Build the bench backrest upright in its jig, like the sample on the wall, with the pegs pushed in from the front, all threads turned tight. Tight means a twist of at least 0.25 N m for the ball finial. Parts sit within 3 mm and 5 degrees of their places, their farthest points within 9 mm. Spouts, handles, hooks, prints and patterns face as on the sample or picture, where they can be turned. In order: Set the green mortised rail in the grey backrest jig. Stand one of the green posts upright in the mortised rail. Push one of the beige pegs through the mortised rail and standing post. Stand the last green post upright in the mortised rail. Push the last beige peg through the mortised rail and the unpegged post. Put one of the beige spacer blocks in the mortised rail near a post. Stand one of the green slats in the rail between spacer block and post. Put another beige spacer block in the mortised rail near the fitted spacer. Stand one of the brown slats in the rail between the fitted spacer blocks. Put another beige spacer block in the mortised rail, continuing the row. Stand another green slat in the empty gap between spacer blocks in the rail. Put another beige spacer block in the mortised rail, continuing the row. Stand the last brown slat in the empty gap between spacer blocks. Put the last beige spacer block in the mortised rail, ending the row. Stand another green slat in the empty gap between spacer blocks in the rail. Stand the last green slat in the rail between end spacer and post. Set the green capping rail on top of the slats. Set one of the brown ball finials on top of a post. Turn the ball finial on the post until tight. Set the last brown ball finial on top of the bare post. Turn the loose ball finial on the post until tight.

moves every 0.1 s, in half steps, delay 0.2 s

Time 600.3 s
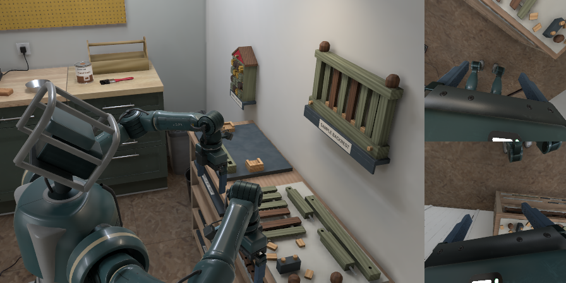C529 R523686426500600500443500582110e494642357 L503685516500600500558500419110e438648551

hold
R500496500 L500496500
R500484500e500484500 L500484500e500484500
R500466500e500466500 L500468500e500466500
R500454500e500456500 L500454500e500456500
R500448500e499452501 L500448500e500454497
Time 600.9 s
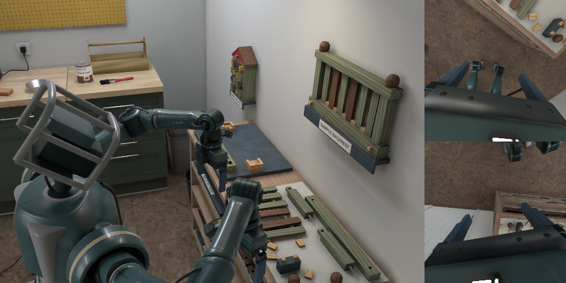C529 R523682426500600500443500582110e494638357 L503681516500600500558500419110e438644551

R500452500e499454501 L500452500e500456497
R500460500e500460500 L500460500e500460500
R500462500e500462500 L500462500e500460500
R500462500e500462500 L500462500e500460500
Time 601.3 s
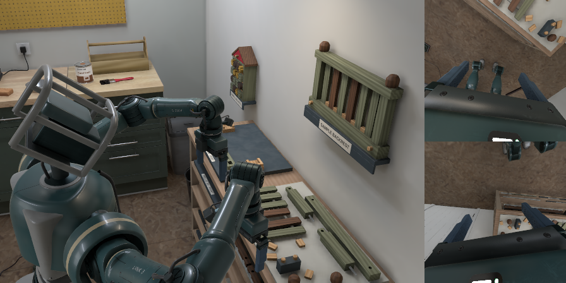C529 R523671426500600500443500582110e494628357 L503671517500600500558500419110e438635551

R500462500e500462500 L500462500e500462500
R500462500e500462500 L500462500e500462500
R500472500e501466499 L500470500e500466503
R500486500e503478497 L500484500e500478503
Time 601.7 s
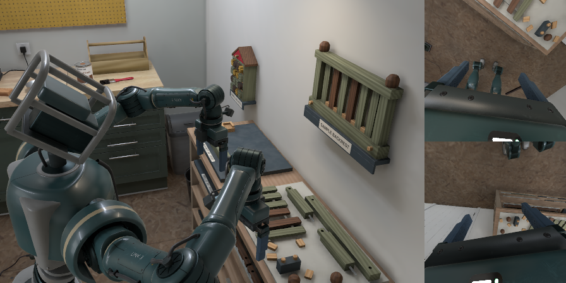C529 R523663426500600500443500582110e494620357 L503662516500600500558500419110e438626551

hold
hold
hold
hold
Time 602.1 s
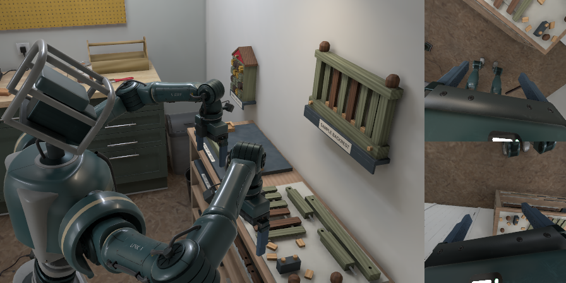C529 R523661426500600500443500582110e494617357 L503661517500600500558500419110e438624551

hold
B503502499
B509506498
B516511497
B523516496
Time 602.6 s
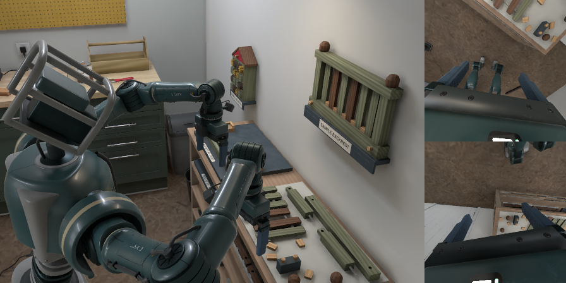C529 R524661427500600500443500582110e494617358 L504660517500600500558500418110e439624553

B529520494
B535524492
B541528491
B546531490
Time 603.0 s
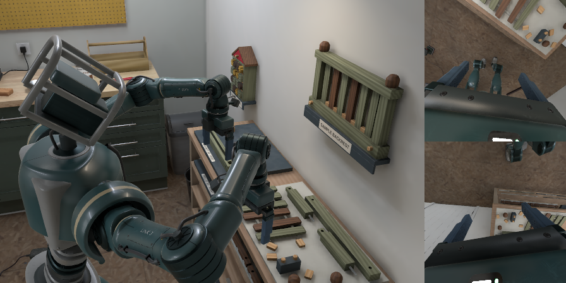C529 R528661439500600500444500583110e498617371 L510660530500600500556500417110e446624566

B548533490
B551535489
B552536489
B553536489
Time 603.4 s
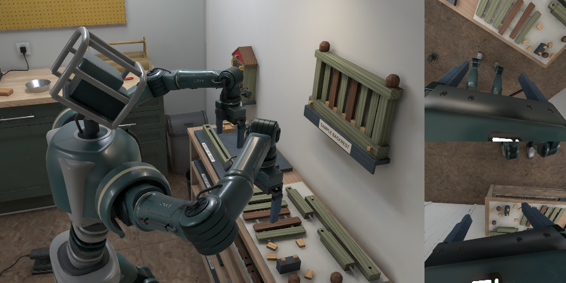C529 R537661459500600500447500585110e504617392 L521660551500600500554500416110e459624588

B553536489
B551534489
B549533490
B545531491
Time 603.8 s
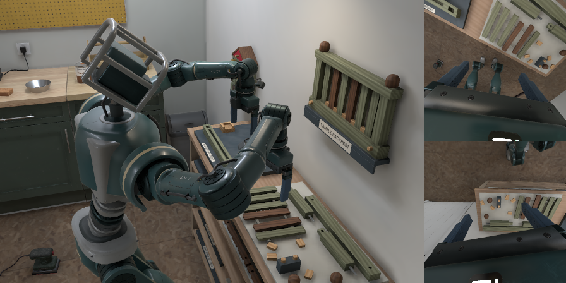C529 R547661481500600500450500587110e512617414 L535661573500600500551500414110e473624613

B541529491
B537525492
B530520494
B524516495
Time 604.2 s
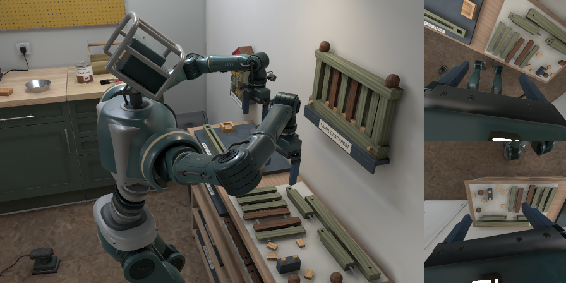C529 R556661498500600500452500588110e519617432 L546661590500600500549500413110e485624632

B517512496
B510507498
hold
hold
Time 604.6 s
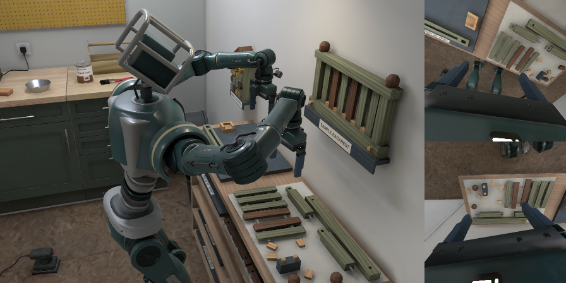C529 R560661506500600500453500588110e522617440 L551661598500600500548500412110e491624640

hold
hold
hold
hold
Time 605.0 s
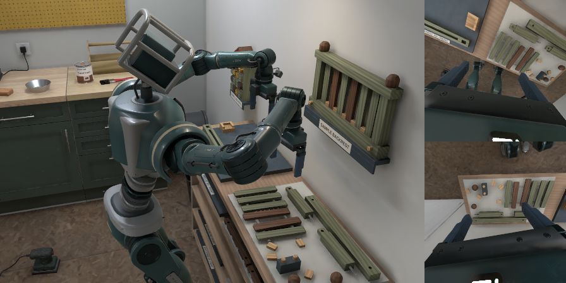C529 R560661505500600500453500588110e522617440 L550660597500600500548500412110e491624640

hold
L493498496493500501460
L484496493486498503460
L469492489473498507460
L455488484461496512460
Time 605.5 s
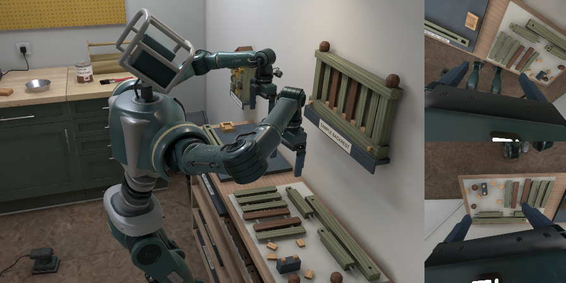C529 R560661505500600500453500588110e522617440 L550660597499600496548497412102e490624642

L442480477448496513500
L433470477439494516500
L429456481435490518500
L429444487434488519500
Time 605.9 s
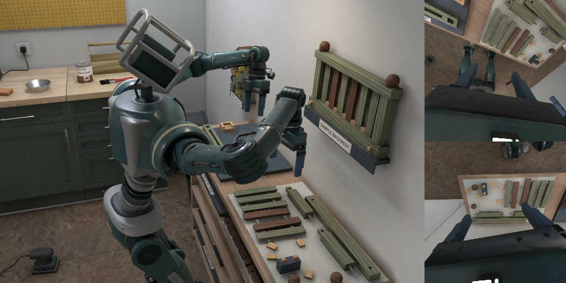C529 R560661505500600500453500588110e522617440 L539657593492593465551474418066e483633653

L435432492434486519500
L442424502437484519500e438542549
L453416513437480519500
L463412523438478520500
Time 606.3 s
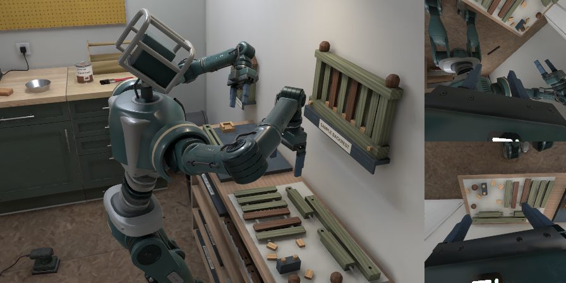C529 R560661505500600500453500588110e522617440 L524644590486564424564447444058e471644666

L478410534438474520500
L492410545442472519500
L505410558444470520500
L515416571444468520500e444520518
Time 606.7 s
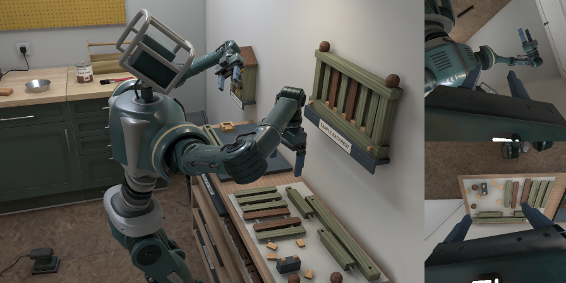C529 R560661505500600500453500588110e522617440 L518624597497521402579441484058e457652673

L528422583445466519500
L535430593448464519500
L539440600451464519500
L539448606452466517500
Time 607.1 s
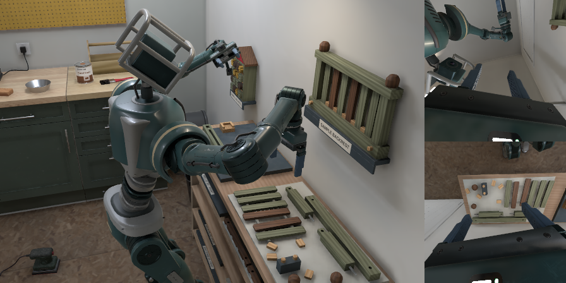C529 R560661505500600500453500588110e522617440 L521608610517486402585452522058e448656675

L539460608455468517500
L538470613456468516500
L537478614459468516500e472504503
L535484616461468515500e475500503
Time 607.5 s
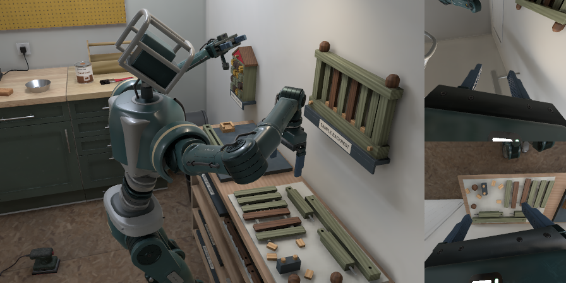C529 R560661505500600500453500588110e522617440 L530596636547456424579482559058e439660677

L532490618461468515500
L527500619462470513500
L521510621462470513500
L518516619465470513500
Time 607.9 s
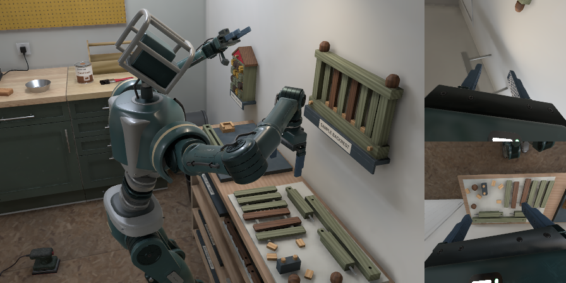C529 R560661505500600500453500588110e522617440 L538593662568444453563511577058e434661677

L517522620463470515500
L513526619463470512500
L508534617463470512500
L503544615465472513500
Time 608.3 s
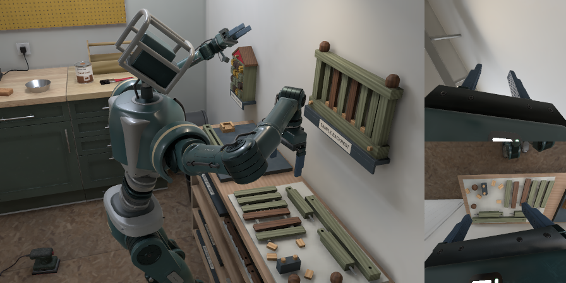C529 R560661505500600500453500588110e522617440 L541597688581443485542539582058e432663677

L496550610465472513500
L493558608465472513500
L490562605465472513500
L487566602465470513500
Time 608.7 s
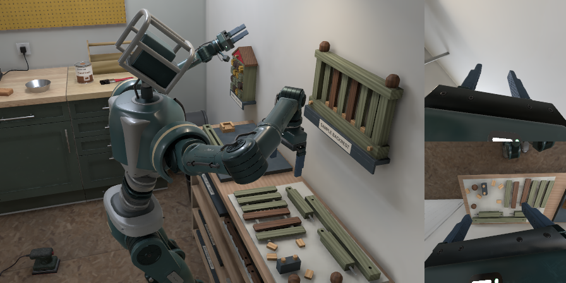C529 R560661505500600500453500588110e522617440 L542608713586452518521563574058e431665676

L484572596465470513500
L481578591465472513500
L475586582465472513500e501514496
L471594575465472516500e501516496
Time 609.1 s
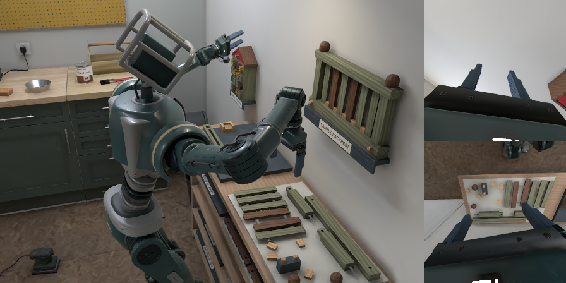C529 R560661505500600500453500588110e522617440 L538623735583469547499582557058e431666676

L470598568463474517500
L465600564463472517500
L464604551463472517500
L465612539462474519500
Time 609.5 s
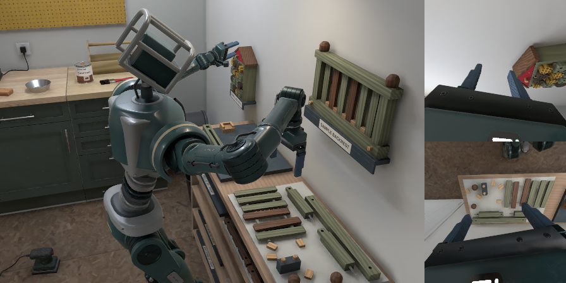C529 R560661505500600500453500588110e522617440 L532644751573494568479593530058e431669675

L464614529461476520500
L462616516461478520500
L465618499461480523500
L469618483459482524500
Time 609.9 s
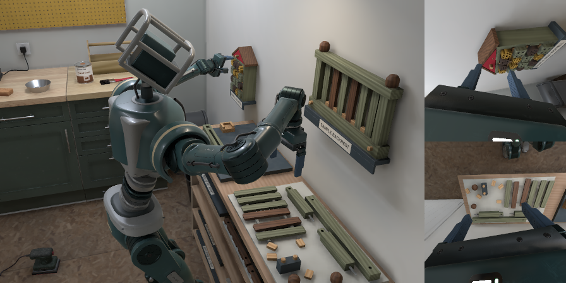C529 R560661505500600500453500588110e522617440 L524668759558525578463593498058e431670675

L473612465458486526500
L477608449459490527500
L482598432462496527500
L489588419462500527500
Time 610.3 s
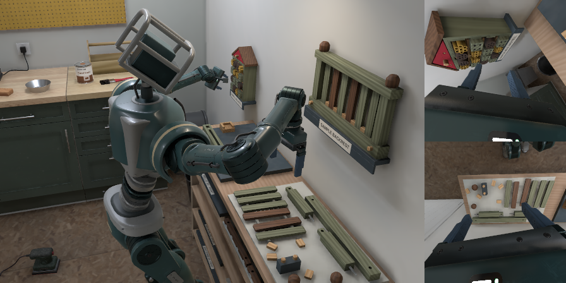C529 R560661505500600500453500588110e522617440 L517693754541558571449579466058e432673674

L493578407462506527500
L498566400464510526500
L499556393466514526500
L500546388468520524500
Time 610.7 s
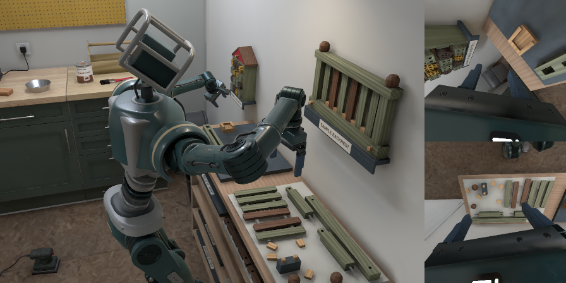C529 R560661505500600500453500588110e522617440 L515712735528582550434554448058e433675673

L499536384468524524500
L496528384469526523500
L492522383472528523500
L486516386473530524500
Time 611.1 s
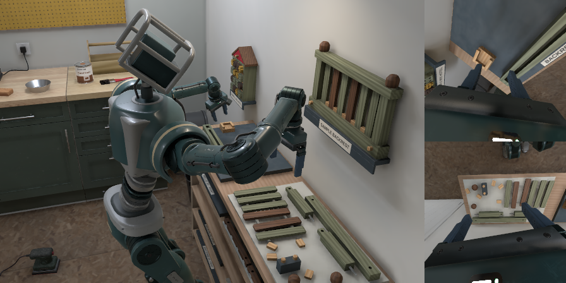C529 R560661505500600500453500588110e522617440 L515721711517595526418528450058e434678672

L486510400478528520500
L489506417480524514500
L492504442486516511500
L497504466490510507500
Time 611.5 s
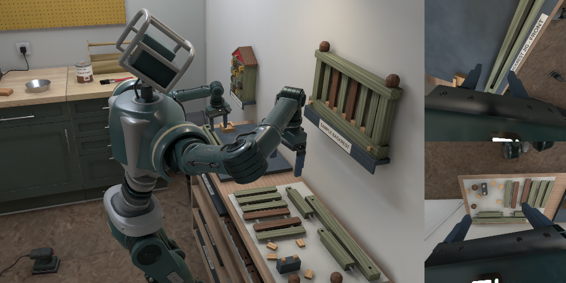C529 R560661505500600500453500588110e522617440 L512724687504600506406506466058e436680671

L498502484
hold
L499498501500500500500
hold
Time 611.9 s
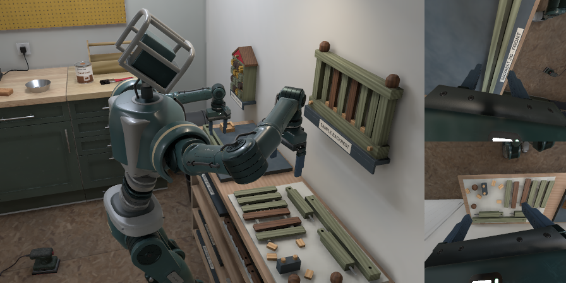C529 R560661505500600500453500588110e522617440 L511725681500600500404500472058e436680671

L501500501
L501508501
L501516499
L501532499
L501544499
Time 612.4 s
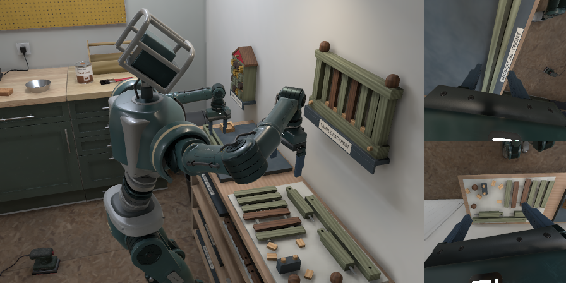C529 R560661505500600500453500588110e522617440 L511725681500600500404500472058e437680671

L501550499500502500500
L501546499
L501544499
L501540499499500499500
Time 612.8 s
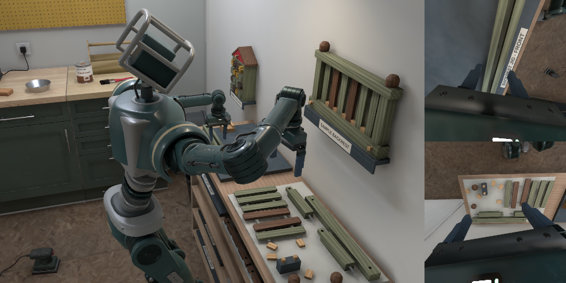C529 R560661505500600500453500588110e522617440 L511735680500600500404500472058e437684669

L500530500
L500520500
L500510500
hold
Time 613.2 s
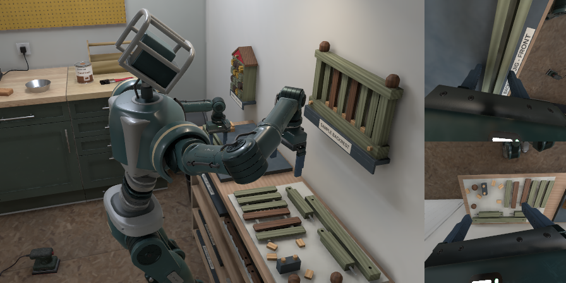C529 R560661505500600500453500588110e522617440 L511743680500600499404500472058e437686668

hold
L500500500500500500460
L500500500500500500460
L500500500500500500460
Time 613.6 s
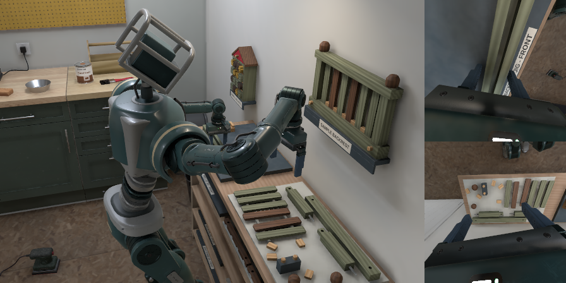C529 R560661505500600500453500588110e522617440 L511744680500600499404500472053e437686668

L500498500500500500460
L500498500500500500490
L500498500500500500490
L500498500500500500490
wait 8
L500488500
L500478500
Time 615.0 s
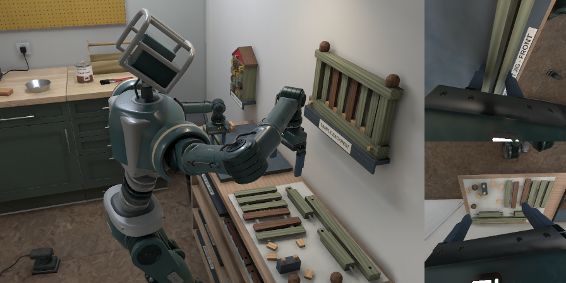C529 R560661505500600500453500588110e522617440 L511744680500600499404500472042e437686668

L500462500
L501448499
L510446501501500499500
L518454507503500497500
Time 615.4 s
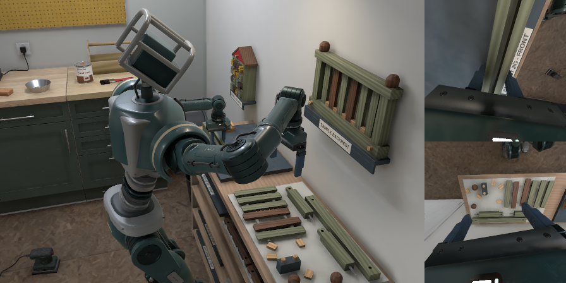C529 R560661505500600500453500588110e522617440 L511736680500600499404500473042e436684669

L538468512503500491500
L557482519504500487500
L570494523506500486500
L575498526507500484500
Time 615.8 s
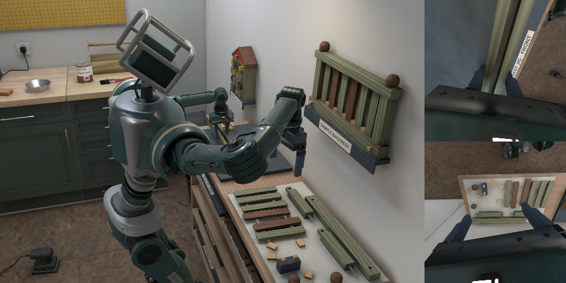C529 R560661505500600500453500588110e522617440 L519729683506600501404506473042e442682669

L571498525507498484500
L560496522507498487500
L543498514506500491500
L526498508504500493500
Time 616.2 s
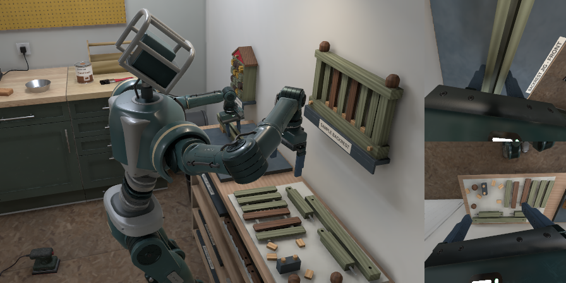C529 R560661505500600500453500588110e522617440 L533729688515599505405516472042e450682667

L511498506
hold
hold
hold
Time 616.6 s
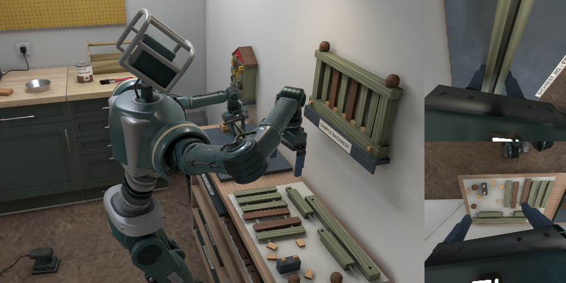C529 R560661505500600500453500588110e522617440 L538729689519598508406521473042e454682666

hold
hold
L499500499
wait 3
L500504500
L501512499
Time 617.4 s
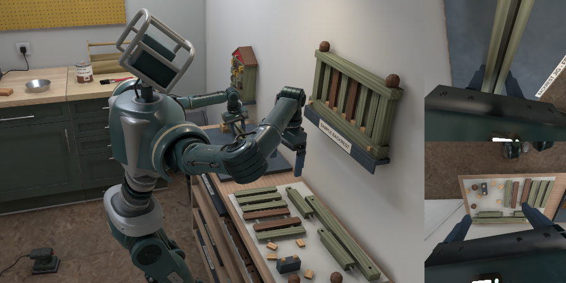C529 R560661505500600500453500588110e522617440 L537730689519598508406520473042e454682666

L501518499
L501516499
L501510496
L503504491
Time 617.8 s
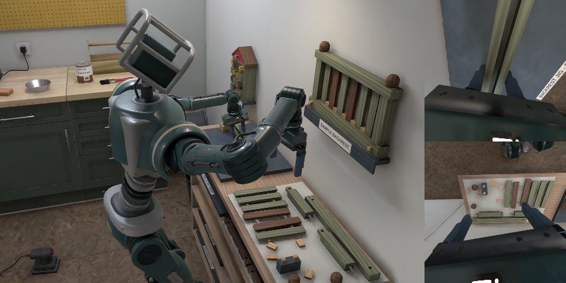C529 R560661505500600500453500588110e522617440 L538733689519598508406520473042e455683665

L501504493499502499500
L500506497496502499500
L497504500
L494502500497500503500
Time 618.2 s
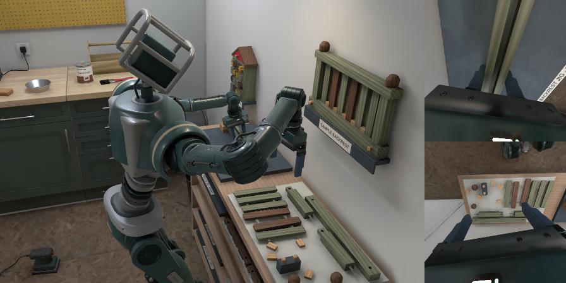C529 R560661505500600500453500588110e522617440 L538735688520598506406521473042e455684664

L497502500496500507500
L500502500496500513500
L500502500495500520500
L500502500495500523500
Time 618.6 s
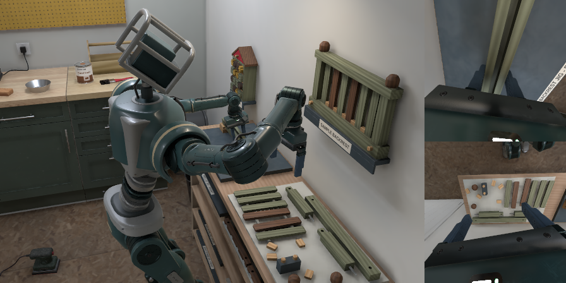C529 R560661505500600500453500588110e522617440 L538736688515599503405515473042e458683663

L500502500495500520500
L500502500496500513500
L499506501
L499510501500500503500
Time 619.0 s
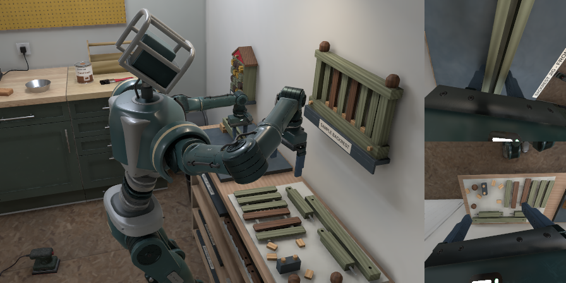C529 R560661505500600500453500588110e522617440 L538737688501600499404501472042e468679660

L499508501
hold
hold
L499504501500500500514
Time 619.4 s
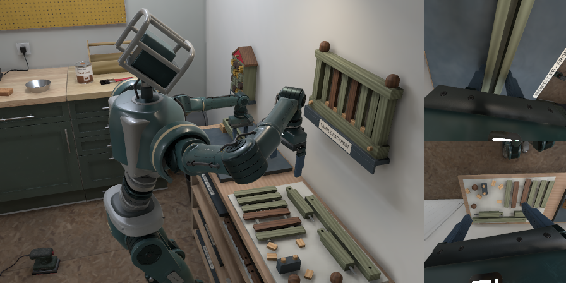C529 R560661505500600500453500588110e522617440 L538738688500600499404500472042e469679659

hold
hold
hold
hold
hold
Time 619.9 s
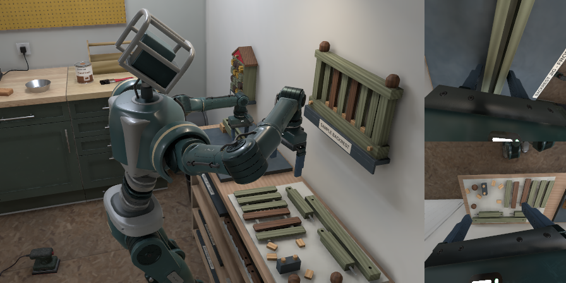C529 R560661505500600500453500588110e522617440 L538738689500600499404500472056e469679659

hold
R496506504504502504460 L501490499
R489512511509504511460 L501476499
R478524520516508521460 L500454500
R469534529522512529460 L500440497499500499540
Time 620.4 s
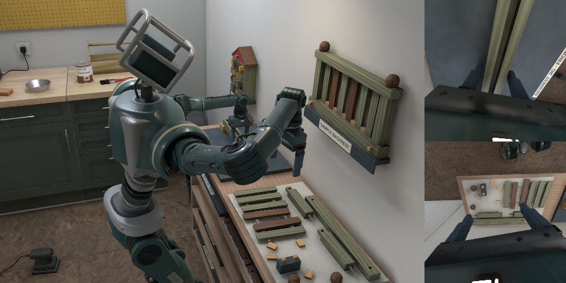C529 R559662506497600503455495589095e523618440 L538736688500600499404500472056e469679660

R462540539529516539464 L501440484493496496540
R457542547534520545500 L501450465486492489540
R460538550537524548500 L499462438474488480540
R464530551536528549500 L496466415463482475533
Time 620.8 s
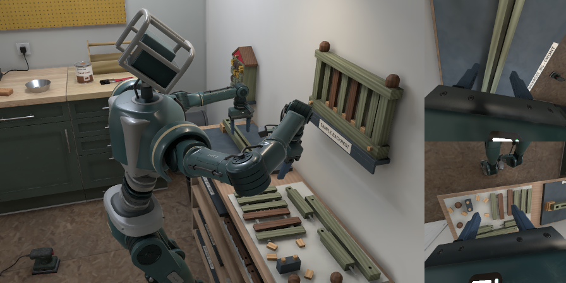C529 R552670513475594522468471590063e525625438 L539725686503600495404502470073e467676662

R472522554534532548500 L483456408457478472500e425538514
R481518554532534545500 L468440413457478472500
R489514551529538545500 L455428426463478475500
R498512548526540545500 L447424440467480479500
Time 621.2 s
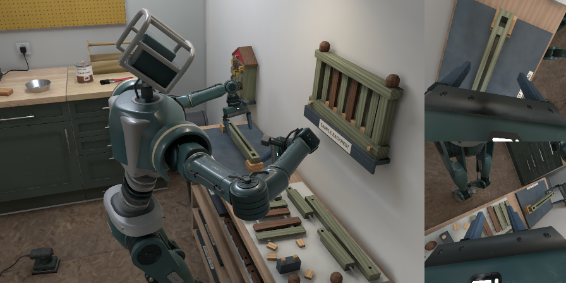C529 R545677526452568556509440579050e525642435 L535714666527591469412510454110e450685666

R509512548523542545500 L439424451473480482500
R517514548520544545500 L433422463477480483500
R525516544517546542500 L432424478481478485500
R532522542516548544500 L432424492486474483500
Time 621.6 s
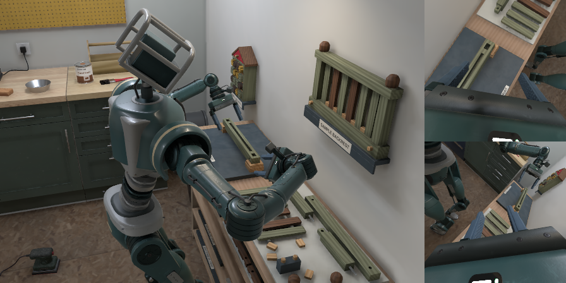C529 R546680536457539581552438558050e523655433 L522697655545579458422512439110e430687668

R537526542512548545500e492530500 L438428515490470482500
R540530542508546544500e499524504 L447438537494468480500
R543536542505546544500 L454450561493468479500
R543540542503546545500 L456460574490468479500
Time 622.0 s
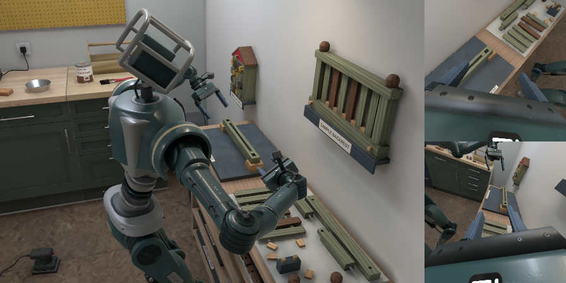C529 R554686545480520596586458527050e520664433 L508682658564568464440516422110e409683667

R543546545502546547500 L451472564484474479500
R544550546501546548500 L445482544479482479500
R544550549498546548500 L444484518472490481500
R543548550496544547500 L446484495469498483500
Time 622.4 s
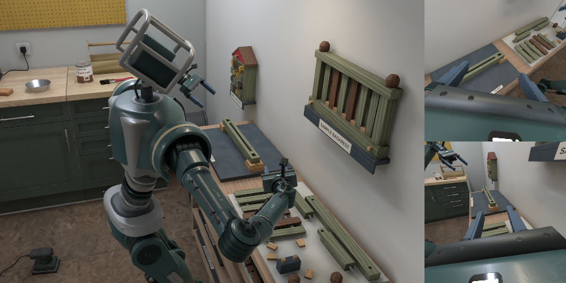C529 R563697554508516598599491493050e521674437 L497675671580553471458514410110e400692658

R537540548498538542500 L462486488476500488500
R532530539498534534500 L479492490484500493500
R532526536498532531500e549492539 L489494492490502496500
R537528542498538537500 L493496496
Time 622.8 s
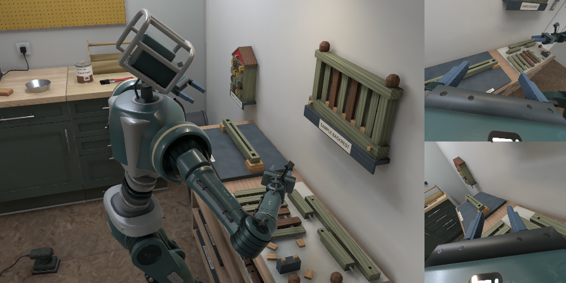C529 R572706564532522592591521464050e532674445 L488672669585539465461502408110e399699651

R543532548498544542500
R550526546499548544500
R551522542500550545500
R550518532502550544500
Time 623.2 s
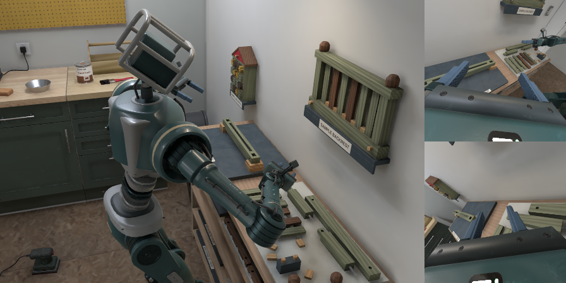C529 R581712573551535579565545438050e542678458 L487671669585538463460500408110e399700651

R550518526502550544500
R547522518502548544500
R541526512500548545500
R534528505502546547500
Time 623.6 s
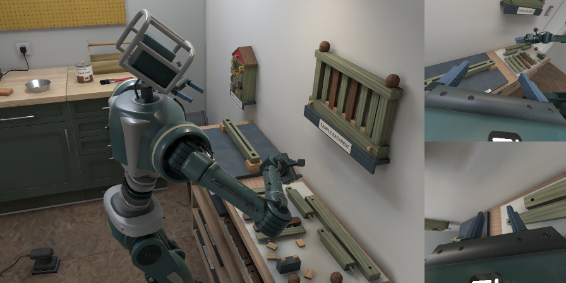C529 R591716579562553558520561423050e548683474 L487671669585538463460500408110e399700651

R527530501503544548500
R520534500503544548500
R511536500503542551500
R501536499505538552500
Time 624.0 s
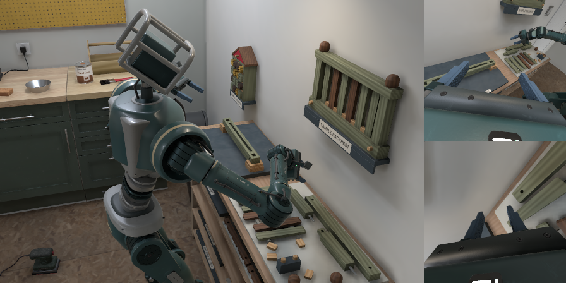C529 R597722580558571540477562425050e550685483 L487671669585538463460500408110e399700651

R494534500506536554500
R486534503506536554500
R480530506505534555500
R475524509506532557500
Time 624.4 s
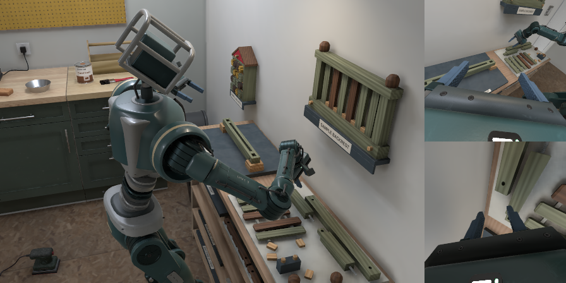C529 R595731580533590529430543444050e551687495 L487671669585538463460500408110e399700651

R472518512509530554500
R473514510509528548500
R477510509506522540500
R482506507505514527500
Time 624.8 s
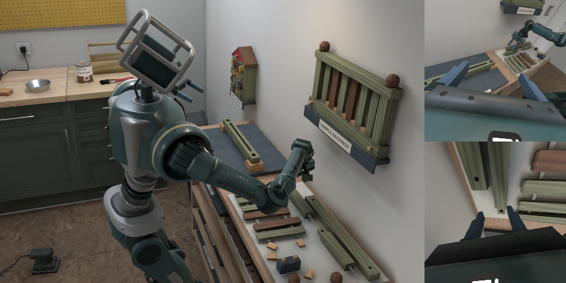C529 R589735582502595530407513465050e550689502 L487671669585538463460500408110e399700651

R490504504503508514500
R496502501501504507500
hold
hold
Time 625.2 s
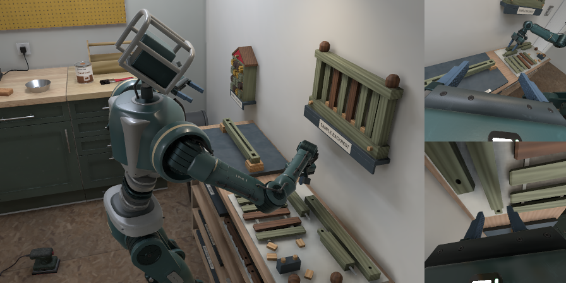C529 R587736583491594533404500473050e549689504 L487671669585538463460500408110e399700651

R501498496500500500496
R503498489503500500500
R503502475506500500500
R505506460509500503500
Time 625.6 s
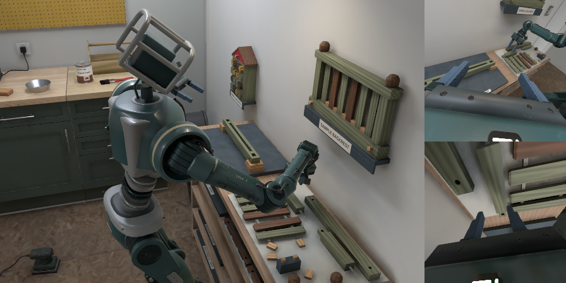C529 R587736582490594534404500473046e549690503 L487671669585538463460500408110e399700651

R507508448513500504500
R508510438516500504500
R506510439514500503500
R507508450511500503500
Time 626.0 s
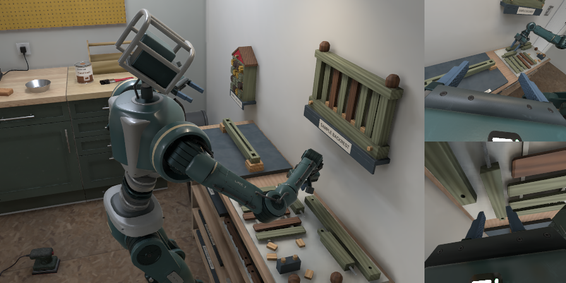C529 R588738571488590542404500473046e547692491 L487671669585538463460500408110e399700651

R502504466509500503500
R501502482506500503500
R501502490
hold
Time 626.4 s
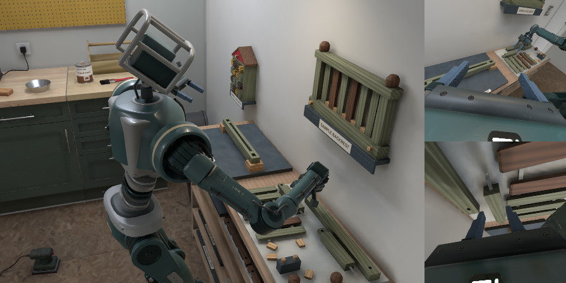C529 R588739563487587548404500474046e544694483 L487671669585538463460500408110e399700651

hold
hold
R497508506
R497516511500498500500
R496528516
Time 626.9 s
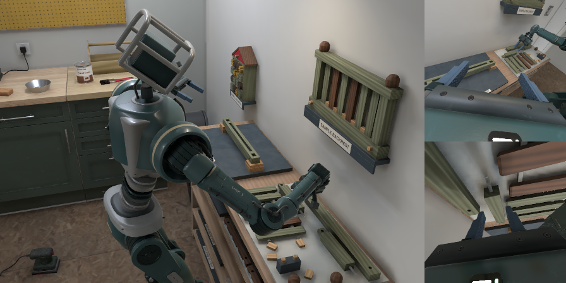C529 R588739563487587548404500473046e544694483 L487671669585538463460500408110e399700651

R496538516
R497544509
R500542503
R501534501
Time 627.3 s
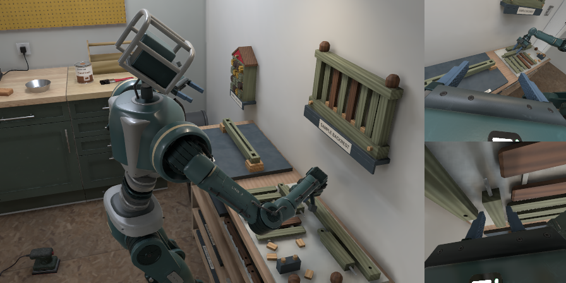C529 R588747566486587548404500472046e543696487 L487671669585538463460500408110e399700651

R501522501
R500512500
hold
hold
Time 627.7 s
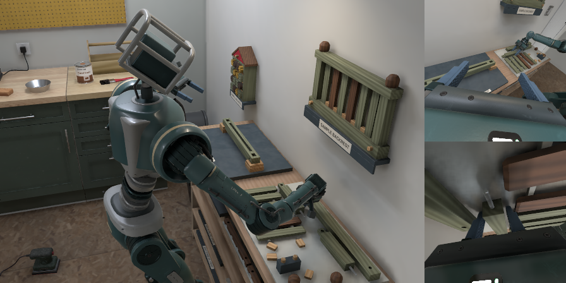C529 R588752566486587548404500472046e542698488 L487671669585538463460500408110e399700651

R500500500500500500460
R500500500500500500460
R500500500500500500460
R500500500500500500464
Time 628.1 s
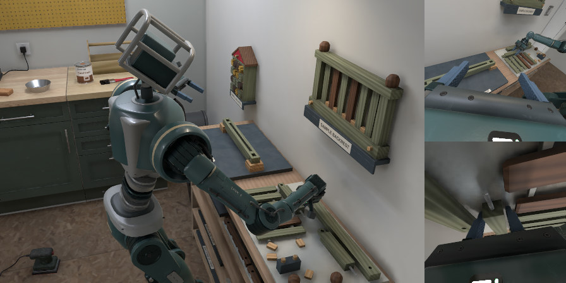C529 R588753566486587548404500472036e542698488 L487671669585538463460500408110e399700651

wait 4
R500488500
R500476500
R500456500
R496440501500498497500
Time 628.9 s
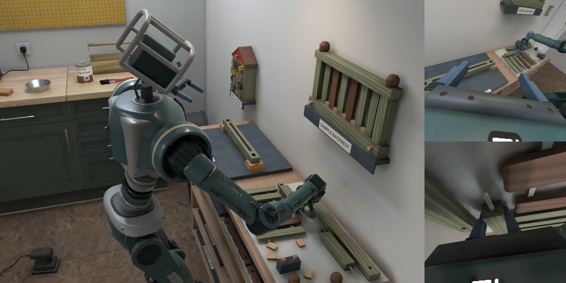C529 R588751566486587548404500472035e543697487 L487671669585538463460500408110e399700651

R485438507500494492500
R470448516500488483500
R455460526500482472500
R444468535501478465500
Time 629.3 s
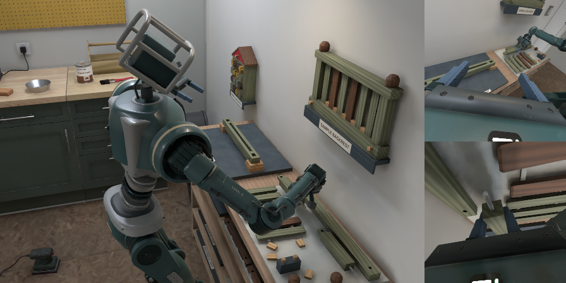C529 R585739567489587547405505469035e544695484 L487671669585538463460500408110e399700651

R435470540501474459500
R431466542500472455500
R427464546501470453500
R430464546501470453500
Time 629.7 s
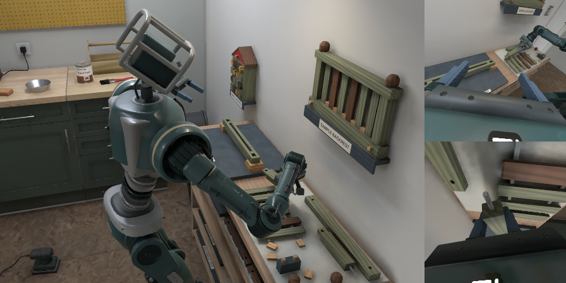C529 R574732575506589546417530453035e543695482 L487671669585538463460500408110e399700651

R434462547498470453500
R438460549495472453500
R444458552492472453500
R450456551488472455500
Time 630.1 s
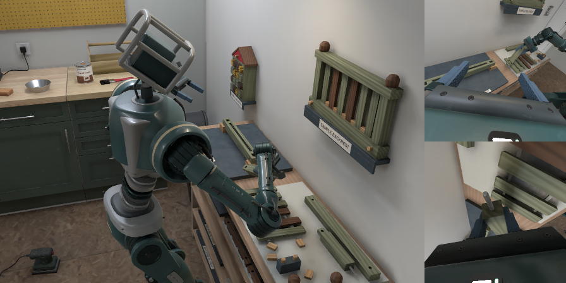C529 R561725584524584548441552438035e543696486 L487671669585538463460500408110e399700651

R457456553485472455500
R461454554484472456500
R468452555480472458500
R474452555477474458500
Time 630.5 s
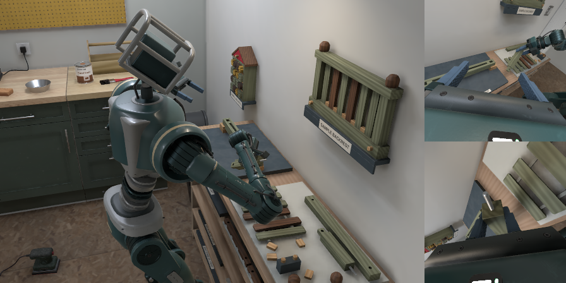C529 R549714598544576548482560422035e547693506 L487671669585538463460500408110e399700651

R481452557474476458500
R486450557474478458500
R488448558473478456500
R488450558471478458500
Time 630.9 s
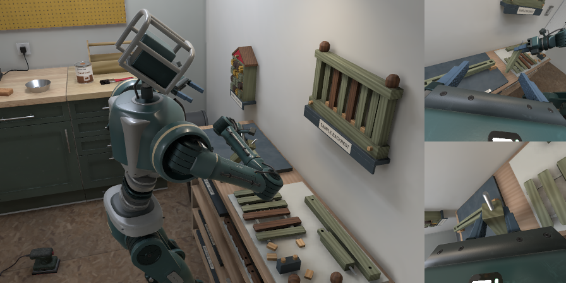C529 R544703610558569544515544412035e548682526 L487671669585538463460500408110e399700651

R495450559473480459500
R506454557476482465500
R525462552480486472500
R537468548486490478500
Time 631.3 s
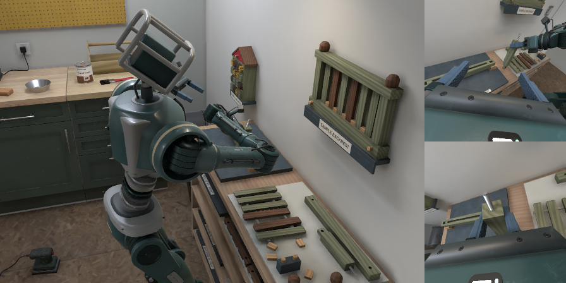C529 R543693622569559541537520409035e547671539 L487671669585538463460500408110e399700651

R534480534491494486500
R524488518496496493500
R511496506
R504498501
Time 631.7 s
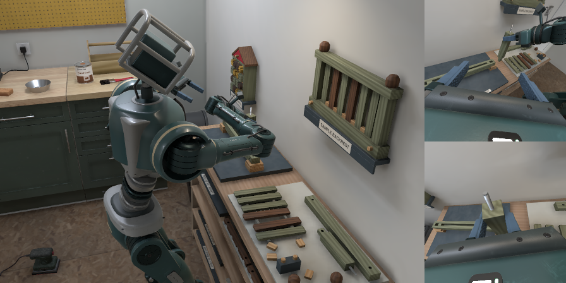C529 R550686632576552540546501411035e545662545 L487671669585538463460500408110e399700651

hold
hold
hold
B499503498
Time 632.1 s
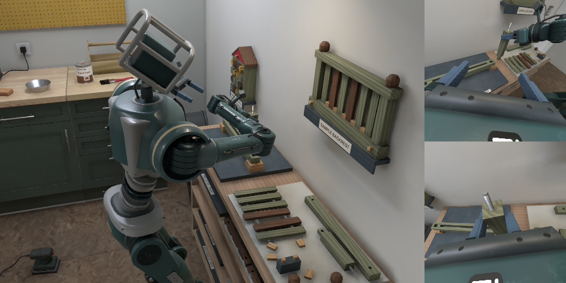C529 R551686632576552540547500412035e545662545 L487671669585538463460500408110e399700651

B498509493
R497500500499500499500 B497516488
B497522484
B496527481
B496531478
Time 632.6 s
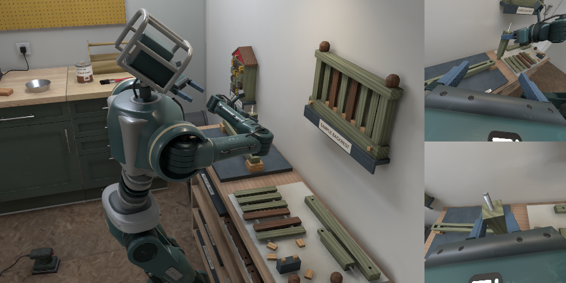C529 R550686633577552538544500410035e541662547 L488671671584538461458500409110e398700657

B495533475
B495535474
B495534475
B495533476
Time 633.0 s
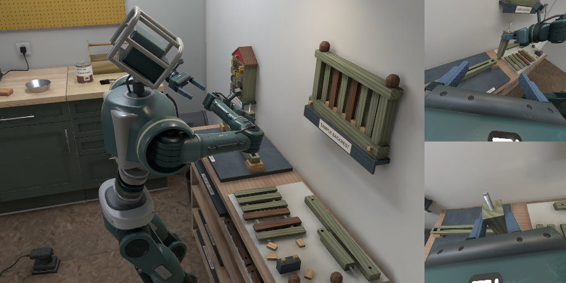C529 R548686637579552532538500408035e532662552 L488671680581538455451500413110e398700672

B496530478
B497526481
B497521484
B497515489
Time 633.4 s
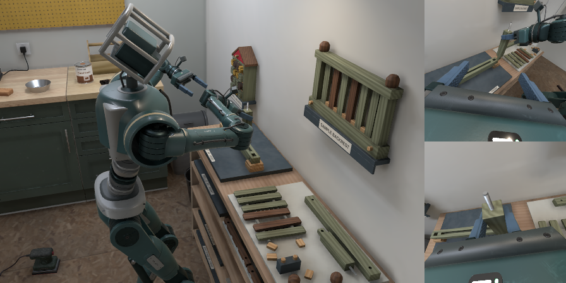C529 R546686641581552527531500405035e525662557 L489671688578538449445500416110e399700686

B498508494
hold
hold
hold
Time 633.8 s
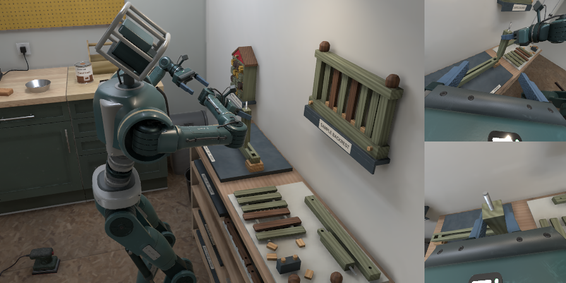C529 R545686643582552524528500404035e522662558 L490671691576538447443500418110e400700690

hold
hold
R506504500
R511508500
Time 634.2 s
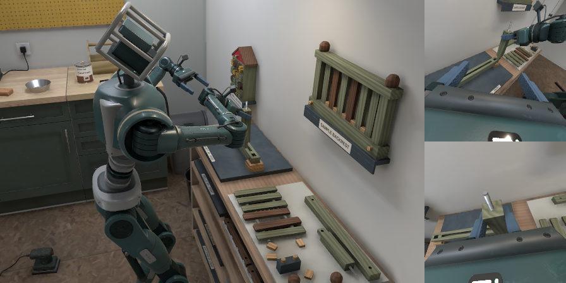C529 R545686643582552524529500404035e522662558 L490671691576538447443500418110e400700690

R523514500499502501500
R533522498499504501500
R535526498499504501500
R534524500
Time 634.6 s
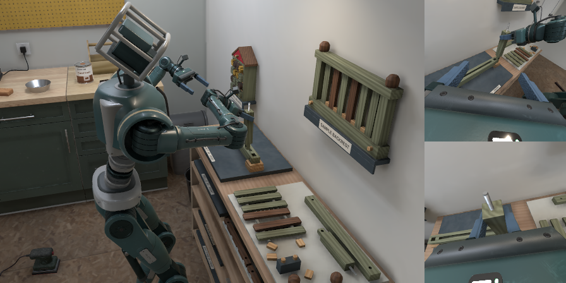C529 R549688642582552523528499404035e522662558 L490671691576538447443500418110e400700690

R525516500500502500500
R516510498500502500500
R506504500
hold
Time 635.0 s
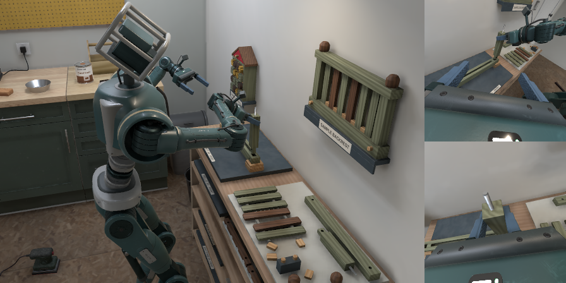C529 R555693642582553521525499403035e522664557 L490671691576538447443500418110e400700690

hold
R500498500
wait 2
R500506500
R501514501499502499500
R501522501
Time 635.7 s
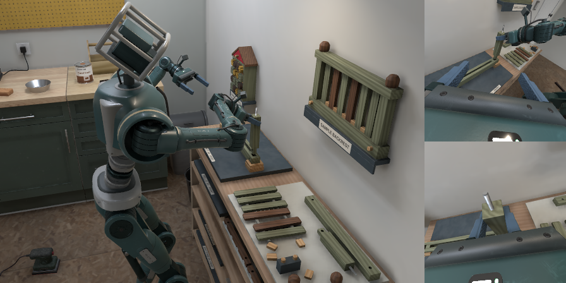C529 R556693642582553521525499403035e522664557 L490671691576538447443500418110e400700690

R500524500499500501500
R499522499
R500528497
hold
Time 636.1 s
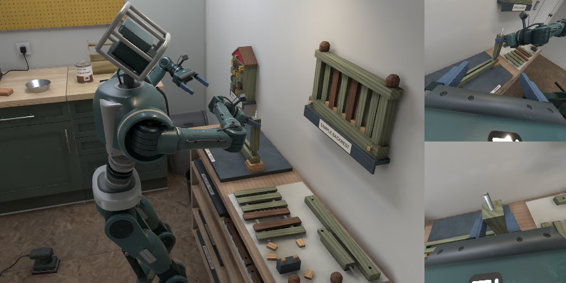C529 R556696642583552520525498403035e522666558 L490671691576538447443500418110e400700690

R504528499
R504528499
hold
hold
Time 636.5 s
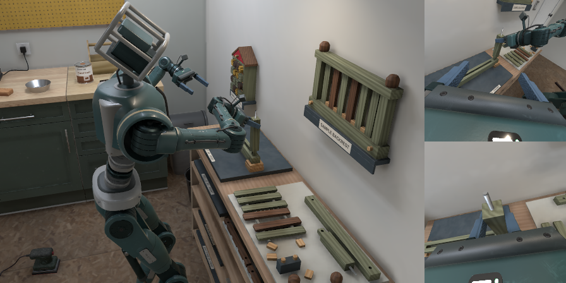C529 R555697642583551520525498403035e522666558 L490671690576537447443500418110e400700690

R504536499497500506500
R506546497496502507500
R504558496
R504570496
R507570496
R507564496
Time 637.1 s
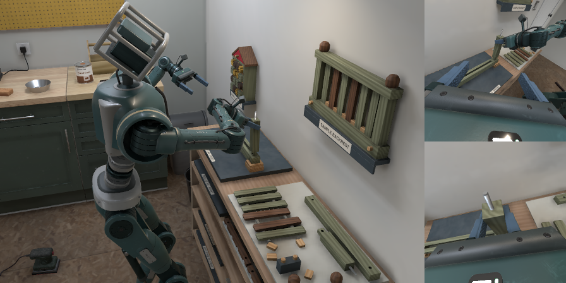C529 R555700642584551520524498403035e521668558 L489671690576537447443501418110e400700690

R507554496
hold
hold
R504542496
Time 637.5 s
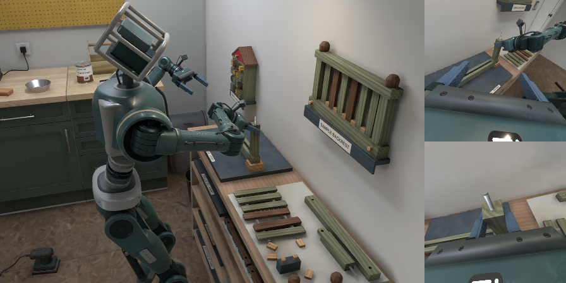C529 R555703642583551520524498403035e521669558 L489671690576537447443501418110e400700690

R504540496
R503532497
R503522497497500506500
R501512499
R500504500499500504513
R497502500
hold
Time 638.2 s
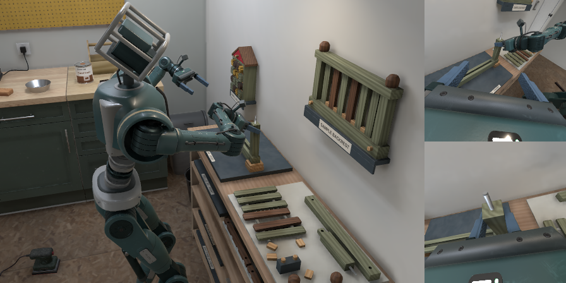C529 R556703642583552520524498403037e521669558 L490671691576538447443500418110e400700690

hold
hold
R500494500
R500486500
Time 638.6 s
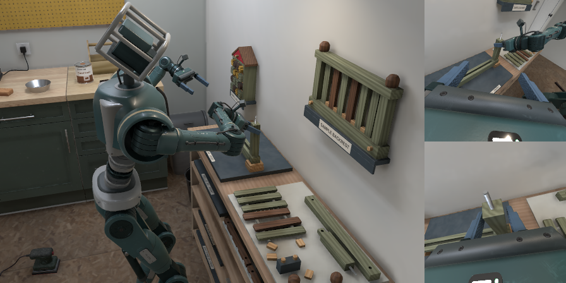C529 R555703642583553520524498403048e521669558 L490671691576538447443500418110e400700690

R499474499
R496464499
R496456499499498501500
R496458501
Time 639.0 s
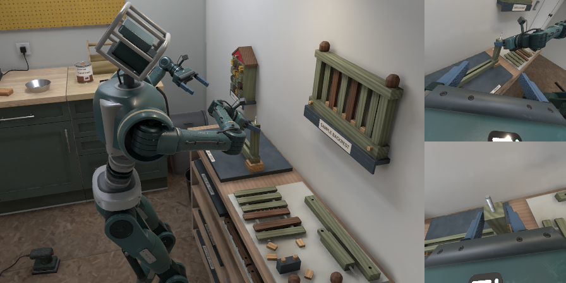C529 R555699642582553520524498403048e522666558 L490671691576538447443500418110e400700690

R497470500
R497482500
hold
R500498500
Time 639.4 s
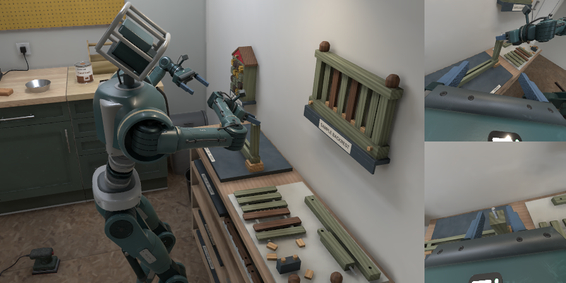C529 R554691642582554520525498403048e522663558 L490671691576538447443500418110e400700690

R500500500500500500467
hold
hold
hold
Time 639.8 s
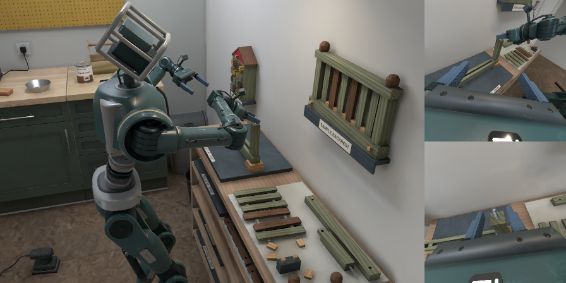C529 R554690642582554520525498403039e522663558 L490671691576538447443500418110e400700690

hold
hold
R500502500
R500508500
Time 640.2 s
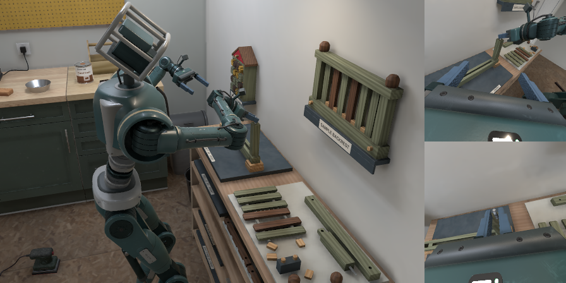C529 R554690642582554520525498403015e522663558 L490671691576538447443500418110e400700690

R500514500
R503520500
R504524499499500501500
R506532497
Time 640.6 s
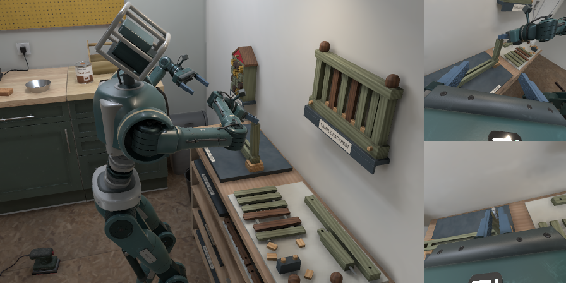C529 R554692642582554520525498403015e522664558 L490671691576538447443500418110e400700690

R506542497496502507500
R507552496
R506558497
R504554496493500510500
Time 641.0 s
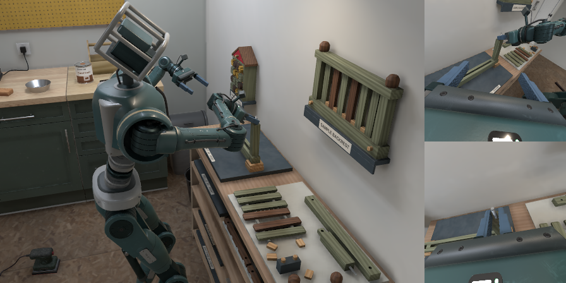C529 R555693642583552520525498403015e522665558 L489671690576537447443501418110e400700690

hold
hold
hold
R503546497
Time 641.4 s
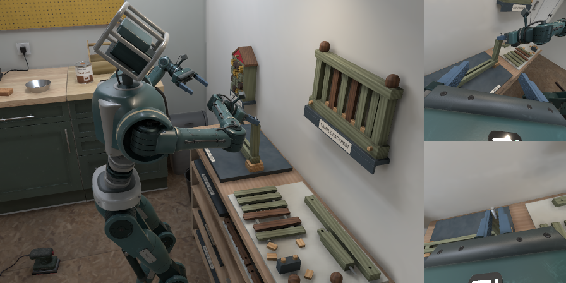C529 R555693642584551521525498403015e522665557 L489671690576537447443501418110e400700690

R503538497494500511500
R500522500496500510500
R499506501497500509500
R499496501497500506500
R500490503
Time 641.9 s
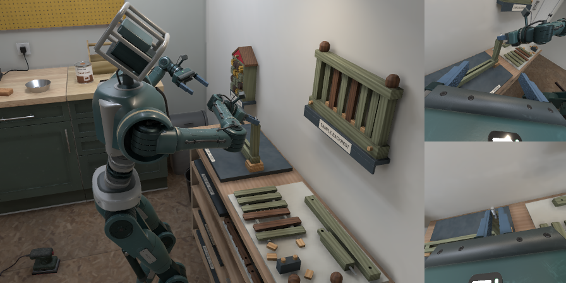C529 R555693642583552520525498403015e522665557 L490671691576538447443500418110e400700690

R499490501
hold
hold
hold
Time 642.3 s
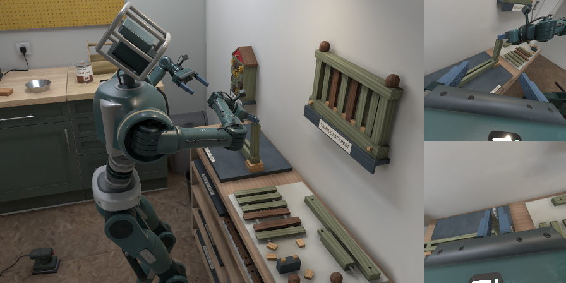C529 R554692642582554520525498403015e522664558 L490671691576538447443500418110e400700690

hold
R491500497
R479498493
R457498489
R443498484501500501514
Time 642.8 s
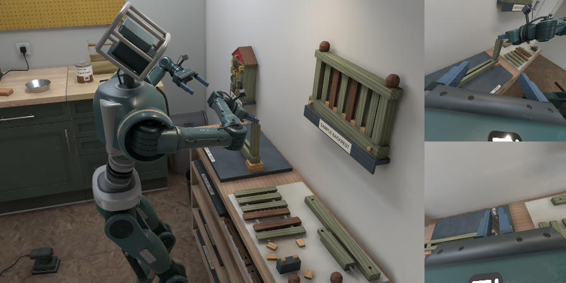C529 R553691642582554520525498403015e522664558 L490671691576538447443500418110e400700690

R445500474506504506500
R459502462511508511500
R478510451519512515500
R499518441523516520500
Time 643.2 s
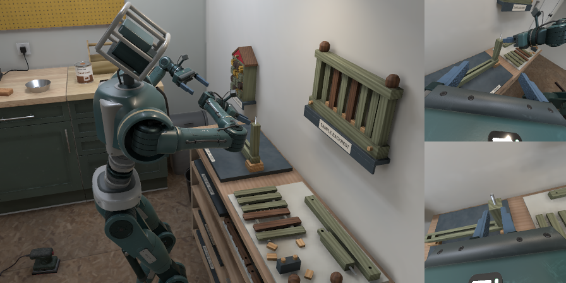C529 R542691637581555520523502403029e523666555 L490671691576538447443500418110e400700690

R512528425527520524500
R519536412531524528500
R522540406534526528500
R523540405536526529500
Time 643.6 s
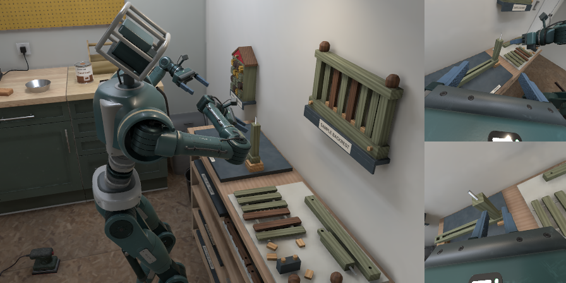C529 R542696623574563521509523403029e525675539 L490671691576538447443500418110e400700690

R522538406536526529500
R523538405536526529500
R522538404536526529500
R522536404533526529500
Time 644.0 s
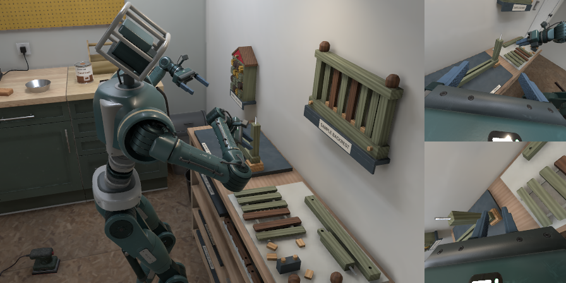C529 R546704602564572526482547414029e521685513 L490671691576538447443500418110e400700690

R523536405530526529500
R524534404529528528500
R524532401526530528500
R523530402523530528500
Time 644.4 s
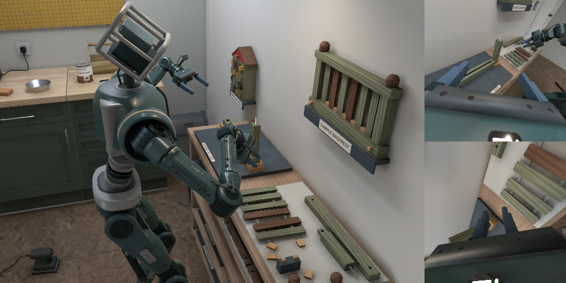C529 R551712580554577533455560434029e510686487 L490671691576538447443500418110e400700690

R524530398520532528500
R524528398517534528500
R527526398514534528500
R526524399510534527500
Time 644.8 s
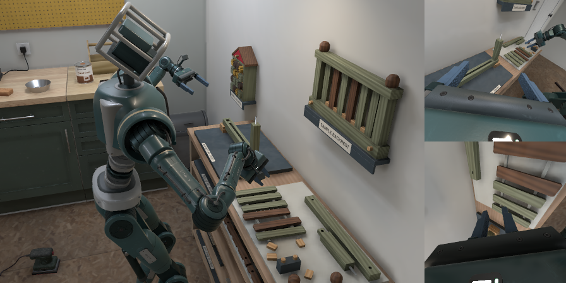C529 R555719558546582534429557459029e498679470 L490671691576538447443500418110e400700690

R526522396507534527500
R526522394505536527500
R526520394500536528500
R524518392499536530500
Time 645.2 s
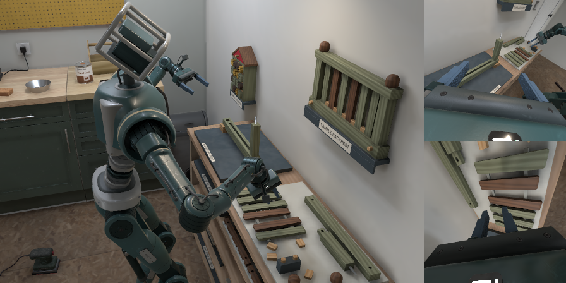C529 R560723538539587531413546481029e493672463 L490671691576538447443500418110e400700690

R524516395500536528500
R524516395500536528500
R524516395497534528500
R524516398497534528500
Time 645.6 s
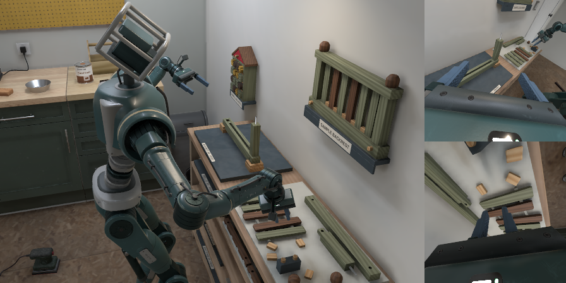C529 R565727511525594521403523511029e490666459 L490671691576538447443500418110e400700690

R519514412499530524500
R516510429499524518500
R512508450499516513500e516502510
R507504470500510508500
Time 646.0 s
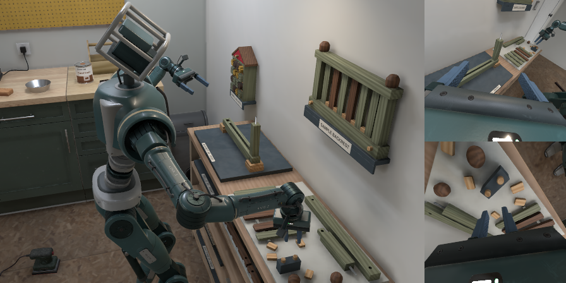C529 R569730493512598517405506532029e492668461 L490671691576538447443500418110e400700690

R503502486499506504500
hold
hold
hold
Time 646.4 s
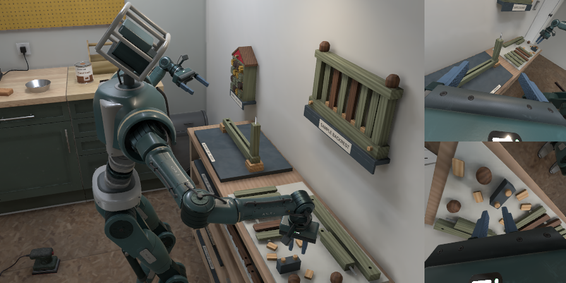C529 R571731485507598516409499541029e494668462 L490671691576538447443500418110e400700690

R500510503
R499522507
R499536513
R499544513
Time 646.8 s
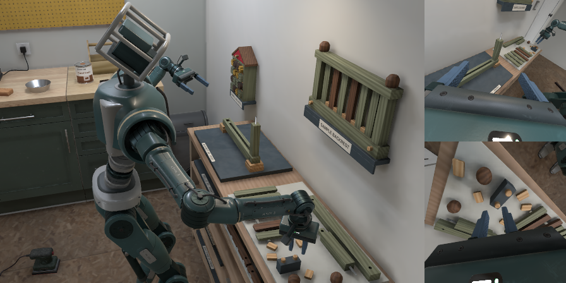C529 R571732486507599516409500541029e494669463 L490671691576538447443500418110e400700690

R499542510
R500530503
R500514500
hold
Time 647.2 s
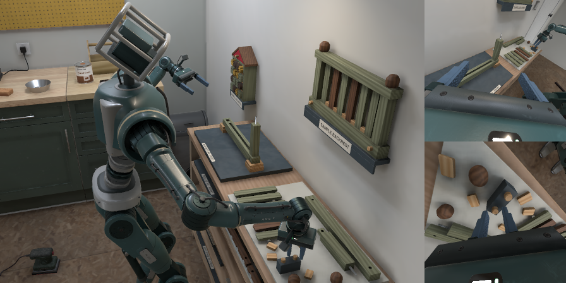C529 R570741488507599516409500541029e495672464 L490671691576538447443500418110e400700690

hold
R500500500501500499471
hold
hold
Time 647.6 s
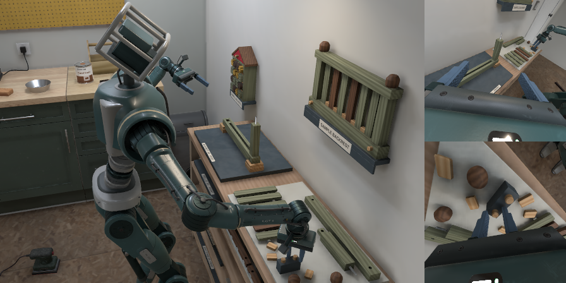C529 R570742488507598516409500541028e495673464 L490671691576538447443500418110e400700690

hold
hold
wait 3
R500490500 L507506496501502501460
R500476500 L514514489501506501460
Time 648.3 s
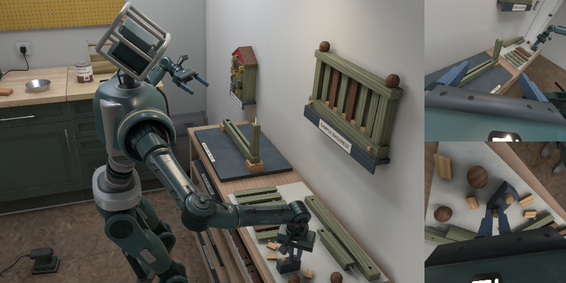C529 R570742488507598516409500541013e495672464 L490671691576538447443500418110e400700690

R500458500 L527526481503514503460
R499444499500498500500 L539538474507520504462
R499446504499498499500 L552550464510524507500
R497458511499496496500 L562558457510528507500
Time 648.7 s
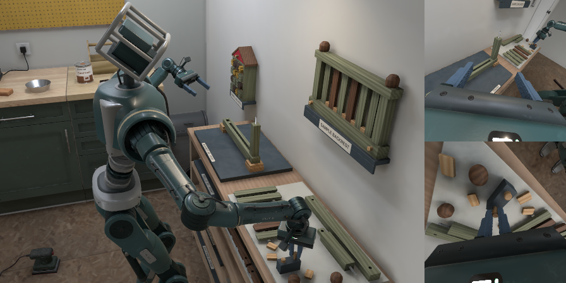C529 R570735488508598516409500540013e494669463 L495675688571540442437501422083e403699692

R493476530497488489500 L565564454510530507500
R488490552496480482500 L567566454511532508500
R482498575493474476500 L567564454511532508500
R480498592491466469500 L567564454510532510500
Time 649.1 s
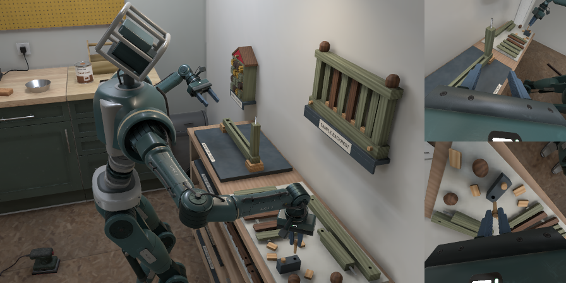C529 R570727491511598515407505536013e493667461 L506687679558547433423502436059e411696696

R478498602490462465500 L567566454511532508500
R478496605491462463500 L569566455511530508500
R477496606490462465500 L569562455510526507500
R477496606490462465500 L572560455509522506500
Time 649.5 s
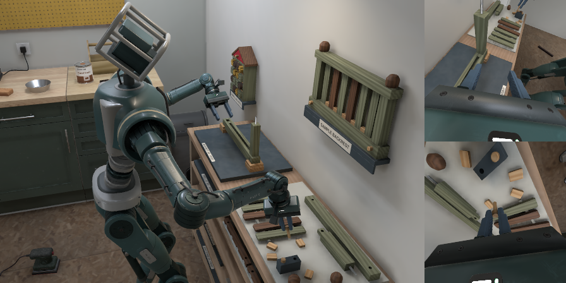C529 R566727513532594513405531508013e490667460 L523703668534557425409501459059e437696694

R477496606488464463500 L575556458507516504500
R476498605487464465500 L576552460503510503500
R476498605484464465500 L568544465501504501500
R474496604483466463500e525556549 L556534474
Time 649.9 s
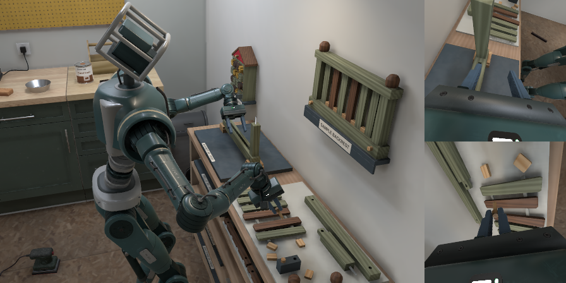C529 R561727536552584517419554478013e494676465 L538715659520562424403499474059e457695685

R471496604481468465500e529556559 L539522483
R471498604478470465500 L524512490
R471500601476472465500 L510506496
R469502601473472468500
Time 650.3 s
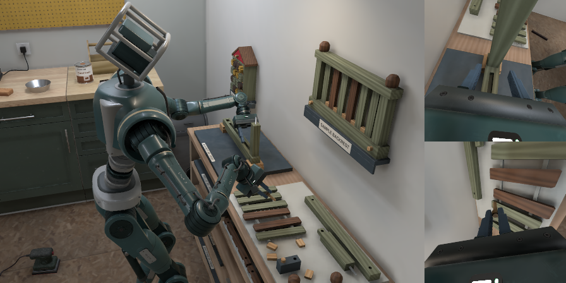C529 R555727559566572521444567451013e500689478 L549722653518563424403499475059e466693679

R467504599470474468500 L500500500
R467504599469476466500
R466506598467478468500
R463506598467480468500
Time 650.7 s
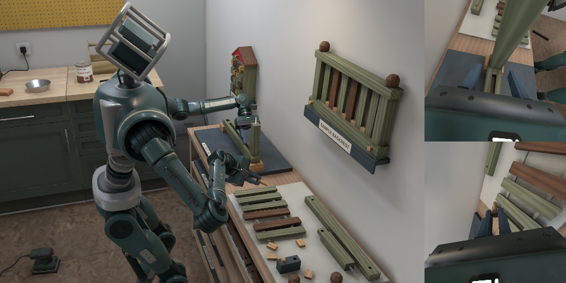C529 R549727579577560522469565430013e504698492 L550722653519563424403499475059e466693679

R461508597464482468500
R461508599463482466500
R463508598464482468500e501502607
R461508597464482468500e497496606
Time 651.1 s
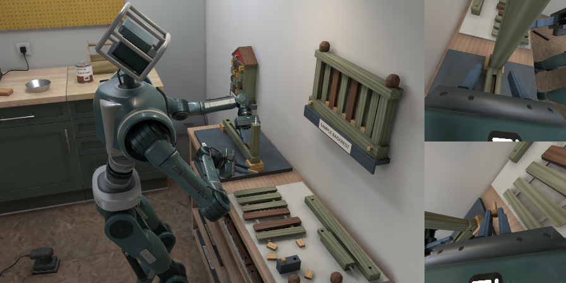C529 R541729603587544521499544410013e506705522 L550722653519563425403499475059e466693679

R463512595466482469500
R470516588467484471500
R485524572471488475500
R498534557479492479500
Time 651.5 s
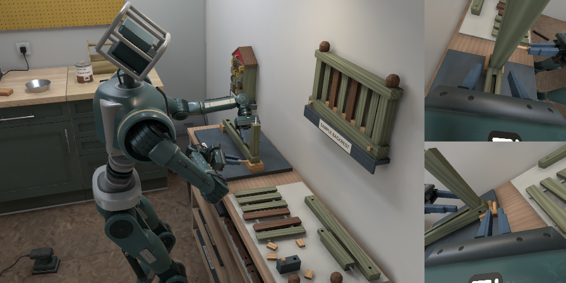C529 R533731624593528523519517403013e504705544 L550722653519563424403499475059e466693679

R503532534486494486500
R504524518491496492500
hold
R501504501
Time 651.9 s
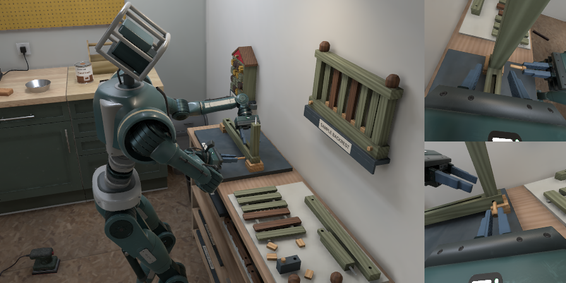C529 R532737635595518525526498403013e500704553 L550722653519563424403499475059e466693679

hold
R501500499
hold
hold
hold
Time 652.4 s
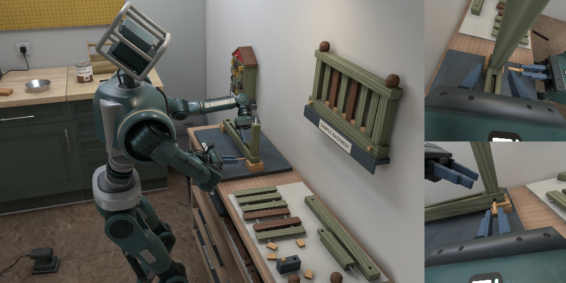C529 R533738635595518525526498404013e500704553 L550722653519563424403499475059e466693679

L503500500
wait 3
L500504494
L500508489501498499500
L501514479
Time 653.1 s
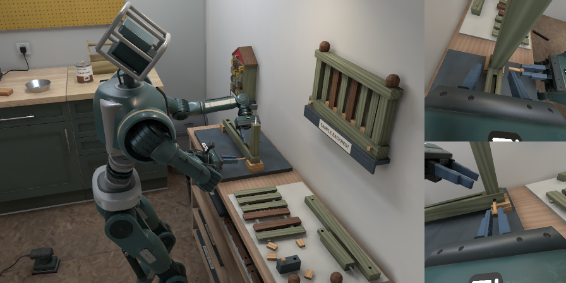C529 R533738635595518525526498404013e500704553 L550722653519563424403499475059e466693679

L501518470503496500500
L504520467
L505522472501498499500
L507518479
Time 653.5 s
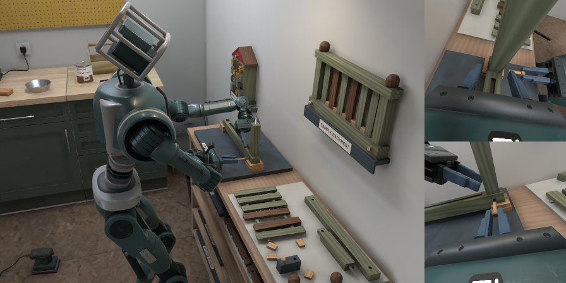C529 R533738635595518525526498404013e500704553 L550725648520564426404500473059e465695678

L504512487
L501506493
hold
hold
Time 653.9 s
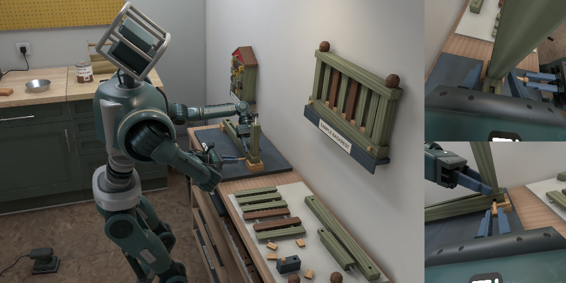C529 R533738635595518525526498404013e500704553 L552729644521564426404500472059e465697675

L500500500500500500460
L500500500500500500460
L500500500500500500460
L500500500500500500460
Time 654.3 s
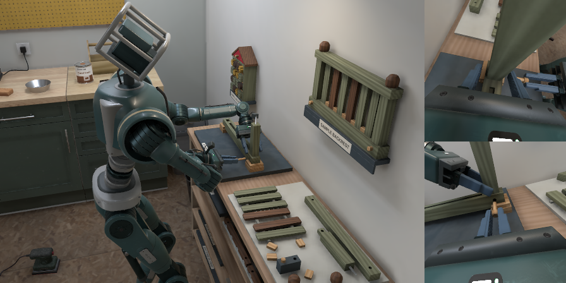C529 R533738635595518525526498404013e500704553 L552729643521564426404500472054e465697675

L500500500500500500460
hold
hold
L499508501
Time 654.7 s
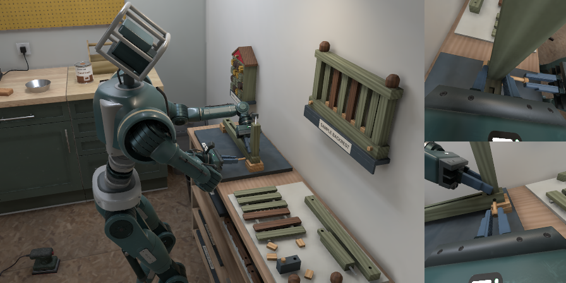C529 R533738635595518525526498404013e500704553 L552729643521564426404500472032e465697675

L497514500500500503500
L496522499
L493528499501500504500
L491530497
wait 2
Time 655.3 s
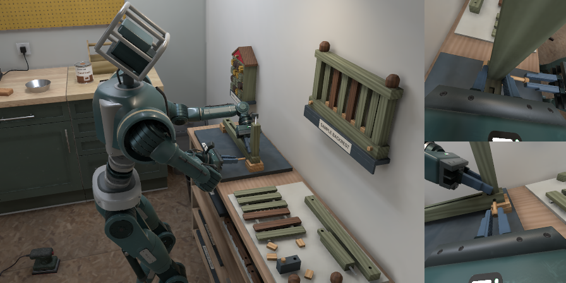C529 R532738635595518525526498404013e500704553 L552729643522564426404500472032e465697675

R510504504499500501500
R518506507
R526504508500500503500
R526504508499500504500
R523504505
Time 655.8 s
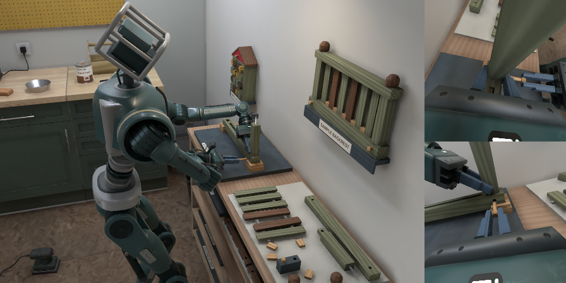C529 R535738636595519525526498404013e500704554 L552729643522564426404500472032e465697675

R516502504
hold
R507500501
hold
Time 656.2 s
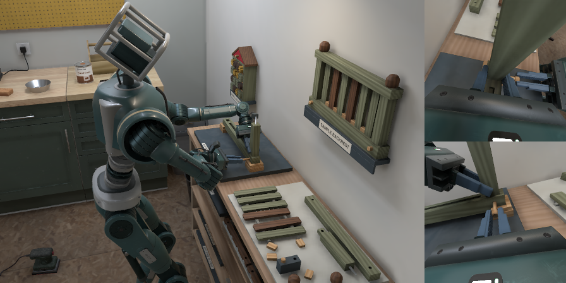C529 R538739637595521525526497403013e501703554 L552729643522564426404500472032e465697675

hold
R516500501
R521500501500500497500 L490532496
R525498500500502497500
R528498500
R528498500
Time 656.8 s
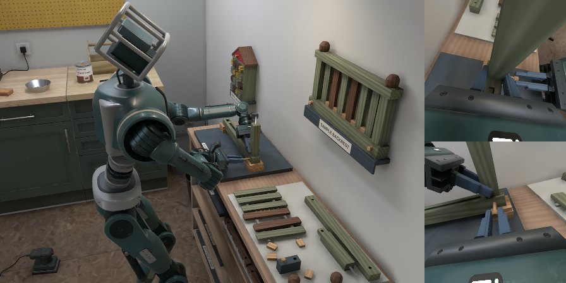C529 R539739637595520525526497404013e501703554 L552729643522564426404500472032e465697675

hold
hold
R530500501
R537500505
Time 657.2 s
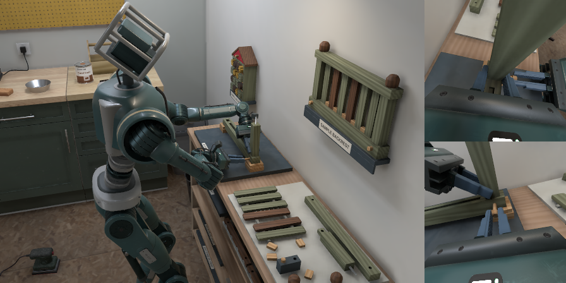C529 R540738637595521525526497404013e501703554 L552729643522564426404500472032e465697675

R544500507
R548500508
R547498507
R542498505
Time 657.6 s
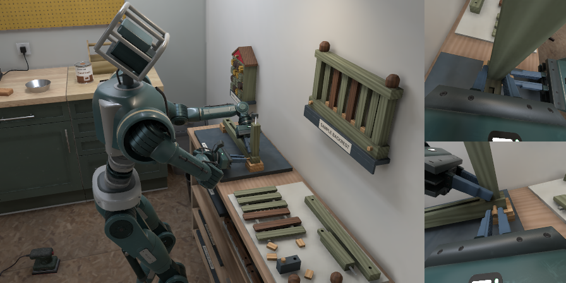C529 R544738638595520525526497403013e502702555 L552729643522564426404500472032e465697675

hold
R527500501
hold
hold
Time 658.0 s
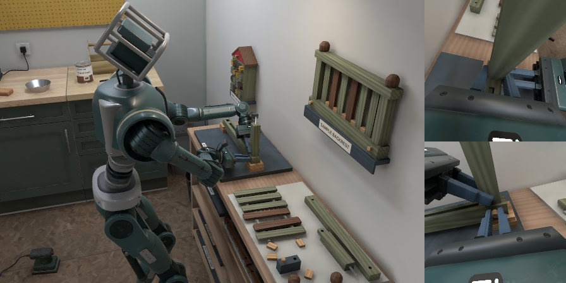C529 R547738639595521525526498403013e502701556 L552729643522564426404501471032e465697675

R528500500 L487532496
R531500500 L487534496
L486534494
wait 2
R525500500 L490526496
R517500500 L493518499500504506500
R511500500500500497500 L496510499500504503500
R504500501500500500511 L500502500499502501525
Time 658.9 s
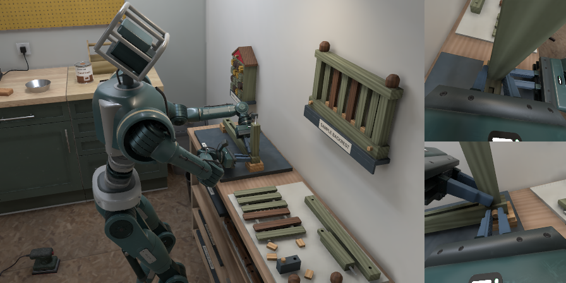C529 R547738639595520525526498403013e502701556 L552729643523564426404501471032e464698675

R504500501500500500500
R504502499 L500500500500502500500
hold
hold
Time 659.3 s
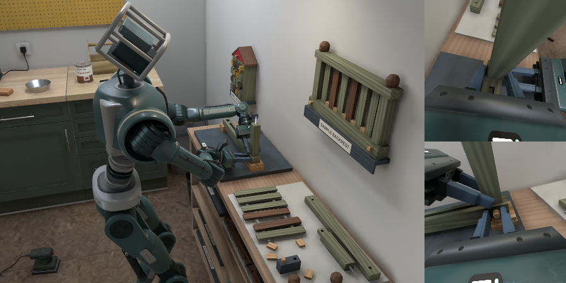C529 R547738640595520525526498404024e502701556 L552729643522564426404500472052e465698675

hold
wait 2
R496494496 L499496507
R487486493 L496488516
R472472492e511494491 L490472533
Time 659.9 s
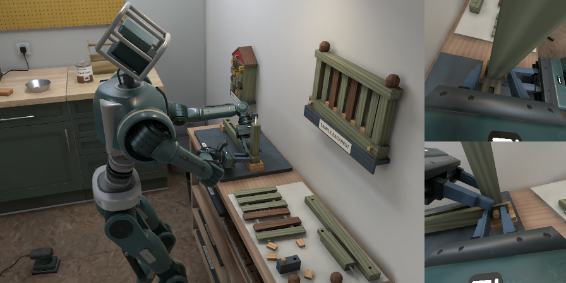C529 R547738639595520525526498404024e502701556 L551729643522564426404500472057e465697675

R463466486501500501519 L482462544
R466474475506502508500 L467454551
R474488461510504518500 L450454551499502501500
R492494448513506524500 L431456547497502500500
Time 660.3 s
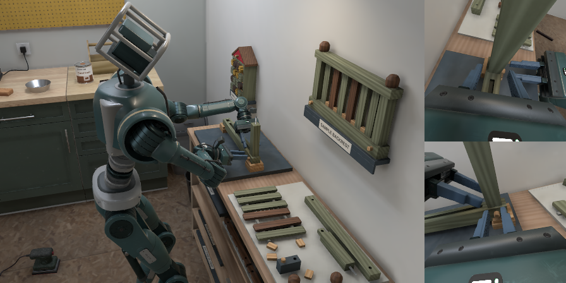C529 R541732637594521526526499404032e505701552 L548722651522564426404500472057e461695681

R513496435514510528500 L418456543496498499540
R529498419516514535500 L417450542494490497540
R536498406519518541500 L425444542491482494540
R540496399519520544500 L430440543490474493539
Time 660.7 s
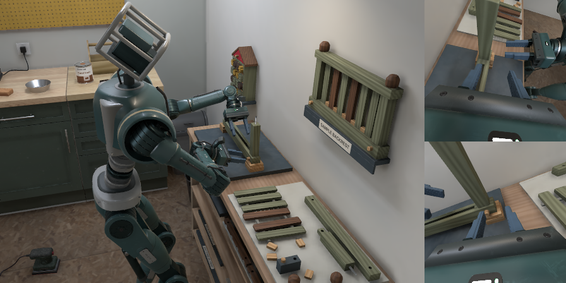C529 R541731624590537523519513403043e508702537 L533712661523562425404501471066e446697690

R537494399519520544500 L434436545487470493500
R536496401520518545500 L435434543487470493500
R537496399520518545500 L434434545489468492500
R537496399517520542500 L434436545489468492500
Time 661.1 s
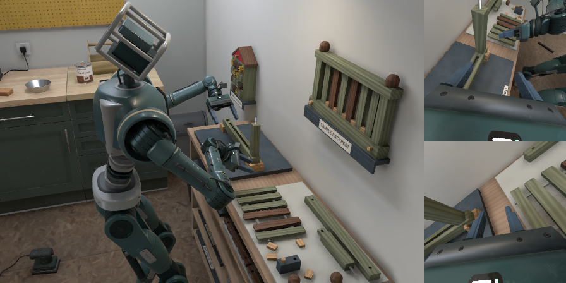C529 R548730602576562518497531405043e510700516 L518698671542555427412502452102e424696696

R536498398516522541500 L434436547489470492500
R536500398517524539500 L435436549489470492500
R536502401515524537500 L438438546489470492500
R537504399513526535500 L445446539490474493500
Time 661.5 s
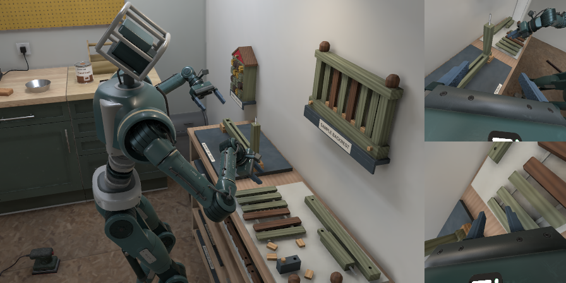C529 R556729580556581517471539413043e509695496 L503684681561546436427503432110e404695695

R537506399512526534500 L457458533491480494500
R539508398510528532500 L471472524493486496500
R539508398509530528500 L482484516496490499500
R539510398506532525500 L492492506
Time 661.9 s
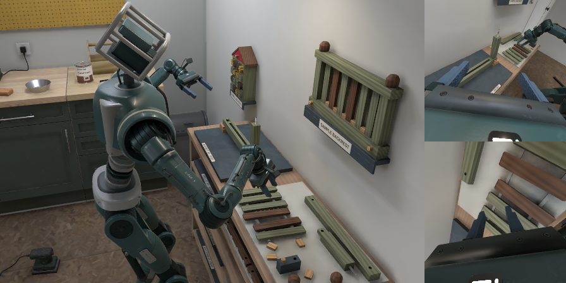C529 R564730557537591517444537426043e505688483 L492673689574538445441501420110e398698691

R539512398504532524500 L499498501
R540516396504532524500
R540516399503534523500
R540516399499534521500 L500500500
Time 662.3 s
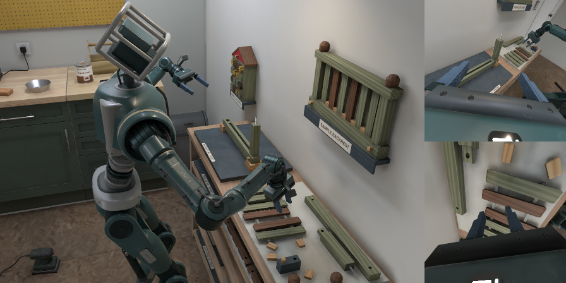C529 R571731538525596515424529442043e504684478 L490672691576538447443500418110e397698691

R541516398499534521500
R541516398500534520500
R540516402500532520500
R534512413499528518500
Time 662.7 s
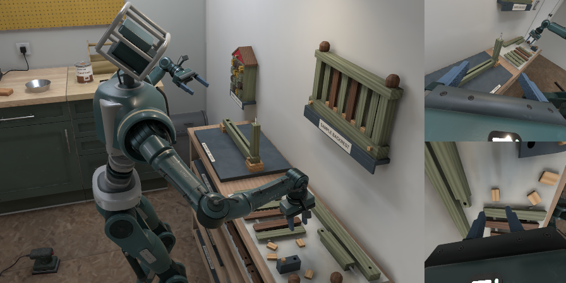C529 R579735515512599512408515464043e505681478 L490672691576538447443500418110e397698691

R528510429497524514500
R519508449497516509500
R512506470499510504500
R506502486
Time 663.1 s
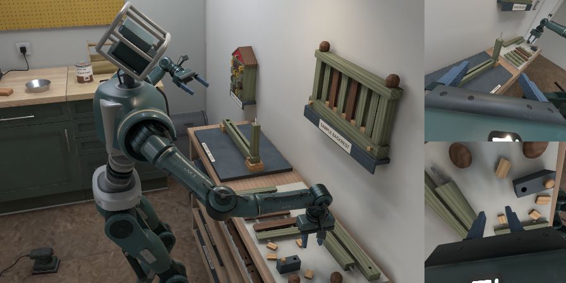C529 R586738495500599511401501487043e512678485 L490672691576538447443500418110e397698691

hold
hold
hold
B500497505
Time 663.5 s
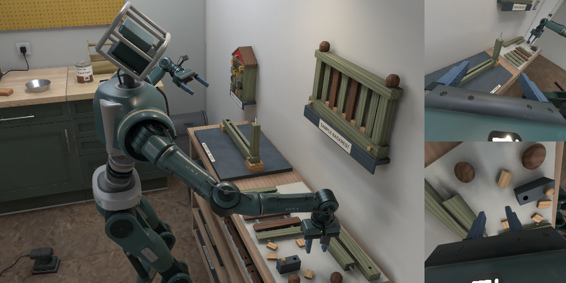C529 R587738492499599511401500490043e513678486 L490672691576538447443500418110e397698691

B501491518
B503483535
B504477547
B504475551
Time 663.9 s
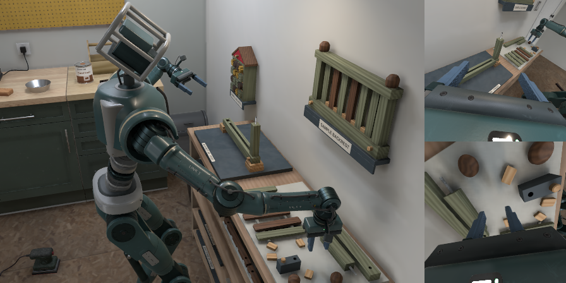C529 R593738498499599510401500484043e520678487 L485672691579538451447500415110e393698686

R501500499 B504478545
B503485530
hold
hold
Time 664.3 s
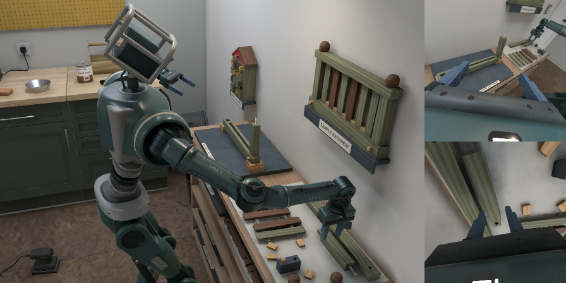C529 R606738511497599510404500472043e533678491 L475672689584538461458500409110e384698675

hold
hold
hold
hold
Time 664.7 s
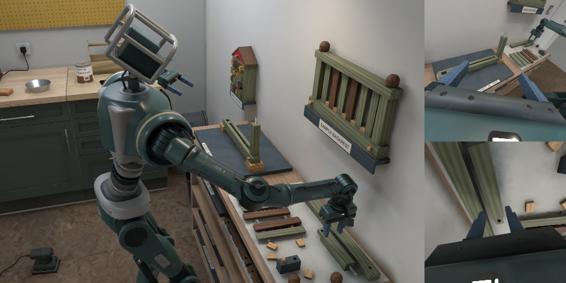C529 R607738512497599510404500471043e535678492 L475672690584538462459500409110e383698672

hold
R500508503
R499518504
R497532506
R499542507
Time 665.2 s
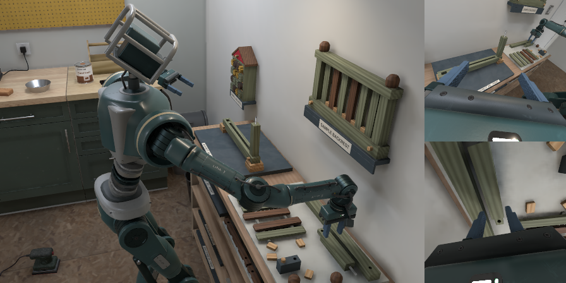C529 R606740513497599510404500471043e535678493 L475672689584538462459500409110e383698672

R500546506
R500544503
R500534500
R500524500
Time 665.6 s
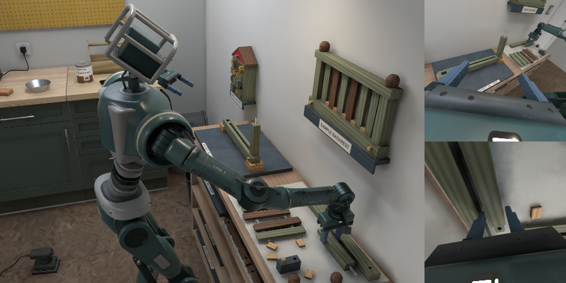C529 R606748514497599510404500471043e535680496 L475672689584538462459500409110e383698672

hold
R500502500
hold
R500500500500500500460
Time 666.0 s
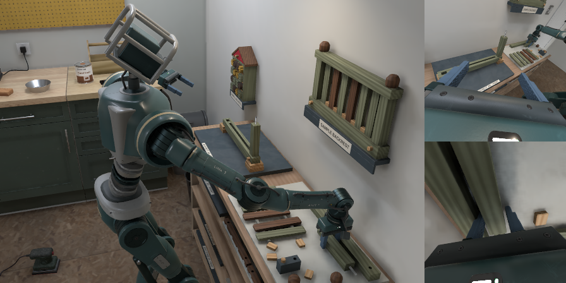C529 R606752514497599510404500471043e535682498 L475672689584538462459500409110e383698672

R500500500500500500460
R500500500500500500460
R500500500500500500490
R500500500500500500490
R500500500500500500490
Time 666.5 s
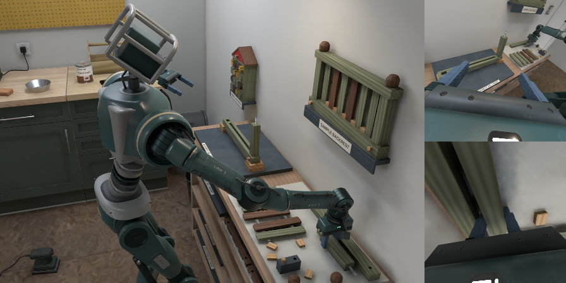C529 R606752514497599510404500471035e535682498 L475672689584538462459500409110e383698672

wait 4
R500490500
R500478500
R500458500
R497442503
R489444511500496494500
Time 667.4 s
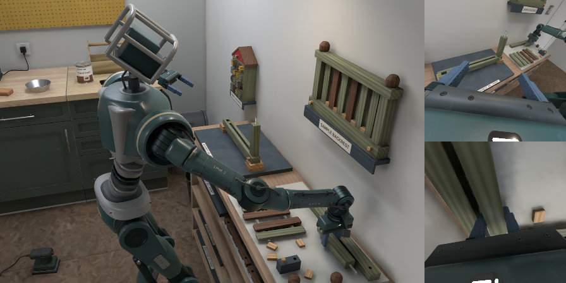C529 R606749514497599510404500471035e535681497 L475672689584538462459500409110e383698672

R479454524500492489500
R462470544498486482500
R450480563498480476500
R440484576498476470500
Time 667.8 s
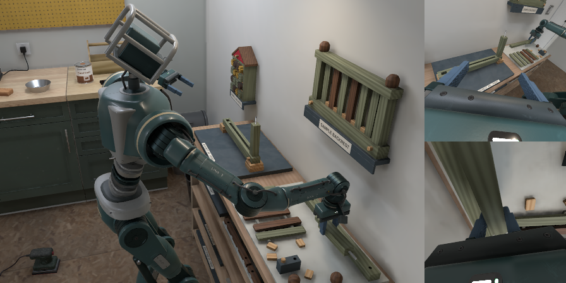C529 R603738518503600509406506467035e532680489 L475672689584538462459500409110e383698672

R436484583500474466500
R433484586501474467500
R434482584500474469500
R434480584498474467500
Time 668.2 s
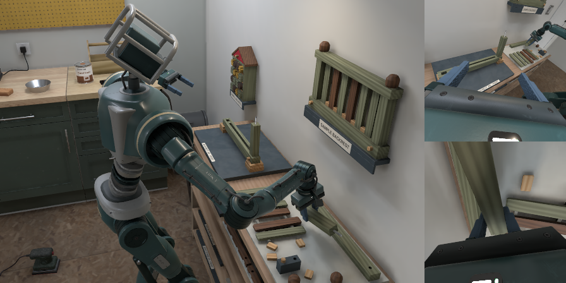C529 R589734536527596510419529449035e523682476 L475672689584538462459500409110e383698672

R436480583500474466500
R436482586497474466500
R439482588495476465500
R440482590493476465500
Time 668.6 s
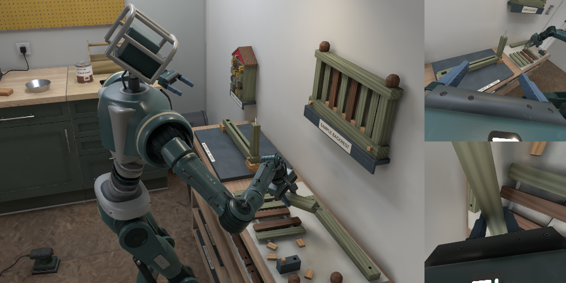C529 R576730555548586516441545434035e521686477 L475672689584538462459500409110e383698672

R443480590491476466500
R449480590488478466500
R453482591487480465500
R452482595484482465500
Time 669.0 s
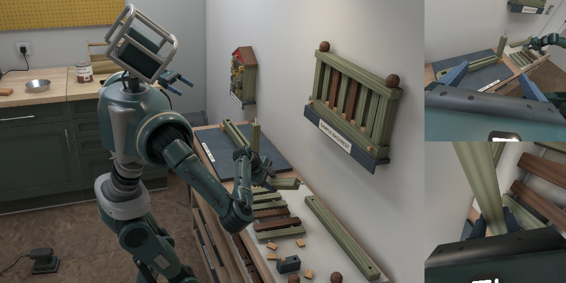C529 R564727575565573520466552422035e523695490 L475672689584538462459500409110e383698672

R456482594483482466500
R457484598480482466500
R461484597478484465500
R463484598478486465500e503502612
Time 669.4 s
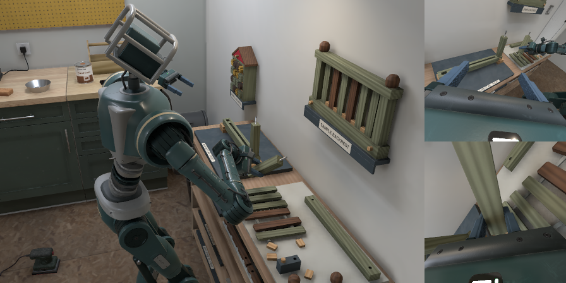C529 R554723596579557522491546412035e524703511 L475672689584538462459500409110e383698672

R463486598477486466500
R463486601474486466500
R463484601474488466500
R463484598477488466500
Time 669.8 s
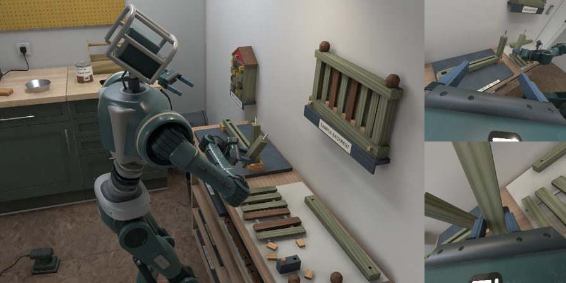C529 R546720618589539522511528405035e523702536 L475672689584538462459500409110e383698672

R467486594478488468500
R478482582478490471500
R489478568481492473500
R499482544488496480500
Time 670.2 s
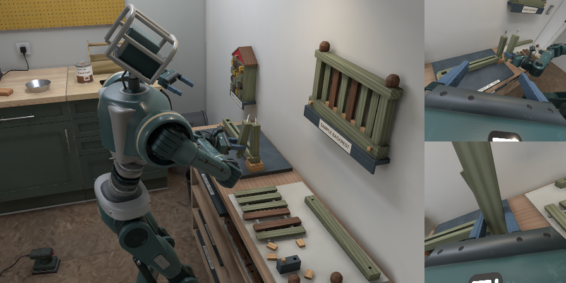C529 R539716638595520524524507403035e517698557 L475672689584538462459500409110e383698672

R506486525494498489500
R504492513497498494500
hold
hold
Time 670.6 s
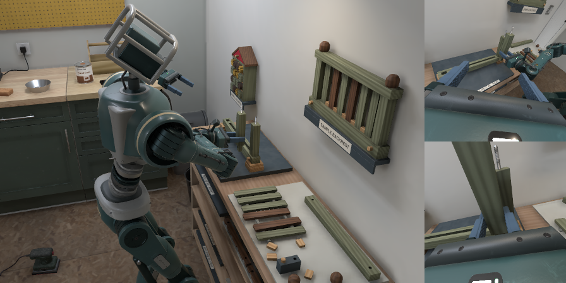C529 R540713645596512526526498403035e515695563 L475672689584538462459500409110e383698672

hold
B500501500
B500504500
B501507500
B501511500
R500500500 B501514500
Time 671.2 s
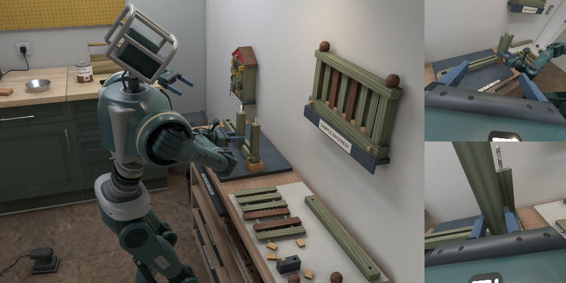C529 R540713646596512526526498404035e514695564 L474672690584538462459500409110e383698674

B502518500
B502521500
B502524500
B502527500
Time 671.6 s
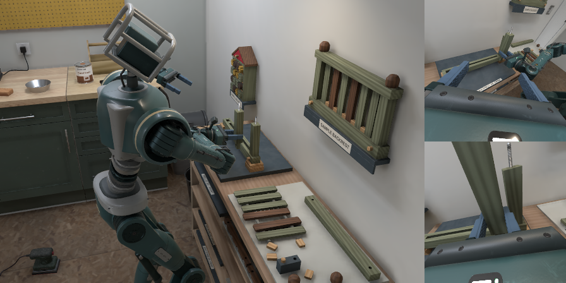C529 R537713652596512526526498404035e511695571 L472672697584538462459500409110e380698681

B503529500
B503531501
B503533501
B503535500
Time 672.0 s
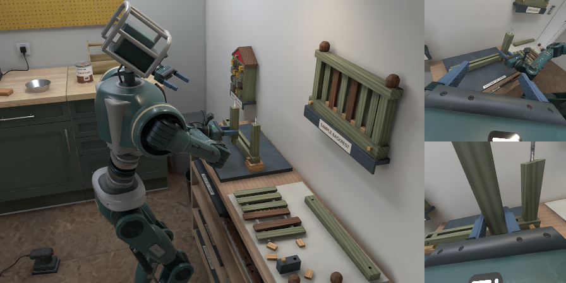C529 R533713662596512526526498404035e508695580 L468672706584538462459500409110e376698689

B503537500
B504538500
B504538500
B504539500
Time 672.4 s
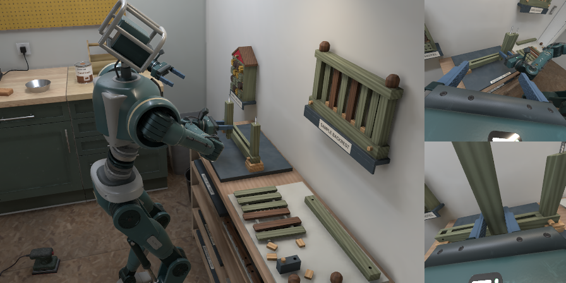C529 R526713678596512526526498404035e500695598 L461672722585538462459500409110e368698707

B503539501
B503538501
B503537500
B503536500
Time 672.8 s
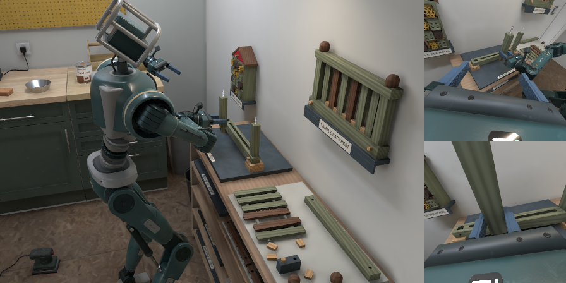C529 R519713694596512526526498404035e493695614 L454672738585538462459500409110e362698723

B503535500
B503533501
B503531500
B503528500
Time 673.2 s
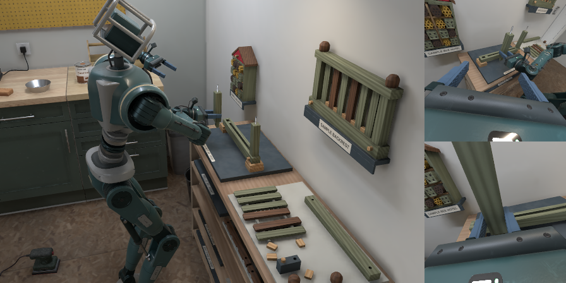C529 R513713709596512526526498404035e487695628 L448672753585538462459500409110e355698737

B503525500
B502523501
B502520500
B501516500
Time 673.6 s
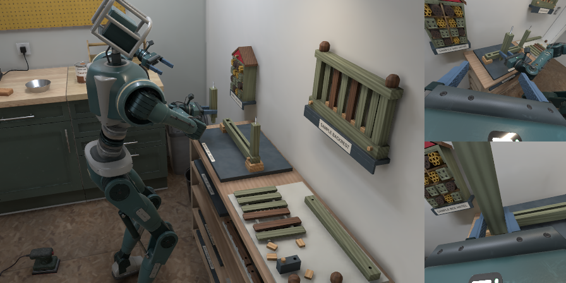C529 R509713720596512526527498404035e483695639 L443672764585538462459500409110e351698748

B501513500
B501510500
B501506500
hold
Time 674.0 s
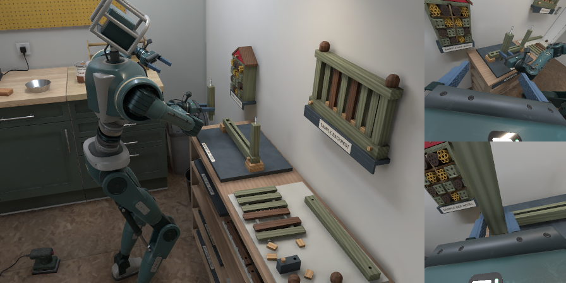C529 R506713726596512526527498404035e481695643 L440672770585538462459500409110e349698752

hold
hold
hold
hold
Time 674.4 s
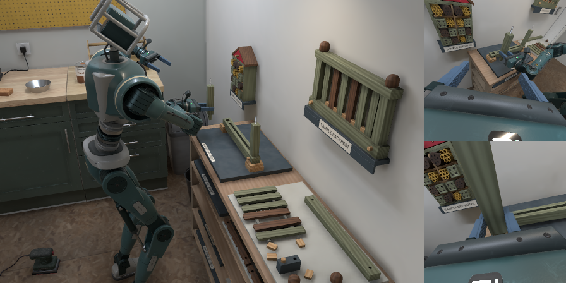C529 R506713727596512526527498404035e481695644 L440672771585538462459500409110e349698754

R510502501
R523502505
R538504509
R547506512
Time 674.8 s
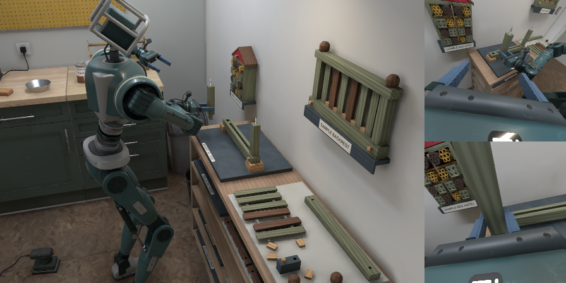C529 R508713728596512526526498404035e481695644 L440672771585538462459500409110e349698754

R551508514
R551508514500502500500
R551508514
R551506514
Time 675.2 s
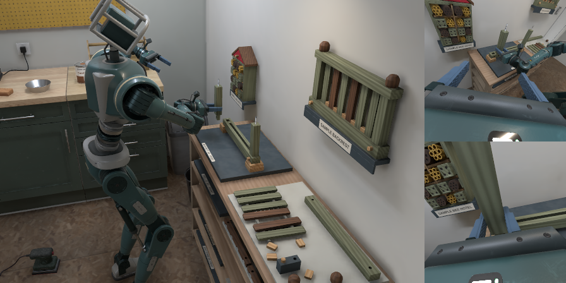C529 R519715730596512525526498403035e482693645 L440672771585538462459500409110e349698754

R544506512
R535508510
R520516505
R507522499
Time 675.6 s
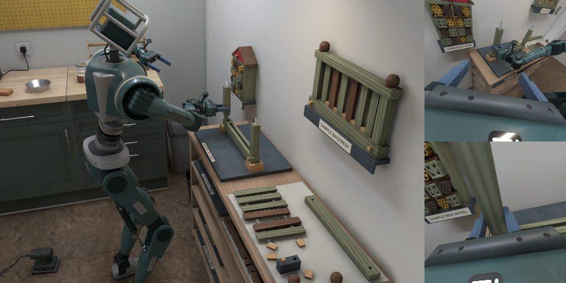C529 R529717733596512525525498403035e482691647 L440672771585538462459500409110e349698754

R501524496
R501528496497502503500
R504530496
R504530496
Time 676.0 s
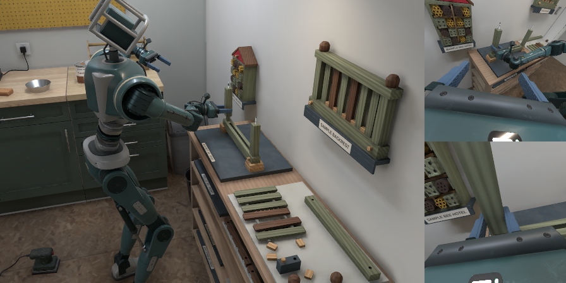C529 R529718733596510525525498403035e481691648 L439671771585538462459500409110e348698754

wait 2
R504532496
R504538493
R504542493
R506544491
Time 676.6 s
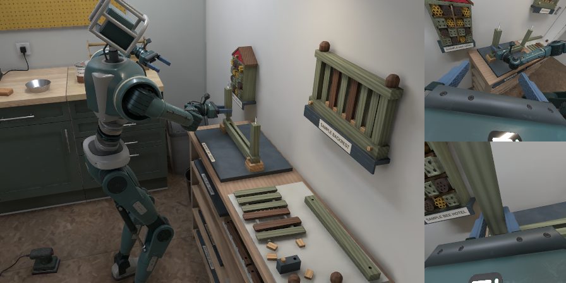C529 R529719733596510525525498403035e480692648 L439672771585537462459500409110e348698754

hold
R507542493
hold
R507540493494502509500
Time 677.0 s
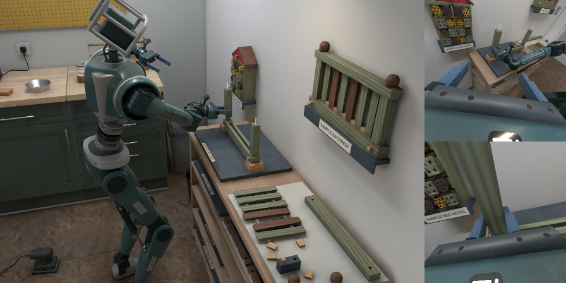C529 R529720733596509525525498403035e480692648 L439671771585537462459500409110e348698754

R507538493
R506530494
R503522497496500507500
R500512497497500506500
R499504499499500504513
hold
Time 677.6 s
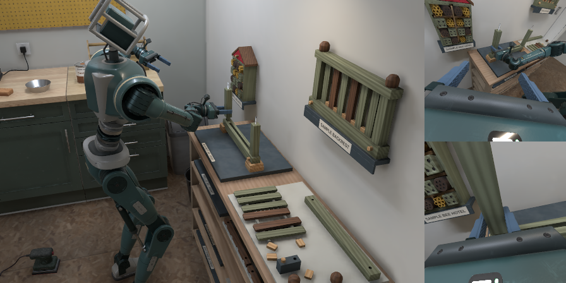C529 R529720733596510525525498403035e480692648 L440672771585538462459500409110e349698754

R497502500
hold
R500498500
R500492500
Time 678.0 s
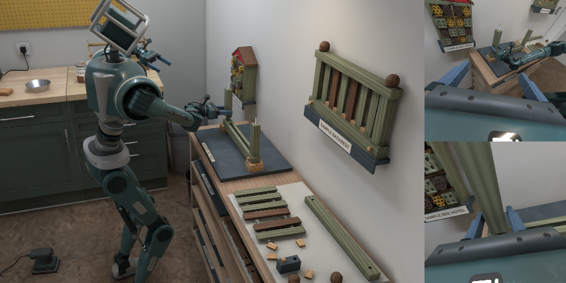C529 R529720733596512525525498403048e481692648 L440672771585538462459500409110e349698754

R499484499
R496468499499500499500
R496452499
R493432499
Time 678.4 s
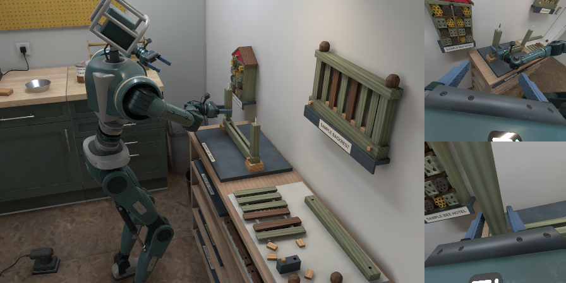C529 R529717733596512525525498403048e482691647 L440672771585538462459500409110e349698754

R490420499501500499500e527470495
R490414499
R490416499
R493428499
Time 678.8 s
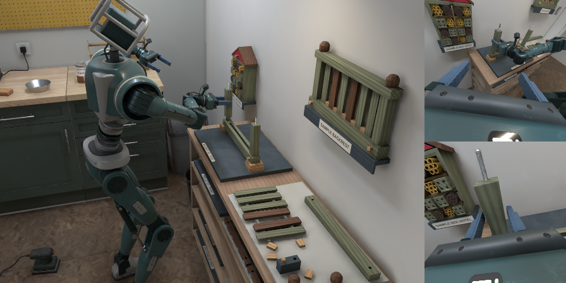C529 R527702733596511525525498403048e488685646 L440672771585538462459500409110e349698754

R496442499500500497500
R496462499
R499476499
R500490500
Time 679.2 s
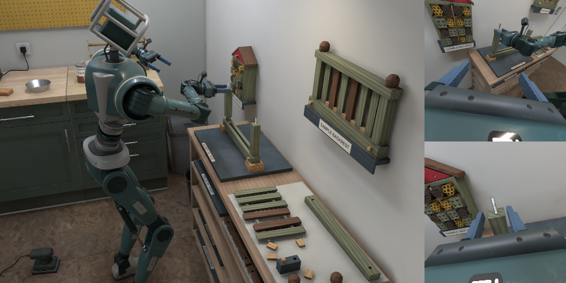C529 R526687733596511525525497403048e490680646 L440672771585538462459500409110e349698754

hold
R500500500500500500467
hold
hold
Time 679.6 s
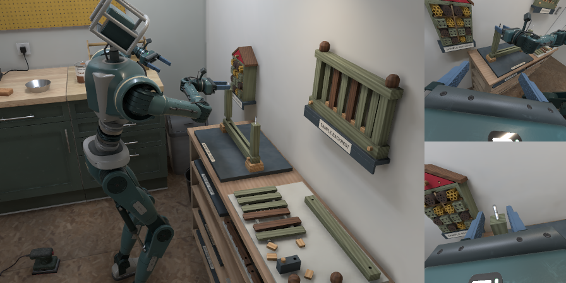C529 R526685732596511525525497403048e490680646 L440672771585538462459500409110e349698754

hold
hold
hold
R500502500
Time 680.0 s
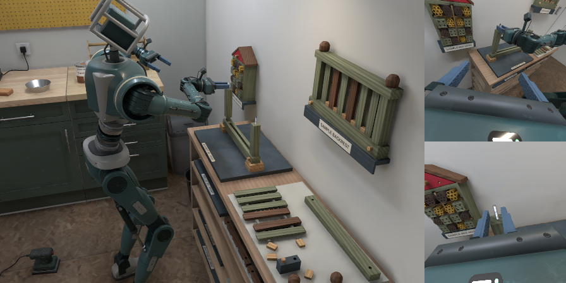C529 R526685732596511525525497403016e490680646 L440672771585538462459500409110e349698754

R500508500
R500516500
R503524500499500501500
R506528500
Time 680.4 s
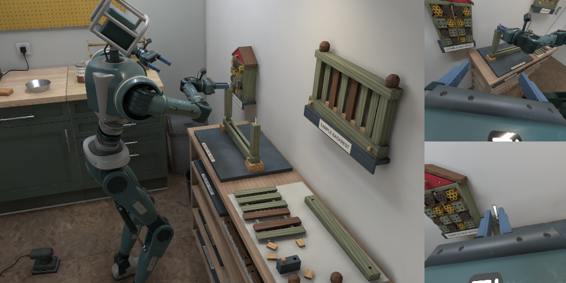C529 R526686732596511525525497403015e490680646 L440672771585538462459500409110e349698754

R507538499497502503500
R508552497496502507500
R508566497
R510576496492502511500
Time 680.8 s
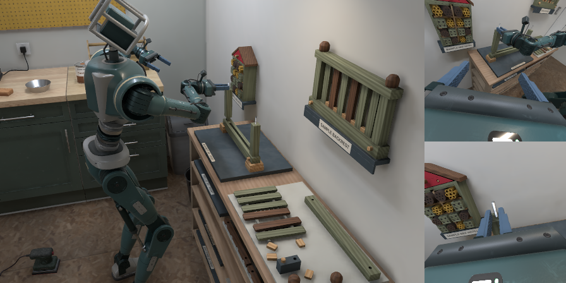C529 R526687732597508525525498403015e489681646 L439671771585537462459500409110e348698754

R508574494
R506566494
R504556496
hold
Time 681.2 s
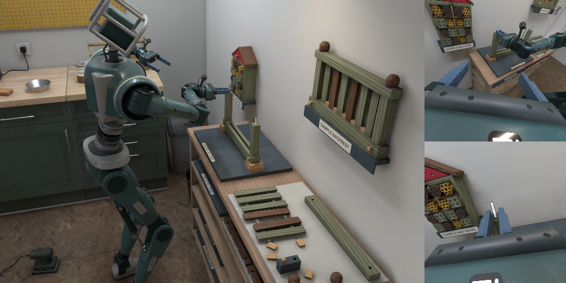C529 R527693732597507524525498403015e488684646 L439672771585537462459500409110e348698754

hold
hold
R506546497
R504538499
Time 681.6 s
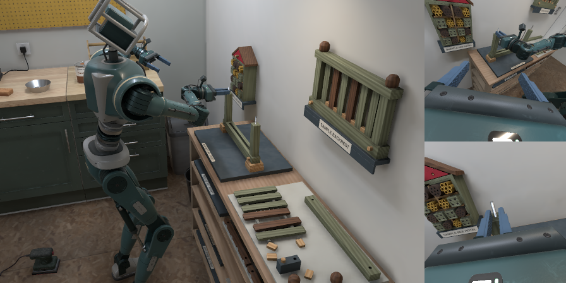C529 R527693732597506525525498403015e488684646 L439671771585537462459500409110e349698754

R504522501494500514500
R500506503496498510500
R500498503
R500490503499500504500
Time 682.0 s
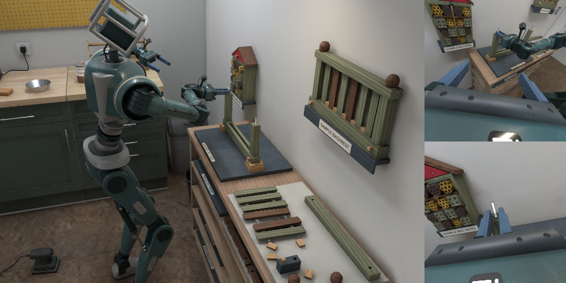C529 R527693732596509525525497403015e489683646 L440672771585538462459500409110e349698754

R499490501
hold
hold
hold
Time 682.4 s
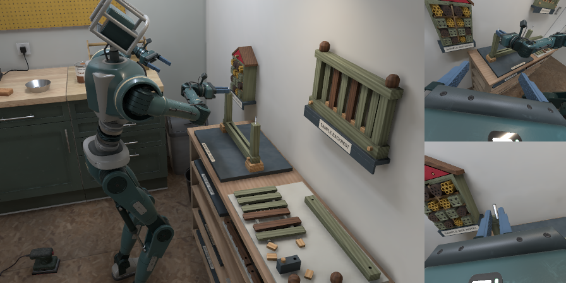C529 R526692733596511525525497403015e489683646 L440672771585538462459500409110e349698754

R489500497
R476500493
R456498488
R443498481501500501514
R447498474509502508500
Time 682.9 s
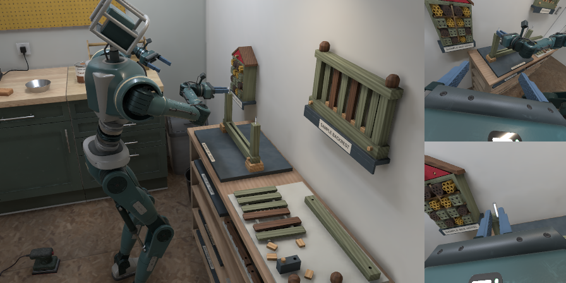C529 R524692732596511525525497403015e489683646 L440672771585538462459500409110e349698754

R464502465514504514500e504512484
R487510453519506518500
R505516441523508522500
R522524421527512527500
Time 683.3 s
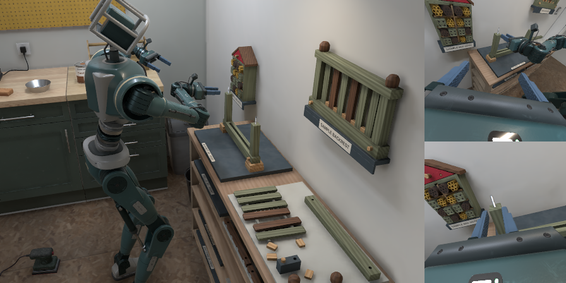C529 R513691727596515525524504403029e488686644 L440672771585538462459500409110e349698754

R532528408530516529500
R534532402530518532500
R534534396530518532500
R534534396530516532500
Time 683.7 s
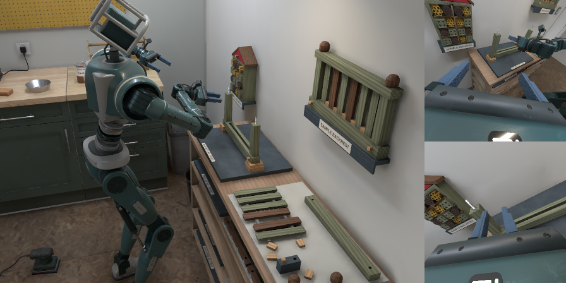C529 R517697708593531520511531405029e492695626 L440672771585538462459500409110e349698754

R534534399530516532500
R534534399530518532500
R531534399530518532500
R533534398531518534500
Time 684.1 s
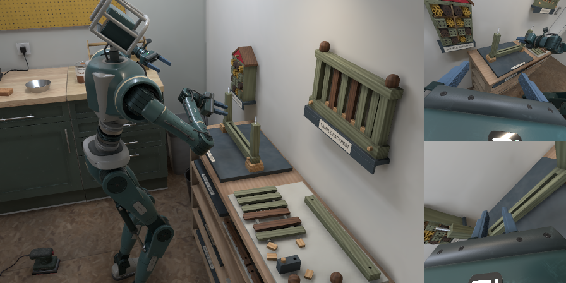C529 R523703688587546518492550414029e492701609 L440672771585538462459500409110e349698754

R533532401530516532500
R533532401530516532500
R530534401530518532500
R529532402530518532500
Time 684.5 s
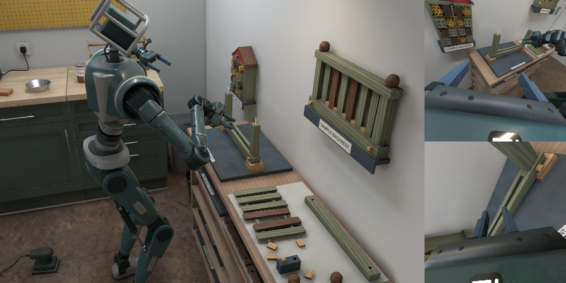C529 R530711665576562520467563430029e488703585 L440672771585538462459500409110e349698754

R531532399530518532500
R533530401529520534500
R533528401527522532500
R534526399524526529500
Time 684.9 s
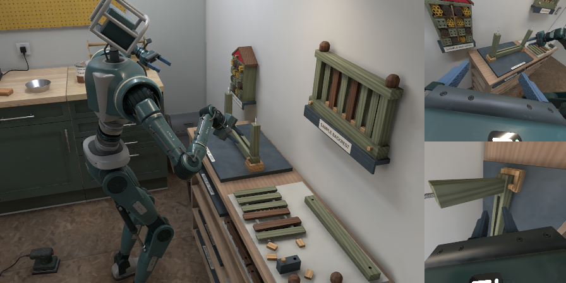C529 R537718643563573526443567452029e480696560 L440672771585538462459500409110e349698754

R534524396524530529500
R534520396522534529500e471450452
R537518396520536528500e476462465
R538516395517538525500e479476476
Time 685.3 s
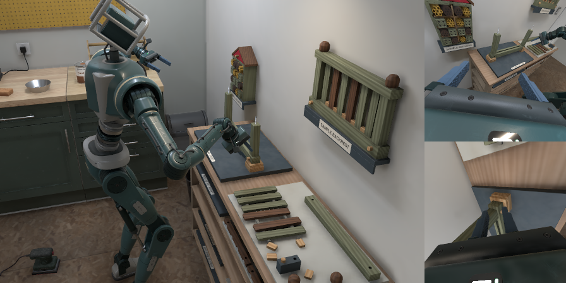C529 R545723618550581531420557482029e471681541 L440672771585538462459500409110e349698754

R538516392514542525500e484484485
R537514394513546527500
R538512395510548527500
R538510395506550525500
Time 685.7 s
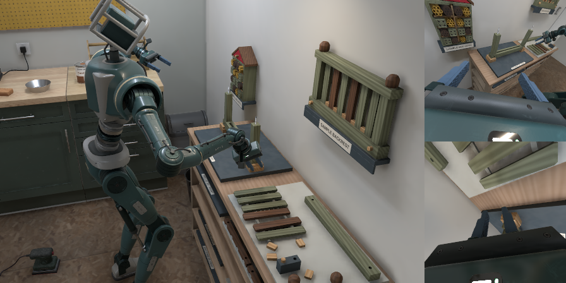C529 R552727595543586527410540515029e467677537 L440672771585538462459500409110e349698754

R539508398503550525500
R536506401503550525500
R537506399504550524500
R537506399504550524500
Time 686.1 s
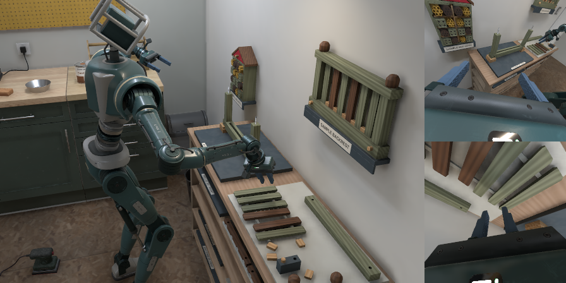C529 R561728572534592517417521551029e472674538 L440672771585538462459500409110e349698754

R536506403504548524500
R533504415503542523500
R528504432502534518500
R519502452500524511500
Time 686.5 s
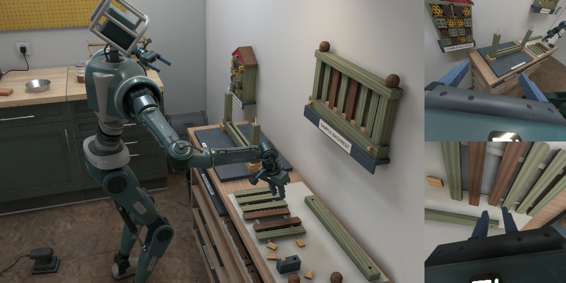C529 R568729550522597511439505579029e482675546 L440672771585538462459500409110e349698754

R511502472499516507500
R506502486
hold
hold
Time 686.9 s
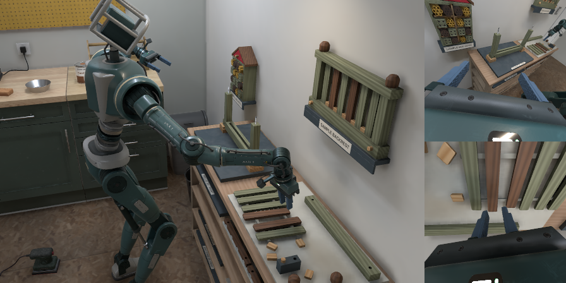C529 R570729542516598509452500588029e488674552 L440672771585538462459500409110e349698754

hold
B500498498
B501492491
B502485481
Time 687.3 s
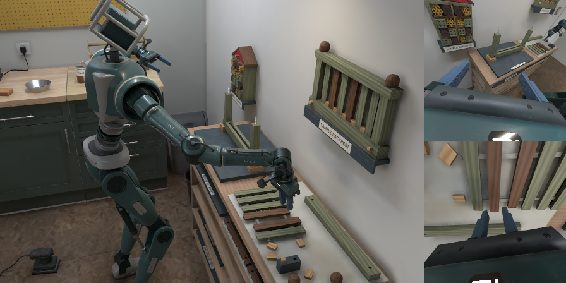C529 R571729541516598508453500588029e489674552 L440672771585538462459500409110e349698753

B502478472
B503472466
B503468462
B503469462
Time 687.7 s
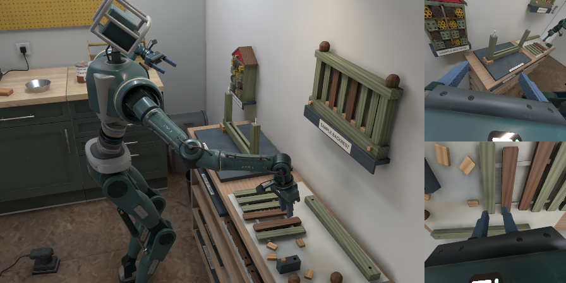C529 R568729524516598507459500591029e486674537 L452672762582538457454500411110e362698749

B503471464
B502475469
B502480475
B501487484
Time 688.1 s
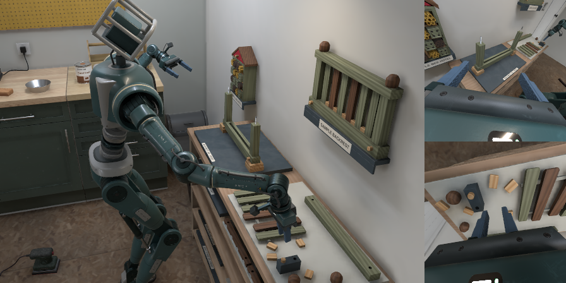C529 R560730494517598505469500595029e481674517 L472672743577538448444500417110e381698742

hold
hold
hold
hold
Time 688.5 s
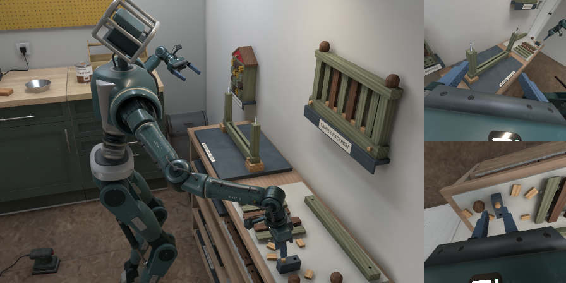C529 R556730484517598505473500596029e479674512 L478672736575538445441500420110e385698739

hold
hold
hold
R501506501
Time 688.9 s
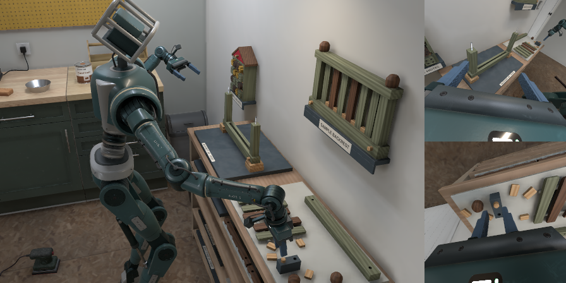C529 R556730484517598505473500596029e479674512 L478672737575538445441500419110e385698739

R504514501
R510526504
R513534507
R511540506
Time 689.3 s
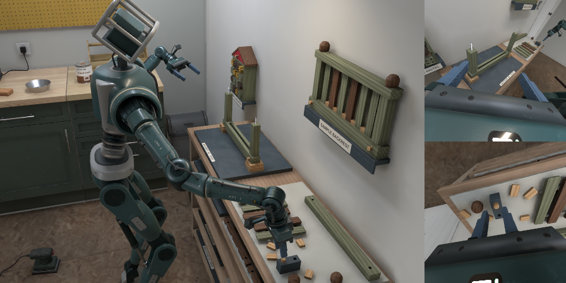C529 R557733485517598505473500596029e480675514 L478672737575538445441500419110e385698739

R509538503
R504530501
R501518501
R500508500
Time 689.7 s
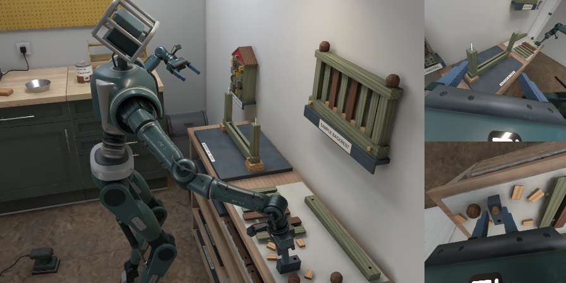C529 R559741486517598505473500596029e484677518 L478672737575538445441500419110e385698739

hold
hold
R500498500500500500471
hold
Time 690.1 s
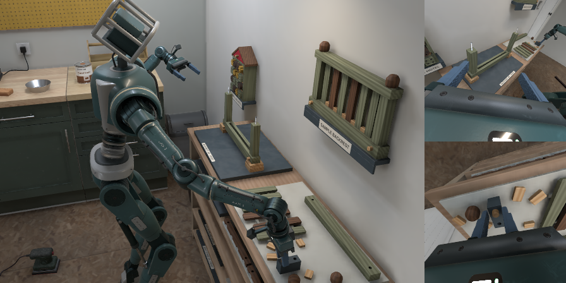C529 R559742486517598505473500596029e484677518 L478672737575538445441500419110e385698739

R500500500
hold
hold
hold
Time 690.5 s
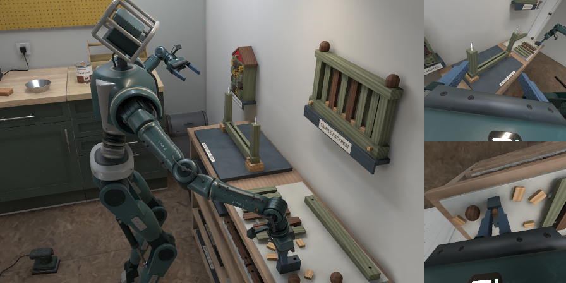C529 R559741486517598505473500596013e484677518 L478672737575538445441500419110e385698739

R500490500
R500478500
R499458499
R499446501
R497446506500498500500
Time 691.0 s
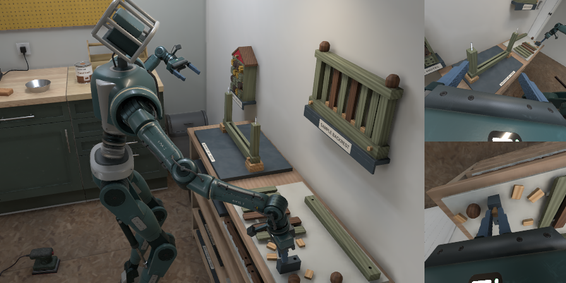C529 R559737486517598505473500596013e483676516 L478672737575538445441500419110e385698739

R497456511499496499500
R497474528494488494500
R495490551490482490500
R494498575487474485500
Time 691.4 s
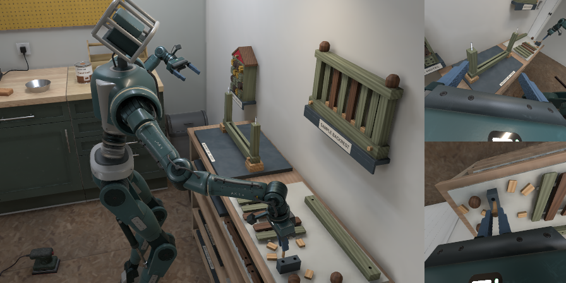C529 R559727489519598503468503595013e478675512 L478672737575538445441500419110e385698739

R494498592486466483500
R494498603484462482500
R494498612483462480500e467484479
R494496612481462479500e477488486
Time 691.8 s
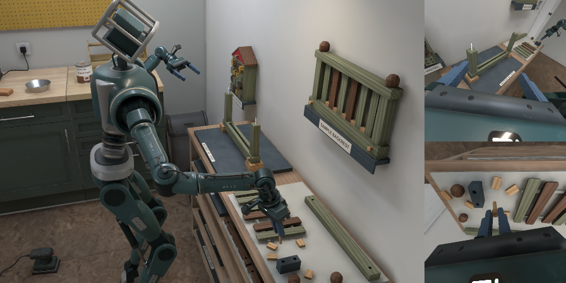C529 R558727507530595497449519584013e467675506 L478672737575538445441500419110e385698739

R494496612481460479500
R496496610481460479500
R494496609481460479500
R495494608481462479500
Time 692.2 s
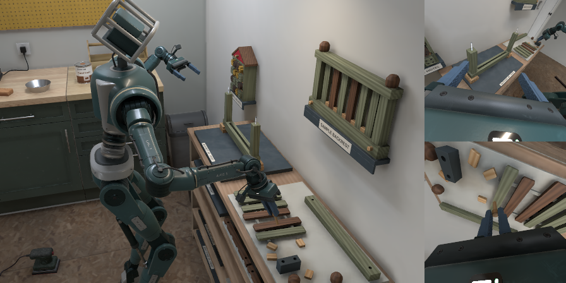C529 R557726531546589495431539561013e464675504 L478672737575538445441500419110e385698739

R496496610481462479500
R494496609479462479500
R490496608479464479500
R487496608477464480500
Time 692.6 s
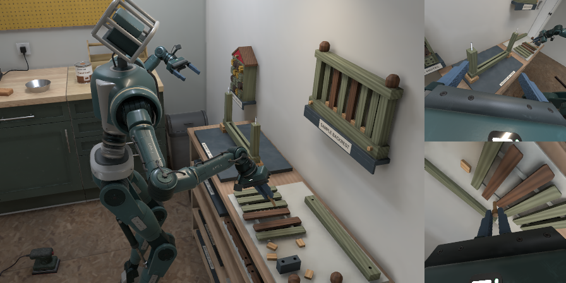C529 R557726555560580497425558532013e466682509 L478672737575538445441500419110e385698739

R486498606474466480500
R481500605473468482500
R476500605473468482500
R471500604470470482500
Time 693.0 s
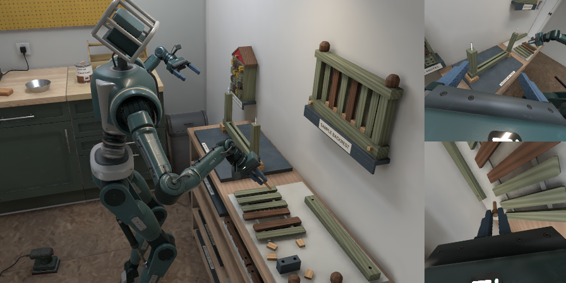C529 R553725578571571500429571500013e471692518 L478672737575538445441500419110e385698739

R470502602467472482500
R467502602466474483500
R466504598466476483500
R460506595463478483500
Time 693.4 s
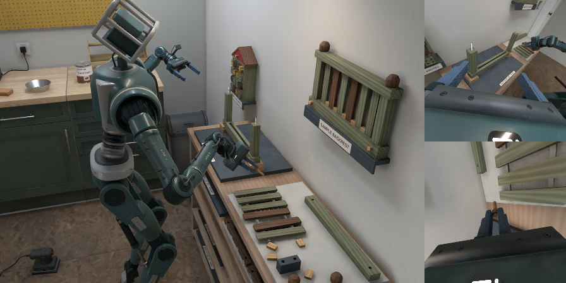C529 R547726601579561501442575467013e476702532 L478672737575538445441500419110e385698739

R457506595462478485500
R457506595460480483500
R454508595460480483500
R453508594462482482500
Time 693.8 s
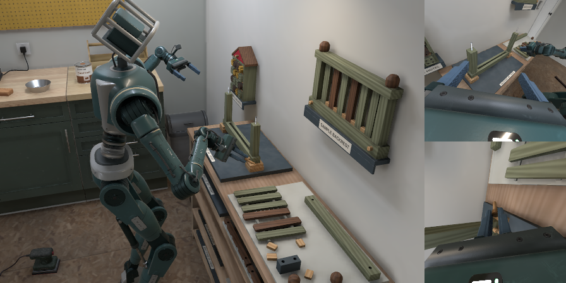C529 R538727622586552498459566438013e481709550 L478672737575538445441500419110e385698739

R453506594462482482500
R453506597460480483500
R453508597460480483500
R452508595460480483500
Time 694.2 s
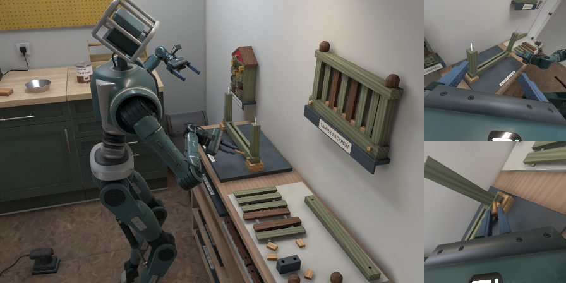C529 R529728641591541497475551418013e482711566 L478672737575538445441500419110e385698739

R450508597460480483500
R453510597460482483500
R454516590462482485500
R460524573467486485500
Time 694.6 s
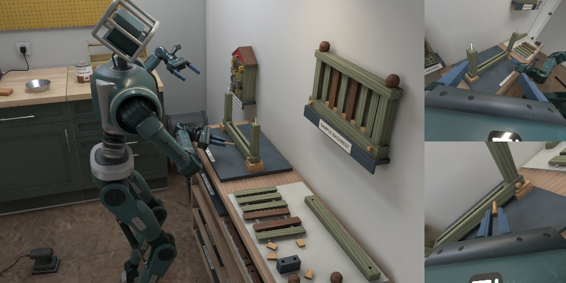C529 R518730665596527501495522403013e480711591 L478672737575538445441500419110e385698739

R469532551472490486500
R479530533482494490500
R486522517489496494500
R494512506
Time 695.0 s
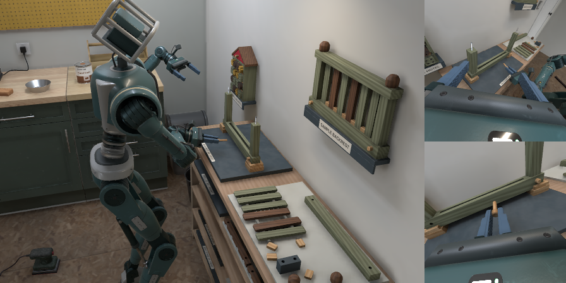C529 R511736677598518504504500400013e474709604 L478672737575538445441500419110e385698739

hold
hold
hold
B501502502
B504508509
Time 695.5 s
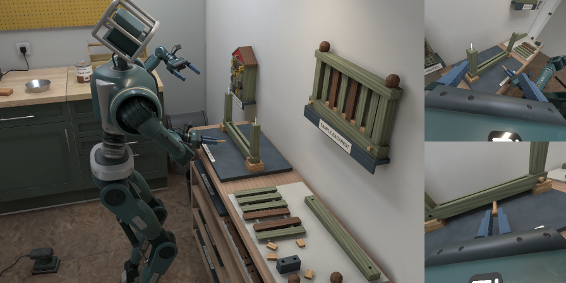C529 R510737678598517504505498400013e473710605 L478672737575538445441500419110e385698739

B509516519
B513523528
B516528534
B517531538
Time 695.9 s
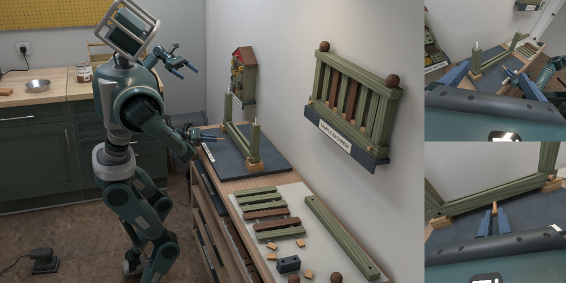C529 R509737689598517509510498400013e475710615 L474672747577538449445500416110e381698745

B517532538
B515530536
B513525530
B510517522
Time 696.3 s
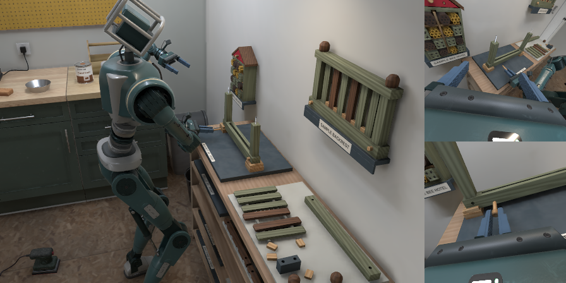C529 R504737716596517520521498402013e479710638 L462672769583538458455500411110e370698756

B506510512
hold
hold
hold
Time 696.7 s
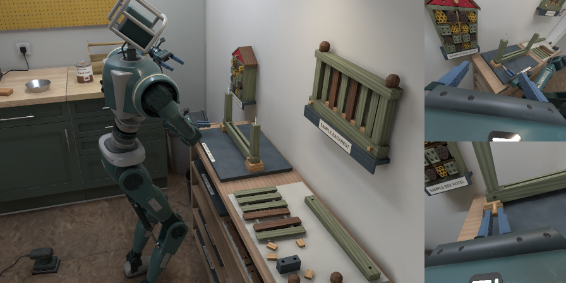C529 R501737726595517524525498403013e479710647 L457672777584538462459500409110e366698760

hold
hold
hold
hold
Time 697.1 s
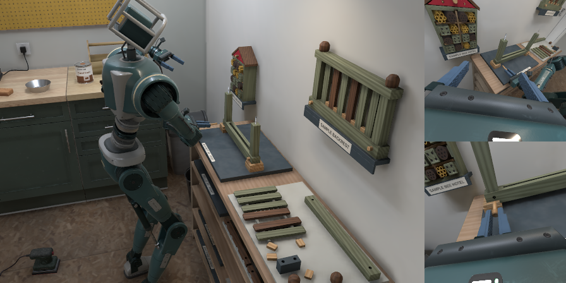C529 R501737725595517524525498403013e480710646 L457672776584538462459500409110e366698760

L506506497501502501460
L514512494501506501460
L527522487503514503460
L539532480504520504460
L551542474506526506468
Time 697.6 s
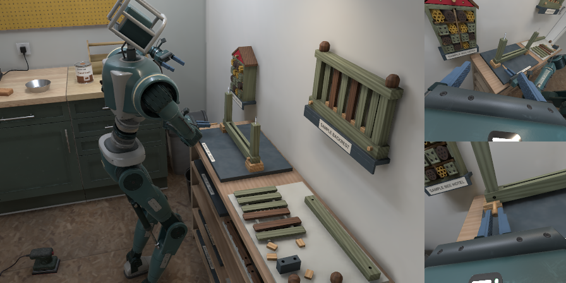C529 R501737725595517524525498403013e480710646 L460673775583539459456500410095e367697761

L559548471507530507500
L565554468510534507500
L566556467510534507500
L565554468509532508500
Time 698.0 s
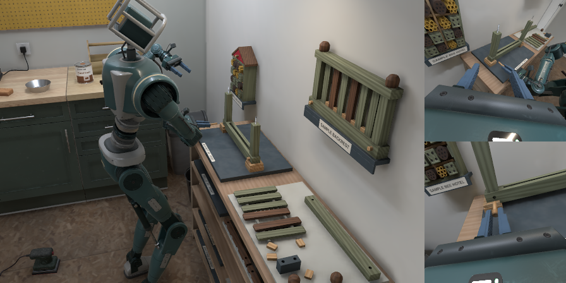C529 R501737725595517524525498403013e479710646 L471683769571545445438502422059e376693768

L565554468509532508500
L566556470510534507500
L565556471510534507500
L563554470509532508500
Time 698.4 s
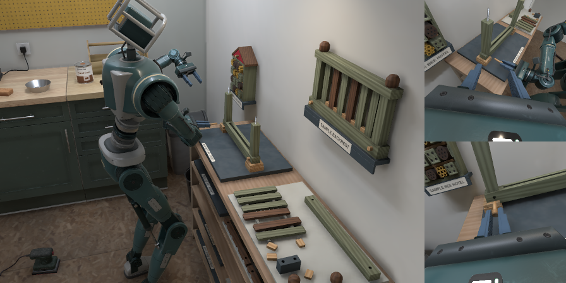C529 R501737725595517524525498403013e479710646 L486695762552552433420503440058e395693772

L565554468509532508500
L572556467509530506500
L575556467509524506500
L576552465506516506500
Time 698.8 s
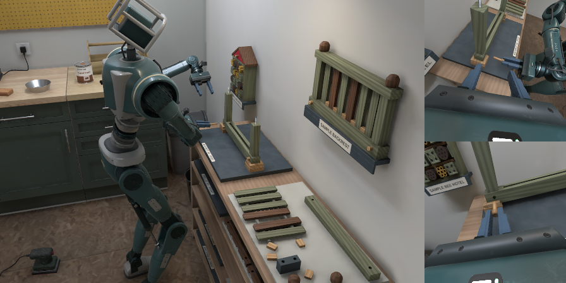C529 R501737725595517524525498403013e479710646 L500707755530559425407501463058e418693769

L575548464503510503500
L568542468
L555534475503500500500
L538522484
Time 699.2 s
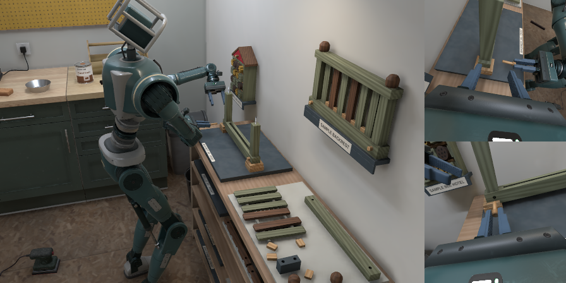C529 R501737725595517524525498403013e480710646 L516718748519562424403500475058e437690762

L524512490500500500500
L510506496
L503502497
hold
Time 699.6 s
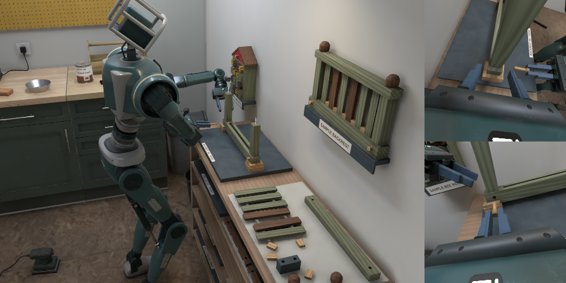C529 R501737725595517524525498403013e480710646 L524722744519563425403500475058e443688758

hold
L499504496500498500500
L498506487
L500512477501496499500
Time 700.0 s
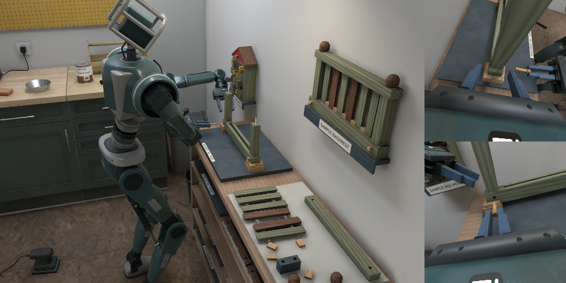C529 R501737725595517524525498403013e480710646 L524723744520563425403500474058e443689758

L501516467503496500500
L502520466
L504520470
L504518479
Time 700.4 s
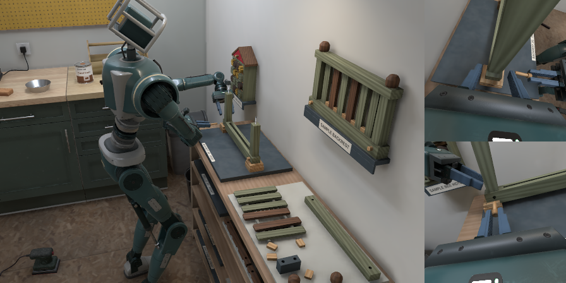C529 R501737725595517524525498403013e480710646 L524726738521564426404500472058e440693757

L504510487
L503504491
L500502497
hold
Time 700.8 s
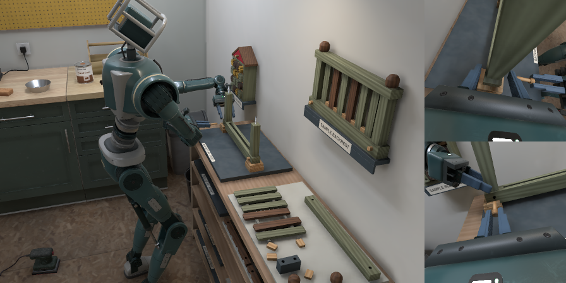C529 R501737725595517524525498403013e480710646 L525729734521564426404500473058e440694755

L501500501500498500460
L500500500500498500460
L500500500500500500460
L500500500500500500460
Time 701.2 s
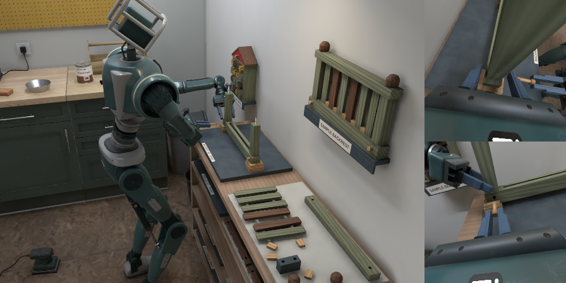C529 R501737725595517524525498403013e480710646 L525729734522564426404500472048e440695755

L500500500500500500462
L500500500
hold
L499508499
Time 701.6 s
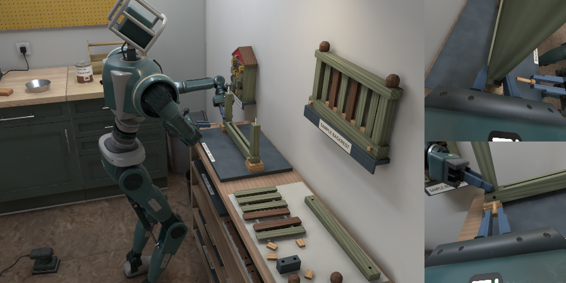C529 R501737725595517524525498403013e480710646 L525729734522564426404500472032e440695755

L497514497501500501500
L494522497500500503500
L493528496501500504500
L493530496
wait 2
R510502504
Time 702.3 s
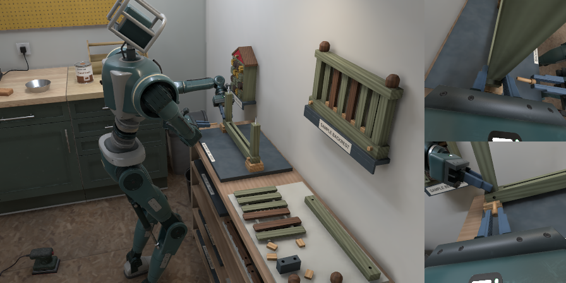C529 R501737725595517524525498403013e479709646 L525729734522564426404500472032e440694755

R521504507499498501500
R533506510499498504500
R540506511499498504500
R537504511497498503500
R527504507
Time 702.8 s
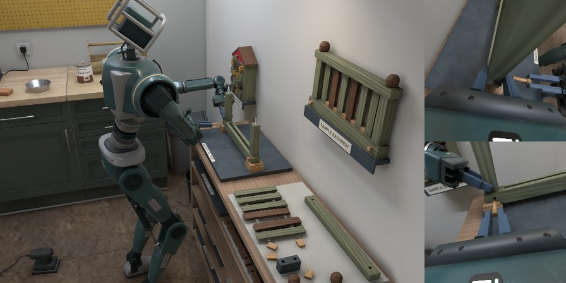C529 R506738726595519525526498403013e482708646 L525729734522564426404500472032e440694755

R518502504
R516500504
hold
R507502501500500500500
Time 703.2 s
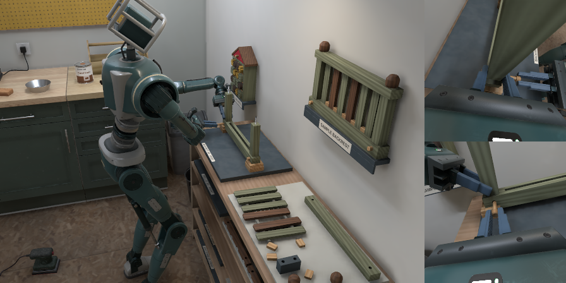C529 R511738727595520526527498404013e484708646 L525729734522564426404500472032e440695755

hold
hold
R514500503 L491530494
R521500501
R527500501
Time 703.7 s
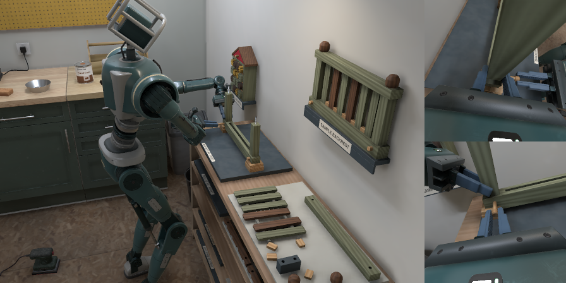C529 R511739728594520526527498404013e484708646 L525729734522564426404500472032e440695755

R533498501500504497500 L490530496
hold
hold
R518500498
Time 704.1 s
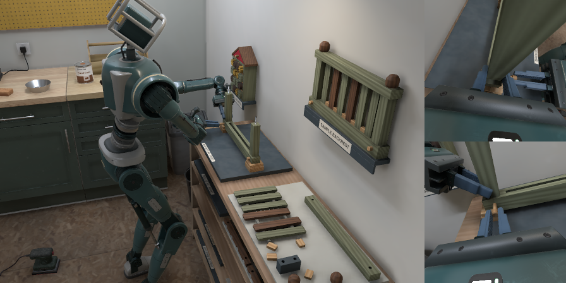C529 R513738728594521526527498404013e485707646 L525729734522564426404500472032e440695755

hold
R518500498500502497500
R524500501
R531500505
R540500508 L493530496
R543500508
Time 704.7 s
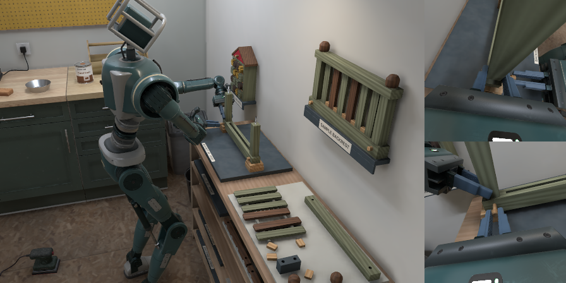C529 R514738728594520526527498404013e485707646 L525729734522564426404500471032e440695755

R541500507
R537500505
R531500502
hold
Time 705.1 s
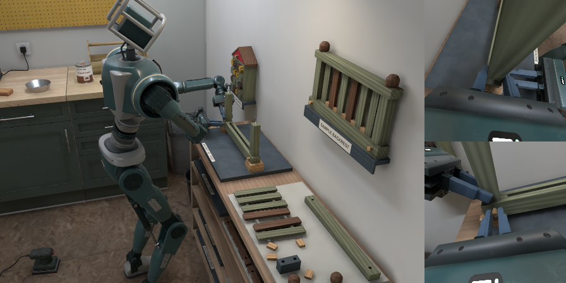C529 R519739730594520526527498404013e486706647 L525729734522564426404500471032e440695755

hold
L491530494
R524500501 L489530494
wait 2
R520500500 L491530494
R516500501
R510500501500500500500
R506502500 L493530496
hold
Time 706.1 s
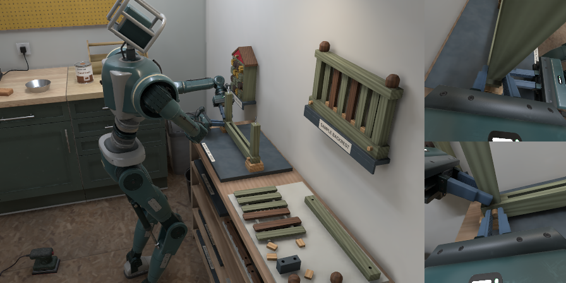C529 R520739730594521526527498404013e486706647 L525729734522564426404500471032e440695755

hold
R504502501500500500510
hold
hold
R503502500
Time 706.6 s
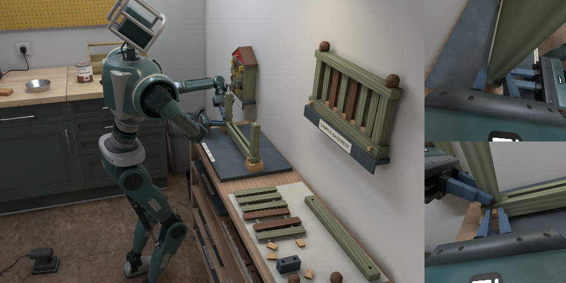C529 R520739730594521526527498404023e486706647 L525729734522564426404500471032e440695755

hold
R496502499500500497500
R486502497
R476504496501502496500
R470504493503502491500
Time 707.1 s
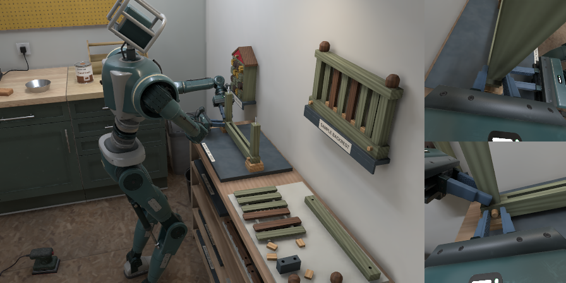C529 R519739729595519526527498404023e486706646 L525729734522564426404500471032e440695755

R467504490501500490500
R467504493501500493500
R476504496501500496500
R484504496501500496500
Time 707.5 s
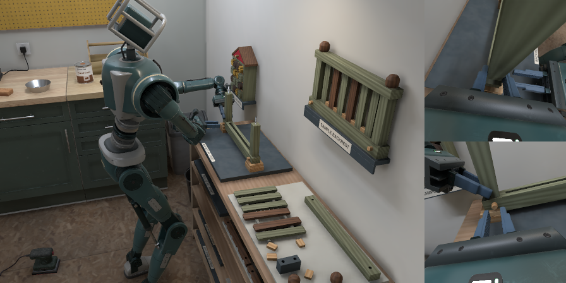C529 R512739728596513526527498404023e482708647 L525729734522564426404500471032e440695755

R493502499
hold
R501502501
R503502500500500500477
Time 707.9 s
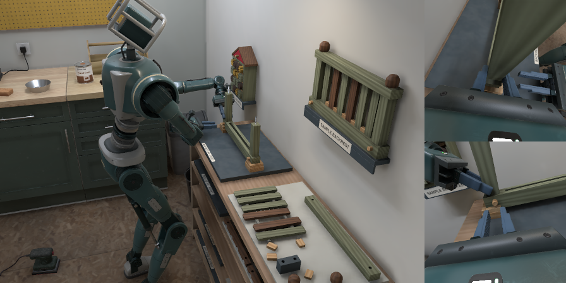C529 R509739727596511526527498404023e481709647 L525729734522564426404500471032e440695755

hold
hold
hold
hold
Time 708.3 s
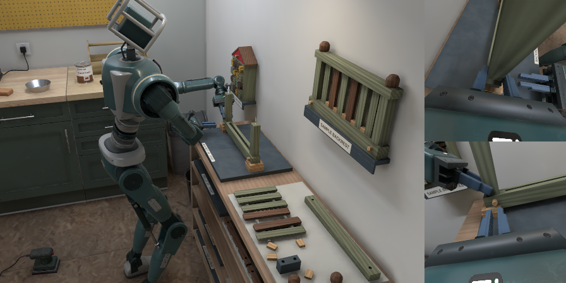C529 R509739727596511526527498404007e481709647 L525729734522564426404500471032e440695755

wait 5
R503504503
hold
hold
R501502501
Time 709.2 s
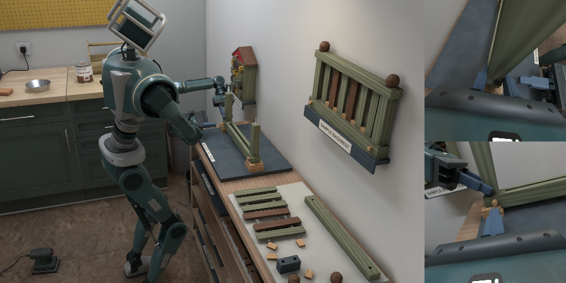C529 R509739727596510526527498404000e481709647 L525729734522564426404500471032e440695755

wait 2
R510502504 L491530494
R518502504
R524500504500502500500 L490530496
R527500504 L489532494
R527502507
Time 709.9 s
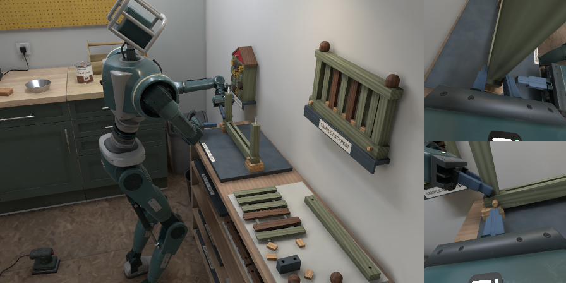C529 R512739728596511526527498404000e482708647 L525729734522564426404500471032e440695755

R527502507 L487532493
R527500507499500499500 L487532493501502507500
R528500505 L486534494
R531500505 L484534493
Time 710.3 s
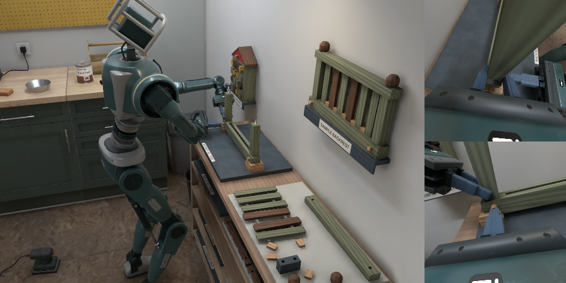C529 R517739729596510525526498403000e483707647 L525729734523564426404501471032e440695755

R541500507499502499500 L482534493
R550500507 L480536492500504508500
R557498505499504499500 L479536490
hold
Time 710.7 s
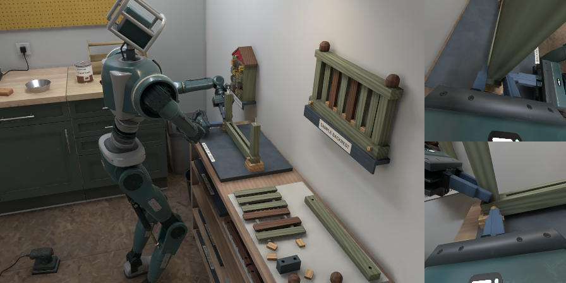C529 R518739729596510526526497403000e483707648 L525729734524564427404502471032e439695755

hold
R548500505 L480536492
R538500504499502499500 L484534493
R523502503500500500500 L487532493500504508500
R506502503e507494501 L490530496
R496502501499500501500
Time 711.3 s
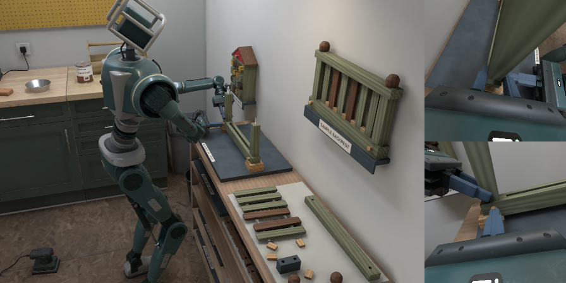C529 R518739729596510525526497403000e483707648 L525729734523564427404501471032e440695755

R490504502 L493530496
R490504502
hold
hold
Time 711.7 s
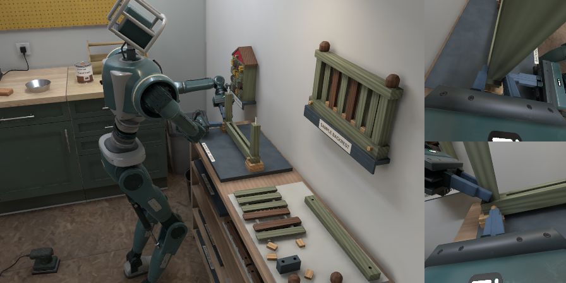C529 R517739729596510525526497403000e483706648 L525729734522563426404500472032e440695755

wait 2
L494522497501500504500
L496516499
L499508499501500501500
L500502500501500501525
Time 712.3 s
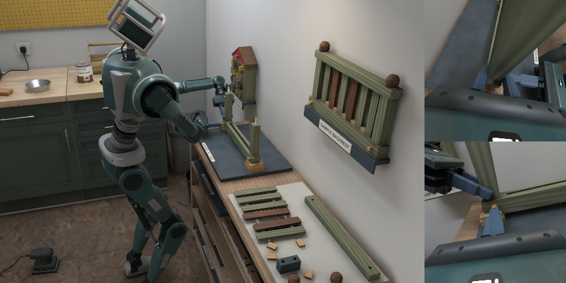C529 R516739729596510526526497403000e483706648 L525729734522563426404500472032e440695755

L500500500
hold
hold
hold
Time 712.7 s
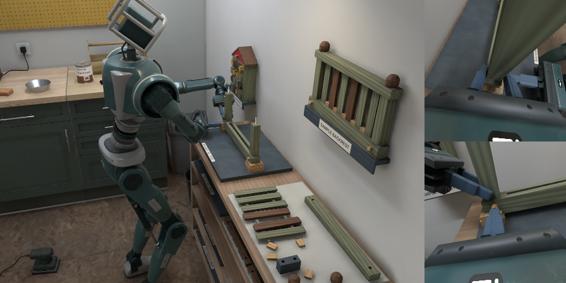C529 R516739729596511526526497403000e483707648 L525729734522564426404500472046e440695755

hold
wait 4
R499500499
hold
R499500499
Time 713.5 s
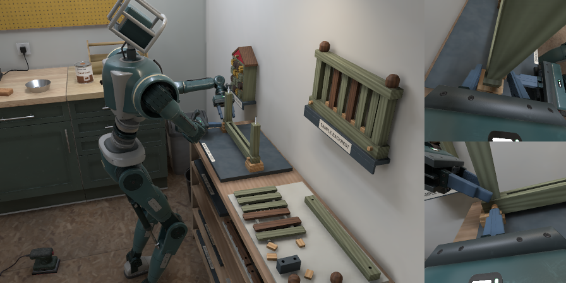C529 R516739729596511526526497403000e483706648 L525729734522564426404500472057e440695755

hold
hold
R493494499 L499494507
R484484496 L496486516
R472472492 L490474533
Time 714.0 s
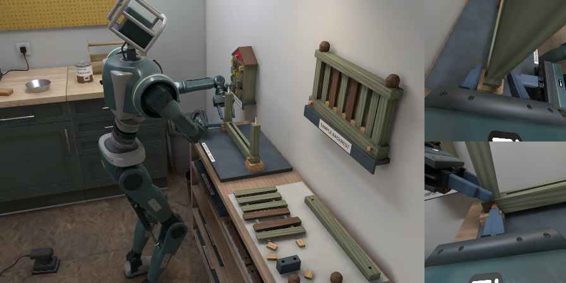C529 R516739729596511526526497403000e483707648 L525728735522564426404500472057e440695755

R463464483500500503530 L482464544
R464470471502498510500 L467454551
R476480459503498517500 L451452550499502499500
R497490446503500520500 L433456546
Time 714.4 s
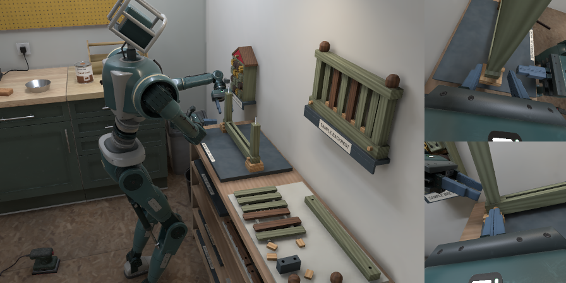C529 R509733726596513526526498404004e484707646 L522722742522564426404500472057e439692758

R516496435503502523500 L418458540496498499540
R530498418503502525500 L418456535494488497540
R536498406503502528500 L424452532493480496540e400510531
R539498401503502528500 L431448530491472494538
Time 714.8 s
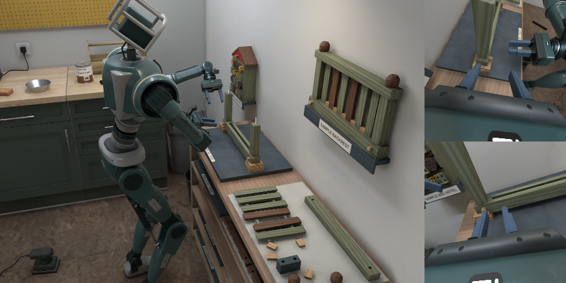C529 R510731714592528526526505404030e490710635 L507712752524562425405501470067e427693766

R539496401503502528500 L437446530490468493500
R540496399505502530500 L437444530490466490500
R540498399503502531500e528470385 L437444530490468490500
R539498398502502530500e524458384 L435444532490468493500
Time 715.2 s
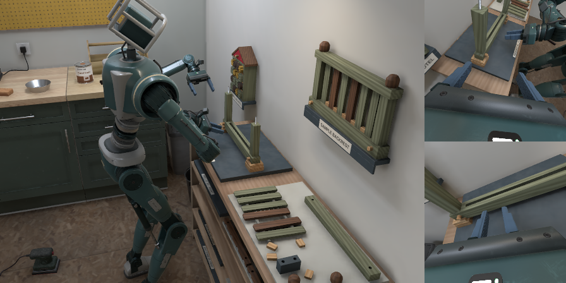C529 R519730689583549526522514404030e501708606 L490699760546555430415503447108e398694772

R537498399502502530500 L437444533490466493500
R537498399503502531500 L437444533491466492500
R537498399503502531500 L437444533491468492500
R536498401502502530500 L437446533490468493500
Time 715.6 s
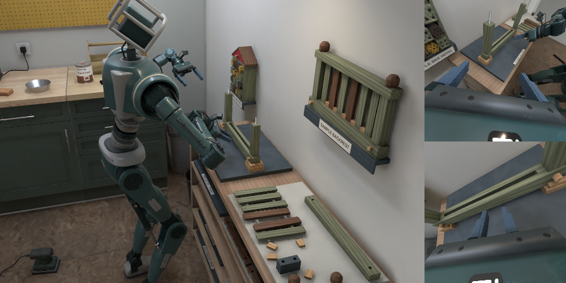C529 R527729666570567527517521404030e505697579 L476687767566547442432503426110e377691770

R536498401502502530500 L438450535490468493500
R537498399502502530500 L445456530493472493500
R539500398500504531500 L454464525494476494500
R539502401500506531500 L469476517494484497500
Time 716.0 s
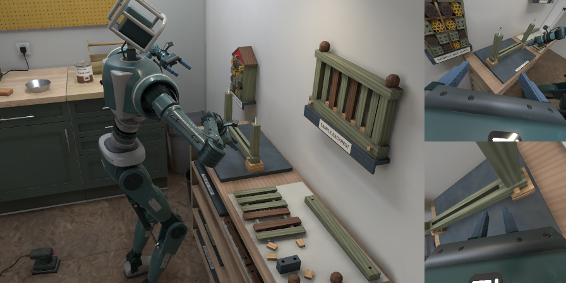C529 R535728644554580527510526404030e502677555 L462675774580540456451502413110e365694763

R540504399500506531500 L483486511496492499500
R543506399499506530500 L494494506499496499500
R544508401497508528500 L499500501
R543510402497510528500
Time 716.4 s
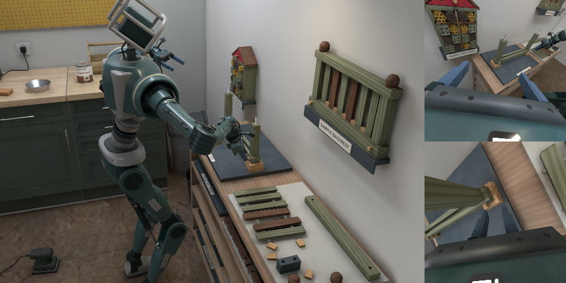C529 R544729622535590525499528404030e494657543 L458672776585537462459500409110e363696760

R544512401496512530500
R546516402493512530500 L500500500
R548518402492514528500
R550520403490514527500
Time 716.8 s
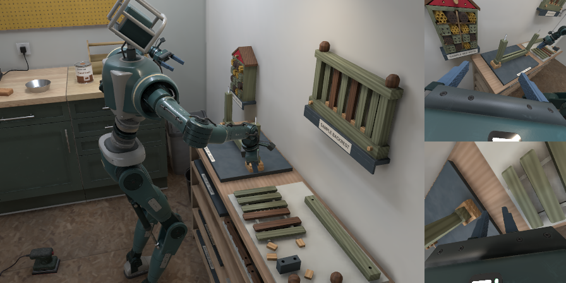C529 R553731600517596521485523404030e492652541 L458672776585537462459500409110e363696760

R550522403489516526500
R551524405488516524500
R551524408488516524500
R544522418489514523500
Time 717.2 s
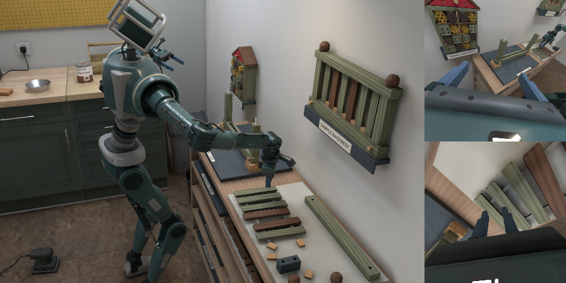C529 R564735579499599513470512406030e497660546 L458672776585537462459500409110e363696760

R536518432490512518500
R526512453492508511500
R517506472493504507500
R508504486494502503500
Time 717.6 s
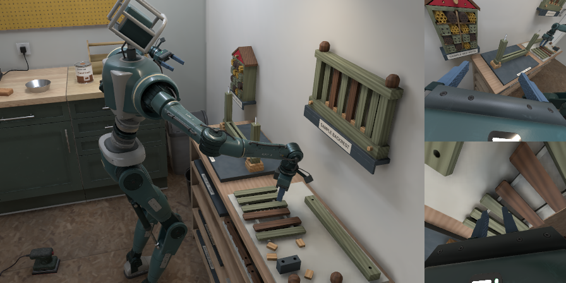C529 R571739564485598509460503408030e506668556 L458672776585538462459500409110e363696760

hold
hold
R500500500
B500499499
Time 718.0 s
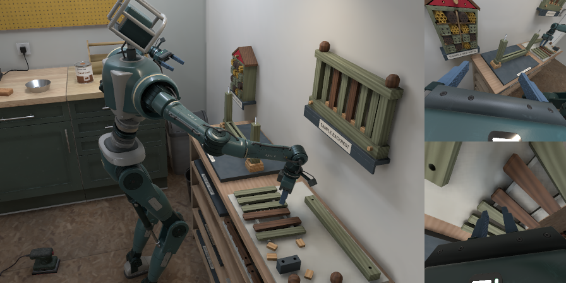C529 R572739563484598507459500409030e507669558 L458672776585537462459500409110e363696760

B499496496
B498489489
B497481481
B496475474
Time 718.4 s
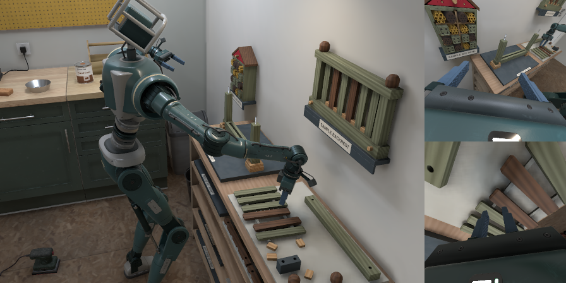C529 R571739559484598507458500409030e507669554 L460672774584537461458500409110e366696759

B495471469
B494469468
B494469468
B495471470
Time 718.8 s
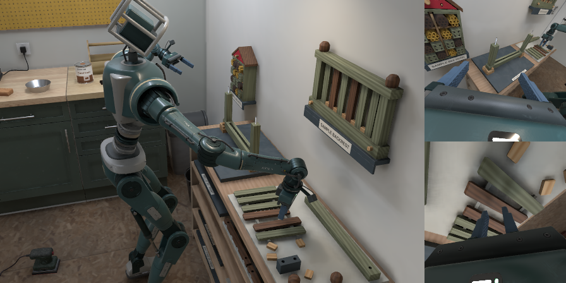C529 R565739533485598509450500413030e501669535 L474672757580537453450500414110e379696751

B496475474
B497481480
B498489488
hold
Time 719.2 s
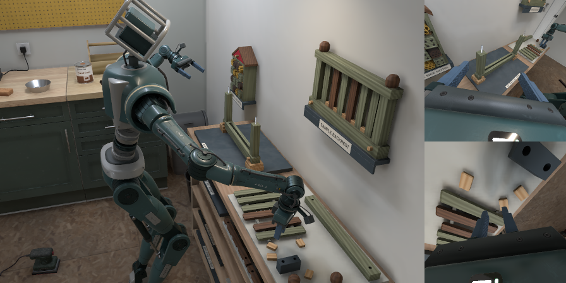C529 R559739510486598510443500418030e495669517 L486672741576538447443500418110e390696742

hold
hold
hold
hold
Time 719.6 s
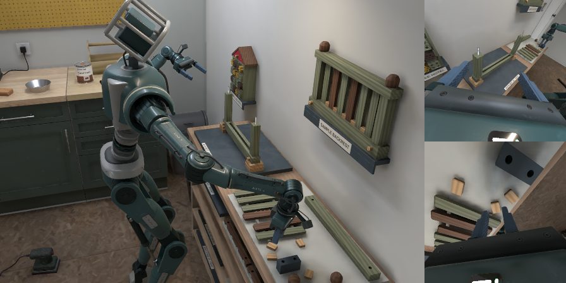C529 R558739509486598510443500418030e494669516 L486672740576537447443500418110e391696742

hold
R500506500
R499514501
R499528501
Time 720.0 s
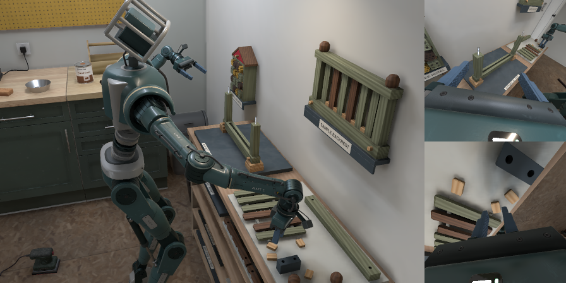C529 R558740509486598510443500418030e494669516 L486672740576537447443500418110e391696742

R497538503
R497542503
R499538501500502500500
R501528501
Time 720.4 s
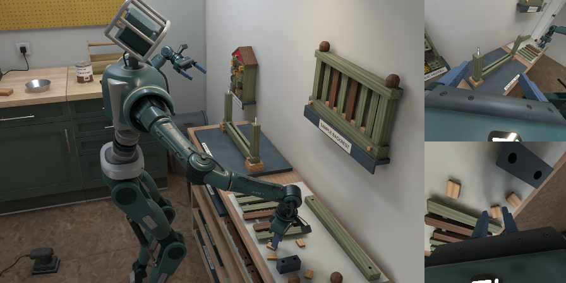C529 R557747509486598510443500418030e495672518 L487672740576537447443500418110e391696742

R500518500
hold
R500502500
R500500500500500500470
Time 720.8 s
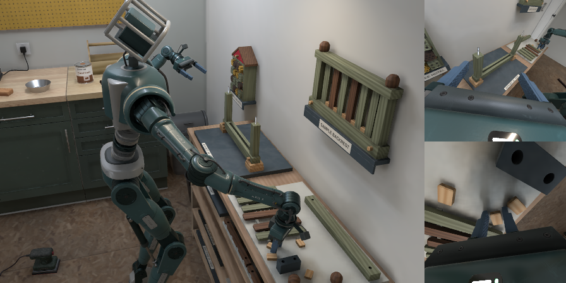C529 R557751509486598510442500418030e496674520 L487672740576537447443500418110e391696742

hold
hold
hold
hold
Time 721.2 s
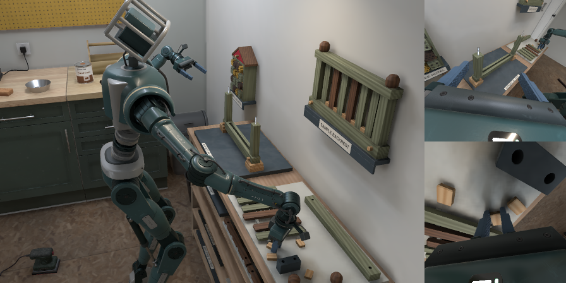C529 R557751509486598510442500418021e496674520 L487672740576537447443500418110e391696742

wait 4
R501498501
hold
R500500500
hold
R500500500
R500490500
R500478500
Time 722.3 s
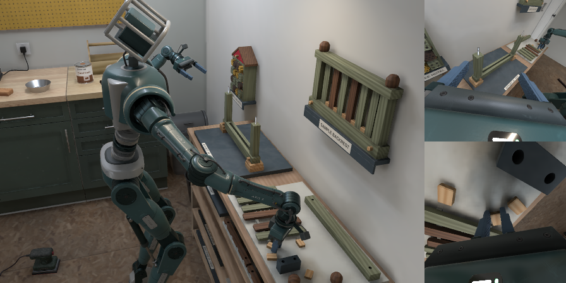C529 R557751509486598510442500418021e496674520 L487672740576537447443500418110e391696742

R499460501
R499446507500500497500
R496444521500498494500
R492454540501496490500
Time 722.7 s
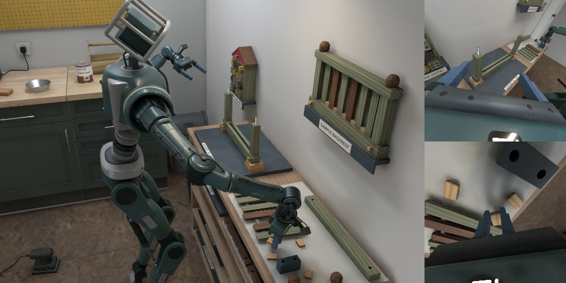C529 R558743510487599510442500418021e493671516 L487672740576537447443500418110e391696742

R489466562501494482500
R485474584503494475500
R483476598504492470500
R484476605504492470500
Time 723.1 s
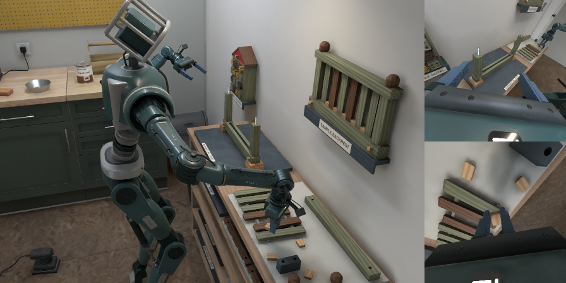C529 R556735522500600509446507416021e484663508 L487672740576537447443500418110e391696742

R481474608504490470500
R483474606505490469500
R483474606505490469500
R481474605502490469500
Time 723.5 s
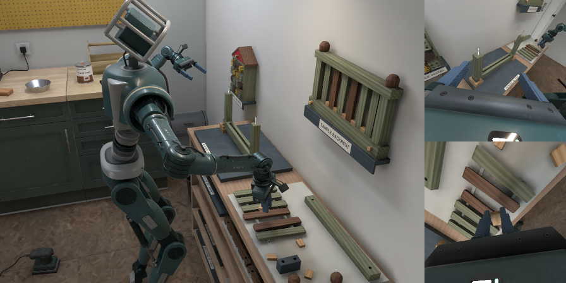C529 R553731542519598511454519413021e479657504 L487672740576537447443500418110e391696742

R483474603501492470500
R481476605501492470500
R481480605500492469500
R481482605497492469500e533552524
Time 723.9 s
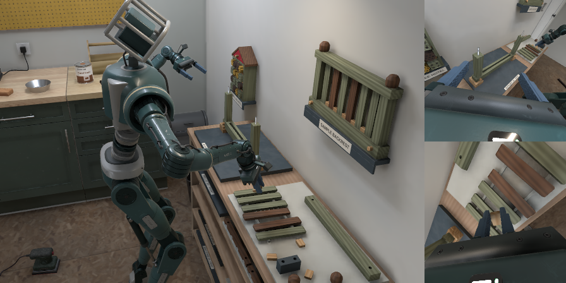C529 R550725568543589514468530410021e479658505 L487672740576537447443500418110e391696742

R483484601495492470500
R484484599495492470500
R481490602493494470500
R481492602490494470500
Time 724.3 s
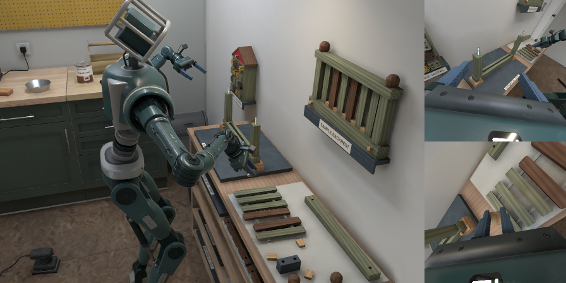C529 R546721591561578515481533407021e487673513 L487672740576538447443500418110e391696742

R481494602490494470500
R480496601490496470500
R480498601487496470500
R480502601486496472500
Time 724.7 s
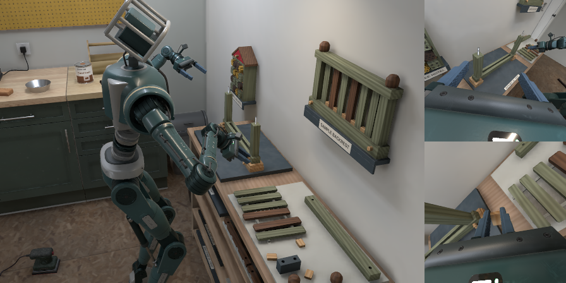C529 R542721613576564512492528404021e496693533 L487672740576538447443500418110e391696742

R478504602486496472500
R477506601486496472500
R476504602484496473500
R477506603484496473500
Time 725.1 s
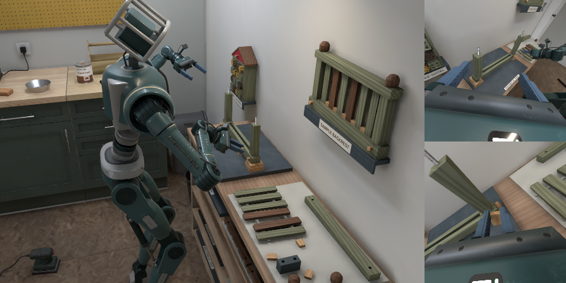C529 R537721635588547508500517402021e500704558 L487672740576538447443500418110e391696742

R483504603486496475500
R493504602486496475500
R512502596487496476500
R535498584490498479500
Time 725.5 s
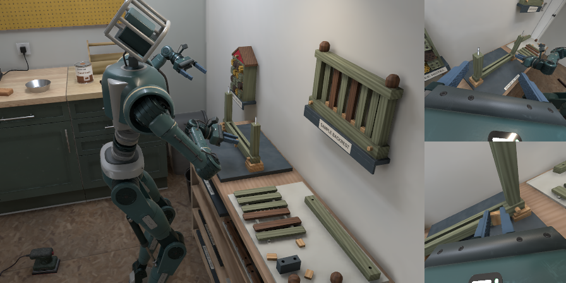C529 R533723658595530506504505400021e499707583 L487672740576538447443500418110e391696742

R547496566493498485500
R551496548496498490500
R541498529
R528498517499500499500
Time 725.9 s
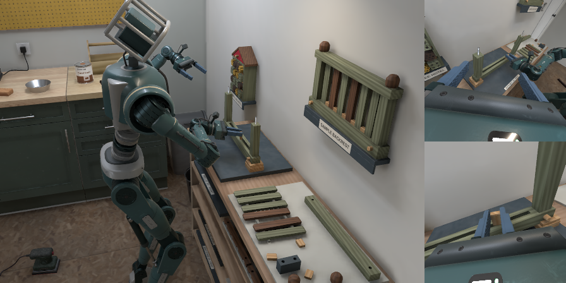C529 R542722673598517505506498400021e499703597 L487672740576538447443500418110e391696742

R513500507
hold
hold
hold
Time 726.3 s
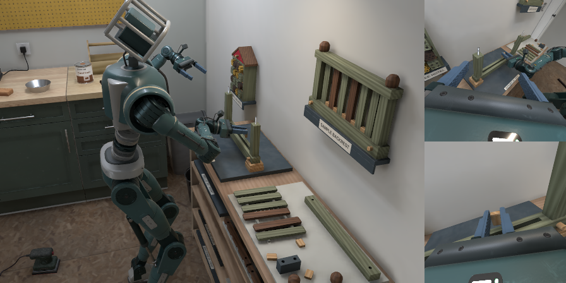C529 R546722675598517505506497400021e499702599 L487672740576537447443500418110e391696742

hold
B499503505
B496509519
B491516536
B487522550
B486524555
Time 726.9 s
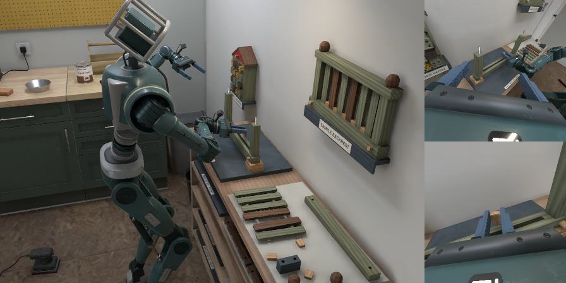C529 R543722682598517509509497400021e498702606 L481672744578538450446500416110e382696743

B487522550
B491516537
B496507518
hold
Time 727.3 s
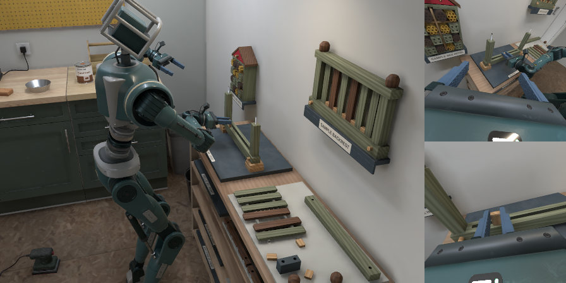C529 R524722708596517523524497403021e492702625 L453672760585537462459500409110e357696743

hold
hold
hold
hold
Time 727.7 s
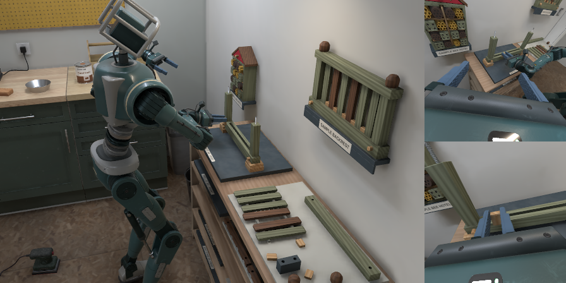C529 R522722710595517525526497403021e492702626 L451672761585538463461500408110e357696743

hold
R510504504
R521508507
R534512511
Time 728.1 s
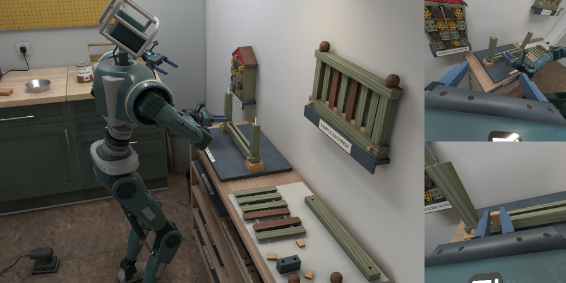C529 R522722710595517525526497404021e492702626 L450672761585537464461500408110e357696743

R543516514
R538518512
R526518508
R513522504
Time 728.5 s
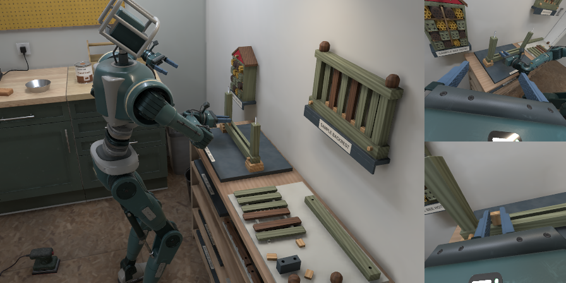C529 R529724712595516525526497403021e492701627 L450672761585537464461500408110e356696743

R504526501
R500528500
R499526499
R499514499
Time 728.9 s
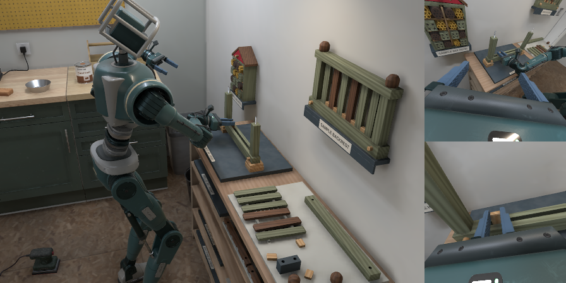C529 R533730713595516525526497404021e490701628 L450672761585538464461500408110e356696743

hold
hold
R500504500500502503513
hold
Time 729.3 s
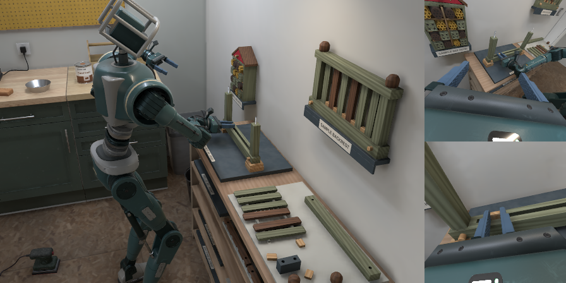C529 R532732713595516525526497404021e490702628 L450672761585537464461500408110e357696743

R500500500500500500500
hold
R500500500
hold
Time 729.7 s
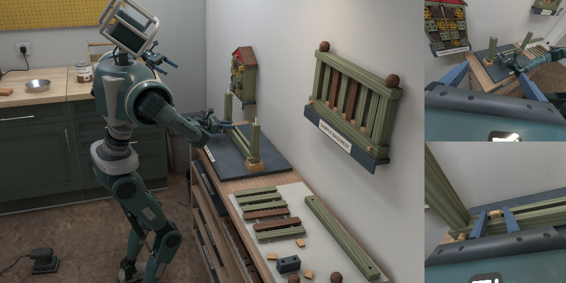C529 R532732713595517525526497403034e490702628 L450672761585537464461500408110e357696743

hold
R489498497
R477494495
R459488488
R445484482501500501505
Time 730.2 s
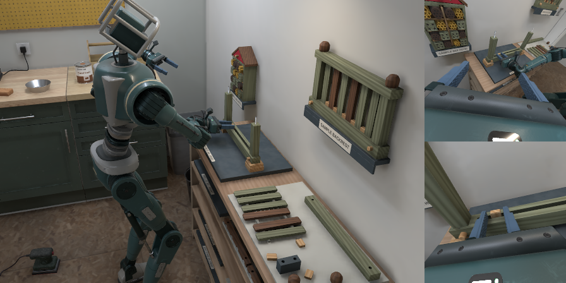C529 R530732712595517525526497403034e489702628 L450672761585537464461500408110e356696743

R445486477506502506500
R456490471511504508500
R474496458520508514500
R495498442526512520500
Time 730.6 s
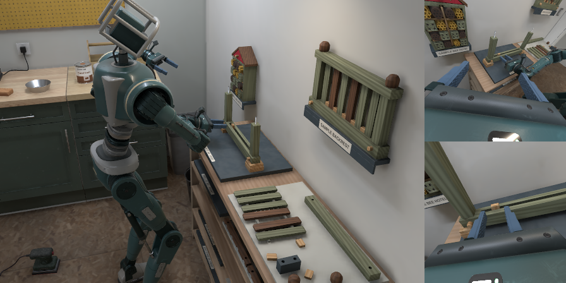C529 R519729708595519525525502403039e488706624 L450672761585537463461500408110e356696743

R512498422530516524500e518516436
R524498406533522527500
R530498398536524529500
R530498392537526531500
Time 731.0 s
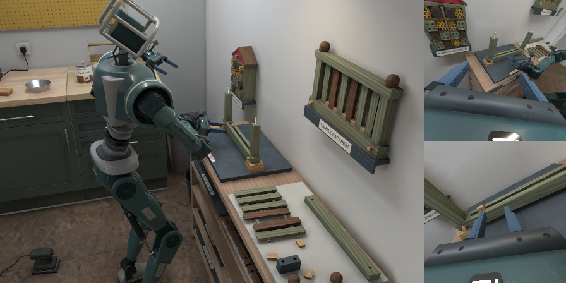C529 R520728691594530519511527404039e491710610 L450672761585537463461500408110e357696743

R530498392536526529500
R530498392536526529500
R530498395536526529500
R529496394537526531500
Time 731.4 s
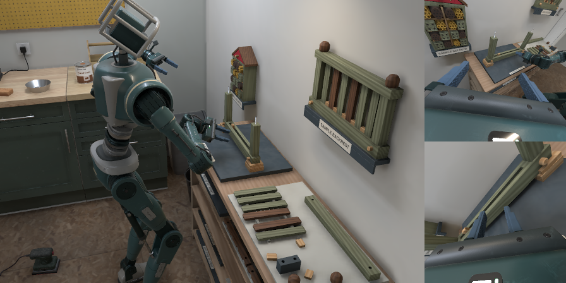C529 R526728668588547512484552416039e491712589 L450672761585537463461500408110e357696743

R529498394537526531500e492480397
R527498398536526529500
R529498399537528531500
R527500404536530529500
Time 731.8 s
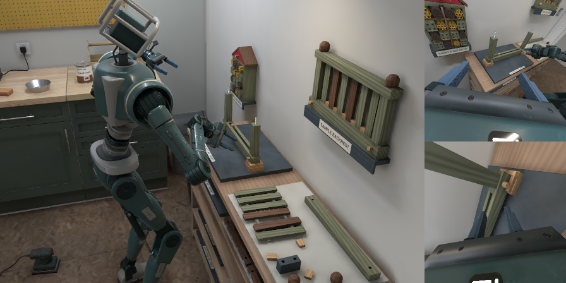C529 R532727644578562511455566439039e489708566 L450672761585537463461500408110e357696743

R526502408534532528500
R526502416534534528500
R526504425534536525500
R526506430533540524500
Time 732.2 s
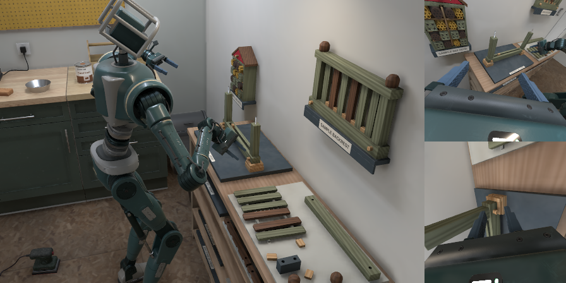C529 R538727624566574512430566472039e485699546 L450672761585537463461500408110e357696743

R526508439531540522500
R525508446530542521500
R525510454527544518500
R524512462526544517500
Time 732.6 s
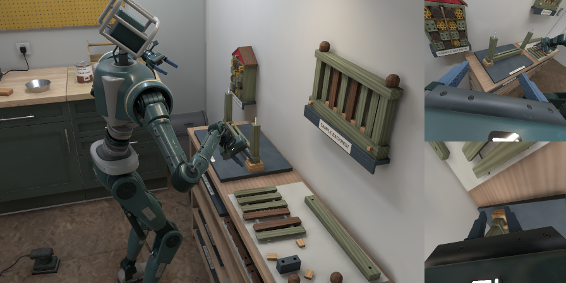C529 R543729611557581512418556512039e480693537 L450672761585537463461500408110e357696743

R524514467524546518500
R522514471524548518500
R521516476523548517500
R521516479523548517500
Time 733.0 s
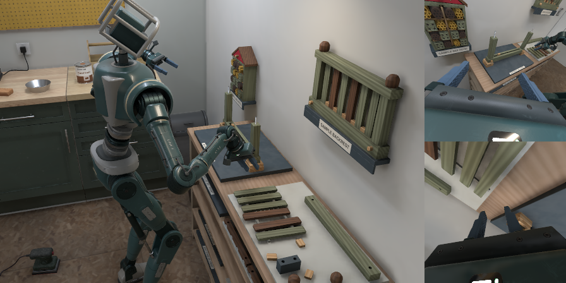C529 R548731603550586509423540550039e477697539 L450672761585537464461500408110e356696743

R522514480521548518500
R521516479521550518500
R521514479521548515500
R520514480521546515500
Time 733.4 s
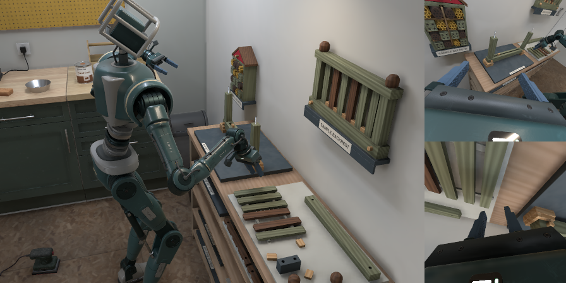C529 R552735599542591507444520580039e477703545 L450672761585537464461500408110e357696743

R518512481519540515500
R514512486516534513500
R510506490510524507500
R506504494504514504500
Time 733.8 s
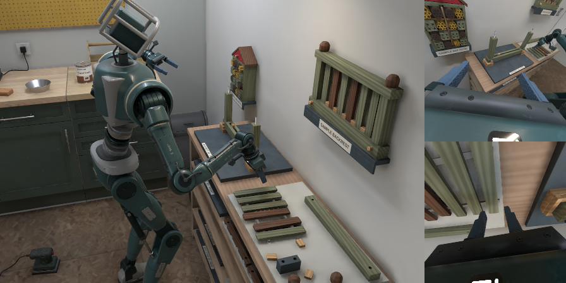C529 R556738595535594508471503596039e477707550 L450672761585538464461500408110e357696743

R503502497501506501500
hold
R500500500
hold
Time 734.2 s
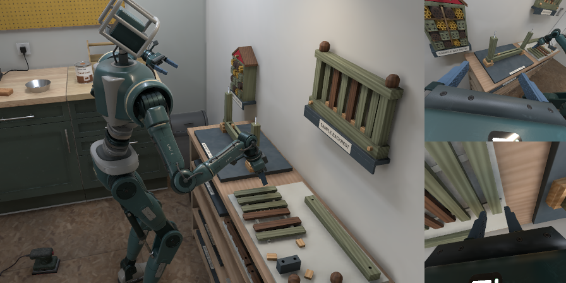C529 R556738594533594508477500597039e477708552 L450672761585537464461500408110e356696743

hold
R503506500
R506514500
R507526501
R510534501500498500500
R507538501
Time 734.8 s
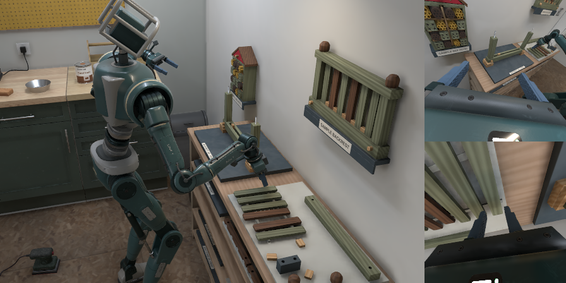C529 R557740594533594508477500597039e477708552 L450672761585537464461500408110e357696743

R506536500
R501528499
R500518500
hold
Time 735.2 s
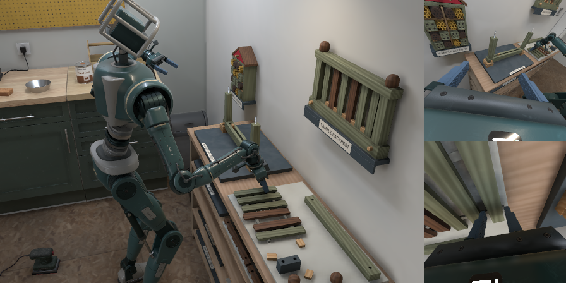C529 R558749594533594508476500597039e476709553 L450672761585537464461500408110e357696743

hold
R500500500501500501461
hold
hold
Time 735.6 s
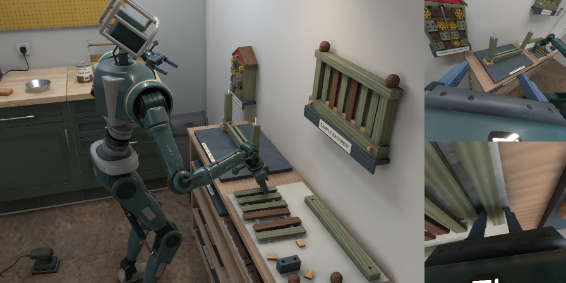C529 R558750594533594508476500597038e476710554 L450672761585537464461500408110e357696743

hold
hold
hold
R500490500
R500476500
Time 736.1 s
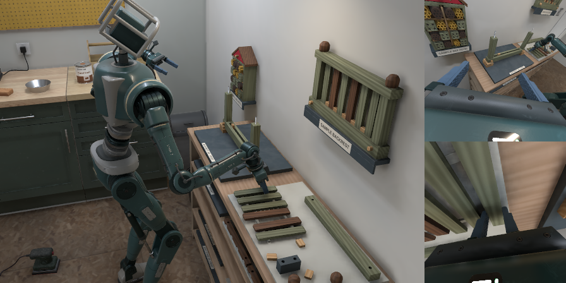C529 R558750594533594508476500597031e476710554 L450672761585537464461500408110e357696743

R500458500499498499500
R499444501499496499500
R494450503497492494500
R490462507494484492500
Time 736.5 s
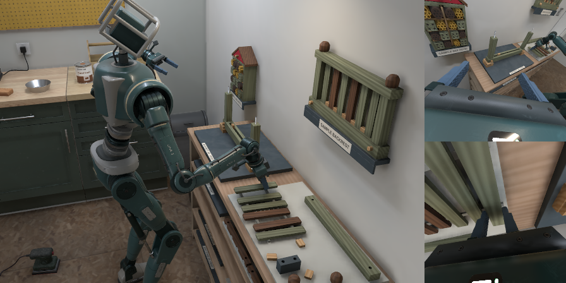C529 R558743594533594508475500597031e477709553 L450672761585537464461500408110e357696743

R485476513490474487500
R483482517486466480500
R480486520484460476500
R478484523484456473500
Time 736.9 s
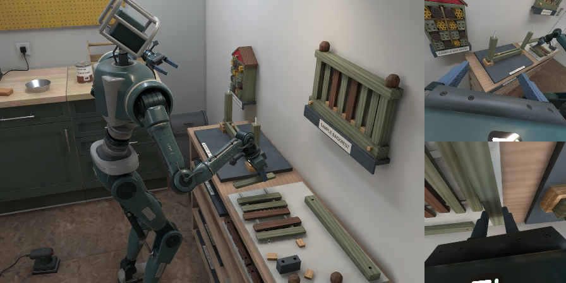C529 R556735597541591508458511590031e477705548 L450672761585537464461500408110e357696743

R476484524484454473500
R476484524484454473500
R475482526483454472500
R475482529481454473500
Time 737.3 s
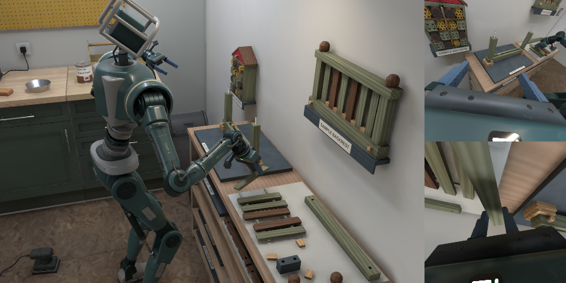C529 R551732602554583515434531568031e472701540 L450672761585537464461500408110e357696743

R475484531481454473500e488480477
R475484537479456473500e496482482
R472484546476458473500
R472484551474458475500
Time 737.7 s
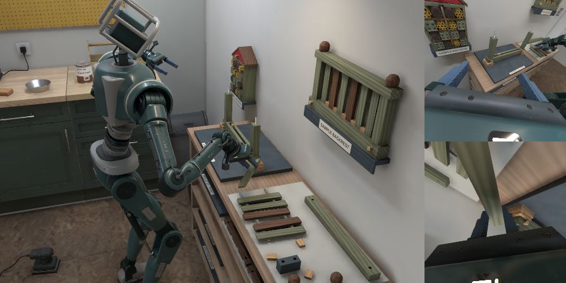C529 R546729608562575523424551540031e469697536 L450672761585537464461500408110e357696743

R472486560471458475500
R472486568470462473500
R471488575467464473500
R471488581464466476500
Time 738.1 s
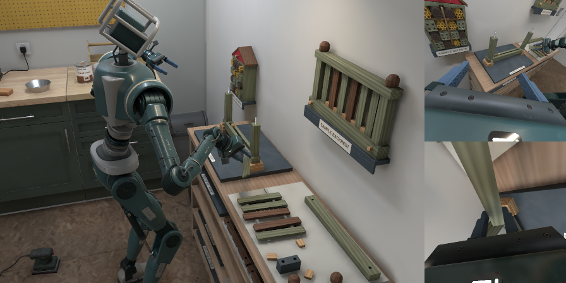C529 R540725622568567529430571499031e475696537 L450672761585538464461500408110e356696743

R473488591462468476500
R473490596460470475500
R473492599459472476500
R473492602459474476500
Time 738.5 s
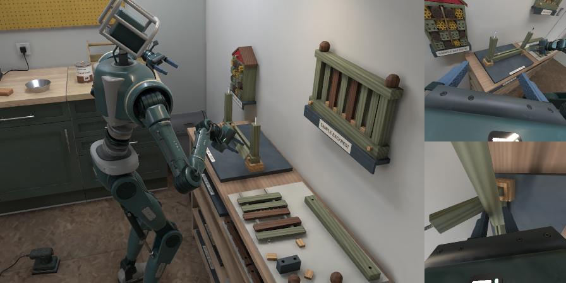C529 R534723641573563528448576461031e484706555 L450672761585538464461500408110e356696743

R473490605460476475500
R473490608460476475500
R473490608459476476500
R474492604459476476500
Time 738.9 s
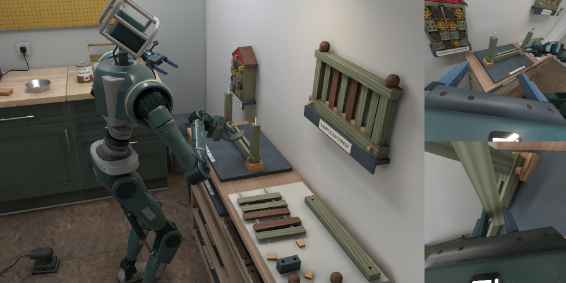C529 R528721664579557523472566431031e491712581 L450672761585538464461500408110e356696743

R473490605459476474500
R473490605460476475500
R471492606459476476500
R473492608459474476500
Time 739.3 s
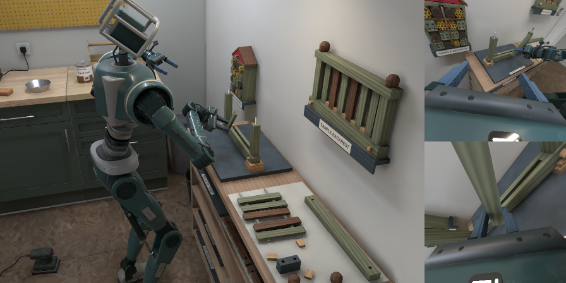C529 R523719687584549521496544410031e494709606 L450672761585538464461500408110e356696743

R484492602462476476500
R498492593463478478500
R519496578469482481500
R533498560476486485500
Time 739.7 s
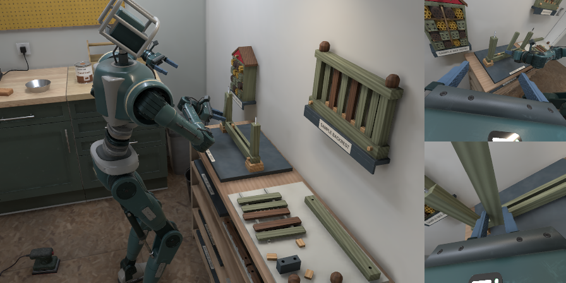C529 R520717710589541522518513402031e493700627 L450672761585538464461500408110e356696743

R533500538486492492500
R524500521493494496500
R514502508
hold
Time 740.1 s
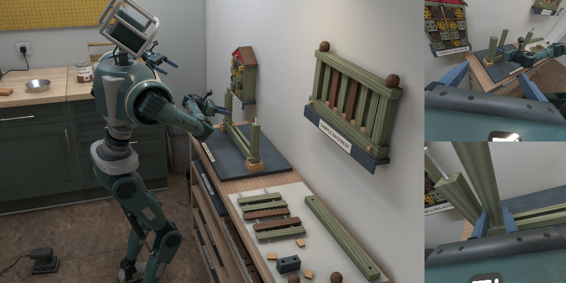C529 R526716719590536523525499403031e493695633 L450672761585538464461500408110e356696743

hold
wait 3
R507504501
R516508504499502499500
R516514504
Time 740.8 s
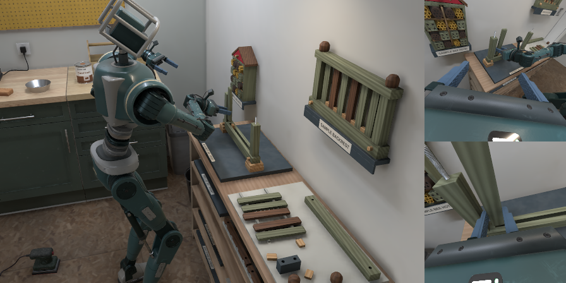C529 R527717719590536524526498403031e493695633 L450672761585537464461500408110e357696743

R509520503499500501500
R504524501
R500524500
R500526500
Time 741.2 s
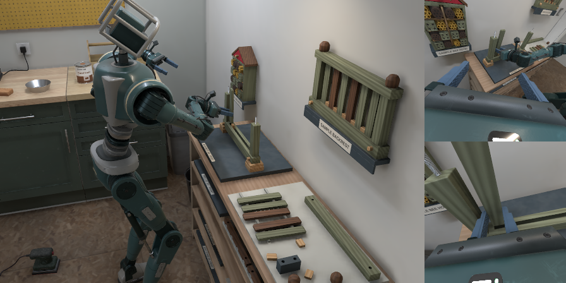C529 R530720720590537523525497403031e492695634 L450672761585537464461500408110e357696743

R500526500
R501528499
R503526500
R501512499
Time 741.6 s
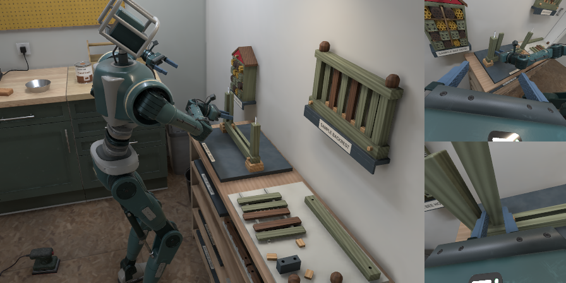C529 R530726720590537523525497403031e490697634 L450672761585537464461500408110e356696743

hold
hold
R501504499
R500500500500500500500
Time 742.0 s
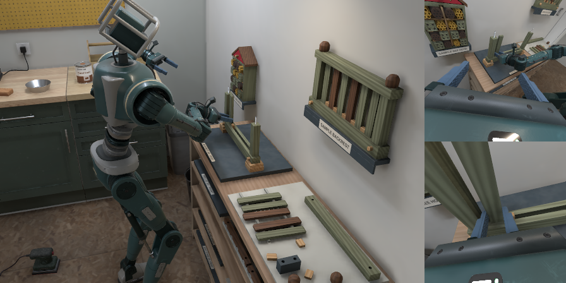C529 R530727720590536523526497403031e490697634 L450672761585537464461500408110e356696743

hold
R500500500500500500510
R500500500500500500508
hold
hold
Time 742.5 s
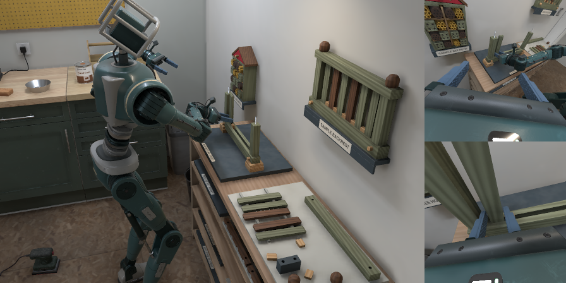C529 R530727720591536523526497403039e490697634 L450672761585537464461500408110e357696743

hold
hold
hold
R491496497
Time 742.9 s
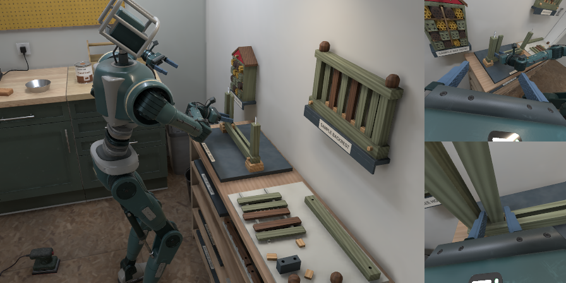C529 R530727720591536523526497403039e490697634 L450672761585537464461500408110e356696743

R479494493
R457490489
R443484484500502500497
R446486478504504504500
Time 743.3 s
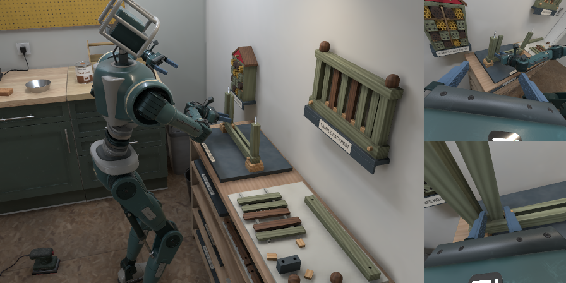C529 R525726718590536523526497403039e490698633 L450672761585537464461500408110e356696743

R457490472511506508500
R477496461519510513500
R492500448523514517500
R512502431527520518500
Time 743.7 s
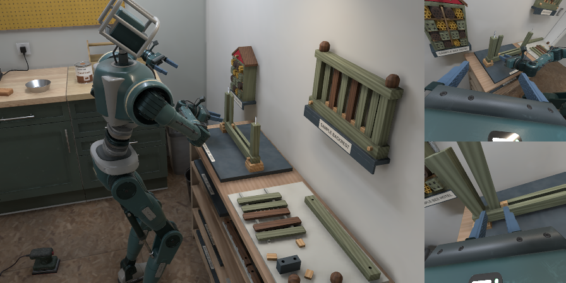C529 R515723712589539522521507403036e489702629 L450672761585537463461500408110e356696743

R527502415533524518500
R537502402534526519500
R539502398534528519500
R539502398536530521500
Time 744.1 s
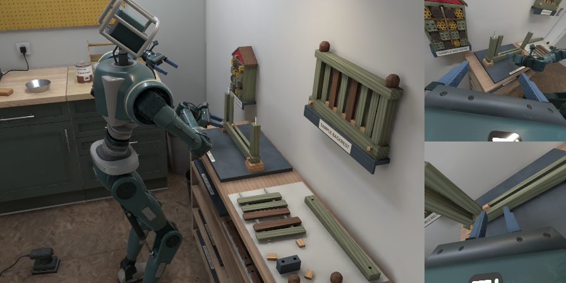C529 R520724694587547518502531405036e491708614 L450672761585537463461500408110e357696743

R538502395536530521500
R537502396536528521500
R537504396537528519500
R537504399536528518500
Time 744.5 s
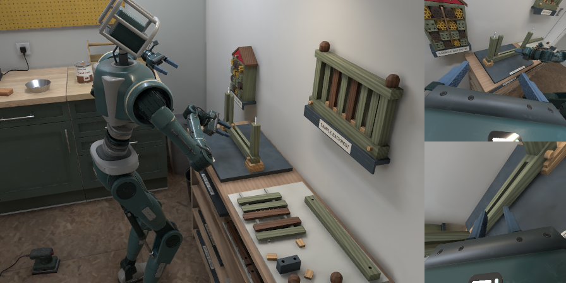C529 R526724674583554513479552417036e492711598 L450672761585537463461500408110e357696743

R539502398536528521500
R537502396536528521500
R536502395536530521500
R534504396534530519500
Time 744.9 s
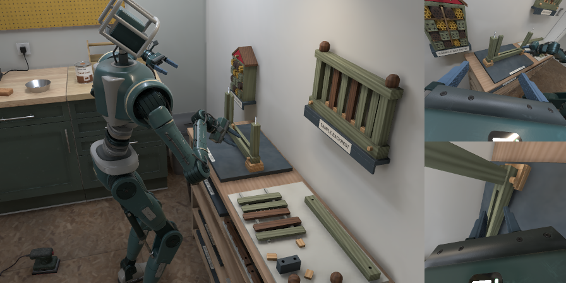C529 R535725649576564513452568444036e488711571 L450672761585537463461500408110e357696743

R531504396533530521500
R530506395531532519500
R527506395530534518500
R523506394528534517500
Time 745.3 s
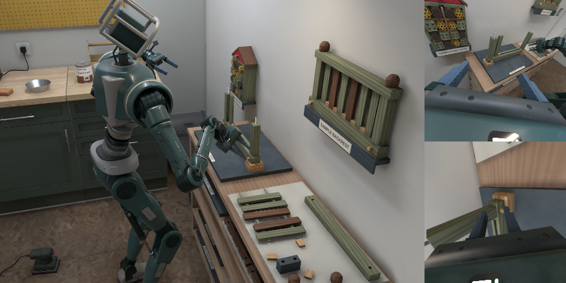C529 R542725626569571513432570476036e481705550 L450672761585537463461500408110e357696743

R521508389527536518500
R520508388526538517500
R517508388523540517500
R513510390521540515500
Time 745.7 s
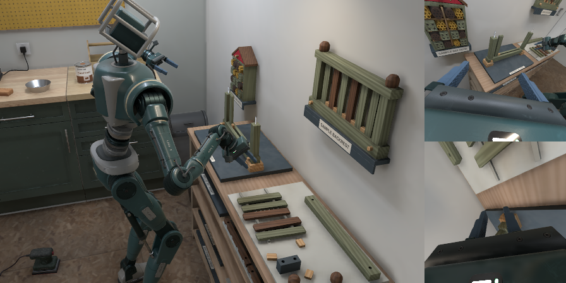C529 R546727605564576511423563506036e474697538 L450672761585537463461500408110e357696743

R512512388520542514500
R509512385519544515500e446508492
R507512384516544515500
R504514387514544517500
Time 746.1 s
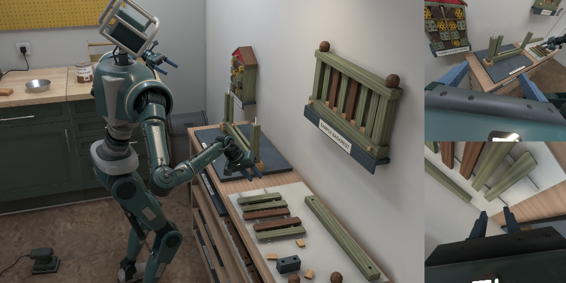C529 R548729578556583505425549544036e459693529 L450672761585537463461500408110e357696743

R503516385514544517500
R502514387516544515500
R502514387514544517500
R502514390514544517500
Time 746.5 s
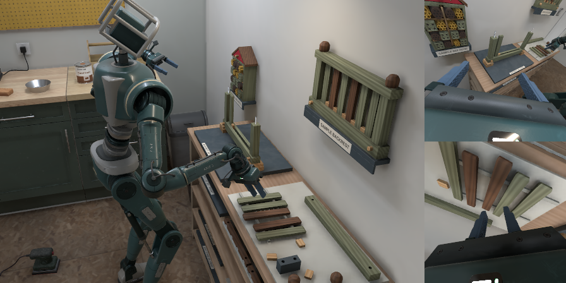C529 R549732553546589498440533572036e453694529 L450672761585537463461500408110e357696743

R502514390516544515500
R500514388517544517500
R502514390516542518500
R502514390514544517500
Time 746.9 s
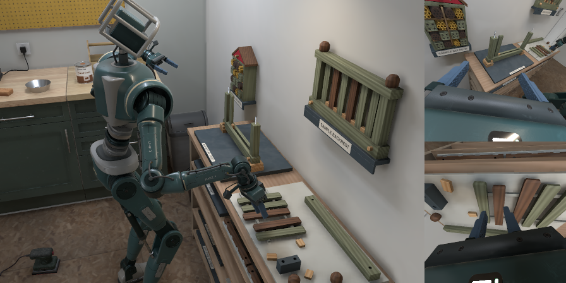C529 R548735529534594496464517592036e456694529 L450672761585537463461500408110e357696743

R502512395513542515500
R500510408513536513500
R501510425510530510500
R501508448506522508500
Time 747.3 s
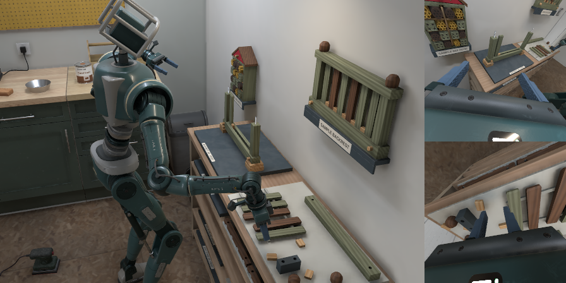C529 R548737507522598498493503600036e464689528 L450672761585537464461500408110e357696743

R500504469503512506500
R500500486500506503500
R500500494
hold
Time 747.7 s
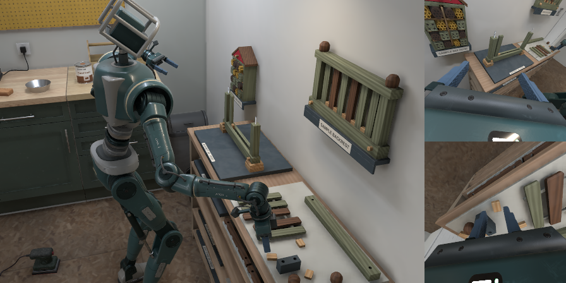C529 R548738499517598500504499600036e469686528 L450672761585537464461500408110e357696743

R500500500
hold
R501508501
R503516503
R504530504500498500500
R503540506
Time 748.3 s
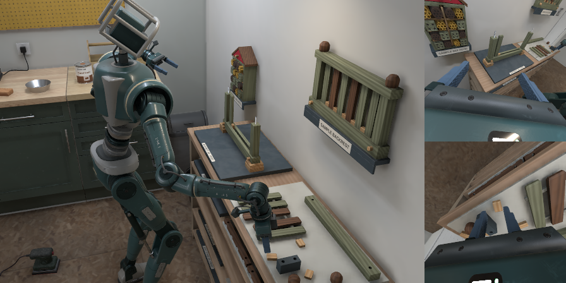C529 R548739499517599499504500600036e469687528 L450672761585537464461500408110e357696743

R503546506500498500500
R504542504
R501532501
R501520501
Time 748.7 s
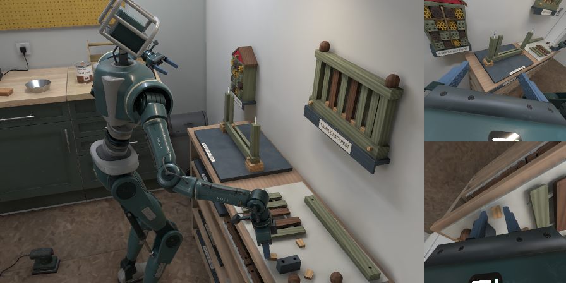C529 R549747500517599499503500600036e471689530 L450672761585537464461500408110e357696743

hold
R500502500
R499500499500500500464
hold
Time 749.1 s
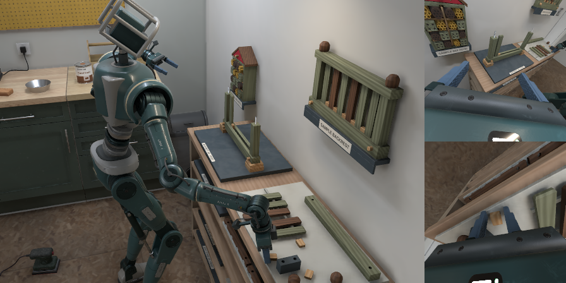C529 R549751500517599499503500600036e471690531 L450672761585537464461500408110e357696743

R500500500
hold
hold
hold
hold
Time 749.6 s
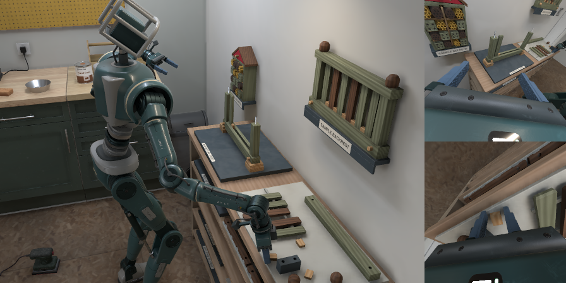C529 R549751500517599499503500600031e471690531 L450672761585537464461500408110e357696743

hold
hold
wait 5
R500490500
R499478499
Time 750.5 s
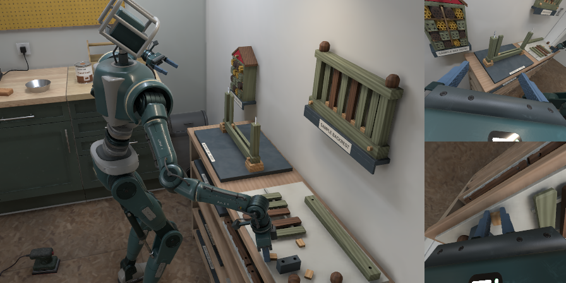C529 R549751500517599499503500600021e471690531 L450672761585537464461500408110e357696743

R500458500500498500500
R500446506499496499500
R497448523496490496500
R495460542491482492500
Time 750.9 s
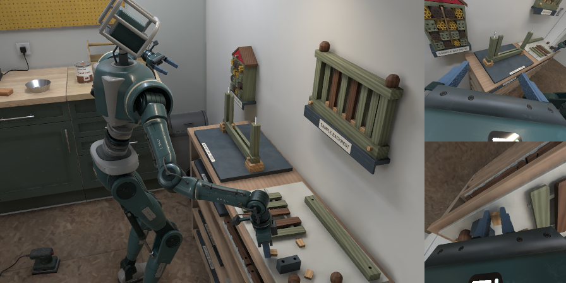C529 R549743500518598499501501600021e470688529 L450672761585537464461500408110e357696743

R495474568489470486500
R495482588486460483500
R494484603483456480500
R495482608481454479500e451514502
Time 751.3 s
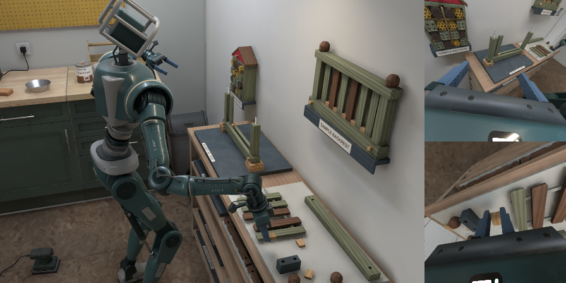C529 R549737514527596495481510598021e460692529 L450672761585537464461500408110e357696743

R494484609480452480500
R494484612481452479500
R494482612480452478500
R494482612481452479500
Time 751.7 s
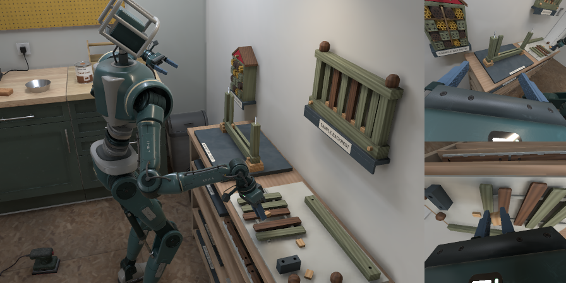C529 R548733538544590494451529582021e450695529 L450672761585538464461500408110e356696743

R494482612481452479500
R491484612481452479500
R491484612480454480500
R491484612479454479500
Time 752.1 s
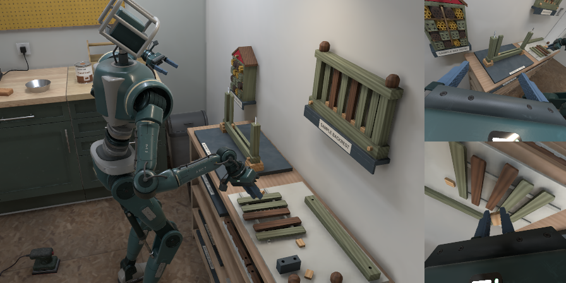C529 R546730562558581500432549554021e448695529 L450672761585538464461500408110e356696743

R490484610477456478500
R487486610476458479500
R486488612473460479500
R486490609470462479500
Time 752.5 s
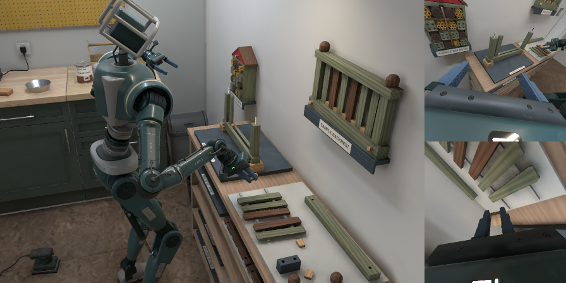C529 R544727587569572508428567519021e454695530 L450672761585538464461500408110e356696743

R483490609467462479500
R480492609466464481500
R480496609463466481500
R479498608462468479500e542554580
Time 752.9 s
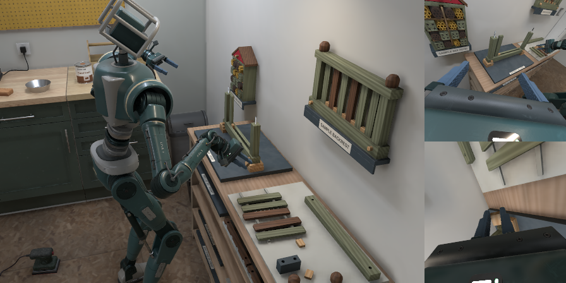C529 R541725610577563512439577482021e467700537 L450672761585538464461500408110e356696743

R477498606460470478500e532556590
R476496608459472476500
R476498608457474475500
R474498606457474475500
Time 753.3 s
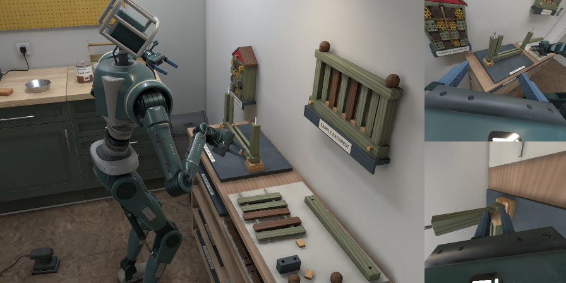C529 R536724634583554512460574446021e475712557 L450672761585538464461500408110e356696743

R474498604459474476500
R473498605457474475500
R474498606457474475500
R474498606457476475500
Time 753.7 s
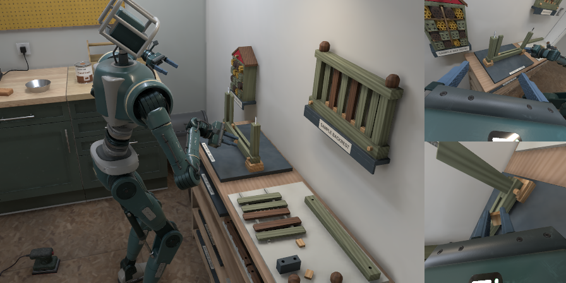C529 R532724654589544513482559422021e480716572 L450672761585538464461500408110e357696743

R474500606457474475500
R477500606459474476500
R493500599462476476500
R509498593463480478500
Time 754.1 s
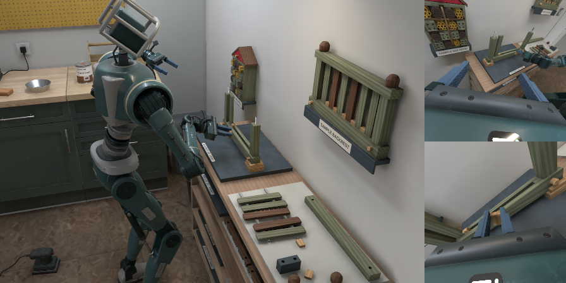C529 R526724680593530519510527404021e484717597 L450672761585538464461500408110e357696743

R530498575469486481500
R542498558476490485500
R537502534486492489500
R526502517491496494500
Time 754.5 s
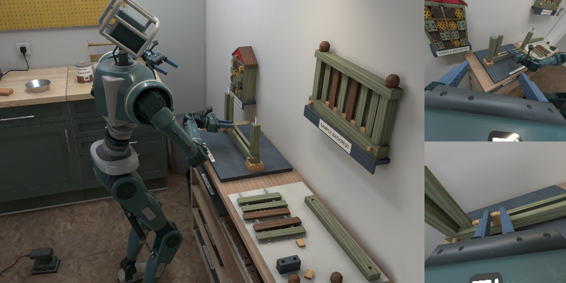C529 R532723697595521523524501403021e488712611 L450672761585538464461500408110e357696743

R514500506
R504500501500500500500
hold
hold
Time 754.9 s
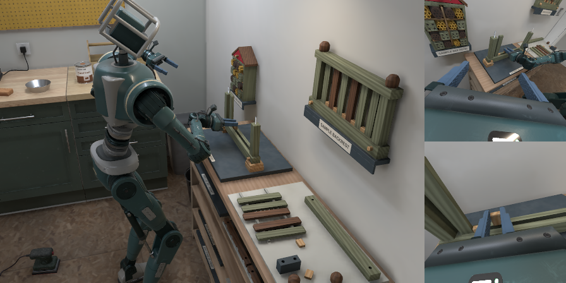C529 R535723700595520524525497403021e490710612 L450672761585537464461500408110e357696743

R503506500
R504514501
R503520503500498503500
R501524501
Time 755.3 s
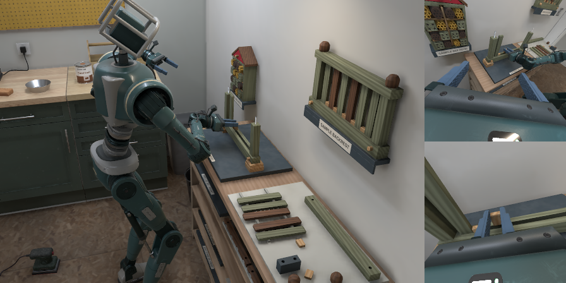C529 R536725699595519524525497403021e489710612 L450672761585537464461500408110e357696743

R501526499
R500526500
R500524500
R500518500
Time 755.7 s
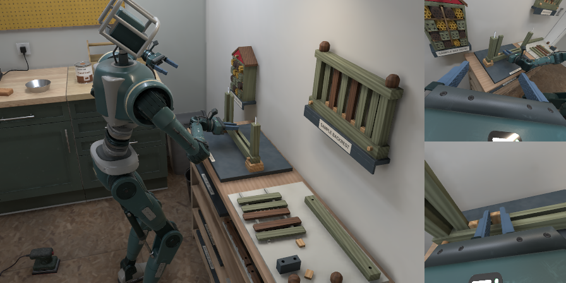C529 R536730699595520525526497404021e488711612 L450672761585537464461500408110e357696743

R499512499
hold
hold
R500506500499500501513
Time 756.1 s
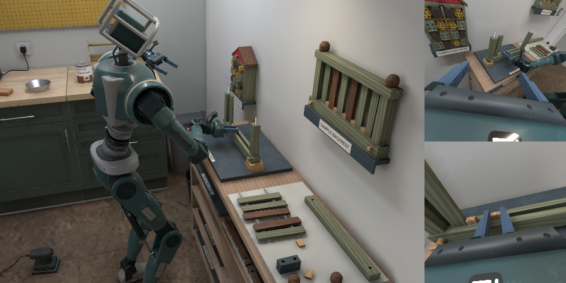C529 R536732699595520525526497404021e488711612 L450672761585537464461500408110e357696743

hold
hold
hold
hold
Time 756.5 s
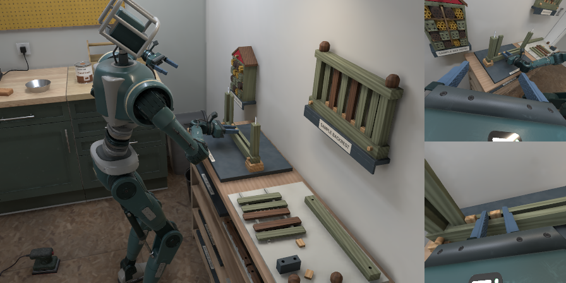C529 R536733700595520525526497404034e488711612 L450672761585537464461500408110e356696743

hold
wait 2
R490496496
R479494493
R457490489
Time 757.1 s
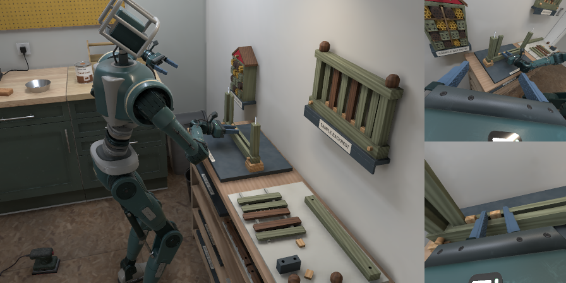C529 R535732699595520525526497404034e488712612 L450672761585537464461500408110e357696743

R443486484501502501505
R445486477506502506500
R454490472511504508500
R476494462520508514500
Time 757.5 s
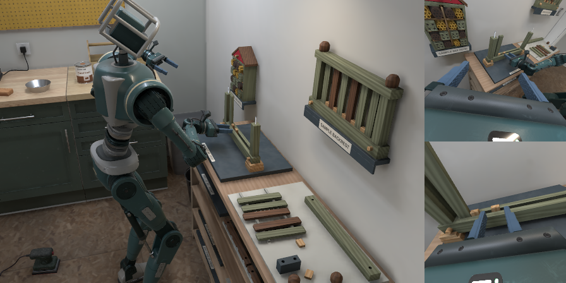C529 R524730696594522525526499403039e484714609 L450672761585537463461500408110e357696743

R494496449526512520500e497508460
R515494431530518524500
R530492418533524527500
R534492411536526529500
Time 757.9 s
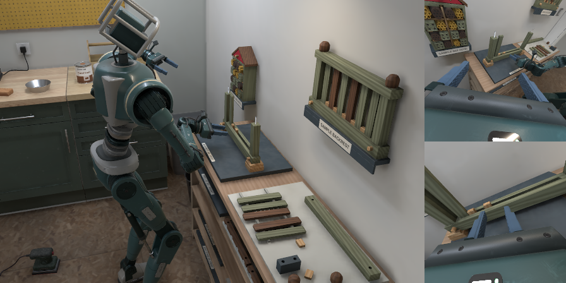C529 R521728687593528522518516403039e483716603 L450672761585537463461500408110e357696743

R534490408537528531500
R536490406538528529500
R534490408537528528500
R533490409536528529500
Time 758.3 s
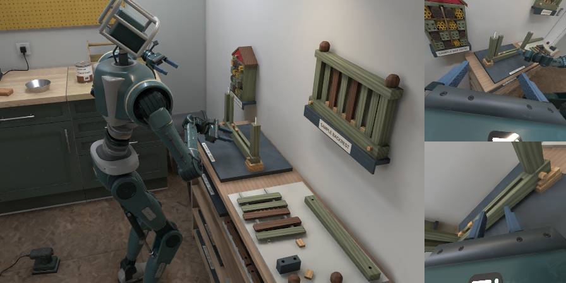C529 R530726665588546513489547412039e481718585 L450672761585537463461500408110e356696743

R532490411537528531500
R532492411537528531500
R532492411536528529500
R533492412536530526500
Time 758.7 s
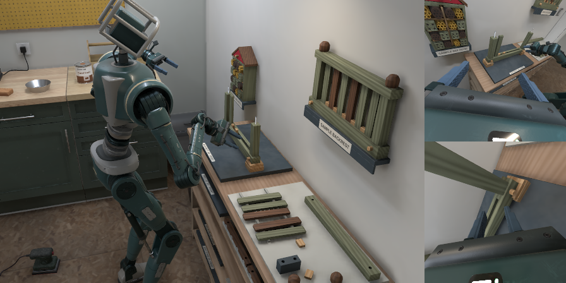C529 R536724645578562510459563434039e478716571 L450672761585537463461500408110e356696743

R532494413536532526500
R532498413536532526500
R532500413534534525500
R530504415533538524500
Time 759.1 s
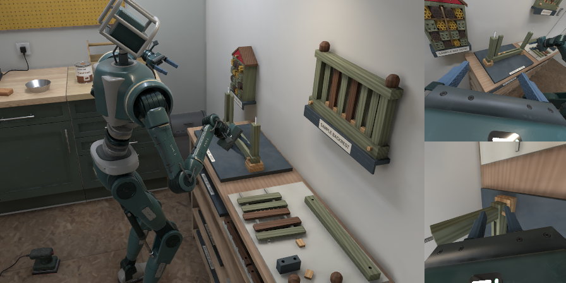C529 R542723628568572511436567461039e475715563 L450672761585537463461500408110e356696743

R527506418531540522500e473506490
R526508419530542521500e475510500
R527510421530542518500e480510506
R526514422528544517500
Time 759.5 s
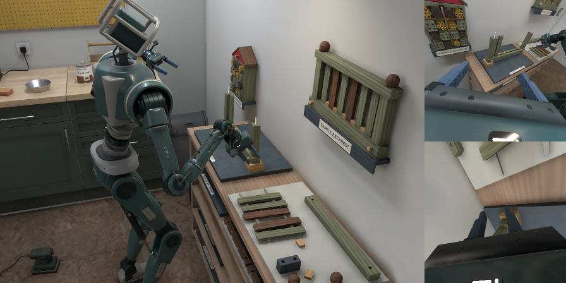C529 R549724607558581512418558504039e469715557 L450672761585537463461500408110e356696743

R525516426526546517500
R522520426523548517500
R522522429521548515500
R522522429521548515500
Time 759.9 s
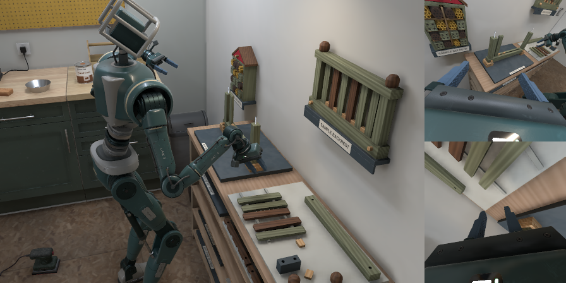C529 R554727591551585510420543543039e466717559 L450672761585537464461500408110e356696743

R520522430521548515500
R520522430523548517500
R520522430523548517500
R521522433521548515500e526498520
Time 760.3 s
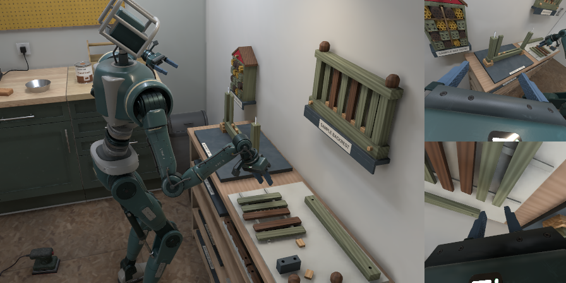C529 R558732576544590507439524575039e469717562 L450672761585537464461500408110e357696743

R519522435519546515500
R518518442517540514500
R514514452514534511500
R510510467510524507500
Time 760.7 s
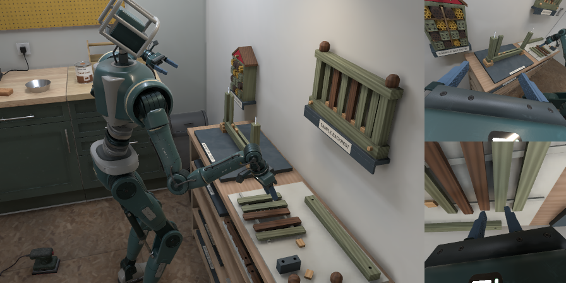C529 R562736562536593507467506594039e475716565 L450672761585537464461500408110e356696743

R505506480506514503500
R503502491501506501500
hold
R500500500
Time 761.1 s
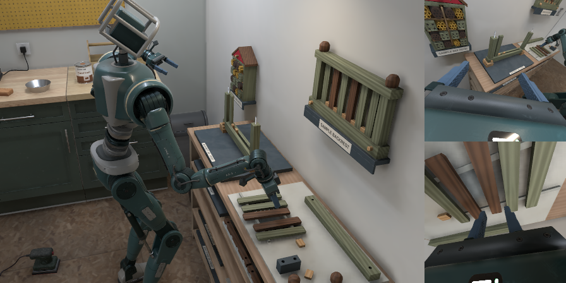C529 R563738557533594508479500598039e477715566 L450672761585537464461500408110e356696743

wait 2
R503506500
R503514500
R506526500
R510536501
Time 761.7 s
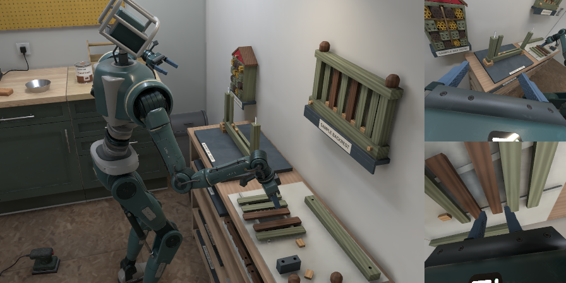C529 R564739557533594507479500598039e477715566 L450672761585537464461500408110e356696743

R508540500
R506538500
R501528501
R500518500
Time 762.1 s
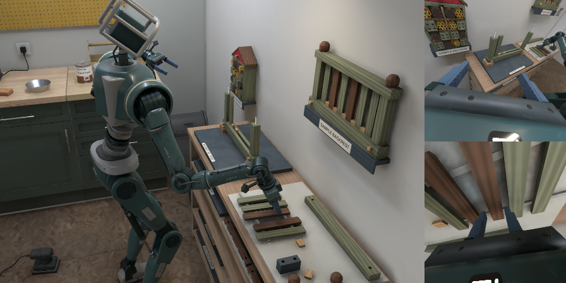C529 R565747557533594507479500598039e476716567 L450672761585537464461500408110e357696743

R500508500
R500502500
hold
R500500500500500500461
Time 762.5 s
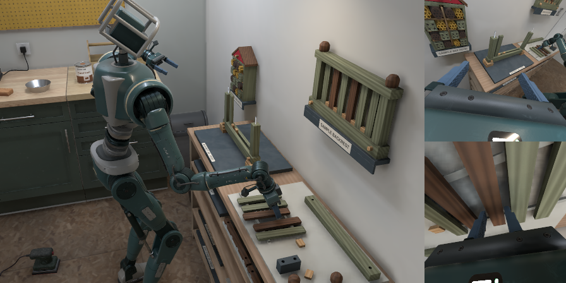C529 R565750557533594507479500598039e476716567 L450672761585537464461500408110e356696743

hold
hold
hold
hold
hold
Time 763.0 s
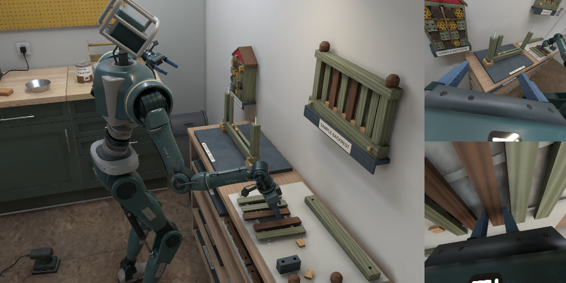C529 R565750557533594507479500598031e476716567 L450672761585537464461500408110e356696743

R500490500
R500476500
R500458500
R497446503499496499500
R492450511496490496500
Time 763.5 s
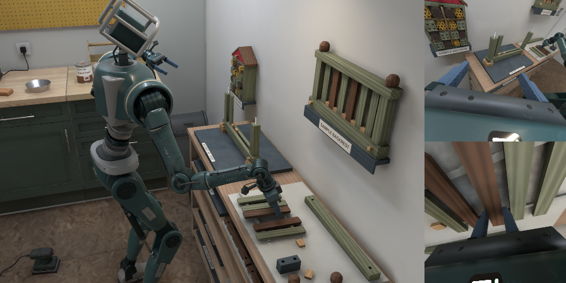C529 R565745557533594507479500598031e477716566 L450672761585537464461500408110e356696743

R488464524490482493500
R482476538486472489500
R476484550481466485500
R472486557479460482500e455518500
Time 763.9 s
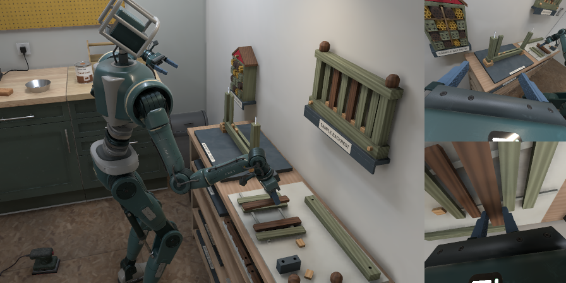C529 R563736562538593506466508594031e474716565 L450672761585537464461500408110e356696743

R472486563477458480500
R472486565477456480500
R471486564477456480500
R470486565476454479500
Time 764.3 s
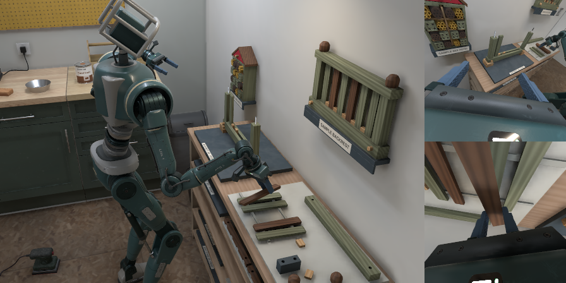C529 R558734573547588504444527578031e467719564 L450672761585537464461500408110e356696743

R472484565476454479500
R471484567476456479500
R470484568474456480500
R470484571474456480500
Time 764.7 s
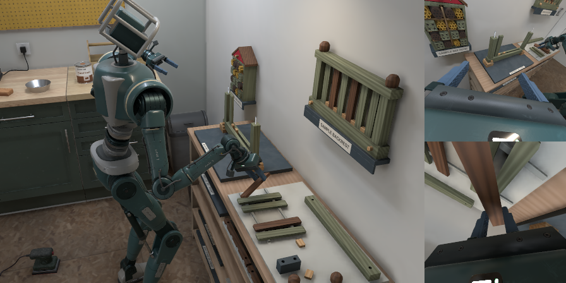C529 R551730589560580508426551544031e456719559 L450672761585537464461500408110e357696743

R471486575474458480500
R471486578472460481500e501496493
R471486581469460481500e511498500
R470486585467460479500e523500505
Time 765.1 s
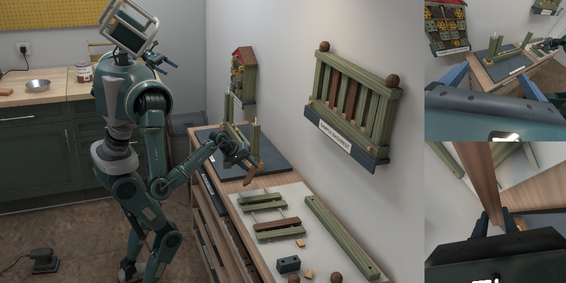C529 R545727606567573512426567507031e455717555 L450672761585537464461500408110e357696743

R470488588467462479500e531502514
R471486592466464481500e540506528
R473488594464466482500e546508542
R473490599463466481500e546512556
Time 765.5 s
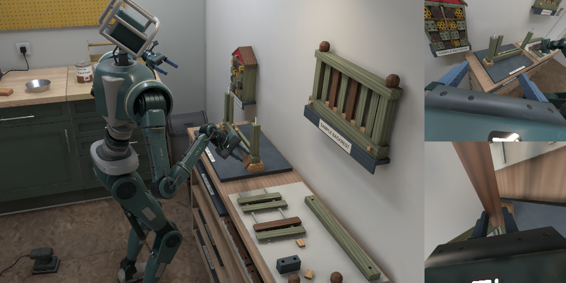C529 R538724625573566515440574469031e461718559 L450672761585538464461500408110e356696743

R473490599462468479500e545512566
R473488602460470481500e543510576
R474488604459470479500e540506582
R474490604460470478500
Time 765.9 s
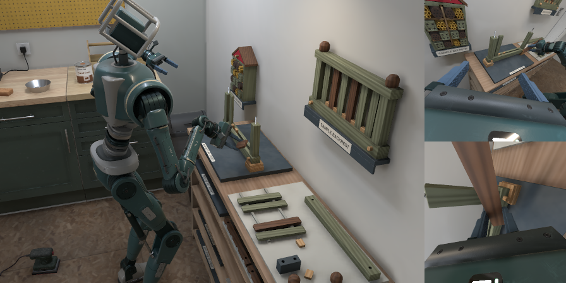C529 R533722646579560515462567436031e471720573 L450672761585538464461500408110e357696743

R474492604462472479500
R473490605462472479500
R471488606459472479500
R471488606459472479500
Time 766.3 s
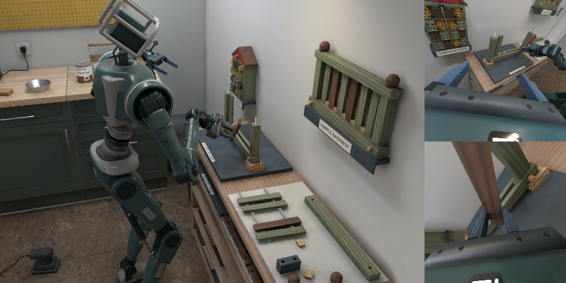C529 R528720669584551516488547412031e479720592 L450672761585538464461500408110e356696743

R476490605462472479500
R487492599463472478500
R501492591466476481500
R521494573470480485500
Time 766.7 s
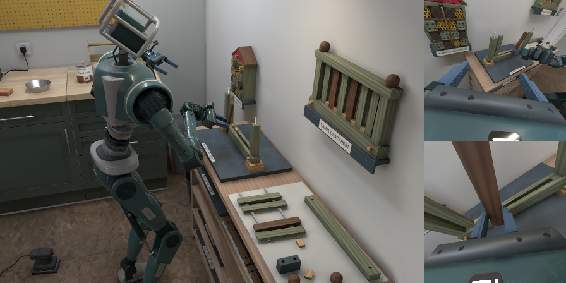C529 R523718692588543520513518402031e483714610 L450672761585538464461500408110e356696743

R533498558477484486500
R534500536486490492500
R524500518493496496500
R513500507
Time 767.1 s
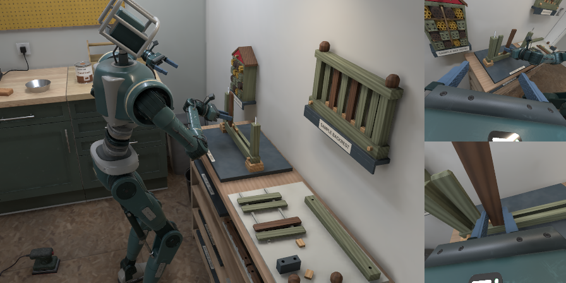C529 R529717705590538523525498403031e488708620 L450672761585538464461500408110e356696743

hold
hold
hold
R507504501
R516508504
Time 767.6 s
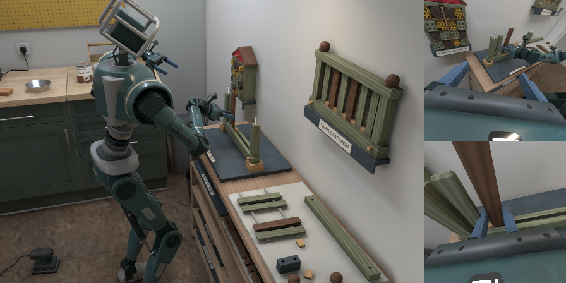C529 R531717706590538523526497403031e488708621 L450672761585537464461500408110e356696743

R514514503
R509520503
R503524500
R500524500
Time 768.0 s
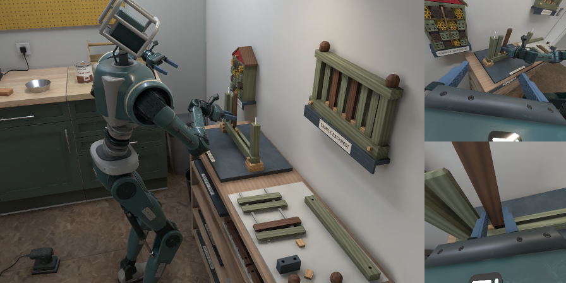C529 R533720706590538522525497403031e488708620 L450672761585537464461500408110e357696743

R500528500
R500528500499500501500
R500528500
R500524500
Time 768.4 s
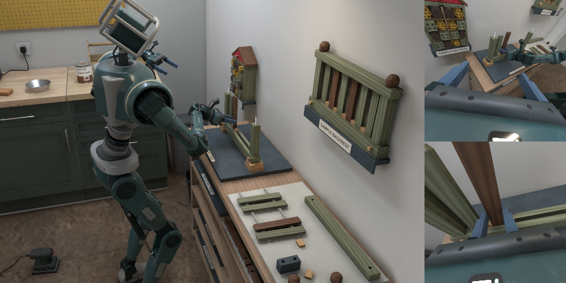C529 R533725706590538522525496403031e487709620 L450672761585537464461500408110e356696743

R499512499
hold
hold
R500504500
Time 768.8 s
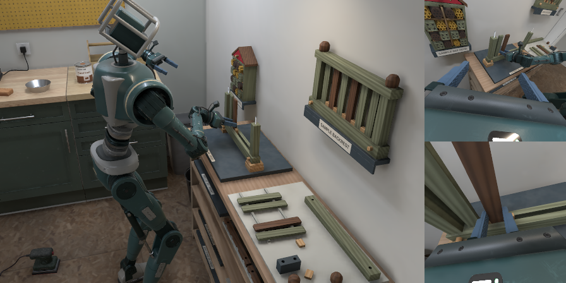C529 R533728706590537523526496403031e487709620 L450672761585537464461500408110e356696743

R500502500500500500500
hold
R500500500500500500510
R500500500500500500508
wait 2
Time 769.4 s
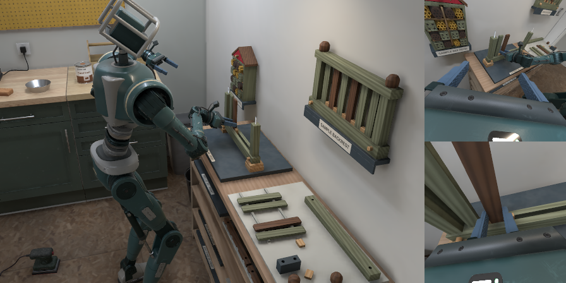C529 R533728706590537523526496403036e487709620 L450672761585537464461500408110e356696743

hold
hold
R491498497
R479494493
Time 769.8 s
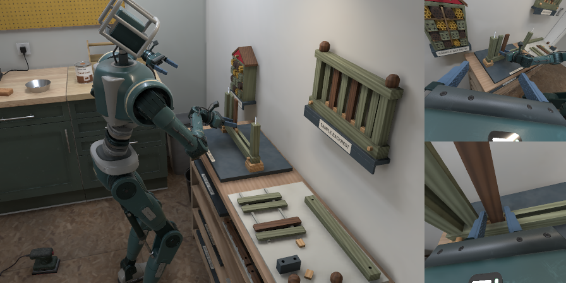C529 R533728706590537523526496403039e487709620 L450672761585537464461500408110e357696743

R460490489
R448486485501500501497
R443486478501500504497
R453490471504502507500
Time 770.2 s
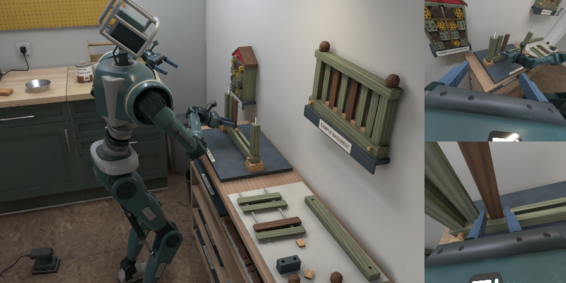C529 R527726705590537523526496403039e484711618 L450672761585537464461500408110e357696743

R471496461509504514500
R494500449512506520500
R512504433514508525500
R525506421516510530500
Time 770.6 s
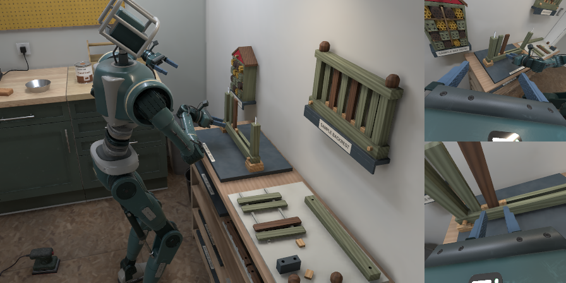C529 R518724697587543523524503403036e483715611 L450672761585537463461500408110e357696743

R533506409519510532500
R536504403520512534500
R534504402519512535500
R534506405519512535500
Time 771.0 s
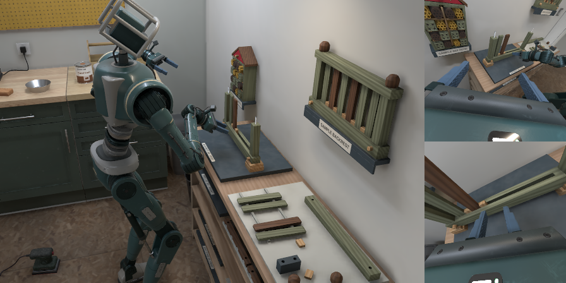C529 R524725679577559524514521403036e484717594 L450672761585537463461500408110e357696743

R534506402520512537500
R533504403519512535500e491488412
R533504403519510535500e488482415
R533504403519512535500e486478417
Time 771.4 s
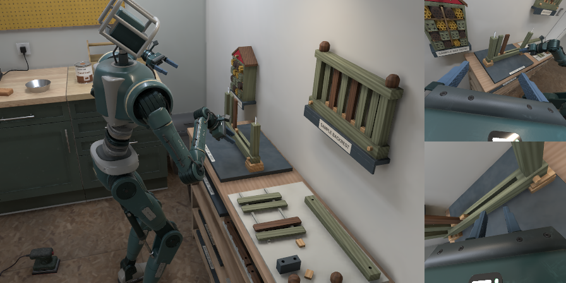C529 R531726658561574527497537407036e483715574 L450672761585537463461500408110e357696743

R533504403517514534500e486474422
R533506403514514531500e485472429
R533506401513514530500e484474437
R533506401512516531500e485474446
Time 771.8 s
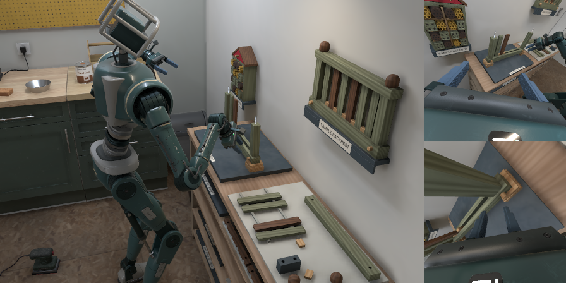C529 R538727636544583533477546414036e479710557 L450672761585537463461500408110e357696743

R533508401510518530500e487476456
R531510402507518527500e488478463
R531512399503520525500e491480469
R531512399502522524500e497480475
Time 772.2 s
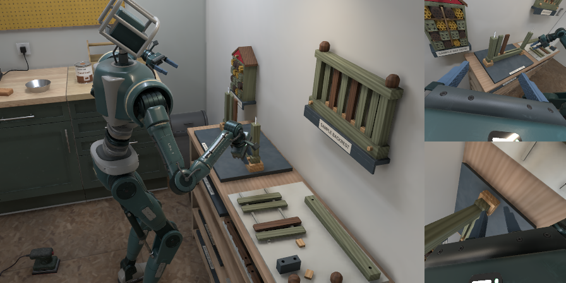C529 R545728615530588536456546423036e476704546 L450672761585537463461500408110e357696743

R531514399500522523500e500480477
R531516399499522521500e505480480
R531516396495524520500e510478484
R530516398493524518500
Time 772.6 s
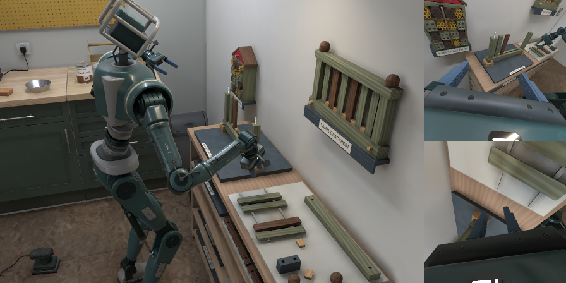C529 R551730592519592534437538433036e476700541 L450672761585537463461500408110e357696743

R530518398493524518500
R530518398492524520500
R531518396492526520500
R530518398490524518500
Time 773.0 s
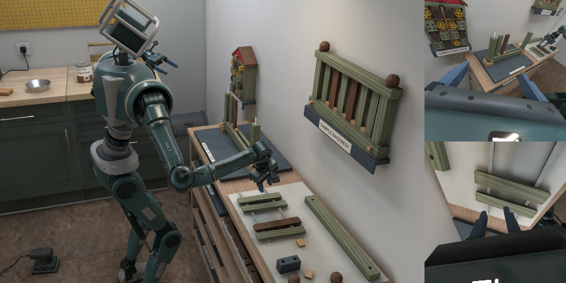C529 R557734570511595528421525445036e480694539 L450672761585537464461500408110e356696743

R530516398490524518500
R529516402492524517500
R525514415492520514500
R522512429493516513500
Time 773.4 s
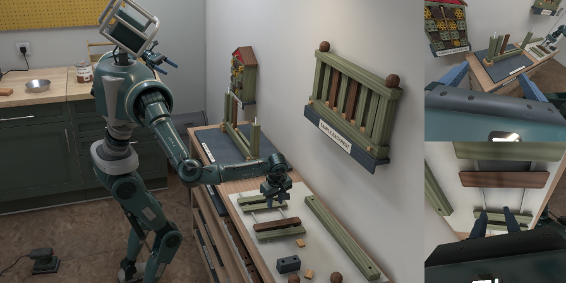C529 R564737547502598521409510460036e489687539 L450672761585537464461500408110e356696743

R515508453494512509500
R510504473496508504500
R504502487
hold
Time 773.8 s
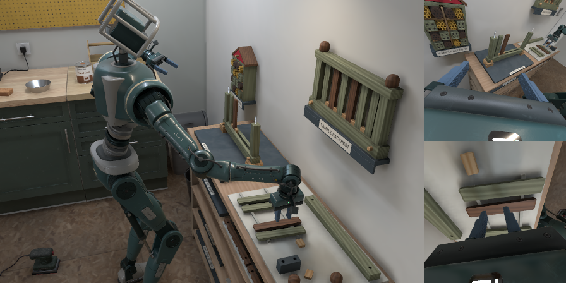C529 R567739534495598518405501470036e497682543 L450672761585537464461500408110e356696743

hold
hold
hold
hold
B501496500
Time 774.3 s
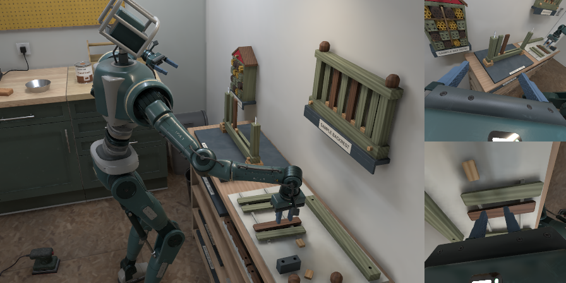C529 R567739533495598517404501471036e497681543 L450672761585537464461500408110e356696743

B501489500
B502481500
B503475500
R501502499 B504470500
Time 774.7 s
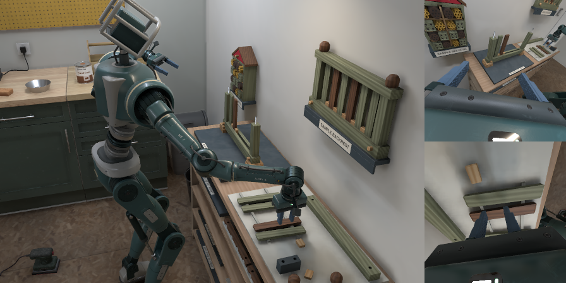C529 R570739530496598517404501471036e500681539 L453672758585537463461500408110e359696739

B503468500
B503469500
B503471500
B503476500
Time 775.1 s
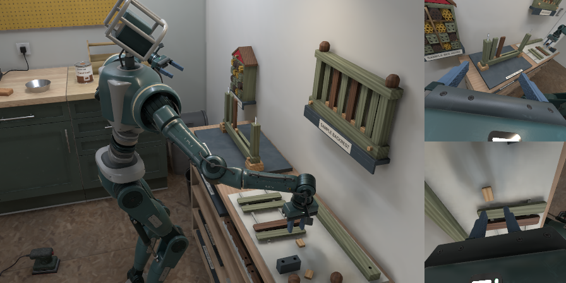C529 R578739518495598517404501471036e508681528 L461672746585538464461500408110e367696728

B502482500
B501489500
hold
hold
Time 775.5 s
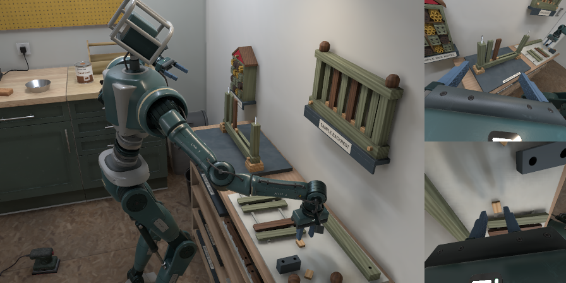C529 R583739511495598517404501471036e513681521 L466672739585538464461500408110e372696721

hold
hold
hold
R500506500
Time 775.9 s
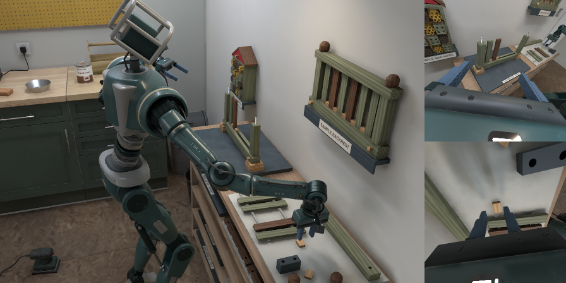C529 R582739512495598517404501471036e513681522 L465672739585537464461500408110e372696721

R499514501
R496528504500502500500
R496538504
R497542503499502501500
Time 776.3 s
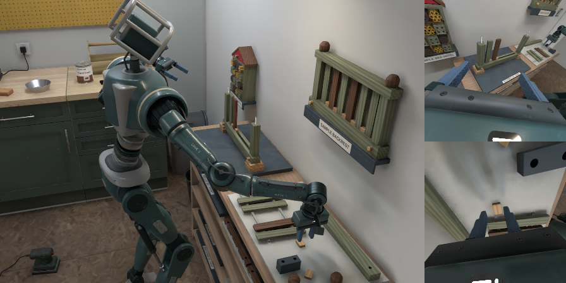C529 R582742512496598517404501471036e512683522 L465672739585537464461500408110e372696721

R499538501499502501500
R499528501
R500518500
R500508500
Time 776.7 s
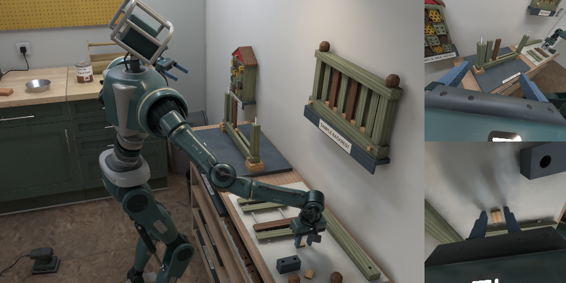C529 R581750512495598517404500472036e513685525 L465672739585537464461500408110e372696721

hold
R500500500500500500464
hold
hold
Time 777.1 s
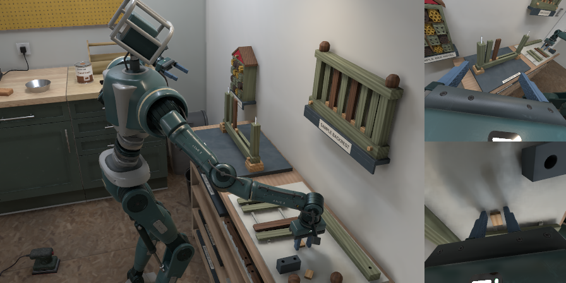C529 R581751512495599516404500472036e513685525 L465672739585537464461500408110e372696721

hold
hold
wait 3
R500490500
R500478500
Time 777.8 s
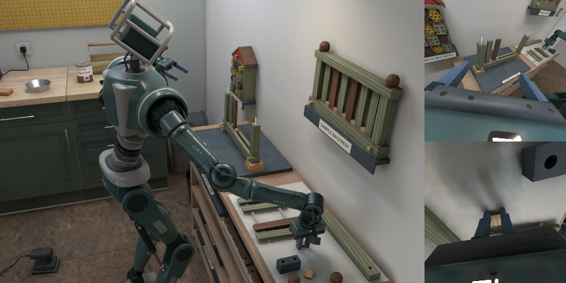C529 R581751512495598517404500472021e513685525 L465672739585537464461500408110e372696721

R499460501
R496448504501500499500
R492450517503496494500
R485460536503492489500
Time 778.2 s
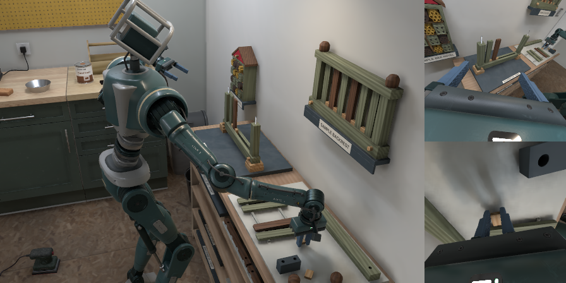C529 R581745513495599516404500472021e511684521 L465672739585537464461500408110e372696721

R477474561503488483500
R470482582504486476500
R466484595505484472500
R464482599507482470500
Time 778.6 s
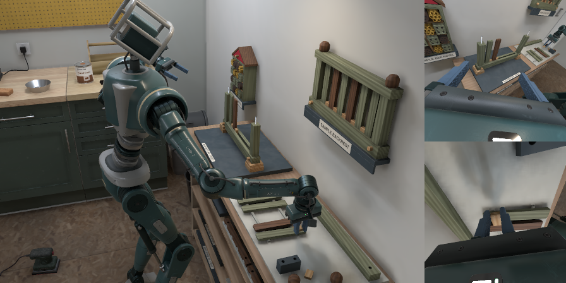C529 R578738522505598517407510466021e498688514 L465672739585537464461500408110e372696721

R464482599507480470500
R463482601505480469500e442544511
R464482602505482469500
R466480601505482469500
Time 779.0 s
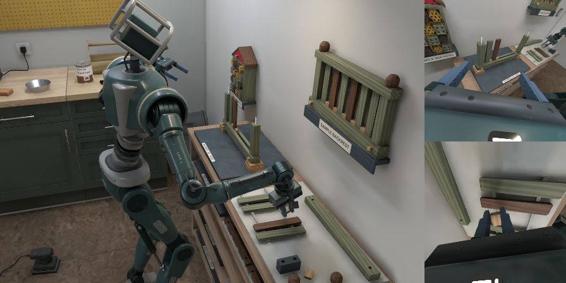C529 R571734544524594523417532454021e484697513 L465672739585537464461500408110e372696721

R464480602505480469500
R464482602505482469500
R464484602502482469500e469532523
R464484602500482469500e476532527
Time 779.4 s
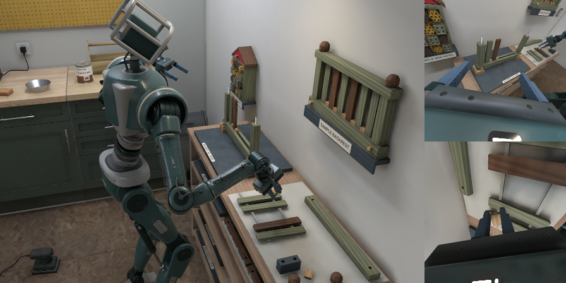C529 R564731564540587529432549446021e477702516 L465672739585538464461500408110e372696721

R466484601495484470500e483528531
R466484601494484469500e489528537
R464488599493484470500e492532543
R464490599488484472500e498536551
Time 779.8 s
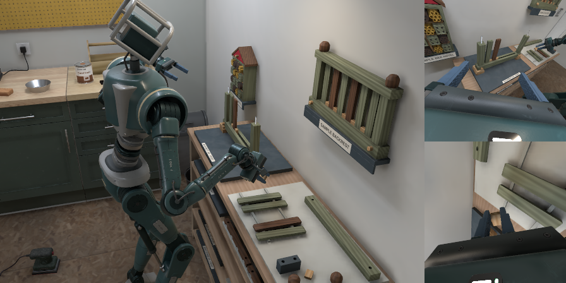C529 R556727589556575535456563436021e471710524 L465672739585537464461500408110e372696721

R467490599484486470500e502536561
R469492598483488469500e501536568
R467494599481488470500e501536574
R467496599478488471500e501532579
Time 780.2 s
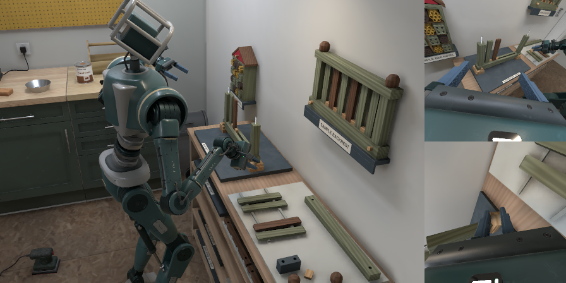C529 R548726611567565535478563426021e471718537 L465672739585538464461500408110e372696721

R469496598476490471500e501526582
R469498598473492471500e501522585
R469498598473492471500e501516585
R469498598473492471500
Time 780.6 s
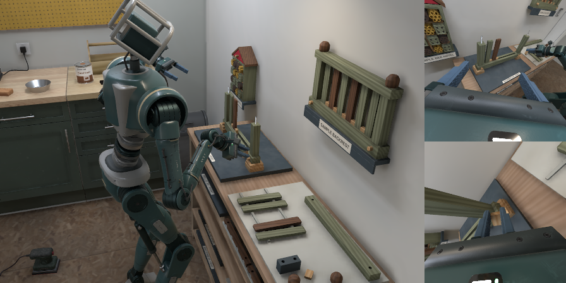C529 R542725630576556532496554416021e471723550 L465672739585538464461500408110e372696721

R467498599474492469500
R466496601473492468500e518498579
R467496602471490469500e533492580
R473498599471490472500e542484580
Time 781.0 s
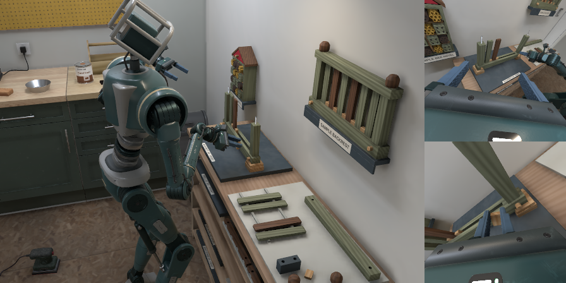C529 R534725655587541527514531406021e473725573 L465672739585538464461500408110e372696721

R487498593476492473500e538478579
R508498583480494475500
R528498569484496479500
R542500552487498485500
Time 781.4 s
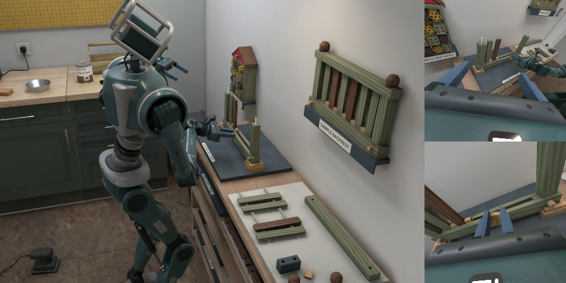C529 R530724676593526525524508403021e481721591 L465672739585538464461500408110e372696721

R537500534493498490500
R524500515496498496500
R511500506
R504500501500500500500
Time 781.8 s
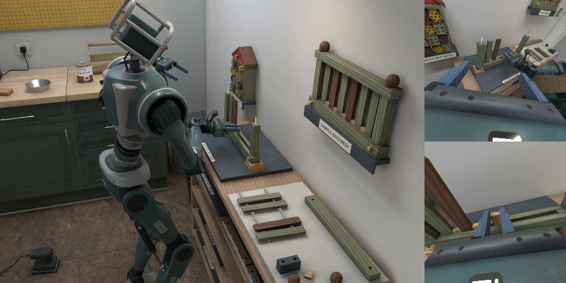C529 R538723686595518525526497403021e485717598 L466672739585538464461500408110e372696721

hold
hold
R503508503
R504516504
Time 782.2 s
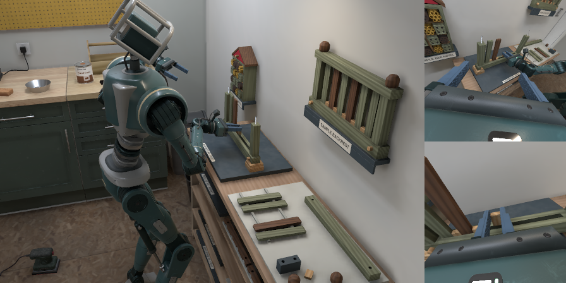C529 R539723686595518525526496403021e485717598 L465672739585537464461500408110e372696721

R504520504500498500500
R501522504
R501526501499500501500
R500526500
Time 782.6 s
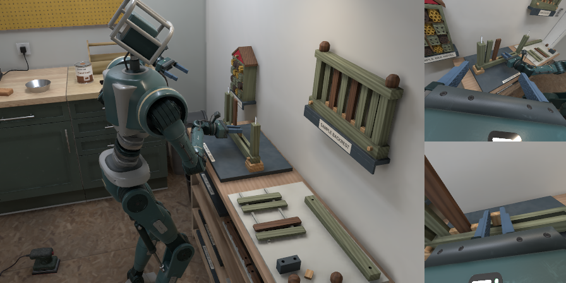C529 R539728687595518526527497404021e485717598 L465672739585537464461500408110e372696721

R500524500
R500520500
R500512500
hold
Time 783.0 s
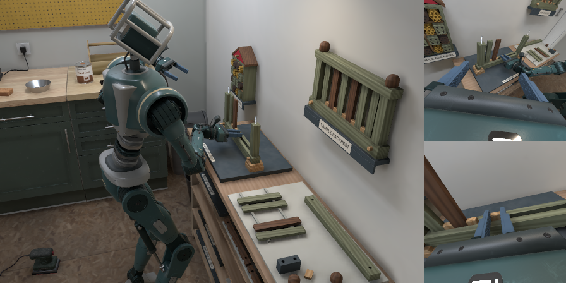C529 R539732687595519525526496404021e484717599 L465672739585537464461500408110e372696721

hold
R500508500500500503513
hold
hold
hold
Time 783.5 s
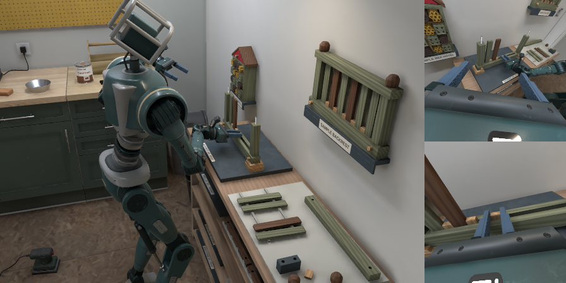C529 R539732687595518525526496404021e484717599 L465672739585537464461500408110e372696721

hold
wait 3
R500498500
hold
hold
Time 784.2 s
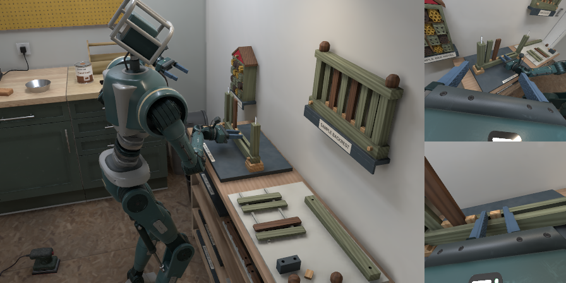C529 R539733687595519525526496404034e484717599 L465672739585537464461500408110e372696721

hold
R491498497
R477494495e507502493
R457490489e506502489
R446486484500500500512e493508485
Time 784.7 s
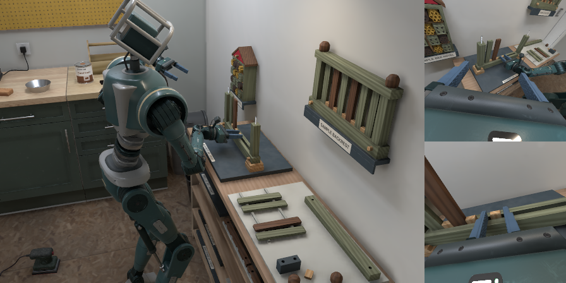C529 R538733686595519525526497404034e485717598 L465672739585537464461500408110e372696721

R446488478504502504500
R456490471511504508500
R474492464520506514500
R492496453527510518500
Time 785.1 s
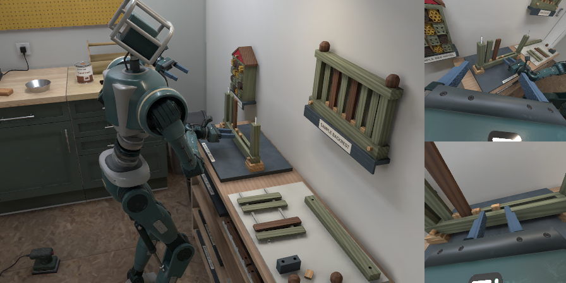C529 R527730682595520525526500403046e482720594 L465672739585537463461500408110e372696721

R512494439534516522500
R528490429538518524500
R533488423541520524500
R532488422544522524500
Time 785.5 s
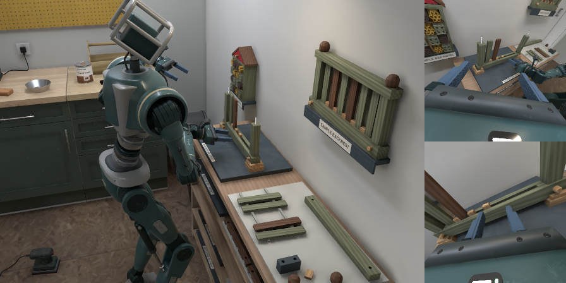C529 R526729673593528523517520404046e479722587 L465672739585537463461500408110e372696721

R532488422546524525500
R533488423543522525500
R533488420543522525500
R532488422543522525500
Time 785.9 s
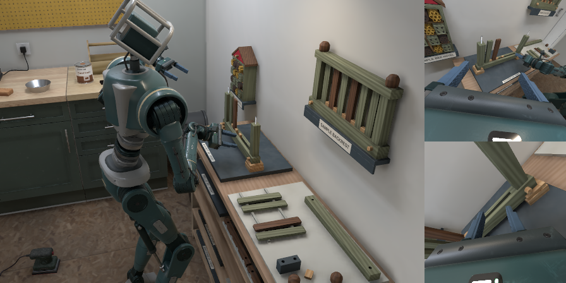C529 R533726654590539518492555417046e476725572 L465672739585537463461500408110e372696721

R530488423543524525500
R530490426543524525500
R529494428541524524500
R528494429541526524500
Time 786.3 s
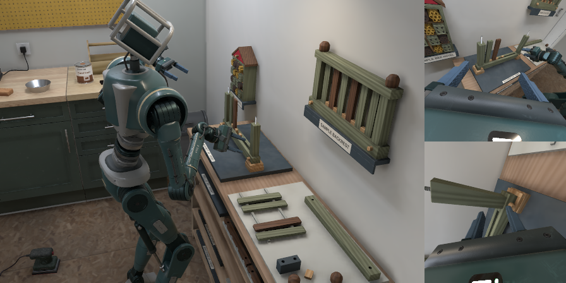C529 R539723639585549517470573439046e473725564 L465672739585537463461500408110e372696721

R526498433538530524500
R526500436537532525500
R523504439536532524500
R523506442534534522500
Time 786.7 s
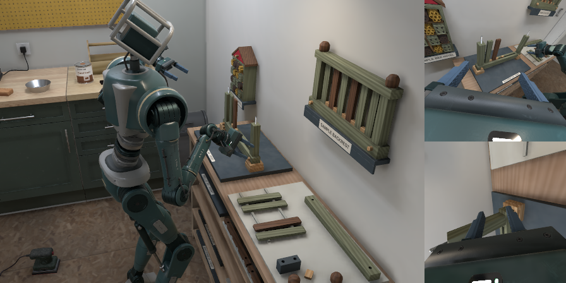C529 R546722622578560517444580477046e468725558 L465672739585537463461500408110e372696721

R521508445534536522500
R521512447531538522500
R518516450529540522500
R516518455529542522500
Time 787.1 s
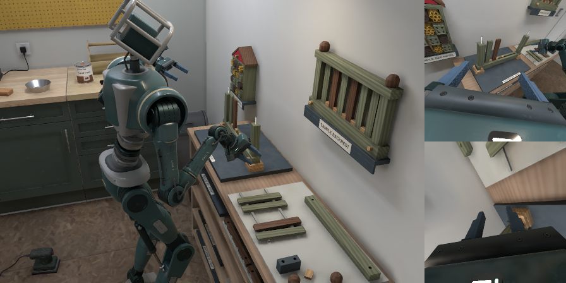C529 R550723609571569513430570515046e464726561 L465672739585537464461500408110e372696721

R514520457527542524500
R514522460524542524500
R514522460524542524500
R512522462526542522500
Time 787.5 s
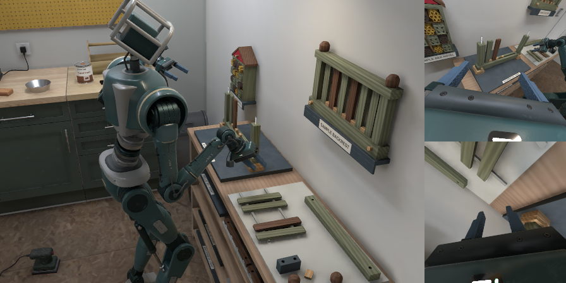C529 R554727599562578507430551550046e464726570 L465672739585537464461500408110e372696721

R512522462526544525500e524496529
R511522463524542524500e531496519
R512520465524540524500e533496512
R511520466523540522500e531494514
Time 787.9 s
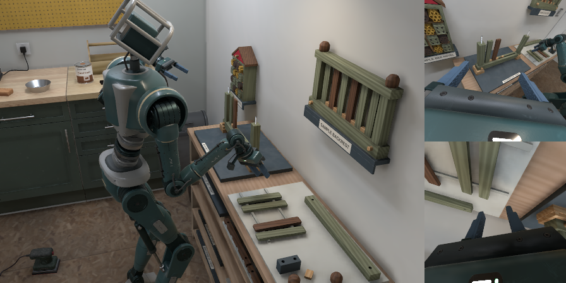C529 R556732592551586504442530576046e467726576 L465672739585537464461500408110e372696721

R510516470520536520500e528494505
R507514476517528517500e524496504
R507510482511520511500
R504506490507512507500
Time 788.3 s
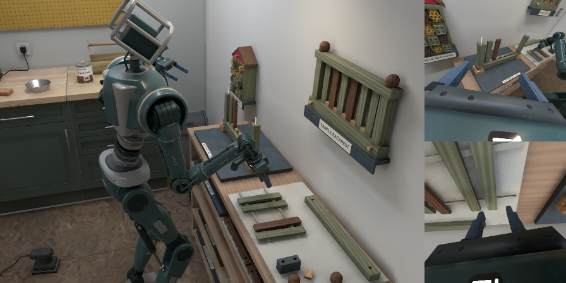C529 R558736584536593507468506595046e475724578 L465672739585537464461500408110e372696721

R501502496503506503500
hold
hold
R501506501
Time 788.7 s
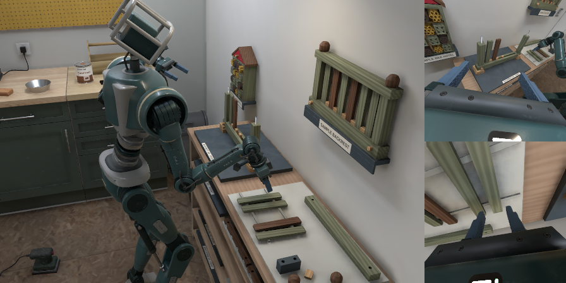C529 R559737582533594508476500597046e477724579 L465672739585537464461500408110e372696721

R504516501
R507530504
R509540506
R507542504e487504482
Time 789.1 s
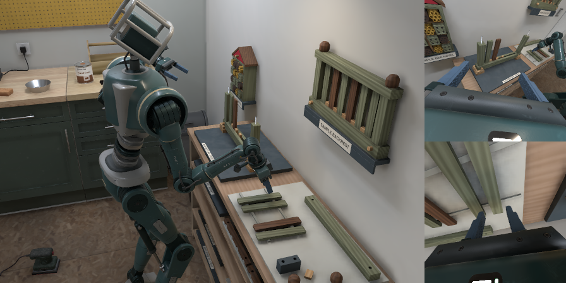C529 R560740582533594508476500597046e476724579 L465672739585537464461500408110e372696721

R504538504e488506469
R503530500
R501520501
R500508500
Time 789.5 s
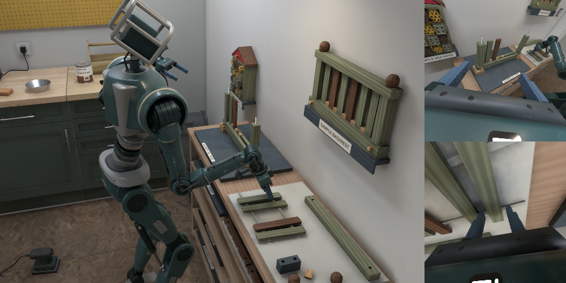C529 R561748583533594508476500597046e474725576 L465672739585538464461500408110e372696721

hold
hold
R500500500500498500460
R500500500500498500460
R500500500500500500460
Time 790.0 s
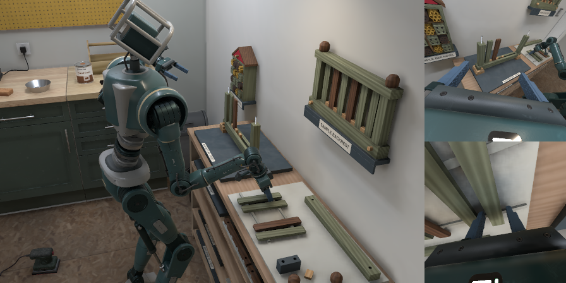C529 R561750583533594508476500597046e473725575 L465672739585537464461500408110e372696721

R500500500500500500463
hold
hold
hold
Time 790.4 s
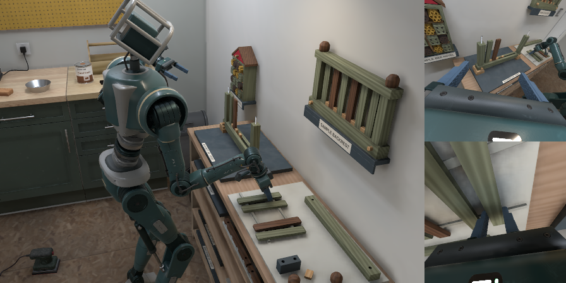C529 R561750583533594508475500597031e473725575 L465672739585537464461500408110e372696721

hold
R500490500
R500478500
R500460500
R499448501499498499500
R494450506496492496500
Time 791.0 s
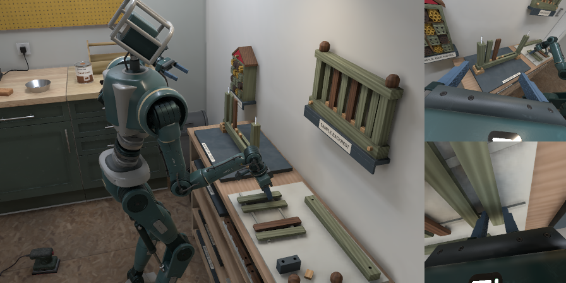C529 R561747583533594508475500597031e475725575 L465672739585537464461500408110e372696721

R490462513493484493500
R487476519487476490500
R483484523483468486500
R481486528479462482500
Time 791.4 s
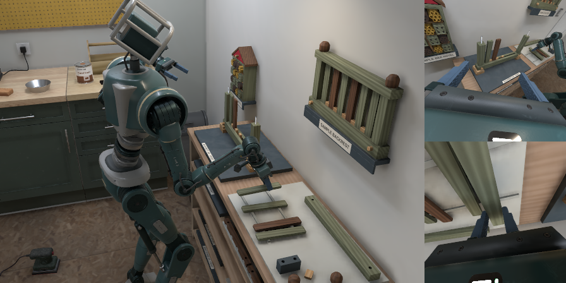C529 R560738585535593508469504595031e476725574 L465672739585537464461500408110e372696721

R476486533477458480500
R475486534477456480500
R476486536477456478500
R478486534477456478500
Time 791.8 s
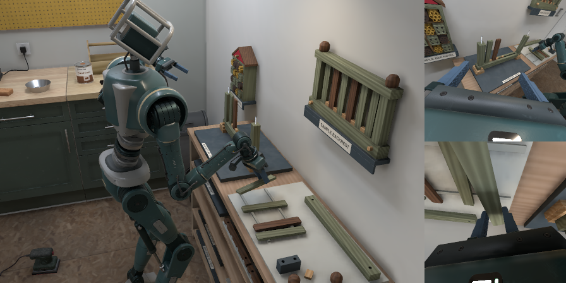C529 R555734592546589505443525578031e470726566 L465672739585537463461500408110e372696721

R476486536477456480500
R476486536477456480500
R476486538476456479500
R476486541476458479500
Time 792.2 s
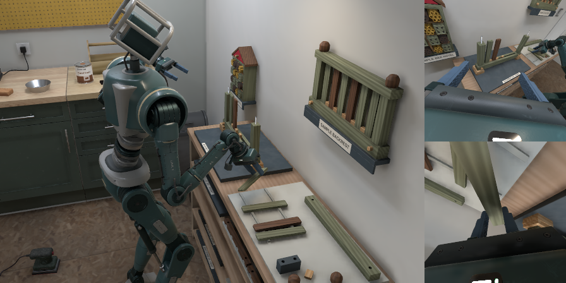C529 R551731598556582507428545553031e467725559 L465672739585537463461500408110e372696721

R475486546473458479500
R476486550472460481500
R475486554470460479500
R475486560469462481500
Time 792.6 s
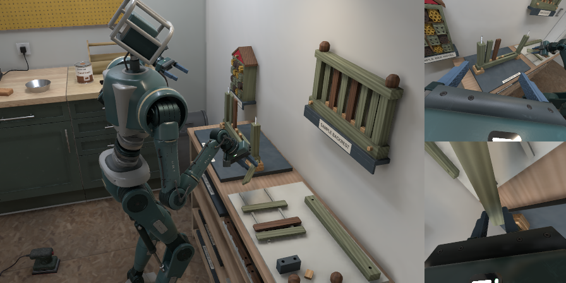C529 R545728608566574513425565512031e469723550 L465672739585537464461500408110e372696721

R477488564469462481500e530500518
R478488568466464481500
R475488571464466479500
R475488577463466481500
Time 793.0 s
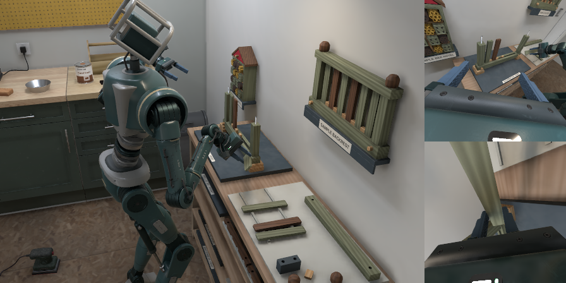C529 R540725622572568516437573475031e476723553 L465672739585537464461500408110e372696721

R477490581463468481500
R478490585462470479500
R477490587460470478500
R477488589460470478500
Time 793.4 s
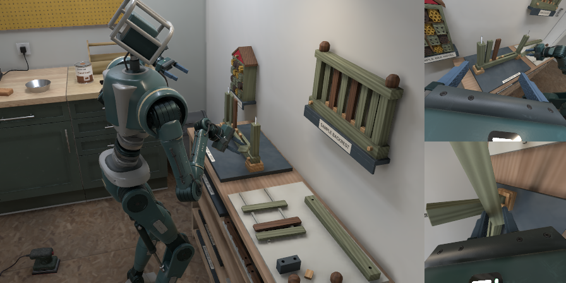C529 R535723639577561517458569441031e485723566 L465672739585538464461500408110e372696721

R477488589460472478500
R477488592460472478500
R477490589460470478500
R477488589460470478500
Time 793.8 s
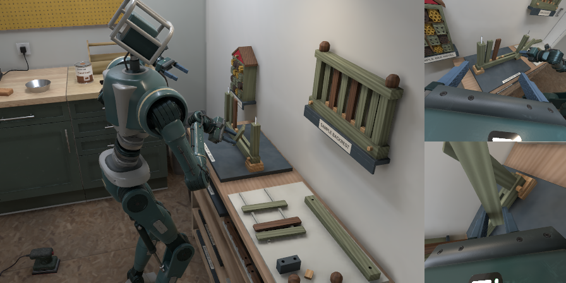C529 R530721658583553517485551415031e491719583 L465672739585538464461500408110e372696721

R478488591462472479500
R490490588463474481500
R504492579466476481500
R523494568470480482500
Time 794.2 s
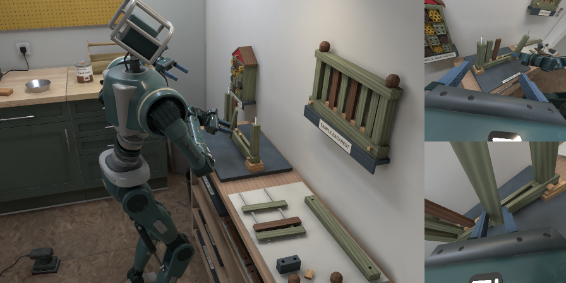C529 R526718678587545520510523403031e494713599 L465672739585538464461500408110e372696721

R536498555477484486500
R533500535486490492500
R521500518493494496500
R513500507497498497500
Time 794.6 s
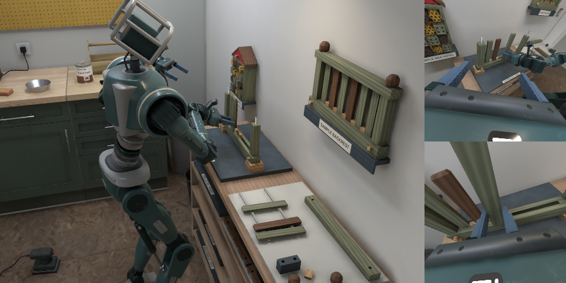C529 R532717692589539523525501403031e498706607 L465672739585538464461500408110e372696721

hold
hold
hold
R508502500
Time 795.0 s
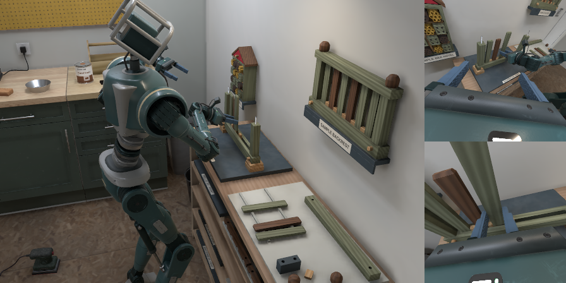C529 R534717693589538524526498404031e499706608 L465672739585537464461500408110e372696721

R517506503501500499500
R517512503
R513516501501500499500
R506520500
R500524500
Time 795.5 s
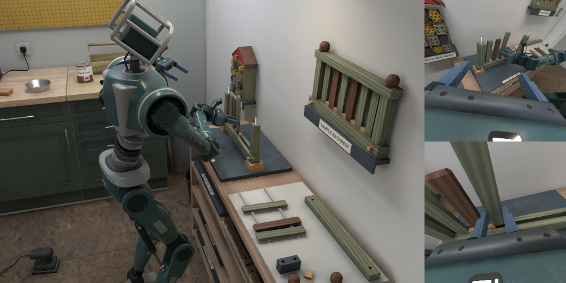C529 R537719694590537524526498404031e499705607 L465672739585537464461500408110e372696721

R500526500
R500528500
R501530499
R503526500
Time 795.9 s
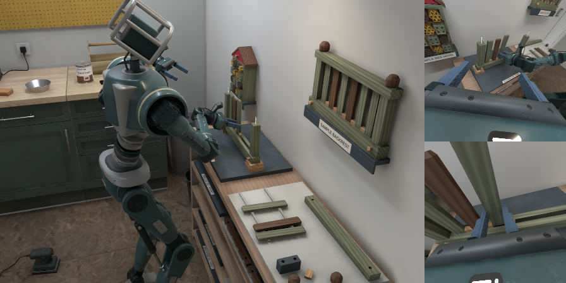C529 R537724693590537524526498404031e498707607 L465672739585537464461500408110e372696721

R503512500
hold
hold
R503504500
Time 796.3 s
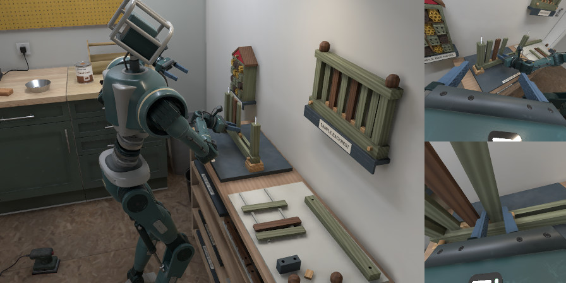C529 R537727693590537524526498404031e497707607 L465672739585537464461500408110e372696721

R500500500
hold
R500500500500500500510
R500500500500500500508
hold
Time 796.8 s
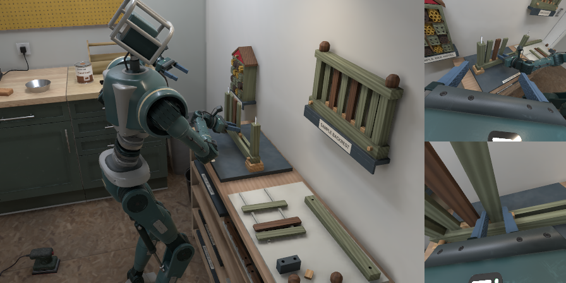C529 R537728693590537524526498404036e497707606 L465672739585537464461500408110e372696721

hold
hold
hold
hold
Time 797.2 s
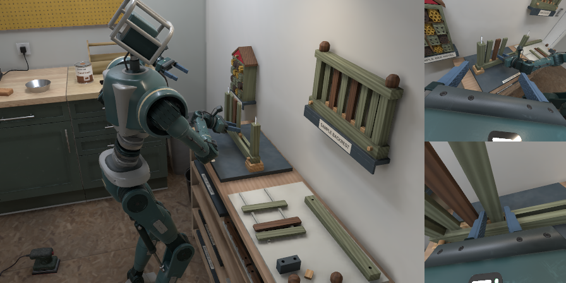C529 R537728693590537524526498404039e497707606 L465672739585537464461500408110e372696721

R490498499
R477494495
R456488488
R442484482501500501497
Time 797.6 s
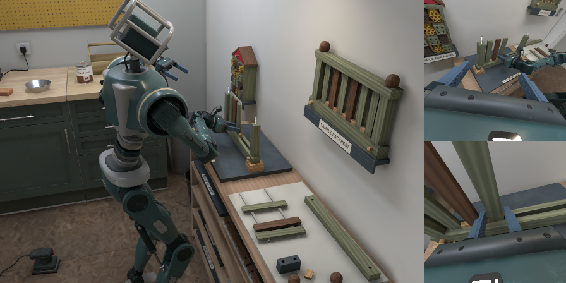C529 R535727693590537524526498404039e497708606 L465672739585537464461500408110e372696721

R443486475506502506500
R456492468510506510500
R478498454516510515500
R499502441521514521500
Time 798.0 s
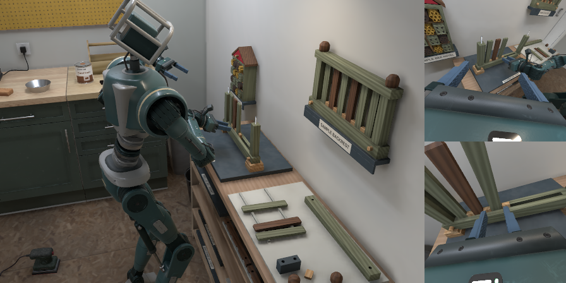C529 R523724688589539524525503403036e493711603 L465672739585537463461500408110e372696721

R519504423526518525500
R530504409527522529500
R537504399530524532500
R538504395531524534500
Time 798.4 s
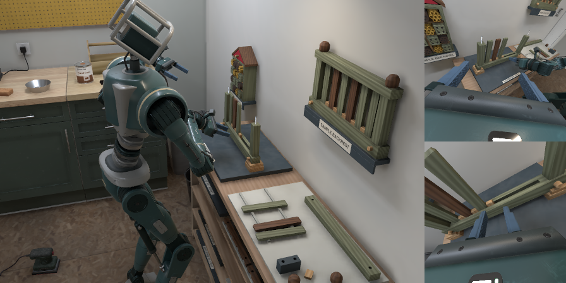C529 R525725672583551521509525404036e493717590 L465672739585537463461500408110e372696721

R538504395530524532500
R537504396530524532500
R536504395531524534500
R536502395531524534500
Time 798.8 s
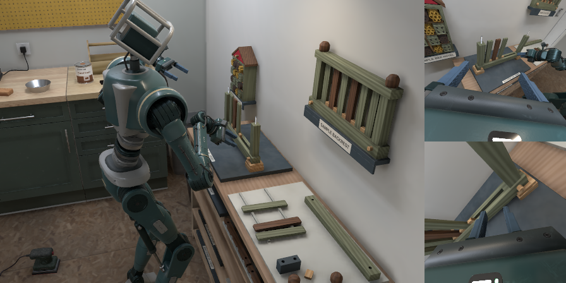C529 R533725649572566521484546413036e492720570 L465672739585537463461500408110e372696721

R536504398530524532500
R536504398530524532500e472492420
R534502399529524531500e468490427
R534502396527526532500e468486430
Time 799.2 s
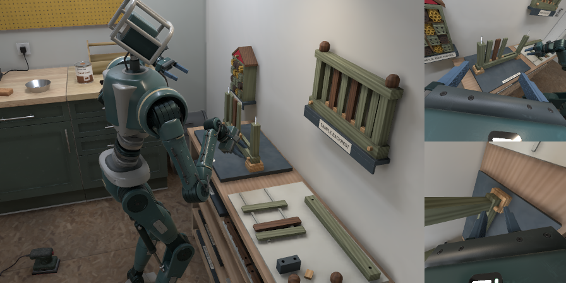C529 R541726626559577526456557431036e487719550 L465672739585537463461500408110e372696721

R534502396526526531500e467484437
R533504395524526529500e464484445
R530504395523528528500e466486455
R529504394520530525500e470490465
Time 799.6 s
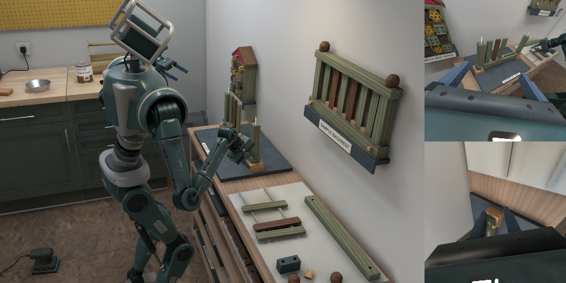C529 R547726603546583532431556454036e479716536 L465672739585537463461500408110e372696721

R530506392517532522500e474492472
R529508391514532522500e480492480
R526508391513532521500e484492485
R524508389510534521500e490492485
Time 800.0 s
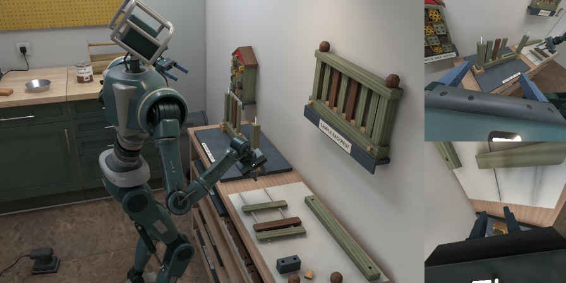C529 R553727580538586534414546480036e473714530 L465672739585537463461500408110e372696721

R521510389506536520500e496492484
R520510388504536518500e500490486
R519512387503536517500e504488484
R517512385500536517500e510486482
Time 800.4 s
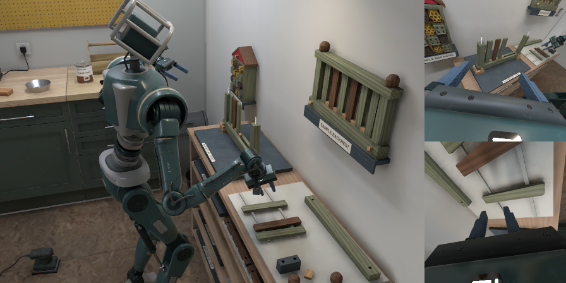C529 R558729556534589531406533507036e472712527 L465672739585537463461500408110e372696721

R516512387500536517500
R517510388500536517500
R517510388500536517500
R517510385500538517500
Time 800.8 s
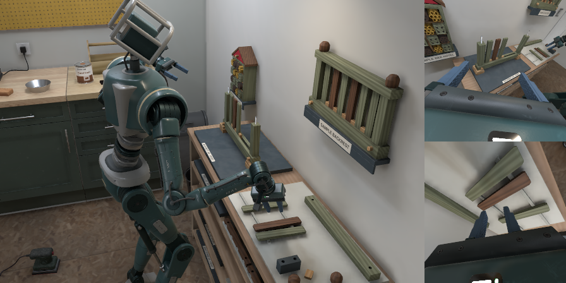C529 R561731534531592524407523530036e474709523 L465672739585537463461500408110e372696721

R514512388500538517500
R516512387499536518500
R516510387499536518500
R516510390499536516500
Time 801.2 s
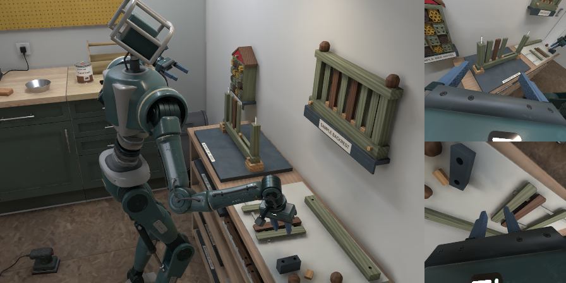C529 R564733506523596516419509558036e482701517 L465672739585537463461500408110e372696721

R513510404500532514500
R512508422500526511500
R511504446499518507500
R507502467497510506500
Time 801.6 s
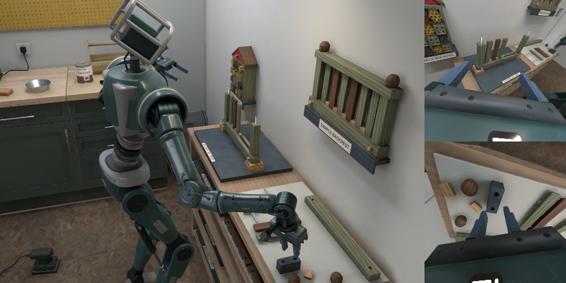C529 R567735485515598512435501576036e492691513 L465672739585537464461500408110e372696721

R503502486
hold
R500500500
hold
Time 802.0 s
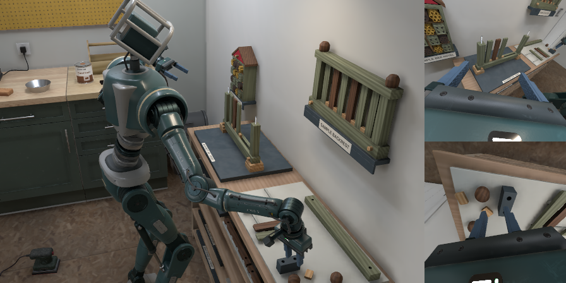C529 R567735481514598511438500579036e495688512 L465672739585537464461500408110e372696721

hold
B499496500
B498489500
B496480500
R500504497 B494474500
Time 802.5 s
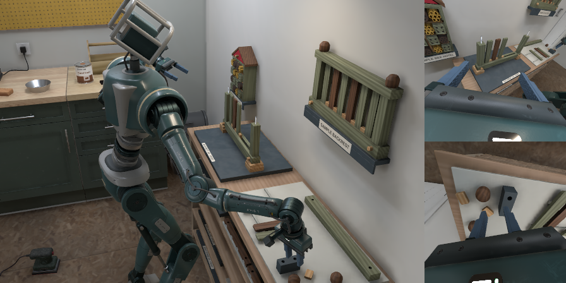C529 R568734479514599510438500579036e495688510 L466672738585537463461500408110e372696719

B494471500
B494470500
B494471500
B494474500
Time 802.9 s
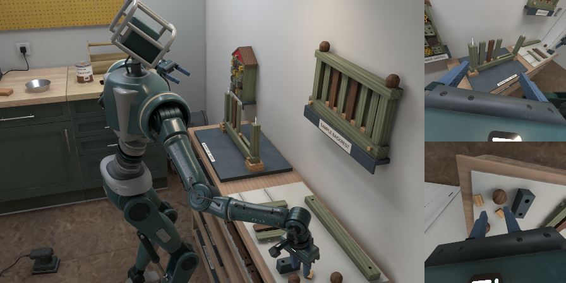C529 R572735467514599510438500579036e499688498 L470672726585537463461500408110e376696707

B496481500
B498488500
hold
hold
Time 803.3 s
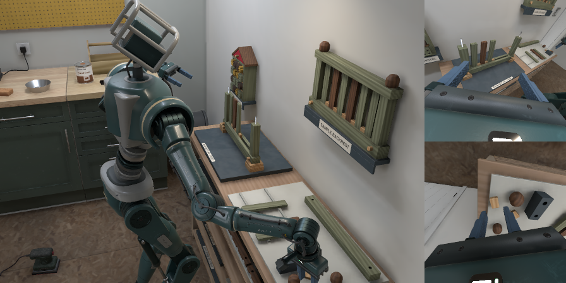C529 R574735458514599511438500579036e502688489 L472672716585538464461500408110e378696699

hold
hold
hold
hold
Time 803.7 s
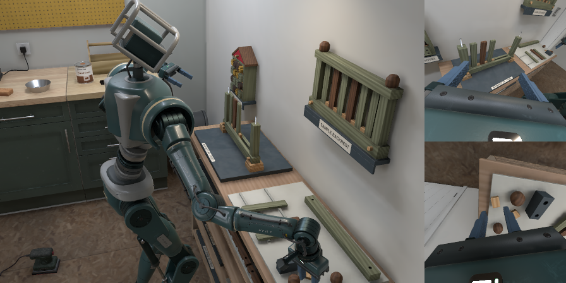C529 R574735459514599511438500579036e502688489 L472672717585537464461500408110e378696699

hold
R500508500
R499520499500502500500
R497536500500504500500
R497550500500504500500
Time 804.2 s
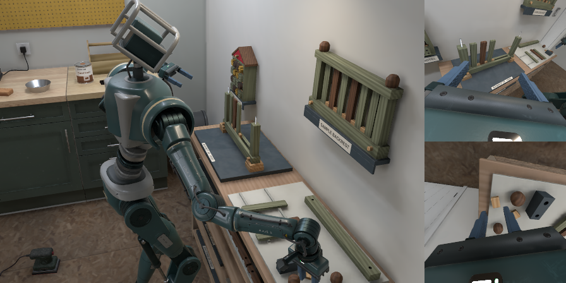C529 R574736458514599511438500579036e501689490 L472672717585537464461500408110e378696699

R497556500500504500500
R499552499
R500538500500502500500
R499524501
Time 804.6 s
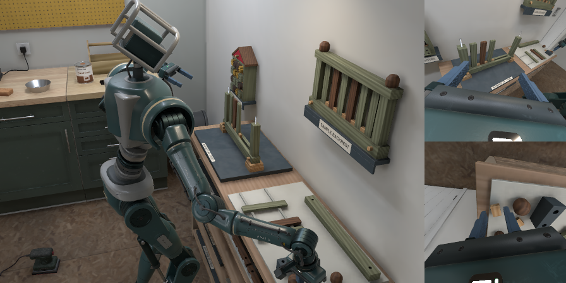C529 R573745458514599510440500580036e501691491 L472672717585537464461500408110e378696699

R500510500
hold
hold
R500500500500500500464
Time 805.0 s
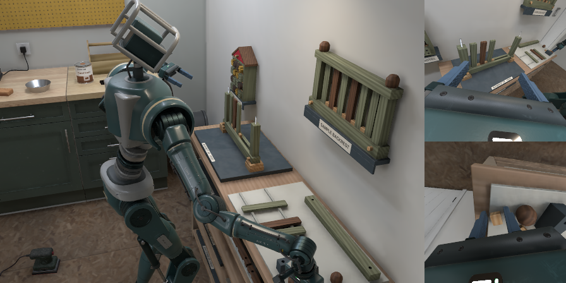C529 R573751458514599510441500581036e502692493 L472672717585537464461500408110e378696699

hold
hold
hold
hold
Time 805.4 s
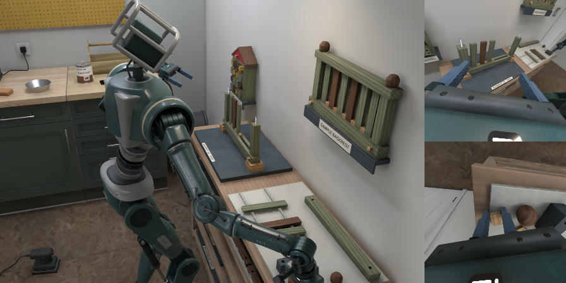C529 R573751458514599510441500581022e502692493 L472672717585537464461500408110e378696699

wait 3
R500490500
R500478500
R499460501
R497448506500498500500
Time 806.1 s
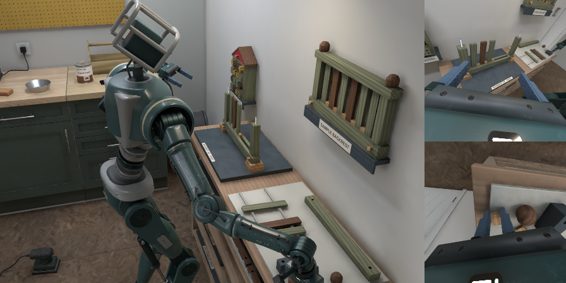C529 R573750458514599510441500581021e502692492 L472672717585537464461500408110e378696699

R497448520499492496500
R493460538497486494500
R489474565494478492500
R487484585494472489500
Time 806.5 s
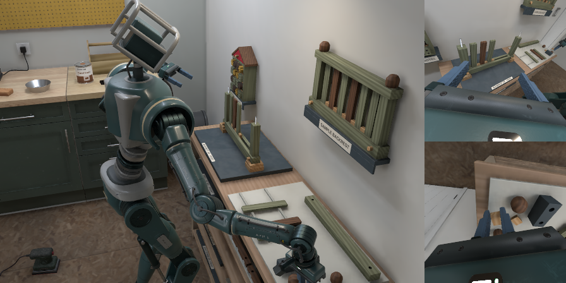C529 R573741460515598510439501579021e499692491 L472672717585537464461500408110e378696699

R484488599494466486500
R484486605493464485500
R486486609491462486500
R487486608491462486500
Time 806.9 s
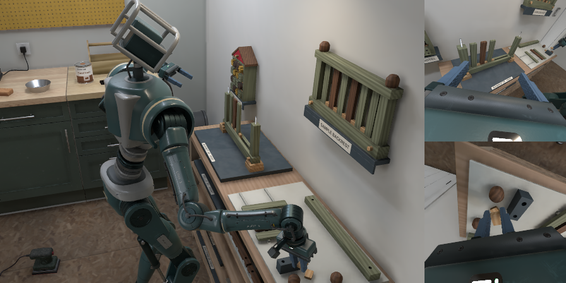C529 R570736480522597508423512562021e486702494 L472672717585538464461500408110e378696699

R486488609493462485500
R486488606493464485500
R487486608493462485500
R486486609491462486500e489514514
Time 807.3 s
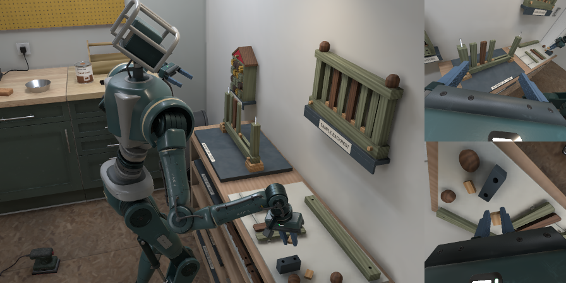C529 R567733501529595509412523541021e480706496 L472672717585538464461500408110e378696699

R484484610493462485500
R484486608493464485500
R484486608490464485500
R484486608490464485500
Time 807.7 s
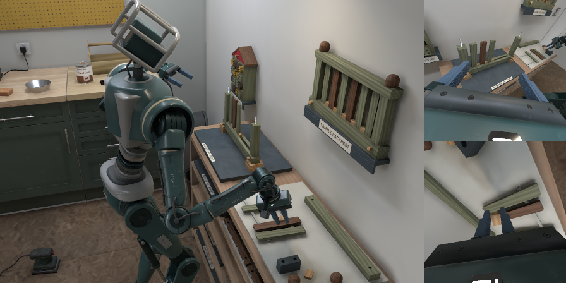C529 R564730527538592513407537509021e477709499 L472672717585538464461500408110e378696699

R481488608489466483500e517506511
R480488606487466482500e523510517
R479490608486468480500e530508521
R477490606484468479500e537510525
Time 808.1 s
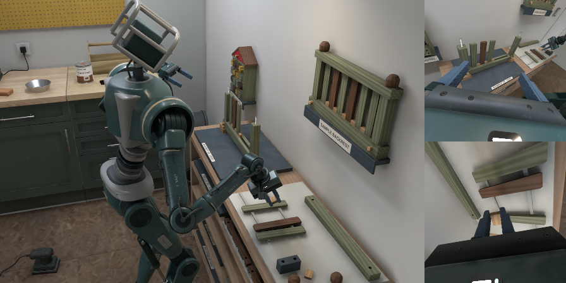C529 R560728550545588515414547482021e482710501 L472672717585538464461500408110e378696699

R477492603483470478500e541512535
R476494602481472479500e542516546
R474494604480472478500e540518562
R473496605479474476500
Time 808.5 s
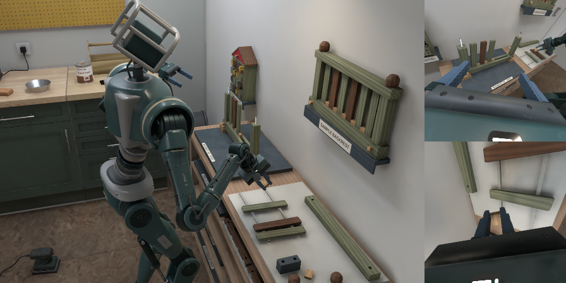C529 R556726573555582516429555456021e491713509 L472672717585538464461500408110e378696699

R471498604476476473500
R470496602474476472500
R470498602474476472500
R469498604473478471500
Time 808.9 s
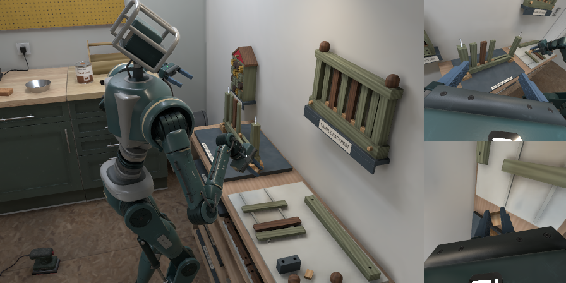C529 R550725596567573513451557434021e498717525 L472672717585538464461500408110e378696699

R469498604473478471500
R469498604473478471500
R469498604473478471500
R467498602473478471500
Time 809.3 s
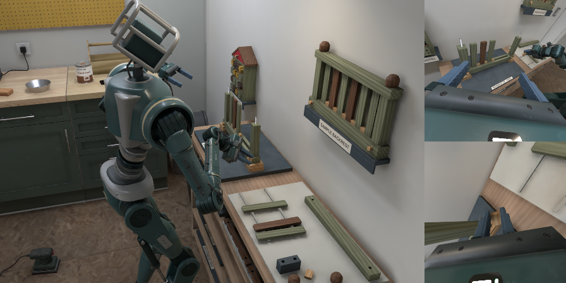C529 R544725618579560512475549416021e502718545 L472672717585538464461500408110e378696699

R466496604474478469500
R467496605474478469500
R467498605473476471500
R473498602474478472500
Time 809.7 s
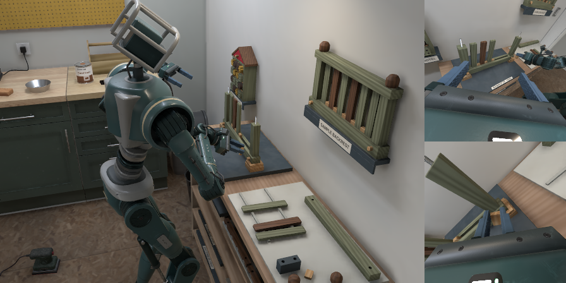C529 R537724641589543515500533406021e503716564 L472672717585538464461500408110e378696699

R490498596476480473500
R507498588476482476500
R528500572479486479500
R540500553483492483500
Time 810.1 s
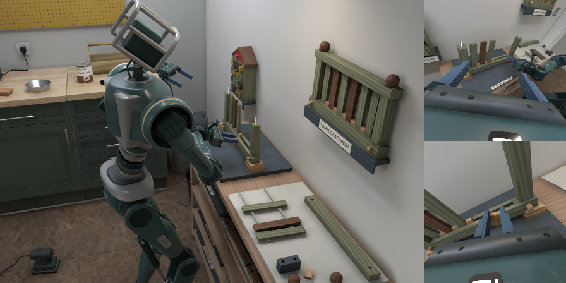C529 R534723663594527522520511403021e502710581 L472672717585538464461500408110e378696699

R539500532489496492500
R526502517494498497500
R513502507499498499500
hold
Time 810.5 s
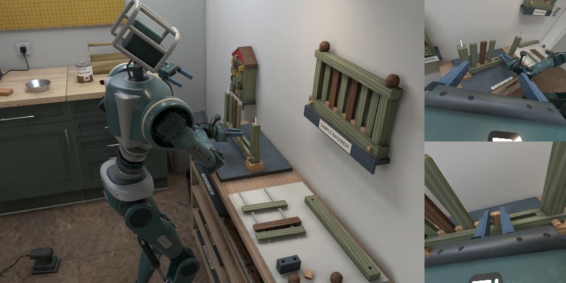C529 R541723673595520524525498403021e503706587 L472672717585538464461500408110e378696699

R501500499
hold
R501502499
R506506500
R508512500499500501500
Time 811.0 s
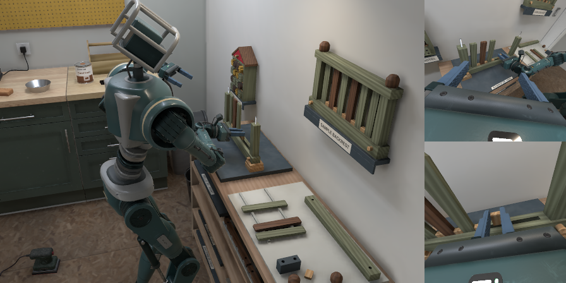C529 R542723673595519525526497403021e504705587 L472672717585537464461500408110e378696699

R508518500
R506522500
R503526500
R500526500
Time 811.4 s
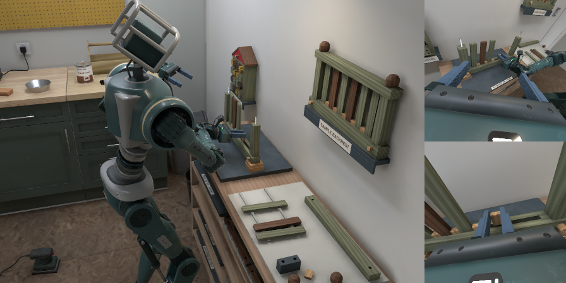C529 R544726673595520525526497403021e504706587 L472672717585537464461500408110e378696699

R500524500500500503500
R500520500
R499512499
hold
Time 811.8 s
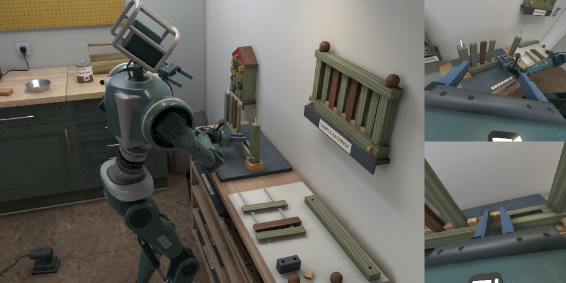C529 R544732673595521525526497403021e502706587 L472672717585537464461500408110e378696699

hold
R500504500499500501513
hold
hold
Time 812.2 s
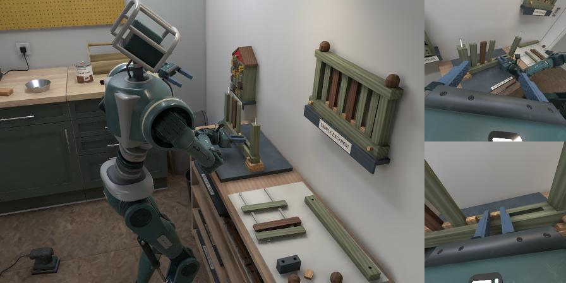C529 R544732673595520525526497403022e502706587 L472672717585537464461500408110e378696699

hold
hold
R500500500
hold
hold
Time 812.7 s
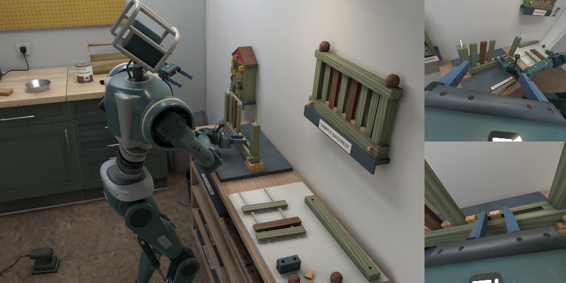C529 R544733673595521525526497403034e502706587 L472672717585537464461500408110e378696699

R491498497
R479494493
R462488488
R446484484500500500508
R445488477506502503500
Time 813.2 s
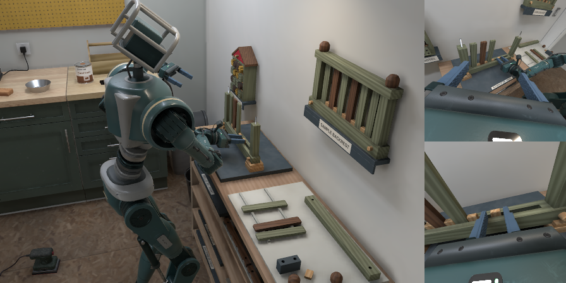C529 R539731672595521525526497404034e501708586 L472672717585537463461500408110e378696699

R453490471511504508500
R471494464520508514500
R490498453527512518500
R508500441534516522500
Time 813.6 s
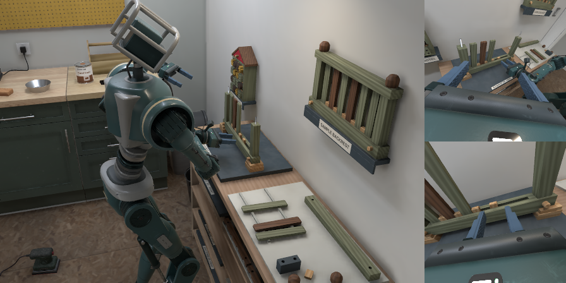C529 R529729666594524524523507403042e498712581 L472672717585537463461500408110e378696699

R516496432540520522500
R522496426543522525500
R523496425543522525500
R522496426543522525500
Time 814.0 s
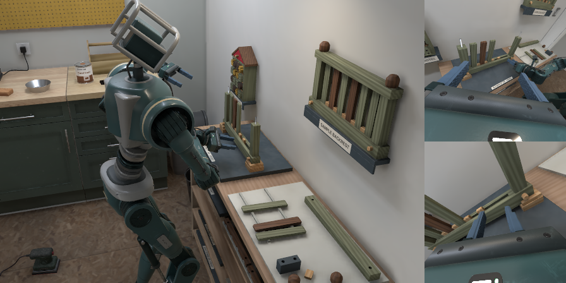C529 R531728651592534520506537407042e499717569 L472672717585537463461500408110e378696699

R522496426543524525500e498514436
R522496426543524525500
R522494426544522524500
R522496426544524524500
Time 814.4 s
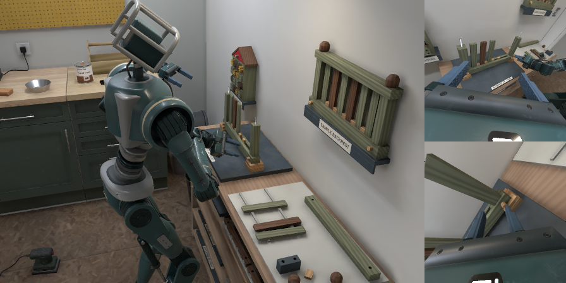C529 R536727635588545517482564425042e498720555 L472672717585537463461500408110e378696699

R520498428541524524500
R523498428540526525500
R526498425540528525500
R526502425540530525500
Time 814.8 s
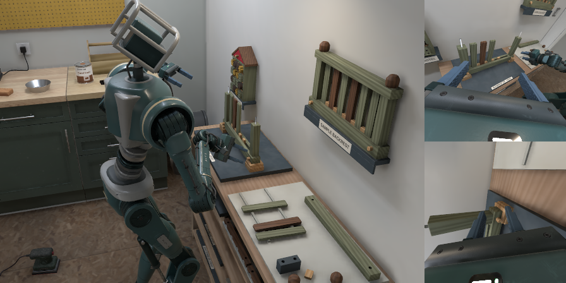C529 R540727621583553518461577450042e495722543 L472672717585537463461500408110e378696699

R526504425537530522500
R527504423537532522500
R529506425534534522500
R530508426533538524500
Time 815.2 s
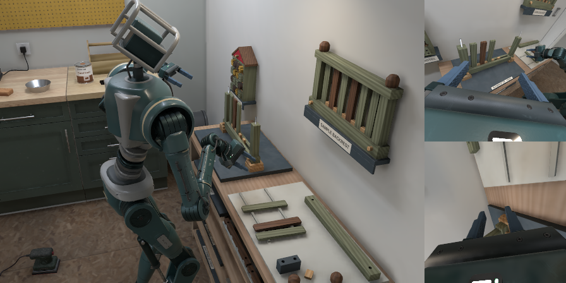C529 R546727603576563516437577490042e488721528 L472672717585537463461500408110e378696699

R532510425531538522500
R532512425529540522500
R532512425527540524500
R533514426526542522500
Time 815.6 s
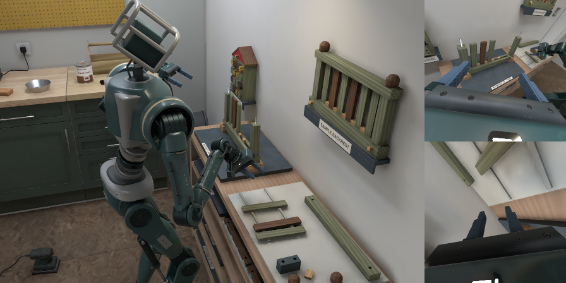C529 R553729586568572511428563528042e482721521 L472672717585537463461500408110e378696699

R533516426524542524500
R535514428524542524500
R535514428524542524500
R533514429524542524500
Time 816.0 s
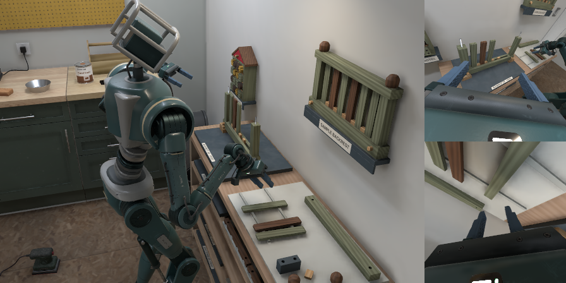C529 R560732570557582506433542561042e479721522 L472672717585537464461500408110e378696699

R533516429524542524500
R533516429524542524500
R532514430523540522500
R526512442520536520500
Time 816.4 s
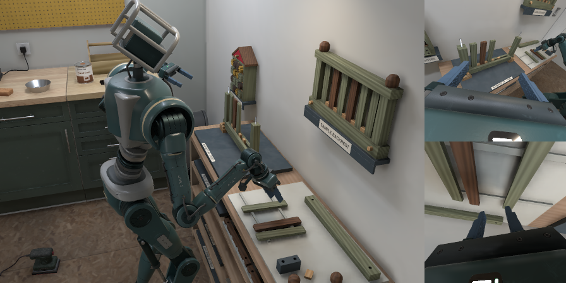C529 R566735556545589506449521584042e481722525 L472672717585537464461500408110e378696699

R521508453516528515500
R515506467510520513500
R510504482504512507500
R504502490501506501500
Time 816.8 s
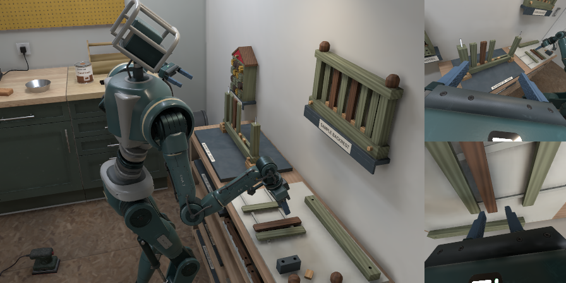C529 R571737544534594509471501596042e488721528 L472672717585537464461500408110e378696699

hold
R500500500500500500500
hold
hold
R503506500
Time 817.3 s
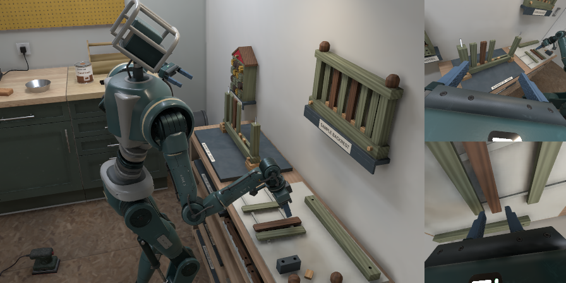C529 R572737543533594509474500597042e488721528 L472672717585537464461500408110e378696699

R506514500
R507528499
R508538500
R508542500500498500500
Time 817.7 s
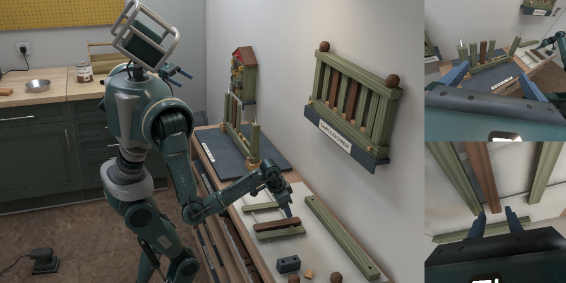C529 R572740543533594509474500597042e488721528 L472672717585537464461500408110e378696699

R506540500
R501530501
R500520500
R500508500
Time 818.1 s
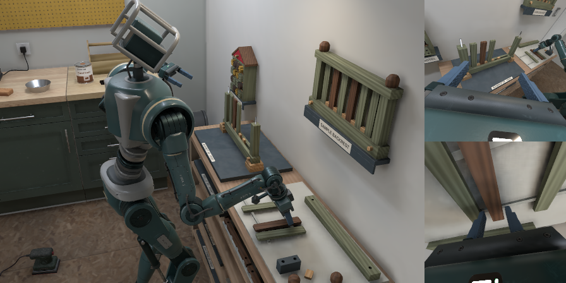C529 R574747543533594509473500596042e486722528 L472672717585537464461500408110e378696699

R500502500
R500500500500500500460
R500500500500500500460
R500500500500500500460
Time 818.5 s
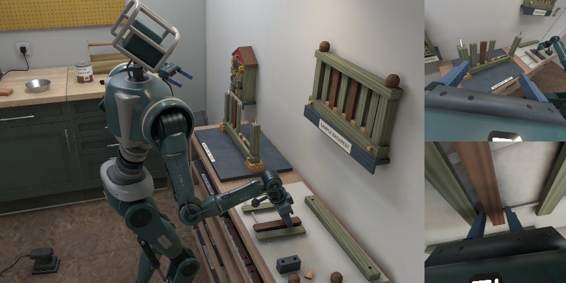C529 R574750543533594509473500596042e485722528 L472672717585537464461500408110e378696699

R500500500500500500467
hold
hold
R500490500
R500476500
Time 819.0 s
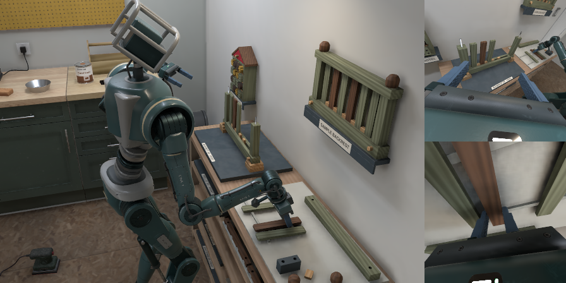C529 R574750543533594509473500596031e485722528 L472672717585537464461500408110e378696699

R499456501
R497444506499496499500
R492448520494488494500
R486462534489480492500
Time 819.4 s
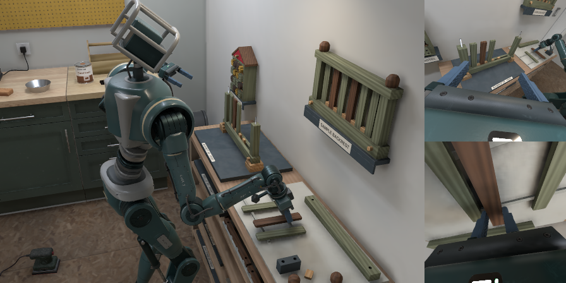C529 R574743543533594509473500596031e487721528 L472672717585537464461500408110e378696699

R479476550483470486500
R475484565480462483500
R473488577479458479500e480504497
R471486581477456478500
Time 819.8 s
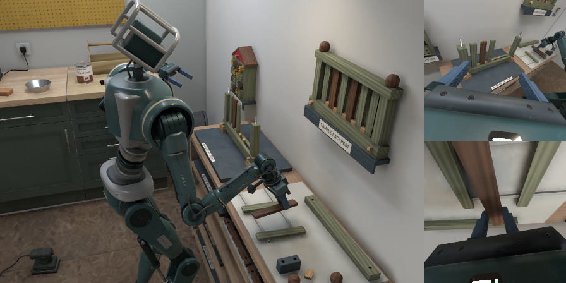C529 R570735554541591506453515587031e487721526 L472672717585537464461500408110e378696699

R470486582476456479500
R470484582476454479500
R470484582477454478500
R470484585477454478500
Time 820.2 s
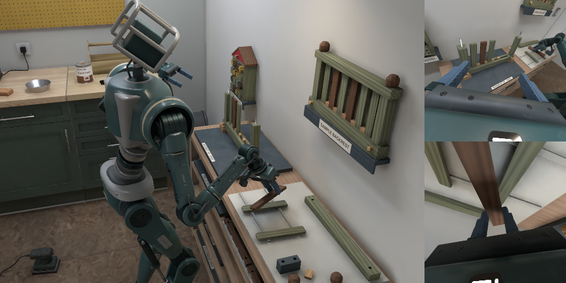C529 R563733572553585506431538561031e485721525 L472672717585537464461500408110e378696699

R470484585474454478500
R470484585473454479500
R468486584473456479500
R468486584471458478500
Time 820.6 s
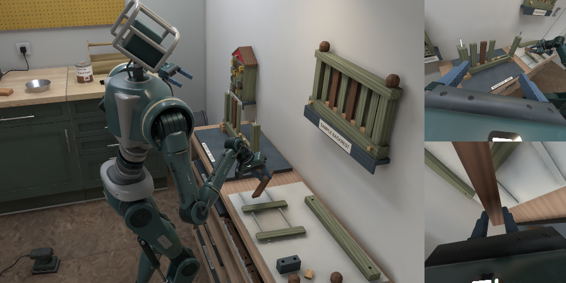C529 R558730588562578511423557530031e488720525 L472672717585538464461500408110e378696699

R468486584469458478500
R468486587467460479500
R468488584466462481500
R468486584463462478500
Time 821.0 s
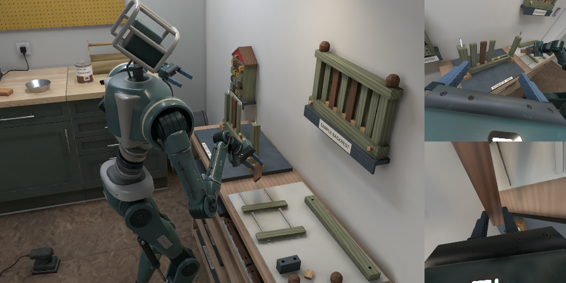C529 R551726608570570515432572486031e498719534 L472672717585538464461500408110e378696699

R470488582462462479500
R470488582460464481500
R470488582459468479500
R470488582459468476500
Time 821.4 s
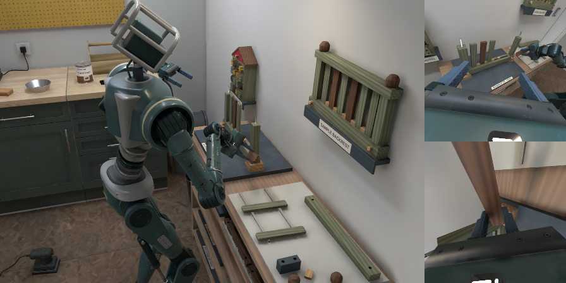C529 R544724626576563517452571448031e505717549 L472672717585538464461500408110e378696699

R471488581459470476500
R471488581459470476500
R468488581457470478500
R470488580457470478500
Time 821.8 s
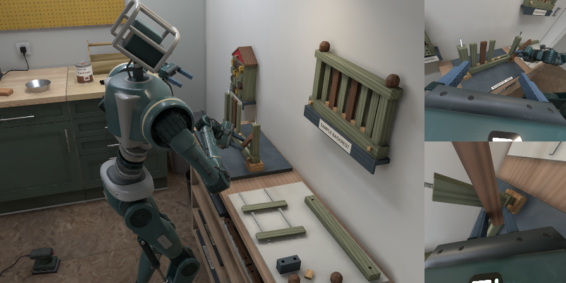C529 R538721645582555516479555419031e509712567 L472672717585538464461500408110e378696699

R470488580459470476500
R471490581460470478500
R481490579462472479500
R497492575463474481500
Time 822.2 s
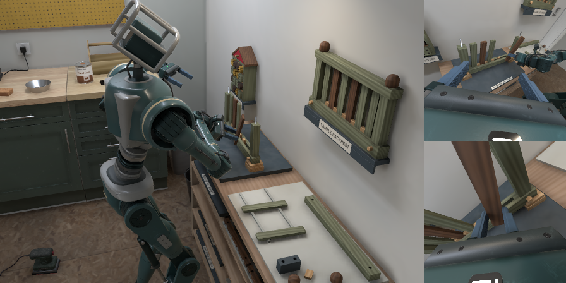C529 R532718662587546519506527404031e509704583 L472672717585538464461500408110e378696699

R518494565467480482500
R532496553476484485500
R532498536484490490500
R526500520491494494500
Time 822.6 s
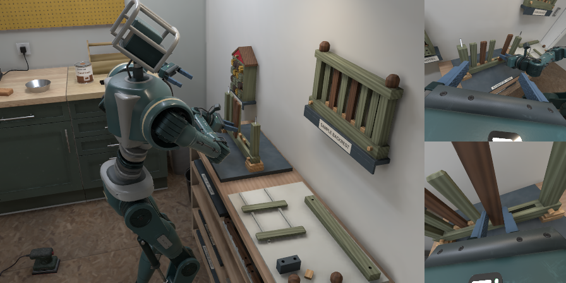C529 R535717677589539522523501403031e509696594 L472672717585538464461500408110e378696699

R513500507
R504500501
hold
hold
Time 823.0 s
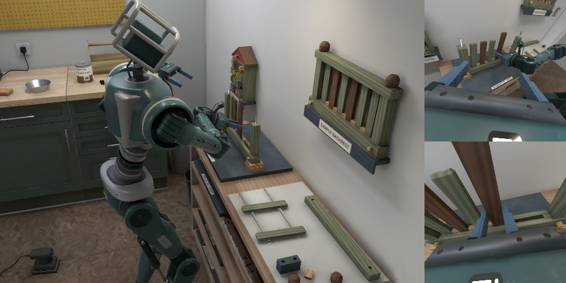C529 R539717679590538523526496403031e509694595 L472672717585538464461500408110e378696699

R510502501501500499500
R517506503
R517512503
R511518503501500499500
R504522501
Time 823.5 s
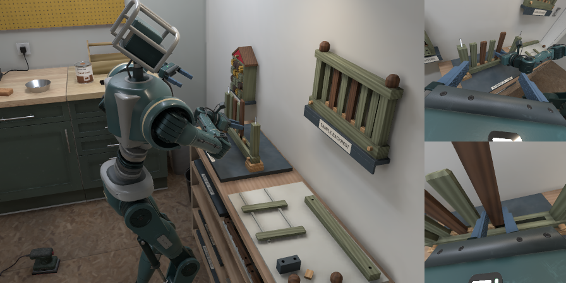C529 R541718680590537523526497403031e509694595 L472672717585537464461500408110e378696699

R500524500
R499526499
R499528499
R501528499
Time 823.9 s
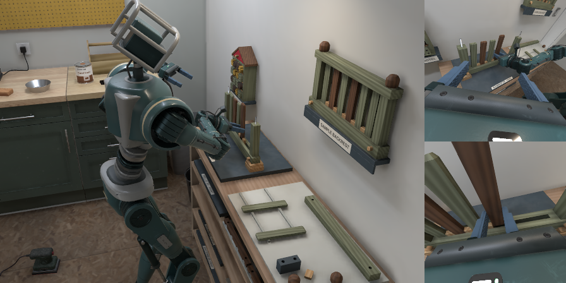C529 R542723680590537523526497403031e508696595 L472672717585537464461500408110e378696699

R503524500499500501500
R503514500
hold
hold
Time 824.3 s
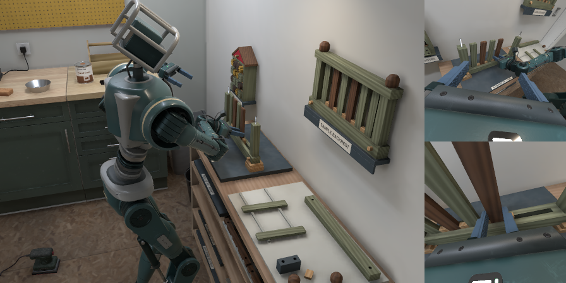C529 R542727680590537523526497403031e507697595 L472672717585537464461500408110e378696699

R501504499500500500500
R501500499
hold
R500500500500500500510
R500500500500500500508
hold
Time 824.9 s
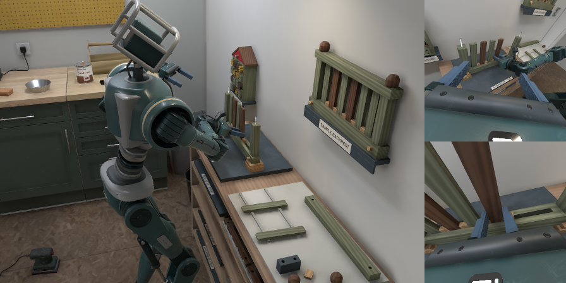C529 R542727680590537523526497403031e507697595 L472672717585537463461500408110e378696699

hold
hold
hold
hold
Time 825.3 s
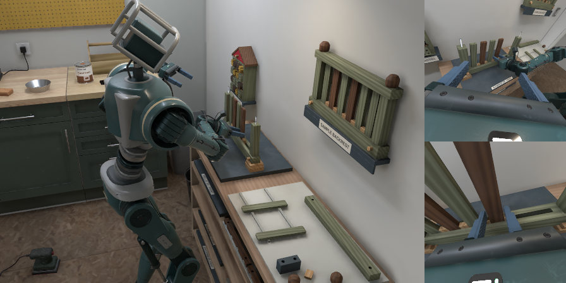C529 R542727680590537523526497403039e507697595 L472672717585537464461500408110e378696699

R491496497
R479494493
R459490488
R443486484500500500487
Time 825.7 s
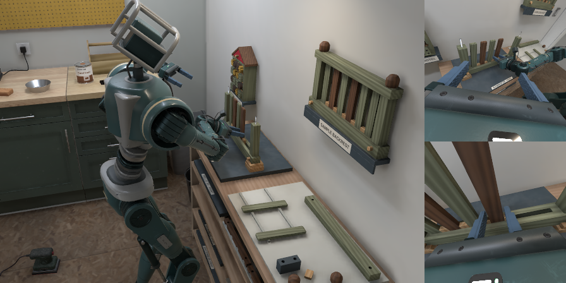C529 R540727679590537523526497403039e507697594 L472672717585537464461500408110e378696699

R442484477504502504500
R453490468510506510500
R475496456514508517500
R497498443519510521500
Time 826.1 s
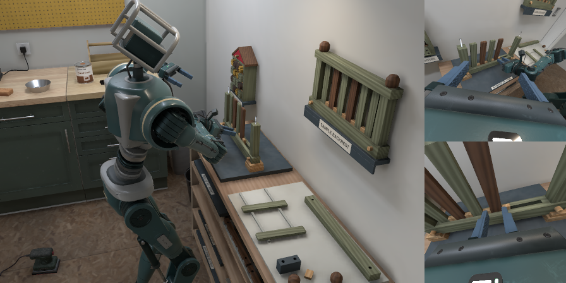C529 R529724675589539523525500403026e505701592 L472672717585537463461500408110e378696699

R516500426521514524500
R530498412523516528500
R536498403524518532500
R536498401527518532500
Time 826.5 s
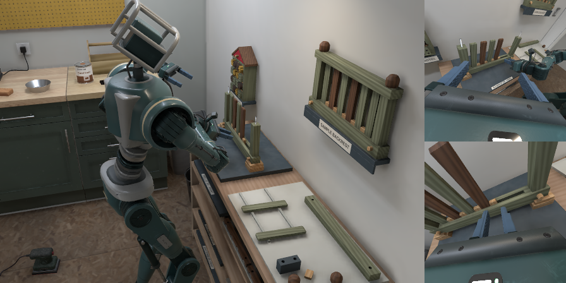C529 R529723661584550522515518403026e510707578 L472672717585537463461500408110e378696699

R537498399529520534500
R536496398527520535500
R534496399526518534500
R536496401527518532500
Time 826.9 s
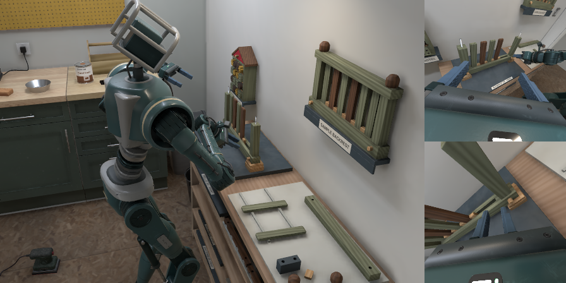C529 R536723639573565523494539408026e513712556 L472672717585537463461500408110e378696699

R536498401527518532500
R534498402526518534500
R533496401526520534500
R534498399524520532500e472478394
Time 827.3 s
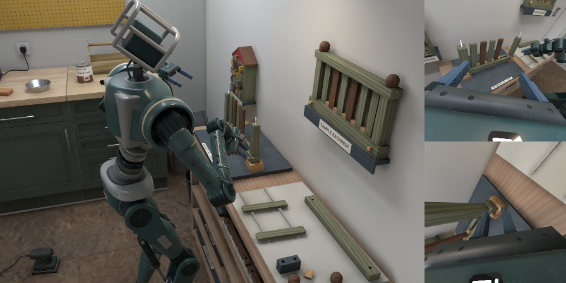C529 R543722617558576529471553420026e511712531 L472672717585537463461500408110e378696699

R533500401523520531500e465474399
R533502398520522531500e464466403
R531502399517524528500e462462413
R533504398516524527500e458462420
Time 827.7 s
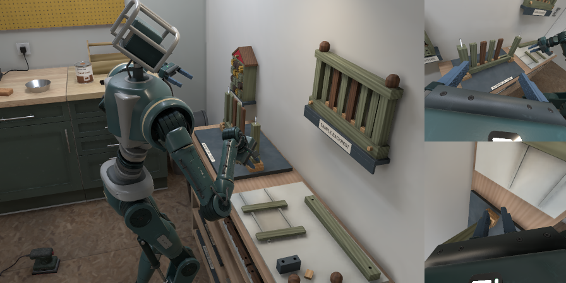C529 R550722595544583536446556437026e504706509 L472672717585537463461500408110e378696699

R531508396513526524500e455466434
R533510395512528523500e453474448
R531512396510528521500e456482462
R530514392506528520500e460488472
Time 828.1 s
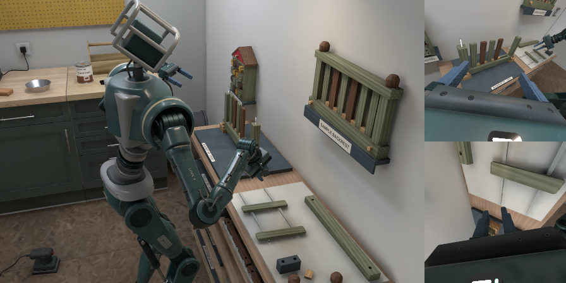C529 R556722575535586538427551454026e497699496 L472672717585537463461500408110e378696699

R530516392503528520500e467492482
R529520394502530518500
R527522392499530518500
R527524392496530518500
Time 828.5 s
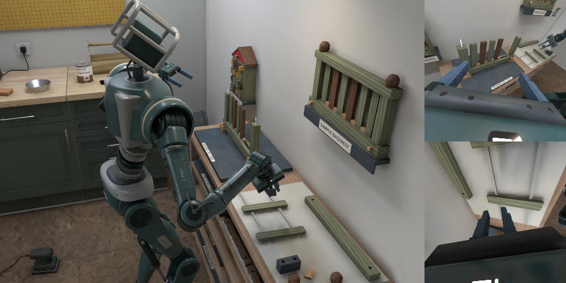C529 R563725550529589536411539476026e486696489 L472672717585537463461500408110e378696699

R529522391496532518500
R527522392497532517500
R524522392497530517500
R524524392496530518500
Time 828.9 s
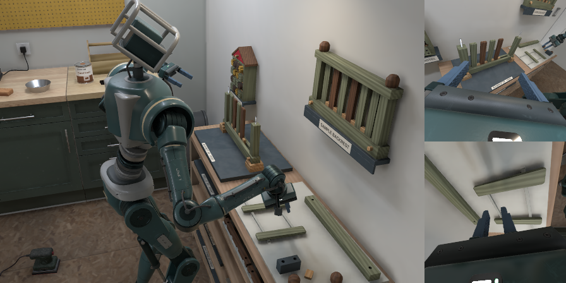C529 R568730529525592529404528495026e485694487 L472672717585537463461500408110e378696698

R526522394495530517500
R526522394496530516500
R526522396497530517500
R524522398497528517500
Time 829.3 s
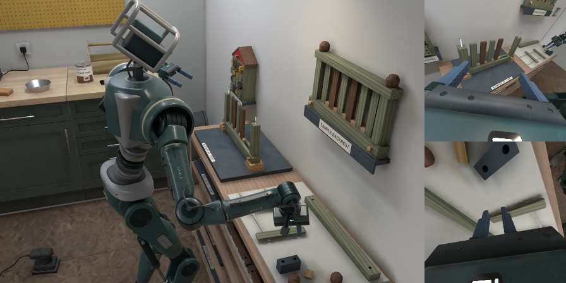C529 R574735502518596521403514519026e490689485 L472672717585537463461500408110e378696698

R522520412496524516500
R518516428496522513500
R512510450497514509500
R508506469499508504500
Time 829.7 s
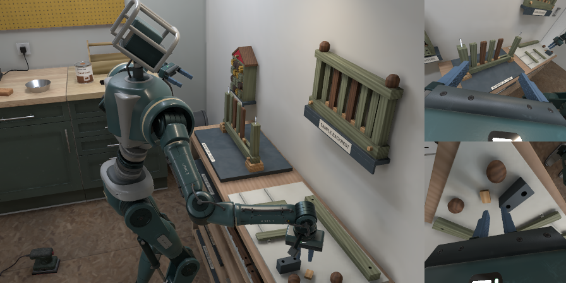C529 R578739482510598517408502539026e500683486 L472672717585537464461500408110e378696698

R504504484499504501500
R501502496
hold
hold
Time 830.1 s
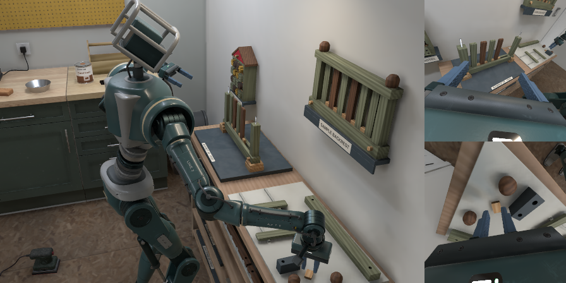C529 R579740476508598516410500544026e503682486 L472672717585537464461500408110e378696698

hold
R500510503
R500522503
R499540504500498500500
R501548504
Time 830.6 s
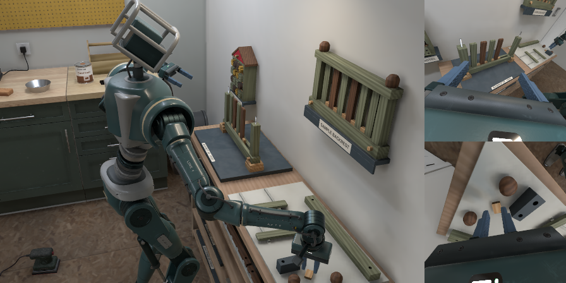C529 R579740476508598516410500544026e503682486 L472672717585537464461500408110e378696698

R501542504
R501528501
R500514500
hold
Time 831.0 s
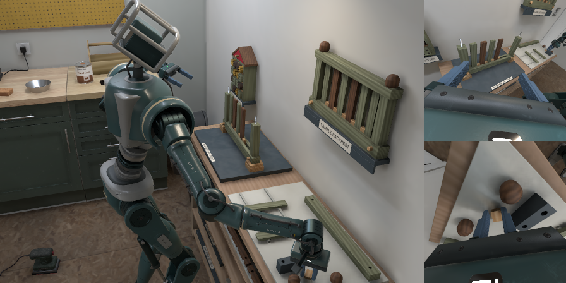C529 R579750477507598516410500543026e504686489 L472672717585538464461500408110e378696698

hold
R500500500500500500474
hold
hold
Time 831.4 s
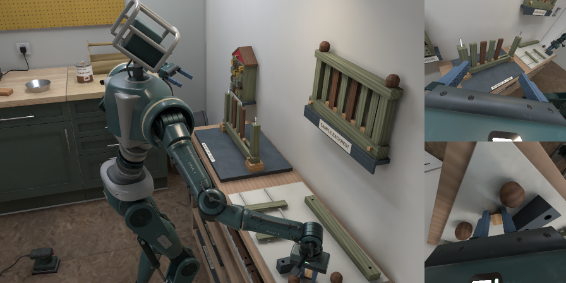C529 R579751477508598516410500543024e504686490 L472672717585537464461500408110e378696698

hold
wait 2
R500490500
R500478500
R499458501
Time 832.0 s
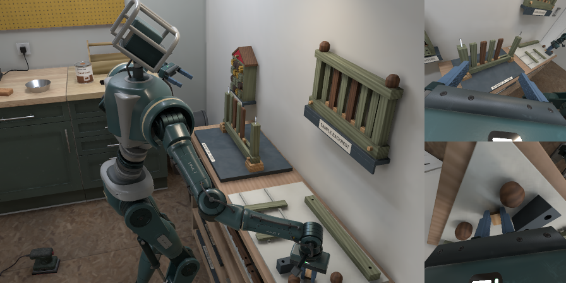C529 R579751477508598516410500543021e504686489 L472672717585537464461500408110e378696698

R497444506500498497500
R495448523500494494500
R492460543500488489500
R487474568500482480500
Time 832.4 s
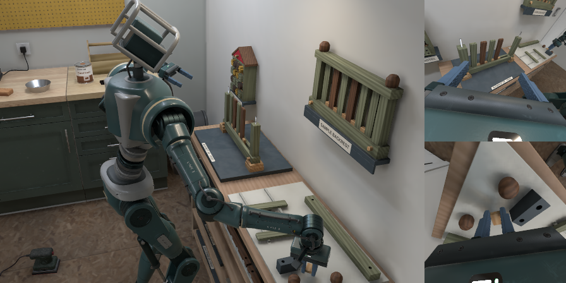C529 R579742478509598516409502542021e500683486 L472672717585537464461500408110e378696698

R481482588500476475500
R478482599498474470500
R477480606498472467500
R479480608500472469500
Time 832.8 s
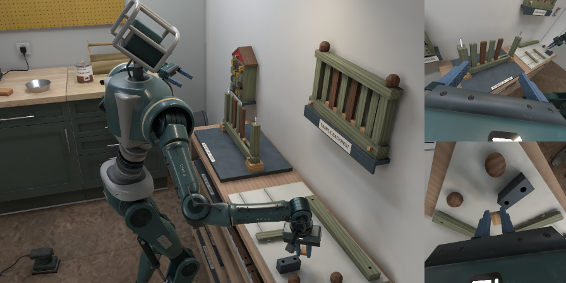C529 R576736494522596517405517528021e487690485 L472672717585537464461500408110e378696698

R480482609500470469500
R479482611500470469500
R476480611500470469500
R476480611497470469500
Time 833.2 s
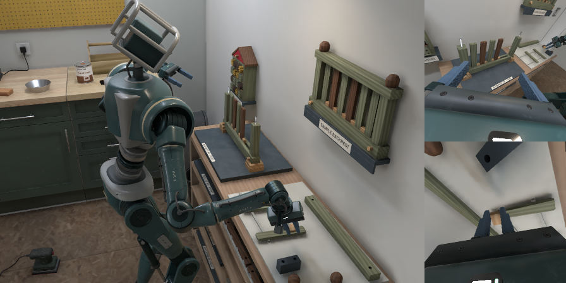C529 R572733517539589522408539507021e477697487 L472672717585538464461500408110e378696699

R477482606497472469500e478526520
R476482608497472469500
R476482608493474470500
R474484609488474469500
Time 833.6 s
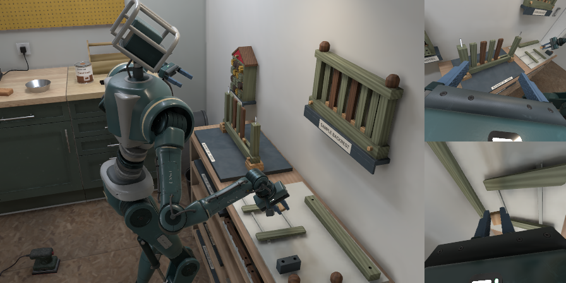C529 R567729538552580529418557489021e473701490 L472672717585538464461500408110e378696699

R473486608486476469500e505530532
R471490606483476469500e508536541
R471490604481476470500e513536547
R471492604476478471500
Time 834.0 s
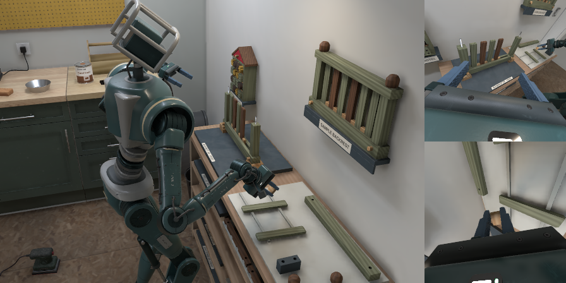C529 R561726565564569535440573466021e473708498 L472672717585538464461500408110e378696699

R470494602473480471500
R470496602470482471500
R469496604467482471500e516540583
R469498601464484471500e512536588
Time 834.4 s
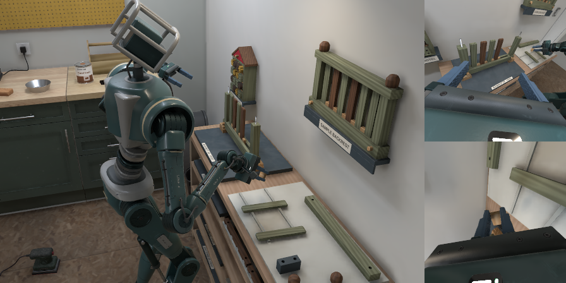C529 R555725588572560534465574443021e478717512 L472672717585538464461500408110e378696699

R469498601463486469500e512528588
R469498601461486468500e512522588
R467498602461486468500
R466498601463486469500
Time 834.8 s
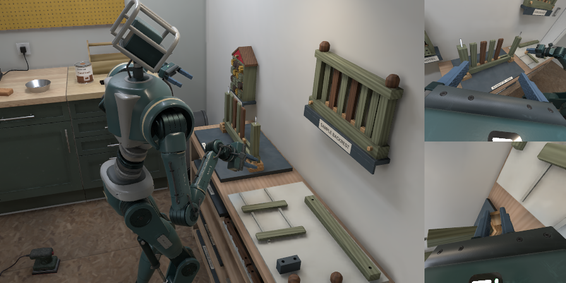C529 R548724610581551528489561421021e481723532 L472672717585538464461500408110e378696698

R466498604461484468500
R466498604461484468500
R469498604463486469500
R485498595464488471500
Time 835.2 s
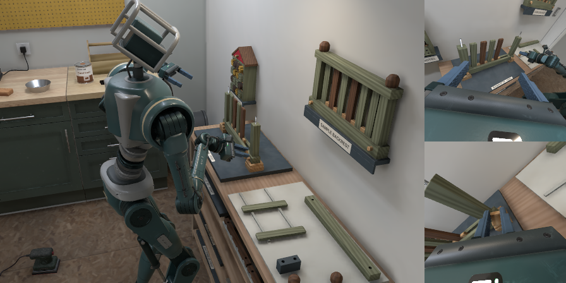C529 R542724630588540525508539408021e483725546 L472672717585538464461500408110e378696698

R507498588469490472500
R528498572476492479500
R540498556481494485500
R537500534489496489500
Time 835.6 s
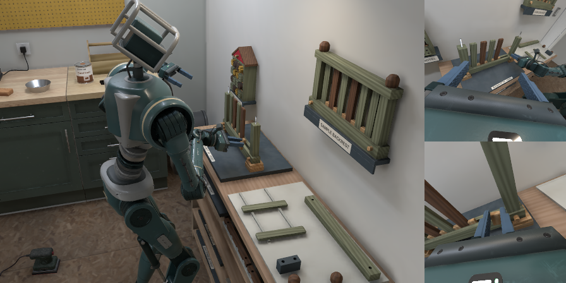C529 R539724651594526524522509403021e487722565 L472672717585538464461500408110e378696699

R524500518494498494500
R513500507
hold
hold
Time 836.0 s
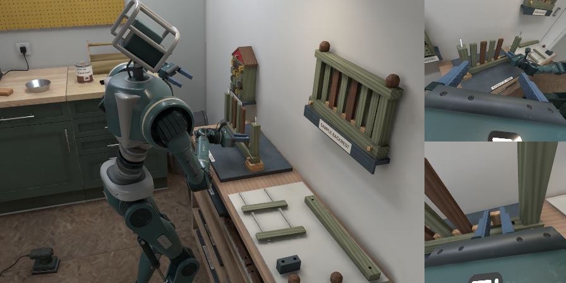C529 R546723659595520524525497403021e492718572 L472672717585538464461500408110e378696699

hold
hold
R501508501500498500500
R501518504
R501522504
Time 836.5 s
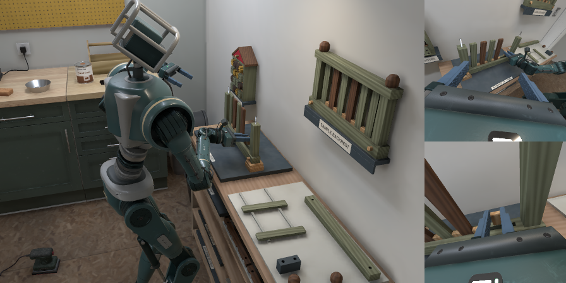C529 R547724660595520525526497404021e492718572 L472672717585537464461500408110e378696699

R500522503499498501500
R500526500
R500528500
R500526500
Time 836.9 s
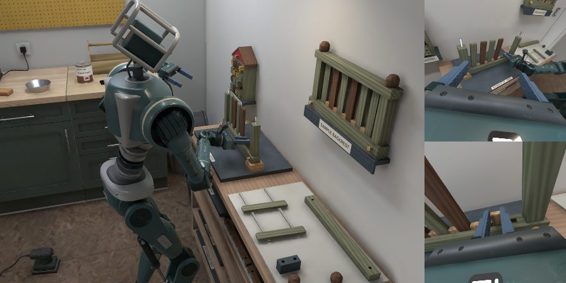C529 R547729660594521526527497404021e492718572 L472672717585537464461500408110e378696698

R499520499
R499512499
hold
hold
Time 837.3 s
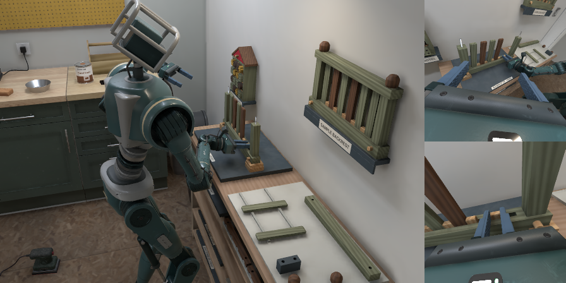C529 R547733660594520526527497404021e491719572 L472672717585537464461500408110e378696698

R500506500500502503513
hold
R500502500499500501500
hold
hold
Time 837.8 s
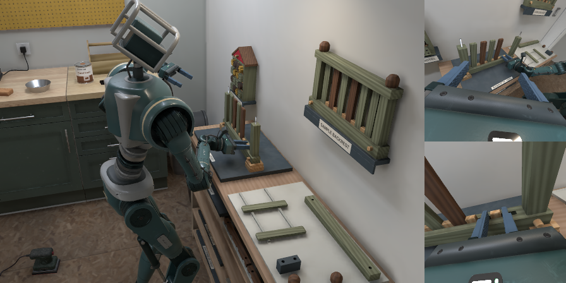C529 R547733660594520526527497404034e491719572 L472672717585537464461500408110e378696698

hold
R490498496
R479494493
R459488488
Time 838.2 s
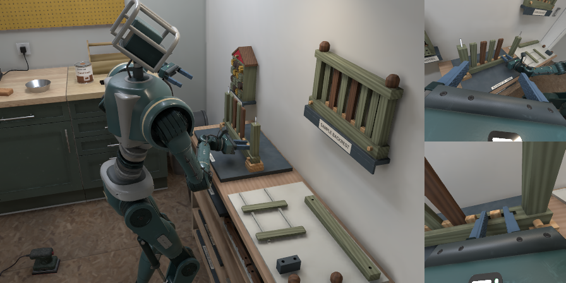C529 R547733660594521526527497404034e491719572 L472672717585537464461500408110e378696698

R445484482501502501512
R445486477506502506500
R454490472511504508500e490510476
R473496465520508514500e504506473
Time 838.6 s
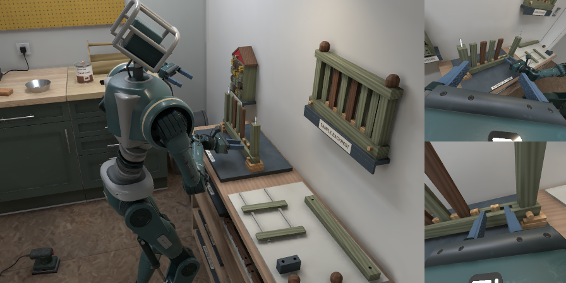C529 R536730656594522526527499404046e486721568 L472672717585537463461500408110e378696699

R488500463531510519500e500508472
R501500459538514524500e500508469
R509498456541518526500e497506469
R515496456544520526500
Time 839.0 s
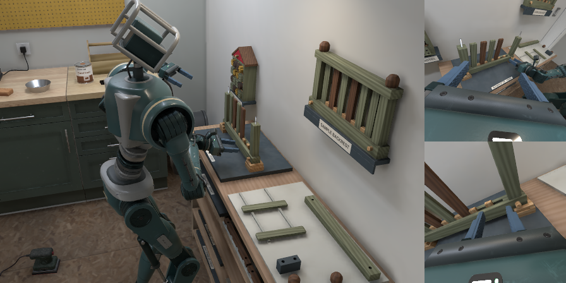C529 R532730648593529524517523404046e486723562 L472672717585537463461500408110e378696699

R515498456544520526500
R514496457546520528500
R514496457546520528500
R512496456544520526500
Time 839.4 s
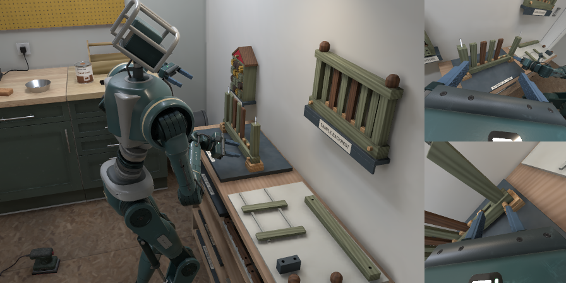C529 R535729639589540522495555417046e482725555 L472672717585537463461500408110e378696699

R512496456544518526500
R514496457544518526500e491502463
R514496457544520526500e494502463
R514496457544522526500
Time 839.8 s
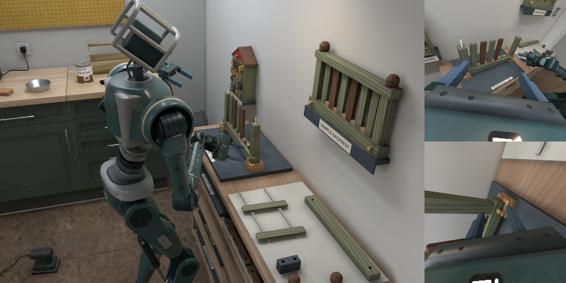C529 R537728629583550524471576442046e478726547 L472672717585537463461500408110e378696699

R514496457544522526500
R516498455541524526500
R518500453538526526500
R518502450538528526500
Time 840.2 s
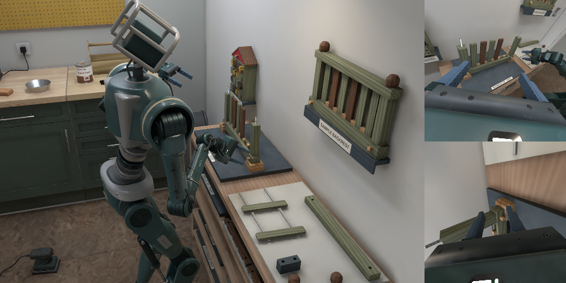C529 R540727621578556528450582472046e475726542 L472672717585537463461500408110e378696699

R521504447538532526500
R523506447534534525500
R525506449530536527500
R525510446529538528500
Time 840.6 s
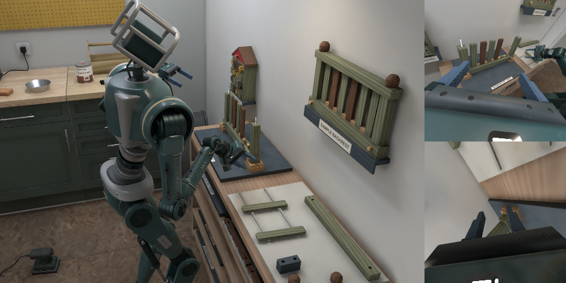C529 R545728608572564527431571514046e467726539 L472672717585537464461500408110e378696699

R526512445527540527500
R528512443524544527500
R528514443521544527500
R528516443519544527500
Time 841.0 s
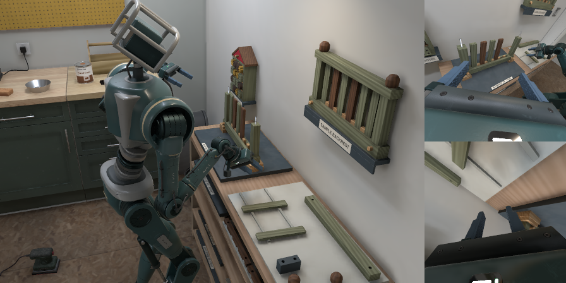C529 R550730596565573520429550549046e464726545 L472672717585537464461500408110e378696699

R526516445517544528500e523500534
R526516445519544530500e537500525
R526516445519542530500e543498519
R526516445519542530500e544498518
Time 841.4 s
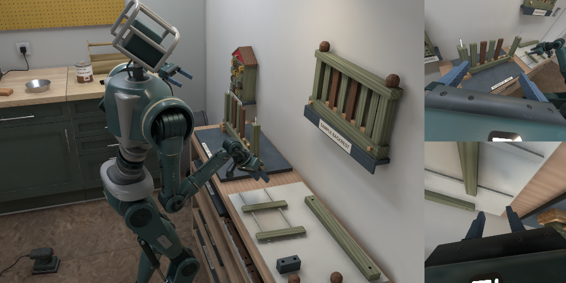C529 R556734584554583511443527577046e468726552 L472672717585537464461500408110e378696699

R526516447517542528500e545496514
R522514455516538524500e541496512
R517510463513530518500
R511506474509522514500
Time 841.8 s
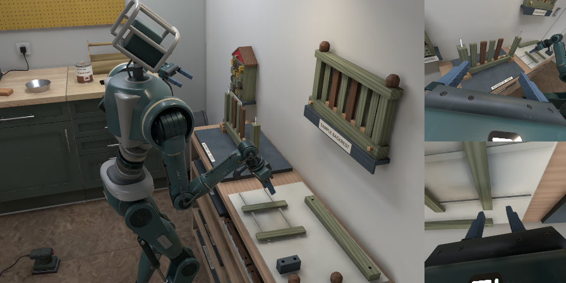C529 R561737573539592508467506594046e478725555 L472672717585537464461500408110e378696699

R508502486506512508500
R504502493501506504500
hold
hold
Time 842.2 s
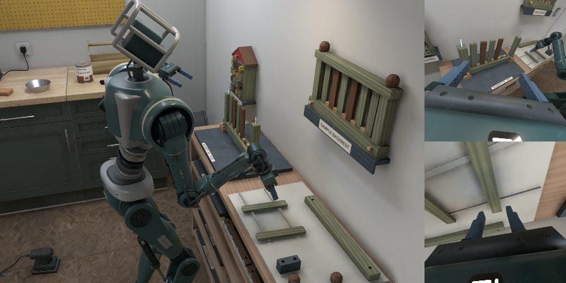C529 R563738569533594508477499597046e481725557 L472672717585537464461500408110e378696699

R501506501
R504514501
R507528501
R510540501500498500500
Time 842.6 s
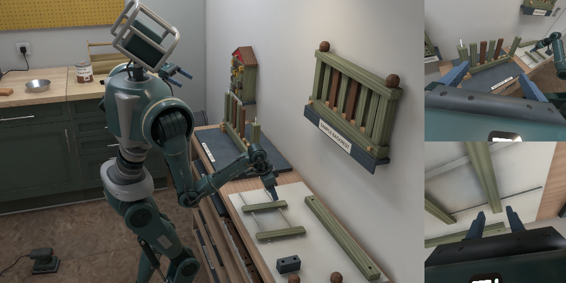C529 R563739569533594507478500598046e481725557 L472672717585537464461500408110e378696699

R507542501e489502483
R504538501e487502482
R501530501e490502490
R501520501
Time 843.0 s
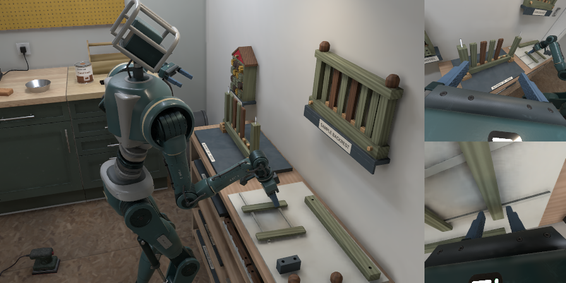C529 R565747569533594508477500597046e480725555 L472672717585537464461500408110e378696699

R500510500
hold
hold
R500498500501500499460
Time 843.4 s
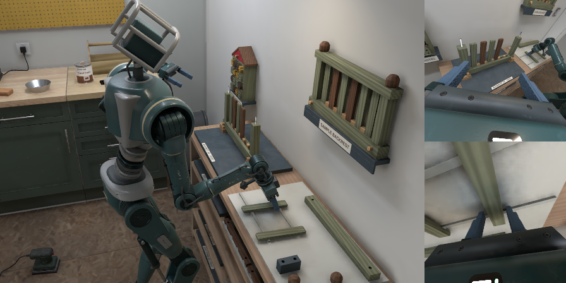C529 R565751569533594508477500597046e478725554 L472672717585537464461500408110e378696699

R500498500500500500460
R500500500500500500460
R501500501500500500466
hold
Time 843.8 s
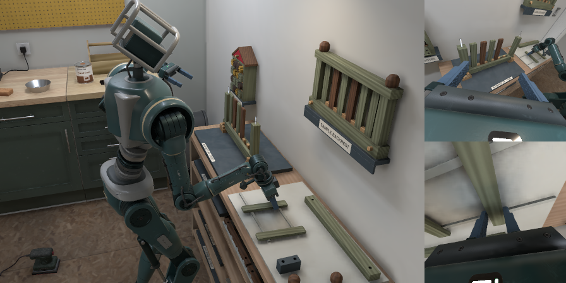C529 R565750569533594508477500597031e478725554 L472672717585537464461500408110e378696699

hold
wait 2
R500490500
R500478500
R499460501
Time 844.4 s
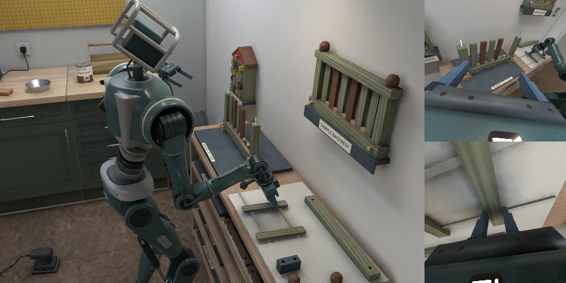C529 R565750569533594508477500597031e478725554 L472672717585537464461500408110e378696699

R497448503499496499500
R494448509496490496500
R490462516490484493500
R485476527486476489500
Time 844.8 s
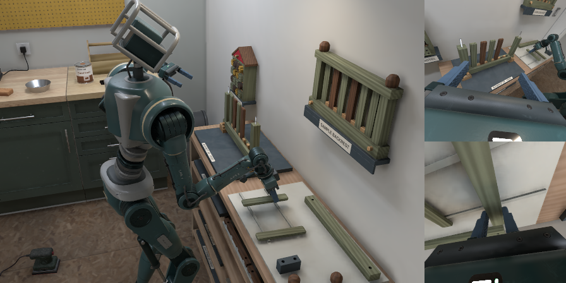C529 R565740570534594508474502596031e482725554 L472672717585537464461500408110e378696699

R479486536483468486500
R475488543480462483500
R474488547477458480500
R474486550476456479500
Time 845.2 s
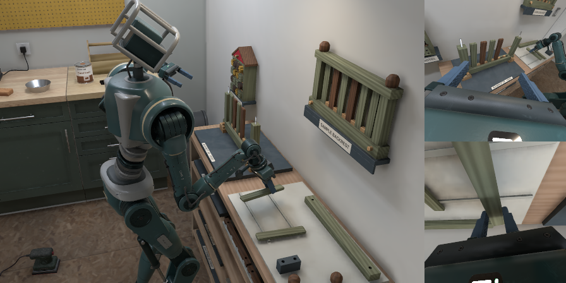C529 R561736576541591505456514589031e480725552 L472672717585537464461500408110e378696699

R472486551476456479500
R472486551477456480500
R471486553477454480500
R471486553477456480500
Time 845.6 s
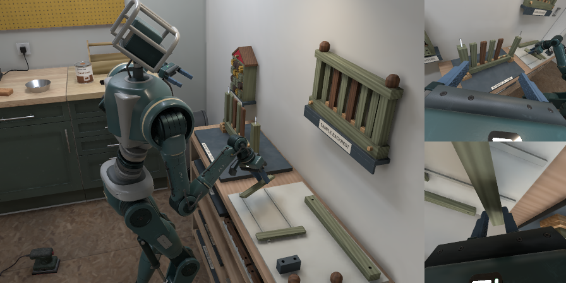C529 R555733589554584505432540561031e477726544 L472672717585537463461500408110e378696699

R472486551476456479500
R474486553476456479500
R474486555474458480500
R475486554472460481500
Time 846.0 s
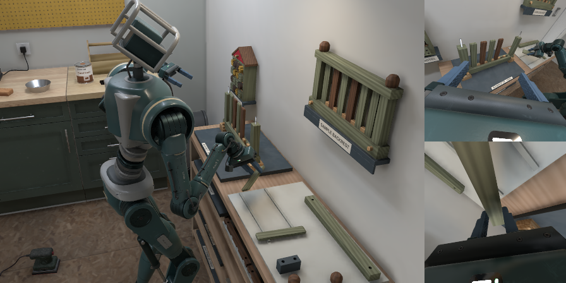C529 R549730600563577511424559527031e480725539 L472672717585537464461500408110e378696699

R477488553470460479500
R477488555469460481500
R478488557466462481500
R479488555466464481500
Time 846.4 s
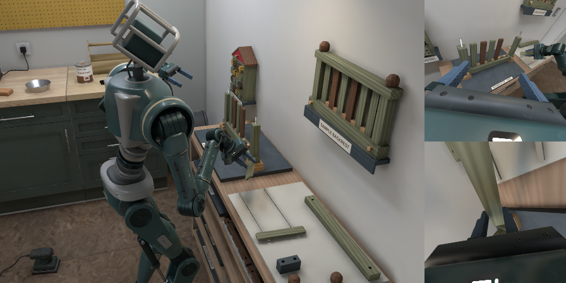C529 R544727612570570515431572489031e487724541 L472672717585538464461500408110e378696699

R481488557466464481500
R482488558463466481500
R482488558462468479500
R484488557462470479500
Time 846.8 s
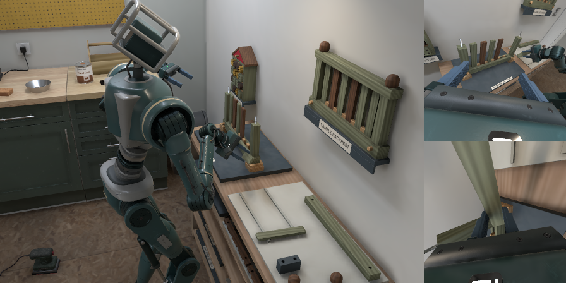C529 R540724624575564516450572452031e495722548 L472672717585538464461500408110e378696699

R485488555460470478500
R486490557460470478500
R486490557460472478500
R486488557460472478500
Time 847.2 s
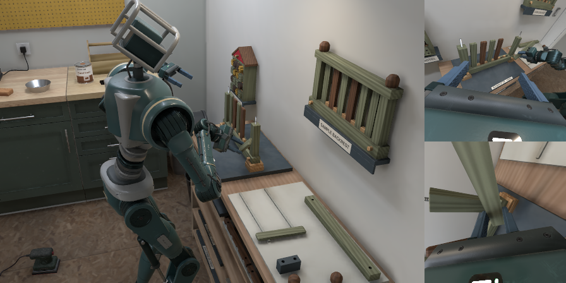C529 R537722637581556516475559423031e502718559 L472672717585538464461500408110e378696699

R485488558457470478500
R485488558460472478500
R486488560460472478500
R496490558462472479500
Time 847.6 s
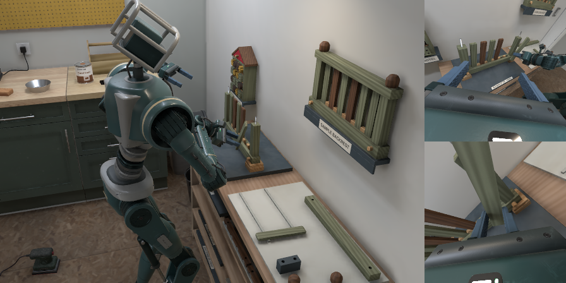C529 R534719649586548518501534406031e506712570 L472672717585538464461500408110e378696699

R509492556464474479500
R527494552470480482500
R539496546476486485500
R533498532484490490500
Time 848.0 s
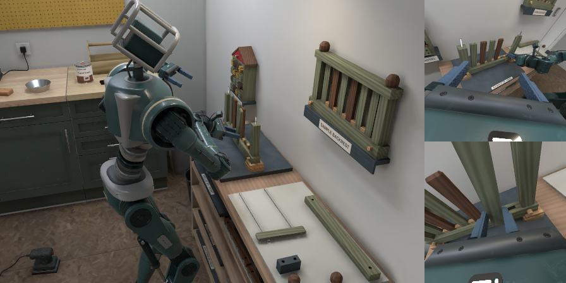C529 R536718662589540522522505403031e510706579 L472672717585538464461500408110e378696699

R521500518493494496500
R510500507
hold
hold
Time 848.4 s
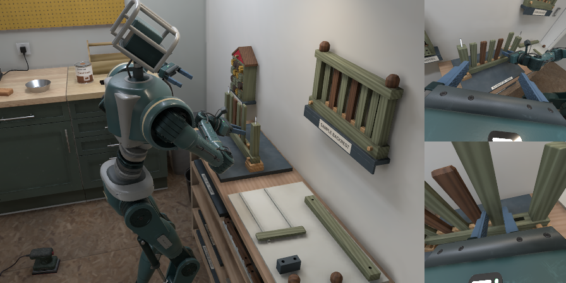C529 R542717666589538524527497404031e512703582 L472672717585538464461500408110e378696699

hold
R506498500
R510496501500500497500
R516500501
R518508501
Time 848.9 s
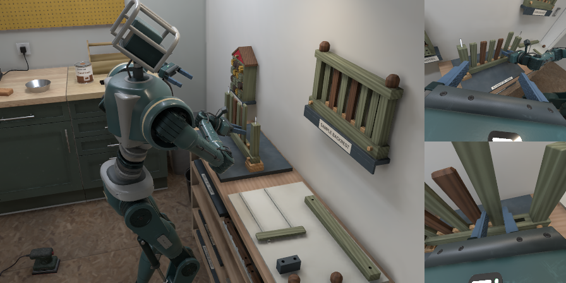C529 R543717666590538524527497404031e512702582 L472672717585537464461500408110e378696699

R516514501500502500500
R506520500
R500522500
R499522501
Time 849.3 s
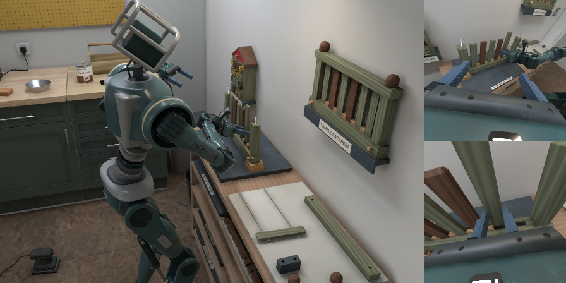C529 R546719667590537523526497403031e513702582 L472672717585537464461500408110e378696699

R500524500
R499526499
R501528499
R503522500
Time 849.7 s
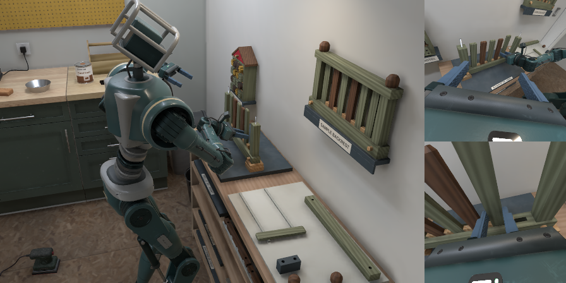C529 R545725666590537523526496403031e511704581 L472672717585537464461500408110e378696699

hold
hold
R503504500
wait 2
R500502500
R500500500
hold
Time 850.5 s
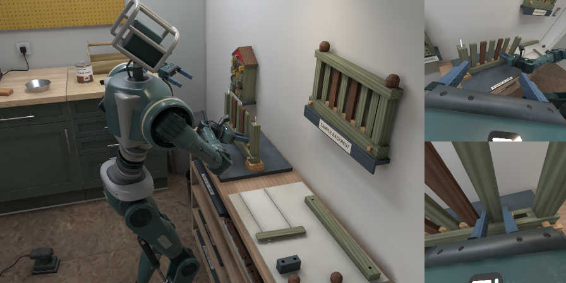C529 R545727666590537523526497403031e511705581 L472672717585537464461500408110e378696699

R500500500500500500510
R500500500500500500508
hold
hold
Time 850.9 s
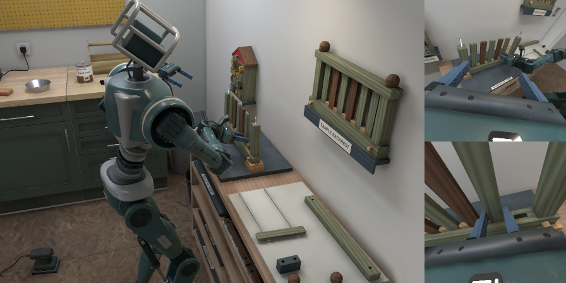C529 R545727666590537523526497403038e511705581 L472672717585537464461500408110e378696699

hold
hold
hold
R491496497
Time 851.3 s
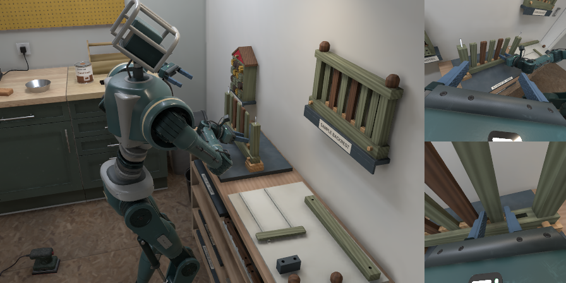C529 R545727666590537523526497403039e511705581 L472672717585537464461500408110e378696699

R479494493
R460490489
R445486485500500500507
R443486478504504504500
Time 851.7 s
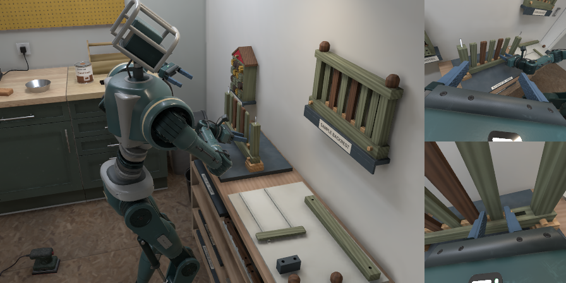C529 R540726665590537523526497403039e510706580 L472672717585537464461500408110e378696699

R454490472511506508500
R473496465519510513500
R492500453524516515500
R512502442533522518500
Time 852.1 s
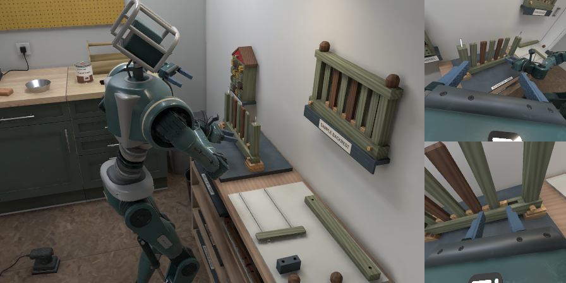C529 R530724659589540522522506403046e507709577 L472672717585537463461500408110e378696699

R525502432538526521500
R532502428540526522500
R533502426540528522500
R533504423540530522500
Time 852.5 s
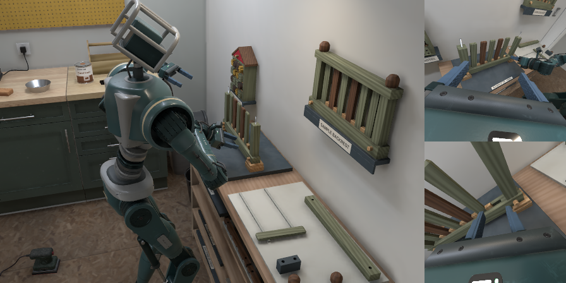C529 R534724645586548518501534406046e506714565 L472672717585537463461500408110e378696699

R532504425540528522500
R532502425541528521500
R532502425541528521500
R530504426540530522500
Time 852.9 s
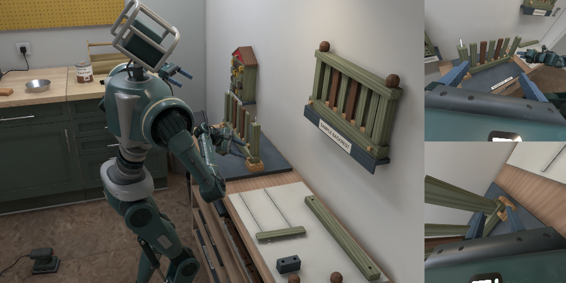C529 R541725628581556516475559424046e503718549 L472672717585537463461500408110e378696699

R530504426540530522500
R530504423538532521500
R530506423536532521500
R530506423536534521500
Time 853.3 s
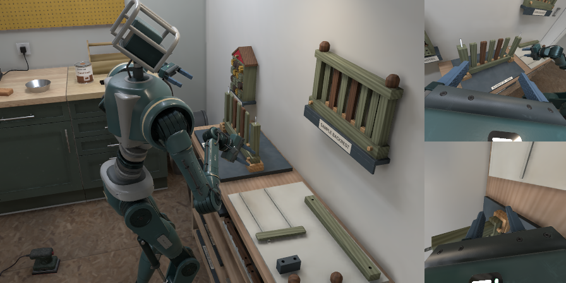C529 R548725612576563516449572453046e498719535 L472672717585537463461500408110e378696699

R532508422536534521500
R530508420536536521500
R529510419533538521500
R529512419531540519500
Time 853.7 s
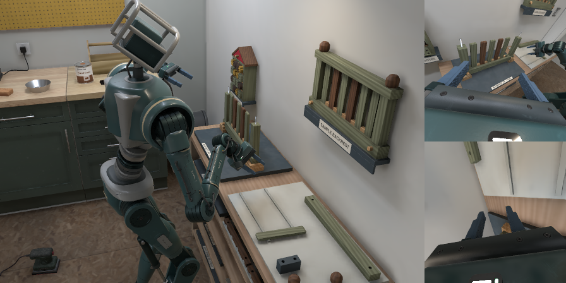C529 R554727595569570515430571489046e491719523 L472672717585537463461500408110e378696699

R527512421528542519500
R527512421527544518500
R527514421526544520500
R526516419526544520500
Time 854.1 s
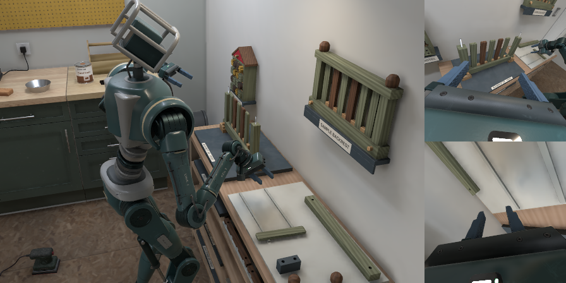C529 R560729577563577511424559528046e484718517 L472672717585537463461500408110e378696699

R526516419524544521500
R525516421524544521500
R525516421523544520500e496508516
R523516419521544521500e503506517
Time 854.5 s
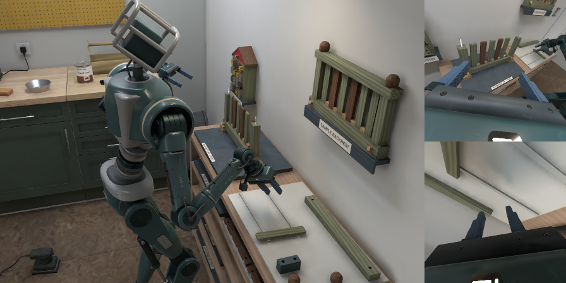C529 R565733560554584507432539562046e481719517 L472672717585537464461500408110e378696699

R525514421521544521500e513504515
R526514422523544520500
R522516426523542520500
R519512435520538517500
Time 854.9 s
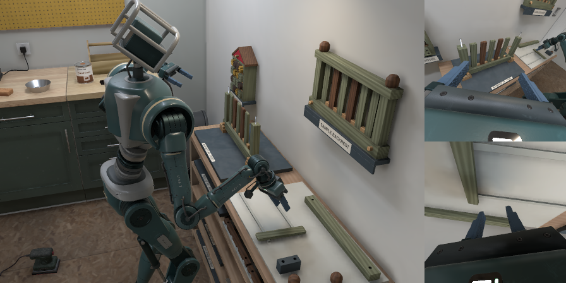C529 R570736542542590505453517587046e483720521 L472672717585537464461500408110e378696699

R516510449514530514500
R511506463510520510500
R508504477506512506500
R503502489503506503500
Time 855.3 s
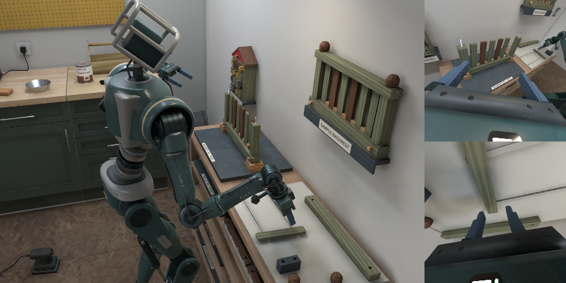C529 R573738532534594508473502596046e487720522 L472672717585537464461500408110e378696699

hold
hold
hold
R503506500
R504514501
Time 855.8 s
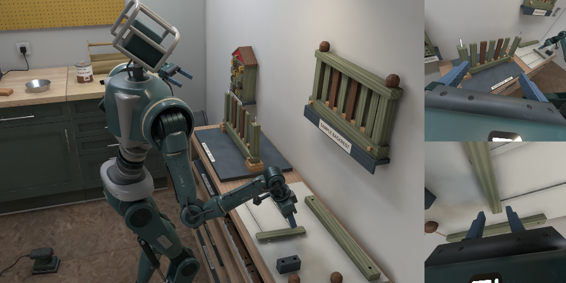C529 R574738529533594508477500597046e488719522 L472672717585537464461500408110e378696699

R506526503
R507536501
R506540500500502500500
R504538501
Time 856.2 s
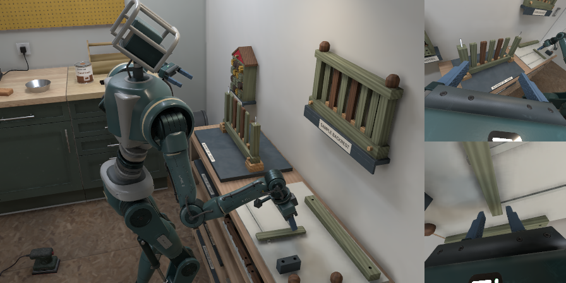C529 R575743530533594508477500597046e487720523 L472672717585537464461500408110e378696699

R501528501
R500518500
R500508500
hold
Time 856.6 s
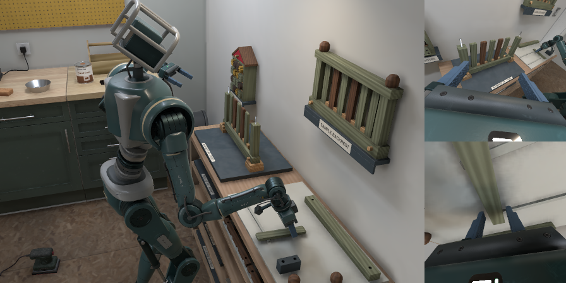C529 R575750530533594508477500597046e486720523 L472672717585537464461500408110e378696699

hold
R500500500500500500460
R500500500500500500460
R500500500500500500460
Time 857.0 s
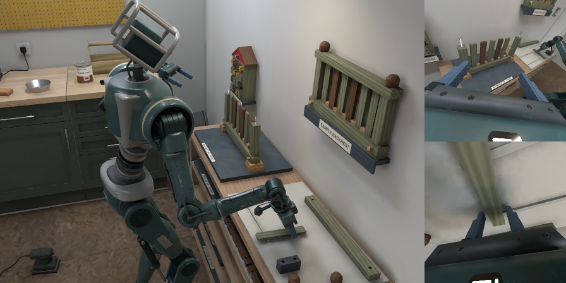C529 R575750530533594508477500597041e486720524 L472672717585537464461500408110e378696699

hold
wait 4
R500490500
R500478500
R499458501
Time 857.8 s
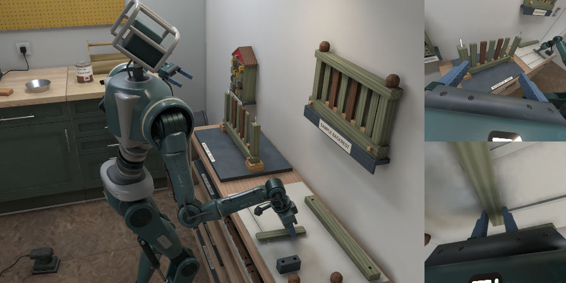C529 R575750530533594508477500597031e486720523 L472672717585537464461500408110e378696699

R496446504499498499500
R490450516493492496500
R483464531489486492500
R474478550481478485500
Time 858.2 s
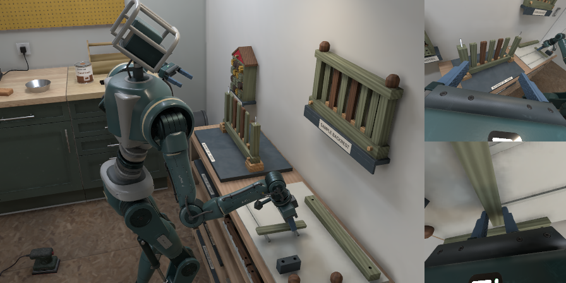C529 R575741531534594507476501597031e488719522 L472672717585537464461500408110e378696699

R468488567474472480500
R464490577471468478500
R461490582470464476500
R460488587470464476500
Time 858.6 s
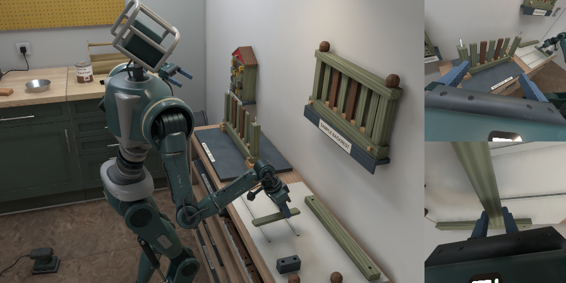C529 R569736542544590499460520590031e481721521 L472672717585537464461500408110e378696699

R460488587470464476500
R460488587467464476500
R460488587467464476500
R460488587469464478500
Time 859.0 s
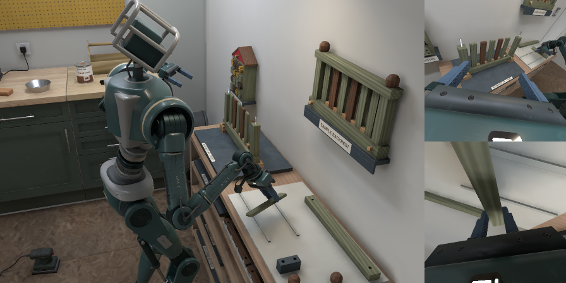C529 R561734561561579494444548568031e476721520 L472672717585537464461500408110e378696699

R458486585469464478500
R457484584466466478500
R458482582463468478500
R458482580462470479500
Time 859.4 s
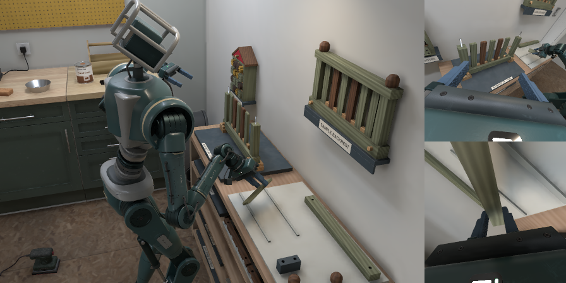C529 R552731580575566495440571536031e478722523 L472672717585538464461500408110e378696699

R458480577460472481500
R457478575459472479500
R457478575459472479500
R457478575459474479500
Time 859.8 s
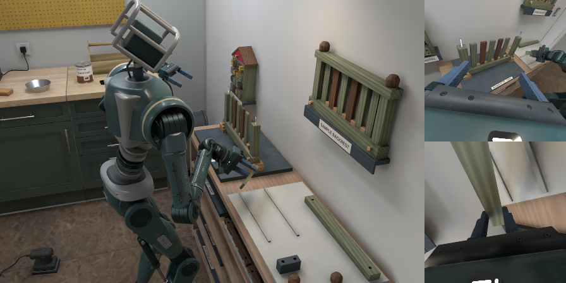C529 R543727597585552496448585499031e482724533 L472672717585538464461500408110e378696699

R457478575457474481500
R457478575457474481500
R457478575459472479500
R457476578459472479500
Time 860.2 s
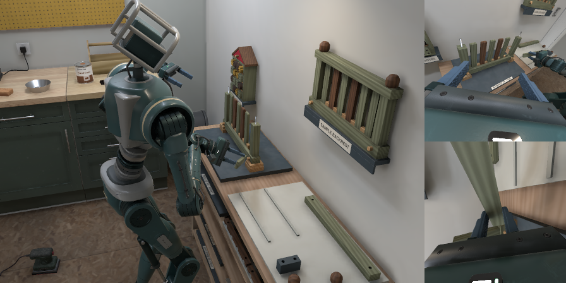C529 R534722612592539499463586466031e484725542 L472672717585538464461500408110e378696699

R456476580459472479500
R456478577459474479500
R458480577457474481500
R475482571456474485500
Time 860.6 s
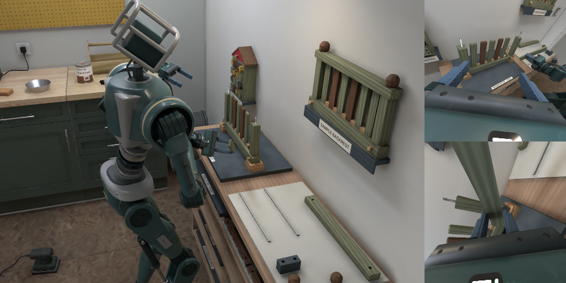C529 R524716631596524510489572431031e486724558 L472672717585538464461500408110e378696699

R495488562456474488500
R523496548456476493500
R547500538455480498500
R571504528452482503500
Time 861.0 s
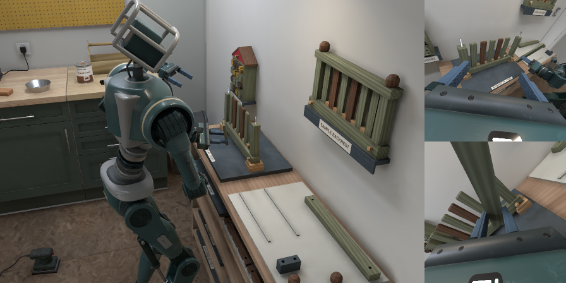C529 R520713646596520521510545411031e490721566 L472672717585538464461500408110e378696699

R588510519452484506500
R585510513458486506500
R571508511465490505500
R547504507476492504500
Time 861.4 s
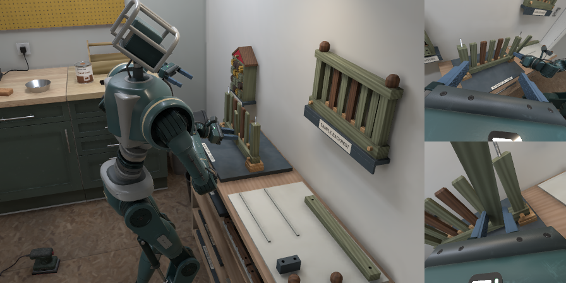C529 R537715651592531524521513403031e501716568 L472672717585537464461500408110e378696699

R527502504486496503500
R513500501493498501500
hold
hold
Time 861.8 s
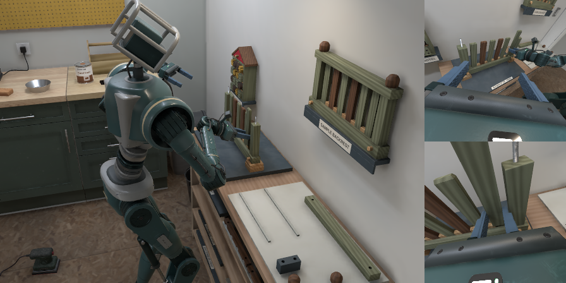C529 R546716652590538523526497403031e505714569 L472672717585537464461500408110e378696699

R506506503
R514514506
R514518506
R509520503
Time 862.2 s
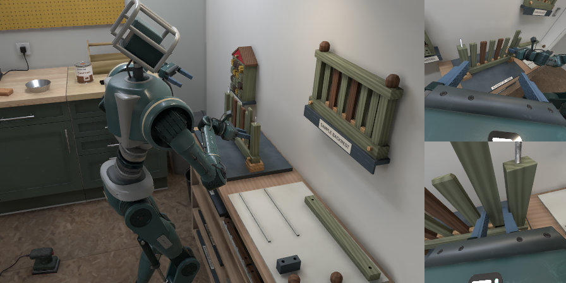C529 R547717653589539523526497403031e505714569 L472672717585537464461500408110e378696699

R501524501
R500526500
R500526500
R500528500
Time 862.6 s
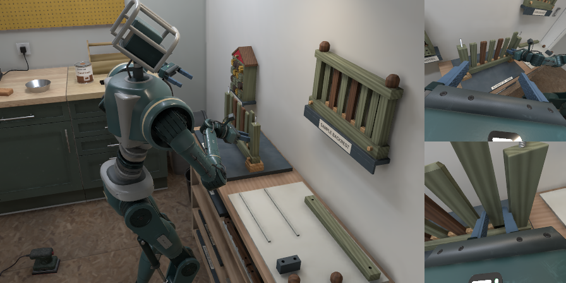C529 R549722653589538523526497403031e505714568 L472672717585537464461500408110e378696699

R499526499
R501522499
R501514499499500501500
hold
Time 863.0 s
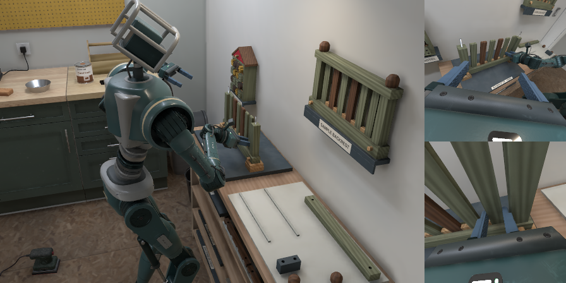C529 R549727653590538523526497403031e504715567 L472672717585537464461500408110e378696699

hold
R500504500499500501500
R500500500500500500500
hold
R500500500500500500510
R500500500500500500508
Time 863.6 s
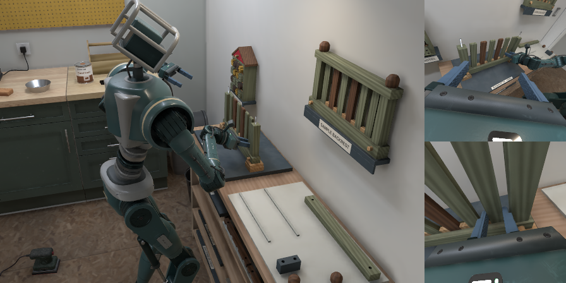C529 R549728653590538523526497404031e504715567 L472672717585537464461500408110e378696699

hold
hold
hold
hold
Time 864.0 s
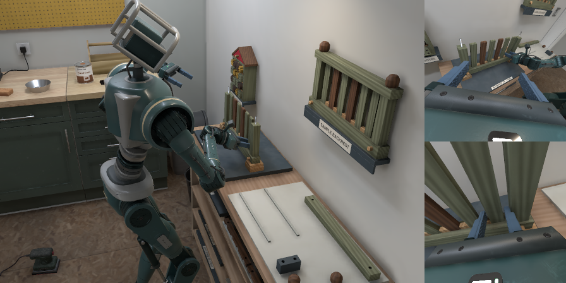C529 R549728653590538523526497404039e504715567 L472672717585537464461500408110e378696699

R491496497
R479494493
R457490489
R443486484501500501517
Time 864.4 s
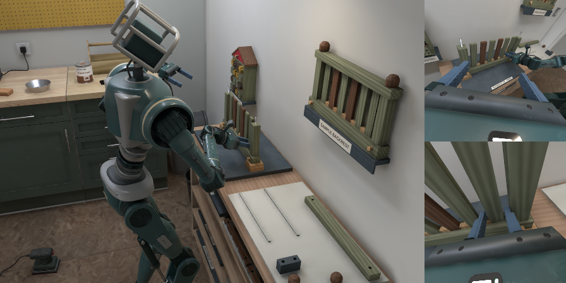C529 R547727653590538523526497404039e503715566 L472672717585537464461500408110e378696699

R442486477506500506500e486510486
R453490468510502510500
R476496462517504514500
R497500455524504521500
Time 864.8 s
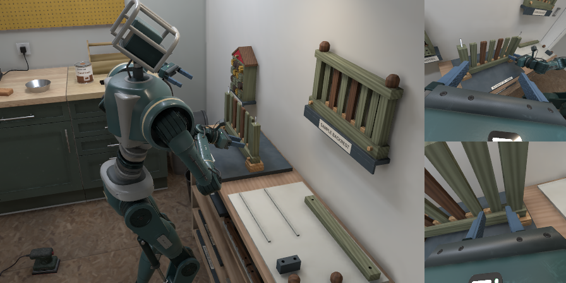C529 R536724649589539525526501404053e500718563 L472672717585537463461500408110e378696699

R514504449530506527500
R523504442536510532500
R528504437540510534500
R530504435541510535500
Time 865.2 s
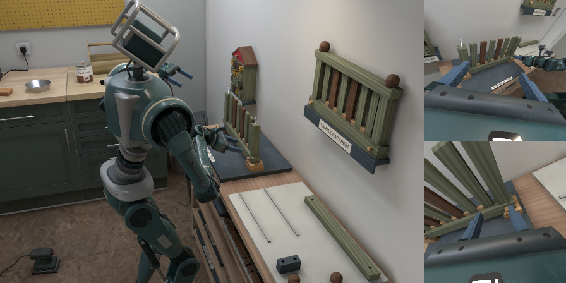C529 R536725638582549529520524405056e498720550 L472672717585537463461500408110e378696699

R530502435540512536500
R530502435540512536500
R530504435540512536500
R533506432537512536500
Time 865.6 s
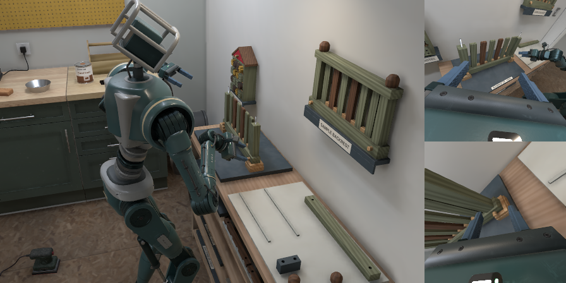C529 R541725626572558538504552414056e497720536 L472672717585537463461500408110e378696699

R536506429534514539500
R539508426533514541500e491466421
R544512423530516544500e494462427
R549516422526518545500e501458436
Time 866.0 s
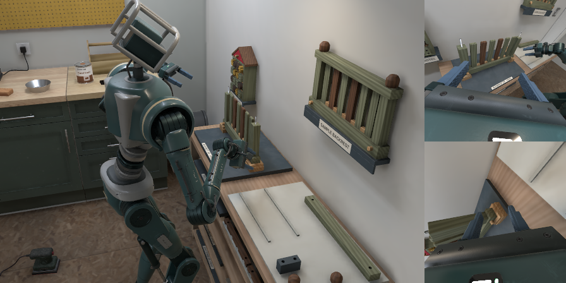C529 R550726609558565550474573437056e494713512 L472672717585537463461500408110e378696699

R554518419520522548500e508458446
R557520416516522549500e514460457
R559522417513522549500
R560524416509524551500
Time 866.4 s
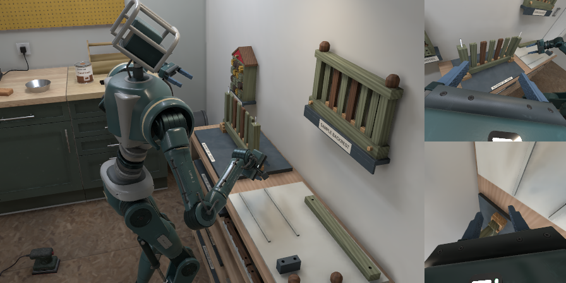C529 R560730591543572555441568457056e495704500 L472672717585537463461500408110e378696699

R561524417506522551500
R563526419503520551500
R563526419501520551500e550486521
R561524420499520550500
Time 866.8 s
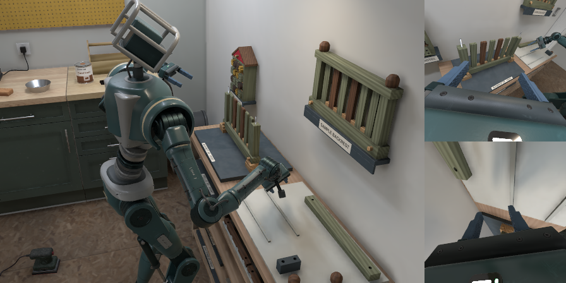C529 R574735572524581554413543474056e503697498 L472672717585537464461500408110e378696698

R553522432499518544500
R543518444499514535500
R532514461499510524500
R520508477497506514500
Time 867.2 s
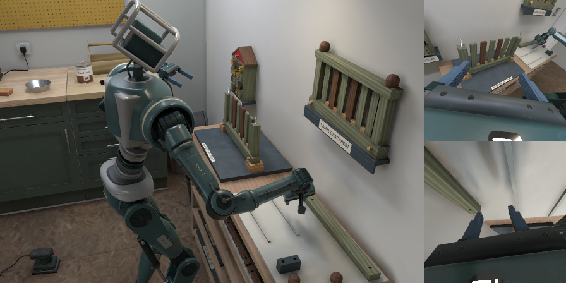C529 R586739556502585553401510488056e515694505 L472672717585537464461500408110e378696699

R508504489
R501502496499502501500
hold
R500500500
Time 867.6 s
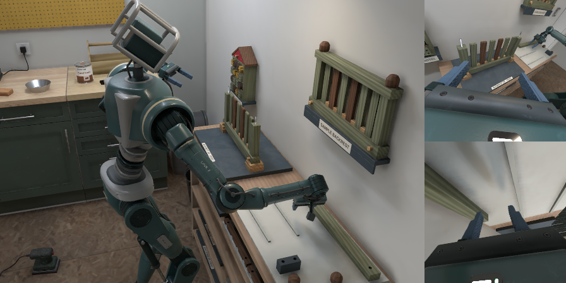C529 R589740552496585553400500492056e518693507 L472672717585537464461500408110e378696699

hold
B499498501
B497493504
B495488507
B494483509
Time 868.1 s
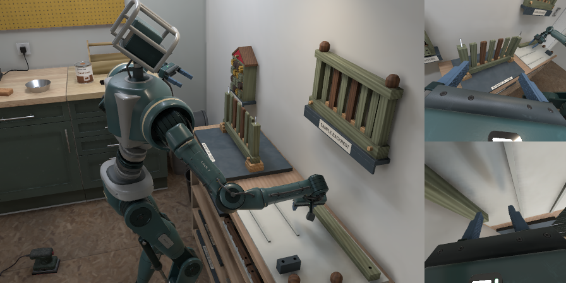C529 R589740552496585552400500492056e519693506 L472672716585537464461500408110e378696697

B492478511
B490474513
B489471515
B488468517
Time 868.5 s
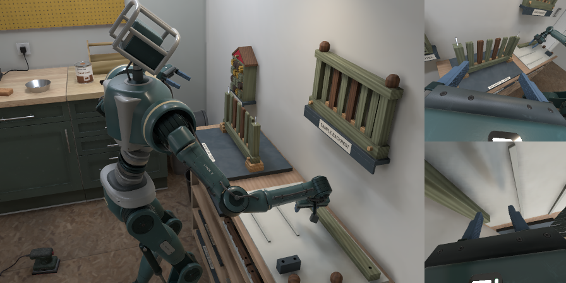C529 R592740548494585552401500489056e523693500 L470672709586537466464500407110e376696686

B487466518
B487464518
B487463519
B486463519
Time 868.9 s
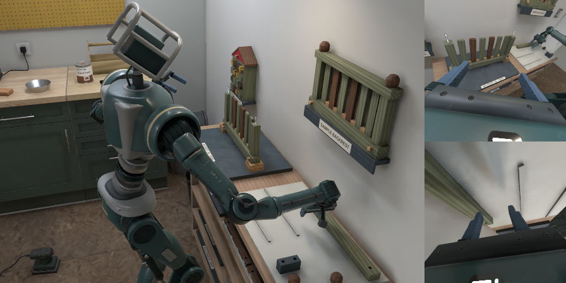C529 R596740541492585552401500484056e530693489 L466672696588537471469500405110e373696667

B486464519
B487465519
B488467518
B489469516
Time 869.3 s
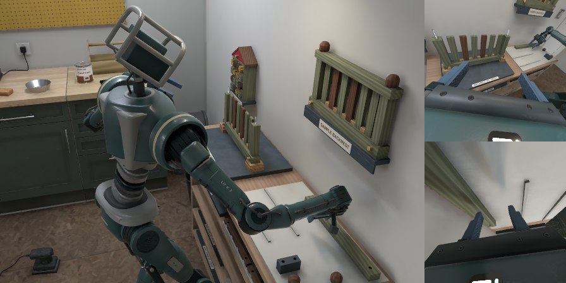C529 R601740534489585551402500479056e538693478 L462672680590537476474500403110e372696647

B490473514
B491476512
B492481510
B494485508
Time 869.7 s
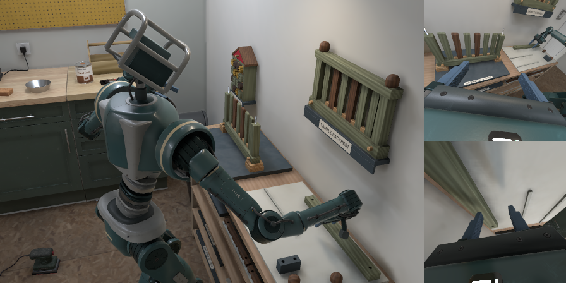C529 R606740528486585551403500474056e545693470 L460672668591537480479500402110e371696631

B496490506
B498495503
hold
hold
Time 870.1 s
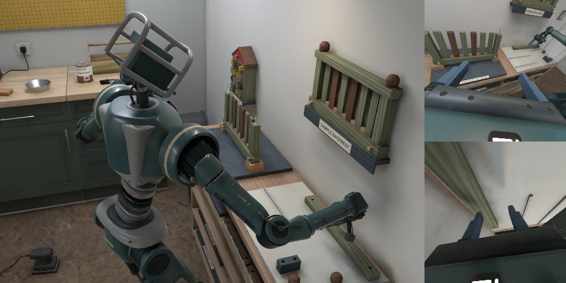C529 R608740526485585551404500472056e548693468 L459672663591537482481500402110e371696625

hold
hold
R499500493
R497502486
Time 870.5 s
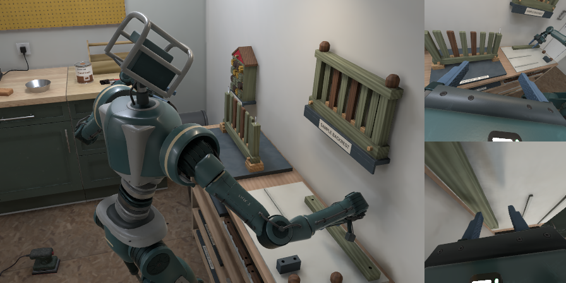C529 R608740526485585550404500472056e548693467 L459672663591537482481500402110e371696625

R504504484
R515504490
R531506502
R541510515
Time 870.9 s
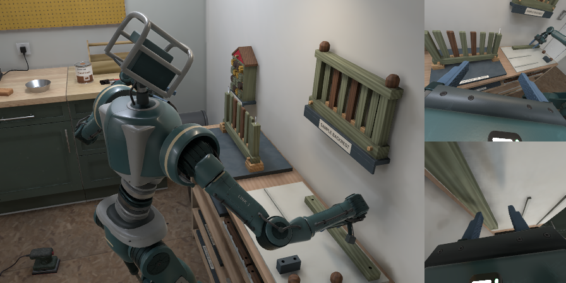C529 R608741523485585550404500472056e548692467 L459672663591537482481500402110e371696625

R541516518
R533522515
R520530508
R507536504
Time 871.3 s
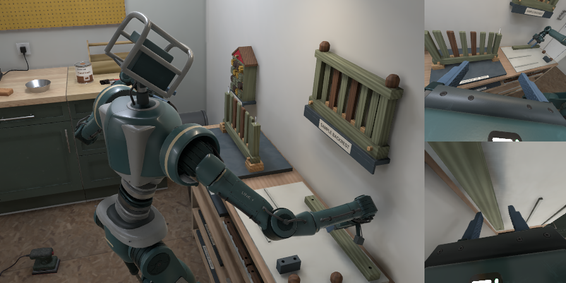C529 R616743525485585551404500472056e553691475 L459672663591538482481500402110e371696625

R503532500
R500522500
R500510500
R500504500
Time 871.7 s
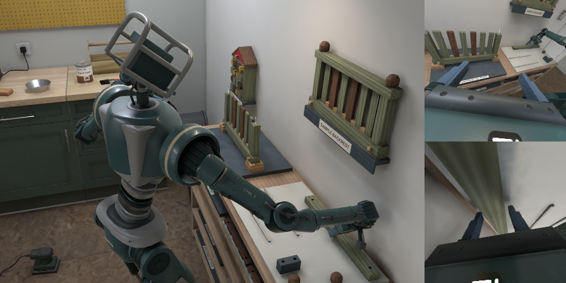C529 R618750526485585551404500472056e555691482 L459672663591538482481500402110e371696625

hold
hold
R500500500500500500460
R500500500500500500460
R500500500500500500460
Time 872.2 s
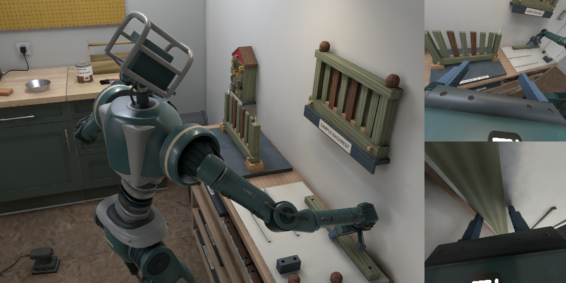C529 R618751526485585551404500472055e555691482 L459672663591537482481500402110e371696625

R500500500500500500460
R500500500500500500490
R500500500500500500490
R500500500500500500490
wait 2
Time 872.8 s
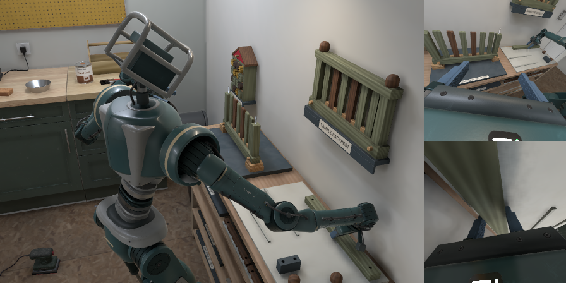C529 R618751526485585551404499472041e555691482 L459672663591537482481500402110e371696625

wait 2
R497490500
R496478499
R493460499
R487450496
R474460492501500501500
R460472489
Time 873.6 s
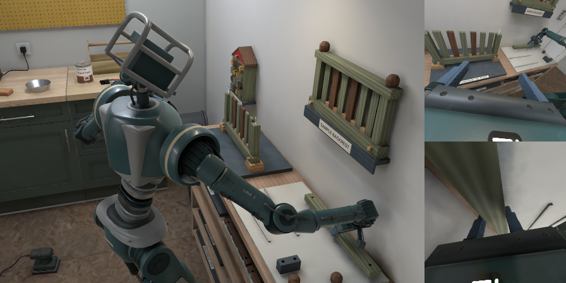C529 R617746526485585550404500472041e553691477 L459672663591537482481500402110e371696625

R441484492
R425486497
R411480511
R407468526
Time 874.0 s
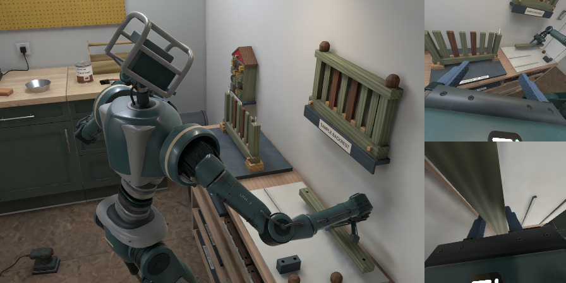C529 R607740525485585550404500472041e546693464 L459672663591538482481500402110e371696625

R408462536
R414454542
R431442550500498503500
R448430559
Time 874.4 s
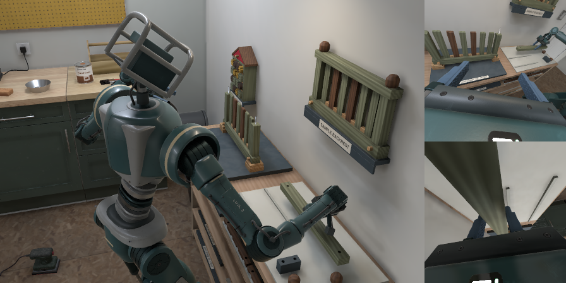C529 R587734531485585550404500472041e538694455 L459672663591537482481500402110e371696625

R471422567
R487420568
R498416568
R501416565
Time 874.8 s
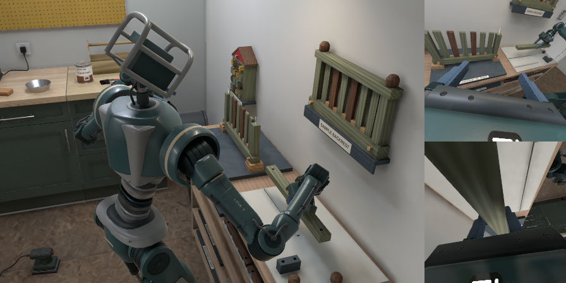C529 R578719544485586549404499472041e545693461 L459672663591538482481500402110e371696625

R502416566
R502416566
R501416568
R499416569
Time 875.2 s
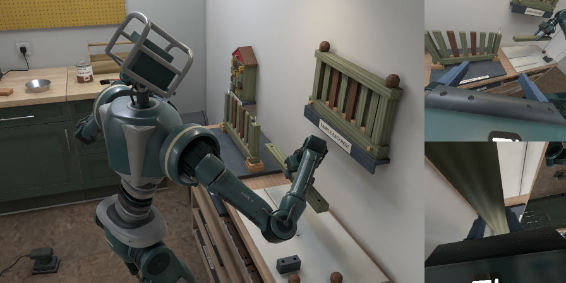C529 R579701559485586549404499472041e555689477 L459672663591538482481500402110e371696625

R497424575500500500500e535452576
R494432581e529450579
R490450588e516462583
R485466598
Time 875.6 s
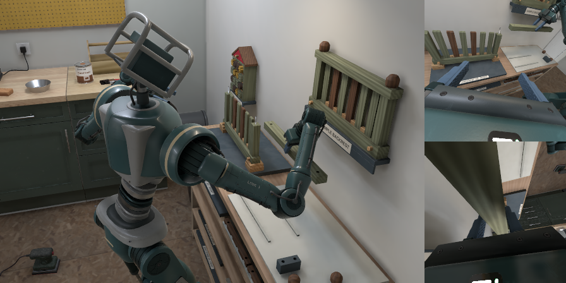C529 R579684575485586549404498472041e562679495 L459672663591538482481500402110e371696625

R481482602
R480492603
R478498605
R478500605
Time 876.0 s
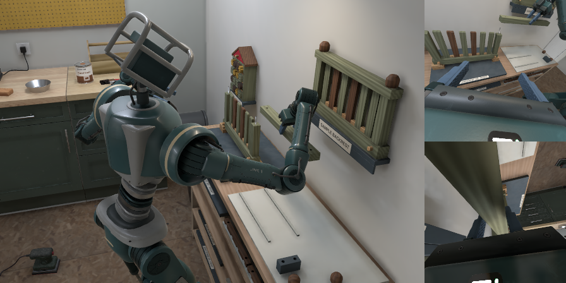C529 R575679596484586549404498472041e562673515 L459672663591538482481500402110e371696625

R478502602
R478500599
R483500586
R487500568
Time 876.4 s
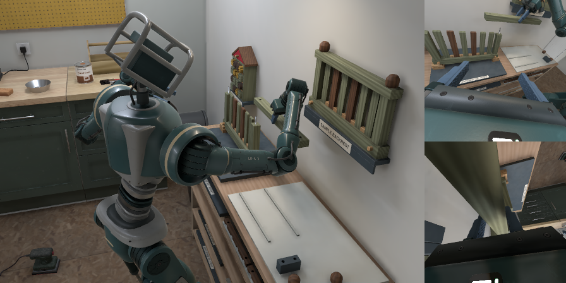C529 R571679619484586549404498472041e557667533 L459672663591538482481500402110e371696625

R491500547
R495500528
R499500513
hold
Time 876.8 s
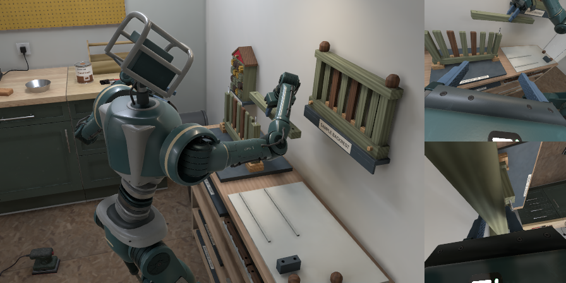C529 R568679632485586549404499472041e552663542 L459672663591538482481500402110e371696625

hold
hold
B500501500
B501505500
B502509500
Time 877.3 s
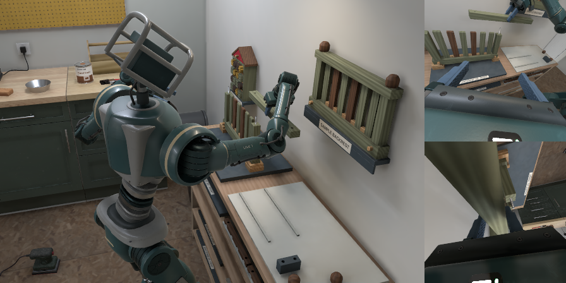C529 R568680633485586549404499472041e552662542 L459672663591537482481500402110e371696625

B504514499
B505519499
B506523499
B506527500
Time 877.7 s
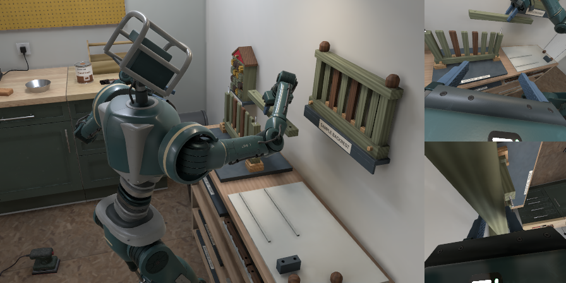C529 R566680637485586549404499473041e549662548 L457672667591538482481500402110e369696631

B507530499
B508532499
B509534499
B509536499
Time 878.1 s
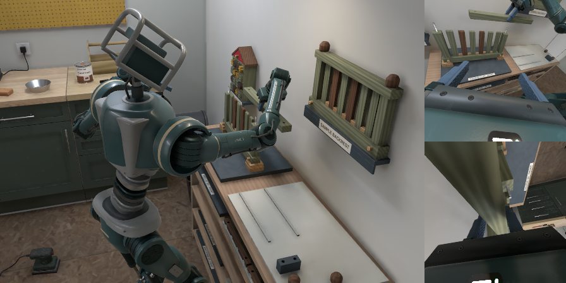C529 R561680648485586549404499473041e543662559 L452672678591537482481500402110e363696642

B509537499
B509537499
B508536499
B508536498
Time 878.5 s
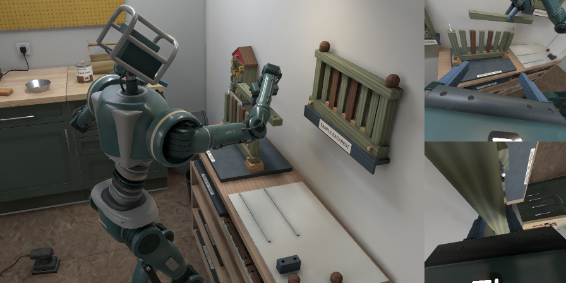C529 R554680662485586549404499473041e536662573 L445672692591537482480500402110e356696657

B508534498
B508531499
B507528500
B506524499
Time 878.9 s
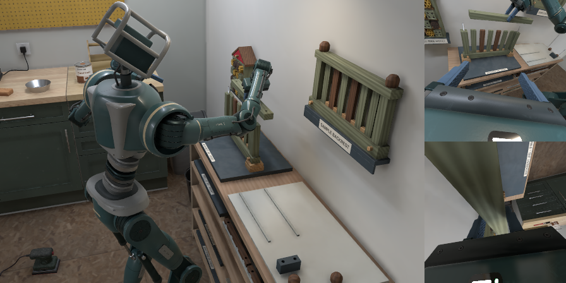C529 R547680676485586549404499474041e529662587 L438672706591537481480500402110e349696671

B505521499
B504517499
B503512500
B502507500
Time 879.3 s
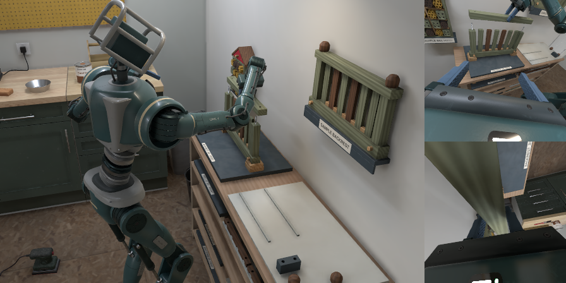C529 R543680685485586550404499474041e525662595 L434672716591538481480500402110e345696680

hold
hold
hold
R496504499
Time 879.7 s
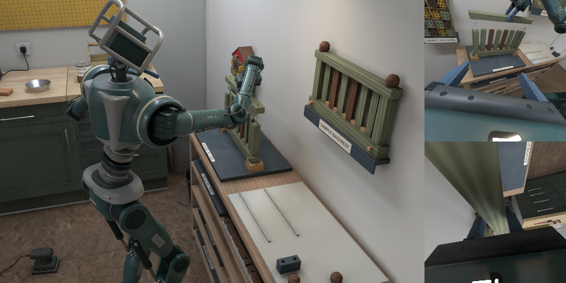C529 R541680687485586549404499474041e524662597 L433672718591537481479500402110e344696682

R493512499
R491518497501498501500
R491520497
R496518499
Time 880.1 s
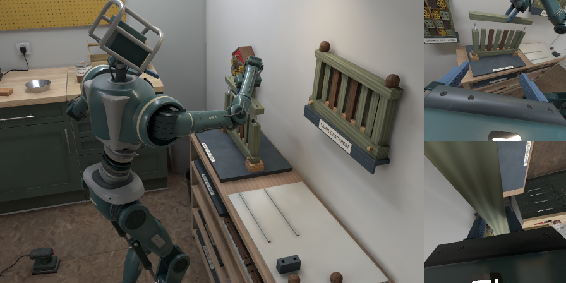C529 R541681687486586550404499474041e524664596 L433672718591537481480500402110e345696682

R497514500500498500500
R499512499
R500510500
hold
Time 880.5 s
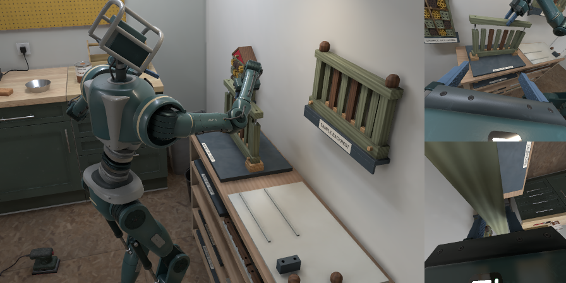C529 R539686687484585550404498472041e524667595 L433672718591537481480500402110e345696682

hold
R499498499
hold
hold
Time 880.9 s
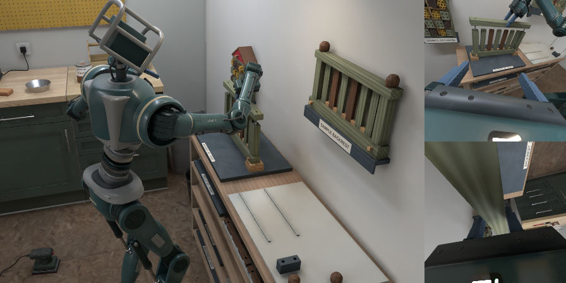C529 R540687687484585550404498472041e524668595 L433672718591537481480500402110e345696682

R500504500
R501512499
R501518499
R503522497
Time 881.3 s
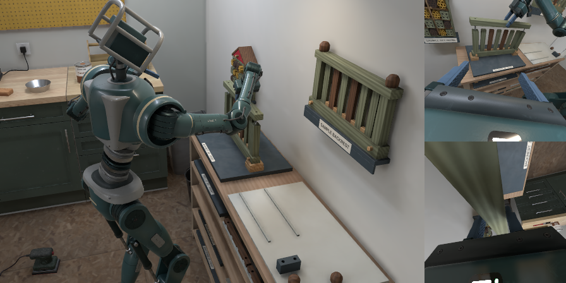C529 R540688687484585550404498472041e524669595 L433672718591537481480500402110e344696682

R503520497
R503518497
R500516497
R500514497500500500500
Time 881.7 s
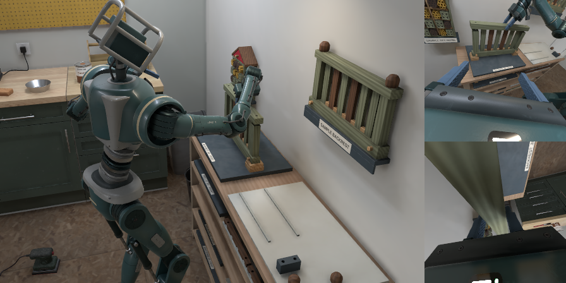C529 R540692686484585550404498472041e524671594 L433672718591537481480500402110e344696682

hold
R501500499
hold
hold
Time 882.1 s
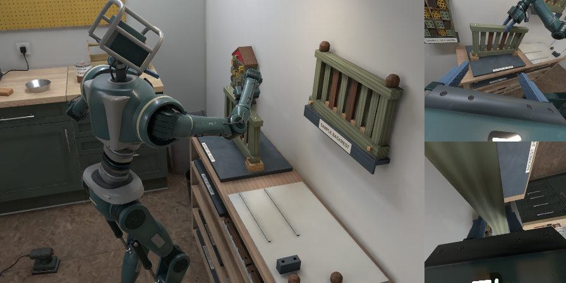C529 R540694686484585550404498472041e523672593 L433672718591537481480500402110e344696682

R501502499500500500516
hold
hold
hold
hold
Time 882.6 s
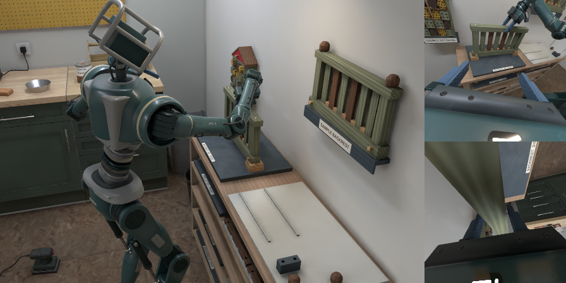C529 R540695686484585550404498472057e523672593 L433672718591537481480500402110e345696682

hold
R500492494
R503480489
R508464477
R510452465499500499493
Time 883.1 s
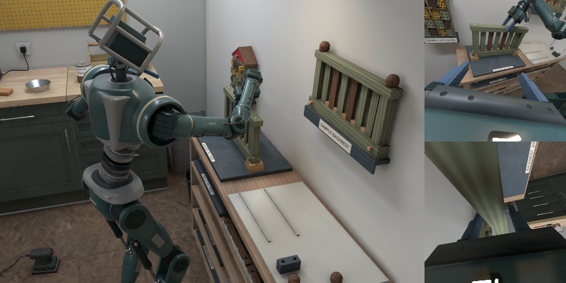C529 R540693685484585550404498472057e524672593 L433672718591537481480500402110e345696682

R509454448497498497500
R511466432496496496500
R510484415494492494500
R510494401490490493500
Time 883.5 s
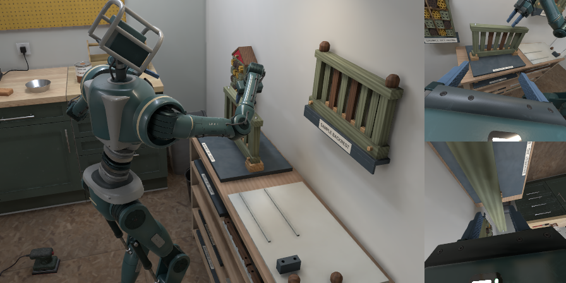C529 R542684676485586549404500472057e527670589 L433672718591537481480500402110e345696682

R512498391489488492500
R512502391489488492500e526502411
R513506390489488492500e527488401
R514512391489490492500e523480397
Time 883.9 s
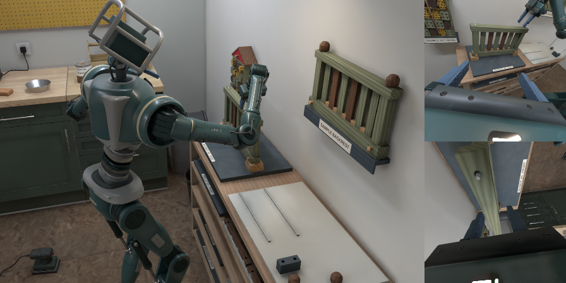C529 R545682652487590541407504464050e534673569 L433672718591537481479500402110e345696682

R519518392490490493500e513486398
R522524395490490496500
R524532398490492496500
R524538398489494494500
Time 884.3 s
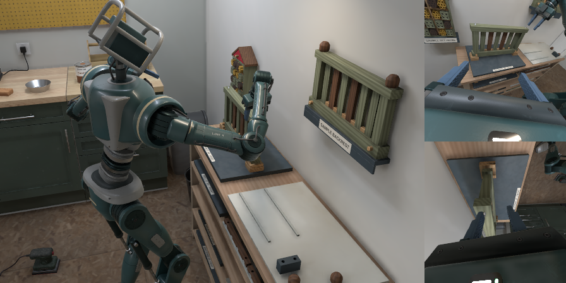C529 R548685628490594534410506456050e537670547 L433672718591537481479500402110e344696682

R526540399490494496500
R527540401490494496500
R526542402490494496500
R527544404490494496500
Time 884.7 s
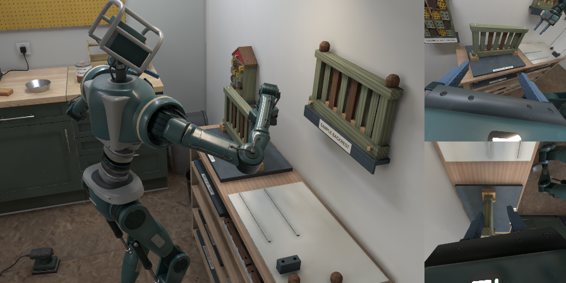C529 R554693605491596526413505452050e533671528 L433672718591537481479500402110e344696682

R529550405489492494500
R527554409489492494500
R526558411489494494500
R527562412489494494500
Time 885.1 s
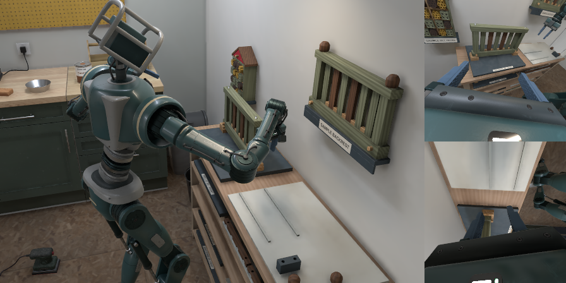C529 R559704585494598518416505446050e527666511 L433672718591537481480500402110e344696682

R529566416489492494500
R529570419489492494500
R529572422489492494500
R528572429489492494500
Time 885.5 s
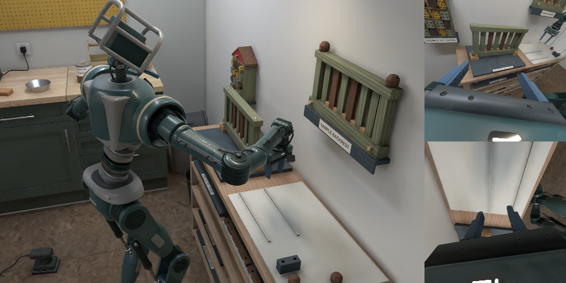C529 R565718566497599510419503441050e521660501 L433672718591537481480500402110e344696682

R525566438489494494500
R521554450490494496500
R515536464
R507522479496498499500
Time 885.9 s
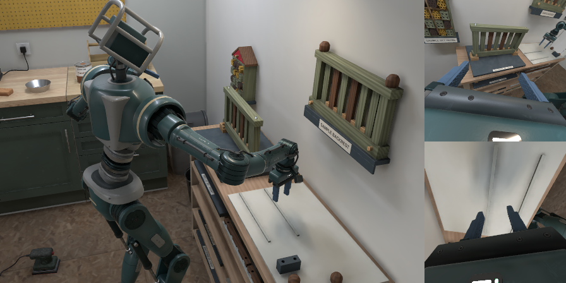C529 R570732552499600502423501436050e519660499 L433672718591537481480500402110e344696682

R503508491
R501502499
hold
R500500500
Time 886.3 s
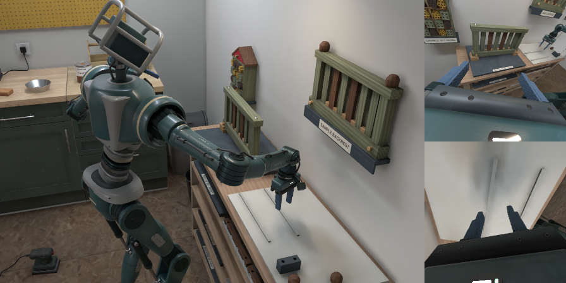C529 R571735549500600500423500436050e519660499 L433672718591537481480500402110e344696682

B500500499
B501497492
B503490480
B505482465
B507475453
B508470443
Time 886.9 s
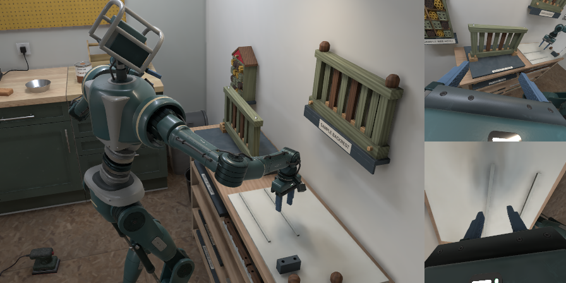C529 R572734541500600500421500439050e517660491 L440672716590537477476500403110e353696684

B508468438
B508467435
B508467438
B507470443
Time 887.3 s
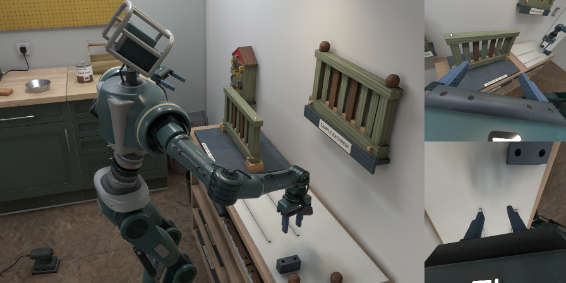C529 R572735506500600500411500454050e509660466 L473672701585538462459500409110e383696685

B506475452
B504482463
B503489478
B501496492
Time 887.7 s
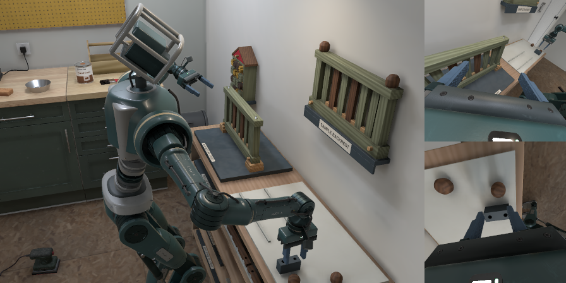C529 R567735474500600500405500469050e499660446 L501672682577538449445500417110e407696681

hold
hold
hold
hold
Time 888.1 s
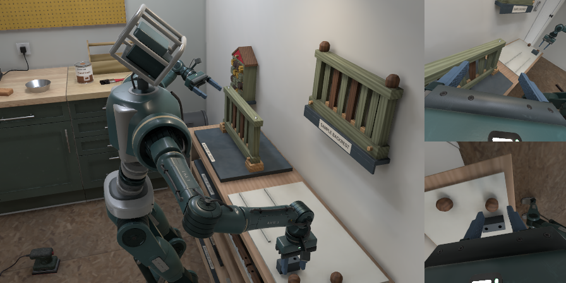C529 R565735469500600500404500471050e498660444 L505672679576538447443500418110e409696681

R503510500
R506520503
R510534507500502500500
R513546507
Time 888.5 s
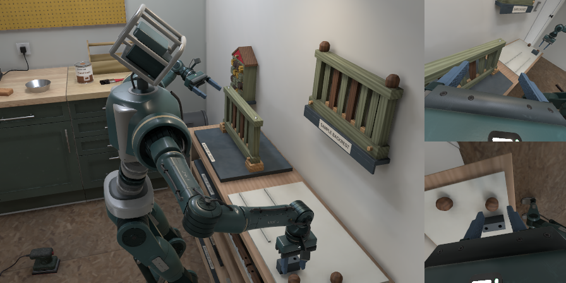C529 R565736469500600500404500471050e498662445 L505672680576537447443500418110e409696681

R510548504500502500500
R504546501
R500536500
R500526500
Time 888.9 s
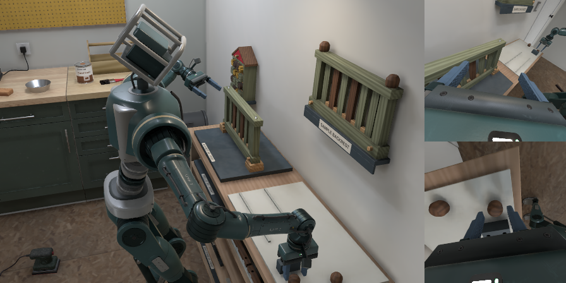C529 R568745470500600500404500472050e501668448 L505672679576537447443500418110e409696681

R500512500
hold
hold
R500498500500500500460
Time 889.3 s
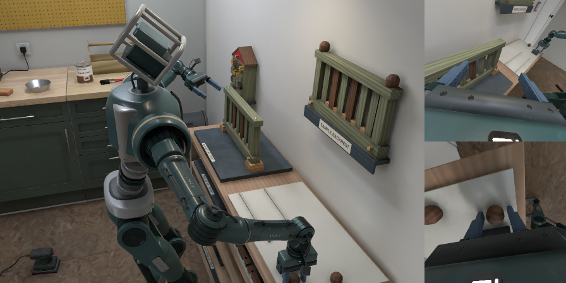C529 R567750470500600500404500472050e501670448 L505672679576537447443500418110e409696681

R501500501500500500460
R501500501500500500460
R500500500500500500460
hold
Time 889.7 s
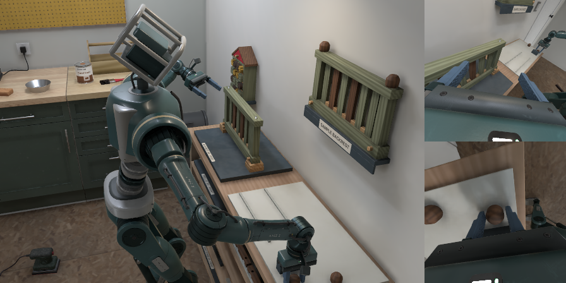C529 R567750470500600500404500472036e501670448 L505672679576537447443500418110e409696681

hold
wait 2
R499490499
R496476499
R493458504503500500500
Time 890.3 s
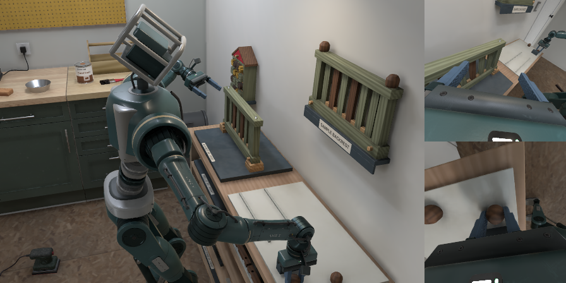C529 R567750470500600500404500472035e501670448 L505672679576537447443500418110e409696681

R493446513506498500500
R499444535514494497500
R506448562524492496500
R512448585534490494500
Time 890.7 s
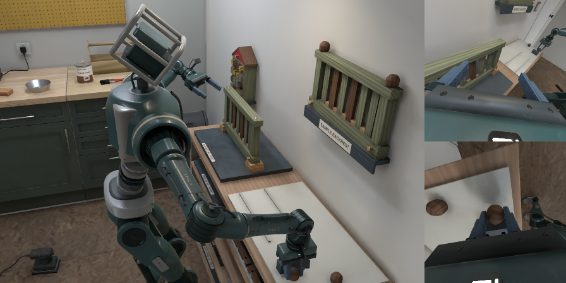C529 R566740472500600503404501471035e499664446 L505672679576537447443500418110e409696681

R515448602540488494500
R515446607541488492500
R517444606542488491500
R517442606544488492500
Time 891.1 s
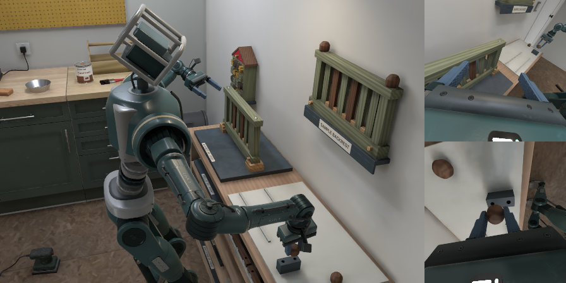C529 R569729492504596528407514466035e500665447 L505672679576537447443500418110e409696681

R515444604541488492500
R515442604542488491500
R515440604542488491500
R515440604542486491500e530538535
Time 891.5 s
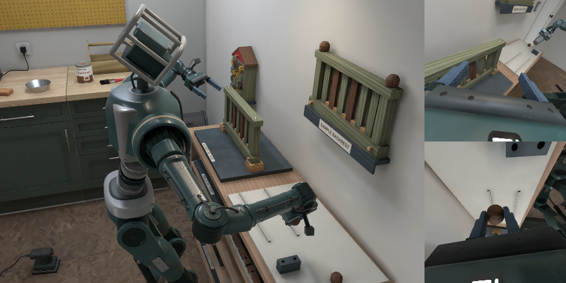C529 R573719512506584554411529465035e503670449 L505672679576537447443500418110e409696681

R515442602541488492500
R515440602541488492500
R514440600541488492500
R512440599540488494500
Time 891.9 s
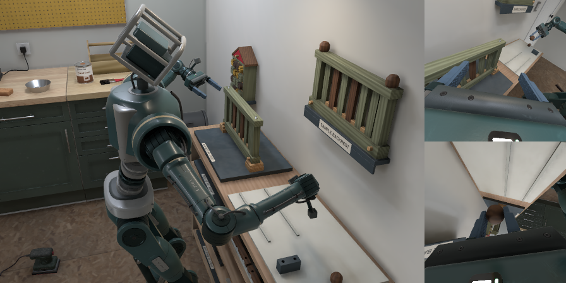C529 R577705539504559580417547469035e511681460 L505672679576538447443500418110e409696681

R511440597535490495500
R508442598523494503500
R502446598507496513500e549494559
R495454588489500523500
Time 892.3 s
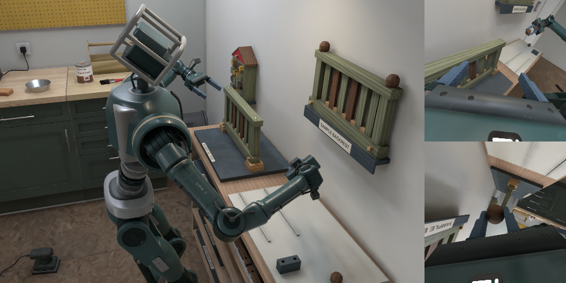C529 R580692561498535594421557477035e520689475 L505672679576538447443500418110e409696681

R491460581475502529500
R487464577465504533500
R484466574461504537500
R484466574459506539500
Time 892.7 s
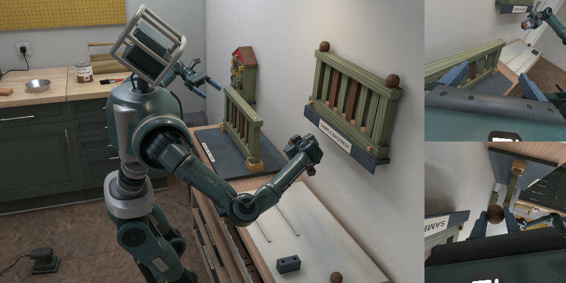C529 R579682580491544590412539472035e532680487 L505672679576538447443500418110e409696681

R485466572457506536500
R487468568454502530500
R488476558451498522500
R493490535452492503500
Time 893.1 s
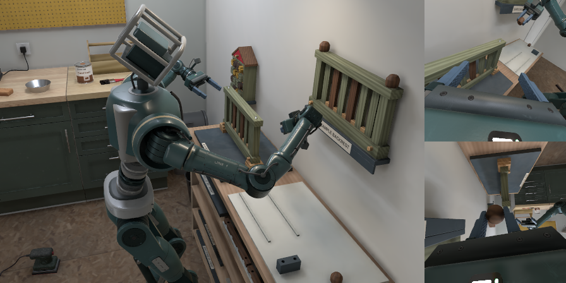C529 R576674596479566573405504469035e542664508 L505672679576538447443500418110e409696681

R499502513453484488500
R504510496457480478500
R508516486457476472500
R511518483460474469500
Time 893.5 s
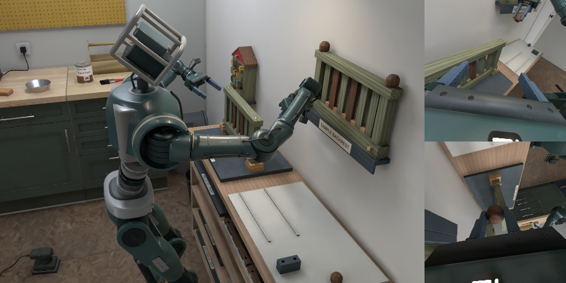C529 R575673602474586543408491462035e543648527 L505672679576538447443500418110e409696681

R510516484462474471500
R508512486466478475500e490468530
R508510489471482478500
R506506491481488485500
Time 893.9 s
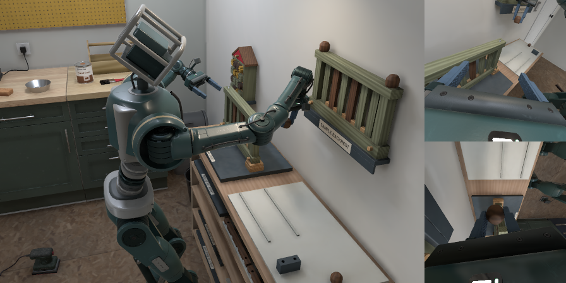C529 R577676598488599511416496447035e541641535 L505672679576537447443500418110e409696681

R503504494489494492500
hold
R500500500499498499500
R500500500
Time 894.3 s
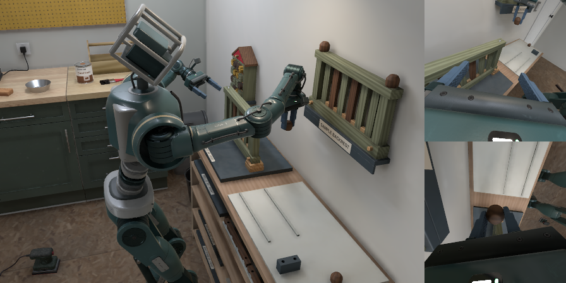C529 R578677597498600498420497440035e540639537 L505672679576537447443500418110e409696681

hold
hold
B500502501
B501505504
B501509506
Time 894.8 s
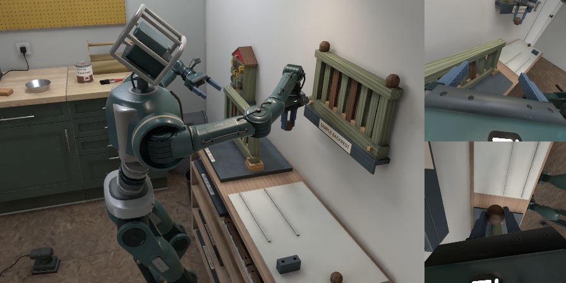C529 R578677597498600498420497440035e540639537 L505672679576537447443500418110e409696681

B502513508
B503517510
B503520513
B503522515
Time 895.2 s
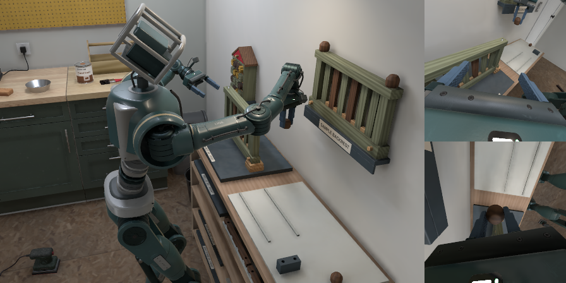C529 R577677604498600498421497438035e540639545 L502672685577538448444500417110e406696686

B504525517
B505528518
B505531519
B505533521
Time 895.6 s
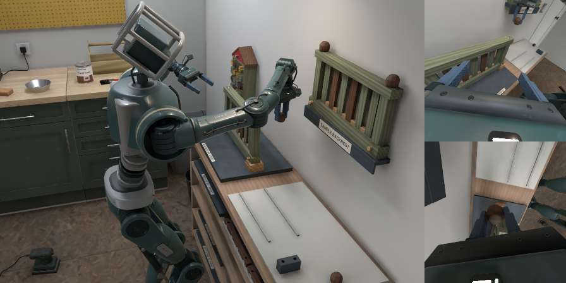C529 R573677621498600498424497435035e539639561 L495672698579538452448500414110e398696695

B505534523
B505536524
B505537524
B506538524
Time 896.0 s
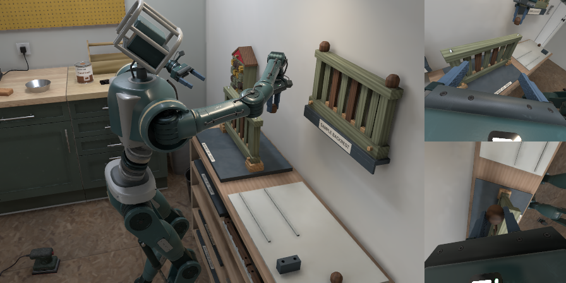C529 R567677644498600497429497430035e537639583 L483672717582538458454500411110e387696707

B506538525
B506538525
B505538525
B505538524
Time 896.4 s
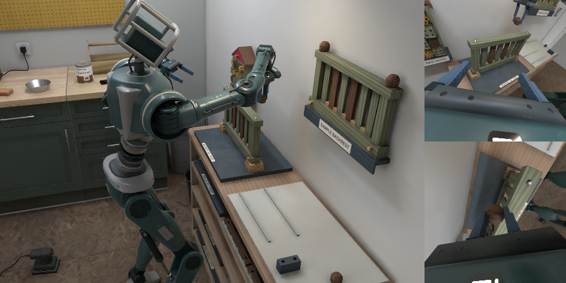C529 R558677671499600497434497425035e533639607 L469672737585537464461500408110e374696719

B506536523
B506535523
B505534522
R500500500 B504532521
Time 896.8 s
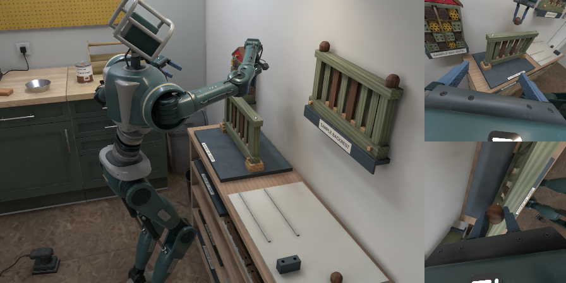C529 R547677696499600497440497420035e527639630 L454672755588537470468500405110e360696730

B504529519
B504526517
B504524516
B504521514
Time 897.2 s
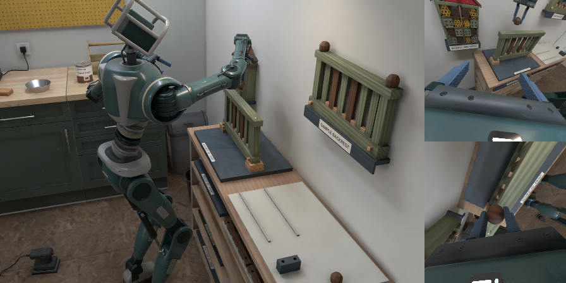C529 R537677716499600497445497416035e521639648 L440672769589537476474500404110e348696738

B503518512
B502514509
B502511507
B501507504
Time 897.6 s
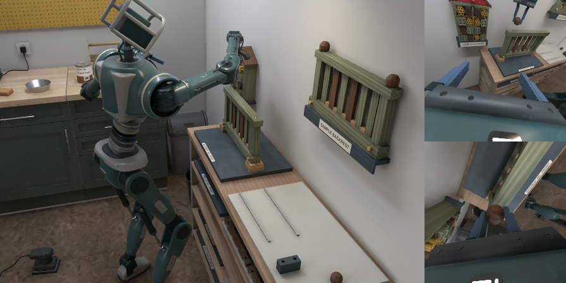C529 R530677729499600497449497414035e517639660 L431672778590537479478500403110e341696743

hold
hold
hold
hold
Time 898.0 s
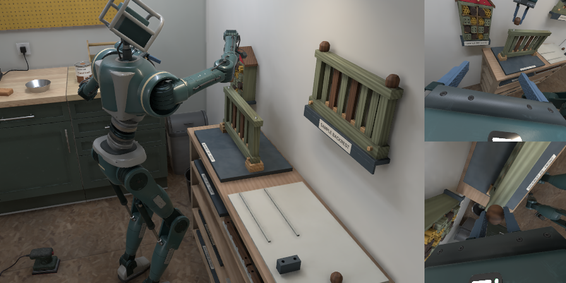C529 R527677732499600497450497414035e516639662 L428672780591537480479500402110e339696744

hold
hold
hold
R500508500
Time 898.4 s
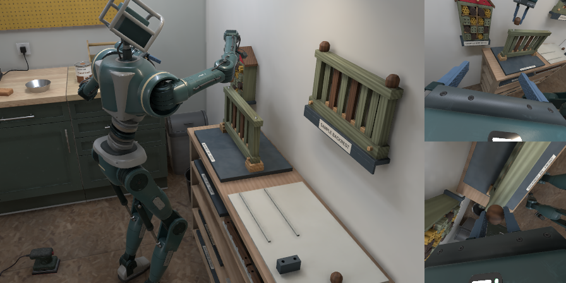C529 R528677732499600497449497414035e516639662 L428672780591537480479500402110e339696744

R497516500
R494522500501498501500
R494526500
R497522500
R500516500
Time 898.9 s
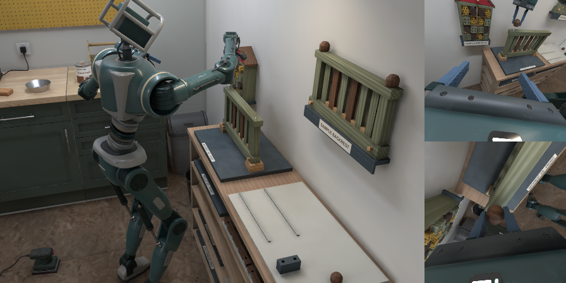C529 R527681732499600498450497413035e517642661 L428672780591537480479500402110e339696744

R500512500
R500510500
R500508500
R500508500500500500500
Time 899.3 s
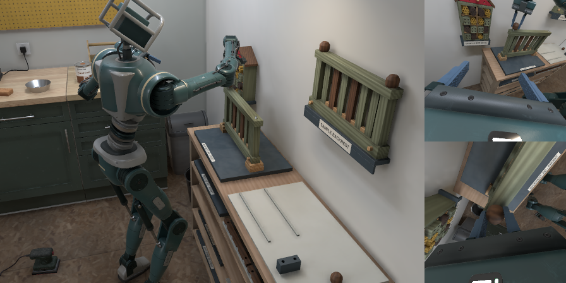C529 R527684732499600498450497413035e517644661 L428672780591537480479500402110e339696744

hold
hold
R500504500
R500500500
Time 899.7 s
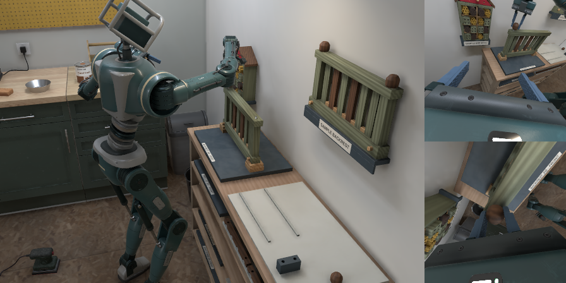C529 R527684732499600498450498413035e517644660 L428672780591537480479500402110e339696744

R501500499
hold
R501504499
R500508500
hold
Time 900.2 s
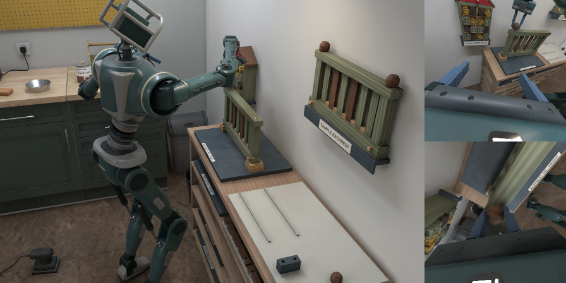C529 R527684731499600498450498413035e517644660 L428672780591537480479500402110e339696744

hold
R501504499
R500500500
R499498501
R497500503
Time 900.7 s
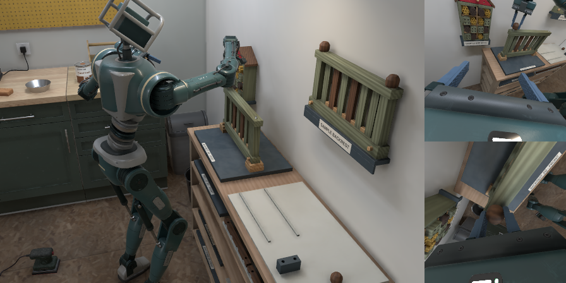C529 R527684731499600498450498413035e517644660 L428672780591537480479500402110e339696744

R497504503
R499508501
hold
hold
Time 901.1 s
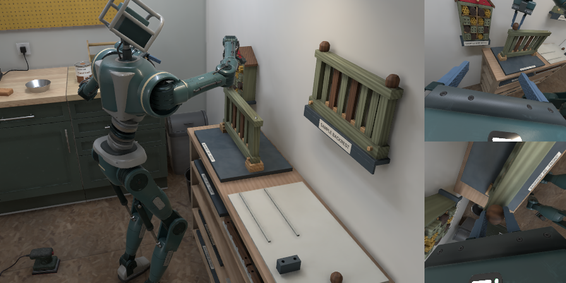C529 R526684732499600498450498413035e517644661 L428672780591537480479500402110e339696744

R500504500
R500500500
R501500501
R504500501
R503504500
R500508500
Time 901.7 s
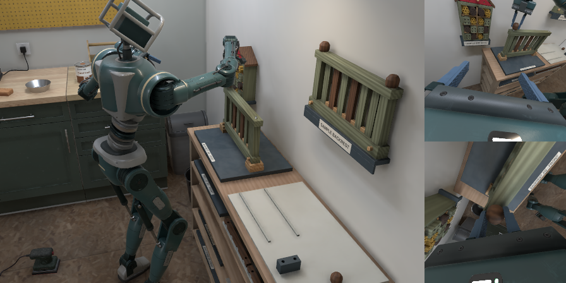C529 R526684732499600498450498413035e517644661 L428672780591537480479500402110e339696744

R500508500
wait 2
R500504500
R500500500
R499498499
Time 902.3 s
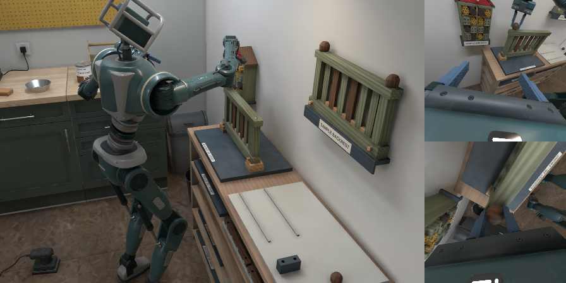C529 R527684732499600498450498413035e517644661 L428672780591537480479500402110e339696744

R499500496
R499504496
R499508499
hold
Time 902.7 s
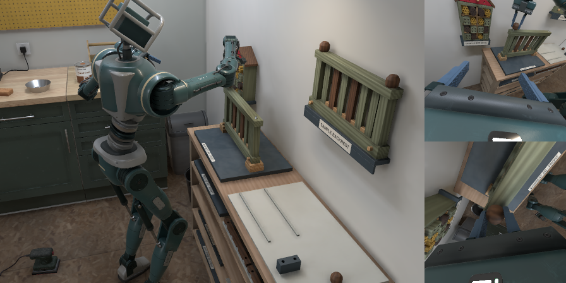C529 R527684731499600498450498413035e517644660 L428672780591537480479500402110e339696744

hold
R499502499
R500498500
R501498501
R503500503
R504506501
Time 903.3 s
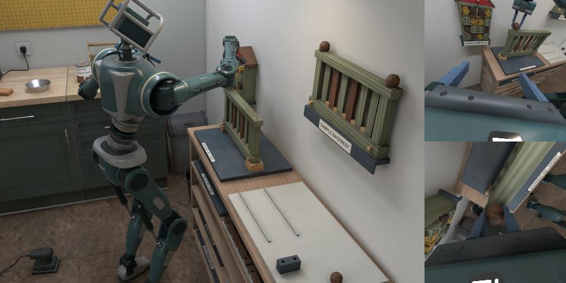C529 R527684731499600498450498413035e517644660 L428672780591537480479500402110e339696744

R503508500
hold
R501508501
hold
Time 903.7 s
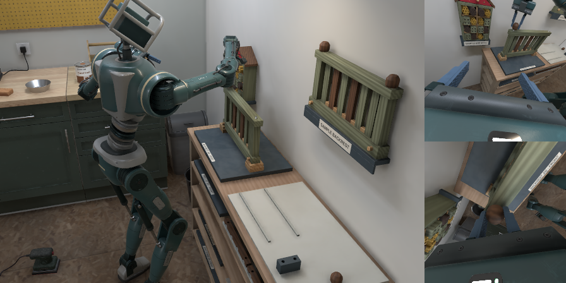C529 R527684732499600498450498413035e517644660 L428672780591537480479500402110e339696744

hold
R500502500
R500498500
R497498500
R493500499
R493504499
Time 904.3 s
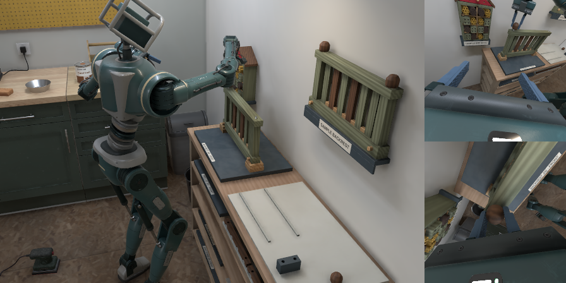C529 R527684732499600498450498413035e517644661 L428672780591537480479500402110e339696744

R499508499
R500508500
hold
hold
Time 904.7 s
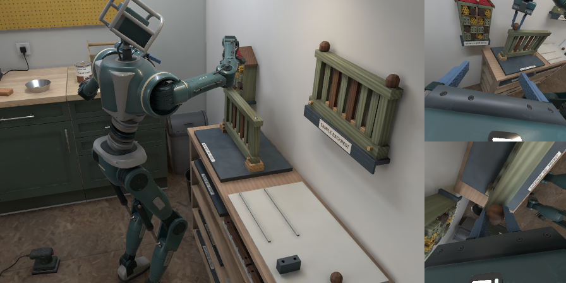C529 R526684732499600498450498413035e517644660 L428672780591537480479500402110e339696744

R500504500
R500500500
R501500499
R504500496
R503504497
R501508499
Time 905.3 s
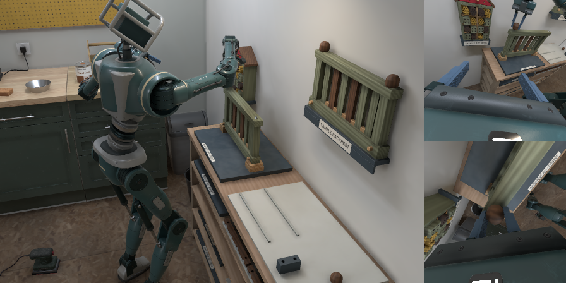C529 R526684731499600498450498413035e518644660 L428672780591537480479500402110e339696744

hold
hold
R500502500
R501498501
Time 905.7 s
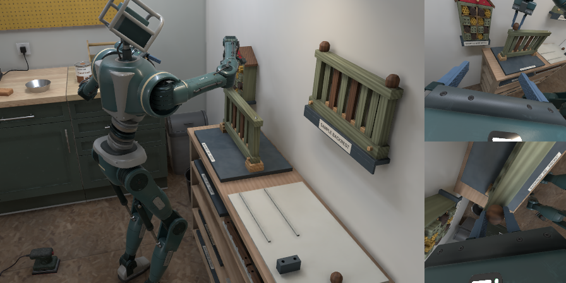C529 R526684731499600498450498413035e518644660 L428672780591537480479500402110e339696744

R500498506
R499500507
R499504504
R501508501
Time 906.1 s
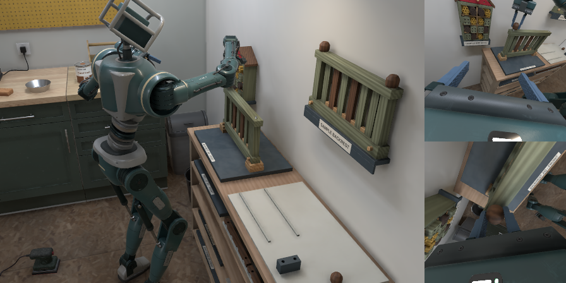C529 R526684732499600498450498413035e517644661 L428672780591537480479500402110e339696744

R501508501
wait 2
R500502500
R501498499
R503498497
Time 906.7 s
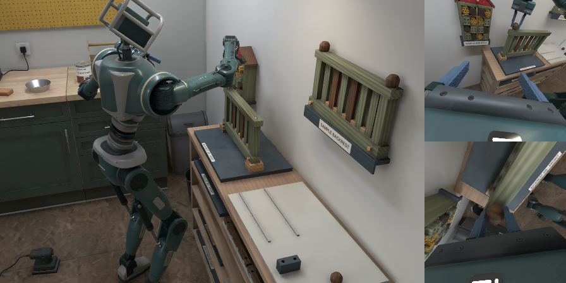C529 R526684732499600498450498413035e517644661 L428672780591537480479500402110e339696744

R504500493
R503504494
R501508499
R500508500
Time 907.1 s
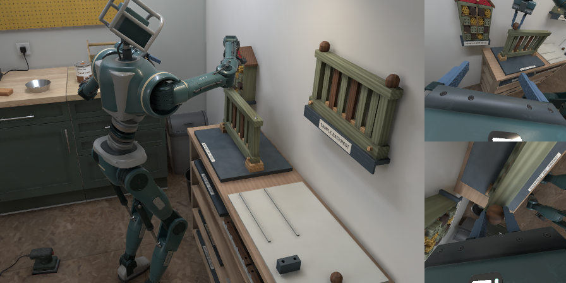C529 R527684731499600498450498413035e518644660 L428672780591537480479500402110e339696744

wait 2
R500502500e500494497
R499498501
R496498504
R493498507
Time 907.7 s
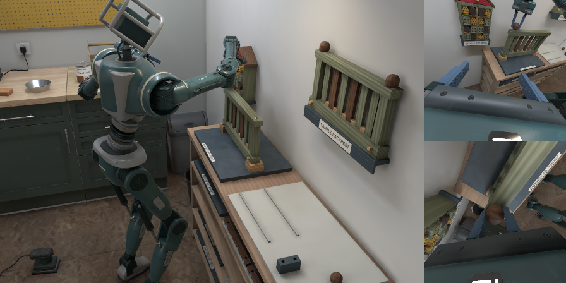C529 R527684731499600498450498413035e518644660 L428672780591537480479500402110e339696744

R494504506
R499508501
R500508500
hold
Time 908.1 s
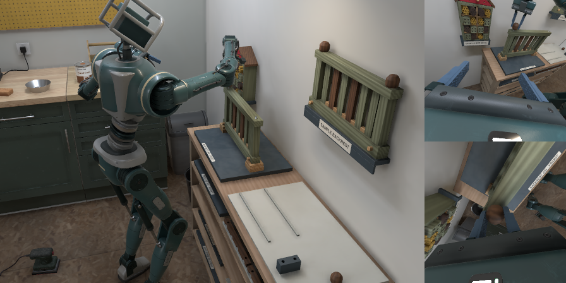C529 R526684732499600498450498413035e517644661 L428672780591537480479500402110e339696744

hold
R500500500
R499492501
R494478506
R487468510
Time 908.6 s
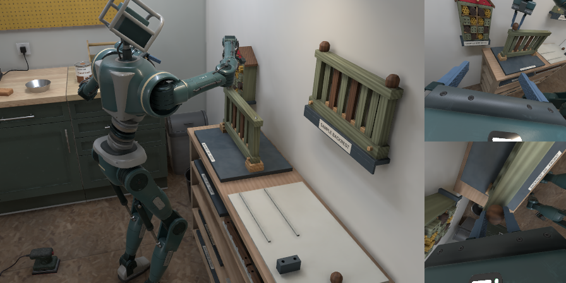C529 R526683732499600498450498413035e517643661 L428672780591538480479500402110e339696744

R485474510
R489484509
R496492504
hold
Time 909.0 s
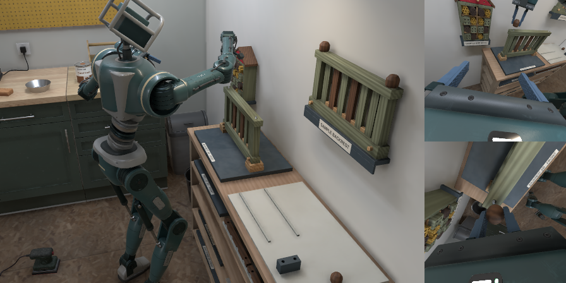C529 R523678734499600498450498413035e514640664 L428672780591537480479500402110e339696744

R500500500
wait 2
R503506497
R508512494
R514520491
R515524493
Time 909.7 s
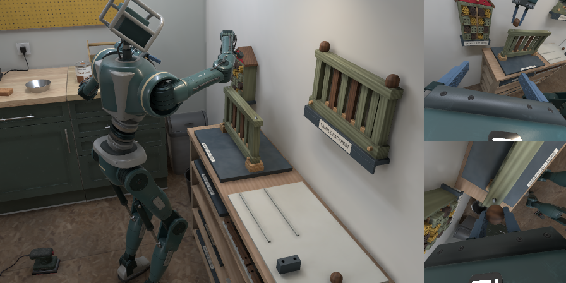C529 R524678734499600498450498413035e515641663 L428672780591537480479500402110e339696744

R511522494
R506518497
R501512499
R500510500
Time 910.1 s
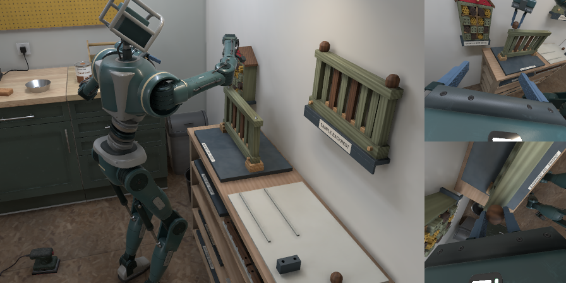C529 R526683733499600498450498413035e516644662 L428672780591537480479500402110e339696744

hold
R500504500
hold
hold
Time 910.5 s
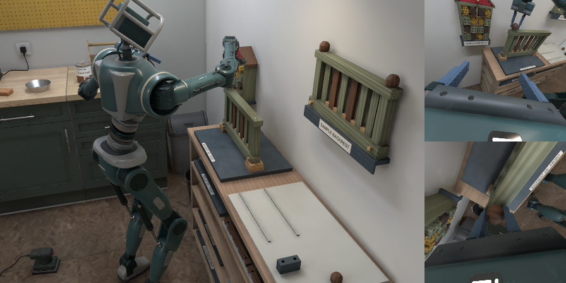C529 R526685733499600498450498413035e517644661 L428672780591537480479500402110e339696744

R499504499
R499506499499506501500
R500506500499544501500
R500506500499584501500e500498497
R499506499499604501500
R499506499500606503500
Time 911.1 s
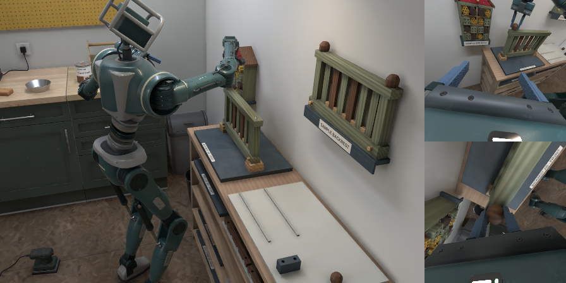C529 R526685733499600498432498426035e517644661 L428672780591537480479500402110e339696744

R499506499500608503500
R500506500500608503500
R500506500499608504500
R500506500499608504500e499502501
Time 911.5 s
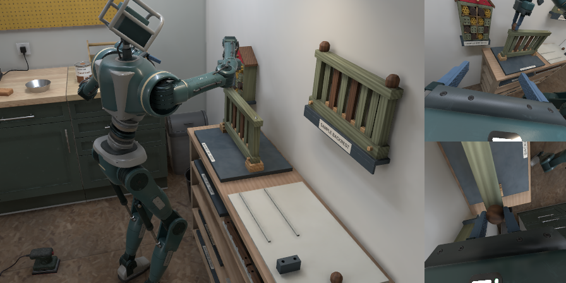C529 R526685733500600499400500496035e517645661 L428672780591537480479500402110e339695744

R500506500500608503500
R500506500500608503500
R500506500500606503500
R500506500501606501500
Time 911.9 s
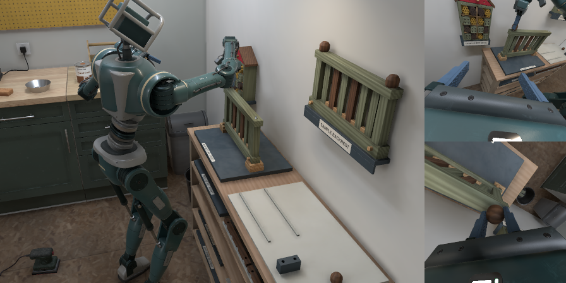C529 R526685733499600498428501569035e516646661 L428672780591537480479500402110e339696744

R500506500501608501500e503504497 Le500502500
R500506500500608503500
R501506501500608503500
R501506501500608500500
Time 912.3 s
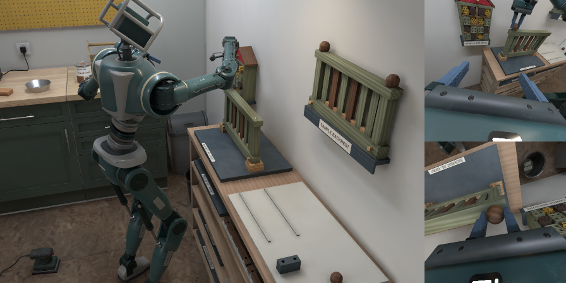C529 R526685733499600499498501600035e517646661 L428672780591537480479500402110e339696744

R503506500500608500500
R503506500499608501500e500504500
R503506500499608501500
R501506499500600500500
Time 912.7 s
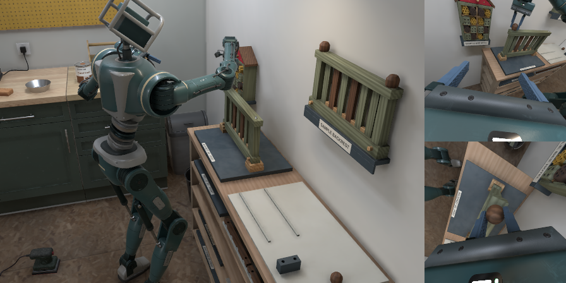C529 R526685733499600499571502571035e516648662 L428672780591537480479500402110e339696744

R500506500500564500500
hold
hold
R500504500500502500500
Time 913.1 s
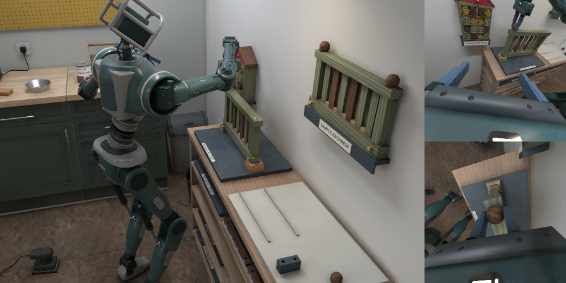C529 R526685733499600499598501521035e516649662 L428672780591537480479500402110e339695744

hold
hold
R500504500499500501510
R500504500499500501508
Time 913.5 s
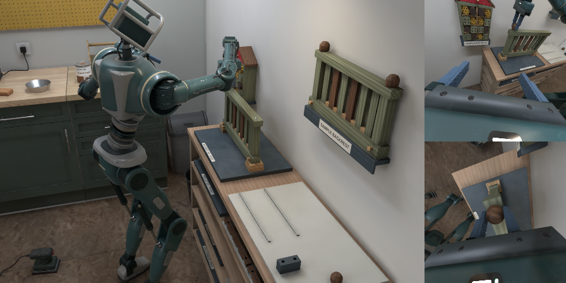C529 R526685733499600499598501520035e516649662 L428672780591537480479500402110e339695744

hold
hold
R500500500501492499500
R501500501501450499500
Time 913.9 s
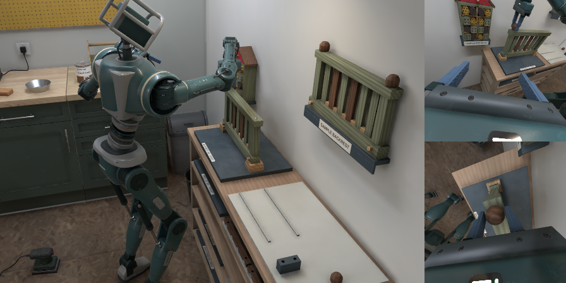C529 R526686733499600498598502520043e516649662 L428672780591537480479500402110e339695744

R500500500500406500500e503490497 Le499500501
R500500500500388500500
R500500500500384500500
R500500500500382500500
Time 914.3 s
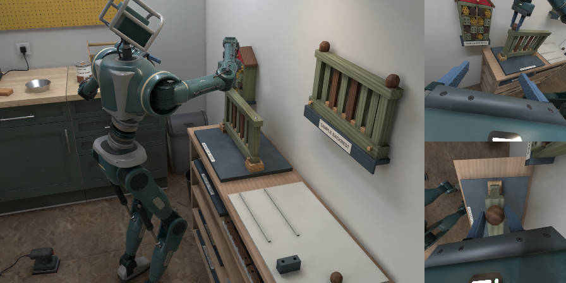C529 R526686733499600499579502562043e516648662 L428672780591538480479500402110e339696744

R499500501501380499500
R500500500501382499500e503490494
R499500499500382500500
R499500499500382500500
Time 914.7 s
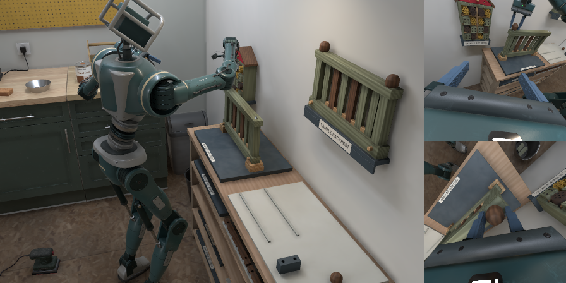C529 R526686733499600499513501599043e516648662 L428672780591537480479500402110e339695744

R500502500500382500500
R500500500500382500500
R500500500501384499500
R499500499501382499500e503492494
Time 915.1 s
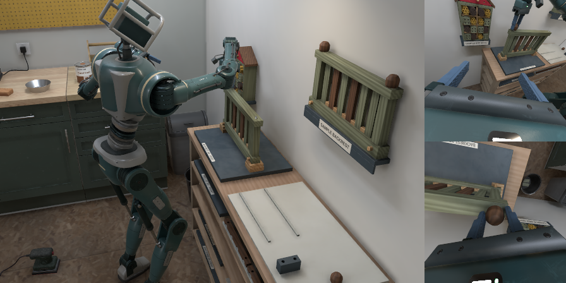C529 R526686733498600499424499565043e517646661 L428672780591537480479500402110e339695744

R500500497500382497500
R501500499500382500500
R500500500500382500500
R500500500501380499500
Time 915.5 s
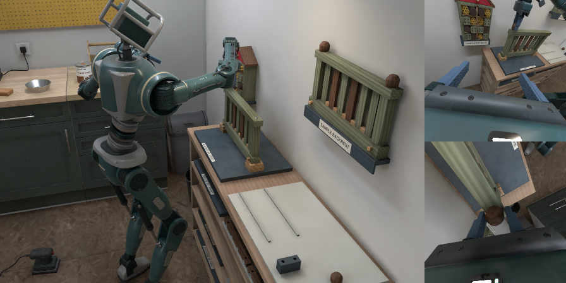C529 R526686732499600498402498483043e517645661 L428672780591537480479500402110e339696744

R500500500501384499500e501492501
R500500500500384500500
R500500500500382500500
R500500500501382499500
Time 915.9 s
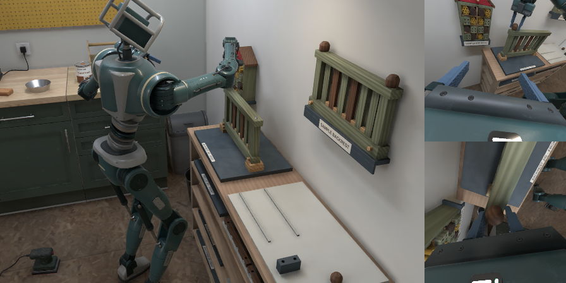C529 R526686732499600498452498413043e517644661 L428672780591537480479500402110e339696744

R501500501501382499500e501494496
R503500500500382500500
R500500500500382500500
R499502501501382499500
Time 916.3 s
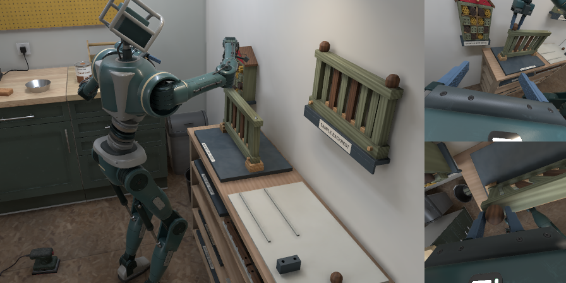C529 R526685732499600498537499407043e517644661 L428672780591537480479500402110e339695744

R500500500501390499460
R501500499500432500460
R500500500500476500460
R500500500500496500490
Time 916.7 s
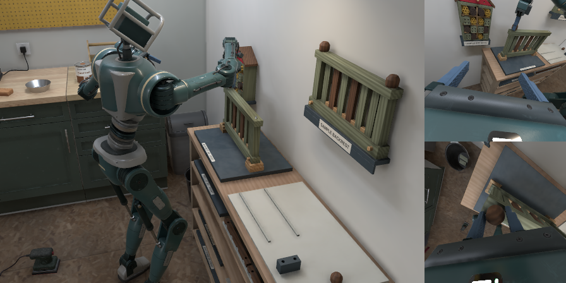C529 R526686732499600498593500463037e517644661 L428672780591537480479500402110e339695744

R500500500500508500490
R500500500500550500490e500494503
R500500500500594500500
R500500500500614500500
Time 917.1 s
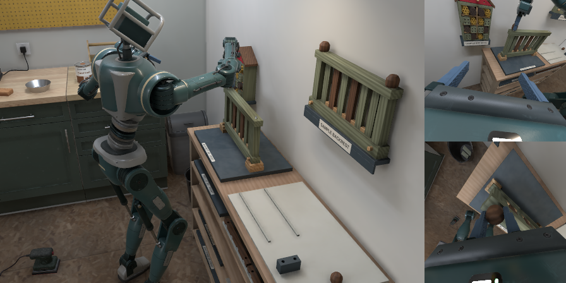C529 R526686732499600498594500465034e517644661 L428672780591537480479500402110e339695744

R500500500499616501500
R500500500499618501500e499498499
R500500500500618500500
R500500500499620501500
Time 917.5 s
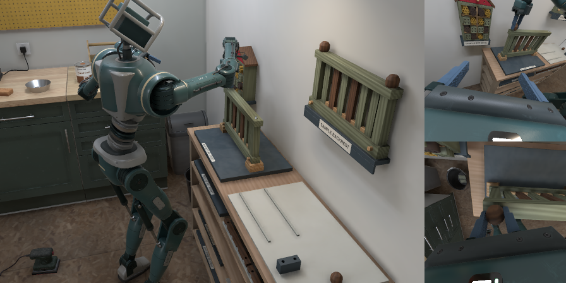C529 R526686732499600498533499405034e517644661 L428672780591537480479500402110e339696744

R501500499499618501500
R501500499499618501500e499502501
R501500499499618501500
R500500500499618501500
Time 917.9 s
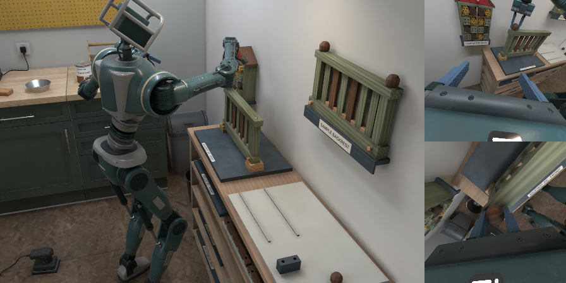C529 R526686733499600498447498415034e517645661 L428672780591537480479500402110e339696744

R499500499499620501500e500500497
R499500499499618501500
R499500499500618503500
R499500499500618503500
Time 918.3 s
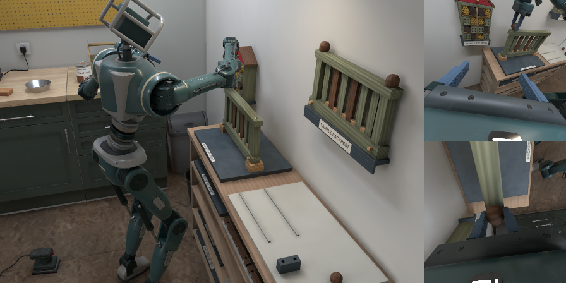C529 R527686733499600498401499487034e517645661 L428672780591537480479500402110e339696744

R500500500500618503500e500500500
R500500500500618503500
R499500501500618503500
R497500500500618503500
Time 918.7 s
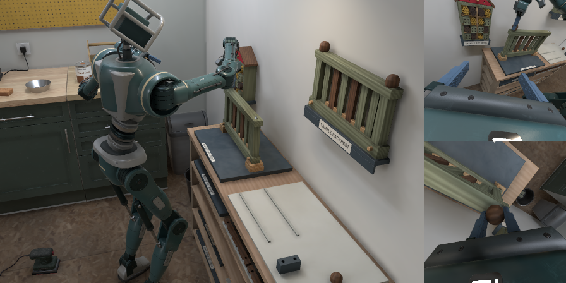C529 R527686732499600498427500569034e517646661 L428672780591537480479500402110e339696744

R497500500501618501500
R499500501501618501500e501504499
R500500500501618501500
R499500501501618501500
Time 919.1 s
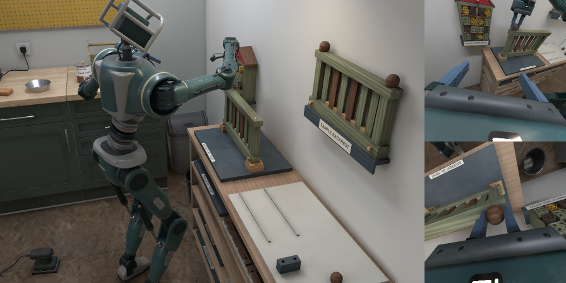C529 R526686732499600498508502600034e517647661 L428672780591537480479500402110e339696744

R500500503500618500500e497504503
R500500503500618500500
R500500500501610501500
R500500500501568501500
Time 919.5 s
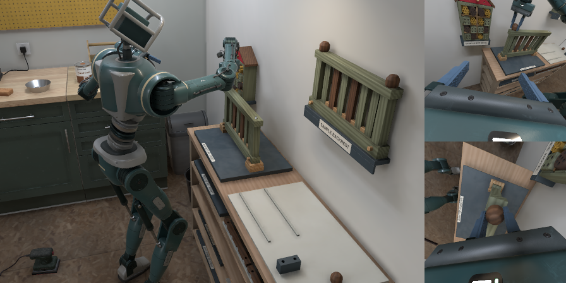C529 R526686732499600498582502557034e516649662 L428672780591537480479500402110e339695744

R500500500500524500500
hold
hold
R501500501500500500510
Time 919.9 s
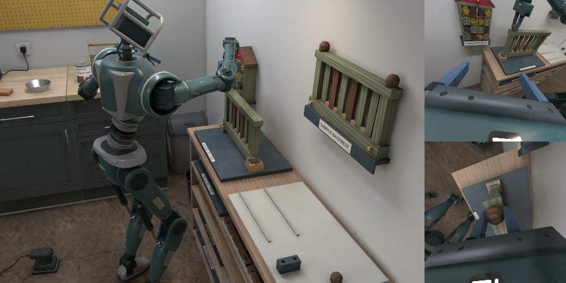C529 R526686732499600498598501519034e516650662 L428672780591537480479500402110e339695744

R501500501500500500509e503492497
R500500500
hold
R500500500500492500500
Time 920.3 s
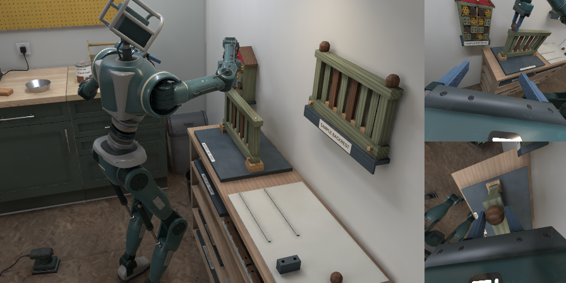C529 R527686733499600499598501519043e516648662 L428672780591537480479500402110e339696744

R500500500500450500500
R500500500500406500500
R500500500500386500500
R500500500500382500500
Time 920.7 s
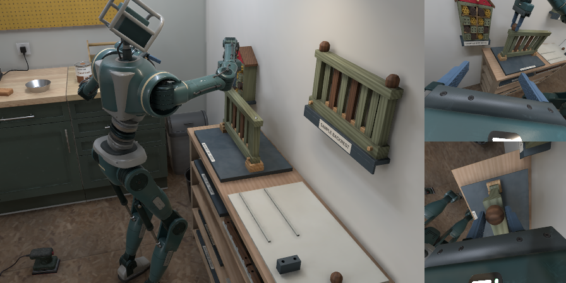C529 R526686733499600499590502543043e516648662 L428672780591537480479500402110e339696744

R500500500501382499500e503490497 Le501500501
R500500500501380499500
R500500500500380500500
R499500499500382500500
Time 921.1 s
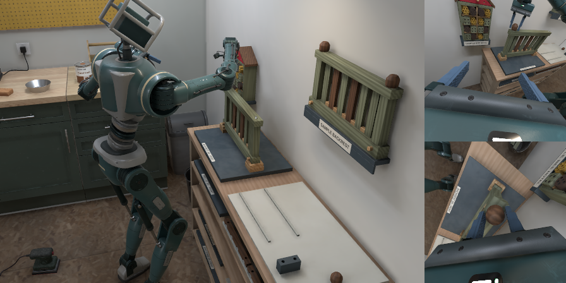C529 R526686733499600499525501597043e517647661 L428672780591537480479500402110e339696744

R499500499500384500500
R500500500500382500500e500490497
R500500500501382499500
R500500500501382499500
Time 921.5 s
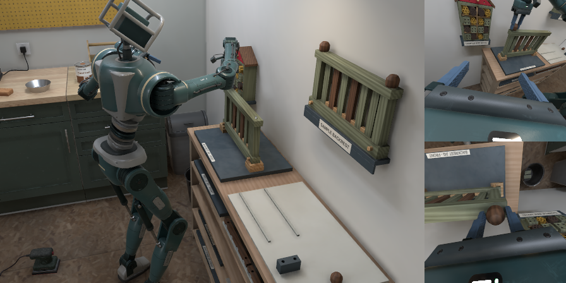C529 R526686732498600498441500581043e517646661 L428672780591537480479500402110e339695744

R500502500500382500500
R500500500500382500500
R500500500501382499500
R500500500501384499500e501492496
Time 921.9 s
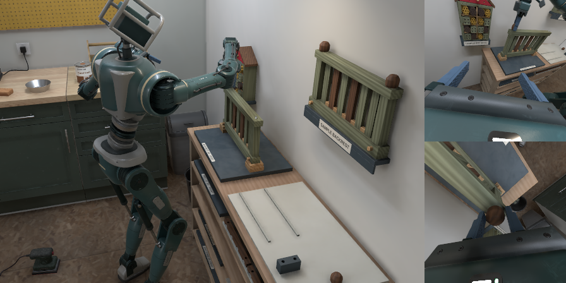C529 R526686732498600498400498504043e517646661 L428672780591537480479500402110e339695744

R500500500501384499500
R501500499500382500500
R501500499499382499500
R500500500501380499500
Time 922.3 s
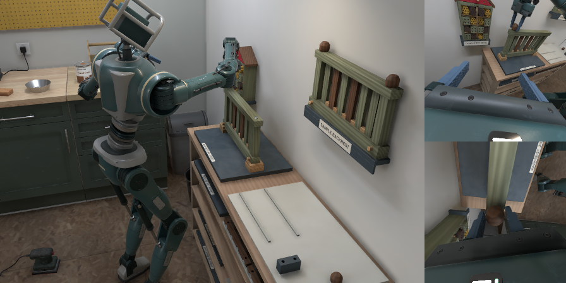C529 R526686733498600499433498426043e517645661 L428672780591537480479500402110e339696744

R500500500501382499500e503494494
R500500500500382500500
R500500500500382500500
R499500501501382499500
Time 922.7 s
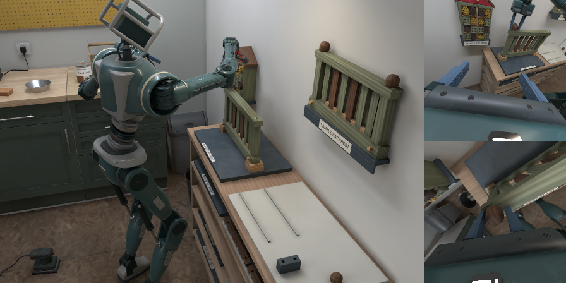C529 R526686732499600498515498401043e517644661 L428672780591537480479500402110e339696744

R500500500501384499500
R500500500500390500460e500490500
R500500500500430500460
R501500501500476500463
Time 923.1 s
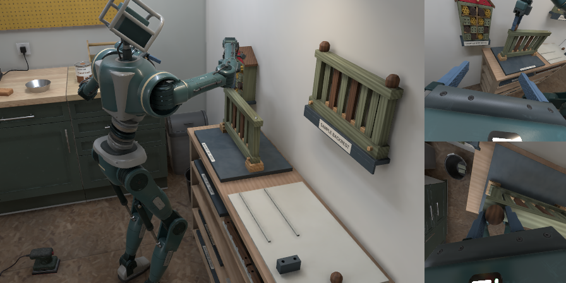C529 R526686732499600498586500449042e517644661 L428672780591537480479500402110e339696744

hold
R500500500501508499500
R500500500501550499500
R500500500500594500500
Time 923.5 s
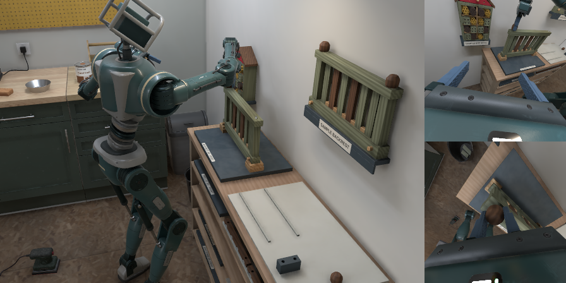C529 R526686732499600498595501468034e517643661 L428672780591537480479500402110e339696744

R500500500500614500500
R500500500500616500500
R501500499499618501500e499500501
R501500499499618501500
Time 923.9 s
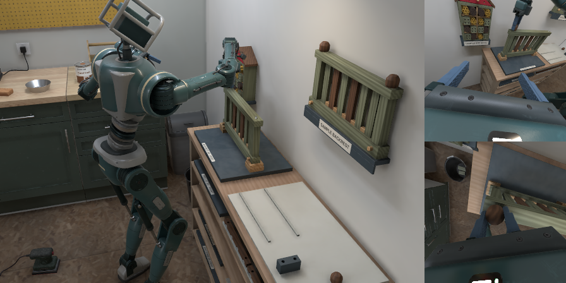C529 R526686733499600498553499415034e517645661 L428672780591537480479500402110e339696744

R501500499499620501500
R501500499499618501500
R500500497499618501500e500500500
R499500499499616501500
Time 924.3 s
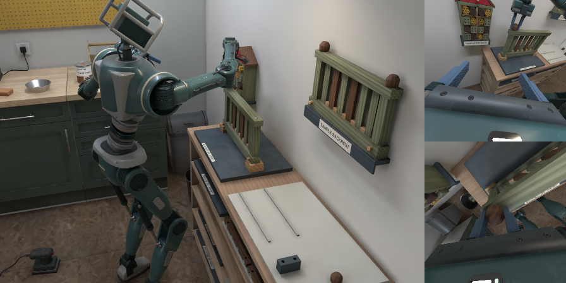C529 R526686733499600498467498406034e517645661 L428672780591537480479500402110e339696744

R499500499499618501500
R499500499499618501500e499500501
R499498499500620503500
R499498499500618503500
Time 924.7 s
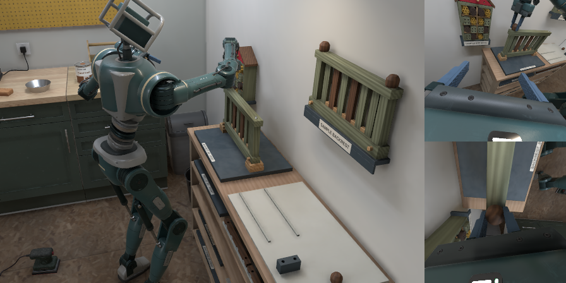C529 R526686733499600498406499466034e517645661 L428672780591537480479500402110e339696744

R500498500500616503500
R500498500500616503500e499502501
R499498499500620503500
R497498500500618503500
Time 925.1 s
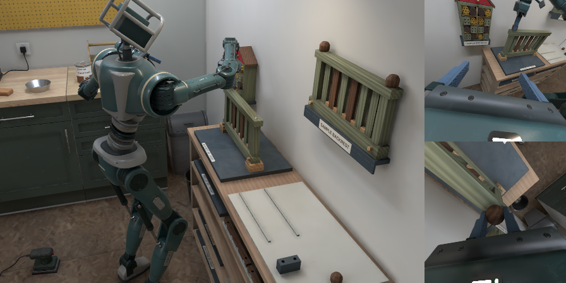C529 R527686732499600498414500551034e517646661 L428672780591538480479500402110e339696744

R499498501500618503500e500500497
R499498501501618501500
R499498501501618501500
R499498501501618501500
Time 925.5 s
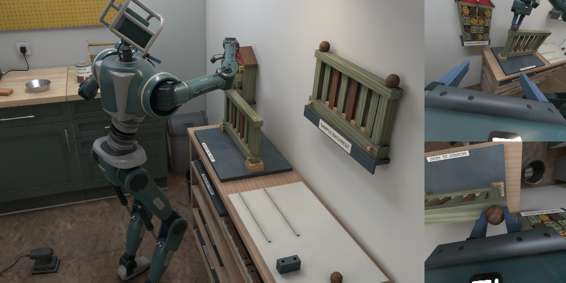C529 R527686732499600498485502599034e517647661 L428671780591537480479500402110e339695744

R499498501501618501500
R499498501501618501500e500500500 Le499500501
R500498503500618500500
R501498501500610500500
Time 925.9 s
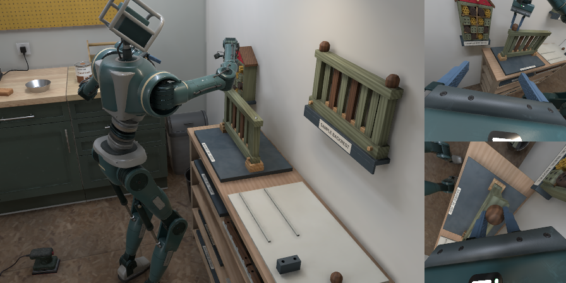C529 R526686732499600498567502574034e517648661 L428672780591538480479500402110e339696744

R500498500501570499500
R500498500
hold
hold
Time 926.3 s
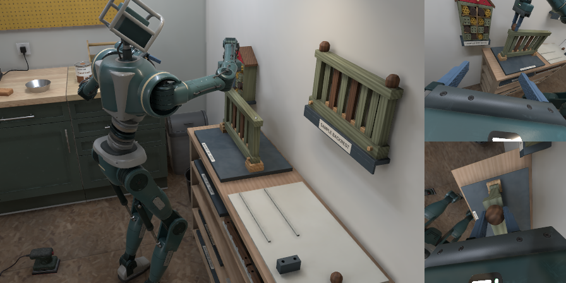C529 R526686732499600498598501519034e516649662 L428672780591538480479500402110e339696744

hold
hold
hold
R503496500
hold
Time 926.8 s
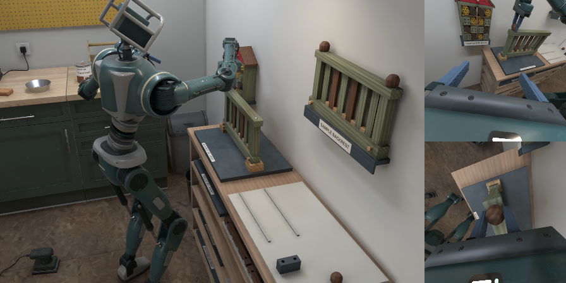C529 R526686732499600498598501519034e516649662 L428672780591538480479500402110e339696744

hold
hold
R500496500501502499510
R500496500501502499509
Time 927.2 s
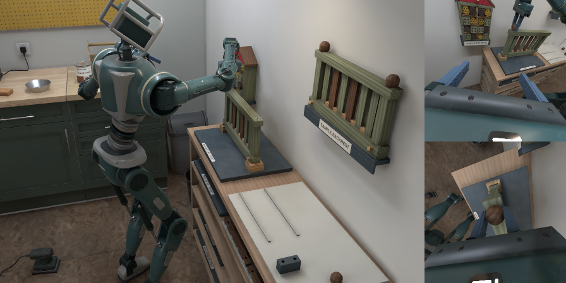C529 R527686732499600498598502520034e516649662 L428672780591537480479500402110e339696744

hold
hold
R500502500500472500500
R500502500500426500500
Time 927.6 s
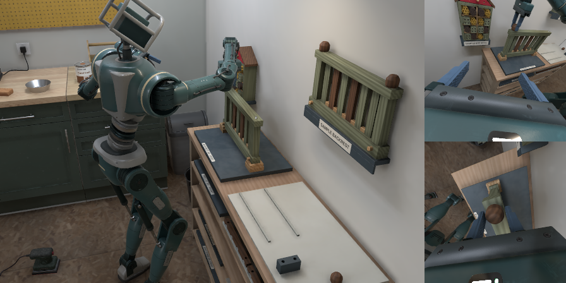C529 R527686732499600499598501519043e516649662 L428672780591537480479500402110e339696744

R500502500500394500500e503492497
R501500499500384500500
R501500499501382499500
R500502500501382499500
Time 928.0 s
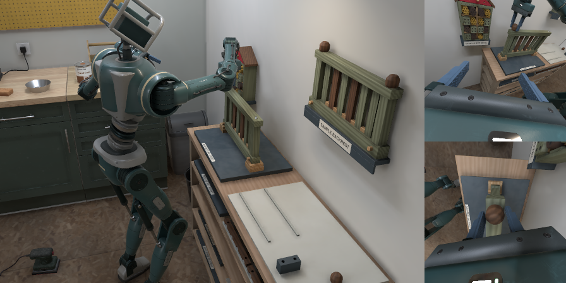C529 R527686732499600499572502570043e517648661 L428672780591537480479500402110e339695744

R500500500500382500500
R500500500500382500500e500490500 Le499500501
R500500500500382500500
R501498499501384499500
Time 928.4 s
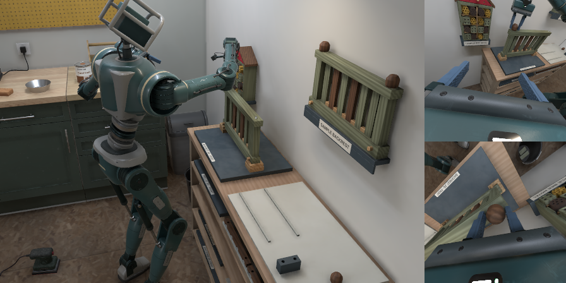C529 R527686732498600499491501600043e517647661 L428672780591537480479500402110e339695744

R500500500501382499500
R500500500500382497500
R499500501499382499500e497488500
R500500500500382500500
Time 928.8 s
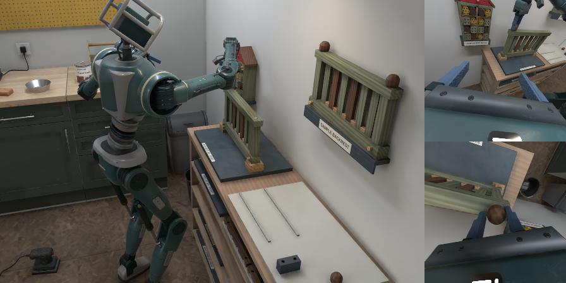C529 R527686732498600499417499557043e517646661 L428672780591537480479500402110e339695744

R500500500500382500500
R500500500500382500500
R501500501501382499500
R501500501501382499500
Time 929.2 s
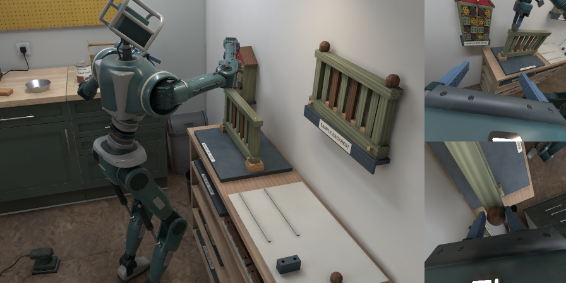C529 R527686732498600498401498483043e517645661 L428672780591537480479500402110e339695744

R500500500500384500500e500490497
R500500500500382500500
R500500500501382499500
R499500499501382499500
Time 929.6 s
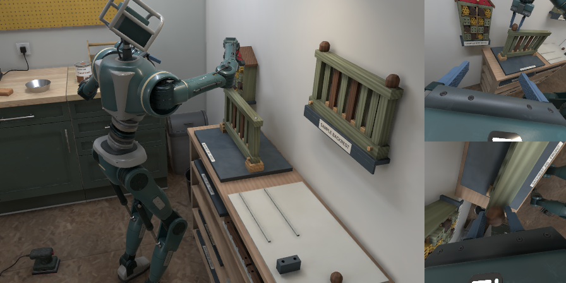C529 R527686732499600498460498408043e517644661 L428672780591537480479500402110e339695744

R500500500500384500500
R500500500500382500500
R499500501500382500500e499494499
R499500499501384499500
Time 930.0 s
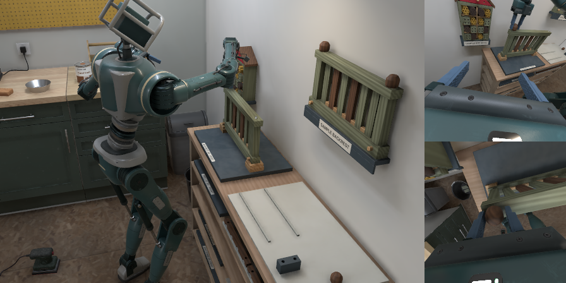C529 R527686732499600498546499411043e517644661 L428672780591537480479500402110e339695744

R500500500501408499460
R500498500500456500460
R500500500500488500460
hold
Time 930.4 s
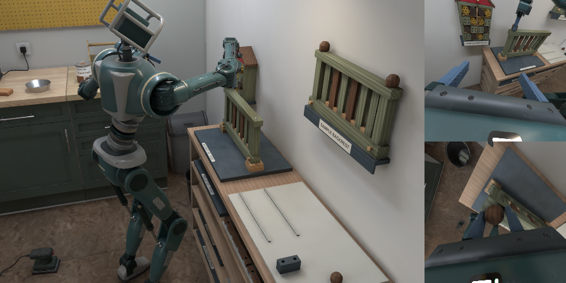C529 R527686732499600499594500465036e517644661 L428672780591538480479500402110e339696744

R500500500500528500500
R500500500500574500500
R500500500500606500500e500498500
R500500500499616501500
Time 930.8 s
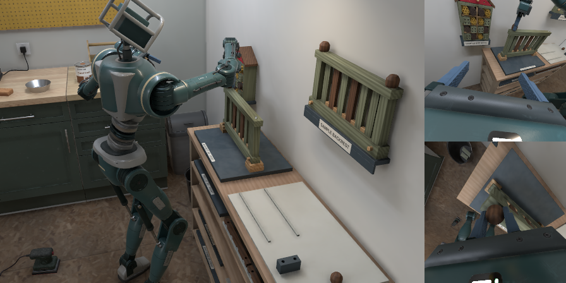C529 R527686732499600498588500452034e517644660 L428672780591537480479500402110e339696744

R501500499499618501500
R501500499500618500500
R501500499500620500500e501500496
R501500499499618501500
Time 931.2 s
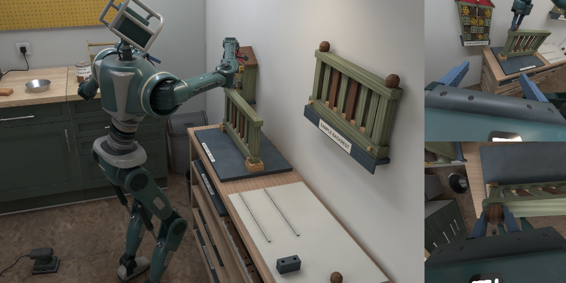C529 R526686733499600498521498402034e517645661 L428672780591537480479500402110e339695744

R501500499499618501500
R500500500500616500500
R500500500500618500500e500502500
R500500500499618501500
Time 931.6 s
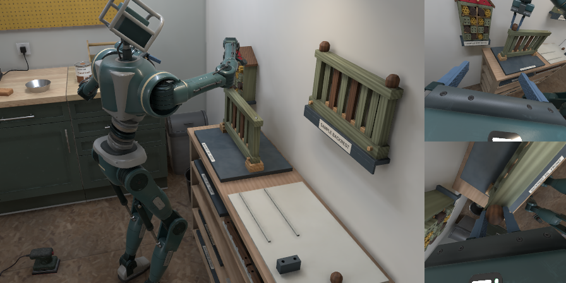C529 R527686732499600498446498416034e517645661 L428672780591537480479500402110e339695744

R500500500499618501500
R500500500500618500500e501498499
R499500499500616500500
R500500500499618501500
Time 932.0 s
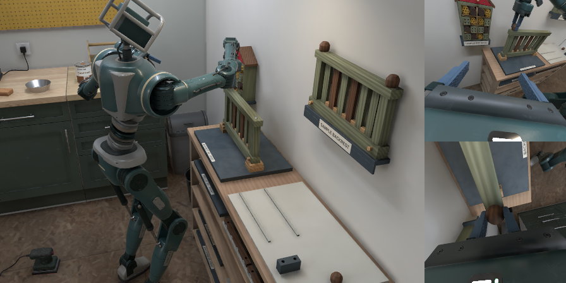C529 R527686733499600498400499500034e517645661 L428672780591537480479500402110e339695744

R500500500499618501500
R500500500500618500500
R499500499500618500500e503498497
R500500500500618500500
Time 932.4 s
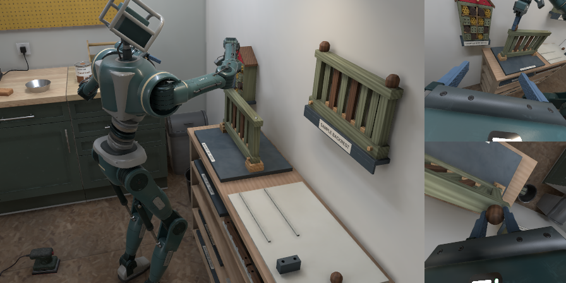C529 R527686732499600498436500577034e517647661 L428672780591537480479500402110e339695744

R500500500499618501500
R500500500499620501500
R500500500500618500500
R499500501500616500500
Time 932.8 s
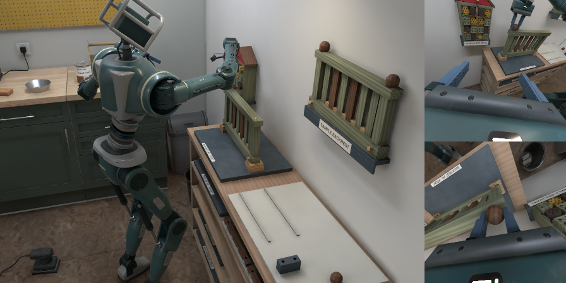C529 R527686732499600499520502598034e517648661 L428672780591537480479500402110e339695744

R499500501500618500500e500502503
R500500500500620500500
R501500501500590500500
R501500501500544500500
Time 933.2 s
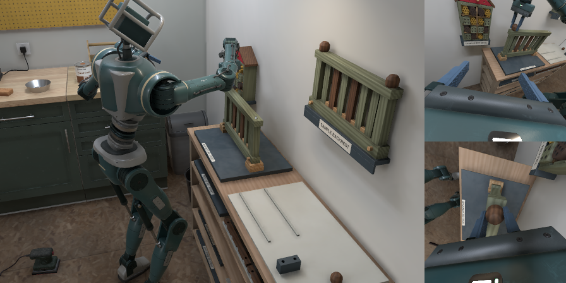C529 R527686732499600498588502547034e517649661 L428672780591538480479500402110e339695744

hold
hold
R500500500500500500510
R500500500500500500509
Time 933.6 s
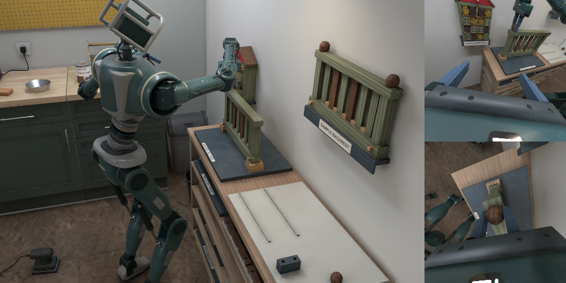C529 R527686732499600498598501518034e516649662 L428672780591537480479500402110e339695744

hold
hold
R500500500500492500500
R500500500500452500500
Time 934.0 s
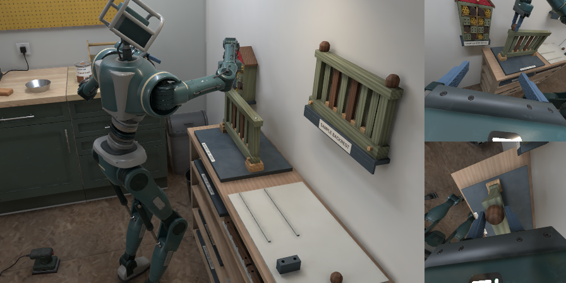C529 R527686732499600498598501518043e516649662 L428672780591537480479500402110e339695744

R500500500501410499500e506492494
R500500500501390499500
R501500499500386500500
R500500500500386500500
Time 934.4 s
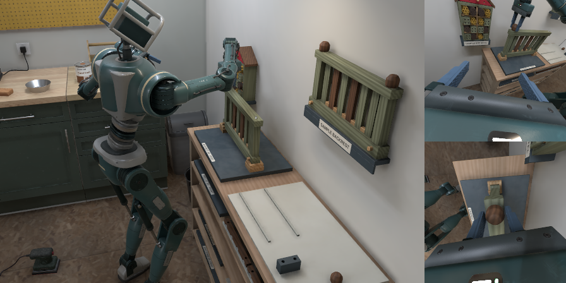C529 R527686732499600499581501559043e517648661 L428672780591537480479500402110e339695744

R500500500500384500500
R500500500500384500500e503490497 Le499500501
R500500500501386499500
R501498499501388499500
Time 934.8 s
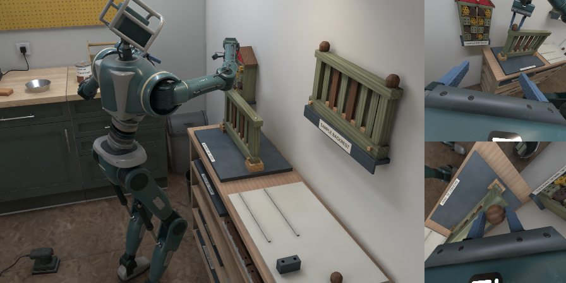C529 R527686732498600498508502600043e517647661 L428672780591537480479500402110e339695744

R500500500500386500500
R500500500500388500500
R500500500500386500500e499494501
R500500500501386499500
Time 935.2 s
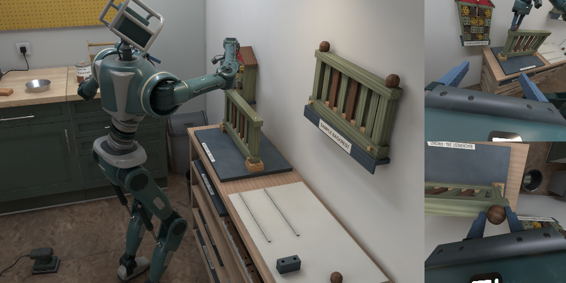C529 R527686732498600499430500571043e517647661 L428672780591537480479500402110e339695744

R500500500501388499500
R500500500501386499500e501494501
R500502500499386499500
R500500500500386500500
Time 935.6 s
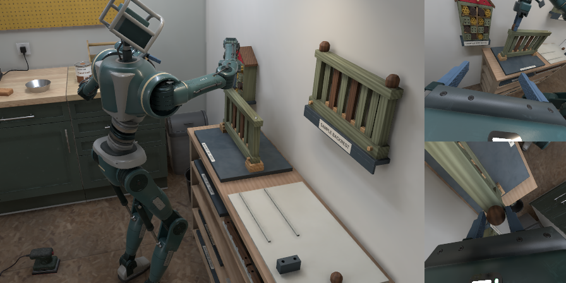C529 R527686732498600499400498494043e517646661 L428672780591538480479500402110e339695744

R500500500500386500500
R500500500501386499500e503492494
R500500500501386499500
R500500500501386499500
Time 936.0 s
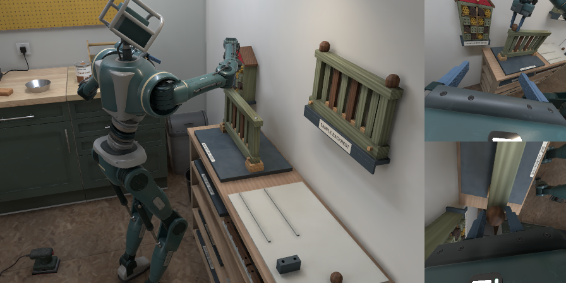C529 R527686732498600498439497421043e517645661 L428672780591537480479500402110e339695744

R500500500500394500460
R500500500500432500460
R500500500500476500463
hold
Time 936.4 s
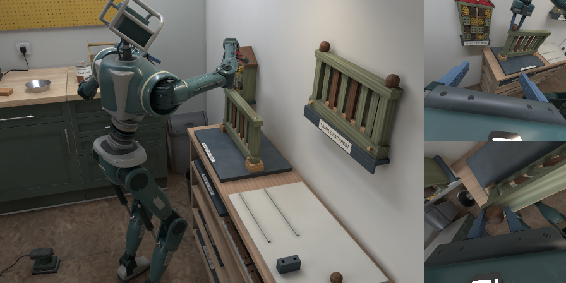C529 R527686732499600498514498401036e517644661 L428672780591537480479500402110e339695744

R500500500500508500500
R500500500500546500500
R500500500500586500500e500498503
R500500500500606500500
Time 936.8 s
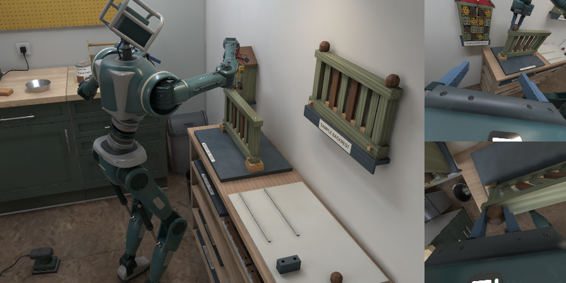C529 R527686732499600498512498401035e517645661 L428672780591537480479500402110e339695744

R500500500500608500500
R500500500499608501500
R500500500499608501500e500496500
R499500501497608500500 Le504504499
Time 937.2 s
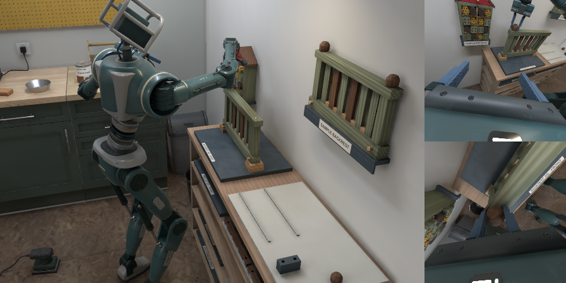C529 R527686732498600499439498421035e517646661 L428672780591538480479500402110e339695744

R500500500499608501500
R500500500500610500500
R500500500500610500500
R501500501499608501500e497500503
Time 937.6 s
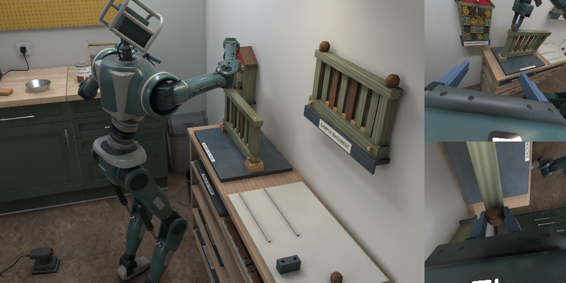C529 R527686732498600498401498490035e517646661 L428672780591537480479500402110e339696744

R501500501499608501500
R500500500500608500500
R500500500500608500500
R501500499500608500500e501500499
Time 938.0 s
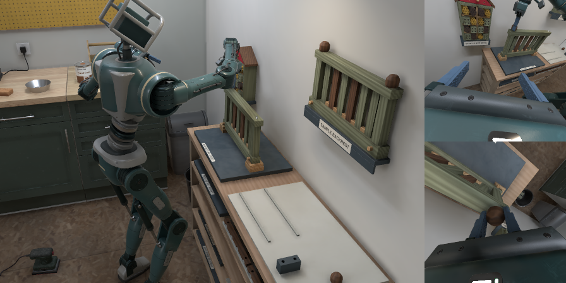C529 R527686732498600498418500558035e517646661 L428672780591537480479500402110e339696744

R501500499500608500500
R501500499500608500500
R501500499500610500500
R501500499500608500500e500504500
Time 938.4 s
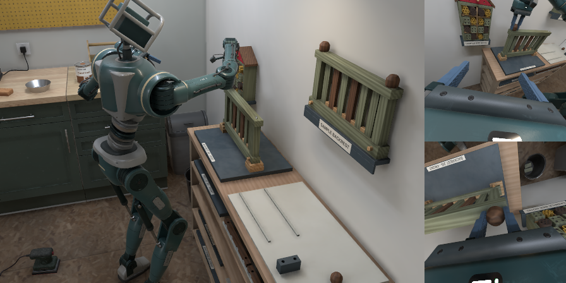C529 R527687732499600499496501600035e517647661 L428672780591537480479500402110e339696744

R501500499500600500500
R501500499500564500500
hold
R501500499500504500500
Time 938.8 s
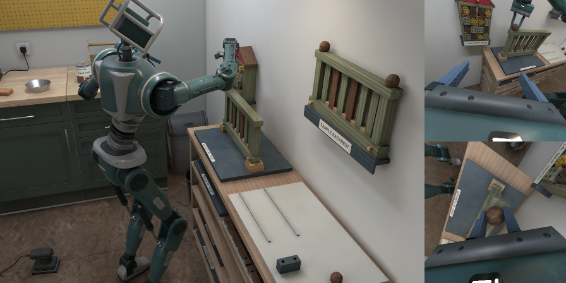C529 R527687732499600499565502576035e517648661 L428672780591537480479500402110e339696744

hold
R501500499500506500500
R501500499500538500500
R501500499500566500500e501500499
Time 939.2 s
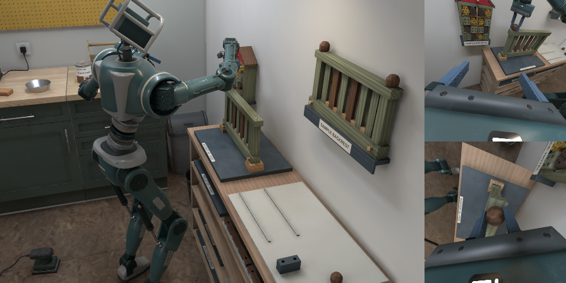C529 R527687732499600499569502573035e517649661 L428672780591537480479500402110e339696744

R501500499500550500500
R501500499500518500500
hold
hold
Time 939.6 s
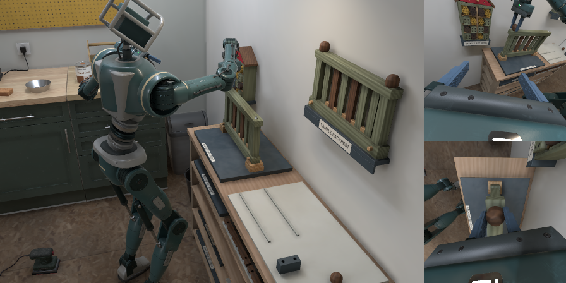C529 R527687732499600498589502546035e517649661 L428672780591537480479500402110e339696744

R501500499500536500500
R501500499500568500500
R501500499500550500500
R500498500500518500500
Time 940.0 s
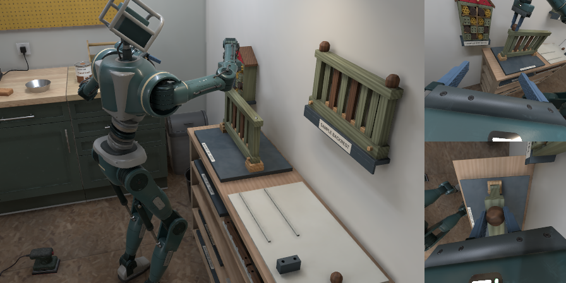C529 R527687732499600498596501529035e516649662 L428672780591537480479500402110e339696744

hold
hold
R500498500500498500510
R500498500500500500508
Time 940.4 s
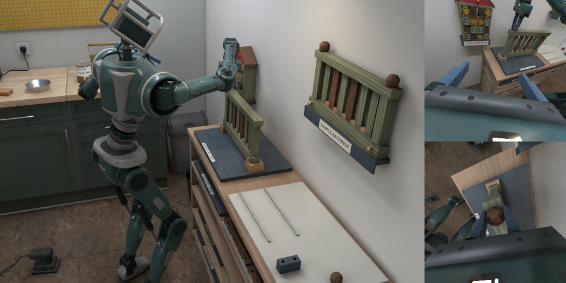C529 R527687732499600498599501514035e516649662 L428672780591537480479500402110e339696744

R500500500500500500500
hold
R500502500500478500500
R499500499500442500500e504494496
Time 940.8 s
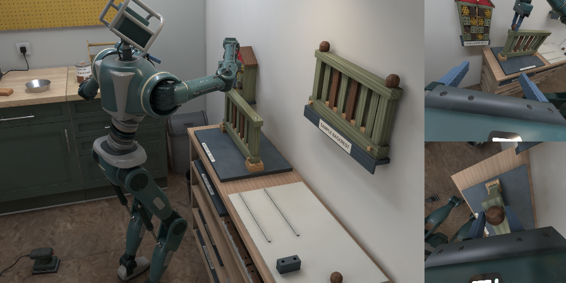C529 R527686732499600498599501514043e516649662 L428672780591537480479500402110e339696744

R500500500500416500500
R500500500501408499500
R500500500501408499500
R501500499500408500500
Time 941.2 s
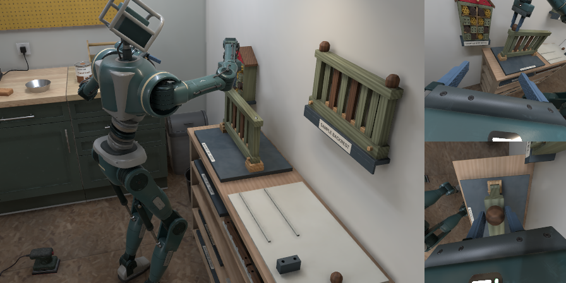C529 R527687732499600498583502556043e517648661 L428672780591537480479500402110e339696744

R501500501500428500460
R499500501500464500460
R500500500500490500460
R500500500500500500490e500494497
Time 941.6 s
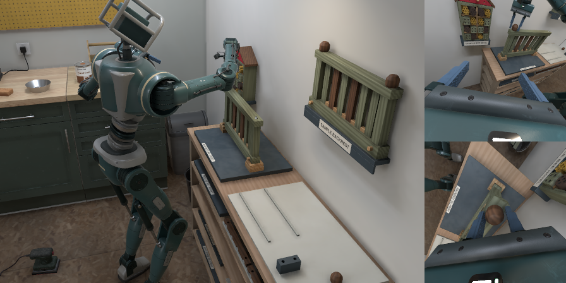C529 R527687732499600499538502592037e517648661 L428672780591537480479500402110e339696744

R500500500500502500490e501492496
R500500500500502500490
R500500500500522500500
R500500500500558500500
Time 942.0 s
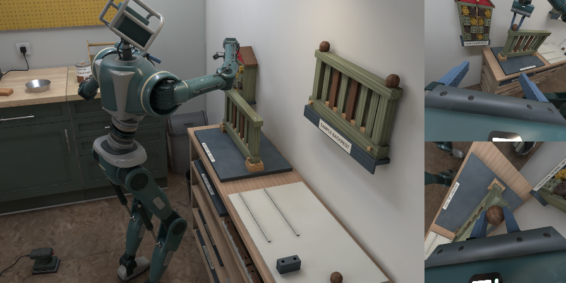C529 R527687732499600499537502593034e517647661 L428672780591537480479500402110e339696744

R500500500500562500500
R500500500500534500500
hold
hold
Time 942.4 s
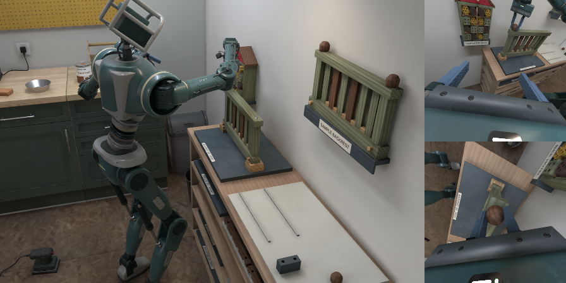C529 R527687732499600499566502575034e517648661 L428672780591537480479500402110e339696744

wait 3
R500502500
hold
hold
R500502500500538500500
R500502500500572500500
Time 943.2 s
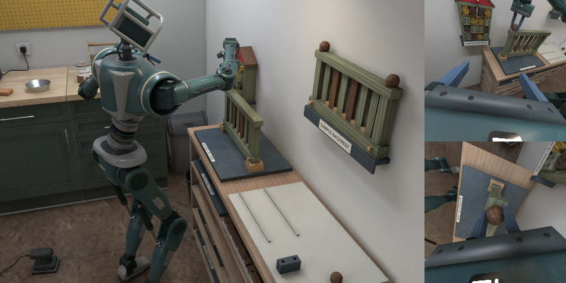C529 R527687732499600499567502574034e517648661 L428672780591537480479500402110e339696744

R500502500500554500500
R500502500500520500500
hold
hold
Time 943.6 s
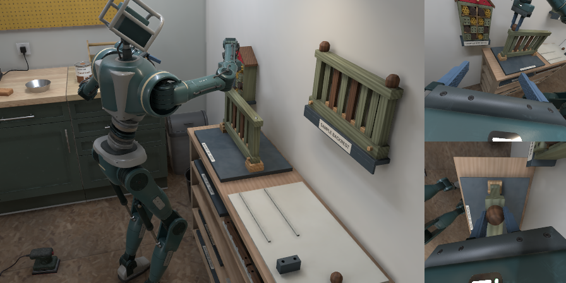C529 R527687732499600498588502547034e516649662 L428672780591537480479500402110e339696744

R500502500500538500500e503498497
R500502500501570501500
R501502501501554501500
hold
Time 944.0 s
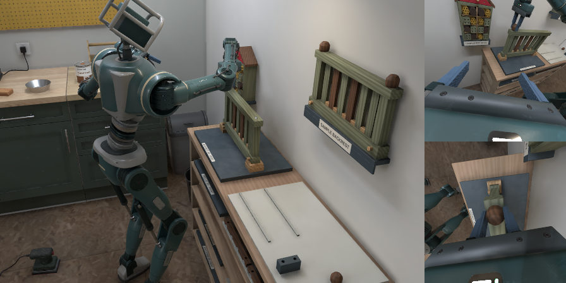C529 R527687732499600498597501522034e517649661 L428672780591537480479500402110e339696744

R501502501500504500500
hold
hold
R500502500500500500510
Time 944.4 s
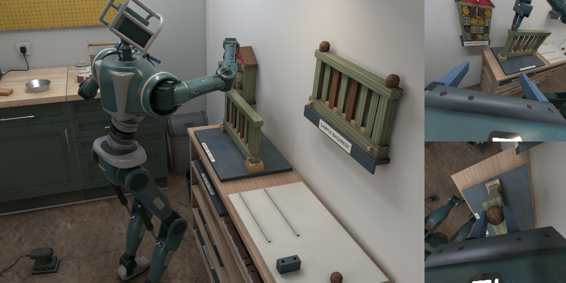C529 R527687732499600498599501514034e516649662 L428672780591537480479500402110e339696744

R500502500500500500509
hold
hold
R500498500500494500500
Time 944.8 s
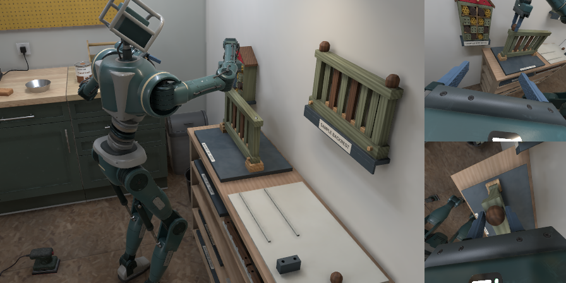C529 R527687732499600498599501514043e516649662 L428672780591537480479500402110e339696744

R500500500500460500500
R500500500501426499500
R500500500501412499500
R501500499500408500500
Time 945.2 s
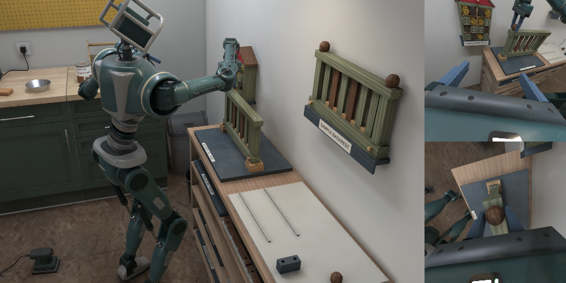C529 R527687732499600499591501542043e517649661 L428672780591537480479500402110e339696744

R500500500500406500500e503490497
R500500500500414500460
R500500500500446500460
R500500500500480500460
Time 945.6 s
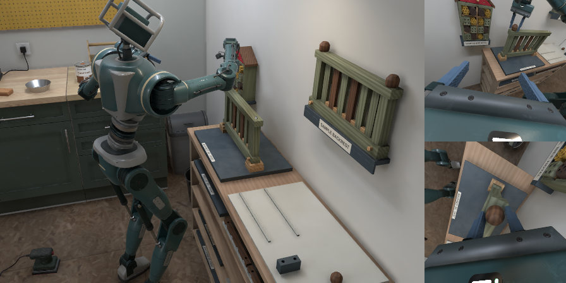C529 R527687732499600499545502589040e517648661 L428672780591537480479500402110e339695744

R500500500
R500500500500506500500
R500500500500540500500
R500500500500568500500
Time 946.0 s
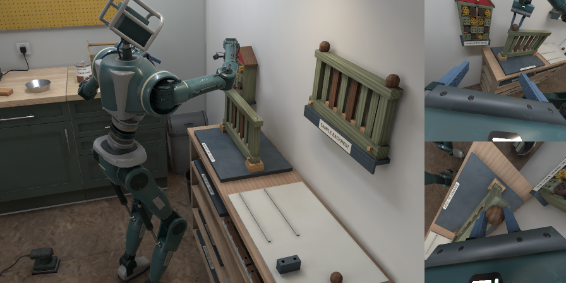C529 R527687732499600499538502593035e517648661 L428672780591537480479500402110e339695744

R500500500500552500500
hold
hold
hold
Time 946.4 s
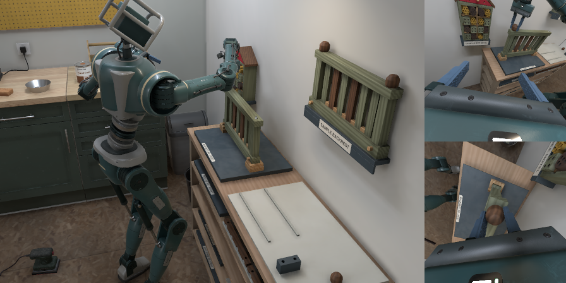C529 R527687732499600499567502574035e517648661 L428672780591537480479500402110e339695744

R500500500500538500500
R500500500500570500500e501500499
R500500500500552500500
R500500500500520500500
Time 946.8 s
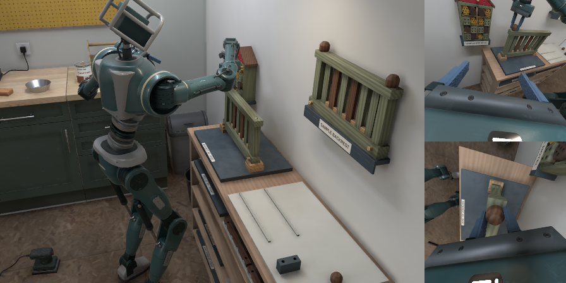C529 R527687732499600499584502554035e517649661 L428672780591537480479500402110e339696744

hold
hold
R500500500500538500500
R501500501500570500500
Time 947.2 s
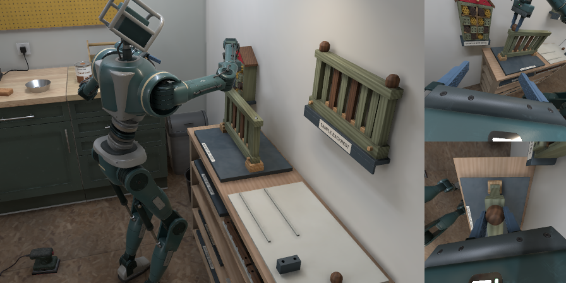C529 R527687732499600499588502547035e517649661 L428672780591537480479500402110e339696744

R501500501500552500500
R500500500500518500500
hold
hold
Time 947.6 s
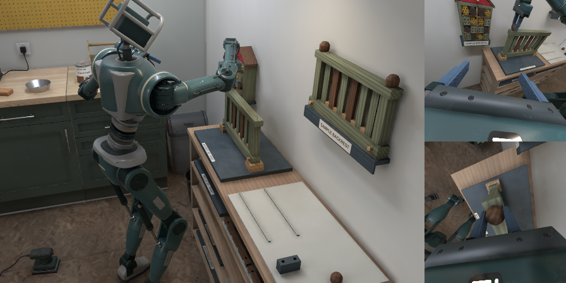C529 R527687732499600498599502514035e516649662 L428672780591537480479500402110e339696744

R500500500500500500510
R500500500500500500508
hold
hold
R500500500500494500500
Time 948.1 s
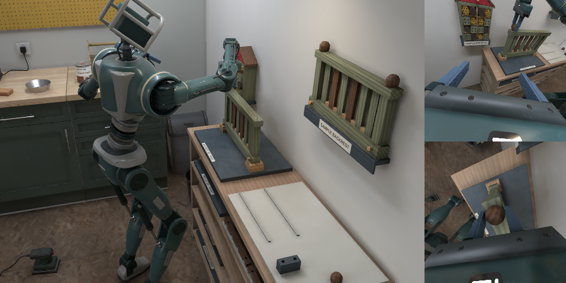C529 R527687732499600498599501514043e516649662 L428672780591537480479500402110e339696744

R500500500501462499500
R500500500501426499500
R501500499500410500500e503490497 Le500502500
R501500499500408500500
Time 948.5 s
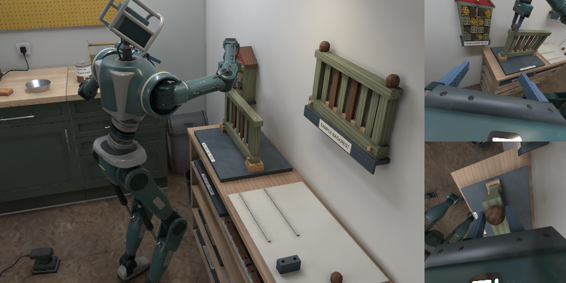C529 R527687732499600499594501533043e517649661 L428672780591537480479500402110e339696744

R500500500500408500500
R500500500500412500460
R500500500500444500460
R500500500500482500460
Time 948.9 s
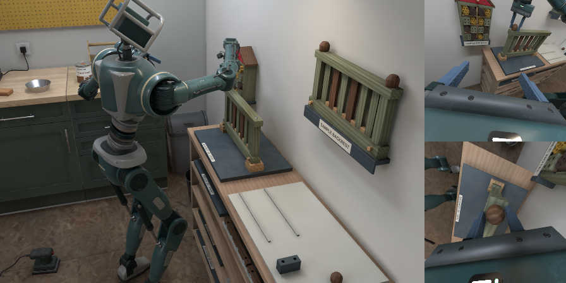C529 R527687732499600499552502586043e517648661 L428672780591537480479500402110e339696744

R500500500500498500490
R500500500500506500490
R500500500500540500490
R500500500500568500500e503500500
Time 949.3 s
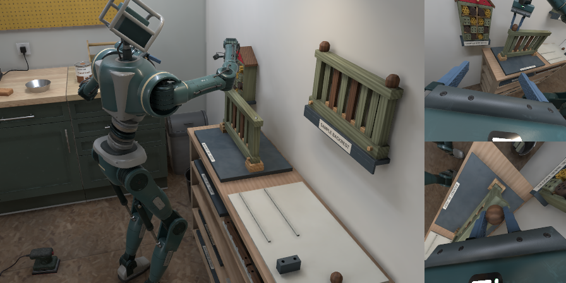C529 R527687732498600499537502593035e517648661 L428672780591537480479500402110e339696744

R500500500500550500500
R500500500500520500500
hold
hold
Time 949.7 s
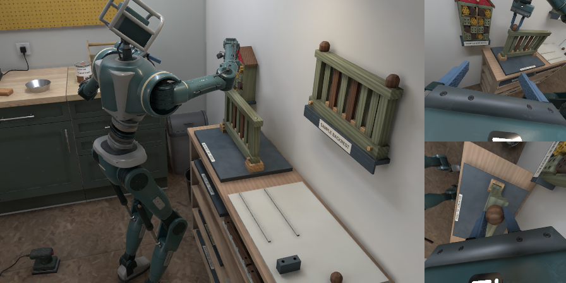C529 R527687732499600499565502576035e517648661 L428672780591537480479500402110e339696744

R501500499500538500500
R500500500500572500500
R500500500500552500500
R501500499500518500500
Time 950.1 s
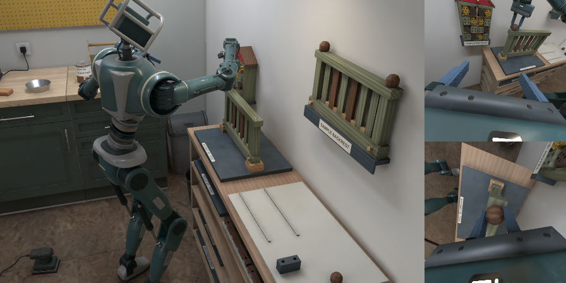C529 R527687732499600498580502560035e517649661 L428672780591537480479500402110e339696744

hold
hold
R501500499500540500500
R501500499500572500500e501500499
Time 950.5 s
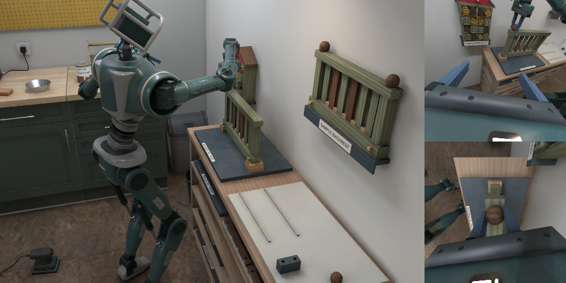C529 R527687732499600498588502547035e517649661 L428672780591537480479500402110e339696744

R501498499500552500500
R501498499500520500500
hold
hold
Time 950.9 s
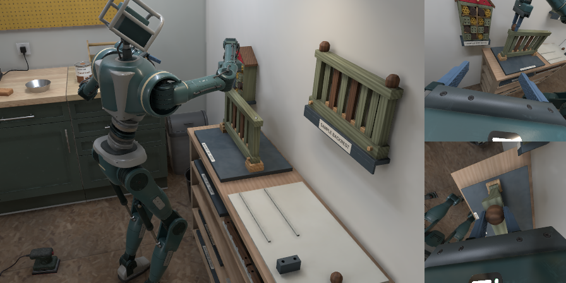C529 R527687732499600498599502515035e517649661 L428672780591537480479500402110e339696744

R501498499500502500510
R501498499500500500508
hold
hold
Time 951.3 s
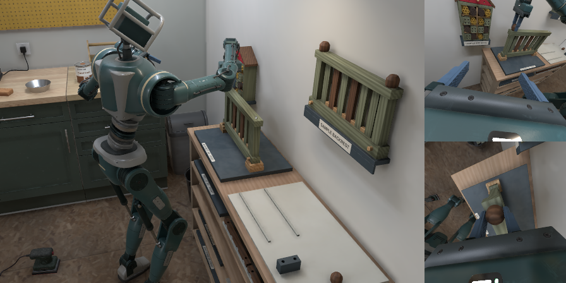C529 R527687732499600498599502514041e517649661 L428672780591537480479500402110e339696744

R499500501500494500500
R500500500501462499500
R500502500501428499500
R500502500500410500500
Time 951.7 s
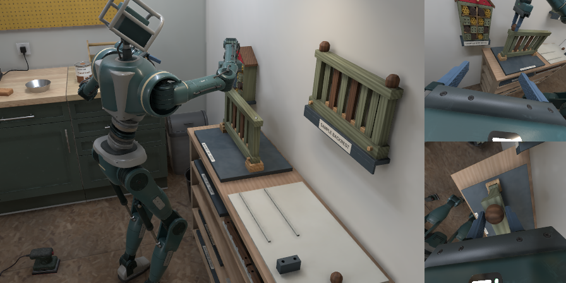C529 R527687732499600498598502520043e517649661 L428672780591537480479500402110e339696744

R500500500500408500500
R500498500501408499500e501490499 Le499500501
R500500500501412499460
R500500500500446500460
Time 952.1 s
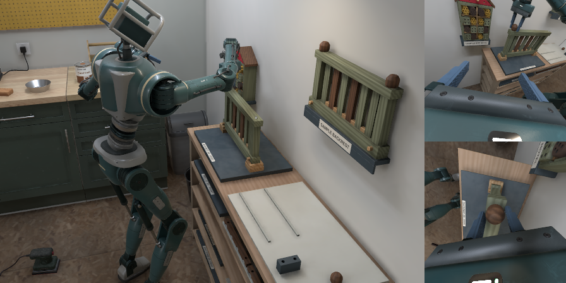C529 R527687732499600499565502576043e517648661 L428672780591537480479500402110e339696744

R500500500500482500460
hold
R500500500500506500500
R500500500499538501500
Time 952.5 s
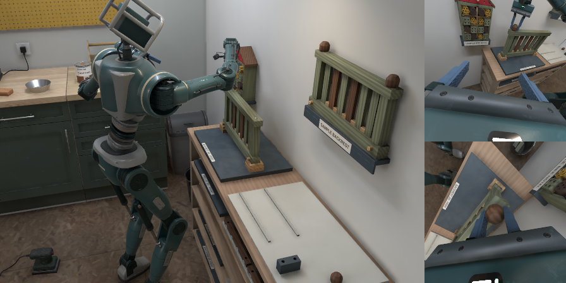C529 R527687732499600499537501593034e517648661 L428672780591537480479500402110e339696744

R500500500499568501500
R499500499500552500500
hold
R500500500
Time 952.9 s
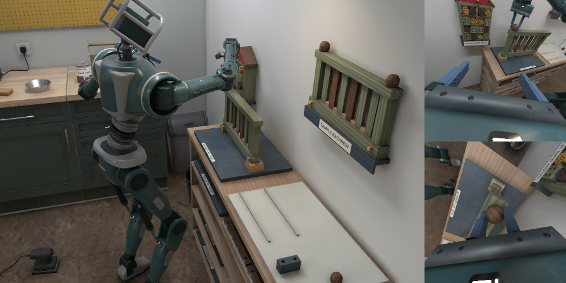C529 R527687732499600499564502577034e517649661 L428672780591537480479500402110e339696744

hold
R500500500500508500500
R500500500500540500500e501498501
R500500500500568500500
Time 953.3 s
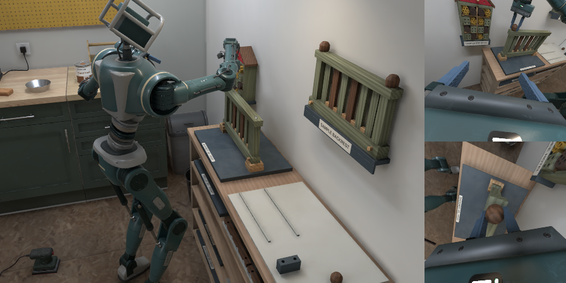C529 R527687732499600499567502574034e517649661 L428672780591537480479500402110e339696744

R500500500500552500500
hold
hold
hold
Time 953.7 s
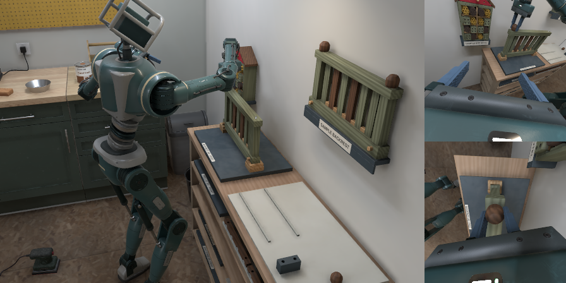C529 R527687732499600499587501549034e517649661 L428672780591537480479500402110e339696744

hold
R500502500500502500500
hold
R501502499500500500516
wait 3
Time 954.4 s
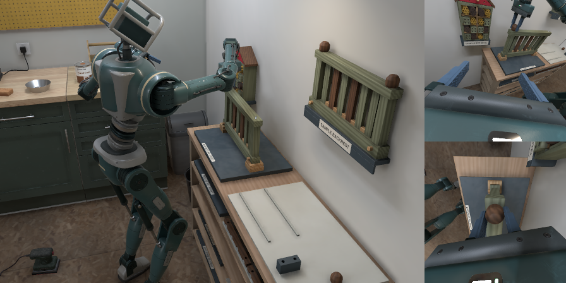C529 R527687732499600498587502549045e517649661 L428672780591537480479500402110e339696744

R499500501
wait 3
R500494500
R500484500
R500470500
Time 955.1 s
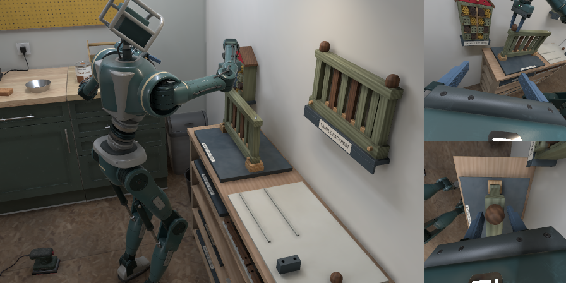C529 R527687732499600499587501549050e517649661 L428672780591537480479500402110e339696744

R500460500
R500454500
R500456500
R500466500
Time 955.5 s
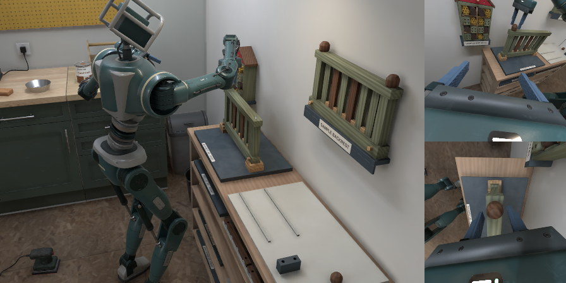C529 R527680732499600499587501549050e516645662 L428672780591537480479500402110e339696744

R500480500
R500490500
hold
hold
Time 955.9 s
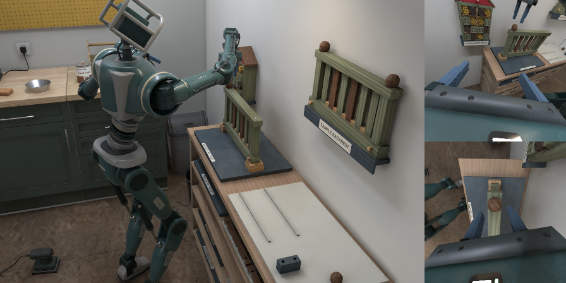C529 R527674732499600499587501549050e515641663 L428672780591537480479500402110e339696744

Re501490499
Re503480494
Re504470490
Re503470491
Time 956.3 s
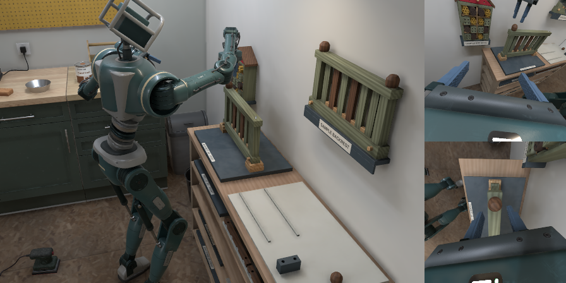C529 R527674732499600499587502549050e515639662 L428672780591537480479500402110e339696744

R500502500e500468494
Re499470493
R501500499500500500500e497468497
Re497474497
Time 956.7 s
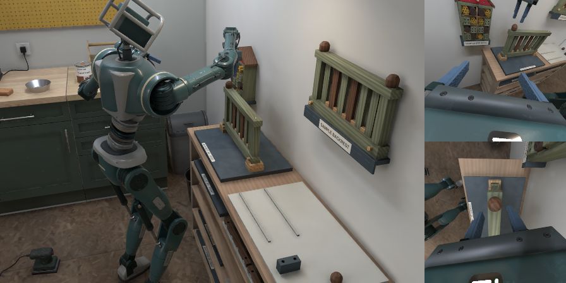C529 R527674732499600499587501549050e515633661 L428672780591537480479500402110e339696744

hold
hold
hold
R503500489499498499500
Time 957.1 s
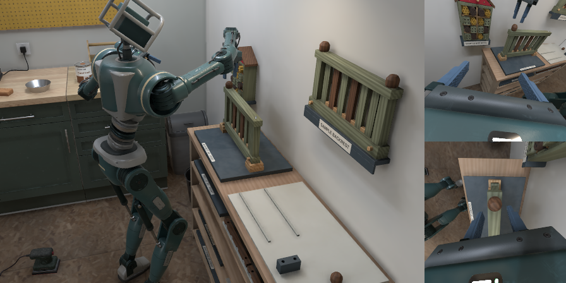C529 R527673732499600499587501549050e515629660 L428672780591537480479500402110e339696744

R505500474499494499500
R512500456500488500500
R518498439500482503500
R523498416499476501500e544494415
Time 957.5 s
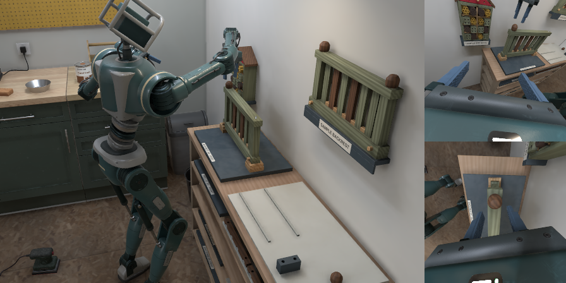C529 R528673729500600499585501552050e519629654 L428672780591537480479500402110e339696744

R527498401500472500500
R530496395500470500500
R530496395500468500500
R530496395500468500500
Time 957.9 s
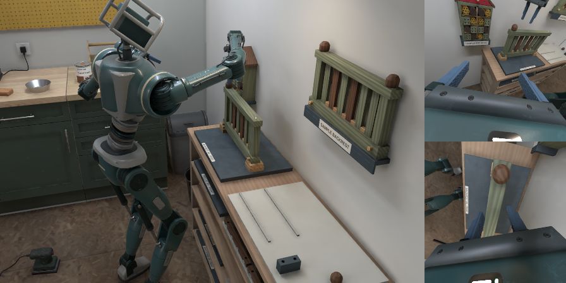C529 R533673710500600499574501567050e528629634 L428672780591537480479500402110e339696744

R531498394499468501500
R530498395497470500500e506506402
R530498395499470499500e499506401
R530496395500470500500e493512404
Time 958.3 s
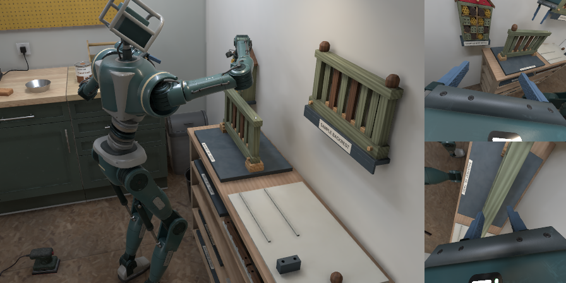C529 R540672687499600499556501583050e532632612 L428672780591537480479500402110e339696744

R531496396499470501500e488516407
R530496398497470500500
R531498396499470499500
R531502396500468500500
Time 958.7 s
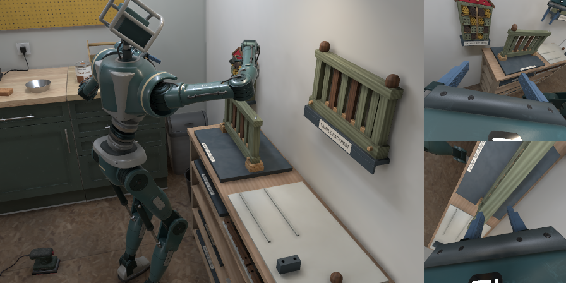C529 R546672663499600499536501593050e529635591 L428672780591537480479500402110e339696744

R531508396500466500500
R533518401499462499500
R536528403499458499500
R536542409497454500500
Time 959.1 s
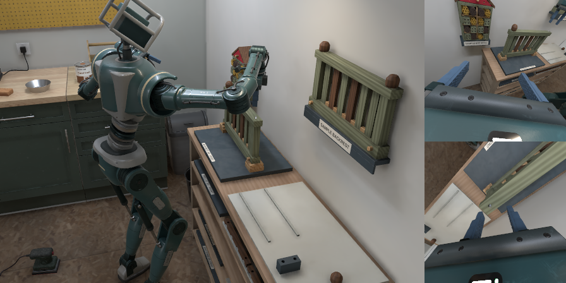C529 R552673640500600500512500599050e523640574 L428672780591537480479500402110e339696744

R536554415499452499500
R536560418499450499500
R536564418499448499500
R536568423500448500500
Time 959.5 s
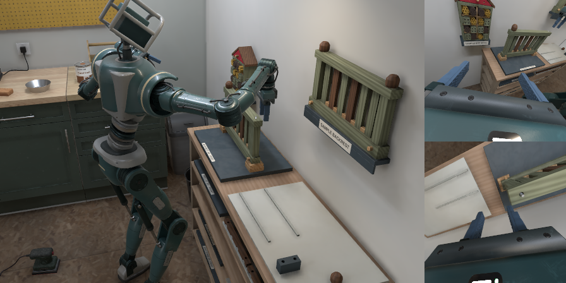C529 R560683621500600500477500597050e515646562 L428672780591537480479500402110e339696744

R535574430500448500500
R535582436499448499500
R535584444500448497500
R532590450500448497500
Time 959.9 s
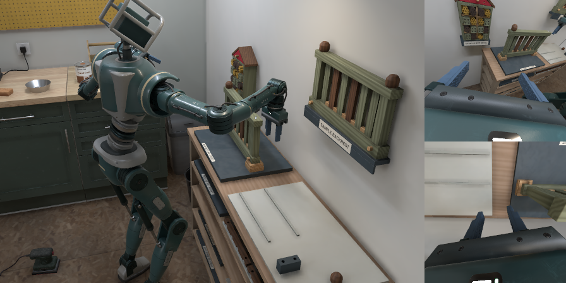C529 R567698604499600500442500581050e510648556 L428672780591537480479500402110e339696744

R531594457500448497500
R529596462499448499500
R529596464499452499500
R525584469501458499500
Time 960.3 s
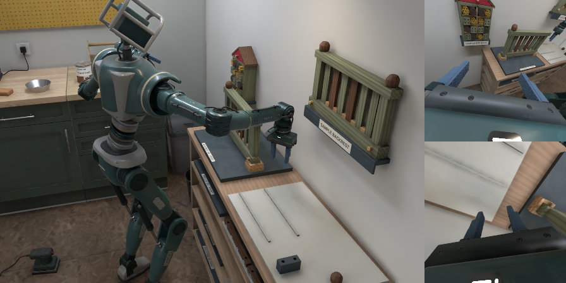C529 R574718593500600500415500553050e510650557 L428672780591537480479500402110e339696744

R520566474501466499500
R514546483499476499500e516502515
R508528491499486499500
R504512499501492499500
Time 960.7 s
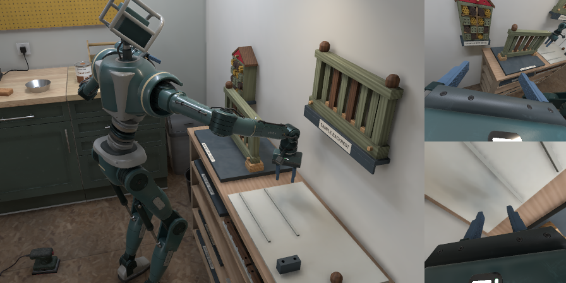C529 R578735586500600500404500527050e514652562 L428672780591537480479500402110e339696744

R500504497500498500500
hold
hold
hold
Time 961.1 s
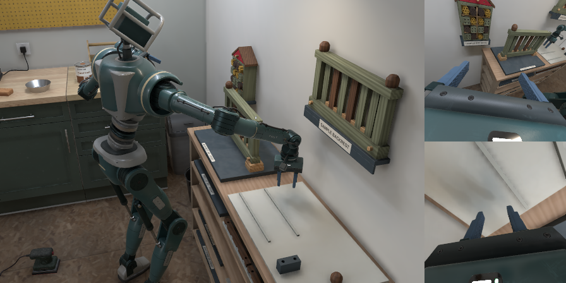C529 R579738585500600500402500522050e515652562 L428672780591537480479500402110e339695744

hold
B500499500
B499496499
B498493497
B497489496
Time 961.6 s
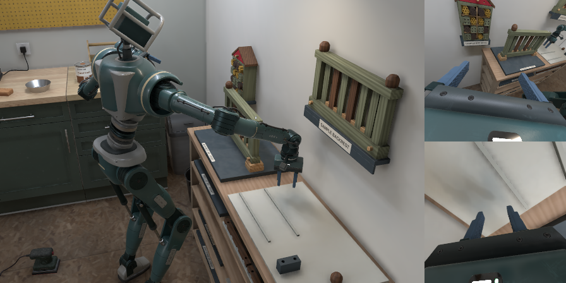C529 R579737585500600500402500522050e515652562 L428672780591537480479500402110e339695744

B495485495
B494481494
B494478492
B493475491
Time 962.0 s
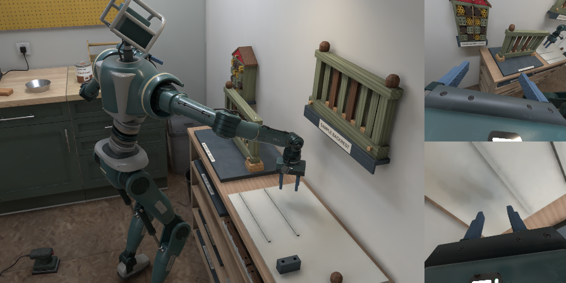C529 R581737576500600500403500524050e516652554 L433672773590537479477500403110e343695738

B492473490
B491470490
B490468489
B490466488
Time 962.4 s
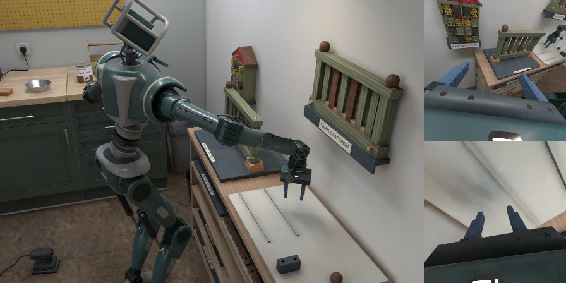C529 R583737560500600500404500526050e518652540 L441672761590537476474500403110e351695729

B489464487
B489463487
B489462487
B489462487
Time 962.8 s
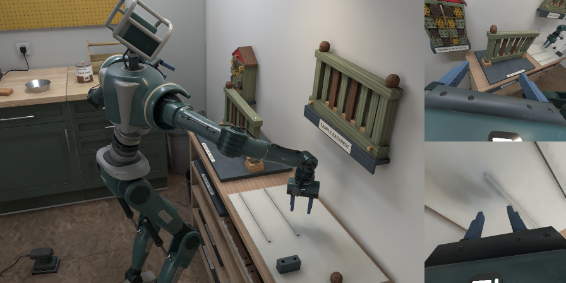C529 R586737538500600500405500530050e520652520 L452672744589537473471500404110e360695716

B488462487
B489463487
B489463487
B489464487
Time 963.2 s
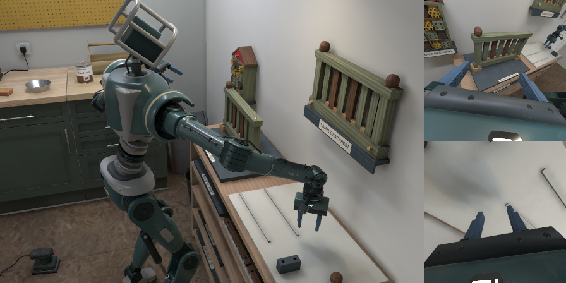C529 R588737515500600500406500534050e522652500 L462672726587537469467500406110e370695702

B490465488
B490467489
B491470490
B492472490
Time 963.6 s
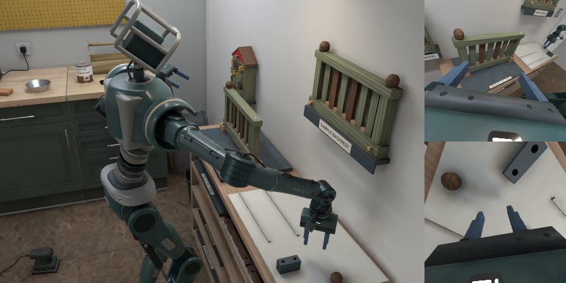C529 R589738494500600500407500537050e522652481 L471672710586538466463500407110e378695689

B493475491
B493478492
B494482494
B496485495
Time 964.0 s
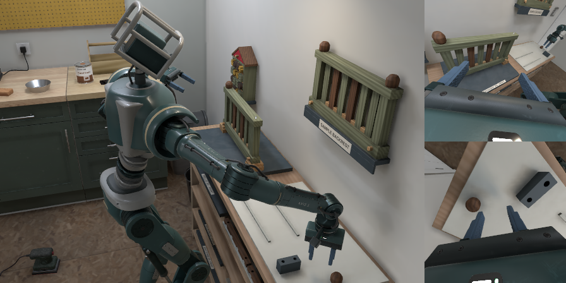C529 R589738478500600500408500540050e522652467 L477672697585538464461500408110e383695679

B497488496
B498492497
hold
hold
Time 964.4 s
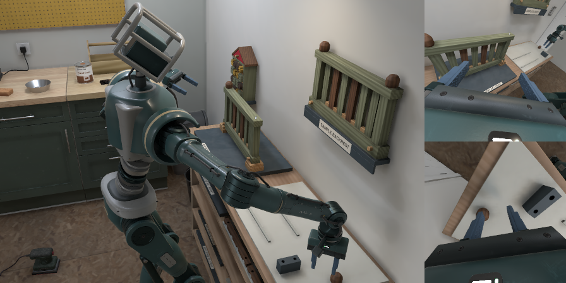C529 R589738470500600500409500541050e522652461 L480672691585538463460500409110e386695674

hold
hold
hold
hold
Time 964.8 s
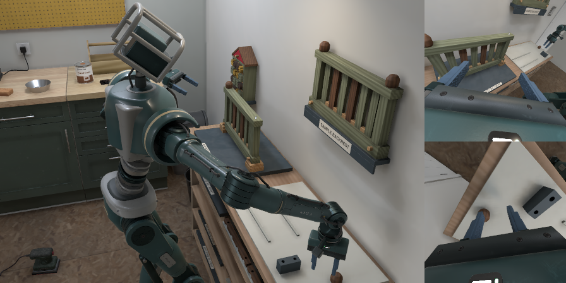C529 R589737471500600500409500541050e522652461 L480672691585537463460500409110e386695674

hold
R507502501
R518506501
R534514505
R544518507
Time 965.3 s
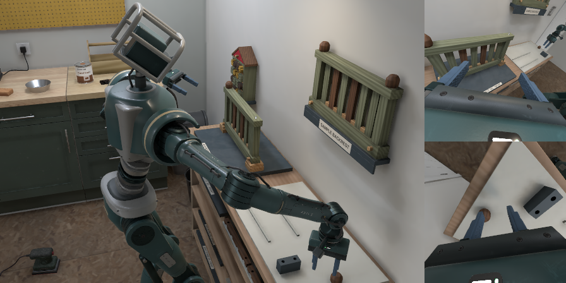C529 R591738471500600500409500541050e524652462 L480672691585537463460500409110e386695674

R545522508
R538524507
R524532504
R510538501
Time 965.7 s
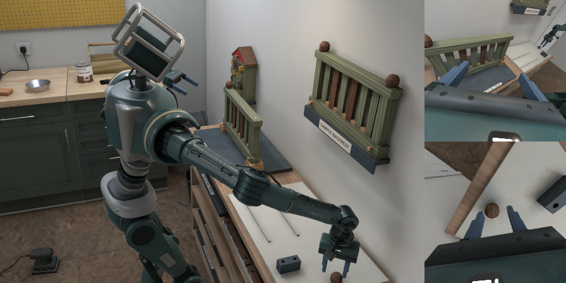C529 R599742472500600500409500541050e530655469 L480672691585537463460500409110e386695674

R501532501
R500522500
R500512500
hold
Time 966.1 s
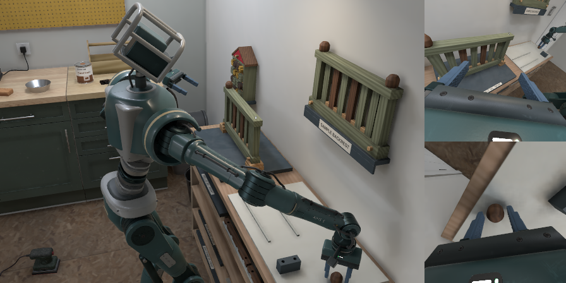C529 R601749472500600500409500541050e535660475 L480672691585537463460500409110e386695674

hold
R500500500500500500460
R500500500500500500460
R500500500500500500460
R500500500500500500462
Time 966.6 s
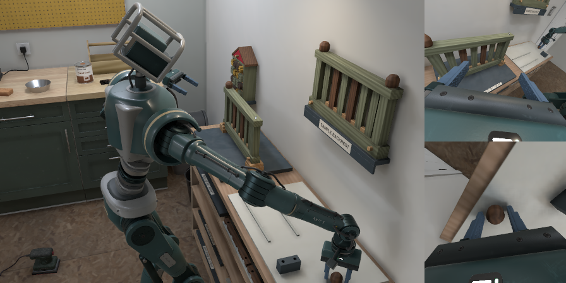C529 R601750472500600500409500541042e535661475 L480672691585537463460500409110e386695674

hold
hold
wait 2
R499488499
R496476499
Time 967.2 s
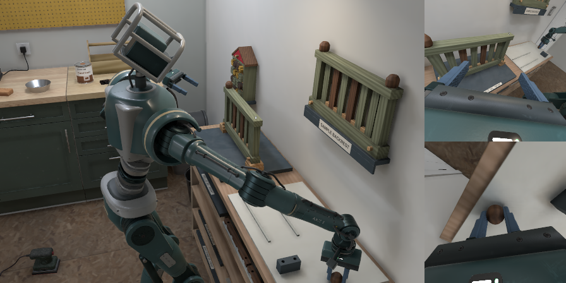C529 R601750472500600500409500541034e535661475 L480672691585537463460500409110e386695674

R492458503500498500500
R487442513500496500500
R482438533500492500500
R479442555500488500500
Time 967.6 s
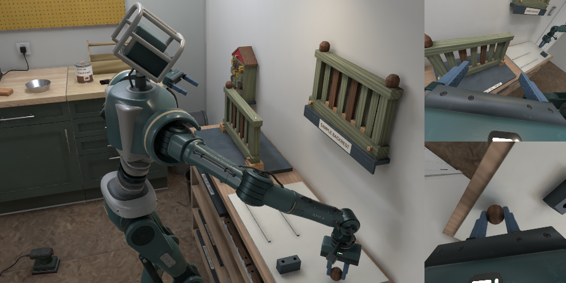C529 R600743473500600500408500540034e533658472 L480672691585537463460500409110e386695674

R477442575500484500500
R474442587499482501500
R471442589499482501500e499482496
R471442592500482500500e504482501
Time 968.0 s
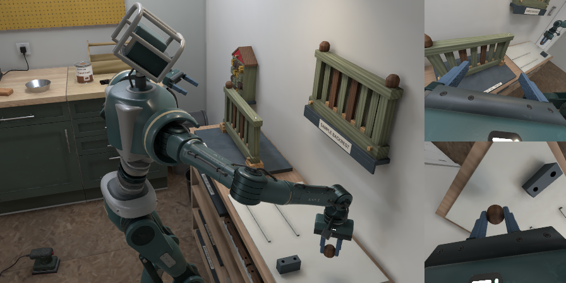C529 R595729489500600499404500529034e528652466 L480672691585537463460500409110e386695674

R471444592501482501500e509486508
R471444592500480503500e516490513
R471446592499482501500e520490520
R471450592500482500500e521484527
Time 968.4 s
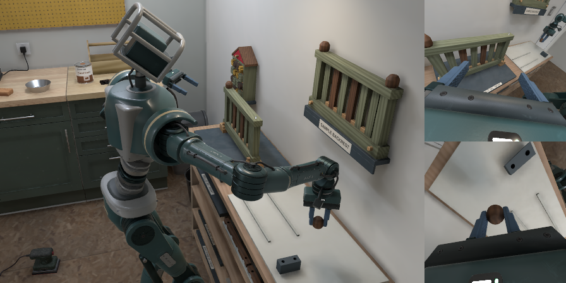C529 R589716509500600499401500516034e529648467 L480672691585537463460500409110e386695674

R471452595501482501500e529486531
R471454595501484501500e532486539
R470458596499484501500
R470458599500484500500
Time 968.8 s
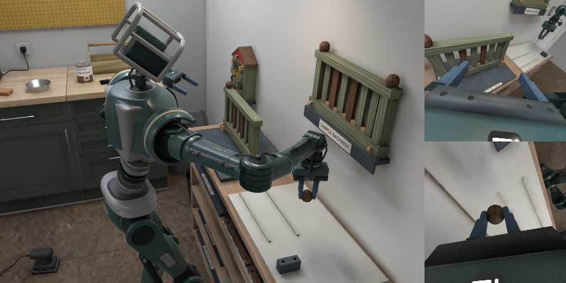C529 R583706530500600499400500503034e535645474 L480672691585538463460500409110e386695674

R470462599500484500500
R471464598500484500500
R471466601500486500500
R470468602501488501500e530478575
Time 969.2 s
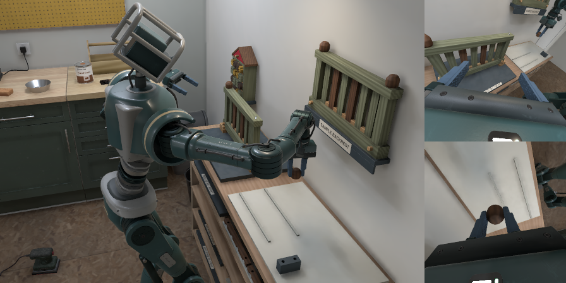C529 R577697552500600499400500490034e543642487 L480672691585538463460500409110e386695674

R470470602500486500500e528476583
R470474602500486500500e524482587
R470474602500488500500e518486587
R469474604501488501500e512482593
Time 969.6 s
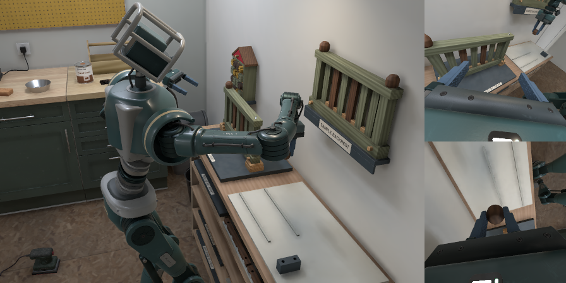C529 R571691574500600498402500480034e549638504 L480672691585538463460500409110e386696674

R470474602500488500500e505480595
R470474602500486500500e500484598
R470474602500486500500e491484595
R470476602500488500500
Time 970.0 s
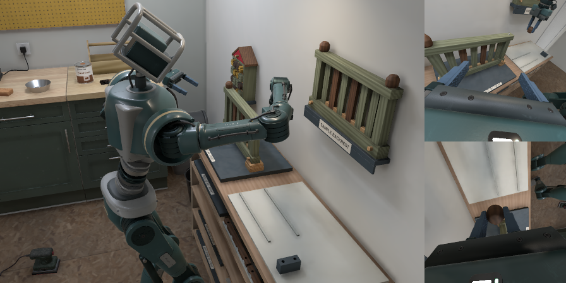C529 R565685598499600498404499471034e551634526 L480672691585538463460500409110e386695674

R471474604501488499500
R471474604501486499500
R471476598500482500500
R473480591500478500500
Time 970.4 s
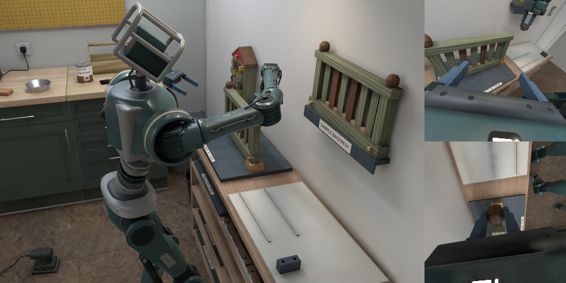C529 R559679620499600498408499462034e545631548 L480672691585538463460500409110e386696674

R477484575501470499500
R482490558501460499500e460492561
R486496540500452500500
R488500527500450500500
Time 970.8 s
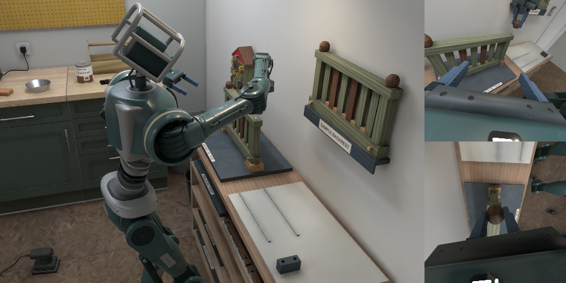C529 R554676636499600498417498445034e538631563 L480672691585538463460500409110e386696674

R489502520500452500500
R492502514500460500500
R494502509500472500500
R497502506500484500500
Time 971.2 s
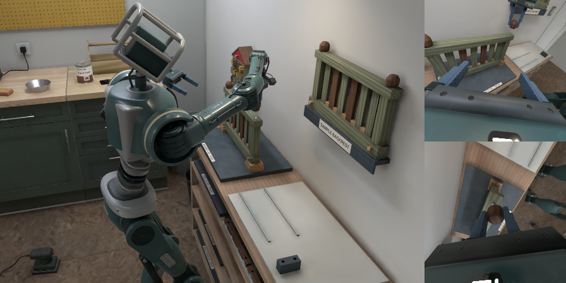C529 R551676642499600498444498417034e532631572 L480672691585538463460500409110e386695674

R500500503500492500500
hold
hold
R501508499
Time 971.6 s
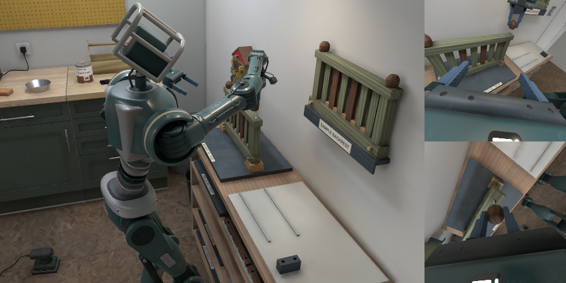C529 R551676643499600498451498413034e531631573 L480672691585537463460500409110e386695674

R506516497
R510524496501502501500
R511528497
R508524497
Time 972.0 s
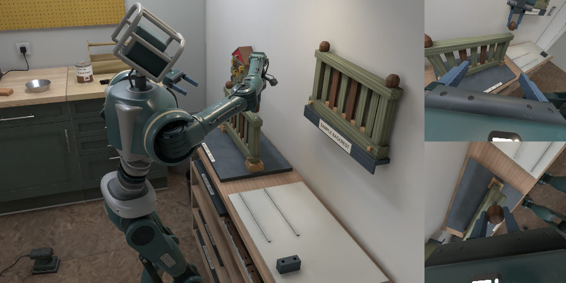C529 R552679642499600498450498413034e532633572 L480672691585537462460500409110e386695674

R504518499
R501512499
R499510499
R500506500
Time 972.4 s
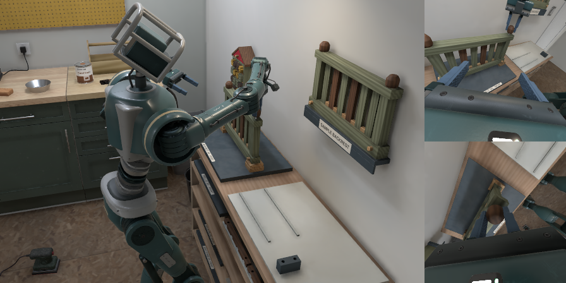C529 R553683642499600498450498413034e534636571 L480672691585537463460500409110e386695674

hold
hold
hold
R499504499
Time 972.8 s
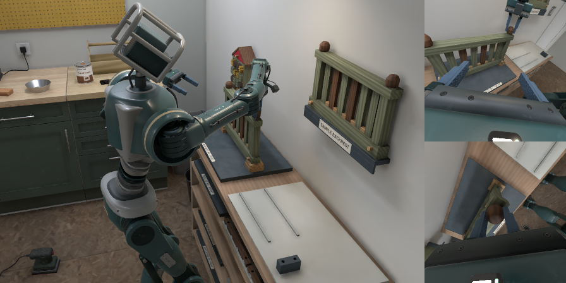C529 R553684642499600499450498413034e534636570 L480672691585537463460500409110e386695674

R499506499500506500500
R499506499500546500500e501494499
R500506500497586500500
R499506499497606500500
R499506499499612501500
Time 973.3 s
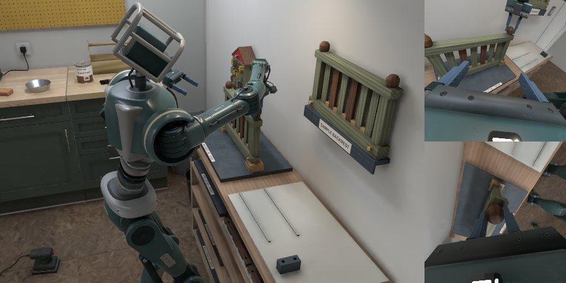C529 R553684642499600499425499434034e534635570 L480672691585537463460500409110e386695674

R499506499499610501500e499498501
R499506499499610501500
R499506499499612501500
R499506499499610501500e499496501
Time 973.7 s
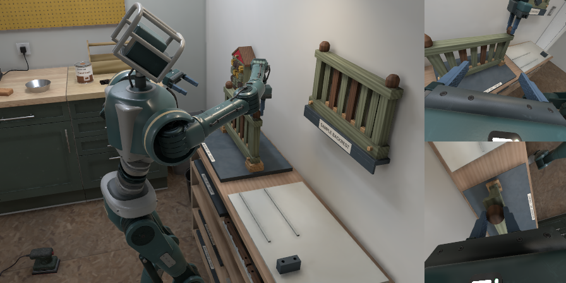C529 R553684642499600499401500511034e534635570 L480672691585537463460500409110e386696674

R497506500499610501500
R497506500499610501500
R497506500499612501500
R499506501499612501500e496498504
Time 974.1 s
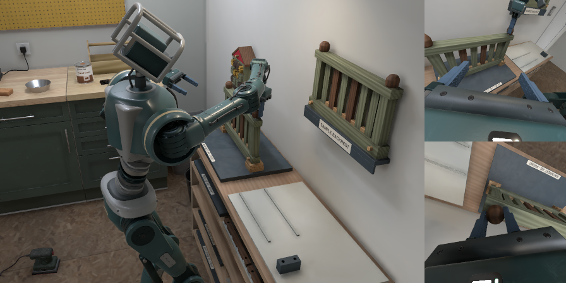C529 R553684642500600499440501580034e533634570 L480672691585537463460500409110e386696674

R499508501499610501500
R499508501499610501500
R500508500499610501500e497496503
R500508500500612503500e499492501
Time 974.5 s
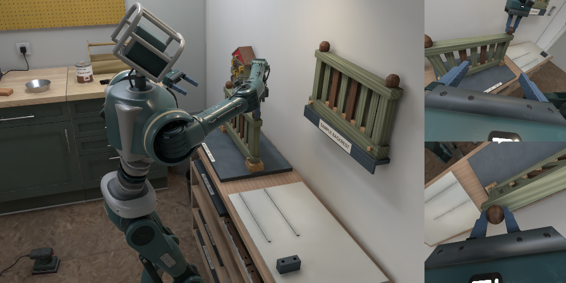C529 R553684642499600498518502598034e533633571 L480672691585537463460500409110e386695674

R500508500500612503500
R500508500499610501500
R500508500499610501500
R500508500499602501500
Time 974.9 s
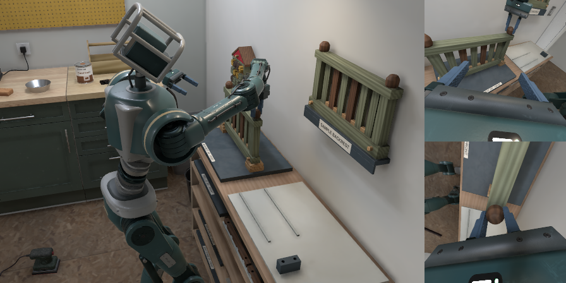C529 R553684642499600499585501553034e532632571 L480672691585537463460500409110e386696674

R500508500499564501500
R500508500499524501500
hold
hold
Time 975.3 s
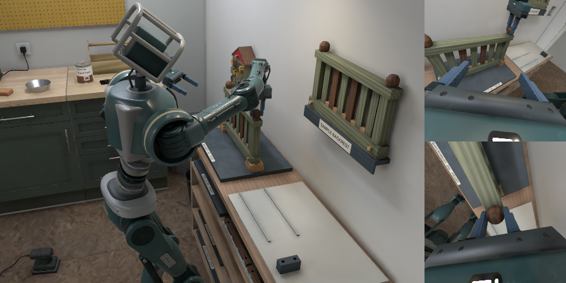C529 R553684642499600499600501508034e532632571 L480672691585537463460500409110e386696674

R500508500501500501510
R500508500501500501509
hold
hold
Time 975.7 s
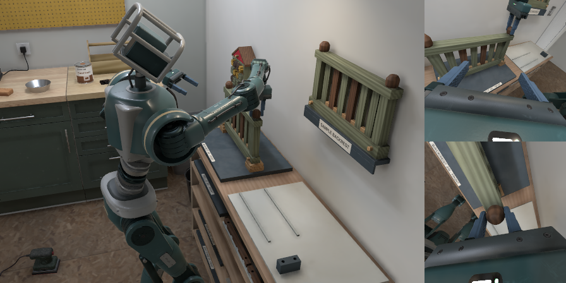C529 R553685642499600499600501507043e533632571 L480672691585537463460500409110e386696674

R497498500499474501500e494492503
R497500500500428500500
R500500500500394500500
R501500499500384500500
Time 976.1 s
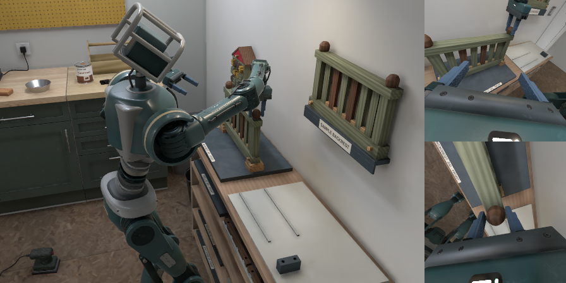C529 R553685642498600499595502531043e533632571 L480672691585537463460500409110e386695674

R499500499500382500500
R499500499500382500500e500500497
R499500499500382500500
R500498500500384500500
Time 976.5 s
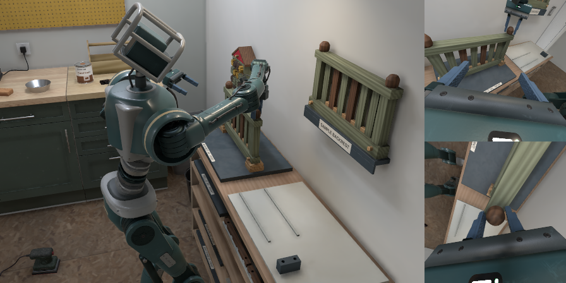C529 R553685642498600498536502593043e533633571 L480672691585537463460500409110e386695674

R501500499500384500500
R501500499500384500500e501500496
R501500499501382501500
R501500499500382500500
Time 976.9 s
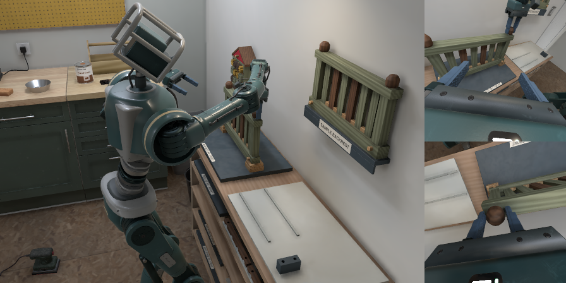C529 R553685641499600498452501588043e533634571 L480672691585537463460500409110e386695674

R500502500500384500500e500502500
R500500500500382500500
R500498500500382500500
R501500499500382500500
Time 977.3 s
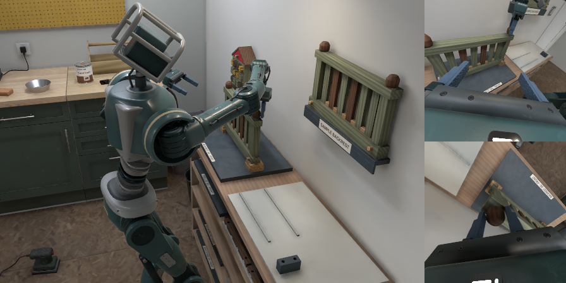C529 R553685641499600498402499518043e534635570 L480672691585537462460500409110e386696674

R503500500500382500500e500500497
R501500501500384500500
R500500503500382500500
R499500501500382500500e500502500
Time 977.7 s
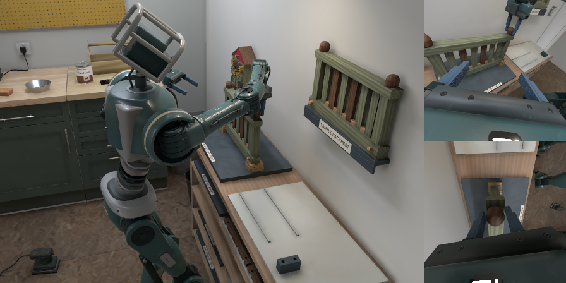C529 R553685641499600498423498436043e534636570 L480672691585537463460500409110e386695674

R500500500500382500500
R501500501500382500500
R501502501500382500500e499500501
R499500501503382500500
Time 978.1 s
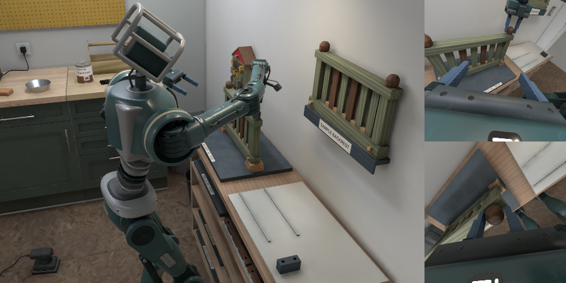C529 R553685641499600498501498400043e534637571 L480672691585537463460500409110e386695674

R499498501503384500500
R500500500500384500500
R500500500499410499460
R499500501500456500460e499496501
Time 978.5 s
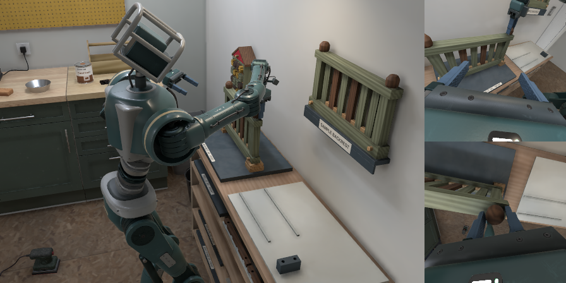C529 R553685642499600499578500437043e534637570 L480672691585537463460500409110e386695674

R499500501500488500460
R500500500
R500500500500528500500
R500500500500574500500
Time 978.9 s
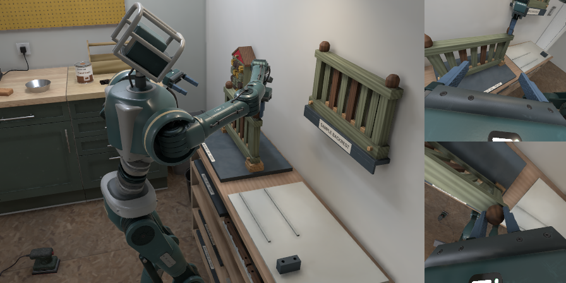C529 R553685642499600499589500454034e534637571 L480672691585537463460500409110e386695674

R500500500500606500500
R500500500500616500500e499492499
R500500500500618500500
R500500500500618500500
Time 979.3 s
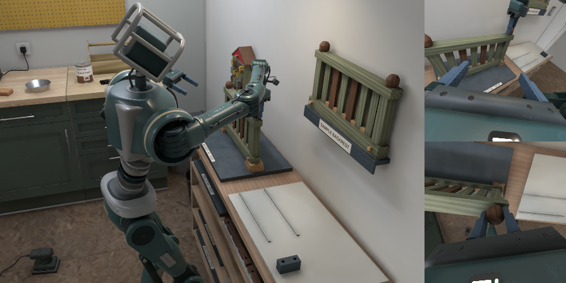C529 R553685642499600499539499408034e534636570 L480672691585537462460500409110e386696674

R500500500500618500500
R500500500500618500500e499494501
R500500500500620500500
R500500500500618500500
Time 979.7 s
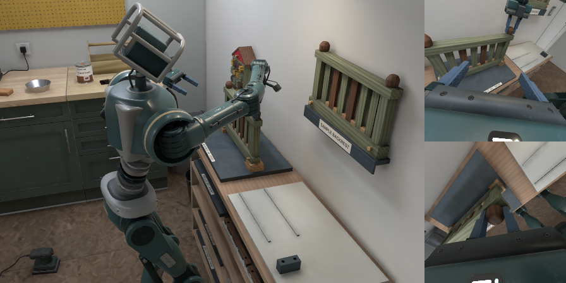C529 R553685642500600499453499412034e534636570 L480672691585537463460500409110e386695674

R500500500499616501500e496498501
R500500500499618501500
R500500500500618500500
R499500499500618500500e500496497
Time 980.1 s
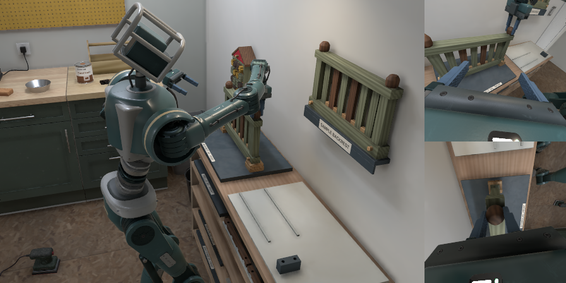C529 R553685642500600498402499480034e533635571 L480672691585537463460500409110e386695674

R500500500500618500500
R500502500499618501500e496494501
R500502500501618501500
R500502500500620500500
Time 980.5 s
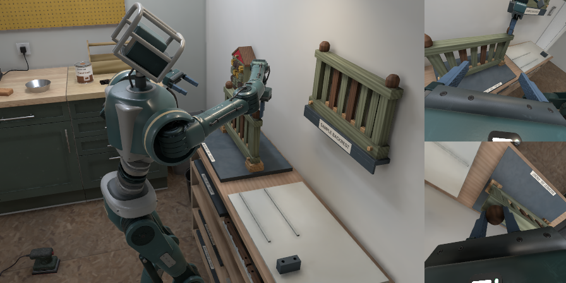C529 R553685642499600498422501563034e533635571 L480672691585537463460500409110e386695674

R500502500499618501500
R500502500501618501500e500492497
R499502499500618500500
R500502500500618500500
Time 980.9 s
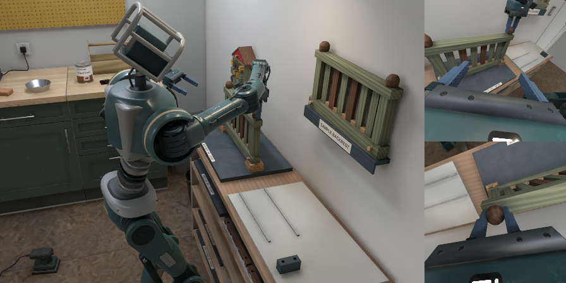C529 R553685642499600498500502600034e533634571 L480672691585537463460500409110e386695674

R500502500500616500500
R500502500500618500500e500496497
R500502500500618500500
R500502500500618500500
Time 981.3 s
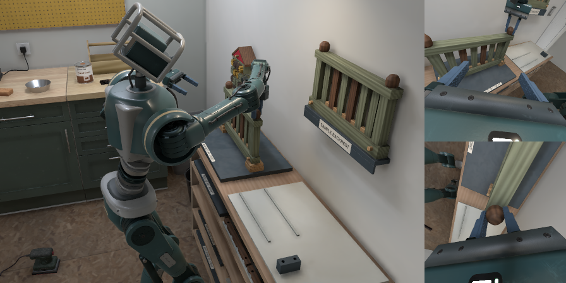C529 R553685642499600499577502563034e533633571 L480672691585537463460500409110e386695674

R500502500500592500500e500496500
R500502500500546500500
hold
hold
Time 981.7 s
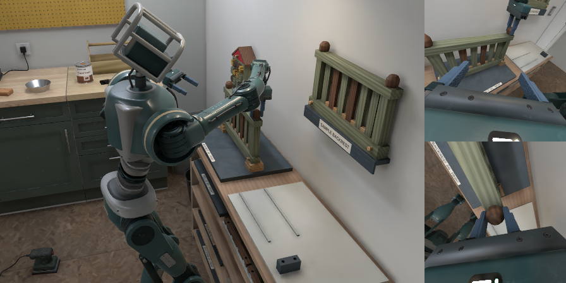C529 R553685642499600499600501504034e533632570 L480672691585537463460500409110e386695674

R500502500500498500510
R500502500500500500509
hold
hold
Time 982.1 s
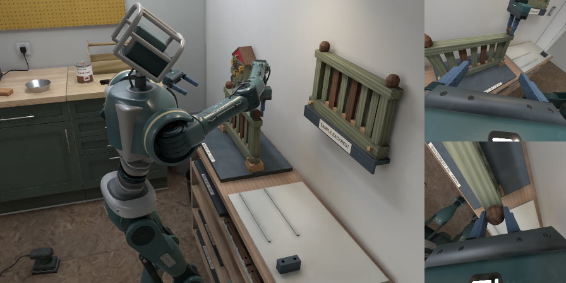C529 R553685642499600499600501504043e533632570 L480672691585537463460500409110e386695674

R500500500500492500500
R500500500500454500500
R500500500500412500500e499500501
R500498500500394500500
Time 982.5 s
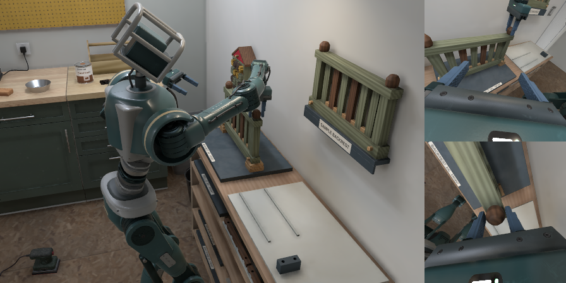C529 R553685642499600499598501518043e533633570 L480672691585537463460500409110e386695674

R500498500500390500500
R500500500500392500500
R500500500500390500500e500502503
R500500500500390500500
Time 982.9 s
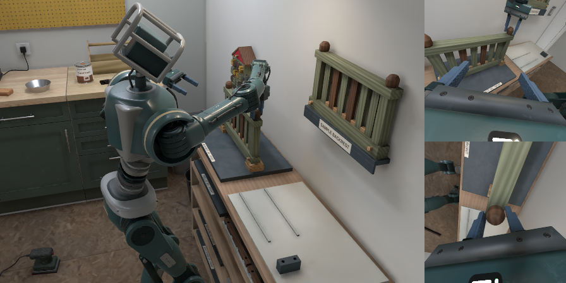C529 R553685642499600499555502584043e533634571 L480672691585537463460500409110e386696674

R500500500500390500500
R500500500500390500500e500502500
R500500500500390500500
R500500500500390500500
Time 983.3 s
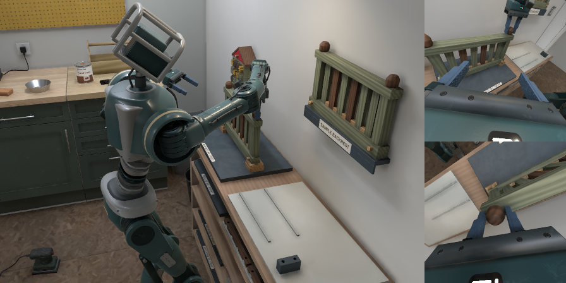C529 R553685642499600498475501597043e533634571 L480672691585537463460500409110e386696674

R500500500500392500500
R500500500500390500500e500498500
R500500500500390500500
R500498500500390500500
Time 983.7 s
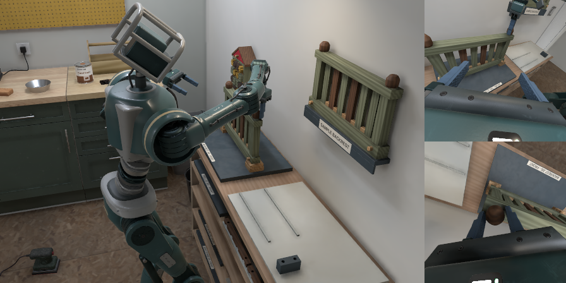C529 R553685642499600498412500548043e533635571 L480672691585537463460500409110e386696674

R500500500500390500500
R501500501500392500500e499498499
R500500500500390500500
R500500500500390500500
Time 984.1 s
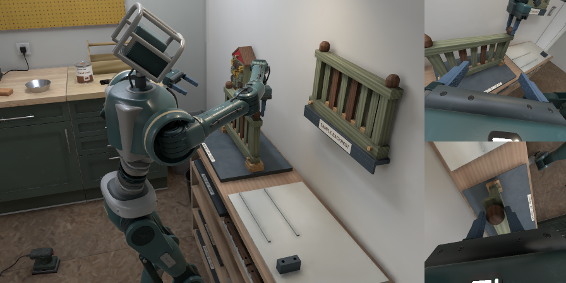C529 R553685642499600498405499468043e534636571 L480672691585537463460500409110e386695674

R500502500500390500500
R500500500500390500500e500500500
R500500500500390500500
R500498500500390500500
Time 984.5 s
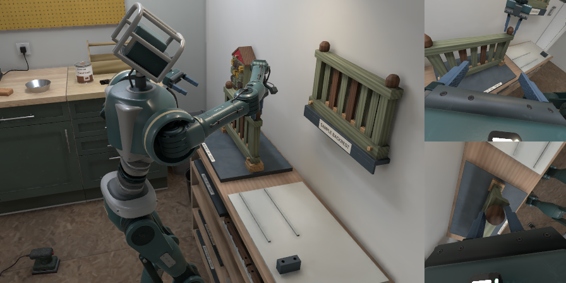C529 R553685642499600499459498409043e534636571 L480672691585537463460500409110e386696674

R500500500500390500500
R500500500501392499500e503496500
R500500500501390499500
R500500500500390500500
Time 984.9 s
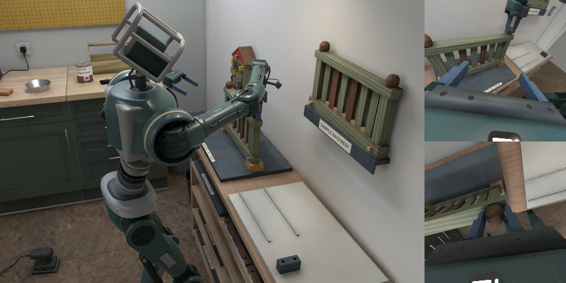C529 R553685642499600499540499408043e534637570 L480672691585537462460500409110e386696674

R500502500499398501460
R500500503500438500460
R499500501500478500460
R500500500500496500490
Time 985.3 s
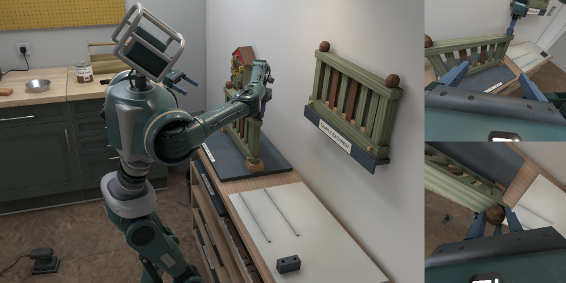C529 R553685642499600498589500454036e534638571 L480672691585537463460500409110e386696674

R500500500500508500490
R500500500500550500490e500494497
R500500500500594500500
R500500500500614500500
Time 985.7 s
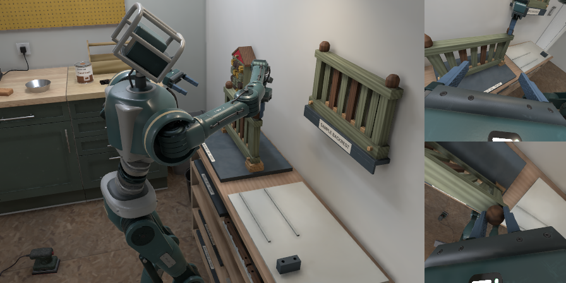C529 R553685642499600499581500442035e534637571 L480672691585537463460500409110e386695674

R500500500500618500500e500496497
R500500500500616500500
R500500500500618500500
R500500500500618500500e500496500
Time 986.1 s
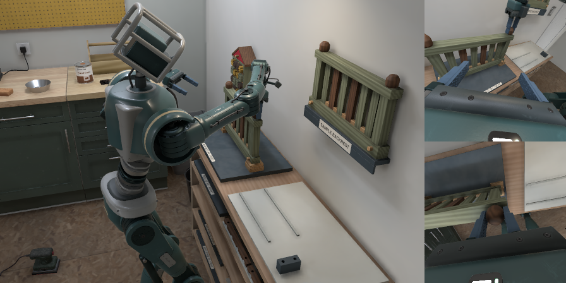C529 R553685642499600499509499400035e534637571 L480672691585537463460500409110e386695674

R500500500500620500500
R500500500500616500500
R500500500500618500500e499494501
R500500500500618500500
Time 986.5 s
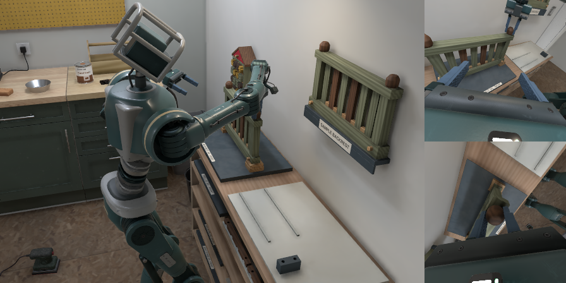C529 R553685642499600499428499430035e534636570 L480672691585537463460500409110e386695674

R500500500499616501500
R500500500499618501500e496496504
R499500501499618501500
R499500501500618500500
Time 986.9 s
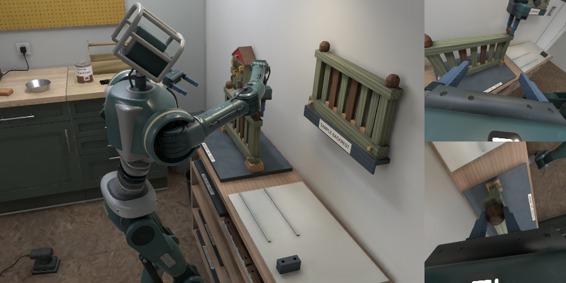C529 R553685642499600498401499511035e534635571 L480672691585537463460500409110e386695674

R500500500500618500500e499494501
R500500500500620500500
R500502500500618500500
R500502500500616500500
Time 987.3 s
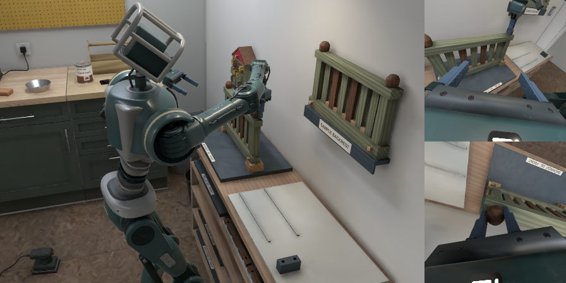C529 R553685642499600498447501585035e533634571 L480672691585537463460500409110e386696674

R500502500500618500500e499494499
R500502500500618500500
R501502499501620501500
R501502499500618500500e500494497
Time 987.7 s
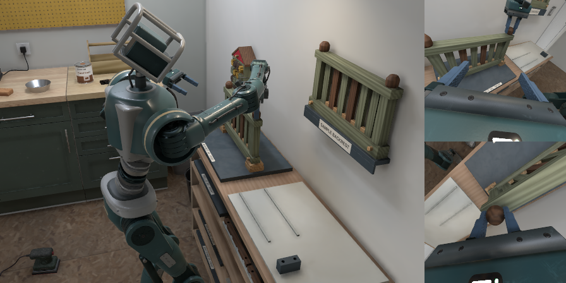C529 R553685642499600498531502595035e533634571 L480672691585537463460500409110e386696674

R500502500500618500500
R500502500500618500500
R500502500499610501500
R500502500500568500500e499492499
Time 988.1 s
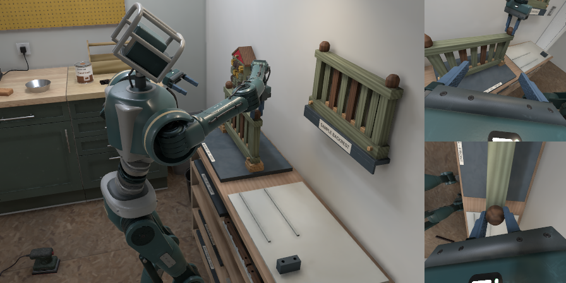C529 R553685642499600499593502536035e533633571 L480672691585537463460500409110e386696674

R499502499500524500500
hold
hold
R500502500499500501510
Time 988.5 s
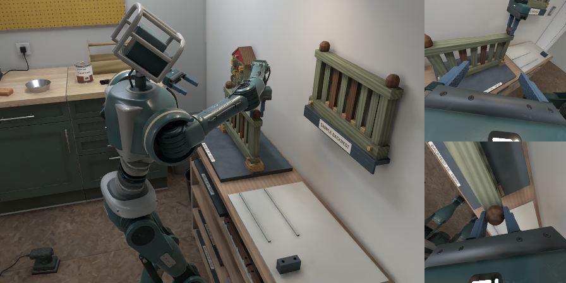C529 R553685642499600499600501506035e533632570 L480672691585537463460500409110e386695674

R500502500500500500508
hold
hold
R500498500500492500500
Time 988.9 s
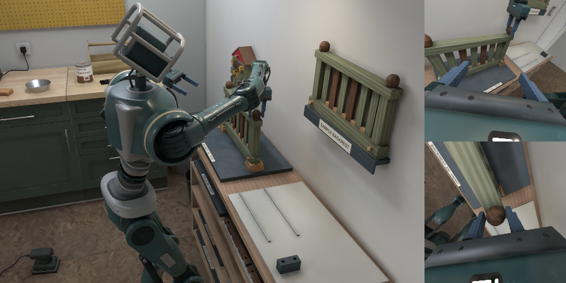C529 R553686642499600499600501506043e533632570 L480672691585537462460500409110e386696674

R500500500500450500500
R500500500500406500500
R500500500500386500500
R500500500500384500500e499500501
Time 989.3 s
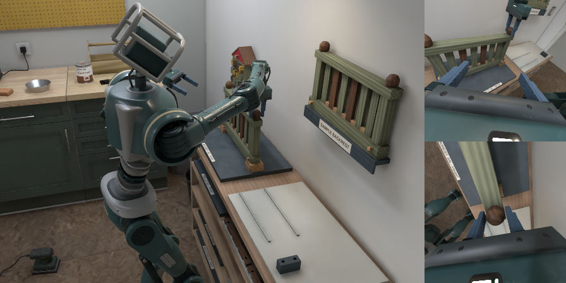C529 R553686642499600499591502541043e533633570 L480672691585537463460500409110e386696674

R500500500500382500500
R500498500500382500500
R500500500500382500500
R500500500500382500500e500504503
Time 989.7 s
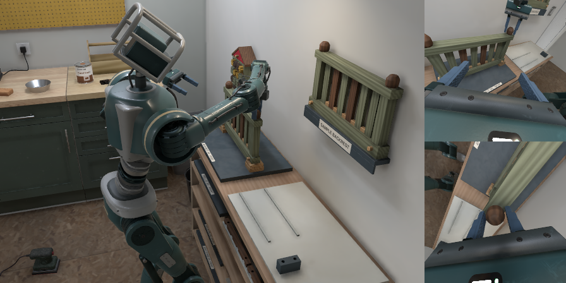C529 R553686642499600498526502596043e533634571 L480672691585537463460500409110e386696674

R500500500500382500500
R501500501500382500500
R500500500500382500500e500502503
R499500501500382500500
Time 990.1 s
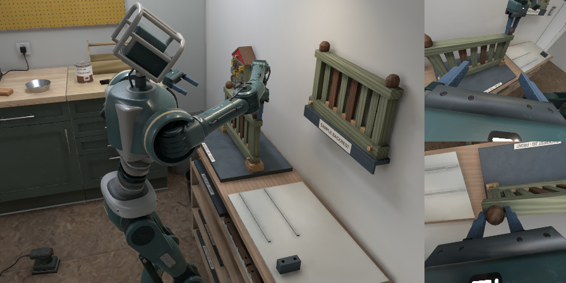C529 R553686642499600498451501587043e533635571 L480672691585537463460500409110e386695674

R500500500500382500500
R500500500500384500500e500500500
R500500500500382500500
R500500500500382500500
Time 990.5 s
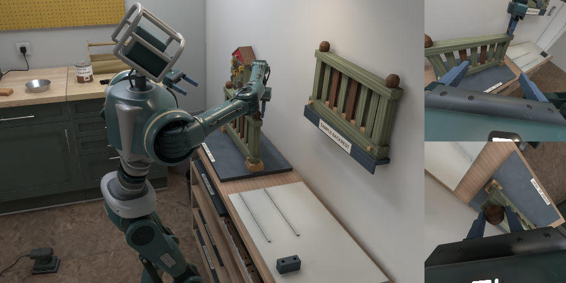C529 R553686642499600498400499507043e533636571 L480672691585537463460500409110e386696674

R500500500500382500500e501500499
R500500500500382500500
R500500500500382500500
R500502500500382500500
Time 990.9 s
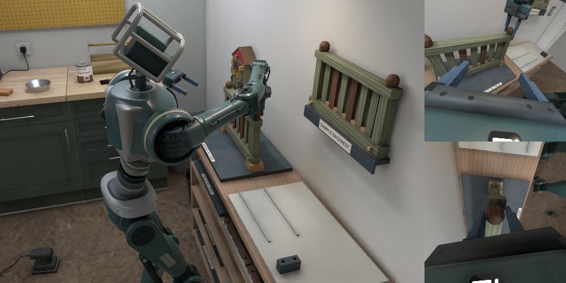C529 R553685642499600498431498427043e534636571 L480672691585537463460500409110e386695674

R500500500500382500500e500498500
R500498500500382500500
R500498500500384500500
R500500500501382501500
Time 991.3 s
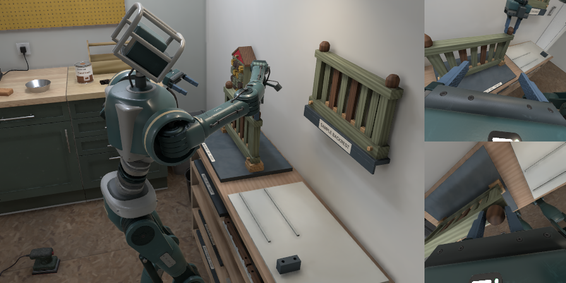C529 R553686642499600498513498401043e534637571 L480672691585537462460500409110e386696674

R500500500501382501500e501498499
R500500500500392500460
R500500500501432499460
R500500500500476500462
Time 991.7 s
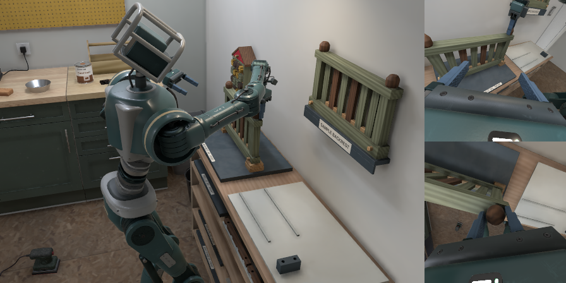C529 R553686642499600499584500445038e534637571 L480672691585537463460500409110e386695674

R500500500500496500500
R500500500500508500500
R500500500500550500500
R500500500500594500500
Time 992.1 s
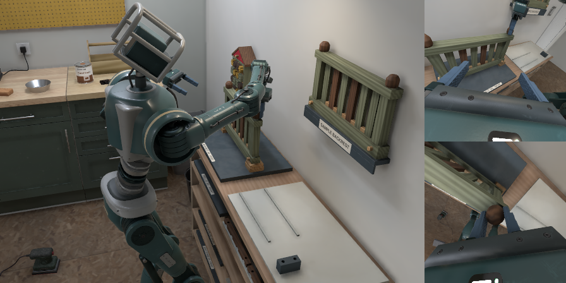C529 R553686642499600499588501453035e534637571 L480672691585537463460500409110e386695674

R500502500500614500500e500494500
R500502500500616500500
R500502500500618500500
R500502500500616500500
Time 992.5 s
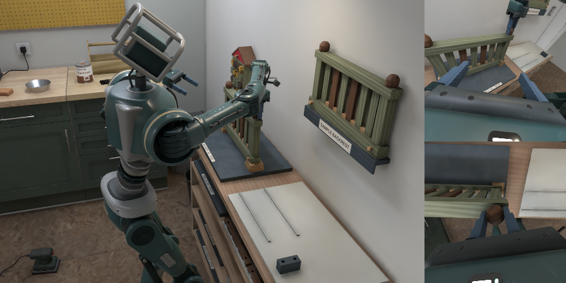C529 R553686642499600499529499404035e534637570 L480672691585537463460500409110e386695674

R500502500500618500500e499492504
R500502500500618500500
R500502500499618501500
R500502500499620501500
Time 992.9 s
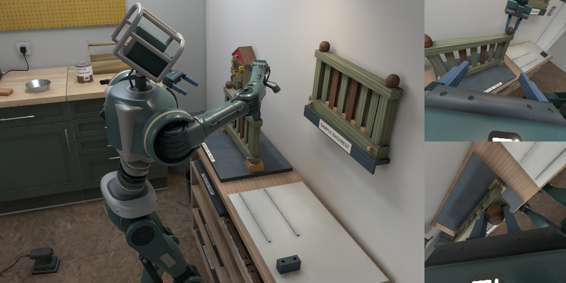C529 R553686642500600499445499416035e534636570 L480672691585537463460500409110e386696674

R500502500499618501500
R500502500499616501500e496492504
R500502500499618501500
R500502500499618501500
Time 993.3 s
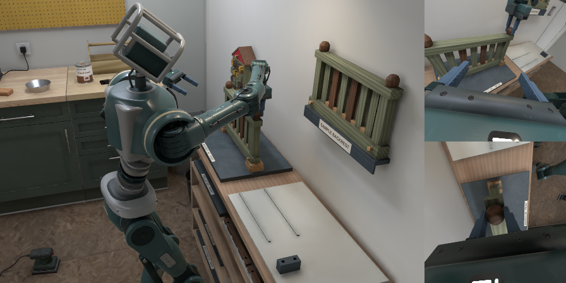C529 R553686642499600499401499490035e533635571 L480672691585537463460500409110e386696674

R499502499499618501500
R499502499500618500500
R500502500500618500500e499494501
R500502500500618503500
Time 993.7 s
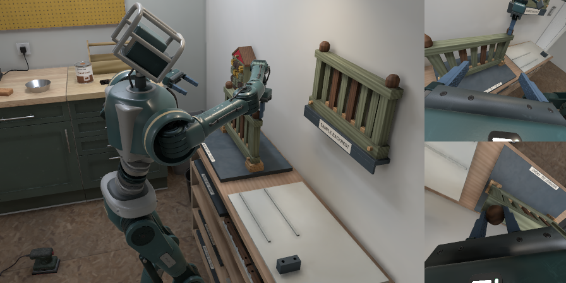C529 R553686642499600498429501571035e533635571 L480672691585537463460500409110e386696674

R500502500500618500500
R500502500500618500500e500494497
R500502500500618500500
R500502500500618500500
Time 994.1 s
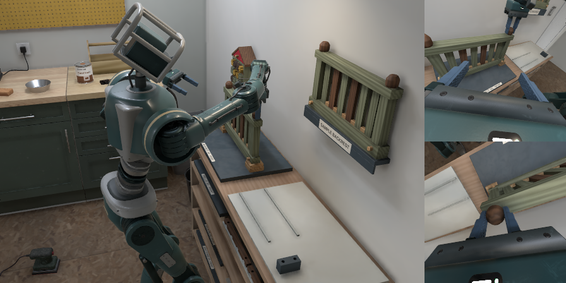C529 R553686642499600498499502600035e533635571 L480672691585537463460500409110e386695674

R500502500500616500500
R500502500500616500500e500494497
R500504500500616500500
R500504500500610500500
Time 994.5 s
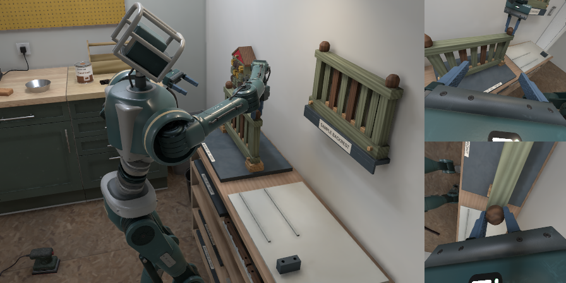C529 R553686642499600499583502555035e533633571 L480672691585537463460500409110e386695674

R500504500500570500500
R500502500500524500500
hold
hold
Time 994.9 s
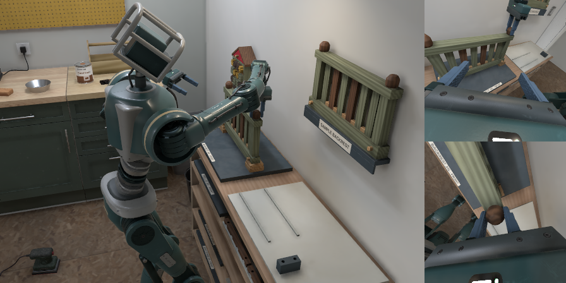C529 R553686642499600499600501505035e533633570 L480672691585537463460500409110e386695674

R500502500500500500510
R500502500500500500508
hold
hold
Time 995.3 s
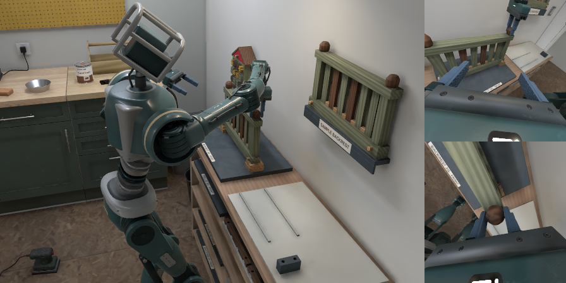C529 R553686642499600499600501505043e533633570 L480672691585537463460500409110e386695674

R500500500500474500500e497492500
R500500500500428500500
R500498500500396500500
R500500500500388500500
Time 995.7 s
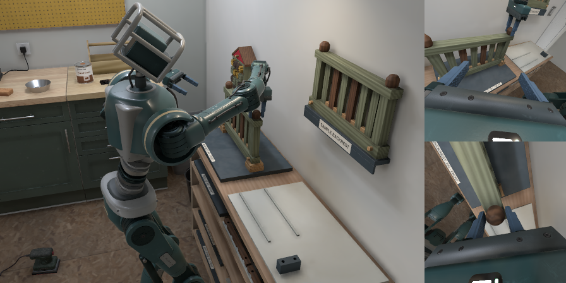C529 R553686642499600499596502529043e533632571 L480672691585537463460500409110e386695674

R501500499500386500500
R500500500500384500500e499502501
R500500500500386500500
R500500500500386500500
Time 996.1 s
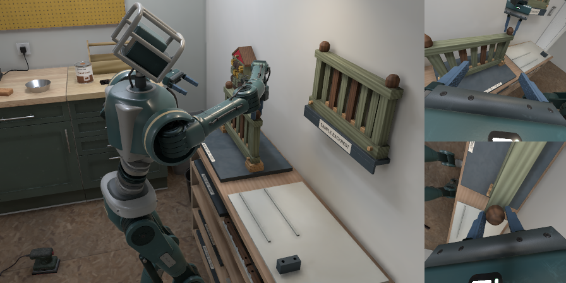C529 R553686642499600499541502591043e533634571 L480672691585538463460500409110e386696674

R500500500500386500500e500500503
R501500501500384500500
R500500500500388500500
R500502500500386500500
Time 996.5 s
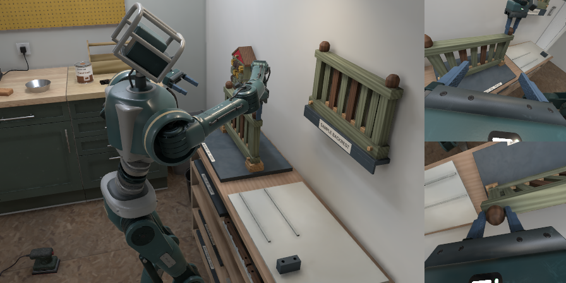C529 R553686642499600498468501595043e533635571 L480672691585537463460500409110e386696674

R500500500500386500500e500500500
R500500500500386500500
R500498500500386500500
R500500500500384500500
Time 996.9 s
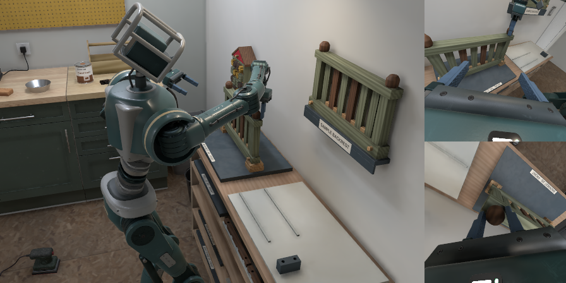C529 R553686642499600498404500528043e533635571 L480672691585537463460500409110e386695674

R500500500500386500500e500500500
R500500500500386500500
R500500500500386500500
R500502500500386500500e501500499
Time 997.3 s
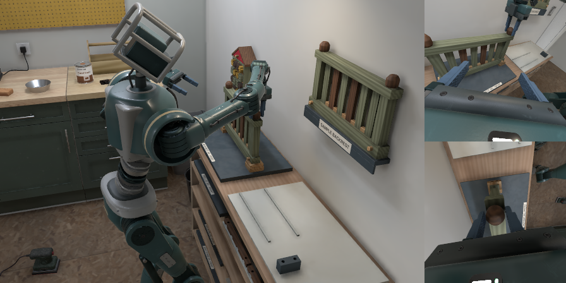C529 R553686642499600498416498445043e534636571 L480672691585537462460500409110e386696674

R500500500500388500500
R500498500500388500500
R500500500500412500460
R500500500500456500460
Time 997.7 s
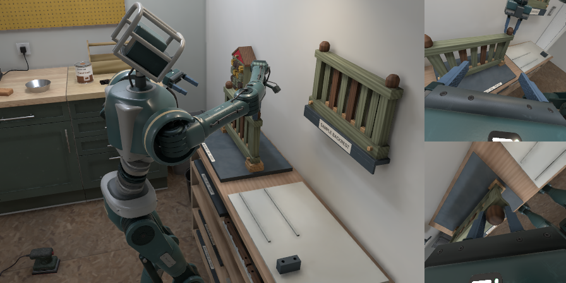C529 R553686642499600498476498403043e534636571 L480672691585537463460500409110e386695674

R500500500500488500461
hold
R500500500500528500500
R500500500500574500500e499492499
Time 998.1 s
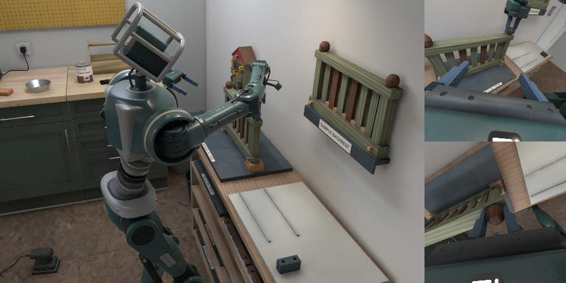C529 R553686642499600498506498400035e534637571 L480672691585537463460500409110e386695674

R500500500500604500500
R500500500500616500500
R500500500500618500500
R500500500500618500500e499494501
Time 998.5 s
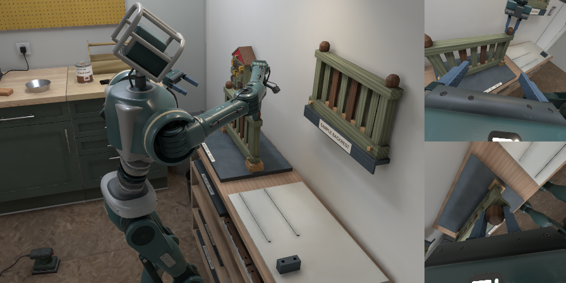C529 R553686642499600498451498413035e534636571 L480672691585537462460500409110e386695674

R500500500500616500500
R500500500500616500500
R500500500500616500500e500498503
R500500500500618500500
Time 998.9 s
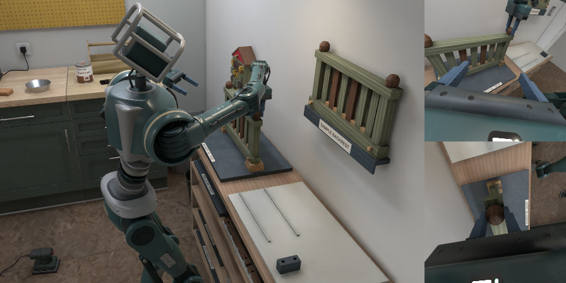C529 R553686642499600498400499493035e534636571 L480672691585537463460500409110e386696674

R500500500500618500500e499492504
R500502500499616501500
R500502500499616501500
R500502500500616500500
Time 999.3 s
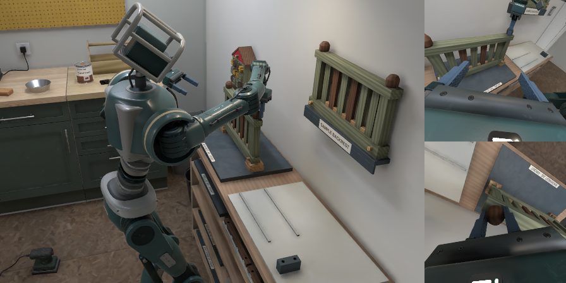C529 R553686642499600498431500573035e533635571 L480672691585537463460500409110e386695674

R500502500500616500500e500492500
R500502500499616501500
R500502500499618501500
R500502500499618501500
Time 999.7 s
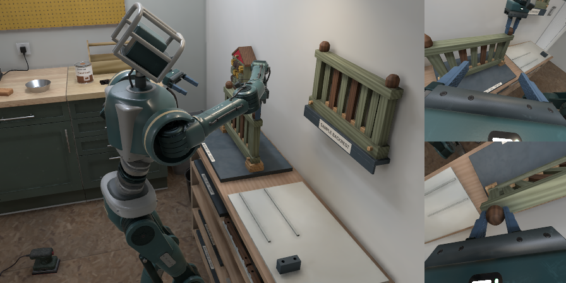C529 R553686642499600499511501599035e533634571 L480672691585537463460500409110e386695674

R499502499499592501500e499492499
R499502499499544501500
hold
hold
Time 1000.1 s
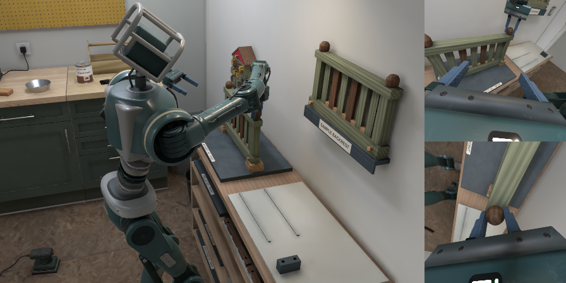C529 R553686642499600499568502574035e533633570 L480672691585537463460500409110e386695674

R499502499499538501500
R499502499499570501500
R499502499499552501500
hold
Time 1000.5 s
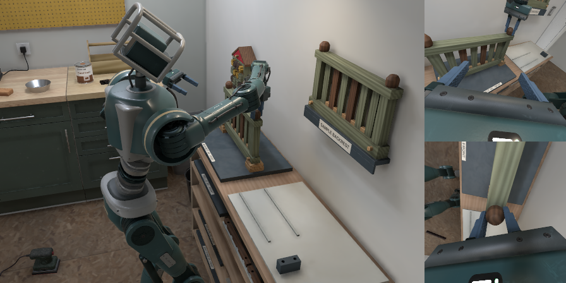C529 R553686642499600499585501553035e533633570 L480672691585537463460500409110e386695674

hold
hold
R499502499499538501500
R499502499499570501500
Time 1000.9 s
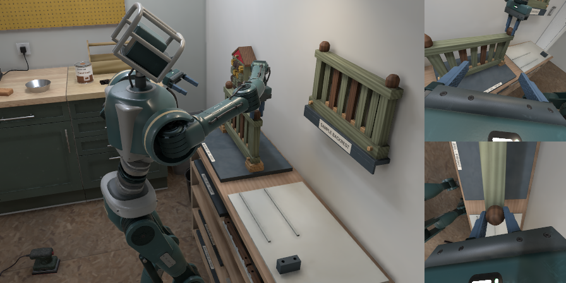C529 R553686642499600499589501545035e533633570 L480672691585537463460500409110e386695674

R499502499499552501500
R499502499499520501500
hold
hold
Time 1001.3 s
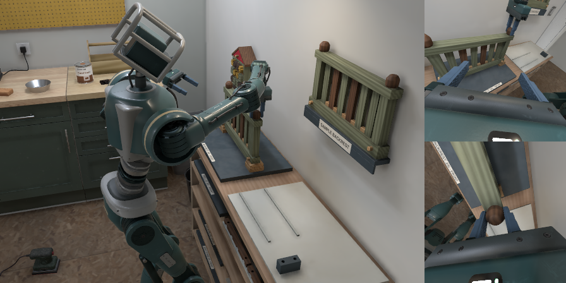C529 R553686642499600499599501512035e533633570 L480672691585537463460500409110e386695674

R499502499499498501510
R499502499499498501508
R500500500
hold
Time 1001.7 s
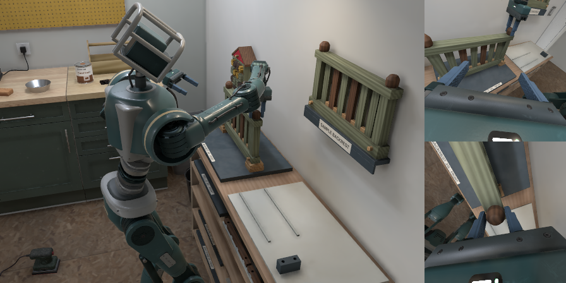C529 R553686642499600499599501512043e533633570 L480672691585537463460500409110e386695674

R500500500500494500500
R500500500500462500500
R500500500500426500500e499498501
R500500500500410500500
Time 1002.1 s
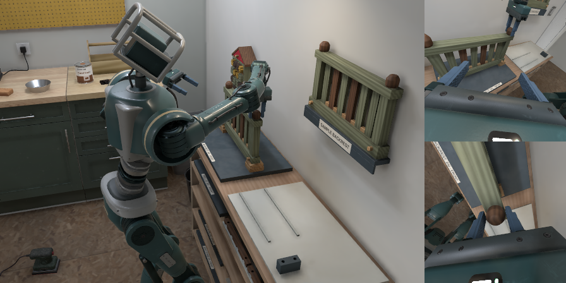C529 R553686642499600499597502524043e533634571 L480672691585537463460500409110e386695674

R500498500500408500500
R500500500500406500500
R501500501500414500460e497498500
R500500500500446500460
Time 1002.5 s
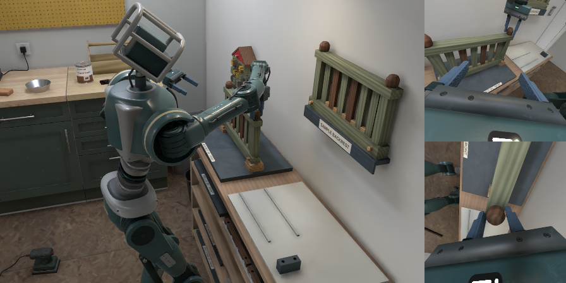C529 R553686642499600498567502575043e533634571 L480672691585537463460500409110e386695674

R500500500500482500460
R500500500500498500464
R500500500500506500500
R500500500500538500500
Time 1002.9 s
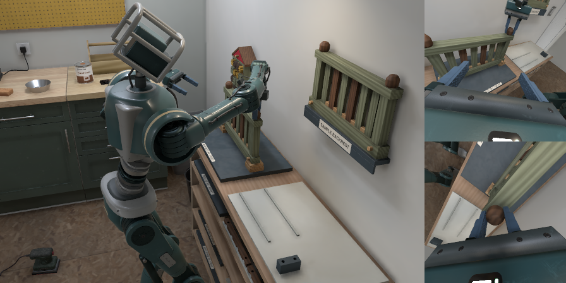C529 R553686642499600498539502592035e533634571 L480672691585537463460500409110e386695674

R500500500500568500500
R500500500500552500500
hold
hold
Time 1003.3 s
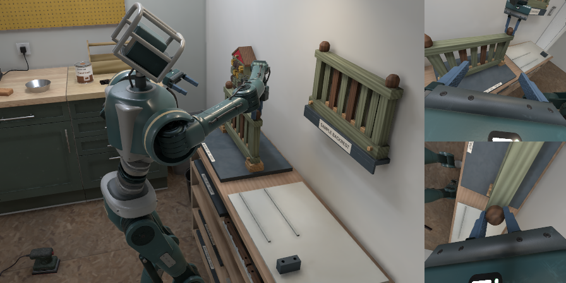C529 R553686642499600498567502574035e533634571 L480672691585537463460500409110e386695674

R500500500500500500500
hold
R500500500500506500500
R500500500500538500500
R500500500500568500500
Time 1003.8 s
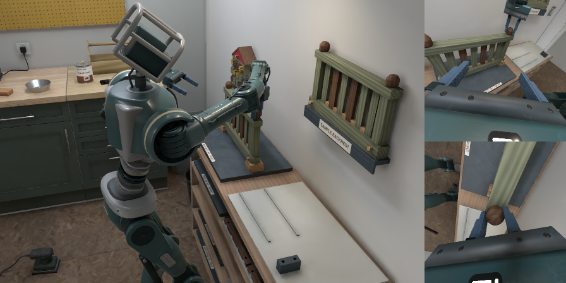C529 R553686642499600498568502573035e533634571 L480672691585537463460500409110e386695674

R500500500500552500500
hold
R500500500500502500500
hold
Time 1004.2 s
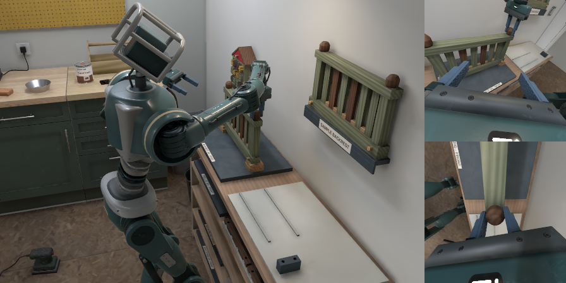C529 R553686642499600498589502546035e533634571 L480672691585537463460500409110e386695674

R500500500500506500500
R500500500500538500500e499492499
R500502500500568500500
R500502500500552500500
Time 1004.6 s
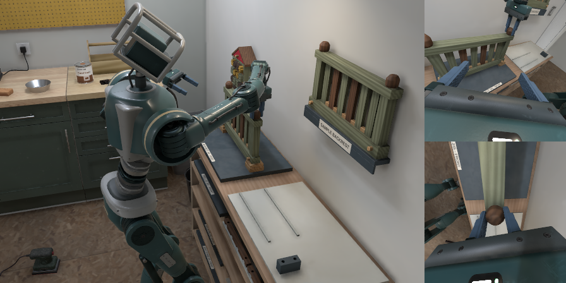C529 R553686642499600499594502535035e533633571 L480672691585537463460500409110e386695674

hold
hold
hold
R500500500500500500510
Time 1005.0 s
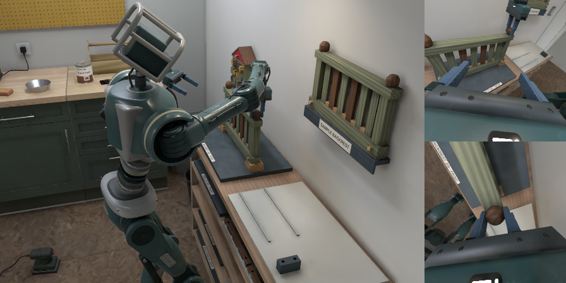C529 R553686642499600499599501512035e533633571 L480672691585537463460500409110e386695674

R500500500500500500508
hold
hold
R500500500500478500500
R500500500500442500500
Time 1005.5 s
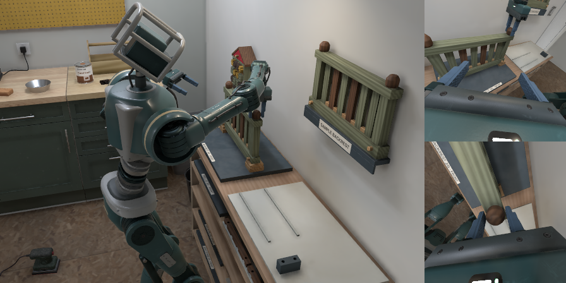C529 R553686642499600499599501512043e533633571 L480672691585537462460500409110e386695674

R500500500500416500500
R500500500500410500500e499500501
R500500500501408501500
R499500501501408501500
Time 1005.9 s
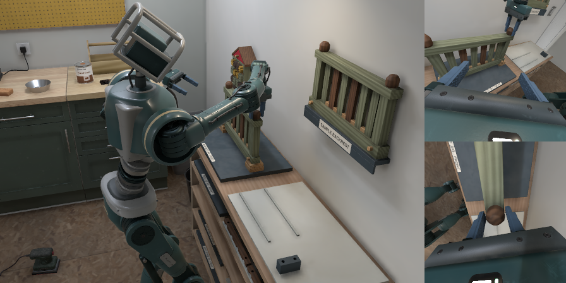C529 R553686642499600498583502555043e533634571 L480672691585537463460500409110e386696674

R500500500500428500460
R500500500500464500460
R500500500500490500460
hold
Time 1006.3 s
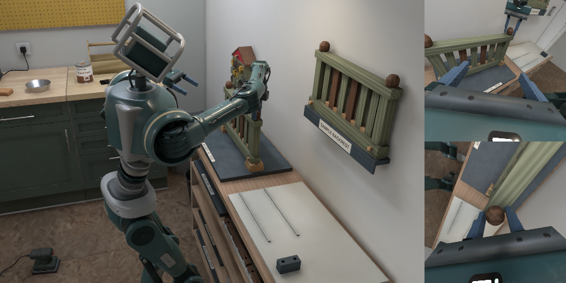C529 R553686642498600499543502590040e533635571 L480672691585537463460500409110e386696674

R500500500500522500500
R500500500500558500500e499490501
R500500500500564500500
R500500500500534500500
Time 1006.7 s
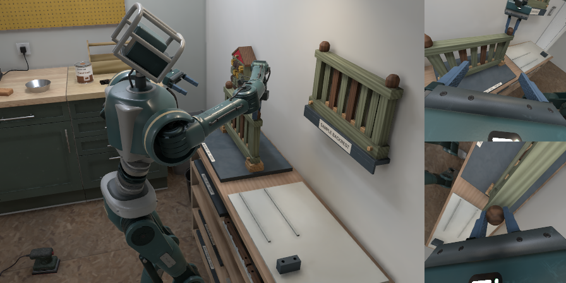C529 R553686642498600499550502587034e533634571 L480672691585537463460500409110e386696674

hold
hold
R500500500499538501500
R500500500499570501500
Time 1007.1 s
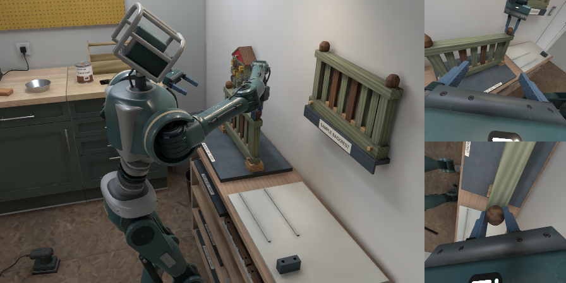C529 R553686642499600499568502573034e533633571 L480672691585537463460500409110e386696674

R499500499500554500500
hold
hold
hold
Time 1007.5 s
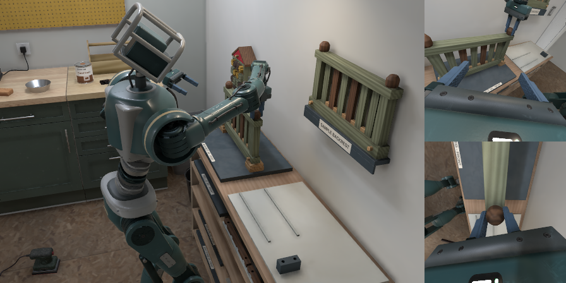C529 R553686642499600499589501546034e533633570 L480672691585537462460500409110e386696674

R500500500499538501500
R500500500499570501500
R499502499499552501500
R499500499499520501500
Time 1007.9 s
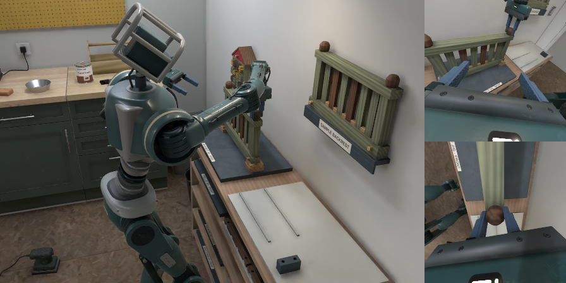C529 R553686642499600499596502528034e533634571 L480672691585537463460500409110e386696674

hold
hold
R499500499499500501510
R499500499499500501509
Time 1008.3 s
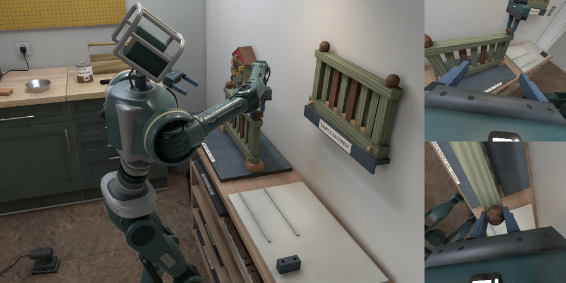C529 R553686642499600499599501512034e533633570 L480672691585537463460500409110e386696674

hold
hold
R500502500500494500500
R501500501500460500500e496494501
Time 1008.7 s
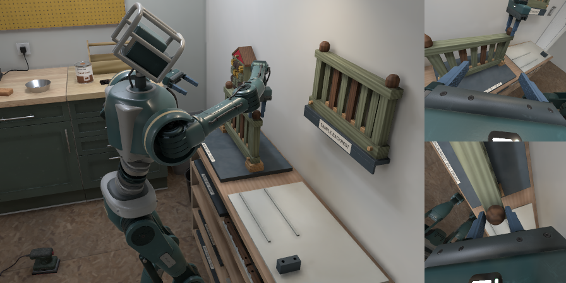C529 R553686642498600499599502512043e533634571 L480672691585537463460500409110e386696674

R501500501500426500500
R500498500500410500500
R500500500500408500500
R500500500501408501500
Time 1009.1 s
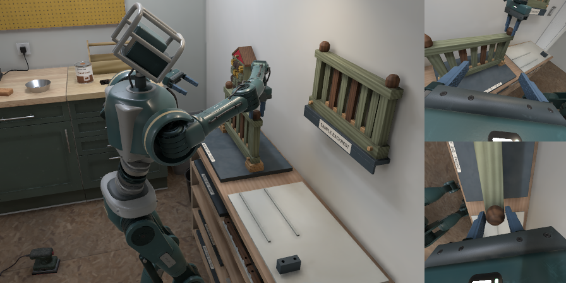C529 R553686642498600498583502555043e533634571 L480672691585537462460500409110e386696674

R500502500500412500460e500500500
R500500500500444500460
R500498500500480500460
hold
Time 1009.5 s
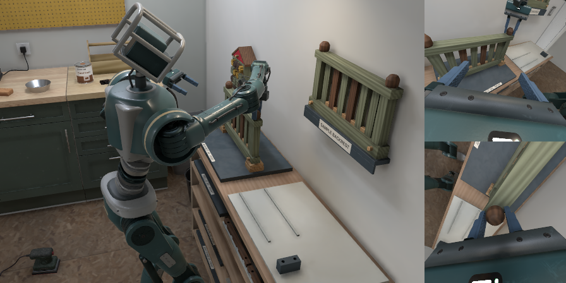C529 R553686642499600498540502592036e533634571 L480672691585537463460500409110e386695674

R500498500500508500500
R500498500500540500500
R500498500500568500500
R500498500500550500500
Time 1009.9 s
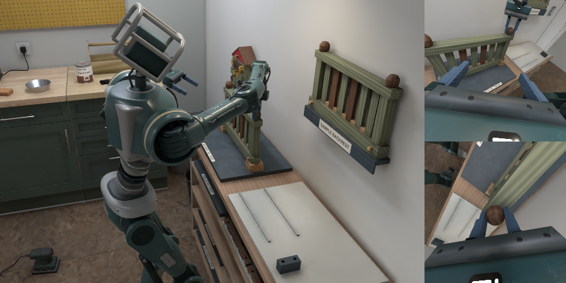C529 R553686642499600498544502590035e533634571 L480672691585538463460500409110e386695674

R499498501500518500500
hold
hold
R500498500500538500500
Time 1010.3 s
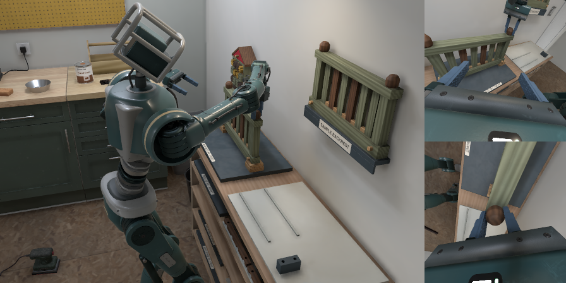C529 R553686642499600498568502573035e533634571 L480672691585538463460500409110e386695674

R500498500500572500500e499492499
R500498500500554500500
hold
hold
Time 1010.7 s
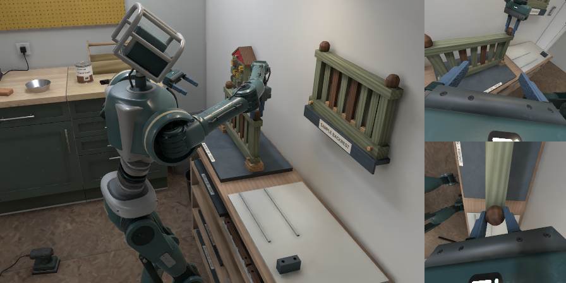C529 R553686642499600498588502547035e533633571 L480672691585537463460500409110e386696674

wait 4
R499496501
hold
hold
R499498501500538500500
R499498501500572500500
R499498501500554500500
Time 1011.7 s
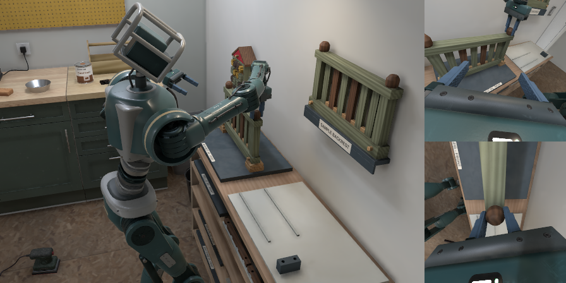C529 R553686642499600498590502543035e533633571 L480672691585538463460500409110e386695674

R500498500500520500500
hold
hold
R499498501500500500510
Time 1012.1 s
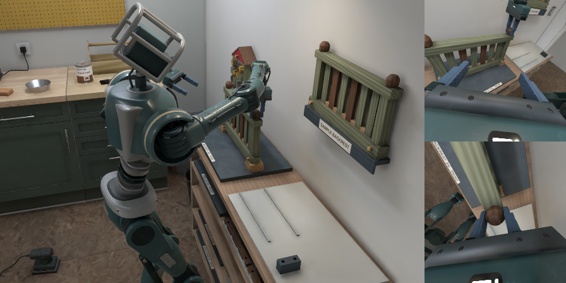C529 R553686642498600499599502513035e533633571 L480672691585538463460500409110e386695674

R499498501500500500508
hold
hold
R501500499500494500500
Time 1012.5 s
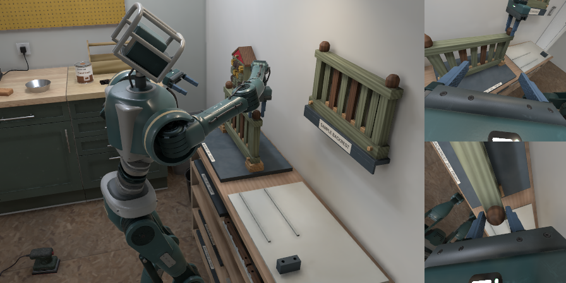C529 R553686642498600499599502513045e533633571 L480672691585537463460500409110e386695674

R500500500500462500500
R500500500500426500500e499498499
R500500500500410500500
R500500500500408500500
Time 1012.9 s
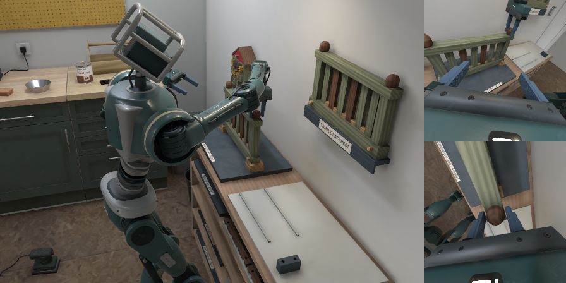C529 R553686642498600499595502532043e533633571 L480672691585537463460500409110e386696674

R500500500500408500500
R500500500500414500460
R501500499500446500460
R501500499500482500460
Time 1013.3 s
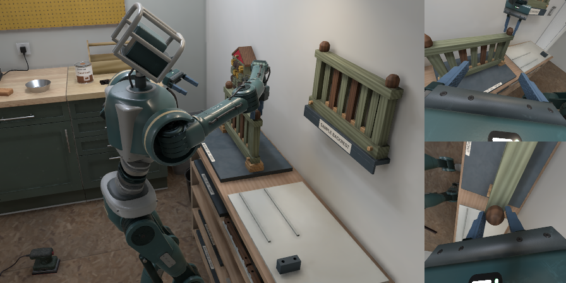C529 R553686642499600498553502585043e533635571 L480672691585537463460500409110e386696674

hold
R500500500500506500500
R500500500500538500500e499492499
R500500500500568500500
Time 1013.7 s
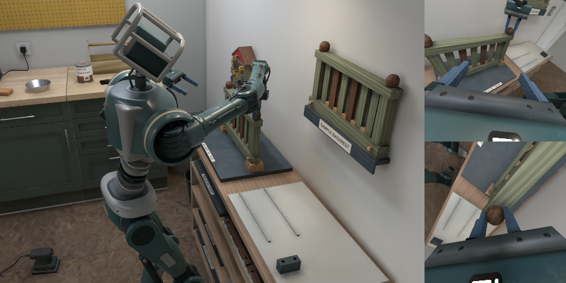C529 R553686642499600498539502592035e533635571 L480672691585537463460500409110e386696674

R500500500500552500500
R500500500500520500500
hold
hold
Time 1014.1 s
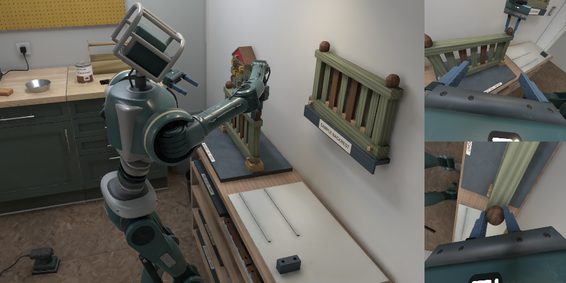C529 R553686642499600498567502574035e533634571 L480672691585537463460500409110e386695674

hold
hold
R500502500
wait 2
R500502500500540500500
R500502500500572500500
R501502499500554500500
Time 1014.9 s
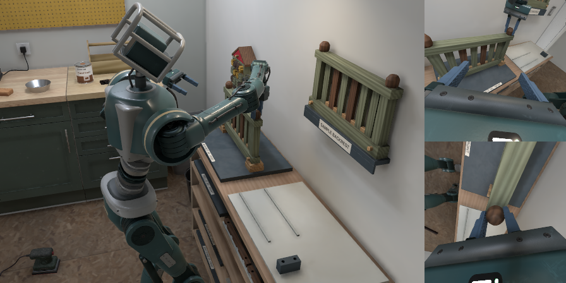C529 R553686642499600499576502565035e533634571 L480672691585537463460500409110e386695674

hold
hold
hold
R500502500
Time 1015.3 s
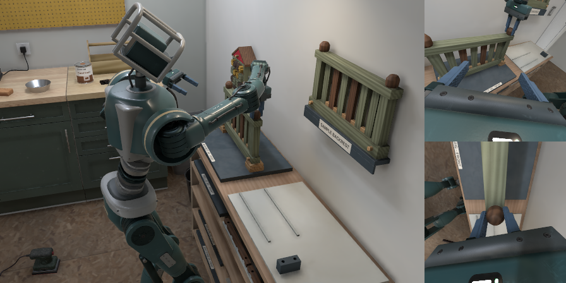C529 R553686642499600499588502547034e533634571 L480672691585537463460500409110e386695674

R500502500500502500500
hold
R500502500500500500516
hold
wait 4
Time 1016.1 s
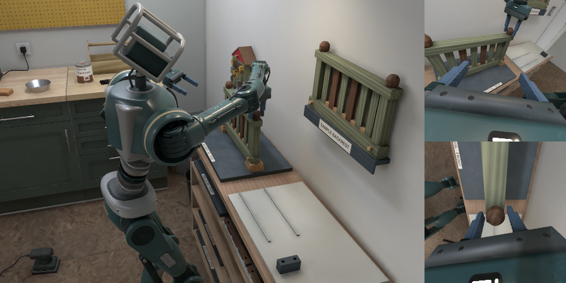C529 R553686642499600499588502547050e533634571 L480672691585537463460500409110e386695674

R500492500
R500480500
R499460501e489476506
R496448499e489470506
R487446487e501466487
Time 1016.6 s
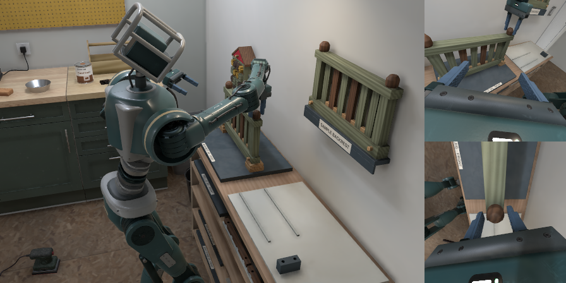C529 R553683642499600499588502547050e533633571 L480672691585537463460500409110e386695674

R476454476
R461468462
R447482451
R446490450
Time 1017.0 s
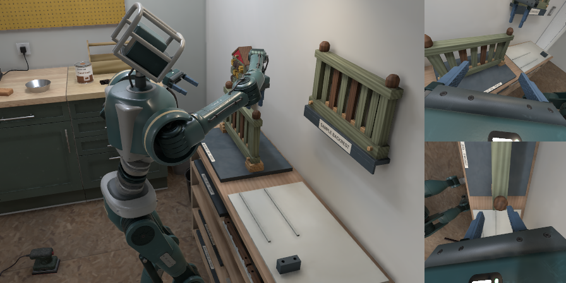C529 R548672638499600499588501547050e535625565 L480672691585537462460500409110e386695674

R451492455499500501500
R467494468e510484470
R480498480
hold
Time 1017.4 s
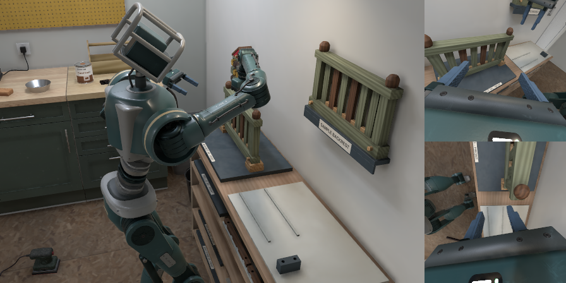C529 R538670629499600499588501547050e539621555 L480672691585537462460500409110e386695674

hold
R500500500
hold
hold
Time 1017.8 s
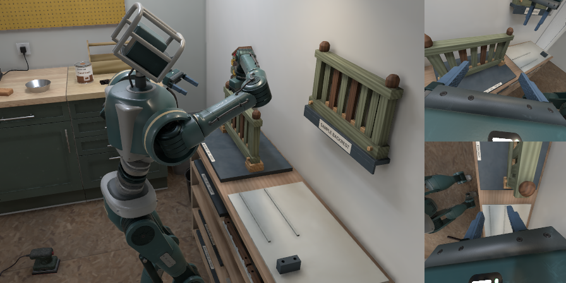C529 R536670628499600499588502547050e540621554 L480672691585537462460500409110e386695674

hold
hold
hold
hold
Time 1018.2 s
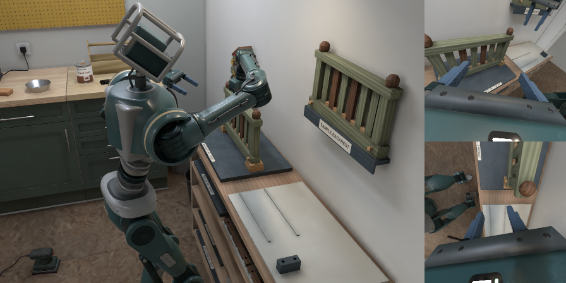C529 R536670627499600499588502547050e540621554 L480672691585537463460500409110e386695674

hold
hold
hold
hold
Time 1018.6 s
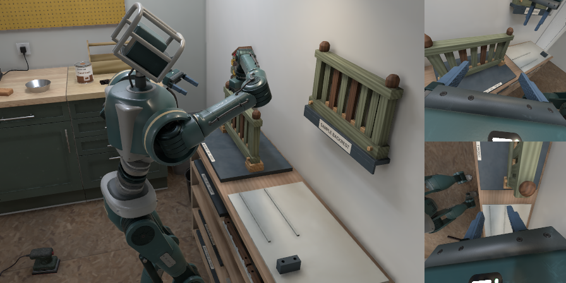C529 R536670627499600499588502547050e540621554 L480672691585537463460500409110e386695674

done
